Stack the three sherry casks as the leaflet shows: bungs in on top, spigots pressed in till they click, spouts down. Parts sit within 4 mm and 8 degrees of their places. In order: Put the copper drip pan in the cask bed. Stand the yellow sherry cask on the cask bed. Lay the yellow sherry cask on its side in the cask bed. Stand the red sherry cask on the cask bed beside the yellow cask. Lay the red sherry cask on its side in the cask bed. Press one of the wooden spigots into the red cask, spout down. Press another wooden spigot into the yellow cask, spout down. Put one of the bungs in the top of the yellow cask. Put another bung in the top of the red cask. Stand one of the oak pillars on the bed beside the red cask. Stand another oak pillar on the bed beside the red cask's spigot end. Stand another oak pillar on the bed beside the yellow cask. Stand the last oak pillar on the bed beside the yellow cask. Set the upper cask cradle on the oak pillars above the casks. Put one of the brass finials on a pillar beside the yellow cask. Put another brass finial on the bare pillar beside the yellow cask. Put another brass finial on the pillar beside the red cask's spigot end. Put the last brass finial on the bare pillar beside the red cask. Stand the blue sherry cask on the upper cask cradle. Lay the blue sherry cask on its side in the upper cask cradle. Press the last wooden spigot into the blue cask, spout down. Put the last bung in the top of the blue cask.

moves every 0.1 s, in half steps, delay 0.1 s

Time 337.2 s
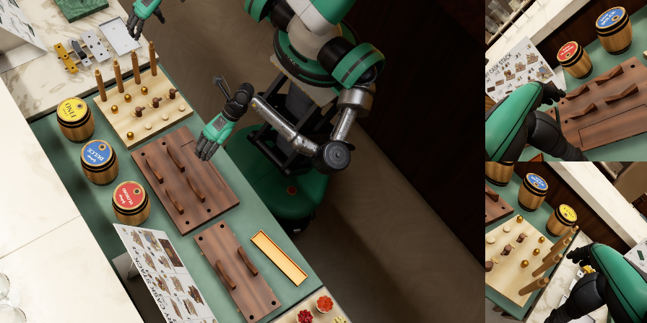C562 R447895587500600501424500435096t515488623i521606624m504606625r487607622l472604602e520839667 L504904478501600500576499565096t515512623i521394624m504394625r487393622l472396602e594883456

hold
R501500498
R498500492495504497500
R496500479486512492500e485520503
R494500466478518487500e476534502
R492502454472524481500e466544499
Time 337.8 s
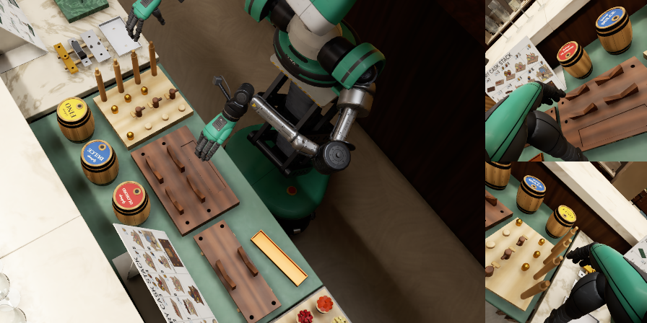C562 R447895584503600496422500438096t515488623i521606624m504606625r487607622l472604602e518841667 L504904478501600500576499565096t515512623i521394624m504394625r487393622l472396602e594883456

R491500439466528475500e458554496
R490496425461532472500e450564490
R490492413457534466500e445566479
R494490404456534460500e443566471
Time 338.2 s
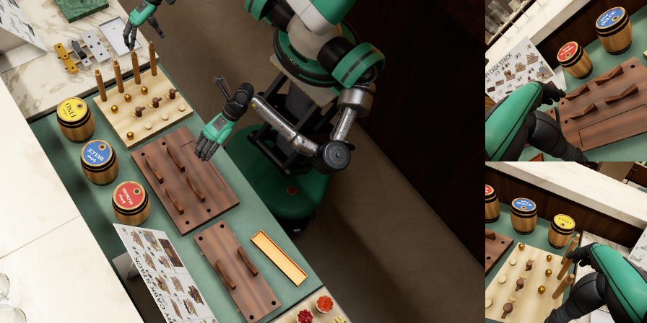C562 R446894571516594469410501456096t515488623i521606624m504606625r487607622l472604602e509853666 L504904478501600500576500565096t515512623i521394624m504394625r487393622l472396602e594883456

R497484399458536457500e440564460
R501478394459534455500
R507476393462532455500
R509472397465528457500e451548441
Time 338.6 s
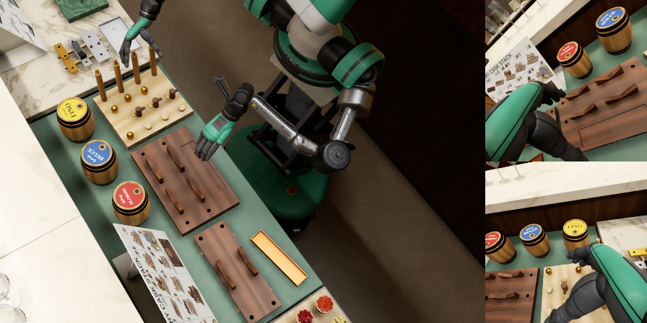C562 R445890547530571436405520477096t515488623i521606624m504606625r487607622l472604602e496867657 L504904478501600500576500565096t515512623i521394624m504394625r487393622l472396602e594883456

R514472404470524460500e458536441
R516472417477520464500e464528442
R515476430481516468500e472522449
R513480445486512476500e479512460
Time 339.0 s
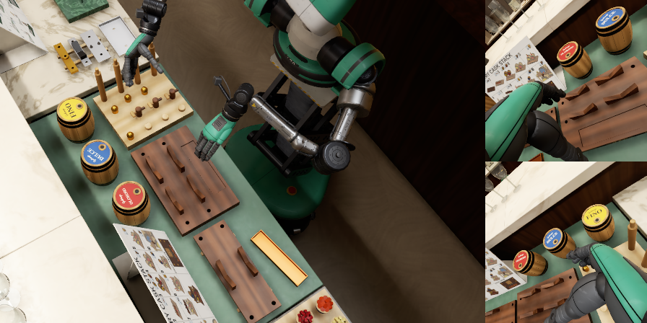C562 R448884526534545417411545487096t515488623i521606624m504606625r487607622l472604602e487876644 L504904478501600500576500565096t515512623i521394624m504394625r487393622l472396602e594883456

R511486465490508485500e487508474
R506492482495504493500
hold
hold
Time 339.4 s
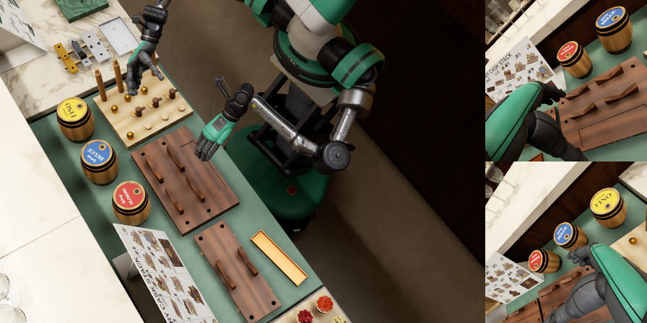C562 R450880517534534412417555489096t515488623i521606624m504606625r487607622l472604602e483878637 L504904478501600500576499565096t515512623i521394624m504394625r487393622l472396602e594883456

hold
hold
E506500
E527498
E556496
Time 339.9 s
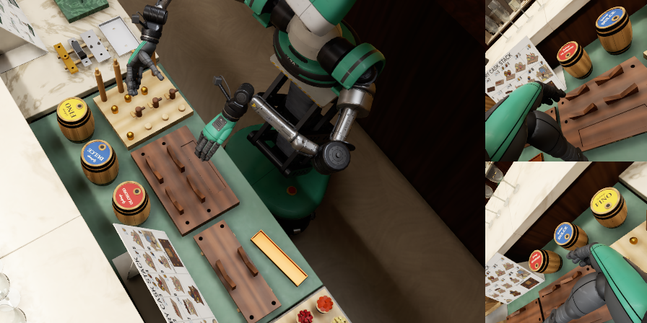C562 R450880517534534412417555489096t515488623i521606624m504606625r487607622l472604602e483878637 L504904478501600500576499565096t515512623i521394624m504394625r487393622l472396602e594883456

E579494
E583493
E564495
hold
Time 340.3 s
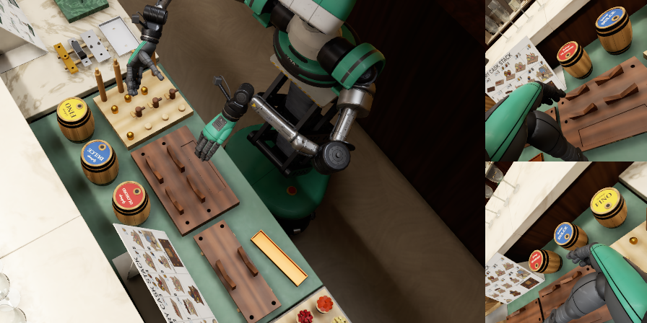C562 R450880517534534412417555489096t515488623i521606624m504606625r487607622l472604602e483878637 L504904478501600500576499565096t515512623i521394624m504394625r487393622l472396602e594883456

hold
hold
hold
hold
hold
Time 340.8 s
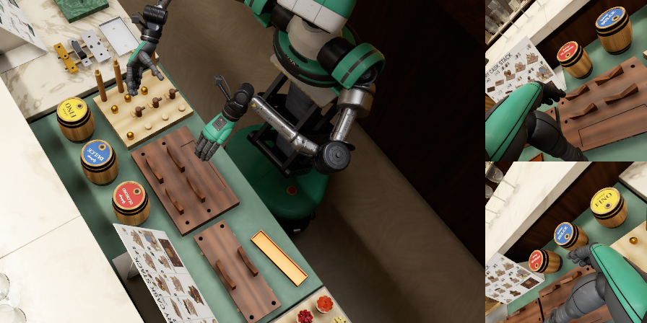C562 R450880517534534412417555489096t515488623i521606624m504606625r487607622l472604602e483878637 L504904478501600500576499565096t515512623i521394624m504394625r487393622l472396602e594883456

L502500499m500501500r500501500
L511506487t500494501i500506501m500506500r500506500l500504502
L523514473t500489501i500511501m500512500r500512500l500509504
L537526453t500488501i500512501m500512500r500512500
L550536433500498500500t500487500i500512500m500512500r500512500l500504502
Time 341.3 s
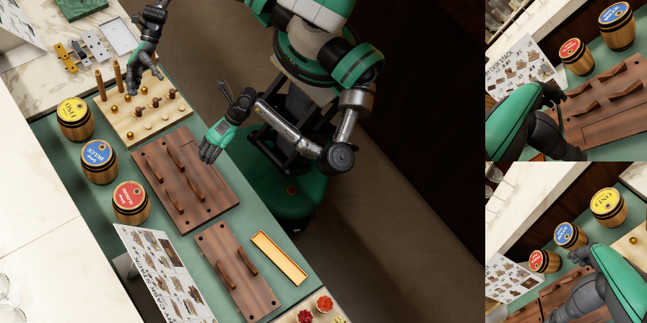C562 R450880517534533412417555489096t515488623i521606624m504606625r487607622l472604602e483878637 L507906474501600500576500565085t515504624i521404626m504403625r488402622l472402605e598884454

L557540423t500495500i500502500m500501500r500506500l501505503
L561542420t500484500i500507500m500504500r500505500l501507503e596502489
L561544420t500498500i500503500m500504500e595496494
L559542422500498500500t500491500i500504500m500504500l500503501e589494499
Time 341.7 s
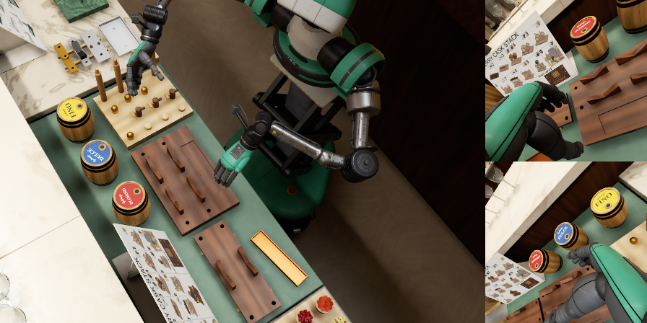C562 R450880517534534412417555489096t515488623i521606624m504606625r487607622l472604602e483878637 L520915457501600500575500566064t515490625i521412626m504410625r488411622l473409609e616886451

L559542422t500505500i500500499m500502500
L561542420500498500500t500504500
L561544420i500499500
L561544420501498502500
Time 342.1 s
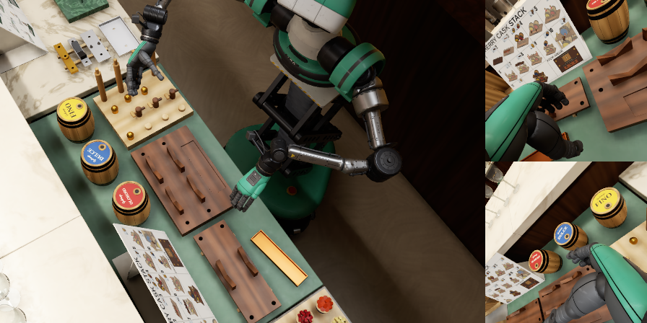C562 R450880517534534412417555489096t515488623i521606624m504606625r487607622l472604602e483878637 L533925440501600500575499567064t515492625i521414625m504413625r488412622l473411609e634885452

L561542420
L561542420
L561542420500498500500
L559542422
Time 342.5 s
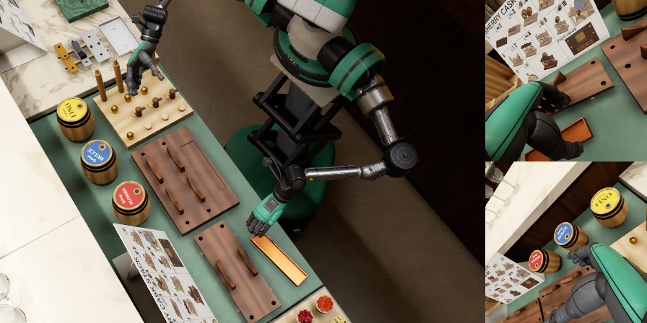C562 R450880517534534412417555489096t515488623i521606624m504606625r487607622l472604602e483878637 L547934422501600501574499567065t515493625i521413625m504413625r488412622l473411609e647882455

L557542423
L555538427498498501500
L543530444
L527520465
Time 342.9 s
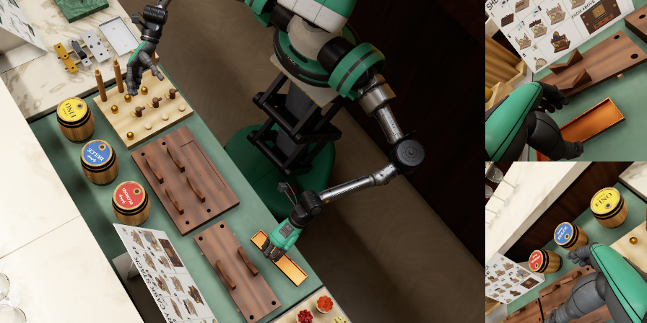C562 R450880517534534412417555489096t515488623i521606624m504606625r487607622l472604602e483878637 L559943406500600500573499568065t515493625i521413625m504413625r488412622l473411609e653880457

L513508483
hold
hold
hold
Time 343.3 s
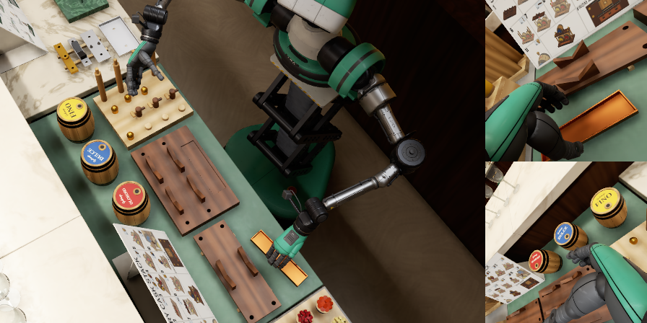C562 R450880517534534412417555489096t515488623i521606624m504606625r487607622l472604602e483878637 L561945403500600500573500568065t515493625i521413625m504413625r488412622l473411609e653880457

hold
L500512500
L500524500
L502538499
L503546500
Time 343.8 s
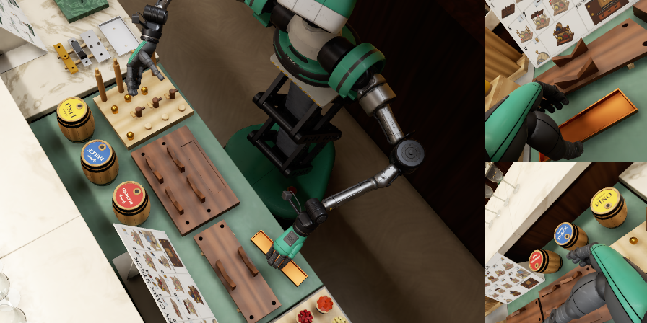C562 R450880517534534412417555489096t515488623i521606624m504606625r487607622l472604602e483878637 L561947403500600500573500568065t515493625i521413625m504413625r488412622l473411609e653881457

L502540499
L500530500
L500520500e496500498
L501512502
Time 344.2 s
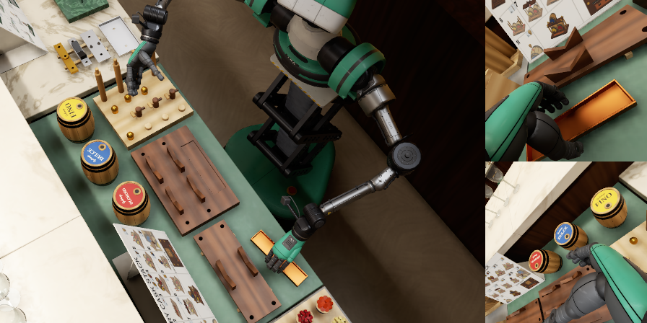C562 R450880517534534412417555489096t515488623i521606624m504606625r487607622l472604602e483878637 L562956403500600500573500568065t515493625i521413625m504413625r488412622l473411609e651884457

hold
L500502500
hold
Lt500496500i500505500m500505500r500505500l500505500
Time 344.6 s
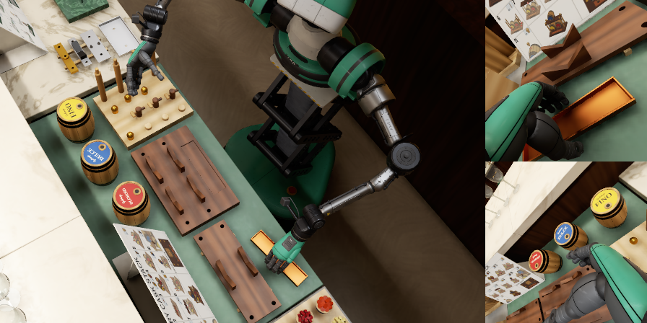C562 R450880517534534412417555489096t515488623i521606624m504606625r487607622l472604602e483878637 L562958403500600500573500568065t515493625i521413625m504413625r488412622l473411609e651884457

hold
Lt500496500i500505500m500505500r500505500l500505500
Lt500496500i500505500m500505500r500505500l500504500
Lt500496500i500505500m500505500r500505500l500505500
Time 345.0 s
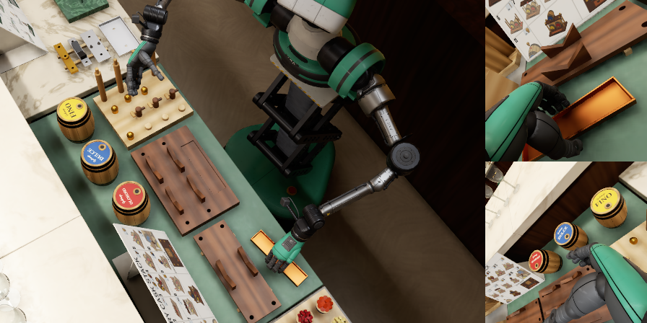C562 R450880517534534412417555489096t515488623i521606624m504606625r487607622l472604602e483878637 L562958403500600500573500568057t515490625i521418625m504418625r488417622l473416609e651884457

Lt500496500i500505500m500505500r500505500l500505500
Lt500496500i500505500m500505500r500505500l500505500
Lt500496500i500499500m500499500r500505500l500505500
Li500501500m500501500r500505500
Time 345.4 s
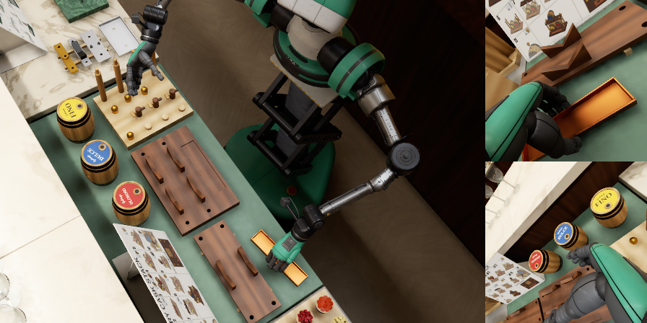C562 R450880517534534412417555489096t515488623i521606624m504606625r487607622l472604602e483878637 L562958402500600500573500568048t515486625i521423625m504423626r488423622l473423609e651884457

Lt500488498i500505499m500503499r500501500
Lt501481497i500510499m500506499r500503499
Lt501480496i500510498r500504499
L500494500t501479496i500512498m500507498l500502500
L500486500
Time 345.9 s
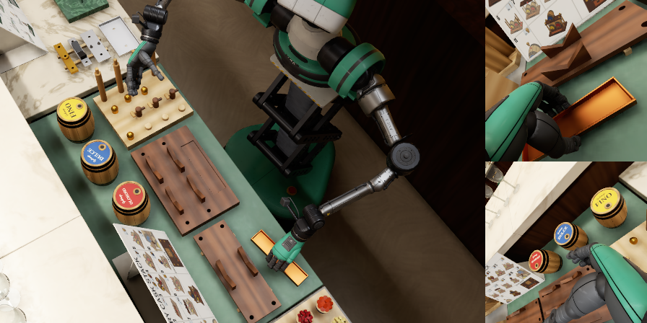C562 R450880517534534412417555489096t515488623i521606624m504606625r487607622l472604602e483878637 L562958403500600500573500568045t515484624i521424625m504424625r487424622l473426609e651884457

L500472500l500502500
L500462500m500507499
L500454500
L501452502
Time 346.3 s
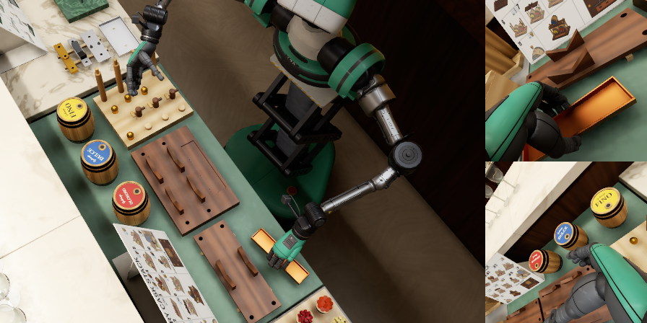C562 R450880517534534412417555489096t515488623i521606624m504606625r487607622l472604602e483878637 L562952403500600500573500568045t516484624i521424625m504424625r487424622l473428609e652882457

L501458502
L500470500
L500480500
hold
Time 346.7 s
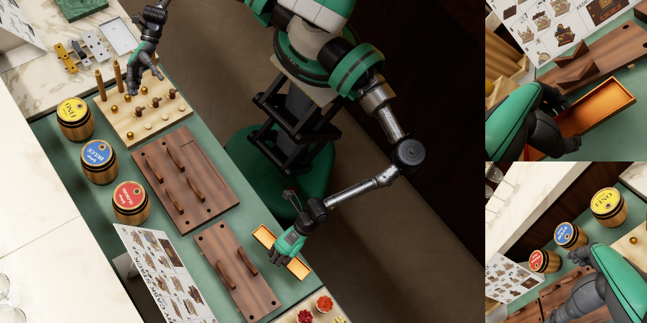C562 R450880517534534412417555489096t515488623i521606624m504606625r487607622l472604602e483878637 L562945403500600500573500568045t516484624i521424625m504424626r487425622l473428609e653880457

hold
hold
L489496513499500498500
L477496529
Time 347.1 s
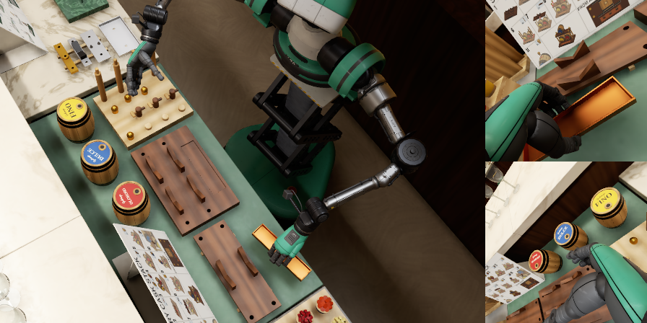C562 R450880517534534412417555489096t515488623i521606624m504606625r487607622l472604602e483878637 L562944403500600500573500568045t516484624i521424625m504424626r487425622l473428609e654879457

L461494551500504500500
L448494568500506500500
L438494578500506500500
L435494580500506500500
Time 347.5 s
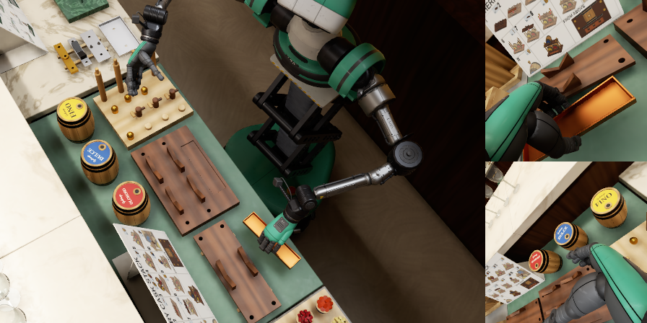C562 R450880517534534412417555489096t515488623i521606624m504606625r487607622l472604602e483878637 L552944415501600500575500566045t516484624i521424625m504424626r487425622l473428609e651881456

L435492583500506500500
L435492583500506500500e456522490
L435494583500506500500t499479496e448522491
L435494583500508500500e445528493
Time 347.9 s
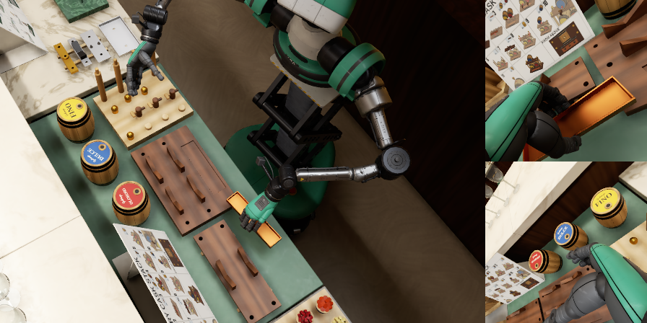C562 R450880517534534412417555489096t515488623i521606624m504606625r487607622l472604602e483878637 L538943432501600500578500563045t516484624i521424625m504424626r487425622l473428609e643887455

L435494583500508500500e439528495
L436494582500506500500e436526497
L435492580500506500500
L436494582500506500500
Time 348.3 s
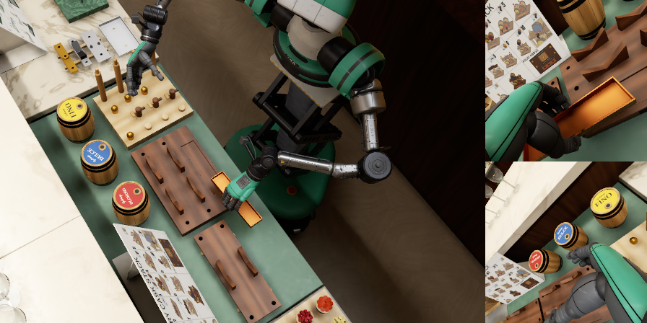C562 R450880517534534412417555489096t515488623i521606624m504606625r487607622l472604602e483878637 L523942450501600499581500559045t515484624i521425625m504424626r487425622l473428609e630892453

L435494583500506500500
L435494583500506500500
L436494582500506500500e420514517
L438494581500506500500e423510520
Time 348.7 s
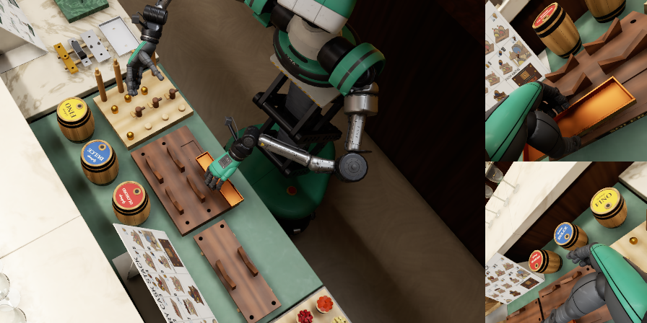C562 R450880517534534412417555489096t515488623i521606624m504606625r487607622l472604602e483878637 L509941468501600499583499555045t515484624i521425625m504424626r487425622l473428609e613899456

L445496570501506502500e431510524
L456502558501506502500e447510522
L473504535
L489506516
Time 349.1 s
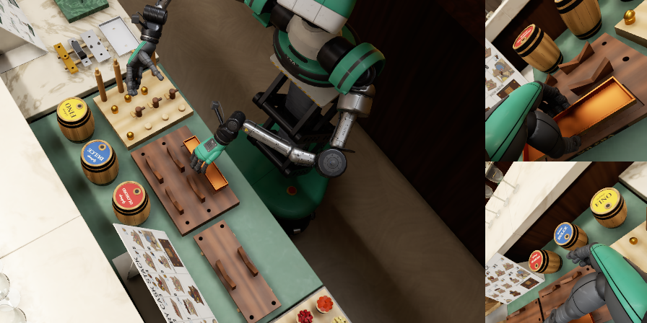C562 R450880517534534412417555489096t515488623i521606624m504606625r487607622l472604602e483878637 L498942482501600500586499551045t515484624i521425625m504424626r487425622l473428609e598901461

hold
hold
hold
hold
L500510500502500493500
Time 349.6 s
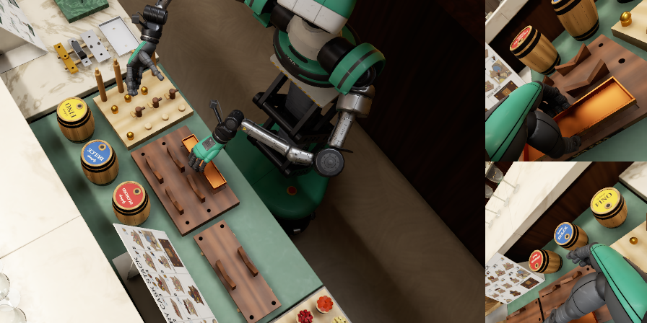C562 R450880517534534412417555489096t515488623i521606624m504606625r487607622l472604602e483878637 L497943483500600500586500551045t515484624i521425625m504424626r487425622l473428609e596901462

L497522500506500488500
L497526500508500487500
L499526498507500490500
L499518498
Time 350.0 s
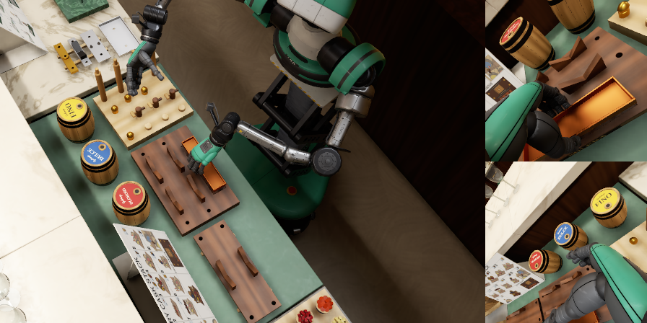C562 R450880517534534412417555489096t515488623i521606624m504606625r487607622l472604602e483878637 L497947483508600504585492551045t515484624i521425625m504424626r487425622l473428609e594902463

L497510500
L500504500496500505500
L500504500494500509500
L503502500493500510500
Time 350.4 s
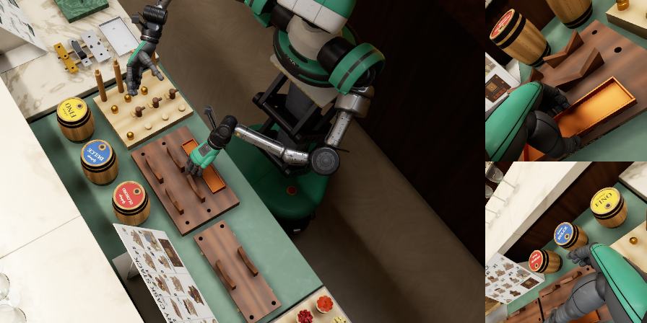C562 R450880517534534412417555489096t515488623i521606624m504606625r487607622l472604602e483878637 L496950483508600504585491551045t515484624i521425625m504424626r487425622l473428609e594903464

L505502504493500510500
L504502502496500508500
hold
hold
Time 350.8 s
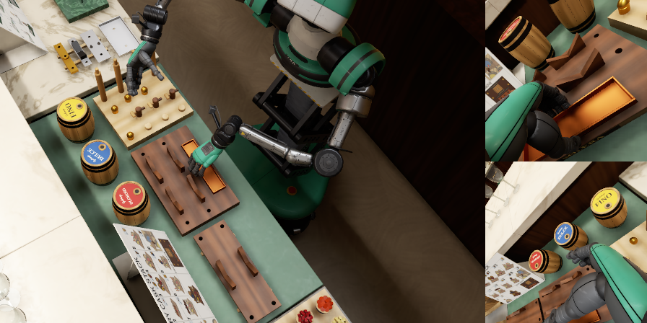C562 R450880517534534412417555489096t515488623i521606624m504606625r487607622l472604602e483878637 L497951483501600500586499552045t515484624i521425625m504425625r487425622l473428609e597905463

Lt499484498i499508499m501505499r501503500
L500500500t500495500i500503500m500502500r500501500
Lt500501500i500499500m500499500r500499500l500499500
Lt500501500i500498500m500498500r500498500l500498500
Lt500501500i500498500m500497500r500497500l500497500
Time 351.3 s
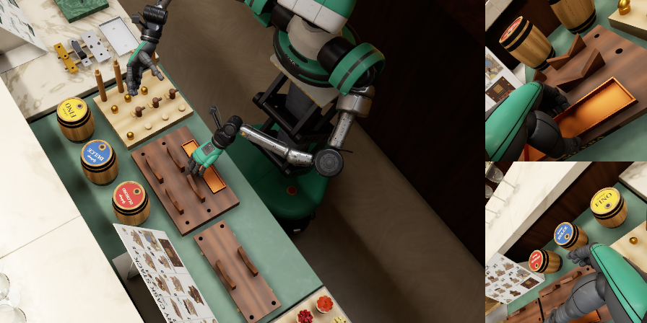C562 R450880517534534412417555489096t515488623i521606624m504606625r487607622l472604602e483878637 L497951483501600500586499552047t516486625i521424625m504425625r487424622l473428609e597905463

Lt500501500i500497500m500497500r500497500l500497500
Lt500504499i500494500m500493500r500493500l500493500
Lt500507500i500489500m500488500r500491500l500485500
Lt500505500m500488500
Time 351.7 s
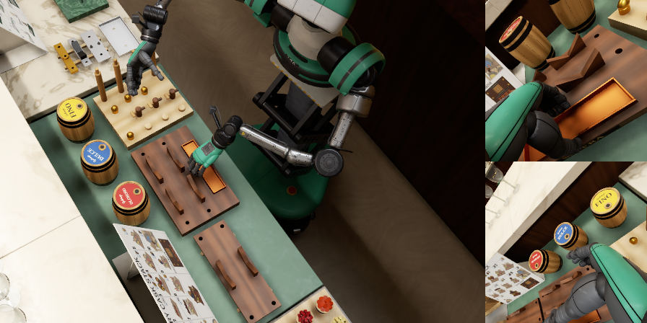C562 R450880517534534412417555489096t515488623i521606624m504606625r487607622l472604602e483878637 L497951483501600500586499551053t515488625i521421625m504421625r487420622l473423609e597905463

Li500496500m500491500
Lm500495500
Li500501500
Lm500499500
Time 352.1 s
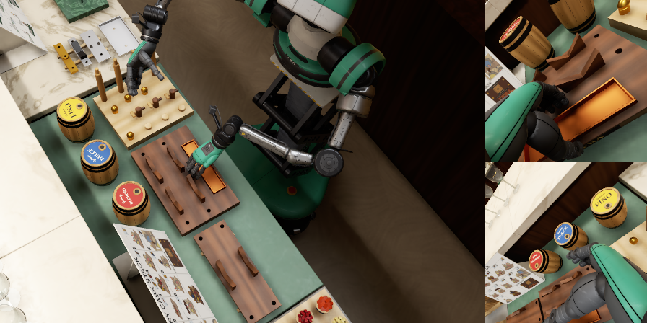C562 R450880517534534412417555489096t515488623i521606624m504606625r487607622l472604602e483878637 L497951483501600500586499551068t515494625i521413625m504409625r487413622l472410609e597905463

Lm500501500
Lm500502500
L501494502m500503500
L501484502m500503500
L500466500m500503500
L500450500
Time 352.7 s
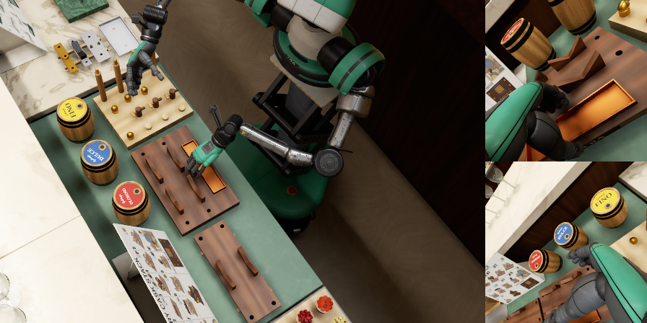C562 R450880517534534412417555489096t515488623i521606624m504606625r487607622l472604602e483878637 L497949483501600500586499552066t515494625i521413625m504412625r487413622l472410609e597904463

L500438500e490472490
L500434500e487470489
L500446500e490478493
L501464502
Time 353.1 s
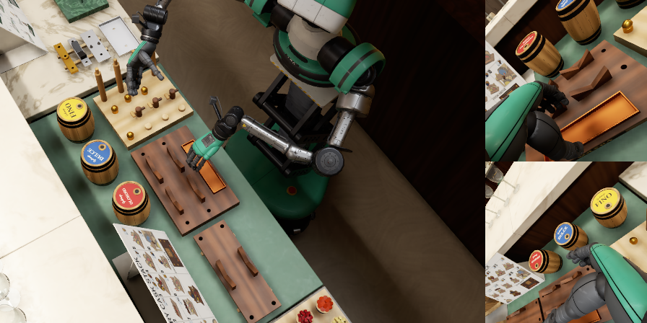C562 R450880517534534412417555489096t515488623i521606624m504606625r487607622l472604602e483878637 L497936483501600500586499552065t515494625i521413625m504413625r487413622l472410609e595899461

L500480500
hold
hold
hold
B500498499
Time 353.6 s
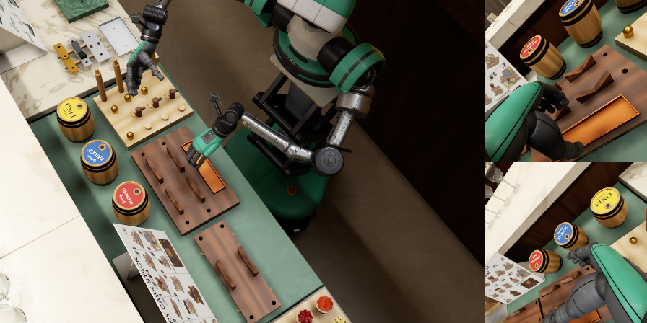C562 R450880517534534412417555489096t515488623i521606624m504606625r487607622l472604602e483878637 L497932483501600500586499552065t515494625i521413625m504413625r487413622l472410609e594898460

B500491497
B500481495
B500472492
B500464489
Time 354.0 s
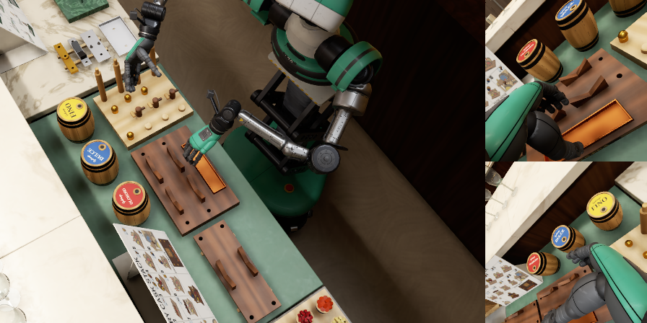C562 R446880522533534412417555490096t515488623i521606624m504606625r487607622l472604602e481878641 L493932488501600501586499551065t515494625i521413625m504413625r487413622l472410609e591898464

B499457486
B499452485
B499448484
B499446483
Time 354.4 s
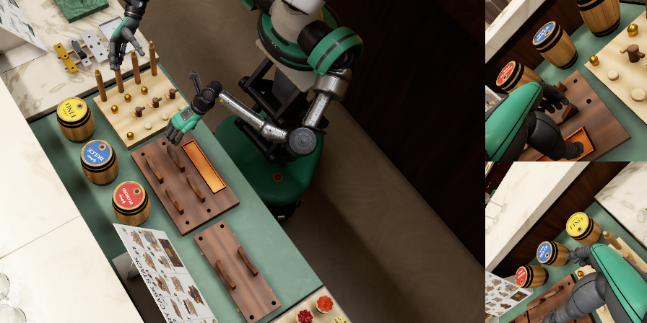C562 R432880544529534410417555493096t515488623i521606624m504606625r487607622l472604602e473878660 L476932508501600500588499547065t515494625i521413625m504413625r487413622l472410609e575898478

B499446483
B500448484
B500452486
B499458487
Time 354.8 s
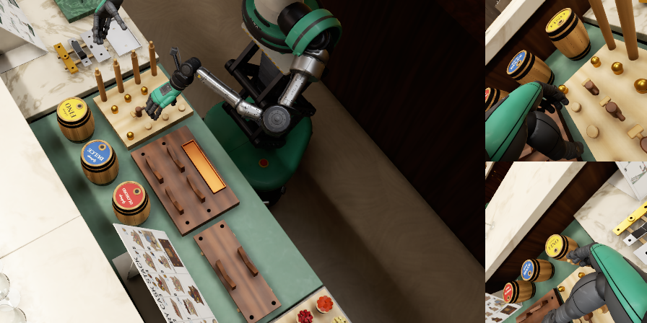C562 R415880570525533409417555497096t515488623i521606624m504606625r487607622l472604602e462878683 L458932532501600500591499542065t515494625i521413625m504413625r487413622l472410609e556898497

B499465489
B500473492
L503500497500500500500 B500482495
R503498494500500500500 B500492497
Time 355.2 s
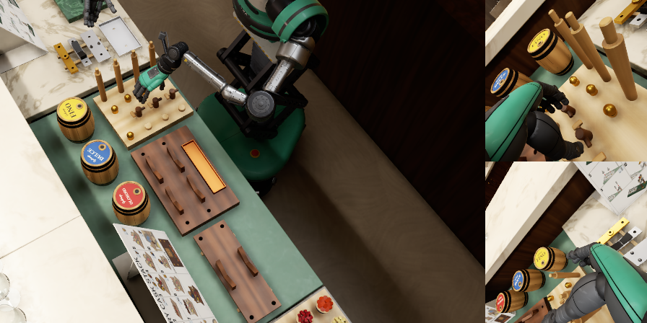C562 R407880587522533408416555500096t515488623i521606624m504606625r487607622l472604602e456878700 L448932547501600500592499540065t515494625i521413625m504413625r487413622l472410609e543898510

R504498493
hold
L503498497
hold
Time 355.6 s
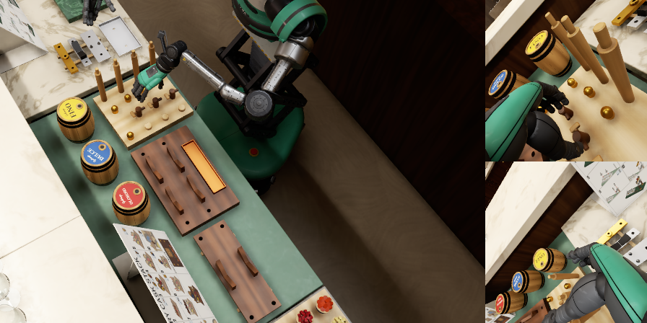C562 R407880587522533408416555500096t515488623i521606624m504606625r487607622l472604602e456878702 L448933547501600500592499540065t515494625i521413625m504413625r487413622l472410609e541898512

hold
hold
hold
hold
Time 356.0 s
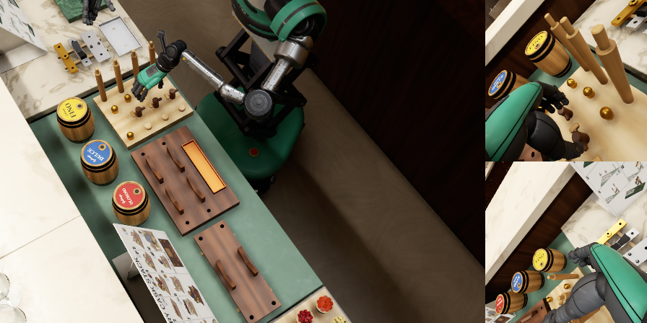C562 R406880587522533408417555500096t515488623i521606624m504606625r487607622l472604602e456878702 L448932547501600500592499539065t515494625i521413625m504413625r487413622l472410609e541898512

hold
hold
Lt510494501i501491499m500497501r500499500
Lt534476498i504475495m500479501r499490500l499498499
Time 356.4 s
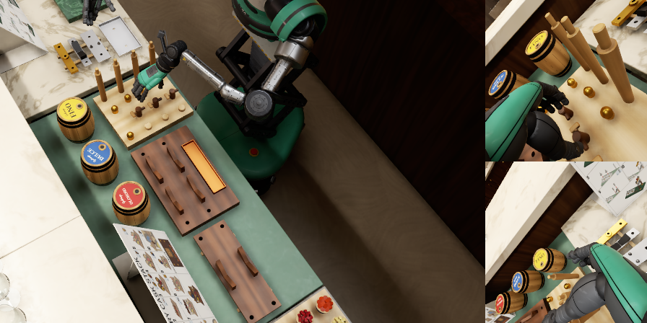C562 R406880587522533408416555500096t515488623i521606624m504606625r487607622l472604602e456878702 L448932547501600500592499539065t516493625i521413625m504413625r487413622l472410609e541898512

Lt551451483i509454481m501458495r496470495l494490496
Lt540430464i511457475m501443479r492452483l486477486
Lt518441464i509470475m501454474r492457478l482471479
Lt502465476i505486485r494471477l485476478
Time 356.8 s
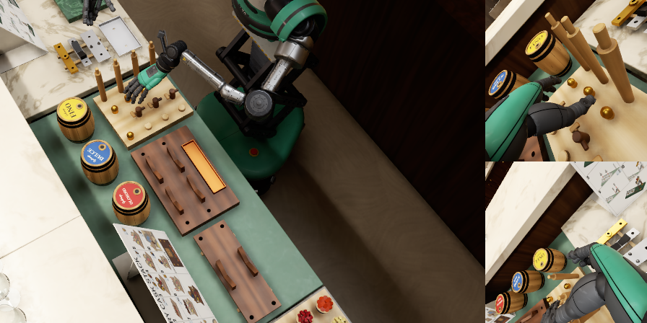C562 R406880587522533408416555500096t515488623i521606624m504606625r487607622l472604602e456878702 L448932547501600500592499539058t572435602i531364605m505359614r481372612l463396602e541898512

Lt500491492i502493492m501490489r497487486l491487485
Lt497497499l496494491
Lt498499500
Rt511507502i501506497m500503500
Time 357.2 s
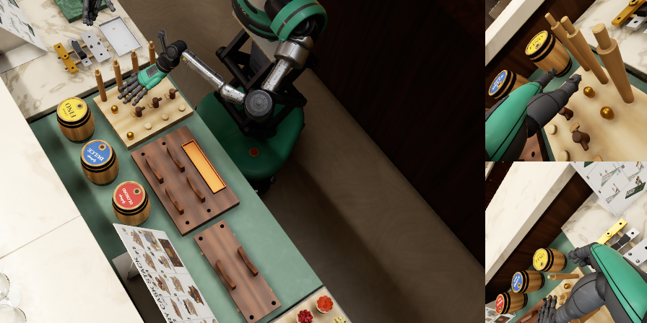C562 R406880587522533408416555500096t515488623i521606624m504606625r487607622l472604602e456878702 L448932547501600500592499539050t570414587i534354593m506343598r477352594l451377583e541898512

Rt538531501i505519490m500516497r499507498l499502499 Lt500499499
Rt555564485i510533478m501533488r496520491l493507495
Rt544581466i511532475m502538482r493528485l488511491
Rt516569464m502532478r491531477l486515486
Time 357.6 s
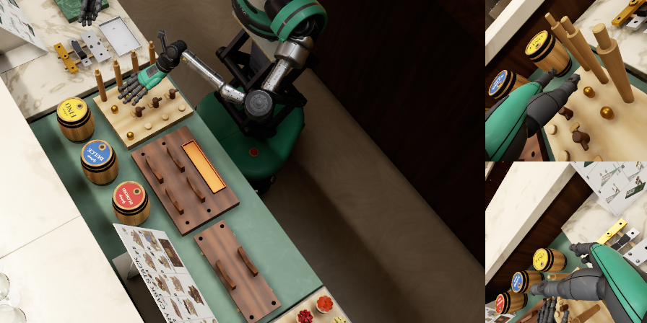C562 R406880587522533408417555500084t565532618i528630611m504632618r485621616l468608600e456878702 L448932547501600500592499539049t569413587i534354593m506344599r477352594l451376582e541898512

Rm501517483r494518484l486514484
Rt496514491i502506492r497511487l490509488
Rt495506498i501506492m500504495l494504493
R501500499t498503499
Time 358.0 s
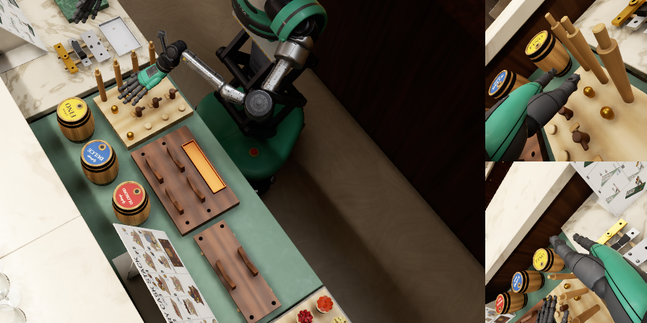C562 R406880587522533408417555500047t571585588i533641600m506654602r478646595l452621586e456878702 L448932547501600500592499539049t569413586i534354593m506344599r477352594l451376582e541898512

R503506489500498500500 L496496499503496503500
R507514473500496500500t499501499 L492492497507492504500
R512526449501494499500 L486488494513486507500
R515538427501492499500 L479482493518480510500
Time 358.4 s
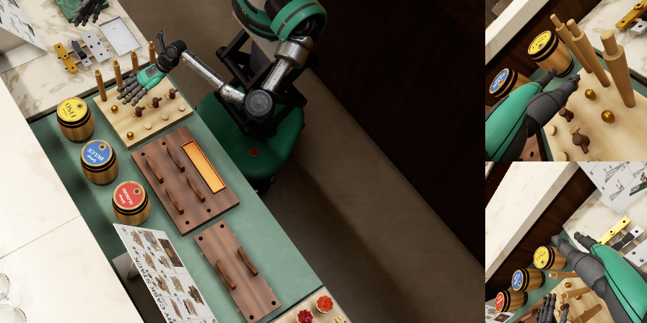C562 R407882583524533409417555498047t569588587i534643597m506657598r477648593l451621585e455879700 L446931547499600503590500543049t569413586i534354593m506344599r477352594l451376582e541898512

R508544414501490499500 L473480490522476512500
R498542409501490499500 L472480488522474512500
R486538408503490500500 L473478490521474513500
R473534406503490500500 L473478493521474513500
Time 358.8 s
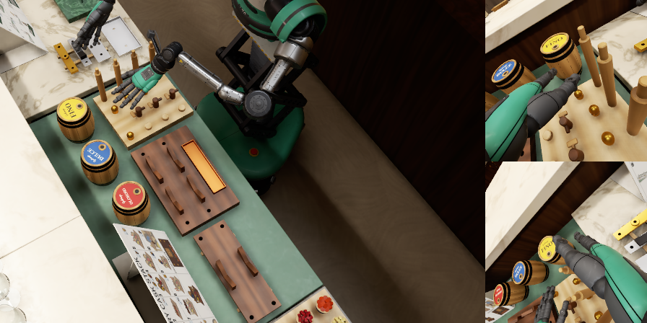C562 R408892564532534411418556492047t568588587i534643597m506657598r477648593l451621585e449885685 L440927545488598518581499559049t569413586i534354593m506344599r477352594l451376582e541899513

R467530409501490499500 L473478493522474514500
R467530415500490500500e491500405 L475480491522474514500
R475522435501494501500 L475480491521474513500
R484512457501498501500 L473478493522474512500
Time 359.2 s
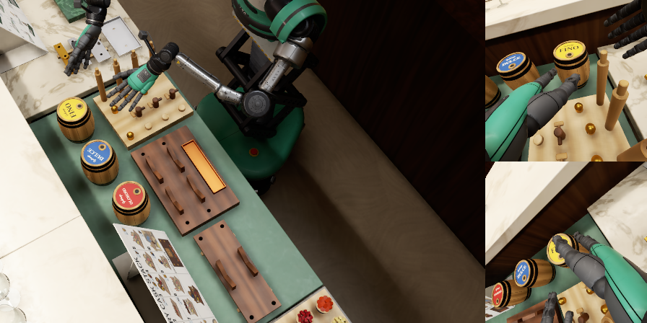C562 R402899545540535415419557486047t568588587i534643597m506657598r477648593l451621585e446888664 L434922544474592530568495573049t569413586i534354593m506344599r477352594l451376582e539901515

R490506479500500500500 L473478493522474512500
L473480495521476513500
L475480494522474514500e491504508
L475480494522474514500
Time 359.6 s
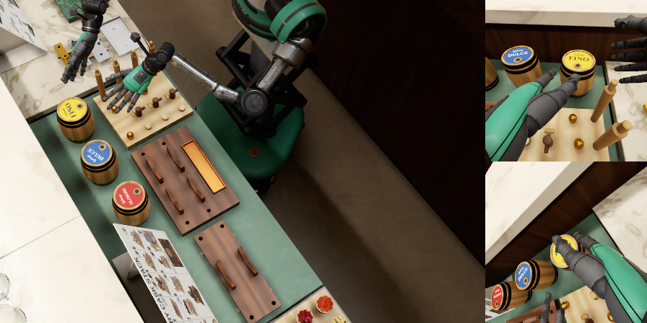C562 R400900541540535415419557485047t568588587i534643597m506657598r477648593l451621585e446887656 L427918543459583539553487584049t569413586i534354593m506344599r477352594l451376582e537903518

L473478490521474513500
L473480493521474513500
L473480495522474514500
L473480495522474514500
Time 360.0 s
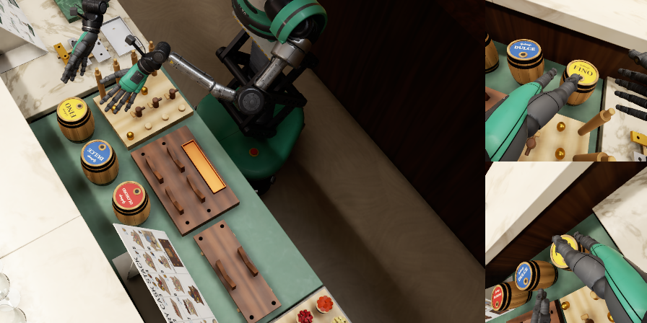C562 R400900541540535415419557486047t568588587i534643597m506657598r477648593l451621585e446887656 L421913541443571541537478590049t569413586i534354593m506344599r477352594l451376582e534904521

L473482495522474512500
L473482495522474512500
L475480494521474513500
L475480494521474513500
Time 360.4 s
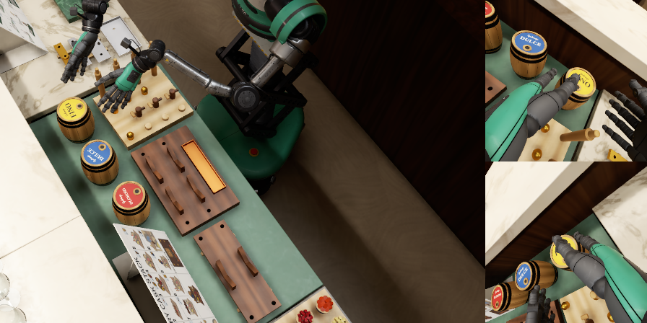C562 R400900541540535415419557486047t568588587i534643597m506657598r477648593l451621585e446887656 L414908540429558540522465591049t569413586i534354593m506344599r477352594l451376582e531906525

L473480495521474513500
L472480497522474514500
L473482498521474513500
L475484497520476512500e481492518
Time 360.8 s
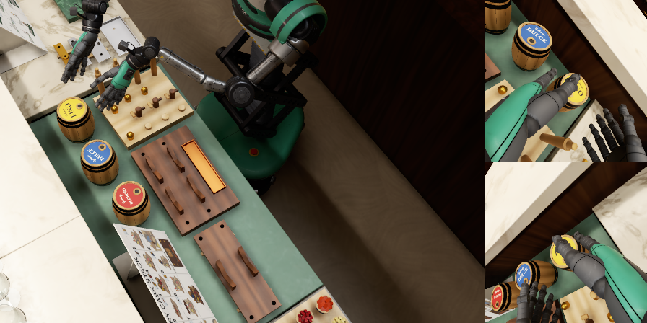C562 R400900541540535415419557486047t568588587i534643597m506657598r477648593l451621585e446887656 L407904539416544533509451587049t569413586i534354593m506344599r477352594l451376582e526906531

L480484497515482510500
L489490497511488506500
L496494499506494503500
hold
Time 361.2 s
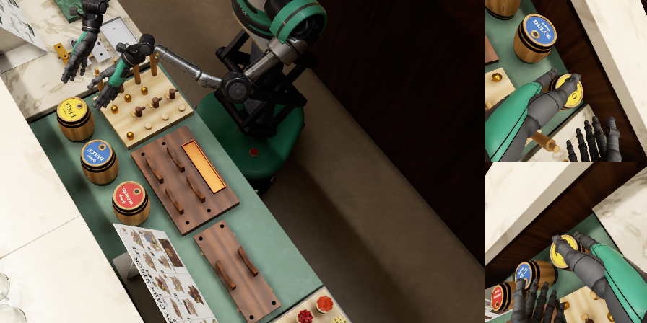C562 R400900541540535415419557486047t568588587i534643597m506657598r477648593l451621585e446887656 L403901538410536527502443582049t569413586i534354593m506344599r477352594l451376582e523905534

hold
hold
R494514494 L494514494
R489532486 L487532487
R483552477 L479552481
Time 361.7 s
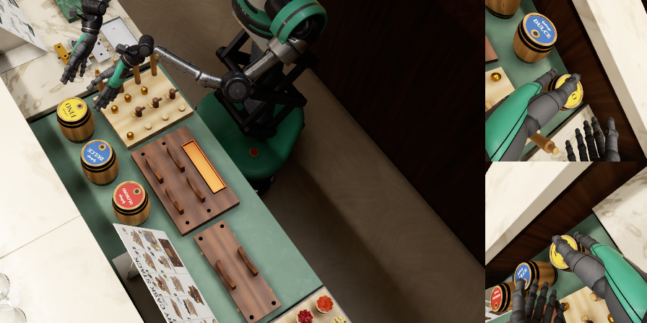C562 R399902540540535415419557485047t568588587i534643597m506657598r477648593l451621585e446888656 L402903537410535527502443582049t569413586i534354593m506344599r477352594l451376582e523905534

R478564471 L475564474
R478570469 L474570473
R478568469 L475568474
R479558473 L479558476
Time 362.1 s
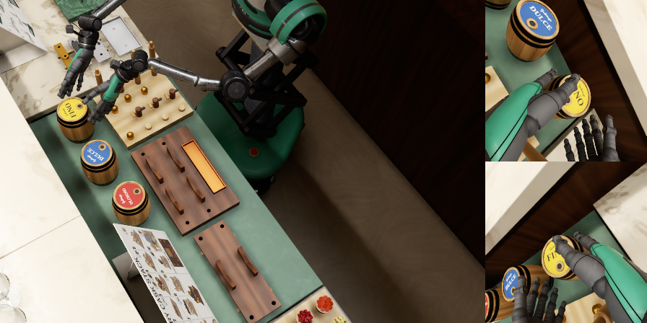C562 R395916534541535416419557485047t568588587i534643597m506657598r477648593l451621585e448891647 L397917532410535527502443582049t569413586i534354593m506344599r477352594l451376582e523906537

R482548479 L483548480e494494506
R488540481 L485540484e491490506
R493532482 L485532490e489490508
R503520483 L484520501e486488511
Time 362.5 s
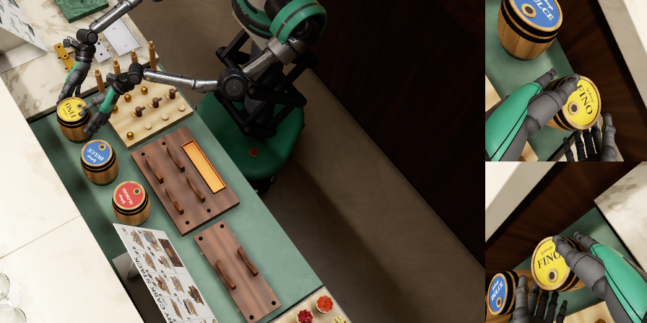C562 R391926529540535415419557485047t568588587i534643597m506657598r477648593l451621585e452892635 L393927528410535527502443582049t569413586i534354593m506344599r477352594l451376582e521905539

R514508483 L481508510e483482514
R520502483 L480500517e479476515
R524502482i501503496 L480500520e479476515
R524500479 L480498522e481478515
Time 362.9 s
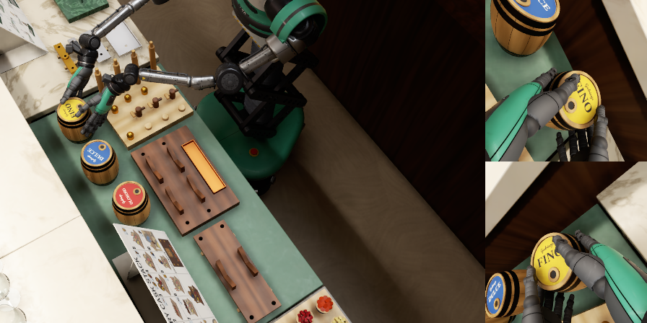C562 R393928527539535415419557486049t568588587i535646593m506658597r477648593l451621585e454892632 L389929529410536526501444583051t569413586i535353592m506341595r477351592l451376582e517902541

R523500481r500499502 L480496522e484482513
R520498483m499497505 L484496521i499503504m499504505r500503504e490488510
Ri499496505m499495507r500496505 Li499504506m499505506
Ri499495506m499494508r500496506 Li499505507r500504506
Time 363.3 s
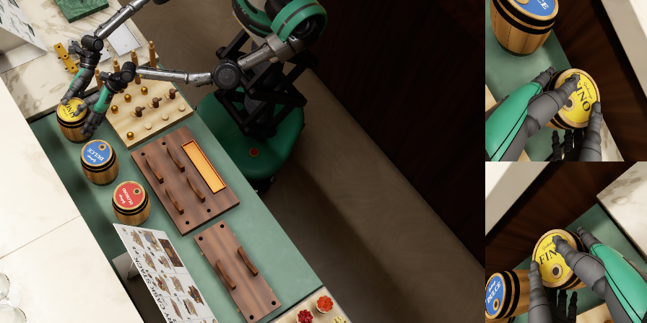C562 R394929525537537415418556489053t568588587i535650587m506661592r477651589l451621585e453893633 L388929529410538523498445583052t569413586i534351589m506339592r477350590l451376582e515898543

R520498486i499495507m499493509r500495507 Li500505506m499507509r500505506
Ri499495507m499493509r500494508 Li500505507m498507509
Ri499494508m500493510r500493509 Li500504505m498507509r501505506
R521498485m500492510r500493510 L486494522i500504505m498508509
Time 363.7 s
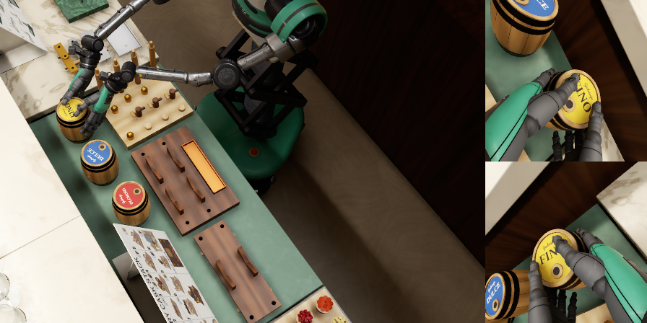C562 R394929525537538415417555489051t568588587i534648590m506659594r477651589l451621585e454893633 L388930529411538523498445583051t569413586i534353592m507341594r476351592l451376582e515898543

R524496482i499494508m500492511l500502497 L484492524m498507508
R526486481i499494508m500491511r501492510 L484482527m498507507e494488500
R527474482i499493509r501492511 L485470528i500504505m498506505r501503504e496484493
R529464481i500493509m501490512r502491511 L485462528i500504504m498505505e496484493
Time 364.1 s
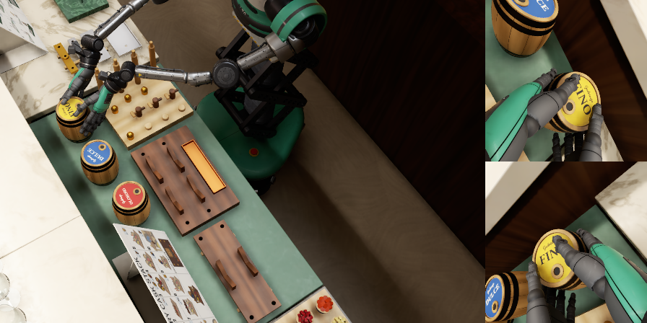C562 R393928526536538415418556490050t568588587i533648591m504659595r475650591l451621585e453893633 L388929529410539522497445583049t569413586i534354593m506342597r476352593l451376582e514897542

R529460481i501493509m502491512 L488460528i501504504m498504503e496486496
R529470481i502493509m502491512r503492510 L490472527i501505505r502505507
Ri502493509r504492510 Li501505505
Rm503490512 Li501505505m499504505r502506509
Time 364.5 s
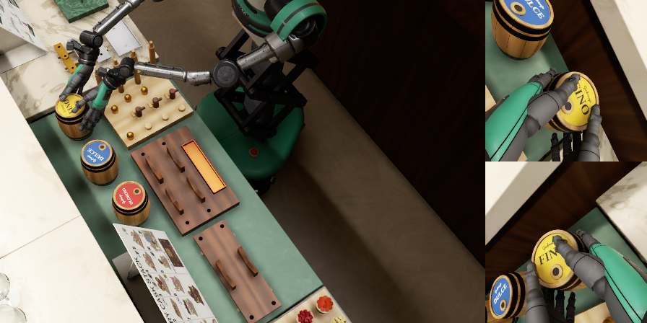C562 R393924526536538415418556491050t568588587i533647592m504658596r475648593l451621585e452891635 L387924529410538522497445583050t569413586i534352591m505343596r476350590l451376582e514894540

Ri502493508 Li501505504m499504506
Rm503490511r504493508 Li501504504m499505507r502507510
Lm499506509
Rm502491510r504493509 Li502504505m499508511r503509511
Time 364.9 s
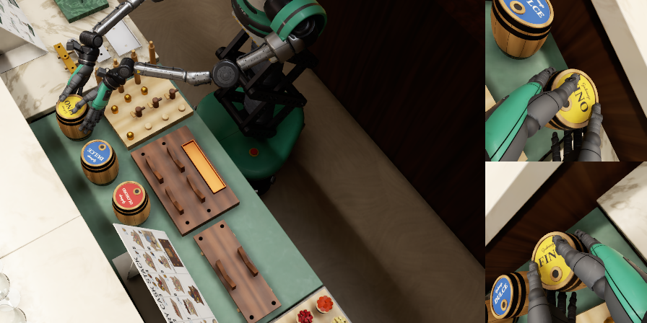C562 R393924525536538415418556490048t568588587i535645594m506657598r477648593l451621585e452891634 L387924529411539523497444583051t569413586i534353590m505341593r476349589l451376582e514894540

Ri500495506 Lm500508511
Li502505506r504509512
Ri499496506m500491511 Li501505506m500508511r504509511
Rm499490512r502491511 Li501505506
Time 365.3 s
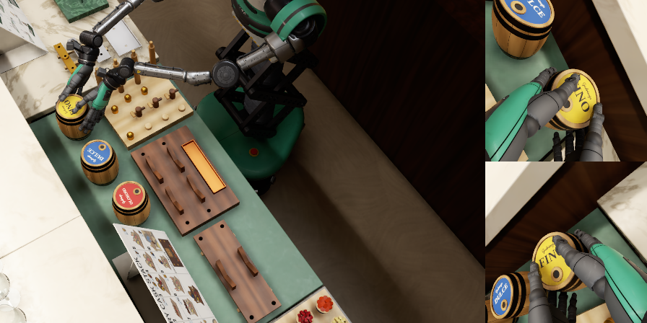C562 R393923525536538415417556490049t568588587i536645594m507658596r478649592l451621585e452891634 L387925529411539522496444583050t569413586i535354592m505341595r476351592l451376582e514894540

R530486482i498495506 L490480527i500504506m501509511r505508510
R538474482m499490512r502490512 L494464528e504496487
R548454484494490494500i497495506m499490512 L502444528r506507507e510494476
R560428484i497496506 L512418533m502508509r506506506e515496469
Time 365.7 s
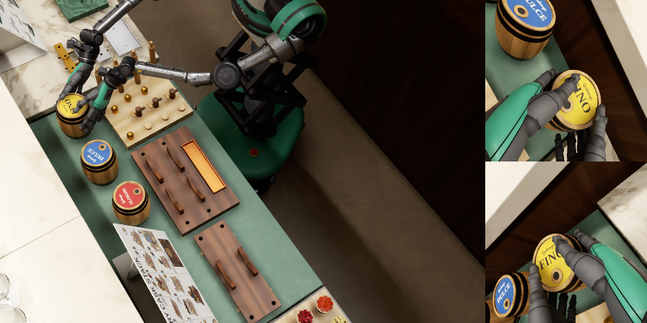C562 R394921526535538415417555491048t568588587i536646594m507657598r477648593l451622585e451891636 L389922529411539522496444583049t569413586i535356595m504342597r475354595l451376582e515894538

R570408485494488494500m499491511r502491511e486478525 L522398534503508511500i499502503r506505505e517494466
R575400485i497496505m499491511e487474521 L528390534i499502503m502507508r506503503e516488468
R574396487493486493500i498497504e490472515 L528388534i499502502m502507508r506502502e512482472
R575398485r503491511 L528390534i498502502m502507508r506501500e507480476
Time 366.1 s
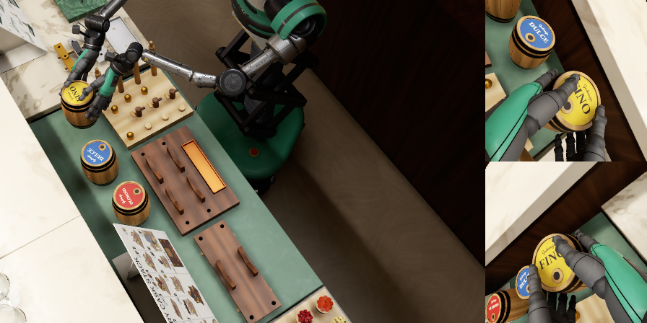C562 R402902527535539415417555491049t568588587i534646594m505657598r476648594l451622585e448886643 L397904530410539520495445583049t569413586i535355594m505343597r476353595l451376582e519893530

R579408481i498498503m500491510 L531402529503510509500i498501502m502507508r506501500e510482476
R587430472 L538424516m502508508r506500499
R595460457m500491510 L549454502i498501502m501507508r506500499
R607492441492486494500i499497503m501490511r504492509 L561490485506510509500m501507508r505500499
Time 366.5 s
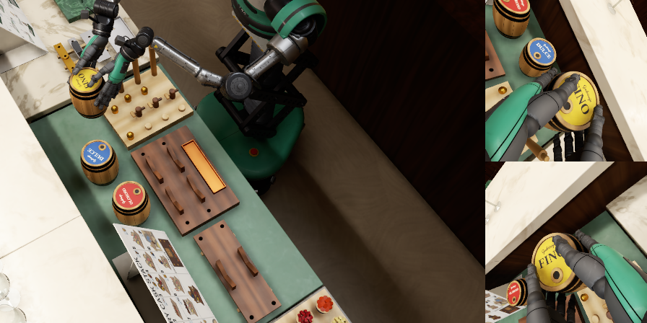C562 R412887526536539415417555490049t568588587i533646593m504657597r476647595l451622585e446880646 L407887529410539519494445583050t569413586i535354593m507341595r477351592l451376582e523889524

R614512428m501490510r504493508 L568516473m500507507r504500499
R618524424493486496500i500497503m502490510r504493507 L573526468i497502503m500506507r504500498e581538452
R620526425i500498501m502491509 L573528468504510507500m500506507r503500498e587532455
R620524428492486494500i501499500m503492508r504494506 L571528470m500506507r503500497e590528463
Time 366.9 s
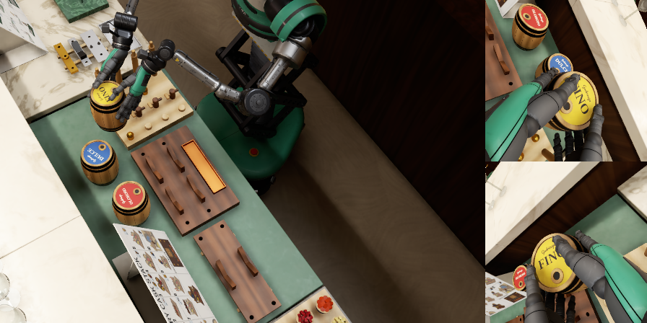C562 R430891515537539416417555489048t568588587i533646594m504656598r476646596l451622585e447882640 L425891518410539519493445583051t569413586i535353591m506341594r479350590l451376582e537895513

R620524431i501499499m503493507r505495506 L570528471504510507500i498503504m500506507r502500497e592526469
R618522430i501500499m503494506r505496505 L571528470m501506507r500500498e598518472
R620524428493486496500i501500498m503495505 L573532468504510507500r499500500e602512476
R620522428i501500498m503495504r504495506 L571532467r497501502e605502482
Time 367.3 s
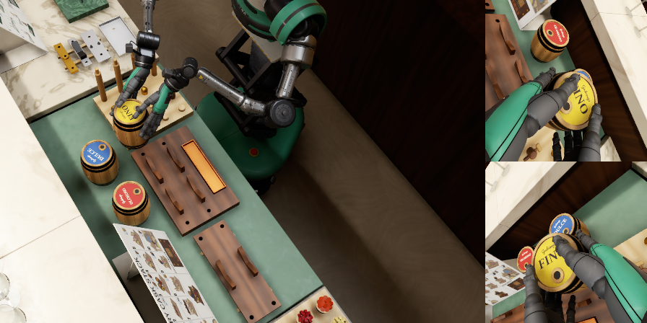C562 R448899503539538416418556488049t568588587i534647592m504657597r477646595l451622585e452885631 L443898507409538518493445583052t569413586i534352590m505340593r480349587l451376582e558899505

R618522432i501500498m503495504r504495506 L570532468i499504505r497502505e605492487
R613522435i501498501m503495505r504494508 L568530470504508507500i499504505r498503505e602482493
R598516443i501497503m504493508e537494450 L560526475i499504505m501506507r499503505
R578508457r505491513e523480464 L543518486504508504500r499504505
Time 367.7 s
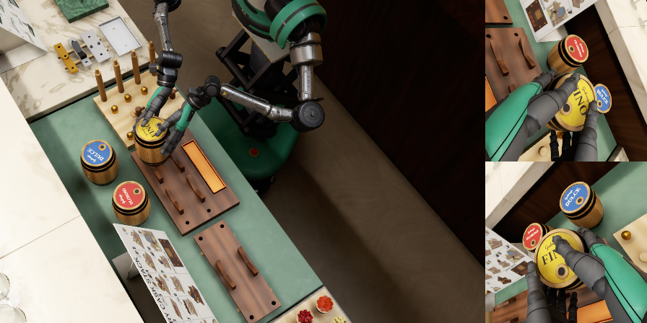C562 R467906491540538417419557486052t568588587i534649587m505660591r476651588l451622584e460887619 L460905496409537517493445583051t569413586i534353592m506340594r478350590l451376582e581897501

R558500471494490497500i501496506r505489515e515480475 L521510499i500503502m500505506r499504506
Ri501495507m503491512r505488516e509490486 Li500502501m500505505
R528488489493490498500i501495508m503490513 L490500518i500501500m500504505r499505506
Ri500494508m503488516r505488516 Li500500499m501504504r499505507
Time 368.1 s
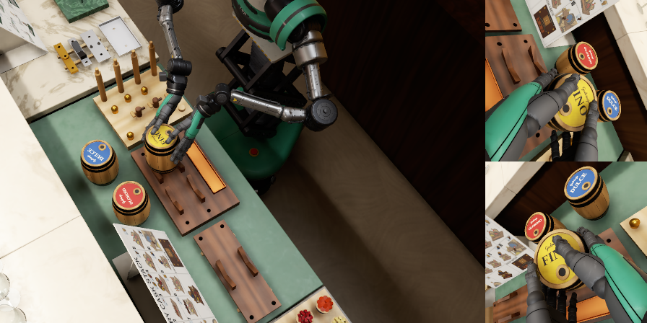C562 R472909487541538417419557486051t568588587i535648588m506660593r477650590l451622584e463883614 L466908492409538517493445583050t569413586i534354593m506341594r477350591l451376582e591893501

Ri500494509 Li500500498m501504504
Ri499494509 Li500500498m501504504r500506507
Ri499494508 Li500500499m500504504r500506508
R530488491i499495506m502491511 Li501501499r500507509
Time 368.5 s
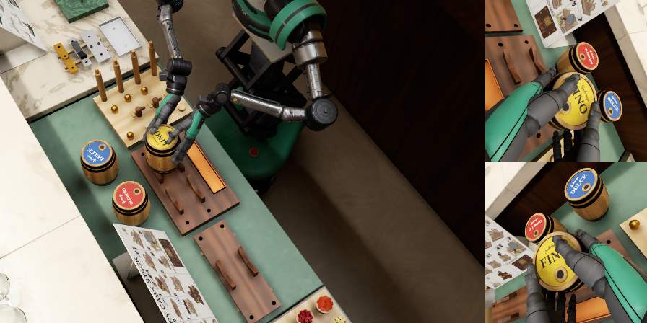C562 R472908487540539417418556486049t568588587i535646593m506657597r477648593l451622584e463883614 L467908492409538517492445583052t569413586i534352590m507340593r476350590l451376582e591892501

Rr505491511 Li501501500m499504504r501507510
Ri498497505r505491510 Li501501500r501508510
R531490489r505491510 Li502501500r501508511
R534496492m501491510r505492508 L488502525i502501500r501509511
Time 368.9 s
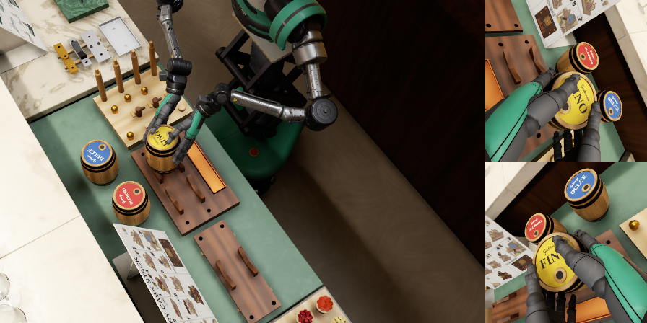C562 R472908487540539417418556486048t568588587i535646594m507657598r477647594l451623584e462883614 L467908492409539517492445583052t569413586i534351589m506340592r476350590l451376582e591892501

R535502496i498497504r505494507e500498500 L491510528i502501500m499504505r502509512
R534508498r505495506 L493516527i502501499r502510512
R530510496494490494500m501493509r505496504 L494516523i502501499r502510512
R524512490499490493500i498498503r505497503 L493514513510510507500m498504505r502510512
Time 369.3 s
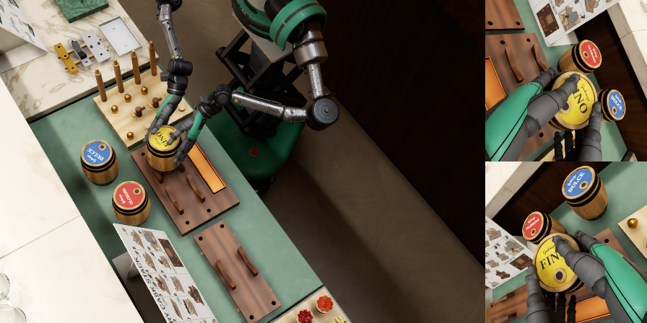C562 R473911489540539417418556486048t568588587i535645594m507656598r477647594l451623584e462883615 L468911493409538517492445583052t569413586i534351589m506339592r476351591l451376582e593892501

R520506483503492494500m500493509r505498502e512490483 L490508501515508507500m498504505r503510512
R519504482504492493500r504499501e514484478 L490506498517506506500i501500498m498503503r503510512
R519504482504492493500r503500499 L492506500515506504500r502511512
R521504485502494493500i497498503m498493509r502501498 L491504503i499499496m496502501
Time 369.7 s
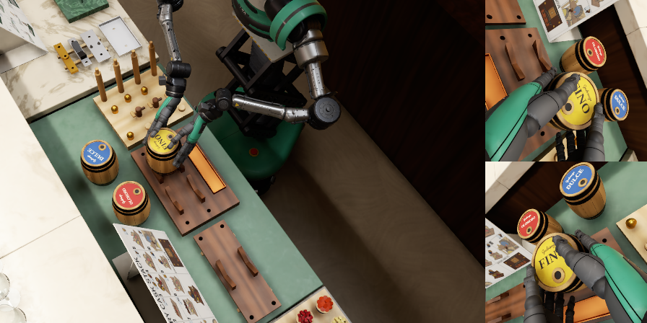C562 R472913487541543420419557488048t568588587i535646594m508657598r479647595l451623584e463881613 L468913491409537520493440579050t569413586i536353591m507341595r478352593l451376582e594892502

Rm497493509r502502497 Li499500500m496501500
Rr501502496 Li499501501r500509510
Ri497498503m496493509r500503495 Lm497500498
R521502490m496492509r500503494 Li499498498m497499498r499508510
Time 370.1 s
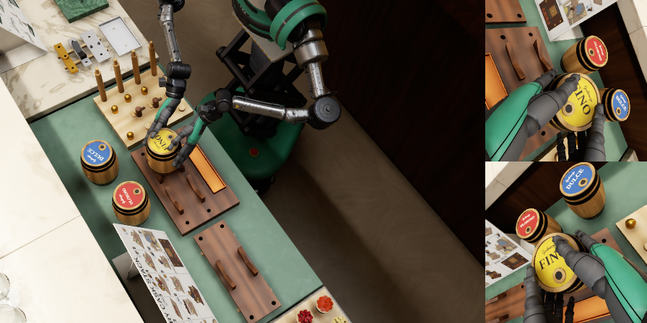C562 R472913487541544420418557489049t568588587i535646594m508657598r479648594l451623583e464880612 L468913491410537521493439579049t569413586i535354593m505342596r478353595l451376582e594892502

R518502493i497498503m495492509r499503493 L493504510m498499497r499508509
R514504495r499503493 L496504507m499498496r499508509
R508504500m496493508r499503493 L500502503i499500500m499498496r499506507
R503502506r499499501e490498510 L503502500m500497494r499504505
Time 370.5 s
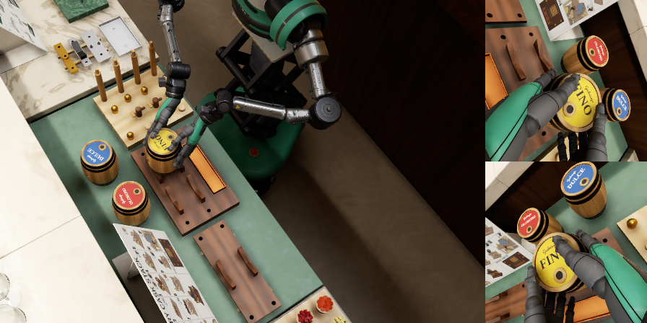C562 R472913487542543420419557488049t568588587i533647593m506656598r478650591l451623583e464880612 L469913490410537522493438578050t569413586i534353592m504342596r478355597l451376582e594891502

R496502510r499498503e487496513 L507502496m501500499
R491502511i499498502 L511502495m502501501
R487500513i501500500m496496504 L514500492r499502502
R486498514i502502497m497498502 L517498492
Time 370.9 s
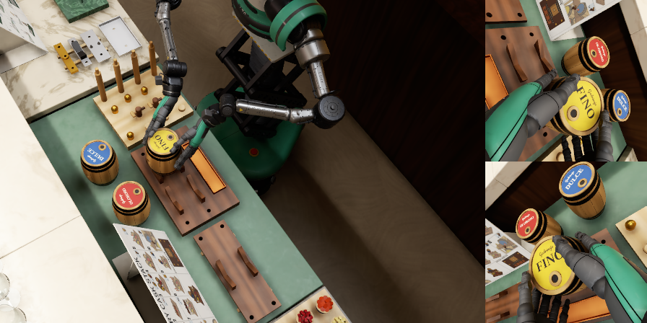C562 R470913489544542421420558486045t568588587i532644597m504652604r477648594l451623583e462879614 L471914489409535524496437577048t569413586i534355595m505345600r477358601l451376582e597889502

R493490513i502502497m499502499 L516490496r500495494
R500480511m503505494 L513480504r500493492
R507464516m503505494 L513464513r500494492
R512450519m503504495 L514450517
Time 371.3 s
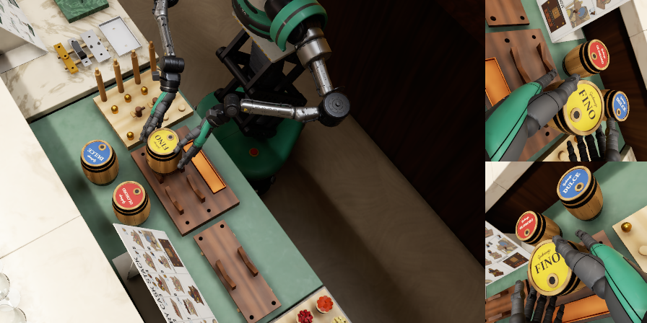C562 R469910492545541421421559486047t568588587i534646593m504654601r477648593l451623583e460879617 L474911489409534524496436577047t569413586i534355595m506346601r477354596l451376582e601886502

R512436519e487468513 L514436517
R504432518503500497500e489462511 L511426514
R478436521506504492500e489460511 L507418507r500497496
R453446526510510487500e487462518 L501418501
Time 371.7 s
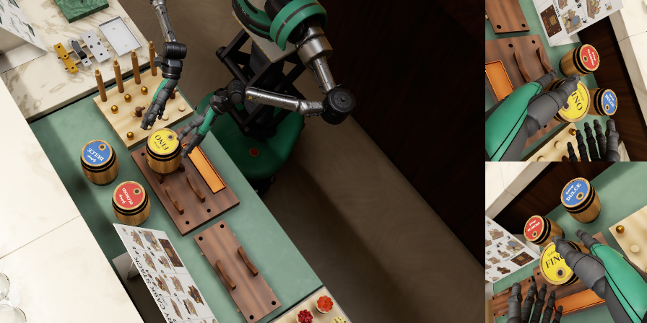C562 R470897496545542421421561488049t568588587i534646593m506657597r477648593l451623583e457873620 L477896492409534524496436577047t569413586i534355595m506346601r477355597l451376582e602880501

R430458537513516482500e484470524 L499436501
R416468545517518478500 L499458501
R410470548519520476500 L500478500
R410472548520520475500
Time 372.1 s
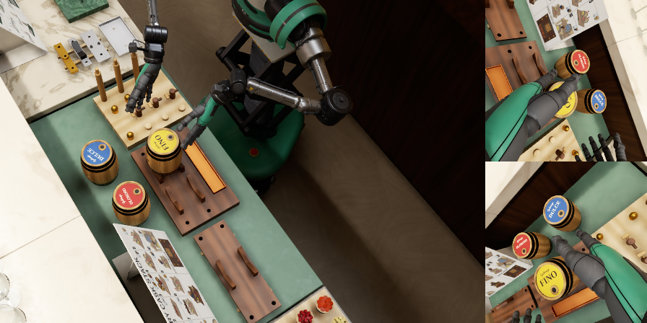C562 R454888504541544420431572504049t568588587i534646593m506657597r477648593l451623583e454867624 L477884492409534524496436577047t569413586i534355595m506346601r477353595l451376582e599880500

R410472548522520476500
R410472548520520478500
R412472547517520478500
R419476543516518479500
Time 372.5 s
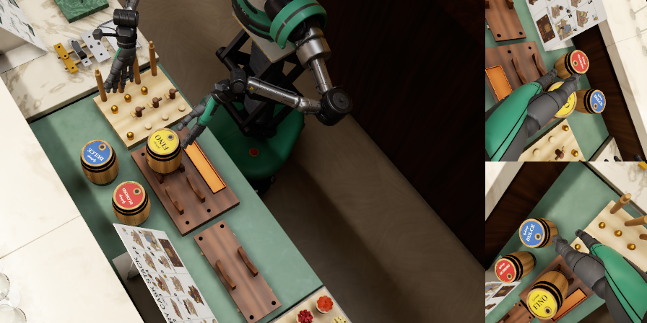C562 R434882515537549421447581525049t568588587i534646593m506657597r477648593l451623583e453862625 L477884492409534524496436577047t569413586i534355595m506346601r477353595l451376582e599880500

R442482532513514485500
R464488521510508490500
R483494508
R496498501
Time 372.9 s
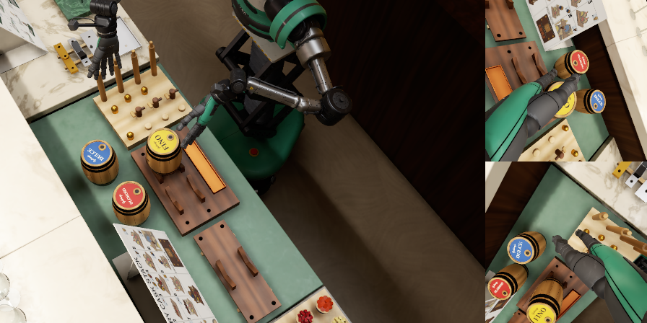C562 R423879522536551422459584536049t568588587i534646593m506657597r477648593l451623583e456857621 L477884492409534524496436577047t569413586i534355595m506346601r477353595l451376582e599880500

R500500500500502500500
hold
hold
hold
B499505501
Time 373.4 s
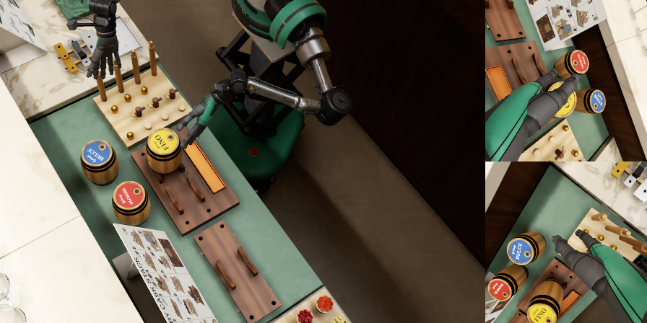C562 R423879522535551422460584537049t568588587i534646593m506657597r477648593l451623583e457857621 L477884492409534524496436577047t569413586i534355595m506346601r477353595l451376582e599880500

B496512503
B494520504
B492528506
B490535508
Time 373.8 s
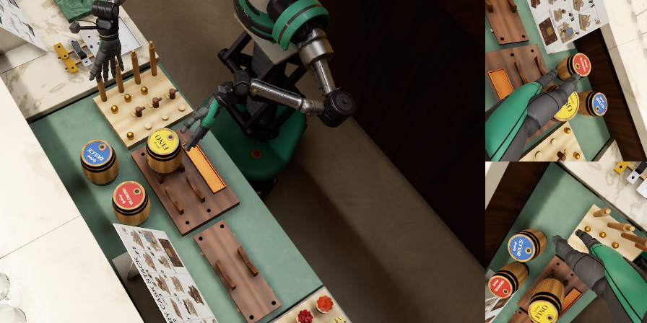C562 R426879518536551422459584536049t568588587i534646593m506657597r477648593l451623583e461857617 L481884489409534523496437577047t569413586i534355595m506346601r477353595l451376582e604880497

B488539509
B487542509
B486544510
B486545510
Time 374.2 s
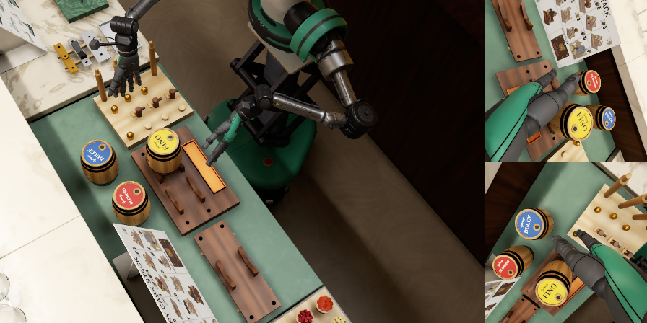C562 R443879503538551423458584535049t568588587i534646593m506657597r477648593l451623583e474857603 L498884475408534521494436577047t569413586i534355595m506346601r477353595l451376582e620880487

B487544510
B488541509
B489537508
L495498504 B490531507
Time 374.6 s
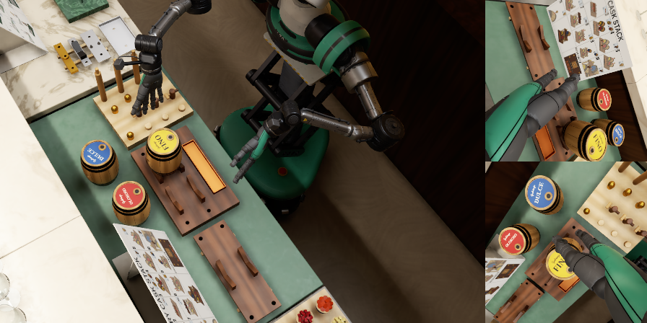C562 R462879487540552424457584534049t568588587i534646593m506657597r477648593l451623583e490857588 L518884460408534518492436577047t569413586i534355595m506346601r477353595l451376582e639880477

B493524506
B495516504
B498508502
hold
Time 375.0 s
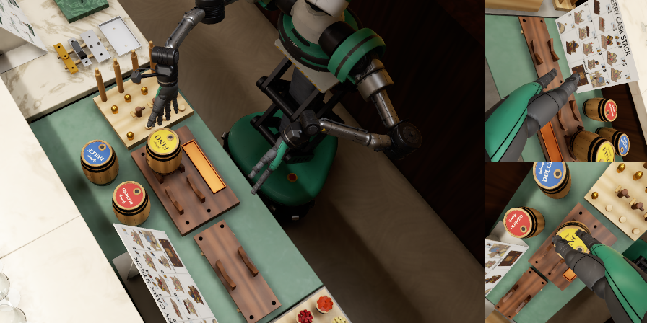C562 R474879478541552425456583534049t568588587i534646593m506657597r477648593l451623583e499857580 L530883452407534517490436576047t569413586i534355595m506346601r477353595l451376582e650880471

hold
hold
hold
hold
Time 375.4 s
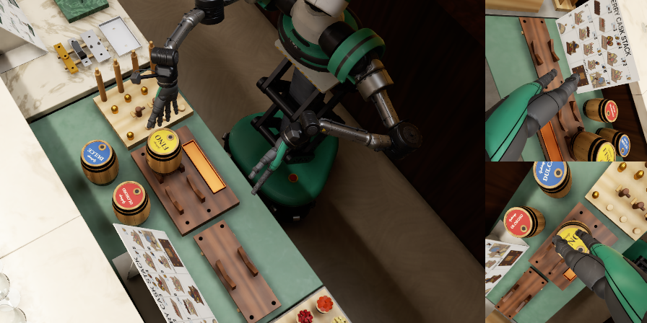C562 R473879478541551425457584533049t568588587i534646593m506657597r477648593l451623583e500857579 L529884452408534517490436577047t569413586i534355595m506346601r477353595l451376582e651880471

hold
hold
hold
hold
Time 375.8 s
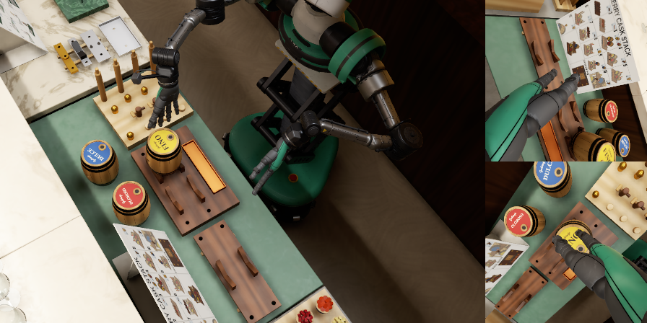C562 R474879477541551425457584533049t568588587i534646593m506657597r477648593l451623583e500857579 L530883452407534516490436576047t569413586i534355595m506346601r477353595l451376582e651880471

R496496508 L487498506503502497500
R488494517 L467494514508506494500
R477492529 L439490527511512488500
R470490535 L415488539514516483500
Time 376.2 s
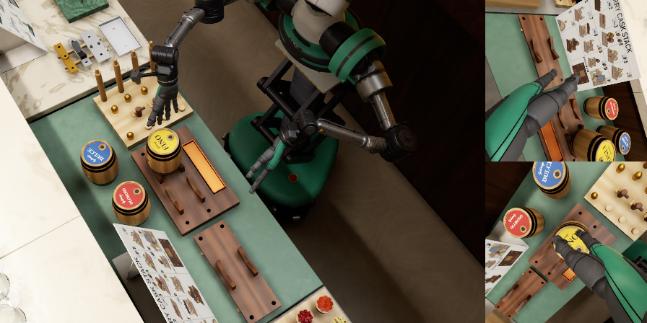C562 R473878479541552425456584533049t568588587i534646593m506657597r477648593l451623583e498857581 L527883454409536519490434575047t569413586i534355595m506346601r477353595l451376582e645884469

R473490533501500502500 L403486546518518480500
R482492522 L400486549519518482500
R493494511 L402486547519518482500
L403486546518518480500
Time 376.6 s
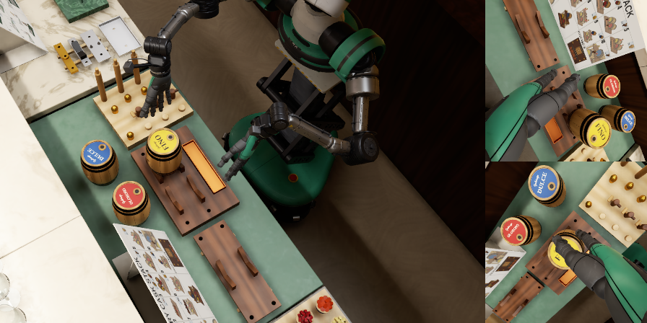C562 R467876486541552425456583534049t568588587i534646593m506657597r477648593l451623583e495857585 L507881464418544536490426567047t569413586i534355595m506346601r477353595l451376582e615888467

L403486546518518480500
L402488547519516482500
L403488546517516483500
R501500502 L411488543516516484500
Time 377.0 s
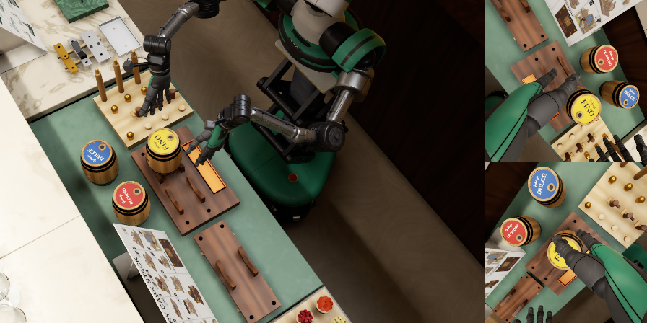C562 R467876486541552425456583534049t568588587i534646593m506657597r477648593l451623583e495857586 L486878474431549553487419557047t569413586i534355595m506346601r477353595l451376582e587879474

L433492532511510488500
L455496521506506492500
L478498508
L494498499502500499500
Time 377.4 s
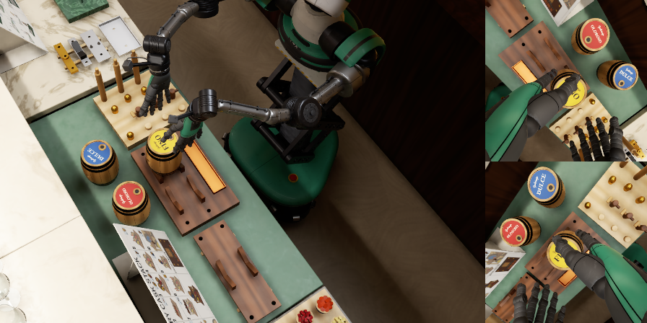C562 R467876486541552425456583534049t568588587i534646593m506657597r477648593l451623583e495857586 L471877482442550564484416551047t569413586i534355595m506346601r477353595l451376582e570866487

hold
hold
hold
hold
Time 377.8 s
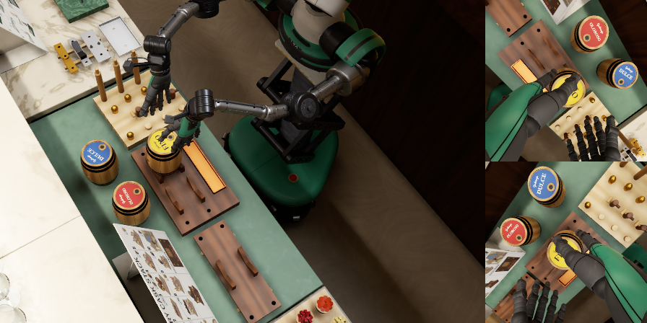C562 R467876486541552425456583534049t568588587i534646593m506657597r477648593l451623583e495857586 L470877482442550565484415551047t569413586i534355595m506346601r477353595l451376582e568865489

hold
Re502516493
Re504526489
Re506528485
Re509528485
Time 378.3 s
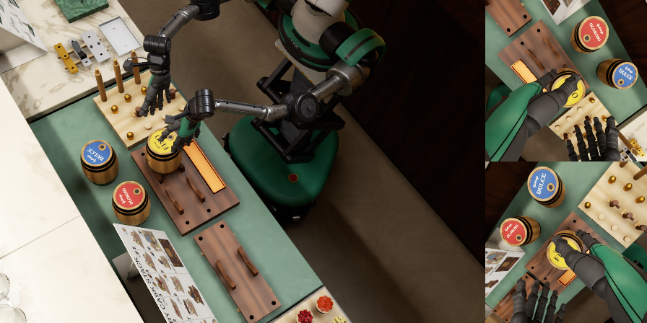C562 R467876486541552425456583534049t568588587i534646593m506657597r477648593l451623583e495860584 L470877482442550565484415551047t569413586i534355595m506346601r477353595l451376582e569865489

Re510526484
Re512522483
Re515524480
Re516522479
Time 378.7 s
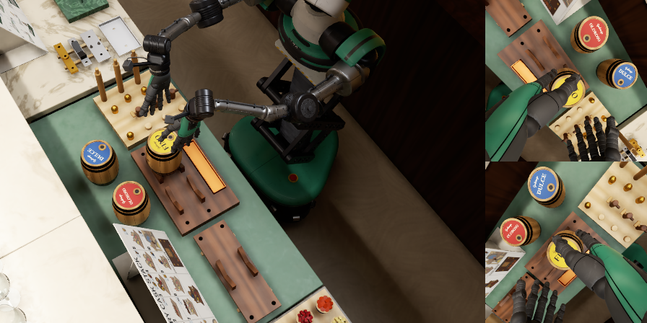C562 R467876486541552425456583534049t568588587i534646593m506657597r477648593l451623583e497865581 L470877482442550565484415551047t569413586i534355595m506346601r477353595l451376582e569865489

Re516518479
hold
hold
hold
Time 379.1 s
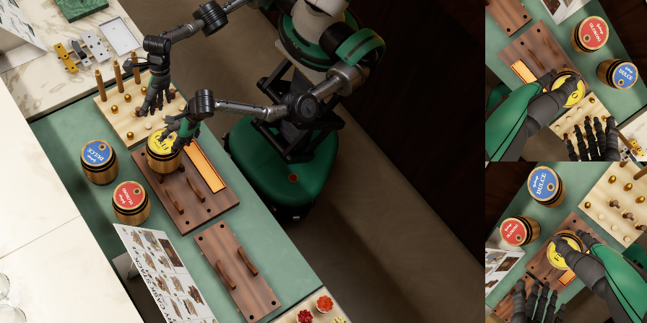C562 R467876486541552425456583534049t568588587i534646593m506657597r477648593l451623583e500869577 L470877482442550565484415551047t569413586i534355595m506346601r477353595l451376582e569865489

R499516498 L498516501
R497536497e490520510 L494536499
R496558495e486528517 L492558496
R495570494e488536517 L490572498
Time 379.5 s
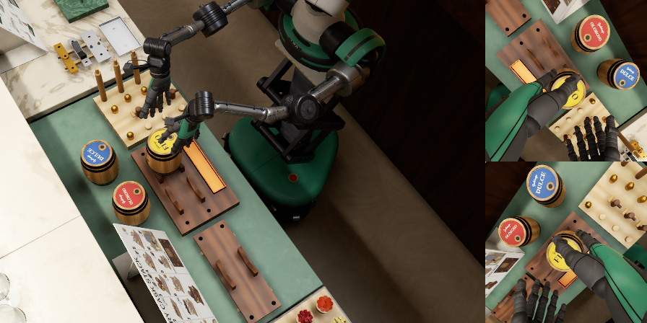C562 R467880486541552425456583534049t568588587i534646593m506657597r477648593l451623583e499871578 L470880482442550565484415551047t569413586i534355595m506346601r477353595l451376582e569867488

R494578492499498498500e496540511 L489578499
R495576494e501538507 L492576499
R496564495e502532506 L493566498497498500500
R496554495 L496556498
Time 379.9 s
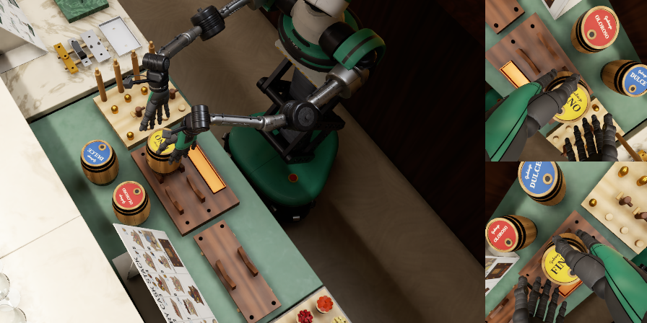C562 R465896484542552425456583533049t568588587i534646593m506657597r477648593l451623583e498879581 L467897482443550565484415551047t569413586i534355595m506346601r477353595l451376582e570876488

R496548495 L494546499
R501538494 L493536501
R507522489 L490524510
R513510481 L487508519
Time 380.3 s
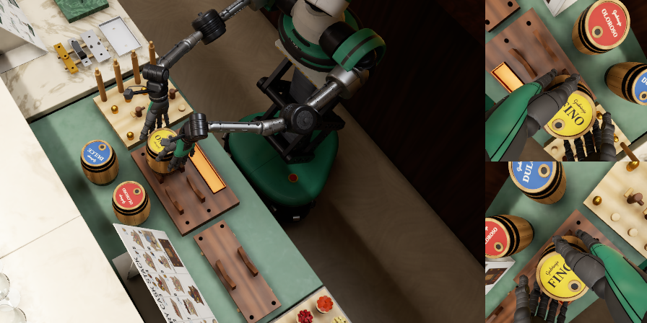C562 R465907483542552425456583533049t568588587i534646593m506657597r477648593l451623583e499884581 L466908481442551564483416552047t569413586i534355595m506346601r477353595l451376582e570880488

R516502479 L485500523
R516498479 L485498526m500498497
R516498479m500497504 L485498526i501498498
R518498480m499495507 L483498524r500498497
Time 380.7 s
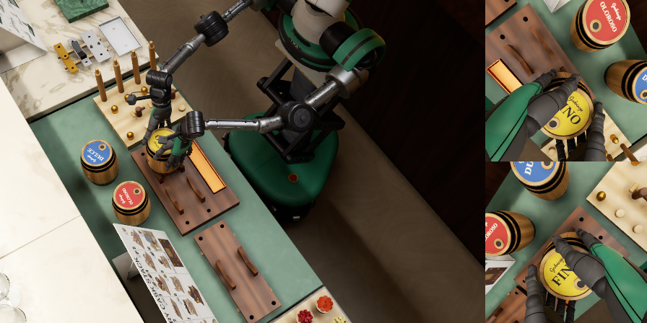C562 R467909479541553426455583534052t569588587i535648590m506661592r477649592l451623583e501882578 L464909484442552563482417553050t569413586i534354593m506341595r477353595l451376582e568880491

Ri500497505m500493510r500498503 L487498521m500504505
R514496486i500496506m500492512r500497504 Li500502503m500505507
Ri499495508m500491513 Lm500507509
Ri499494508m500490514r501496505 Li500503504m500508510r501501501
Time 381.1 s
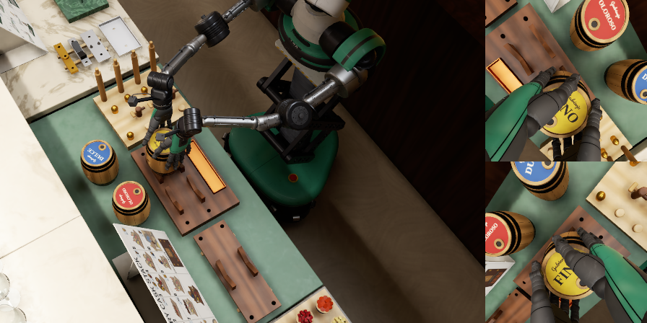C562 R467909479540555426455582536053t569588586i535649588m506662590r476650591l451623583e502881577 L463909485443554562481418554052t569413586i535352590m505338590r476351592l451376582e567879492

Ri499494508m500489515 Li500504505m501509511
R517490483m500489515r501497504 L490490519m501509511
R520484483m500488514 L490482519i500503504m501510512
R522476482492496496500m499488514 L491472520508504509500m501510511r502500499e502492496
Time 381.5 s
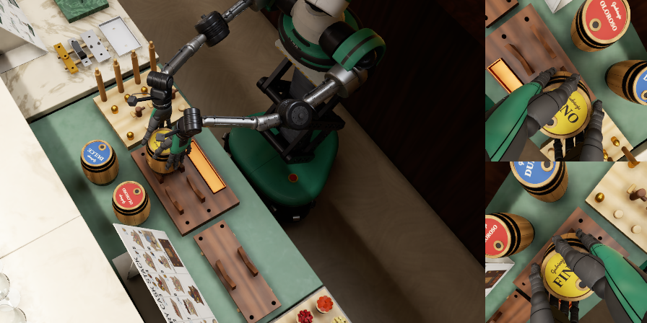C562 R467909479539555426455581537051t569588587i535647592m506660594r476648593l451623583e502881577 L463909485443554561480418554051t569413586i535353592m505339592r476352594l451376582e567879492

R526468481489498499500m499488514 L495466522505504512500r502500499
R535468479485498504500m499488514 L504468517498504517500i499504505m502509511r502500499
R543476477482498510500m499488515r502498503 L513476513495506522500i499505507m502510512r502501499
R551484471479496515500m499487515 L521484506492506528500i499506508r502500499
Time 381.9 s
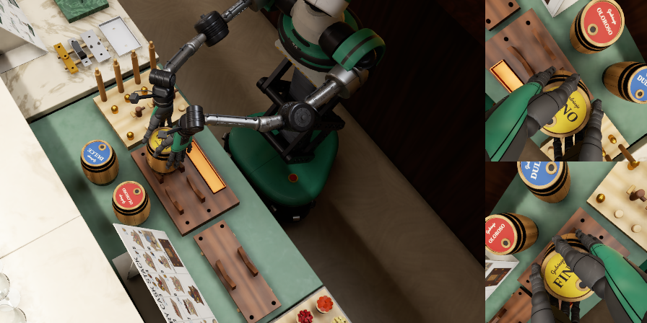C562 R468904478537555425452580535050t569588587i535647592m506659595r476648594l451623583e501882577 L464905484441554560483419556052t569413586i535352590m505340592r476351592l451376582e570879488

R554490468475496520500m499487515r502499502 L525488502490506532500m502511514r503501499
R557494466475496523500m500487515 L531492503488506533500i499507510m502512515
R560496466474496524500 L534496503487508534500i499508511m502513516r502500500
R560498466472496526500i500497503m501487515r501500500e504542517 L535498502487508534500m502513517r502502504
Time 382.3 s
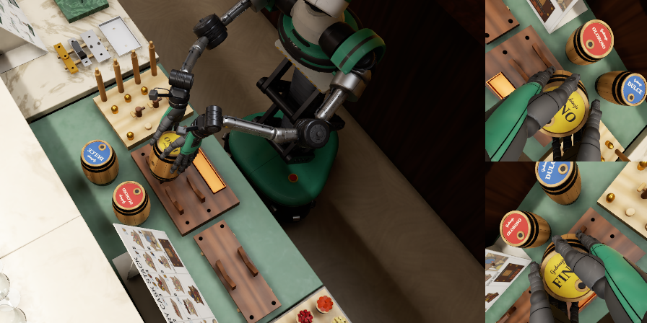C562 R475904474527552419439574527049t569588587i533646593m505658597r477647595l451623583e501891582 L471904480432550554497424565053t569413586i535351589m505339590r477350589l451376582e583889479

R562500465472494526500i501498502 L533502502487508534500i498509512m502514518r501499500
R562504465472494526500i502498501 L531506503485510536500i498509512m502515519r500501502
R560508463472494526500i502499500r501501499 L531510503485510536500i498509511m502516520r500502504e579532489
R560512463472492526500i502499500m502486515r501501498 L531514503485510536500i499509511m502517520r499502504
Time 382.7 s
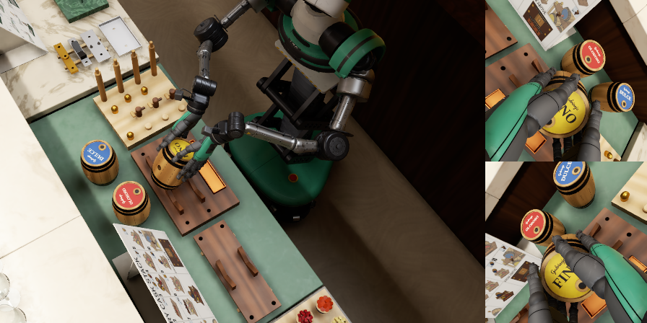C562 R483905469515544412424562518050t569588587i533647593m504658597r477647595l451623583e502899585 L480905475423542548513436576051t569413586i534353592m505340593r478350590l451376582e600898474

R559512462472490526500i502499499 L528516503487510534500m503517520
R559516462473492527500i502500499r500501498 L527520504486510533500m504517519
R558516460473492527500i502500498m503485516r501500499 L524520504484512534500i499507507m504518519
R556516461475490526500r501500499 L523520502486512533500i498506506m504518519
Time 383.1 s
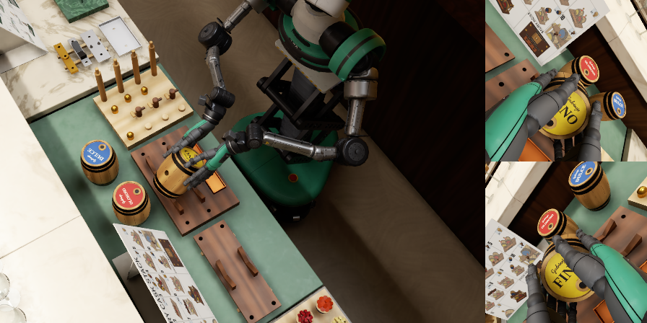C562 R491910464506534406412546511050t569588587i534648591m504658596r477648594l451623583e506906587 L488910470416532544525452584049t569413586i535355595m504341595r477352593l451376582e617903473

R552514462475490523500i502500498m504484517r501500498e524520491 L519518505487512531500
R544508469480490517500i502500498r501500497 L513514510492512525500i498505506m505518519
R535502474485488513500m504484518r501501496 L506508516495512519500m505519520
R527496480i501500498m505483519r501501496 L497500521
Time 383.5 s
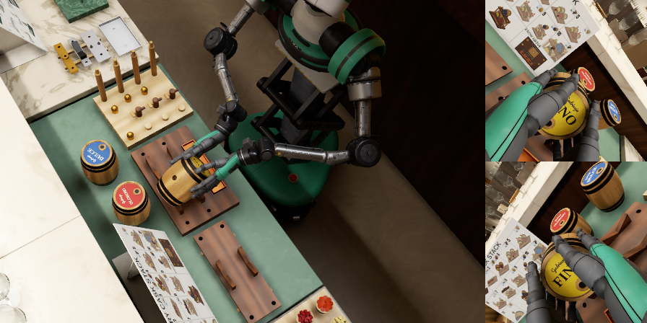C562 R497915459501523403405531507051t569588587i536648589m504659595r477648593l451623583e511911585 L494914466412523542534469589049t569413586i535356595m504341595r477351592l451376582e628908475

Rm505482520 Li498504506m506520521r500501502
Ri500500499m505481521r500500502 Li498504505
Ri499500499m505480522r499499504 Lm506521521r500502502
Ri499500499m506479523 Li498503504
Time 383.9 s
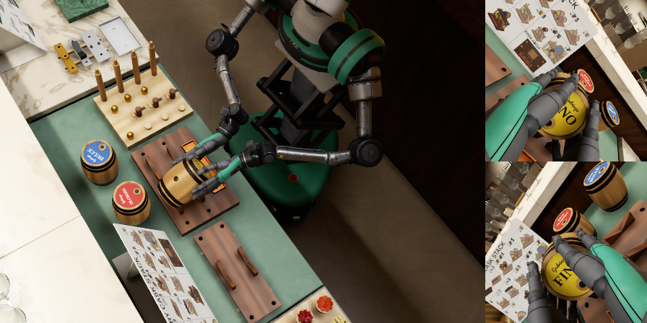C562 R498915458500521402404529506052t569588587i536649589m504660593r478649589l451623583e512912585 L494915465411520541535471589049t569413586i535355595m504342596r477352593l451376582e630909476

Ri499500499m506478523 Lr501500499
R523490484i499500499 L490496529i498502502m507519519r501500499
R522496482m507477524 L489500527i498500500r501500499
R520502483m507477524r501499502 L487506529i498501500r501500498
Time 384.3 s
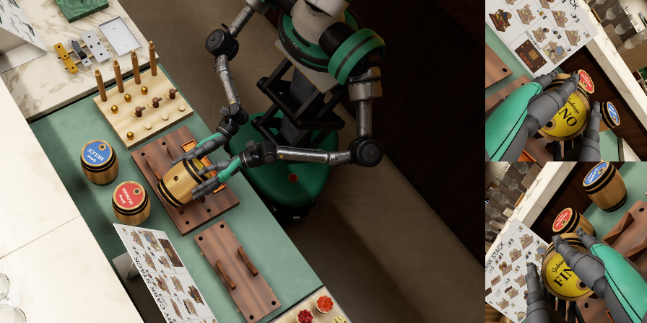C562 R498916458500521402404529506051t569588587i536649589m504659594r477649592l451623583e512912585 L495915465411520541534471589048t569413586i535356596m505343598r477353595l451376582e630909476

R520508483496486501500i499500498m507476524 L486516527504510505500i498500500r501500498
R519514485i498500498 L488520526i498500499r501499498
R519514485m507475524 L489520525i497500498m507519519r501499497
R518510488i498501497 L489518525i497500498r500498496
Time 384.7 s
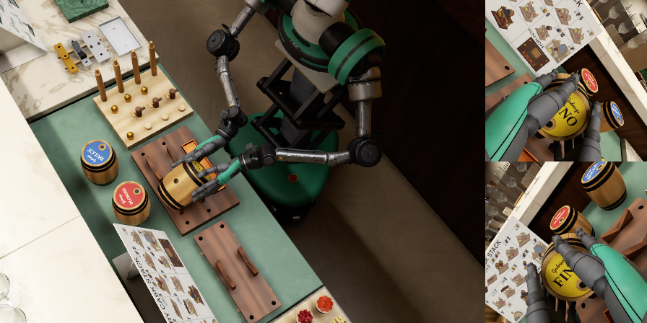C562 R497920458500521402404528506051t569588587i535648590m504659595r477648593l451623583e513913586 L494919465411520540534471590048t569413586i535356595m505343598r477353594l451376582e630911478

R520510489i499501496m507475524 L492516522i497499497
R517510489r500500499 L492516522i498501500r499500500
R517512489i500502495m504475524e497500503 L492516519m502520520
R515514490m502475524r500502497 L491518518i500501502m501521520r500501502e495494494
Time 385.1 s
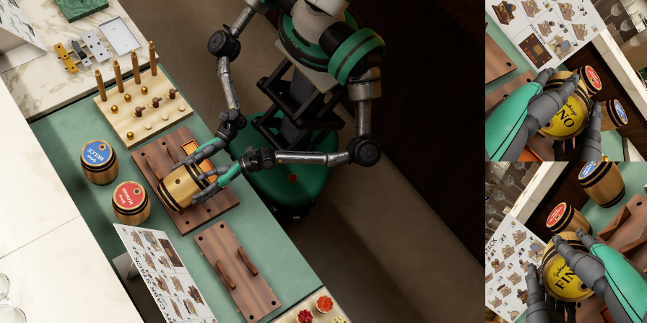C562 R497924458501521402404528505050t569588587i534648590m509658596r477647595l451623583e514915586 L495924465411520541535471589049t569413586i533355592m510342597r477351591l451376582e630912479

R514514489i500502495r500502497 L491520518e495494494
R515514487i500499501m500475523r500503496 L494520518i500501502m497519519e496494495
R514512486i500498503m497475523r499503496 L492518519i500502503m496519518e496494495
R513508484i501500501m495476523r500502497e508508501 L491514518m494518518
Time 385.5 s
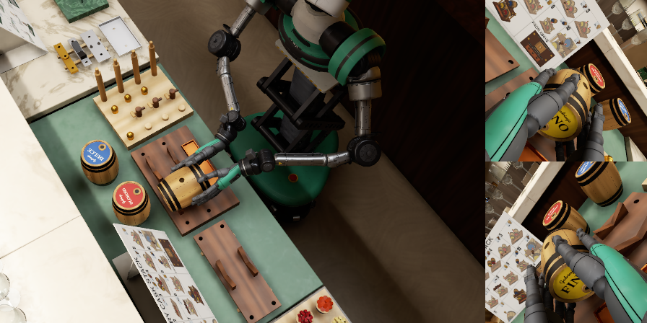C562 R497928459500521402404527505050t569588587i534648591m514657597r477647595l451623583e514916587 L495928465411519541535472589048t569413586i533355593m514344599r477352593l451376582e630913479

Rm493477522r500500499 Li501501503m493518518
Ri500499500m492477521 Lm492517517
Ri500499501m492477522 Li501499500m491516517
R512502483m494477522 Lm494516516
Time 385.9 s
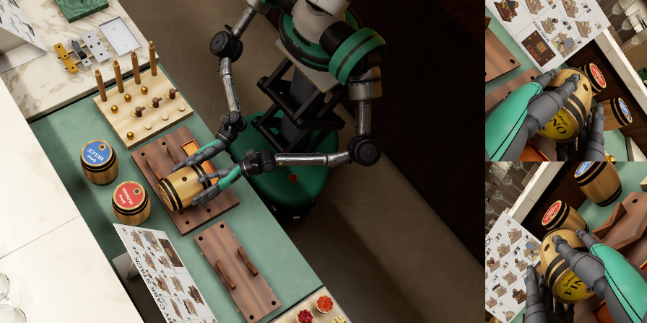C562 R497928460500521402404526506049t569588587i535647592m512656598r477648593l451623583e515917587 L495929465411519541535473590047t569413586i534355595m512345599r477352593l451376582e630914480

Rm494477521 Li501499498m493516516
R510504487m493477521 L490506513i501498498m492516516
R507502489 L492506512m492515515
R505502493m492478521 L495508509m491515515
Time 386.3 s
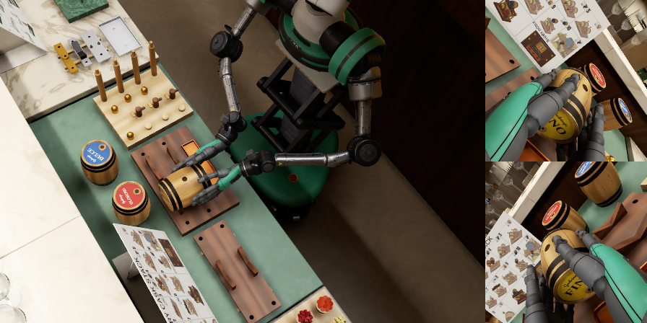C562 R497928460500521402404526506048t569588587i534646593m511656599r477648593l451623583e515917587 L495929465411519541535473590048t569413586i534355595m510345599r477352593l451376582e630914480

R503502497m491479520 L497506505m491514515
R500504500m491480518 L498504501m491513514
R497502503m490482516 L502504499i500500501m493513513
R497500505m491484514 L505500496m496511510
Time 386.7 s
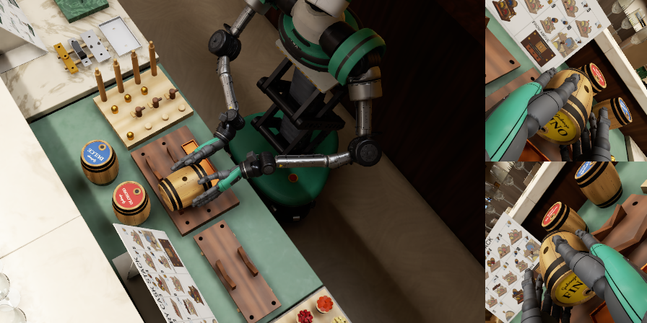C562 R496928461501520402404526504046t569588587i534646593m508652604r477648593l451623583e514918590 L496929464411519542536472589047t569413586i535354592m503346602r477352593l451376582e630912479

R499498508m492488511 L507498496m498508507
R507494512m494491508 L512492498m498505504
R517484517m497496504 L518488503m499501501
R529478525m501498502e489502525 L529482510i500499498m503499500
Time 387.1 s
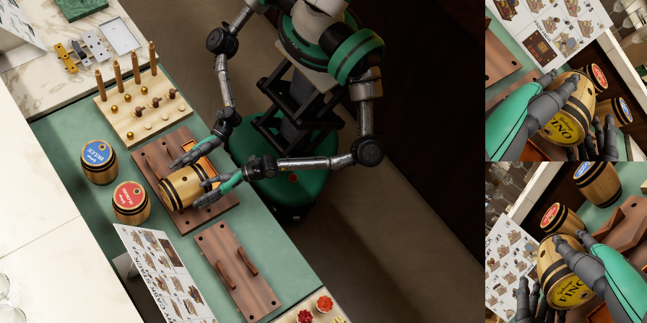C562 R495928464504520402404528502043t569588587i534646593m499646610r477648593l451623583e512919593 L497929462412518544538471588044t569413586i535355595m499352608r477352593l451376582e632909477

R538472531499496498500m503499501e489504525 L539476519m504497498
R542468532500498497500m504500500e492506522 L547472526m506493492
R530464530504498492500m504504496e491500515 L548468530m504493491
R493456516510500484500m505510489e481482502 L540452527m503494493
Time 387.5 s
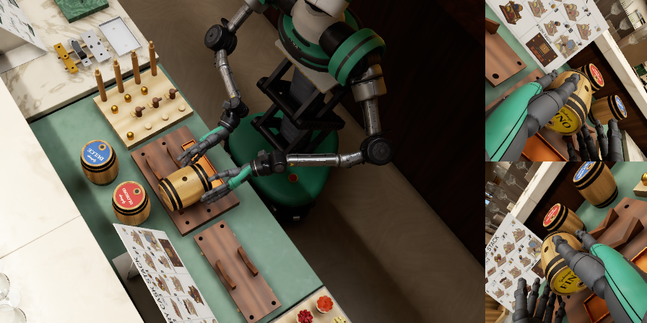C562 R503923470506520402404529500043t569588587i534646593m500645611r477648593l451623583e510920598 L505924466412518545538470587045t569413586i534356596m503349605r477352593l451376582e641907477

R457450502515500477500m504510489e471464487 L528444518
R433446491518500472500m503507492e467452476 L513452510
R422444487519500469500m501503496e469442469 L503466503
R419442487520500468500e472436463 L498482501
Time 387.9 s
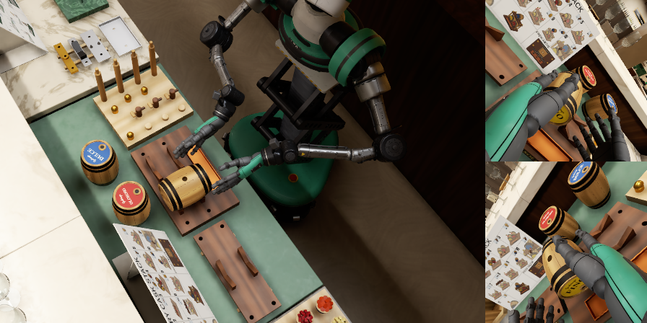C562 R496913471509528404410544504048t569588587i535646593m505656599r477648593l451623583e505913595 L512914470412518545538470587048t569413586i534357597m506343598r477352593l451376582e648901476

R419440487520500468500e480430457
R422444487520500471500e486424452
R430448488518500472500
R448464491513500479500
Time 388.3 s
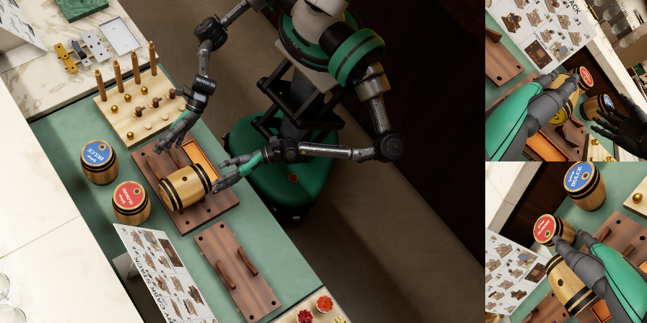C562 R478901468517538409423563512049t569588587i535646593m506657598r477648593l451623583e501898586 L512912470412518545539470587048t569413586i534357597m506343598r477352593l451376582e647900476

R469476494508500488500
R486488499
R496496501
hold
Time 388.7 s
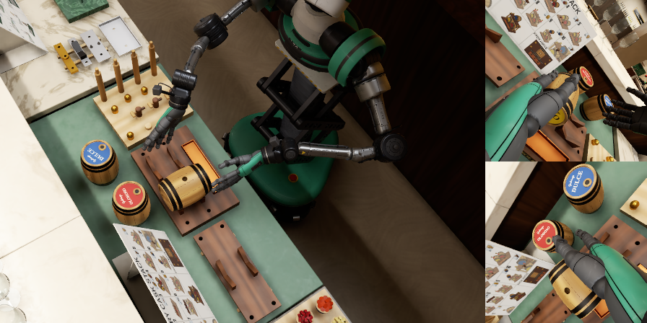C562 R471895467522542412431570516049t569588587i535646593m506657598r477648593l451623583e501889580 L512912470413518545539470587048t569413586i534357597m506343598r477352593l451376582e647900476

hold
B501502499
B506509495
B514521489
R501504492502500499500 L501504492500500500500 B522532483
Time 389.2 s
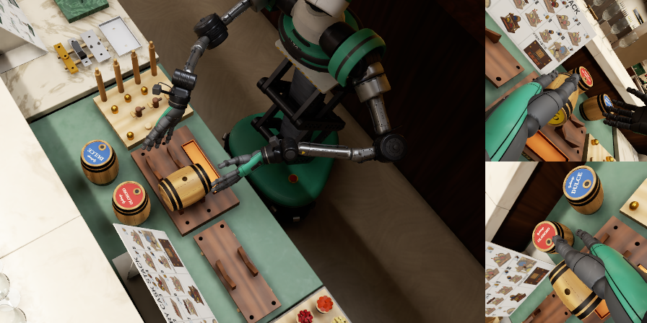C562 R470895467521542411431570517049t569588587i535646593m506657598r477648593l451623583e501889579 L511911470413518546539471587048t569413586i534357597m506343598r477352593l451376582e647900473

B527541479
B531546476
B532547475
B529543477
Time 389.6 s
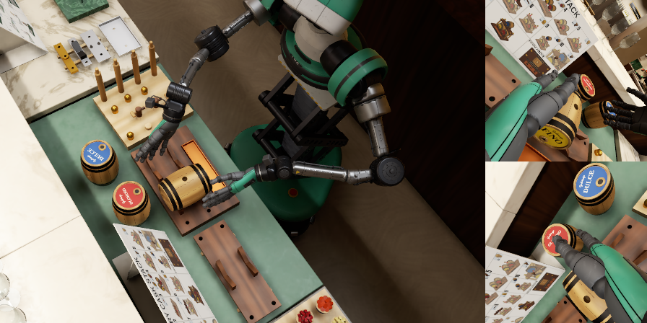C562 R464895453516542411432570521049t569588587i535646593m506657598r477648593l451623583e502889565 L505912453416518551545471585048t569413586i534357597m506343598r477352593l451376582e641900450

B524536481
B517526486
B509513493
hold
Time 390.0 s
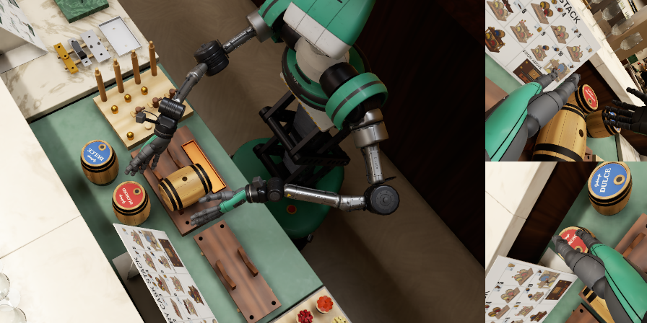C562 R457896441510543410434570526049t569588587i535646593m506657598r477648593l451623583e502889552 L498912439419518556550470582048t569413586i534357597m506343598r477352593l451376582e634900429

hold
hold
hold
hold
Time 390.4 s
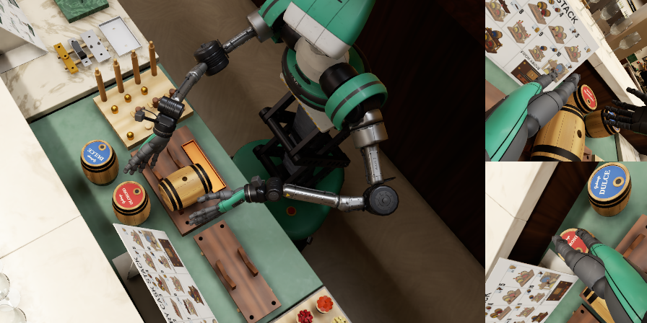C562 R457895443510542410434570525049t569588587i535646593m506657598r477648593l451623583e502889551 L498911441419518556550471582048t569413586i534357597m506343598r477352593l451376582e634900428

hold
hold
hold
hold
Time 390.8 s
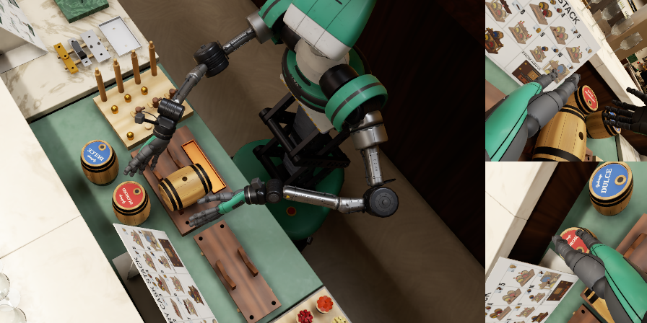C562 R457895442510542410434570525049t569588587i535646593m506657598r477648593l451623583e502889551 L498912440419518556550471582048t569413586i534357597m506343598r477352593l451376582e634900428

R496500507 L492488500501500496500
R492500514 L479472502504500493500
R485500525 L463450504507500487500
R483500530501500501500 L449434507509500481500
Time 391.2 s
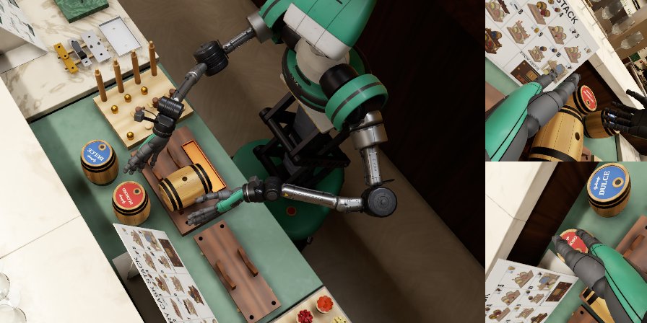C562 R456895443510542410434570526049t569588587i535646593m506657598r477648593l451623583e501890552 L496909440419519556549468581048t569413586i534357597m506343598r477352593l451376582e631899427

R484500526 L442422509509502478500
R489500517 L439422509511502477500
R495500509 L438430508511500477500
L434446509509500476500
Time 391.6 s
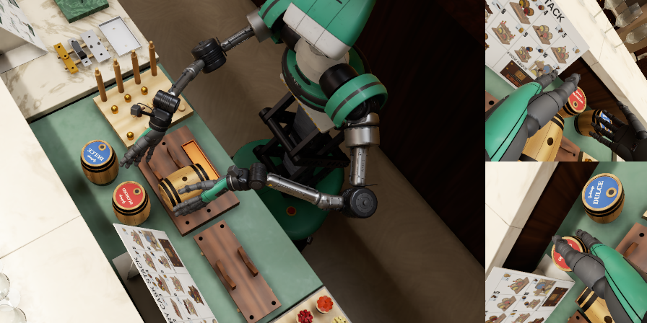C562 R453895449510543410433570526049t569588587i535646593m506657598r477648593l451623583e499891556 L484894441423527558543455578048t569413586i534357597m506343598r477352593l451376582e612897425

L428480509512500473500
L422510510513500471500
L421530511513500471500
L424538511512500473500
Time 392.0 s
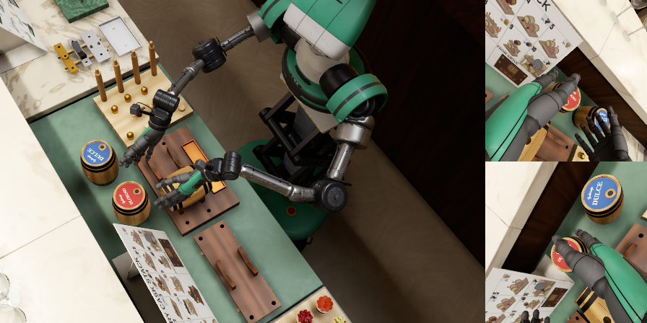C562 R453895449510543410433570526049t569588587i535646593m506657598r477648593l451623583e499891556 L469889443430536562533440573048t569413586i534357597m506343598r477352593l451376582e588892429

L444532508508500480500
L465520503504498487500
R501498501 L484510499503498494500
hold
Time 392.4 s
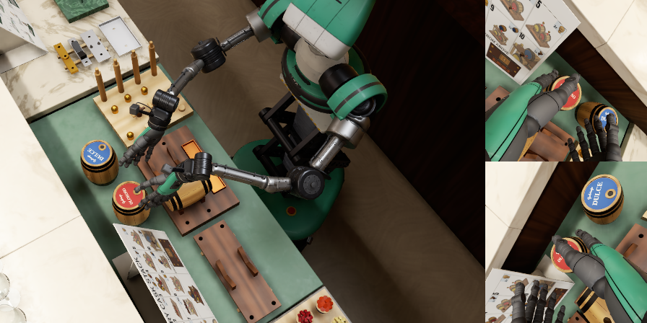C562 R453896449510543410433570526049t569588587i535646593m506657598r477648593l451623583e499891556 L456896445437543565523431568048t569413586i534357597m506343598r477352593l451376582e573887437

hold
L500500500
R500502500 L499504501
R494516497 L493516499
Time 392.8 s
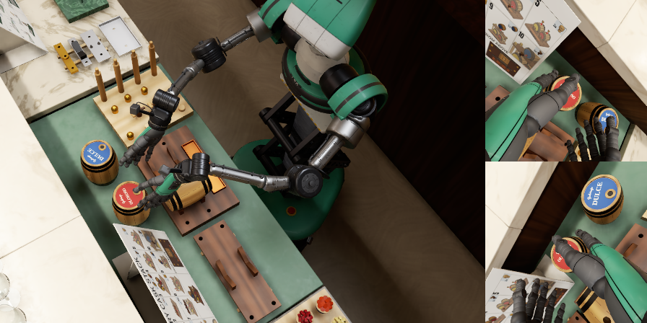C562 R453895449510543410433570526049t569588587i535646593m506657598r477648593l451623583e499891556 L456896445437542565523430568048t569413586i534357597m506343598r477352593l451376582e572887438

R490534493 L489532495
R483554489 L480554492
R478568485 L476568491e489514515
R475574485 L474574490e484512518
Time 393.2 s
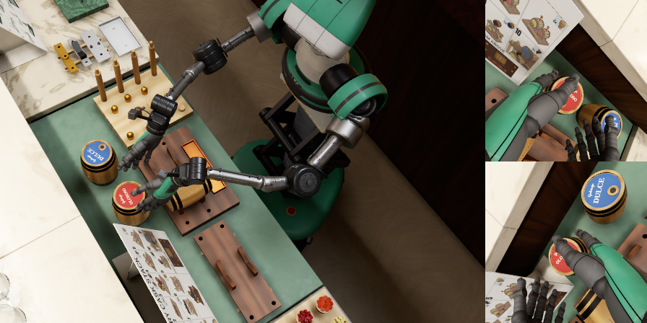C562 R451902448510543410433570526049t569588587i535646593m506657598r477648593l451623583e500893555 L453903444437542565523430568048t569413586i534357597m506343598r477352593l451376582e571889440

R477572487 L474572490499498499500e481510523
R480562489 L478564491e481508523
R483552492 L481552494e482506522
R486542492 L484542496e482504519
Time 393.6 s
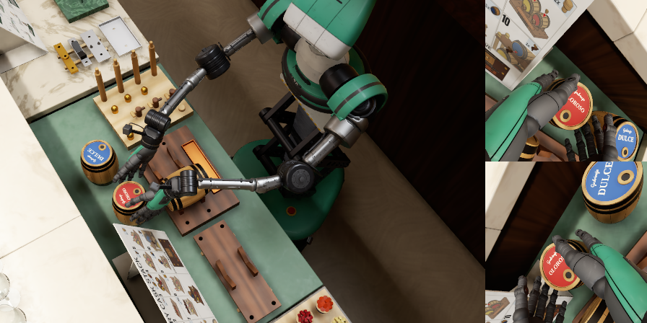C562 R446918445510543410433570526049t569588587i535646593m506657598r477648593l451623583e503895552 L448919442437543565522430568048t569413586i534357597m506343598r477352593l451376582e567891444

R491534489 L486534500
R499520483 L488520507
R506508479e505482480 L486508517
R511500477e504476481 L488502522
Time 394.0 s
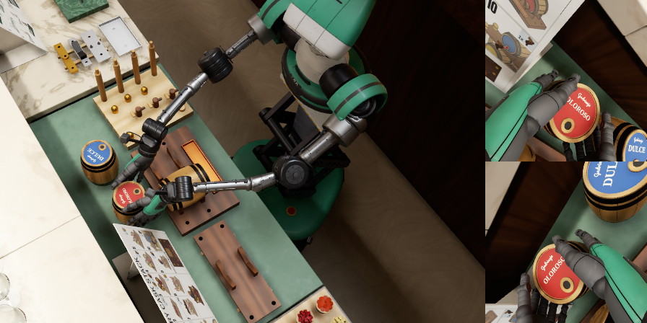C562 R444926442510543410433570526049t569588587i535646593m506657598r477648593l451623583e505894548 L444926442437543565522430568048t569413586i534357597m506343598r477352593l451376582e564892448

R511498477r500499502e506476479 L490500526
R513498477e508480480 L490498526
R512498478m500497504r501496507e507486484 L490498526i500498497r500502503
R512496481m500496507r501494509 Li500498498r500503505
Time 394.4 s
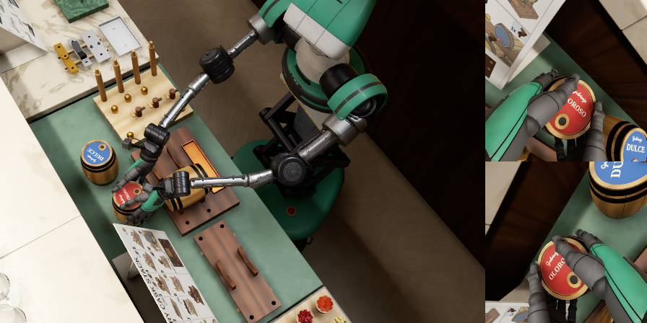C562 R445926439509545411433569528051t569587587i535647592m505660592r477652587l451623583e506889544 L443927445436545563521431570050t569413586i535354594m506341595r477350590l451376582e562892450

Rm501495508r501493511 L492498523504504501500i500499498m500503505
Ri500499502m501494509r501492512 Lm499505506r500505507
Rm501492511r501491513 Li500501500m499506509r500506509
R515496481i499499502m500492511 Li500501501r500507509
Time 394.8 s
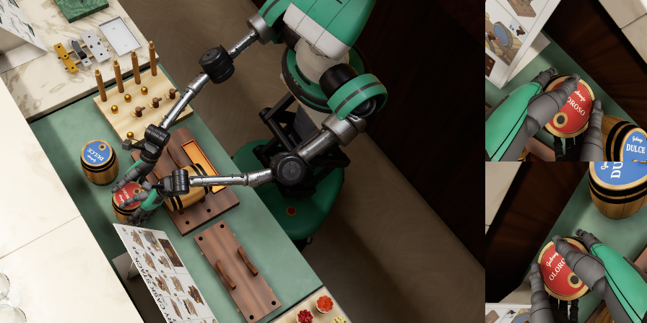C562 R444926439508546411433568530051t569587587i535646592m506661592r476651588l451623583e506888543 L442927445436546562520432570052t569413586i534353591m506339591r477349589l451376582e562891450

R518496478m500492511r501491512 L491496524i500501502m499508511r500507509
R520492475 L490494529m499509511r501507510
R520482475r501491511 L490484529r501508511
R520470475m500492510r502491511e498486496 L492472529m500510512r501510513
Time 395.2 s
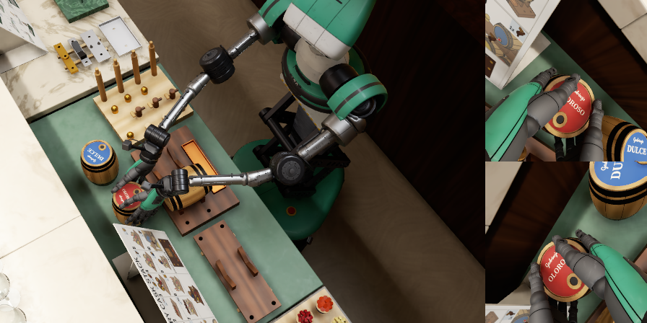C562 R444927438507547412433568530050t569587587i534646593m505659595r476650591l451623583e507887543 L442927445437547562519432571051t569413586i534353592m505340593r476349588l451376582e561891451

R520462475m501492510r503490512e496482499 L491462530m500510512r502511514
R522460477i500499501e497484497 L491464533i500502503m500510512r502511515
R523472478e501494496 L491474533m500510513r502512515
Lm500511514r503513516
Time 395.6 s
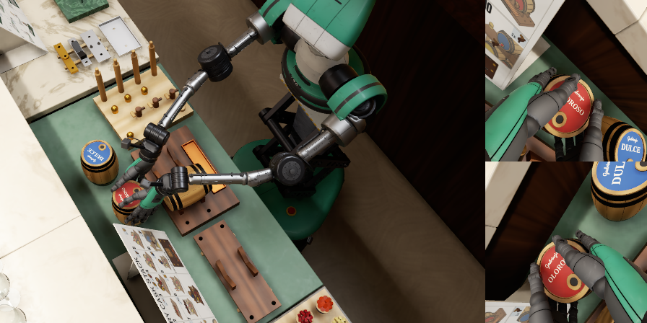C562 R444922438507547412433568531049t569587587i534646594m505657598r476649592l451623583e505884544 L442923445437547561518432571050t569413586i534353591m506341594r476349588l451376582e561890450

Ri501501499r504490511 Li500502503r503514517
Rm502494508r504490511 Li500502503
Rr504490511 Lm499511514r503514517
R523486475r504491510 Lr503515517
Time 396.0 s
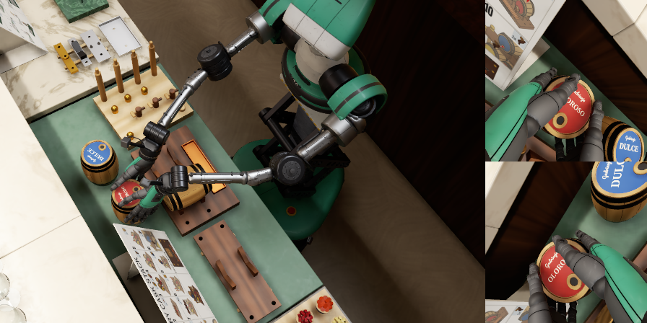C562 R444922438507547412433568531049t569587587i534646593m505657597r476649592l451623583e505884544 L442922445437547561518432571050t569413586i535353592m506342596r476350590l451376582e561889450

R525484477r504492509 L491488536r503515517
R525474482m501493508r504493508 L493478543m499512514
R528462491r503493507 L495464553i499501501r503514516
R531442505m500493508r503494506 L498444567m500512513r504514516
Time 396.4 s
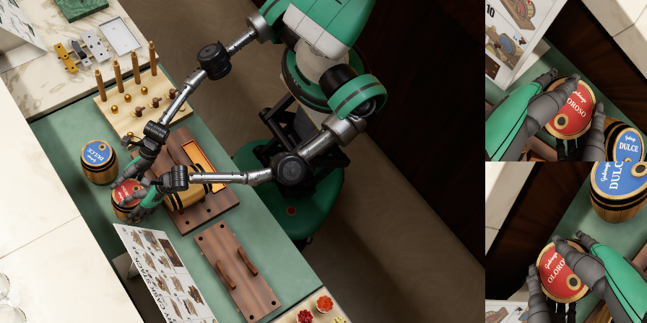C562 R444920439507548412433567531049t569587587i535646593m507658597r477649592l451623583e504884545 L442921445437548561518433572049t569413586i535355594m506342597r476352593l451376582e562889449

R535422519m500494507r503494506 L500424579510504507500i499500500
R536408526487490496500r503495505 L501412586i499500500r504514515
R536406529m499494507r503496504 L503406590i500500499m499509510
R536408531m499494507r503496504e476488546 L506406590m499508509
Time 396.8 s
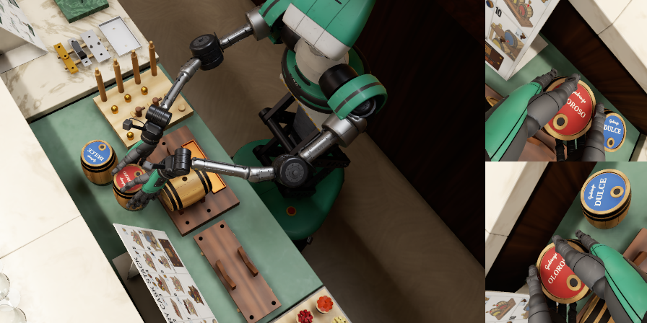C562 R446907448507547412433567531049t569587587i535646594m507658597r477649592l451623583e497885557 L444908453435548560517432572048t569413586i534354594m506345600r476352593l451376582e563887447

R539410531m499494506r503497503e479484546 L506410590510506507500m499508509r505515515
R546422535490490496500m499495506r503497503 L514422593i500501499
R554438539m499495505r502497502 L524440597i500500499m498507509r505515516e499494499
R564464543489490498500 L536462599i500500498m498507508e510508493
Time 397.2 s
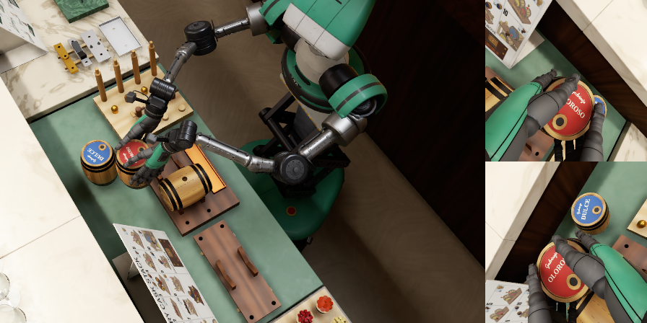C562 R450891460507547412433568531050t569587587i535646593m506659595r477650591l451623583e492881568 L447891466435547559516432572048t569413586i534354594m506345599r476352592l451376582e562883446

R568490544m499492508r502496504 L544486596509506505500i500499497m498507508
R569522537490490496500m498492509r502493509 L545518583i501499496r506514515
R566550526i499496505m498491511r502491512l499502497 L542544572507506507500i501498495m499506507
R561566516493490496500i498496506r502492512 L536560561i501498495
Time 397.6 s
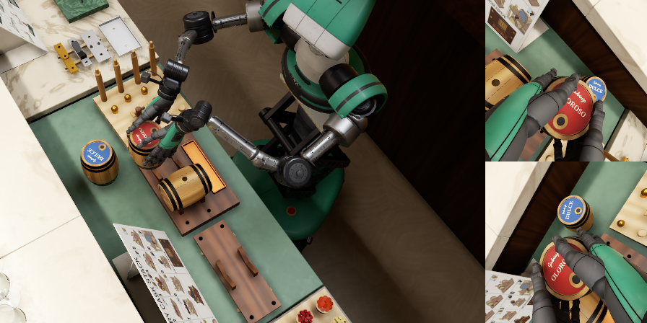C562 R460889473508546412432568529051t569587587i535649589m506659593r477653584l451623583e490886582 L457890480434547559516432572048t569413586i534354593m505345599r476353594l451376582e565886444

R557568509493490496500i498496505m498491512r502491513 L533562553507506507500i501498494m500506507r507514515
R548552504m498490513r503488516l500500501 L524548544i501498494m500506507e523536496
R538534497i499496505m498489514r503488516 L514528538i501499497m500506508e516522498
R528514491m498488515r503488517 L504508528i500502504m500506508
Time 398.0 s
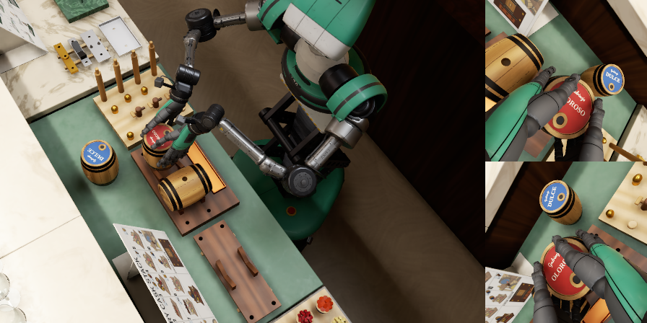C562 R468903479510546412431567528050t569587587i534646593m506660593r477653585l450625581e493894592 L465904487434547559515432572050t569413586i535352588m505343598r476352592l451376582e571895442

Rm498488516r503487518 L498498526i499503507r508515517
Rm498487516 Li499503505
Rm498488515r503486518 Lm500508511
Ri499499502m498487515r503486517 Li500501501m499509511r507516518
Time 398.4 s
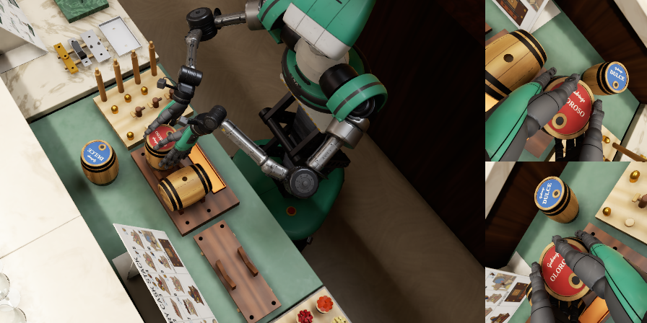C562 R469905480510547412432567528049t569587587i534644595m506659595r477651589l450624582e493895594 L466906487434547558515432572050t569413586i535353592m506342596r477351592l451376582e573896441

Rm499488515r503486517
R519494480i500500501m499487515r504485518 L494494527
R522500479 L497500527r507517518
R523508478i500501500m500487515r504485517 L497506527m498508509
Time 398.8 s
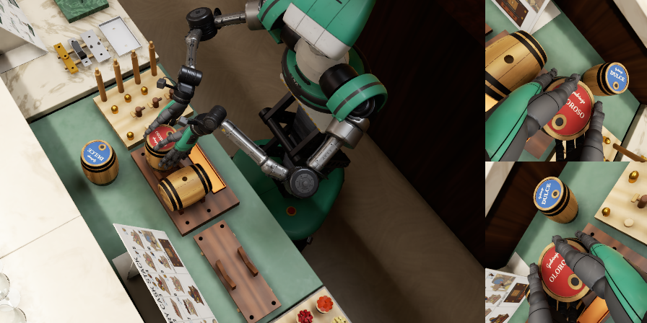C562 R469906480510547412432567529049t569587587i534645594m505657597r476649591l450624582e493895594 L466906487434547558515432572049t569413586i535354594m507343598r477351592l451376582e573896441

R522514479r504485517 L498512526i499499498r506517518
R521516481 L499516524m497507509
R518516484r504485517 L498518523509506505500
R515512487489494495500i500500499e503508506 L495514523i500499498m497506508r506518518
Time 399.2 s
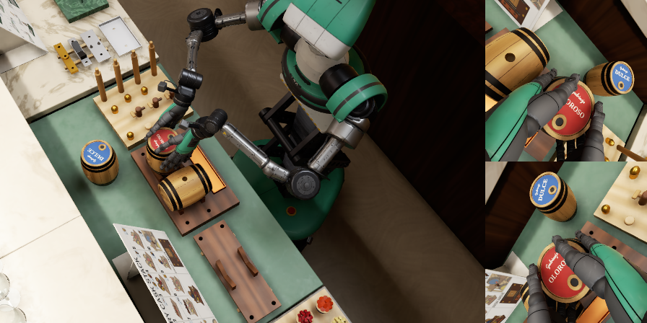C562 R470910480510547412432567528048t569587587i534645594m505656599r476649593l450624582e494897594 L467911486434547558515432572049t569413586i534354594m506343598r477351593l451376582e574898441

R512508487490494493500r504485516 L492508523507506504500i500499497
R514506485i500502498m499490511 L494508521509506503500i500498495
R515504481490494493500m499491510 L492506520i500498496m495506507r504516516
Ri500502497m499492509 Li501498498m495505506r503515515
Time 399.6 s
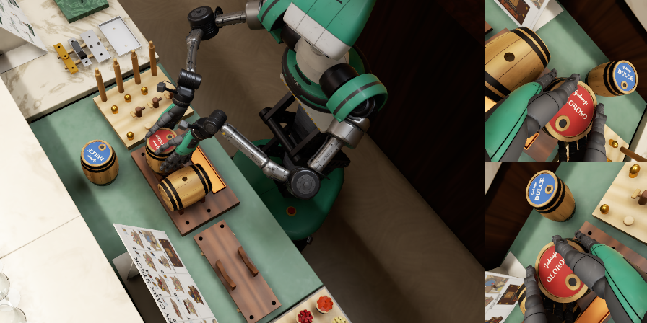C562 R469912482511547412432568528048t569587587i534646594m506655600r477647595l450624582e494897596 L467912486435549558515433573047t569413586i534355595m508345600r479354595l451376582e574898441

R516500480i500500499m498492509 Lm494504504
Rm498493509r503486514 L494504521m494503503r502514514
R515500481t499501500i500500501r503487514 Lm494502502r502513513
R514500483m497492509 L496504519m494502501r502513513
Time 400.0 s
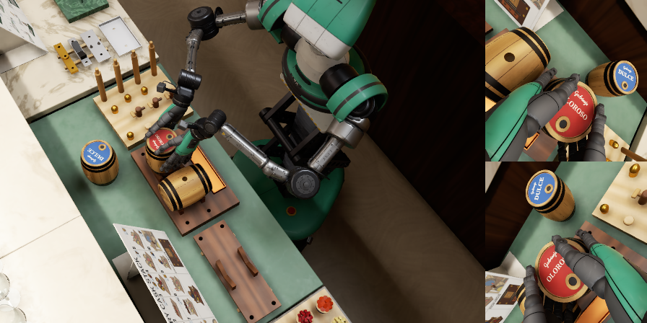C562 R469912482511547412432568528049t570587586i534646592m507657598r478647595l450624582e494897596 L467912486435549558515434573048t569413586i535354593m507345600r479354596l451376582e574898441

R512500487m497493509r502487513 L496504516m494501501r501512513
R510500493t498501500m497494508r502488512 L499504510m494501500r501512512
R506500497m497494507r502489511 L503504503m495501500r501511512
R502500504r502490510 L506504497m496500498r500510511
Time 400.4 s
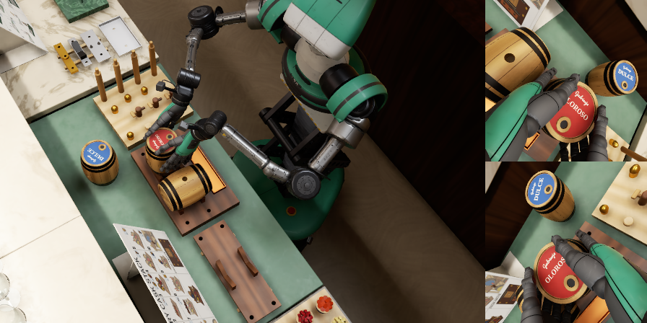C562 R469912483512546412432568527048t570587587i534646593m506654601r478645597l450624582e494897597 L467912486435548559516433573048t569413586i535354593m503345601r479355597l451376582e574898441

R499500510t498502500m497497503r502491509 L507504493m498497495r499508509
R496500513t497502500m497499501r501493507 L508502488m499496493r498507506
R495498514t498501500m499501498 L508498488m503496495r498504503
R499490513t500499500m502505494r499499502 L511492491m503496495r498501500l500499499e514494488
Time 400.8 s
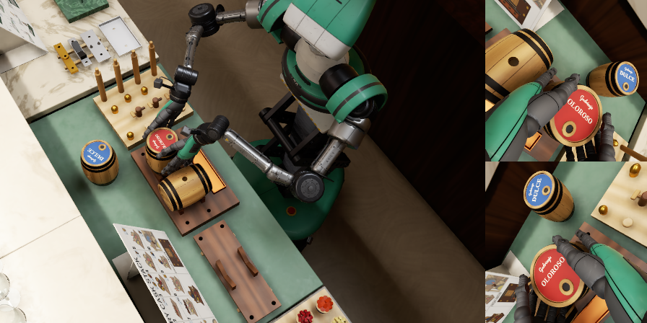C562 R468912485514544411433570524045t567589587i534646593m503651605r479640602l450624582e495897601 L469913483435546561517431570048t569413586i535354593m501346601r479360603l451378584e577900439

R505478510m502505493r499502499 L513482495m504496494r497499498
R512460508t502499500m502504495r498507492 L516462501m504496494r497496494l499498498
R516446509t501500500r499507491 L519444506m503496494r499496494l499498498
R516434509 L516432507m501497496r500492491
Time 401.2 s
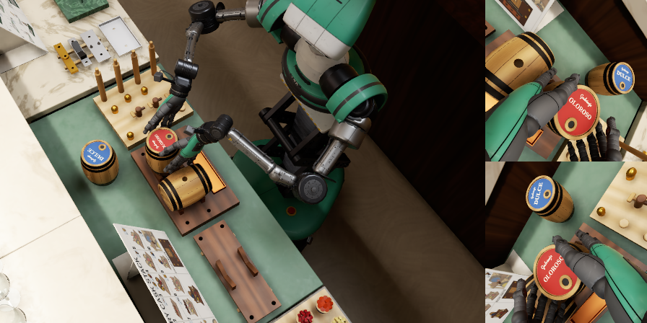C562 R469906487514542411433571523049t569587587i534646593m505656598r478643600l450624582e495896603 L471907483435544562518430569048t569413586i535354593m506345600r477361604l451376582e579898437

R510432507 L512432508m499498497
R506444503r499504495e490474493 L506444505m499499499r500493492l500500501
R501462501 L501462501
R500480500 L500480500r500498497
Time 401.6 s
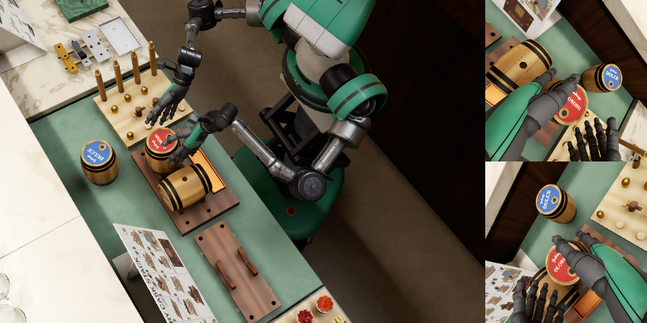C562 R471893489514542410433571523049t569588587i534646593m506657598r477646596l450624582e493891601 L474894484435545562518430569049t569413586i535354593m506342597r477353595l451376582e576893437

hold
R500498500
hold
R501498501 L500498500
R503486500e507508490 L501486499e496506513
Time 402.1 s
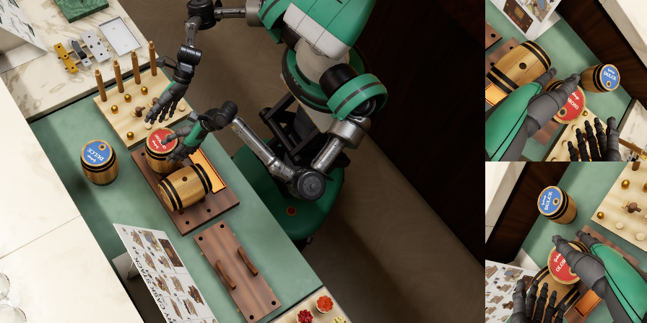C562 R471892489514542411433571523049t569588587i534646593m506657598r477648594l450624582e492890601 L473892484435544562518430569049t569413586i535354593m506343597r477352593l451376582e576892437

R501468501e513510480 L503468500e494508530
R501456501e519500474 L501454501e493500540
R503450500e520492472 L501450501e492492544
R500450500e522488471 L501450501e492490544
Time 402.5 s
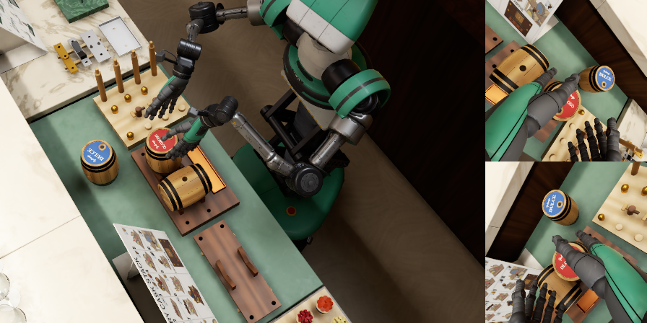C562 R471884489514542411433571523048t569588587i534646593m506657598r477648594l450624582e495890597 L474884484435544562518430569049t569413586i535354593m506343597r477352593l451376582e574892442

R499456499e522490474 L500456500e492488544
R499468499e525494477 L497468500e494492544
R499484499e526502478 L497484500e499502545
R499498499e519512482 L499498499e498510534
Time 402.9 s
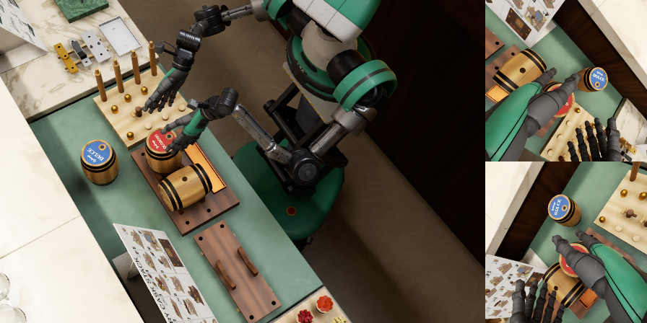C562 R471875489514542411433571523048t569588587i534646593m506657598r477648594l450624582e499888591 L474876484435545562518430569049t569413586i535354593m506343597r477352593l451376582e573890452

hold
hold
hold
hold
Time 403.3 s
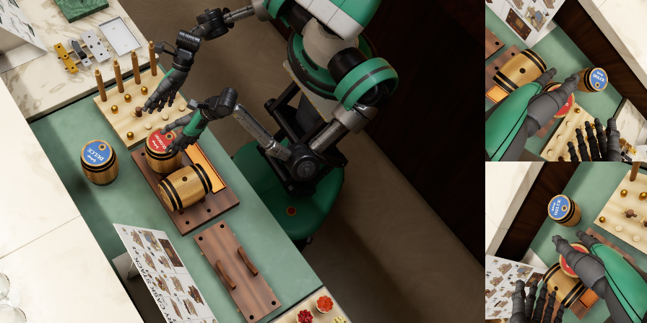C562 R471876489514543411433571523048t569588587i534646593m506657598r477648594l450624582e502890589 L473876484435545562518430569049t569413586i535354593m506343597r477352593l451376582e572891456

L501498501 B501499495
B504495481
B507490465
B508488457
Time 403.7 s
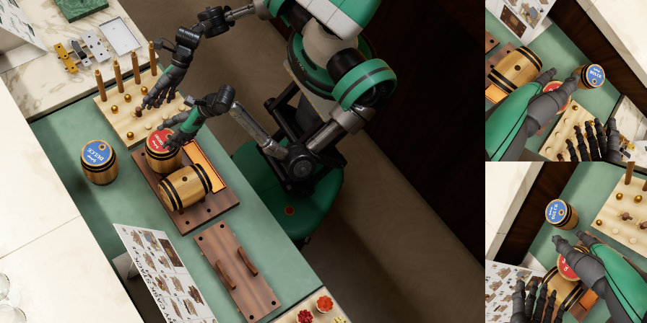C562 R468875494510543410434570526048t569588587i534646593m506657598r477648594l450624582e502889592 L470876489437544564521430568049t569413586i535354593m506343597r477352593l451376582e569891457

B508489462
B505493477
hold
hold
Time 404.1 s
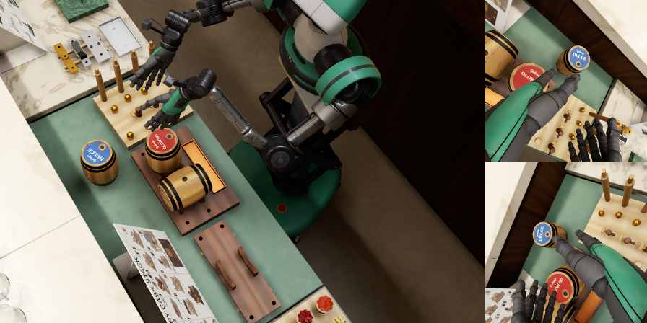C562 R457876510503542409437571531048t569588587i534646593m506657598r477648594l450624582e502889604 L459877505444545569527430567049t569413586i535354593m506343597r477352593l451376582e555891463

hold
hold
hold
hold
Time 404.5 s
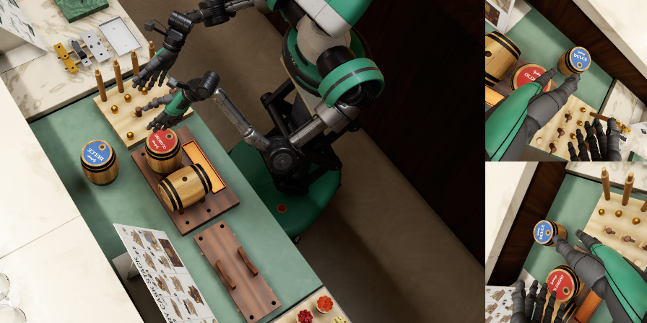C562 R459875508502543410437571532048t569588587i534646593m506657598r477648594l450624582e503889604 L461876504444544570527430566049t569413586i535354593m506343597r477352593l451376582e555891463

hold
hold
hold
L500496500
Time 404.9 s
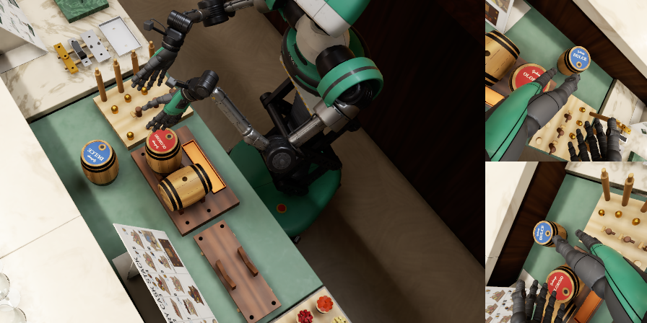C562 R459875508502543410437571532048t569588587i534646593m506657598r477648594l450624582e503889604 L461876504444544570527430566049t569413586i535354593m506343597r477352593l451376582e555891463

L495486506501500496500e490480493
L490468510503500492500e478454486
R499500494501500496500 L484442516505502486500e462420485
R501500486503500490500 L478420521504502481500e451388492
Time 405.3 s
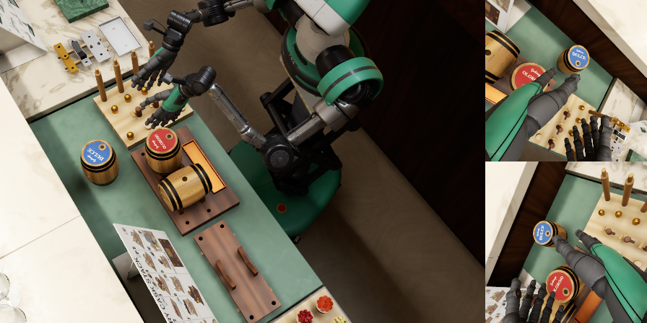C562 R459875508502543410437571532048t569588587i534646593m506657598r477648594l450624582e503889604 L459871505446546570524428565049t569413586i535354593m506343597r477352593l451376582e553887461

R499500474506502482500 L474406523506502477500e450370504
R496500465509502474500 L472402525508502476500e462362515
R495500459509502470500 L474406526508502476500e469362532
R496498458511502468500 L476410520506502477500e480362545
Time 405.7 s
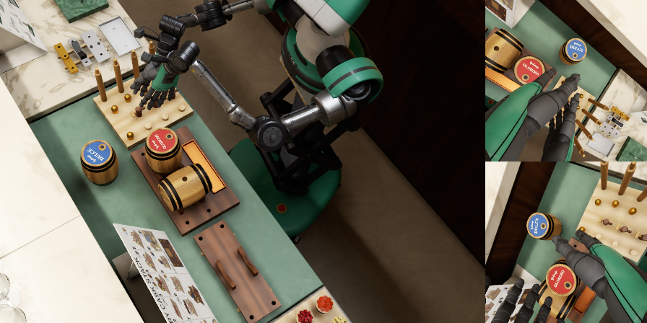C562 R458876502508546411450579536048t569588587i534646593m506657598r477648594l450624582e500886596 L454852510455551573511422561049t569413586i535354593m506343597r477352593l451376582e543860462

R498502459511502468500 L483442503505502479500e492398541
R496500458511502468500 L492478480505502479500
R497500456511502468500e492450445 L503524458506502482500e507478493
R497504456511504468500e491444451 L512560439506500482500e512514462
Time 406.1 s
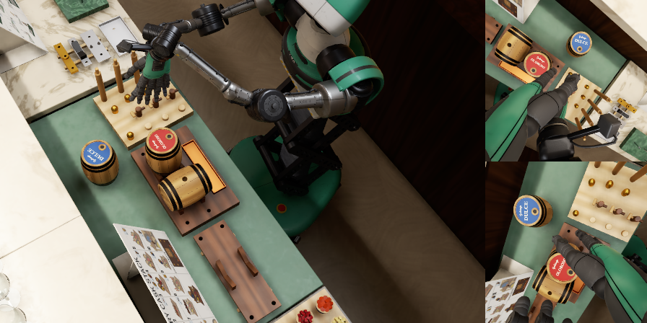C562 R458876493519549415471586543048t569588587i534646593m506657598r477648594l450624582e498877582 L451842510465554577499418557049t569413586i535354593m506343597r477352593l451376582e540838471

R494502457509504470500e495440455 L514574426506500482500e510534458
R495498462507502473500e501438454 L514576429506502482500e511530464
R497500473505502479500e505450462 L515578432506502482500e513524468
R498498486504502488500e504464474 L515574434506500482500
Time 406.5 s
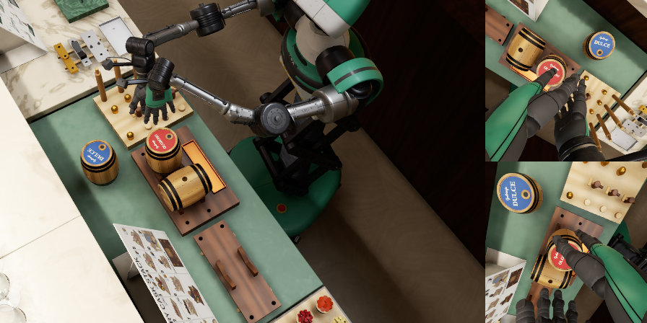C562 R457877484529549417491587548048t569588587i534646593m506657598r477648594l450624582e497864572 L454859494473555579488416554049t569413586i535354593m506343597r477352593l451376582e543842463

R499500494 L516574437504500481500
R500500500501500498500 L513570441503502482500
L510552455502502487500
L507534470503500492500
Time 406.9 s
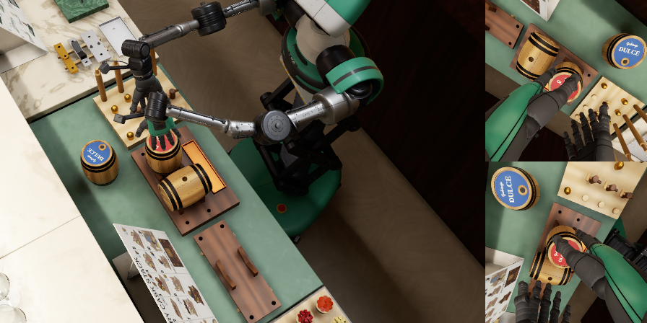C562 R457877483530549418495587550048t569588587i534646593m506657598r477648594l450624582e498860568 L458874481480555581477417551049t569413586i535354593m506343597r477352593l451376582e544847459

L505516486
L502504497498500499500
hold
hold
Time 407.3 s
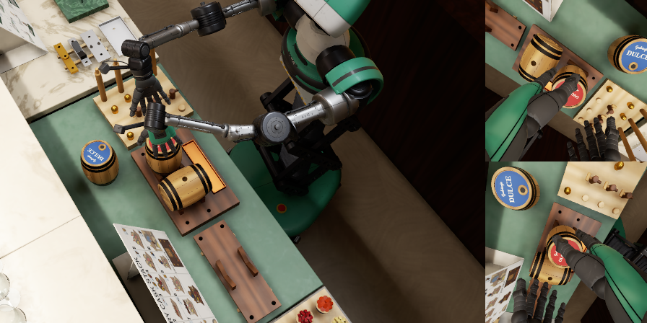C562 R457876483530549418495587550048t569588587i534646593m506657598r477648594l450624582e498859568 L459877478482555582476417550049t569413586i535354593m506343597r477352593l451376582e544849459

R500500500
hold
hold
Le496510505
L500498500e495518511
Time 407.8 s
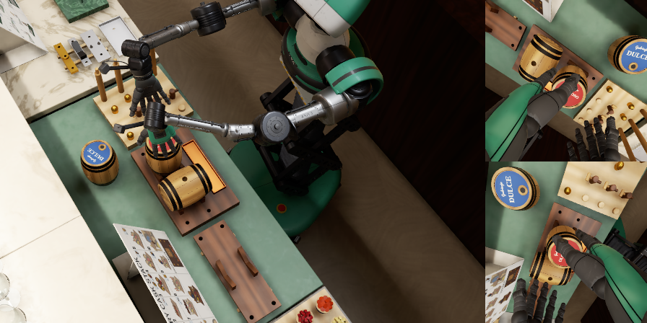C562 R457877483530549418495587550048t569588587i534646593m506657598r477648594l450624582e498860568 L458877479482555582475417550049t569413586i535354593m506343597r477352593l451376582e544849459

Le495516511
Le495514511
Le495518514
hold
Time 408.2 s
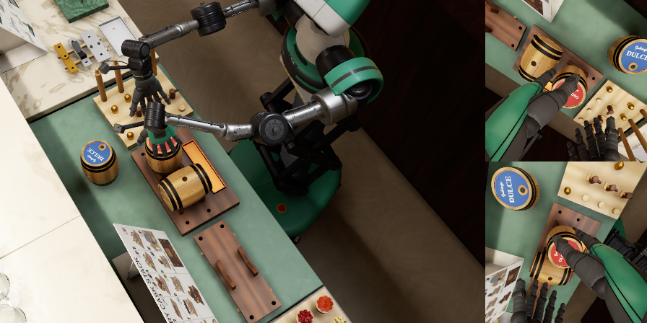C562 R457877483530549418495587550048t569588587i534646593m506657598r477648594l450624582e498860568 L458877479482555582476417550049t569413586i535354593m506343597r477352593l451376582e543852462

hold
hold
R503516500e496504509 L502516501
R503536500e496512516 L502536501e508522486
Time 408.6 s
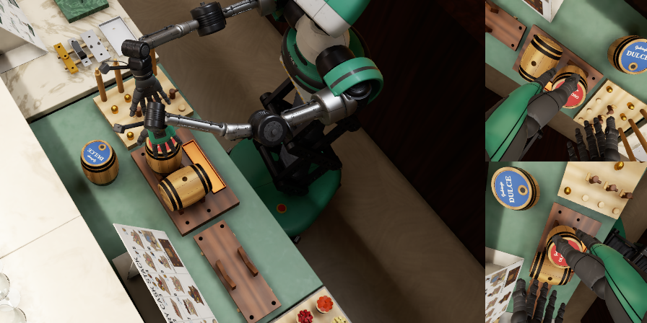C562 R457877483530549418495587550048t569588587i534646593m506657598r477648594l450624582e498860568 L458877479482555582476417550049t569413586i535354593m506343597r477352593l451376582e542853463

R501558498498500499500e495522521 L502558501501498498500e512528479
R501574498e497530518 L503572502e514532478
R503580500500498497500e502536511 L502580504500498497500e513532482
R504576498e505536506 L502576504
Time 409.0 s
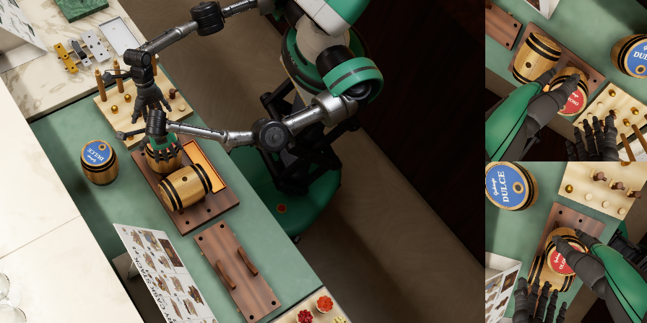C562 R457889483530548418495587549048t569588587i534646593m506657598r477648594l450624582e497864572 L459889479482555582475417550049t569413586i535354593m506343597r477352593l451376582e545859459

R504568501e505534504 L504568501
R504554501e506526505 L504554501
R504546498e506520502 L503546502
R505538496 L503538507
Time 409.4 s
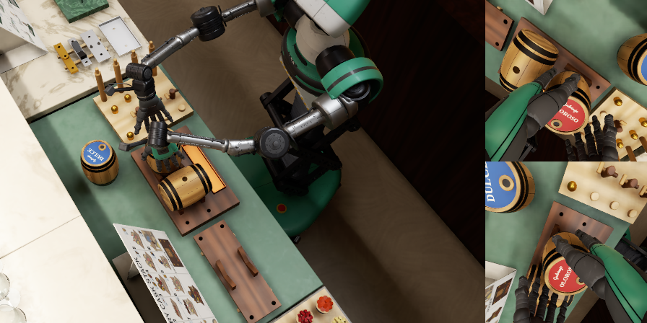C562 R458903482532548418495587549048t569588587i534646593m506657598r477648594l450624582e499871573 L460904480482555581474417550049t569413586i535354593m506343597r477352593l451376582e547866458

R507522487 L498524513
R508508479 L495510521
R509500474 L494504525
R509500474 L493500527
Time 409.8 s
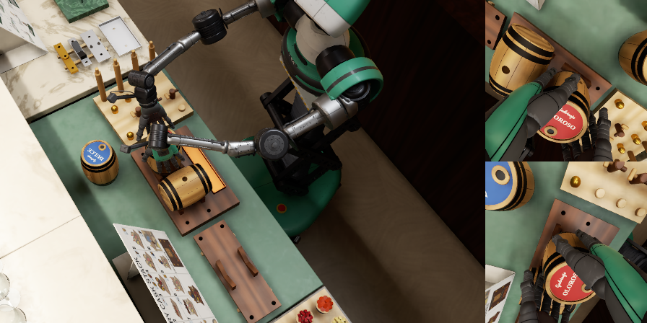C562 R459909480532548418496587549049t569588587i534646593m506657597r477648594l450624582e500873571 L459910482482555581474418550049t569413586i535354593m506343597r477352593l451376582e547869459

R510498475 L492498524m499502503
R509496477m500496506r501498502 L494500523m499504506
Rm500494508r501497504 L495498521i499502503m499506509
R507496483i500497504m500493511r501496505 Lm499508511r501502504
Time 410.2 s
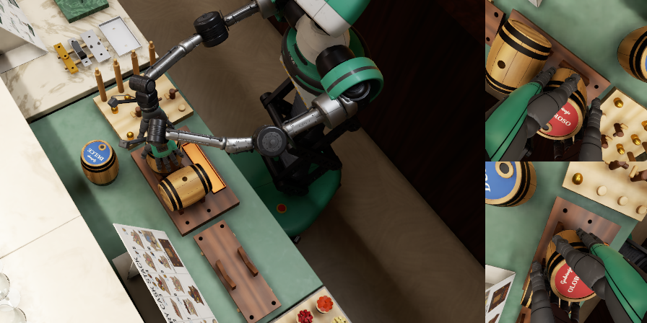C562 R460909477531550420495585552052t569588587i535648590m506662590r476651589l450624582e501871567 L458910485482557580473419552052t569413586i535352590m506338590r476350591l451376582e545868461

Ri499496505m500491513r502496506 Li499503504m499509513
Ri499496506m500490514r502495507 Li499503505m499510514r501504505
Ri499496506m500489516r502495507 Li499504505m499511514
R510494483m500488516r502495508 Lm499512515r502504506
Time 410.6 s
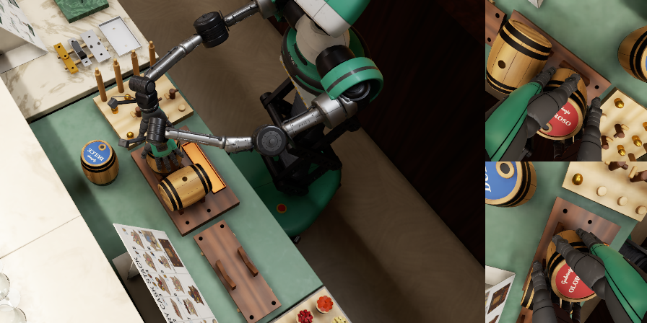C562 R460910477531551420495585552052t569588587i535648591m506662590r476650590l450624582e501871567 L458910485483558580473420553052t569413586i535352591m506339591r476350591l451376582e545868461

Rm500487517 L495498521i499503505m500512514
R511494478i498496505m500487517r502494508 L494496523m500512514
R512494477m500486518 L494496523m500513516r503504505
R513494475m500485518r503494508 L494496523i499504506
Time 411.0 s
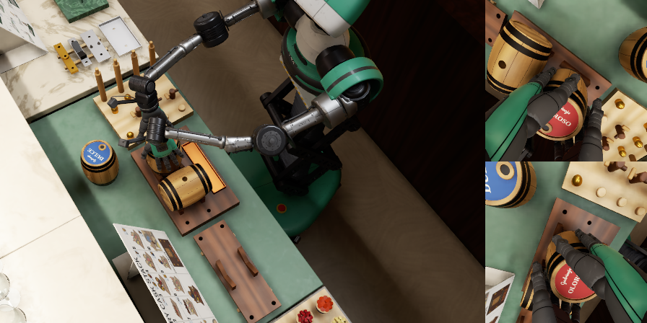C562 R460910477531552420495585553050t569588587i535646593m506661592r476649591l450624582e501870566 L458911485483559579472420553051t569413586i535353591m505340593r476351592l451376582e545868461

Rm500485518 L494496525m500514518
Rm500484519 Li498505507m500516519
Ri497497504r503494508 Lr503504505
Rm500483520 L494496525m500517520r503504505
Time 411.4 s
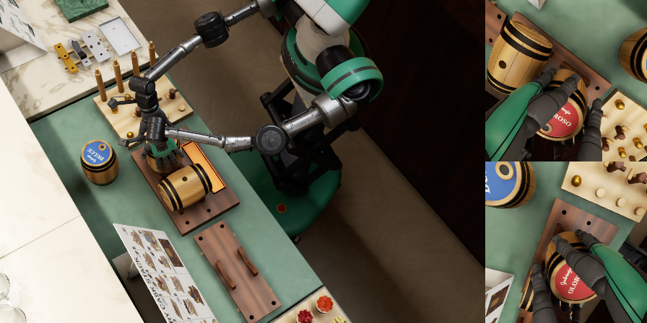C562 R460910477531553421495584554050t569588587i535646593m506660593r476649592l450624582e501870566 L458911485483559579472420554051t569413586i535353592m506340594r476352593l451376582e545868461

Rm500482521 Lm500517519
Ri497498503m500481521r504494508 Lm500518520
R513486472 L494490525i498504505r503503505
R513480472m500480521 L493484527m500519521
R514472473m500480521 L495474528511500505500i497504504
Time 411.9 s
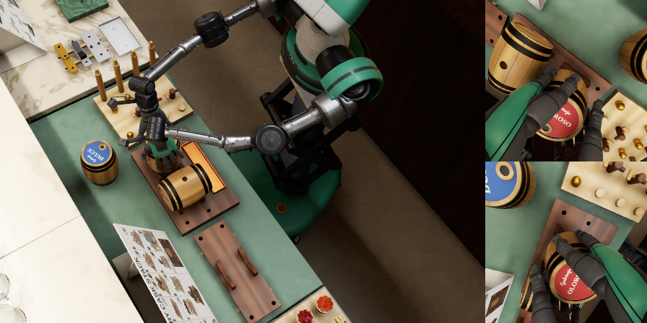C562 R459909477531553421495584554049t569588587i534645594m506659595r476648593l450624582e501870566 L458910484483560578472421554050t569413586i535354593m506341595r477352593l451376582e545868461

R516466477484500501500i497499503 L499470532510500507500i497503503m499520521
R522464479481500506500m500479522 L502472536505500514500
R524470483477500511500 L505478538502500518500i496502502m499520521r502503504
R531476485472498515500i498499502m499478523r504494507 L508484540498498523500i496502501m499520521
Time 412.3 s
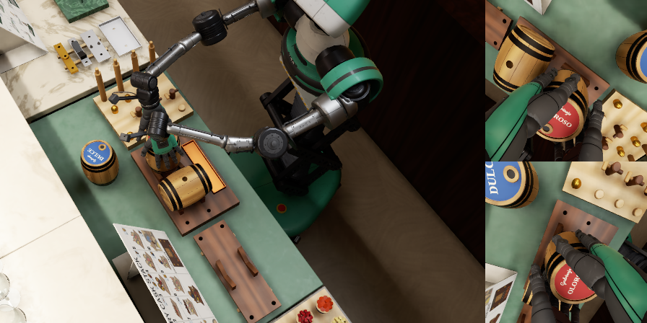C562 R460905478529552420490585552050t569588587i534646593m506659595r476648593l450624582e500870569 L459906485480562576475422557049t569413586i535354593m506342596r477352594l451376582e546867459

R534484487469496519500 L512490541496498526500i497501500m499521521
R535486488468496521500m499477523e499546563 L516496543493500530500i497500499r503503503
R536488491466496523500 L516500543492500531500i497499498
R537490492466496523500i498498502m500476524r505495506 L516502543494502533500i497499498m500522522
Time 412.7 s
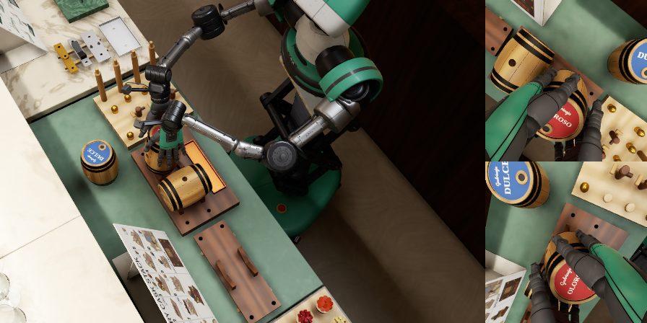C562 R464904480522546414474588540049t569588587i534646593m506659595r477647594l450624582e498878582 L462905487468567567488427567050t569413586i535354593m505341595r477353594l451376582e553873451

R537490492468496524500r505496506 L516502543494502533500i497499498r503502503e535522476
R536492491468494524500i498498502m500476524 L516506543492502531500i498499497m500523523r503503504
R536492491465494524500 L515506540492502531500i498498496m501524524
R537496492465494524500m499475524 L515510540492502531500i498498496r503502504
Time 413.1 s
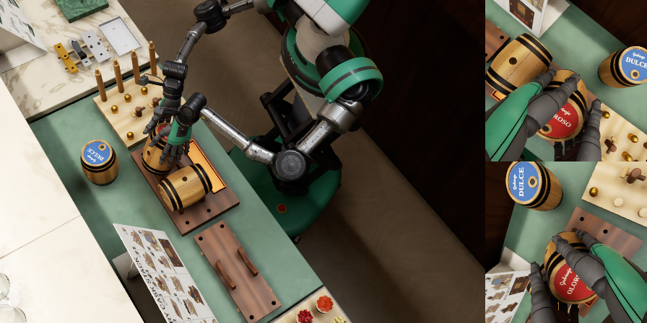C562 R468905483516538409456585528049t569588587i534646593m506658596r477648594l450624582e500886595 L465907490454568557501436577051t569413586i534353591m505341595r477353593l451376582e560876445

R537496492466492523500i499498503r504496506 L512510541492504531500i498498496m501525525
R535496493468492524500m500475524 L511514540491506530500i499498495
R536496491467492525500i499499502m500475524r504496505 L511514540489506532500m501526526
R536498491467490525500m500475524 L510516537491504533500i500498495m501527526
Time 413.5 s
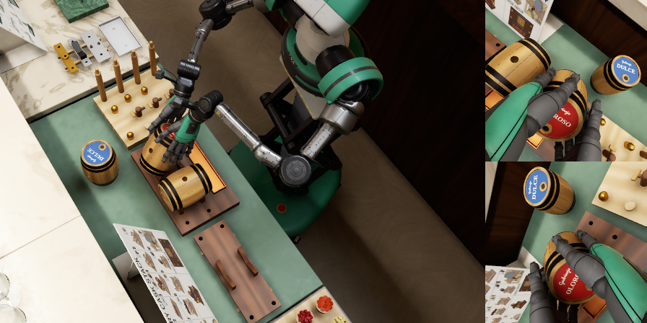C562 R471907486511527404439578515049t569588587i534645594m505658597r477648594l450624582e505893605 L468909492441566547512450586051t569413586i533352590m505341595r477351593l451376582e566880442

R537498490467490525500r504497504 L510516537492506531500i500498495m502527526r503504505e518522498
R535496488468490524500m500475523r504498502 L508518537493506530500i501501500
R534496487469490519500 L506518536493508527500i501502502e516532509
R531492485474490516500i500499501m501475524r504499502 L503514534496508522500i501502502m501527526e516536512
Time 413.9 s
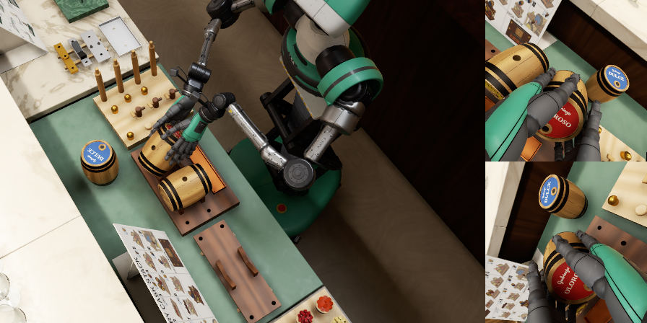C562 R474910488509516402424565504049t569588587i533646594m505657597r477647594l450624582e512899614 L471912494428559537519465592050t569413586i533353592m506342596r478352593l451376582e569884441

R527488483477490511500r504499501 L499510532501508516500m501528526r502503504e512530511
R524484480i500499501 L497506528505510511500r501503504e508518506
R521482478486488502500m502474525r505498502 Li501500499e505510504
Rm502474524r505498501 Li501499498
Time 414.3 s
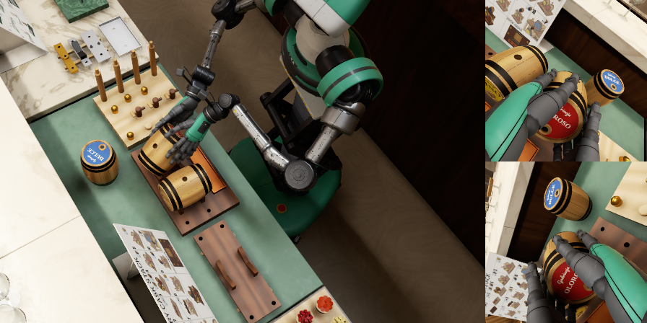C562 R476912489508511401420560500049t569588587i534646593m505658597r477647594l450624582e516903616 L472914495423555533521472594049t569413586i534355594m506342597r478352594l451376582e572889443

Rm502473524r505499500
R522480476i500500501r504500499 L493502527i500499497
R522484476r504501498 L493508527i500498497m500528525
R519490477i500499501m502473525r504501497 L492514524509510504500i500498496r500502503e509518509
R519500477489486502500r504501497 L492520521511510505500e513526512
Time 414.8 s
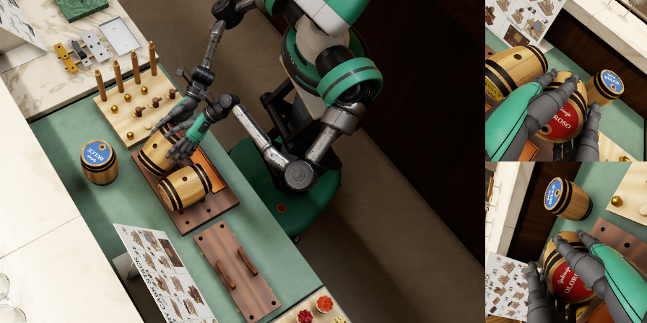C562 R476912489508511401420560500049t569588587i534647592m505658596r477648593l450624582e516903616 L472914495423554533520472594049t569413586i535355594m506342597r478352594l451376582e572890443

R519506477490484503500m502473525r504501496 L493524520511510505500i499498495m501528525e516528512
R518508478490486503500i500499502r503501496 L494524518511510505500i500497494e517524507
R517508480r502501497 L496520516i500497493e518520506
R518510481490490500500r498499502 L497520515509512504500i500498496m502527524e522518504
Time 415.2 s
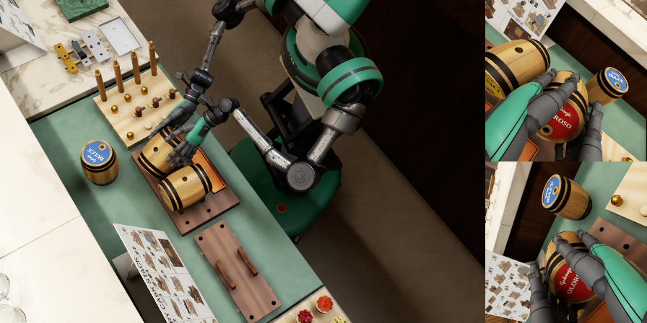C562 R475916489509512401419559499050t569588587i534646593m505659595r480649590l450624582e517903616 L471919495422553534520470593049t569413586i534354593m505343597r477353594l451376582e575895445

R518512481493492500500r497497506 L499522512509514504500i500500499r501501501e523518502
R517510480493494500500r497497505 L499520509509514504500i500501501e524516500
R517510480r498499502 L499520509509514504500r501500500e523516499
R517514483491492499500 L497522510m499524522r501498497e522514501
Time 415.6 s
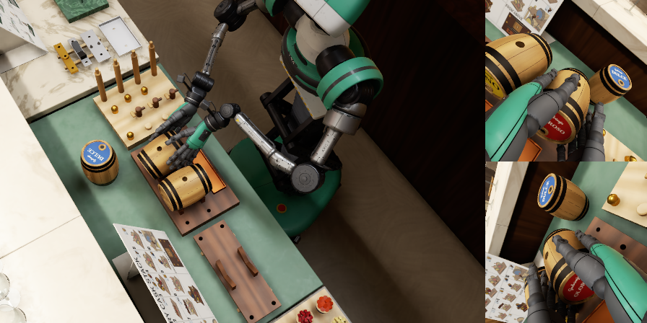C562 R475921489508512401418557501049t569588587i535646594m507658597r478648593l450624582e519906616 L472923494422552536523469592047t569413586i534355595m508345600r477354596l451376582e579898446

R514516483492492497500m498474524 L496526509510514503500i500496495m497523521r500498496e520514502
R511512481492494497500i499500500 L492522511i500496494r500498496
R510510480m496477521 L491520513i500498496m495522520r500498496
Ri500501498m496478521 L489516515i500500499r500498495
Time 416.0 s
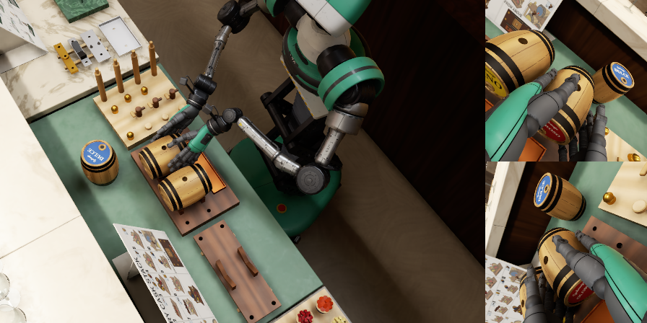C562 R476924489505513401417556503047t569588587i534645594m510655600r477648593l450624582e522908615 L474926493422550538525469592048t569413586i534354593m510345600r478353595l451376582e583901447

R511502481494490495500i500502497m495478520 Lm494521520r500497494
Ri500503496m494479519 Lm493521519r499496493
Ri500503495m494480518 Lr499496492
Ri500501498m493481517 Li500498497m492520519r499498497
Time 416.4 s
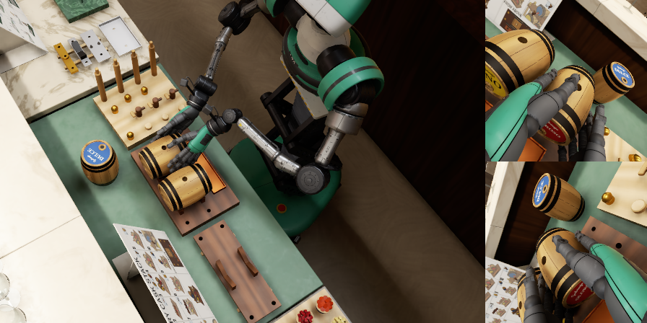C562 R476925489505513401417556504047t569588587i534645594m511654601r477648593l450624582e522909614 L474926493422550537525470592048t569413586i534355594m510344599r478352594l451376582e583901447

R511496485m492482517e485486504 L492510514510512500500m492520519
R508496489489488495500i500501499m492482517 L493506513m491520519r499499497
R505494496487488493500i501503496m491483516 L497500510508508499500i501499497m490520519r500498496
R505490504489488492500m492483516 L499494509507506497500i501499497r500499498
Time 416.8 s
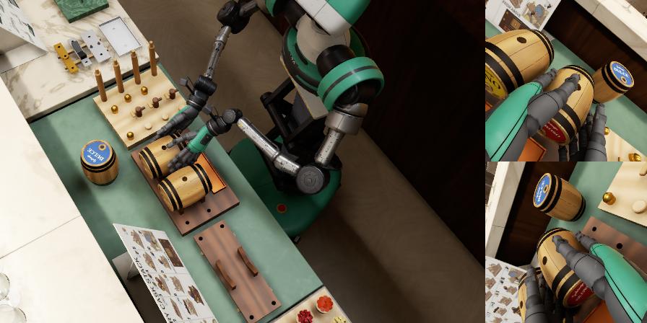C562 R476924489506512401417556502047t569588587i534645595m508655601r477648593l450624582e521907615 L473926494423550538526470592048t569413586i534354593m508344599r477352593l451376582e583901447

R503488507489488492500i500500499m492484515 L501490508504506498500i501499498m491519518r500498496
R506486509489490495500i500499501m493486513 L507486507504504498500i500499498m493518517
R509484514i500499501m495488512 L512482511i500499498m495516515r500496494
R513480517m497490510 L515480513m497514513r500495492
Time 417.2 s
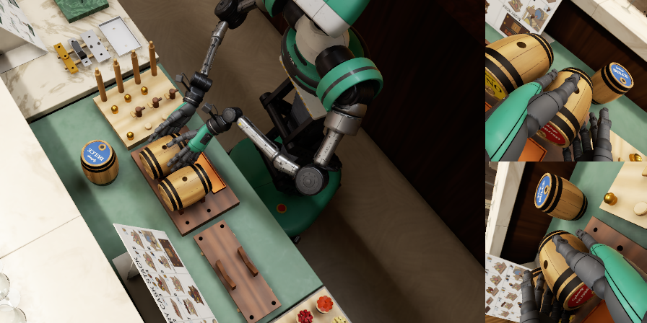C562 R474923492510507401419558496046t569588587i534646593m502652604r477648593l450624582e519905619 L474924493423552537525471592046t569413586i534356596m501347603r477355597l451376582e582900446

R515476521m498492508 L518476516m498512511r500495491
R521470525497496498500m502495505 L522470521m502511510r499494490
R530462534m504496504 L531464529m505508508r499494490
R536454538m505498502 L539462535500504500500m506506506r499495490e498496496
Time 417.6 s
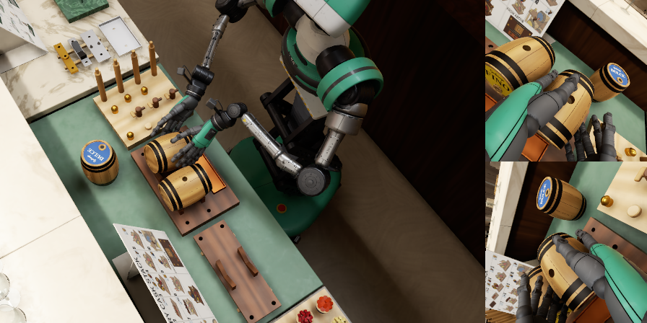C562 R477919496511506401419559494045t569588587i535646593m498649607r477648593l450624582e520902625 L478919496424552539526469592044t569413586i534357597m497350606r478353594l451376582e583900445

R535442533m502500499 L538466540497508500500m505503504r500499498e496494495
R527436524m504504495 L534472539493514500500m503500500r500501502
R515444513m503508491e489472519 L525482533487522501500m503493492
R504458505m503508492 L517490527483530500500m502490489
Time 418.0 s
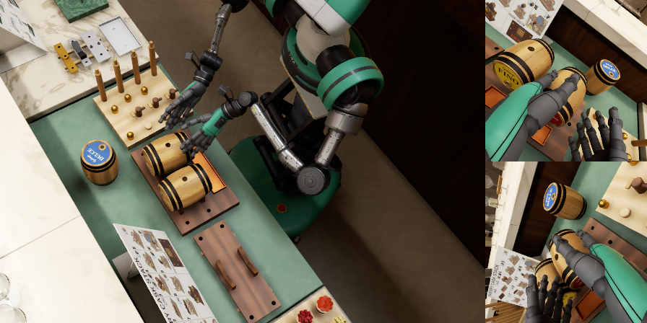C562 R484907503512505401420559493045t569588587i535646593m503649606r477648593l450624582e521898633 L486912504426553541531472591042t569413586i534357597m504354610r477352593l451376582e583899445

R500476500m501505494 L514492525483532500500m501492490
L513492527483532500500r500501501
L515492528482532502500
L513494529480532500500
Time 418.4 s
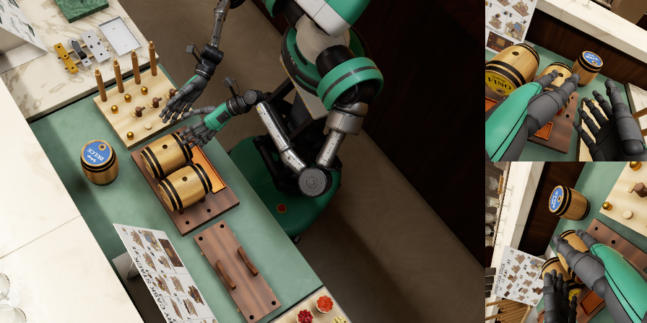C562 R485901504512505401420559493048t569588587i535646593m505657598r477648593l450624582e519895634 L490911510436559550551484585047t569413586i534357597m505345601r477352593l451376582e584896442

L515492528481532499500m500497496e493478485
L515492528481532499500e492476484
L512494528482532502500e492478487
L512494528483532500500
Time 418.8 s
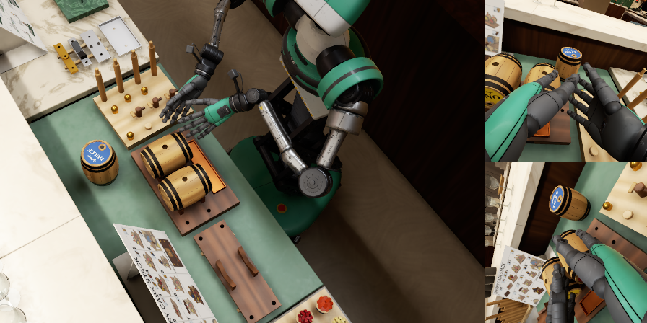C562 R485901504512505401420559493049t569588587i535646593m505657597r477648593l450624582e519895634 L494909516449567554570495571047t569413586i534357597m505345601r477353594l451376582e583892439

L515492528481530499500
L516492529480530500500
L513492529482532502500
L512494531483532500500
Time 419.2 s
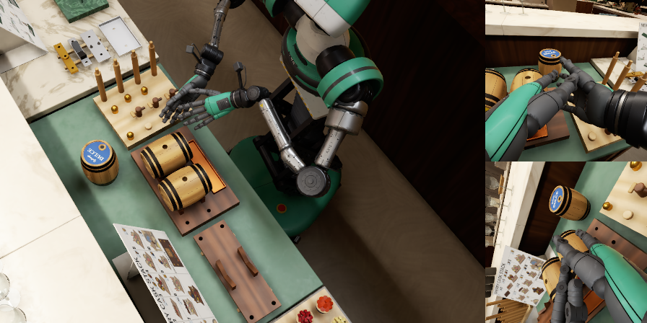C562 R485901504512505401420559493048t568588587i535646593m505657597r477648593l450624582e519895634 L497908522462574555584504553046t569411585i534357597m505345600r477353594l451376582e580888437

L513496529481530499500t500501502
L512494528483530500500
L510492527487524501500i504497495e481478499
Rt499500500 L510494524490520500500t503504503i511496493e482484502
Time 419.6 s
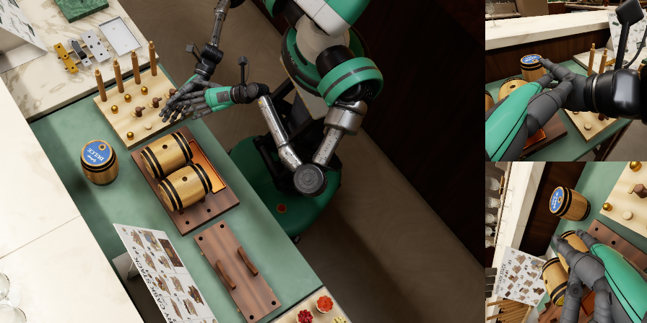C562 R484901505512505401419559493049t570587586i535646593m505657597r477648593l450624582e519895635 L500908527473581552594509534043t565408584i525355596m505345600r477353594l451376582e577884437

Lt506508505i515498495e488492503
Lt508510506i518498495
Rt498501501 L506496516t509511507i519499496
Lt510512507i520499495
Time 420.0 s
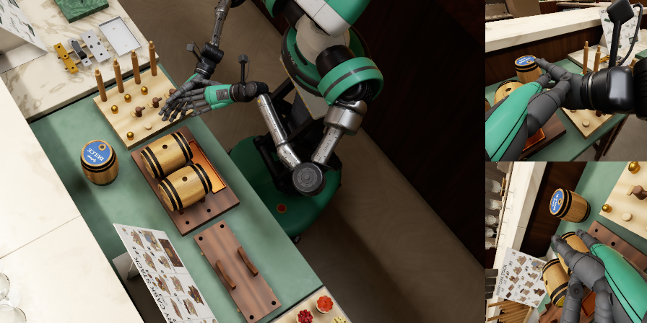C562 R484901505511504401419558493050t570587586i535646593m505657597r477648593l450624582e520895635 L500907528477583551595509530042t562406583i522353592m505345600r477353594l451376582e576882436

Lt510513508i521500496 B501499499
Rt496502500 Lt511514508i521500495 B506496492
Rt495503500 Lt511515508i522500494 B514491481
Lt511515508i522500493 B521486473
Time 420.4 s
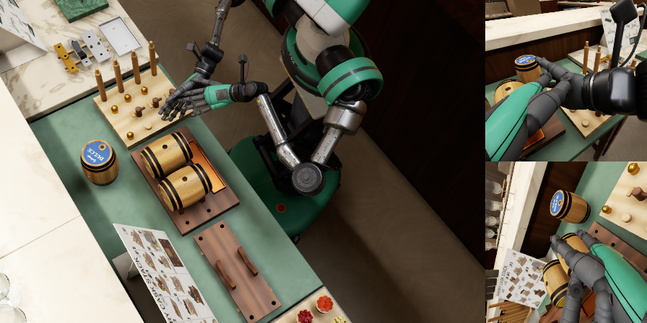C562 R483901507510504401418557494050t571586587i535646593m505657597r477648593l450624582e520895637 L500907529477582552595508530043t564407583i525353593m505344600r477353594l451376582e574882437

Lt511515508i523500492 B523485471
Rt496502500 Lt510515508i523499491 B519488476
Rt496503500 Lt510515508i523499490 B510494487
Lt511516508i522498489
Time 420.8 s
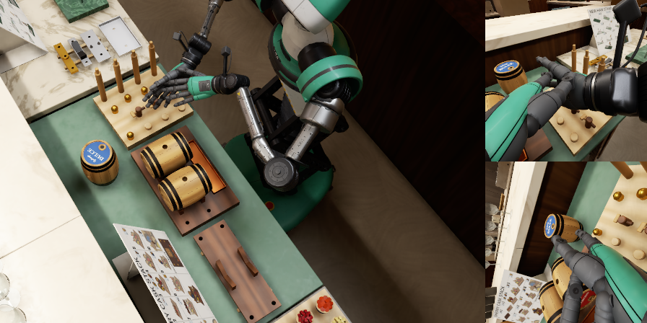C562 R468901518502503400419558500049t569587586i535646593m505657597r477648593l450624582e517895644 L486908539482583553597507523044t566408584i529353593m505344600r477353594l451376582e555882441

Rt496503501 Lt510516509i522498488
Lt510517510i523498487
Li524498486
Rt495503500 Lt509517511i524498485
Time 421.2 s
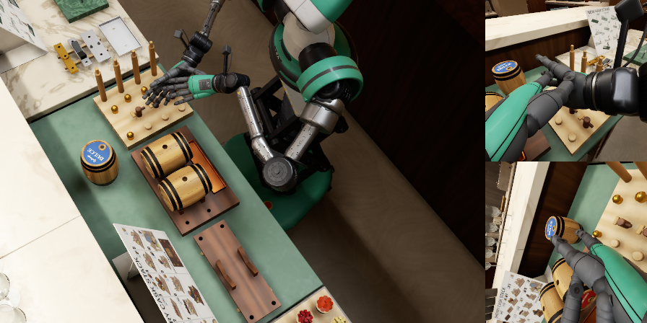C562 R470900518501503400418557501050t571586587i535646593m505657597r477648593l450624582e517895645 L488907539482582554597507523045t567409583i529353593m505344600r477353594l451376582e554882441

Rt494504500 Lt509517512i525498485
Li525498485
Rt494504499 Lt509518512i526499485
Rt494504499 Lt509519512i527499485
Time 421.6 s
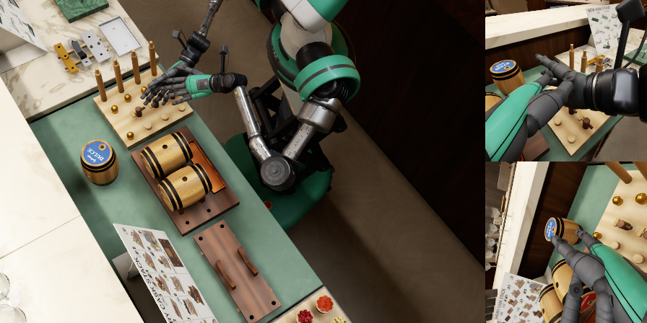C562 R468901519502503400418557500050t571586587i535646593m505657597r477648593l450624582e517895645 L486908539483582554597506523045t568409583i530353593m505344600r477353594l451376582e554882441

R499500502500500500500t494504499 L500500500500500500500t501503503i503500500
R497500501t494504499 Lt504509507i502504505m500500499
Lt503531521i493511514m501509509r501515515l501504505
Lt487565537i492526524m501524519r506560527l508531521
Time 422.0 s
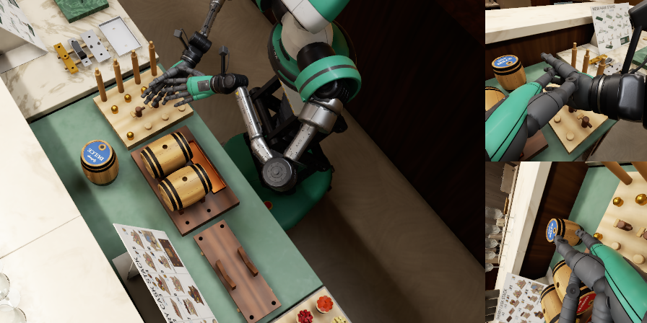C562 R468901519501502400417556500047t566589586i535646593m505657597r477648593l450624582e518896645 L487908539483581556597503526048t569413586i534354594m505345600r477353594l451376582e554883441

Lt458587537i493535525m501538520r511597501l521569513
Rt501499501 Lt452587528m500537513r511586458l526576476
Rt504497501 L512518519t462573517i497515507m500522505r507545450l516550457
Rt505497501 Lt482536496i499506503m500510502l509514466
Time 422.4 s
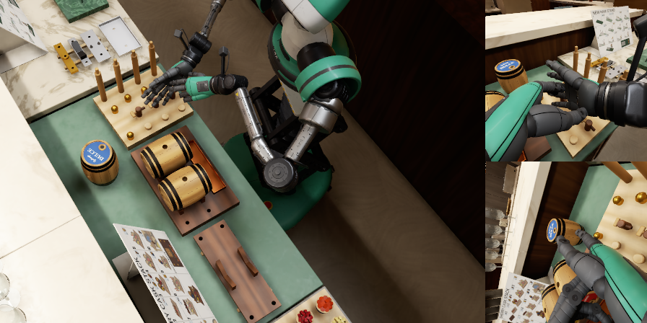C562 R469901519501500400417556499046t564591586i535646593m505657597r477648593l450624582e519896645 L487907539482581556597505524077t536478627i525389622m506384624r488451599l470447594e555883440

Lt493513497i500506503
Lt494506498m500502500r500499495l501500497
Li501506502r500499496
Li501505502
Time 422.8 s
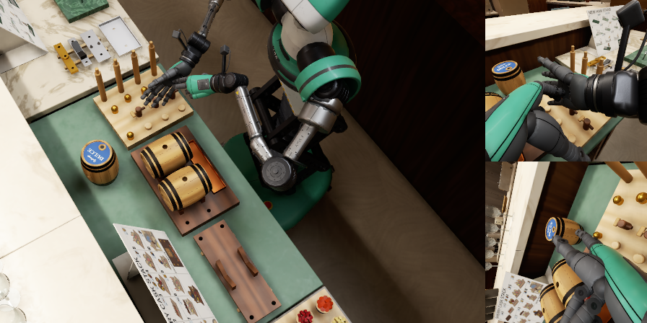C562 R468901519502502400418557500049t569588587i535646593m505657597r477648593l450624582e517895645 L486907539481582554597507523096t518513623i523392623m506394626r490460569l478461561e554883441

Rt499503498i498500501 Li502505502
Rt496508493i496499502m500499502r501499501l501500501
Rt493511491i494498504m499498503r503498502l504500502
Rt488513490i494498503m499497504r505498503l507499503
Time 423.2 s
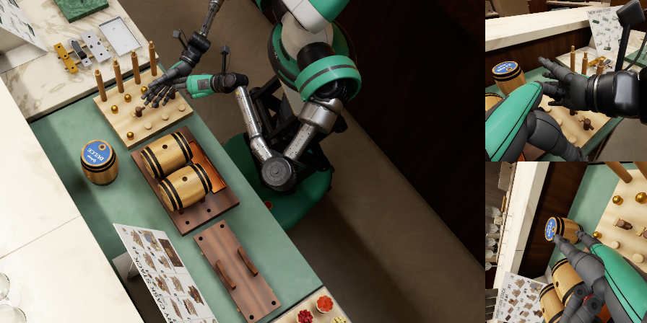C562 R468901519502503400418557500046t568591584i533646593m505657598r477648594l451624582e517895645 L486907539481582554597507523096t515513623i523394624m506394625r490460566l479461560e554883441

Rt492508494i496498502r504498503l507500501
Rt493505497i498499501m500498502l505500501
Ri500499501m500499501r501499501l503500501
Rt499500501i499490508m500495505r501499501 Li502505502
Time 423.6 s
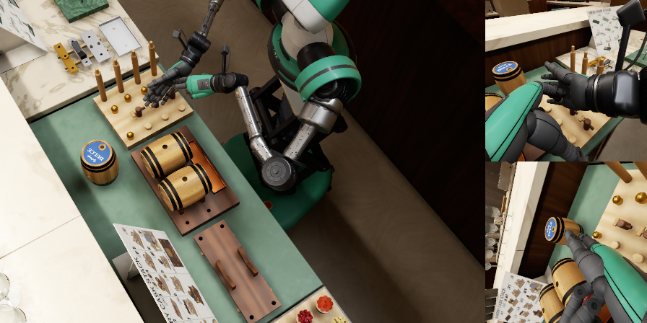C562 R468901519502503400418557500031t557603575i527643597m505654602r482645597l459624584e517895645 L486907539481582554597507523096t515513623i523394624m506394625r490460566l479461560e554883441

Rt504497502i498467516m500477515r501488510l501497503
Rt504496503i497451510m500451516r503463517l504479513
Rt507493504i498453499m500445503r503448509l506459512
Rt504496502m500461496r503451497l506458503
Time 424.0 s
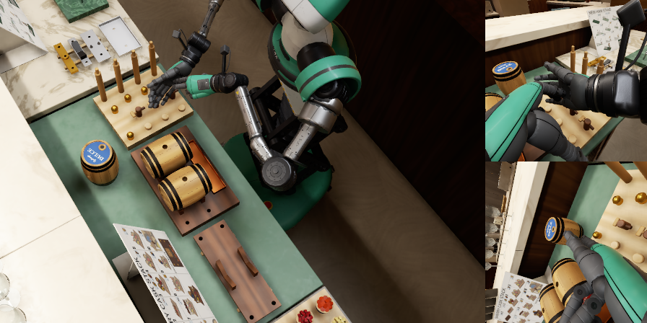C562 R468901519502503400418557500002t558601577i525610612m505627618r484629609l461617591e517895645 L486907539481582554597507523096t515513623i524394624m506394625r490460566l479461560e554883441

Rt505496501m500482495r502472492l504471494 Li501506502
Ri499496498m500491497l502486495
Rt502499501m500495497r500496498l501494498
Ri500498499l501497498 E499502
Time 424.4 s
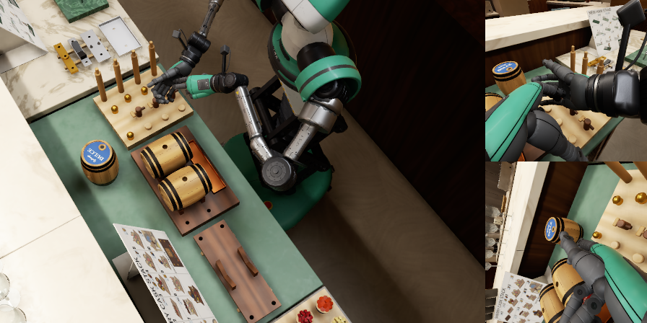C562 R468901519502503400418557500000t564596579i523582606m505586613r487580606l468572593e517895645 L486907539481582554597507523096t515513623i524394624m506394625r490460566l479461560e554883441

Rr500499500l500498498 E496516
E490534
E488544
E490535
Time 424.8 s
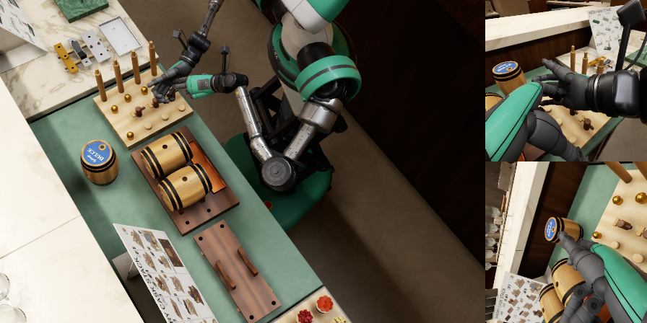C562 R468901519502503400418557500000t565596580i523580605m505584611r487578606l468569591e517895645 L486907539481582554597507523096t515513623i524394624m506394625r490460566l479461560e554883441

Li501507502
hold
hold
hold
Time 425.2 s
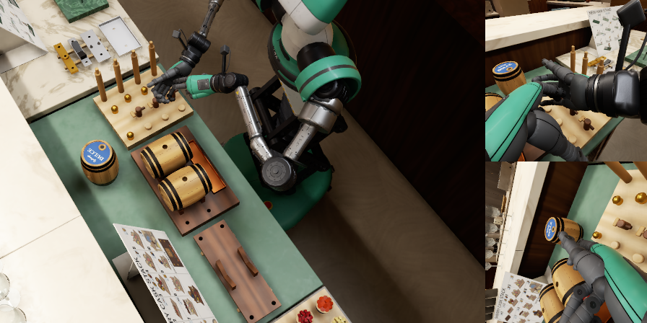C562 R468901519502503400418557500000t565596580i523580605m505584611r487578606l468568591e517895645 L486907539481582554597507523096t515513623i524394624m506394625r490460566l479461560e554883441

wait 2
R489490508 L499508506499506497500t500496501i500510502m500502500
R475480523 L495512509495512497500t500490502i500513502m500508500
R454468541 L491518513489520499500t500485502i499517502m500512500
R437460557 L485522517487528500500t500488501i499512501m500512500
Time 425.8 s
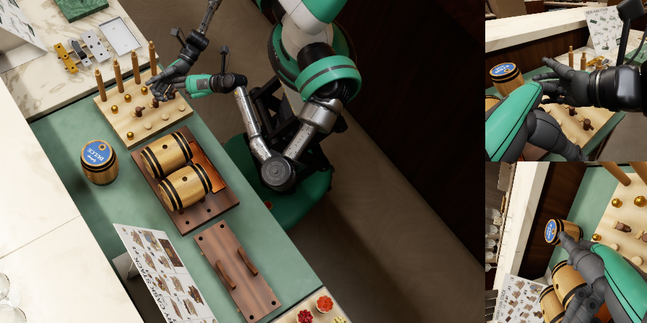C562 R466899521501502400418557500000t565596580i523580605m505584611r487578606l468568591e517893647 L486908539483583553598508520096t515509624i524397624m506397625r490460566l479461560e553882441

R427458566 L480522517484530501500i500496500m500512500
R426456570 L478522516481530502500m500512500
R426456570 L478522516481530502500m500512500
R430458565 L479522514482530504500t499499498m500512500e471476512
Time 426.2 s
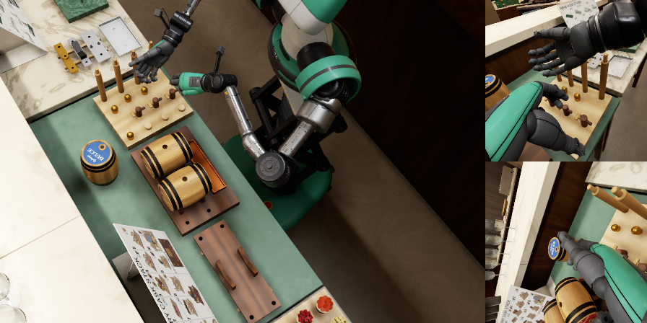C562 R451890534502503400418557500000t565596580i523580605m505584611r487578606l468568591e514878654 L482914543493589545600509497073t516495626i524402626m506413625r490460566l479461560e548880443

R447468549 L481522515482532504500t499493499m500512500
R467480533 L480522517483532502500t500490500m500511500
R485490517 L480522517483530502500t500490500m500505500
R495496504 L482522518482530504500t500490500m500504500
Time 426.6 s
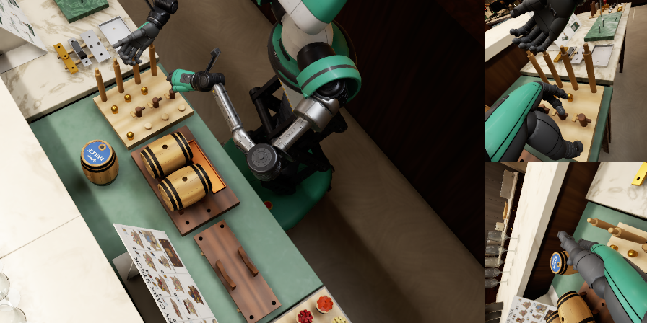C562 R439883545502503400418557500000t565596580i523580605m505584611r487578606l468568591e514870658 L478919546501594533596509472061t515490625i524400626m506428625r490460566l479461560e541875447

L482522518483530502500t500491500
L482522518483530502500t500491500
L482522518482532504500t500500499i500503500m500502499l500500499
L481522519482532504500t500494498i500508500m500505498r500500498l500499498
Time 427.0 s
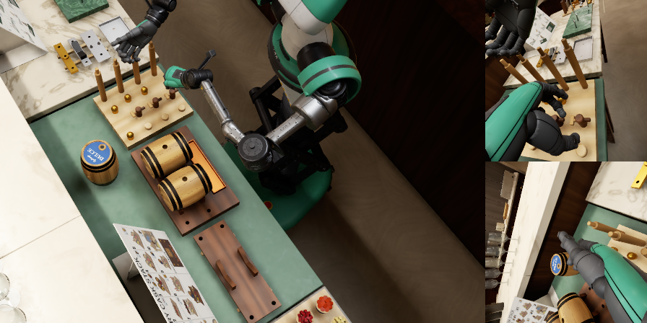C562 R439883546502503400418557500000t565596580i523580605m505584611r487578606l468568591e514869658 L474924549505598520586505450047t515479625i524400626m506432625r490460566l479461560e535872453

L481524519483530502500t500497500i500503500m500499500r499500500l501500500
L482524518483530502500t500499501i500506500m500498501r500500501
L483522516482530504500t500500501i500509500r500500501
L485520515485528503500t500499500i500510499e478490538
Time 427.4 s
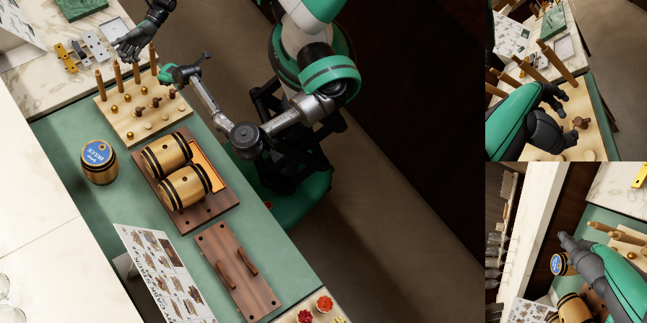C562 R439883546502503400418557500000t565596580i523580605m505584611r487578606l468568591e514869658 L470930553506600505572499430041t515475624i524406626m506433625r490460566l479461559e529870462

L489516512487522503500i500510500
L492510507492514503500i500512500
L496504503i500512500
Li500511500
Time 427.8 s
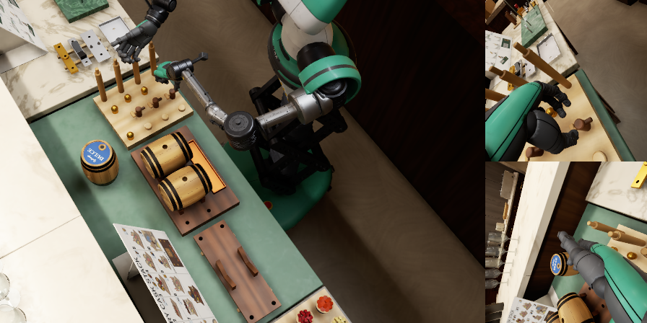C562 R439883546502503400418557500000t565596580i523580605m505584611r487578606l468568591e514870658 L467933555504600494559493420033t515475624i524421626m506432625r490460566l479461560e525868469

Lt500493499i500501500m500503499r500500499l500500499
Lt500499500i500502500m501500500r500500499l500499500
Lt500499500i500502500m500501500
Lt500503501i500504500m500498501r500500501e506522501
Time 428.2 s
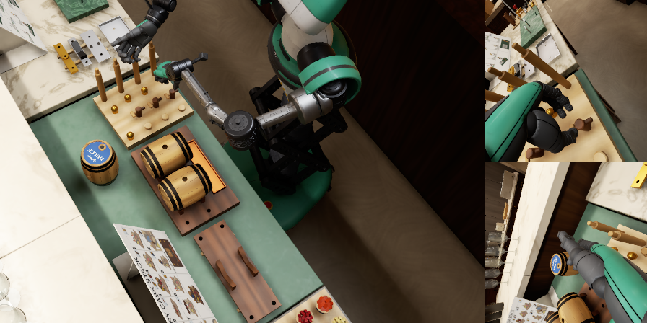C562 R439883546502503400418557500000t565596580i523580605m505584611r487578606l468568591e514870658 L467933555504600494559493420025t515471624i524428626m506434625r490460566l479461559e525868469

Lm500499500e512546502
Lt500502500m500499500l500501500e515554506
Le518554509
Le517546511
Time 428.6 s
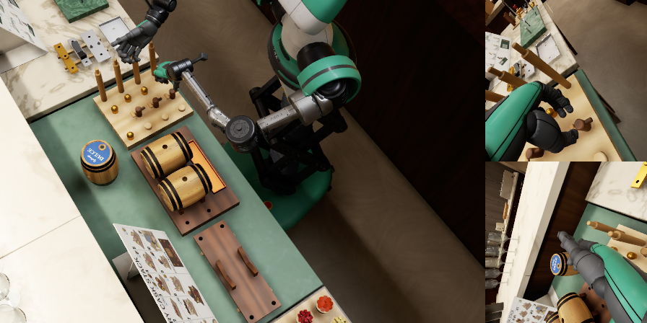C562 R439883546502503400418557500000t565596580i523580605m505584611r487578606l468568591e514870658 L467934555504600494559493419026t515474625i524432626m506432625r490460566l479461560e527876469

L500500500
hold
hold
hold
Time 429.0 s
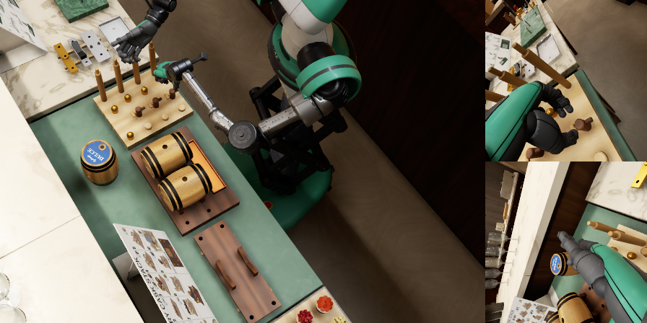C562 R439883546502503400418557500000t565596580i523580605m505584611r487578606l468568591e514869658 L467933555504600494559493420027t515474624i524432626m506432625r490460566l479461560e529882471

L501510498
L501522498
L501536498
L500542500
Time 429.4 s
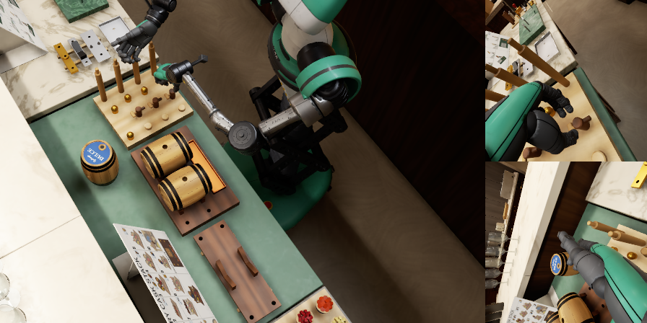C562 R439883546502503400418557500000t565596580i523580605m505584611r487578606l468568591e514869658 L467937555504600494559493419027t515474624i524432626m506432625r490460566l479461560e530883471

L500538500
L500528500
L500518500
L503512499
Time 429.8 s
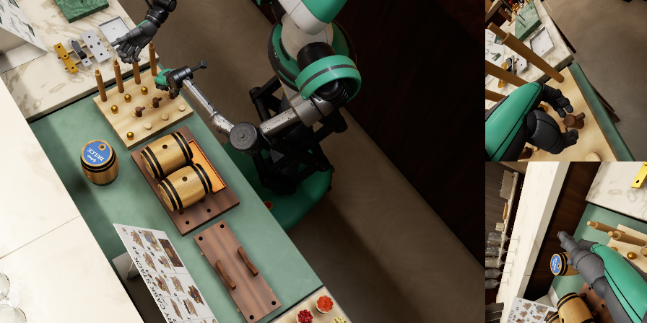C562 R439883546502503400418557500000t565596580i523580605m505584611r487578606l468568591e514869658 L467944555504600494559493419027t515474624i524432626m506432625r490460566l479461560e531886472

L502506501
hold
hold
L500498500t500497500i500503500m500503500
Lt500495500i500506500m500505500
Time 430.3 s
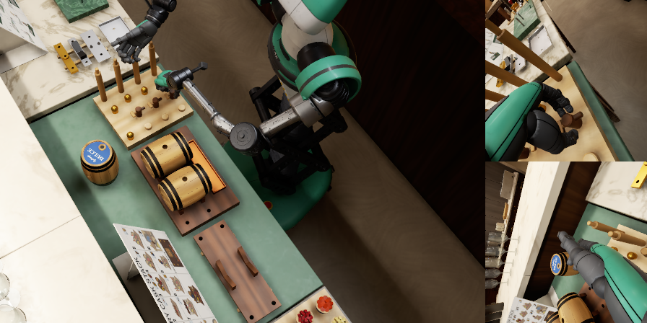C562 R439883546502503400418557500000t565596580i523580605m505584611r487578606l468568591e514869658 L467946555504600494559493419027t515474624i524432626m506432625r490460566l479461560e531887472

Lm500505500
Lt500496500i500506500m500505500
Lt500496500i500506500m500505500
Lt500500499i500502500m500501500
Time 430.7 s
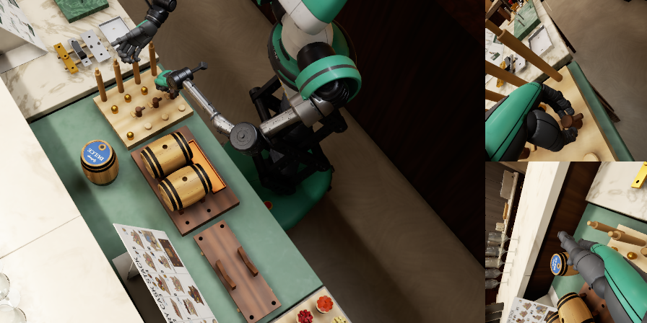C562 R439883546502503400418557500000t565596580i523580605m505584611r487578606l468568591e514869658 L467945555504600494559493419018t515470624i524438626m506437626r490460566l479461560e531887472

Lt501493498i499503498m500503498r500500499l500499499
Lt501486496i498505497m500505497r500500497l501500498
R501500498 Lt502482495i498508497m499507497l501500497
R502502492504498505500 L500492500r500500497l501499497
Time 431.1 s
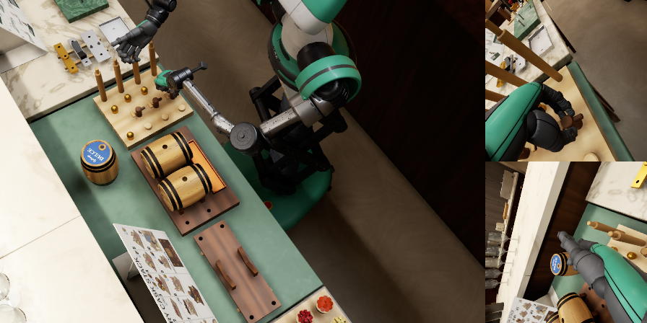C562 R439883546502503400418557500000t565596580i523580605m505584611r487578606l468568591e514869658 L467945555504600494559493419015t515470624i524439625m507439625r490460565l479461559e531887472

R502506483510496507500 L500482500m499508497r500500497l501500497
R504510471516492513500 L501470498i499509497r500500497l501500498
R508514459521488520500 L501460498t501485495r500500497l500500498
R510518451525486522500 L505458496496502503500
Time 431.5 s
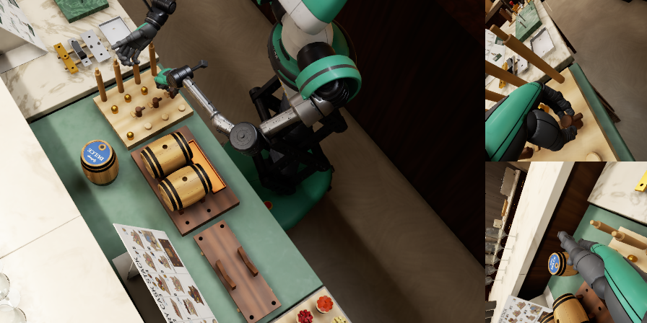C562 R439885542505510401415552501000t565596580i523580605m505584611r487578606l468568591e512871655 L467942555504600494559493419014t515468624i524439625m505439625r490460561l479461555e531886472

R508520450525486522500e468510466 L508462488494502508500r500499497l500500498
R508518450525486522500 L516472479489500517500
R510518451527486523500 L523482469485500524500r500499498l500499498
R511518449527486523500 L526486464483502529500
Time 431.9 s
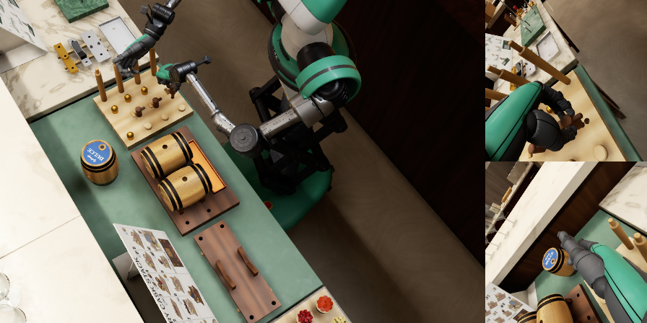C562 R441890532512529405407537500000t565596580i523580605m505584611r487578606l468568591e505874648 L469934552497599489559493419014t515468624i524440625m505439625r490459558l479461553e531883467

R511518447527488523500 L529490461482502531500r499499499
R511520449527488523500 L529492461482502531500
R511520449527486523500 L527496460480502530500r500499499l500499499
R511520449525486522500 L528502458480502530500e524496467
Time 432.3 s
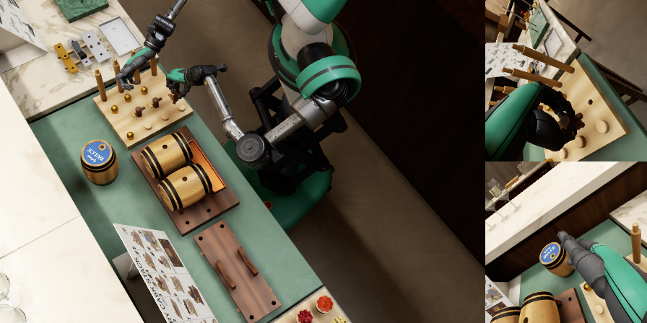C562 R443895521515550415402521496000t565596580i523580605m505584611r487578606l468568591e499876639 L474931543474594477559496419014t515468624i524440625m505439625r490459557l478459552e536882458

R509520448525486522500 L530506459480502530500
R511518447526486525500 L530510459477500531500t501485495r499499499
R511520447526486525500 L530516459477500531500
R511520449527486523500e478490446 L530516459480502530500
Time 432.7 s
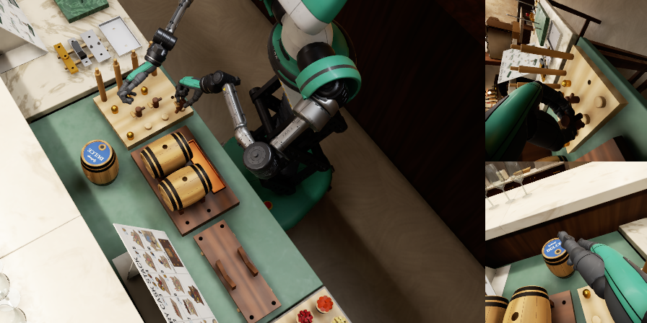C562 R445900510514568428401506487000t565596580i523580605m505584611r487578606l468568591e494877627 L479932534454581464559498419014t515468624i524440625m505439625r490458556l478459551e542883451

R512520450527488523500e479488444 L531516458480502530500
R513518448525488522500 L531518458479500532500
R514522447525486522500 L530520459479500532500
R511520447526486525500 L528518458479502532500
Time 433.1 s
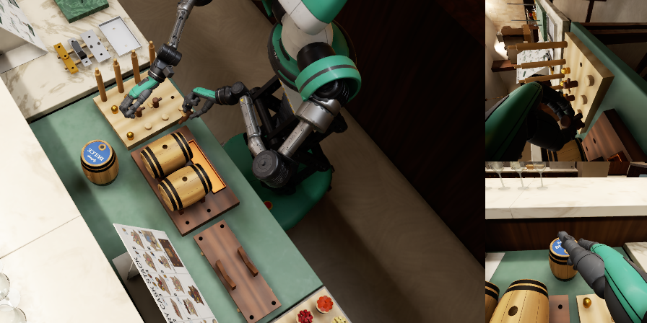C562 R448905500508582444403493477000t565596580i523580605m505584611r487578606l468568591e489875615 L485935524436562453558499419014t515468624i524440625m505439625r489457556l478458551e550886446

R511522447526486525500 L528516458477502531500e531508484
R513520448527486523500 L528516458478500529500e527508487
R513522448525486522500 L527518457480500530500e531510489
R513522448524486524500 L527520456479500532500e530510491
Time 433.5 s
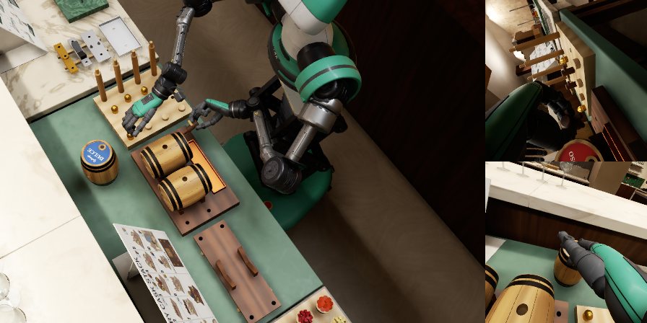C562 R450911489498592462408483464000t565596580i523580605m505584611r487578606l468568591e488873601 L491938515424538447557499418014t515468624i524440625m505439625r489457556l478458551e557889442

R513522448526486525500 L527518457479502532500
R512522450525488522500 L523516460481502528500
R512520455523488521500 L515514463484500523500
R509514464517490515500 L505508473490500515500
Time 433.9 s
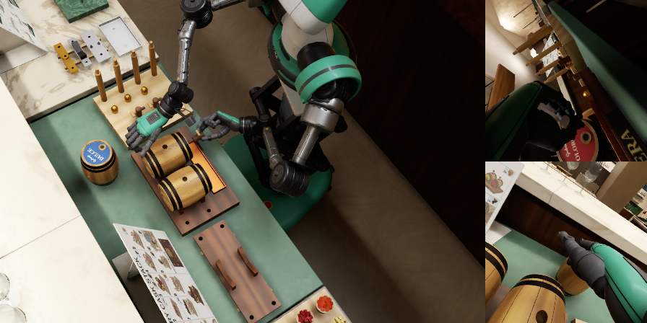C562 R452916478485597479416476451000t565596580i523580605m505584611r487578606l468568591e489871586 L497941506418511444556500417014t515468624i524440625m505439625r489457556l478458551e563891440

R507510477511494510500 L498504486495500509500
hold
R501500498501500503500
hold
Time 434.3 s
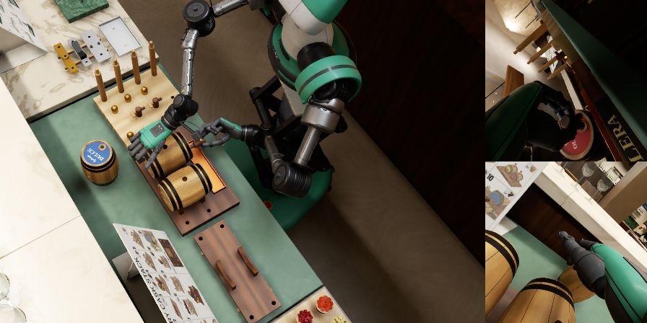C562 R453918473478597487421475444000t565596580i523580605m505584611r487578606l468568591e491870578 L497942501417502444556501417014t515468624i524440625m505439625r489457556l478458551e565891440

hold
R497512501501498498500 L496498498502500501500
R497528501499498497500e501506503 L494498499503498504500
R497542501497498496500e502512501 L488498496503498504500
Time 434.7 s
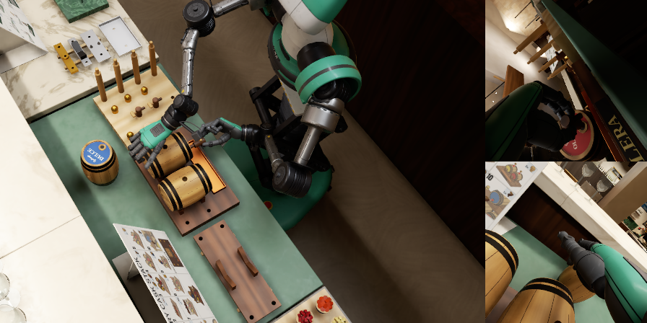C562 R453919473478597487421475444000t565596580i523580605m505584611r487578606l468568591e491871578 L497942501417502444556501417014t515468624i524440625m505439625r489457556l478458551e565891440

R496548503499498497500 L488500494503498504500
R498546504499498497500 L487500491
R503538504 L488500492502500501500
R506526505 L487498491
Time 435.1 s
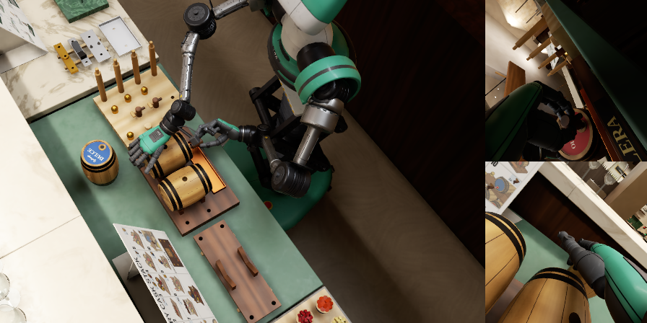C562 R452929473480597486422476443000t565596580i523580605m505584611r487578606l468568591e492874578 L495942500418501443557504418014t515468624i524440625m505439625r489457556l478458551e564892441

R509516505 L488498492
R509508505
R507504504
R505504503
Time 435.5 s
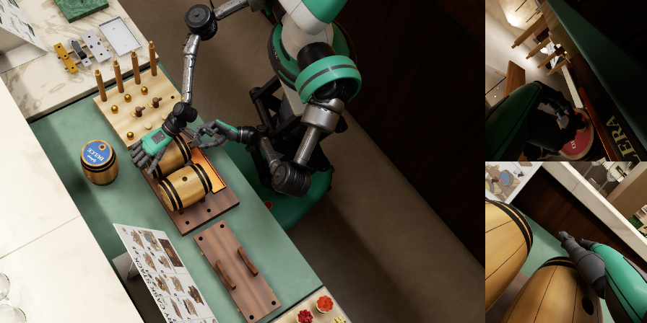C562 R454933475480597486422476443000t565596580i523581605m505584611r487578606l468569591e492876579 L493942500418502443557505418013t514468624i524440625m505439625r489457556l478458551e564891440

hold
Rl501498500
Ri499498500 Lt501485496m501509496
hold
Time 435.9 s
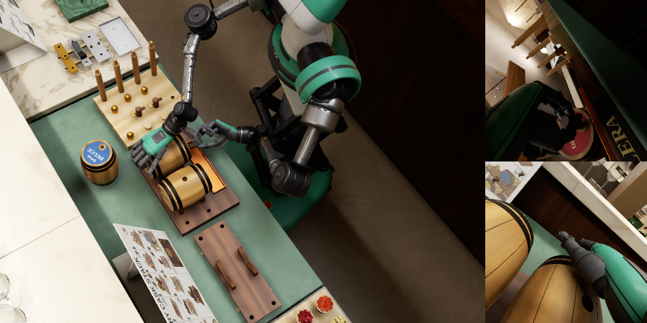C562 R454933475480597486422476442000t565596580i523582605m505584611r487579606l468570591e492877579 L493942500418502443557505418013t514468624i524440625m505439625r489457556l478458551e564891440

L498500499
Ri500497499r500498499 L502500501
Rl501497501 L509498505e495498502
L516498508
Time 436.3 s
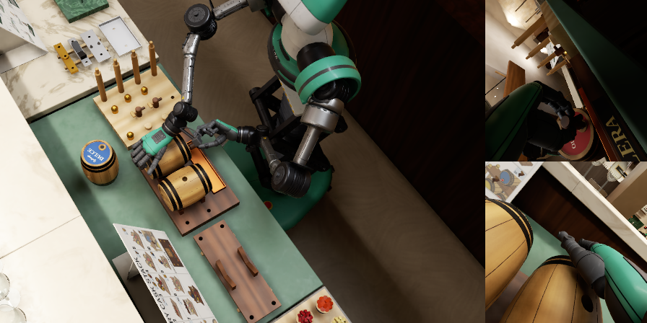C562 R454933475480597486422476442000t565596580i523581605m505584611r487579606l468569591e492876579 L494942500418501443557505418014t514469624i524441625m507439625r489457556l478458551e564891440

L515498510
L510498507
Rl501498500 L505498503t502484495m499508496
hold
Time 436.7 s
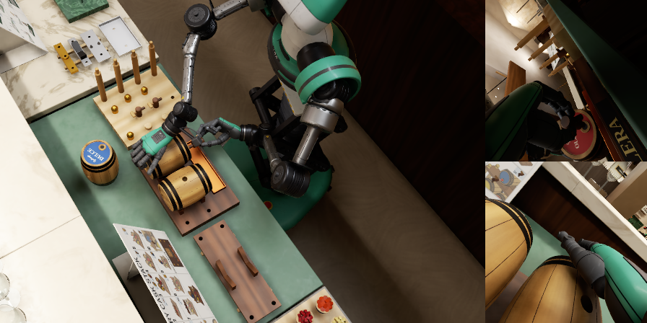C562 R453933475480597486422476442000t565596580i523581605m505584611r487578605l468569591e492876579 L496941501418501443557505418014t514469624i524441625m507439625r489457556l478458551e564892441

hold
Rr500499500 L498500499503498504500
Ri500497499 L495500497504496509500
L491500495506496510500
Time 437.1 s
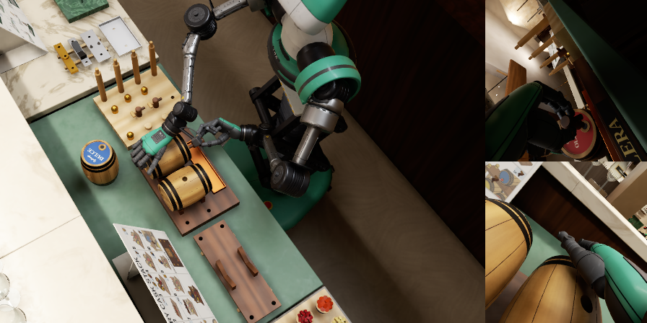C562 R453933475480597486422476442000t565596580i523581605m505584611r487578606l469569591e492876579 L496941501419501442558507419014t514469624i524441625m507439625r489457556l478458551e564892441

L488500494505498507500t503484495
L485500490
L487500491
L490498493
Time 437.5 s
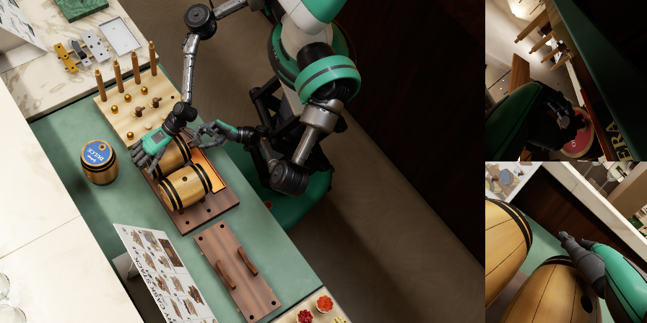C562 R453933475480597486422476442000t565596580i523580605m505584611r487578606l469569591e492876579 L493942499419499441559511420014t515469624i524440625m507439625r489457556l478458551e563893442

Rl500498500 L494498495
hold
L500500500
Ri499498500
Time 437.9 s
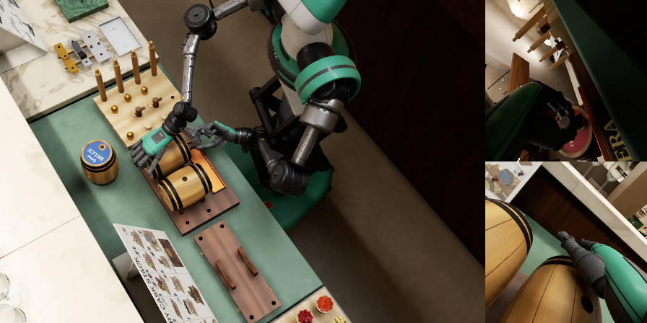C562 R453933475480597486422476442000t565596580i523580605m505584611r487578606l468568591e492876579 L492942499419499441559511420014t515469624i524440625m507439625r489457556l478458551e563893442

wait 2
Ri500498500
L496498498t504475490i497512496m499512494
L490498493t505469486i497515494m499516492
Rr500500501 L485496490t505469486i497516494
R506506501 L483496489t505469486i497517493m499517491
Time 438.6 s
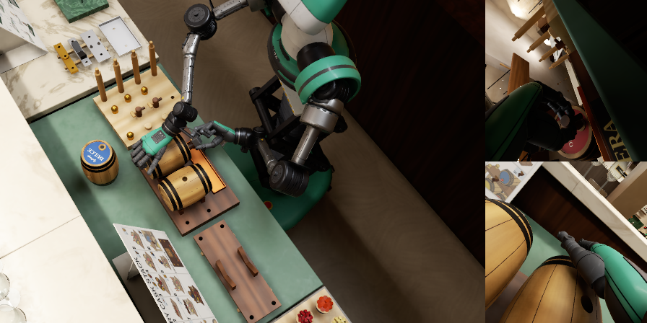C562 R453933475480597486422476442000t565596580i523580605m505584611r487578606l468568591e492876579 L491942498419499441559511420013t515467624i524440625m506439625r489457556l478458551e563892442

R508506502 L483496489
R508508502i501498499 L479496484
Rr499498499l501498499 L474496480
R507510499i500495498 L473496479
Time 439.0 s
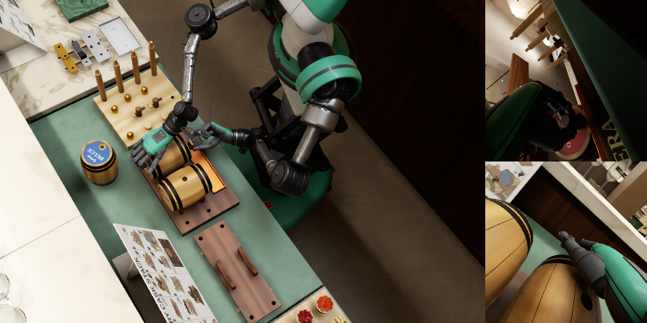C562 R454933475480597486422476442000t565596580i523583606m505584611r487580607l468569591e492877580 L489942497419499441558511420013t516468624i524441625m506439624r489457556l478458551e563892441

L474494480t503468486m499516493
Ri499493498r500495498
R507510499r501495498 L485492485
R503506495i499492498r501494498 L493492492e493496501
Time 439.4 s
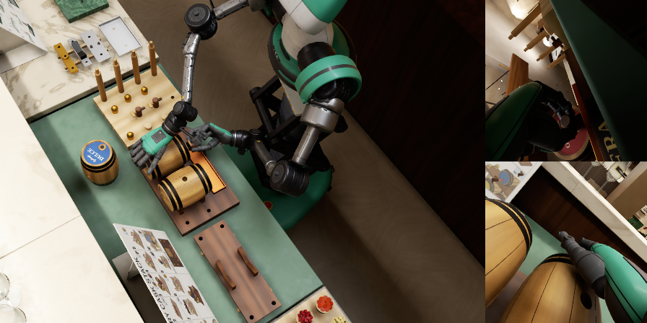C562 R453933475480597486422476442000t565596580i524584605m505584611r486581607l468569591e492876580 L488942496419500442558511419013t516468624i524441625m506440624r489457556l478458551e563891441

R499504493i500491499 L497496496
R496504491r500495499l501498501 L496500495
R496504491r500496499 L498502495
Ri499497499l501500502 L500500496
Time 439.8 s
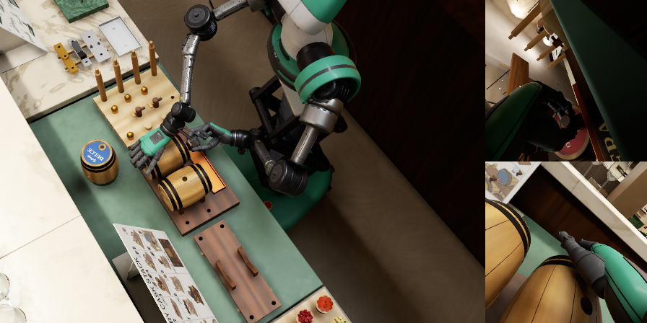C562 R452933474480597486422476443000t565596580i523578604m505584611r487576605l469566590e493876578 L488942497419499441558511420013t516468624i524441625m507439625r489457556l478458551e562891441

R501504494i499499500r500502501l501502502 L501500498
Ri499500500r500503501 L503500499
Ri500501500r500503501l500503502
Ri500504501
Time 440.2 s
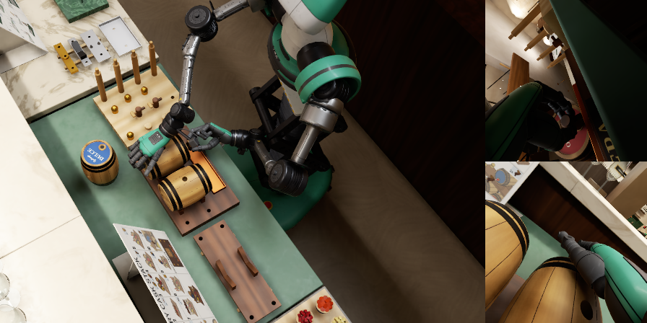C562 R451933474480597486422476443000t565596580i523576604m505584611r487577605l469567591e493876577 L488942497419499441559512420013t516468624i524441625m507439625r489457556l478458551e562892442

hold
Ri500503501 L503500499
Rl500501501
Rl500501500 L504500500
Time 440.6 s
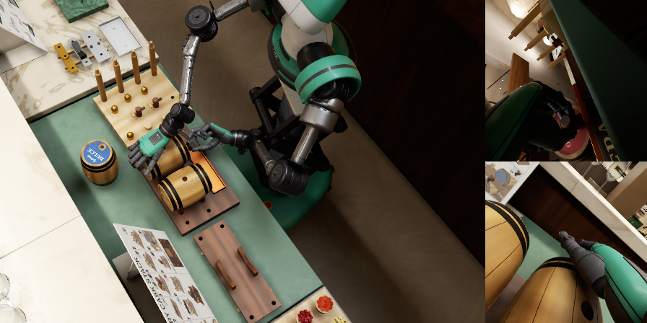C562 R451933474480597486422476443000t565596580i523580605m505584611r487578606l469569592e493876577 L488942496419499441559511420013t516468624i524441625m507439625r489457556l478458551e562892442

hold
R504502497l500501500 L505500503
L507500504
hold
Rl500499500
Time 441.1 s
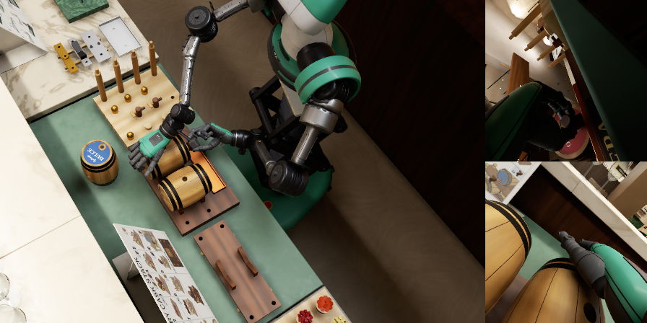C562 R452933473481597486422476443000t565596580i523580605m505584611r487578606l468570591e493877577 L489942497419498441559512420013t516468624i524441625m507439625r489457556l478458551e562892442

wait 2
R500490500 L504500502
R501478498499500502500 L502500501t503476491i497513496m499513494
R501458498e491478504 Lt501492498i499504499m500505498
R501440503499498502500e486468509 L501498498t500501500i500499500m500499500
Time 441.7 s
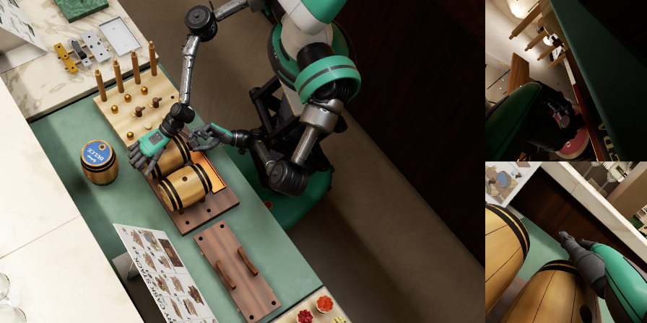C562 R452931473480597486422475443000t565596580i523580605m505584611r487578606l468569591e493876578 L489942497419499441559512420013t516468624i524440625m506439625r489457556l478458551e562892442

R504436518502492501500 Lt500501500
R510440537504486500500 L500500500t500501500i500498500m500498500
R511454557507476499500 L503500504t500502500i500498500m500498500
R511468571510468498500 L508498506t500505500i500494500m500494500r500501501l500501501
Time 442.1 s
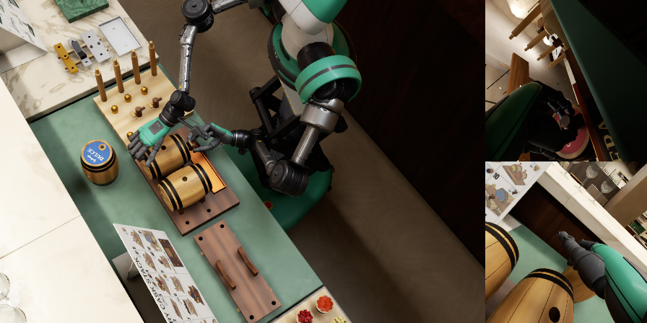C562 R453918477480597485425475438000t565596580i523580605m505584611r487578606l469569591e489869584 L489942496419499441559511420017t516470624i525438625m506437625r489457556l478458551e562892442

R510474580510466498500e483468590 L523498516r501503503
R512474581512464499500 L535494525t500503500i499496500m500497500r500502506l501502505
R512476581512464499500 L535474525l501501504
R512476581510466498500 L526450520r500500503e503488490
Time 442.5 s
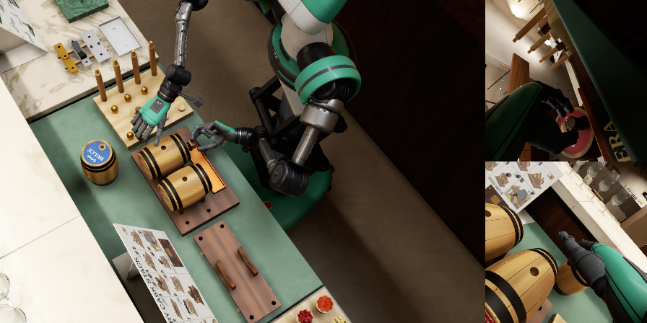C562 R455912493483598488443480420000t565596580i523580605m505584611r487578606l469569591e485863603 L493941500419499441559511420027t515475624i524433625m507431625r490460559l478460553e563893442

R511476578510466498500 L515424510r500500502l500500502e501472480
R511478571510468498500 L505406503r500500502e508464472
R508484554508476497500 L500400500r500500502l500500502e510462472
R506490537507484499500 L500406500t500499500r500500502e507464477
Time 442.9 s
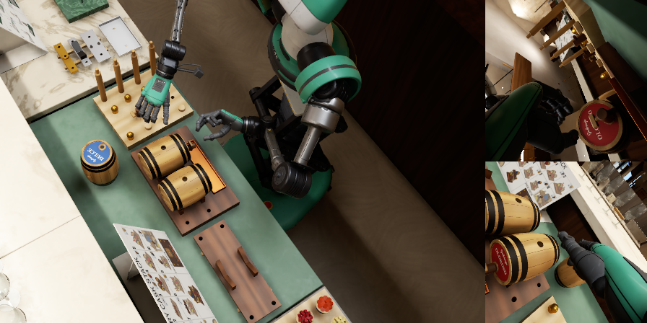C562 R458907510486599491465486407000t565596580i523580605m505584611r487578606l469569591e487857620 L497926502419499441559511420028t515475624i524432625m507432625r490460563l478461556e565888438

R502494517 L500428500r500500502l501500502
R500498504501498498500 L500454500r500500502
L501478498
Ll500500501
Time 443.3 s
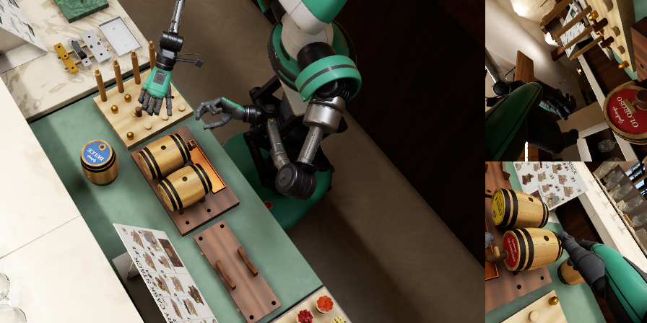C562 R459905515487599493472489405000t565596580i523580605m505584611r487578606l469569591e488856624 L497910502420499441559511420027t516474624i524432625m507432625r490460565l479461559e566882434

hold
hold
B498498502
B493494508
B485487516
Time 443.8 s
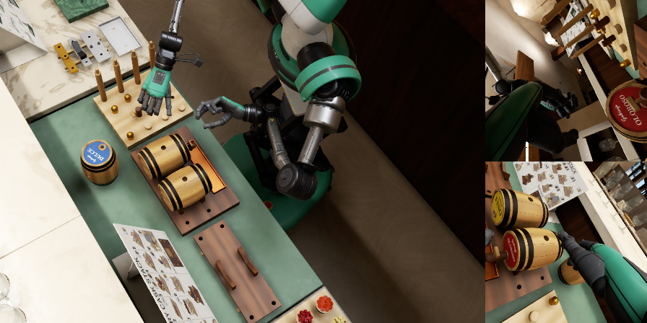C562 R459905514487599493472489405000t565596580i523580605m505584611r487578606l469569591e488856624 L497910502420499440559512420027t516474624i524432625m507432625r490460566l479461560e567882434

B478480524
B472475530
L504496509 B467471535
B464468538
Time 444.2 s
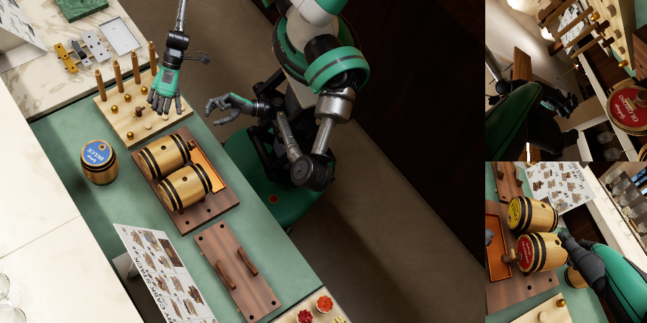C562 R468905516488599492478489403000t565596580i523580605m505584611r487578606l469569591e489856628 L506910507424499435564512424027t516474624i524432625m507432625r490460566l479461560e581882444

B464467539
B466469538
B468472535
B472475530
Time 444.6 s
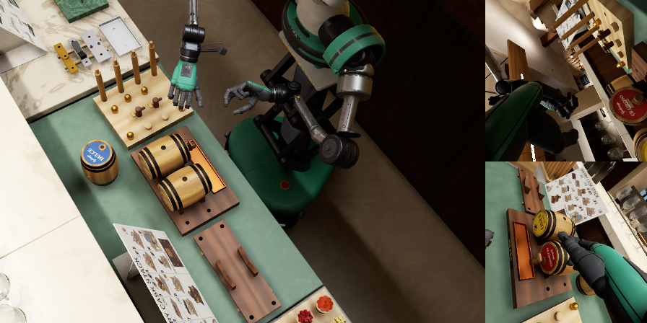C562 R483905523488599490490489401000t565596580i523580605m505584611r487578606l469569591e491856635 L522909518432499427573512432027t516474624i524432625m507432625r490460566l479461560e603882463

B478481524
B486488516
B493494507
hold
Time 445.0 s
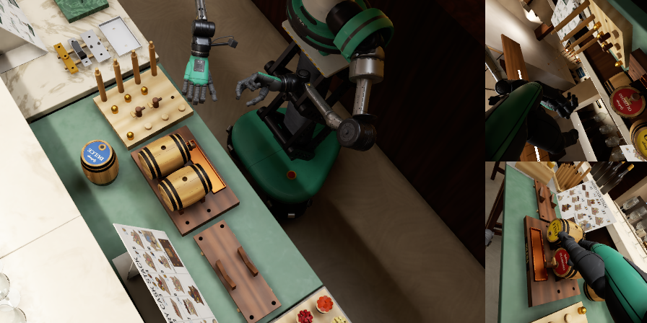C562 R492905527489599489497489401000t565596580i523580605m505584611r487578606l469569591e492856639 L532909525437498422577511438027t516474624i524432625m507432625r490460566l479461560e616882476

hold
hold
hold
R502498504
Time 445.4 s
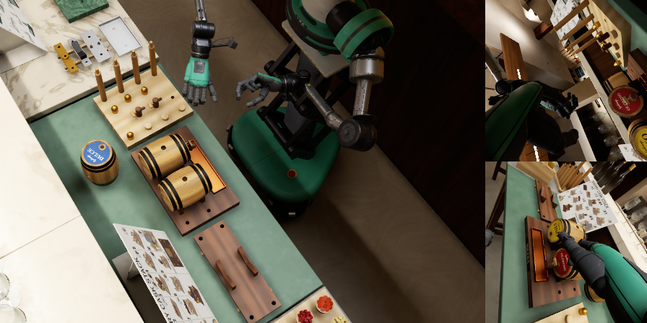C562 R492906526489599490497489401000t565596580i523580605m505584611r487578606l469569591e492856639 L531910524438499422578512438027t516474624i524432625m507432625r490460566l479461560e616882477

hold
hold
hold
hold
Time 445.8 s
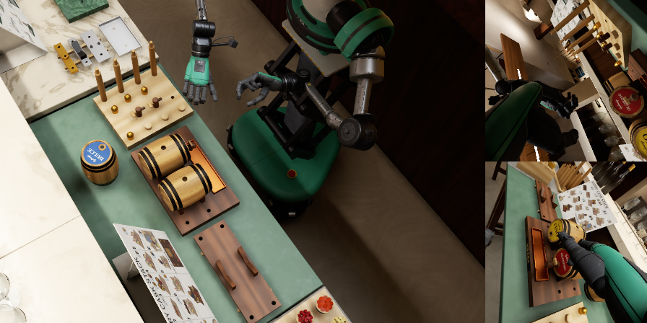C562 R492905527489599490497489401000t565596580i523580605m505584611r487578606l469569591e492856640 L532910525438499422578511438027t516474624i524432625m507432625r490460566l479461560e616882477

hold
R501508501e500526500 L501508501e522524506
R500522500e500562500 L500522500e544556511
R500540500e499586499 L500538497e552578515
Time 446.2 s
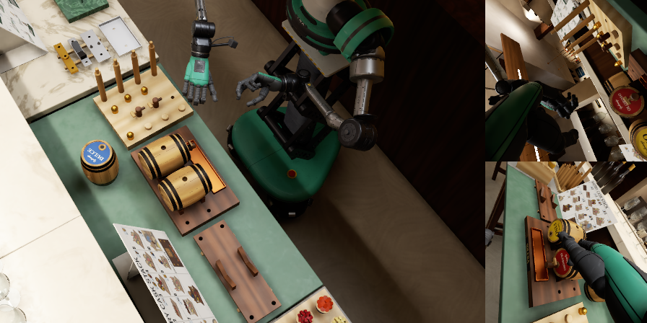C562 R492906527489599489497489401000t565596580i523580605m505584611r487578606l469569591e492858640 L531910525438499422578512438027t516474624i524432625m507432625r490460566l479461560e618884477

R499550499e500594497 L500550497500500500500e547584516
R499554499501500499500e500592497 L500554500e540580518
R500550500e500582497 L500548500e532570516
R501542501e498572496 L500540500e525562512
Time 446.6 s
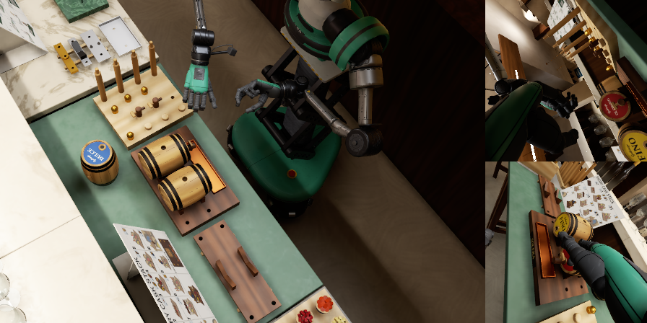C562 R492917527490599490497490401000t565596580i523580605m505584611r487578606l469569591e492877639 L531921525438499422578511438027t516474624i524432625m507432625r490460566l479461560e628901481

R501538499e497568497 L500538500e523558510
R500536500e498566496 L500538500500500500500e522558512
R500536500e498566496 L501538501e523558513
R500534500e500570494 L501534501e525558514
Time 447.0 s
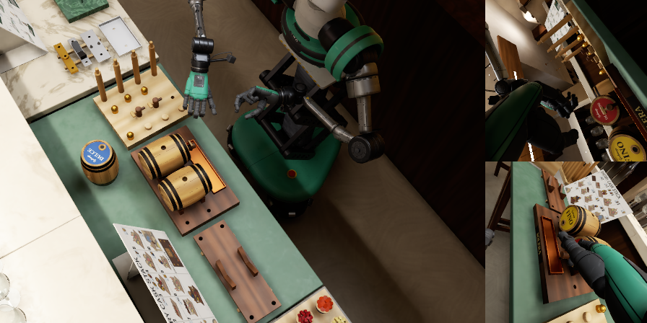C562 R492926527490599490497490401000t565596580i523580605m505584611r487578606l469569591e491893638 L531930524438500422578511438027t516474624i524432625m507432625r490460566l479461560e633915483

R500524500499500501500e498568493 L500526500499500501500e526558516
R503510500e501552493 Le526544519
Re503526494 L501500501
R501496501
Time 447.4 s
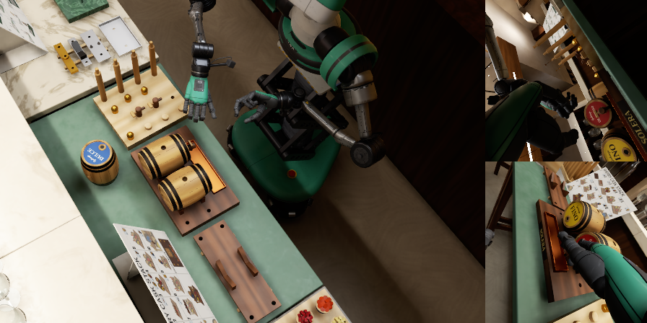C562 R492932527489599490497489401000t565596580i523580605m505584611r487578606l469569591e491907637 L531936525438499422578511438027t516474624i524432625m507432625r490460566l479461560e639926487

hold
hold
hold
Rt503495503i500502504m500501501
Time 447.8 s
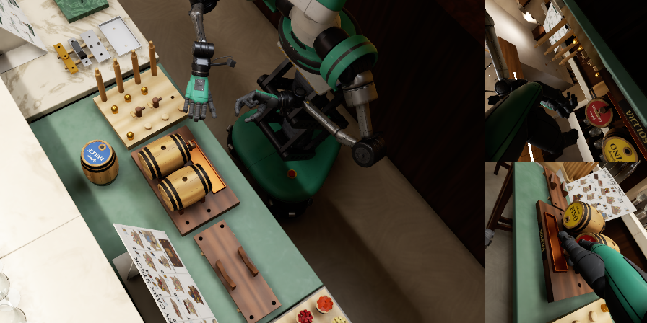C562 R492931527489599490497489401000t565596580i523580605m505584611r487578606l469569591e492907637 L532935525438499422578511438027t516474624i524432625m507432625r490460566l479461560e639926487

Rt511475516i500508513m500504504r500493498l500498499
Rt503443535i501517518m501511510r501477488l502489495
Rt473418541i501521514m501518512r502467473l506477488
Rt443417526i501515505m502517509r503473469l508475477
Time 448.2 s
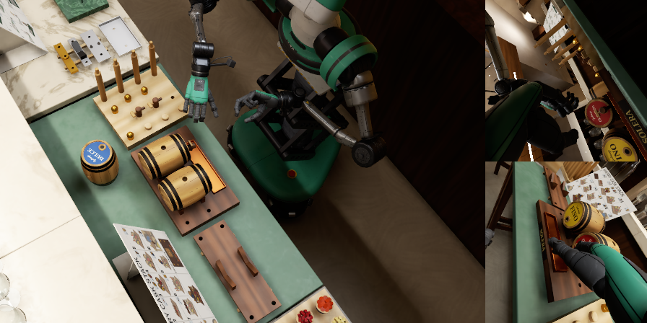C562 R492931527489599490497489401003t574571597i523591619m505589616r487568602l469565590e492907637 L532935525438499422578511438027t516474624i524432625m507432625r490460566l479461560e639926487

Rt449447510m501510504r502486477l511484476
Rt474474498r501496489l507494484
Rt491490497i500503499r500499494l502498492
Rt495496499r500499496l501500496
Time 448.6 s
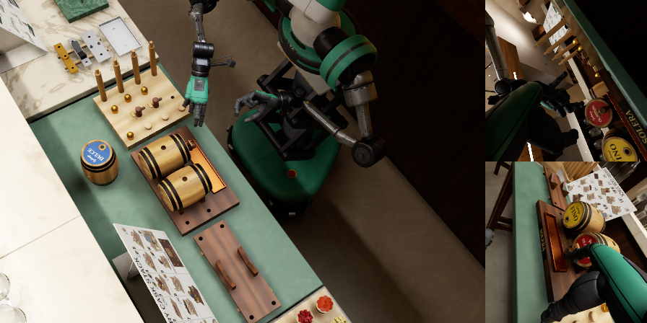C562 R492931527489599490497489401096t520492624i523602626m506606625r490541570l478540564e492907637 L531935525438499422578511438027t516474624i524432625m507432625r490460566l479461560e639926487

Rr500500498 Lt507497501i501493501m500499501
Rr500499499l500500499 Lt532483496i502470499m500484503r500503508l500501503
Lt548463482i503444487m500457502r498485541l499498522
Lt542447466i502439475m498429485r493437552l491470543
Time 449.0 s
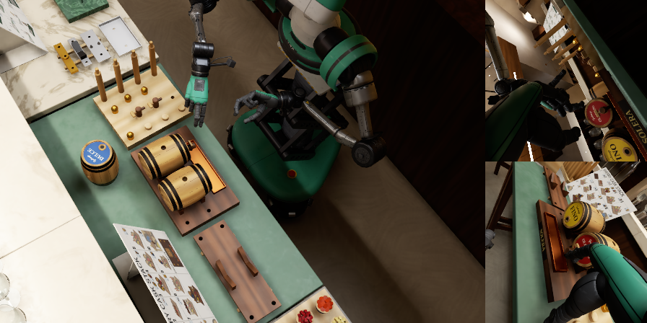C562 R492931527489599490497489401096t515488623i524605625m506606625r490541567l479540560e492907637 L531935525438499422578511438030t527470625i525421627m507427627r490461568l479461560e639927487

Lt514442457i501458475m498436475r493403526l483432532
Lt491456465i500481484m498462476r495416493l482422502
Lt490479483i500494493m499488489r499455478l488448483
Lt491492495i499503502r500485488
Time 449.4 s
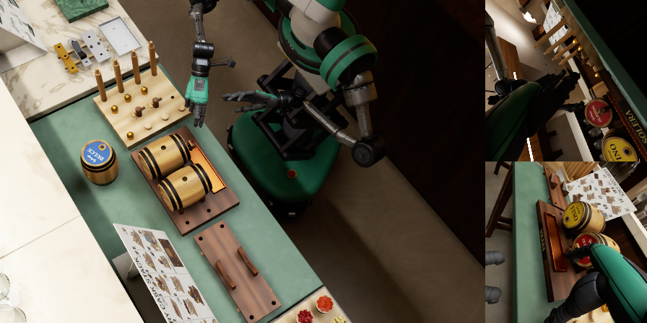C562 R492931527489599490497489401096t515488623i524605625m506606625r490540567l478539560e492907637 L531935525438499422578511438034t566405580i527360601m505351607r483372612l463399601e639927487

Lt498500501i498522512m500513509r500501500l499497497
Lt502503503i497543512m500538515r502525513l502511507
Lt503504503i498548501m500556508r503549512l506532512
Lt504504502i499534495m500547498r503550501l507542504
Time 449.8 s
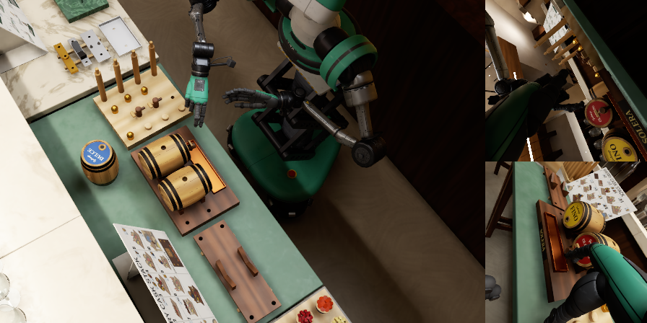C562 R492931527489599490497489401096t515488623i524605625m506606625r490540567l478539560e492907637 L531935525438499422578511438009t559399577i525383612m504366616r483367607l460382590e639927487

Lt504504501r502536492l506535495
Li499507497m500508497l503519494
Lt502502501m500505497
Ll501504499
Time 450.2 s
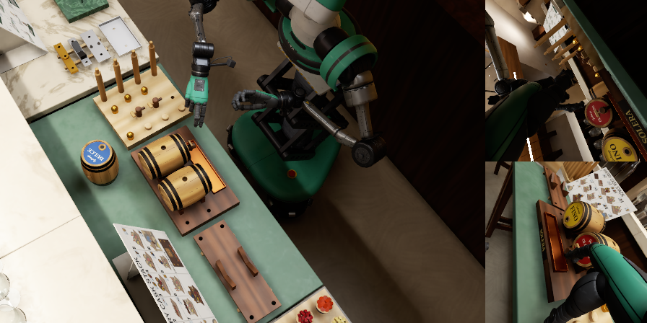C562 R492931527489599490497489401096t515488623i524605625m506606625r490540567l478539560e492907637 L531935525438499422578511438000t564404579i523417606m504413614r487420607l468428592e639926487

Li500501500 E497488
Ll500501499 E491464
E484438
E481426
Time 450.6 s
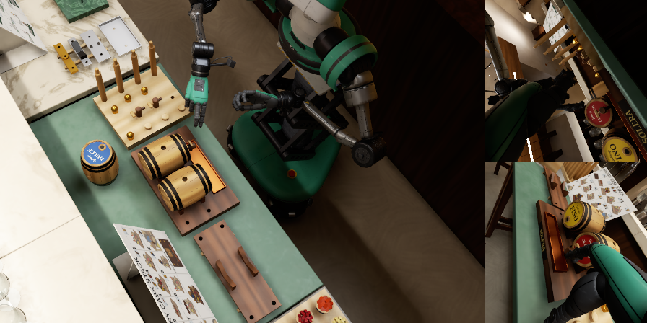C562 R492931527489599490497489401096t515488623i524605625m506606625r490540567l478539560e492907637 L531935525438499422578511438000t564405580i523420605m505416611r487422606l469432592e639926487

E484438
hold
hold
hold
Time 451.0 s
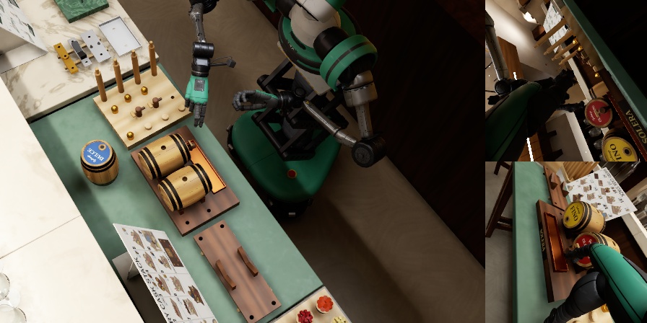C562 R492931527489599490497489401096t515488623i524605625m506606625r490540567l478539560e492907637 L531935525438499422578511438000t564405580i523420605m505416611r487422606l469431591e639927487

hold
hold
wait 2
R490500503500496500500t500507501i500494501m500495500 L508502486
R478500509503490500500t500513501i500488501m500489500 L519508469
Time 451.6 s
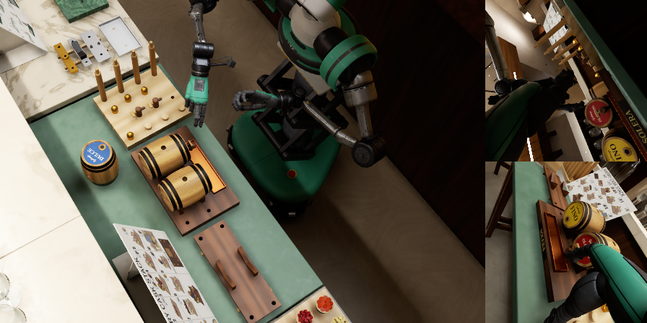C562 R492931527489599490497489401096t515488623i524605625m506606625r490540567l478539560e492907637 L531935525438499422578511438000t564405580i523420605m505416611r487422606l469431591e639927487

R461500518506482499500t500514501i500489500m500488500 L534514446
R445500526508476499500m500488500 L547520428
R435500529510472497500i500493499m500488500 L555522418
R434502530510470497500i500489500m500488500 L556524414
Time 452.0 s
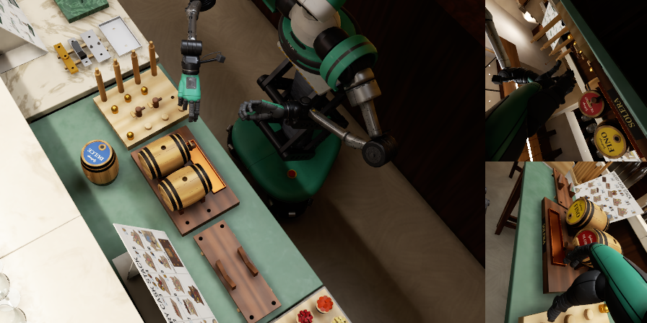C562 R484931530491599492510493401075t515502626i523592626m506593625r490540567l478539560e491905638 L538938514437499422577512438000t564405580i523420605m505416611r487422606l469431591e647914481

R433502532511468499500t500502498i500488500m500488500 L554524413
R431502531511468499500t500508500i500488500m500488500 L554524413
R431502531511468499500t500511500i500488500m500488500 L555524411
R431502531511470499500t500511500i500490500m500495500 L555526411
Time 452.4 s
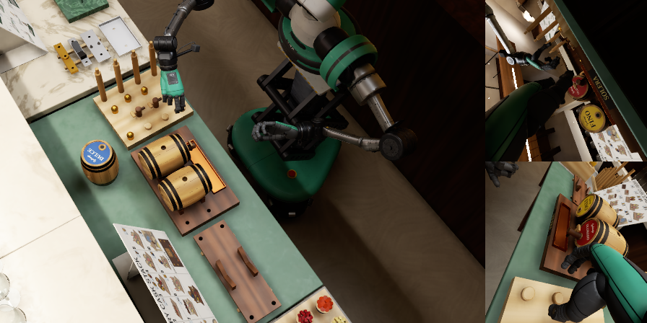C562 R469932537494600498533500405056t515507625i523578625m506577625r490540567l478539560e490902636 L551944495437499422577511438000t564405580i523420605m505416611r487422606l469431591e654893477

R435500529511470499500t500510500i500495500m500495500 L557526413
R442500526508472499500t500511500i500497500m500497500 L556524414
R457500520507480500500t500502499i500497499m500497499r500500499 L554524416
R473500512504488501500t501512497i500492498m500492497r500500497l501500498 L551522420
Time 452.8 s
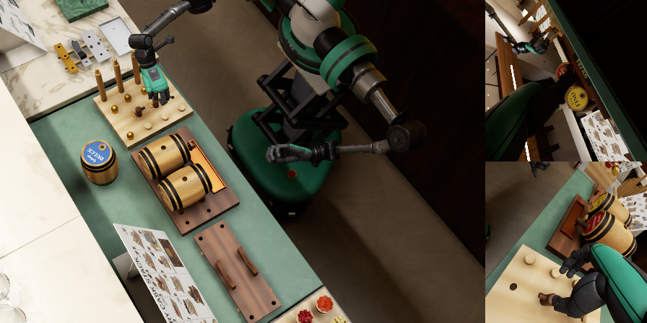C562 R455932544496600504553506415034t515520625i523569626m506569625r490540567l478539560e488897627 L563949476437499422577511438000t564405580i523420605m505416611r487422606l469431591e656881476

R488500506503494500500t500504500i501500500m500499500r501500500l501500500 L539516439
Rt500507499i500499500m500498500r500500499l500500499 L525510461
R499500502502500501500t499497501i500504501m500503501r500500501l500500501 L512504481
Rt499498501m500502501
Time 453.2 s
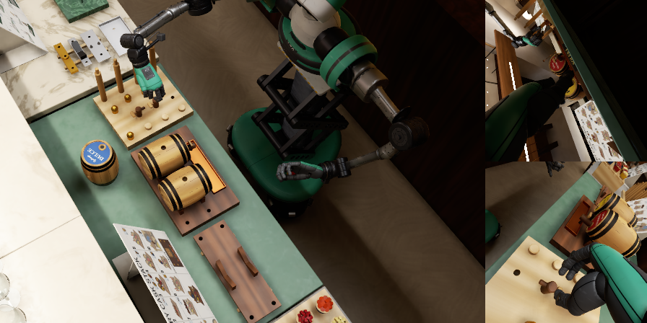C562 R452932546496600506558507419023t516528624i524566625m506566625r490540566l479539559e488895623 L572953462437499422577512438000t564405580i523420605m505416611r487422606l469431591e656878476

hold
hold
R500510500
R500522500
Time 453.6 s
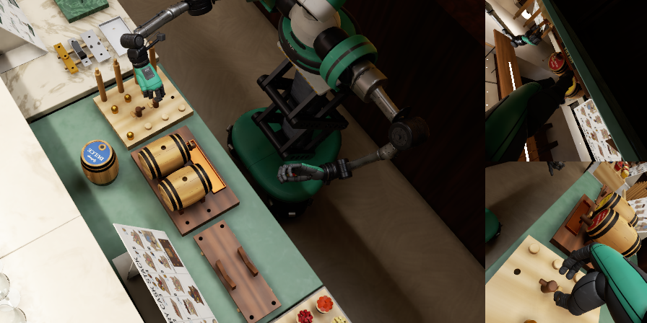C562 R452932546496600507558508419027t515525625i524568625m506568625r490540566l479539560e488895623 L572953461438499422578511438000t564405580i523420605m505416611r487422606l469431591e656878476

R500536500
R500544500
R500540500499500502500
R500530500
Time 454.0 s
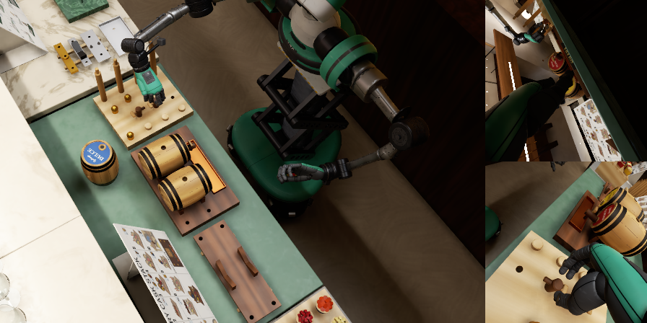C562 R452939546496600507558508419027t515525625i524568625m506568625r490540566l479539560e489898623 L572953461438499422578511438000t564405580i523420605m505416611r487422606l469431591e656878476

R500520500
R500512500
hold
hold
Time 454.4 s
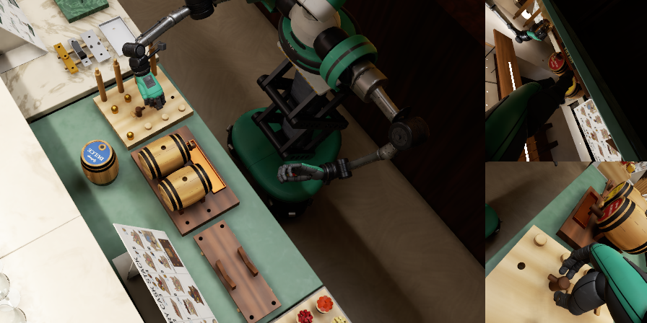C562 R451944546495600506558508419027t515525625i524568625m506568625r490540566l479539560e490900623 L572953461438499422578511438000t564405580i523420605m505416611r487422606l469431591e656878476

Rt500504500i500498500m500497500
Rt500506500i500495500m500495500
Rt500506500m500495500
Rt500505500i500495500m500494500
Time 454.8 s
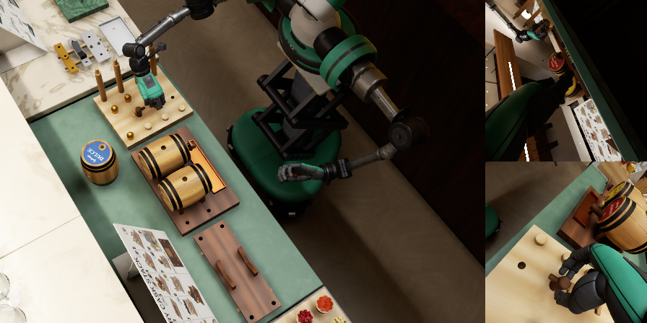C562 R451945546495600506558508419022t515529625i524566625m506565626r490540566l479539560e490900623 L572953461438499422578511438000t564405580i523420605m505416611r487422606l469431591e656878476

Rt500501500i500495500m500494500
Rt500503499i500499500m500499499
Rt501510497i499498499m500498498r500500499l500500499
R500500500t502517495i499496498m500495497r500500497l500500497
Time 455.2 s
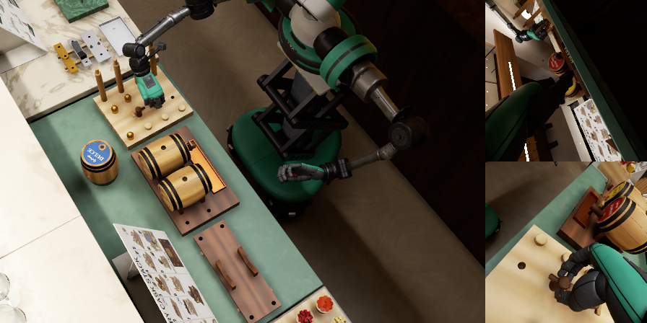C562 R451945546495600506558508419017t515529625i524562626m506561626r490540566l479539560e490900623 L572953461438499422578511438000t564405580i523420605m505416611r487422606l469431591e656878476

R500498500t502519494i499492497m499492497l501500497 L497498500
R500492500t501517494i499491497r500500497 L492492501504498501500
R500482500m499491496r500500497l501501498 L482486501512496501500
R500470500t501516495i498491497l501501498 L467474500520492500500
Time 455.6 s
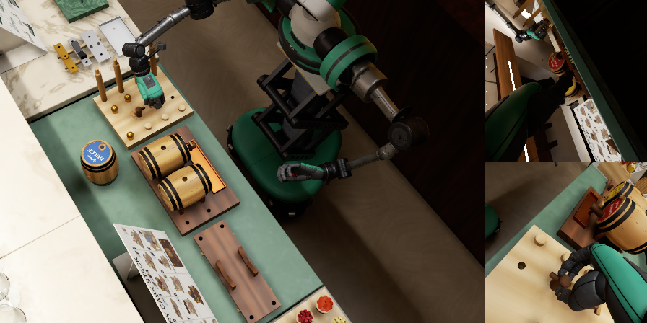C562 R451944546495600506558508419014t515533624i524563625m506561625r490540563l479539557e490900623 L571952461438500421578512439000t564405580i523420605m505416611r487422606l469431591e656877476

R503460500r500500497l500500498e494480505 L453464499526490499500
R512456497498498503500r500500497l500500498 L444458500530488500500
R524462491494500508500 L443456502533486500500
R546472482488500516500m500493497r500501498l500501498 L443456502534488501500
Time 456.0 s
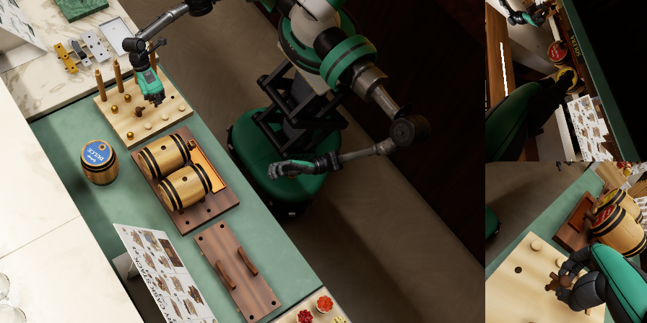C562 R453936545494600506558508419014t515533624i524563625m505561625r490540560l479540554e488897625 L562946461445515418582523448000t564405580i523420605m505416611r487422606l469431591e656873476

R571482473482500524500 L444456500534488501500
R584488469479500527500 L443454499533488500500
R587488468477500527500r500501499l500501499 L443454499533488500500
R588490467475498529500 L443456499534486501500
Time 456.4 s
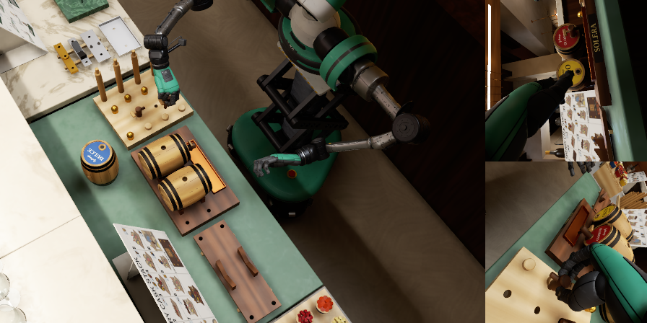C562 R465932540477597494557508418013t515533624i524563625m505561625r490541558l478541552e489901635 L549938461453535419587534464000t564405580i523420605m505416611r487422606l469431591e656871477

R590492465477498530500 L443456499534486501500
R591492466478498529500r499501499l500500499 L443456499533488500500
R590492465477498527500 L444456497533488500500
R588494467475500529500e506518495 L442456496534486501500
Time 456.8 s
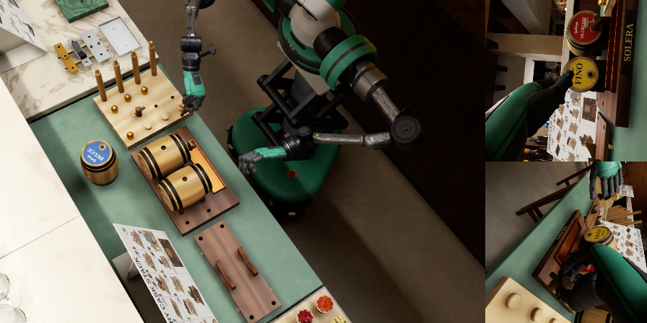C562 R484930532456587478556507417013t515533624i524563625m505561625r490541557l478542551e491905641 L537929461461555426590541483000t564405580i523420605m505416611r487422606l469431591e654877475

R585496464477500530500 L442458496534486501500
R572502455477500530500 L442458496534486501500
R558508444477500530500 L442458496534488501500e435556486
R543516434479500531500 L442462496533488500500
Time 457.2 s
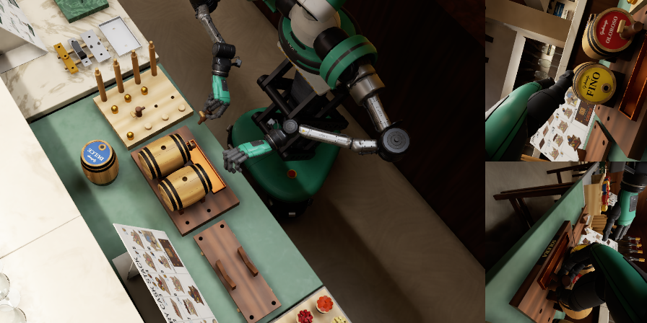C562 R501928522439570464554505416013t515533624i524563625m505561625r490542556l478542551e493911636 L524920460468572439590543504000t564405580i523420605m505416611r487422606l469431591e645891472

R529522426479500531500 L439466494533488500500
R521528420479500531500 L430478487530488500500
R519530419479500531500 L419488478527488501500
R518532421479500531500t500516495i499490497r500501499 L411502472526490502500
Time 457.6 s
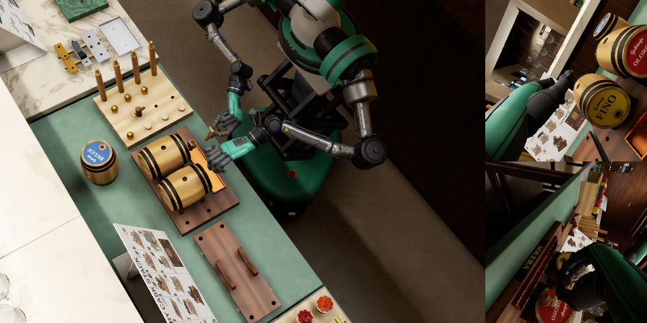C562 R508932506425548455553503415013t515533624i524563625m505561625r490542556l478542551e499920624 L511914459474585455589539522000t564405580i523420605m505416611r487422606l469431591e627901470

R516532419477500533500 L407508467524490501500
R518530418477500533500 L404512464523490503500
R516530419479500531500e557530443 L404514464523490503500
R512528429481500528500e551520446 L408514465522490501500
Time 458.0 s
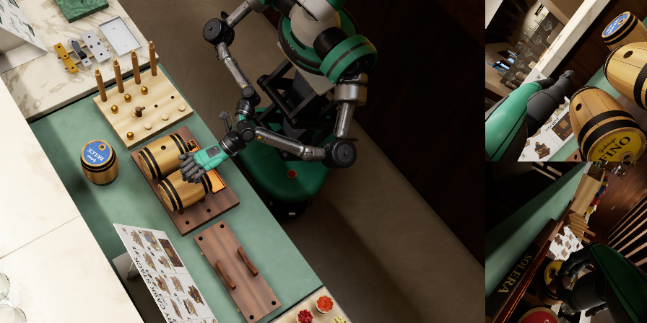C562 R512937488417522449552501415013t514533624i524562625m505561625r490543556l478542551e510929611 L490915453476593471587533536000t564405580i523420605m505416611r487422606l469431591e603906473

R506524439485500523500 L414510467519490502500
R499516459491500516500 L434510475514492501500
R493510480497500508500 L458508483509494502500
R493504492 L483502489
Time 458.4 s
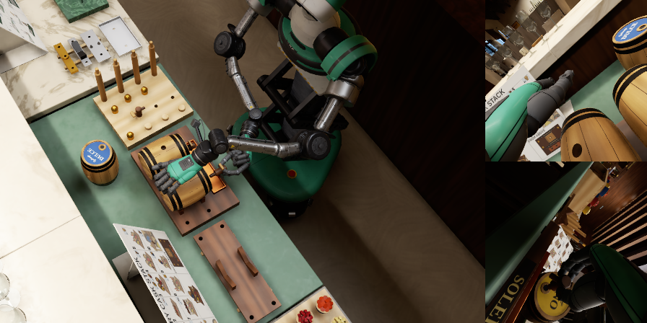C562 R514941475415502448552500415013t514533624i524562625m505561625r490543556l478542551e520932601 L472918447479597485585526546000t564405580i523420605m505416611r487422606l469431591e583903479

hold
L502500497
hold
hold
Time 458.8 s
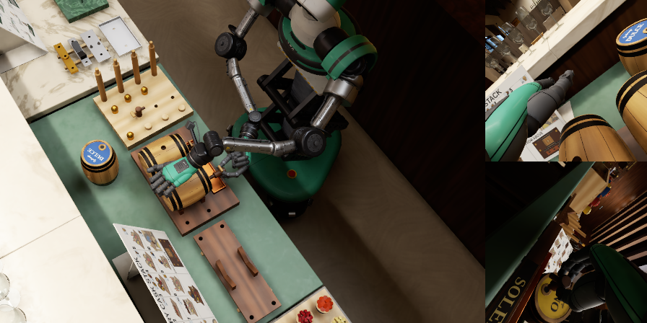C562 R513942474414501448552501414013t514533624i524562625m505561625r490543556l478542551e520932600 L470918446478597486584526548000t564405580i523420605m505416611r487422606l469431591e581902480

hold
R499500502
R499498502
hold
hold
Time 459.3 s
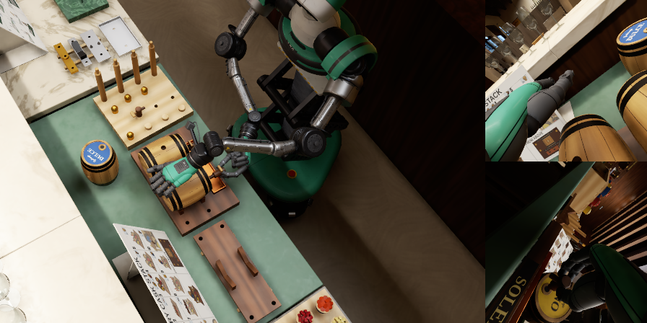C562 R513942474415501448552501415013t514533624i524562625m505561625r490543556l478542551e520932600 L470919446478596486584526548000t564405580i523420605m505416611r487422606l469431591e581902480

Rt502516495i498491497
hold
R497500500 L500506500
R496500499 L498518499
R492498497 L497532498
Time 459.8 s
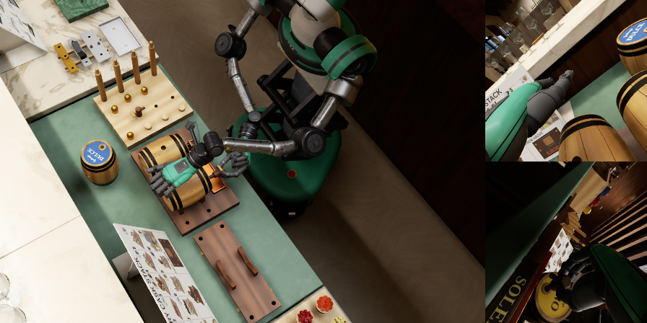C562 R513942474414501448552501414013t514533624i524562625m505561625r490543556l478542551e520932600 L470919446478596485584527548000t564405580i523420605m505416611r487422606l469431591e581902480

R488498493 L495544496
R486498492 L496548499
R486498492 L499544502e507512500
R489498491 L505534504
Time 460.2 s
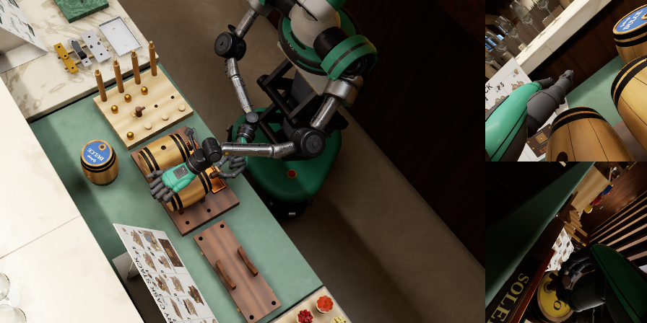C562 R510942473414501448552501414013t514533624i524562625m505561625r490543556l478542551e520931600 L469928445478596486584526548000t564405580i523420605m505416611r487422606l469431591e581905482

R492498494 L509520504
R495498496 L511510506
L509504504
L506500505
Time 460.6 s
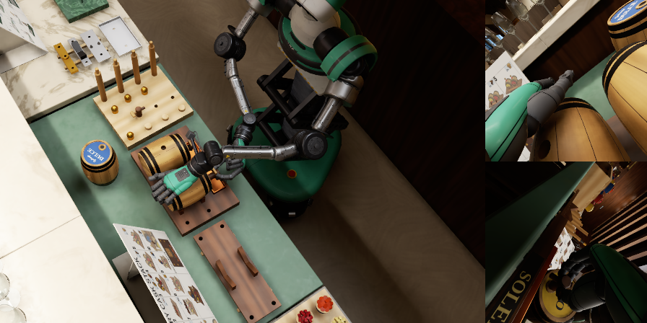C562 R508941471414501448552501414013t514533624i524562625m505561625r490543556l478542551e520931599 L470933446478596485584527548000t564405580i523420605m505416611r487422606l469431591e584907481

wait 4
Ll500501499
R502500501 L500498503
Rt503517495i498490497m501493498
hold
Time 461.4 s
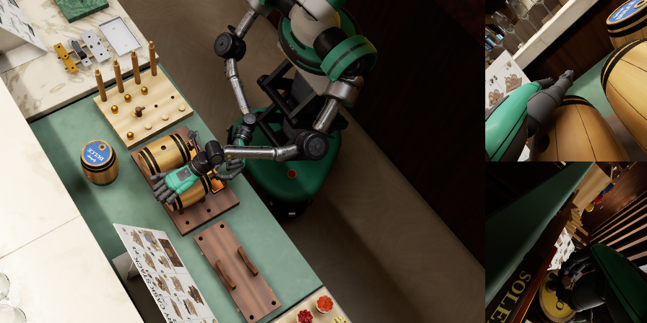C562 R508941471414501448552501414013t514533624i524562625m505561625r490543556l478542551e520931599 L471933447478596486584526548000t564405580i523420605m505416611r487422606l468432591e585908481

hold
hold
R494498495502500501500t502520492i498487495m499491496 Ll500500501
R486498492t504530487i497482493m499486494r500500501l501500501
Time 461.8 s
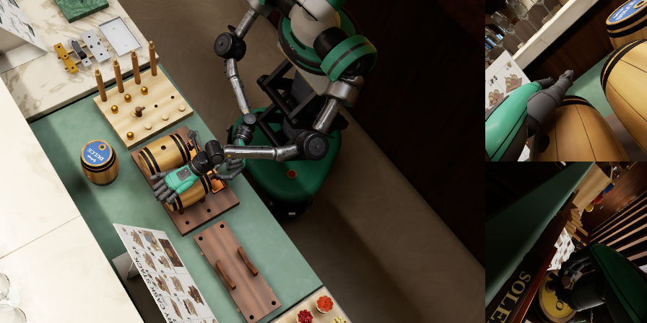C562 R508941471414501448552501414014t515533624i524562625m507561626r490543556l478542551e520931599 L471933447478596486584526548000t564405580i523420605m505416611r487421606l468432590e585908481

R483496489t504532486m499485493 L502500501
R483496489t504532485i496481492 L502502501
R483498489r500501499e494486488 L503504502
R477498487e490480487 Lr500501499
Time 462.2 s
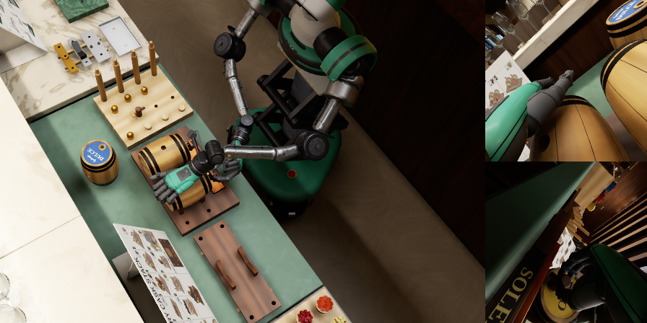C562 R505941469415501448552502415013t515534624i524562625m506560625r490543557l478542551e519929597 L471933447478596485584527548000t564405580i523419605m505416611r487421606l468431591e585908481

R474498488e490480487 L502506501
R476498489e490484490 L503508502i500503499
Rt504533485i499483494m499484492l500500499e492488491 Li500505499r500505499l500503499
L503508502i500506498r500506498
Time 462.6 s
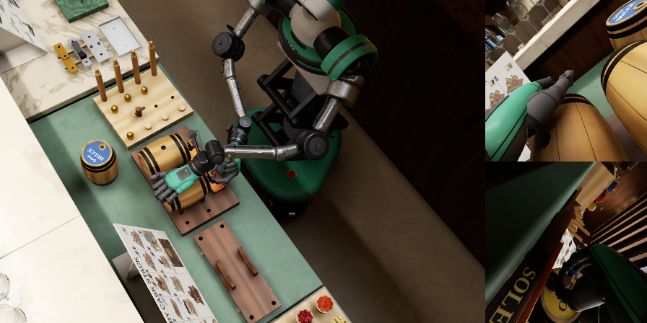C562 R504941468415501447553502415013t516533624i522562625m506560625r490543556l478542551e518926595 L471933447477596485584527547000t564405580i523416606m505416611r487417606l468429592e585908481

R492494501 L498506499i500507498r500508498
R500496507 L494504498i500507498l501503500
R501498506 L491502496i500506499r500507499l501502500
R500500503 L491502496
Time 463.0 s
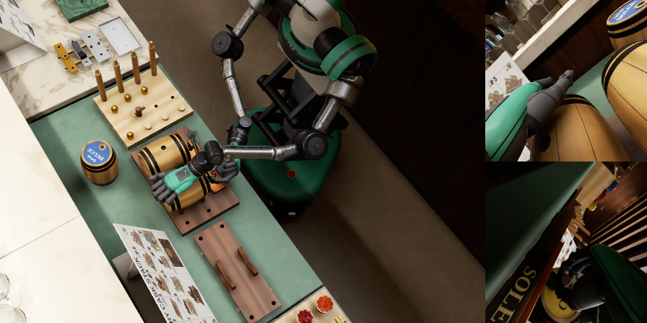C562 R504941468415501448552502415012t517534624i525563625m505559625r490543556l478542550e517927596 L470933446478596486584526548000t564405580i523420604m505416611r487422605l468433590e584907481

R503500502 L492502497i500502500l501500501
R505500504 Li500498501r500499500l501499501
R508500503 L497500500i500497501r500497501
R509500504 Li500497501r500496501l500498501
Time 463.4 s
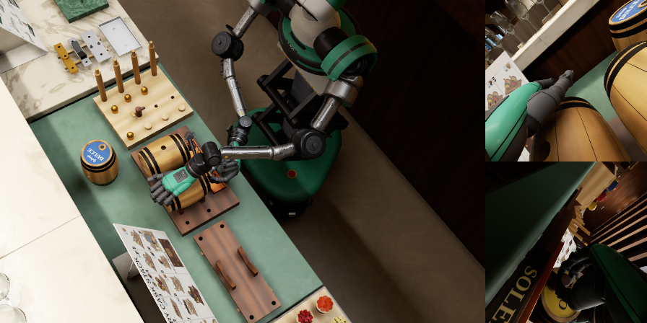C562 R504942469415500448552501415012t517535624i525563626m505560625r490543556l478542550e517927596 L469933445478596485584526548000t564405580i523423604m505416611r487426605l469433591e582906482

hold
hold
hold
Rt502531486i496481493
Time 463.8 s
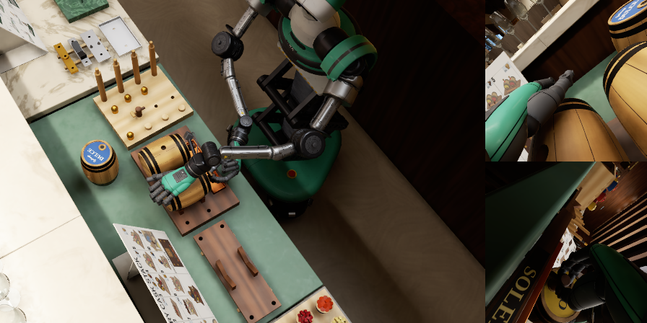C562 R504941469414500448552501414012t516535624i525563626m505560625r490543556l478542550e517927596 L469933445478596486584526548000t564405580i523420605m505416611r487422606l469432592e582907482

hold
hold
L503496500
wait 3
R506500505t502528488i497483494m501486493
Rt501525490i497484495m501488494
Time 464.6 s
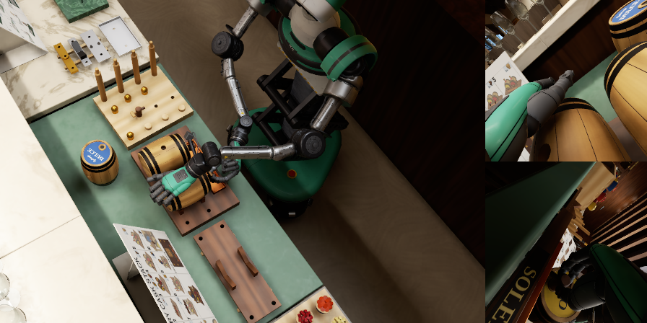C562 R504941469414500448552501414012t516534624i524563626m505560625r490543556l478542550e517927596 L469933445478596486584526548000t564405580i523420605m505416611r487422606l469432592e582906482

R506500505t501523491i497485495
R508502506t500522492i497486495m500489495
Rt500522492
R506502505t500521492i497487495m500490495
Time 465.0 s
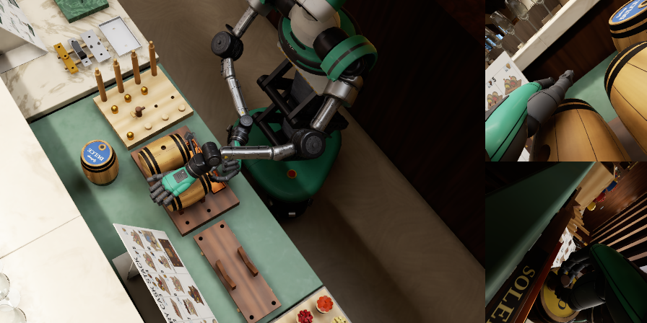C562 R505941469415500448552501415013t517534624i525563626m506560625r490543556l478542550e517927597 L469933445478596486584526548000t564405580i523420605m505416611r487422606l469432592e582906482

hold
Rt500520492i497488496
L500496500
R505502504t500520493 L502488501
R503500502t500515495i498491497m500493497 L502476501500502500500
Rt500505499i499497499m500498499 L504454501
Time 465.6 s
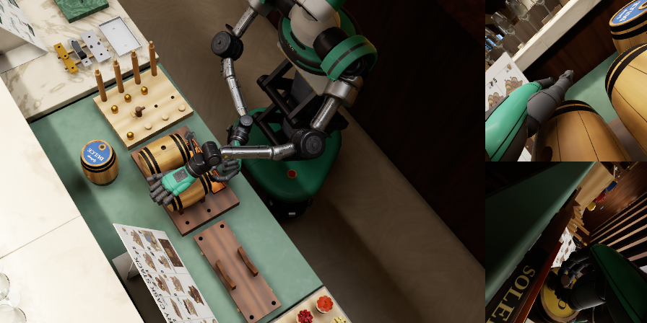C562 R505941469415500448552501415013t517534624i524563626m506560625r490543556l478542550e517927597 L469932445478596486584526548000t564405580i523420605m505416611r487422606l469432592e582906482

R502498501t500499500i500501500m500501500 L508440503502502501500
Rt500499500i500501500m500501500 L506444505
Rt500498500i500502500m500502500 L505458504
R503500502t500498500i500502500m500502500 L503478502
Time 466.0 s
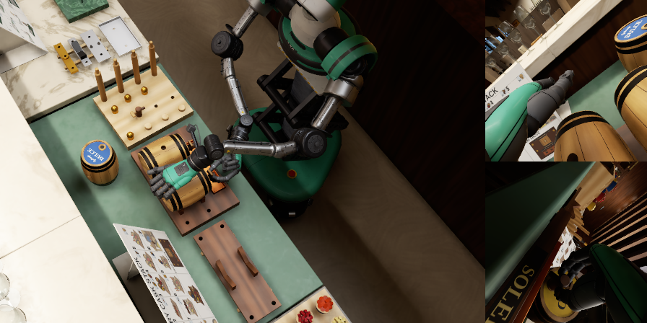C562 R505941470415500448552501415017t517531625i525565626m506562626r490543556l478542550e517927597 L470920446477596486584527547000t564405580i523420605m505416611r487422606l469432592e582903480

R509500504t500494500i500505500m500507500r500499501l500499501
R522500514t499495500i499504500m500506500r500499502l501497503
R533498526500500497500i499501500r500498506l500499504
R530492540502502491500i499498500m500501500r500499504l500499503
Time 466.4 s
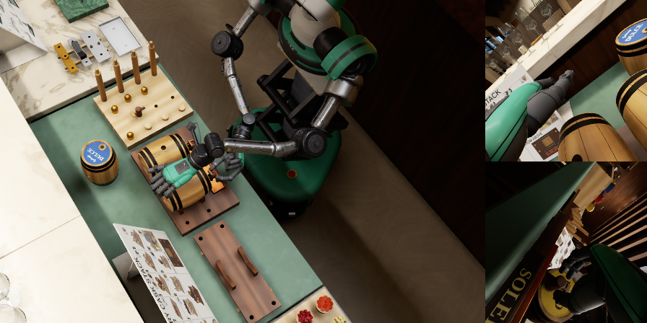C562 R508941472415501448552501415027t516526625i524570626m506568626r490542557l478540552e517928598 L470919446477596487584527547000t564405580i523420605m505416611r487422606l469432592e582902480

R517486553504506485500t499500500r500499507l501500505
R497476563507508478500r500499505l501499504e469496544
R481472571510508470500r500499503l501500504e458488551
R475468576510508467500r500500502l500500502e460486555
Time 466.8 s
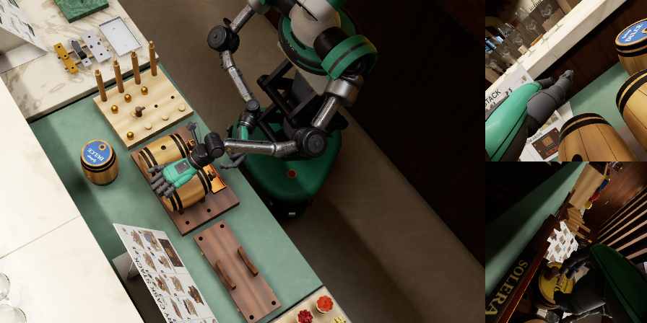C562 R510938484414515452549498413027t515526625i523568626m506568626r490540565l479539558e513930606 L470919446477596487584527547000t564405580i523420605m505416611r487422606l469432592e582902480

R472468579510510464500r500500501e463486555
R470466578510512464500 L500498500
R469468577511510466500
R470468575511510466500
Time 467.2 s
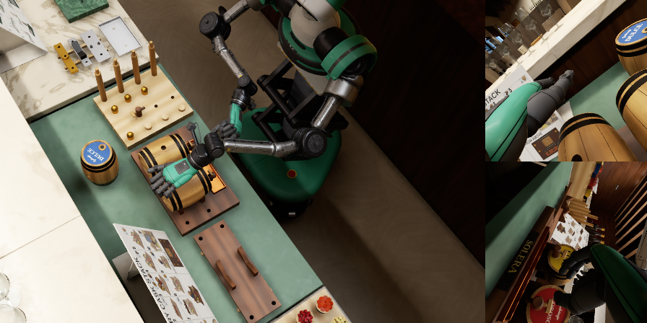C562 R505932501418540459541492409027t515526625i523568626m506568626r490540566l479539559e505927618 L470919446477596487584527547000t564405580i523420605m505416611r487422606l469432592e582902480

R469468577511510466500
R469468574511510466500
R471470568510510467500
R478478551508508476500
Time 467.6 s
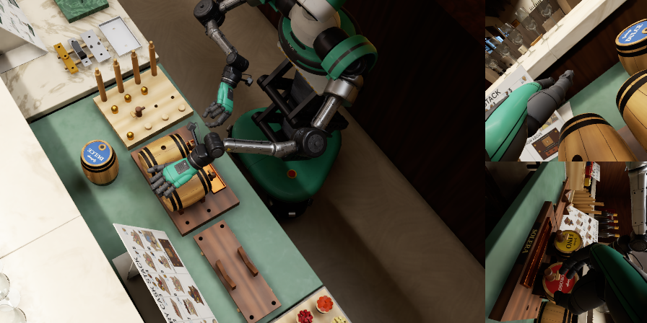C562 R499926518428562468533490406027t515526625i523568626m506568626r490540566l479539559e499922630 L470919446477596487584527547000t564405580i523420605m505416611r487422606l469432592e582902480

R486486535507506485500
R492492517504504491500
hold
R500498500500500500500
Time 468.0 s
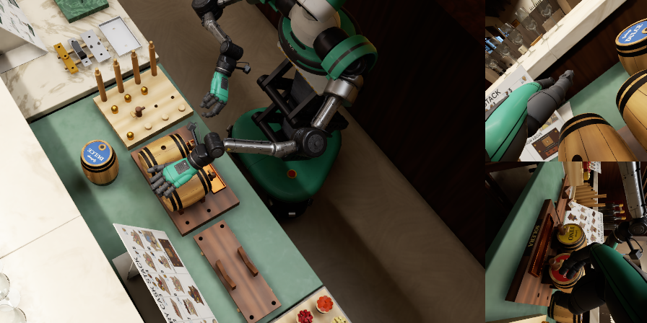C562 R497924524434570473529491405027t515526625i523568626m506568626r490540566l479539559e497919636 L470919446477596487584527547000t564405580i523420605m505416611r487422606l469432592e582902480

R500498500
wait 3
L500500500
hold
L499500502
hold
L500500500
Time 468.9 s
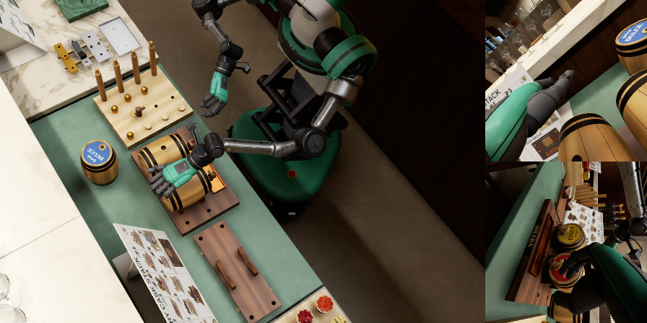C562 R497924524434570473529491405027t515526625i523568626m506568626r490540566l479539559e497918636 L470919446477596487584527547000t564405580i523420605m505416611r487422606l469432592e581902480

hold
B502503500
B508510500
B516520500
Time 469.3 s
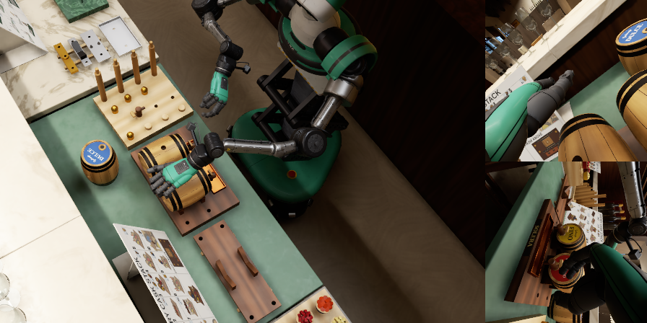C562 R497924524434570473529490405027t515526625i523568626m506568626r490540566l479539559e497918635 L470918445477596486584527547000t564405580i523420605m505416611r487422606l469432592e581902480

B524529500
B528534500
B529536501
B527533501
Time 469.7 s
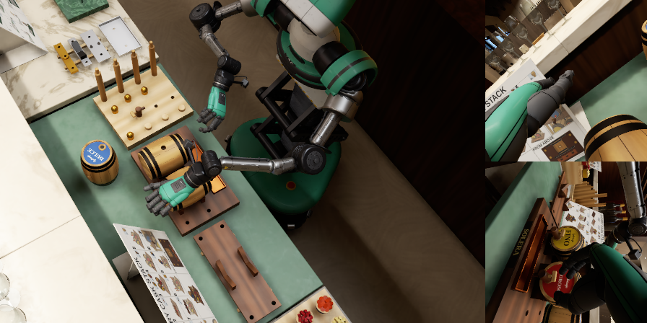C562 R494925506434570473529491405027t515526625i523568626m506568626r490540566l479539559e495918621 L468920427477596487584526547000t564405580i523420605m505416611r487422606l469432592e580902465

B523527500
B515518500
B507509500
hold
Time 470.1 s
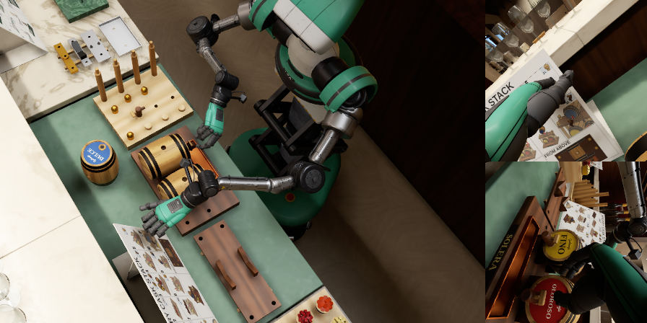C562 R493925492434570473529491405027t515526625i523568626m506568626r490540566l479539559e494918605 L466920414477596487584526547000t564405580i523420605m505416611r487422606l469432592e578902450

hold
hold
hold
hold
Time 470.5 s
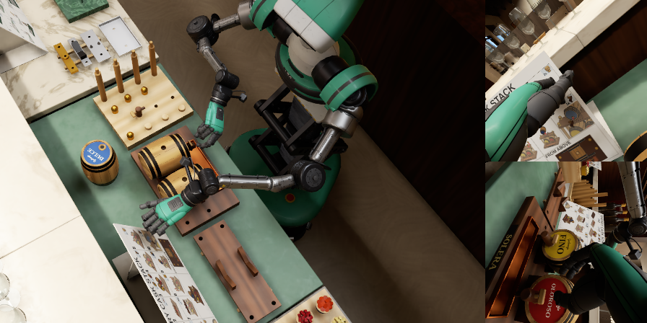C562 R493924493434570473529490405027t515526625i523568626m506568626r490540566l479539559e494918604 L466919415477596486584527547000t564405580i523420605m505416611r487422606l469432592e578902449

hold
hold
R496498512501502496500t500498500i500502500m500501500 L516488499
R490500523503502490500t500497500i500503500m500502500 L534478496
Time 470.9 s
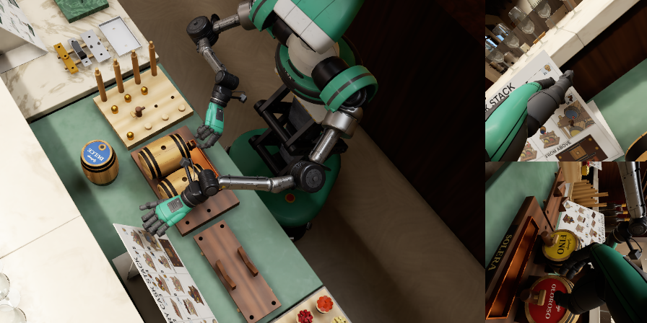C562 R493924493434570473529490405027t515526625i523568626m506568626r490540566l479539559e493918604 L467919414477596486584527547000t564405580i523420605m505416611r487422606l469432592e578902449

R482500539505504484500 L557462491
R476500555507506478500 L577448488
R473504565509508472500 L585442487
R472508569510508470500 L584444489
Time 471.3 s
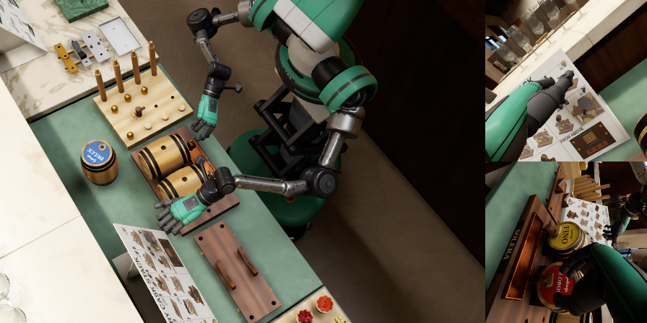C562 R489925503444580478524491403032t515523625i523570626m506570626r490540566l479539559e493916612 L480910412477596486584527547000t564405580i523420605m505416611r487422606l469431592e587902444

R472514569510508470500 L566458490
R472520569510508467500 L543472493
R471524571510510467500 L520486497
R471524571512510469500 L506494499
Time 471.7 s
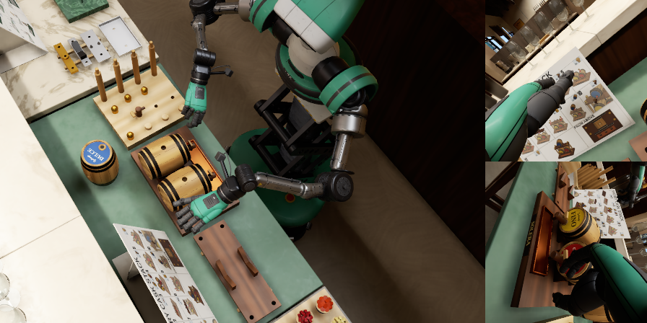C562 R484929519464592487516493402032t515523625i523571626m506570626r490540566l479539559e494911626 L493902410477596486584527547000t564405580i523420605m505416611r487422606l469431592e598901440

R471524571512508469500
R472524569510508470500
R473524565509508472500
R477522560509508472500
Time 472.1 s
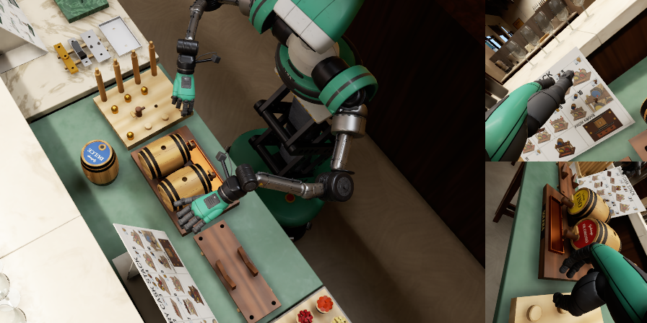C562 R479935535485599496509497400032t515523625i523571626m506570626r490540566l479539559e498905639 L493902410477596487584527547000t564405580i523420605m505416611r487422606l469431592e599900440

R482516547507506478500
R487510530505504486500
R495504514
R499500504
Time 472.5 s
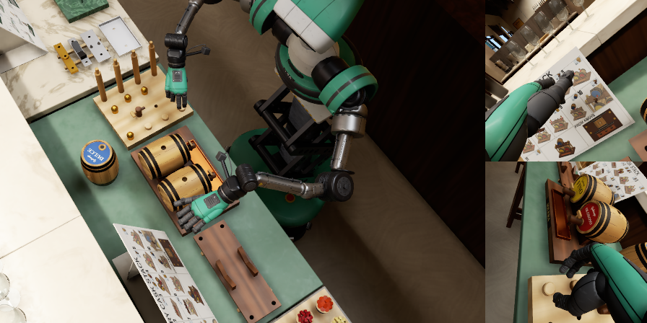C562 R476938544499600501505501400032t515523625i523571626m506570626r490540566l479539559e500902645 L493902410477596487584526547000t564405580i523420605m505416611r487422606l469431592e599900440

hold
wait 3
R501500498
R500502497
hold
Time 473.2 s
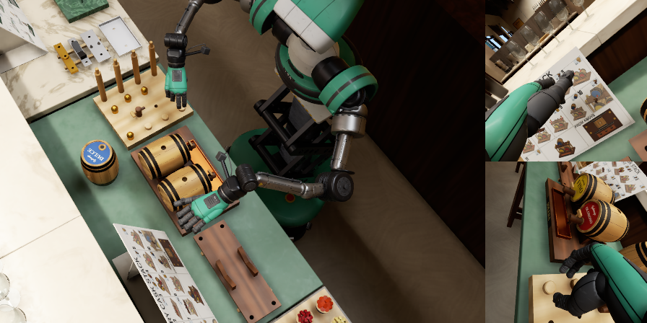C562 R476938544499600501505501400032t515523625i523571626m506570626r490540566l479539559e501902645 L493902410477596487584526547000t564405580i523420605m505416611r487422606l469431592e599900440

hold
hold
R502510501
R502522501
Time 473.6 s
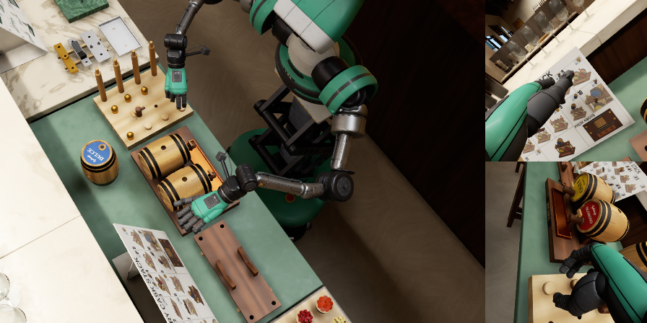C562 R476938543499600501505501400032t515523625i523571626m506570626r490540566l479539559e500902644 L493902410477596487584526547000t564405580i523420605m505416611r487422606l469431592e599900440

R500536500
R500544500
R500540500
R502530501
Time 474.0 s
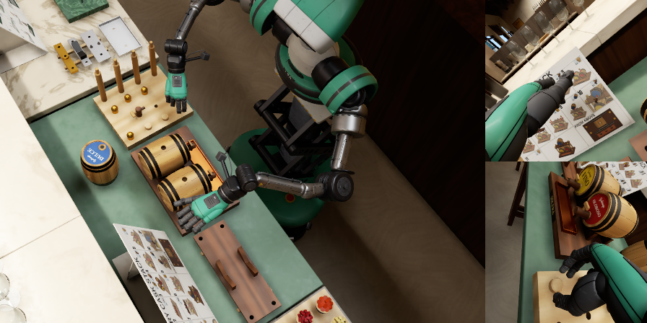C562 R476946543499600501505501400032t515523625i523571626m506570626r490540566l479539559e501904645 L493902410477596487584526547000t564405580i523420605m505416611r487422606l469431592e599900440

R500520500
R500512500
hold
hold
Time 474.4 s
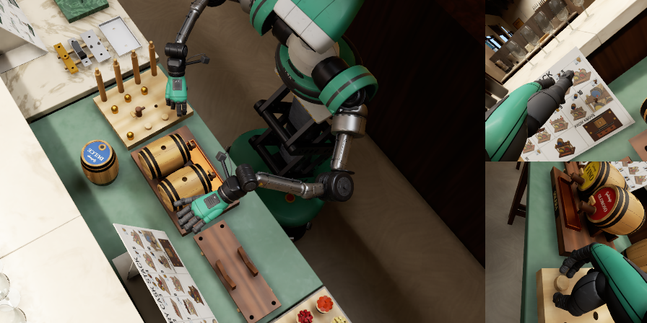C562 R476950543499600501505501400032t515523625i523571626m506570626r490540566l479539559e502905645 L493902410477596487584526547000t564405580i523420605m505416611r487422606l469431592e599900440

Rt500505500i500496500m500496500
Rt500507500i500494500m500494500
Rt500507500i500493500m500494500
Rt500506500i500493500m500494500
Rt500500499i500498499m500494499
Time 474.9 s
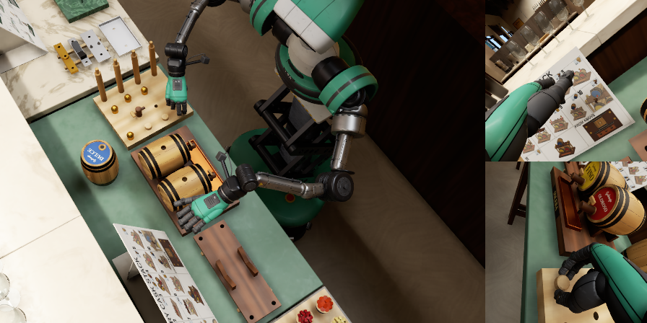C562 R476950543499600501505501400022t515528625i524565626m506565626r490540566l479539559e502905645 L493902410477596487584527547000t564405580i523420605m505416611r487422606l469431592e599900440

Rt500507497i500496498m500497498
Rt501515495i499494497m500496497r500500497l500500498
Rt502521494i499492498m500494497l501500497
Rt502519495r500500497
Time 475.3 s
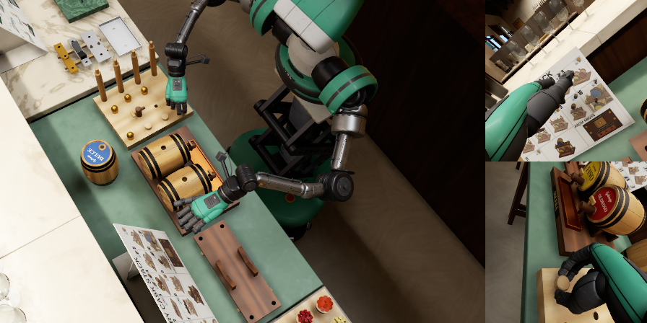C562 R476950543499600501505501400019t515529624i524563625m506563625r490540565l478539559e502905645 L493902410477596487584526547000t564405580i523420605m505416611r487422606l469431592e599900440

R500494500m500492497r500500497l501501497
R500484500t502516495i498490497r500500497
R500470500r500500497l500500498
R501462498r500500497l500500498
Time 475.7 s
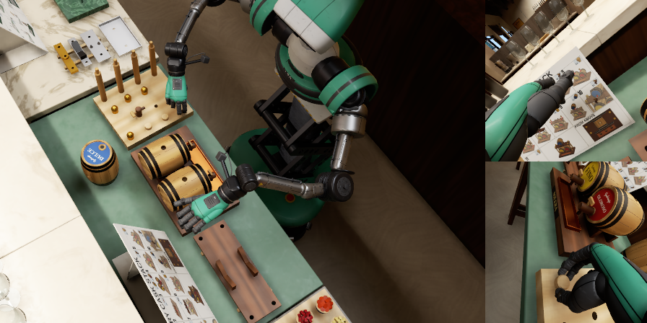C562 R476949543499600501505501400018t515531624i524564626m507564625r490540561l479540555e502905645 L493902410477596487584526547000t564405580i523420605m505416611r487422606l469431592e599900440

R505454486
R512450471t502517495r500501498l500501498e481500475
R519448449
R522446431
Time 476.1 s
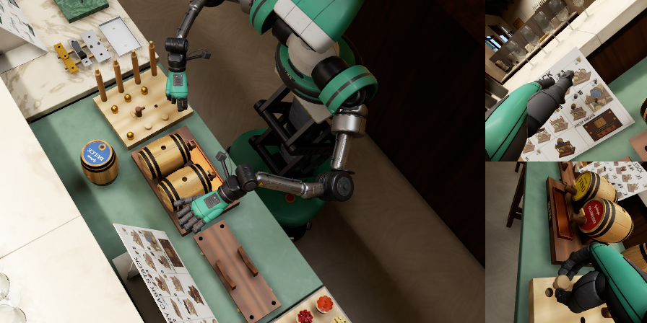C562 R477940540499600501505501400018t515531624i524564626m507564625r490540558l479540553e499904642 L493902410477596487584527547000t564405580i523420605m505416611r487422606l469431592e599900440

R527446422r499501499l500501499
R528446421498498499500
R528446421
R528446421r500501499
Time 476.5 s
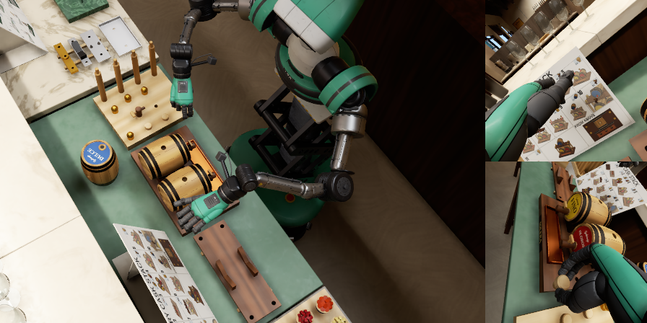C562 R482928524499600500505500400018t515531624i524564626m507564625r490542557l478542552e492908625 L493902410477596487584526547000t564405580i523420605m505416611r487422606l469431592e599900440

R523450417
R516458414
R507466409
R499472406
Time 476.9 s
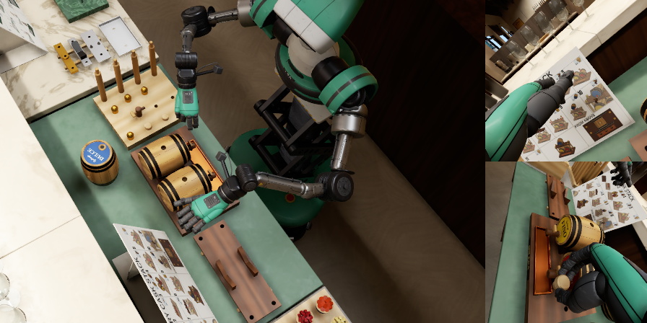C562 R487918506500600500505500400018t515531624i524564626m507564625r490542556l478542551e487906604 L493902410477596487584527547000t564405580i523420605m505416611r487422606l469431592e599900440

R493476404
R489478403
R489480403498502503500
R490480401
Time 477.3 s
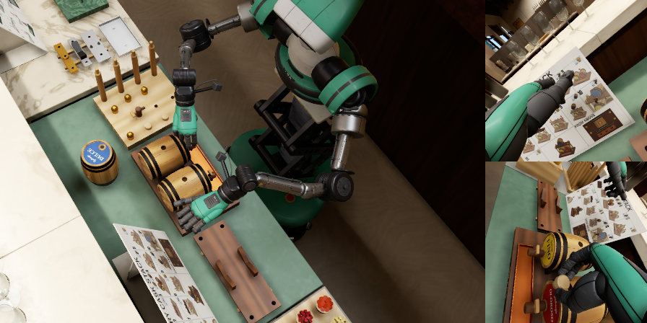C562 R485912485500600501505501400018t515531624i524564626m507564625r490542556l478542551e488901583 L493902410477596487584526547000t564405580i523420605m505416611r487422606l469431592e599900440

R490480401
R489480403
R488486417
R491494436e530456448
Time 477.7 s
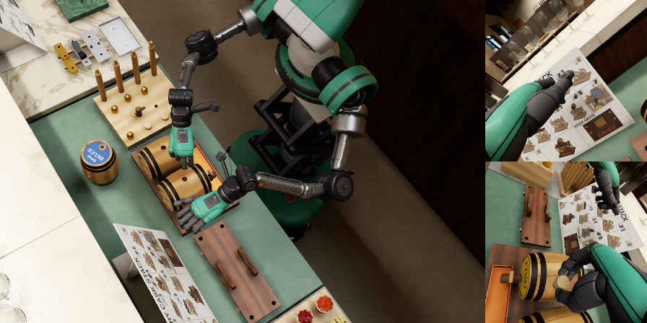C562 R483908464499600501505501400018t515531624i524564626m507564625r490542556l478542551e494891563 L493902410477596487584526547000t564405580i523420605m505416611r487422606l469431592e599900440

R495502461498500503500e517468475
R495504484t503517495r500501499e506486492
R495504496e499498502
R497500500497500500500
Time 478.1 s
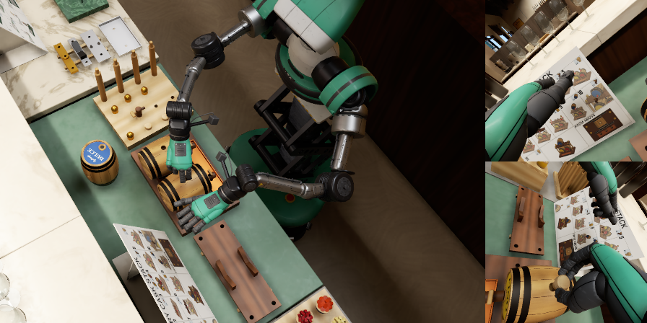C562 R482908454498600501505501400018t515531624i524564626m507564625r490543556l478542551e499884555 L493902410477596487584527547000t564405580i523420605m505416611r487422606l469431592e599900440

hold
hold
hold
hold
R498502499
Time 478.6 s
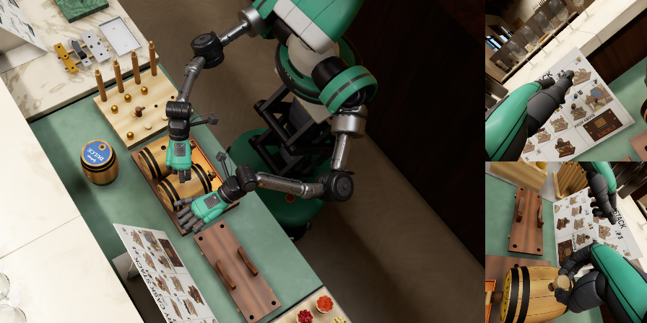C562 R482908454498600499505499400018t516530624i524564626m507564625r490543556l478542551e498884555 L493902410477596487584527547000t564405580i523420605m505416611r487422606l469431592e599900440

R498506499
R500512500
R500518500
R500520500
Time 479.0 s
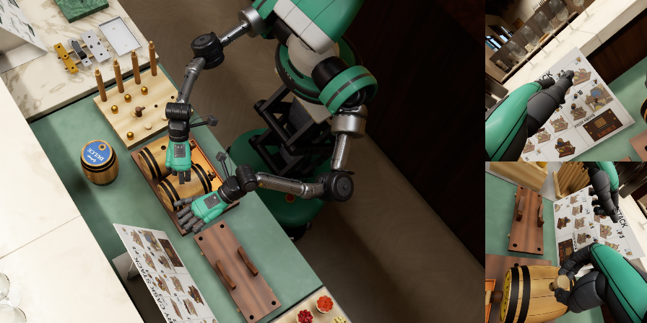C562 R482910454498600499505500400018t516530624i524564626m507564625r490543556l478542551e498885555 L493902410477596487584526547000t564405580i523420605m505416611r487422606l469431592e599900440

R500518500
R499512502
R499508502
hold
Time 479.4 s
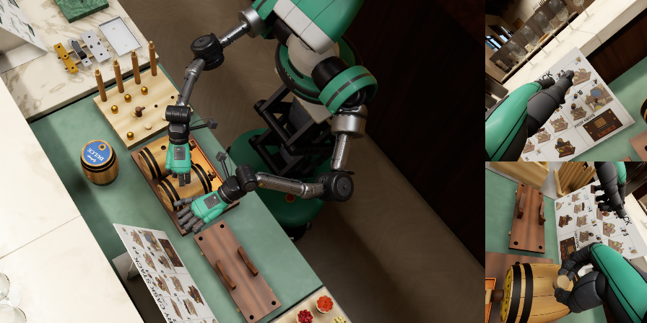C562 R481913454498600499505499400018t516530624i524564626m507564625r490543556l478542551e498887556 L493902410477596487584526547000t564405580i523420605m505416611r487422606l469431592e599900440

hold
hold
R500504500
R500508500t502513497i499493498m499494498
R500510500t500504499i500497499m500498499
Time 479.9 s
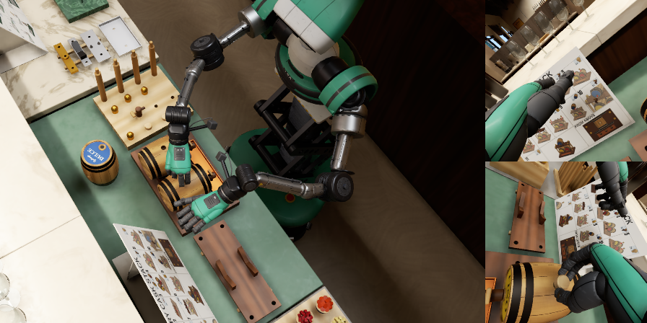C562 R481914454498600499505500400018t516530624i524564626m507564625r490543556l478542551e498887556 L493902410477596487584527547000t564405580i523420605m505416611r487422606l469431592e599900440

R500510500t500499500i500501500m500501500
Rt500499500m500502500
R502502501t500499500i500502500m500502500
R502498501t500498500i500503500m500503500
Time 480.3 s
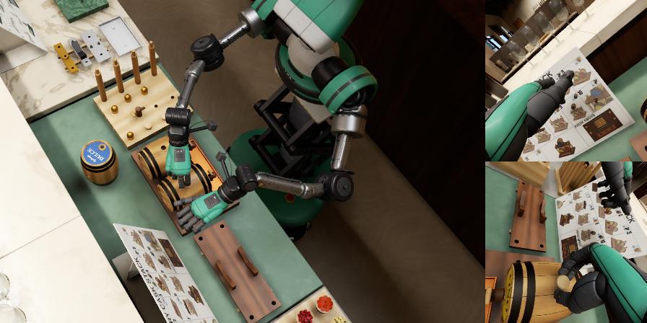C562 R481916454498600499505500400022t516528625i524565626m506565625r490543556l478542551e498888556 L493902410477596487584526547000t564405580i523420605m505416611r487422606l469431592e599900440

R500494500t500495500i500506500m500505500r500499501l500499501
R500476503i500504500m500505500r500499502l500500503
R498462509m500503500r500498506l500499503
R494458531500502500500r500499504l501497504
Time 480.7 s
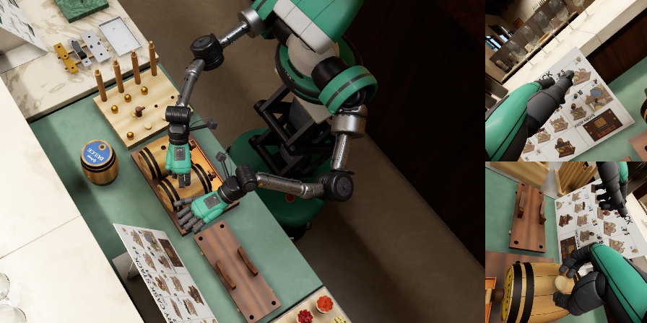C562 R481913454498600499505499400031t515524625i524571626m506570625r490542557l478541553e498888556 L493902410477596487584526547000t564405580i523420605m505416611r487422606l469431592e599900440

R489460554500506500500r500497504l501498505
R481470581501508498500r500498503
R477480599501508498500r500499503l500501503
R477486606501508498500l500500502e460518595
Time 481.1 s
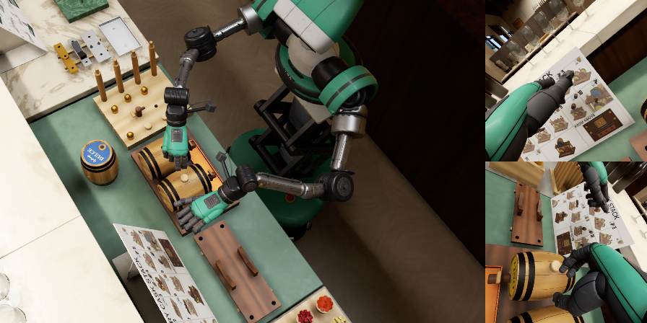C562 R478905467498600499500499400032t516523625i524571626m506571625r490539563l479539558e492888565 L493902410477596487584527547000t564405580i523420605m505416611r487422606l469431592e599900440

R477490606501508498500r500500502
R475504602501508498500r500501502
R476522597501508498500
R475542592501508498500
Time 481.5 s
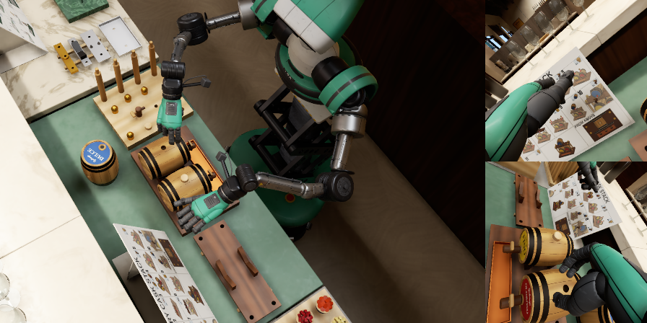C562 R473905490498600499494499400032t516523625i524571626m506571625r490540566l478539560e485893586 L493902410477596487584527547000t564405580i523420605m505416611r487422606l469431592e599900440

R474558586502508497500
R477566583502508497500
R477568583501508498500
R477568583500508500500e519516593
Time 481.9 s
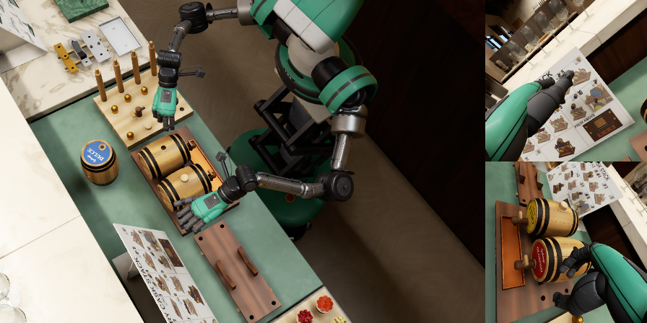C562 R468918508499600500488499401032t516523625i524571626m506571625r490540566l478539560e485900606 L493902410477596487584526547000t564405580i523420605m505416611r487422606l469431592e599900440

R475568582501508498500
R476566580501508498500
R478562574503508500500
R483546558502506501500
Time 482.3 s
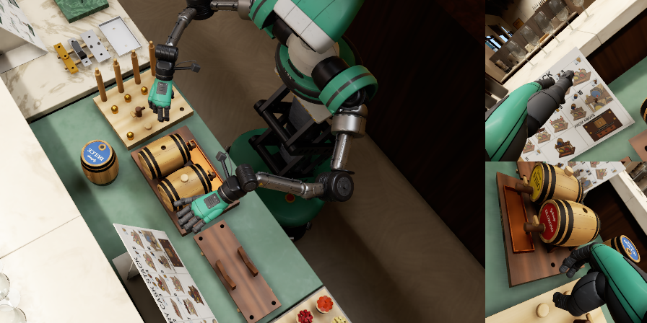C562 R463932526499600500482500402032t516523625i524571626m506571625r490540566l478539560e490903625 L493902410477596487584526547000t564405580i523420605m505416611r487422606l469431592e599900440

R489530537500504500500
R497514518
R499504504
R500500500
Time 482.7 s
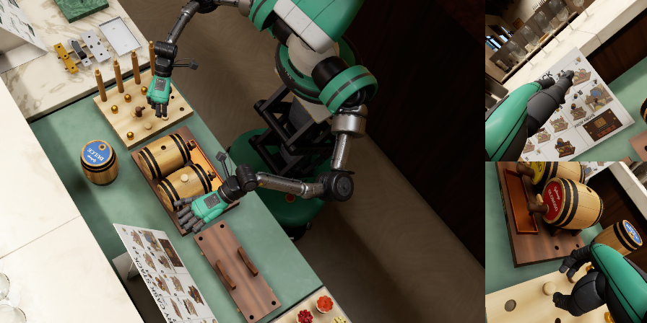C562 R461938533499600500479500402032t516523625i524571626m506571625r490540566l478539560e494903634 L493902410477596487584526547000t564405580i523420605m505416611r487422606l469431592e599900440

hold
R500500500
R500510500
R500522500
R500536500
R500544500
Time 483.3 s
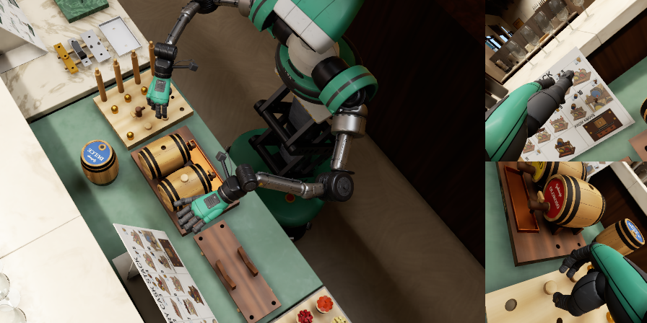C562 R461940533499600500479500402032t516523625i524571626m506571625r490540566l478539560e494904634 L493902410477596487584527547000t564405580i523420605m505416611r487422606l469431592e599900440

R502540501
R502530501500500500500
R500520500
R500512500
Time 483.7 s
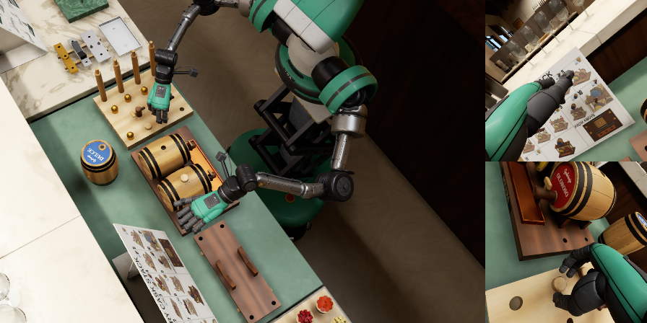C562 R461949533499600501479500402032t516523625i524571626m506571625r490540566l478539560e496906634 L493902410477596487584526547000t564405580i523420605m505416611r487422606l469431592e599900440

hold
hold
Rt499504500i499496500m500497500
Rt499506500i499494500m500495500
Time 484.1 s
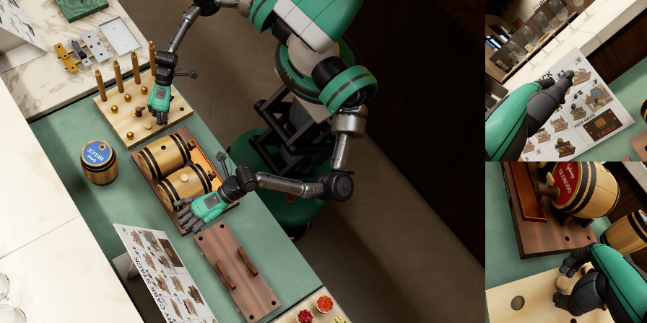C562 R461950533499600500479500402032t516523625i524571626m506571625r490540566l478539560e496907634 L493902410477596487584526547000t564405580i523420605m505416611r487422606l469431592e599900440

Ri500494500m500495500
Rt500505500i500494500m500495500
Rt501500500i500499500m500495500
Rm500495500
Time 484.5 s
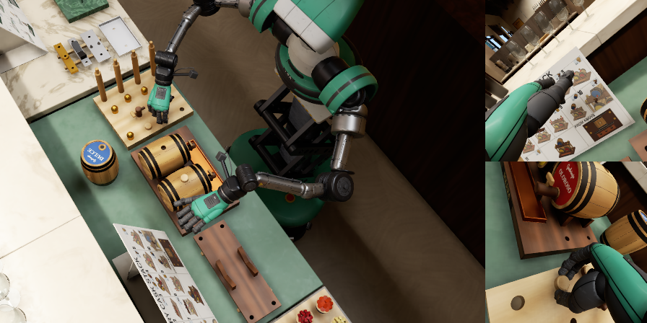C562 R461950533499600500479500402022t514528625i524565626m506565625r490540566l478539560e496907634 L493902410477596487584526547000t564405580i523420605m505416611r487422606l469431592e599900440

Rt501506499i500496499m500499499
Rt500514496i499493498m500497498r500500498l501501498
Rt500516496i499492498m500496498r500500497
R500492500t501514496r500500497l501500497
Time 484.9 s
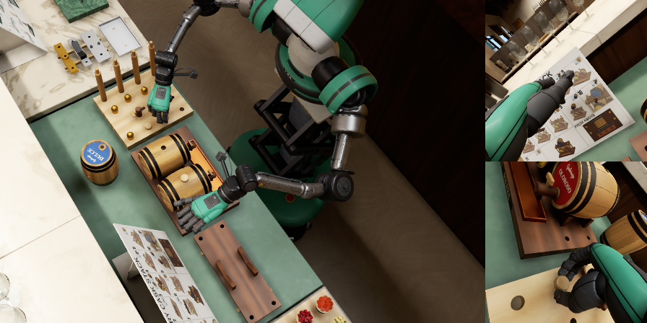C562 R461950533499600501479500402020t515529625i524564626m506564625r490540566l479539559e496907634 L493902410477596487584526547000t564405580i523420605m505416611r487422606l469431592e599900440

R500482500i499492498m500494498r500500497l501500497
R501468498r500500497
R501456496t502514496i498491497r500500497l500500498
R501448483500498500500r500500497l500500498
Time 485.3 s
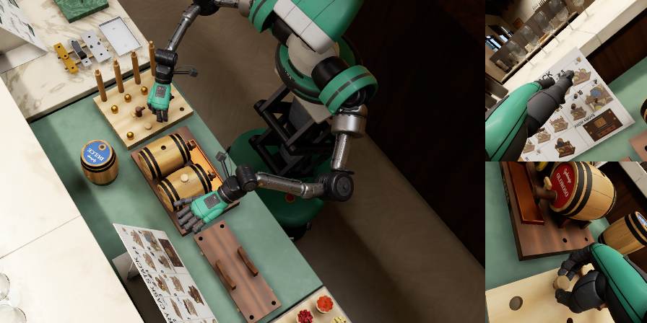C562 R461947533499600501479500402019t514530624i524564626m507564625r490540562l479540556e495906634 L493902410477596487584526547000t564405580i523420605m505416611r487422606l469431592e599900440

R501442463500494500500l500500498
R499436442500490500500t503515496m499493497r500501497l500501498
R499434426500488500500l500501498e466490419
R500432417500488500500e468482410
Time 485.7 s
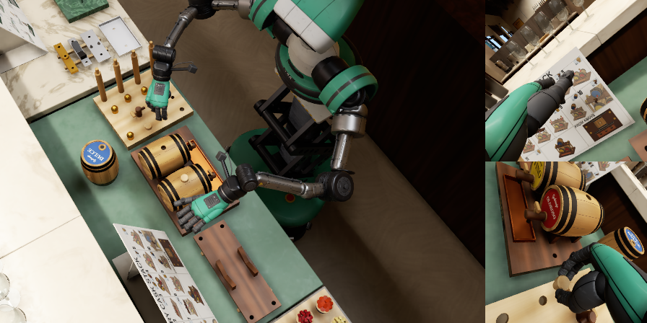C562 R461934526499600500483500401019t514530624i524563626m507563625r490540558l479540553e491905626 L493901411477596487584527547000t564405580i523420605m505416611r487422606l469431592e599900440

R499430416498488499500t502517495i499490497r499501499l500501499
R500430417498488499500t502518494m500493497l500501499
R500432417500486500500r500501499
R504438412499486502500r500502499
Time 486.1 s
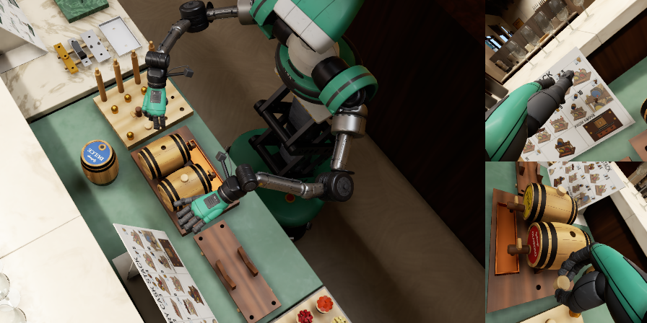C562 R460920507501600500492500400018t515530624i524563626m506563625r490541557l478541551e485900605 L493902410477596487584527547000t564405580i523420605m505416611r487422606l469431592e599900440

R507448412497488500500
R511462420497490500500
R511476433499492502500
R507492458499494502500
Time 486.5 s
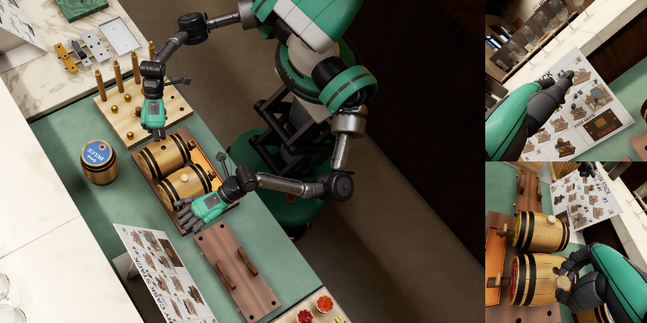C562 R462908489501600500502500400018t515530624i524563626m506563625r490543556l478542551e485893585 L493902410477596487584526547000t564405580i523420605m505416611r487422606l469431592e599900440

R505502481
R501504496
hold
R500500500499500502500
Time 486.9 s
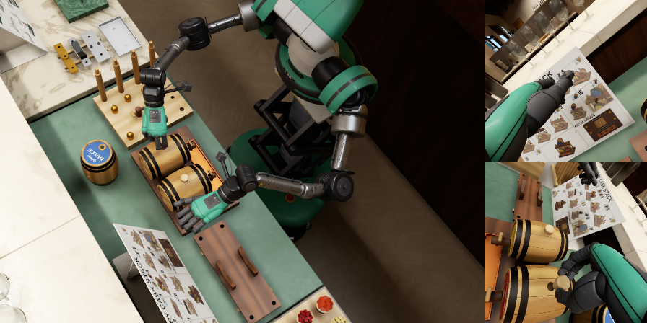C562 R463908483501600499505499400018t515530624i524563626m506563625r490543556l478542551e487891579 L493902410477596487584526547000t564405580i523420605m505416611r487422606l469431592e599900440

R500500500
hold
hold
R502502501
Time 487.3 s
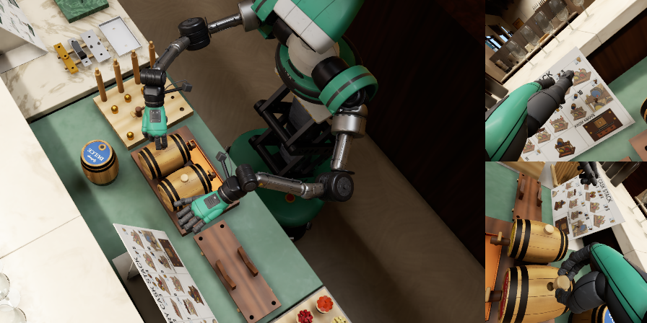C562 R463908483500600499505499400018t515530624i524563626m506563625r490543556l478542551e487891579 L493902410477596487584526547000t564405580i523420605m505416611r487422606l469431592e599900440

R503506502
R504512501
R503516500
R502518501
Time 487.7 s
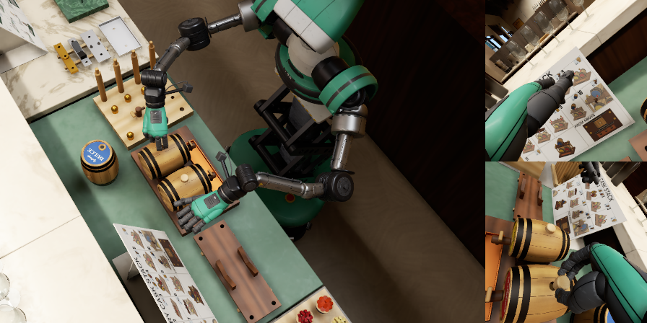C562 R463910483500600499505499400018t515530624i524563626m506563625r490543556l478542551e487892580 L493902410477596487584526547000t564405580i523420605m505416611r487422606l469431592e599900440

R500518500
R500514500
R500508500
Rt503517495i498489497
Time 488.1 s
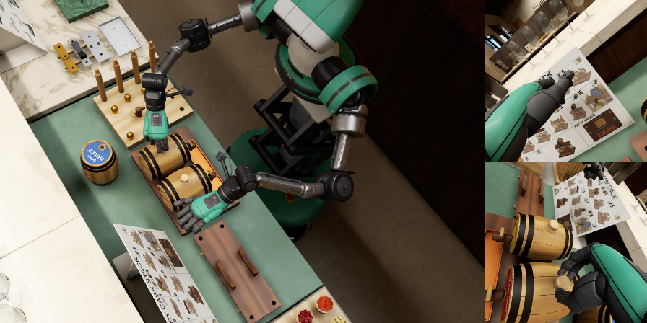C562 R463913483500600499505499400018t515530624i524563626m506563625r490543556l478542551e487894580 L493902410477596487584526547000t564405580i523420605m505416611r487422606l469431592e599900440

hold
hold
hold
R502504501
R502508501t502513496i498492497m500495498
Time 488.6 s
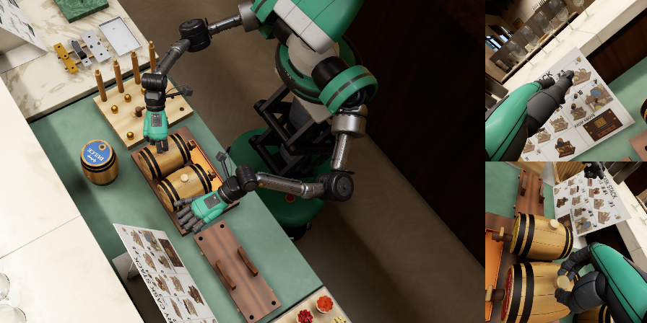C562 R463914483500600499505499400018t515530624i525563626m506563625r490543556l478542551e487894580 L493902410477596487584526547000t564405580i523420605m505416611r487422606l469431592e599900440

R500510500t501504499i499497499m500498499
R500510500t500499500i500501500m500501500
R500508500t500499500i500501500m500501500
Rt500499500i500502500m500502500
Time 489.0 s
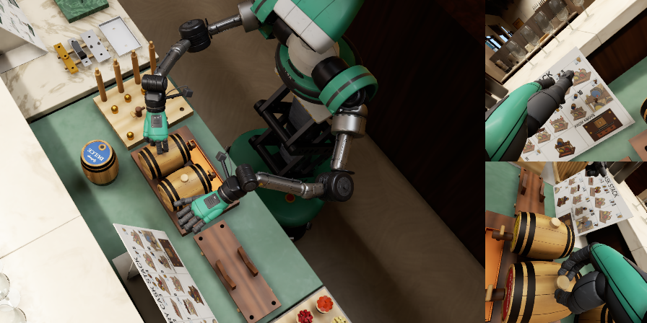C562 R463916483500600499505499400020t515529624i524564626m506564625r490543556l478542551e487895581 L493902410477596487584526547000t564405580i523420605m505416611r487422606l469431592e599900440

R502500501t500498500i500502500m500503500
R502494501t500495500i500507500m500506500r500499501l500499501
R499480502i500505500r500499502l500500503
R496464505t500499500i499501500m500501500r500498506l500499503
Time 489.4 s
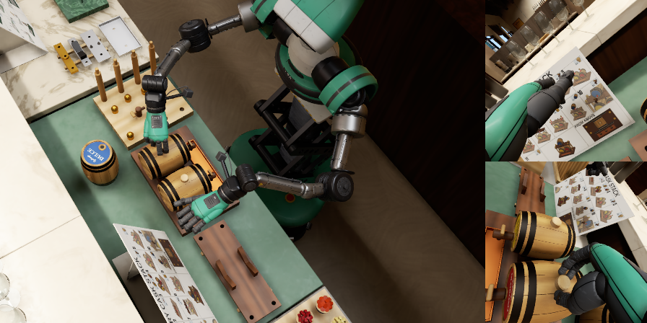C562 R463916483500600499505499400027t515526624i525568626m506568625r490543556l478541551e487895581 L493902410477596487584526547000t564405580i523420605m505416611r487422606l469431592e599900440

R485456519500504500500r500499504l501498506
R471456538500508500500m500498500r500499507e488476526
R452468559500512500500l500500503
R438478574500516500500r500499503l500500502
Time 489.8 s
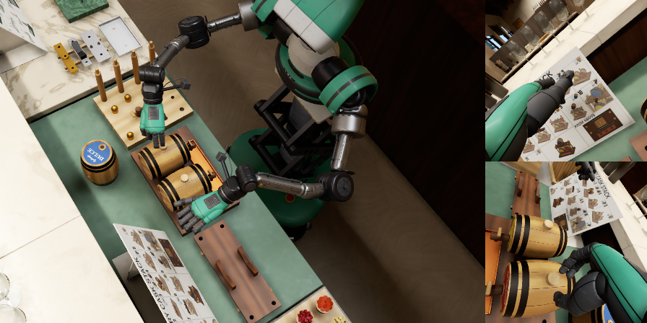C562 R460907487500600499502499400029t515525624i524569626m506569625r490541562l479539557e485891583 L493902410477596487584526547000t564405580i523420605m505416611r487422606l469431592e599900440

R434482580500518500500r500500501
R432482582500518500500r500500501
R432482582502518501500
R434482580502518501500
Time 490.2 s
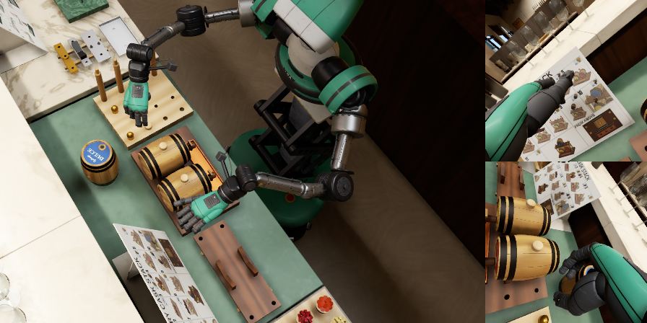C562 R446903504500600498489498401029t515525624i524569626m506568625r490540566l478539559e483890594 L493902410477596487584526547000t564405580i523420605m505416611r487422606l469431592e599900440

R432484582502518501500
R432488582502516501500e498484539
R431494580500516500500e499484537
R429502579500518500500
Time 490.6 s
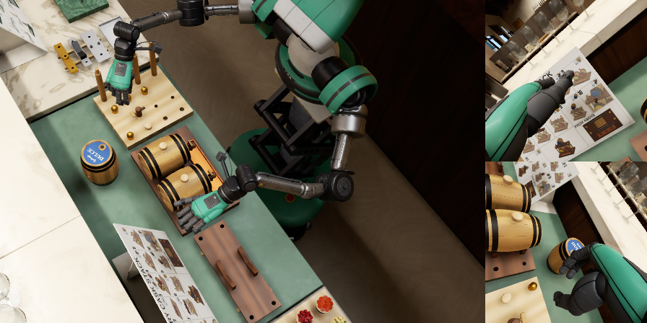C562 R431900522499600499476499403029t515525624i524569626m506568625r490540566l478539559e483888604 L493902410477596487584527547000t564405580i523420605m505416611r487422606l469431592e599900440

R430508578502518501500
R429510576502518501500
R430512575502518501500
R435510571502516501500
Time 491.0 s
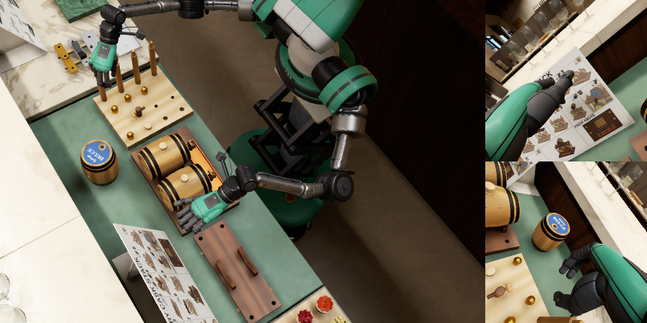C562 R416901539499600500463499407029t515525624i524569626m506568625r490540566l478539559e483886609 L493902410477596487584526547000t564405580i523420605m505416611r487422606l469431592e599900440

R453506555502512501500
R470504535500508500500
R485502516
hold
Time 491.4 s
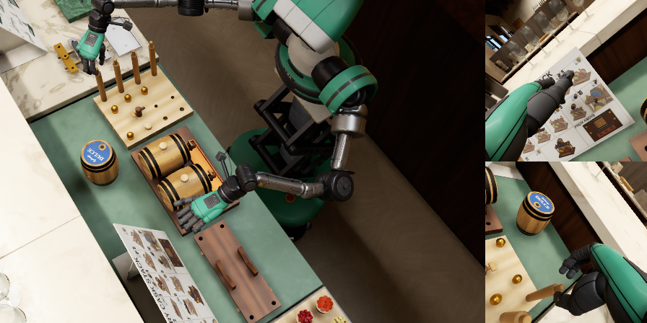C562 R405903551499600500455500411029t515525624i524569626m506568625r490540566l478539559e483884610 L493902410477596487584527547000t564405580i523420605m505416611r487422606l469431592e599900440

R500498500
hold
hold
hold
R500510500
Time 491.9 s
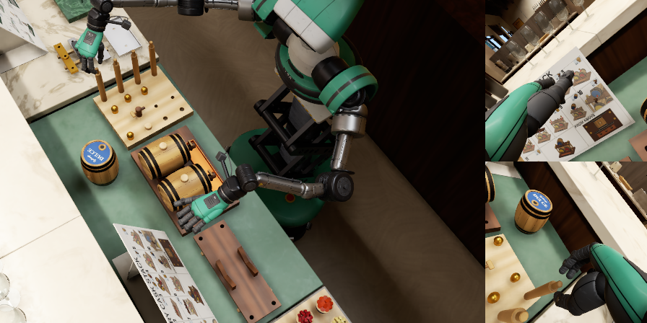C562 R404903552499600500454500411029t515525624i524569626m506568625r490540566l478539559e483884609 L493902410477596487584526547000t564405580i523420605m505416611r487422606l469431592e599900440

R500524500
R500538500
R500544500
R500538500
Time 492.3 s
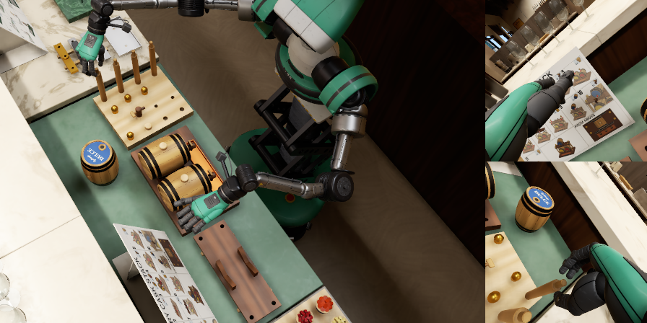C562 R404908552499600500454500411029t515525624i524569626m506568625r490540566l478539559e483886610 L493902410477596487584527547000t564405580i523420605m505416611r487422606l469431592e599900440

R500530500
R500520500
R500512500
hold
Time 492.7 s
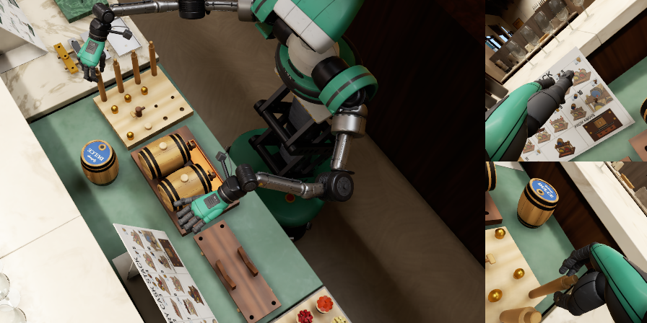C562 R404915552499600500454500411029t515525624i524569626m506568625r490540566l478539559e483890611 L493902410477596487584526547000t564405580i523420605m505416611r487422606l469431592e599900440

hold
Rt500503500i500496500m500498500
Rt500505500i500494500m500496500
Rt500505500i500493499m500496500
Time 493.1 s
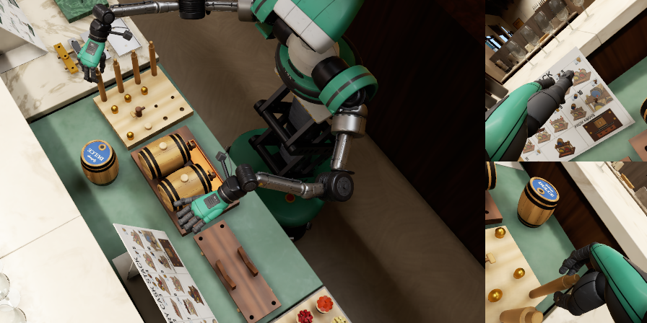C562 R404916552499600500454500411027t515525624i524568626m506568625r490540566l478539559e484890612 L493902410477596487584526547000t564405580i523420605m505416611r487422606l469431592e599900440

Rt500505500i500493499m500496500
Rt500504500i500494500m500496500
Rt500499500i500501500m500495500
Rm500495500
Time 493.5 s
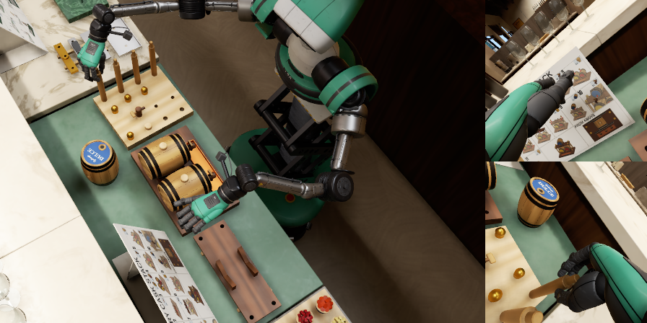C562 R404916552499600500454500411017t515530625i524561626m506563625r490540566l478539559e484890612 L493902410477596487584526547000t564405580i523420605m505416611r487422606l469431592e599900440

Rt500506499i499496499m500499500
Rt501515496i499491498m500497498r500500498l501500499
Rt501516496r500500497l501500497
Rt502516495i499491497m500495497
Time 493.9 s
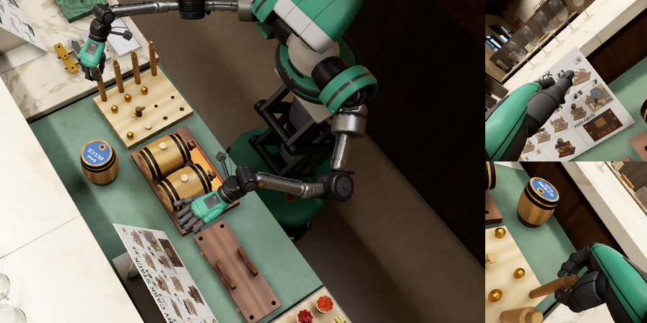C562 R404915552499600500454500411015t515530625i524561626m506561625r490540566l479539559e484890612 L493902410477596487584526547000t564405580i523420605m505416611r487422606l469431592e599900440

R502492501t502517495m500494497r500500497l501500497
R502484501i498490497r500500497
R500470500l500500498
R501460498t502517495r500500497l500500498
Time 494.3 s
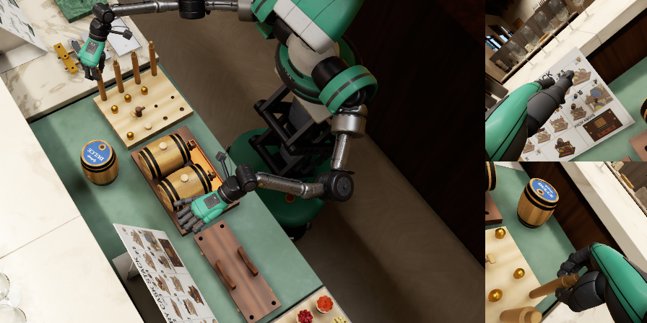C562 R404914552499600500454500411014t515531624i525560626m507561625r490540562l479539555e483890612 L493902410477596487584526547000t564405580i523420605m505416611r487422606l469431592e599900440

R504454495t503518494m499493497l500500498e496474495
R509454489500502500500i498489496r500501497l500501498
R521456473500504500500
R535460451500506500500t503518494l500501499
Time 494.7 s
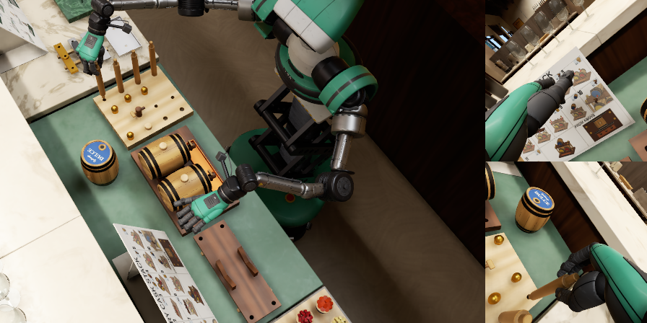C562 R405905551499600500454500411014t515532624i525560626m506561625r490540559l479540553e483885610 L493902410477596487584526547000t564405580i523420605m505416611r487422606l469431592e599900440

R546464434501508498500t503519494i497488496r499501499l500501499
R553464425500510500500t503520493m500493497
R555466421500510500500t503522492i497487495m500492496r500501499l500501499
R555468421498510499500r500501499
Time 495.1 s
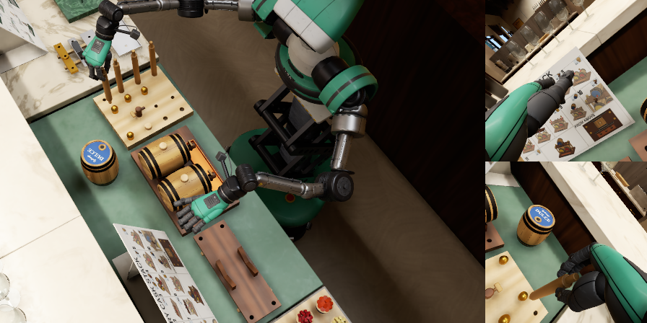C562 R414897537499600500449500414013t515532624i524560626m506560625r490541557l478541552e482884607 L493902410477596487584526547000t564405580i523420605m505416611r487422606l469431592e599900440

R555480421498510499500i497486495e499492472
R555494421500510500500r500501499
R555512421500510500500
R557526423497510500500
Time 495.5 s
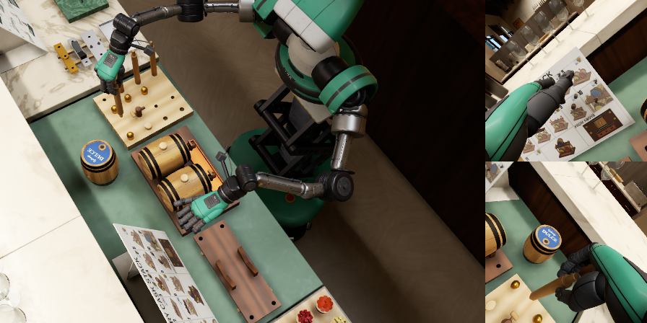C562 R426893520499600500442500418013t515532624i524560626m506560624r490542556l478542551e482883601 L493901410477596487584527547000t564405580i523420605m505416611r487422606l469431592e599900440

R557534423497510500500
R556534424500510500500
R548534434500510500500
R539530446499508502500
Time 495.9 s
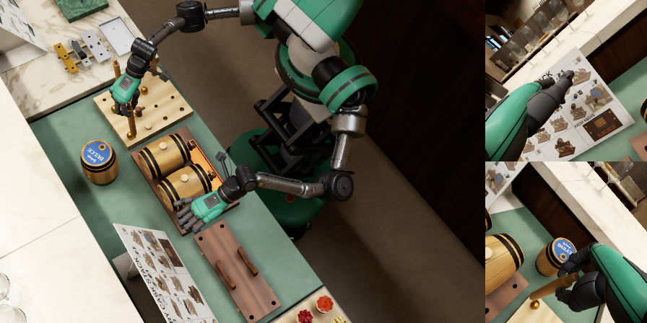C562 R438900503499600500436499423013t515532624i524560626m506560624r490543556l478542551e483887593 L493902410477596487584526547000t564405580i523420605m505416611r487422606l469431592e599900440

R524522468
R510514487
R502506497
Rt504521493m500492497
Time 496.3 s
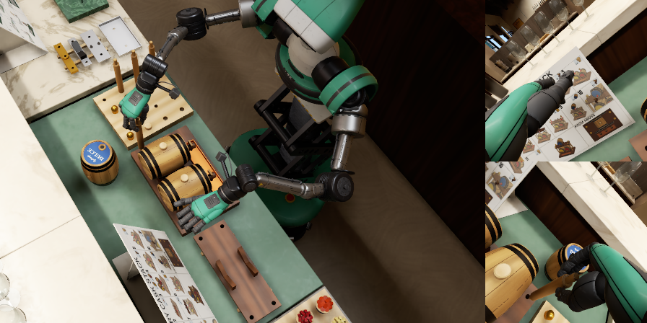C562 R443905495498600499433498426013t515532624i524560626m506560624r490543556l478542551e484889588 L493902410477596487584526547000t564405580i523420605m505416611r487422606l469431592e599900440

R502498501500502500500
Re498494506
hold
hold
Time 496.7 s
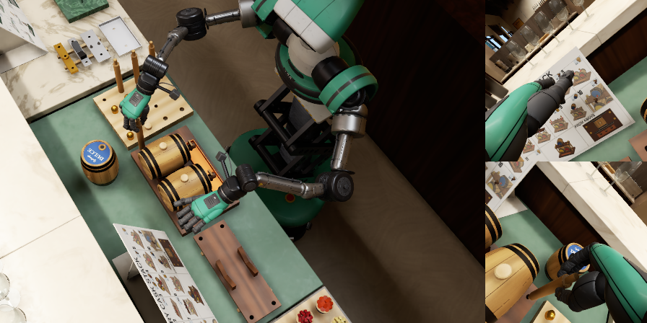C562 R443905495498600499432498426013t515532624i524560626m507560625r490543556l478542551e484889589 L493902410477596487584526547000t564405580i523420605m505416611r487422606l469431592e599900440

R500502500
R500506497
R501510496
R501514498
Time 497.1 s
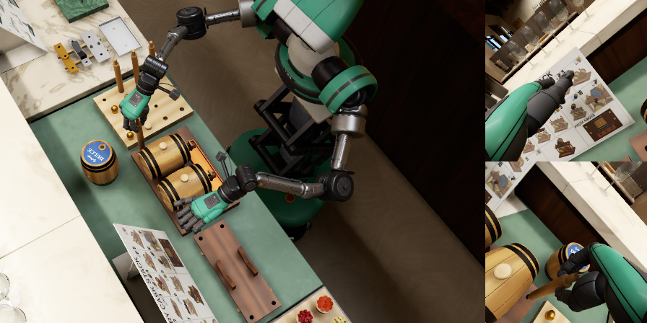C562 R443906495499600499432498426013t515532624i524560626m507560625r490543556l478542551e484889589 L493902410477596487584527547000t564405580i523420605m505416611r487422606l469431592e599900440

R500516500
R500514500
R500512500
R502508501
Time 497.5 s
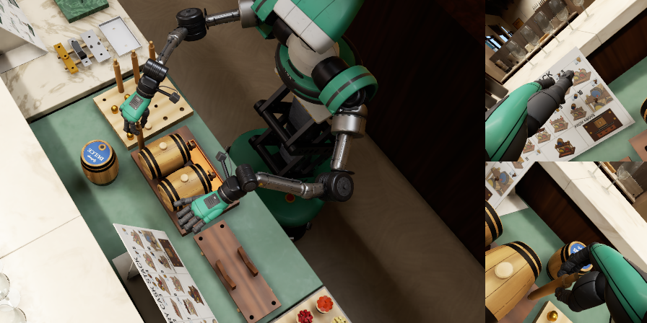C562 R443909494499600499432498426013t515532624i524560626m507560625r490543556l478542551e484890589 L493902410477596487584526547000t564405580i523420605m505416611r487422606l469431592e599900440

R502504501i497485494m499493497
hold
hold
hold
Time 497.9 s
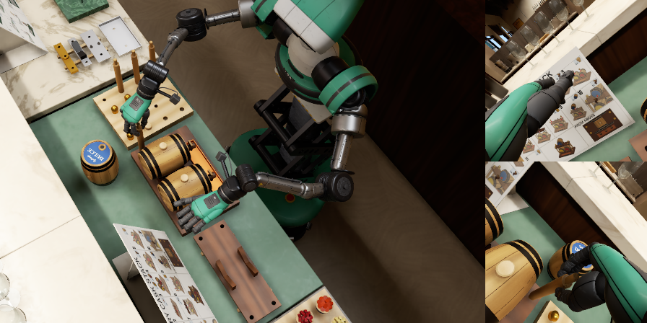C562 R443911494498600499432498426013t515532624i524560626m506560625r490543556l478542551e484891589 L493902410477596487584526547000t564405580i523420605m505416611r487422606l469431592e599900440

R500504500
R500510500
R500516500
R500518500t502516495i498489496m500495498
R500516500t501506499i499496499m500498500
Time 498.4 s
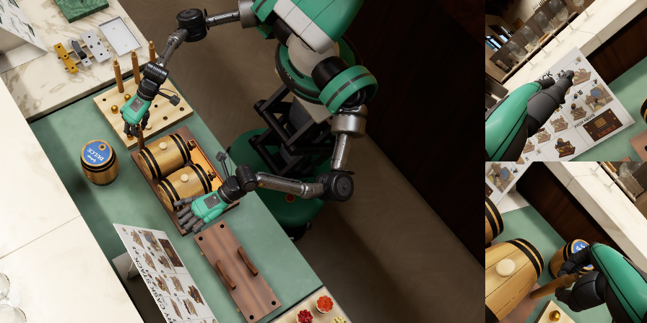C562 R443913494499600499432498426013t515532624i524560626m506560625r490543556l478542551e484892589 L493902410477596487584526547000t564405580i523420605m505416611r487422606l469431592e599900440

R502510501t500499500i500501500m500501500
R502504501t500499500i500501500m500501500
Rt500499500i500502500m500502500
R500494500t500498500i500502500m500503500
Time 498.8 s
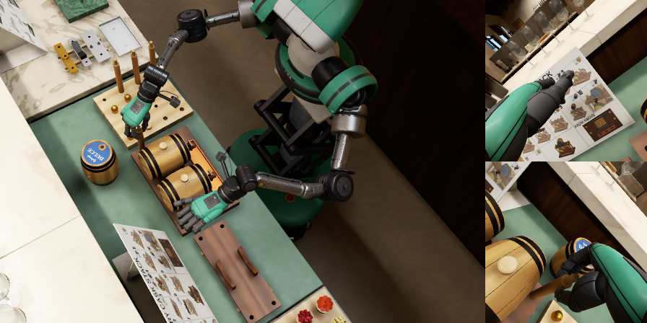C562 R443915494498600499432498426017t515530625i524562626m506561625r490543556l478542551e484893590 L493902410477596487584527547000t564405580i523420605m505416611r487422606l469431592e599900440

R500484500t500495500i500507500m500506500r500499501l500499501
R500466500m500506500r500497503
R502450501i499504499r500498506l501498505
R502438501t500500499r500499504l501499504
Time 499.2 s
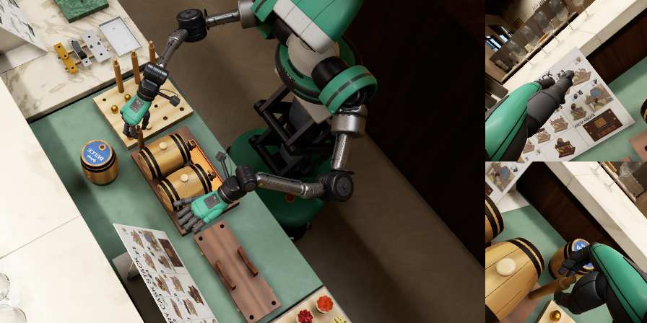C562 R443912494499600499432498426027t515526625i524568626m506567625r490541557l478541552e484892589 L493902410477596487584526547000t564405580i523420605m505416611r487422606l469431592e599900440

R502436501r500500503
R502448501r500500502l500500502
R502468501r500500502
R502484501r500500502l500500502
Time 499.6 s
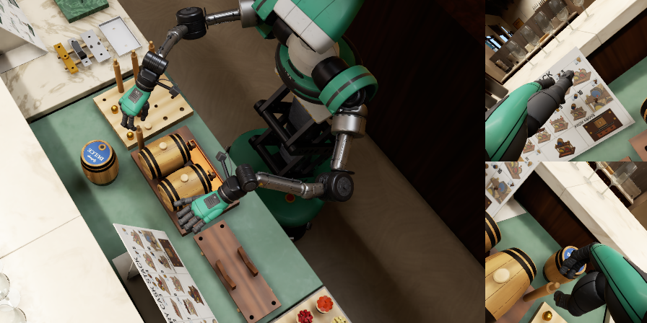C562 R443899495498600499432498426028t515526624i523569625m506568625r490540562l479540556e484886587 L493902410477596487584527547000t564405580i523420605m505416611r487422606l469431592e599900440

Rr500500502l500500502
Rr500500502
Rr500500502l500500502
B500501500
B500508500
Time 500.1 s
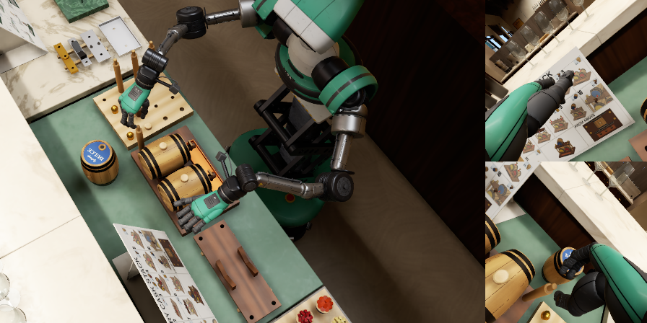C562 R444897495499600499432498426028t515526624i523569625m506568625r490540565l478540559e484885586 L493902410477596487584526547000t564405580i523420605m505416611r487422606l469431592e599900440

R501500498 B501520501
B501532501
B501542501
B501549501
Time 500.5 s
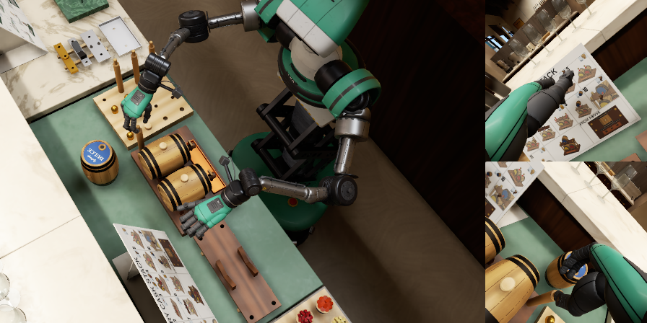C562 R447898489499600499432498426028t515526624i523569625m506568625r490540566l478540560e488885579 L496901404477596486584526547000t564405580i523420605m505416611r487422606l469431592e603900433

B501551501
B501548501
B501541501
B501531501
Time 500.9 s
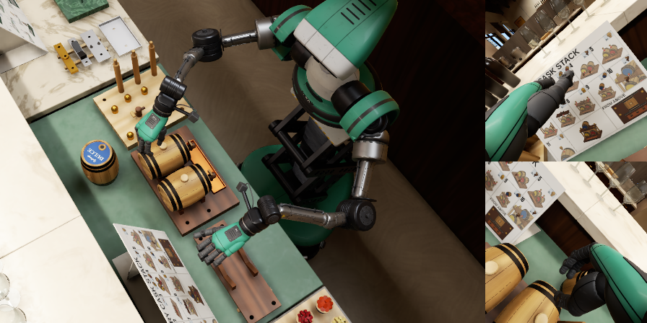C562 R460897468498600499433498426028t515526624i523569625m506568625r490540566l478540560e499885561 L509902384477596487584527548000t564405580i523420605m505416611r487422606l469431592e615900415

B500518501
hold
hold
hold
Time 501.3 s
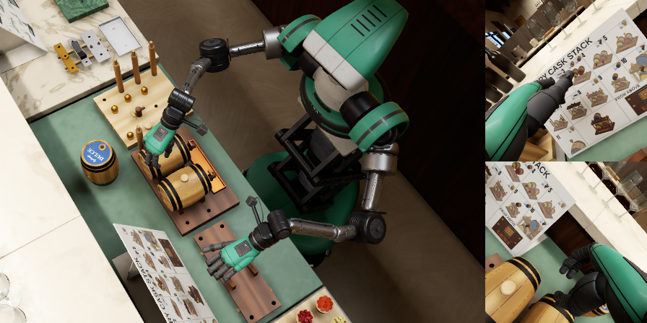C562 R464898460498600500433499426028t515526624i523569625m506568625r490540566l478540560e503885553 L514902376477596487584526548000t564405580i523420605m505416611r487422606l469431592e619900407

hold
hold
hold
hold
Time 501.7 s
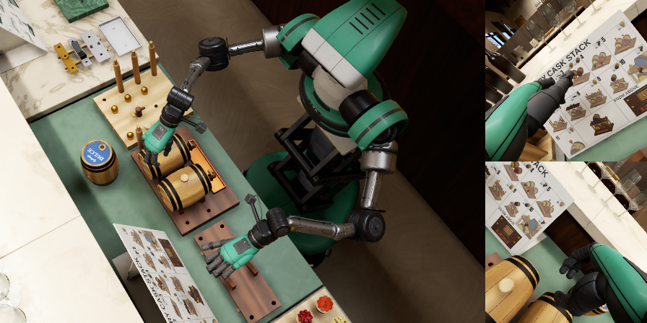C562 R464898461499600499433498426028t515526624i523569625m506568625r490540566l478540560e503885553 L514902377477596487584526548000t564405580i523420605m505416611r487422606l469431592e619900407

hold
E493500
E471498
E440496
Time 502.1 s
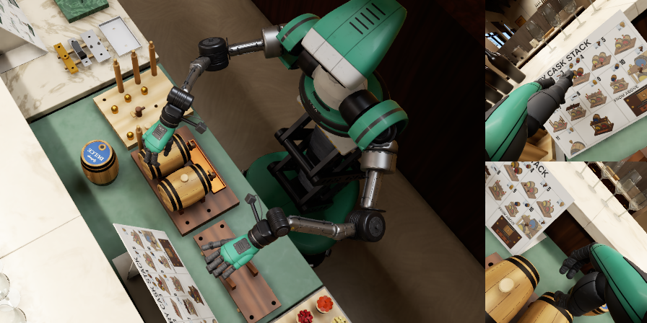C562 R464898461499600499433498426028t515526624i523569625m506568625r490540566l478540560e503885553 L513902377477596486584527548000t564405580i523420605m505416611r487422606l469431592e619900407

E414495
E406494
E421495
hold
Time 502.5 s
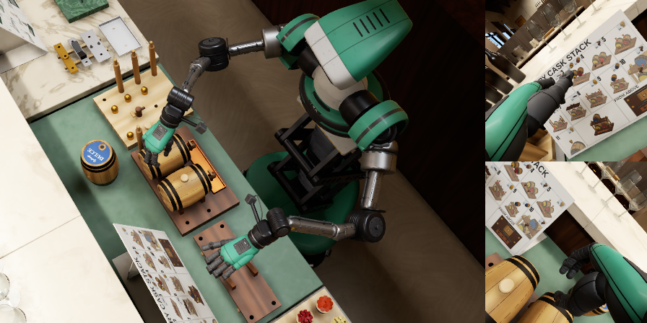C562 R464898461499600499433498426028t515526624i523569625m506568625r490540566l478540560e503885553 L514902377477596486584526548000t564405580i523420605m505416611r487422606l469431592e619900407

hold
hold
hold
hold
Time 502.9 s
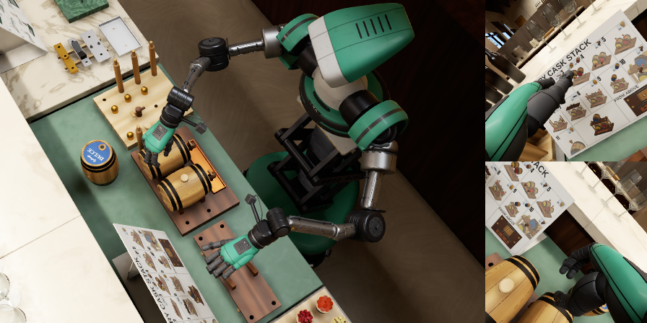C562 R464898461499600499433498426028t515526624i523569625m506568625r490540566l478540560e503885553 L514902377477596486584526548000t564405580i523420605m505416611r487422606l469431592e619900407

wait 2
R495498515
R487496534
R474494560
R464494581
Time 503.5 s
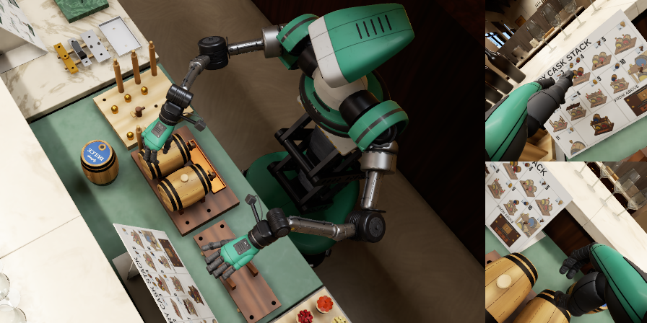C562 R463897464498600499433498426028t515526624i523569625m506568625r490540566l478540560e503886556 L514902377477596487584526548000t564405580i523420605m505416611r487422606l469431592e619900407

R460494594
R459492596
R459492596
R459492596e504496566
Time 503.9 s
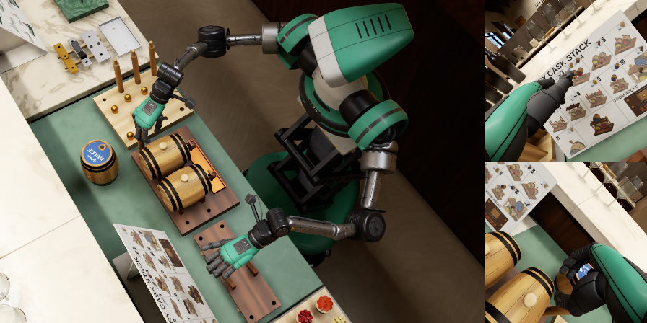C562 R454896483498600499433498426028t515526624i523569625m506568625r490540566l478540560e502888570 L513902377477596487584527548000t564405580i523420605m505416611r487422606l469431592e619900407

R459494598e506494564
R459496598e509496559
R457504598502500498500e512498553
R455508597
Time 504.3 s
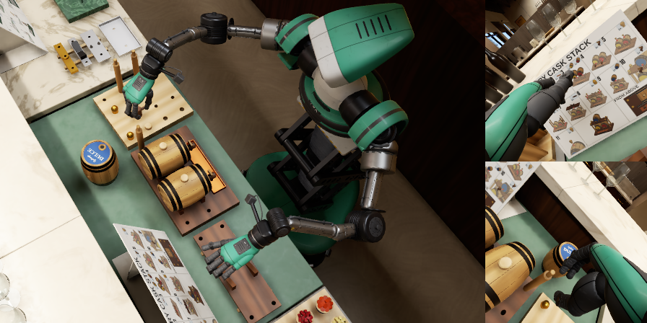C562 R446895505498600499433498426028t515526624i523569625m506568625r490540566l478540560e503887584 L514902377477596487584526548000t564405580i523420605m505416611r487422606l469431592e619900407

R455514595
R453514595
R453516597
R455514597
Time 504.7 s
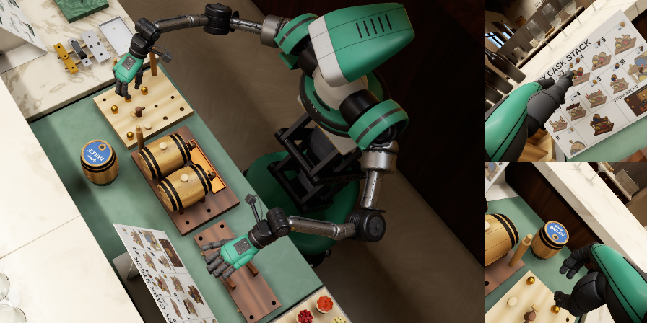C562 R436897526499600500433499426028t515526624i523569625m506568625r490540566l478540560e507887594 L514902377477596487584526548000t564405580i523420605m505416611r487422606l469431592e619900408

R455514595
R455514595
R456514593502502500500
R459514586
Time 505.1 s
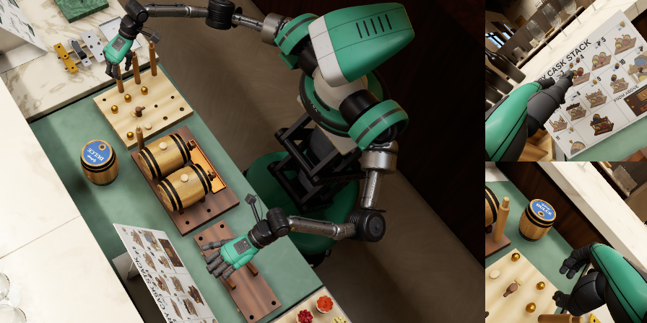C562 R426900547499600500433499426028t515526624i523569625m506568625r490540566l478540560e509887600 L514902377477596486584527548000t564405580i523420605m505416611r487422606l469431592e619900408

R469510565
R482506541
R492502519
hold
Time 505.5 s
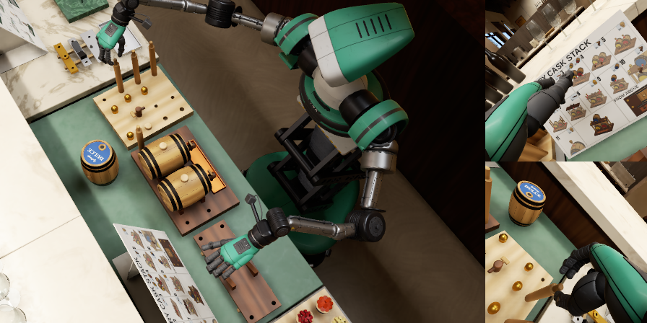C562 R419903562499600500433500426028t515526624i523569625m506568625r490540566l478540560e509885600 L513902377477596486584527548000t564405580i523420605m505416611r487422606l469431592e619900408

R500498500
hold
R500502500
R500510498
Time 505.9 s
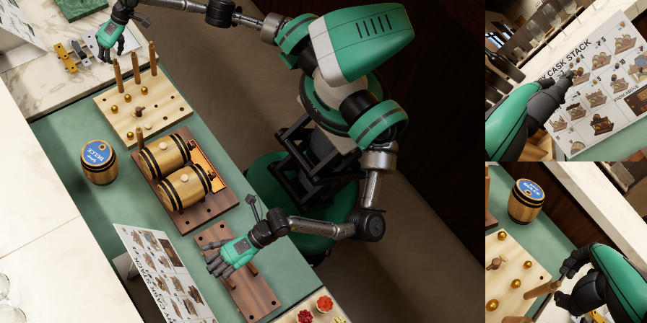C562 R419903563499600500433500426028t515526624i523569625m506568625r490540566l478540560e509885600 L514902377477596486584526548000t564405580i523420605m505416611r487422606l469431592e619900408

R500522498
R502536498e507508516
R502544498
R502540500
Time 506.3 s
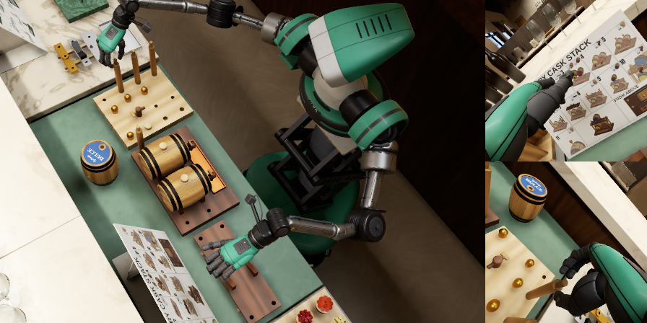C562 R419909562499600501433500426028t515526624i523569625m506568625r490540566l478540560e509887601 L514902377477596487584526548000t564405580i523420605m505416611r487422606l469431592e619900408

R500530498
R500520500
R500512500
hold
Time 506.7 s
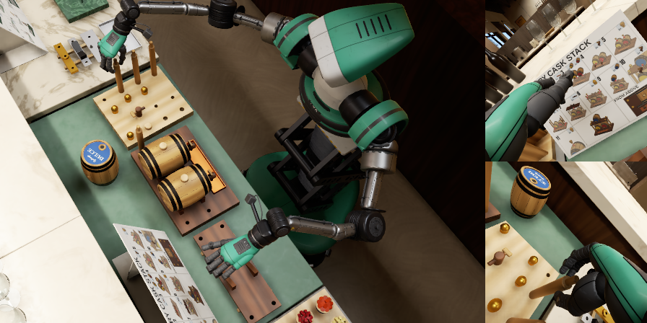C562 R419915562499600501433500426028t515526624i523569625m506568625r490540566l478540560e511889603 L514902377477596486584526548000t564405580i523420605m505416611r487422606l469431592e619900408

hold
Rt500501500i500499500m500498500
Rt500503500i500497500m500495500
hold
Rt500503500i500496500m500495500
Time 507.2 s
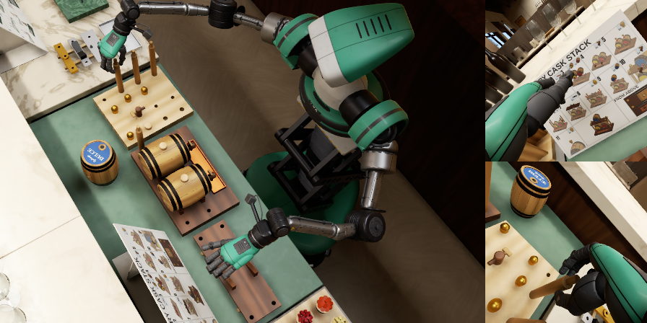C562 R419915562499600501433500426024t515527624i523567625m506565625r490540566l478540560e511889603 L514902377477596486584526548000t564405580i523420605m505416611r487422606l469431592e619900408

Rt500503500i500496500m500495500
Rm500495500
Rt500498500i500496500m501500500
Ri500496500
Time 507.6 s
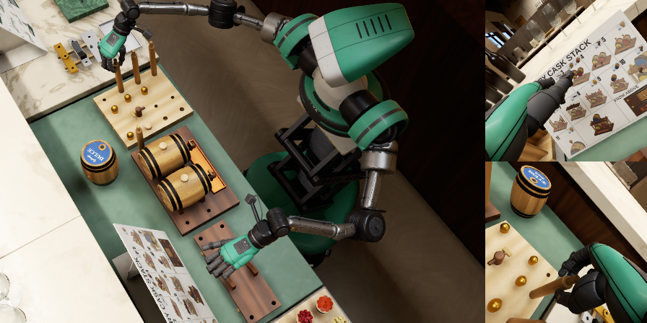C562 R419915562499600501433500426018t515529624i523563625m506561626r490540566l478540560e511889603 L514902377477596486584526548000t564405580i523420605m505416611r487422606l469431592e619900408

Rt500499500i500496500
Ri500496500
Rt500504499i500499499m499498499
Rt501511498i499497499m499495498r500500498l501500498
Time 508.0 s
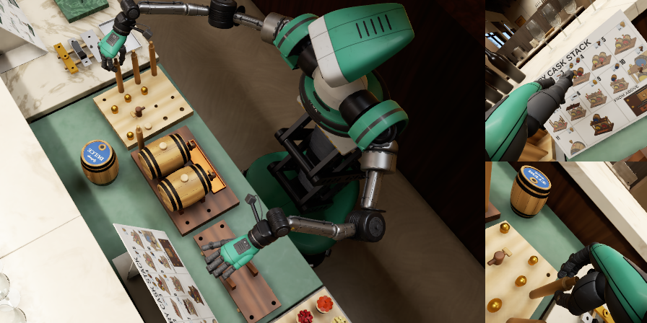C562 R419915562499600501433500426019t515527624i524559625m507562625r490540566l478540560e511889603 L514902377477596486584526548000t564405580i523420605m505416611r487422606l469431592e619900408

Rr500500497
R500492500i499496499m500496499l501500497
R502484500t501510497i499493498m500495498r500500497
R502470500t501512496i499492497m500493497r500500497l500500498
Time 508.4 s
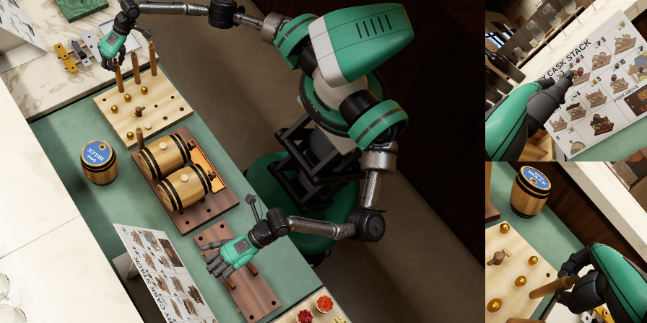C562 R419915562499600501433500426015t515530624i523560625m506560625r490540563l479540557e511889603 L514902377477596486584526548000t564405580i523420605m505416611r487422606l469431592e619900408

R502460500r500500497l500500498
R503454496t501514496i499492497m500492497r500500497l500500498
R508450489500498500500t501515496r500500497l500501498
R519448473500496500500
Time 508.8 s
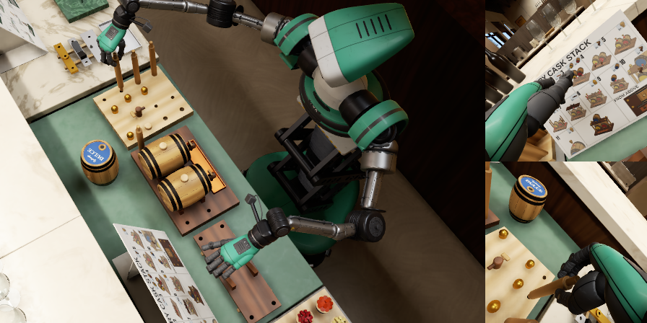C562 R419906561499600500433500426014t515530624i524559625m507559625r491540559l479540554e510887601 L514902377477596486584527548000t564405580i523420605m505416611r487422606l469431592e619900408

R531446455500494500500t501516496r500501498l500501498
R542448441500490500500l500501498
R550454432500490498500
R555470427500490498500t502518494i498491497m499491496r499501499l500501499
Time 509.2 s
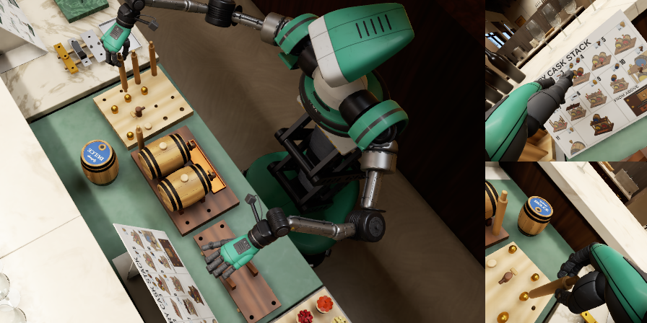C562 R427895551499600500437500422014t515530624i524559625m507559625r491541557l478541552e509885600 L514902377477596486584526548000t564405580i523420605m505416611r487422606l469431592e619900408

R559488424498490500500t502520494i498490497m499490496e500504502
R563502424498490500500t502520493r499501499e504506509
R565512425498490498500r500502499
R566518423498488498500
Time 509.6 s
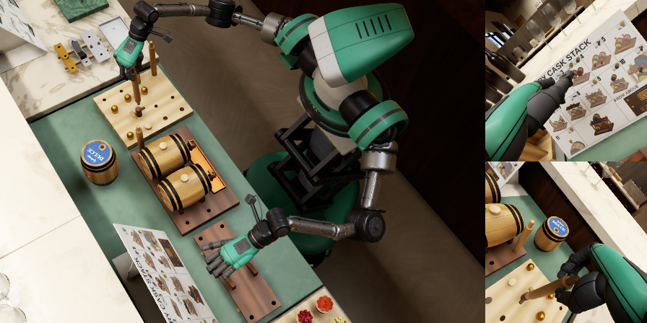C562 R440893534499600500443500418014t515530624i524559625m506559625r490542556l478542551e509885600 L514902377477596486584526548000t564405580i523420605m505416611r487422606l469431592e619900407

R564522421500488500500
R560526422500490500500
R557532423498490500500
R550532432498490500500
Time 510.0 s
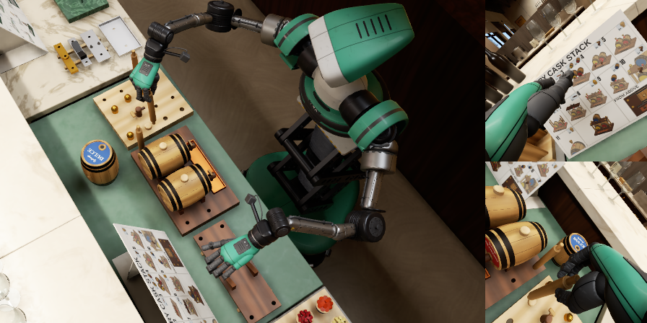C562 R453899517499600500450500414013t515531624i524559625m506560625r490543556l478542551e508889598 L514902377477596486584526548000t564405580i523420605m505416611r487422606l469431592e619900407

R541530445498492500500
R527524464
R514518482500498500500
R505506495
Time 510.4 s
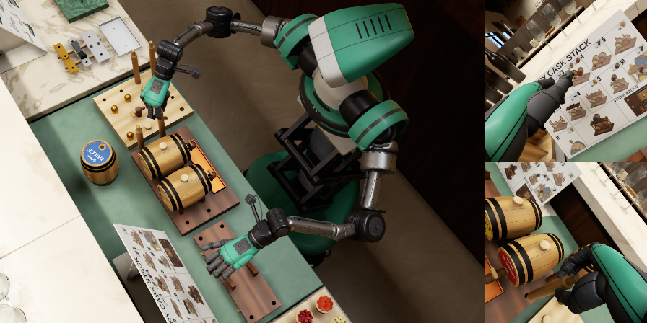C562 R461905506499600500454499411013t515531624i524559625m506560625r490543556l478542551e508893595 L514902377477596486584526548000t564405580i523420605m505416611r487422606l469431592e619900407

hold
hold
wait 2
R498502500
R498506498
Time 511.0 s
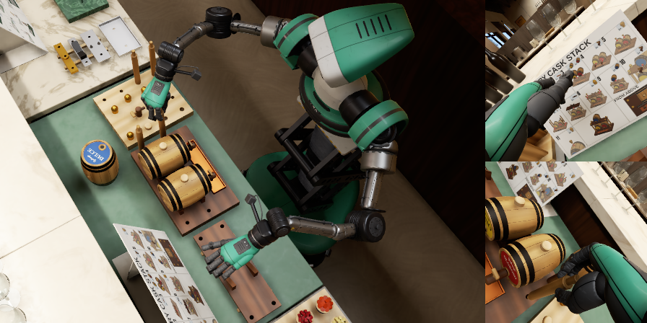C562 R461905506499600500454499411013t515531624i524559625m506560625r490543556l478542551e508893595 L514902377477596486584526548000t564405580i523420605m505416611r487422606l469431592e619900407

R499512496
R498516498
R500516500
R500514500
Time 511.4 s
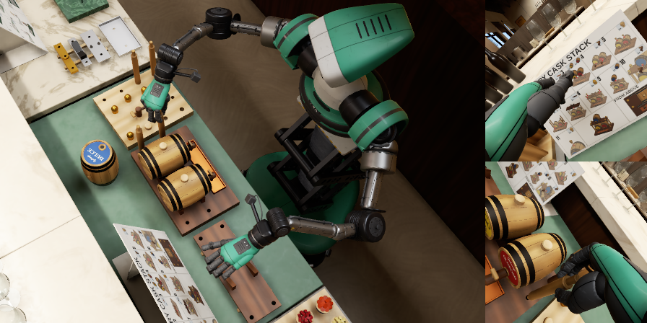C562 R460908505499600500454499411013t515531624i524559625m506560625r490543556l478542551e508894594 L514902377477596486584526548000t564405580i523420605m505416611r487422606l469431592e619900407

R500512500
R502508500
R502504500
hold
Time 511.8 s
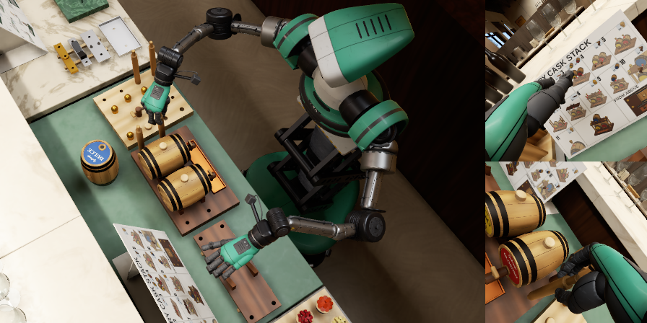C562 R460911505499600500454499411013t515531624i524559625m506560625r490543556l478542551e508895595 L514902377477596486584526548000t564405580i523420605m505416611r487422606l469431592e619900407

hold
hold
R500504500t501519494i498489496m499489495
R500510500
R500516500
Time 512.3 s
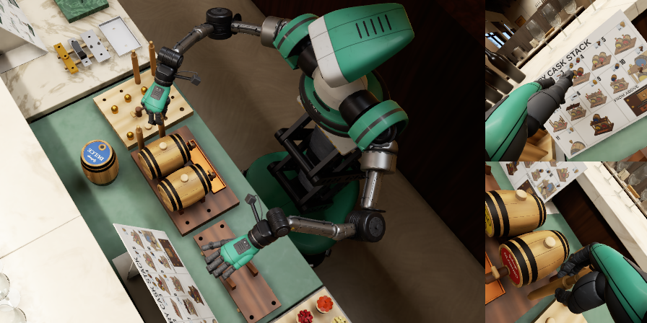C562 R460911505499600500454499411013t515531624i524559625m506560625r490543556l478542551e508895595 L514902377477596486584526548000t564405580i523420605m505416611r487422606l469431592e619900407

R500520500t501515496i498492497m500492496
R502516500t500505499i499498499m500497499
R502510500t500499500i500501500m500501500
R500504500i500502500m500502500
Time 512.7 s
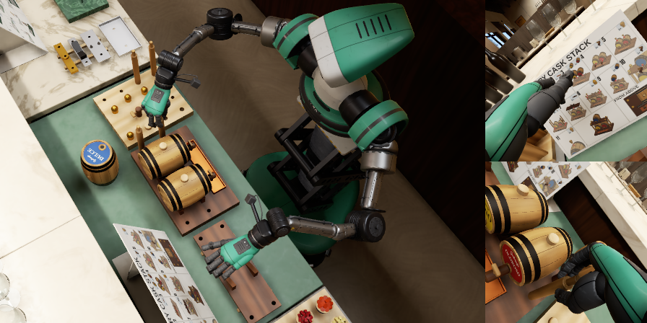C562 R461915505499600500454499411014t515530624i523558625m506559625r490543556l478542551e509896596 L514902377477596486584526548000t564405580i523420605m505416611r487422606l469431592e619900407

Rt500499500i500502500m500502500
R500494500t500498500i500503500m500502500
R500482500t500495500i500507500m500507500r500499501l500499501
R500462500i500507500r500499502l500500503e494484497
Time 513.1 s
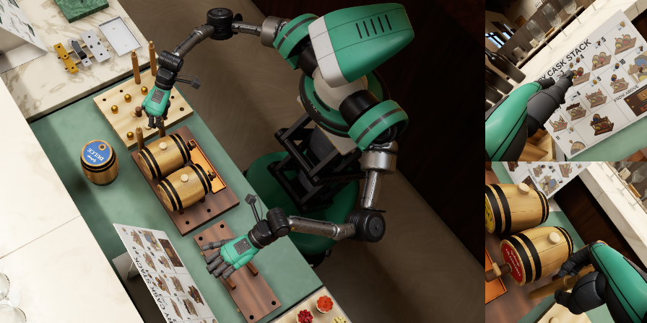C562 R460915505499600500454499411019t515528624i524561625m506562625r490543556l478542551e509896596 L514902377477596486584526548000t564405580i523420605m505416611r487422606l469431592e619900407

R502446502t500498500r500498506l500499504
R501436506t500501500r500499504l501498506
R497436514m501500500r500499507
R489448537r500499505l500500502
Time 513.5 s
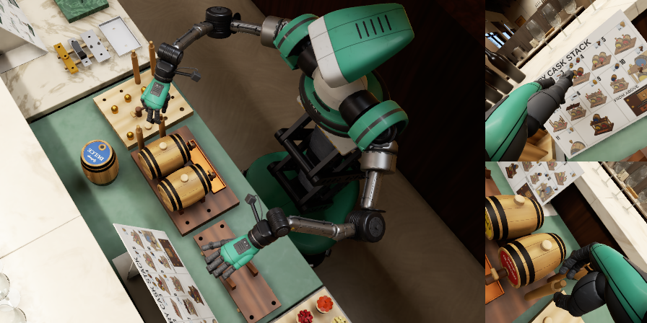C562 R460905506499600499454499411029t515524624i524568625m506568625r490541561l478541556e507892594 L514902377477596486584526548000t564405580i523420605m505416611r487422606l469431592e619900407

R478462563r500499503l500500502
R469476586r500500502
R465484599r500500501
R462492603l501499501
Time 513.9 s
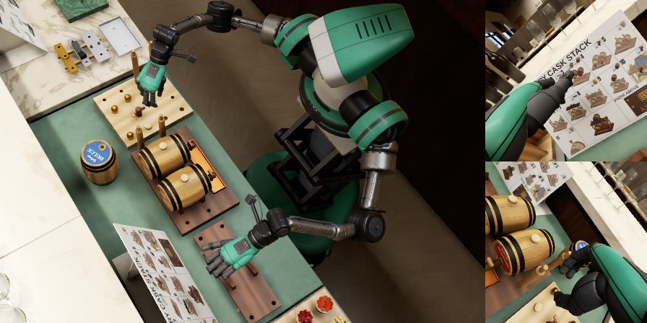C562 R456896518499600499454499411028t515525624i524568625m507568625r490540565l478540559e509889600 L514902377477596487584527548000t564405580i523420605m505416611r487422606l469431592e619900407

R461500600
R459510598
R457516598502500500500e522486535
R457522598
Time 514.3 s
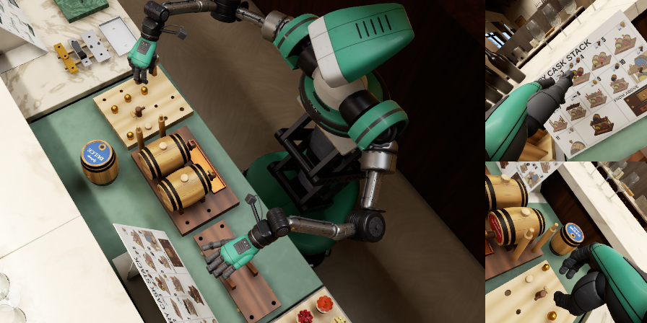C562 R448896540499600499454499411028t515525624i524568625m507568625r490540566l479539560e514887609 L514902377477596487584527548000t564405580i523420605m505416611r487422606l469431592e619900407

R457522598
R460522594
R461520586
R469516567502500500500
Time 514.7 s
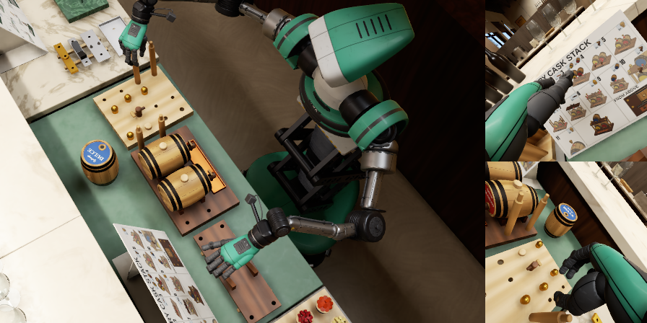C562 R439901561499600500454499411028t515525624i524568625m507568625r490540566l479539560e518885614 L514902377477596486584527548000t564405580i523420605m505416611r487422606l469431592e619900407

R482510543
R492504521
hold
hold
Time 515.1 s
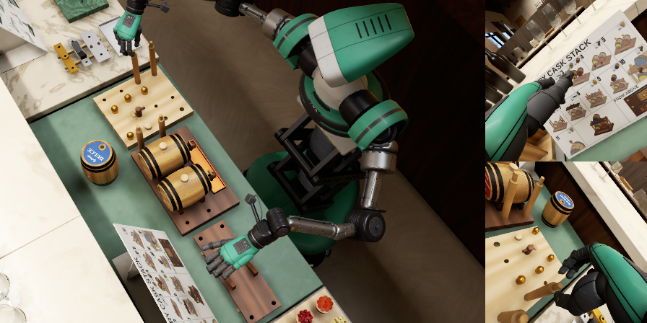C562 R434903572499600500454500411028t515525624i524568625m507568625r490540566l479539560e517885614 L514902377477596486584526548000t564405580i523420605m505416611r487422606l469431592e619900407

hold
hold
R500510500
R500522500
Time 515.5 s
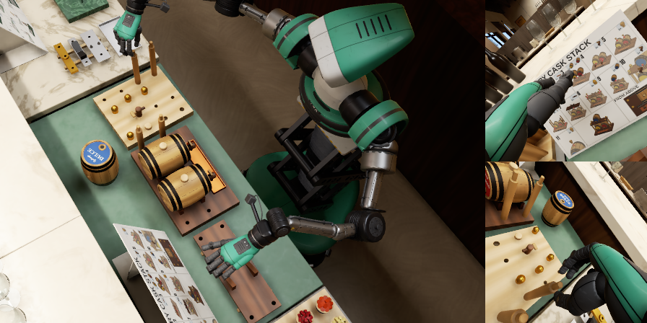C562 R434903572499600501454500411028t515525624i524568625m507568625r490540566l479539560e517885614 L514902377477596486584526548000t564405580i523420605m505416611r487422606l469431592e619900407

R500536500
R500542502
R502540500500500498500
R502530500
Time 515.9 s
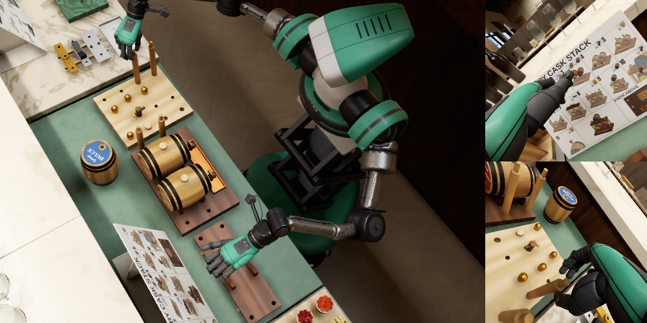C562 R434910572499600501454500411028t515525624i524568625m507568625r490540566l479539560e519886616 L514902377477596486584526548000t564405580i523420605m505416611r487422606l469431592e619900407

R500518500
R500512500
hold
hold
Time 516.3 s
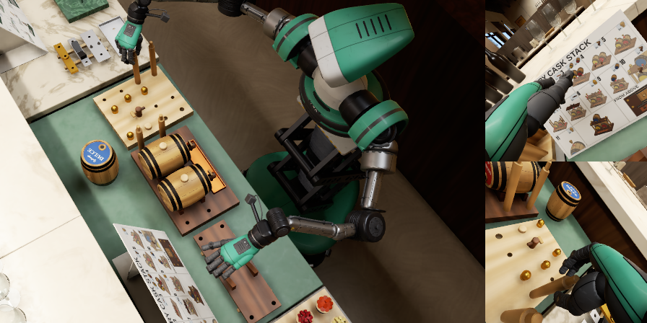C562 R434915572500600501454501411028t515525624i524568625m507568625r490540566l479539560e520887616 L514902377477596486584526548000t564405580i523420605m505416611r487422606l469431592e619900407

hold
Rt500505500i500495500m500495500
hold
Rt500505500i500495500m500495500
Rt500504500i500495500m500495500
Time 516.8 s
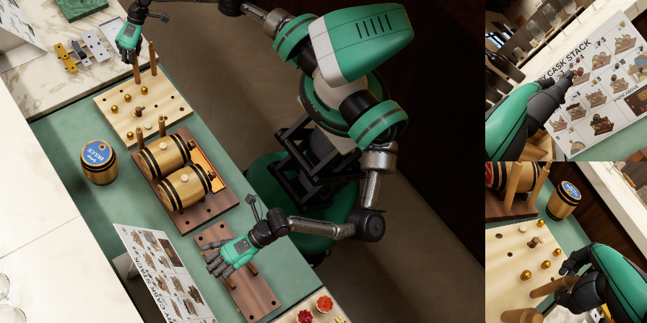C562 R434916572500600501454501411021t515529624i524565625m507564625r490540566l479539560e520887616 L514902377477596486584526548000t564405580i523420605m505416611r487422606l469431592e619900407

Rt500501500i500495500m500495500
Rt500499500i500494500m500500499
Rt500506498i500498499m499498498l500500499
Rt501516495i499496498m499495497r500500497l500500498
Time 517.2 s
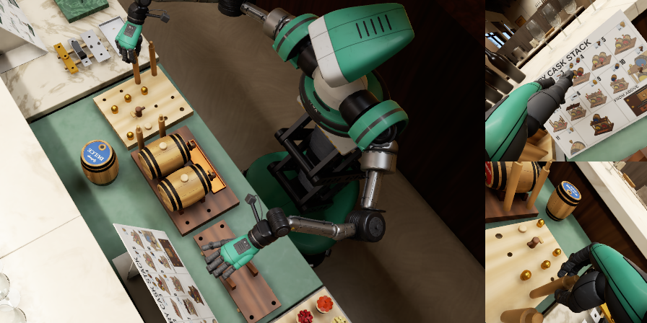C562 R434915572500600501454501411017t515528625i524560626m507561626r490540566l479539560e520887616 L514902377477596486584527548000t564405580i523420605m505416611r487422606l469431592e619900407

Rt502519495i499495498m499493498l501500497
Rt502516496i499494498m500493498r500500497
R500494500t502514496i498493497r500500497l501500497
R500488500i498492497m500492497r500500497
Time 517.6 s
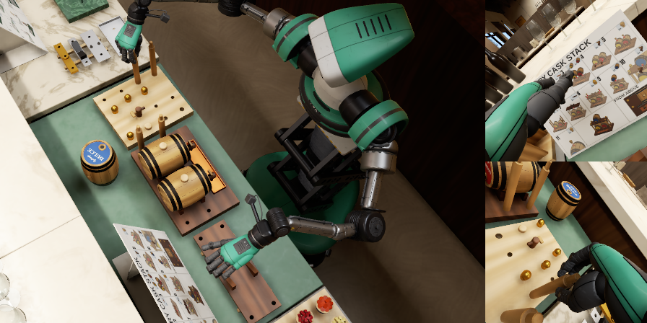C562 R434915572500600501454501411014t515532624i524561626m506561625r490540563l479539557e520887616 L514902377477596486584526548000t564405580i523420605m505416611r487422606l469431592e619900407

R500476500r500500497l500500498
R502462500t501514495r500500497l500500498
R505454497
R510452492500498500500t501516495i499491497r500501497l500501498
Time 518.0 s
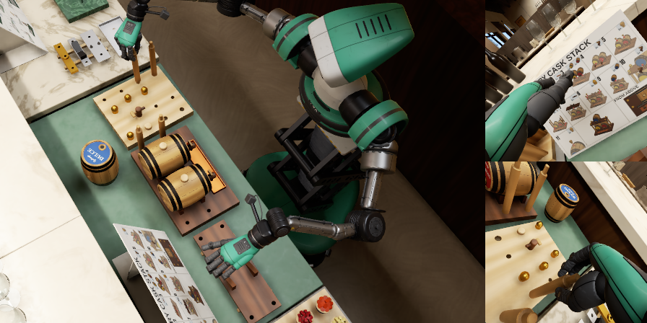C562 R434911572499600501454500411014t515532624i524561625m506561625r491540560l479539554e519886615 L513902377477596486584526548000t564405580i523420605m505416611r487422606l469431592e619900407

R525454476
R545458458500498500500m500492496
R562464443500496500500i498491497r499501499l500501499e521480526
R572466432498496500500t501519494i498490497m500491496e520480524
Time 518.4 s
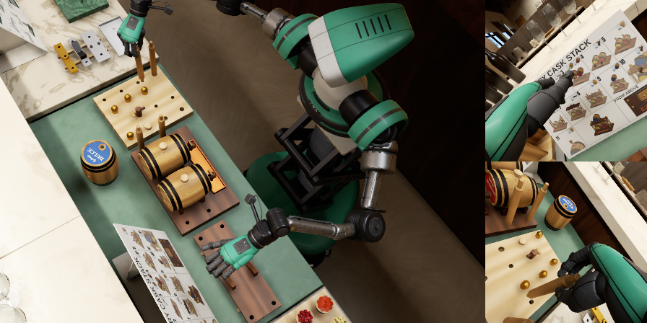C562 R439901567499600501455500411014t515532624i524561625m506561625r491541557l479540552e519885616 L513902377477596486584526548000t564405580i523420605m505416611r487422606l469431592e619900407

R575472427498496500500t501520493m500490496r499501499l500501499
R572480422498496498500r500502499l500501499
R569488417498496498500i498490496
R567496415498496500500
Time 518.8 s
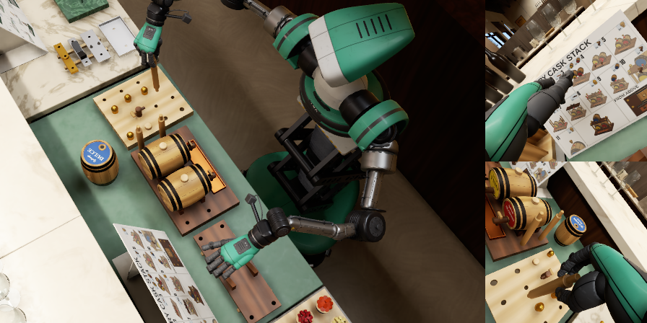C562 R455895551499600501458500409014t515532624i524561625m507561625r490542556l478541551e522882620 L514901377477596486584527548000t564405580i523420605m505416611r487422606l469431592e619900408

R567500413498496500500
R569500413500494498500
R569500413
R567502413498496500500
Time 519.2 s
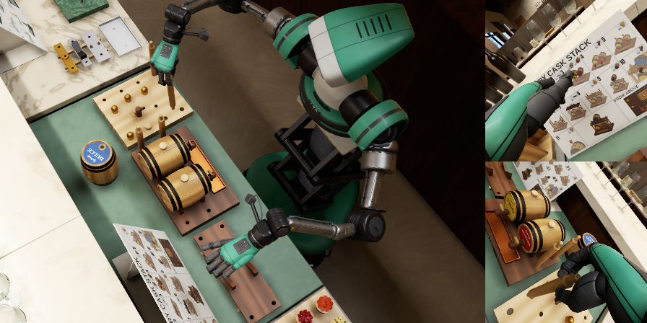C562 R469895532500600501461500408013t515532624i524560625m507561625r490543556l478542551e519884616 L514902377477596486584526548000t564405580i523420605m505416611r487422606l469431592e619900408

R567502413498494500500e470514456
R567502415
R567500413500496500500
R567500413498496500500
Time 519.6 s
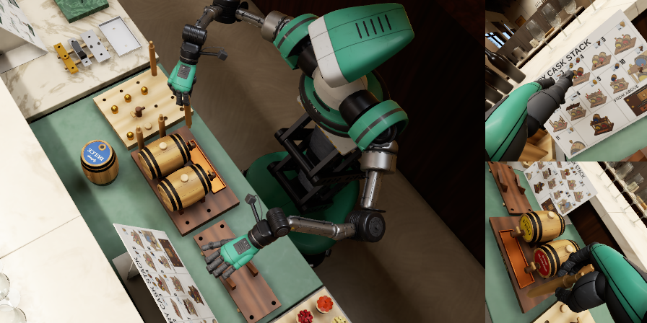C562 R484896513500600500464500407013t515532624i524560625m507561625r490543556l478542551e512888606 L514902377477596486584526548000t564405580i523420605m505416611r487422606l469431592e619900407

R567500413498496500500
R567502413500494500500
R567502415
R569500415498496500500
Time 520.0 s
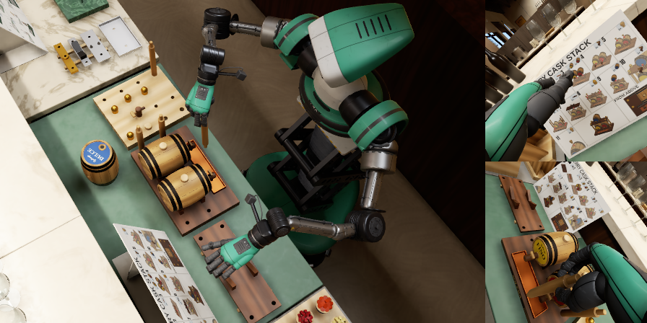C562 R498896494500600500467500406013t515532624i524560625m507561625r490543556l478542551e505891589 L514902377477596486584526548000t564405580i523420605m505416611r487422606l469431592e619900407

R569500413498496500500
R567502413500496500500e493490409
R567502415500496500500
R567500415498496500500
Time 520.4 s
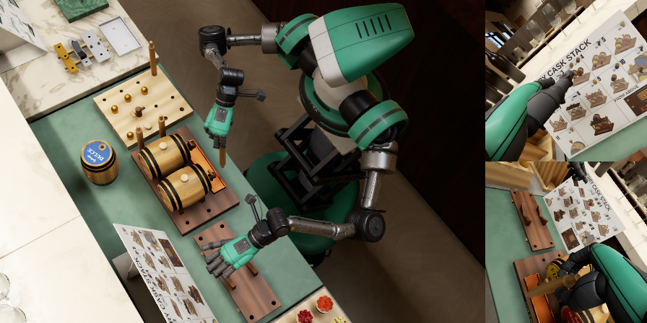C562 R513897475500600500469500405013t515532624i524560625m507561625r490543556l478542551e502891569 L514902377477596486584526548000t564405580i523420605m505416611r487422606l469431592e619900407

R548502418498496500500
R519506424498496502500
R479508431498496502500
R438510439498496500500
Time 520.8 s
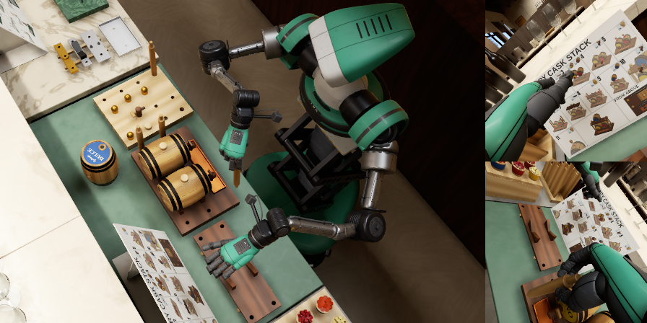C562 R523898457500600500472500404013t515532624i524560625m507561625r490543556l478542551e504889551 L514902377477596486584526548000t564405580i523420605m505416611r487422606l469431592e619900408

R413512443498496500500t503520493m499489495
R405512445496496501500
R405512445496496501500
R405512445498496502500
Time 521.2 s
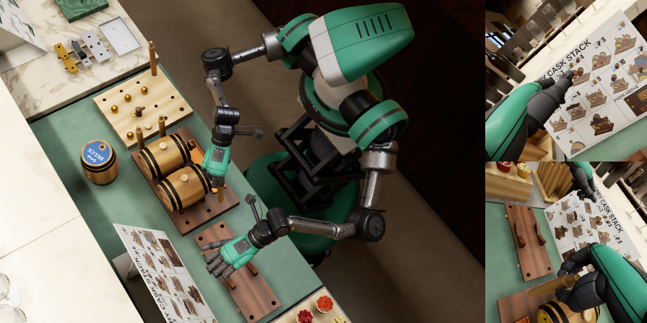C562 R507900444500600500475500403013t516532624i524561625m507560625r490543556l478542551e507888543 L513902377477596486584526548000t564405580i523420605m505416611r487422606l469431592e619900408

R410514448498496502500
R421516454
R441514468495498503500
R467512483
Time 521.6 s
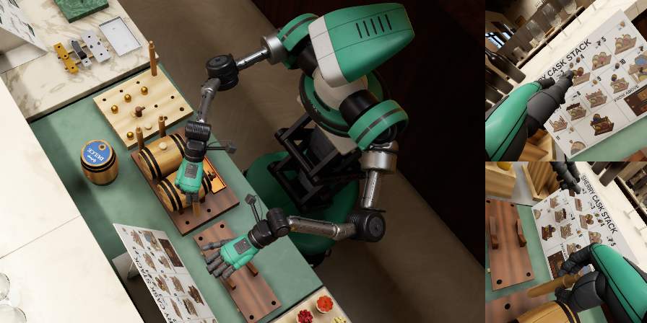C562 R489903432501600500478500402013t516532624i524561625m507560625r490543556l478542551e511884532 L514902377477596486584526548000t564405580i523420605m505416611r487422606l469431592e619900408

R485508495498500502500
hold
hold
hold
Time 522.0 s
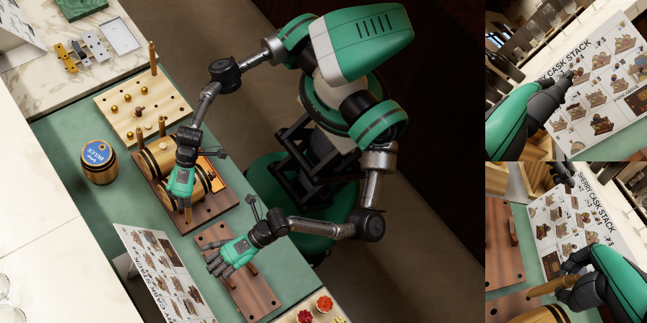C562 R484905430500600498479498402013t516532624i524561625m507560625r490543556l478542551e513884530 L514902377477596486584527548000t564405580i523420605m505416611r487422606l469431592e619900408

R497502504
R495506507502500502500
R495506507
R495506505
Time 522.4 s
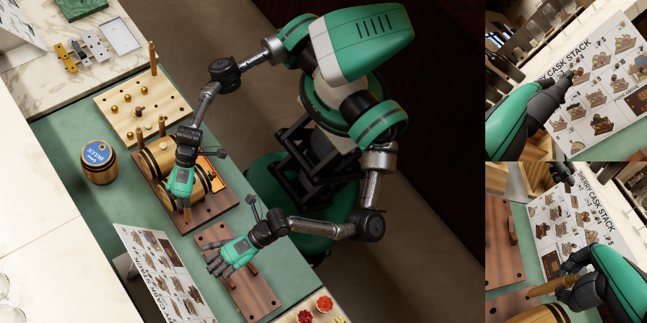C562 R484906430499600499479498402013t516532624i524561625m507560625r490543556l478542551e513884530 L514902377477596487584526548000t564405580i523420605m505416611r487422606l469431592e619900408

R497504504e495496505
hold
hold
hold
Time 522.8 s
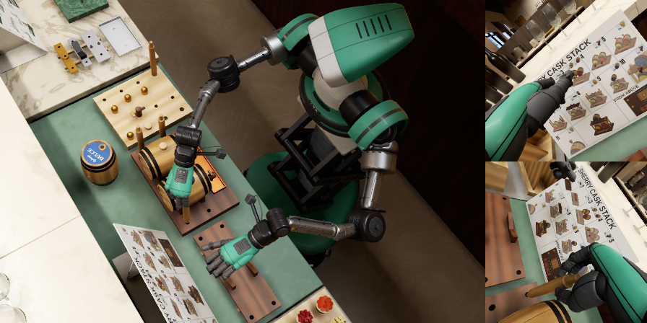C562 R483907431499600499479499402013t516532624i524561625m507560625r490543556l478542551e512884532 L514902377477596487584526548000t564405580i523420605m505416611r487422606l469431592e619900407

hold
hold
R502498500
Rt501520493
R502498502
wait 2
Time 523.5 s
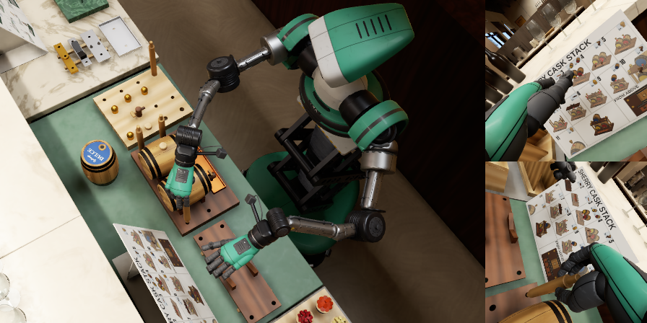C562 R483907431498600499479499402013t515532624i524560625m506560625r490543556l478542551e512884532 L514902377477596486584526548000t564405580i523420605m505416611r487422606l469431592e619900407

R500502500
R500506500
R500512500
R500514500
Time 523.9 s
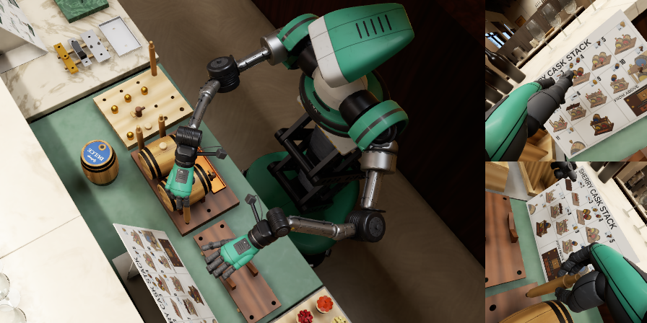C562 R483908431499600499479499402013t515532624i524560625m506560625r490543556l478542551e512884532 L514902377477596486584526548000t564405580i523420605m505416611r487422606l469431592e619900407

R500514500
R502510500
hold
hold
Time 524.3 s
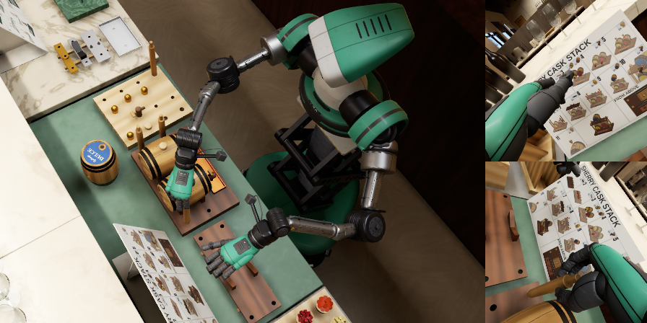C562 R483911431499600499479499402013t515532624i524560625m506560625r490543556l478542551e512886532 L514902377477596486584526548000t564405580i523420605m505416611r487422606l469431592e619900407

R500498500
hold
R500500500
R500504500
R500508500
R502516500
R502520502t501515495i498493498m499491496
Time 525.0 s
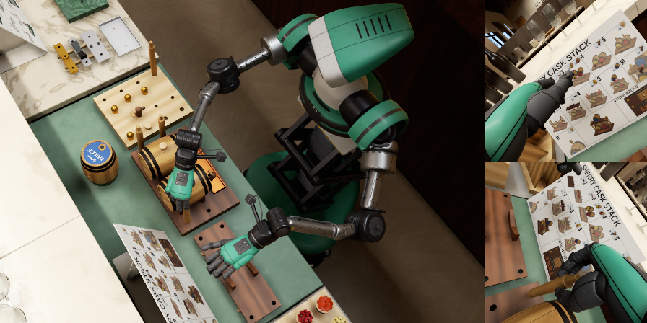C562 R483912431499600499479499402013t515532624i524560625m506560625r490543556l478542551e512887532 L514902377477596486584526548000t564405580i523420605m505416611r487422606l469431592e619900407

R500516502t500505499i499497500m500497499
R500510500t500499500i500501500m500501500
Rt500499500
Rt500499500i500502500m500502500
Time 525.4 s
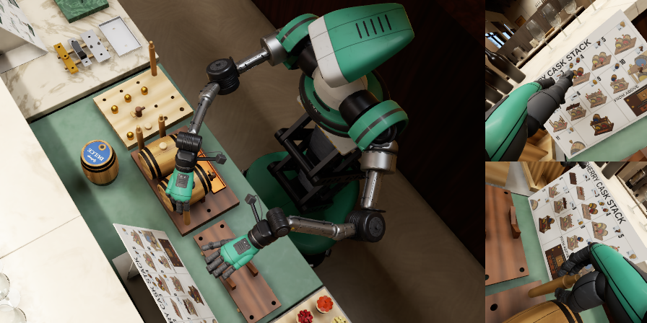C562 R483915431499600499479499402016t515531624i524561626m506561625r490543556l478542551e512889533 L514902377477596486584526548000t564405580i523420605m505416611r487422606l469431592e619900407

R500496502t500498500i500502500m500503500
R500488502t500495500i500505500m500506500r500499501l500499501
R500468500i500505500r500499502
R502450500t500498500r500498506l501498505
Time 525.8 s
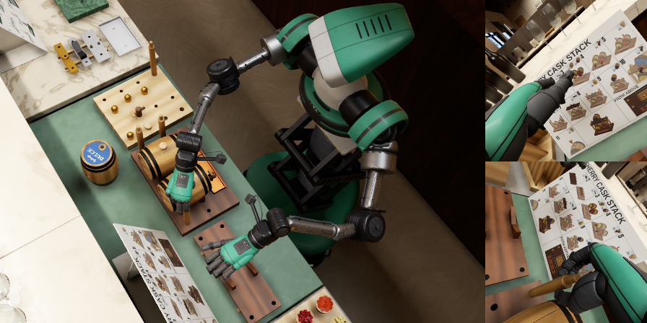C562 R483915431498600499479499402022t515528624i524564625m506565625r490543556l478541551e512888533 L514902377477596486584526548000t564405580i523420605m505416611r487422606l469431592e619900407

R504438503r500499504l501499504
R500436508
R497444528502500500500r500498503l501499503
R490454551r500498503
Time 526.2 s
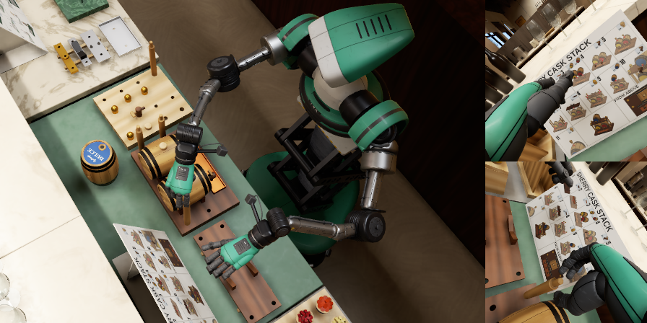C562 R484902432498600499479498402027t515526624i524568625m506568625r490541561l479540555e512882531 L514902377477596486584527548000t564405580i523420605m505416611r487422606l469431592e619900407

R485466577r500499503e468498563
R482474594i499500500l500500502
R480480604r500501501
R480480604r500501501
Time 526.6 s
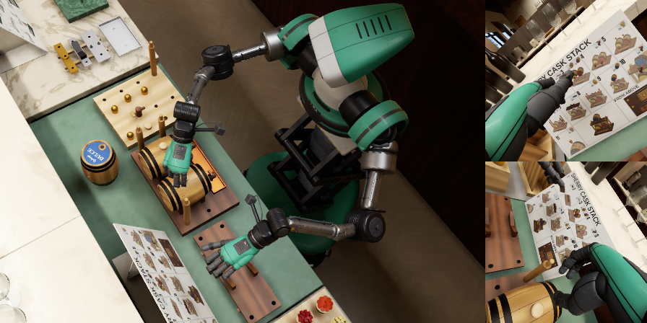C562 R481895447498600499479499402027t515526624i524568625m506568625r490539564l479539558e506882544 L514902377477596487584526548000t564405580i523420605m505416611r487422606l469431592e619900407

R481482602r500501501
R481480602
R482480605
R480480604
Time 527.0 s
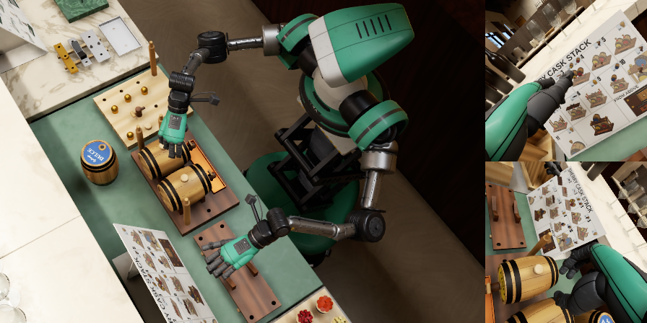C562 R477890469498600499479499402027t515526624i523568625m506568625r490540566l479539559e502885562 L514902377477596487584526548000t564405580i523420605m505416611r487422606l469431592e619900407

R480482604e503498580
R480480604e507496579
R480480604e510496573
R481480602e514496568
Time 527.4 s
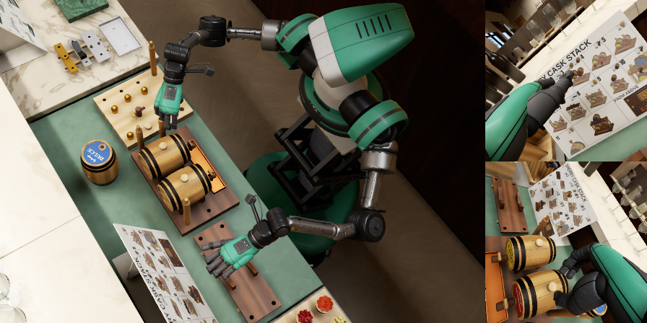C562 R473886492498600499479499402027t515526624i523568625m506568625r490540566l479539559e502885580 L514902377477596487584527548000t564405580i523420605m505416611r487422606l469431592e619900407

R481480602e518494567
R481484602
R479496602502500498500
R475508601
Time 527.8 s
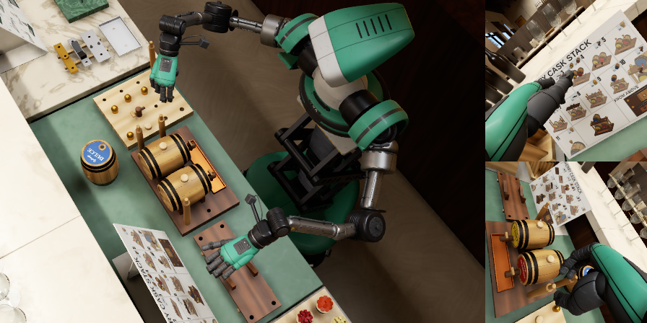C562 R469882514498600499479499402027t515526624i523568625m506568625r490540566l479539559e506884595 L514901377477596487584527548000t564405580i523420605m505416611r487422606l469431592e619900408

R471520598
R470530596500500498500
R470534596
R471534596
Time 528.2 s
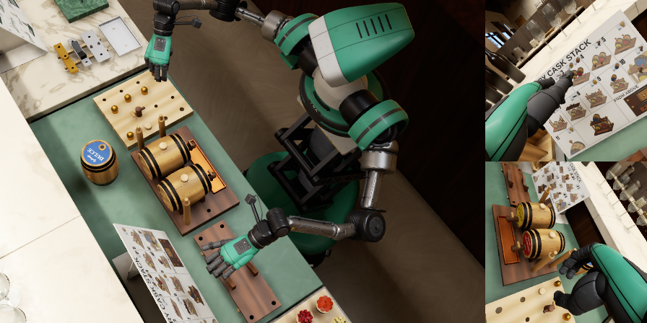C562 R463886536499600500479500402027t515526624i523568625m506568625r490540566l479539559e513884609 L514902377477596487584526548000t564405580i523420605m505416611r487422606l469431592e619900408

R471534596
R470534596
R470536594
R472536594
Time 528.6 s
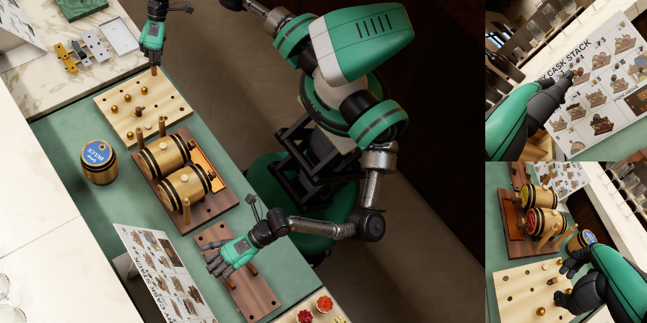C562 R456893557499600500479500402027t515526624i523568625m506568625r490540566l479539559e522882620 L514902377477596487584527548000t564405580i523420605m505416611r487422606l469431592e620900408

R472534592502500500500
R473530587
R479524565
R488516542
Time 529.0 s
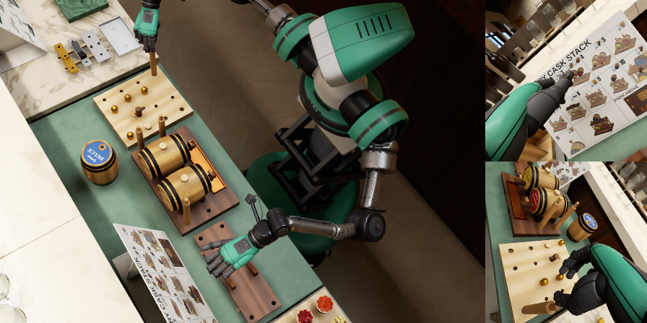C562 R450901577499600500479500402027t515526624i523568625m506568625r490540566l479539559e527879625 L514902377477596487584527548000t564405580i523420605m505416611r487422606l469431592e620900408

R494508521
hold
hold
hold
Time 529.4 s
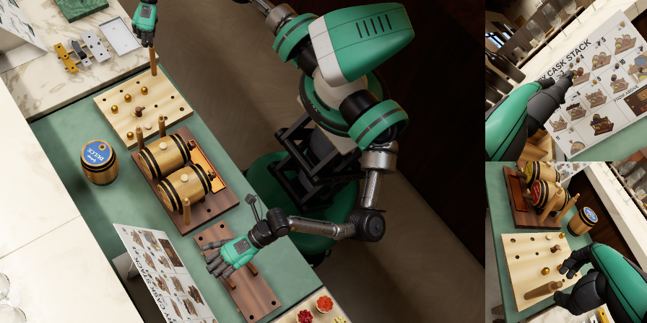C562 R448903583499600500479500402027t515526624i523568625m506568625r490540566l479539559e528878625 L514902377477596486584526548000t564405580i523420605m505416611r487422606l469431592e619900408

hold
R500510500
R502524500
R502536500
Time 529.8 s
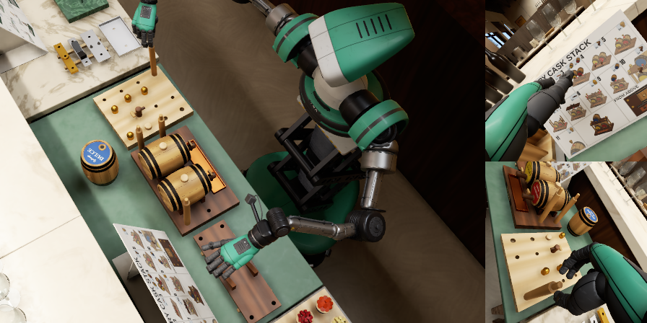C562 R449904582499600501479500402027t515526624i523568625m506568625r490540566l479539559e528878625 L514902377477596486584527548000t564405580i523420605m505416611r487422606l469431592e619900408

R500544500
R500540500
R500530500
R500520500
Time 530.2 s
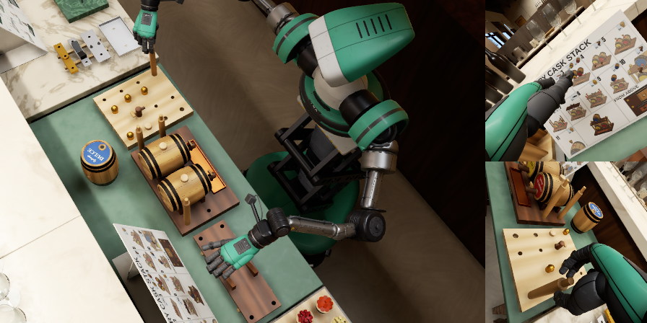C562 R449912582499600501479501402027t515526624i523568625m506568625r490540566l479539559e530877627 L514902377477596486584526548000t564405580i523420605m505416611r487422606l469431592e619900408

R500512500
hold
hold
Rt500503500i500497500m500498500
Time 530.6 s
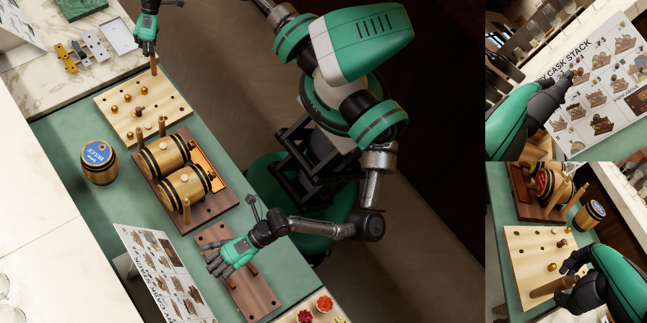C562 R449915582499600501479500402027t515526624i523568625m506568625r490540566l479539559e530877627 L514902377477596486584527548000t564405580i523420605m505416611r487422606l469431592e619900408

Rt500505500i500495500m500495500
Rt500505500i500495500
Rt500505500i500495500m500495500
Rt500504500i500495500m500495500
Rt499500500i500494500m500499500
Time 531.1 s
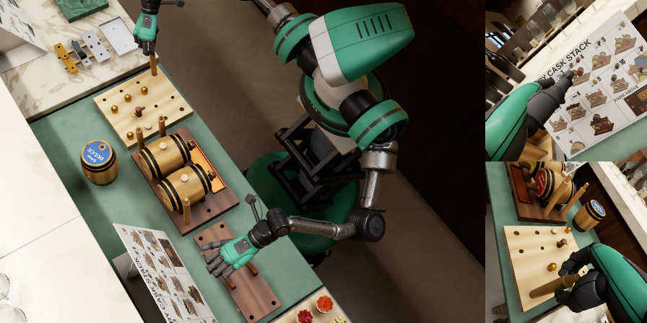C562 R449915582499600501479500402018t515530625i523563626m506563625r490540566l479539559e530876627 L514902377477596486584526548000t564405580i523420605m505416611r487422606l469431592e619900408

Rt500508498i500497499m500498499
Rt501517494i499494497m500494497r500500497l500500498
Rt503521493i499493497m499492497l501500497
R502492500t502518494m499492496r500500497
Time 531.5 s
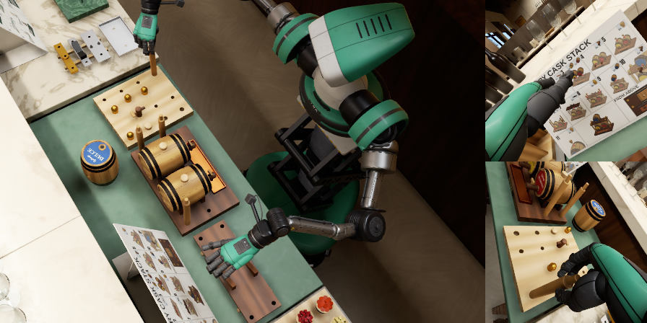C562 R449915582499600501479500402015t515532624i524561626m506562625r490540565l479539559e530877627 L514902377477596486584526548000t564405580i523420605m505416611r487422606l469431592e619900408

R502482500t502518494i498490497m499490496r500500497l501501497
R500468500t502518494m500490496
R500460498t502519493r500500497l500500498
R503456494t502520493r500500497l500500498
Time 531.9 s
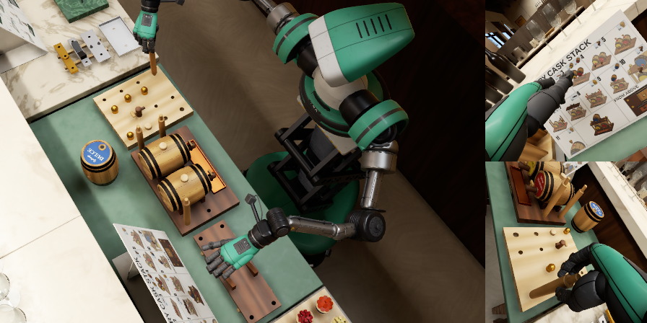C562 R449912582499600501479500402013t515533624i524560625m506562625r491540561l479540555e530877627 L514902377477596486584527548000t564405580i523420605m505416611r487422606l469431592e619900408

R511456484500498500500l500500498
R526466460500494500500i498490496m500490496r499501498l500501498
R538478438500490498500i498489496
R548486421500488498500
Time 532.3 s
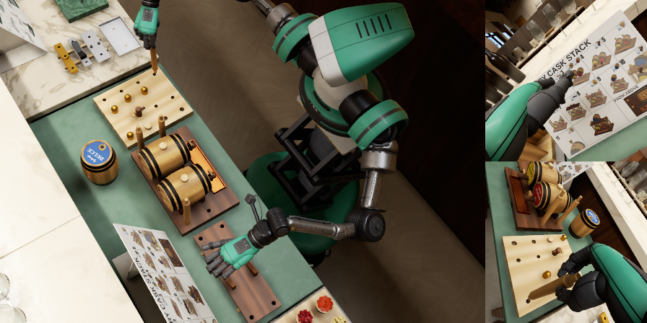C562 R451903578499600501481500402013t515533624i524561625m506562625r490540558l479540553e529877626 L513902377477596486584526548000t564405580i523420605m505416611r487422606l469431592e619900408

R553490412498486500500t503521493r500501499l500501499
R558490411498486500500
R558490409498486500500
R556492409500486500500r500501499l500501499
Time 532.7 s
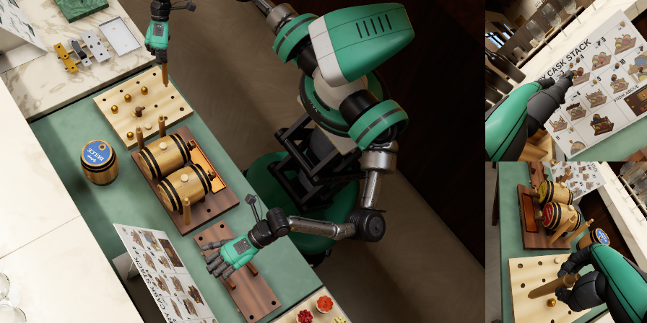C562 R462901560499600501491501400013t515533624i524560625m506562625r490541557l478541552e528877626 L514902377477596486584526548000t564405580i523420605m505416611r487422606l469431592e619900408

R556492409500486500500e472520476
R556490409498486500500
R556490409498486500500
R556492409498486498500
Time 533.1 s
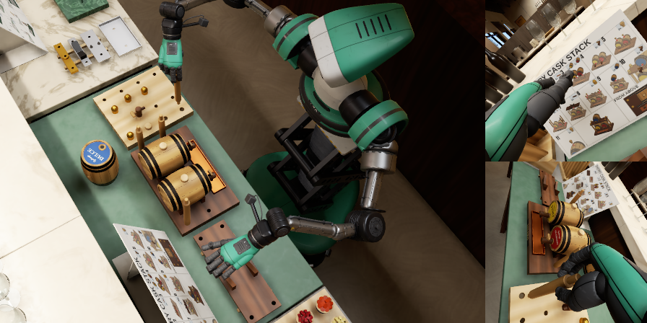C562 R474899540499600501501501400013t515533624i524560625m506562625r490542556l478542551e523882621 L514902377477596486584526548000t564405580i523420605m505416611r487422606l469431592e619900407

R556492409498486498500
R558492409500484500500
R558490409500486500500
R558490409498486500500e464512432
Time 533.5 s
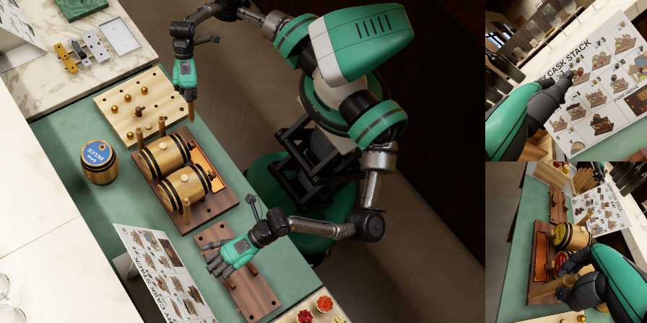C562 R487898520500600501513501401013t515533624i524560625m506562625r490542556l478542551e514889608 L514902377477596486584526548000t564405580i523420605m505416611r487422606l469431592e619900407

R556492409498486500500
R556492411498486500500
R558492411498486500500
R558492411500486500500
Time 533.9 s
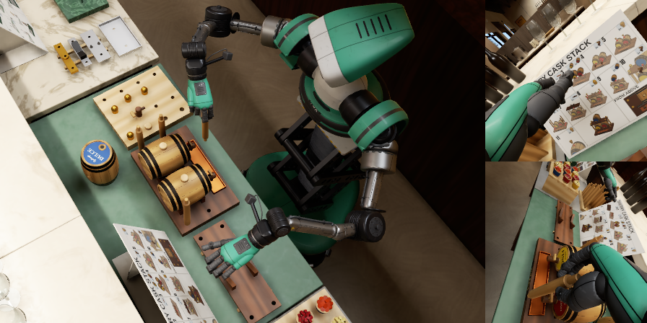C562 R499896500500600500523500403013t515533624i524560625m506562625r490542556l478542551e506891592 L514902377477596486584527548000t564405580i523420605m505416611r487422606l469431592e619900407

R556492409500486500500
R556492409498486500500
R556492411498486500500
R549494412498486500500e502486415
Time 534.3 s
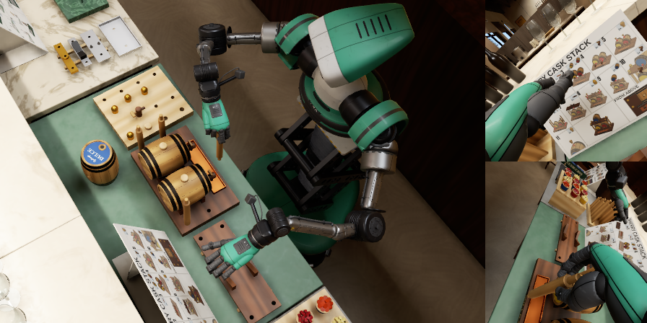C562 R511895480500600501533501406013t515533624i524560625m506562625r490542556l478542551e502891571 L514902377477596486584526548000t564405580i523420605m505416611r487422606l469431592e619900407

R537498413498486502500e505482420
R507508418498486502500
R476518422498488500500
R449526427496488499500
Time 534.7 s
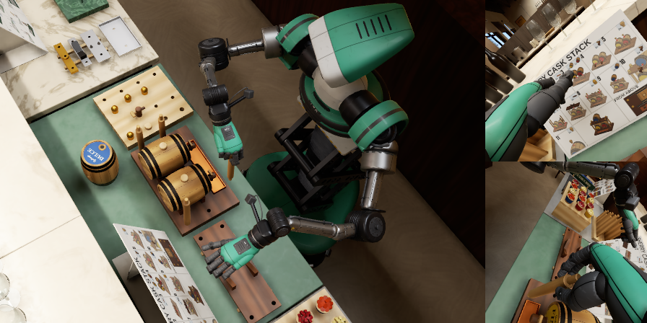C562 R518895461500600501543501410013t515533624i524560625m506562625r490542556l478542551e504888553 L514902377477596486584526548000t564405580i523420605m505416611r487422606l469431592e619900407

R435534433496486499500
R438534441496488499500
R448532451496492501500
R467524469498494502500
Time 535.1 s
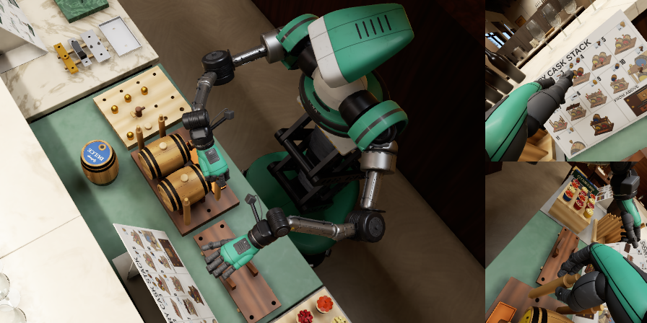C562 R507901446502600499552499415013t515533624i524560625m506562625r490542556l478542551e508887539 L513902377477596486584526548000t564405580i523420605m505416611r487422606l469431592e619900407

R482514488
R492506499
hold
Rm499489495r500501500
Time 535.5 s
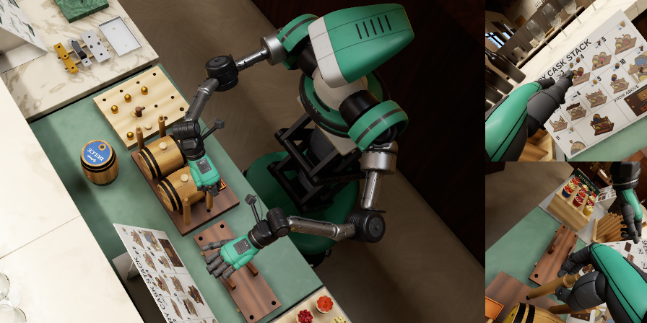C562 R502905441501600499554498416013t515533624i524560625m506562625r490542556l478542551e510886534 L514902377477596486584527548000t564405580i523420605m505416611r487422606l469431592e619900407

hold
hold
hold
R498502502
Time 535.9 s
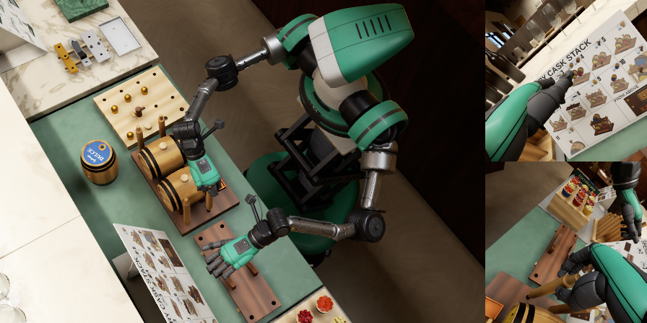C562 R502905441501600499554498416013t515533624i524560625m505561625r490543556l478542551e510886534 L514902377477596486584526548000t564405580i523420605m505416611r487422606l469431592e619900407

R498506502
R498512502
R498516502
R498516502
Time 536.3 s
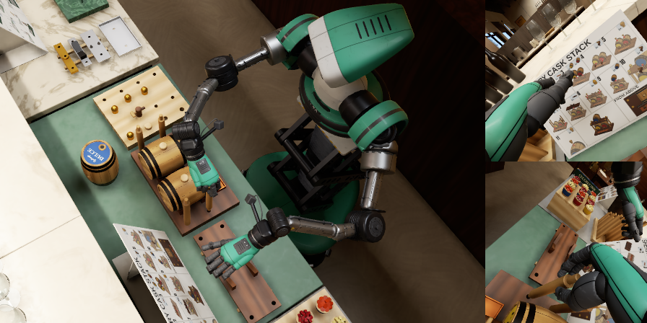C562 R501907442501600499554498416013t515533624i524560625m505561625r490543556l478542551e510887535 L514902377477596486584526548000t564405580i523420605m505416611r487422606l469431592e619900407

R500516502
R500512500
R500508500
hold
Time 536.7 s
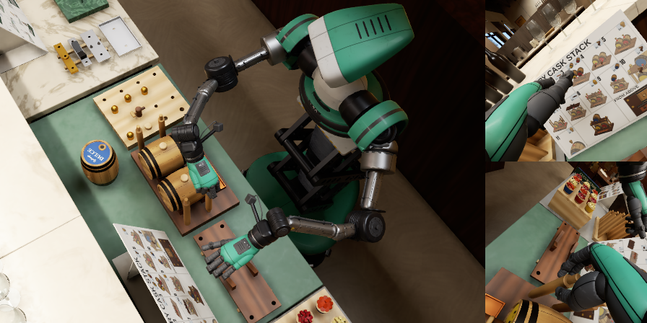C562 R501910442501600499554498416013t515533624i524560625m505561625r490543556l478542551e510889535 L514902377477596486584526548000t564405580i523420605m505416611r487422606l469431592e619900407

hold
hold
R500504500
R500510500
R502518500
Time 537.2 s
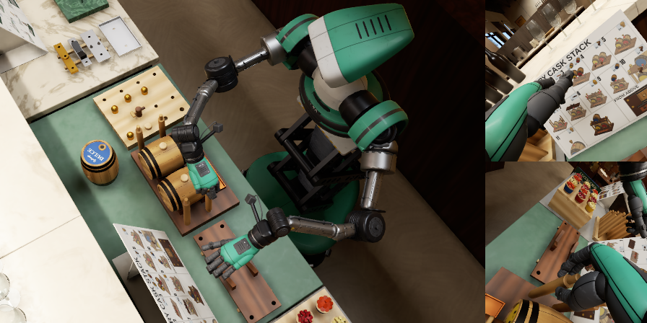C562 R501911442501600499554498416013t515533624i524560625m505561625r490543556l478542551e510889535 L514902377477596486584526548000t564405580i523420605m505416611r487422606l469431592e619900407

R502520502t502516495i498492498m500492497
R500516500t501505499i499497499m500497499
R500510500t500499500i500501500m500501500
Rt500499500m500501500
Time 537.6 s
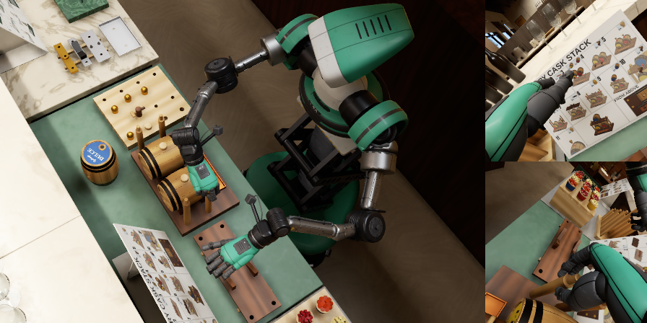C562 R501915442501600499554498416014t516532624i523561626m505562625r490543556l478542551e510891536 L514902377477596486584526548000t564405580i523420605m505416611r487422606l469431592e619900407

Rt500499500i500502500m500502500
R500494500t500498500i500502500m500502500
R500484500t500494500i500506500m500506500r500499501l500499501
R500464500r500500503
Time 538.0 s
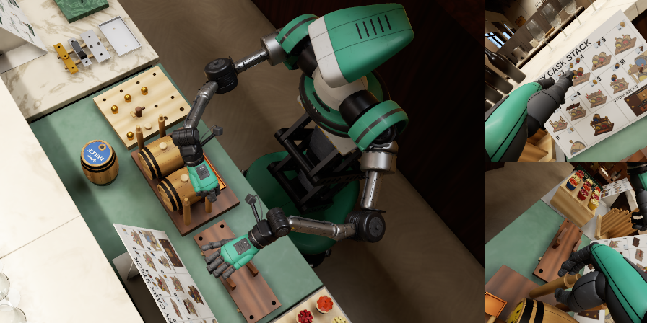C562 R501915442501600499554498416019t516530625i524563626m505564625r490543556l478542551e510892536 L514902377477596486584526548000t564405580i523420605m505416611r487422606l469431592e619900407

R502448502t500497500m501503500r500499504l501498505e499468496
R502438502r500498507l501499503e499462496
R500438502l501499506
R500452502r500499504l500499504
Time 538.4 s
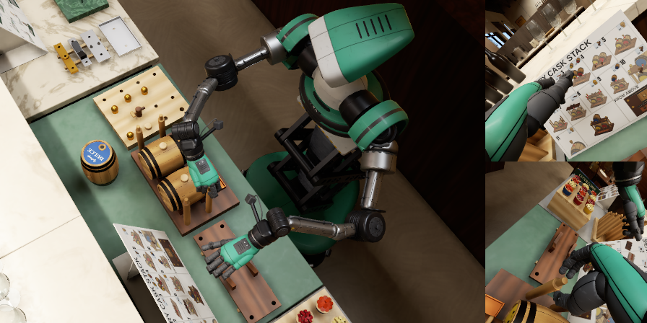C562 R501905442501600498554498416028t515525625i524568626m506569625r490541561l479540554e510886535 L514901377477596486584527548000t564405580i523420605m505416611r487422606l469431592e619900407

R498468500l500499504
R500484500r500500502
hold
hold
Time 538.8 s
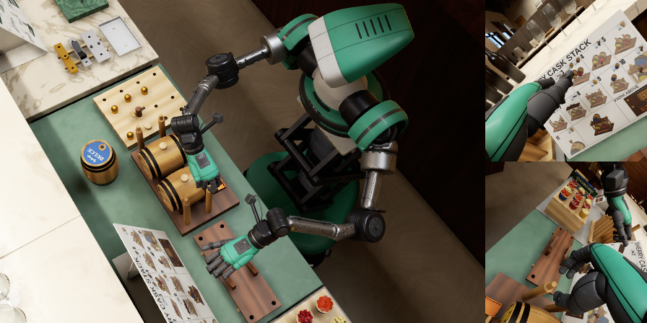C562 R501898442501600499554498416028t515525625i524568626m506569625r490540565l479539559e511881533 L514902377477596486584526548000t564405580i523420605m505416611r487422606l469431592e619900407

hold
Lt502502501i500499502
Lt512522514i500494511m500497503r500505499l500501499
Lt506553533i500483518m501493507r501520491l501509497
Lt478580542i500477515m501483512r502533476l505521488
Lt443585528m502483510r503530466l509526477
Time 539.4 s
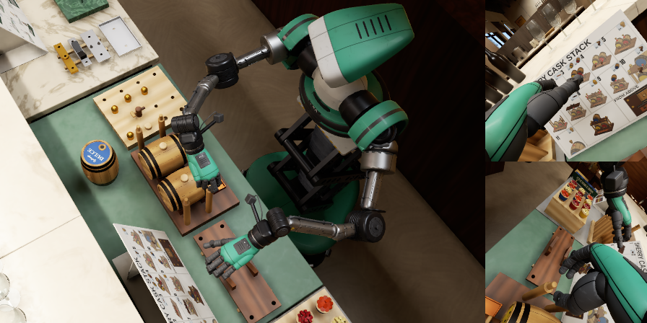C562 R501898442501600498554498416028t515525625i524568626m506569625r490540566l479539559e511881533 L514902377477596486584526548000t575426595i523411617m505413615r487429603l469434590e619900407

Lt447556512i500496502m501490505r502517472l507520474
Lt470530499i500499500m501494502l507508483
Lm500497501r501501494
Lt495504499l502500496
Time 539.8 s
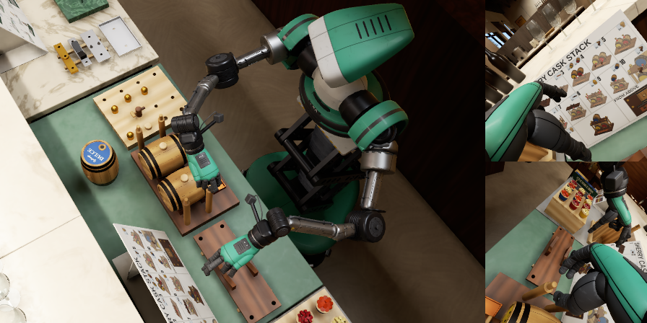C562 R501898442501600498554498416028t515525625i524568626m506569625r490540566l479539559e511881533 L514902377477596486584527548096t520508624i523395625m506396625r490459568l478461563e619900407

Lr500500499l501500497 E508499
E531496
E560493
E579491
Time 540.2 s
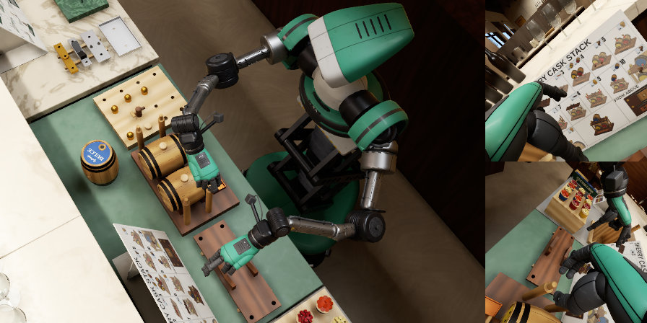C562 R501898442501600498554498416028t515525625i524568626m506569625r490540566l479539559e511881533 L514902377477596486584526548096t516512623i523395625m506394625r490459566l479461560e619900407

E575491
E551494
hold
hold
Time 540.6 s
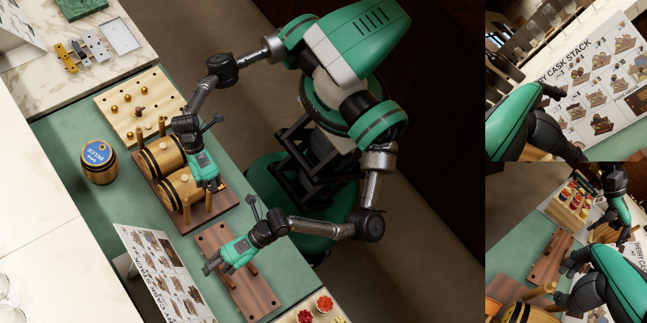C562 R501898442501600498554498416028t515525625i524568626m506569625r490540566l479539559e511881533 L514902377477596486584526548096t515512623i523395625m506394625r490459566l478461560e619900407

hold
hold
hold
hold
R503496495498506499500 L503512499506500499500t500496501i500503501m500503500
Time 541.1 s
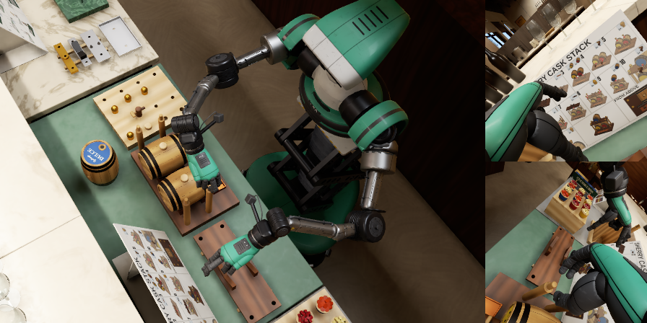C562 R501898442501600498554498416028t515525625i524568626m506569625r490540566l479539559e511881533 L514902377477596486584526548096t515512623i523395625m506394625r490459566l478461560e619900407

R510490488498512496500 L508530498512500500500t500490502i500509501m500508500
R517484477500522493500 L515552495522500499500t500486501i500512500m500512500
R523480467498528492500 L521570492529500499500i500510500m500512500
R524488466498532492500 L524580489533502500500t500493500i500509499m500512500
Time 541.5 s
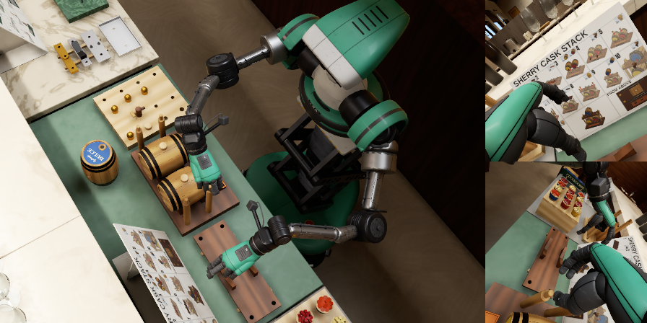C562 R504895438505600497543496410028t515525625i524568626m506569625r490540566l479539559e511881533 L516910377478597498584520551081t515502625i523407626m506404625r490459566l478461560e621903408

R525502468499536490500 L523586491536502499500i500511500m500512500
R524518470497536489500 L521584492536500499500t499498498i500511500m500512500
R521532471497534489500 L520578494533500500500t500492499i500512500m500512500
R520538472497534489500 L518560495524500499500t500489500i500512500m500512500
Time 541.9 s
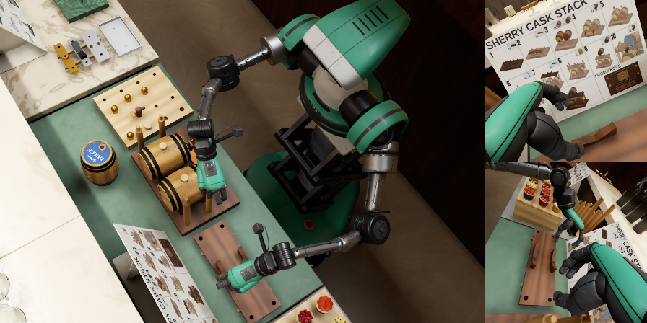C562 R509897431511599494518492402028t515525625i524568626m506569625r490540566l479539559e511883532 L521929376478595524584506554061t515495624i523420626m506419625r490459566l478461560e626908409

R523538472496536491500e497520508 L512538496517500499500t500488500i500510500m500511500
R522538473496536491500 L506518499t500489500m500505500
R522538473497534489500 Lt500490500m500503500
R522538473497534489500 Lt500499500i500503500m500503500
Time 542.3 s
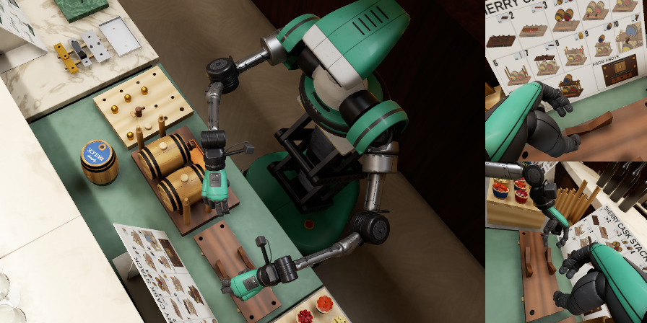C562 R514906425516598489491490401028t515525625i524568626m506569625r490540566l479539559e511888533 L523936376479592534584500554035t515481624i523431626m506430625r490459566l478461560e626911411

R523538472499534490500 Lt500493499i500505499m500506499r500500498l501500498
R522540473499536490500 Lt500497500i501500500m500501500r500501500l501500500
R522538473496536491500 Lt500494499i500501499m500501499r500500499
R522538473496536491500 Lt500499500i500497500m500497500r500500501l500500501
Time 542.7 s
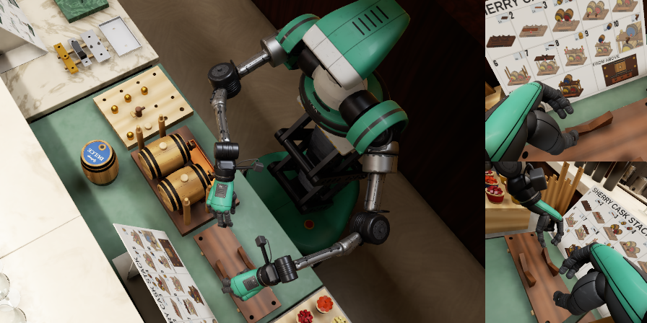C562 R518915418520596483464491407028t515525625i524568626m506569625r490540566l479539559e513892531 L523936376479592534584500554026t515475624i524434625m506434625r490460565l479461559e626911411

R522540473499534490500
R520540472499534490500
R520540472497536489500
R522540473497536489500e522510476
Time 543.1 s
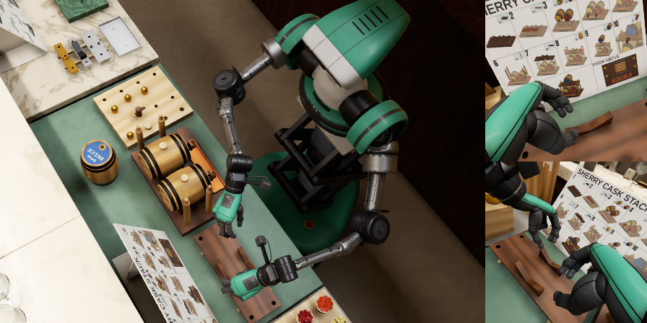C562 R523923412522595476441494420028t515525625i524568626m506569625r490540566l479539559e517896527 L523936376479592534584500554027t515474624i523432625m506432625r490460566l479461560e626911411

R520540475499536490500e522498473
R520538475498534492500e523492472
R518536476498532492500e523490472
R514526481499524494500e519490477
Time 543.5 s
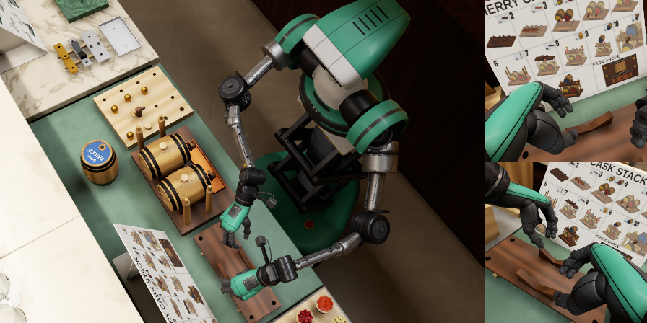C562 R527932406522592469422498438028t515525625i524568626m506569625r490540566l479539559e522897521 L523936376479592534584500554027t515474624i523432625m506432625r490460566l479461560e626911411

R509518489500516496500e513494487
R505508496499508497500e507496493
hold
hold
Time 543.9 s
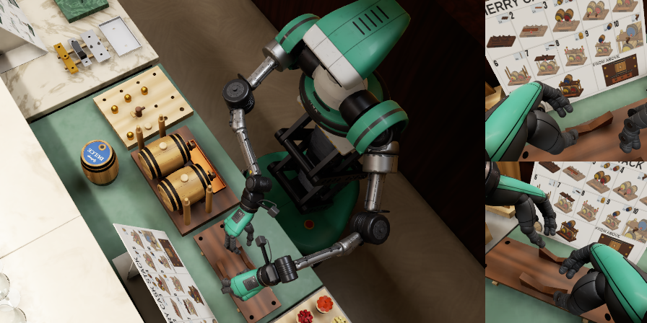C562 R529935403521592466416500446028t515525625i524568626m506569625r490540566l479539559e525896518 L523936376479592534584500554027t515474624i523432625m506432625r490460566l479461560e626911411

hold
R500514500e498496499 L500514500
R500530500e498494499 L500532500
R500542500e501504498 L500548500
R500548500e506516499 L499552502
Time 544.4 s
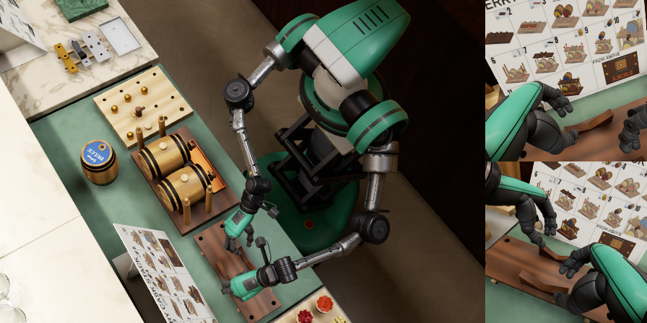C562 R529939404521592466416500446028t515525625i524568626m506569625r490540566l479539559e525895518 L523939376479592534584500554027t515474624i523432625m506432625r490460566l479461560e627912411

R500546500 L499548502
R502534501 L500536500
R502524501 L500524500
R500514500 L502514501
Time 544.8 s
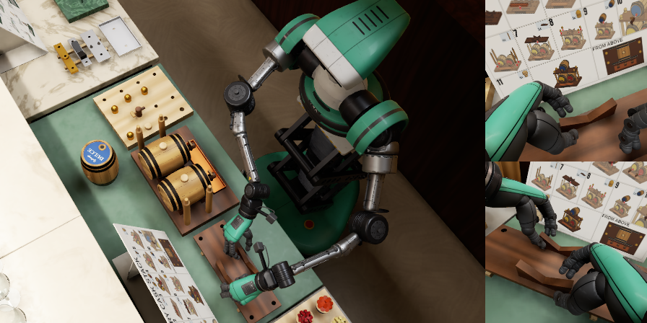C562 R529948403522592466416500446028t515525625i524568626m506569625r490540566l479539559e526898518 L523949376479592534584500554027t515474624i523432625m506432625r490460566l479461560e627915413

L502508501
R502502501
hold
Rt500504500i500496500m500497500 Lt500498500i500501500m500502500
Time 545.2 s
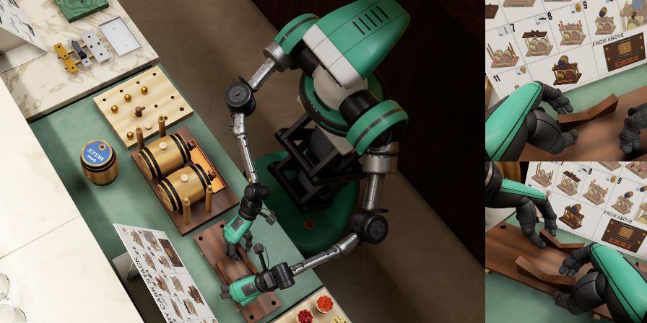C562 R529950403521592466416500446028t515525625i524568626m506569625r490540566l479539559e527899518 L523951376479592534584500554027t515474624i523432625m506432625r490460566l479461560e627916413

Rt500506500i500494500m500495500 Lt500496500i500504500m500504500
Ri500494500m500495500 Lm500504500
Rt499505500i500494500m500495500 Lt500497500i500504500m500504500
Rt499505500i500494500m500495500 Lt500497500i500504500m500504500
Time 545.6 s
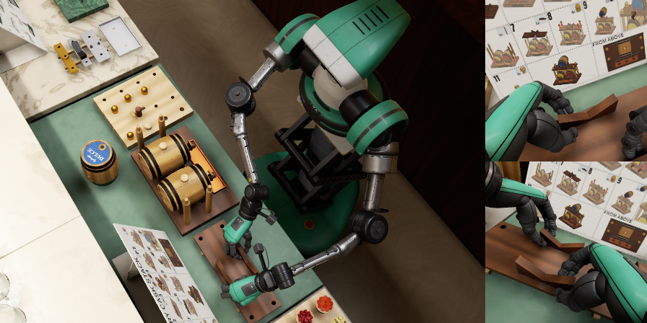C562 R529950403521592466416500446017t516531625i524562626m506564625r490540566l479539559e527900518 L523951376479592534584500554020t515471624i523435625m506435625r490460566l479461560e627916413

Rt500505500i500494500m500495500 Li500504500m500504500
Rt500505500i500499500m500495500 Lt500497500i500504500m500504500
Rt501506498i499495498m500498499 Lt500497500i500504500m500505500
Rt502516494i498491496m499494496r500500498l500501498 Lt499497500i500504500m500505500
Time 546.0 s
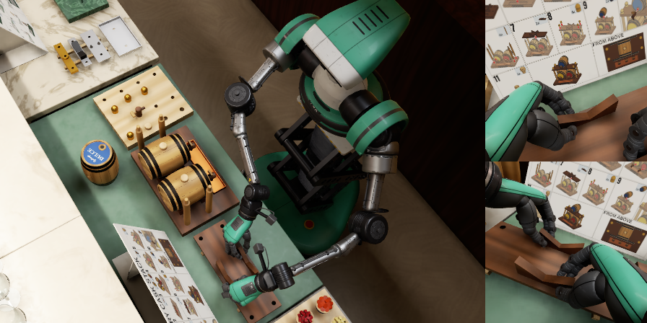C562 R529950403521592466416500446011t515533625i524560626m507559626r490540566l479539559e526899518 L523951376479592534584500554013t516468624i524440625m506440625r490460566l479461560e627916413

Rt503524490i497486495m499490494r500500497l501500497 Lt499500500i500500499m500501500
Rt503526489i497486495m499489495l501501497 Lt501490497i499503498m500504497r500500499l500500499
Rr500500497l501501498 Lt502481493i498508497m499508495r500500497l500500497
Rr500500497l500500498 Lt503476490i498511496m499511494l501500497
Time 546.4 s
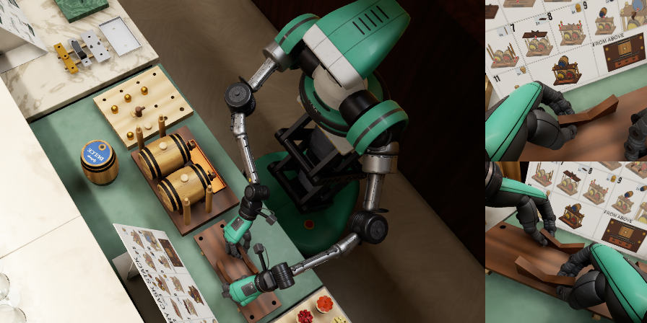C562 R529950403521592466416500446008t515535624i524558626m506559625r490540563l479540556e527900518 L523951376479592534584500554010t515466624i523441624m506441625r490460566l478461559e627916413

Rl500500498 Lr500500497
Rr500500497l500500498 Li499511496m500511495r500500497l501499498
Lt502478491l501499498
Rr499501497l500501498 Lr500500497l500500498
Ll500500498
Lr500499497l500500498
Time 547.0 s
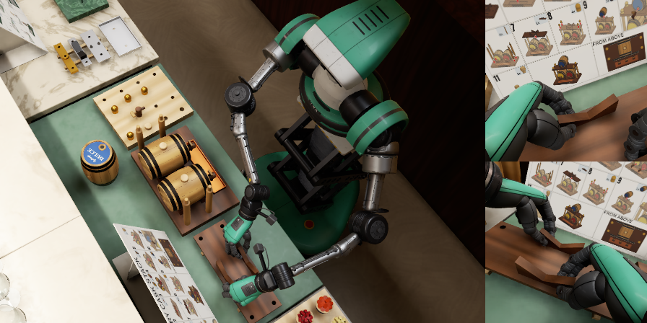C562 R529950403521592466416500446008t515535624i523559626m506559625r490541558l479541553e527900518 L523952376479592534584500554008t516465624i524442625m507442625r490460560l479460554e627916413

R500494500t503525490r500501498l500501498 L499494502
R500488500 L499488502r500499498l500499498
R502476501 L500476500
R501464503r500502499 L502464501
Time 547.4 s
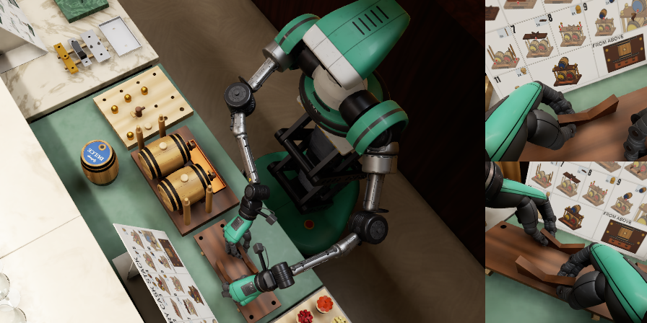C562 R529949403521592466416500446008t515535624i523559626m506559625r490542556l478542551e526899518 L523950376479592534584500554008t516465623i524442625m507441625r490459557l478459552e627916413

R500450504 L501448503r500499499l500499499
R498434506e485462502 L497430505
R495418508e479440503 L495414508
R493404512e480436506 L494402513r499499499
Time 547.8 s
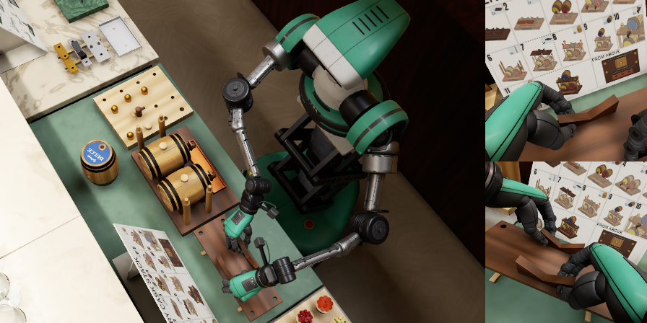C562 R529937404521592466416500446008t515535624i523559626m506559625r490543555l478542551e524894518 L522938376479592534584500554008t516465624i524442625m507442625r490458556l478458551e627913412

R493398515e483434508 L493396515
R493396515e486430510 L493396515
R493394515e491424506 L493396515
R491396514e495426511 L494396513
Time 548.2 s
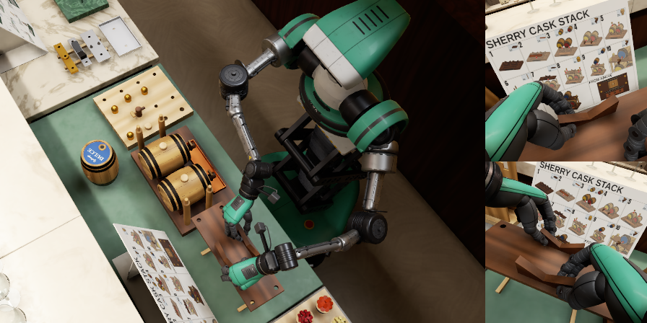C562 R527915407521591466416500446008t515535624i523558626m506559625r490543555l478542551e520880520 L520916379479592533584500554008t516465624i524442625m507442625r490457556l478458551e623906409

R489402517e496442514 L489400517
R485410524e493458519 L485408524
R475432539e482472529 L475432539
R461458558e466484550 L461458558500502500500
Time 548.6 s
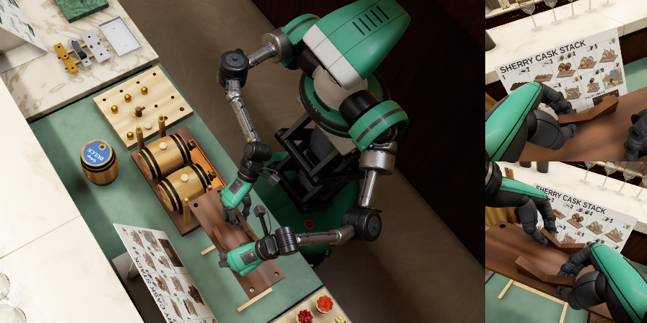C562 R524895411521591466416500446008t515535624i523558626m506559625r490543555l478542551e519867523 L518896383478592534584500554008t516465624i524442625m507442625r490457556l478458551e616897408

R449482574 L450482575
R443496582 L445494584
R441500586 L443500587e462500516
R442502589e464522584 L442500589t503478491m498512494e459498519
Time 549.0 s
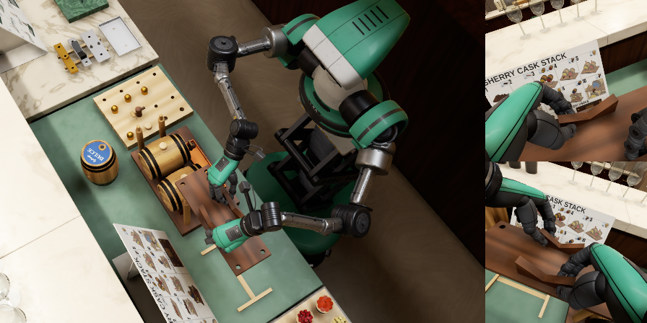C562 R513892427521591466416500446008t515535624i523558626m506559625r490543555l478542551e510866537 L507893399479592534584500554008t516465624i524442625m507442625r490457556l478458551e608896410

R443502587e470522585 L443500587e455498523
R441502586 L443500587
R440502588t502525490 L443502587
R440502588 L443500587
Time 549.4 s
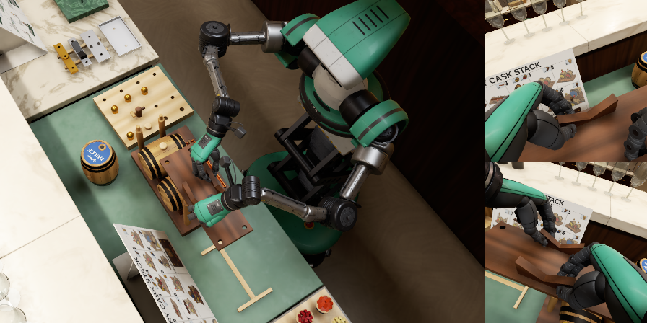C562 R501892446521591465416499446008t515535624i523558626m506559625r490543555l478542551e503870556 L494893418479592534584500553008t516465624i524442625m505442625r490457556l478458551e598895415

R441502586 L443500587
R441502586e501508581 L443500587
R441502586e507506580 L443500587
R442500584e510510575 L443502587
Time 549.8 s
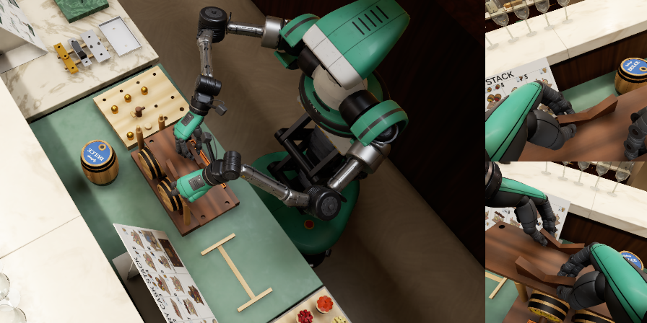C562 R487893465521591466416500446008t514535624i523558626m506559625r490543555l478542551e502873575 L481894437479592534585500553008t516465624i524442625m505442625r490457556l478458551e586894423

R450502575e512508564 L449502577
R460510560 L462510561
R474510538 L475508539
R489510517 L491510518
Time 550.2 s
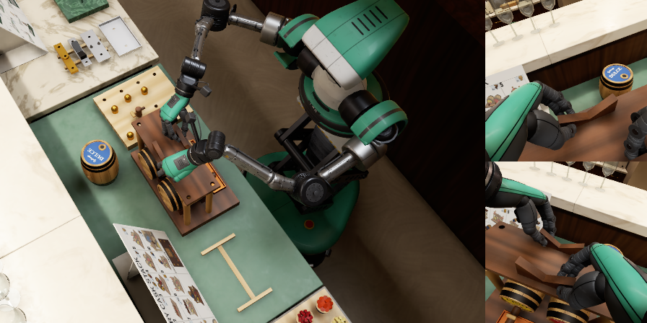C562 R477895480522591466416500446008t514535624i523558626m506559625r490543555l478542551e504875589 L470896452479592533585500553008t516465624i524442625m505442625r490457556l478458551e576891433

R501506503 L500506504
hold
R501500498
hold
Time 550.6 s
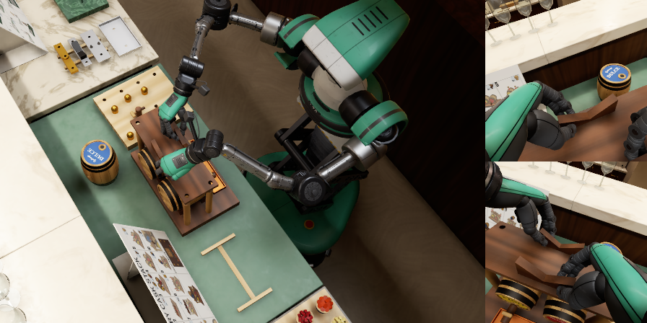C562 R477896481522592466416500446008t514535624i523558626m506559625r490543555l478542551e505876591 L470897453479592533584500553008t516465624i524442625m505442625r490457556l478458551e575892434

hold
R502500501 L502500501
R503502499501500503500 L501502498502500501500
R501504498 L501504498501500503500m500511495
L500502500501500503500
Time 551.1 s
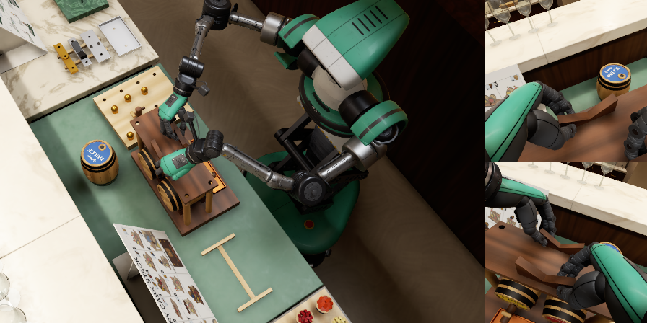C562 R477896482521592466416499446008t514535624i523558626m506559625r490543555l478542551e505877591 L470898453478592534585500553008t516465624i524442625m505442625r490457556l478458551e576892434

R502500501502500501500 L502500501
hold
hold
hold
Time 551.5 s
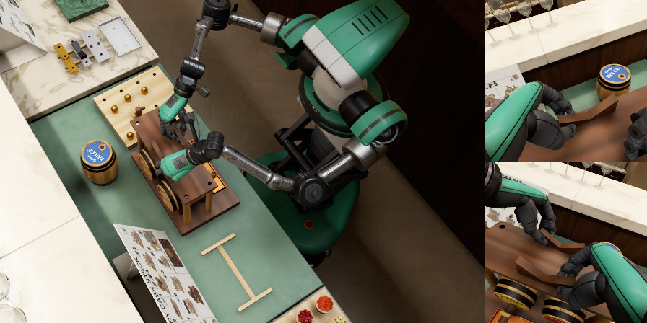C562 R477897481520592467416499447008t514535624i523558626m506559625r490543555l478542551e505877591 L469898453477591534585501553008t516465624i524442625m506442625r490457556l478458551e576893434

hold
hold
L503498499
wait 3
R501500498 L500500500
R501504498 L500502500
R502508501500502500500 L500508500500502500500
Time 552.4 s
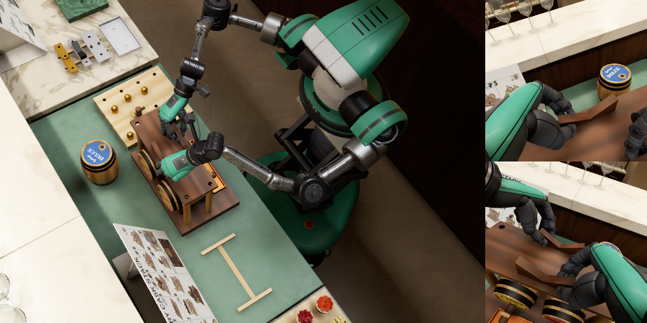C562 R477897481520592467416499446008t514535624i523558626m506559625r490543555l478542551e505877591 L470899453477591534584501553008t516465624i524442625m506442625r490457556l478458551e576893434

R502512501 L502512501
R502510501 L502510501
R502506501 L500506500e504498498
R502502501
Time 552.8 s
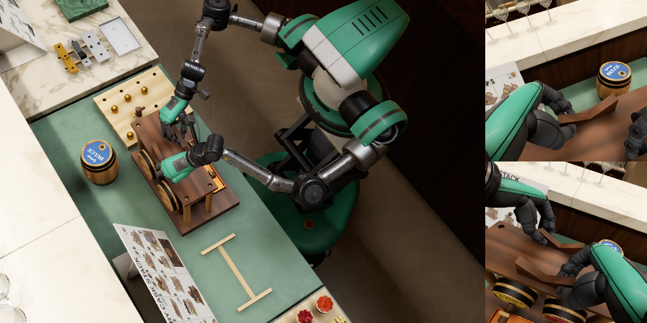C562 R477900481520592467415499447008t514535624i523558626m506559625r490543555l478542551e505878591 L469901453478591534585501553008t516465624i524442625m506442625r490457556l478458551e577895434

hold
hold
R500498500
hold
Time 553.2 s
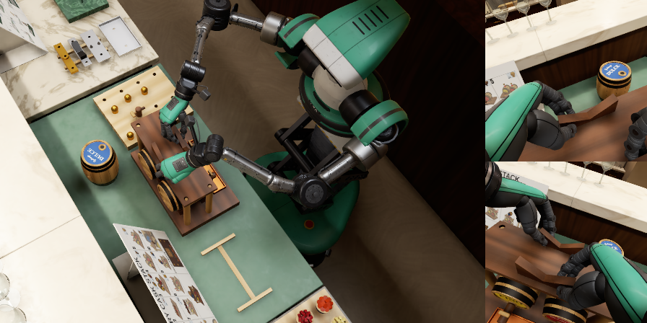C562 R477900481520592467415499447008t514535624i523558626m506559625r490543555l478542551e505877592 L469902453478591534585501553008t516465624i524442625m506442625r490457556l478458551e577894433

R502502501 L502500501
R502506501 L502506501
R502514501 L502514501
R502518501t502519493i499490496m500492496 L502518501t501483493i498508497m500508496
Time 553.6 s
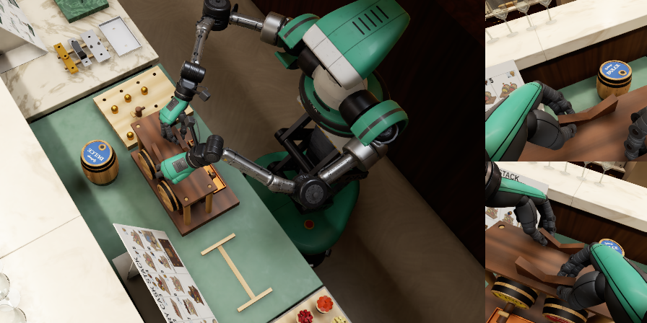C562 R477902481520592467415499447008t514535624i523558626m506559625r490543555l478542551e505878592 L469903453478591534585501553008t516465624i524442625m506442625r490457556l478458551e577895433

R502516501t501507498i500496499m500497499 L502516501t500494498i499503499m500503499
R503508499t500499500i500501500m500501500 L502510501t500501500i500499500m500499500
R503504499t500499500i499502500 Lt500501500
Rt500499500i499502500m500502500 Lt500501500i500498500m500498500
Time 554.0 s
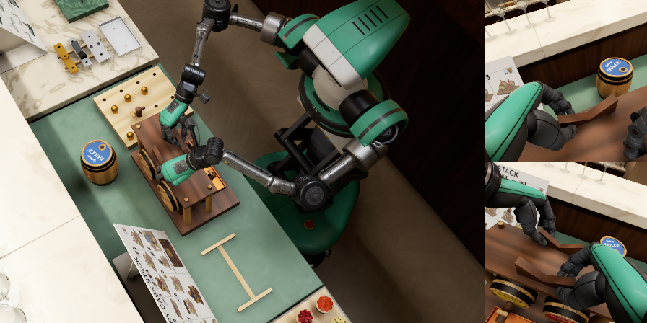C562 R477904481520592466415499447011t514533625i524559626m506560625r490543555l478542551e505879592 L470906453478591534585501553011t516467624i524440625m506441625r490457556l478458551e578897433

R500502500t500498500i500502500m500503500 Lt500502500i500498500m500498500
R500498500t500495500i500506500m500506500r500499501l500499501 Lt500506500i500494500m500493500r500501501l500501501
R500490500t500492500i500508500m500508500r500497503 L500492500t500507500i500493500m500493500r501503503
R500476500t501494500m500505500r500499505l500499504 L501482498m500493500r500502506l501502505
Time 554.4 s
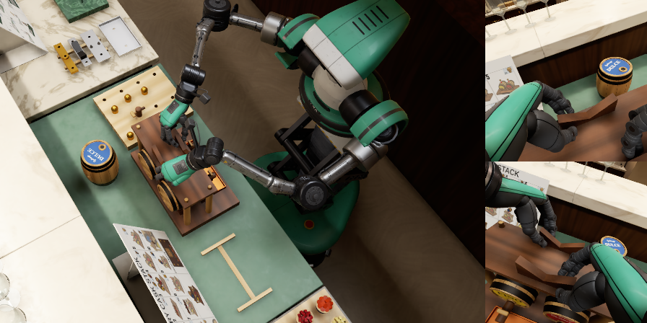C562 R477905481520592467415499447020t514530625i523564626m506564625r490543556l478541551e505879592 L470906453478591534585501553020t516471624i524436625m506436625r490458556l478459551e578897433

R500456500r500499504l501497505 L501462498m500497500l501501503
R501442503r500499507l501499506 L501446498r500500503l501501503
R490446515501494503500t500498500i500502500m500502500r500499505 L502442489t500500501r500500502l500501504
R478460531501488506500r500500504l500501503 L503446473r500500502
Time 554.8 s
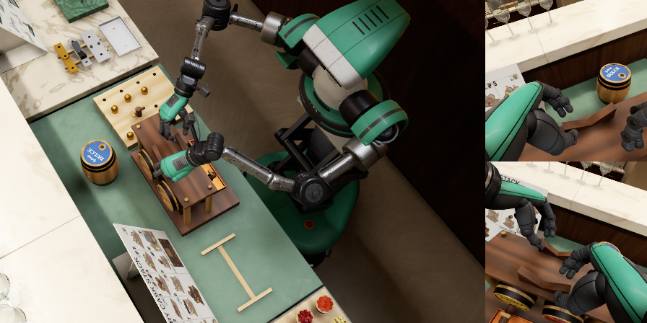C562 R477895482520592467415499447028t515525625i523569626m506568625r490540563l479539557e505877591 L470897453478591534585501553028t515475624i524432625m506431625r490460562l479461555e577893434

R461482554503480507500r500500502l500500502 L503458443r500500502l500500503
R449502574506474509500 L505474418r500500502
R441514583505470510500e517504541 L505488402r500500502
R439516585505468510500e518504539 L506496397r500500502
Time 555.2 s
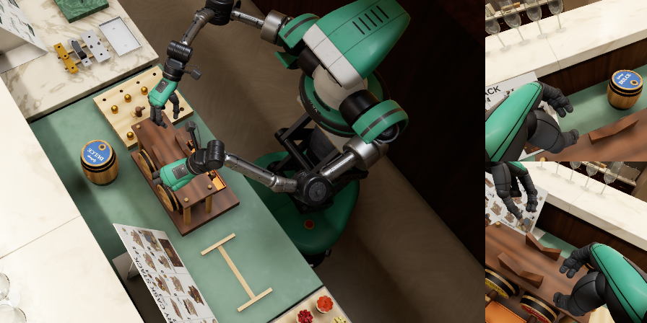C562 R468893495519594473425496434032t515523625i523571626m506570625r490540566l478539559e507877597 L470890439478591534585501553028t515474625i524432625m506431625r490460565l478461559e577887432

R441520586507468511500 L506502397
R446528586507468511500 L506508404
R457538584507468511500 L504506427
R467552583507468511500 L501506453
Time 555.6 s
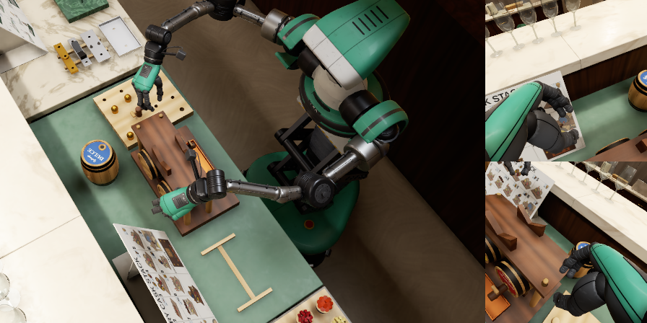C562 R455898514517597482444494417032t515523625i523571626m506570625r490540566l478539560e510878604 L472891417478591535585500553028t515474625i524432625m506431625r490460566l478461559e579883429

R472560582506468513500 L502502478
R475564581506468513500
R478568580507468511500
R478568580507468511500
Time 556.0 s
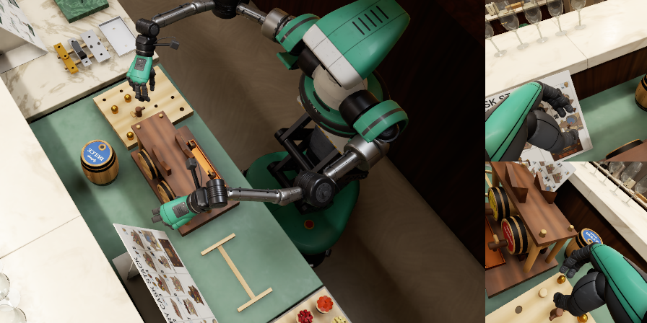C562 R449911532512599490466494406032t515523625i523571626m506570625r490540566l478539560e514882609 L472891413478591534585501553028t515474625i524432625m506431625r490460566l478461559e579881429

R477568578507468511500
R477566578507468511500e502506501
R477564578507468511500e499504497
R479560574507470511500
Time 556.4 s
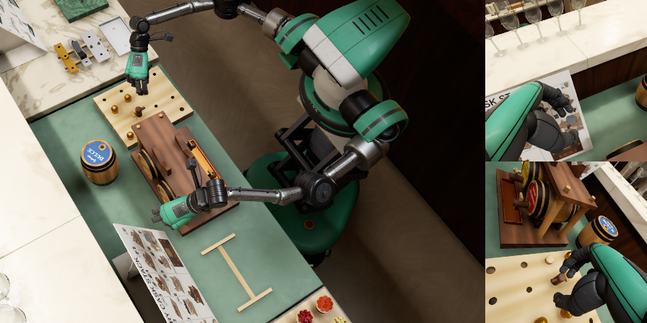C562 R444926550505600496490497401032t515523625i523571626m506570625r490540566l478539560e515884611 L472891413478591534585501553028t515474625i524432625m506431625r490460566l478461559e579881429

R486548555506478509500
R490530534504486505500
R497514517
R500504504502498501500
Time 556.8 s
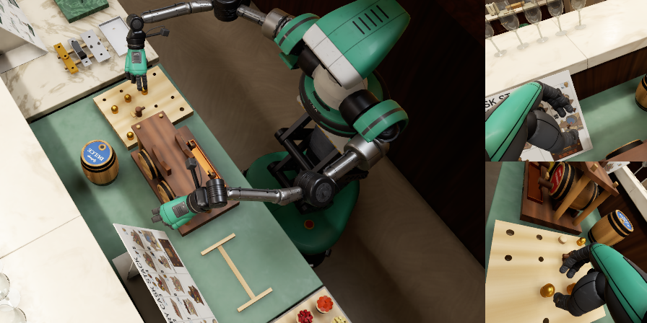C562 R441935560500600500504500400032t515523625i523571626m506570625r490540566l478539560e514886610 L472891413478591534585501553028t515474625i524432625m506431625r490460566l478461559e579881429

hold
R500498500
R500500500
R500510500
R500522500
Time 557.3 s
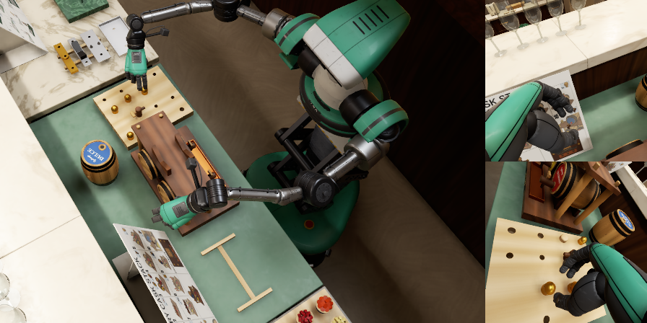C562 R441936561500600500505500400032t515523625i523571626m506570625r490540566l478539560e514886610 L472891413478591534585501553028t515474625i524432625m506431625r490460566l478461559e579881429

R500534500
R503544499
R503540499
R500528500
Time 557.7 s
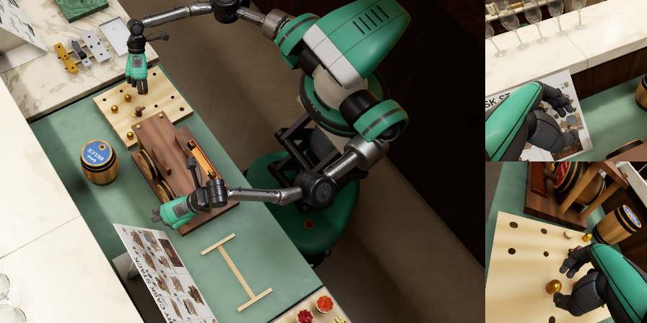C562 R441943561500600500505500400032t515523625i523571626m506570625r490540566l478539560e514888609 L472891413478591534585501553028t515474625i524432625m506431625r490460566l478461559e579881429

R500518500
R500512500
hold
hold
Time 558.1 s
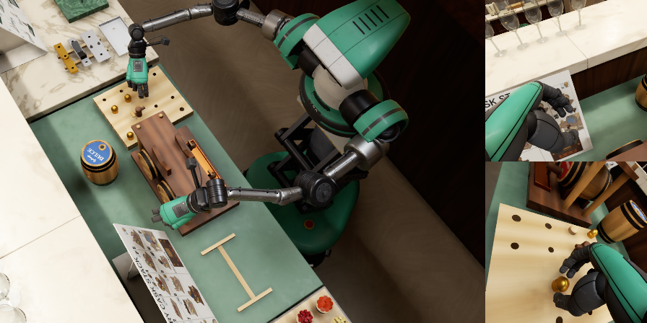C562 R441948561500600500505500400032t515523625i523571626m506570625r490540566l478539560e514890609 L472891413478591534585501553028t515474625i524432625m506431625r490460566l478461559e579881429

Rt500504500i500495500m500497500
Rt500506500i500493500m500495500
Rt500506500i500493499m500495500
Rt500506500i500493499m500495500
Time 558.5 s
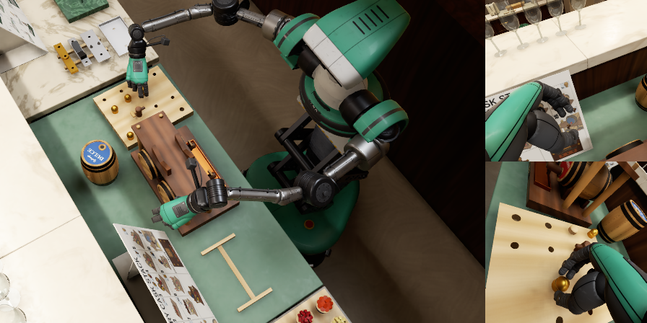C562 R441948561500600500505500400024t515527625i523565626m506566625r490540566l478539560e514890609 L472891413478591534585501553028t515474625i524432625m506431625r490460566l478461559e579881429

Rt500500499i500498500m500495500
Ri500499500m500495500
Rt501507498i500497499m500499499
Rt501515497i499494498m500498498r500500498l501500498
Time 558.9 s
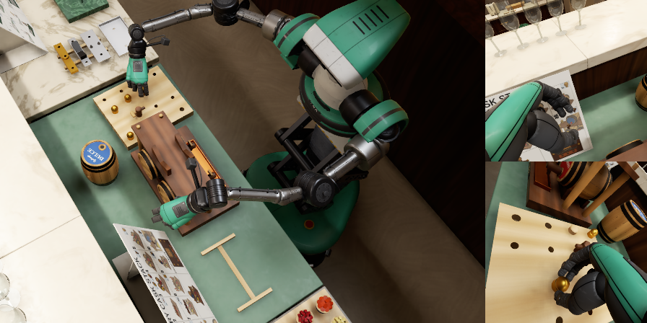C562 R441948561500600500505500400021t515526624i524563626m506562626r490540566l478539560e514890609 L472891413478591534585501553028t515474625i524432625m506431625r490460566l478461559e579881429

R502498501t502517496i499494498m500497498r500500497
R502490501t501514497i499493498m500495498l501500497
R503482499t501512497m500494498r500500497
R511470490i499492498r500500497l500500498
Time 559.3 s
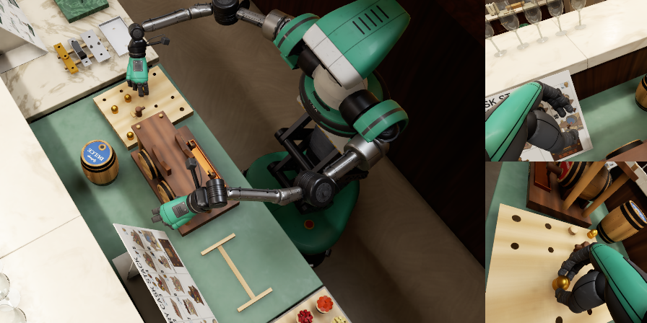C562 R441947561500600500505500400018t515530624i524564626m506564625r490540563l479539557e514889609 L472891413478591534585501553028t515474625i524432625m506431625r490460566l478461559e579881429

R524458480t501513497r500500497l500500498
R544454464t502515496i498491497m500493497r500500497l500500498
R563454450t502517495i498490497m500492497r500500497l500501498
R573454440l500501498
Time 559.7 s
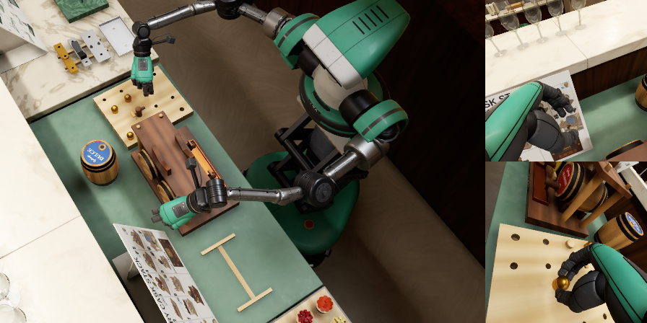C562 R448938555499600501505501400018t515530625i524563626m506563625r491540560l479540554e517887613 L472891413478591534585501553028t515474625i524432625m506431625r490460566l478461559e579881429

R576456439r500501498l500501498
R577456438l500501498
R575456436m499492497
R575456436r499501499l500501499 L500498500
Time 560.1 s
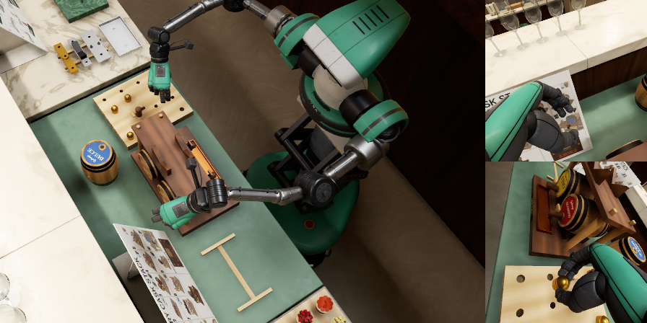C562 R464929541499600501505501400018t515530625i524563626m507563625r491541557l478541552e522883619 L472891413478591534585501553028t515474625i524432625m506431625r490460566l478461559e579881429

R576454439
R576454439
R575456436r500502499
R574456435e485492486
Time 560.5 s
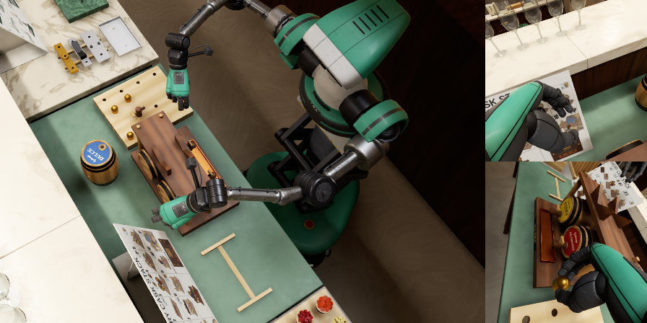C562 R481920527499600501505501400017t515530625i524563626m506563625r490542557l478542551e522882620 L472891413478591534585501553028t515474625i524432625m506431625r490460566l478461559e579881429

R569458435
R557460425
R540466414
R525470404498500499500
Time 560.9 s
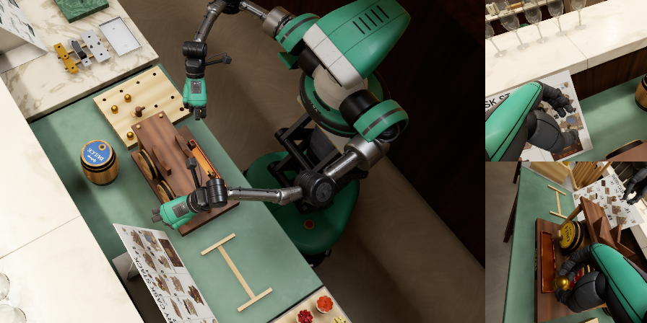C562 R494911512499600501505501400017t515530625i524563626m506563625r490543556l478542551e517881614 L472891413478591534585501553028t515474625i524432625m506431625r490460566l478461559e579881429

R515472398
R511472396e455492406
R513472397
R513472397
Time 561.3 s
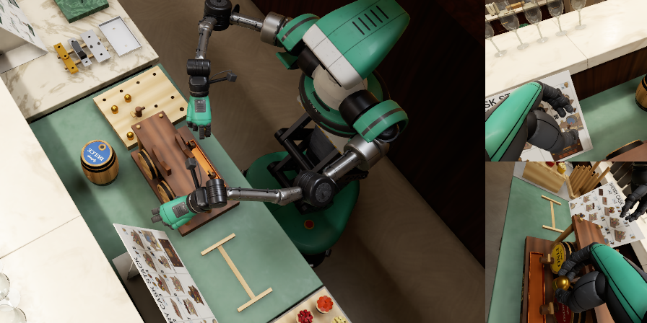C562 R497905489500600501505501400017t515530625i524563626m506563625r490543556l478542551e506881595 L472891413478591534585501553028t515474625i524432625m506431625r490460566l478461559e579881429

R511472396
R510474398
R511472396
R511472396e506472397
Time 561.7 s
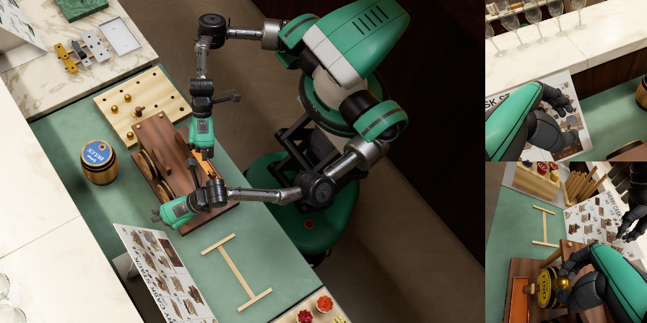C562 R500899467501600501505501400017t515530625i524563626m506563625r490543556l478542551e501878572 L472891413478591534585501553028t515474625i524432625m506431625r490460566l478461559e579881429

R511474400e513470404
R509480411
R508488427499500502500
R503496454
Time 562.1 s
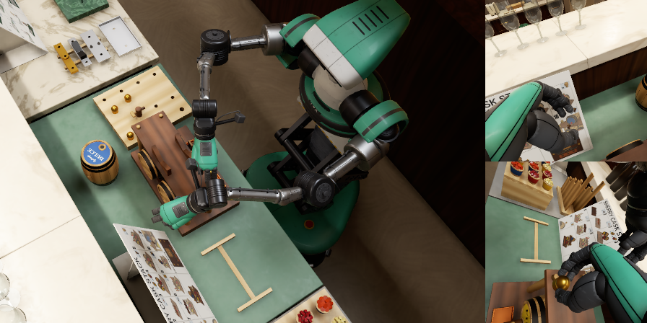C562 R502894446500600501505501400017t515530625i524563626m506563625r490543556l478542551e504873550 L472891413478591534585501553028t515474625i524432625m506431625r490460566l478461559e579881429

R498504480
hold
hold
hold
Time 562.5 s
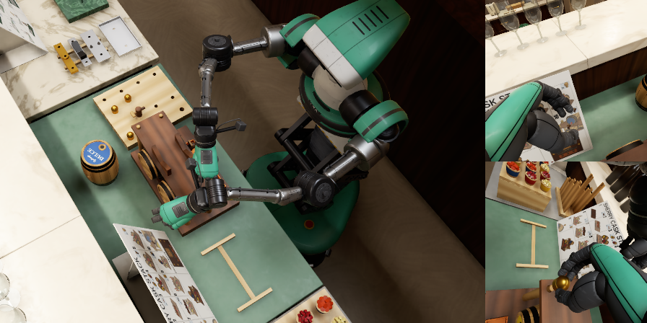C562 R502895442500600501505501400017t515530625i524563626m506563625r490543556l478542551e506872544 L472891413478591534585501553028t515474625i524432625m506431625r490460566l478461559e579881429

hold
R500502500
R500506500
R499510502
R501516503
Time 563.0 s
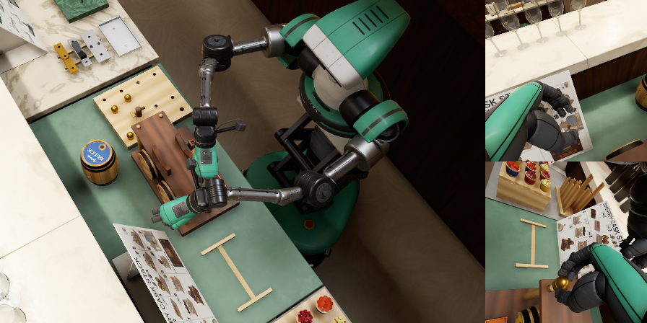C562 R502895441500600500505500400017t515530625i524563626m506563625r490543556l478542551e506873544 L472891413478591534585501553028t515474625i524432625m506431625r490460566l478461559e579881429

R502518501
R502518501
R500516500
R500514500
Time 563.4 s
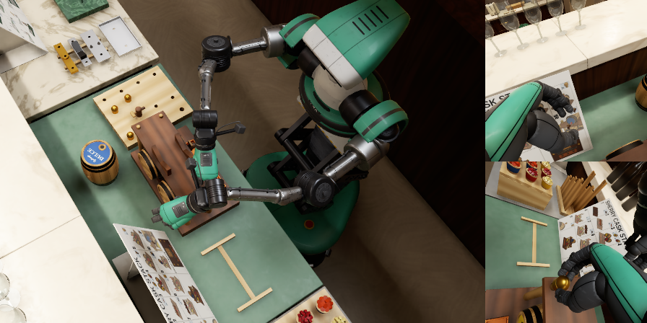C562 R502899442500600500505500400017t515530625i524563626m506563625r490543556l478542551e505875545 L472891413478591534585501553028t515474625i524432625m506431625r490460566l478461559e579881429

R500510500
R502506501
R502502501
hold
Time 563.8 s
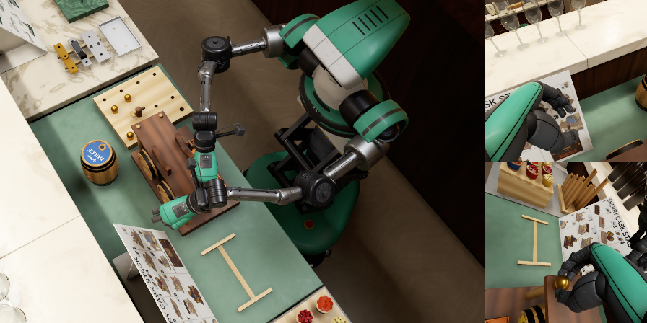C562 R502902442500600500505500400017t515530625i524563626m506563625r490543556l478542551e505876546 L472891413478591534585501553028t515474625i524432625m506431625r490460566l478461559e579881429

hold
R500502500 L516506493
R500506500t502513497i499492498m500494498 L534514484
R503508499t501504499i500497499m500498499 L557526470e551544452
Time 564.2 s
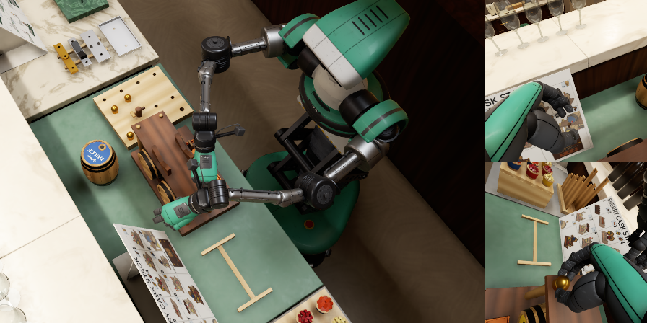C562 R502903442500600500505500400018t515530625i524563626m506563625r490543556l478542551e505876546 L474892412478591534585501553028t515474625i524432625m506431625r490460566l478461559e580882428

R503506499t500499500i500501500m500501500 L576536458
Rt500499500i500502500 L588542454
R500502500t500499500i500503500m500502500 L591542453
R500498500t500498500i500503500m500503500 L589542452
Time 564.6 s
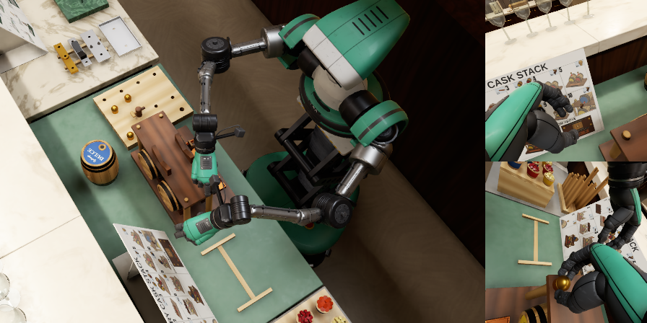C562 R502904442500600500505500400021t515528625i524564626m506564625r490543556l478542551e505877546 L490900403477591534585501553028t515474625i524432625m506431625r490460566l478461559e594894417

R500492500t500495500i500506500m500506500r500499501l500499501 L583540455
R502478501r500499502l500500503 L564530467
R500462504r500498506l501498505e502476497 L542520479
R489452514r500499504l500499503 L523510491
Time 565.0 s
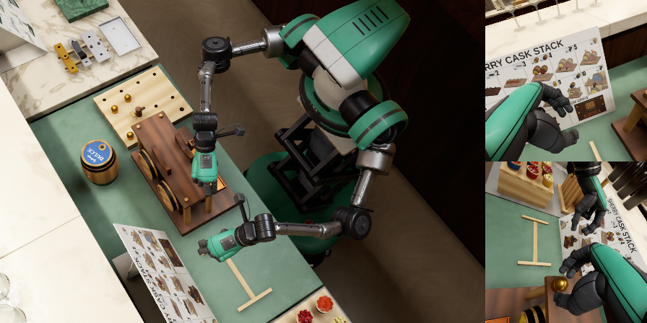C562 R502901442500600500505500400031t514524625i524570626m506570625r490542558l478541553e505877545 L506908395477591534585501553028t515474625i524432625m506431625r490460566l478461559e610902411

R476452527500502500500r500499507l501498505
R458462547r500499505
R442470563500504500500r500499503
R435474573501506498500r500500501l500500501
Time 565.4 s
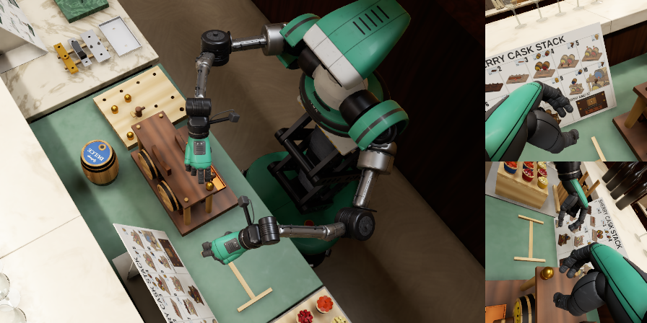C562 R495892449500600500503500400032t514523625i524571626m506570625r490540565l479539559e504872549 L508909394478591534585501553028t515474625i524432625m506431625r490460566l478461559e612903410

R433476576501506498500r500500501l500500501e490492553
R432476578500504500500e492492554
R432476578502504501500e495494549
R431478575502506501500e498496544
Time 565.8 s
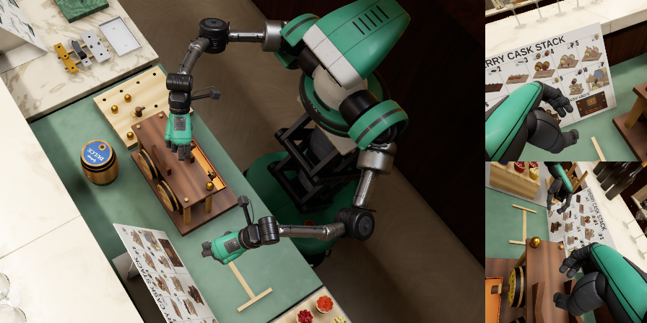C562 R481887466500600500499500400032t514523625i524571626m506570625r490540566l479539560e502871561 L508909395478591534585501553028t515474625i524432625m506431625r490460566l478461559e612903410

R431476575500506500500e500494540
R433478576500504500500e501494536
R435484577502504501500e501496532
R439500575502506501500e503506537
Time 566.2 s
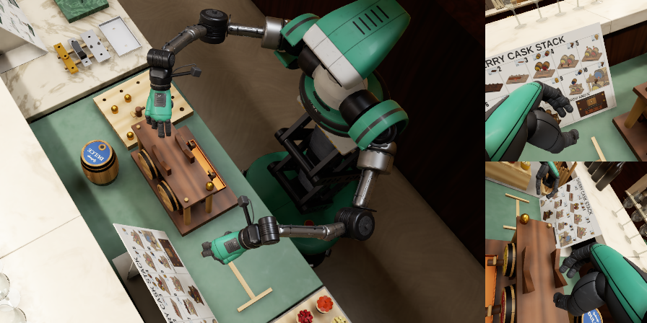C562 R466882483500600500496500400032t514523625i524571626m506570625r490540566l479539560e502870570 L508909395478591534585501553028t515474625i524432625m506431625r490460566l478461559e612903410

R447518573500506500500e500508540
R454544573
R459558573500504500500 L500498500
R460564572500506500500
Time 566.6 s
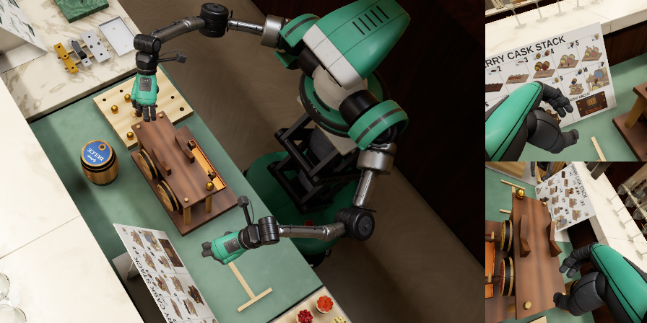C562 R455888499500600500492500400032t514523625i524571626m506570625r490540566l479539560e502873579 L508909394478591535585501553028t515474625i524432625m506431625r490460566l478461559e612903410

R461564573500506500500
R461564573500506500500
R461562573
R461564573502504501500
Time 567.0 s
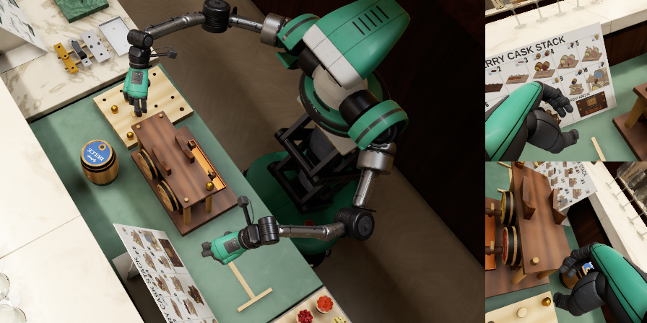C562 R446902515500600500488500401032t514523625i524571626m506570625r490540566l479539560e505880590 L507908394478591534585501553028t515474625i524432625m506431625r490460566l478461559e612903410

R460564572502506501500e513514532
R461564570500506500500e512514526
R462564571500506500500e509514523
R461566573e509516515
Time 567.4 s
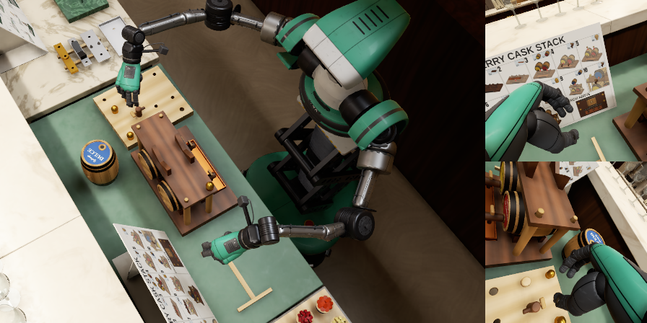C562 R438916530500600500484500401032t514523625i524571626m506570625r490540566l479539560e507883597 L507908394478591534585501553028t515474625i524432625m506431625r490460566l478461559e612903410

R460564572500504500500e506518506
R461560570500506500500e503514502
R467558564500506500500e501512498
R475544548
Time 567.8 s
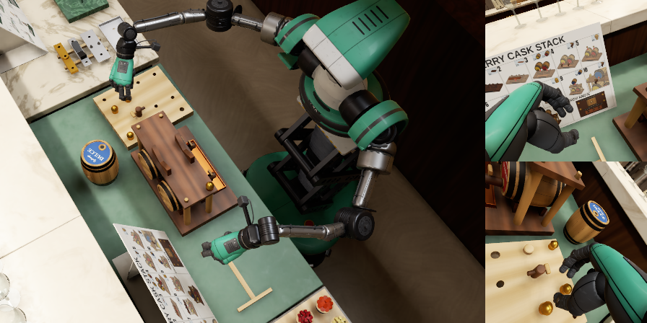C562 R429930546500600500480500402032t514523625i524571626m506570625r490540566l479539560e508887598 L507909394478591534585501553028t515474625i524432625m506431625r490460566l478461559e612903410

R484528530502502501500
R493514515
hold
hold
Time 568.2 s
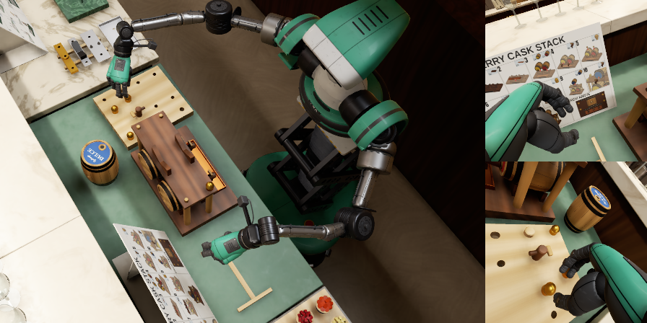C562 R426936552500600500479500402032t514523625i524571626m506570625r490540566l479539560e508888597 L507908394478591534585501553028t515474625i524432625m506431625r490460566l478461559e612903410

R500508500
R500522500
R500536500
R502544501
R502540501
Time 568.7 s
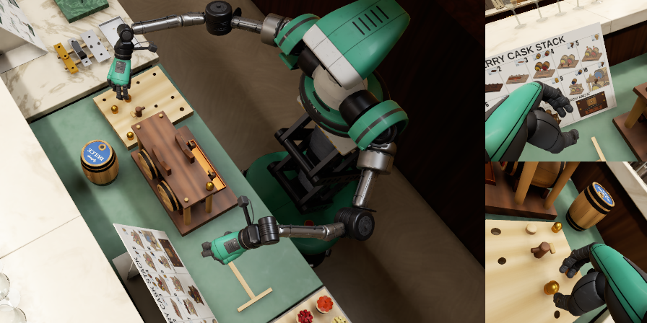C562 R426940552500600501479501402032t514523625i524571626m506570625r490540566l479539560e508890597 L507908394478591534585501553028t515474625i524432625m506431625r490460566l478461559e612903410

R500528500
R500516500
R500512500
hold
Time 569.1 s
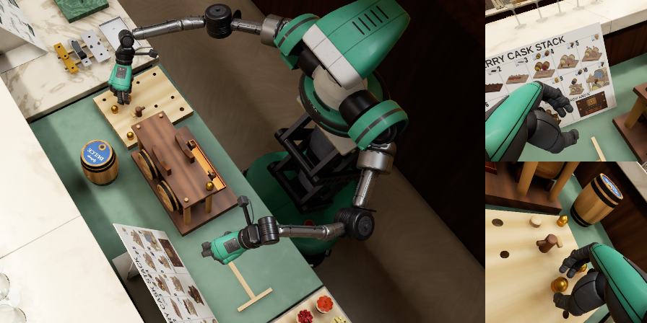C562 R426947552500600501479501402032t514523625i524571626m506570625r490540566l479539560e508893596 L507908394478591534585501553028t515474625i524432625m506431625r490460566l478461559e612903410

hold
hold
Rt501507500i500494500m500495500
hold
Rt500506500i500494500m500495500
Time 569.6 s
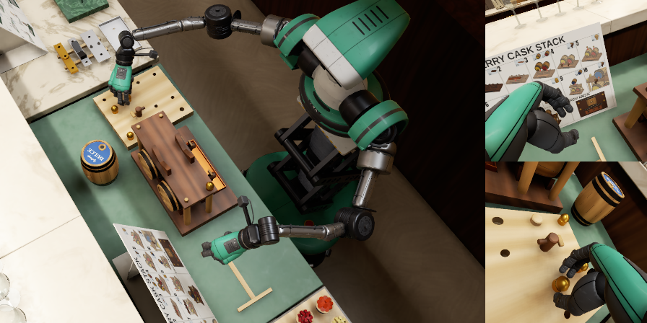C562 R426948552500600501479501402030t515525625i524569626m506569625r490540566l479539560e508893596 L507908394478591534585501553028t515474625i524432625m506431625r490460566l478461559e612903410

Rt500500499i500494500m500495500
Ri500493499m500495500
Rt500505499i499498499m500499500
Rt501514497i499498498m500499498r500500498l500500498
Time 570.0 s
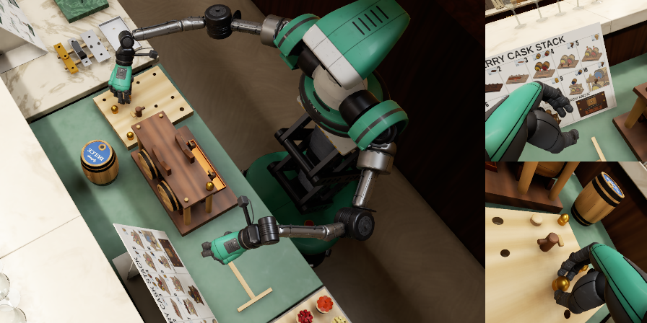C562 R426948552500600501479501402020t515527624i524562626m506563626r490540566l479539560e508893596 L507909394478591534585501553028t515474625i524432625m506431625r490460566l478461559e612903410

Rt502520495i499496498m500497498r500500497l501500497
R502494501t501514497r500500497
R502488501t501511497i499492498m500494498r500500497l501501497
R503474495r500500497
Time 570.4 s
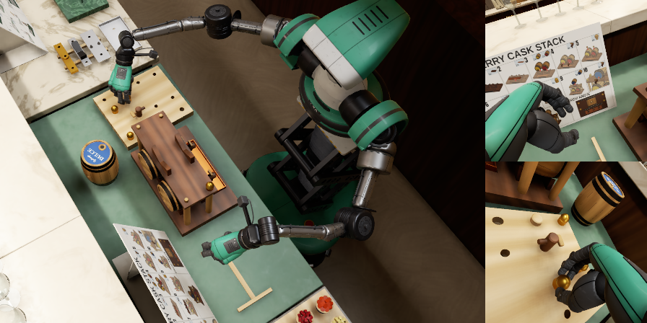C562 R426948552500600501479501402017t515532624i524564625m506565625r490540563l479539557e508893596 L507909394478591534585501553028t515474625i524432625m506431625r490460566l478461559e612903410

R508458484i498492498m500493497r500500497l500500498
R516442467500502500500t502512496r500500497l500500498
R525432449500504500500t502514496i498492498l500500498
R532426438498504499500t502516495i498491497m500493497r500501497l500501498
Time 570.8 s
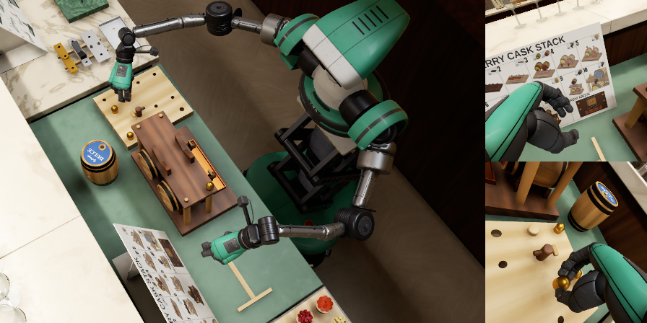C562 R428940548500600501478501402017t515531624i524563625m506564625r490540560l479539554e508890598 L507909394478591534585501553028t515474625i524432625m506431625r490460566l478461559e612903410

R534426431498504499500l500501498e502472508
R535424430500506500500t502516495e497474501
R535424430500506500500r499501499l500501499e495480492
R535426430498504499500
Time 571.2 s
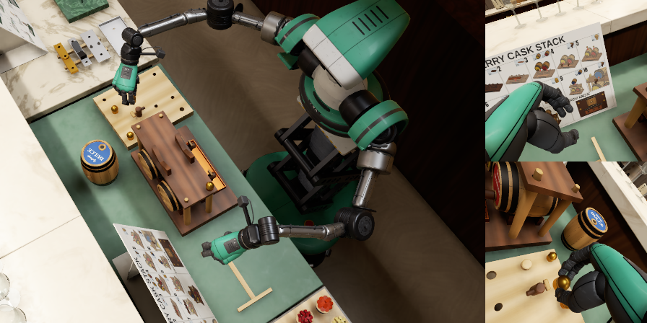C562 R435924534500600501475501403017t515531624i524563625m506564624r491541557l479541552e509885600 L507909394478591534585501553028t515474625i524432625m506431625r490460566l478461559e612903410

R535426430498504499500
R536426431500504500500r500501499
R536424428500504500500
R535426430500504500500
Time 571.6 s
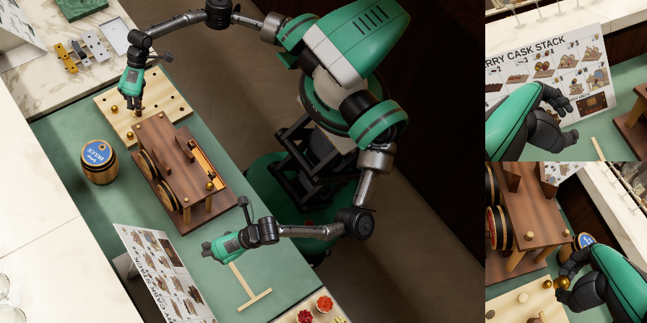C562 R442908519500600500471500404017t515531624i524563625m506564624r490542557l478541551e506881595 L507909394478591534585501553028t515474625i524432625m506431625r490460566l478461559e612903410

R536426431500504500500
R536424431500506500500
R535424430500506500500e492462452
R535428430500504500500
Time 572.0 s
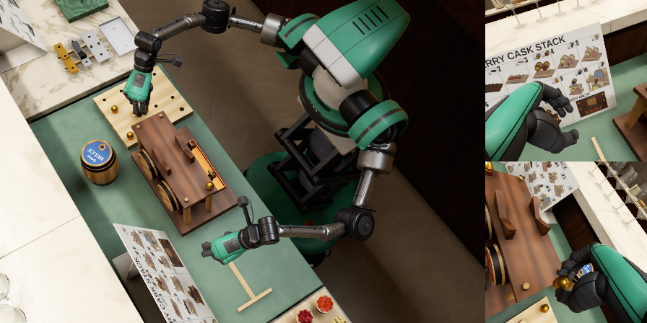C562 R450892503500600500467500405017t515531624i524563625m506564624r490542556l478541551e503876586 L507909394478591534585501553028t515474625i524432625m506431625r490460566l478461559e612903410

R536434428500504500500
R538452425500506500500
R541478420499506502500
R543502413499504502500
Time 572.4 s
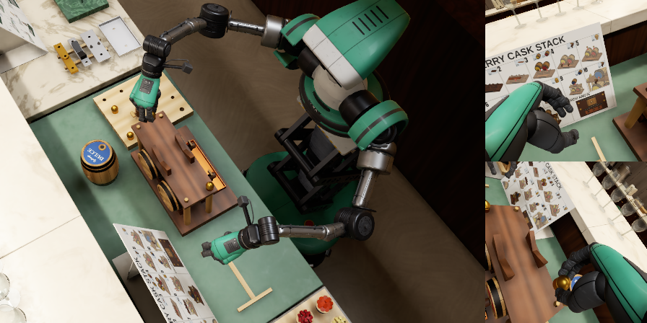C562 R457878487500600500464501407017t515531624i524563625m506564624r490542556l478541551e502868573 L507908394478591534585501553028t515474625i524432625m506431625r490460566l478461559e612903410

R545520410500504500500e503494447
R546528408500504500500e505496447
R546526408499506502500e507500440
R544528407499506502500e510502435
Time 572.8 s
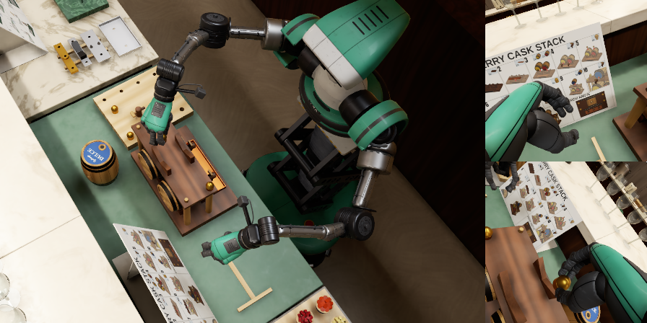C562 R467881468500600501461501408017t515531624i524563625m506564624r490542556l478541551e503867561 L507908394478591534585501553028t515474625i524432625m506431625r490460566l478461559e612903410

R544528407500504500500e516500430
R545526410498504499500e519496432
R546524408497506501500e525498426
R543528416499506502500e528504430
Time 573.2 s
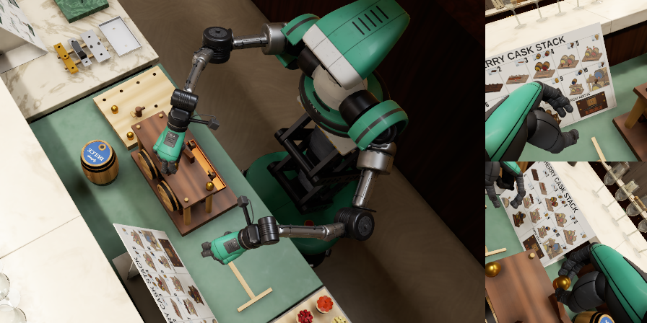C562 R476887447500600501457501410017t515531624i524563625m506564624r490542556l478541551e506866546 L507908394478591534585501553028t515474625i524432625m506431625r490460566l478461559e612903410

R536528428499504502500
R525524449
R513516472
R505508492
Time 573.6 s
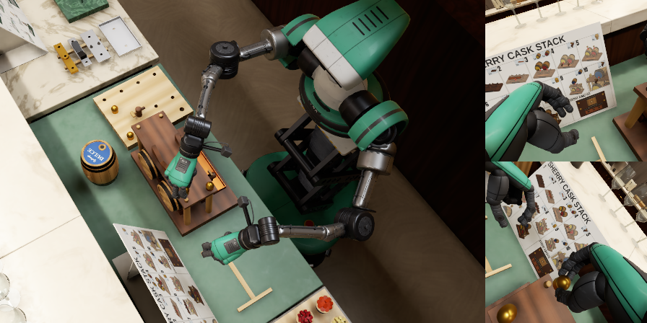C562 R484894431500600501455500411017t515531624i524563625m506564624r490542556l478541551e512867532 L507909394478591535585501553028t515474625i524432625m506431625r490460566l478461559e612903410

hold
hold
hold
R500500500
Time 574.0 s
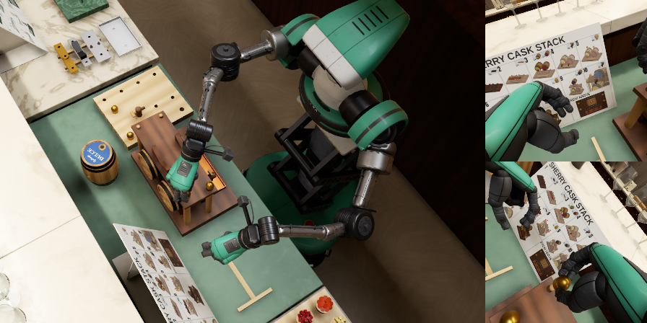C562 R485895430500600500455500411017t515531624i524563625m506564624r490542556l478541551e513868532 L507908394478591534585501553028t515474625i524432625m506431625r490460566l478461559e612903410

hold
hold
Rt501516495i499491498r500501500
hold
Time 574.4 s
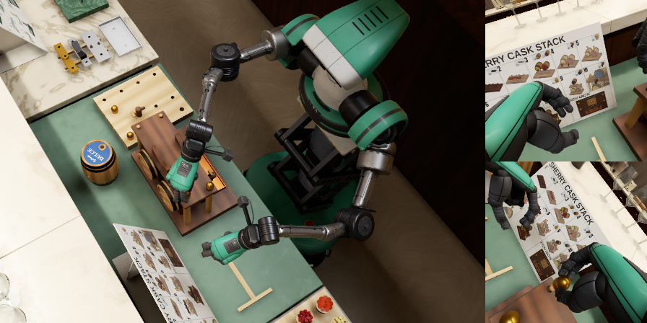C562 R485895430500600500455500411017t515531624i524563625m506564624r490542556l478541551e512868532 L507909394478591534585501553028t515474625i524432625m506431625r490460566l478461559e612903410

hold
R499504502501502498500
R498508503
R500516504499500497500
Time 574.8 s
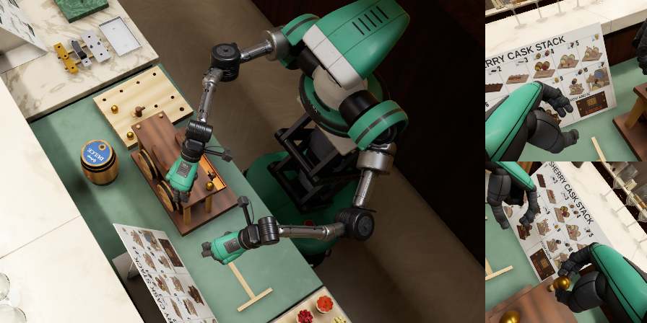C562 R484896430500600501454501411017t515531624i524563626m506564624r490543556l478541551e512868532 L507909394478591534585501553028t515474625i524432625m506431625r490460566l478461559e612903410

R501520503
R499522502
R500520500
R502516501
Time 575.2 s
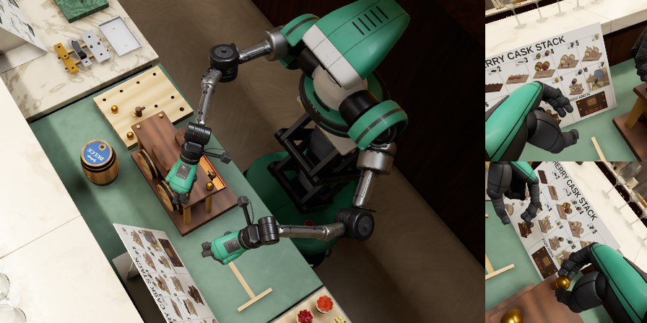C562 R484900431501600500454501411017t515531624i524563626m506564624r490543556l478541551e511871533 L507909394478591534585501553028t515474625i524432625m506431625r490460566l478461559e612903410

R502510501
R500504500
hold
hold
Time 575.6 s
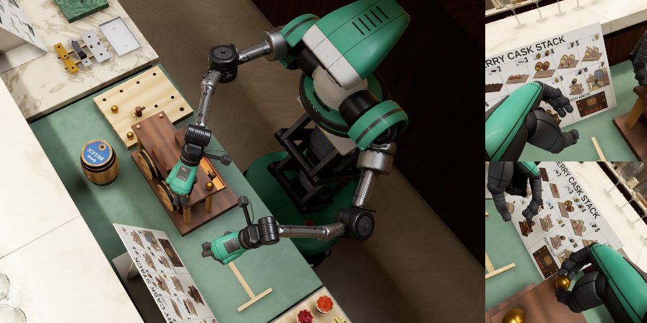C562 R484902431501600500454501411017t515531624i524563626m506564624r490543556l478541551e511872533 L507909394478591534585501553028t515474625i524432625m506431625r490460566l478461559e612903410

R502502501
R502506501t501512497i499494498m500495499
R500508500t500504499i500498499m500498499
R499506502t500499500i500501500m500501500
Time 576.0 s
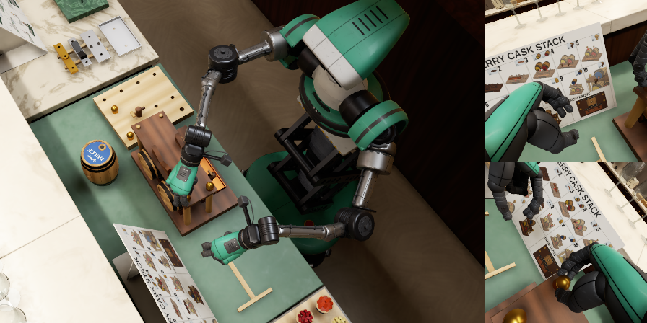C562 R484903431501600500454501411017t515531624i524563626m506564625r490543556l478541551e511873533 L507909394478591534585501553028t515474625i524432625m506431625r490460566l478461559e612903410

Rt500499500i500501500
Rt500498500i500502500m500502500
R500498500t500498500i500502500m500502500
R500490500t500495500i499507500m500506500r500499501l500499501
R500472500i499505500m500505500r500498504l500499504
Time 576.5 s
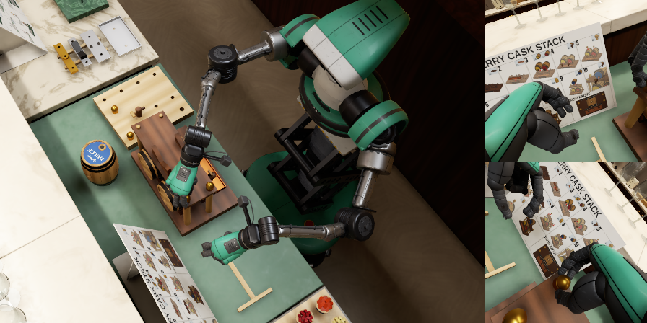C562 R484904431501600500454501411022t514528624i525566626m506566625r490543556l478541551e511873533 L507909394478591534585501553028t515474625i524432625m506431625r490460566l478461559e612903410

R498456503t501496500m500502500l500499503
R490450520r500497504l501499506
R477454540500502500500r500499505e487476528
R459462562500504500500l501499504e479482548
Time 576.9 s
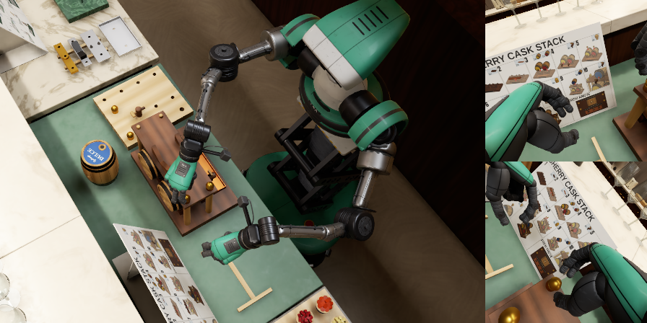C562 R483896432501600500454501411031t515524624i524570626m506570625r490540561l478540555e511870533 L508909394478591535585501553028t515474625i524432625m506431625r490460566l478461559e612903410

R447472580501506498500r500501503e475492562
R444474590500506500500r500500502l500500501e473498568
R444476590500504500500e478500569
R444476590500504500500r500500501e483498565
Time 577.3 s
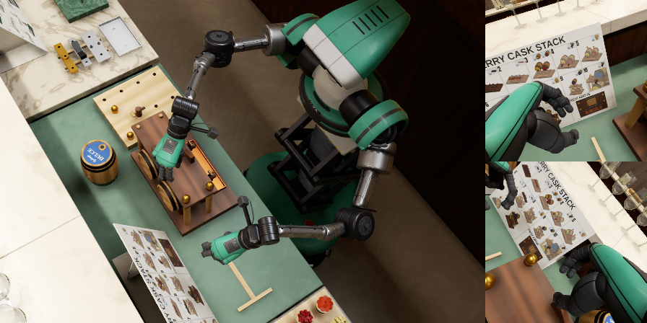C562 R473889448501600500451500413032t515523624i524570626m506570625r490540565l479539559e506867546 L507908394478591534585501553028t515474625i524432625m506431625r490460566l478461559e612903410

R444476590503506499500e489496562
R443476590503506499500
R442478589500506500500
R443484587500504500500
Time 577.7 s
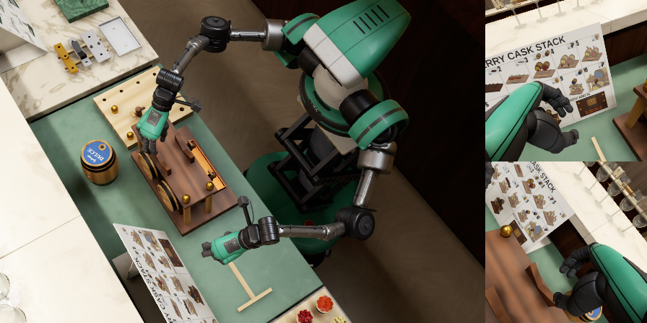C562 R460884468501600500447501415032t515523624i524570626m506570625r490540566l479539560e503867560 L508909394478591535585501553028t515474625i524432625m506431625r490460566l478461559e612902411

R446492586500504500500
R449516581502506501500
R453540574502506501500e499518554
R455558571500506500500e501524555
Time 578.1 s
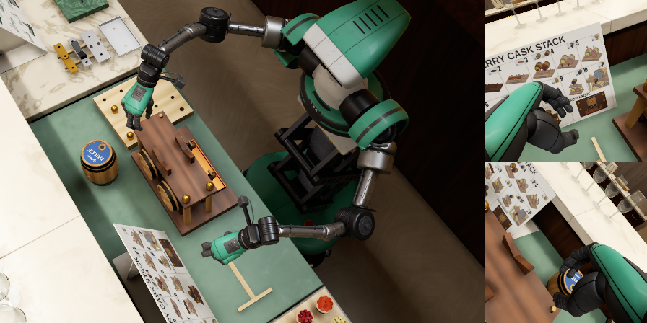C562 R449883487501600500444500417032t515523624i524570626m506570625r490540566l479539560e502869571 L507908394478591535585501553028t515474625i524432625m506431625r490460566l478461559e612902411

R455566568500506500500e503528552
R456568567500504500500
R457572568500504500500
R456568569500506500500
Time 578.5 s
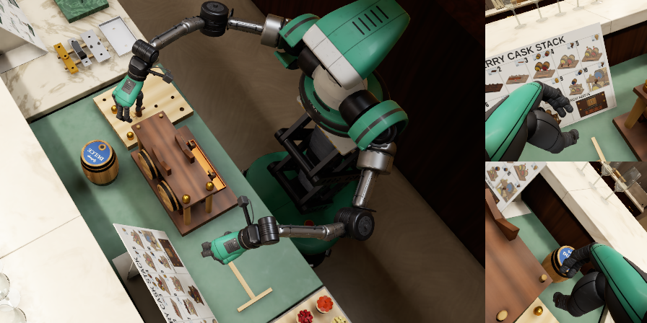C562 R439898502501600500441501419032t515523624i524570626m506570625r490540566l479539560e503875583 L507909394478591534585501553028t515474625i524432625m506431625r490460566l478461559e612903410

R456570569500506500500
R457570568502506501500
R457570568502506501500
R457570568499506502500
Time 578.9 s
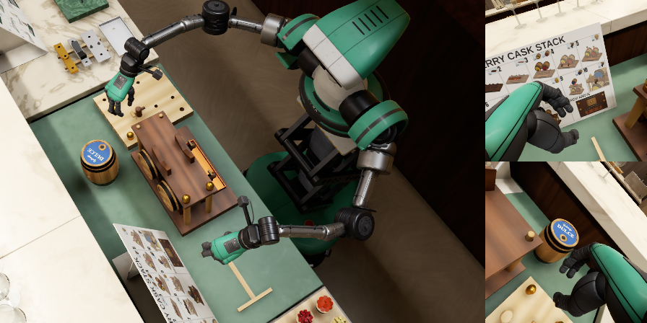C562 R429913517501600501437501422032t515523624i524570626m506570625r490540566l479539560e504881590 L507908394478591534585501553028t515474625i524432625m506431625r490460566l478461559e612903410

R457570568499506502500
R457568568
R461564563500504500500e503516499
R470550547500504500500e501508498
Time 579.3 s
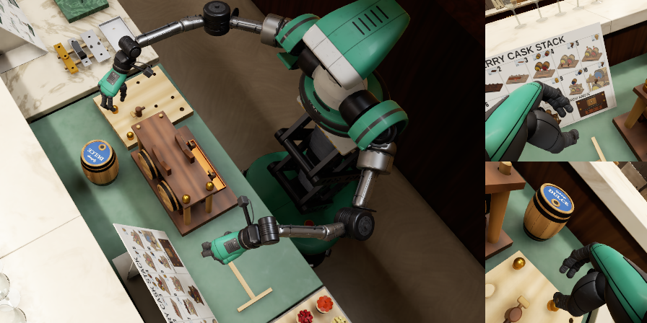C562 R420928532500600500435500424032t515523624i524570626m506570625r490540566l479539560e506886593 L507908394478591534585501553028t515474625i524432625m506431625r490460566l478461559e612903410

R481530530502504501500
R490514515
hold
hold
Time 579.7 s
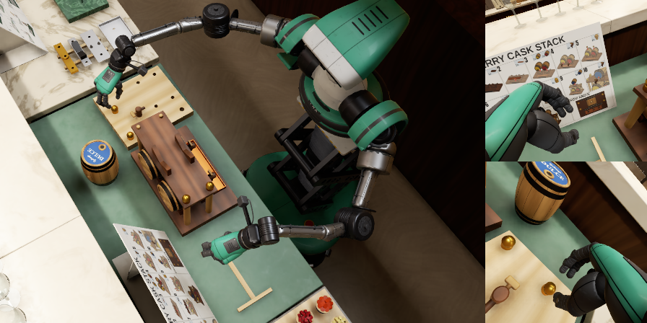C562 R415936539500600501433501426032t515523624i524570626m506570625r490540566l479539560e506888592 L507909394478591534585501553028t515474625i524432625m506431625r490460566l478461559e612903410

hold
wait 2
R501498498
hold
hold
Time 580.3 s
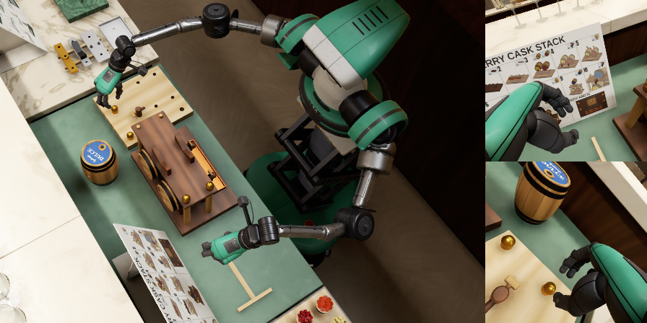C562 R415936539500600501433501426032t515523624i524570626m506570625r490540566l479539560e506888592 L507909394478591534585501553028t515474625i524432625m506431625r490460566l478461559e612903410

R500498500
hold
R500500500
R500510500
R500522500
R500536500
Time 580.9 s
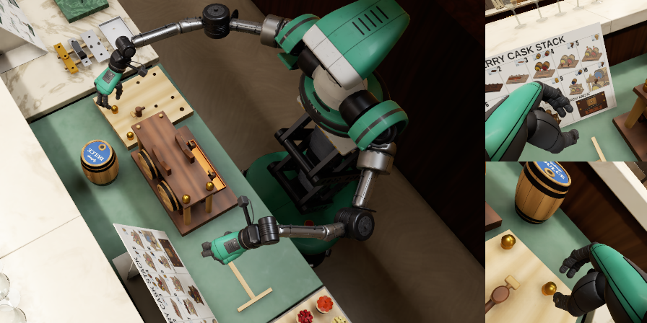C562 R415937539500600501433501426032t515523624i524570626m506570625r490540566l479539560e506888592 L508908394478591534585501553028t515474625i524432625m506431625r490460566l478461559e612903410

R500544500
R503540499
R500530500
R500518500
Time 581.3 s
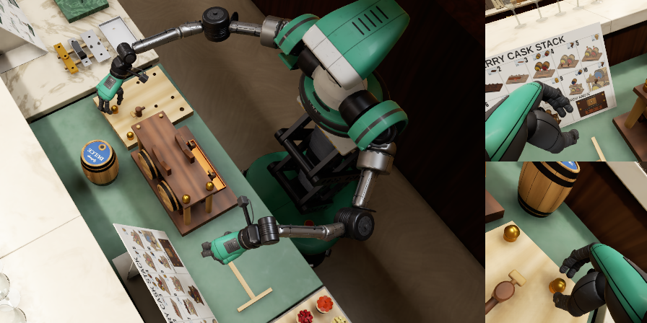C562 R415946539500600501433501426032t515523624i524570626m506570625r490540566l479539560e506891591 L507909394478591534585501553028t515474625i524432625m506431625r490460566l478461559e612903410

R500512500
hold
hold
Rt500503500i500496500m500498501
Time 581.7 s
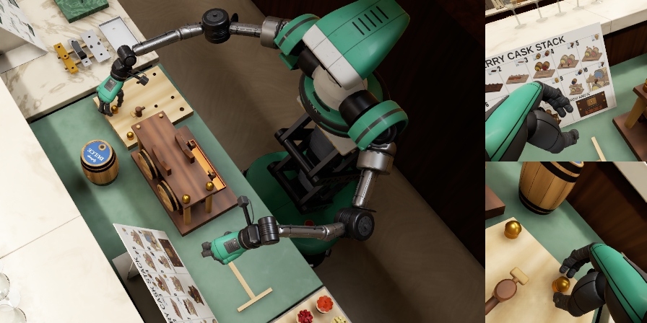C562 R415948539500600501433501426032t515523624i524570626m506570625r490540566l479539560e506893590 L507908394478591534585501553028t515474625i524432625m506431625r490460566l478461559e612903410

Rt500505500i500494500m500496501
Ri500494500m500495500
Rt500504500i500494500m500494500
Rt500504500i500494500m500494500
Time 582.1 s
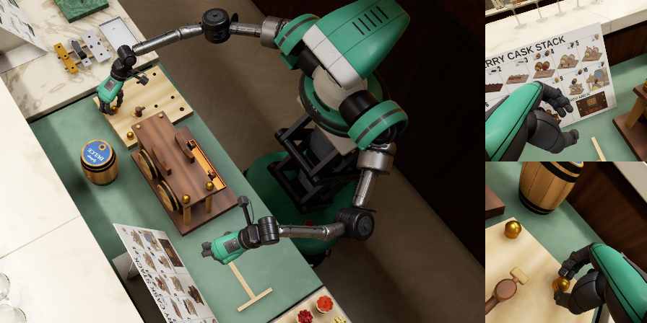C562 R415948539500600501433501426022t515527624i524564626m506565625r490540566l479539560e506893590 L507908394478591534585501553028t515474625i524432625m506431625r490460566l478461559e612903410

Rt500499500i500496500m500495500
Rt500504499i500497499m500498499
Rt501512497i499495498m500497498r500501498l500500498
Rt502519494i499493497m500495496r500500497
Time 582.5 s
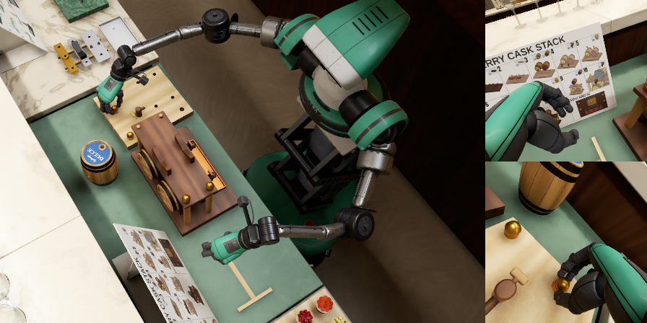C562 R415948539500600501433501426020t515527625i524561626m506562626r490540566l479539560e506893590 L507909394478591534585501553028t515474625i524432625m506431625r490460566l478461559e612903410

Rt502518494i498492497m500493496r500500497l501500497
Rt501517495i498491497m500492497r500500497
R502492501i498490497m499491497r500500497l501501497
R503482499r500500497
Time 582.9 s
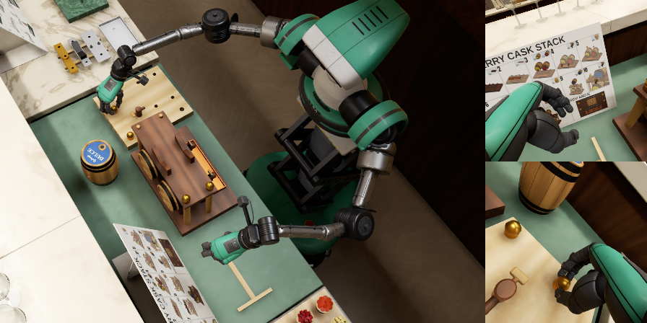C562 R415948539500600501433501426017t515530624i524562625m507563625r490540562l479539556e506893590 L507909394478591534585501553028t515474625i524432625m506431625r490460566l478461559e612903410

R508466495500496500500r500500497l500500498
R515454491500492500500t502517495m500492497r500500497l500500498
R531440481498484499500
R543430473498478499500r500501498l500501498
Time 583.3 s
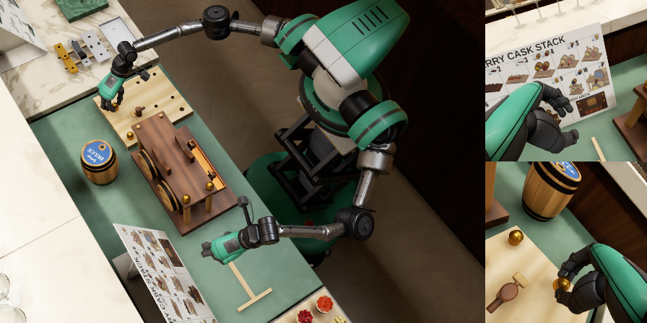C562 R417940537500600501436501423017t515530624i524561625m506562625r491540558l479540553e506891592 L507909394478591534585501553028t515474625i524432625m506431625r490460566l478461559e612903410

R554424468500472500500
R557422465500470500500e504474517
R558424464498470499500r499501499l500501499e501474510
R558424464499470497500
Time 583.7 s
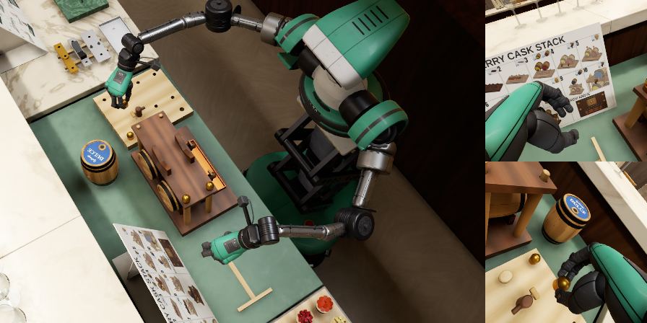C562 R429924530499600500453500412017t515530624i524561625m506562625r491541557l479541552e507886597 L507908394478591534585501553028t515474625i524432625m506431625r490460566l478461559e612903410

R559424462501470498500
R558424461500470500500r500502499
R560432457498470499500
R563436452499470497500
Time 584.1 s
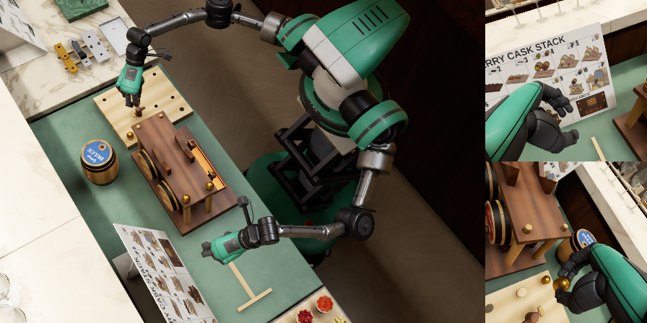C562 R441909522499600500474500404017t515530624i524561625m506562625r490543556l478542551e507882597 L507909394478591534585501553028t515474625i524432625m506431625r490460566l478461559e612903410

R567444450501470498500
R566450447501470498500e492482476
R559462452500472500500
R548472462500478500500
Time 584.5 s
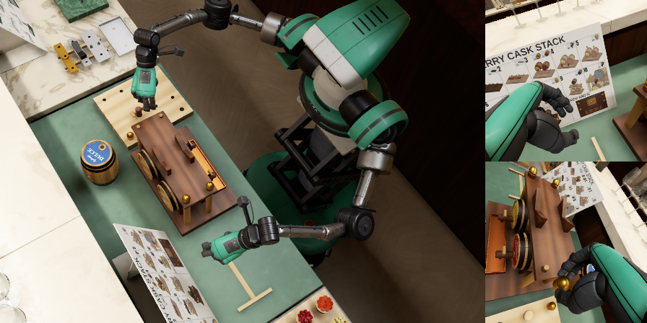C562 R455897511500600501496501400017t515530624i524561625m506562625r490543556l478542551e505879593 L507908394478591534585501553028t515474625i524432625m506431625r490460566l478461559e612903410

R531486477501488498500
R515496488501494498500
R505500496
hold
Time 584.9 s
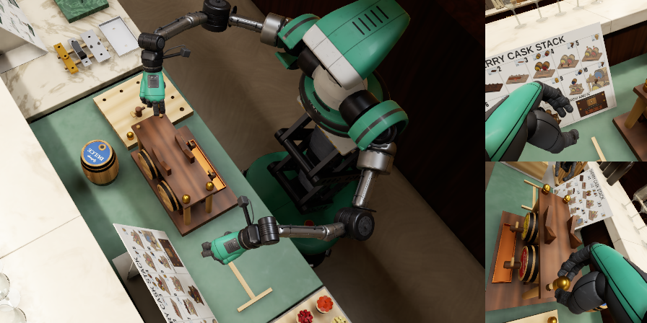C562 R461895506500600501505501400017t515530624i524561625m506562625r490543556l478542551e504878590 L507909394478591534585501553028t515474625i524432625m506431625r490460566l478461559e612903410

hold
R503502499
R503506499
R501512498
R501516498
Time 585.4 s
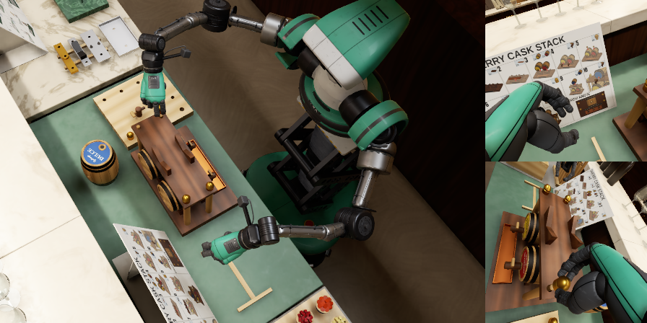C562 R461896506500600501505501400017t515530624i524561625m506562625r490543556l478542551e504878590 L507909394478591534585501553028t515474625i524432625m506431625r490460566l478461559e612903410

R503518499
R502516501
R500516500
R500514500
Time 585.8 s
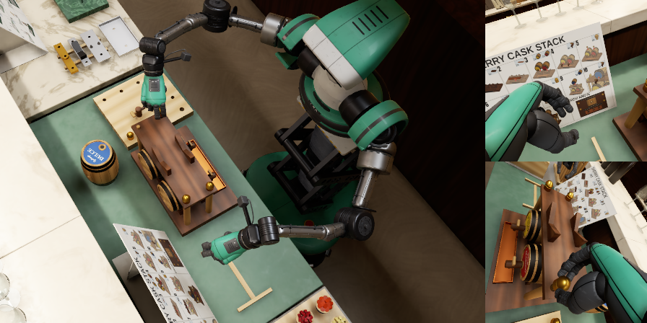C562 R461900506500600501504501400017t515530624i524561625m506562625r490543556l478542551e505880591 L507909394478591534585501553028t515474625i524432625m506431625r490460566l478461559e612903410

R502510501
R502506501
hold
R500500500
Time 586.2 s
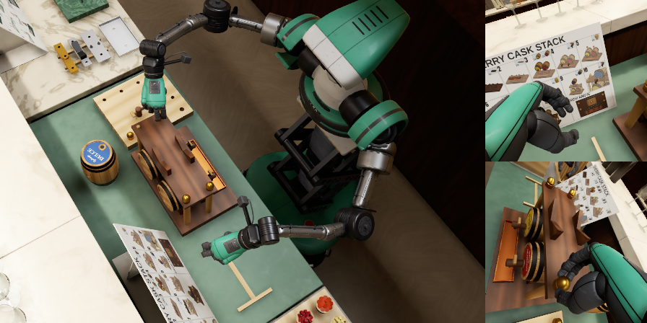C562 R461902506500600501505501400017t515530624i524561625m506562625r490543556l478542551e505881591 L507909394478591534585501553028t515474625i524432625m506431625r490460566l478461559e612903410

hold
hold
R500502500
R500506500t502513497i499493498m500494498
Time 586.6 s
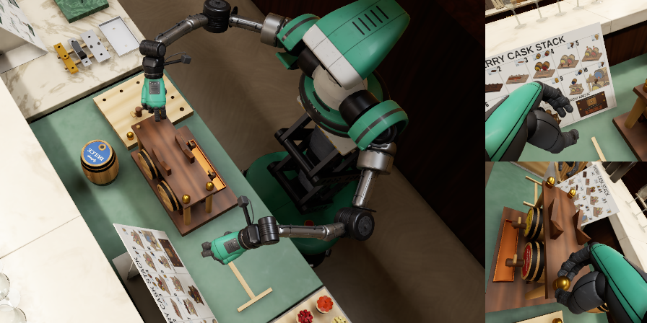C562 R461902506500600501504501400017t515530624i524561625m506562625r490543556l478542551e505881591 L507909394478591534585501553028t515474625i524432625m506431625r490460566l478461559e612903410

R502508501t501504499i500498499m500498499
R502506501t500499500i500501500m500501500
R500504500t500499500i500501500
R500502500t500499500i500502500m500502500
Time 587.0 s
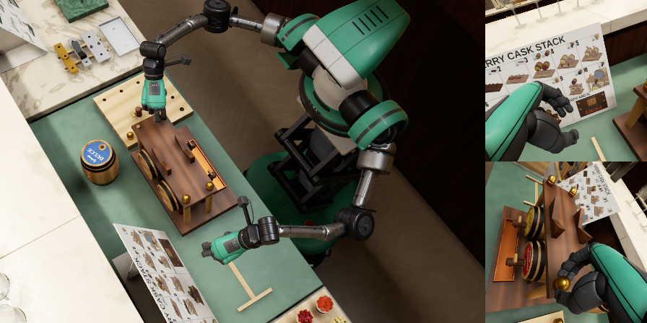C562 R461904506500600501504501400019t515528624i524562625m506563625r490543556l478542551e505881592 L507908394478591534585501553028t515474625i524432625m506431625r490460566l478461559e612903410

R500498500t500498500i500503500m500503500
R502492501t500494500i500507500m500506500r500499501l500499501
R502480501t500495500r500499502
R499466502t500498500m500504500r500498506l501498505
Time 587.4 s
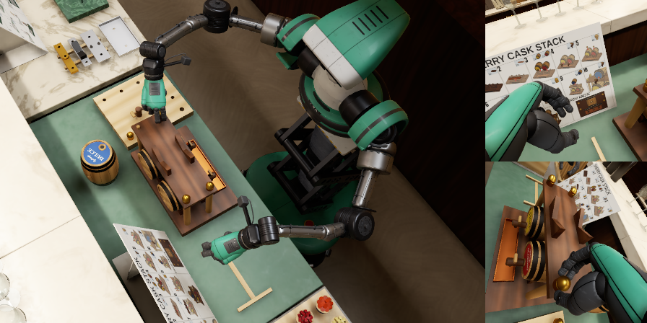C562 R461904506500600501504501400025t515526624i524566625m506566625r490543556l478541551e505881592 L507909394478591534585501553028t515474625i524432625m506431625r490460566l478461559e612903410

R490458508i500502500r500499504l501499504
R481458519500502500500r500499507l501498504
R462470538500508500500r500499505l500499504e501482503
R443484554500512500500r500499503e503486507
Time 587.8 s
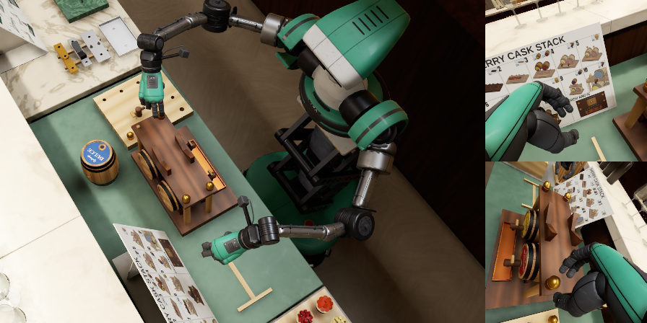C562 R459896508500600501504501400032t515523624i524570626m506570625r490541562l479539556e505879590 L508908394478591534585501553028t515474625i524432625m506431625r490460566l478461559e612903410

R434498560500512500500r500500502e502494504
R436510552499512502500e501494503
R448536531500512500500e498506496
R457558508500512500500
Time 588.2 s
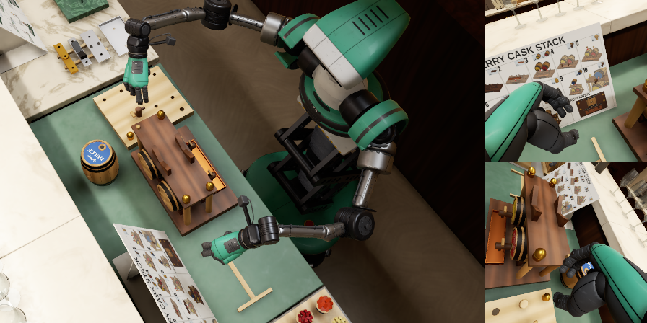C562 R446895520500600500495500400032t515524624i524570626m506570625r490540566l478539559e505876591 L507908395478591534585501553028t515474625i524432625m506431625r490460566l478461559e612903410

R467578489501510503500
R472588477501510503500
R475594472500508500500
R477594473500508500500
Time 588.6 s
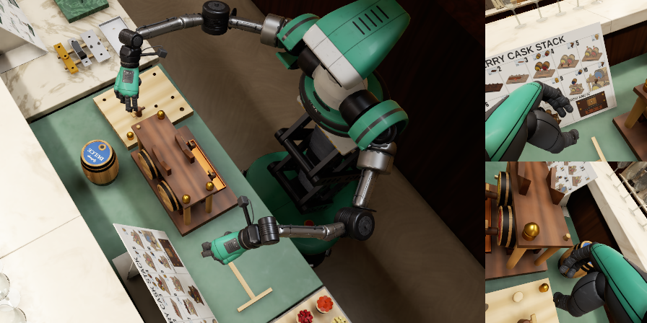C562 R438911518500600500487500401032t515524624i524570626m506570625r490540566l478539559e504882588 L507909394478591534585501553028t515474625i524432625m506431625r490460566l478461559e612903410

R475590475499510502500
R477582476499508502500e499524476
R485564483501506503500e497514482
R490540489501504503500
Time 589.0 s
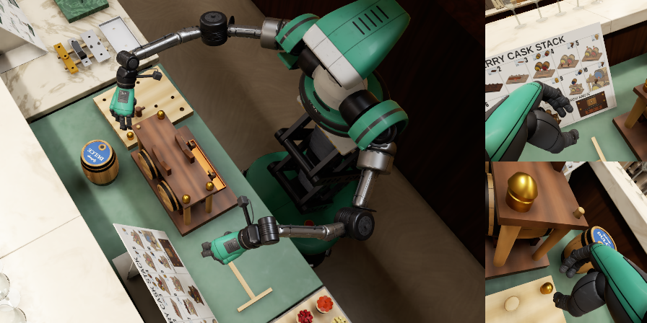C562 R433930513500600500481500402032t515524624i524570626m506570625r490540566l478539559e503888582 L507909394478591534585501553028t515474625i524432625m506431625r490460566l478461559e612903410

R496518495
R499504497
hold
hold
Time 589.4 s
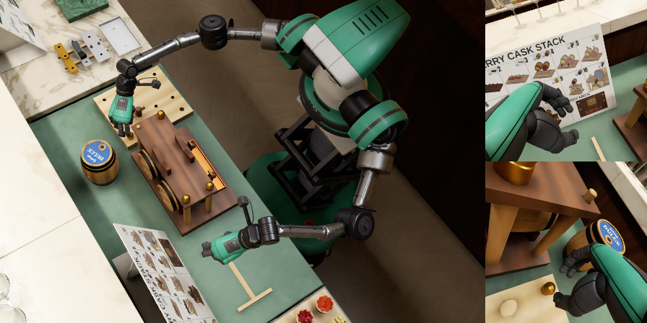C562 R431936511499600501479501402032t515524624i524570626m506570625r490540566l478539559e503890580 L507908394478591534585501553028t515474625i524432625m506431625r490460566l478461559e612903410

R500510500
R502522501
R502536501
R500542500
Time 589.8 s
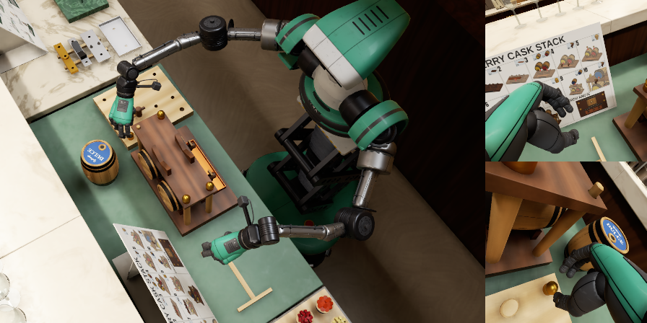C562 R431939511499600501479500402032t515524624i524570626m506570625r490540566l478539559e503891580 L507908394478591534585501553028t515474625i524432625m506431625r490460566l478461559e612903410

R500540500
R500530500
R502518501
R502510501
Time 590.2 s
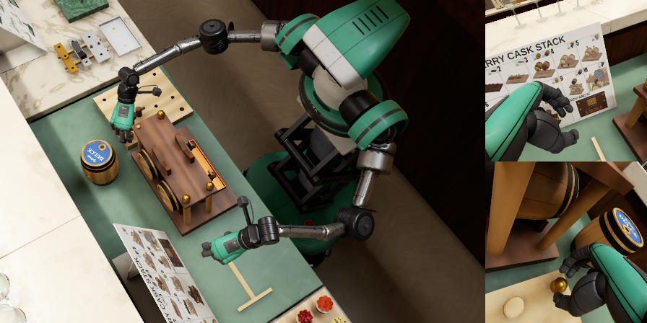C562 R431947511499600501479500402032t515524624i524570626m506570625r490540566l478539559e504894579 L507909394478591534585501553028t515474625i524432625m506431625r490460566l478461559e612903410

R499506502
hold
hold
Rt500502500i500497500m500497500
Rt500505500i500494500m500495500
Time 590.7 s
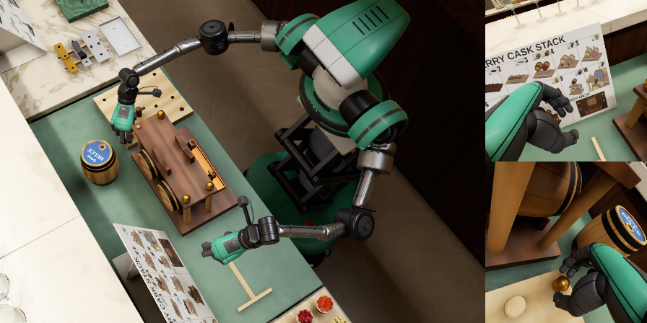C562 R431948512499600501479500402032t515524624i524570626m506570625r490540566l478539559e504895579 L507909394478591534585501553028t515474625i524432625m506431625r490460566l478461559e612903410

Rm500495500
Rt500504500i500494500m500495500
Rt500504500i500494500m500495500
Rt500499500i500494500m500495500
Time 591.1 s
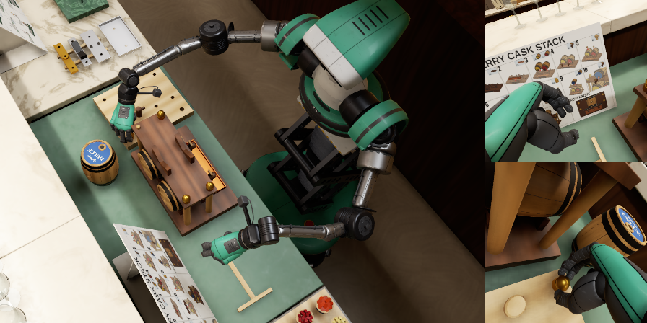C562 R431948512499600501479500402021t515528624i524564626m506564625r490540566l478539559e504895579 L507908394478591534585501553028t515474625i524432625m506431625r490460566l478461559e612903410

Rt500501500i499498500m500499500
Rt501508498i499497499m500498499r500500499
Rt501516496i499495498m500496498r500500497l501501498
Rt502519494i499492497m500493497
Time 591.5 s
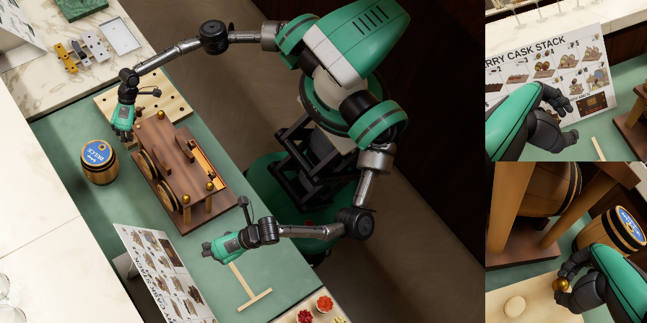C562 R431948512499600501479500402019t515528624i524562626m506562625r490541566l479539559e504895579 L507908394478591534585501553028t515474625i524432625m506431625r490460566l478461559e612903410

R501496498i498491497r500500497l501501497
R503490499i498490496m499491496r500500497
R502480501498502499500l500500498
R499458502498504499500r500500497l500500498
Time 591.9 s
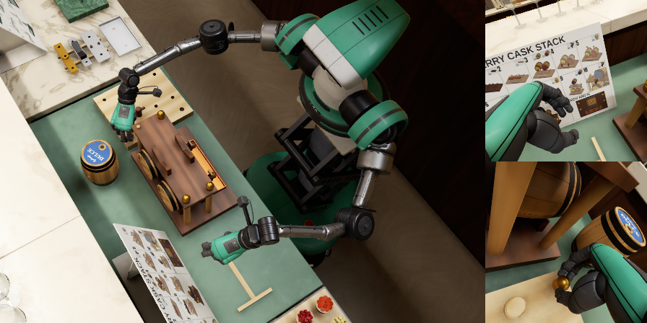C562 R431947511499600501479500402016t515530624i524562625m506562625r490541562l479540556e504895579 L507909394478591534585501553028t515474625i524432625m506431625r490460566l478461559e612903410

R500436500500508500500
R501416498500516500500i498490497m500493497r500500497l500501498
R501402498500522500500e497460519
R501394498500524500500e498454518
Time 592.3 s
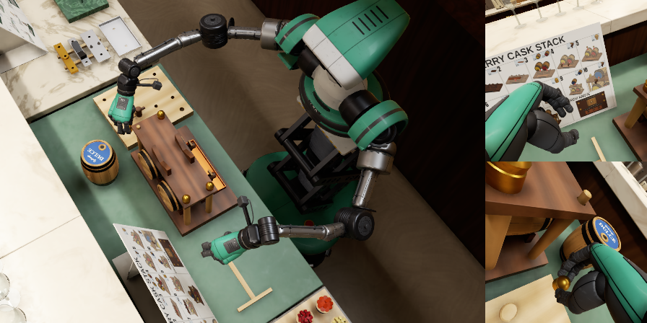C562 R431932511499600500470500405016t515530624i524562625m506561625r490540559l479540553e504890583 L507909394478591534585501553028t515474625i524432625m506431625r490460566l478461559e612903410

R504392498501526498500t501517495r499501498l500501498
R508398491501526498500
R514404481500526500500
R528416463500526500500r500502499
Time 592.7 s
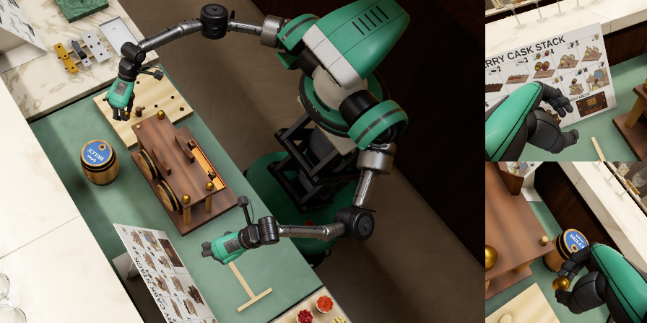C562 R432910510500600500452500412016t515530624i524561625m506561625r490541557l478541551e503881585 L507908394478591534585501553028t515474625i524432625m506431625r490460566l478461559e612903410

R541430446500526500500
R546446439500524500500
R541462446500520500500e496476476
R528480463500514500500e500482488
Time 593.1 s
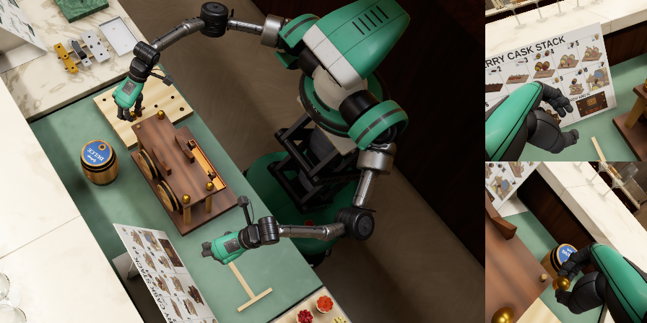C562 R441896498500600500437500423016t515530624i524561625m506561625r490543556l478542551e503875582 L508908394478591534585501553028t515474625i524432625m506431625r490460566l478461559e612903410

R513492482
R503500495500502500500
R501500498
hold
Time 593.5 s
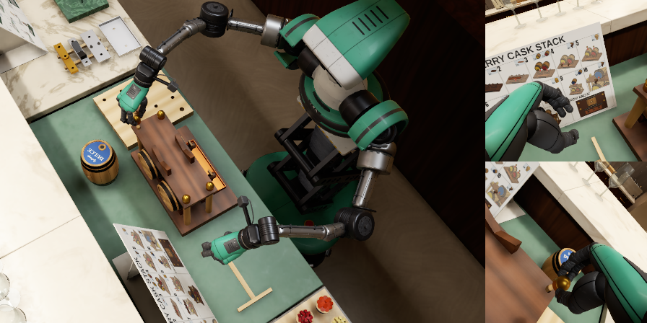C562 R443895495500600500433500426016t515530624i524561625m506561625r490543556l478542551e503873580 L507909394478591534585501553028t515474625i524432625m506431625r490460566l478461559e612903410

hold
R502502501
R502506501
R502510501
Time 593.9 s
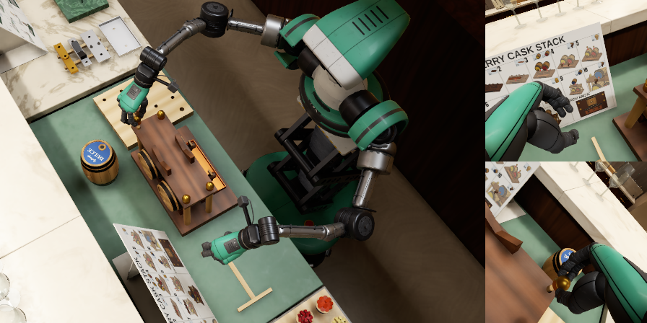C562 R443895495500600500433500426016t515530624i524561625m506561625r490543556l478542551e502873580 L507908394478591534585501553028t515474625i524432625m506431625r490460566l478461559e612903410

R503514502
R502518501
R500518500
R500516500
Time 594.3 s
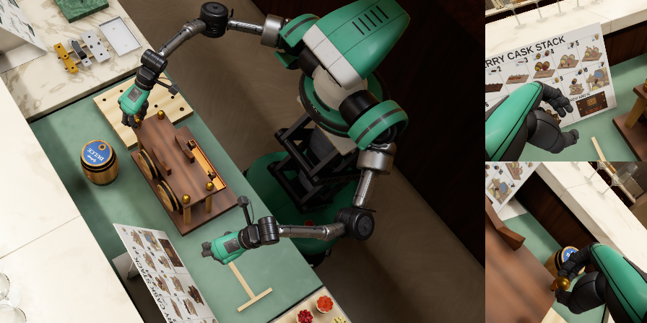C562 R444899495500600500433500426016t515530624i524561625m506561625r490543556l478542551e503875581 L507908394478591534585501553028t515474625i524432625m506431625r490460566l478461559e612903410

R502514501
R502510501
R500506500
R500504500
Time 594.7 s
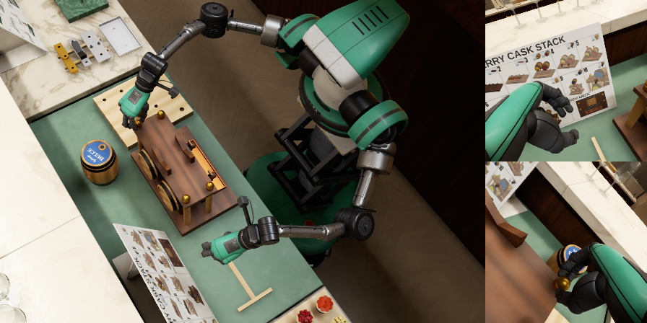C562 R444902495500600500433500426016t515530624i524561625m506562625r490543556l478542551e503876582 L507909394478591534585501553028t515474625i524432625m506431625r490460566l478461559e612903410

hold
hold
hold
R502502501 L496494507502496501500
R502506501t501513497i499492498m500494498 L489490517506492502500
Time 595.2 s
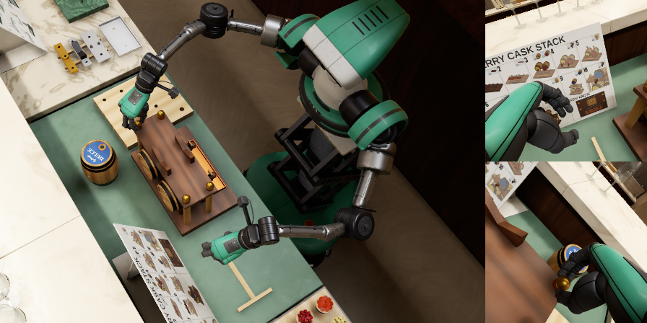C562 R444902495500600500433500426016t515530624i524561625m506562625r490543556l478542551e503876582 L507909394478591534585501553028t515474625i524432625m506431625r490460566l478461559e612903410

R502508501t500504499i500497499m500498499 L478482531513484499500
R500506500t500499500i500501500m500501500 L469474542517478499500
Ri500502500m500501500 L464468550519476500500
Rt500499500i499502500m500502500 L463468552520474498500
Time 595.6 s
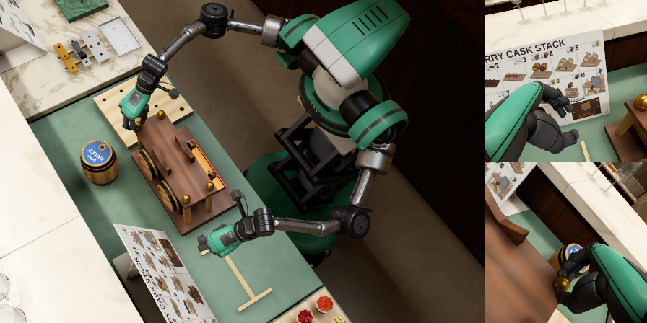C562 R444904495500600500433500426018t514529624i525562626m506562625r490543556l478542551e503877582 L503905400474588539578496562028t515474625i524432625m506431625r490460566l478461559e608902412

R502496501t500498500i500502500m500502500 L463468552520472498500
R502490501t500494500i500507500m500507500r500499501l500499501 L463468552520472498500e462482516
R500472500t501495500i500506500r500499502l501498503 L461468554522474499500
R501456498501502498500t501497500r500498506l501498505 L464468553522474499500
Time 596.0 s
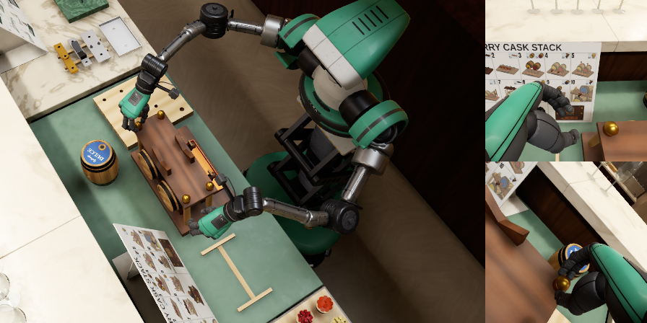C562 R444903495500600500433500426025t514526624i524566626m506566625r490543556l478541551e503877582 L494898412466582546564485575028t515474625i524432625m506431625r490460566l478461559e599900415

R504452493499506494500r500499504l500499503 L464470553520474498500
R505452489496510491500r500497504l500500502 L463470552520474498500
R508460484495516482500m501500500r500498503l500500502 L464470550520474498500
R511470479493522477500r500499503 L467472548519476500500
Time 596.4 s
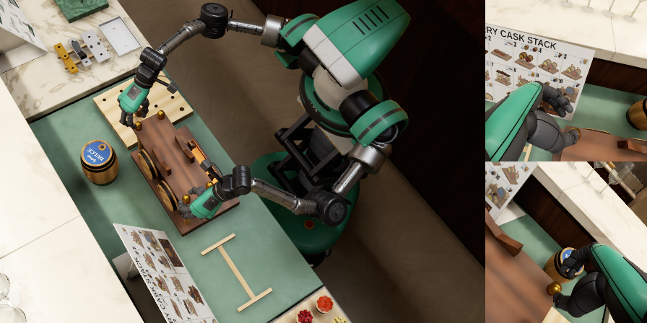C562 R444894493504600499430502429032t515523624i524570626m506570625r490540561l478539555e502873578 L485891424457574551548472583028t515474625i524432625m506431625r490460566l478461559e590896421

R512474474493526477500 L475478536514482500500
R513474472493526477500r500501501l500500502 L484486521507488500500
R514474474493526474500r500501501 L495492508503494499500
R513476475493526474500r500501501
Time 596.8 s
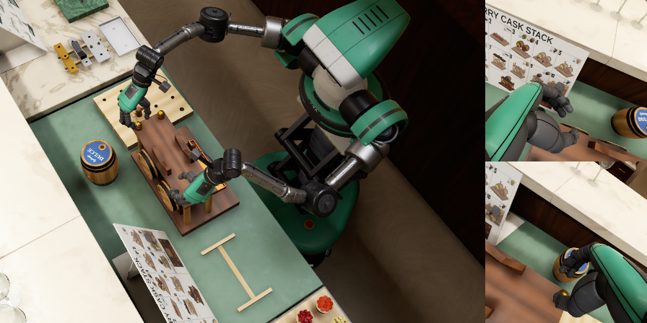C562 R447887488520598491419512442032t515523624i524570626m507570625r490539564l478539558e502869570 L479886432449569551536463586028t515474625i524432625m506431625r490460566l478461559e583893426

R512476477492526476500r500501501l501500501
R512476477492526476500r500500501
R512476477494524475500 L501500503
R512478477493522477500
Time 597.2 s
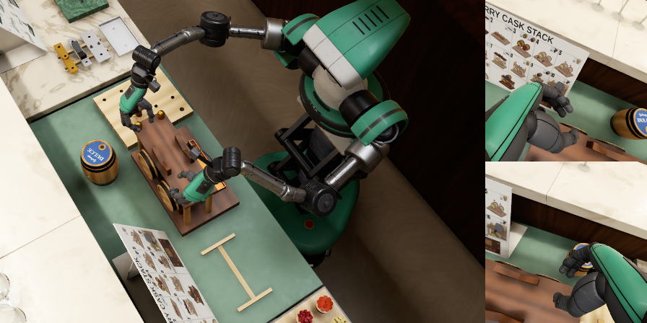C562 R451882482536591480413525458032t515523624i524570626m507570625r490540566l479539559e503867563 L479886432449569551535462586028t515474625i524432625m506431625r490460566l478461559e583892426

R509484482495518482500e506486483
R506490490497512489500
R503494495
hold
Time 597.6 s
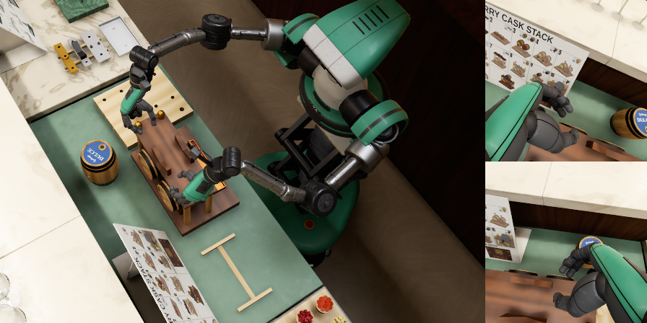C562 R453878478545585471412536469032t515523624i524570626m507570625r490540566l479539559e504864558 L479886432449569551535462586028t515474625i524432625m506431625r490460566l478461559e583892426

hold
hold
B504499498
B510496493
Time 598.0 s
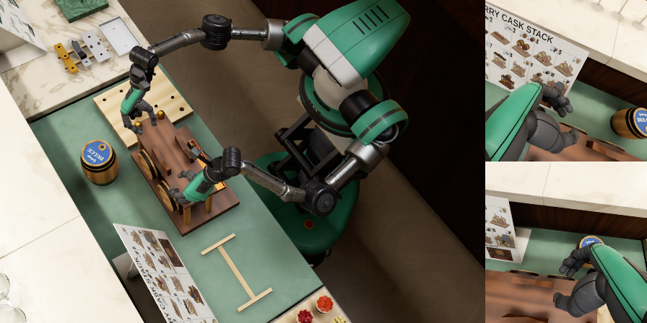C562 R453878478545584471412536469032t515523624i524570626m507570625r490540566l479539559e504863558 L479886432449569551535462586028t515474625i524432625m506431625r490460566l478461559e583892426

B517492489
L491504499 B522489485
R492504502 B527486482
B530485480
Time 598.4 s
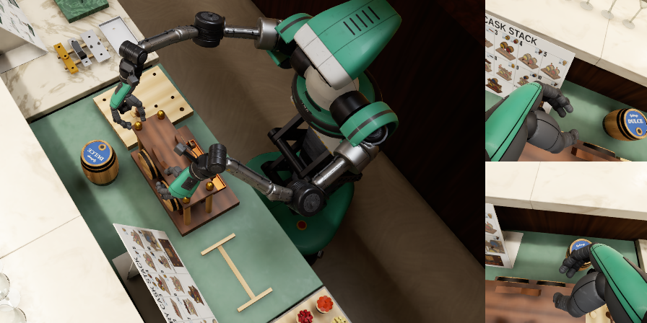C562 R442878483544585469411536472032t515523624i524570626m507570625r490540566l479539559e498863560 L467886436451569553538462584028t515474625i524432625m506431625r490460566l478461559e572892426

B531484479
B530485479
B529486481
B525487483
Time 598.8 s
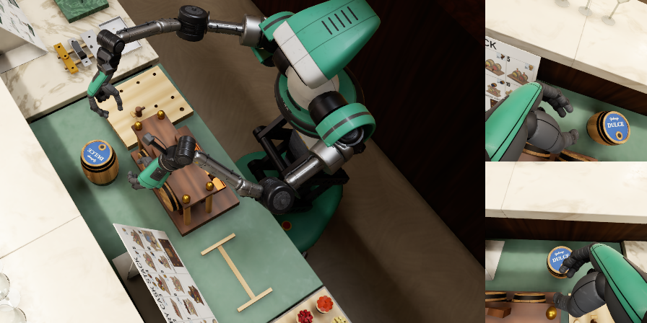C562 R424878492542584467409536478032t515523624i524570626m507570625r490540566l479539559e485863566 L446886444455569556544462582028t515474625i524432625m506431625r490460566l478461559e551892428

B520490486
B513494491
B506497496
hold
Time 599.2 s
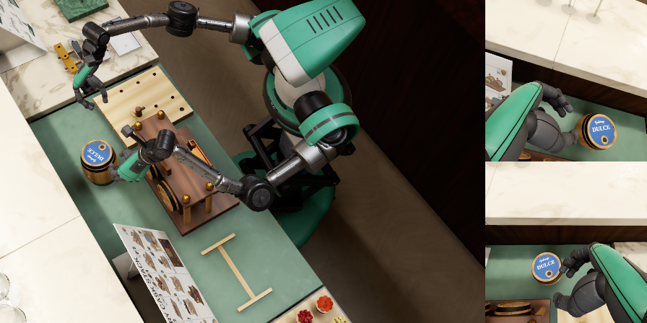C562 R414879498541584465409536481032t515523624i524570626m507570625r490540566l479539559e477863571 L434886449457569558546462580028t515474625i524432625m506431625r490460566l478461559e537892429

hold
hold
hold
hold
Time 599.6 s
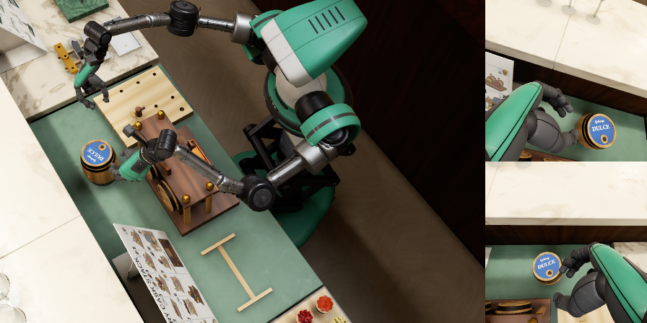C562 R415878498540585465409536481032t515523624i524570626m507570625r490540566l479539559e477863571 L435886449457569558547462580028t515474625i524432625m506431625r490460566l478461559e537892430

Lt507497500i501491502m500497501
Lt530484496i504467499m500477505r500501512l501501503
Lt547465484i507444486m500451501r497484542l498496526
Lt542448467i508441473m500429482r492437552l487464545
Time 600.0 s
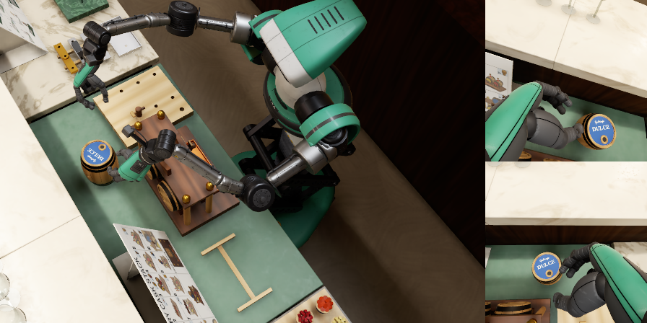C562 R415878498541585465409536481032t515523624i524570626m507570625r490540566l479539559e477863571 L435886449457569558547462580038t536466624i527410626m507417629r490462574l478462562e537892430

Lt521453467i506457471m499438470r488397516l477426528
Lt505471478m499468478r490414487l476424498
Lt500488490i501491491m499486485r496456476l481453478
Lt499496497i501497496r499486486l494483485
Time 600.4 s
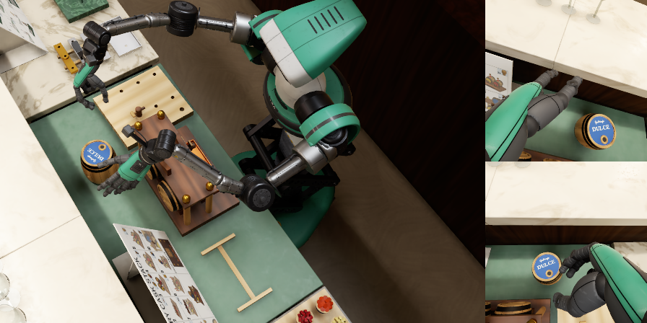C562 R415878498541584465409536481032t515523624i524570626m507570625r490540566l479539559e477863571 L435886449457569558547462580047t569415589i534356596m506349605r478361603l455387594e537892430

Lt500498498l497494493
Lm500498497
Ri500501500 Ll499499498
Rt512505501i502515501m500507502r500500502
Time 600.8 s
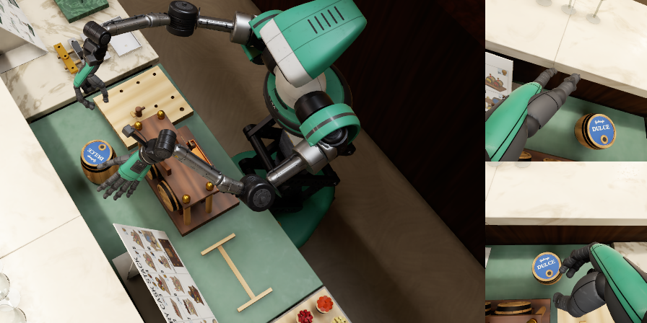C562 R415878498541585465409536481032t515523624i524570626m507570625r490540566l479539559e477863571 L435886449457569558547462580048t569412586i535354593m506344599r477353594l451376582e537892430

Rt537522494i505539495m500528504r500500518l501497506
Rt550542480i508563478m500560494r495528549l495511534
Rt536558464i507555472m499571476r489579545l481549544
Rt517545467m499554470r487605505l469582515
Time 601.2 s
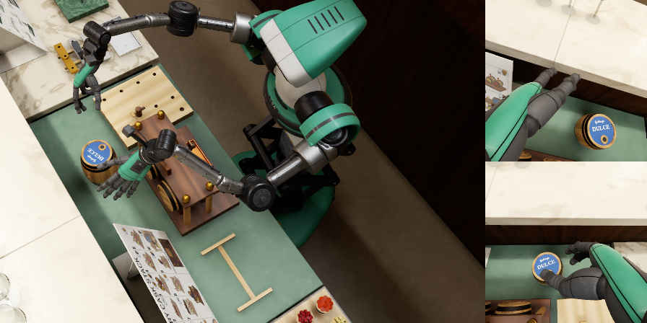C562 R415878498541585465409536481053t561552614i531624615m507616627r488551605l479541583e477863571 L435886449457569558547462580047t569412586i535354593m506345600r477353594l451376582e537892430

Rt505521482i502510489r492579477l476571488
Rt499508494i501506492m499509489r498529481l490537477
Rt498503499r500508491l499511489
Rt498503498l500504496
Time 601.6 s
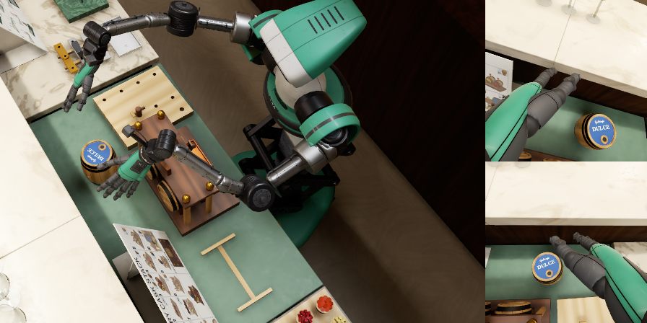C562 R415878498541585465409536481048t571585588i534642598m506655600r477644598l450621584e477863571 L435886449457569558547462580047t569412586i535354593m506345600r477353594l451376582e537892430

R501502498497504497500m500502497 L497500507503496499500
R501508494495510491500 L493502516507490499500
R500516489494516484500 L489506530512484499500e491496511
R499522487490522478500 L484510541517478497500e490492513
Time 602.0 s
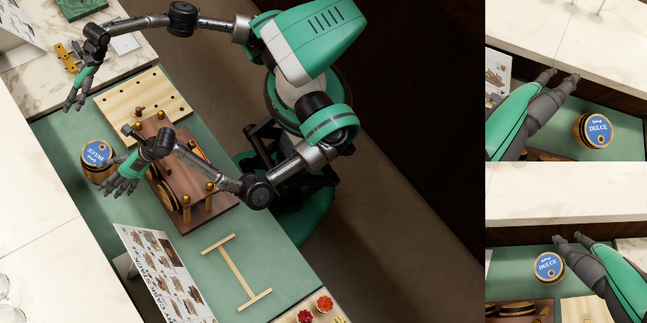C562 R415879497542582461409540485046t569588586i534644597m505654601r477648594l450624582e477864571 L434886452454567558542459581047t569412586i535354593m506345600r477353594l451376582e536892431

R500526485489526475500 L479512546520474496500e486494522
R500526485489526475500 L479512547520474496500
R500526485489526475500 L479510547520474496500
R500524485489526475500 L479512547521472497500
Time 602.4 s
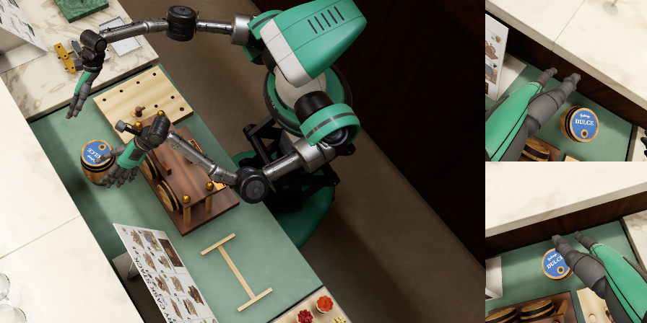C562 R415885493548570447417555498046t569588586i534644597m505654601r477648594l450624582e476867569 L429888462445560557525446581047t569412586i535354593m506345600r477353594l451376582e533891436

R500524485488526477500 L480512548521472497500
R500524485488526477500 L480512550520474496500
R502526486489526475500 L480510550519474498500
R502522486488524477500 L478510549519474498500e485486533
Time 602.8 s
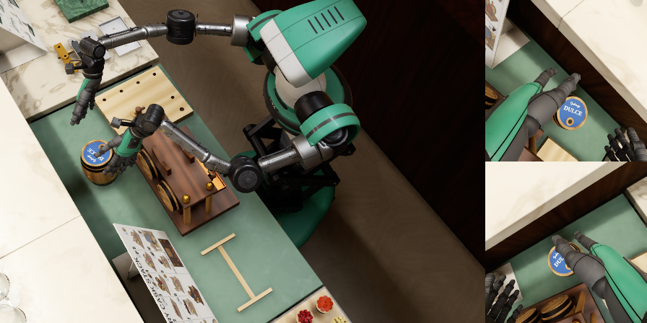C562 R415890489547556432429569508046t569588586i534644597m505654601r477648594l450624582e475872569 L424891472435554554507434575047t569412586i535354593m506345600r477353594l451376582e528891445

R502518490492518483500 L479512546520474496500e488478527
R502512495496512489500 L484508541517476497500e488478525
L488504532513482499500e494484517
R501500498 L494504519509490500500e495490511
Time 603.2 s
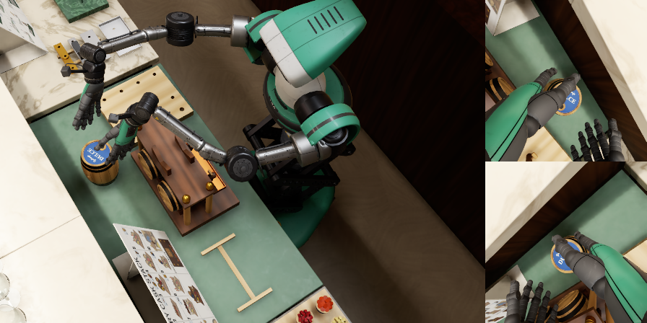C562 R416893487544547423438578513046t569588586i534644597m505654601r477648594l450624582e475876571 L419893481426548547493424565047t569412586i535354593m506345601r477353594l451376582e525888451

L497500507e498492505
L499500502501500498500
hold
L502500501500500500500
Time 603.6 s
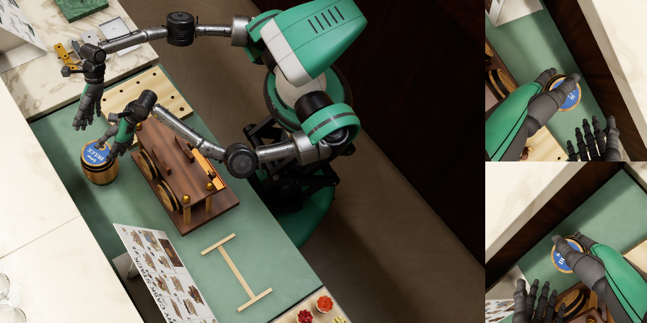C562 R416893487544547423438578512046t569588586i534644597m505654601r477648594l450624582e475876570 L418893483425547547490423563047t569412586i535354593m506345601r477353594l451376582e525886453

hold
hold
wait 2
R501498503
hold
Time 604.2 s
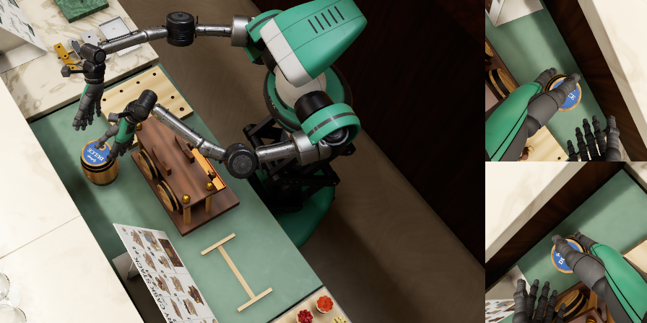C562 R416893487544547423438577512046t569588586i534644597m505654601r477648594l450624582e475876570 L418893483425547547490423563047t569412586i535354593m506345601r477353594l451376582e525886453

hold
R500502500 L500502500
R497516497 L497516497e501502494
R495534491 L492534494e504504486
R492556488 L487554490e506506483
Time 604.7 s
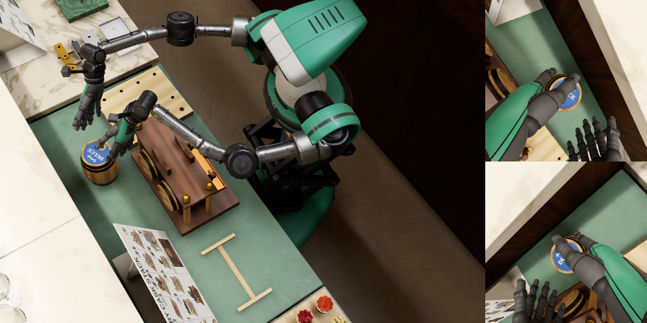C562 R415894487544547423438577512046t569588586i534644597m505654601r477648594l450624582e475876570 L418895483425547547490423563047t569412586i535354593m506345601r477353594l451376582e525886452

R490570484 L485570489e506508483
R488576483 L483578488e507508485
R488574483 L484576486e505514494
R489564486 L488564488e503514497
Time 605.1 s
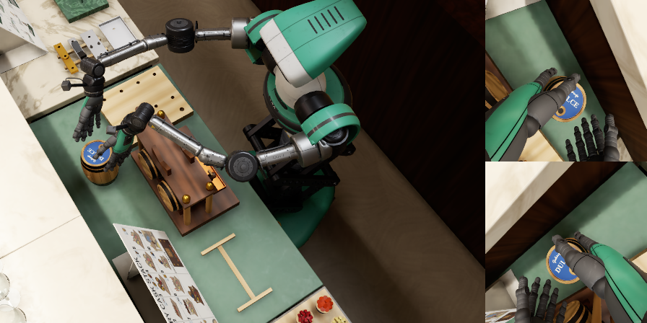C562 R413908483544547424438578512046t569588586i534644597m505654601r477648594l450624582e475882568 L415909481425547547490423563047t569412586i535354593m506345601r477353594l451376582e526888449

R492554490 L491556491e502512501
R495544491 L492546494e500506504
R498536490 L491538496e499500508
R506522487 L487524505e494492519
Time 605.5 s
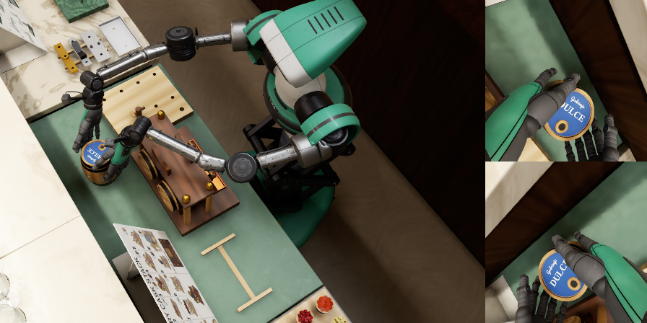C562 R411921481544547424438578512046t569588586i534644597m505654601r477648594l450624582e476886563 L412922478425547547491423563047t569412586i535354593m506345601r477353594l451376582e526890449

R515510482 L484510515e489486530
R517502481 L483500519e488480536
R521498479498500499500m500502497 L482498520m500498496e488478541
R521498479 L483498523e489482539
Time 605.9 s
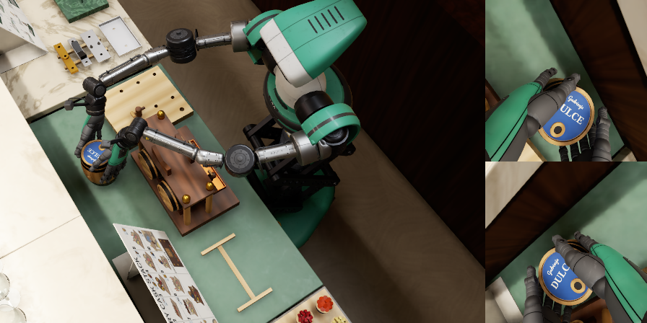C562 R413924478543548423438577513048t569588586i534644597m506657597r477649593l450624582e476888563 L409926480425548546490423563048t569412586i535354593m505342597r477351592l451376582e525888455

R522500477i501503495 L483496523r500502504e493488534
Ri501503496m500497504r500497504 Lr500504506e496494523
Rr499496505 Lm501504507r500505508
Rm499495507r499495506 Lm501506508r501506509
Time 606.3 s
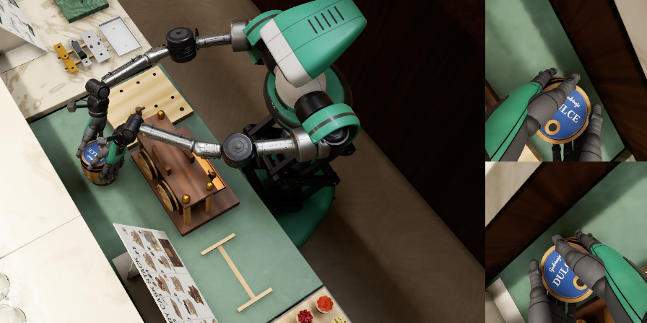C562 R414924477541550424437576515051t569588586i534647592m506661592r477651589l450624582e476888564 L407926481426550544487424564051t569412586i535354593m505338590r476348588l451376582e523884461

Ri500499500m499494508r500494507 Lm501507510r501507510
Ri500499501m499493509r500494508 Lm501508510r501508512
R518496480i500499502m499492509r500494509 L490496522506502505500m501508510r501509513
R522494477m499492510r500493509 L489494524r501510514
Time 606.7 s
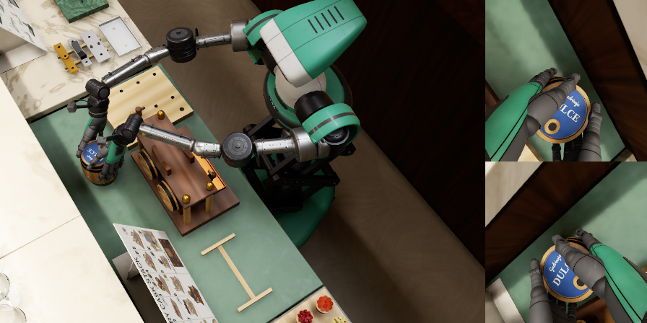C562 R414924477541550424436576515051t569588586i535647592m506661592r477650589l450624582e476888564 L407926481426550545488425565049t569412586i535354593m505340594r476348587l451376582e523884461

R522486477m499491510r500492510 L489484524m501508510r501511515
R521474479r500491511 L489472524m501508511r502512516
R522464479r501491512 L491464525m501508511r502513517
R522466479i499498502m500491511r501489515 L494462524m501509511r503514517e499482502
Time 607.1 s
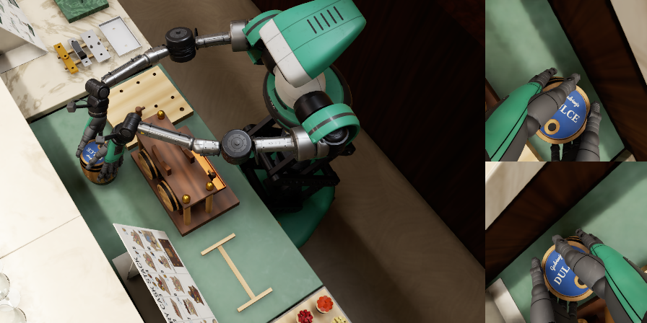C562 R414923476541550424436576516051t569588586i535647591m505660593r476652587l450624582e476887564 L406924481426551544487425564049t569412586i535354593m505342595r476349588l451376582e523883463

R522476479i499498503r502488516 L494474524r503514517
Ri499497504m501488515r502486518 L492486523m501509511r503514517
Rm501489514r502485518 Lr503515518
Rm501489515r503484519 Lr503516518
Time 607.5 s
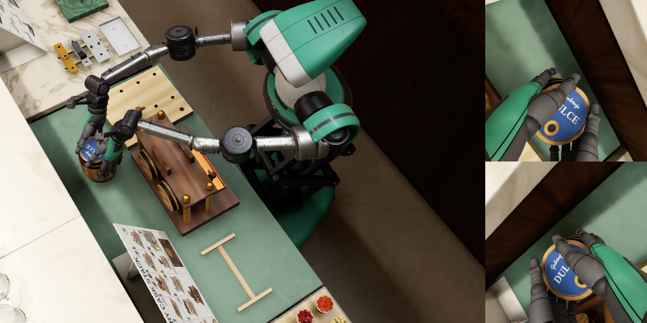C562 R414919477541551424436575516051t569588586i534647592m505660592r476652587l450624582e476886564 L406921481426551544487425565048t569412586i535354593m506342597r476349589l451376582e522880463

Rm501488516r503484519 Lr503517519
R524488476i500499502r503484519 L496490524m500509511r503517519
R529478474m501487516r504483519 L501478522507504508500r503518520
R536464470492498494500m501487516r504483519 L508460521507506508500m499509511r503519520
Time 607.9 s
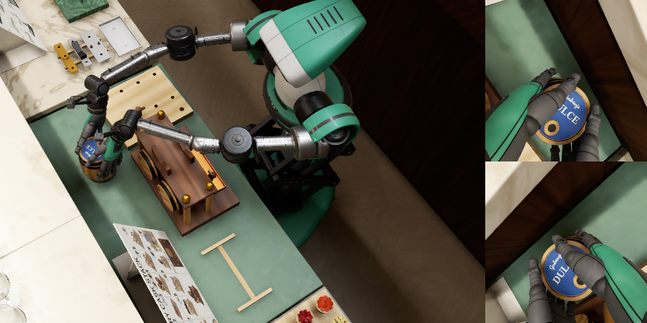C562 R414919477541551424436575516050t569588586i534646593m505660594r476650590l450624582e476886564 L407920480426551544487425565048t569412586i535354593m507342597r477350590l451376582e523880463

R549442465492502494500m501487516r504483519e498484510 L519438517509510509500e512476444
R560422459490502493500m501487515e499476513 L529420513509512509500r504520521e517466433
R568408456490502493500r504483518 L536408512509512509500r504520521e520466437
R570406457491504491500m501487515r504483518 L539404511509514509500e521470444
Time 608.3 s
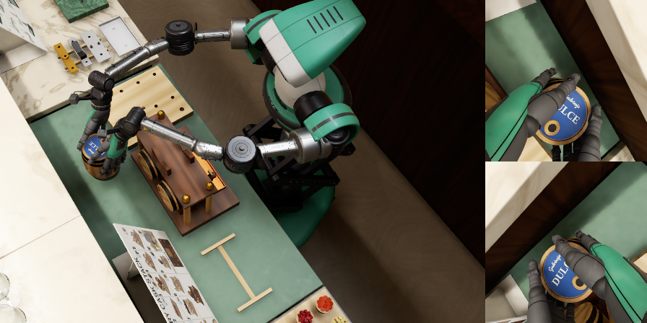C562 R418909475537552423436575519049t569588586i535645594m506658596r476649592l451624582e475882568 L412910478428551546489425565048t569412586i535354593m507342597r476350590l451376582e525875451

R568404456489504491500i499500500 L539402511509514509500m498510512r504521522
R568404456488502492500m500487514 L539402511509514509500
R570404457490502493500i499500499r504482518 L539402511509514509500r504522523
R570404457490504493500i499501498 L539400511509514509500
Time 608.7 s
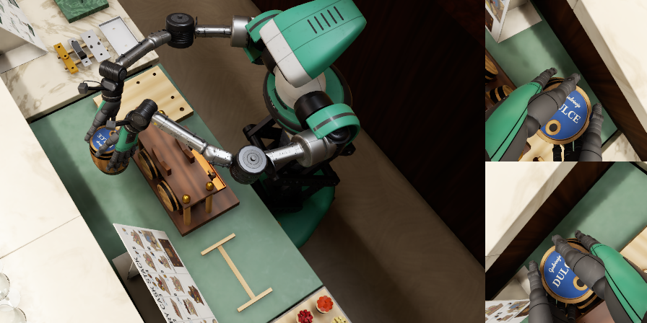C562 R427890470532552420438575524048t569588586i534645595m507657598r477649592l451624582e475874568 L422892475431552551493425566048t569412586i535354593m506342597r476350591l451376582e531867439

R571404455488504492500r504482519 L539402511510514507500r505523523e524466476
R569404454487502494500i500501497m499488513 L539402511510514507500
R568402456487502494500i500502497 L541402512509514509500r506524523
R570406457490504493500i499502496e515454472 L541404512509514509500
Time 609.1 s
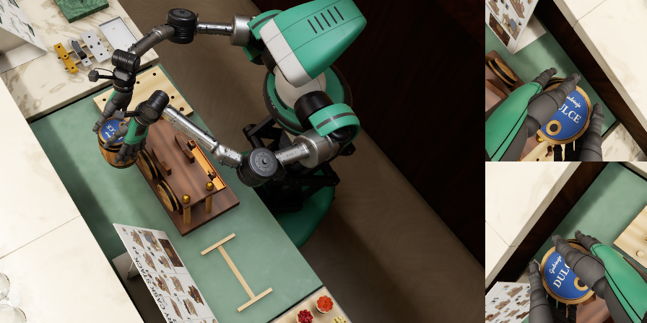C562 R437871466526552418440575528048t569588586i534645595m507656598r477649592l451624582e477865565 L432872471435552555496425566048t569412586i535354593m506343597r476351591l451376582e536859434

R572412458490504493500i499502496m499489513r504481520 L541408512511516509500r506524523
R573420461487504494500i499502495m498489513r504480520 L544418515511516509500
R578440463487504494500i500502495 L550438520510514507500
R585464468487504494500i500503494 L558460526510514507500m498510512
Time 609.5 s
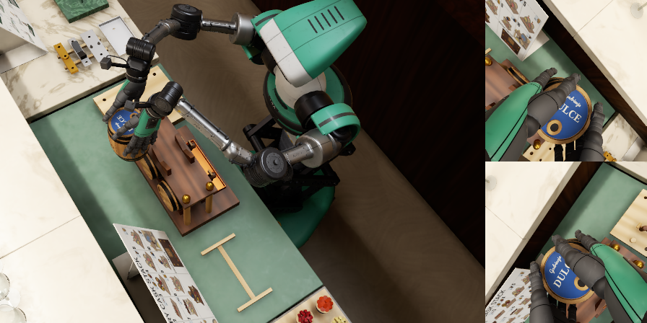C562 R447853462520552417442575533049t569588586i534646594m507658597r477649592l451624582e480854560 L443854468439552560502425566048t569412586i535354593m506343597r476351592l451376582e541853430

R594496477487504494500i500503493r504480520 L567492532511514509500r506525523e537520448
R600522484487504494500i500503493 L575518538511514509500r507525524e543534440
R601536485487502494500i500503492m497488513r504479521 L578534542510514507500m498511513e540538446
R596538487485502493500i500500499 L572534544511514505500m498512513e539536454
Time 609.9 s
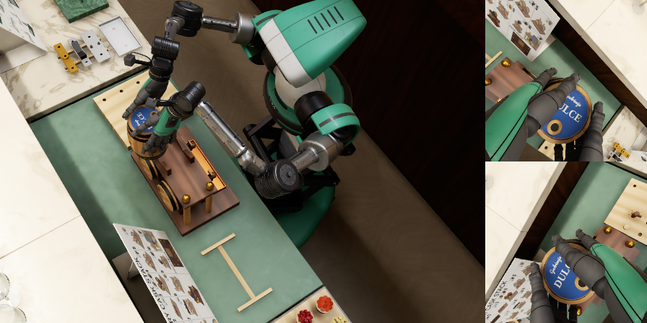C562 R461852462514552416444574537050t569588586i534647591m507657597r477649592l451624582e480854563 L458853468443552564506425566049t569412586i535354593m506342596r476351592l451376582e549854420

R581532486485502493500i500498503m497488513e492520518 L553528542513512506500r507526524
R560520483i500497505r504478522e496510509 L534518537513510506500m498512513
R538506480r504477523e497508497 L516506533
Lm498512514r507527526
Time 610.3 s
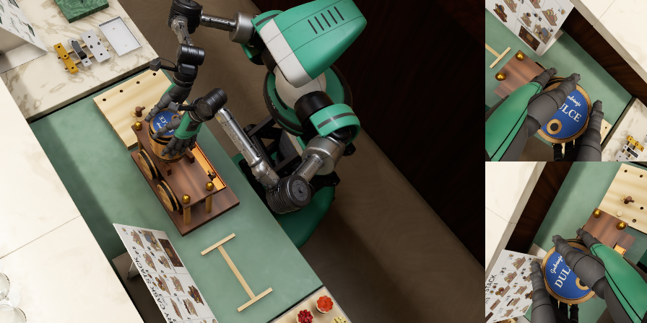C562 R475858464510552415445574539050t569588586i534647591m506657597r477650591l451624582e479855567 L471859471447552566509425566048t569412586i535354593m506342596r476350591l451376582e557859413

R517498477r504476523 L494496528512506508500
L494496528
Rm497487514r504475524 Lm498513515
hold
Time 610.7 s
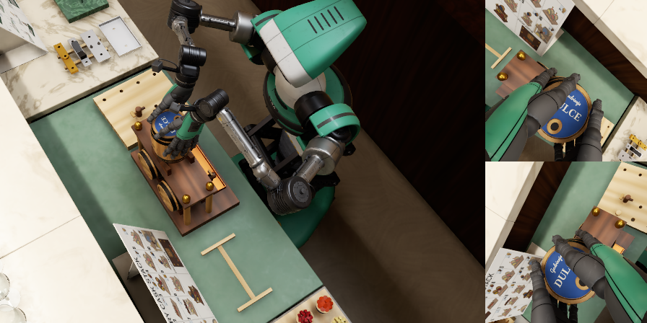C562 R475859464511552415445574539049t569588586i534646593m506657597r477649591l451624582e479856567 L472860471448553567509426566049t569412586i535354593m506342596r477350591l451376582e557859412

R519504478 L495502531
R518512480r505475524 L495512531m498513515
R516518483r505474524 L496520529
R514522484 L497524527m497514516
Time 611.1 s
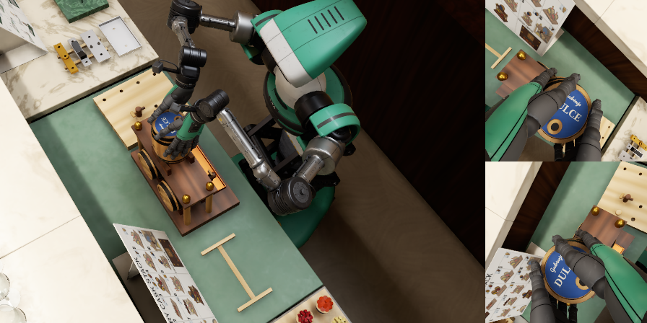C562 R476861464511552416445574539049t569588586i534646593m505657597r476649591l451624582e479857568 L472862471448553567509426566049t569412586i535354593m506342596r477350591l451376582e557860412

R516522485486496496500m498487515 L498522523514504508500r507527525
R516518483 L502518521
R517512481487498499500m498488514r506475524 L503512517515502511500
R517510481 L503510517m496512513
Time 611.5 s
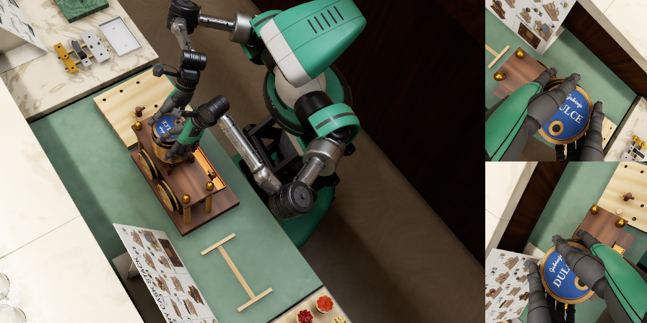C562 R476866465511552415445574539048t569588586i534646593m506657598r476648593l451624582e478859570 L473867471447552567510425566048t569412586i535354593m507344599r477352593l451376582e559863410

R515510481488496497500r505477521 Lm495510511
R512508479487496494500m496490511 L493508521515504507500m493509510r503524521
Rm495491510r503478519 Lm493508509r502523520
Rm494492509r503479519 Lm492508508
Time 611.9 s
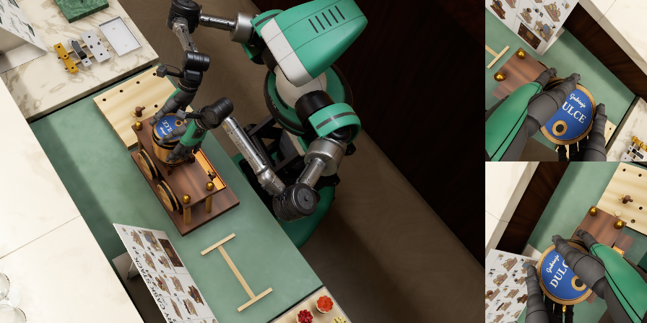C562 R476867466509554416443572540048t569588586i534646593m508655601r479646596l451624582e478859570 L474867471446551567512426566047t569412586i535354593m509346601r480353595l451376582e561864409

Rr502480518 Lm492507508r501522519
R509506480t499500501m494493508 L494506517m492507507
R507506485m493493508r502481517 L496506514m492506506r500521519
R506506492m493493507 L499506508m494505505r500520518
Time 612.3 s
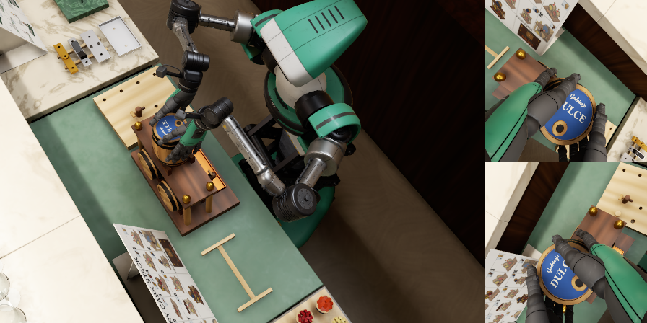C562 R476867466509554416443572540048t569587586i534646593m507655600r478646596l451624582e478859570 L474867470446551567512426566047t569412586i535354593m506345601r480354596l451376582e561864409

R503504497m494494506r502482516 L500506504m494503503r500518516
R500504504t499501500m496496504r501484515 L503506499m495502502r499515513
R496504509m498498502r500486513 L505506494m497499498r499513511
R495502511m499500500r499489510 L505504489m498497495r498510508
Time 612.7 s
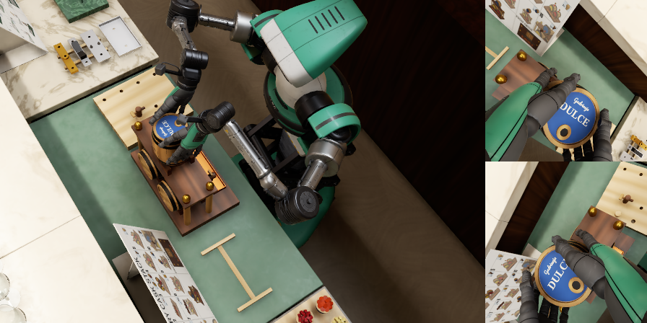C562 R476867468510552415443573538046t569587587i534646593m502651604r480642600l451624582e477861572 L475868468446549568513425565045t569412586i535354593m501350606r480359602l451376582e563866407

R497498512m503505495r498493506 L505500489m502495493r497506505
R500490511t501500500m504506493r498497503 L506492492m505493492r497504503
R504480506r498499501 L510480498m505494492r498501501
R510460507r498501499e504480502 L514460502r499498498
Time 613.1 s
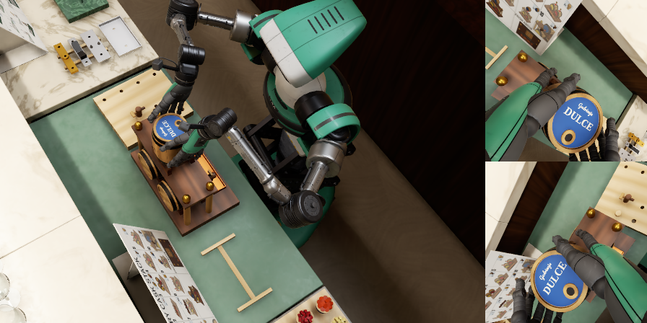C562 R475867470512549414445575536048t568588587i534646593m504655600r478636606l451624582e477862576 L476867466446546570514423562046t569412586i535354593m502348604r477365607l451376582e566867406

R515444507r499505495e509468495 L515444505r500495496e499488502
R513432506m501503496r500509490 L513434506m501497496r500489489e491466509
R510430502r500509490 L509430504r501490489e493460515
R504444502r500506492 L504442502
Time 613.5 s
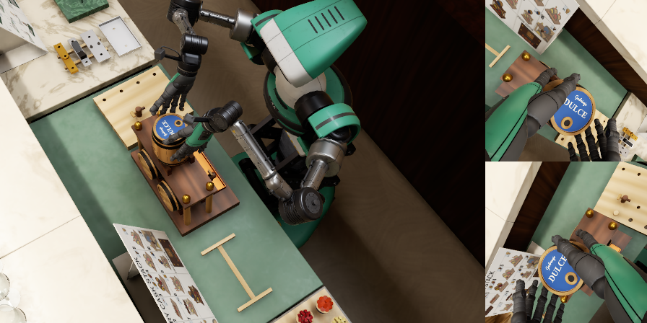C562 R477855472512548413445576535047t569588587i534646593m505654601r477641601l451624582e479856575 L479856467446545571514422561047t569412586i535354593m505346601r476359602l451376582e565863407

R502462501r500503496 L502462501
R500482500 L500482500
L500494500
R500498500
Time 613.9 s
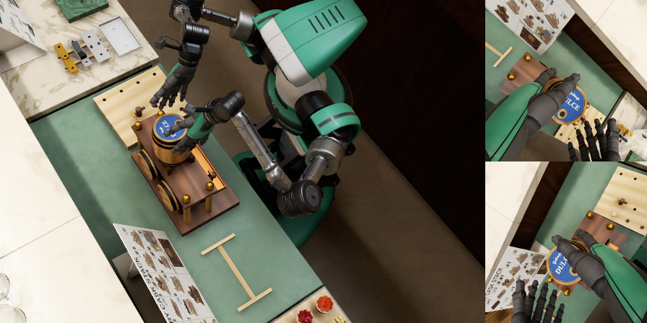C562 R478847472512548413445576535048t569588587i534646593m506656599r477648593l451624582e480852573 L480847467446545571514422561048t569412586i535354593m506344599r477355597l451376582e563858409

hold
hold
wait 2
L497500501
hold
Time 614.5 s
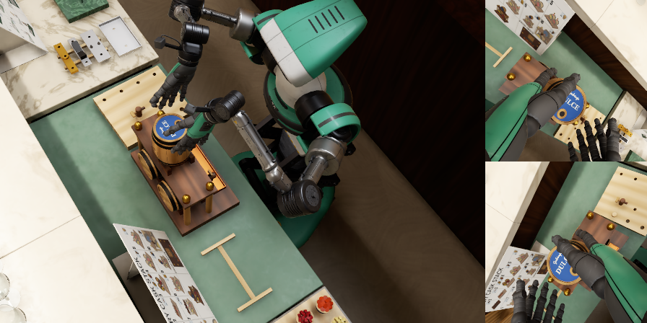C562 R478846472512548413445576535048t569588587i534646593m506656599r477648593l451624582e480852573 L480847467446545571514422561048t569412586i535354593m506344599r477355597l451376582e563858409

hold
L502500501
hold
R503494499 L502494501
R504482502e499500487 L502480501e489496504
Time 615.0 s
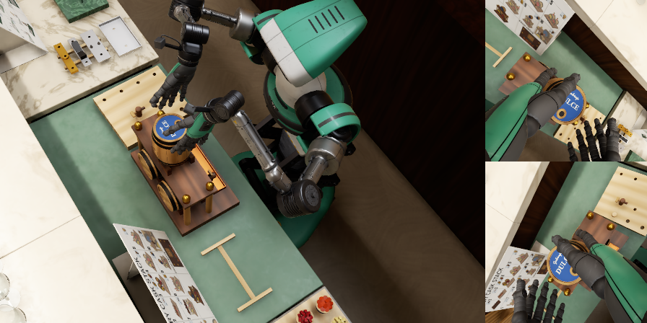C562 R478846472512548413445576535048t569588587i534646593m506656599r477648593l451624582e480852573 L479847467446545571514422561048t569412586i535354593m506344599r477355597l451376582e563858409

R504464502499500502500e500494480 L504464502e485490509
R504450502e504482477 L504452502499500502500e484480515
R504450502e505478478 L504452502e484478515
R502456501e506476483 L502454501e490474513
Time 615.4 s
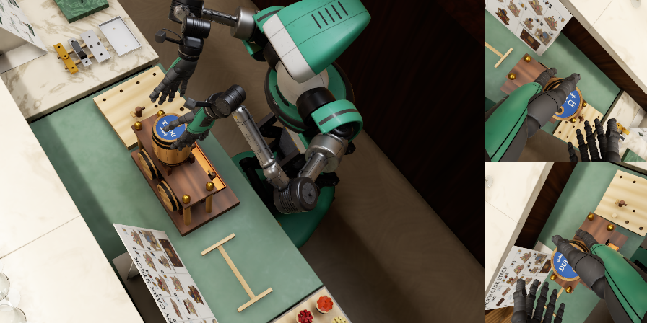C562 R478839472512548413444576534048t569588587i534646593m506656599r477648593l451624582e480850569 L480840467446545571515422561048t569412586i535354593m506344599r477355597l451376582e560855412

R498458499e507470485 L498456499e495468511
R498460499e507470490 L498460499e498468510
R498460499e507472490 L500460500e495468511
R498462499e506474487 L497462501e495472511
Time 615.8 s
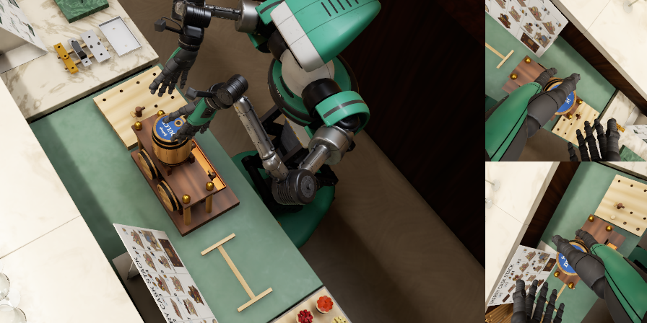C562 R478829472512548413444576534048t569588587i534646593m506656599r477648593l451624582e482844566 L480830467446545571515422561048t569412586i535354593m506344599r477355597l451376582e559848414

R499464497e506478483 L496464498501500498500e493472510
R499468497501500498500e505482485 L498470499e493478510
R496484498e502496486 L498482499e491494509
Re503506488 L498496499e490508507
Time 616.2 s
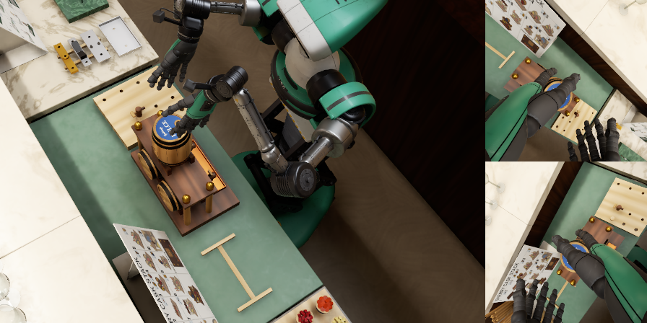C562 R478821472512548413445576534048t569588587i534646593m506656599r477648593l451624582e483839563 L480822467446545571515422561048t569412586i535354593m506344599r477355597l451376582e557842417

hold
hold
hold
hold
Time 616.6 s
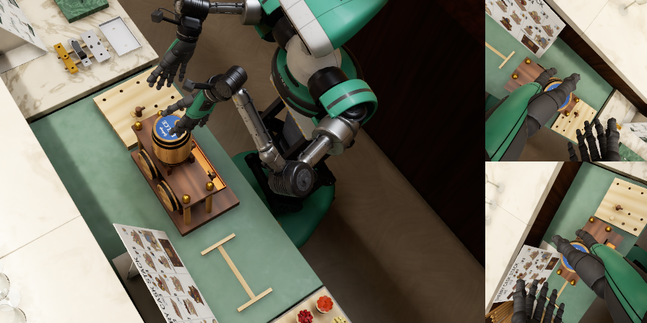C562 R477821472512548413445576535048t569588587i534646593m506656599r477648593l451624582e483840561 L479822467446545571515422561048t569412586i535354593m506344599r477355597l451376582e556843418

B497499501
B488497504
B476494509
B463490514
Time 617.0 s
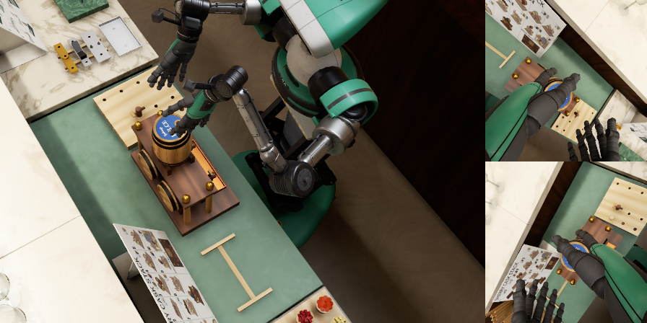C562 R478821472513549413445576535048t569588587i534646593m506656599r477648593l451624582e485839562 L480823467446545571514422561048t569412586i535354593m506344599r477355597l451376582e558843419

B453487518
B446486520
B443485521
B442484522
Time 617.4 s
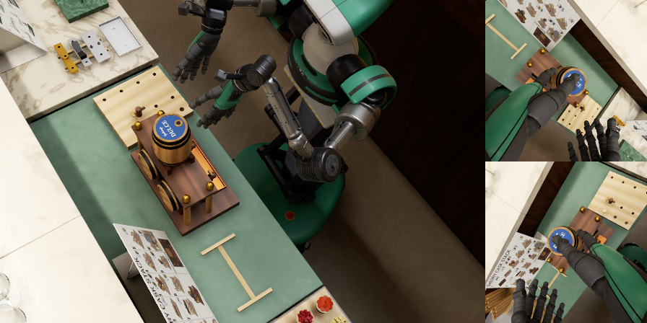C562 R498821480517548414443576531048t569588587i534646593m506656599r477648593l451624582e499839570 L500822476442545568511422561048t569412586i535354593m506344599r477355597l451376582e579843431

B446485521
B453488518
B463490514
B475493509
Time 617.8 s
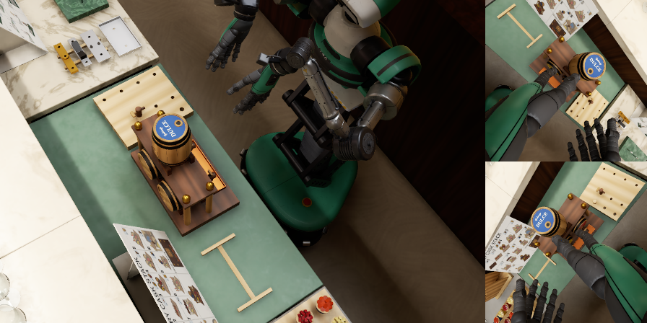C562 R520820492522548415441576528048t569588587i534646593m506656599r477648593l451624582e514839580 L522821487438545564508422562048t569412586i535354593m506344599r477355597l451376582e603843447

B489497504
hold
hold
hold
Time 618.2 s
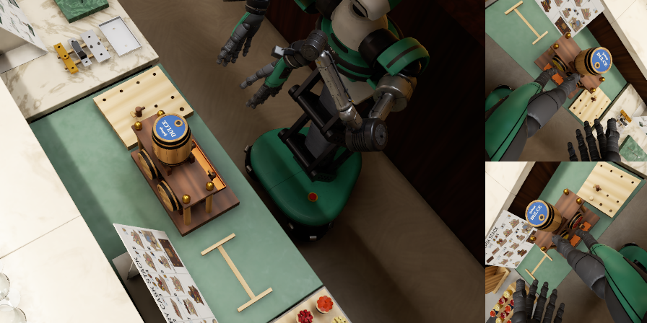C562 R525820495523548415441576527048t569588587i534646593m506656599r477648593l451624582e518839584 L528821490437545563506422562048t569412586i535354593m506344599r477355597l451376582e609843451

hold
hold
hold
hold
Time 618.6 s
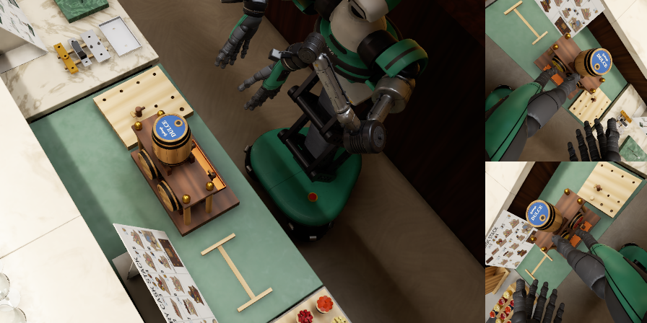C562 R525821494523548416441576527048t569588587i534646593m506656599r477648593l451624582e518839584 L527822490437545563506422562048t569412586i535354593m506344599r477355597l451376582e609843451

hold
hold
R489502495e499494509 L489502498e503492499
R476506492e497488517 L475504494e506482499
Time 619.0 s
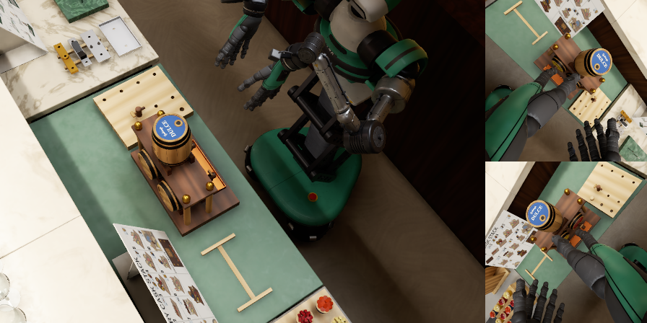C562 R524821494523548416441576527048t569588587i534646593m506656599r477648593l451624582e518839584 L527822489437545563506422562048t569412586i535354593m506344599r477355597l451376582e609843451

R453512485498498499500e498496511 L454510483498498499500e504486500
R430518475e498506499 L433516475e472492518
R417522467498498496500e502506489 L418520470499498497500e457494527
R414524465498498496500 L411522468498496496500
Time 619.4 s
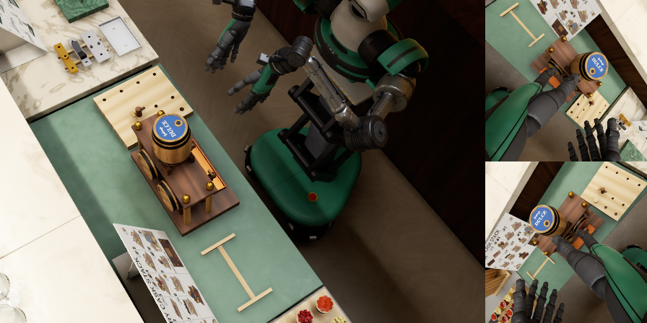C562 R515823491525548416441576526048t569588587i534646593m506656599r477648593l451624582e518839585 L518824486437546563505422563048t569412586i535354593m506344599r477355597l451376582e607840453

R412524466 L413522469
R416522469498498499500 L418522470498496499500
R422520470497498498500 L421520472498496499500
R428520472 L426518475498494499500
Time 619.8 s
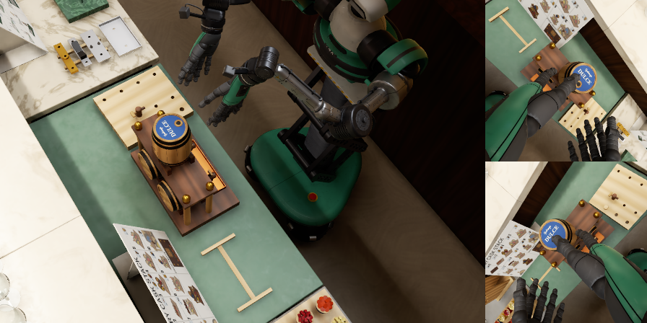C562 R496828483528546416442578524048t569588587i534646593m506656599r477648593l451624582e520839581 L499829479437548561502423564048t569412586i535354593m506344599r478355597l451376582e598837461

R444514477 L443514481498496499500
R465508485500500500500 L464508487
R485504493 L484502495
hold
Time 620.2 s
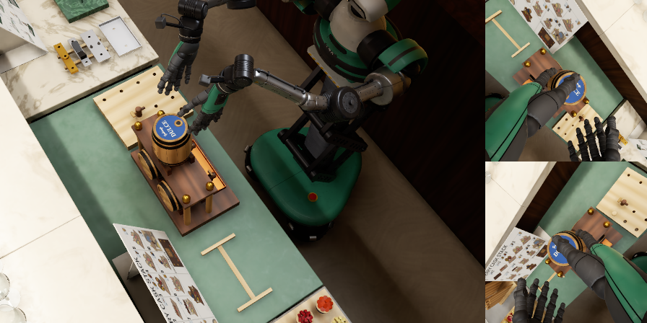C562 R483832478530545416443579522048t569588587i534646593m506656599r477648593l451624582e523835574 L486833474437550560501423564048t569412586i535354593m506344599r478355597l451376582e590833471

hold
L500500500
hold
hold
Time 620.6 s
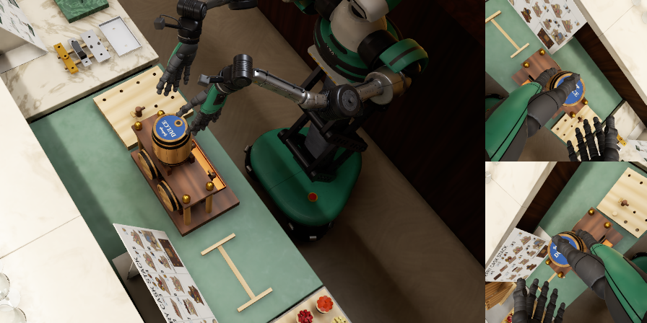C562 R483832478530545416443579522048t569588587i534646593m506656599r477648593l451624582e524835574 L486833474437550559501424565048t569412586i535354593m506344599r478355597l451376582e590832472

Le496506502
Le487514509
L502498501e484522514
Le483522515
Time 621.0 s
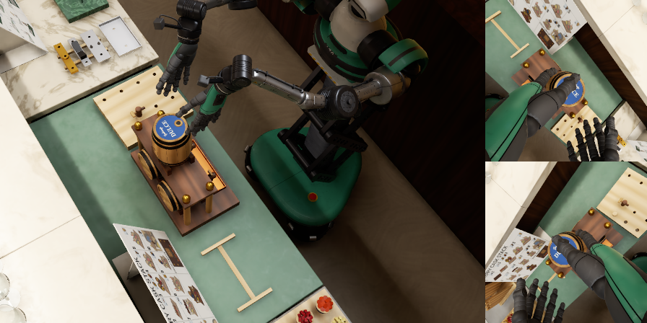C562 R483832478529545416443579522048t569588587i534646593m506656599r477648593l451624582e524835574 L486833474437550559500424565048t569412586i535354593m506344599r478355597l451376582e589834473

Le485520517
Le484518518
R500498500e501500498 L500500500e485516521
Re499496502 Le484514518
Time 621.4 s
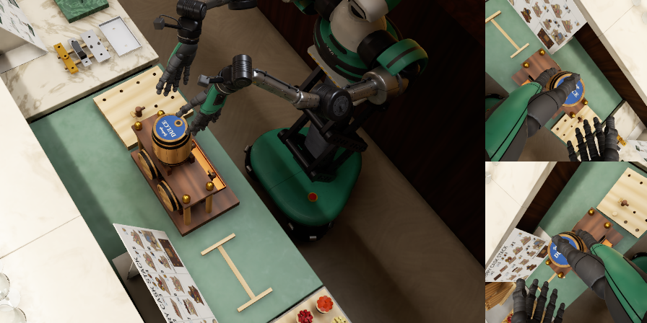C562 R483832478529545416443579522048t569588587i534646593m506656599r477648593l451624582e524835573 L486833474437550559501424565048t569412586i535354593m506344599r478355597l451376582e585838476

Le486510522
L500500500500498500500
hold
hold
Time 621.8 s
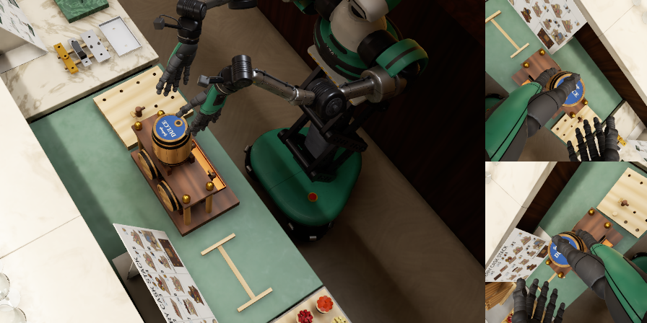C562 R483832478530545416443579522048t569588587i534646593m506656599r477648593l451624582e524835574 L486833474437550559500424564048t569412586i535354593m506344599r478355597l451376582e583840480

hold
hold
Re501508494
Re504518486
Re503520483
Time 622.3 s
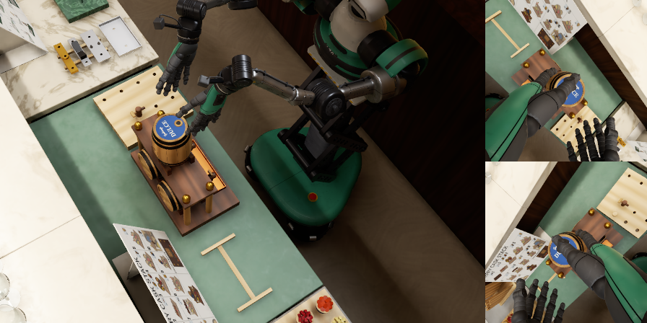C562 R483832478529545416443579522048t569588587i534646593m506656599r477648593l451624582e524836573 L486833474436550559500424564048t569412586i535354593m506344599r478355597l451376582e583840480

Re506520483
Re509522478
Re513526472
Re513526472
Re513526472
Re513526472
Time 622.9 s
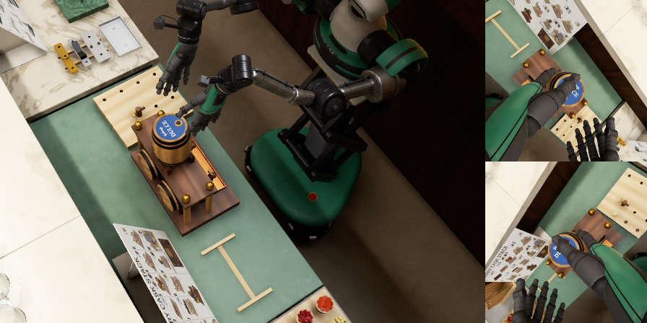C562 R483832478529545416443579522048t569588587i534646593m506656599r477648593l451624582e524837571 L486833474436550559500424564048t569412586i535354593m506344599r478355597l451376582e583840480

Re513526472
Re513526472
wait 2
R500502500 L500502500
R498516496 L498516499
R494534494 L492534497e503524488
R489556491 L487556494e509532475
R486570489 L484572492498498499500e508544479
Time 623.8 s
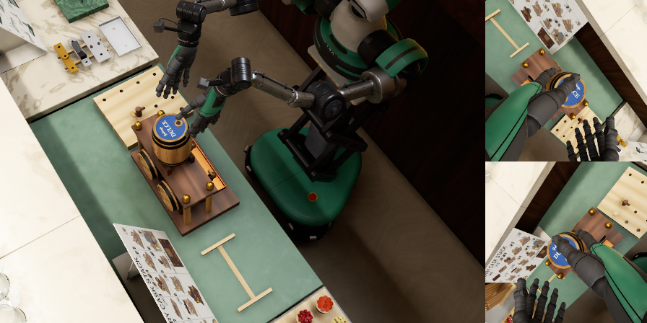C562 R483836477530545416443579522048t569588587i534646593m506656599r477648593l451624582e524840572 L485836474436550559500424565048t569412586i535354593m506344599r478355597l451376582e583843479

R485576486 L484576492e503546488
R487574487498498499500 L483574494
R488564490 L487564494
R491554492 L490554494
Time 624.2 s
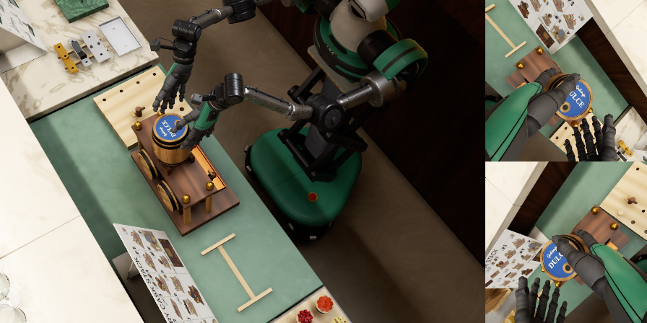C562 R480852475530545416443579522048t569588587i534646593m506656599r477648593l451624582e522849573 L481853472436550558499424565048t569412586i535354593m506344599r478355597l451376582e584853476

R494542491 L492544495
R496534491 L491536499501498498500
R504522486 L489522507
R512510481 L487510518500500500500
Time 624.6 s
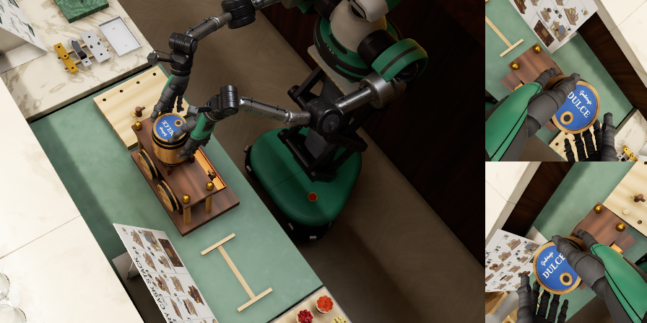C562 R478862473531544416443580521048t569588587i534646593m506656599r477648593l451624582e522854572 L479863471436550558499424565048t569412586i535354593m506344599r478355597l451376582e584858476

R515502479 L485502524
R517498477m500501499 L485500524m500499499e495488508
R518498476i500499502m499499502 L485500524i500500501r500497496e497488505
R517498477m499496505 L486500522m500503505r500498497e499494506
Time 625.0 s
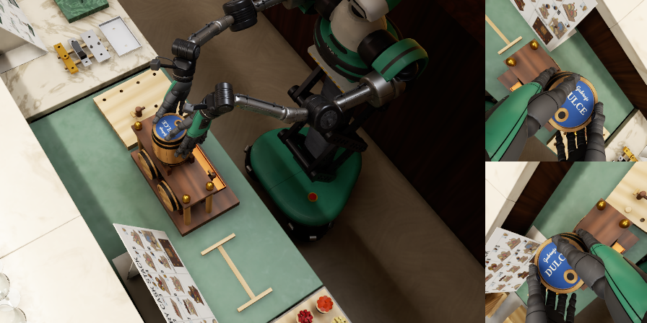C562 R480863469529546416443579523051t569588587i534648590m506661592r477648593l451624582e524854569 L476865474436552557498425566050t569412586i535353591m506340593r477353595l451376582e583856478

R513498482m499494509 Li499503505m500506508
Ri500495507m499493510 Li499505508m500507510r500499499
Ri500494508m499491512r501499502 Li499506509
Ri500494509 Li499506509m500509511r500499498
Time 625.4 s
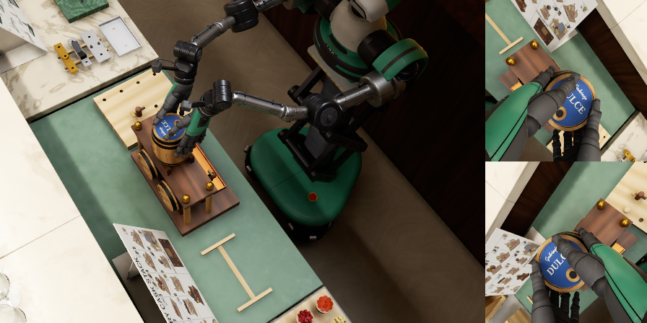C562 R480864468528547416442578525053t569588587i534649588m506662590r476649592l451624582e525853568 L475865475436553555496426567052t569412586i535351588m506339591r477352593l451376582e583855479

Ri500494509m499491512r501499502 L493498519i499507509m500509512r500501500
R515490483493494496500i500493509m500490513 L492492521i499507509m500510512r500501501
R518484483i500493509m500490513 L491486522m500510512
R522474481490494496500m500490512 L492476524506506509500i499506507m501511512r500498498
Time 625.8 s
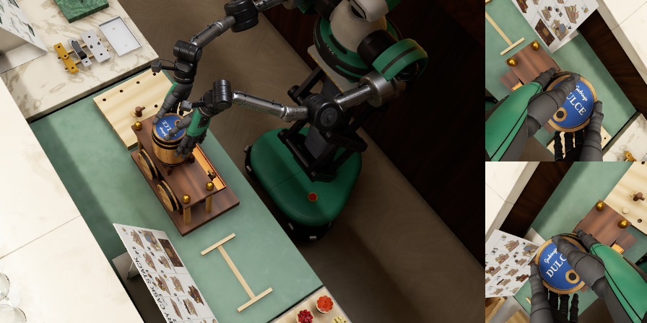C562 R479864469527548417443578526051t569588587i534647591m505660594r477648594l451624582e525853568 L476865474436554555495426567050t569412586i534353592m505340593r477353595l451376582e583855479

R527468484488494500500i500496505m500491510r500500499 L496468526503506511500i500506508
R534472488487494506500m500492509 L503472530499508516500r501498496
R536482492483494513500m501493508 L508480533496508521500i500509512m502512514r501500499
R538492493479494518500i501497504m502494507r499503496 L512494534493508526500i499509512r501501501
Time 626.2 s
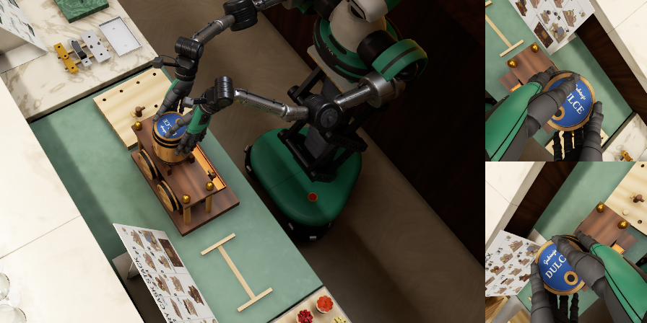C562 R480860469526548416440576525049t569588587i534646594m504658596r477646596l451624582e524853570 L476861474434552554498427568051t569412586i535351589m504340592r476351591l451376582e583856477

R539500494477494521500m502494506r499504494e483554546 L514500535491510530500i499510512m502513516r501501502
R541508495475494525500m502495506r500503496e484556551 L514508535489510533500i498510512m503514517r501502503e538568470
R540512497474492526500i501496505m503495506r500501499 L514512535486510534500m503515518e544564471
R538514496473492528500i501495505m503495506 L513516536486510534500i498509511m503515518
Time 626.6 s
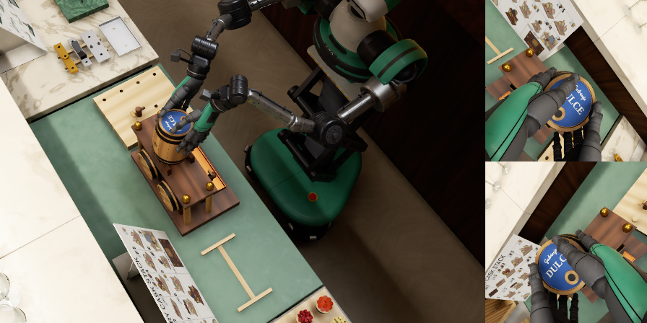C562 R484861471516542411428567518050t569588587i534646593m504659595r477648593l451624582e520863580 L480862477426546549511436576050t569412586i535353592m504340593r477351592l451376582e590869470

R535516493473492528500m504495506 L511516535486510534500i498509511m504515518r501501502
R533520492476490527500m504495506r500499501 L509520534485510535500r501501502
R531520491476490527500 L507522530485510535500i498509511m504515517r501500501
R531522491475490529500m505494507 L505522529486512534500m505516517
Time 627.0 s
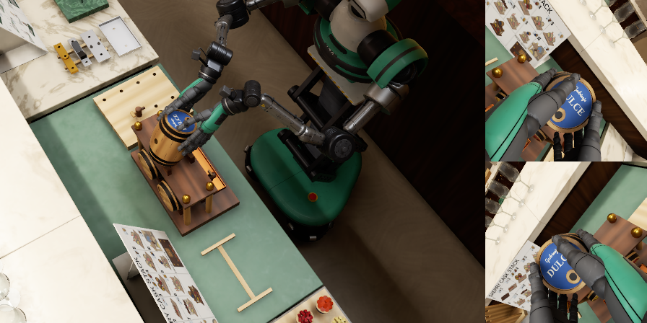C562 R487866472508533406415551511051t569588587i535647591m504661592r477648593l451624582e519874590 L483867479418536544524452584049t569412586i535354593m504341595r477352594l451376582e600882466

R531524491475490529500i501494507m505494508 L505522529486512534500r500500499
R530522490475490529500i500494508m506494508 L504526531485512535500m505515517
R526522488476490530500i500493509e518544521 L503526530483512534500i498508509m506515517e539544506
R527524486476488530500m506493508e520542517 L501526529483510534500e536540511
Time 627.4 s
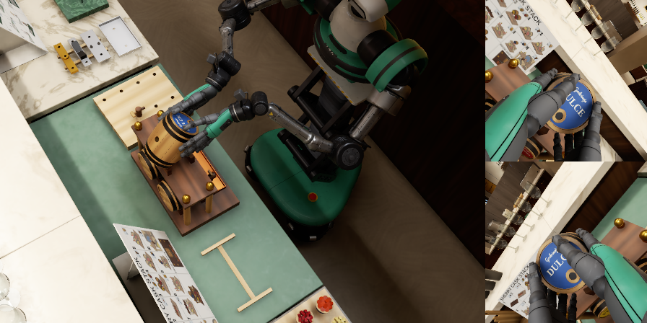C562 R489872474501521402405532506051t569588587i535647591m504661592r477648593l451624582e522884597 L485872480412523541534470589048t569412586i535355594m504342597r478353595l451376582e609893467

R527526484476488530500i500493509m506493508e528548513 L499526528483512534500i498507508r499497496
R526524485477488528500m506493509 L496524528484512533500i498506507m507514515r499496495
R525522483480488528500i499492510r501499501e543558496 L495522527485512531500i498506507r500498497
R523520482480488528500m505493509e555564485 L495520527485514528500i499505506m507514514
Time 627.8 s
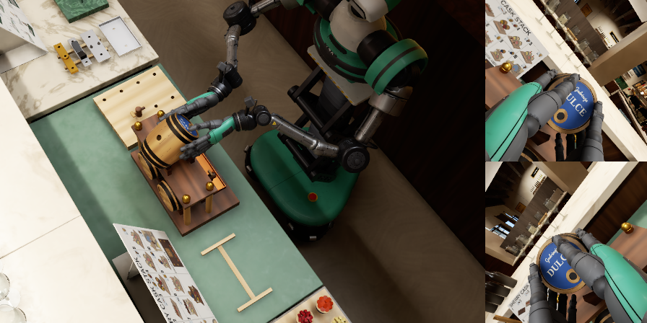C562 R490878474498508400401511503051t569588587i536647591m505661592r477648593l451624582e528894601 L486879480408510539538490592047t569412586i534356595m504343598r477352594l451376582e617903470

R523520482481488526500i498492510m505493509r501499502e563564478 L495520527485514528500m508513513
R522518481483488523500m505493509e567558471 L493516526486512526500i499505505m508514514
R520516479486488522500i497492510m505492509e570550464 L490514527485512524500m508514514
R519512481486488522500i497492510e570540459 L489508526486514522500i499504505m508514513
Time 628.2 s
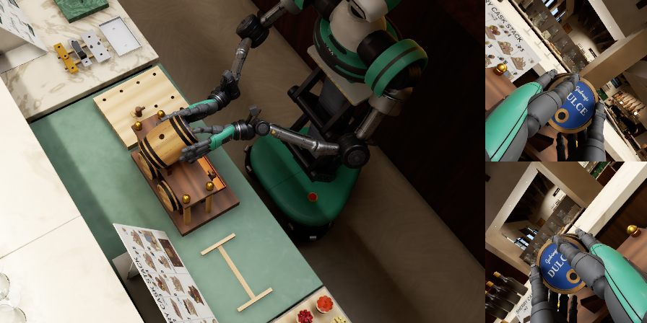C562 R490883474497497400400493503051t569588587i536647592m506661592r477649592l451624582e541909598 L486884480408498539539506592047t569412586i534355595m504343598r478354596l451376582e620912480

R519512481487488520500m505492509r501498503e565530456 L490508527487514520500i499504504m508512512
R517510480489488517500i497492510m505492509e556520455 L491506525488512516500i499504505m508512511
R517508480492488514500i497492510e544510459 L491506525490512512500
R519502481496488510500m505493508e520502475 L492500524492512509500i500506508r500498498
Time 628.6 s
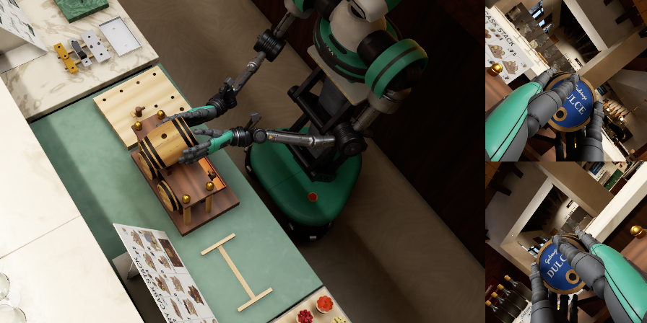C562 R490887474498489401402481504050t569588587i535646593m506660593r477648594l451624582e557917589 L486888481409490541538518591049t569412586i534353592m506342595r477353595l451376582e619917494

R518498483m505494507 L492496524r500499498
Ri497493509m505494507r501499501 Lm506515517r500499498
Li499508510r500500499
Rm505494506r501500500 L492492524494510501500m506516518
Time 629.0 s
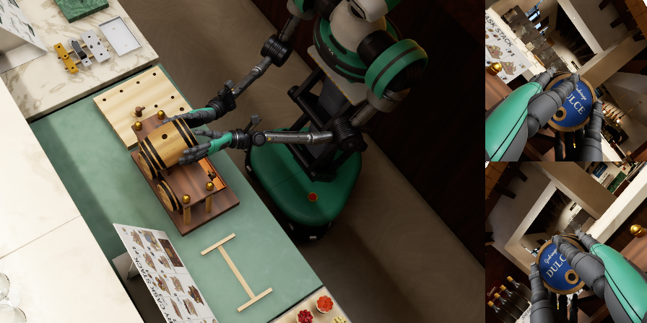C562 R490888474499487401402479504050t569588587i534646593m506660594r477647594l451624582e562918586 L486889481410487541538520590050t569412586i535352591m507341594r477351592l451376582e618918499

R516494482500486504500m505495505 L490496524r500501502
R513500482i498493508m505496504r502501498 L485500524493508500500i499508510m505517519
R513504482500486504500i498493507m505496504r502501498 L487506525i499508511
R517506485m505497503r503502497 L492508524m505518519
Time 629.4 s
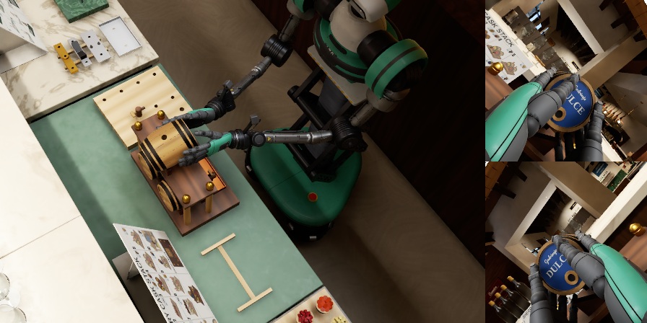C562 R489889474500487401402480503049t569588587i534645594m506659595r476647595l451624582e562918586 L485890481409488540537521591050t569412586i534353591m507341595r477351592l451376582e618918501

R522504488r503502497 L497508524m505518519
R525506490i498493508m504496504r503502496 L500506526494510501500
R524508492i498492509m504496504r502501496 L502508527i498505506m503516516
R523508493i497492510m503496504r501502495 L500508526m502515516
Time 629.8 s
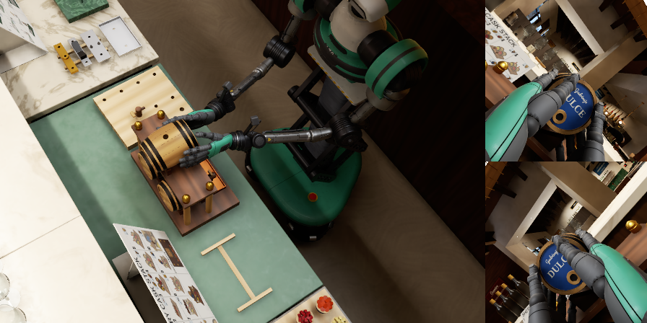C562 R490892475501486401402479502050t569588587i535646592m507660593r478647594l451624582e565919586 L486893481409488539536522591047t569412586i535356595m509344599r477352593l451376582e618919505

R521506492r499501497 L497506524i498504505m500515515
R519504488m502496504r498500501 L495506523i498503504m500514515
R516502486i496493510m501496504 Li498503502m499514514
Rm501496504 Li498501501m498513514
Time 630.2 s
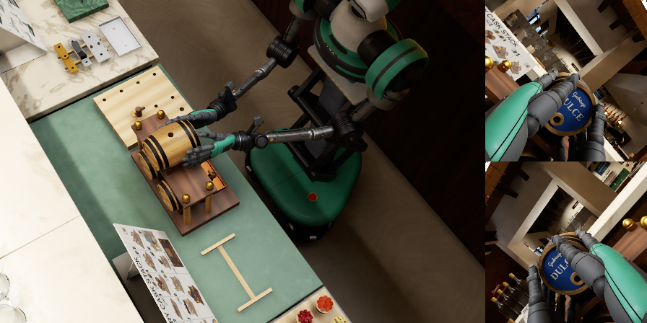C562 R492894476501486401402479502050t569588587i535646593m508660593r478649590l451624582e567920586 L488894482409488540536523590046t569412586i534357597m510344599r477352593l451376582e620920507

Rm500496504 Li498501501
Li499502501m497513514
Ri495493509m499497504 Li499502501m497513514
R510500488m499497503 L491500518i499502501m497513514
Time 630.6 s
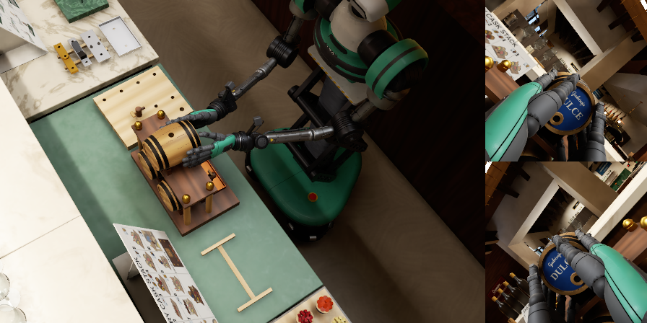C562 R492894476502486401402478501050t569588587i535646593m508660593r477648593l451624582e567920587 L488894482409488540537523590047t569412586i533355595m508344598r477352593l451376582e620920507

R509500489m499497503 L492500516i500501499m496513514
R506500494m499497503 L495500511i500500498m496513513
R501502498m499497503 L499500506i501499497
R499502502i496494507m499498502 L500500500i501498496
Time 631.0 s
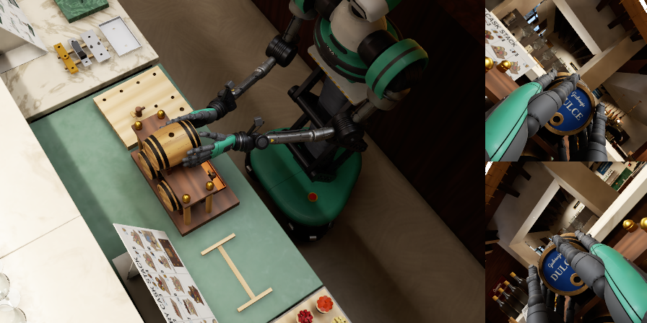C562 R492894477503486401403477500049t569588587i534645595m506659595r477648593l451624582e567920588 L489894482410488541538523590047t569412586i533355595m507344599r477352593l451376582e620920506

R497500505m499499500 L502500497i502497494m497511512
R493500507i496497503m499500498 L505500496i501497495m497510511
R494500510i497499502m499502496 L507498493i501498498m497508509
R498500515i498500500m499503494 L510496495m497506506
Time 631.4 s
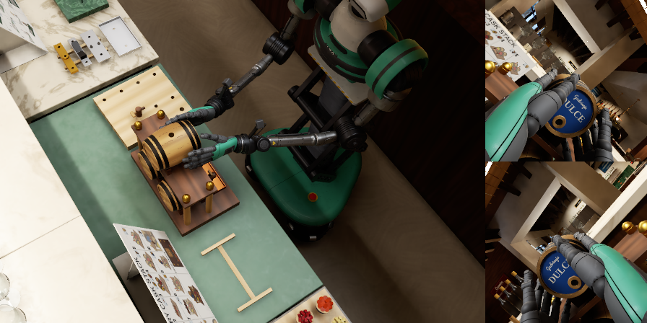C562 R491893479504487401403477499046t569588587i532642598m506656599r477648593l451624582e564920590 L490894480410488543539524589045t569412586i534355594m505348604r477352593l451376582e622920502

R506500520i499501499m500501498 L515498498m498503503
R521502527i502503496 L528502508m500500499
R535504534i503505493 L539504517m501497497
R546510540501498503500 L548508525m501495495
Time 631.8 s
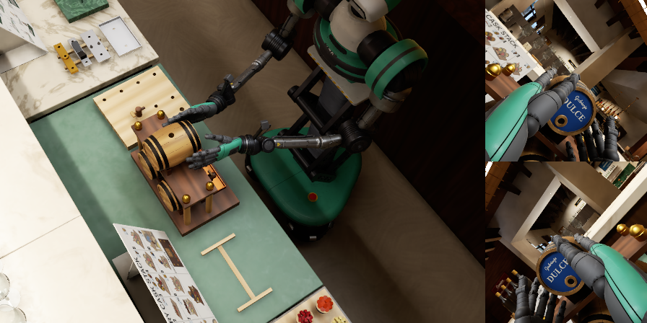C562 R494894483505487401402478498046t569588587i532643598m505655601r477648593l451624582e564921596 L495895481411489544540523589044t569412586i535354593m503352607r477352593l451376582e627921499

R549518547501496506500i502503496 L552510530m502493492
R536526551505490510500 L543510525m502495494
R520530555510484518500 L529508518m501497496
R506532558514480523500 L512506510
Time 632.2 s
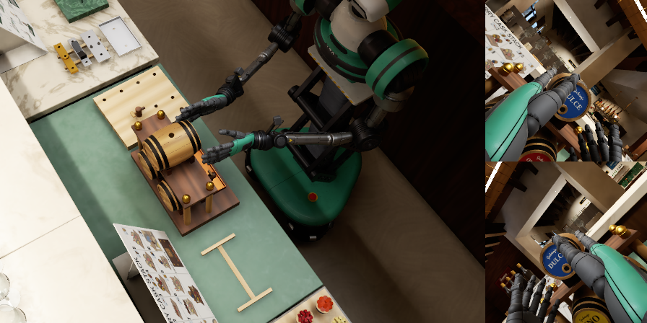C562 R503899494511491401404472492047t569588587i534646594m505654601r477648593l451624582e570923608 L505896487411489544540523589048t569412586i535354592m505344599r477352593l451376582e637924503

R501534559516478524500 Lm500499499
R499534558516476524500e473480558
R499534558516476524500
R500532557515478526500
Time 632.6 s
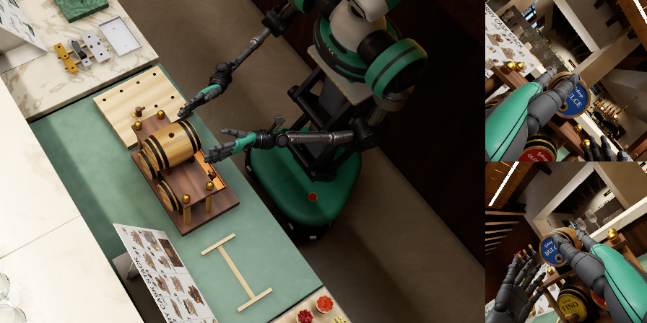C562 R504907507527506404414458473047t569588587i534646593m505654601r477648593l451624582e564920623 L506897488411489544541523588049t569412586i535354592m505343597r477352593l451376582e639924505

R500532557515478526500
R500534557517476525500
R499532558517476525500
R500532557515478526500
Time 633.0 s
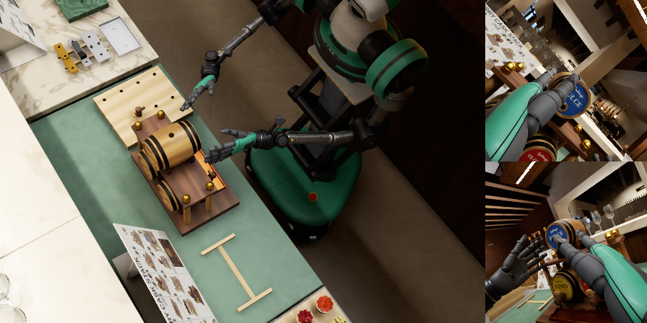C562 R505915519540524412429447453047t569588587i534646593m505654601r477648593l451624582e559915632 L506897487411488544541523588049t569412586i535354592m505343598r477352593l451376582e639924504

R503532556515478526500
R503532556517476525500
R501532555517476525500
R501532555516478524500e485480517
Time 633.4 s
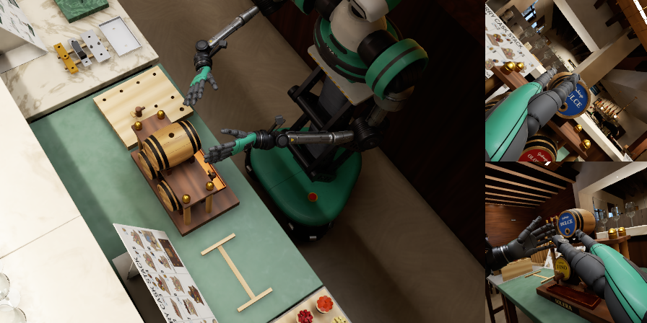C562 R506922532548543423450442436047t569588587i534646593m505654601r477648593l451624582e555909639 L506897487411488544541523588049t569412586i535354592m505343598r477352593l451376582e638924504

R501530550514480523500
R503524537513484517500
R501514524508490510500
R501508513504494505500
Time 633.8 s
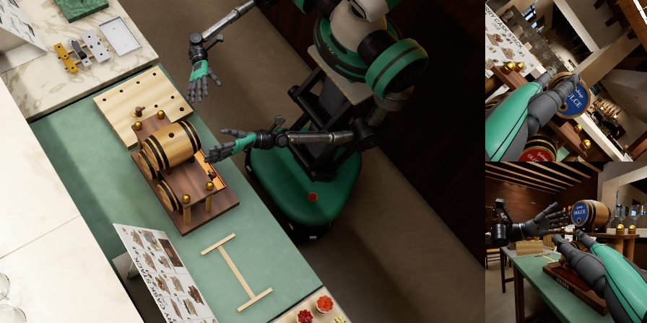C562 R506929542550557435467443425047t569588587i534646593m505654601r477648593l451624582e552905643 L506897487411488544541523588049t569412586i535354592m505343598r477352593l451376582e638924505

hold
hold
hold
R501494498e497492505 L502494501
R501482498e488468511 L502482501e502484497
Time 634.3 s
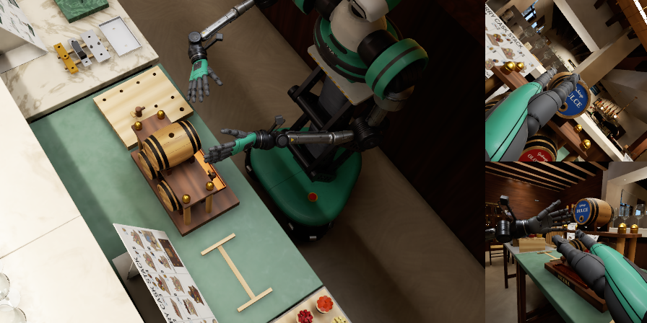C562 R506930544550558436469443424047t569588587i534646593m505654601r477648593l451624582e551904643 L506897487411488544541523588049t569412586i535354592m505343598r477352593l451376582e638924505

R500466500e484444514 L500466500e500468500
R499452502e484432514 L500452500e500456500
R502448501e484428514 L502448501e499454497
R500450500e486434510 L501452498e501454498
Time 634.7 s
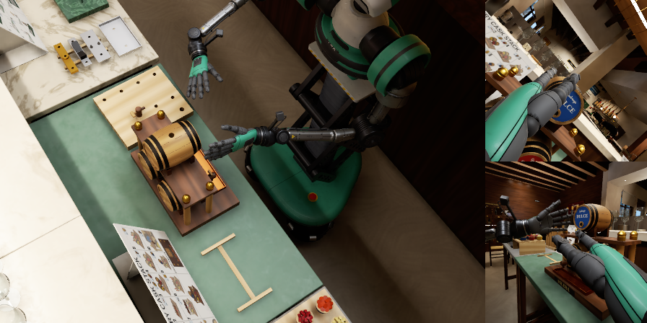C562 R506923543550558436469443424047t569588587i534646593m505654601r477648593l451624582e548894646 L506890488411488544541523588049t569412586i535354592m505343598r477352593l451376582e639918504

R500458500e492444505 L500458500e500456504
R500462500e493448503 L500462500e500456504
R500462500e493446503 L500462500e501458503
R500464500e493448500 L500464500e501458503
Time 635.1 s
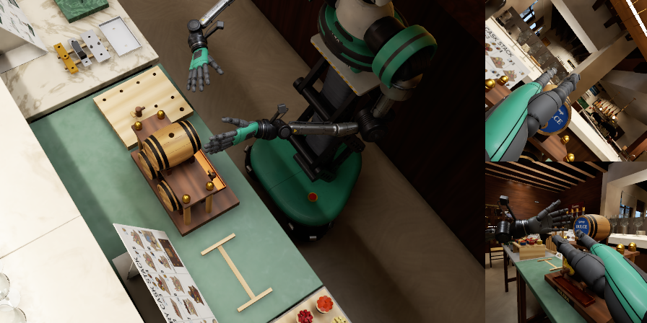C562 R506913543550558436469443424047t569588587i534646593m505654601r477648593l451624582e546881647 L506880488411488544541523588049t569412586i535354592m505343598r477352593l451376582e639909504

R501462498e492448502 L500464500e501458503
R500466500e492448502 L500468500e500458504
R500480500e492456497 L501480498e500464507
R500494500e494476499 Le502480501
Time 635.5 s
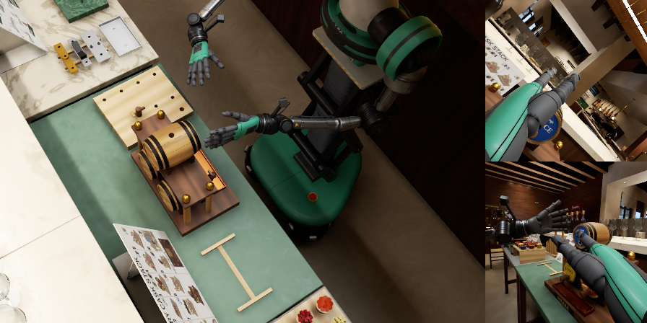C562 R506904543550558436469443424047t569588587i534646593m505654601r477648593l451624582e544869648 L506872488411488544541523588049t569412586i535354592m505343598r477352593l451376582e639899504

L500500500
hold
hold
hold
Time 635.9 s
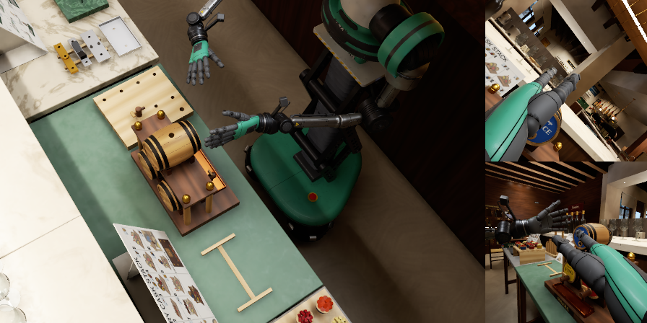C562 R506904543550558436469443424047t569588587i534646593m505654601r477648593l451624582e543866647 L506872487411488544541523588049t569412586i535354592m505343598r477352593l451376582e639897506

L500498500
B505501500
B512503500
B519505500
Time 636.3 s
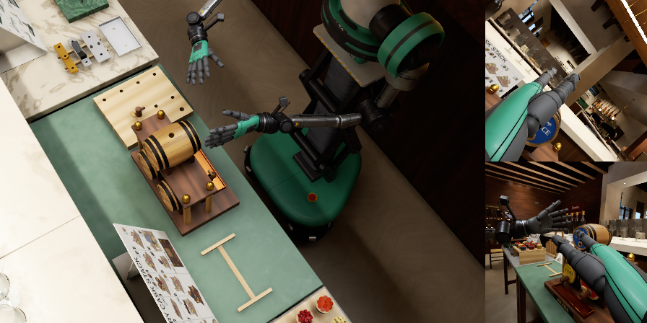C562 R506903543550558436469443424047t569588587i534646593m505654601r477648593l451624582e542866647 L505871487411488544541524588049t569412586i535354592m505343598r477352593l451376582e638897505

B524506500
B530507500
B535508500
B538509501
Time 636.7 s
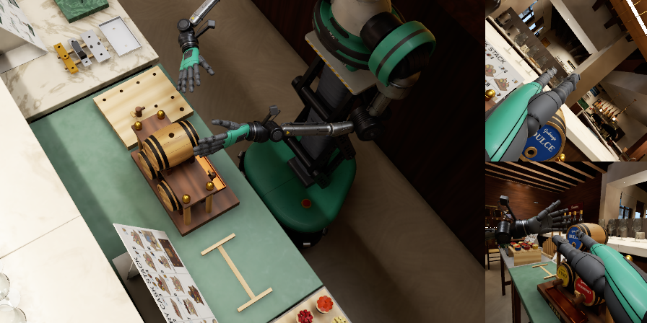C562 R497904534550558436469443424047t569588587i534646593m505654601r477648593l451624582e535866639 L497871478411488544540523588049t569412586i535354592m505343598r477352593l451376582e631897497

B539510501
B540510500
B540510500
B539510500
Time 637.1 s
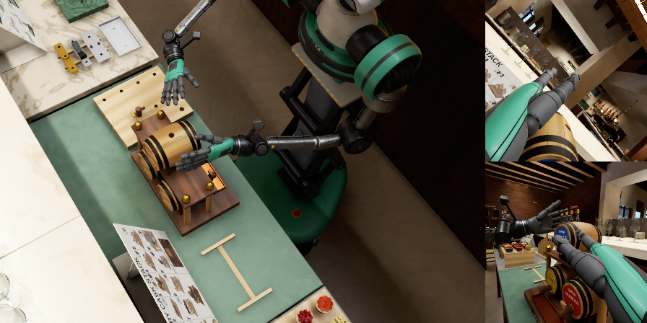C562 R485904521550558436469443424047t569588587i534646593m505654601r477648593l451624582e523866627 L484871465411488544540523588049t569412586i535354592m505343598r477352593l451376582e619897485

B536509500
B531507500
B526506500
B520505500
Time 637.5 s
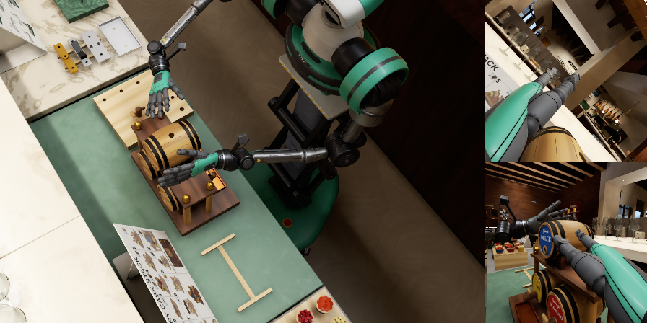C562 R474904509550558436469443424047t569588587i534646593m505654601r477648593l451624582e512866615 L473872453411489544541523589049t569412586i535354592m505343598r477352593l451376582e608897473

B514504501
hold
hold
hold
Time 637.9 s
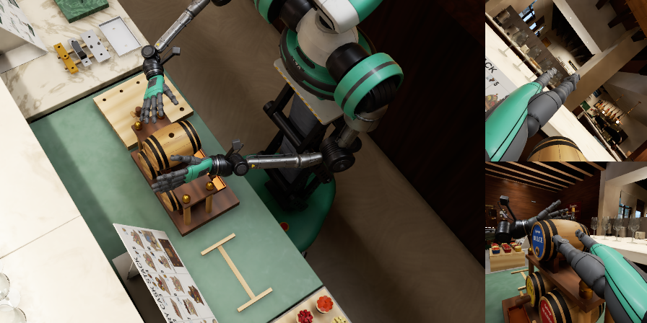C562 R470904505550558436469443424047t569588587i534646593m505654601r477648593l451624582e507866610 L470872449411489544540523589049t569412586i535354592m505343598r477352593l451376582e603897468

hold
hold
hold
hold
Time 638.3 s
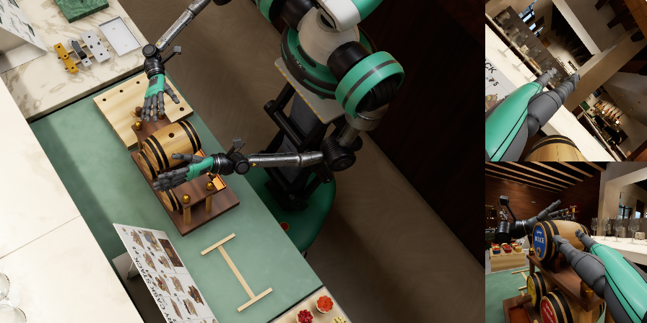C562 R471904506550558436469443424047t569588587i534646593m505654601r477648593l451624582e508866610 L471871450411488544540523589049t569412586i535354592m505343598r477352593l451376582e604897468

hold
hold
hold
R500490500
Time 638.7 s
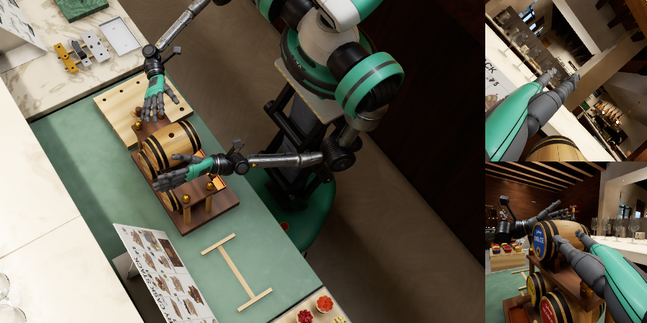C562 R471904506550558436469443424047t569588587i534646593m505654601r477648593l451624582e508866610 L471871450411488544540523589049t569412586i535354592m505343598r477352593l451376582e604897468

R500480500
R500476500
R500478500
R500486500
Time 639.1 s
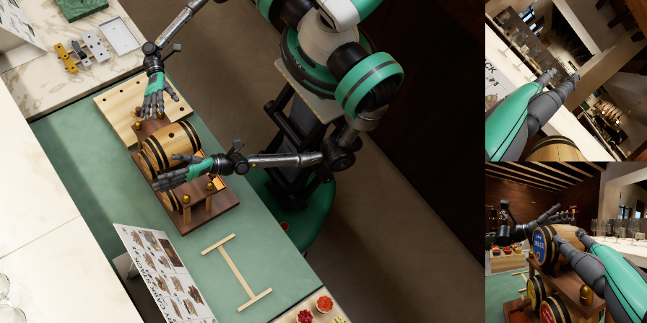C562 R471900506550558436469443424047t569588587i534646593m505655601r477648593l451624582e507865611 L471871450411488544540523589049t569412586i535354592m505343598r477352593l451376582e604897468

hold
hold
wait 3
Rt504490506i498495506m500500499r500498502
Rt504466521i495488514m501493507r502479519l502492508
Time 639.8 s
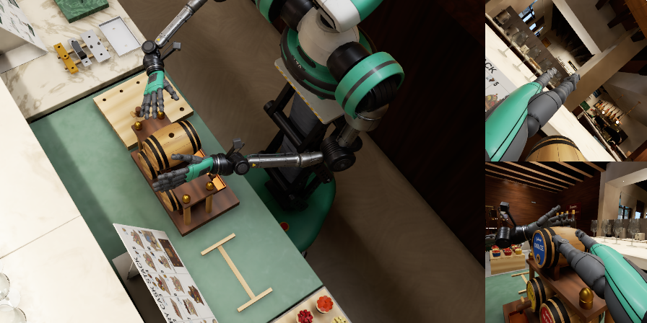C562 R471899506550558436469443424048t569588587i534646593m505654601r477648593l451624582e507864612 L471871450411488544540523589049t569412586i535354592m505343598r477352593l451376582e604897468

Rt485435535i492473524m501472519r508428525l510462523
Rt448415529i492466524m501459519r512400491l523427508
Rt449438517m500466513r510420454l525428471
Rt462466502i497485507m500482504r505466449l512456455
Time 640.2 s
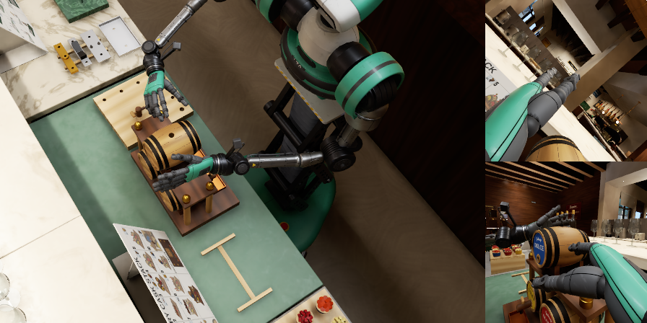C562 R471899506550558436469443424090t542512626i525615620m506618623r487556606l472564601e507864612 L471871450411488544540523589049t569412586i535354592m505343598r477352593l451376582e604897468

Rt485485497i499495502m500493501l507489468
Rt493492498m500496500
hold
hold
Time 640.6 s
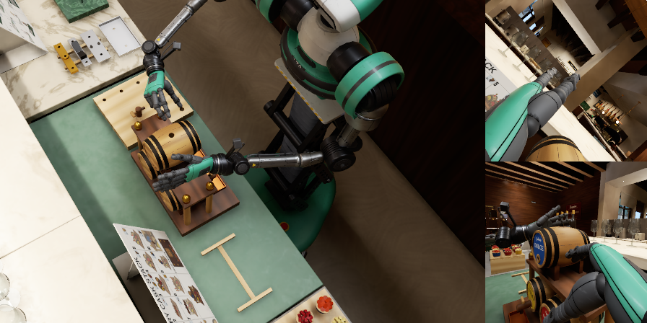C562 R471899506550558436469443424096t516489623i524606624m506607625r490540566l478539560e507864612 L471871450411488544540523589049t569412586i535354592m505343598r477352593l451376582e604897468

Li500500501
Lt498497497i498501501
Lt494492495i495502503m500501501r501501501l501500501
Lt495490491i494500500m499501501r503502503l504500502
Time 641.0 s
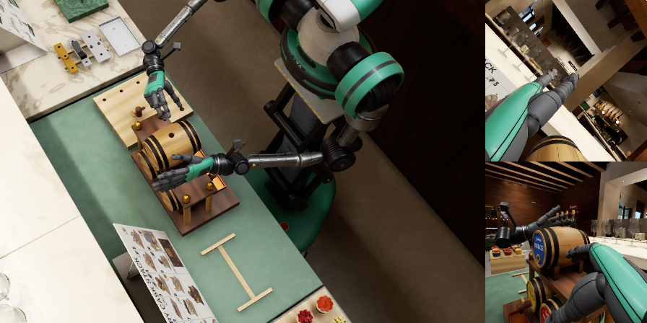C562 R471899506550558436469443424096t516488623i524606624m506607625r490540566l479539560e507864612 L471871450411488544540523589046t568410585i533355595m505343598r477352593l451376582e604897468

Lt494490491i495498498m499502502r505502503l507501503
Lt492492494i497498497m499503503r504502503l508501503
Lt492495497i499498497
Lt494497500i499500500
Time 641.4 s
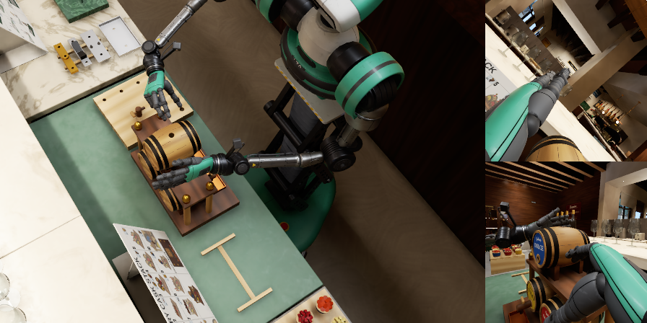C562 R471899506550558436469443424096t516488623i524606624m506607625r490540566l479539560e507864612 L471871450411488544540523589032t560398575i527355596m504346601r482355597l459377585e604897468

Lt499500501i499513511m500507507r501503502
Lt504503502i497538518m500529517r502517512l501507506
Lt506505503i497555510m500549514r503541516l504525513
Li498545499m500555502r503552509l506541509
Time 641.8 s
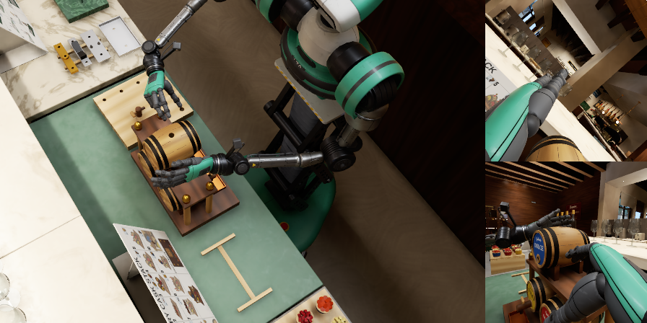C562 R471899506550558436469443424096t516488623i524606624m506607625r490540566l479539560e507864612 L471871450411488544540523589009t558398576i525383612m504367616r484367606l461382590e604897468

Lt504504502m500535495r502541497l506543499
Lt504503501i500508497m500516496r501523494l504525495
Lt502503501i500504497m500507497l502511497
Lr501506497l501504498
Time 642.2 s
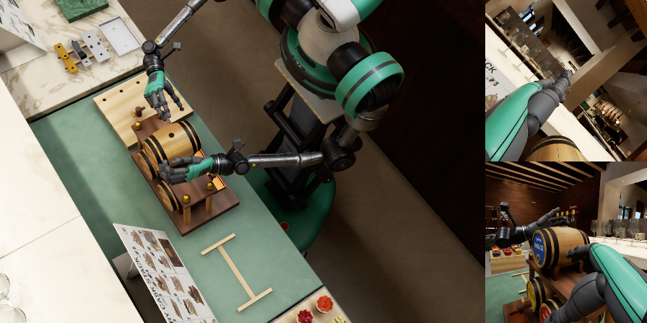C562 R471899506550558436469443424096t516488623i524606624m506607625r490540566l479539560e507864612 L471871450411488544540523589000t564403579i523417607m504412613r486417608l467428593e604897468

Lt500501501
hold
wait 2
E494509
E477532
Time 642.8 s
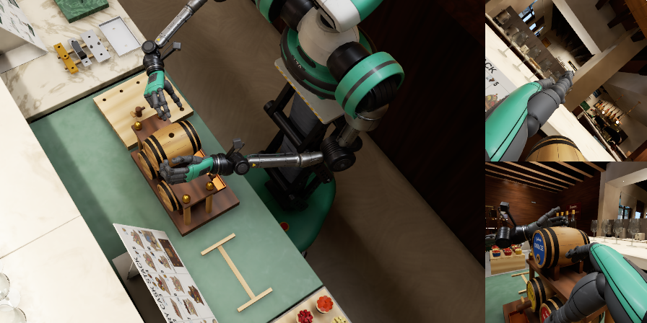C562 R471899506550558436469443424096t516488623i524606624m506607625r490540566l479539560e507864612 L471871450411488544540523589000t564405580i523419605m504416611r487422606l468431591e604897468

E456561
E442579
E445576
E463552
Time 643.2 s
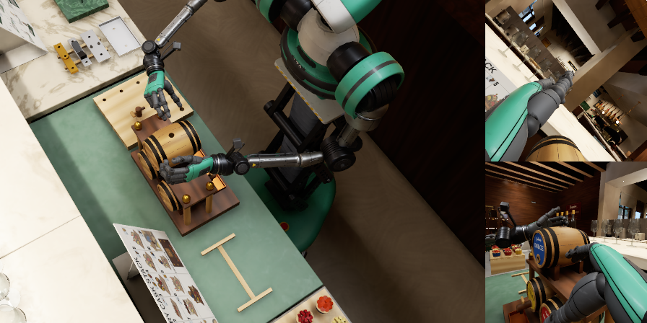C562 R471899506550558436469443424096t516488623i524606624m506607625r490540566l479539560e507864612 L471871450411488544540523589000t564405580i523419605m504416611r487422606l468431591e604897468

hold
hold
hold
hold
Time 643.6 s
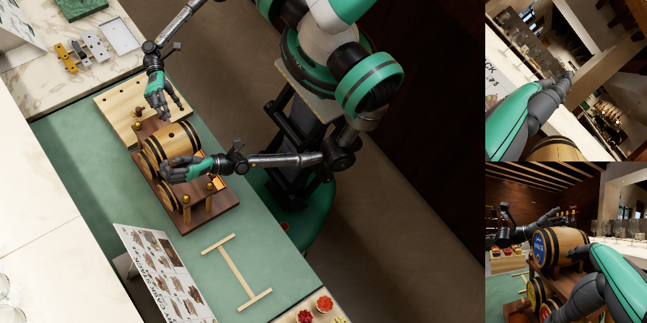C562 R471899506550558436469443424096t516488623i524606624m506607625r490540566l479539560e507864612 L471871450411488544540523589000t564405580i523419605m504416611r487422606l468431591e604897468

hold
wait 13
R494496507503496505500t499508501i500493501m500496500
R485490516506492508500t499514501i500487501m500491500
R472482531508488515500t500516501i500485501m500488500
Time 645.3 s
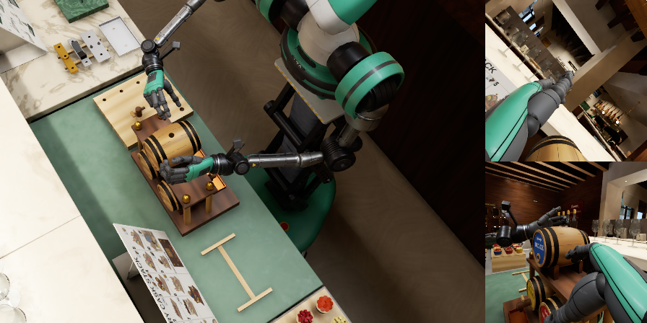C562 R470898507550560438472443422095t515493624i524601625m506604625r490540566l479539560e507863612 L471871450411488544540523589000t564405580i523419605m504416611r487422606l468431591e604897468

R465478542512484522500t500513500i500488500m500488500
R459474548514480525500t500513500i500488500m500488500
R458478550516480523500t500514500i500488500m500488500
R460492544515480525500t500514500i500488500m500488500
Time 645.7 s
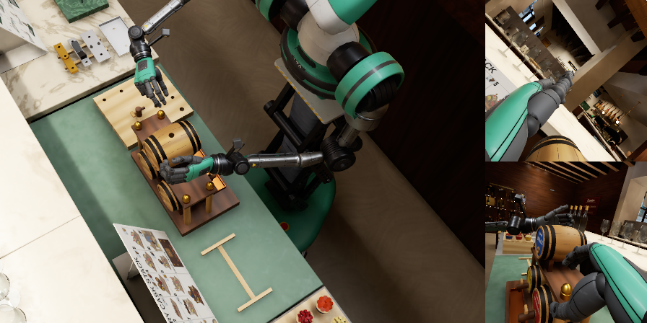C562 R462894517547573450491448415060t515511624i524584625m506588625r490540566l479539560e502858612 L471871450411488544540523589000t564405580i523419605m504416611r487422606l468431591e604897468

R462508537515478525500t500511500i500488500m500488500
R465532525515478525500t500508500i500493500m500488500
R467550519517478526500t500501500i500495500m500489500
R470560516517478526500t500502500i500497500m500495500
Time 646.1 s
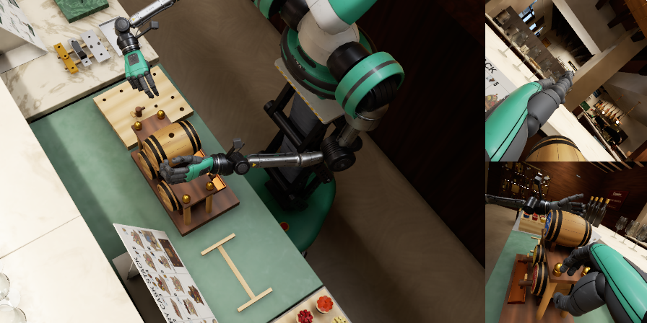C562 R453899525538586466514458410033t515524624i524571625m506573625r490540566l479539560e498855607 L471871450411488544540523589000t564405580i523419605m504416611r487422606l468431591e604897468

R470560516515480527500t500500499i500499500m500500499
R472560517515480527500t501507499i500496499m500498499r500500499l500500498
R472562517517478528500t500499500i500499500m500499500r500500501l500500499
R472562517517478528500t500505499i500497499m500497499r500500499
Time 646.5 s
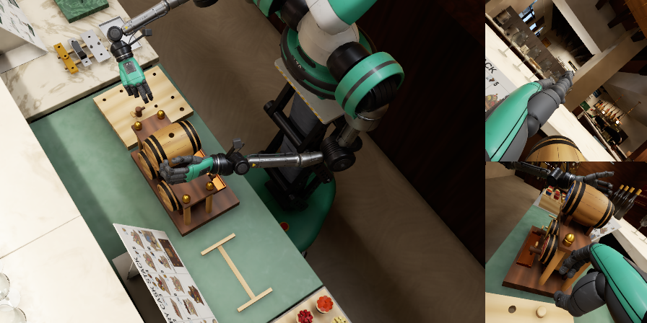C562 R446913529524595482535474410026t515527624i524567625m506569624r490540565l478539559e494857598 L471871450411488544540523589000t564405580i523419605m504416611r487422606l468431591e604897468

R472562517515480525500t500499501i500501501m500500501r500500501
R473560515515480525500t500503500i500499500m500499500r500500499
R475556515514482525500t500507498i499496499m500497499r500501498l501501498
R480542513511486520500t500498500i500501500m500500501r500500501l501500500
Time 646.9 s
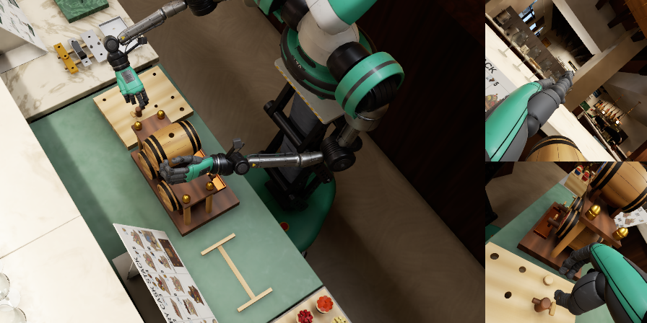C562 R440927534507600496552492415024t515528624i524567625m506568625r490540565l478539559e491858590 L471871450411488544540523589000t564405580i523419605m504416611r487422606l468431591e604897468

R487526509509490513500t500496501m500501501r500500501
R495512503
R500504500i500501500l500500501
hold
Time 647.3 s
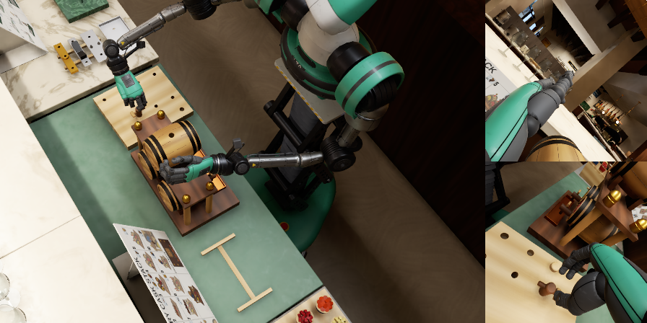C562 R437932535500600501557501418027t515526624i524568625m506568625r490540566l479539559e491859586 L471871450411488544540523589000t564405580i523419605m504416611r487422606l468431591e604897468

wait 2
R500500500e505512497
Re510520495
Re512522493
Re514522489
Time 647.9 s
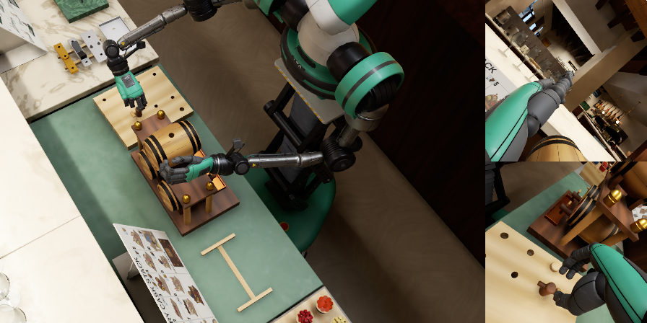C562 R437932535500600501557501418027t515526624i524568625m506568625r490540566l479539560e492861585 L471871450411488544540523589000t564405580i523419605m504416611r487422606l468431591e604897468

Re514522487
Re512520489
hold
Re506510493
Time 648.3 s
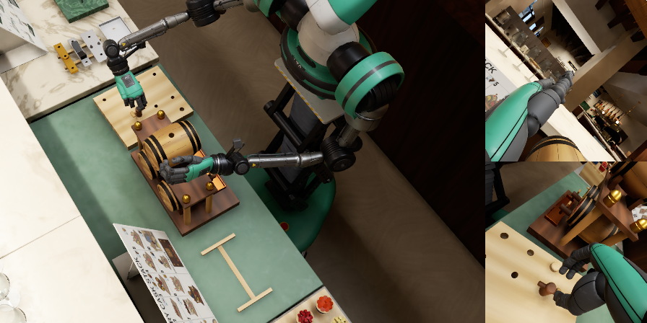C562 R437932535500600501557501418027t515526624i524568625m506568625r490540566l479539560e494866583 L471871450411488544540523589000t564405580i523419605m504416611r487422606l468431591e604897468

hold
hold
hold
R500510500
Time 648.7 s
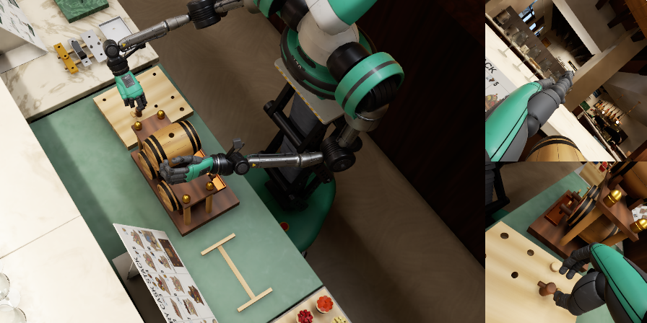C562 R437932535500600501557501418027t515526624i524568625m506568625r490540566l479539560e495867582 L471871450411488544540523589000t564405580i523419605m504416611r487422606l468431591e604898468

R500524500
R500536500
R498542499
R498540499
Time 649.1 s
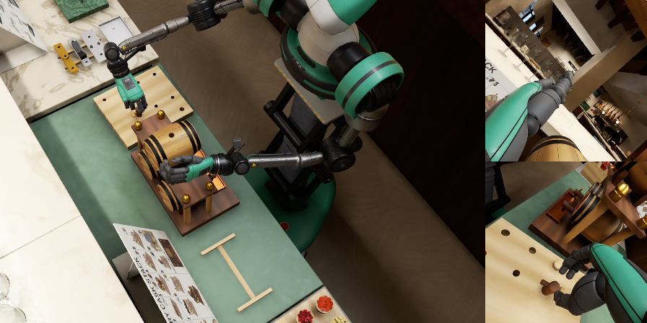C562 R437937536500600501557501418027t515526624i524568625m506568625r490540566l479539560e494867580 L471871450411488544540523589000t564405580i523419605m504416611r487422606l468431591e604898468

R500530500
R500520500
R500510500499500502500
R500504500
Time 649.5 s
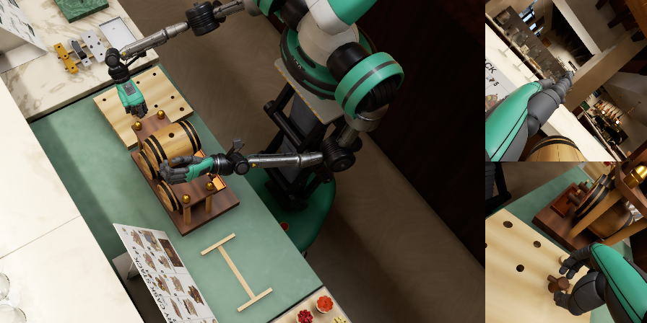C562 R436944536500600501557501418027t515526624i524568625m506568625r490540566l479539560e493866574 L471871450411488544540523589000t564405580i523419605m504416611r487422606l468431591e604898468

hold
hold
Rt500503500i500498500m500497500
Rt500506500i500495500m500495500
Rm500495500
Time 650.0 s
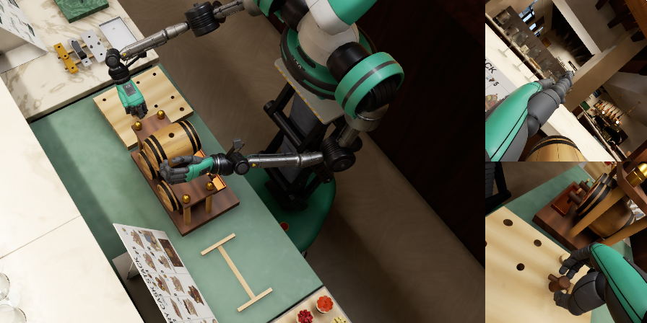C562 R436944536499600501557501418026t515526624i524568625m506567625r490540566l479539560e493867574 L471871450411488544540523589000t564405580i523419605m504416611r487422606l468431591e604898468

Rt500505500i500495500m500495500
Rt500502500i500495500m500495500
Rt500499500i500501500m500494500
Rt500505499i500498499m500498499
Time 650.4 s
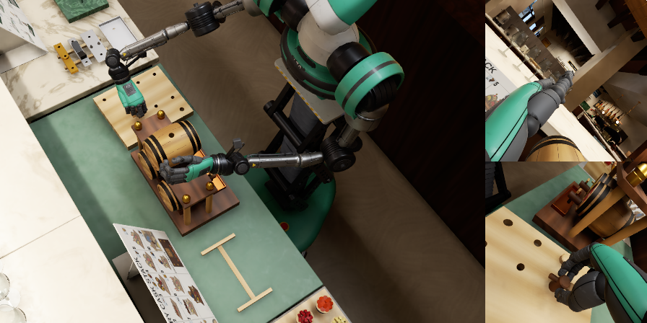C562 R436944536499600501557501418017t515530625i524563626m506561626r490540566l479539560e493867574 L471871450411488544540523589000t564405580i523419605m504416611r487422606l468431591e604898468

Rt501513496i499496498m500497497r500500498l500500498
Rt501516495i499494498m500496497r500500497l501500497
Rt501513496
Ri499493498r500500497l501501497
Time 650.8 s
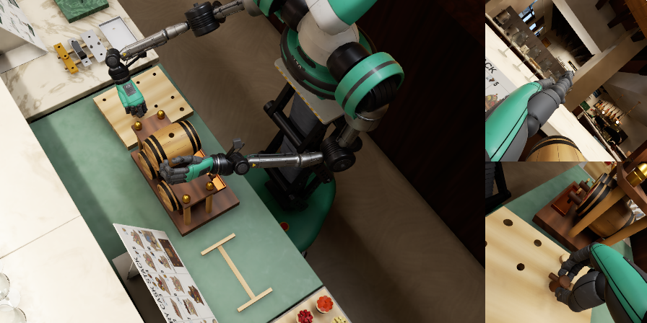C562 R436944536499600501557501418014t515532624i524563625m506561625r490540564l479539558e493867574 L471871450411488544540523589000t564405580i523419605m504416611r487422606l468431591e604898468

R502492499r500500497 L499498502497500497500
R502484501l500500498 L497498503492502491500
R500472500r500500497l500500498 L496494505488504484500
R500462500 L494492507483504478500
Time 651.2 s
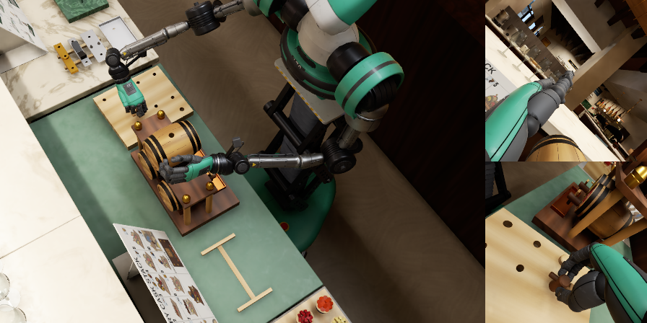C562 R437943536499600501557501418014t515532624i524563625m506560625r490540561l479540555e494867576 L470871450411492544541524588000t564405580i523419605m504416611r487422606l468431591e604897465

R507458498497500503500r500501497l500501498 L494494507479504473500
R517460499496500507500 L494496507477504470500
R538468497490500514500t501513496i498492498m500494498r500501498l500501498 L493496508477506472500
R556474494484500520500t501515495i498491497m499493497r500501498 L493496510479506473500
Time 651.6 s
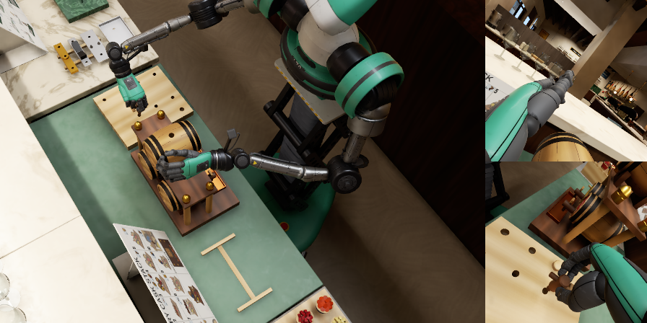C562 R438934535496600499557502418014t515532624i524563625m506560625r490541558l479541553e497869585 L469871452413516546549528583000t564405580i523419605m504416611r487422606l468431591e605890444

R569480491480500525500t502516495l500501499e569518600 L493494510477504470500
R574482489479502527500i499490497r499501499e573510592 L493494510477504470500e472432433
R575482487477502529500m500493497r499502499 L493496508477506472500
R573482484477500529500 L491498508477506472500
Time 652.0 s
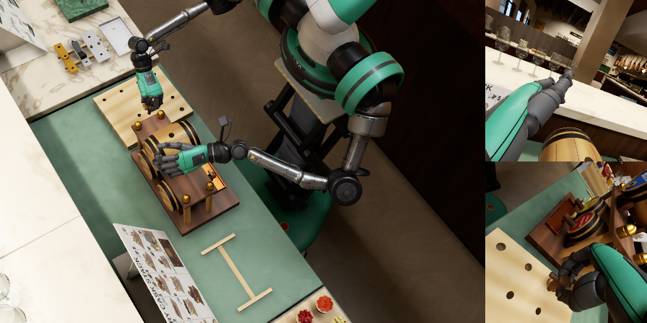C562 R451929532478597487557502418013t515533624i524562625m505560625r490542556l478542551e510872606 L468872454420541544557530576000t564405580i523419605m504416611r487422606l468431591e600877428

R569478479479500527500 L491496510479506471500
R563476471479500527500 L491496510479504471500
R554474464479500529500 L491496510477504470500
R552472459479500529500 L488496511477506472500
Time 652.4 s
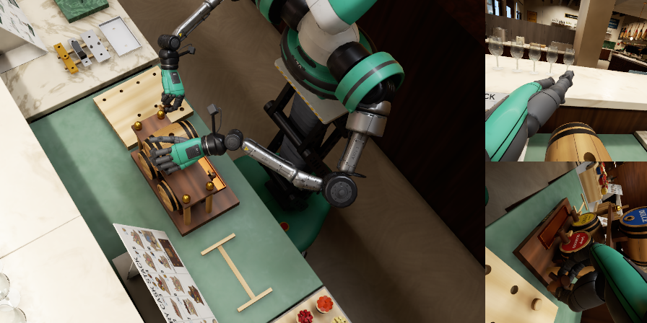C562 R466924527458586472557501418013t515533624i524562625m506560625r490543556l478542551e524870620 L466872455433563538566528569000t564405580i523419605m504416611r487422606l468431591e592866421

R550470456479500529500 L489496509477506472500
R550470456479500529500 L490496512479504471500e452456498
R548470458479500529500 L490498512479504471500
R548470458481502530500 L490498512477504472500
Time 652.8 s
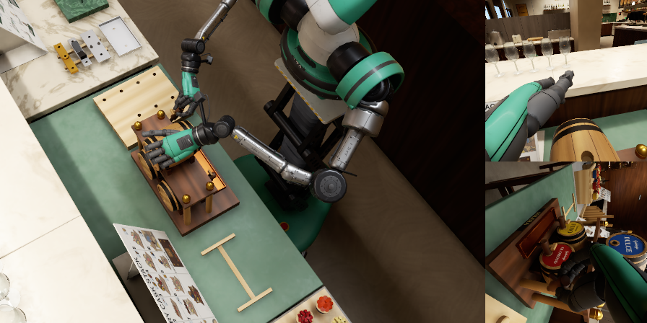C562 R476917517440569460556501417013t515533624i524562625m506560625r490543556l478542551e534872624 L465873457449581529574524562000t564405580i523419605m504416611r487422606l468431591e582857420

R550472456480502532500 L490498512477506472500
R551472455478500531500 L488498511479506473500
R549472454479500529500 L488498511479504473500
R548472456479500529500 L488498511477504472500
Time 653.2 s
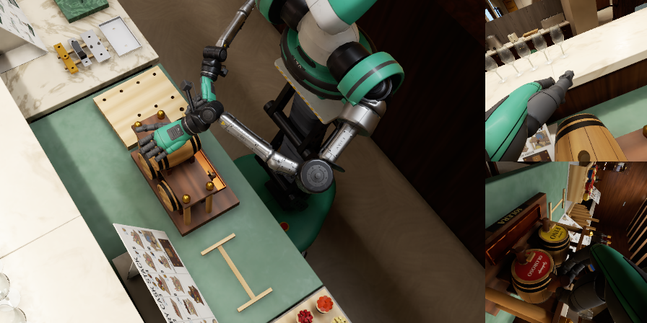C562 R487910507426547451556501417013t515532624i524562625m506560625r490543556l478542551e548877622 L463873458469594516581517556000t564405580i523419605m504416611r487422606l468431591e572850424

R548470456481500530500 L490500512479504473500
R548472456481500530500 L491500510480504475500
R547472455479500529500 L494500507485502481500
R544476457481498528500 L496498505491502489500
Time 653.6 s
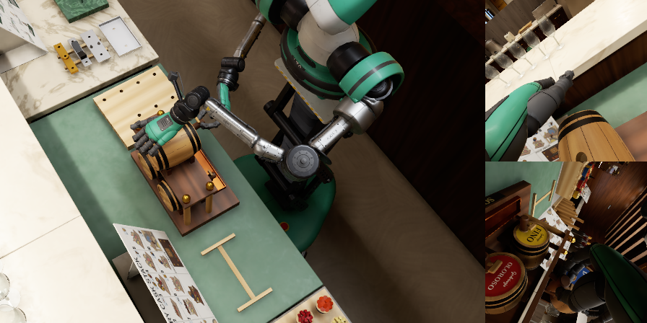C562 R497903497418522447555501416013t515532624i524562625m506560625r490543556l478542551e558882618 L462873460489599501585509551000t564405580i523419605m504416611r487422606l468431591e562843430

R532480463484496525500 L497498503495502494500
R519486470488494519500
R505494483495496511500 L500500500
R497498491499498504500
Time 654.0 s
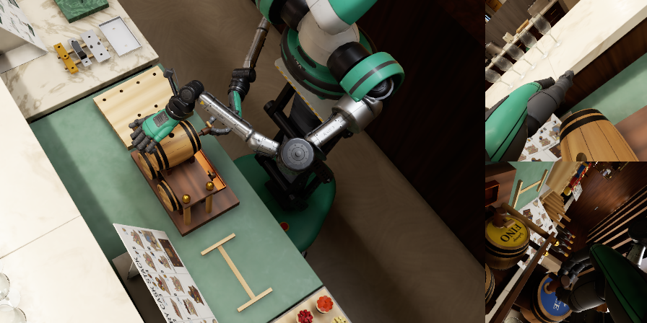C562 R504898489417500444556501417013t515532624i524562625m506560625r490543556l478542551e556884615 L461873461495600497587506550000t564405580i523419605m504416611r487422606l468431591e559841433

hold
R500500500500498500500
hold
Ri497490497m500494498
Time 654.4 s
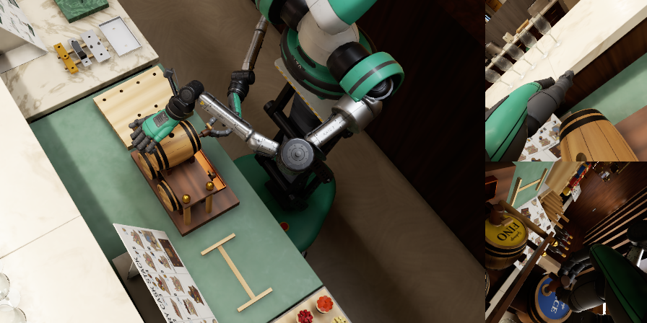C562 R504898488418498443557502418013t515532624i524562625m506560625r490543556l478542551e554884615 L461873461495600497586506550000t564405580i523419605m504416611r487422606l468431591e559841433

R498500499 L500502500
R497498497506500502500 L499512498
R497496495509502505500 L497524497
R493496494509502505500 L495538496e502508501
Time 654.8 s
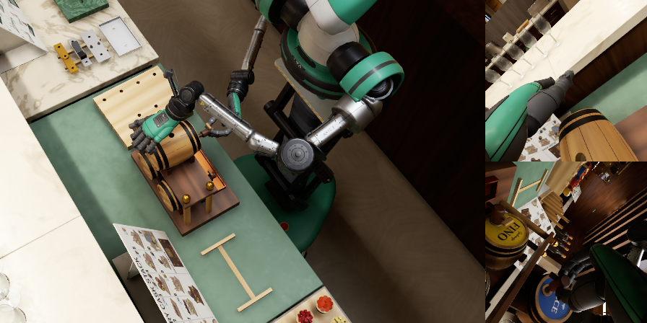C562 R503898488418498442557503418013t515532624i523562625m506560625r490543556l478542551e554885614 L461874461495600497586506550000t564405580i523419605m504416611r487422606l468431591e559842433

R488496492510500503500 L495546496498500499500
R486496490506500502500 L498544499
R486498492 L501540502
R487500494 L505528504
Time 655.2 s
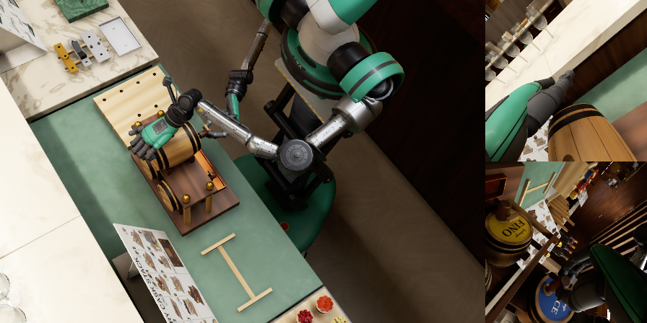C562 R501897486418500443557510418013t515532624i523562625m506560625r490543556l478542551e558887610 L460883460495600496587506550000t564405580i523419605m504416611r487422606l468431591e559844433

R493500496 L509516505
L511506505
L509502505
hold
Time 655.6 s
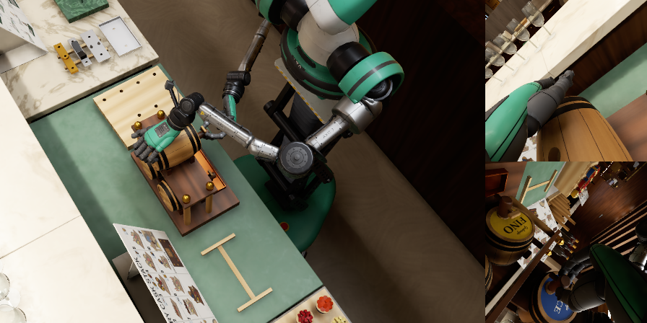C562 R499897485418500443557510418013t515532624i523562625m506560625r490543556l478542551e557888609 L462888461495600496587506550000t564405580i523419605m504416611r487422606l468431591e561847433

hold
R498500499
hold
Lr499500500
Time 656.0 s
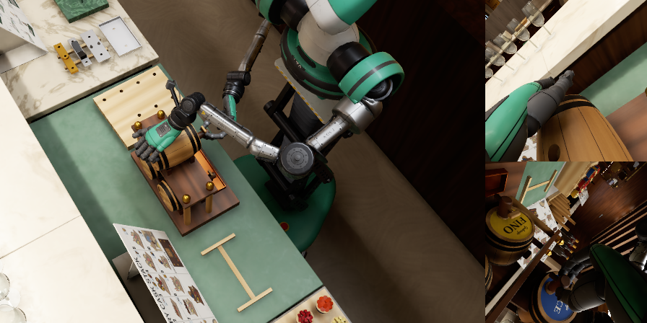C562 R499897485418500443557510418013t515532624i523562625m506560625r490543556l478542551e557888609 L462888461495600496587506550000t564405580i523419605m504416611r487422606l468431591e561847433

R499498498t503522492i498486495m500492496
R493496494t504531487i498482493m500487494r500500501
R486496492t504532486i498481492 Ll500501499
R482496490i497481492m499486494 L501500502
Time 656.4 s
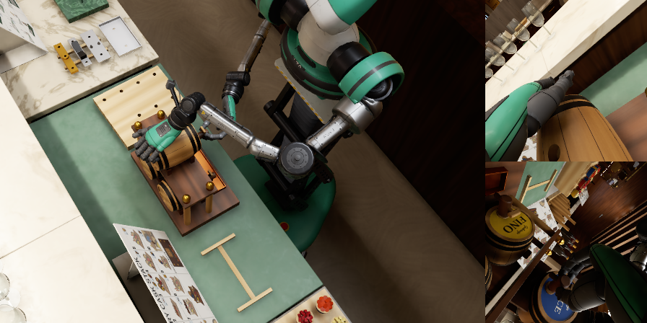C562 R498897484418500443557510418013t515533624i524562625m506560625r490543556l478542551e557889608 L462888461495600496587506550000t564405580i523419605m504416611r486421606l468431591e561847433

R483496489r500500499 L503502503
R483498489 Lr501501500
R481498488 L505504504i500502500r501503500l500500501
R480496490 L505506506i499504500r501505500
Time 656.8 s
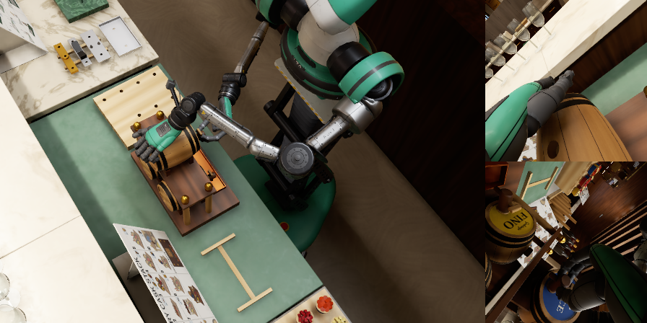C562 R496896482418500443557510418012t514534624i524561625m506559625r490543556l478542551e555890606 L462888461495600496587507550000t564405580i523416605m504416611r486418606l468431590e561847433

R480496490 Li499506500
L506508508i499507499m501501499r500508499
R487496494t504531485i497484494m500485492 L506508508i500508499r500509498l501501500
R498496501 L501506504i500509498m501502499r500510498
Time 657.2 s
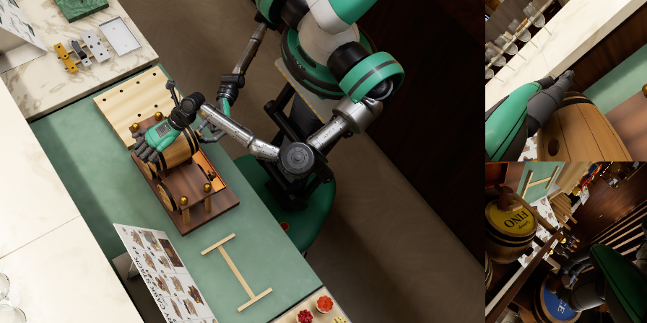C562 R494897481418500443557510418011t515534624i525562625m505559625r490543556l478542551e553890605 L462887461495600495587507550000t564405580i523415606m505415611r487417607l468431591e561847433

R503498505 L494504500i500509498
R503502505 L490502497i499508498m500501500r501509498
R501502502 L489500495
R505502504 Lm499500501r500502499
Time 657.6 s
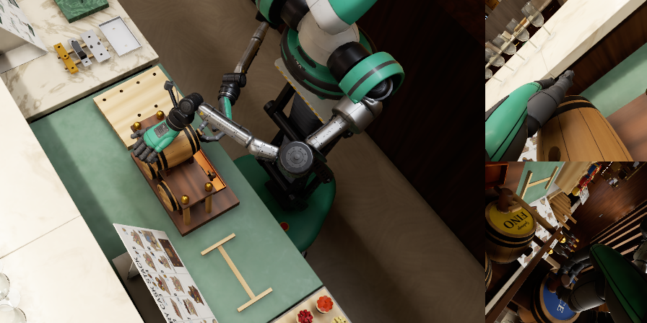C562 R496896482418500443557509418012t515534623i525562625m506560625r490543556l478542551e555890606 L461888460495600496587506549000t564405580i523423604m505416610r487425605l469432591e560847434

R510502507 L497500497i500497501r500498500
R512502508 Li501495501r500495501
R511502505 Lr500495501
R507502504 Li500497501
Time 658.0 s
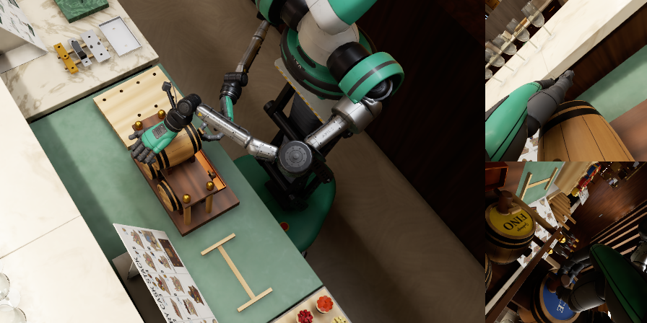C562 R497896483418500443557509418012t515534624i525562625m506560625r490543556l478542551e556889607 L460888460495600496587506550000t564405580i523422604m505416611r487425605l469432591e560847434

hold
hold
hold
R502502501 L500488500
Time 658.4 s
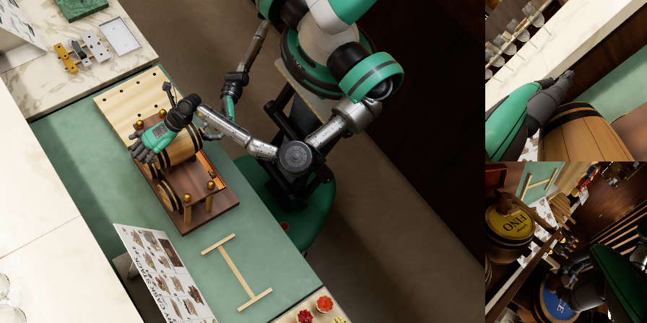C562 R498896484418499443557509418012t515534624i525562625m506560625r490543556l478542551e556889608 L460888460495600496587506550000t564405580i523419605m505416611r487422605l469432591e560847434

R500502500t503524491i497487496m499488494 L502476501
R497502497t501508498i499496499m500496499 L504456501
R495502496t500499500i500501500m500501500 L507440498
Rt500499500i500501500 L506430479e503466484
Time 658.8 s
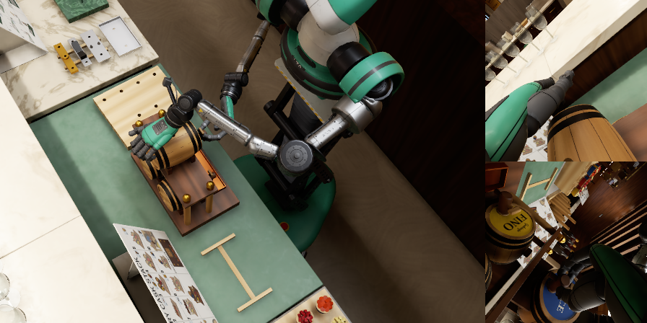C562 R497897483418499443557509418013t515533624i526562625m506560626r490543556l478542551e556889607 L460881460495600496587507550000t564405580i523419605m505416611r487422605l469432591e559845434

R500502500t500499500i500502500m500502500 L507434456e509466478
Rt500499500i500502500m500502500 L508442431e519472470
R502500501t500495500i500505500m500506500r500499501l500499501 L507454414e524478469
R510500507t501494500i499503500m500507499r500499502l500500503 L505458406e526480470
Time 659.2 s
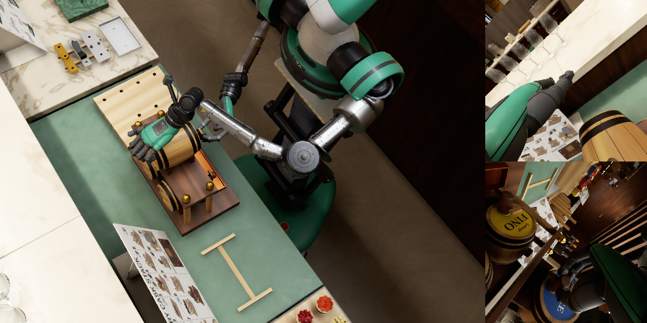C562 R497897483418500443557510418019t515531624i526565625m506563626r490543556l478542551e556889607 L462868449495600496587507550000t564405580i523419605m505416611r487422605l469432591e562838429

R521498514t501497500i499500500m500503499r500498506l501498505 L505458406
R529502527501500496500t500496500i499503500m500504500r500499504l501499503 L506460408
R532504539502502492500i499503500m500502500l501498504 L506460416
R517512547506504485500r500500502 L504470437
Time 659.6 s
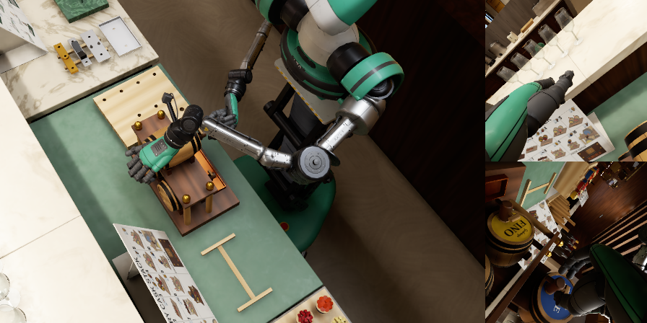C562 R502897488418502443557509418029t515525624i525569626m506569625r490541561l478540555e559887611 L463859428495600496587506550000t564405580i523419605m504416611r487422605l469432591e567834423

R497520551511506478500l501499503 L501482461
R481524551513506470500r500500502l500500502e522480519 L500492479
R467526549513508469500r500500502e512488510
R456528543514508467500r500500502l500500501
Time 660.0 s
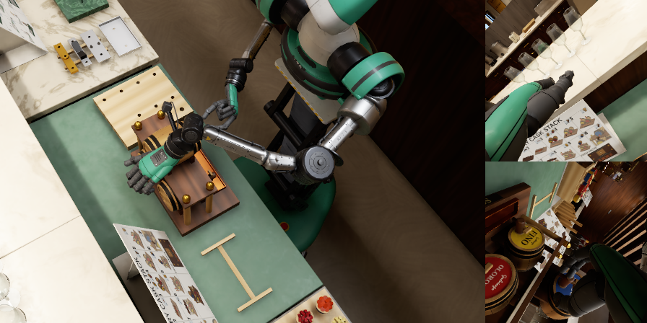C562 R500902499418521447555506417032t515524624i524570626m506570625r490541563l479539559e565882617 L463855420495600496587506550000t564405580i523419605m504416611r487422605l469432591e568832422

R453530540514508467500r500500502 L499500502
R449530537514508467500
R449530537514508467500r500499501
R447528537516508467500
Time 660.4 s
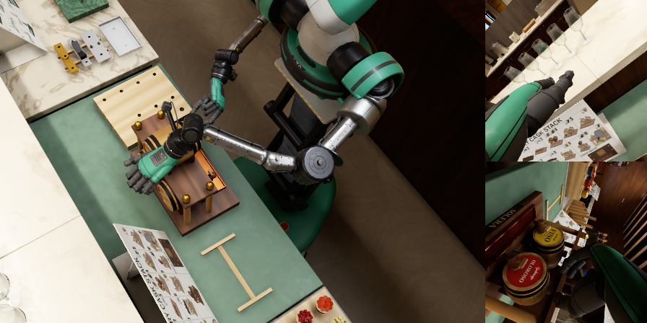C562 R490910507424546455551501414032t515523624i524570626m506570625r490541565l479539559e564882616 L463855420495600496586506550000t564405580i523419605m504416611r487422605l469432591e568832422

R447530537516508467500e452508494
R447530537515508465500e445504496
R447530539515508465500
R447530539516506467500
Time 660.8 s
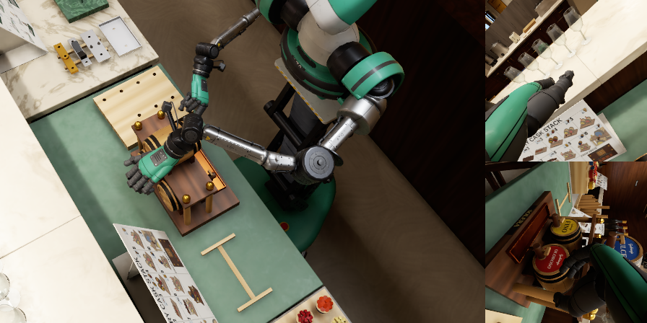C562 R479918516436569466546498411032t515523624i524570626m506570625r490540566l479539559e554884615 L463855421495600496586506550000t564405580i523419605m504416611r487422605l469432591e568832422

R447530537516506467500
R448530535514508467500
R448530535514508467500
R447530532514506467500
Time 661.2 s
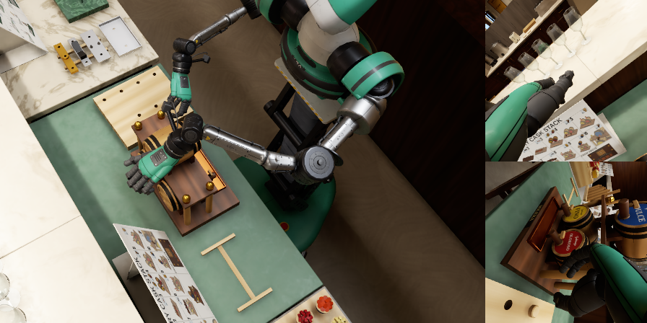C562 R468925525455586478541498409032t515523624i524570626m506570625r490540566l479539559e541884612 L463855421495600496586506550000t564405580i523419605m504416611r487422605l469432591e568832422

R445530525516506467500
R443530504516506467500
R442528485516508467500
R442526470514508467500
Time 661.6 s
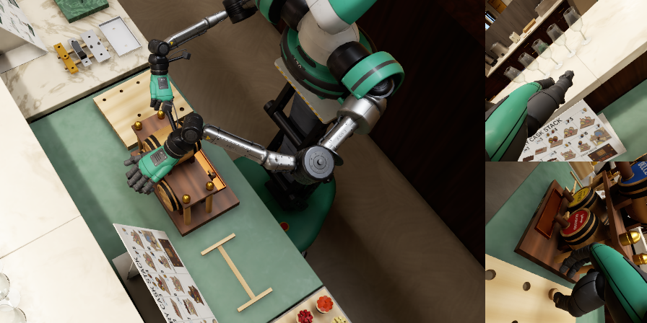C562 R456933529477597490535498407032t515523624i524570626m506570625r490540566l479539559e525883605 L463855421495600496586506550000t564405580i523419605m504416611r487422605l469432591e568832422

R446522465513506470500
R458516471511504478500
R474510482508502488500
R488504492504502495500
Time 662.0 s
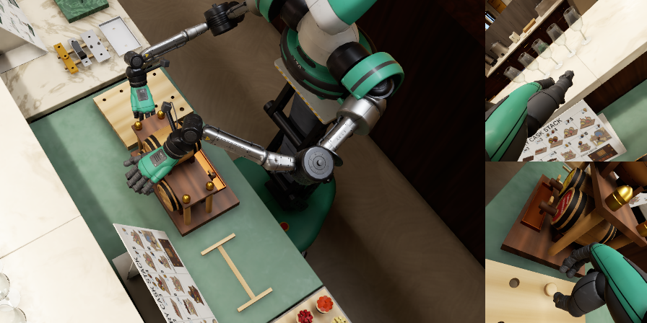C562 R447937523498600499531500405032t515523624i524570626m506570625r490540566l479539559e509881588 L463856420495600496586506550000t564405580i523419605m504416611r487422605l469432591e568832422

hold
hold
hold
hold
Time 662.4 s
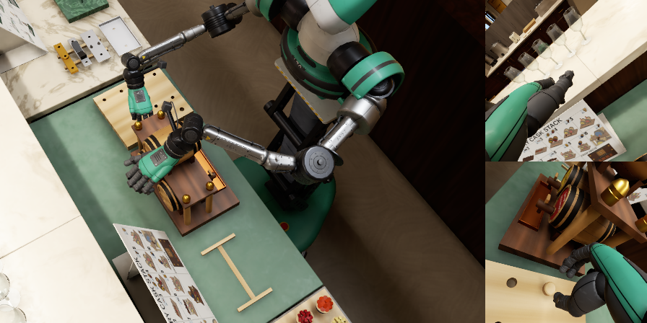C562 R446938522499600500531500405032t515523624i524570626m506570625r490540566l479539559e507880584 L463855421495600496586506550000t564405580i523419605m504416611r487422605l469432591e568832422

hold
L501500498
R500500500
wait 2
R500510500
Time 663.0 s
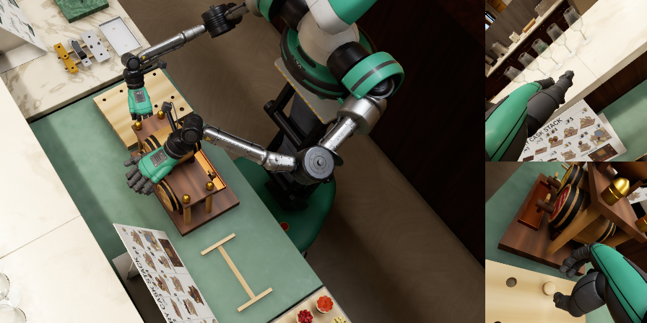C562 R446938522499600500530500405032t515523624i524570626m506570625r490540566l479539559e507880585 L463855420495600496586506550000t564405580i523419605m504416611r487422605l469432591e568832422

R500524500
R500536500
R500542500
R502538501
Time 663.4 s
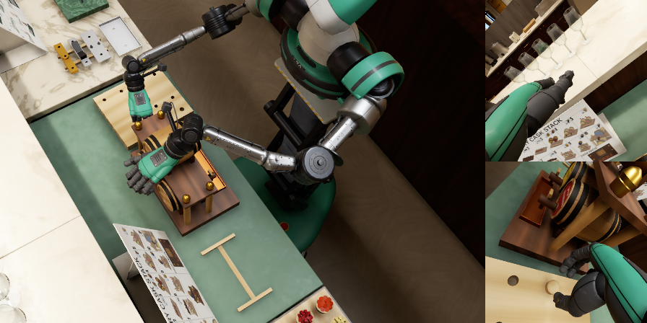C562 R446943522499600500531500405032t515523624i524570626m506570625r490540566l479539559e507880583 L463855420495600496586506550000t564405580i523419605m504416611r487422605l469432591e568832422

R502530501
R500520500500500500500 L500498500
R500512500
hold
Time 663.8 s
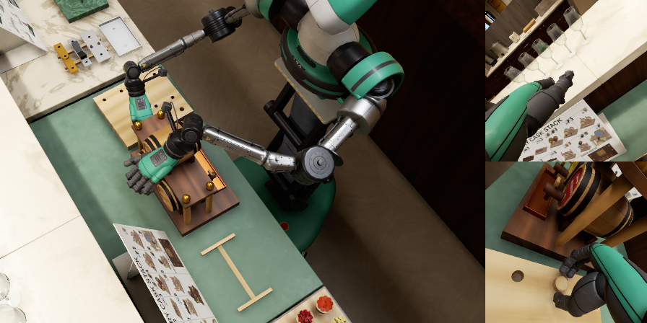C562 R446949522499600500530500405032t515523624i524570626m506570625r490540566l479539559e507880580 L463855420495600496586506550000t564405580i523419605m504416611r487422605l469432591e568832422

hold
Rt500502500i500497500m500498500
R500500500t500504500i500494500m500495500
Rt500504500 L500500500
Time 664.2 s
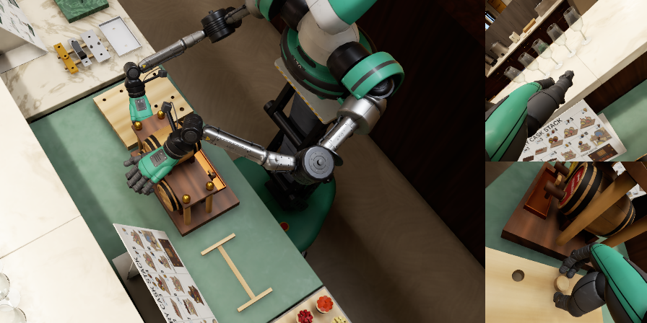C562 R446950522499600500530500405029t515524624i524569626m506569625r490540566l479539559e507880580 L463855420495600496586506550000t564405580i523419605m504416611r487422605l469432591e568832422

Rt500504500i500494500m500495500
Rt500504500i500494500m500495500
Rt500499500i500499500m500495500
Rm500495500
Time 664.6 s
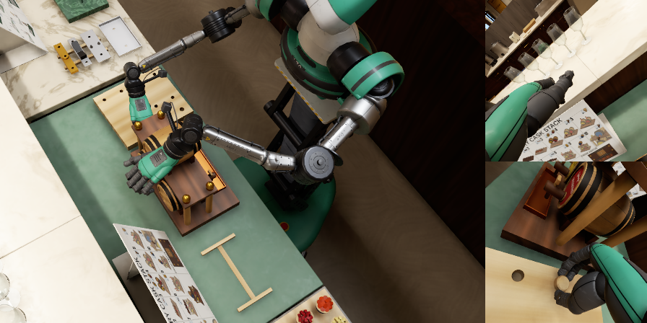C562 R446950522499600500530500405021t515527625i524563626m506563625r490540566l479539559e507880580 L463855420495600496586506550000t564405580i523419605m504416611r487422605l469432591e568832422

Rt501506499i499496499m500499499
Rt501514497i499492498m500498498r500501498l500501498
Rt501513497i499493498r500500497l501500497
R502498501t501512497i499493498m500496499r500500497l501501497
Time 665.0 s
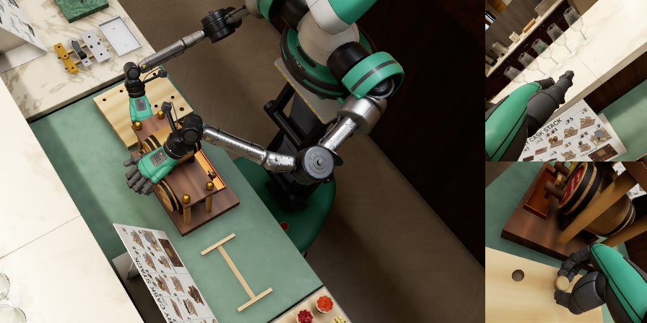C562 R446950522499600500530500405019t515528624i524562626m506562625r490540565l478539558e507880580 L463855420495600496586506550000t564405580i523419605m504416611r487422605l469432591e568832422

R502492501t502512497i498492498m500495499r500500497l501501497
R500482500m500495498r500500497
R500470500t502513497r500500497l500500498
R499456502r500500497l500500498
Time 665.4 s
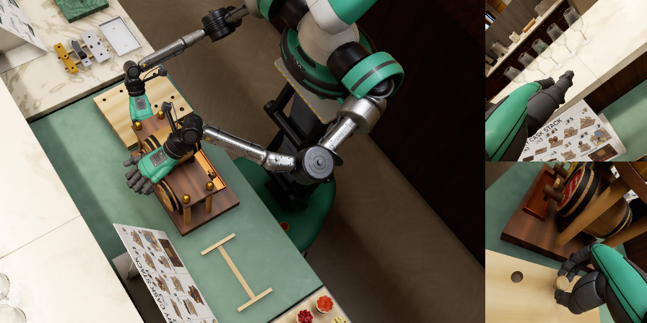C562 R446948522499600500531500405018t515528624i524562626m506561625r490540561l479540555e507880581 L463855420495600496586506550000t564405580i523419605m504416611r487422605l469432591e568832422

R498440501500502500500t501514496i499491497l500500498e501498517
R496424501r500501498l500501498e499496516
R493408502500504500500t501515496m500495498r500501498l500501498
R491398502501506498500t502517495i498490497m500494498
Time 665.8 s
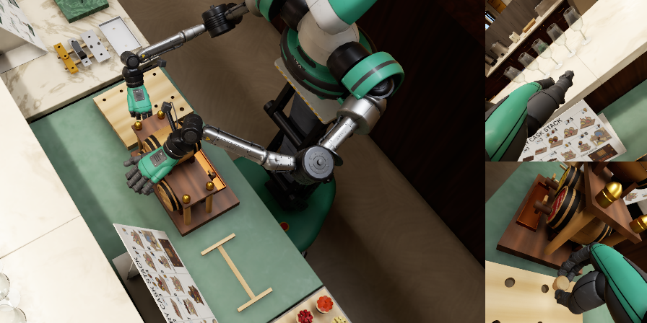C562 R445933523498600500529500404018t514529624i524562626m506562625r490541558l479541552e507880585 L463855420495600496586506550000t564405580i523419605m504416611r487422605l469432591e568832422

R491392502501506498500r500501499l500501499
R491392502498506499500
R491392502498508499500r499501499
R492392500501508498500e478476498
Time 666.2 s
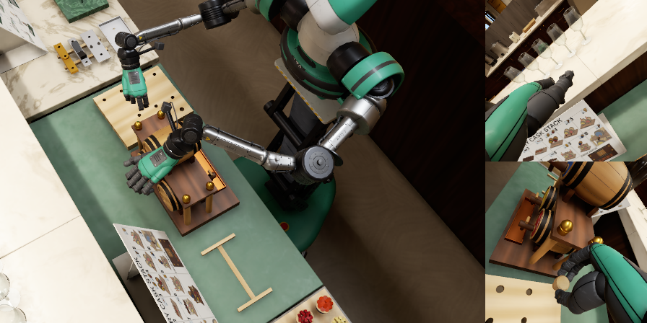C562 R443910523498600499524500403018t514529624i524562626m506562625r490542557l478542551e504875589 L463855420495600496586506550000t564405580i523419605m504416611r487422605l469432591e568832422

R493394494501506498500e476476491
R500402485500506500500e476476489
R514420467500506500500e482486482
R529436444498506499500
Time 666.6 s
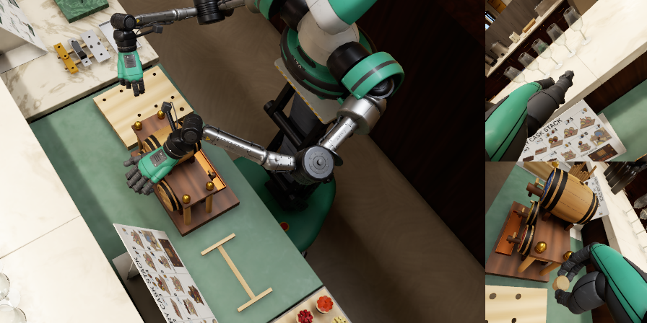C562 R443888521498600500519500402018t514529624i524562626m506562625r490542556l478542551e499870588 L463855420495600496586506550000t564405580i523419605m504416611r487422605l469432591e568832422

R543450425498506499500
R548456414500506500500
R551460411500508500500
R551460413498508501500
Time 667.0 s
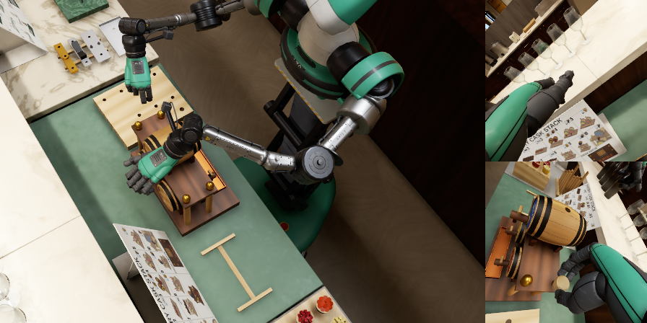C562 R452877504499600499514500401018t514529624i524562626m506562625r490542556l478542551e496869581 L463855420495600496586506550000t564405580i523419605m504416611r487422605l469432591e568832422

R551460413498506501500e495498440
R551460413500506500500e495494434
R551460413500506500500e495488434
R550460415498506501500e498486437
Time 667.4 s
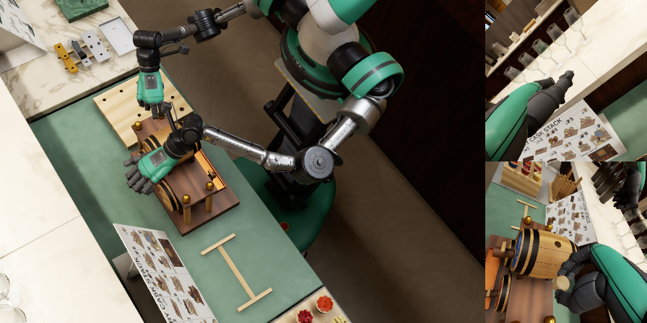C562 R463869485498600499509499400018t514529624i524562626m506562625r490542556l478542551e495868568 L463855420495600496586506550000t564405580i523419605m504416611r487422605l469432591e568832422

R545468424498506501500t503517495i498489496r500501500
R537478438498506501500
R522490461
R509500484
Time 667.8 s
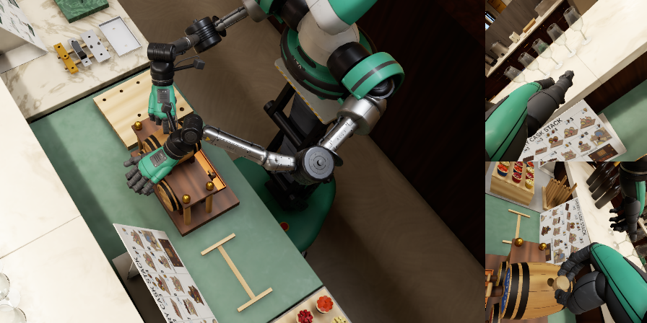C562 R472863469498600498505498400018t515529624i524562626m506561625r490543556l478542551e494865556 L463855420495600496586506550000t564405580i523419605m504416611r487422605l469432591e568832422

R503504497
hold
hold
hold
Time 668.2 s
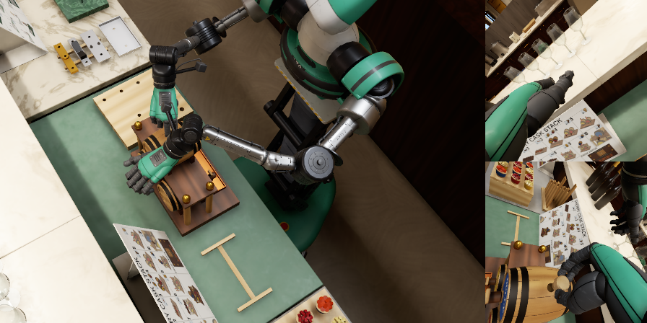C562 R472863468497600498505498400018t515529624i524562626m506561625r490543556l478542551e495865554 L463855420495600496586506550000t564405580i523419605m504416611r487422605l469432591e568832422

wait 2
R500502500
R500506500
R500514500
R500518500
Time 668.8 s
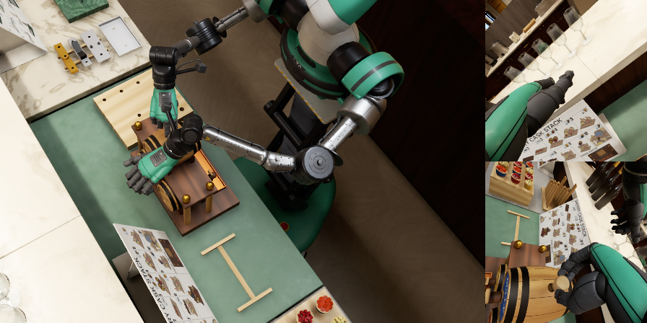C562 R472864468498600498505498400018t515529624i524562626m506561625r490543556l478542551e495866555 L463855420495600496586506550000t564405580i523419605m504416611r487422605l469432591e568832422

R500518500
R502516501
R502514501
R500510500
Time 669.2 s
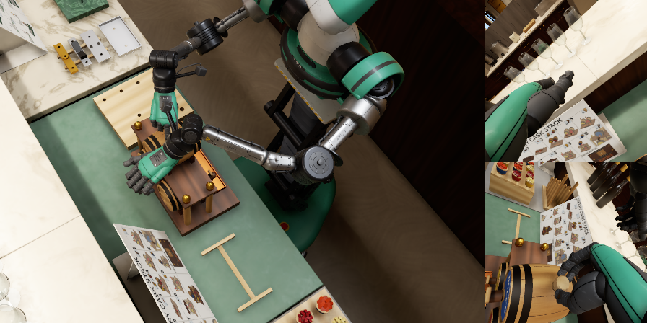C562 R473868468497600498505498400018t515529624i524562626m506561625r490543556l478542551e496867556 L463855420495600496586506550000t564405580i523419605m504416611r487422605l469432591e568832422

hold
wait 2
R500502500
R500506500t503513497i499492498m500496498
R500510500t501504499i500497499m500498499
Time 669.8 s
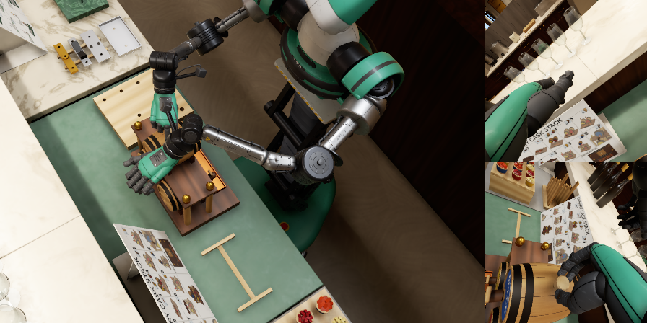C562 R472870468497600498505498400018t515529624i524562626m506561625r490543556l478542551e496868556 L463855420495600496586506550000t564405580i523419605m504416611r487422605l469432591e568832422

R500512500t500499500i500501500m500501500
Rt499499500i499501500
Rt500499500i499502500m500502500
Rt500498500i500502500m500503500
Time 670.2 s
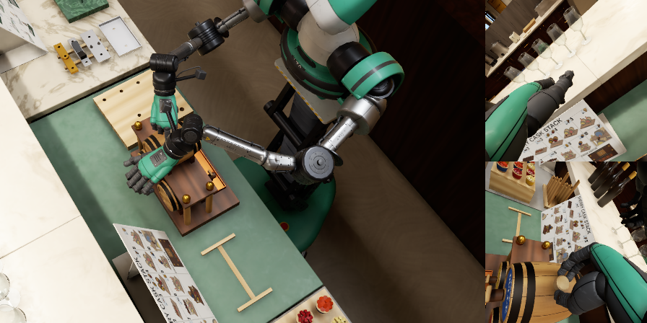C562 R472872468497600498505498400021t515527624i524564626m506563625r490543556l478542551e497869557 L463855420495600496586506550000t564405580i523419605m504416611r487422605l469432591e568832422

R502496501t500495500i500507500m500507500r500499501l500499501
R502482501r500499504l500500503
R501468504t500499500i500502499m500502500l500499504
R496456520t500496500i500504499m500505500r500499507l501497504
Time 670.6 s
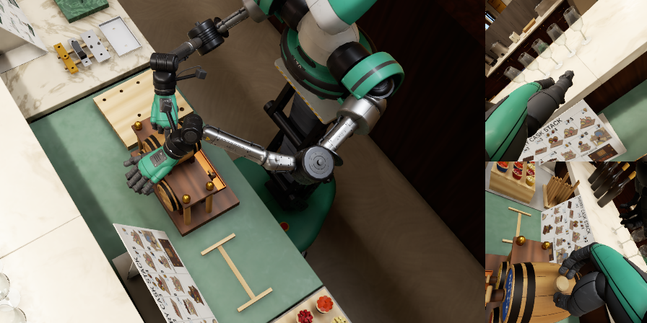C562 R472870468497600498505498400031t515523624i524570626m506569625r490542558l478541552e497868557 L463855420495600496586506550000t564405580i523419605m504416611r487422605l469432591e568832422

R491450539t500491500i500510500m500510500l501498505
R485454566t500485500i500515500m500516500r500499505
R481460586t500483500i500517500m500517500r500500502
R479466592r500500501l500500501e492500548
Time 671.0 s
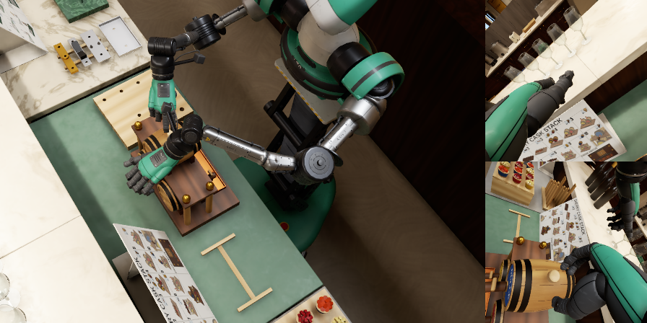C562 R471860476497600497505498400050t515514625i524579626m506579625r490541565l479539558e494865560 L463855420495600496586506550000t564405580i523419605m504416611r487422605l469432591e568832422

R480470588t500494500e496498543
R485478566
R489484543
R496494520l501500501
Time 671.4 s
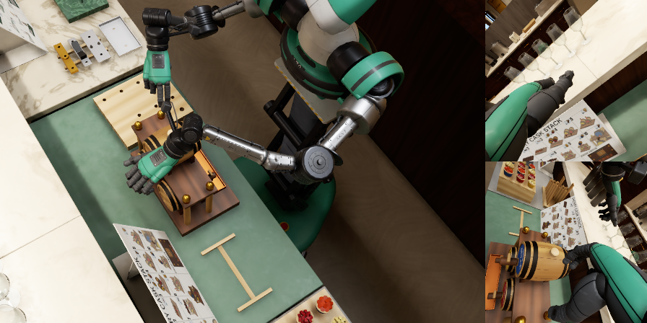C562 R467854494497600497505497400073t515503625i524591625m506590625r490541566l478539559e493865570 L463855420495600496586506550000t564405580i523419605m504416611r487422605l469432591e568832422

R498498506
hold
hold
hold
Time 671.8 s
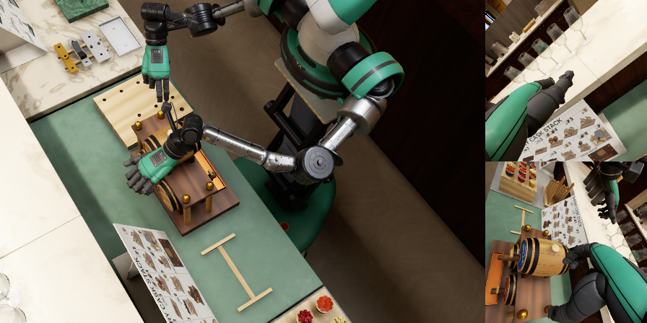C562 R466853496497600498505498400073t515503625i524591625m506590625r490541566l479539560e492865571 L463856420495600496586506550000t564405580i523419605m504416611r487422605l469432591e568832422

hold
hold
L501498502
hold
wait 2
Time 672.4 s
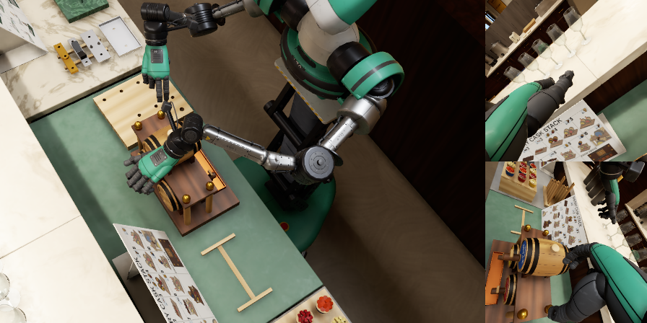C562 R466853497497600498505498400073t515503625i524591625m506590625r490541566l479539560e492865571 L463855421495600496586506550000t564405580i523419605m504416611r487422605l469432591e568832422

hold
hold
hold
hold
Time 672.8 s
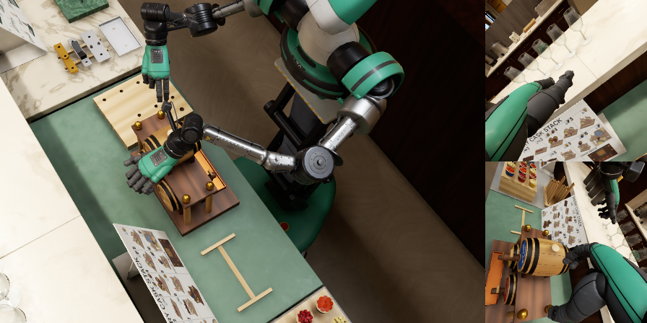C562 R466853497497600498505498400073t515503625i524591625m506590625r490541566l479539560e492865571 L463855421495600496586506550000t564405580i523419605m504416611r487422605l469432591e568832422

hold
hold
hold
hold
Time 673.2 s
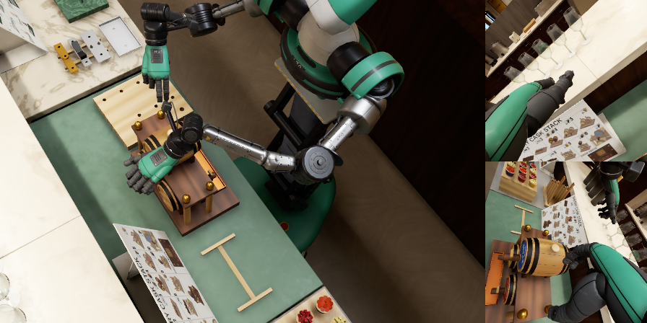C562 R466853497497600498505498400073t515503625i524591625m506590625r490541566l479539560e492865571 L463855420495600496586506550000t564405580i523419605m504416611r487422605l469432591e568832422

done
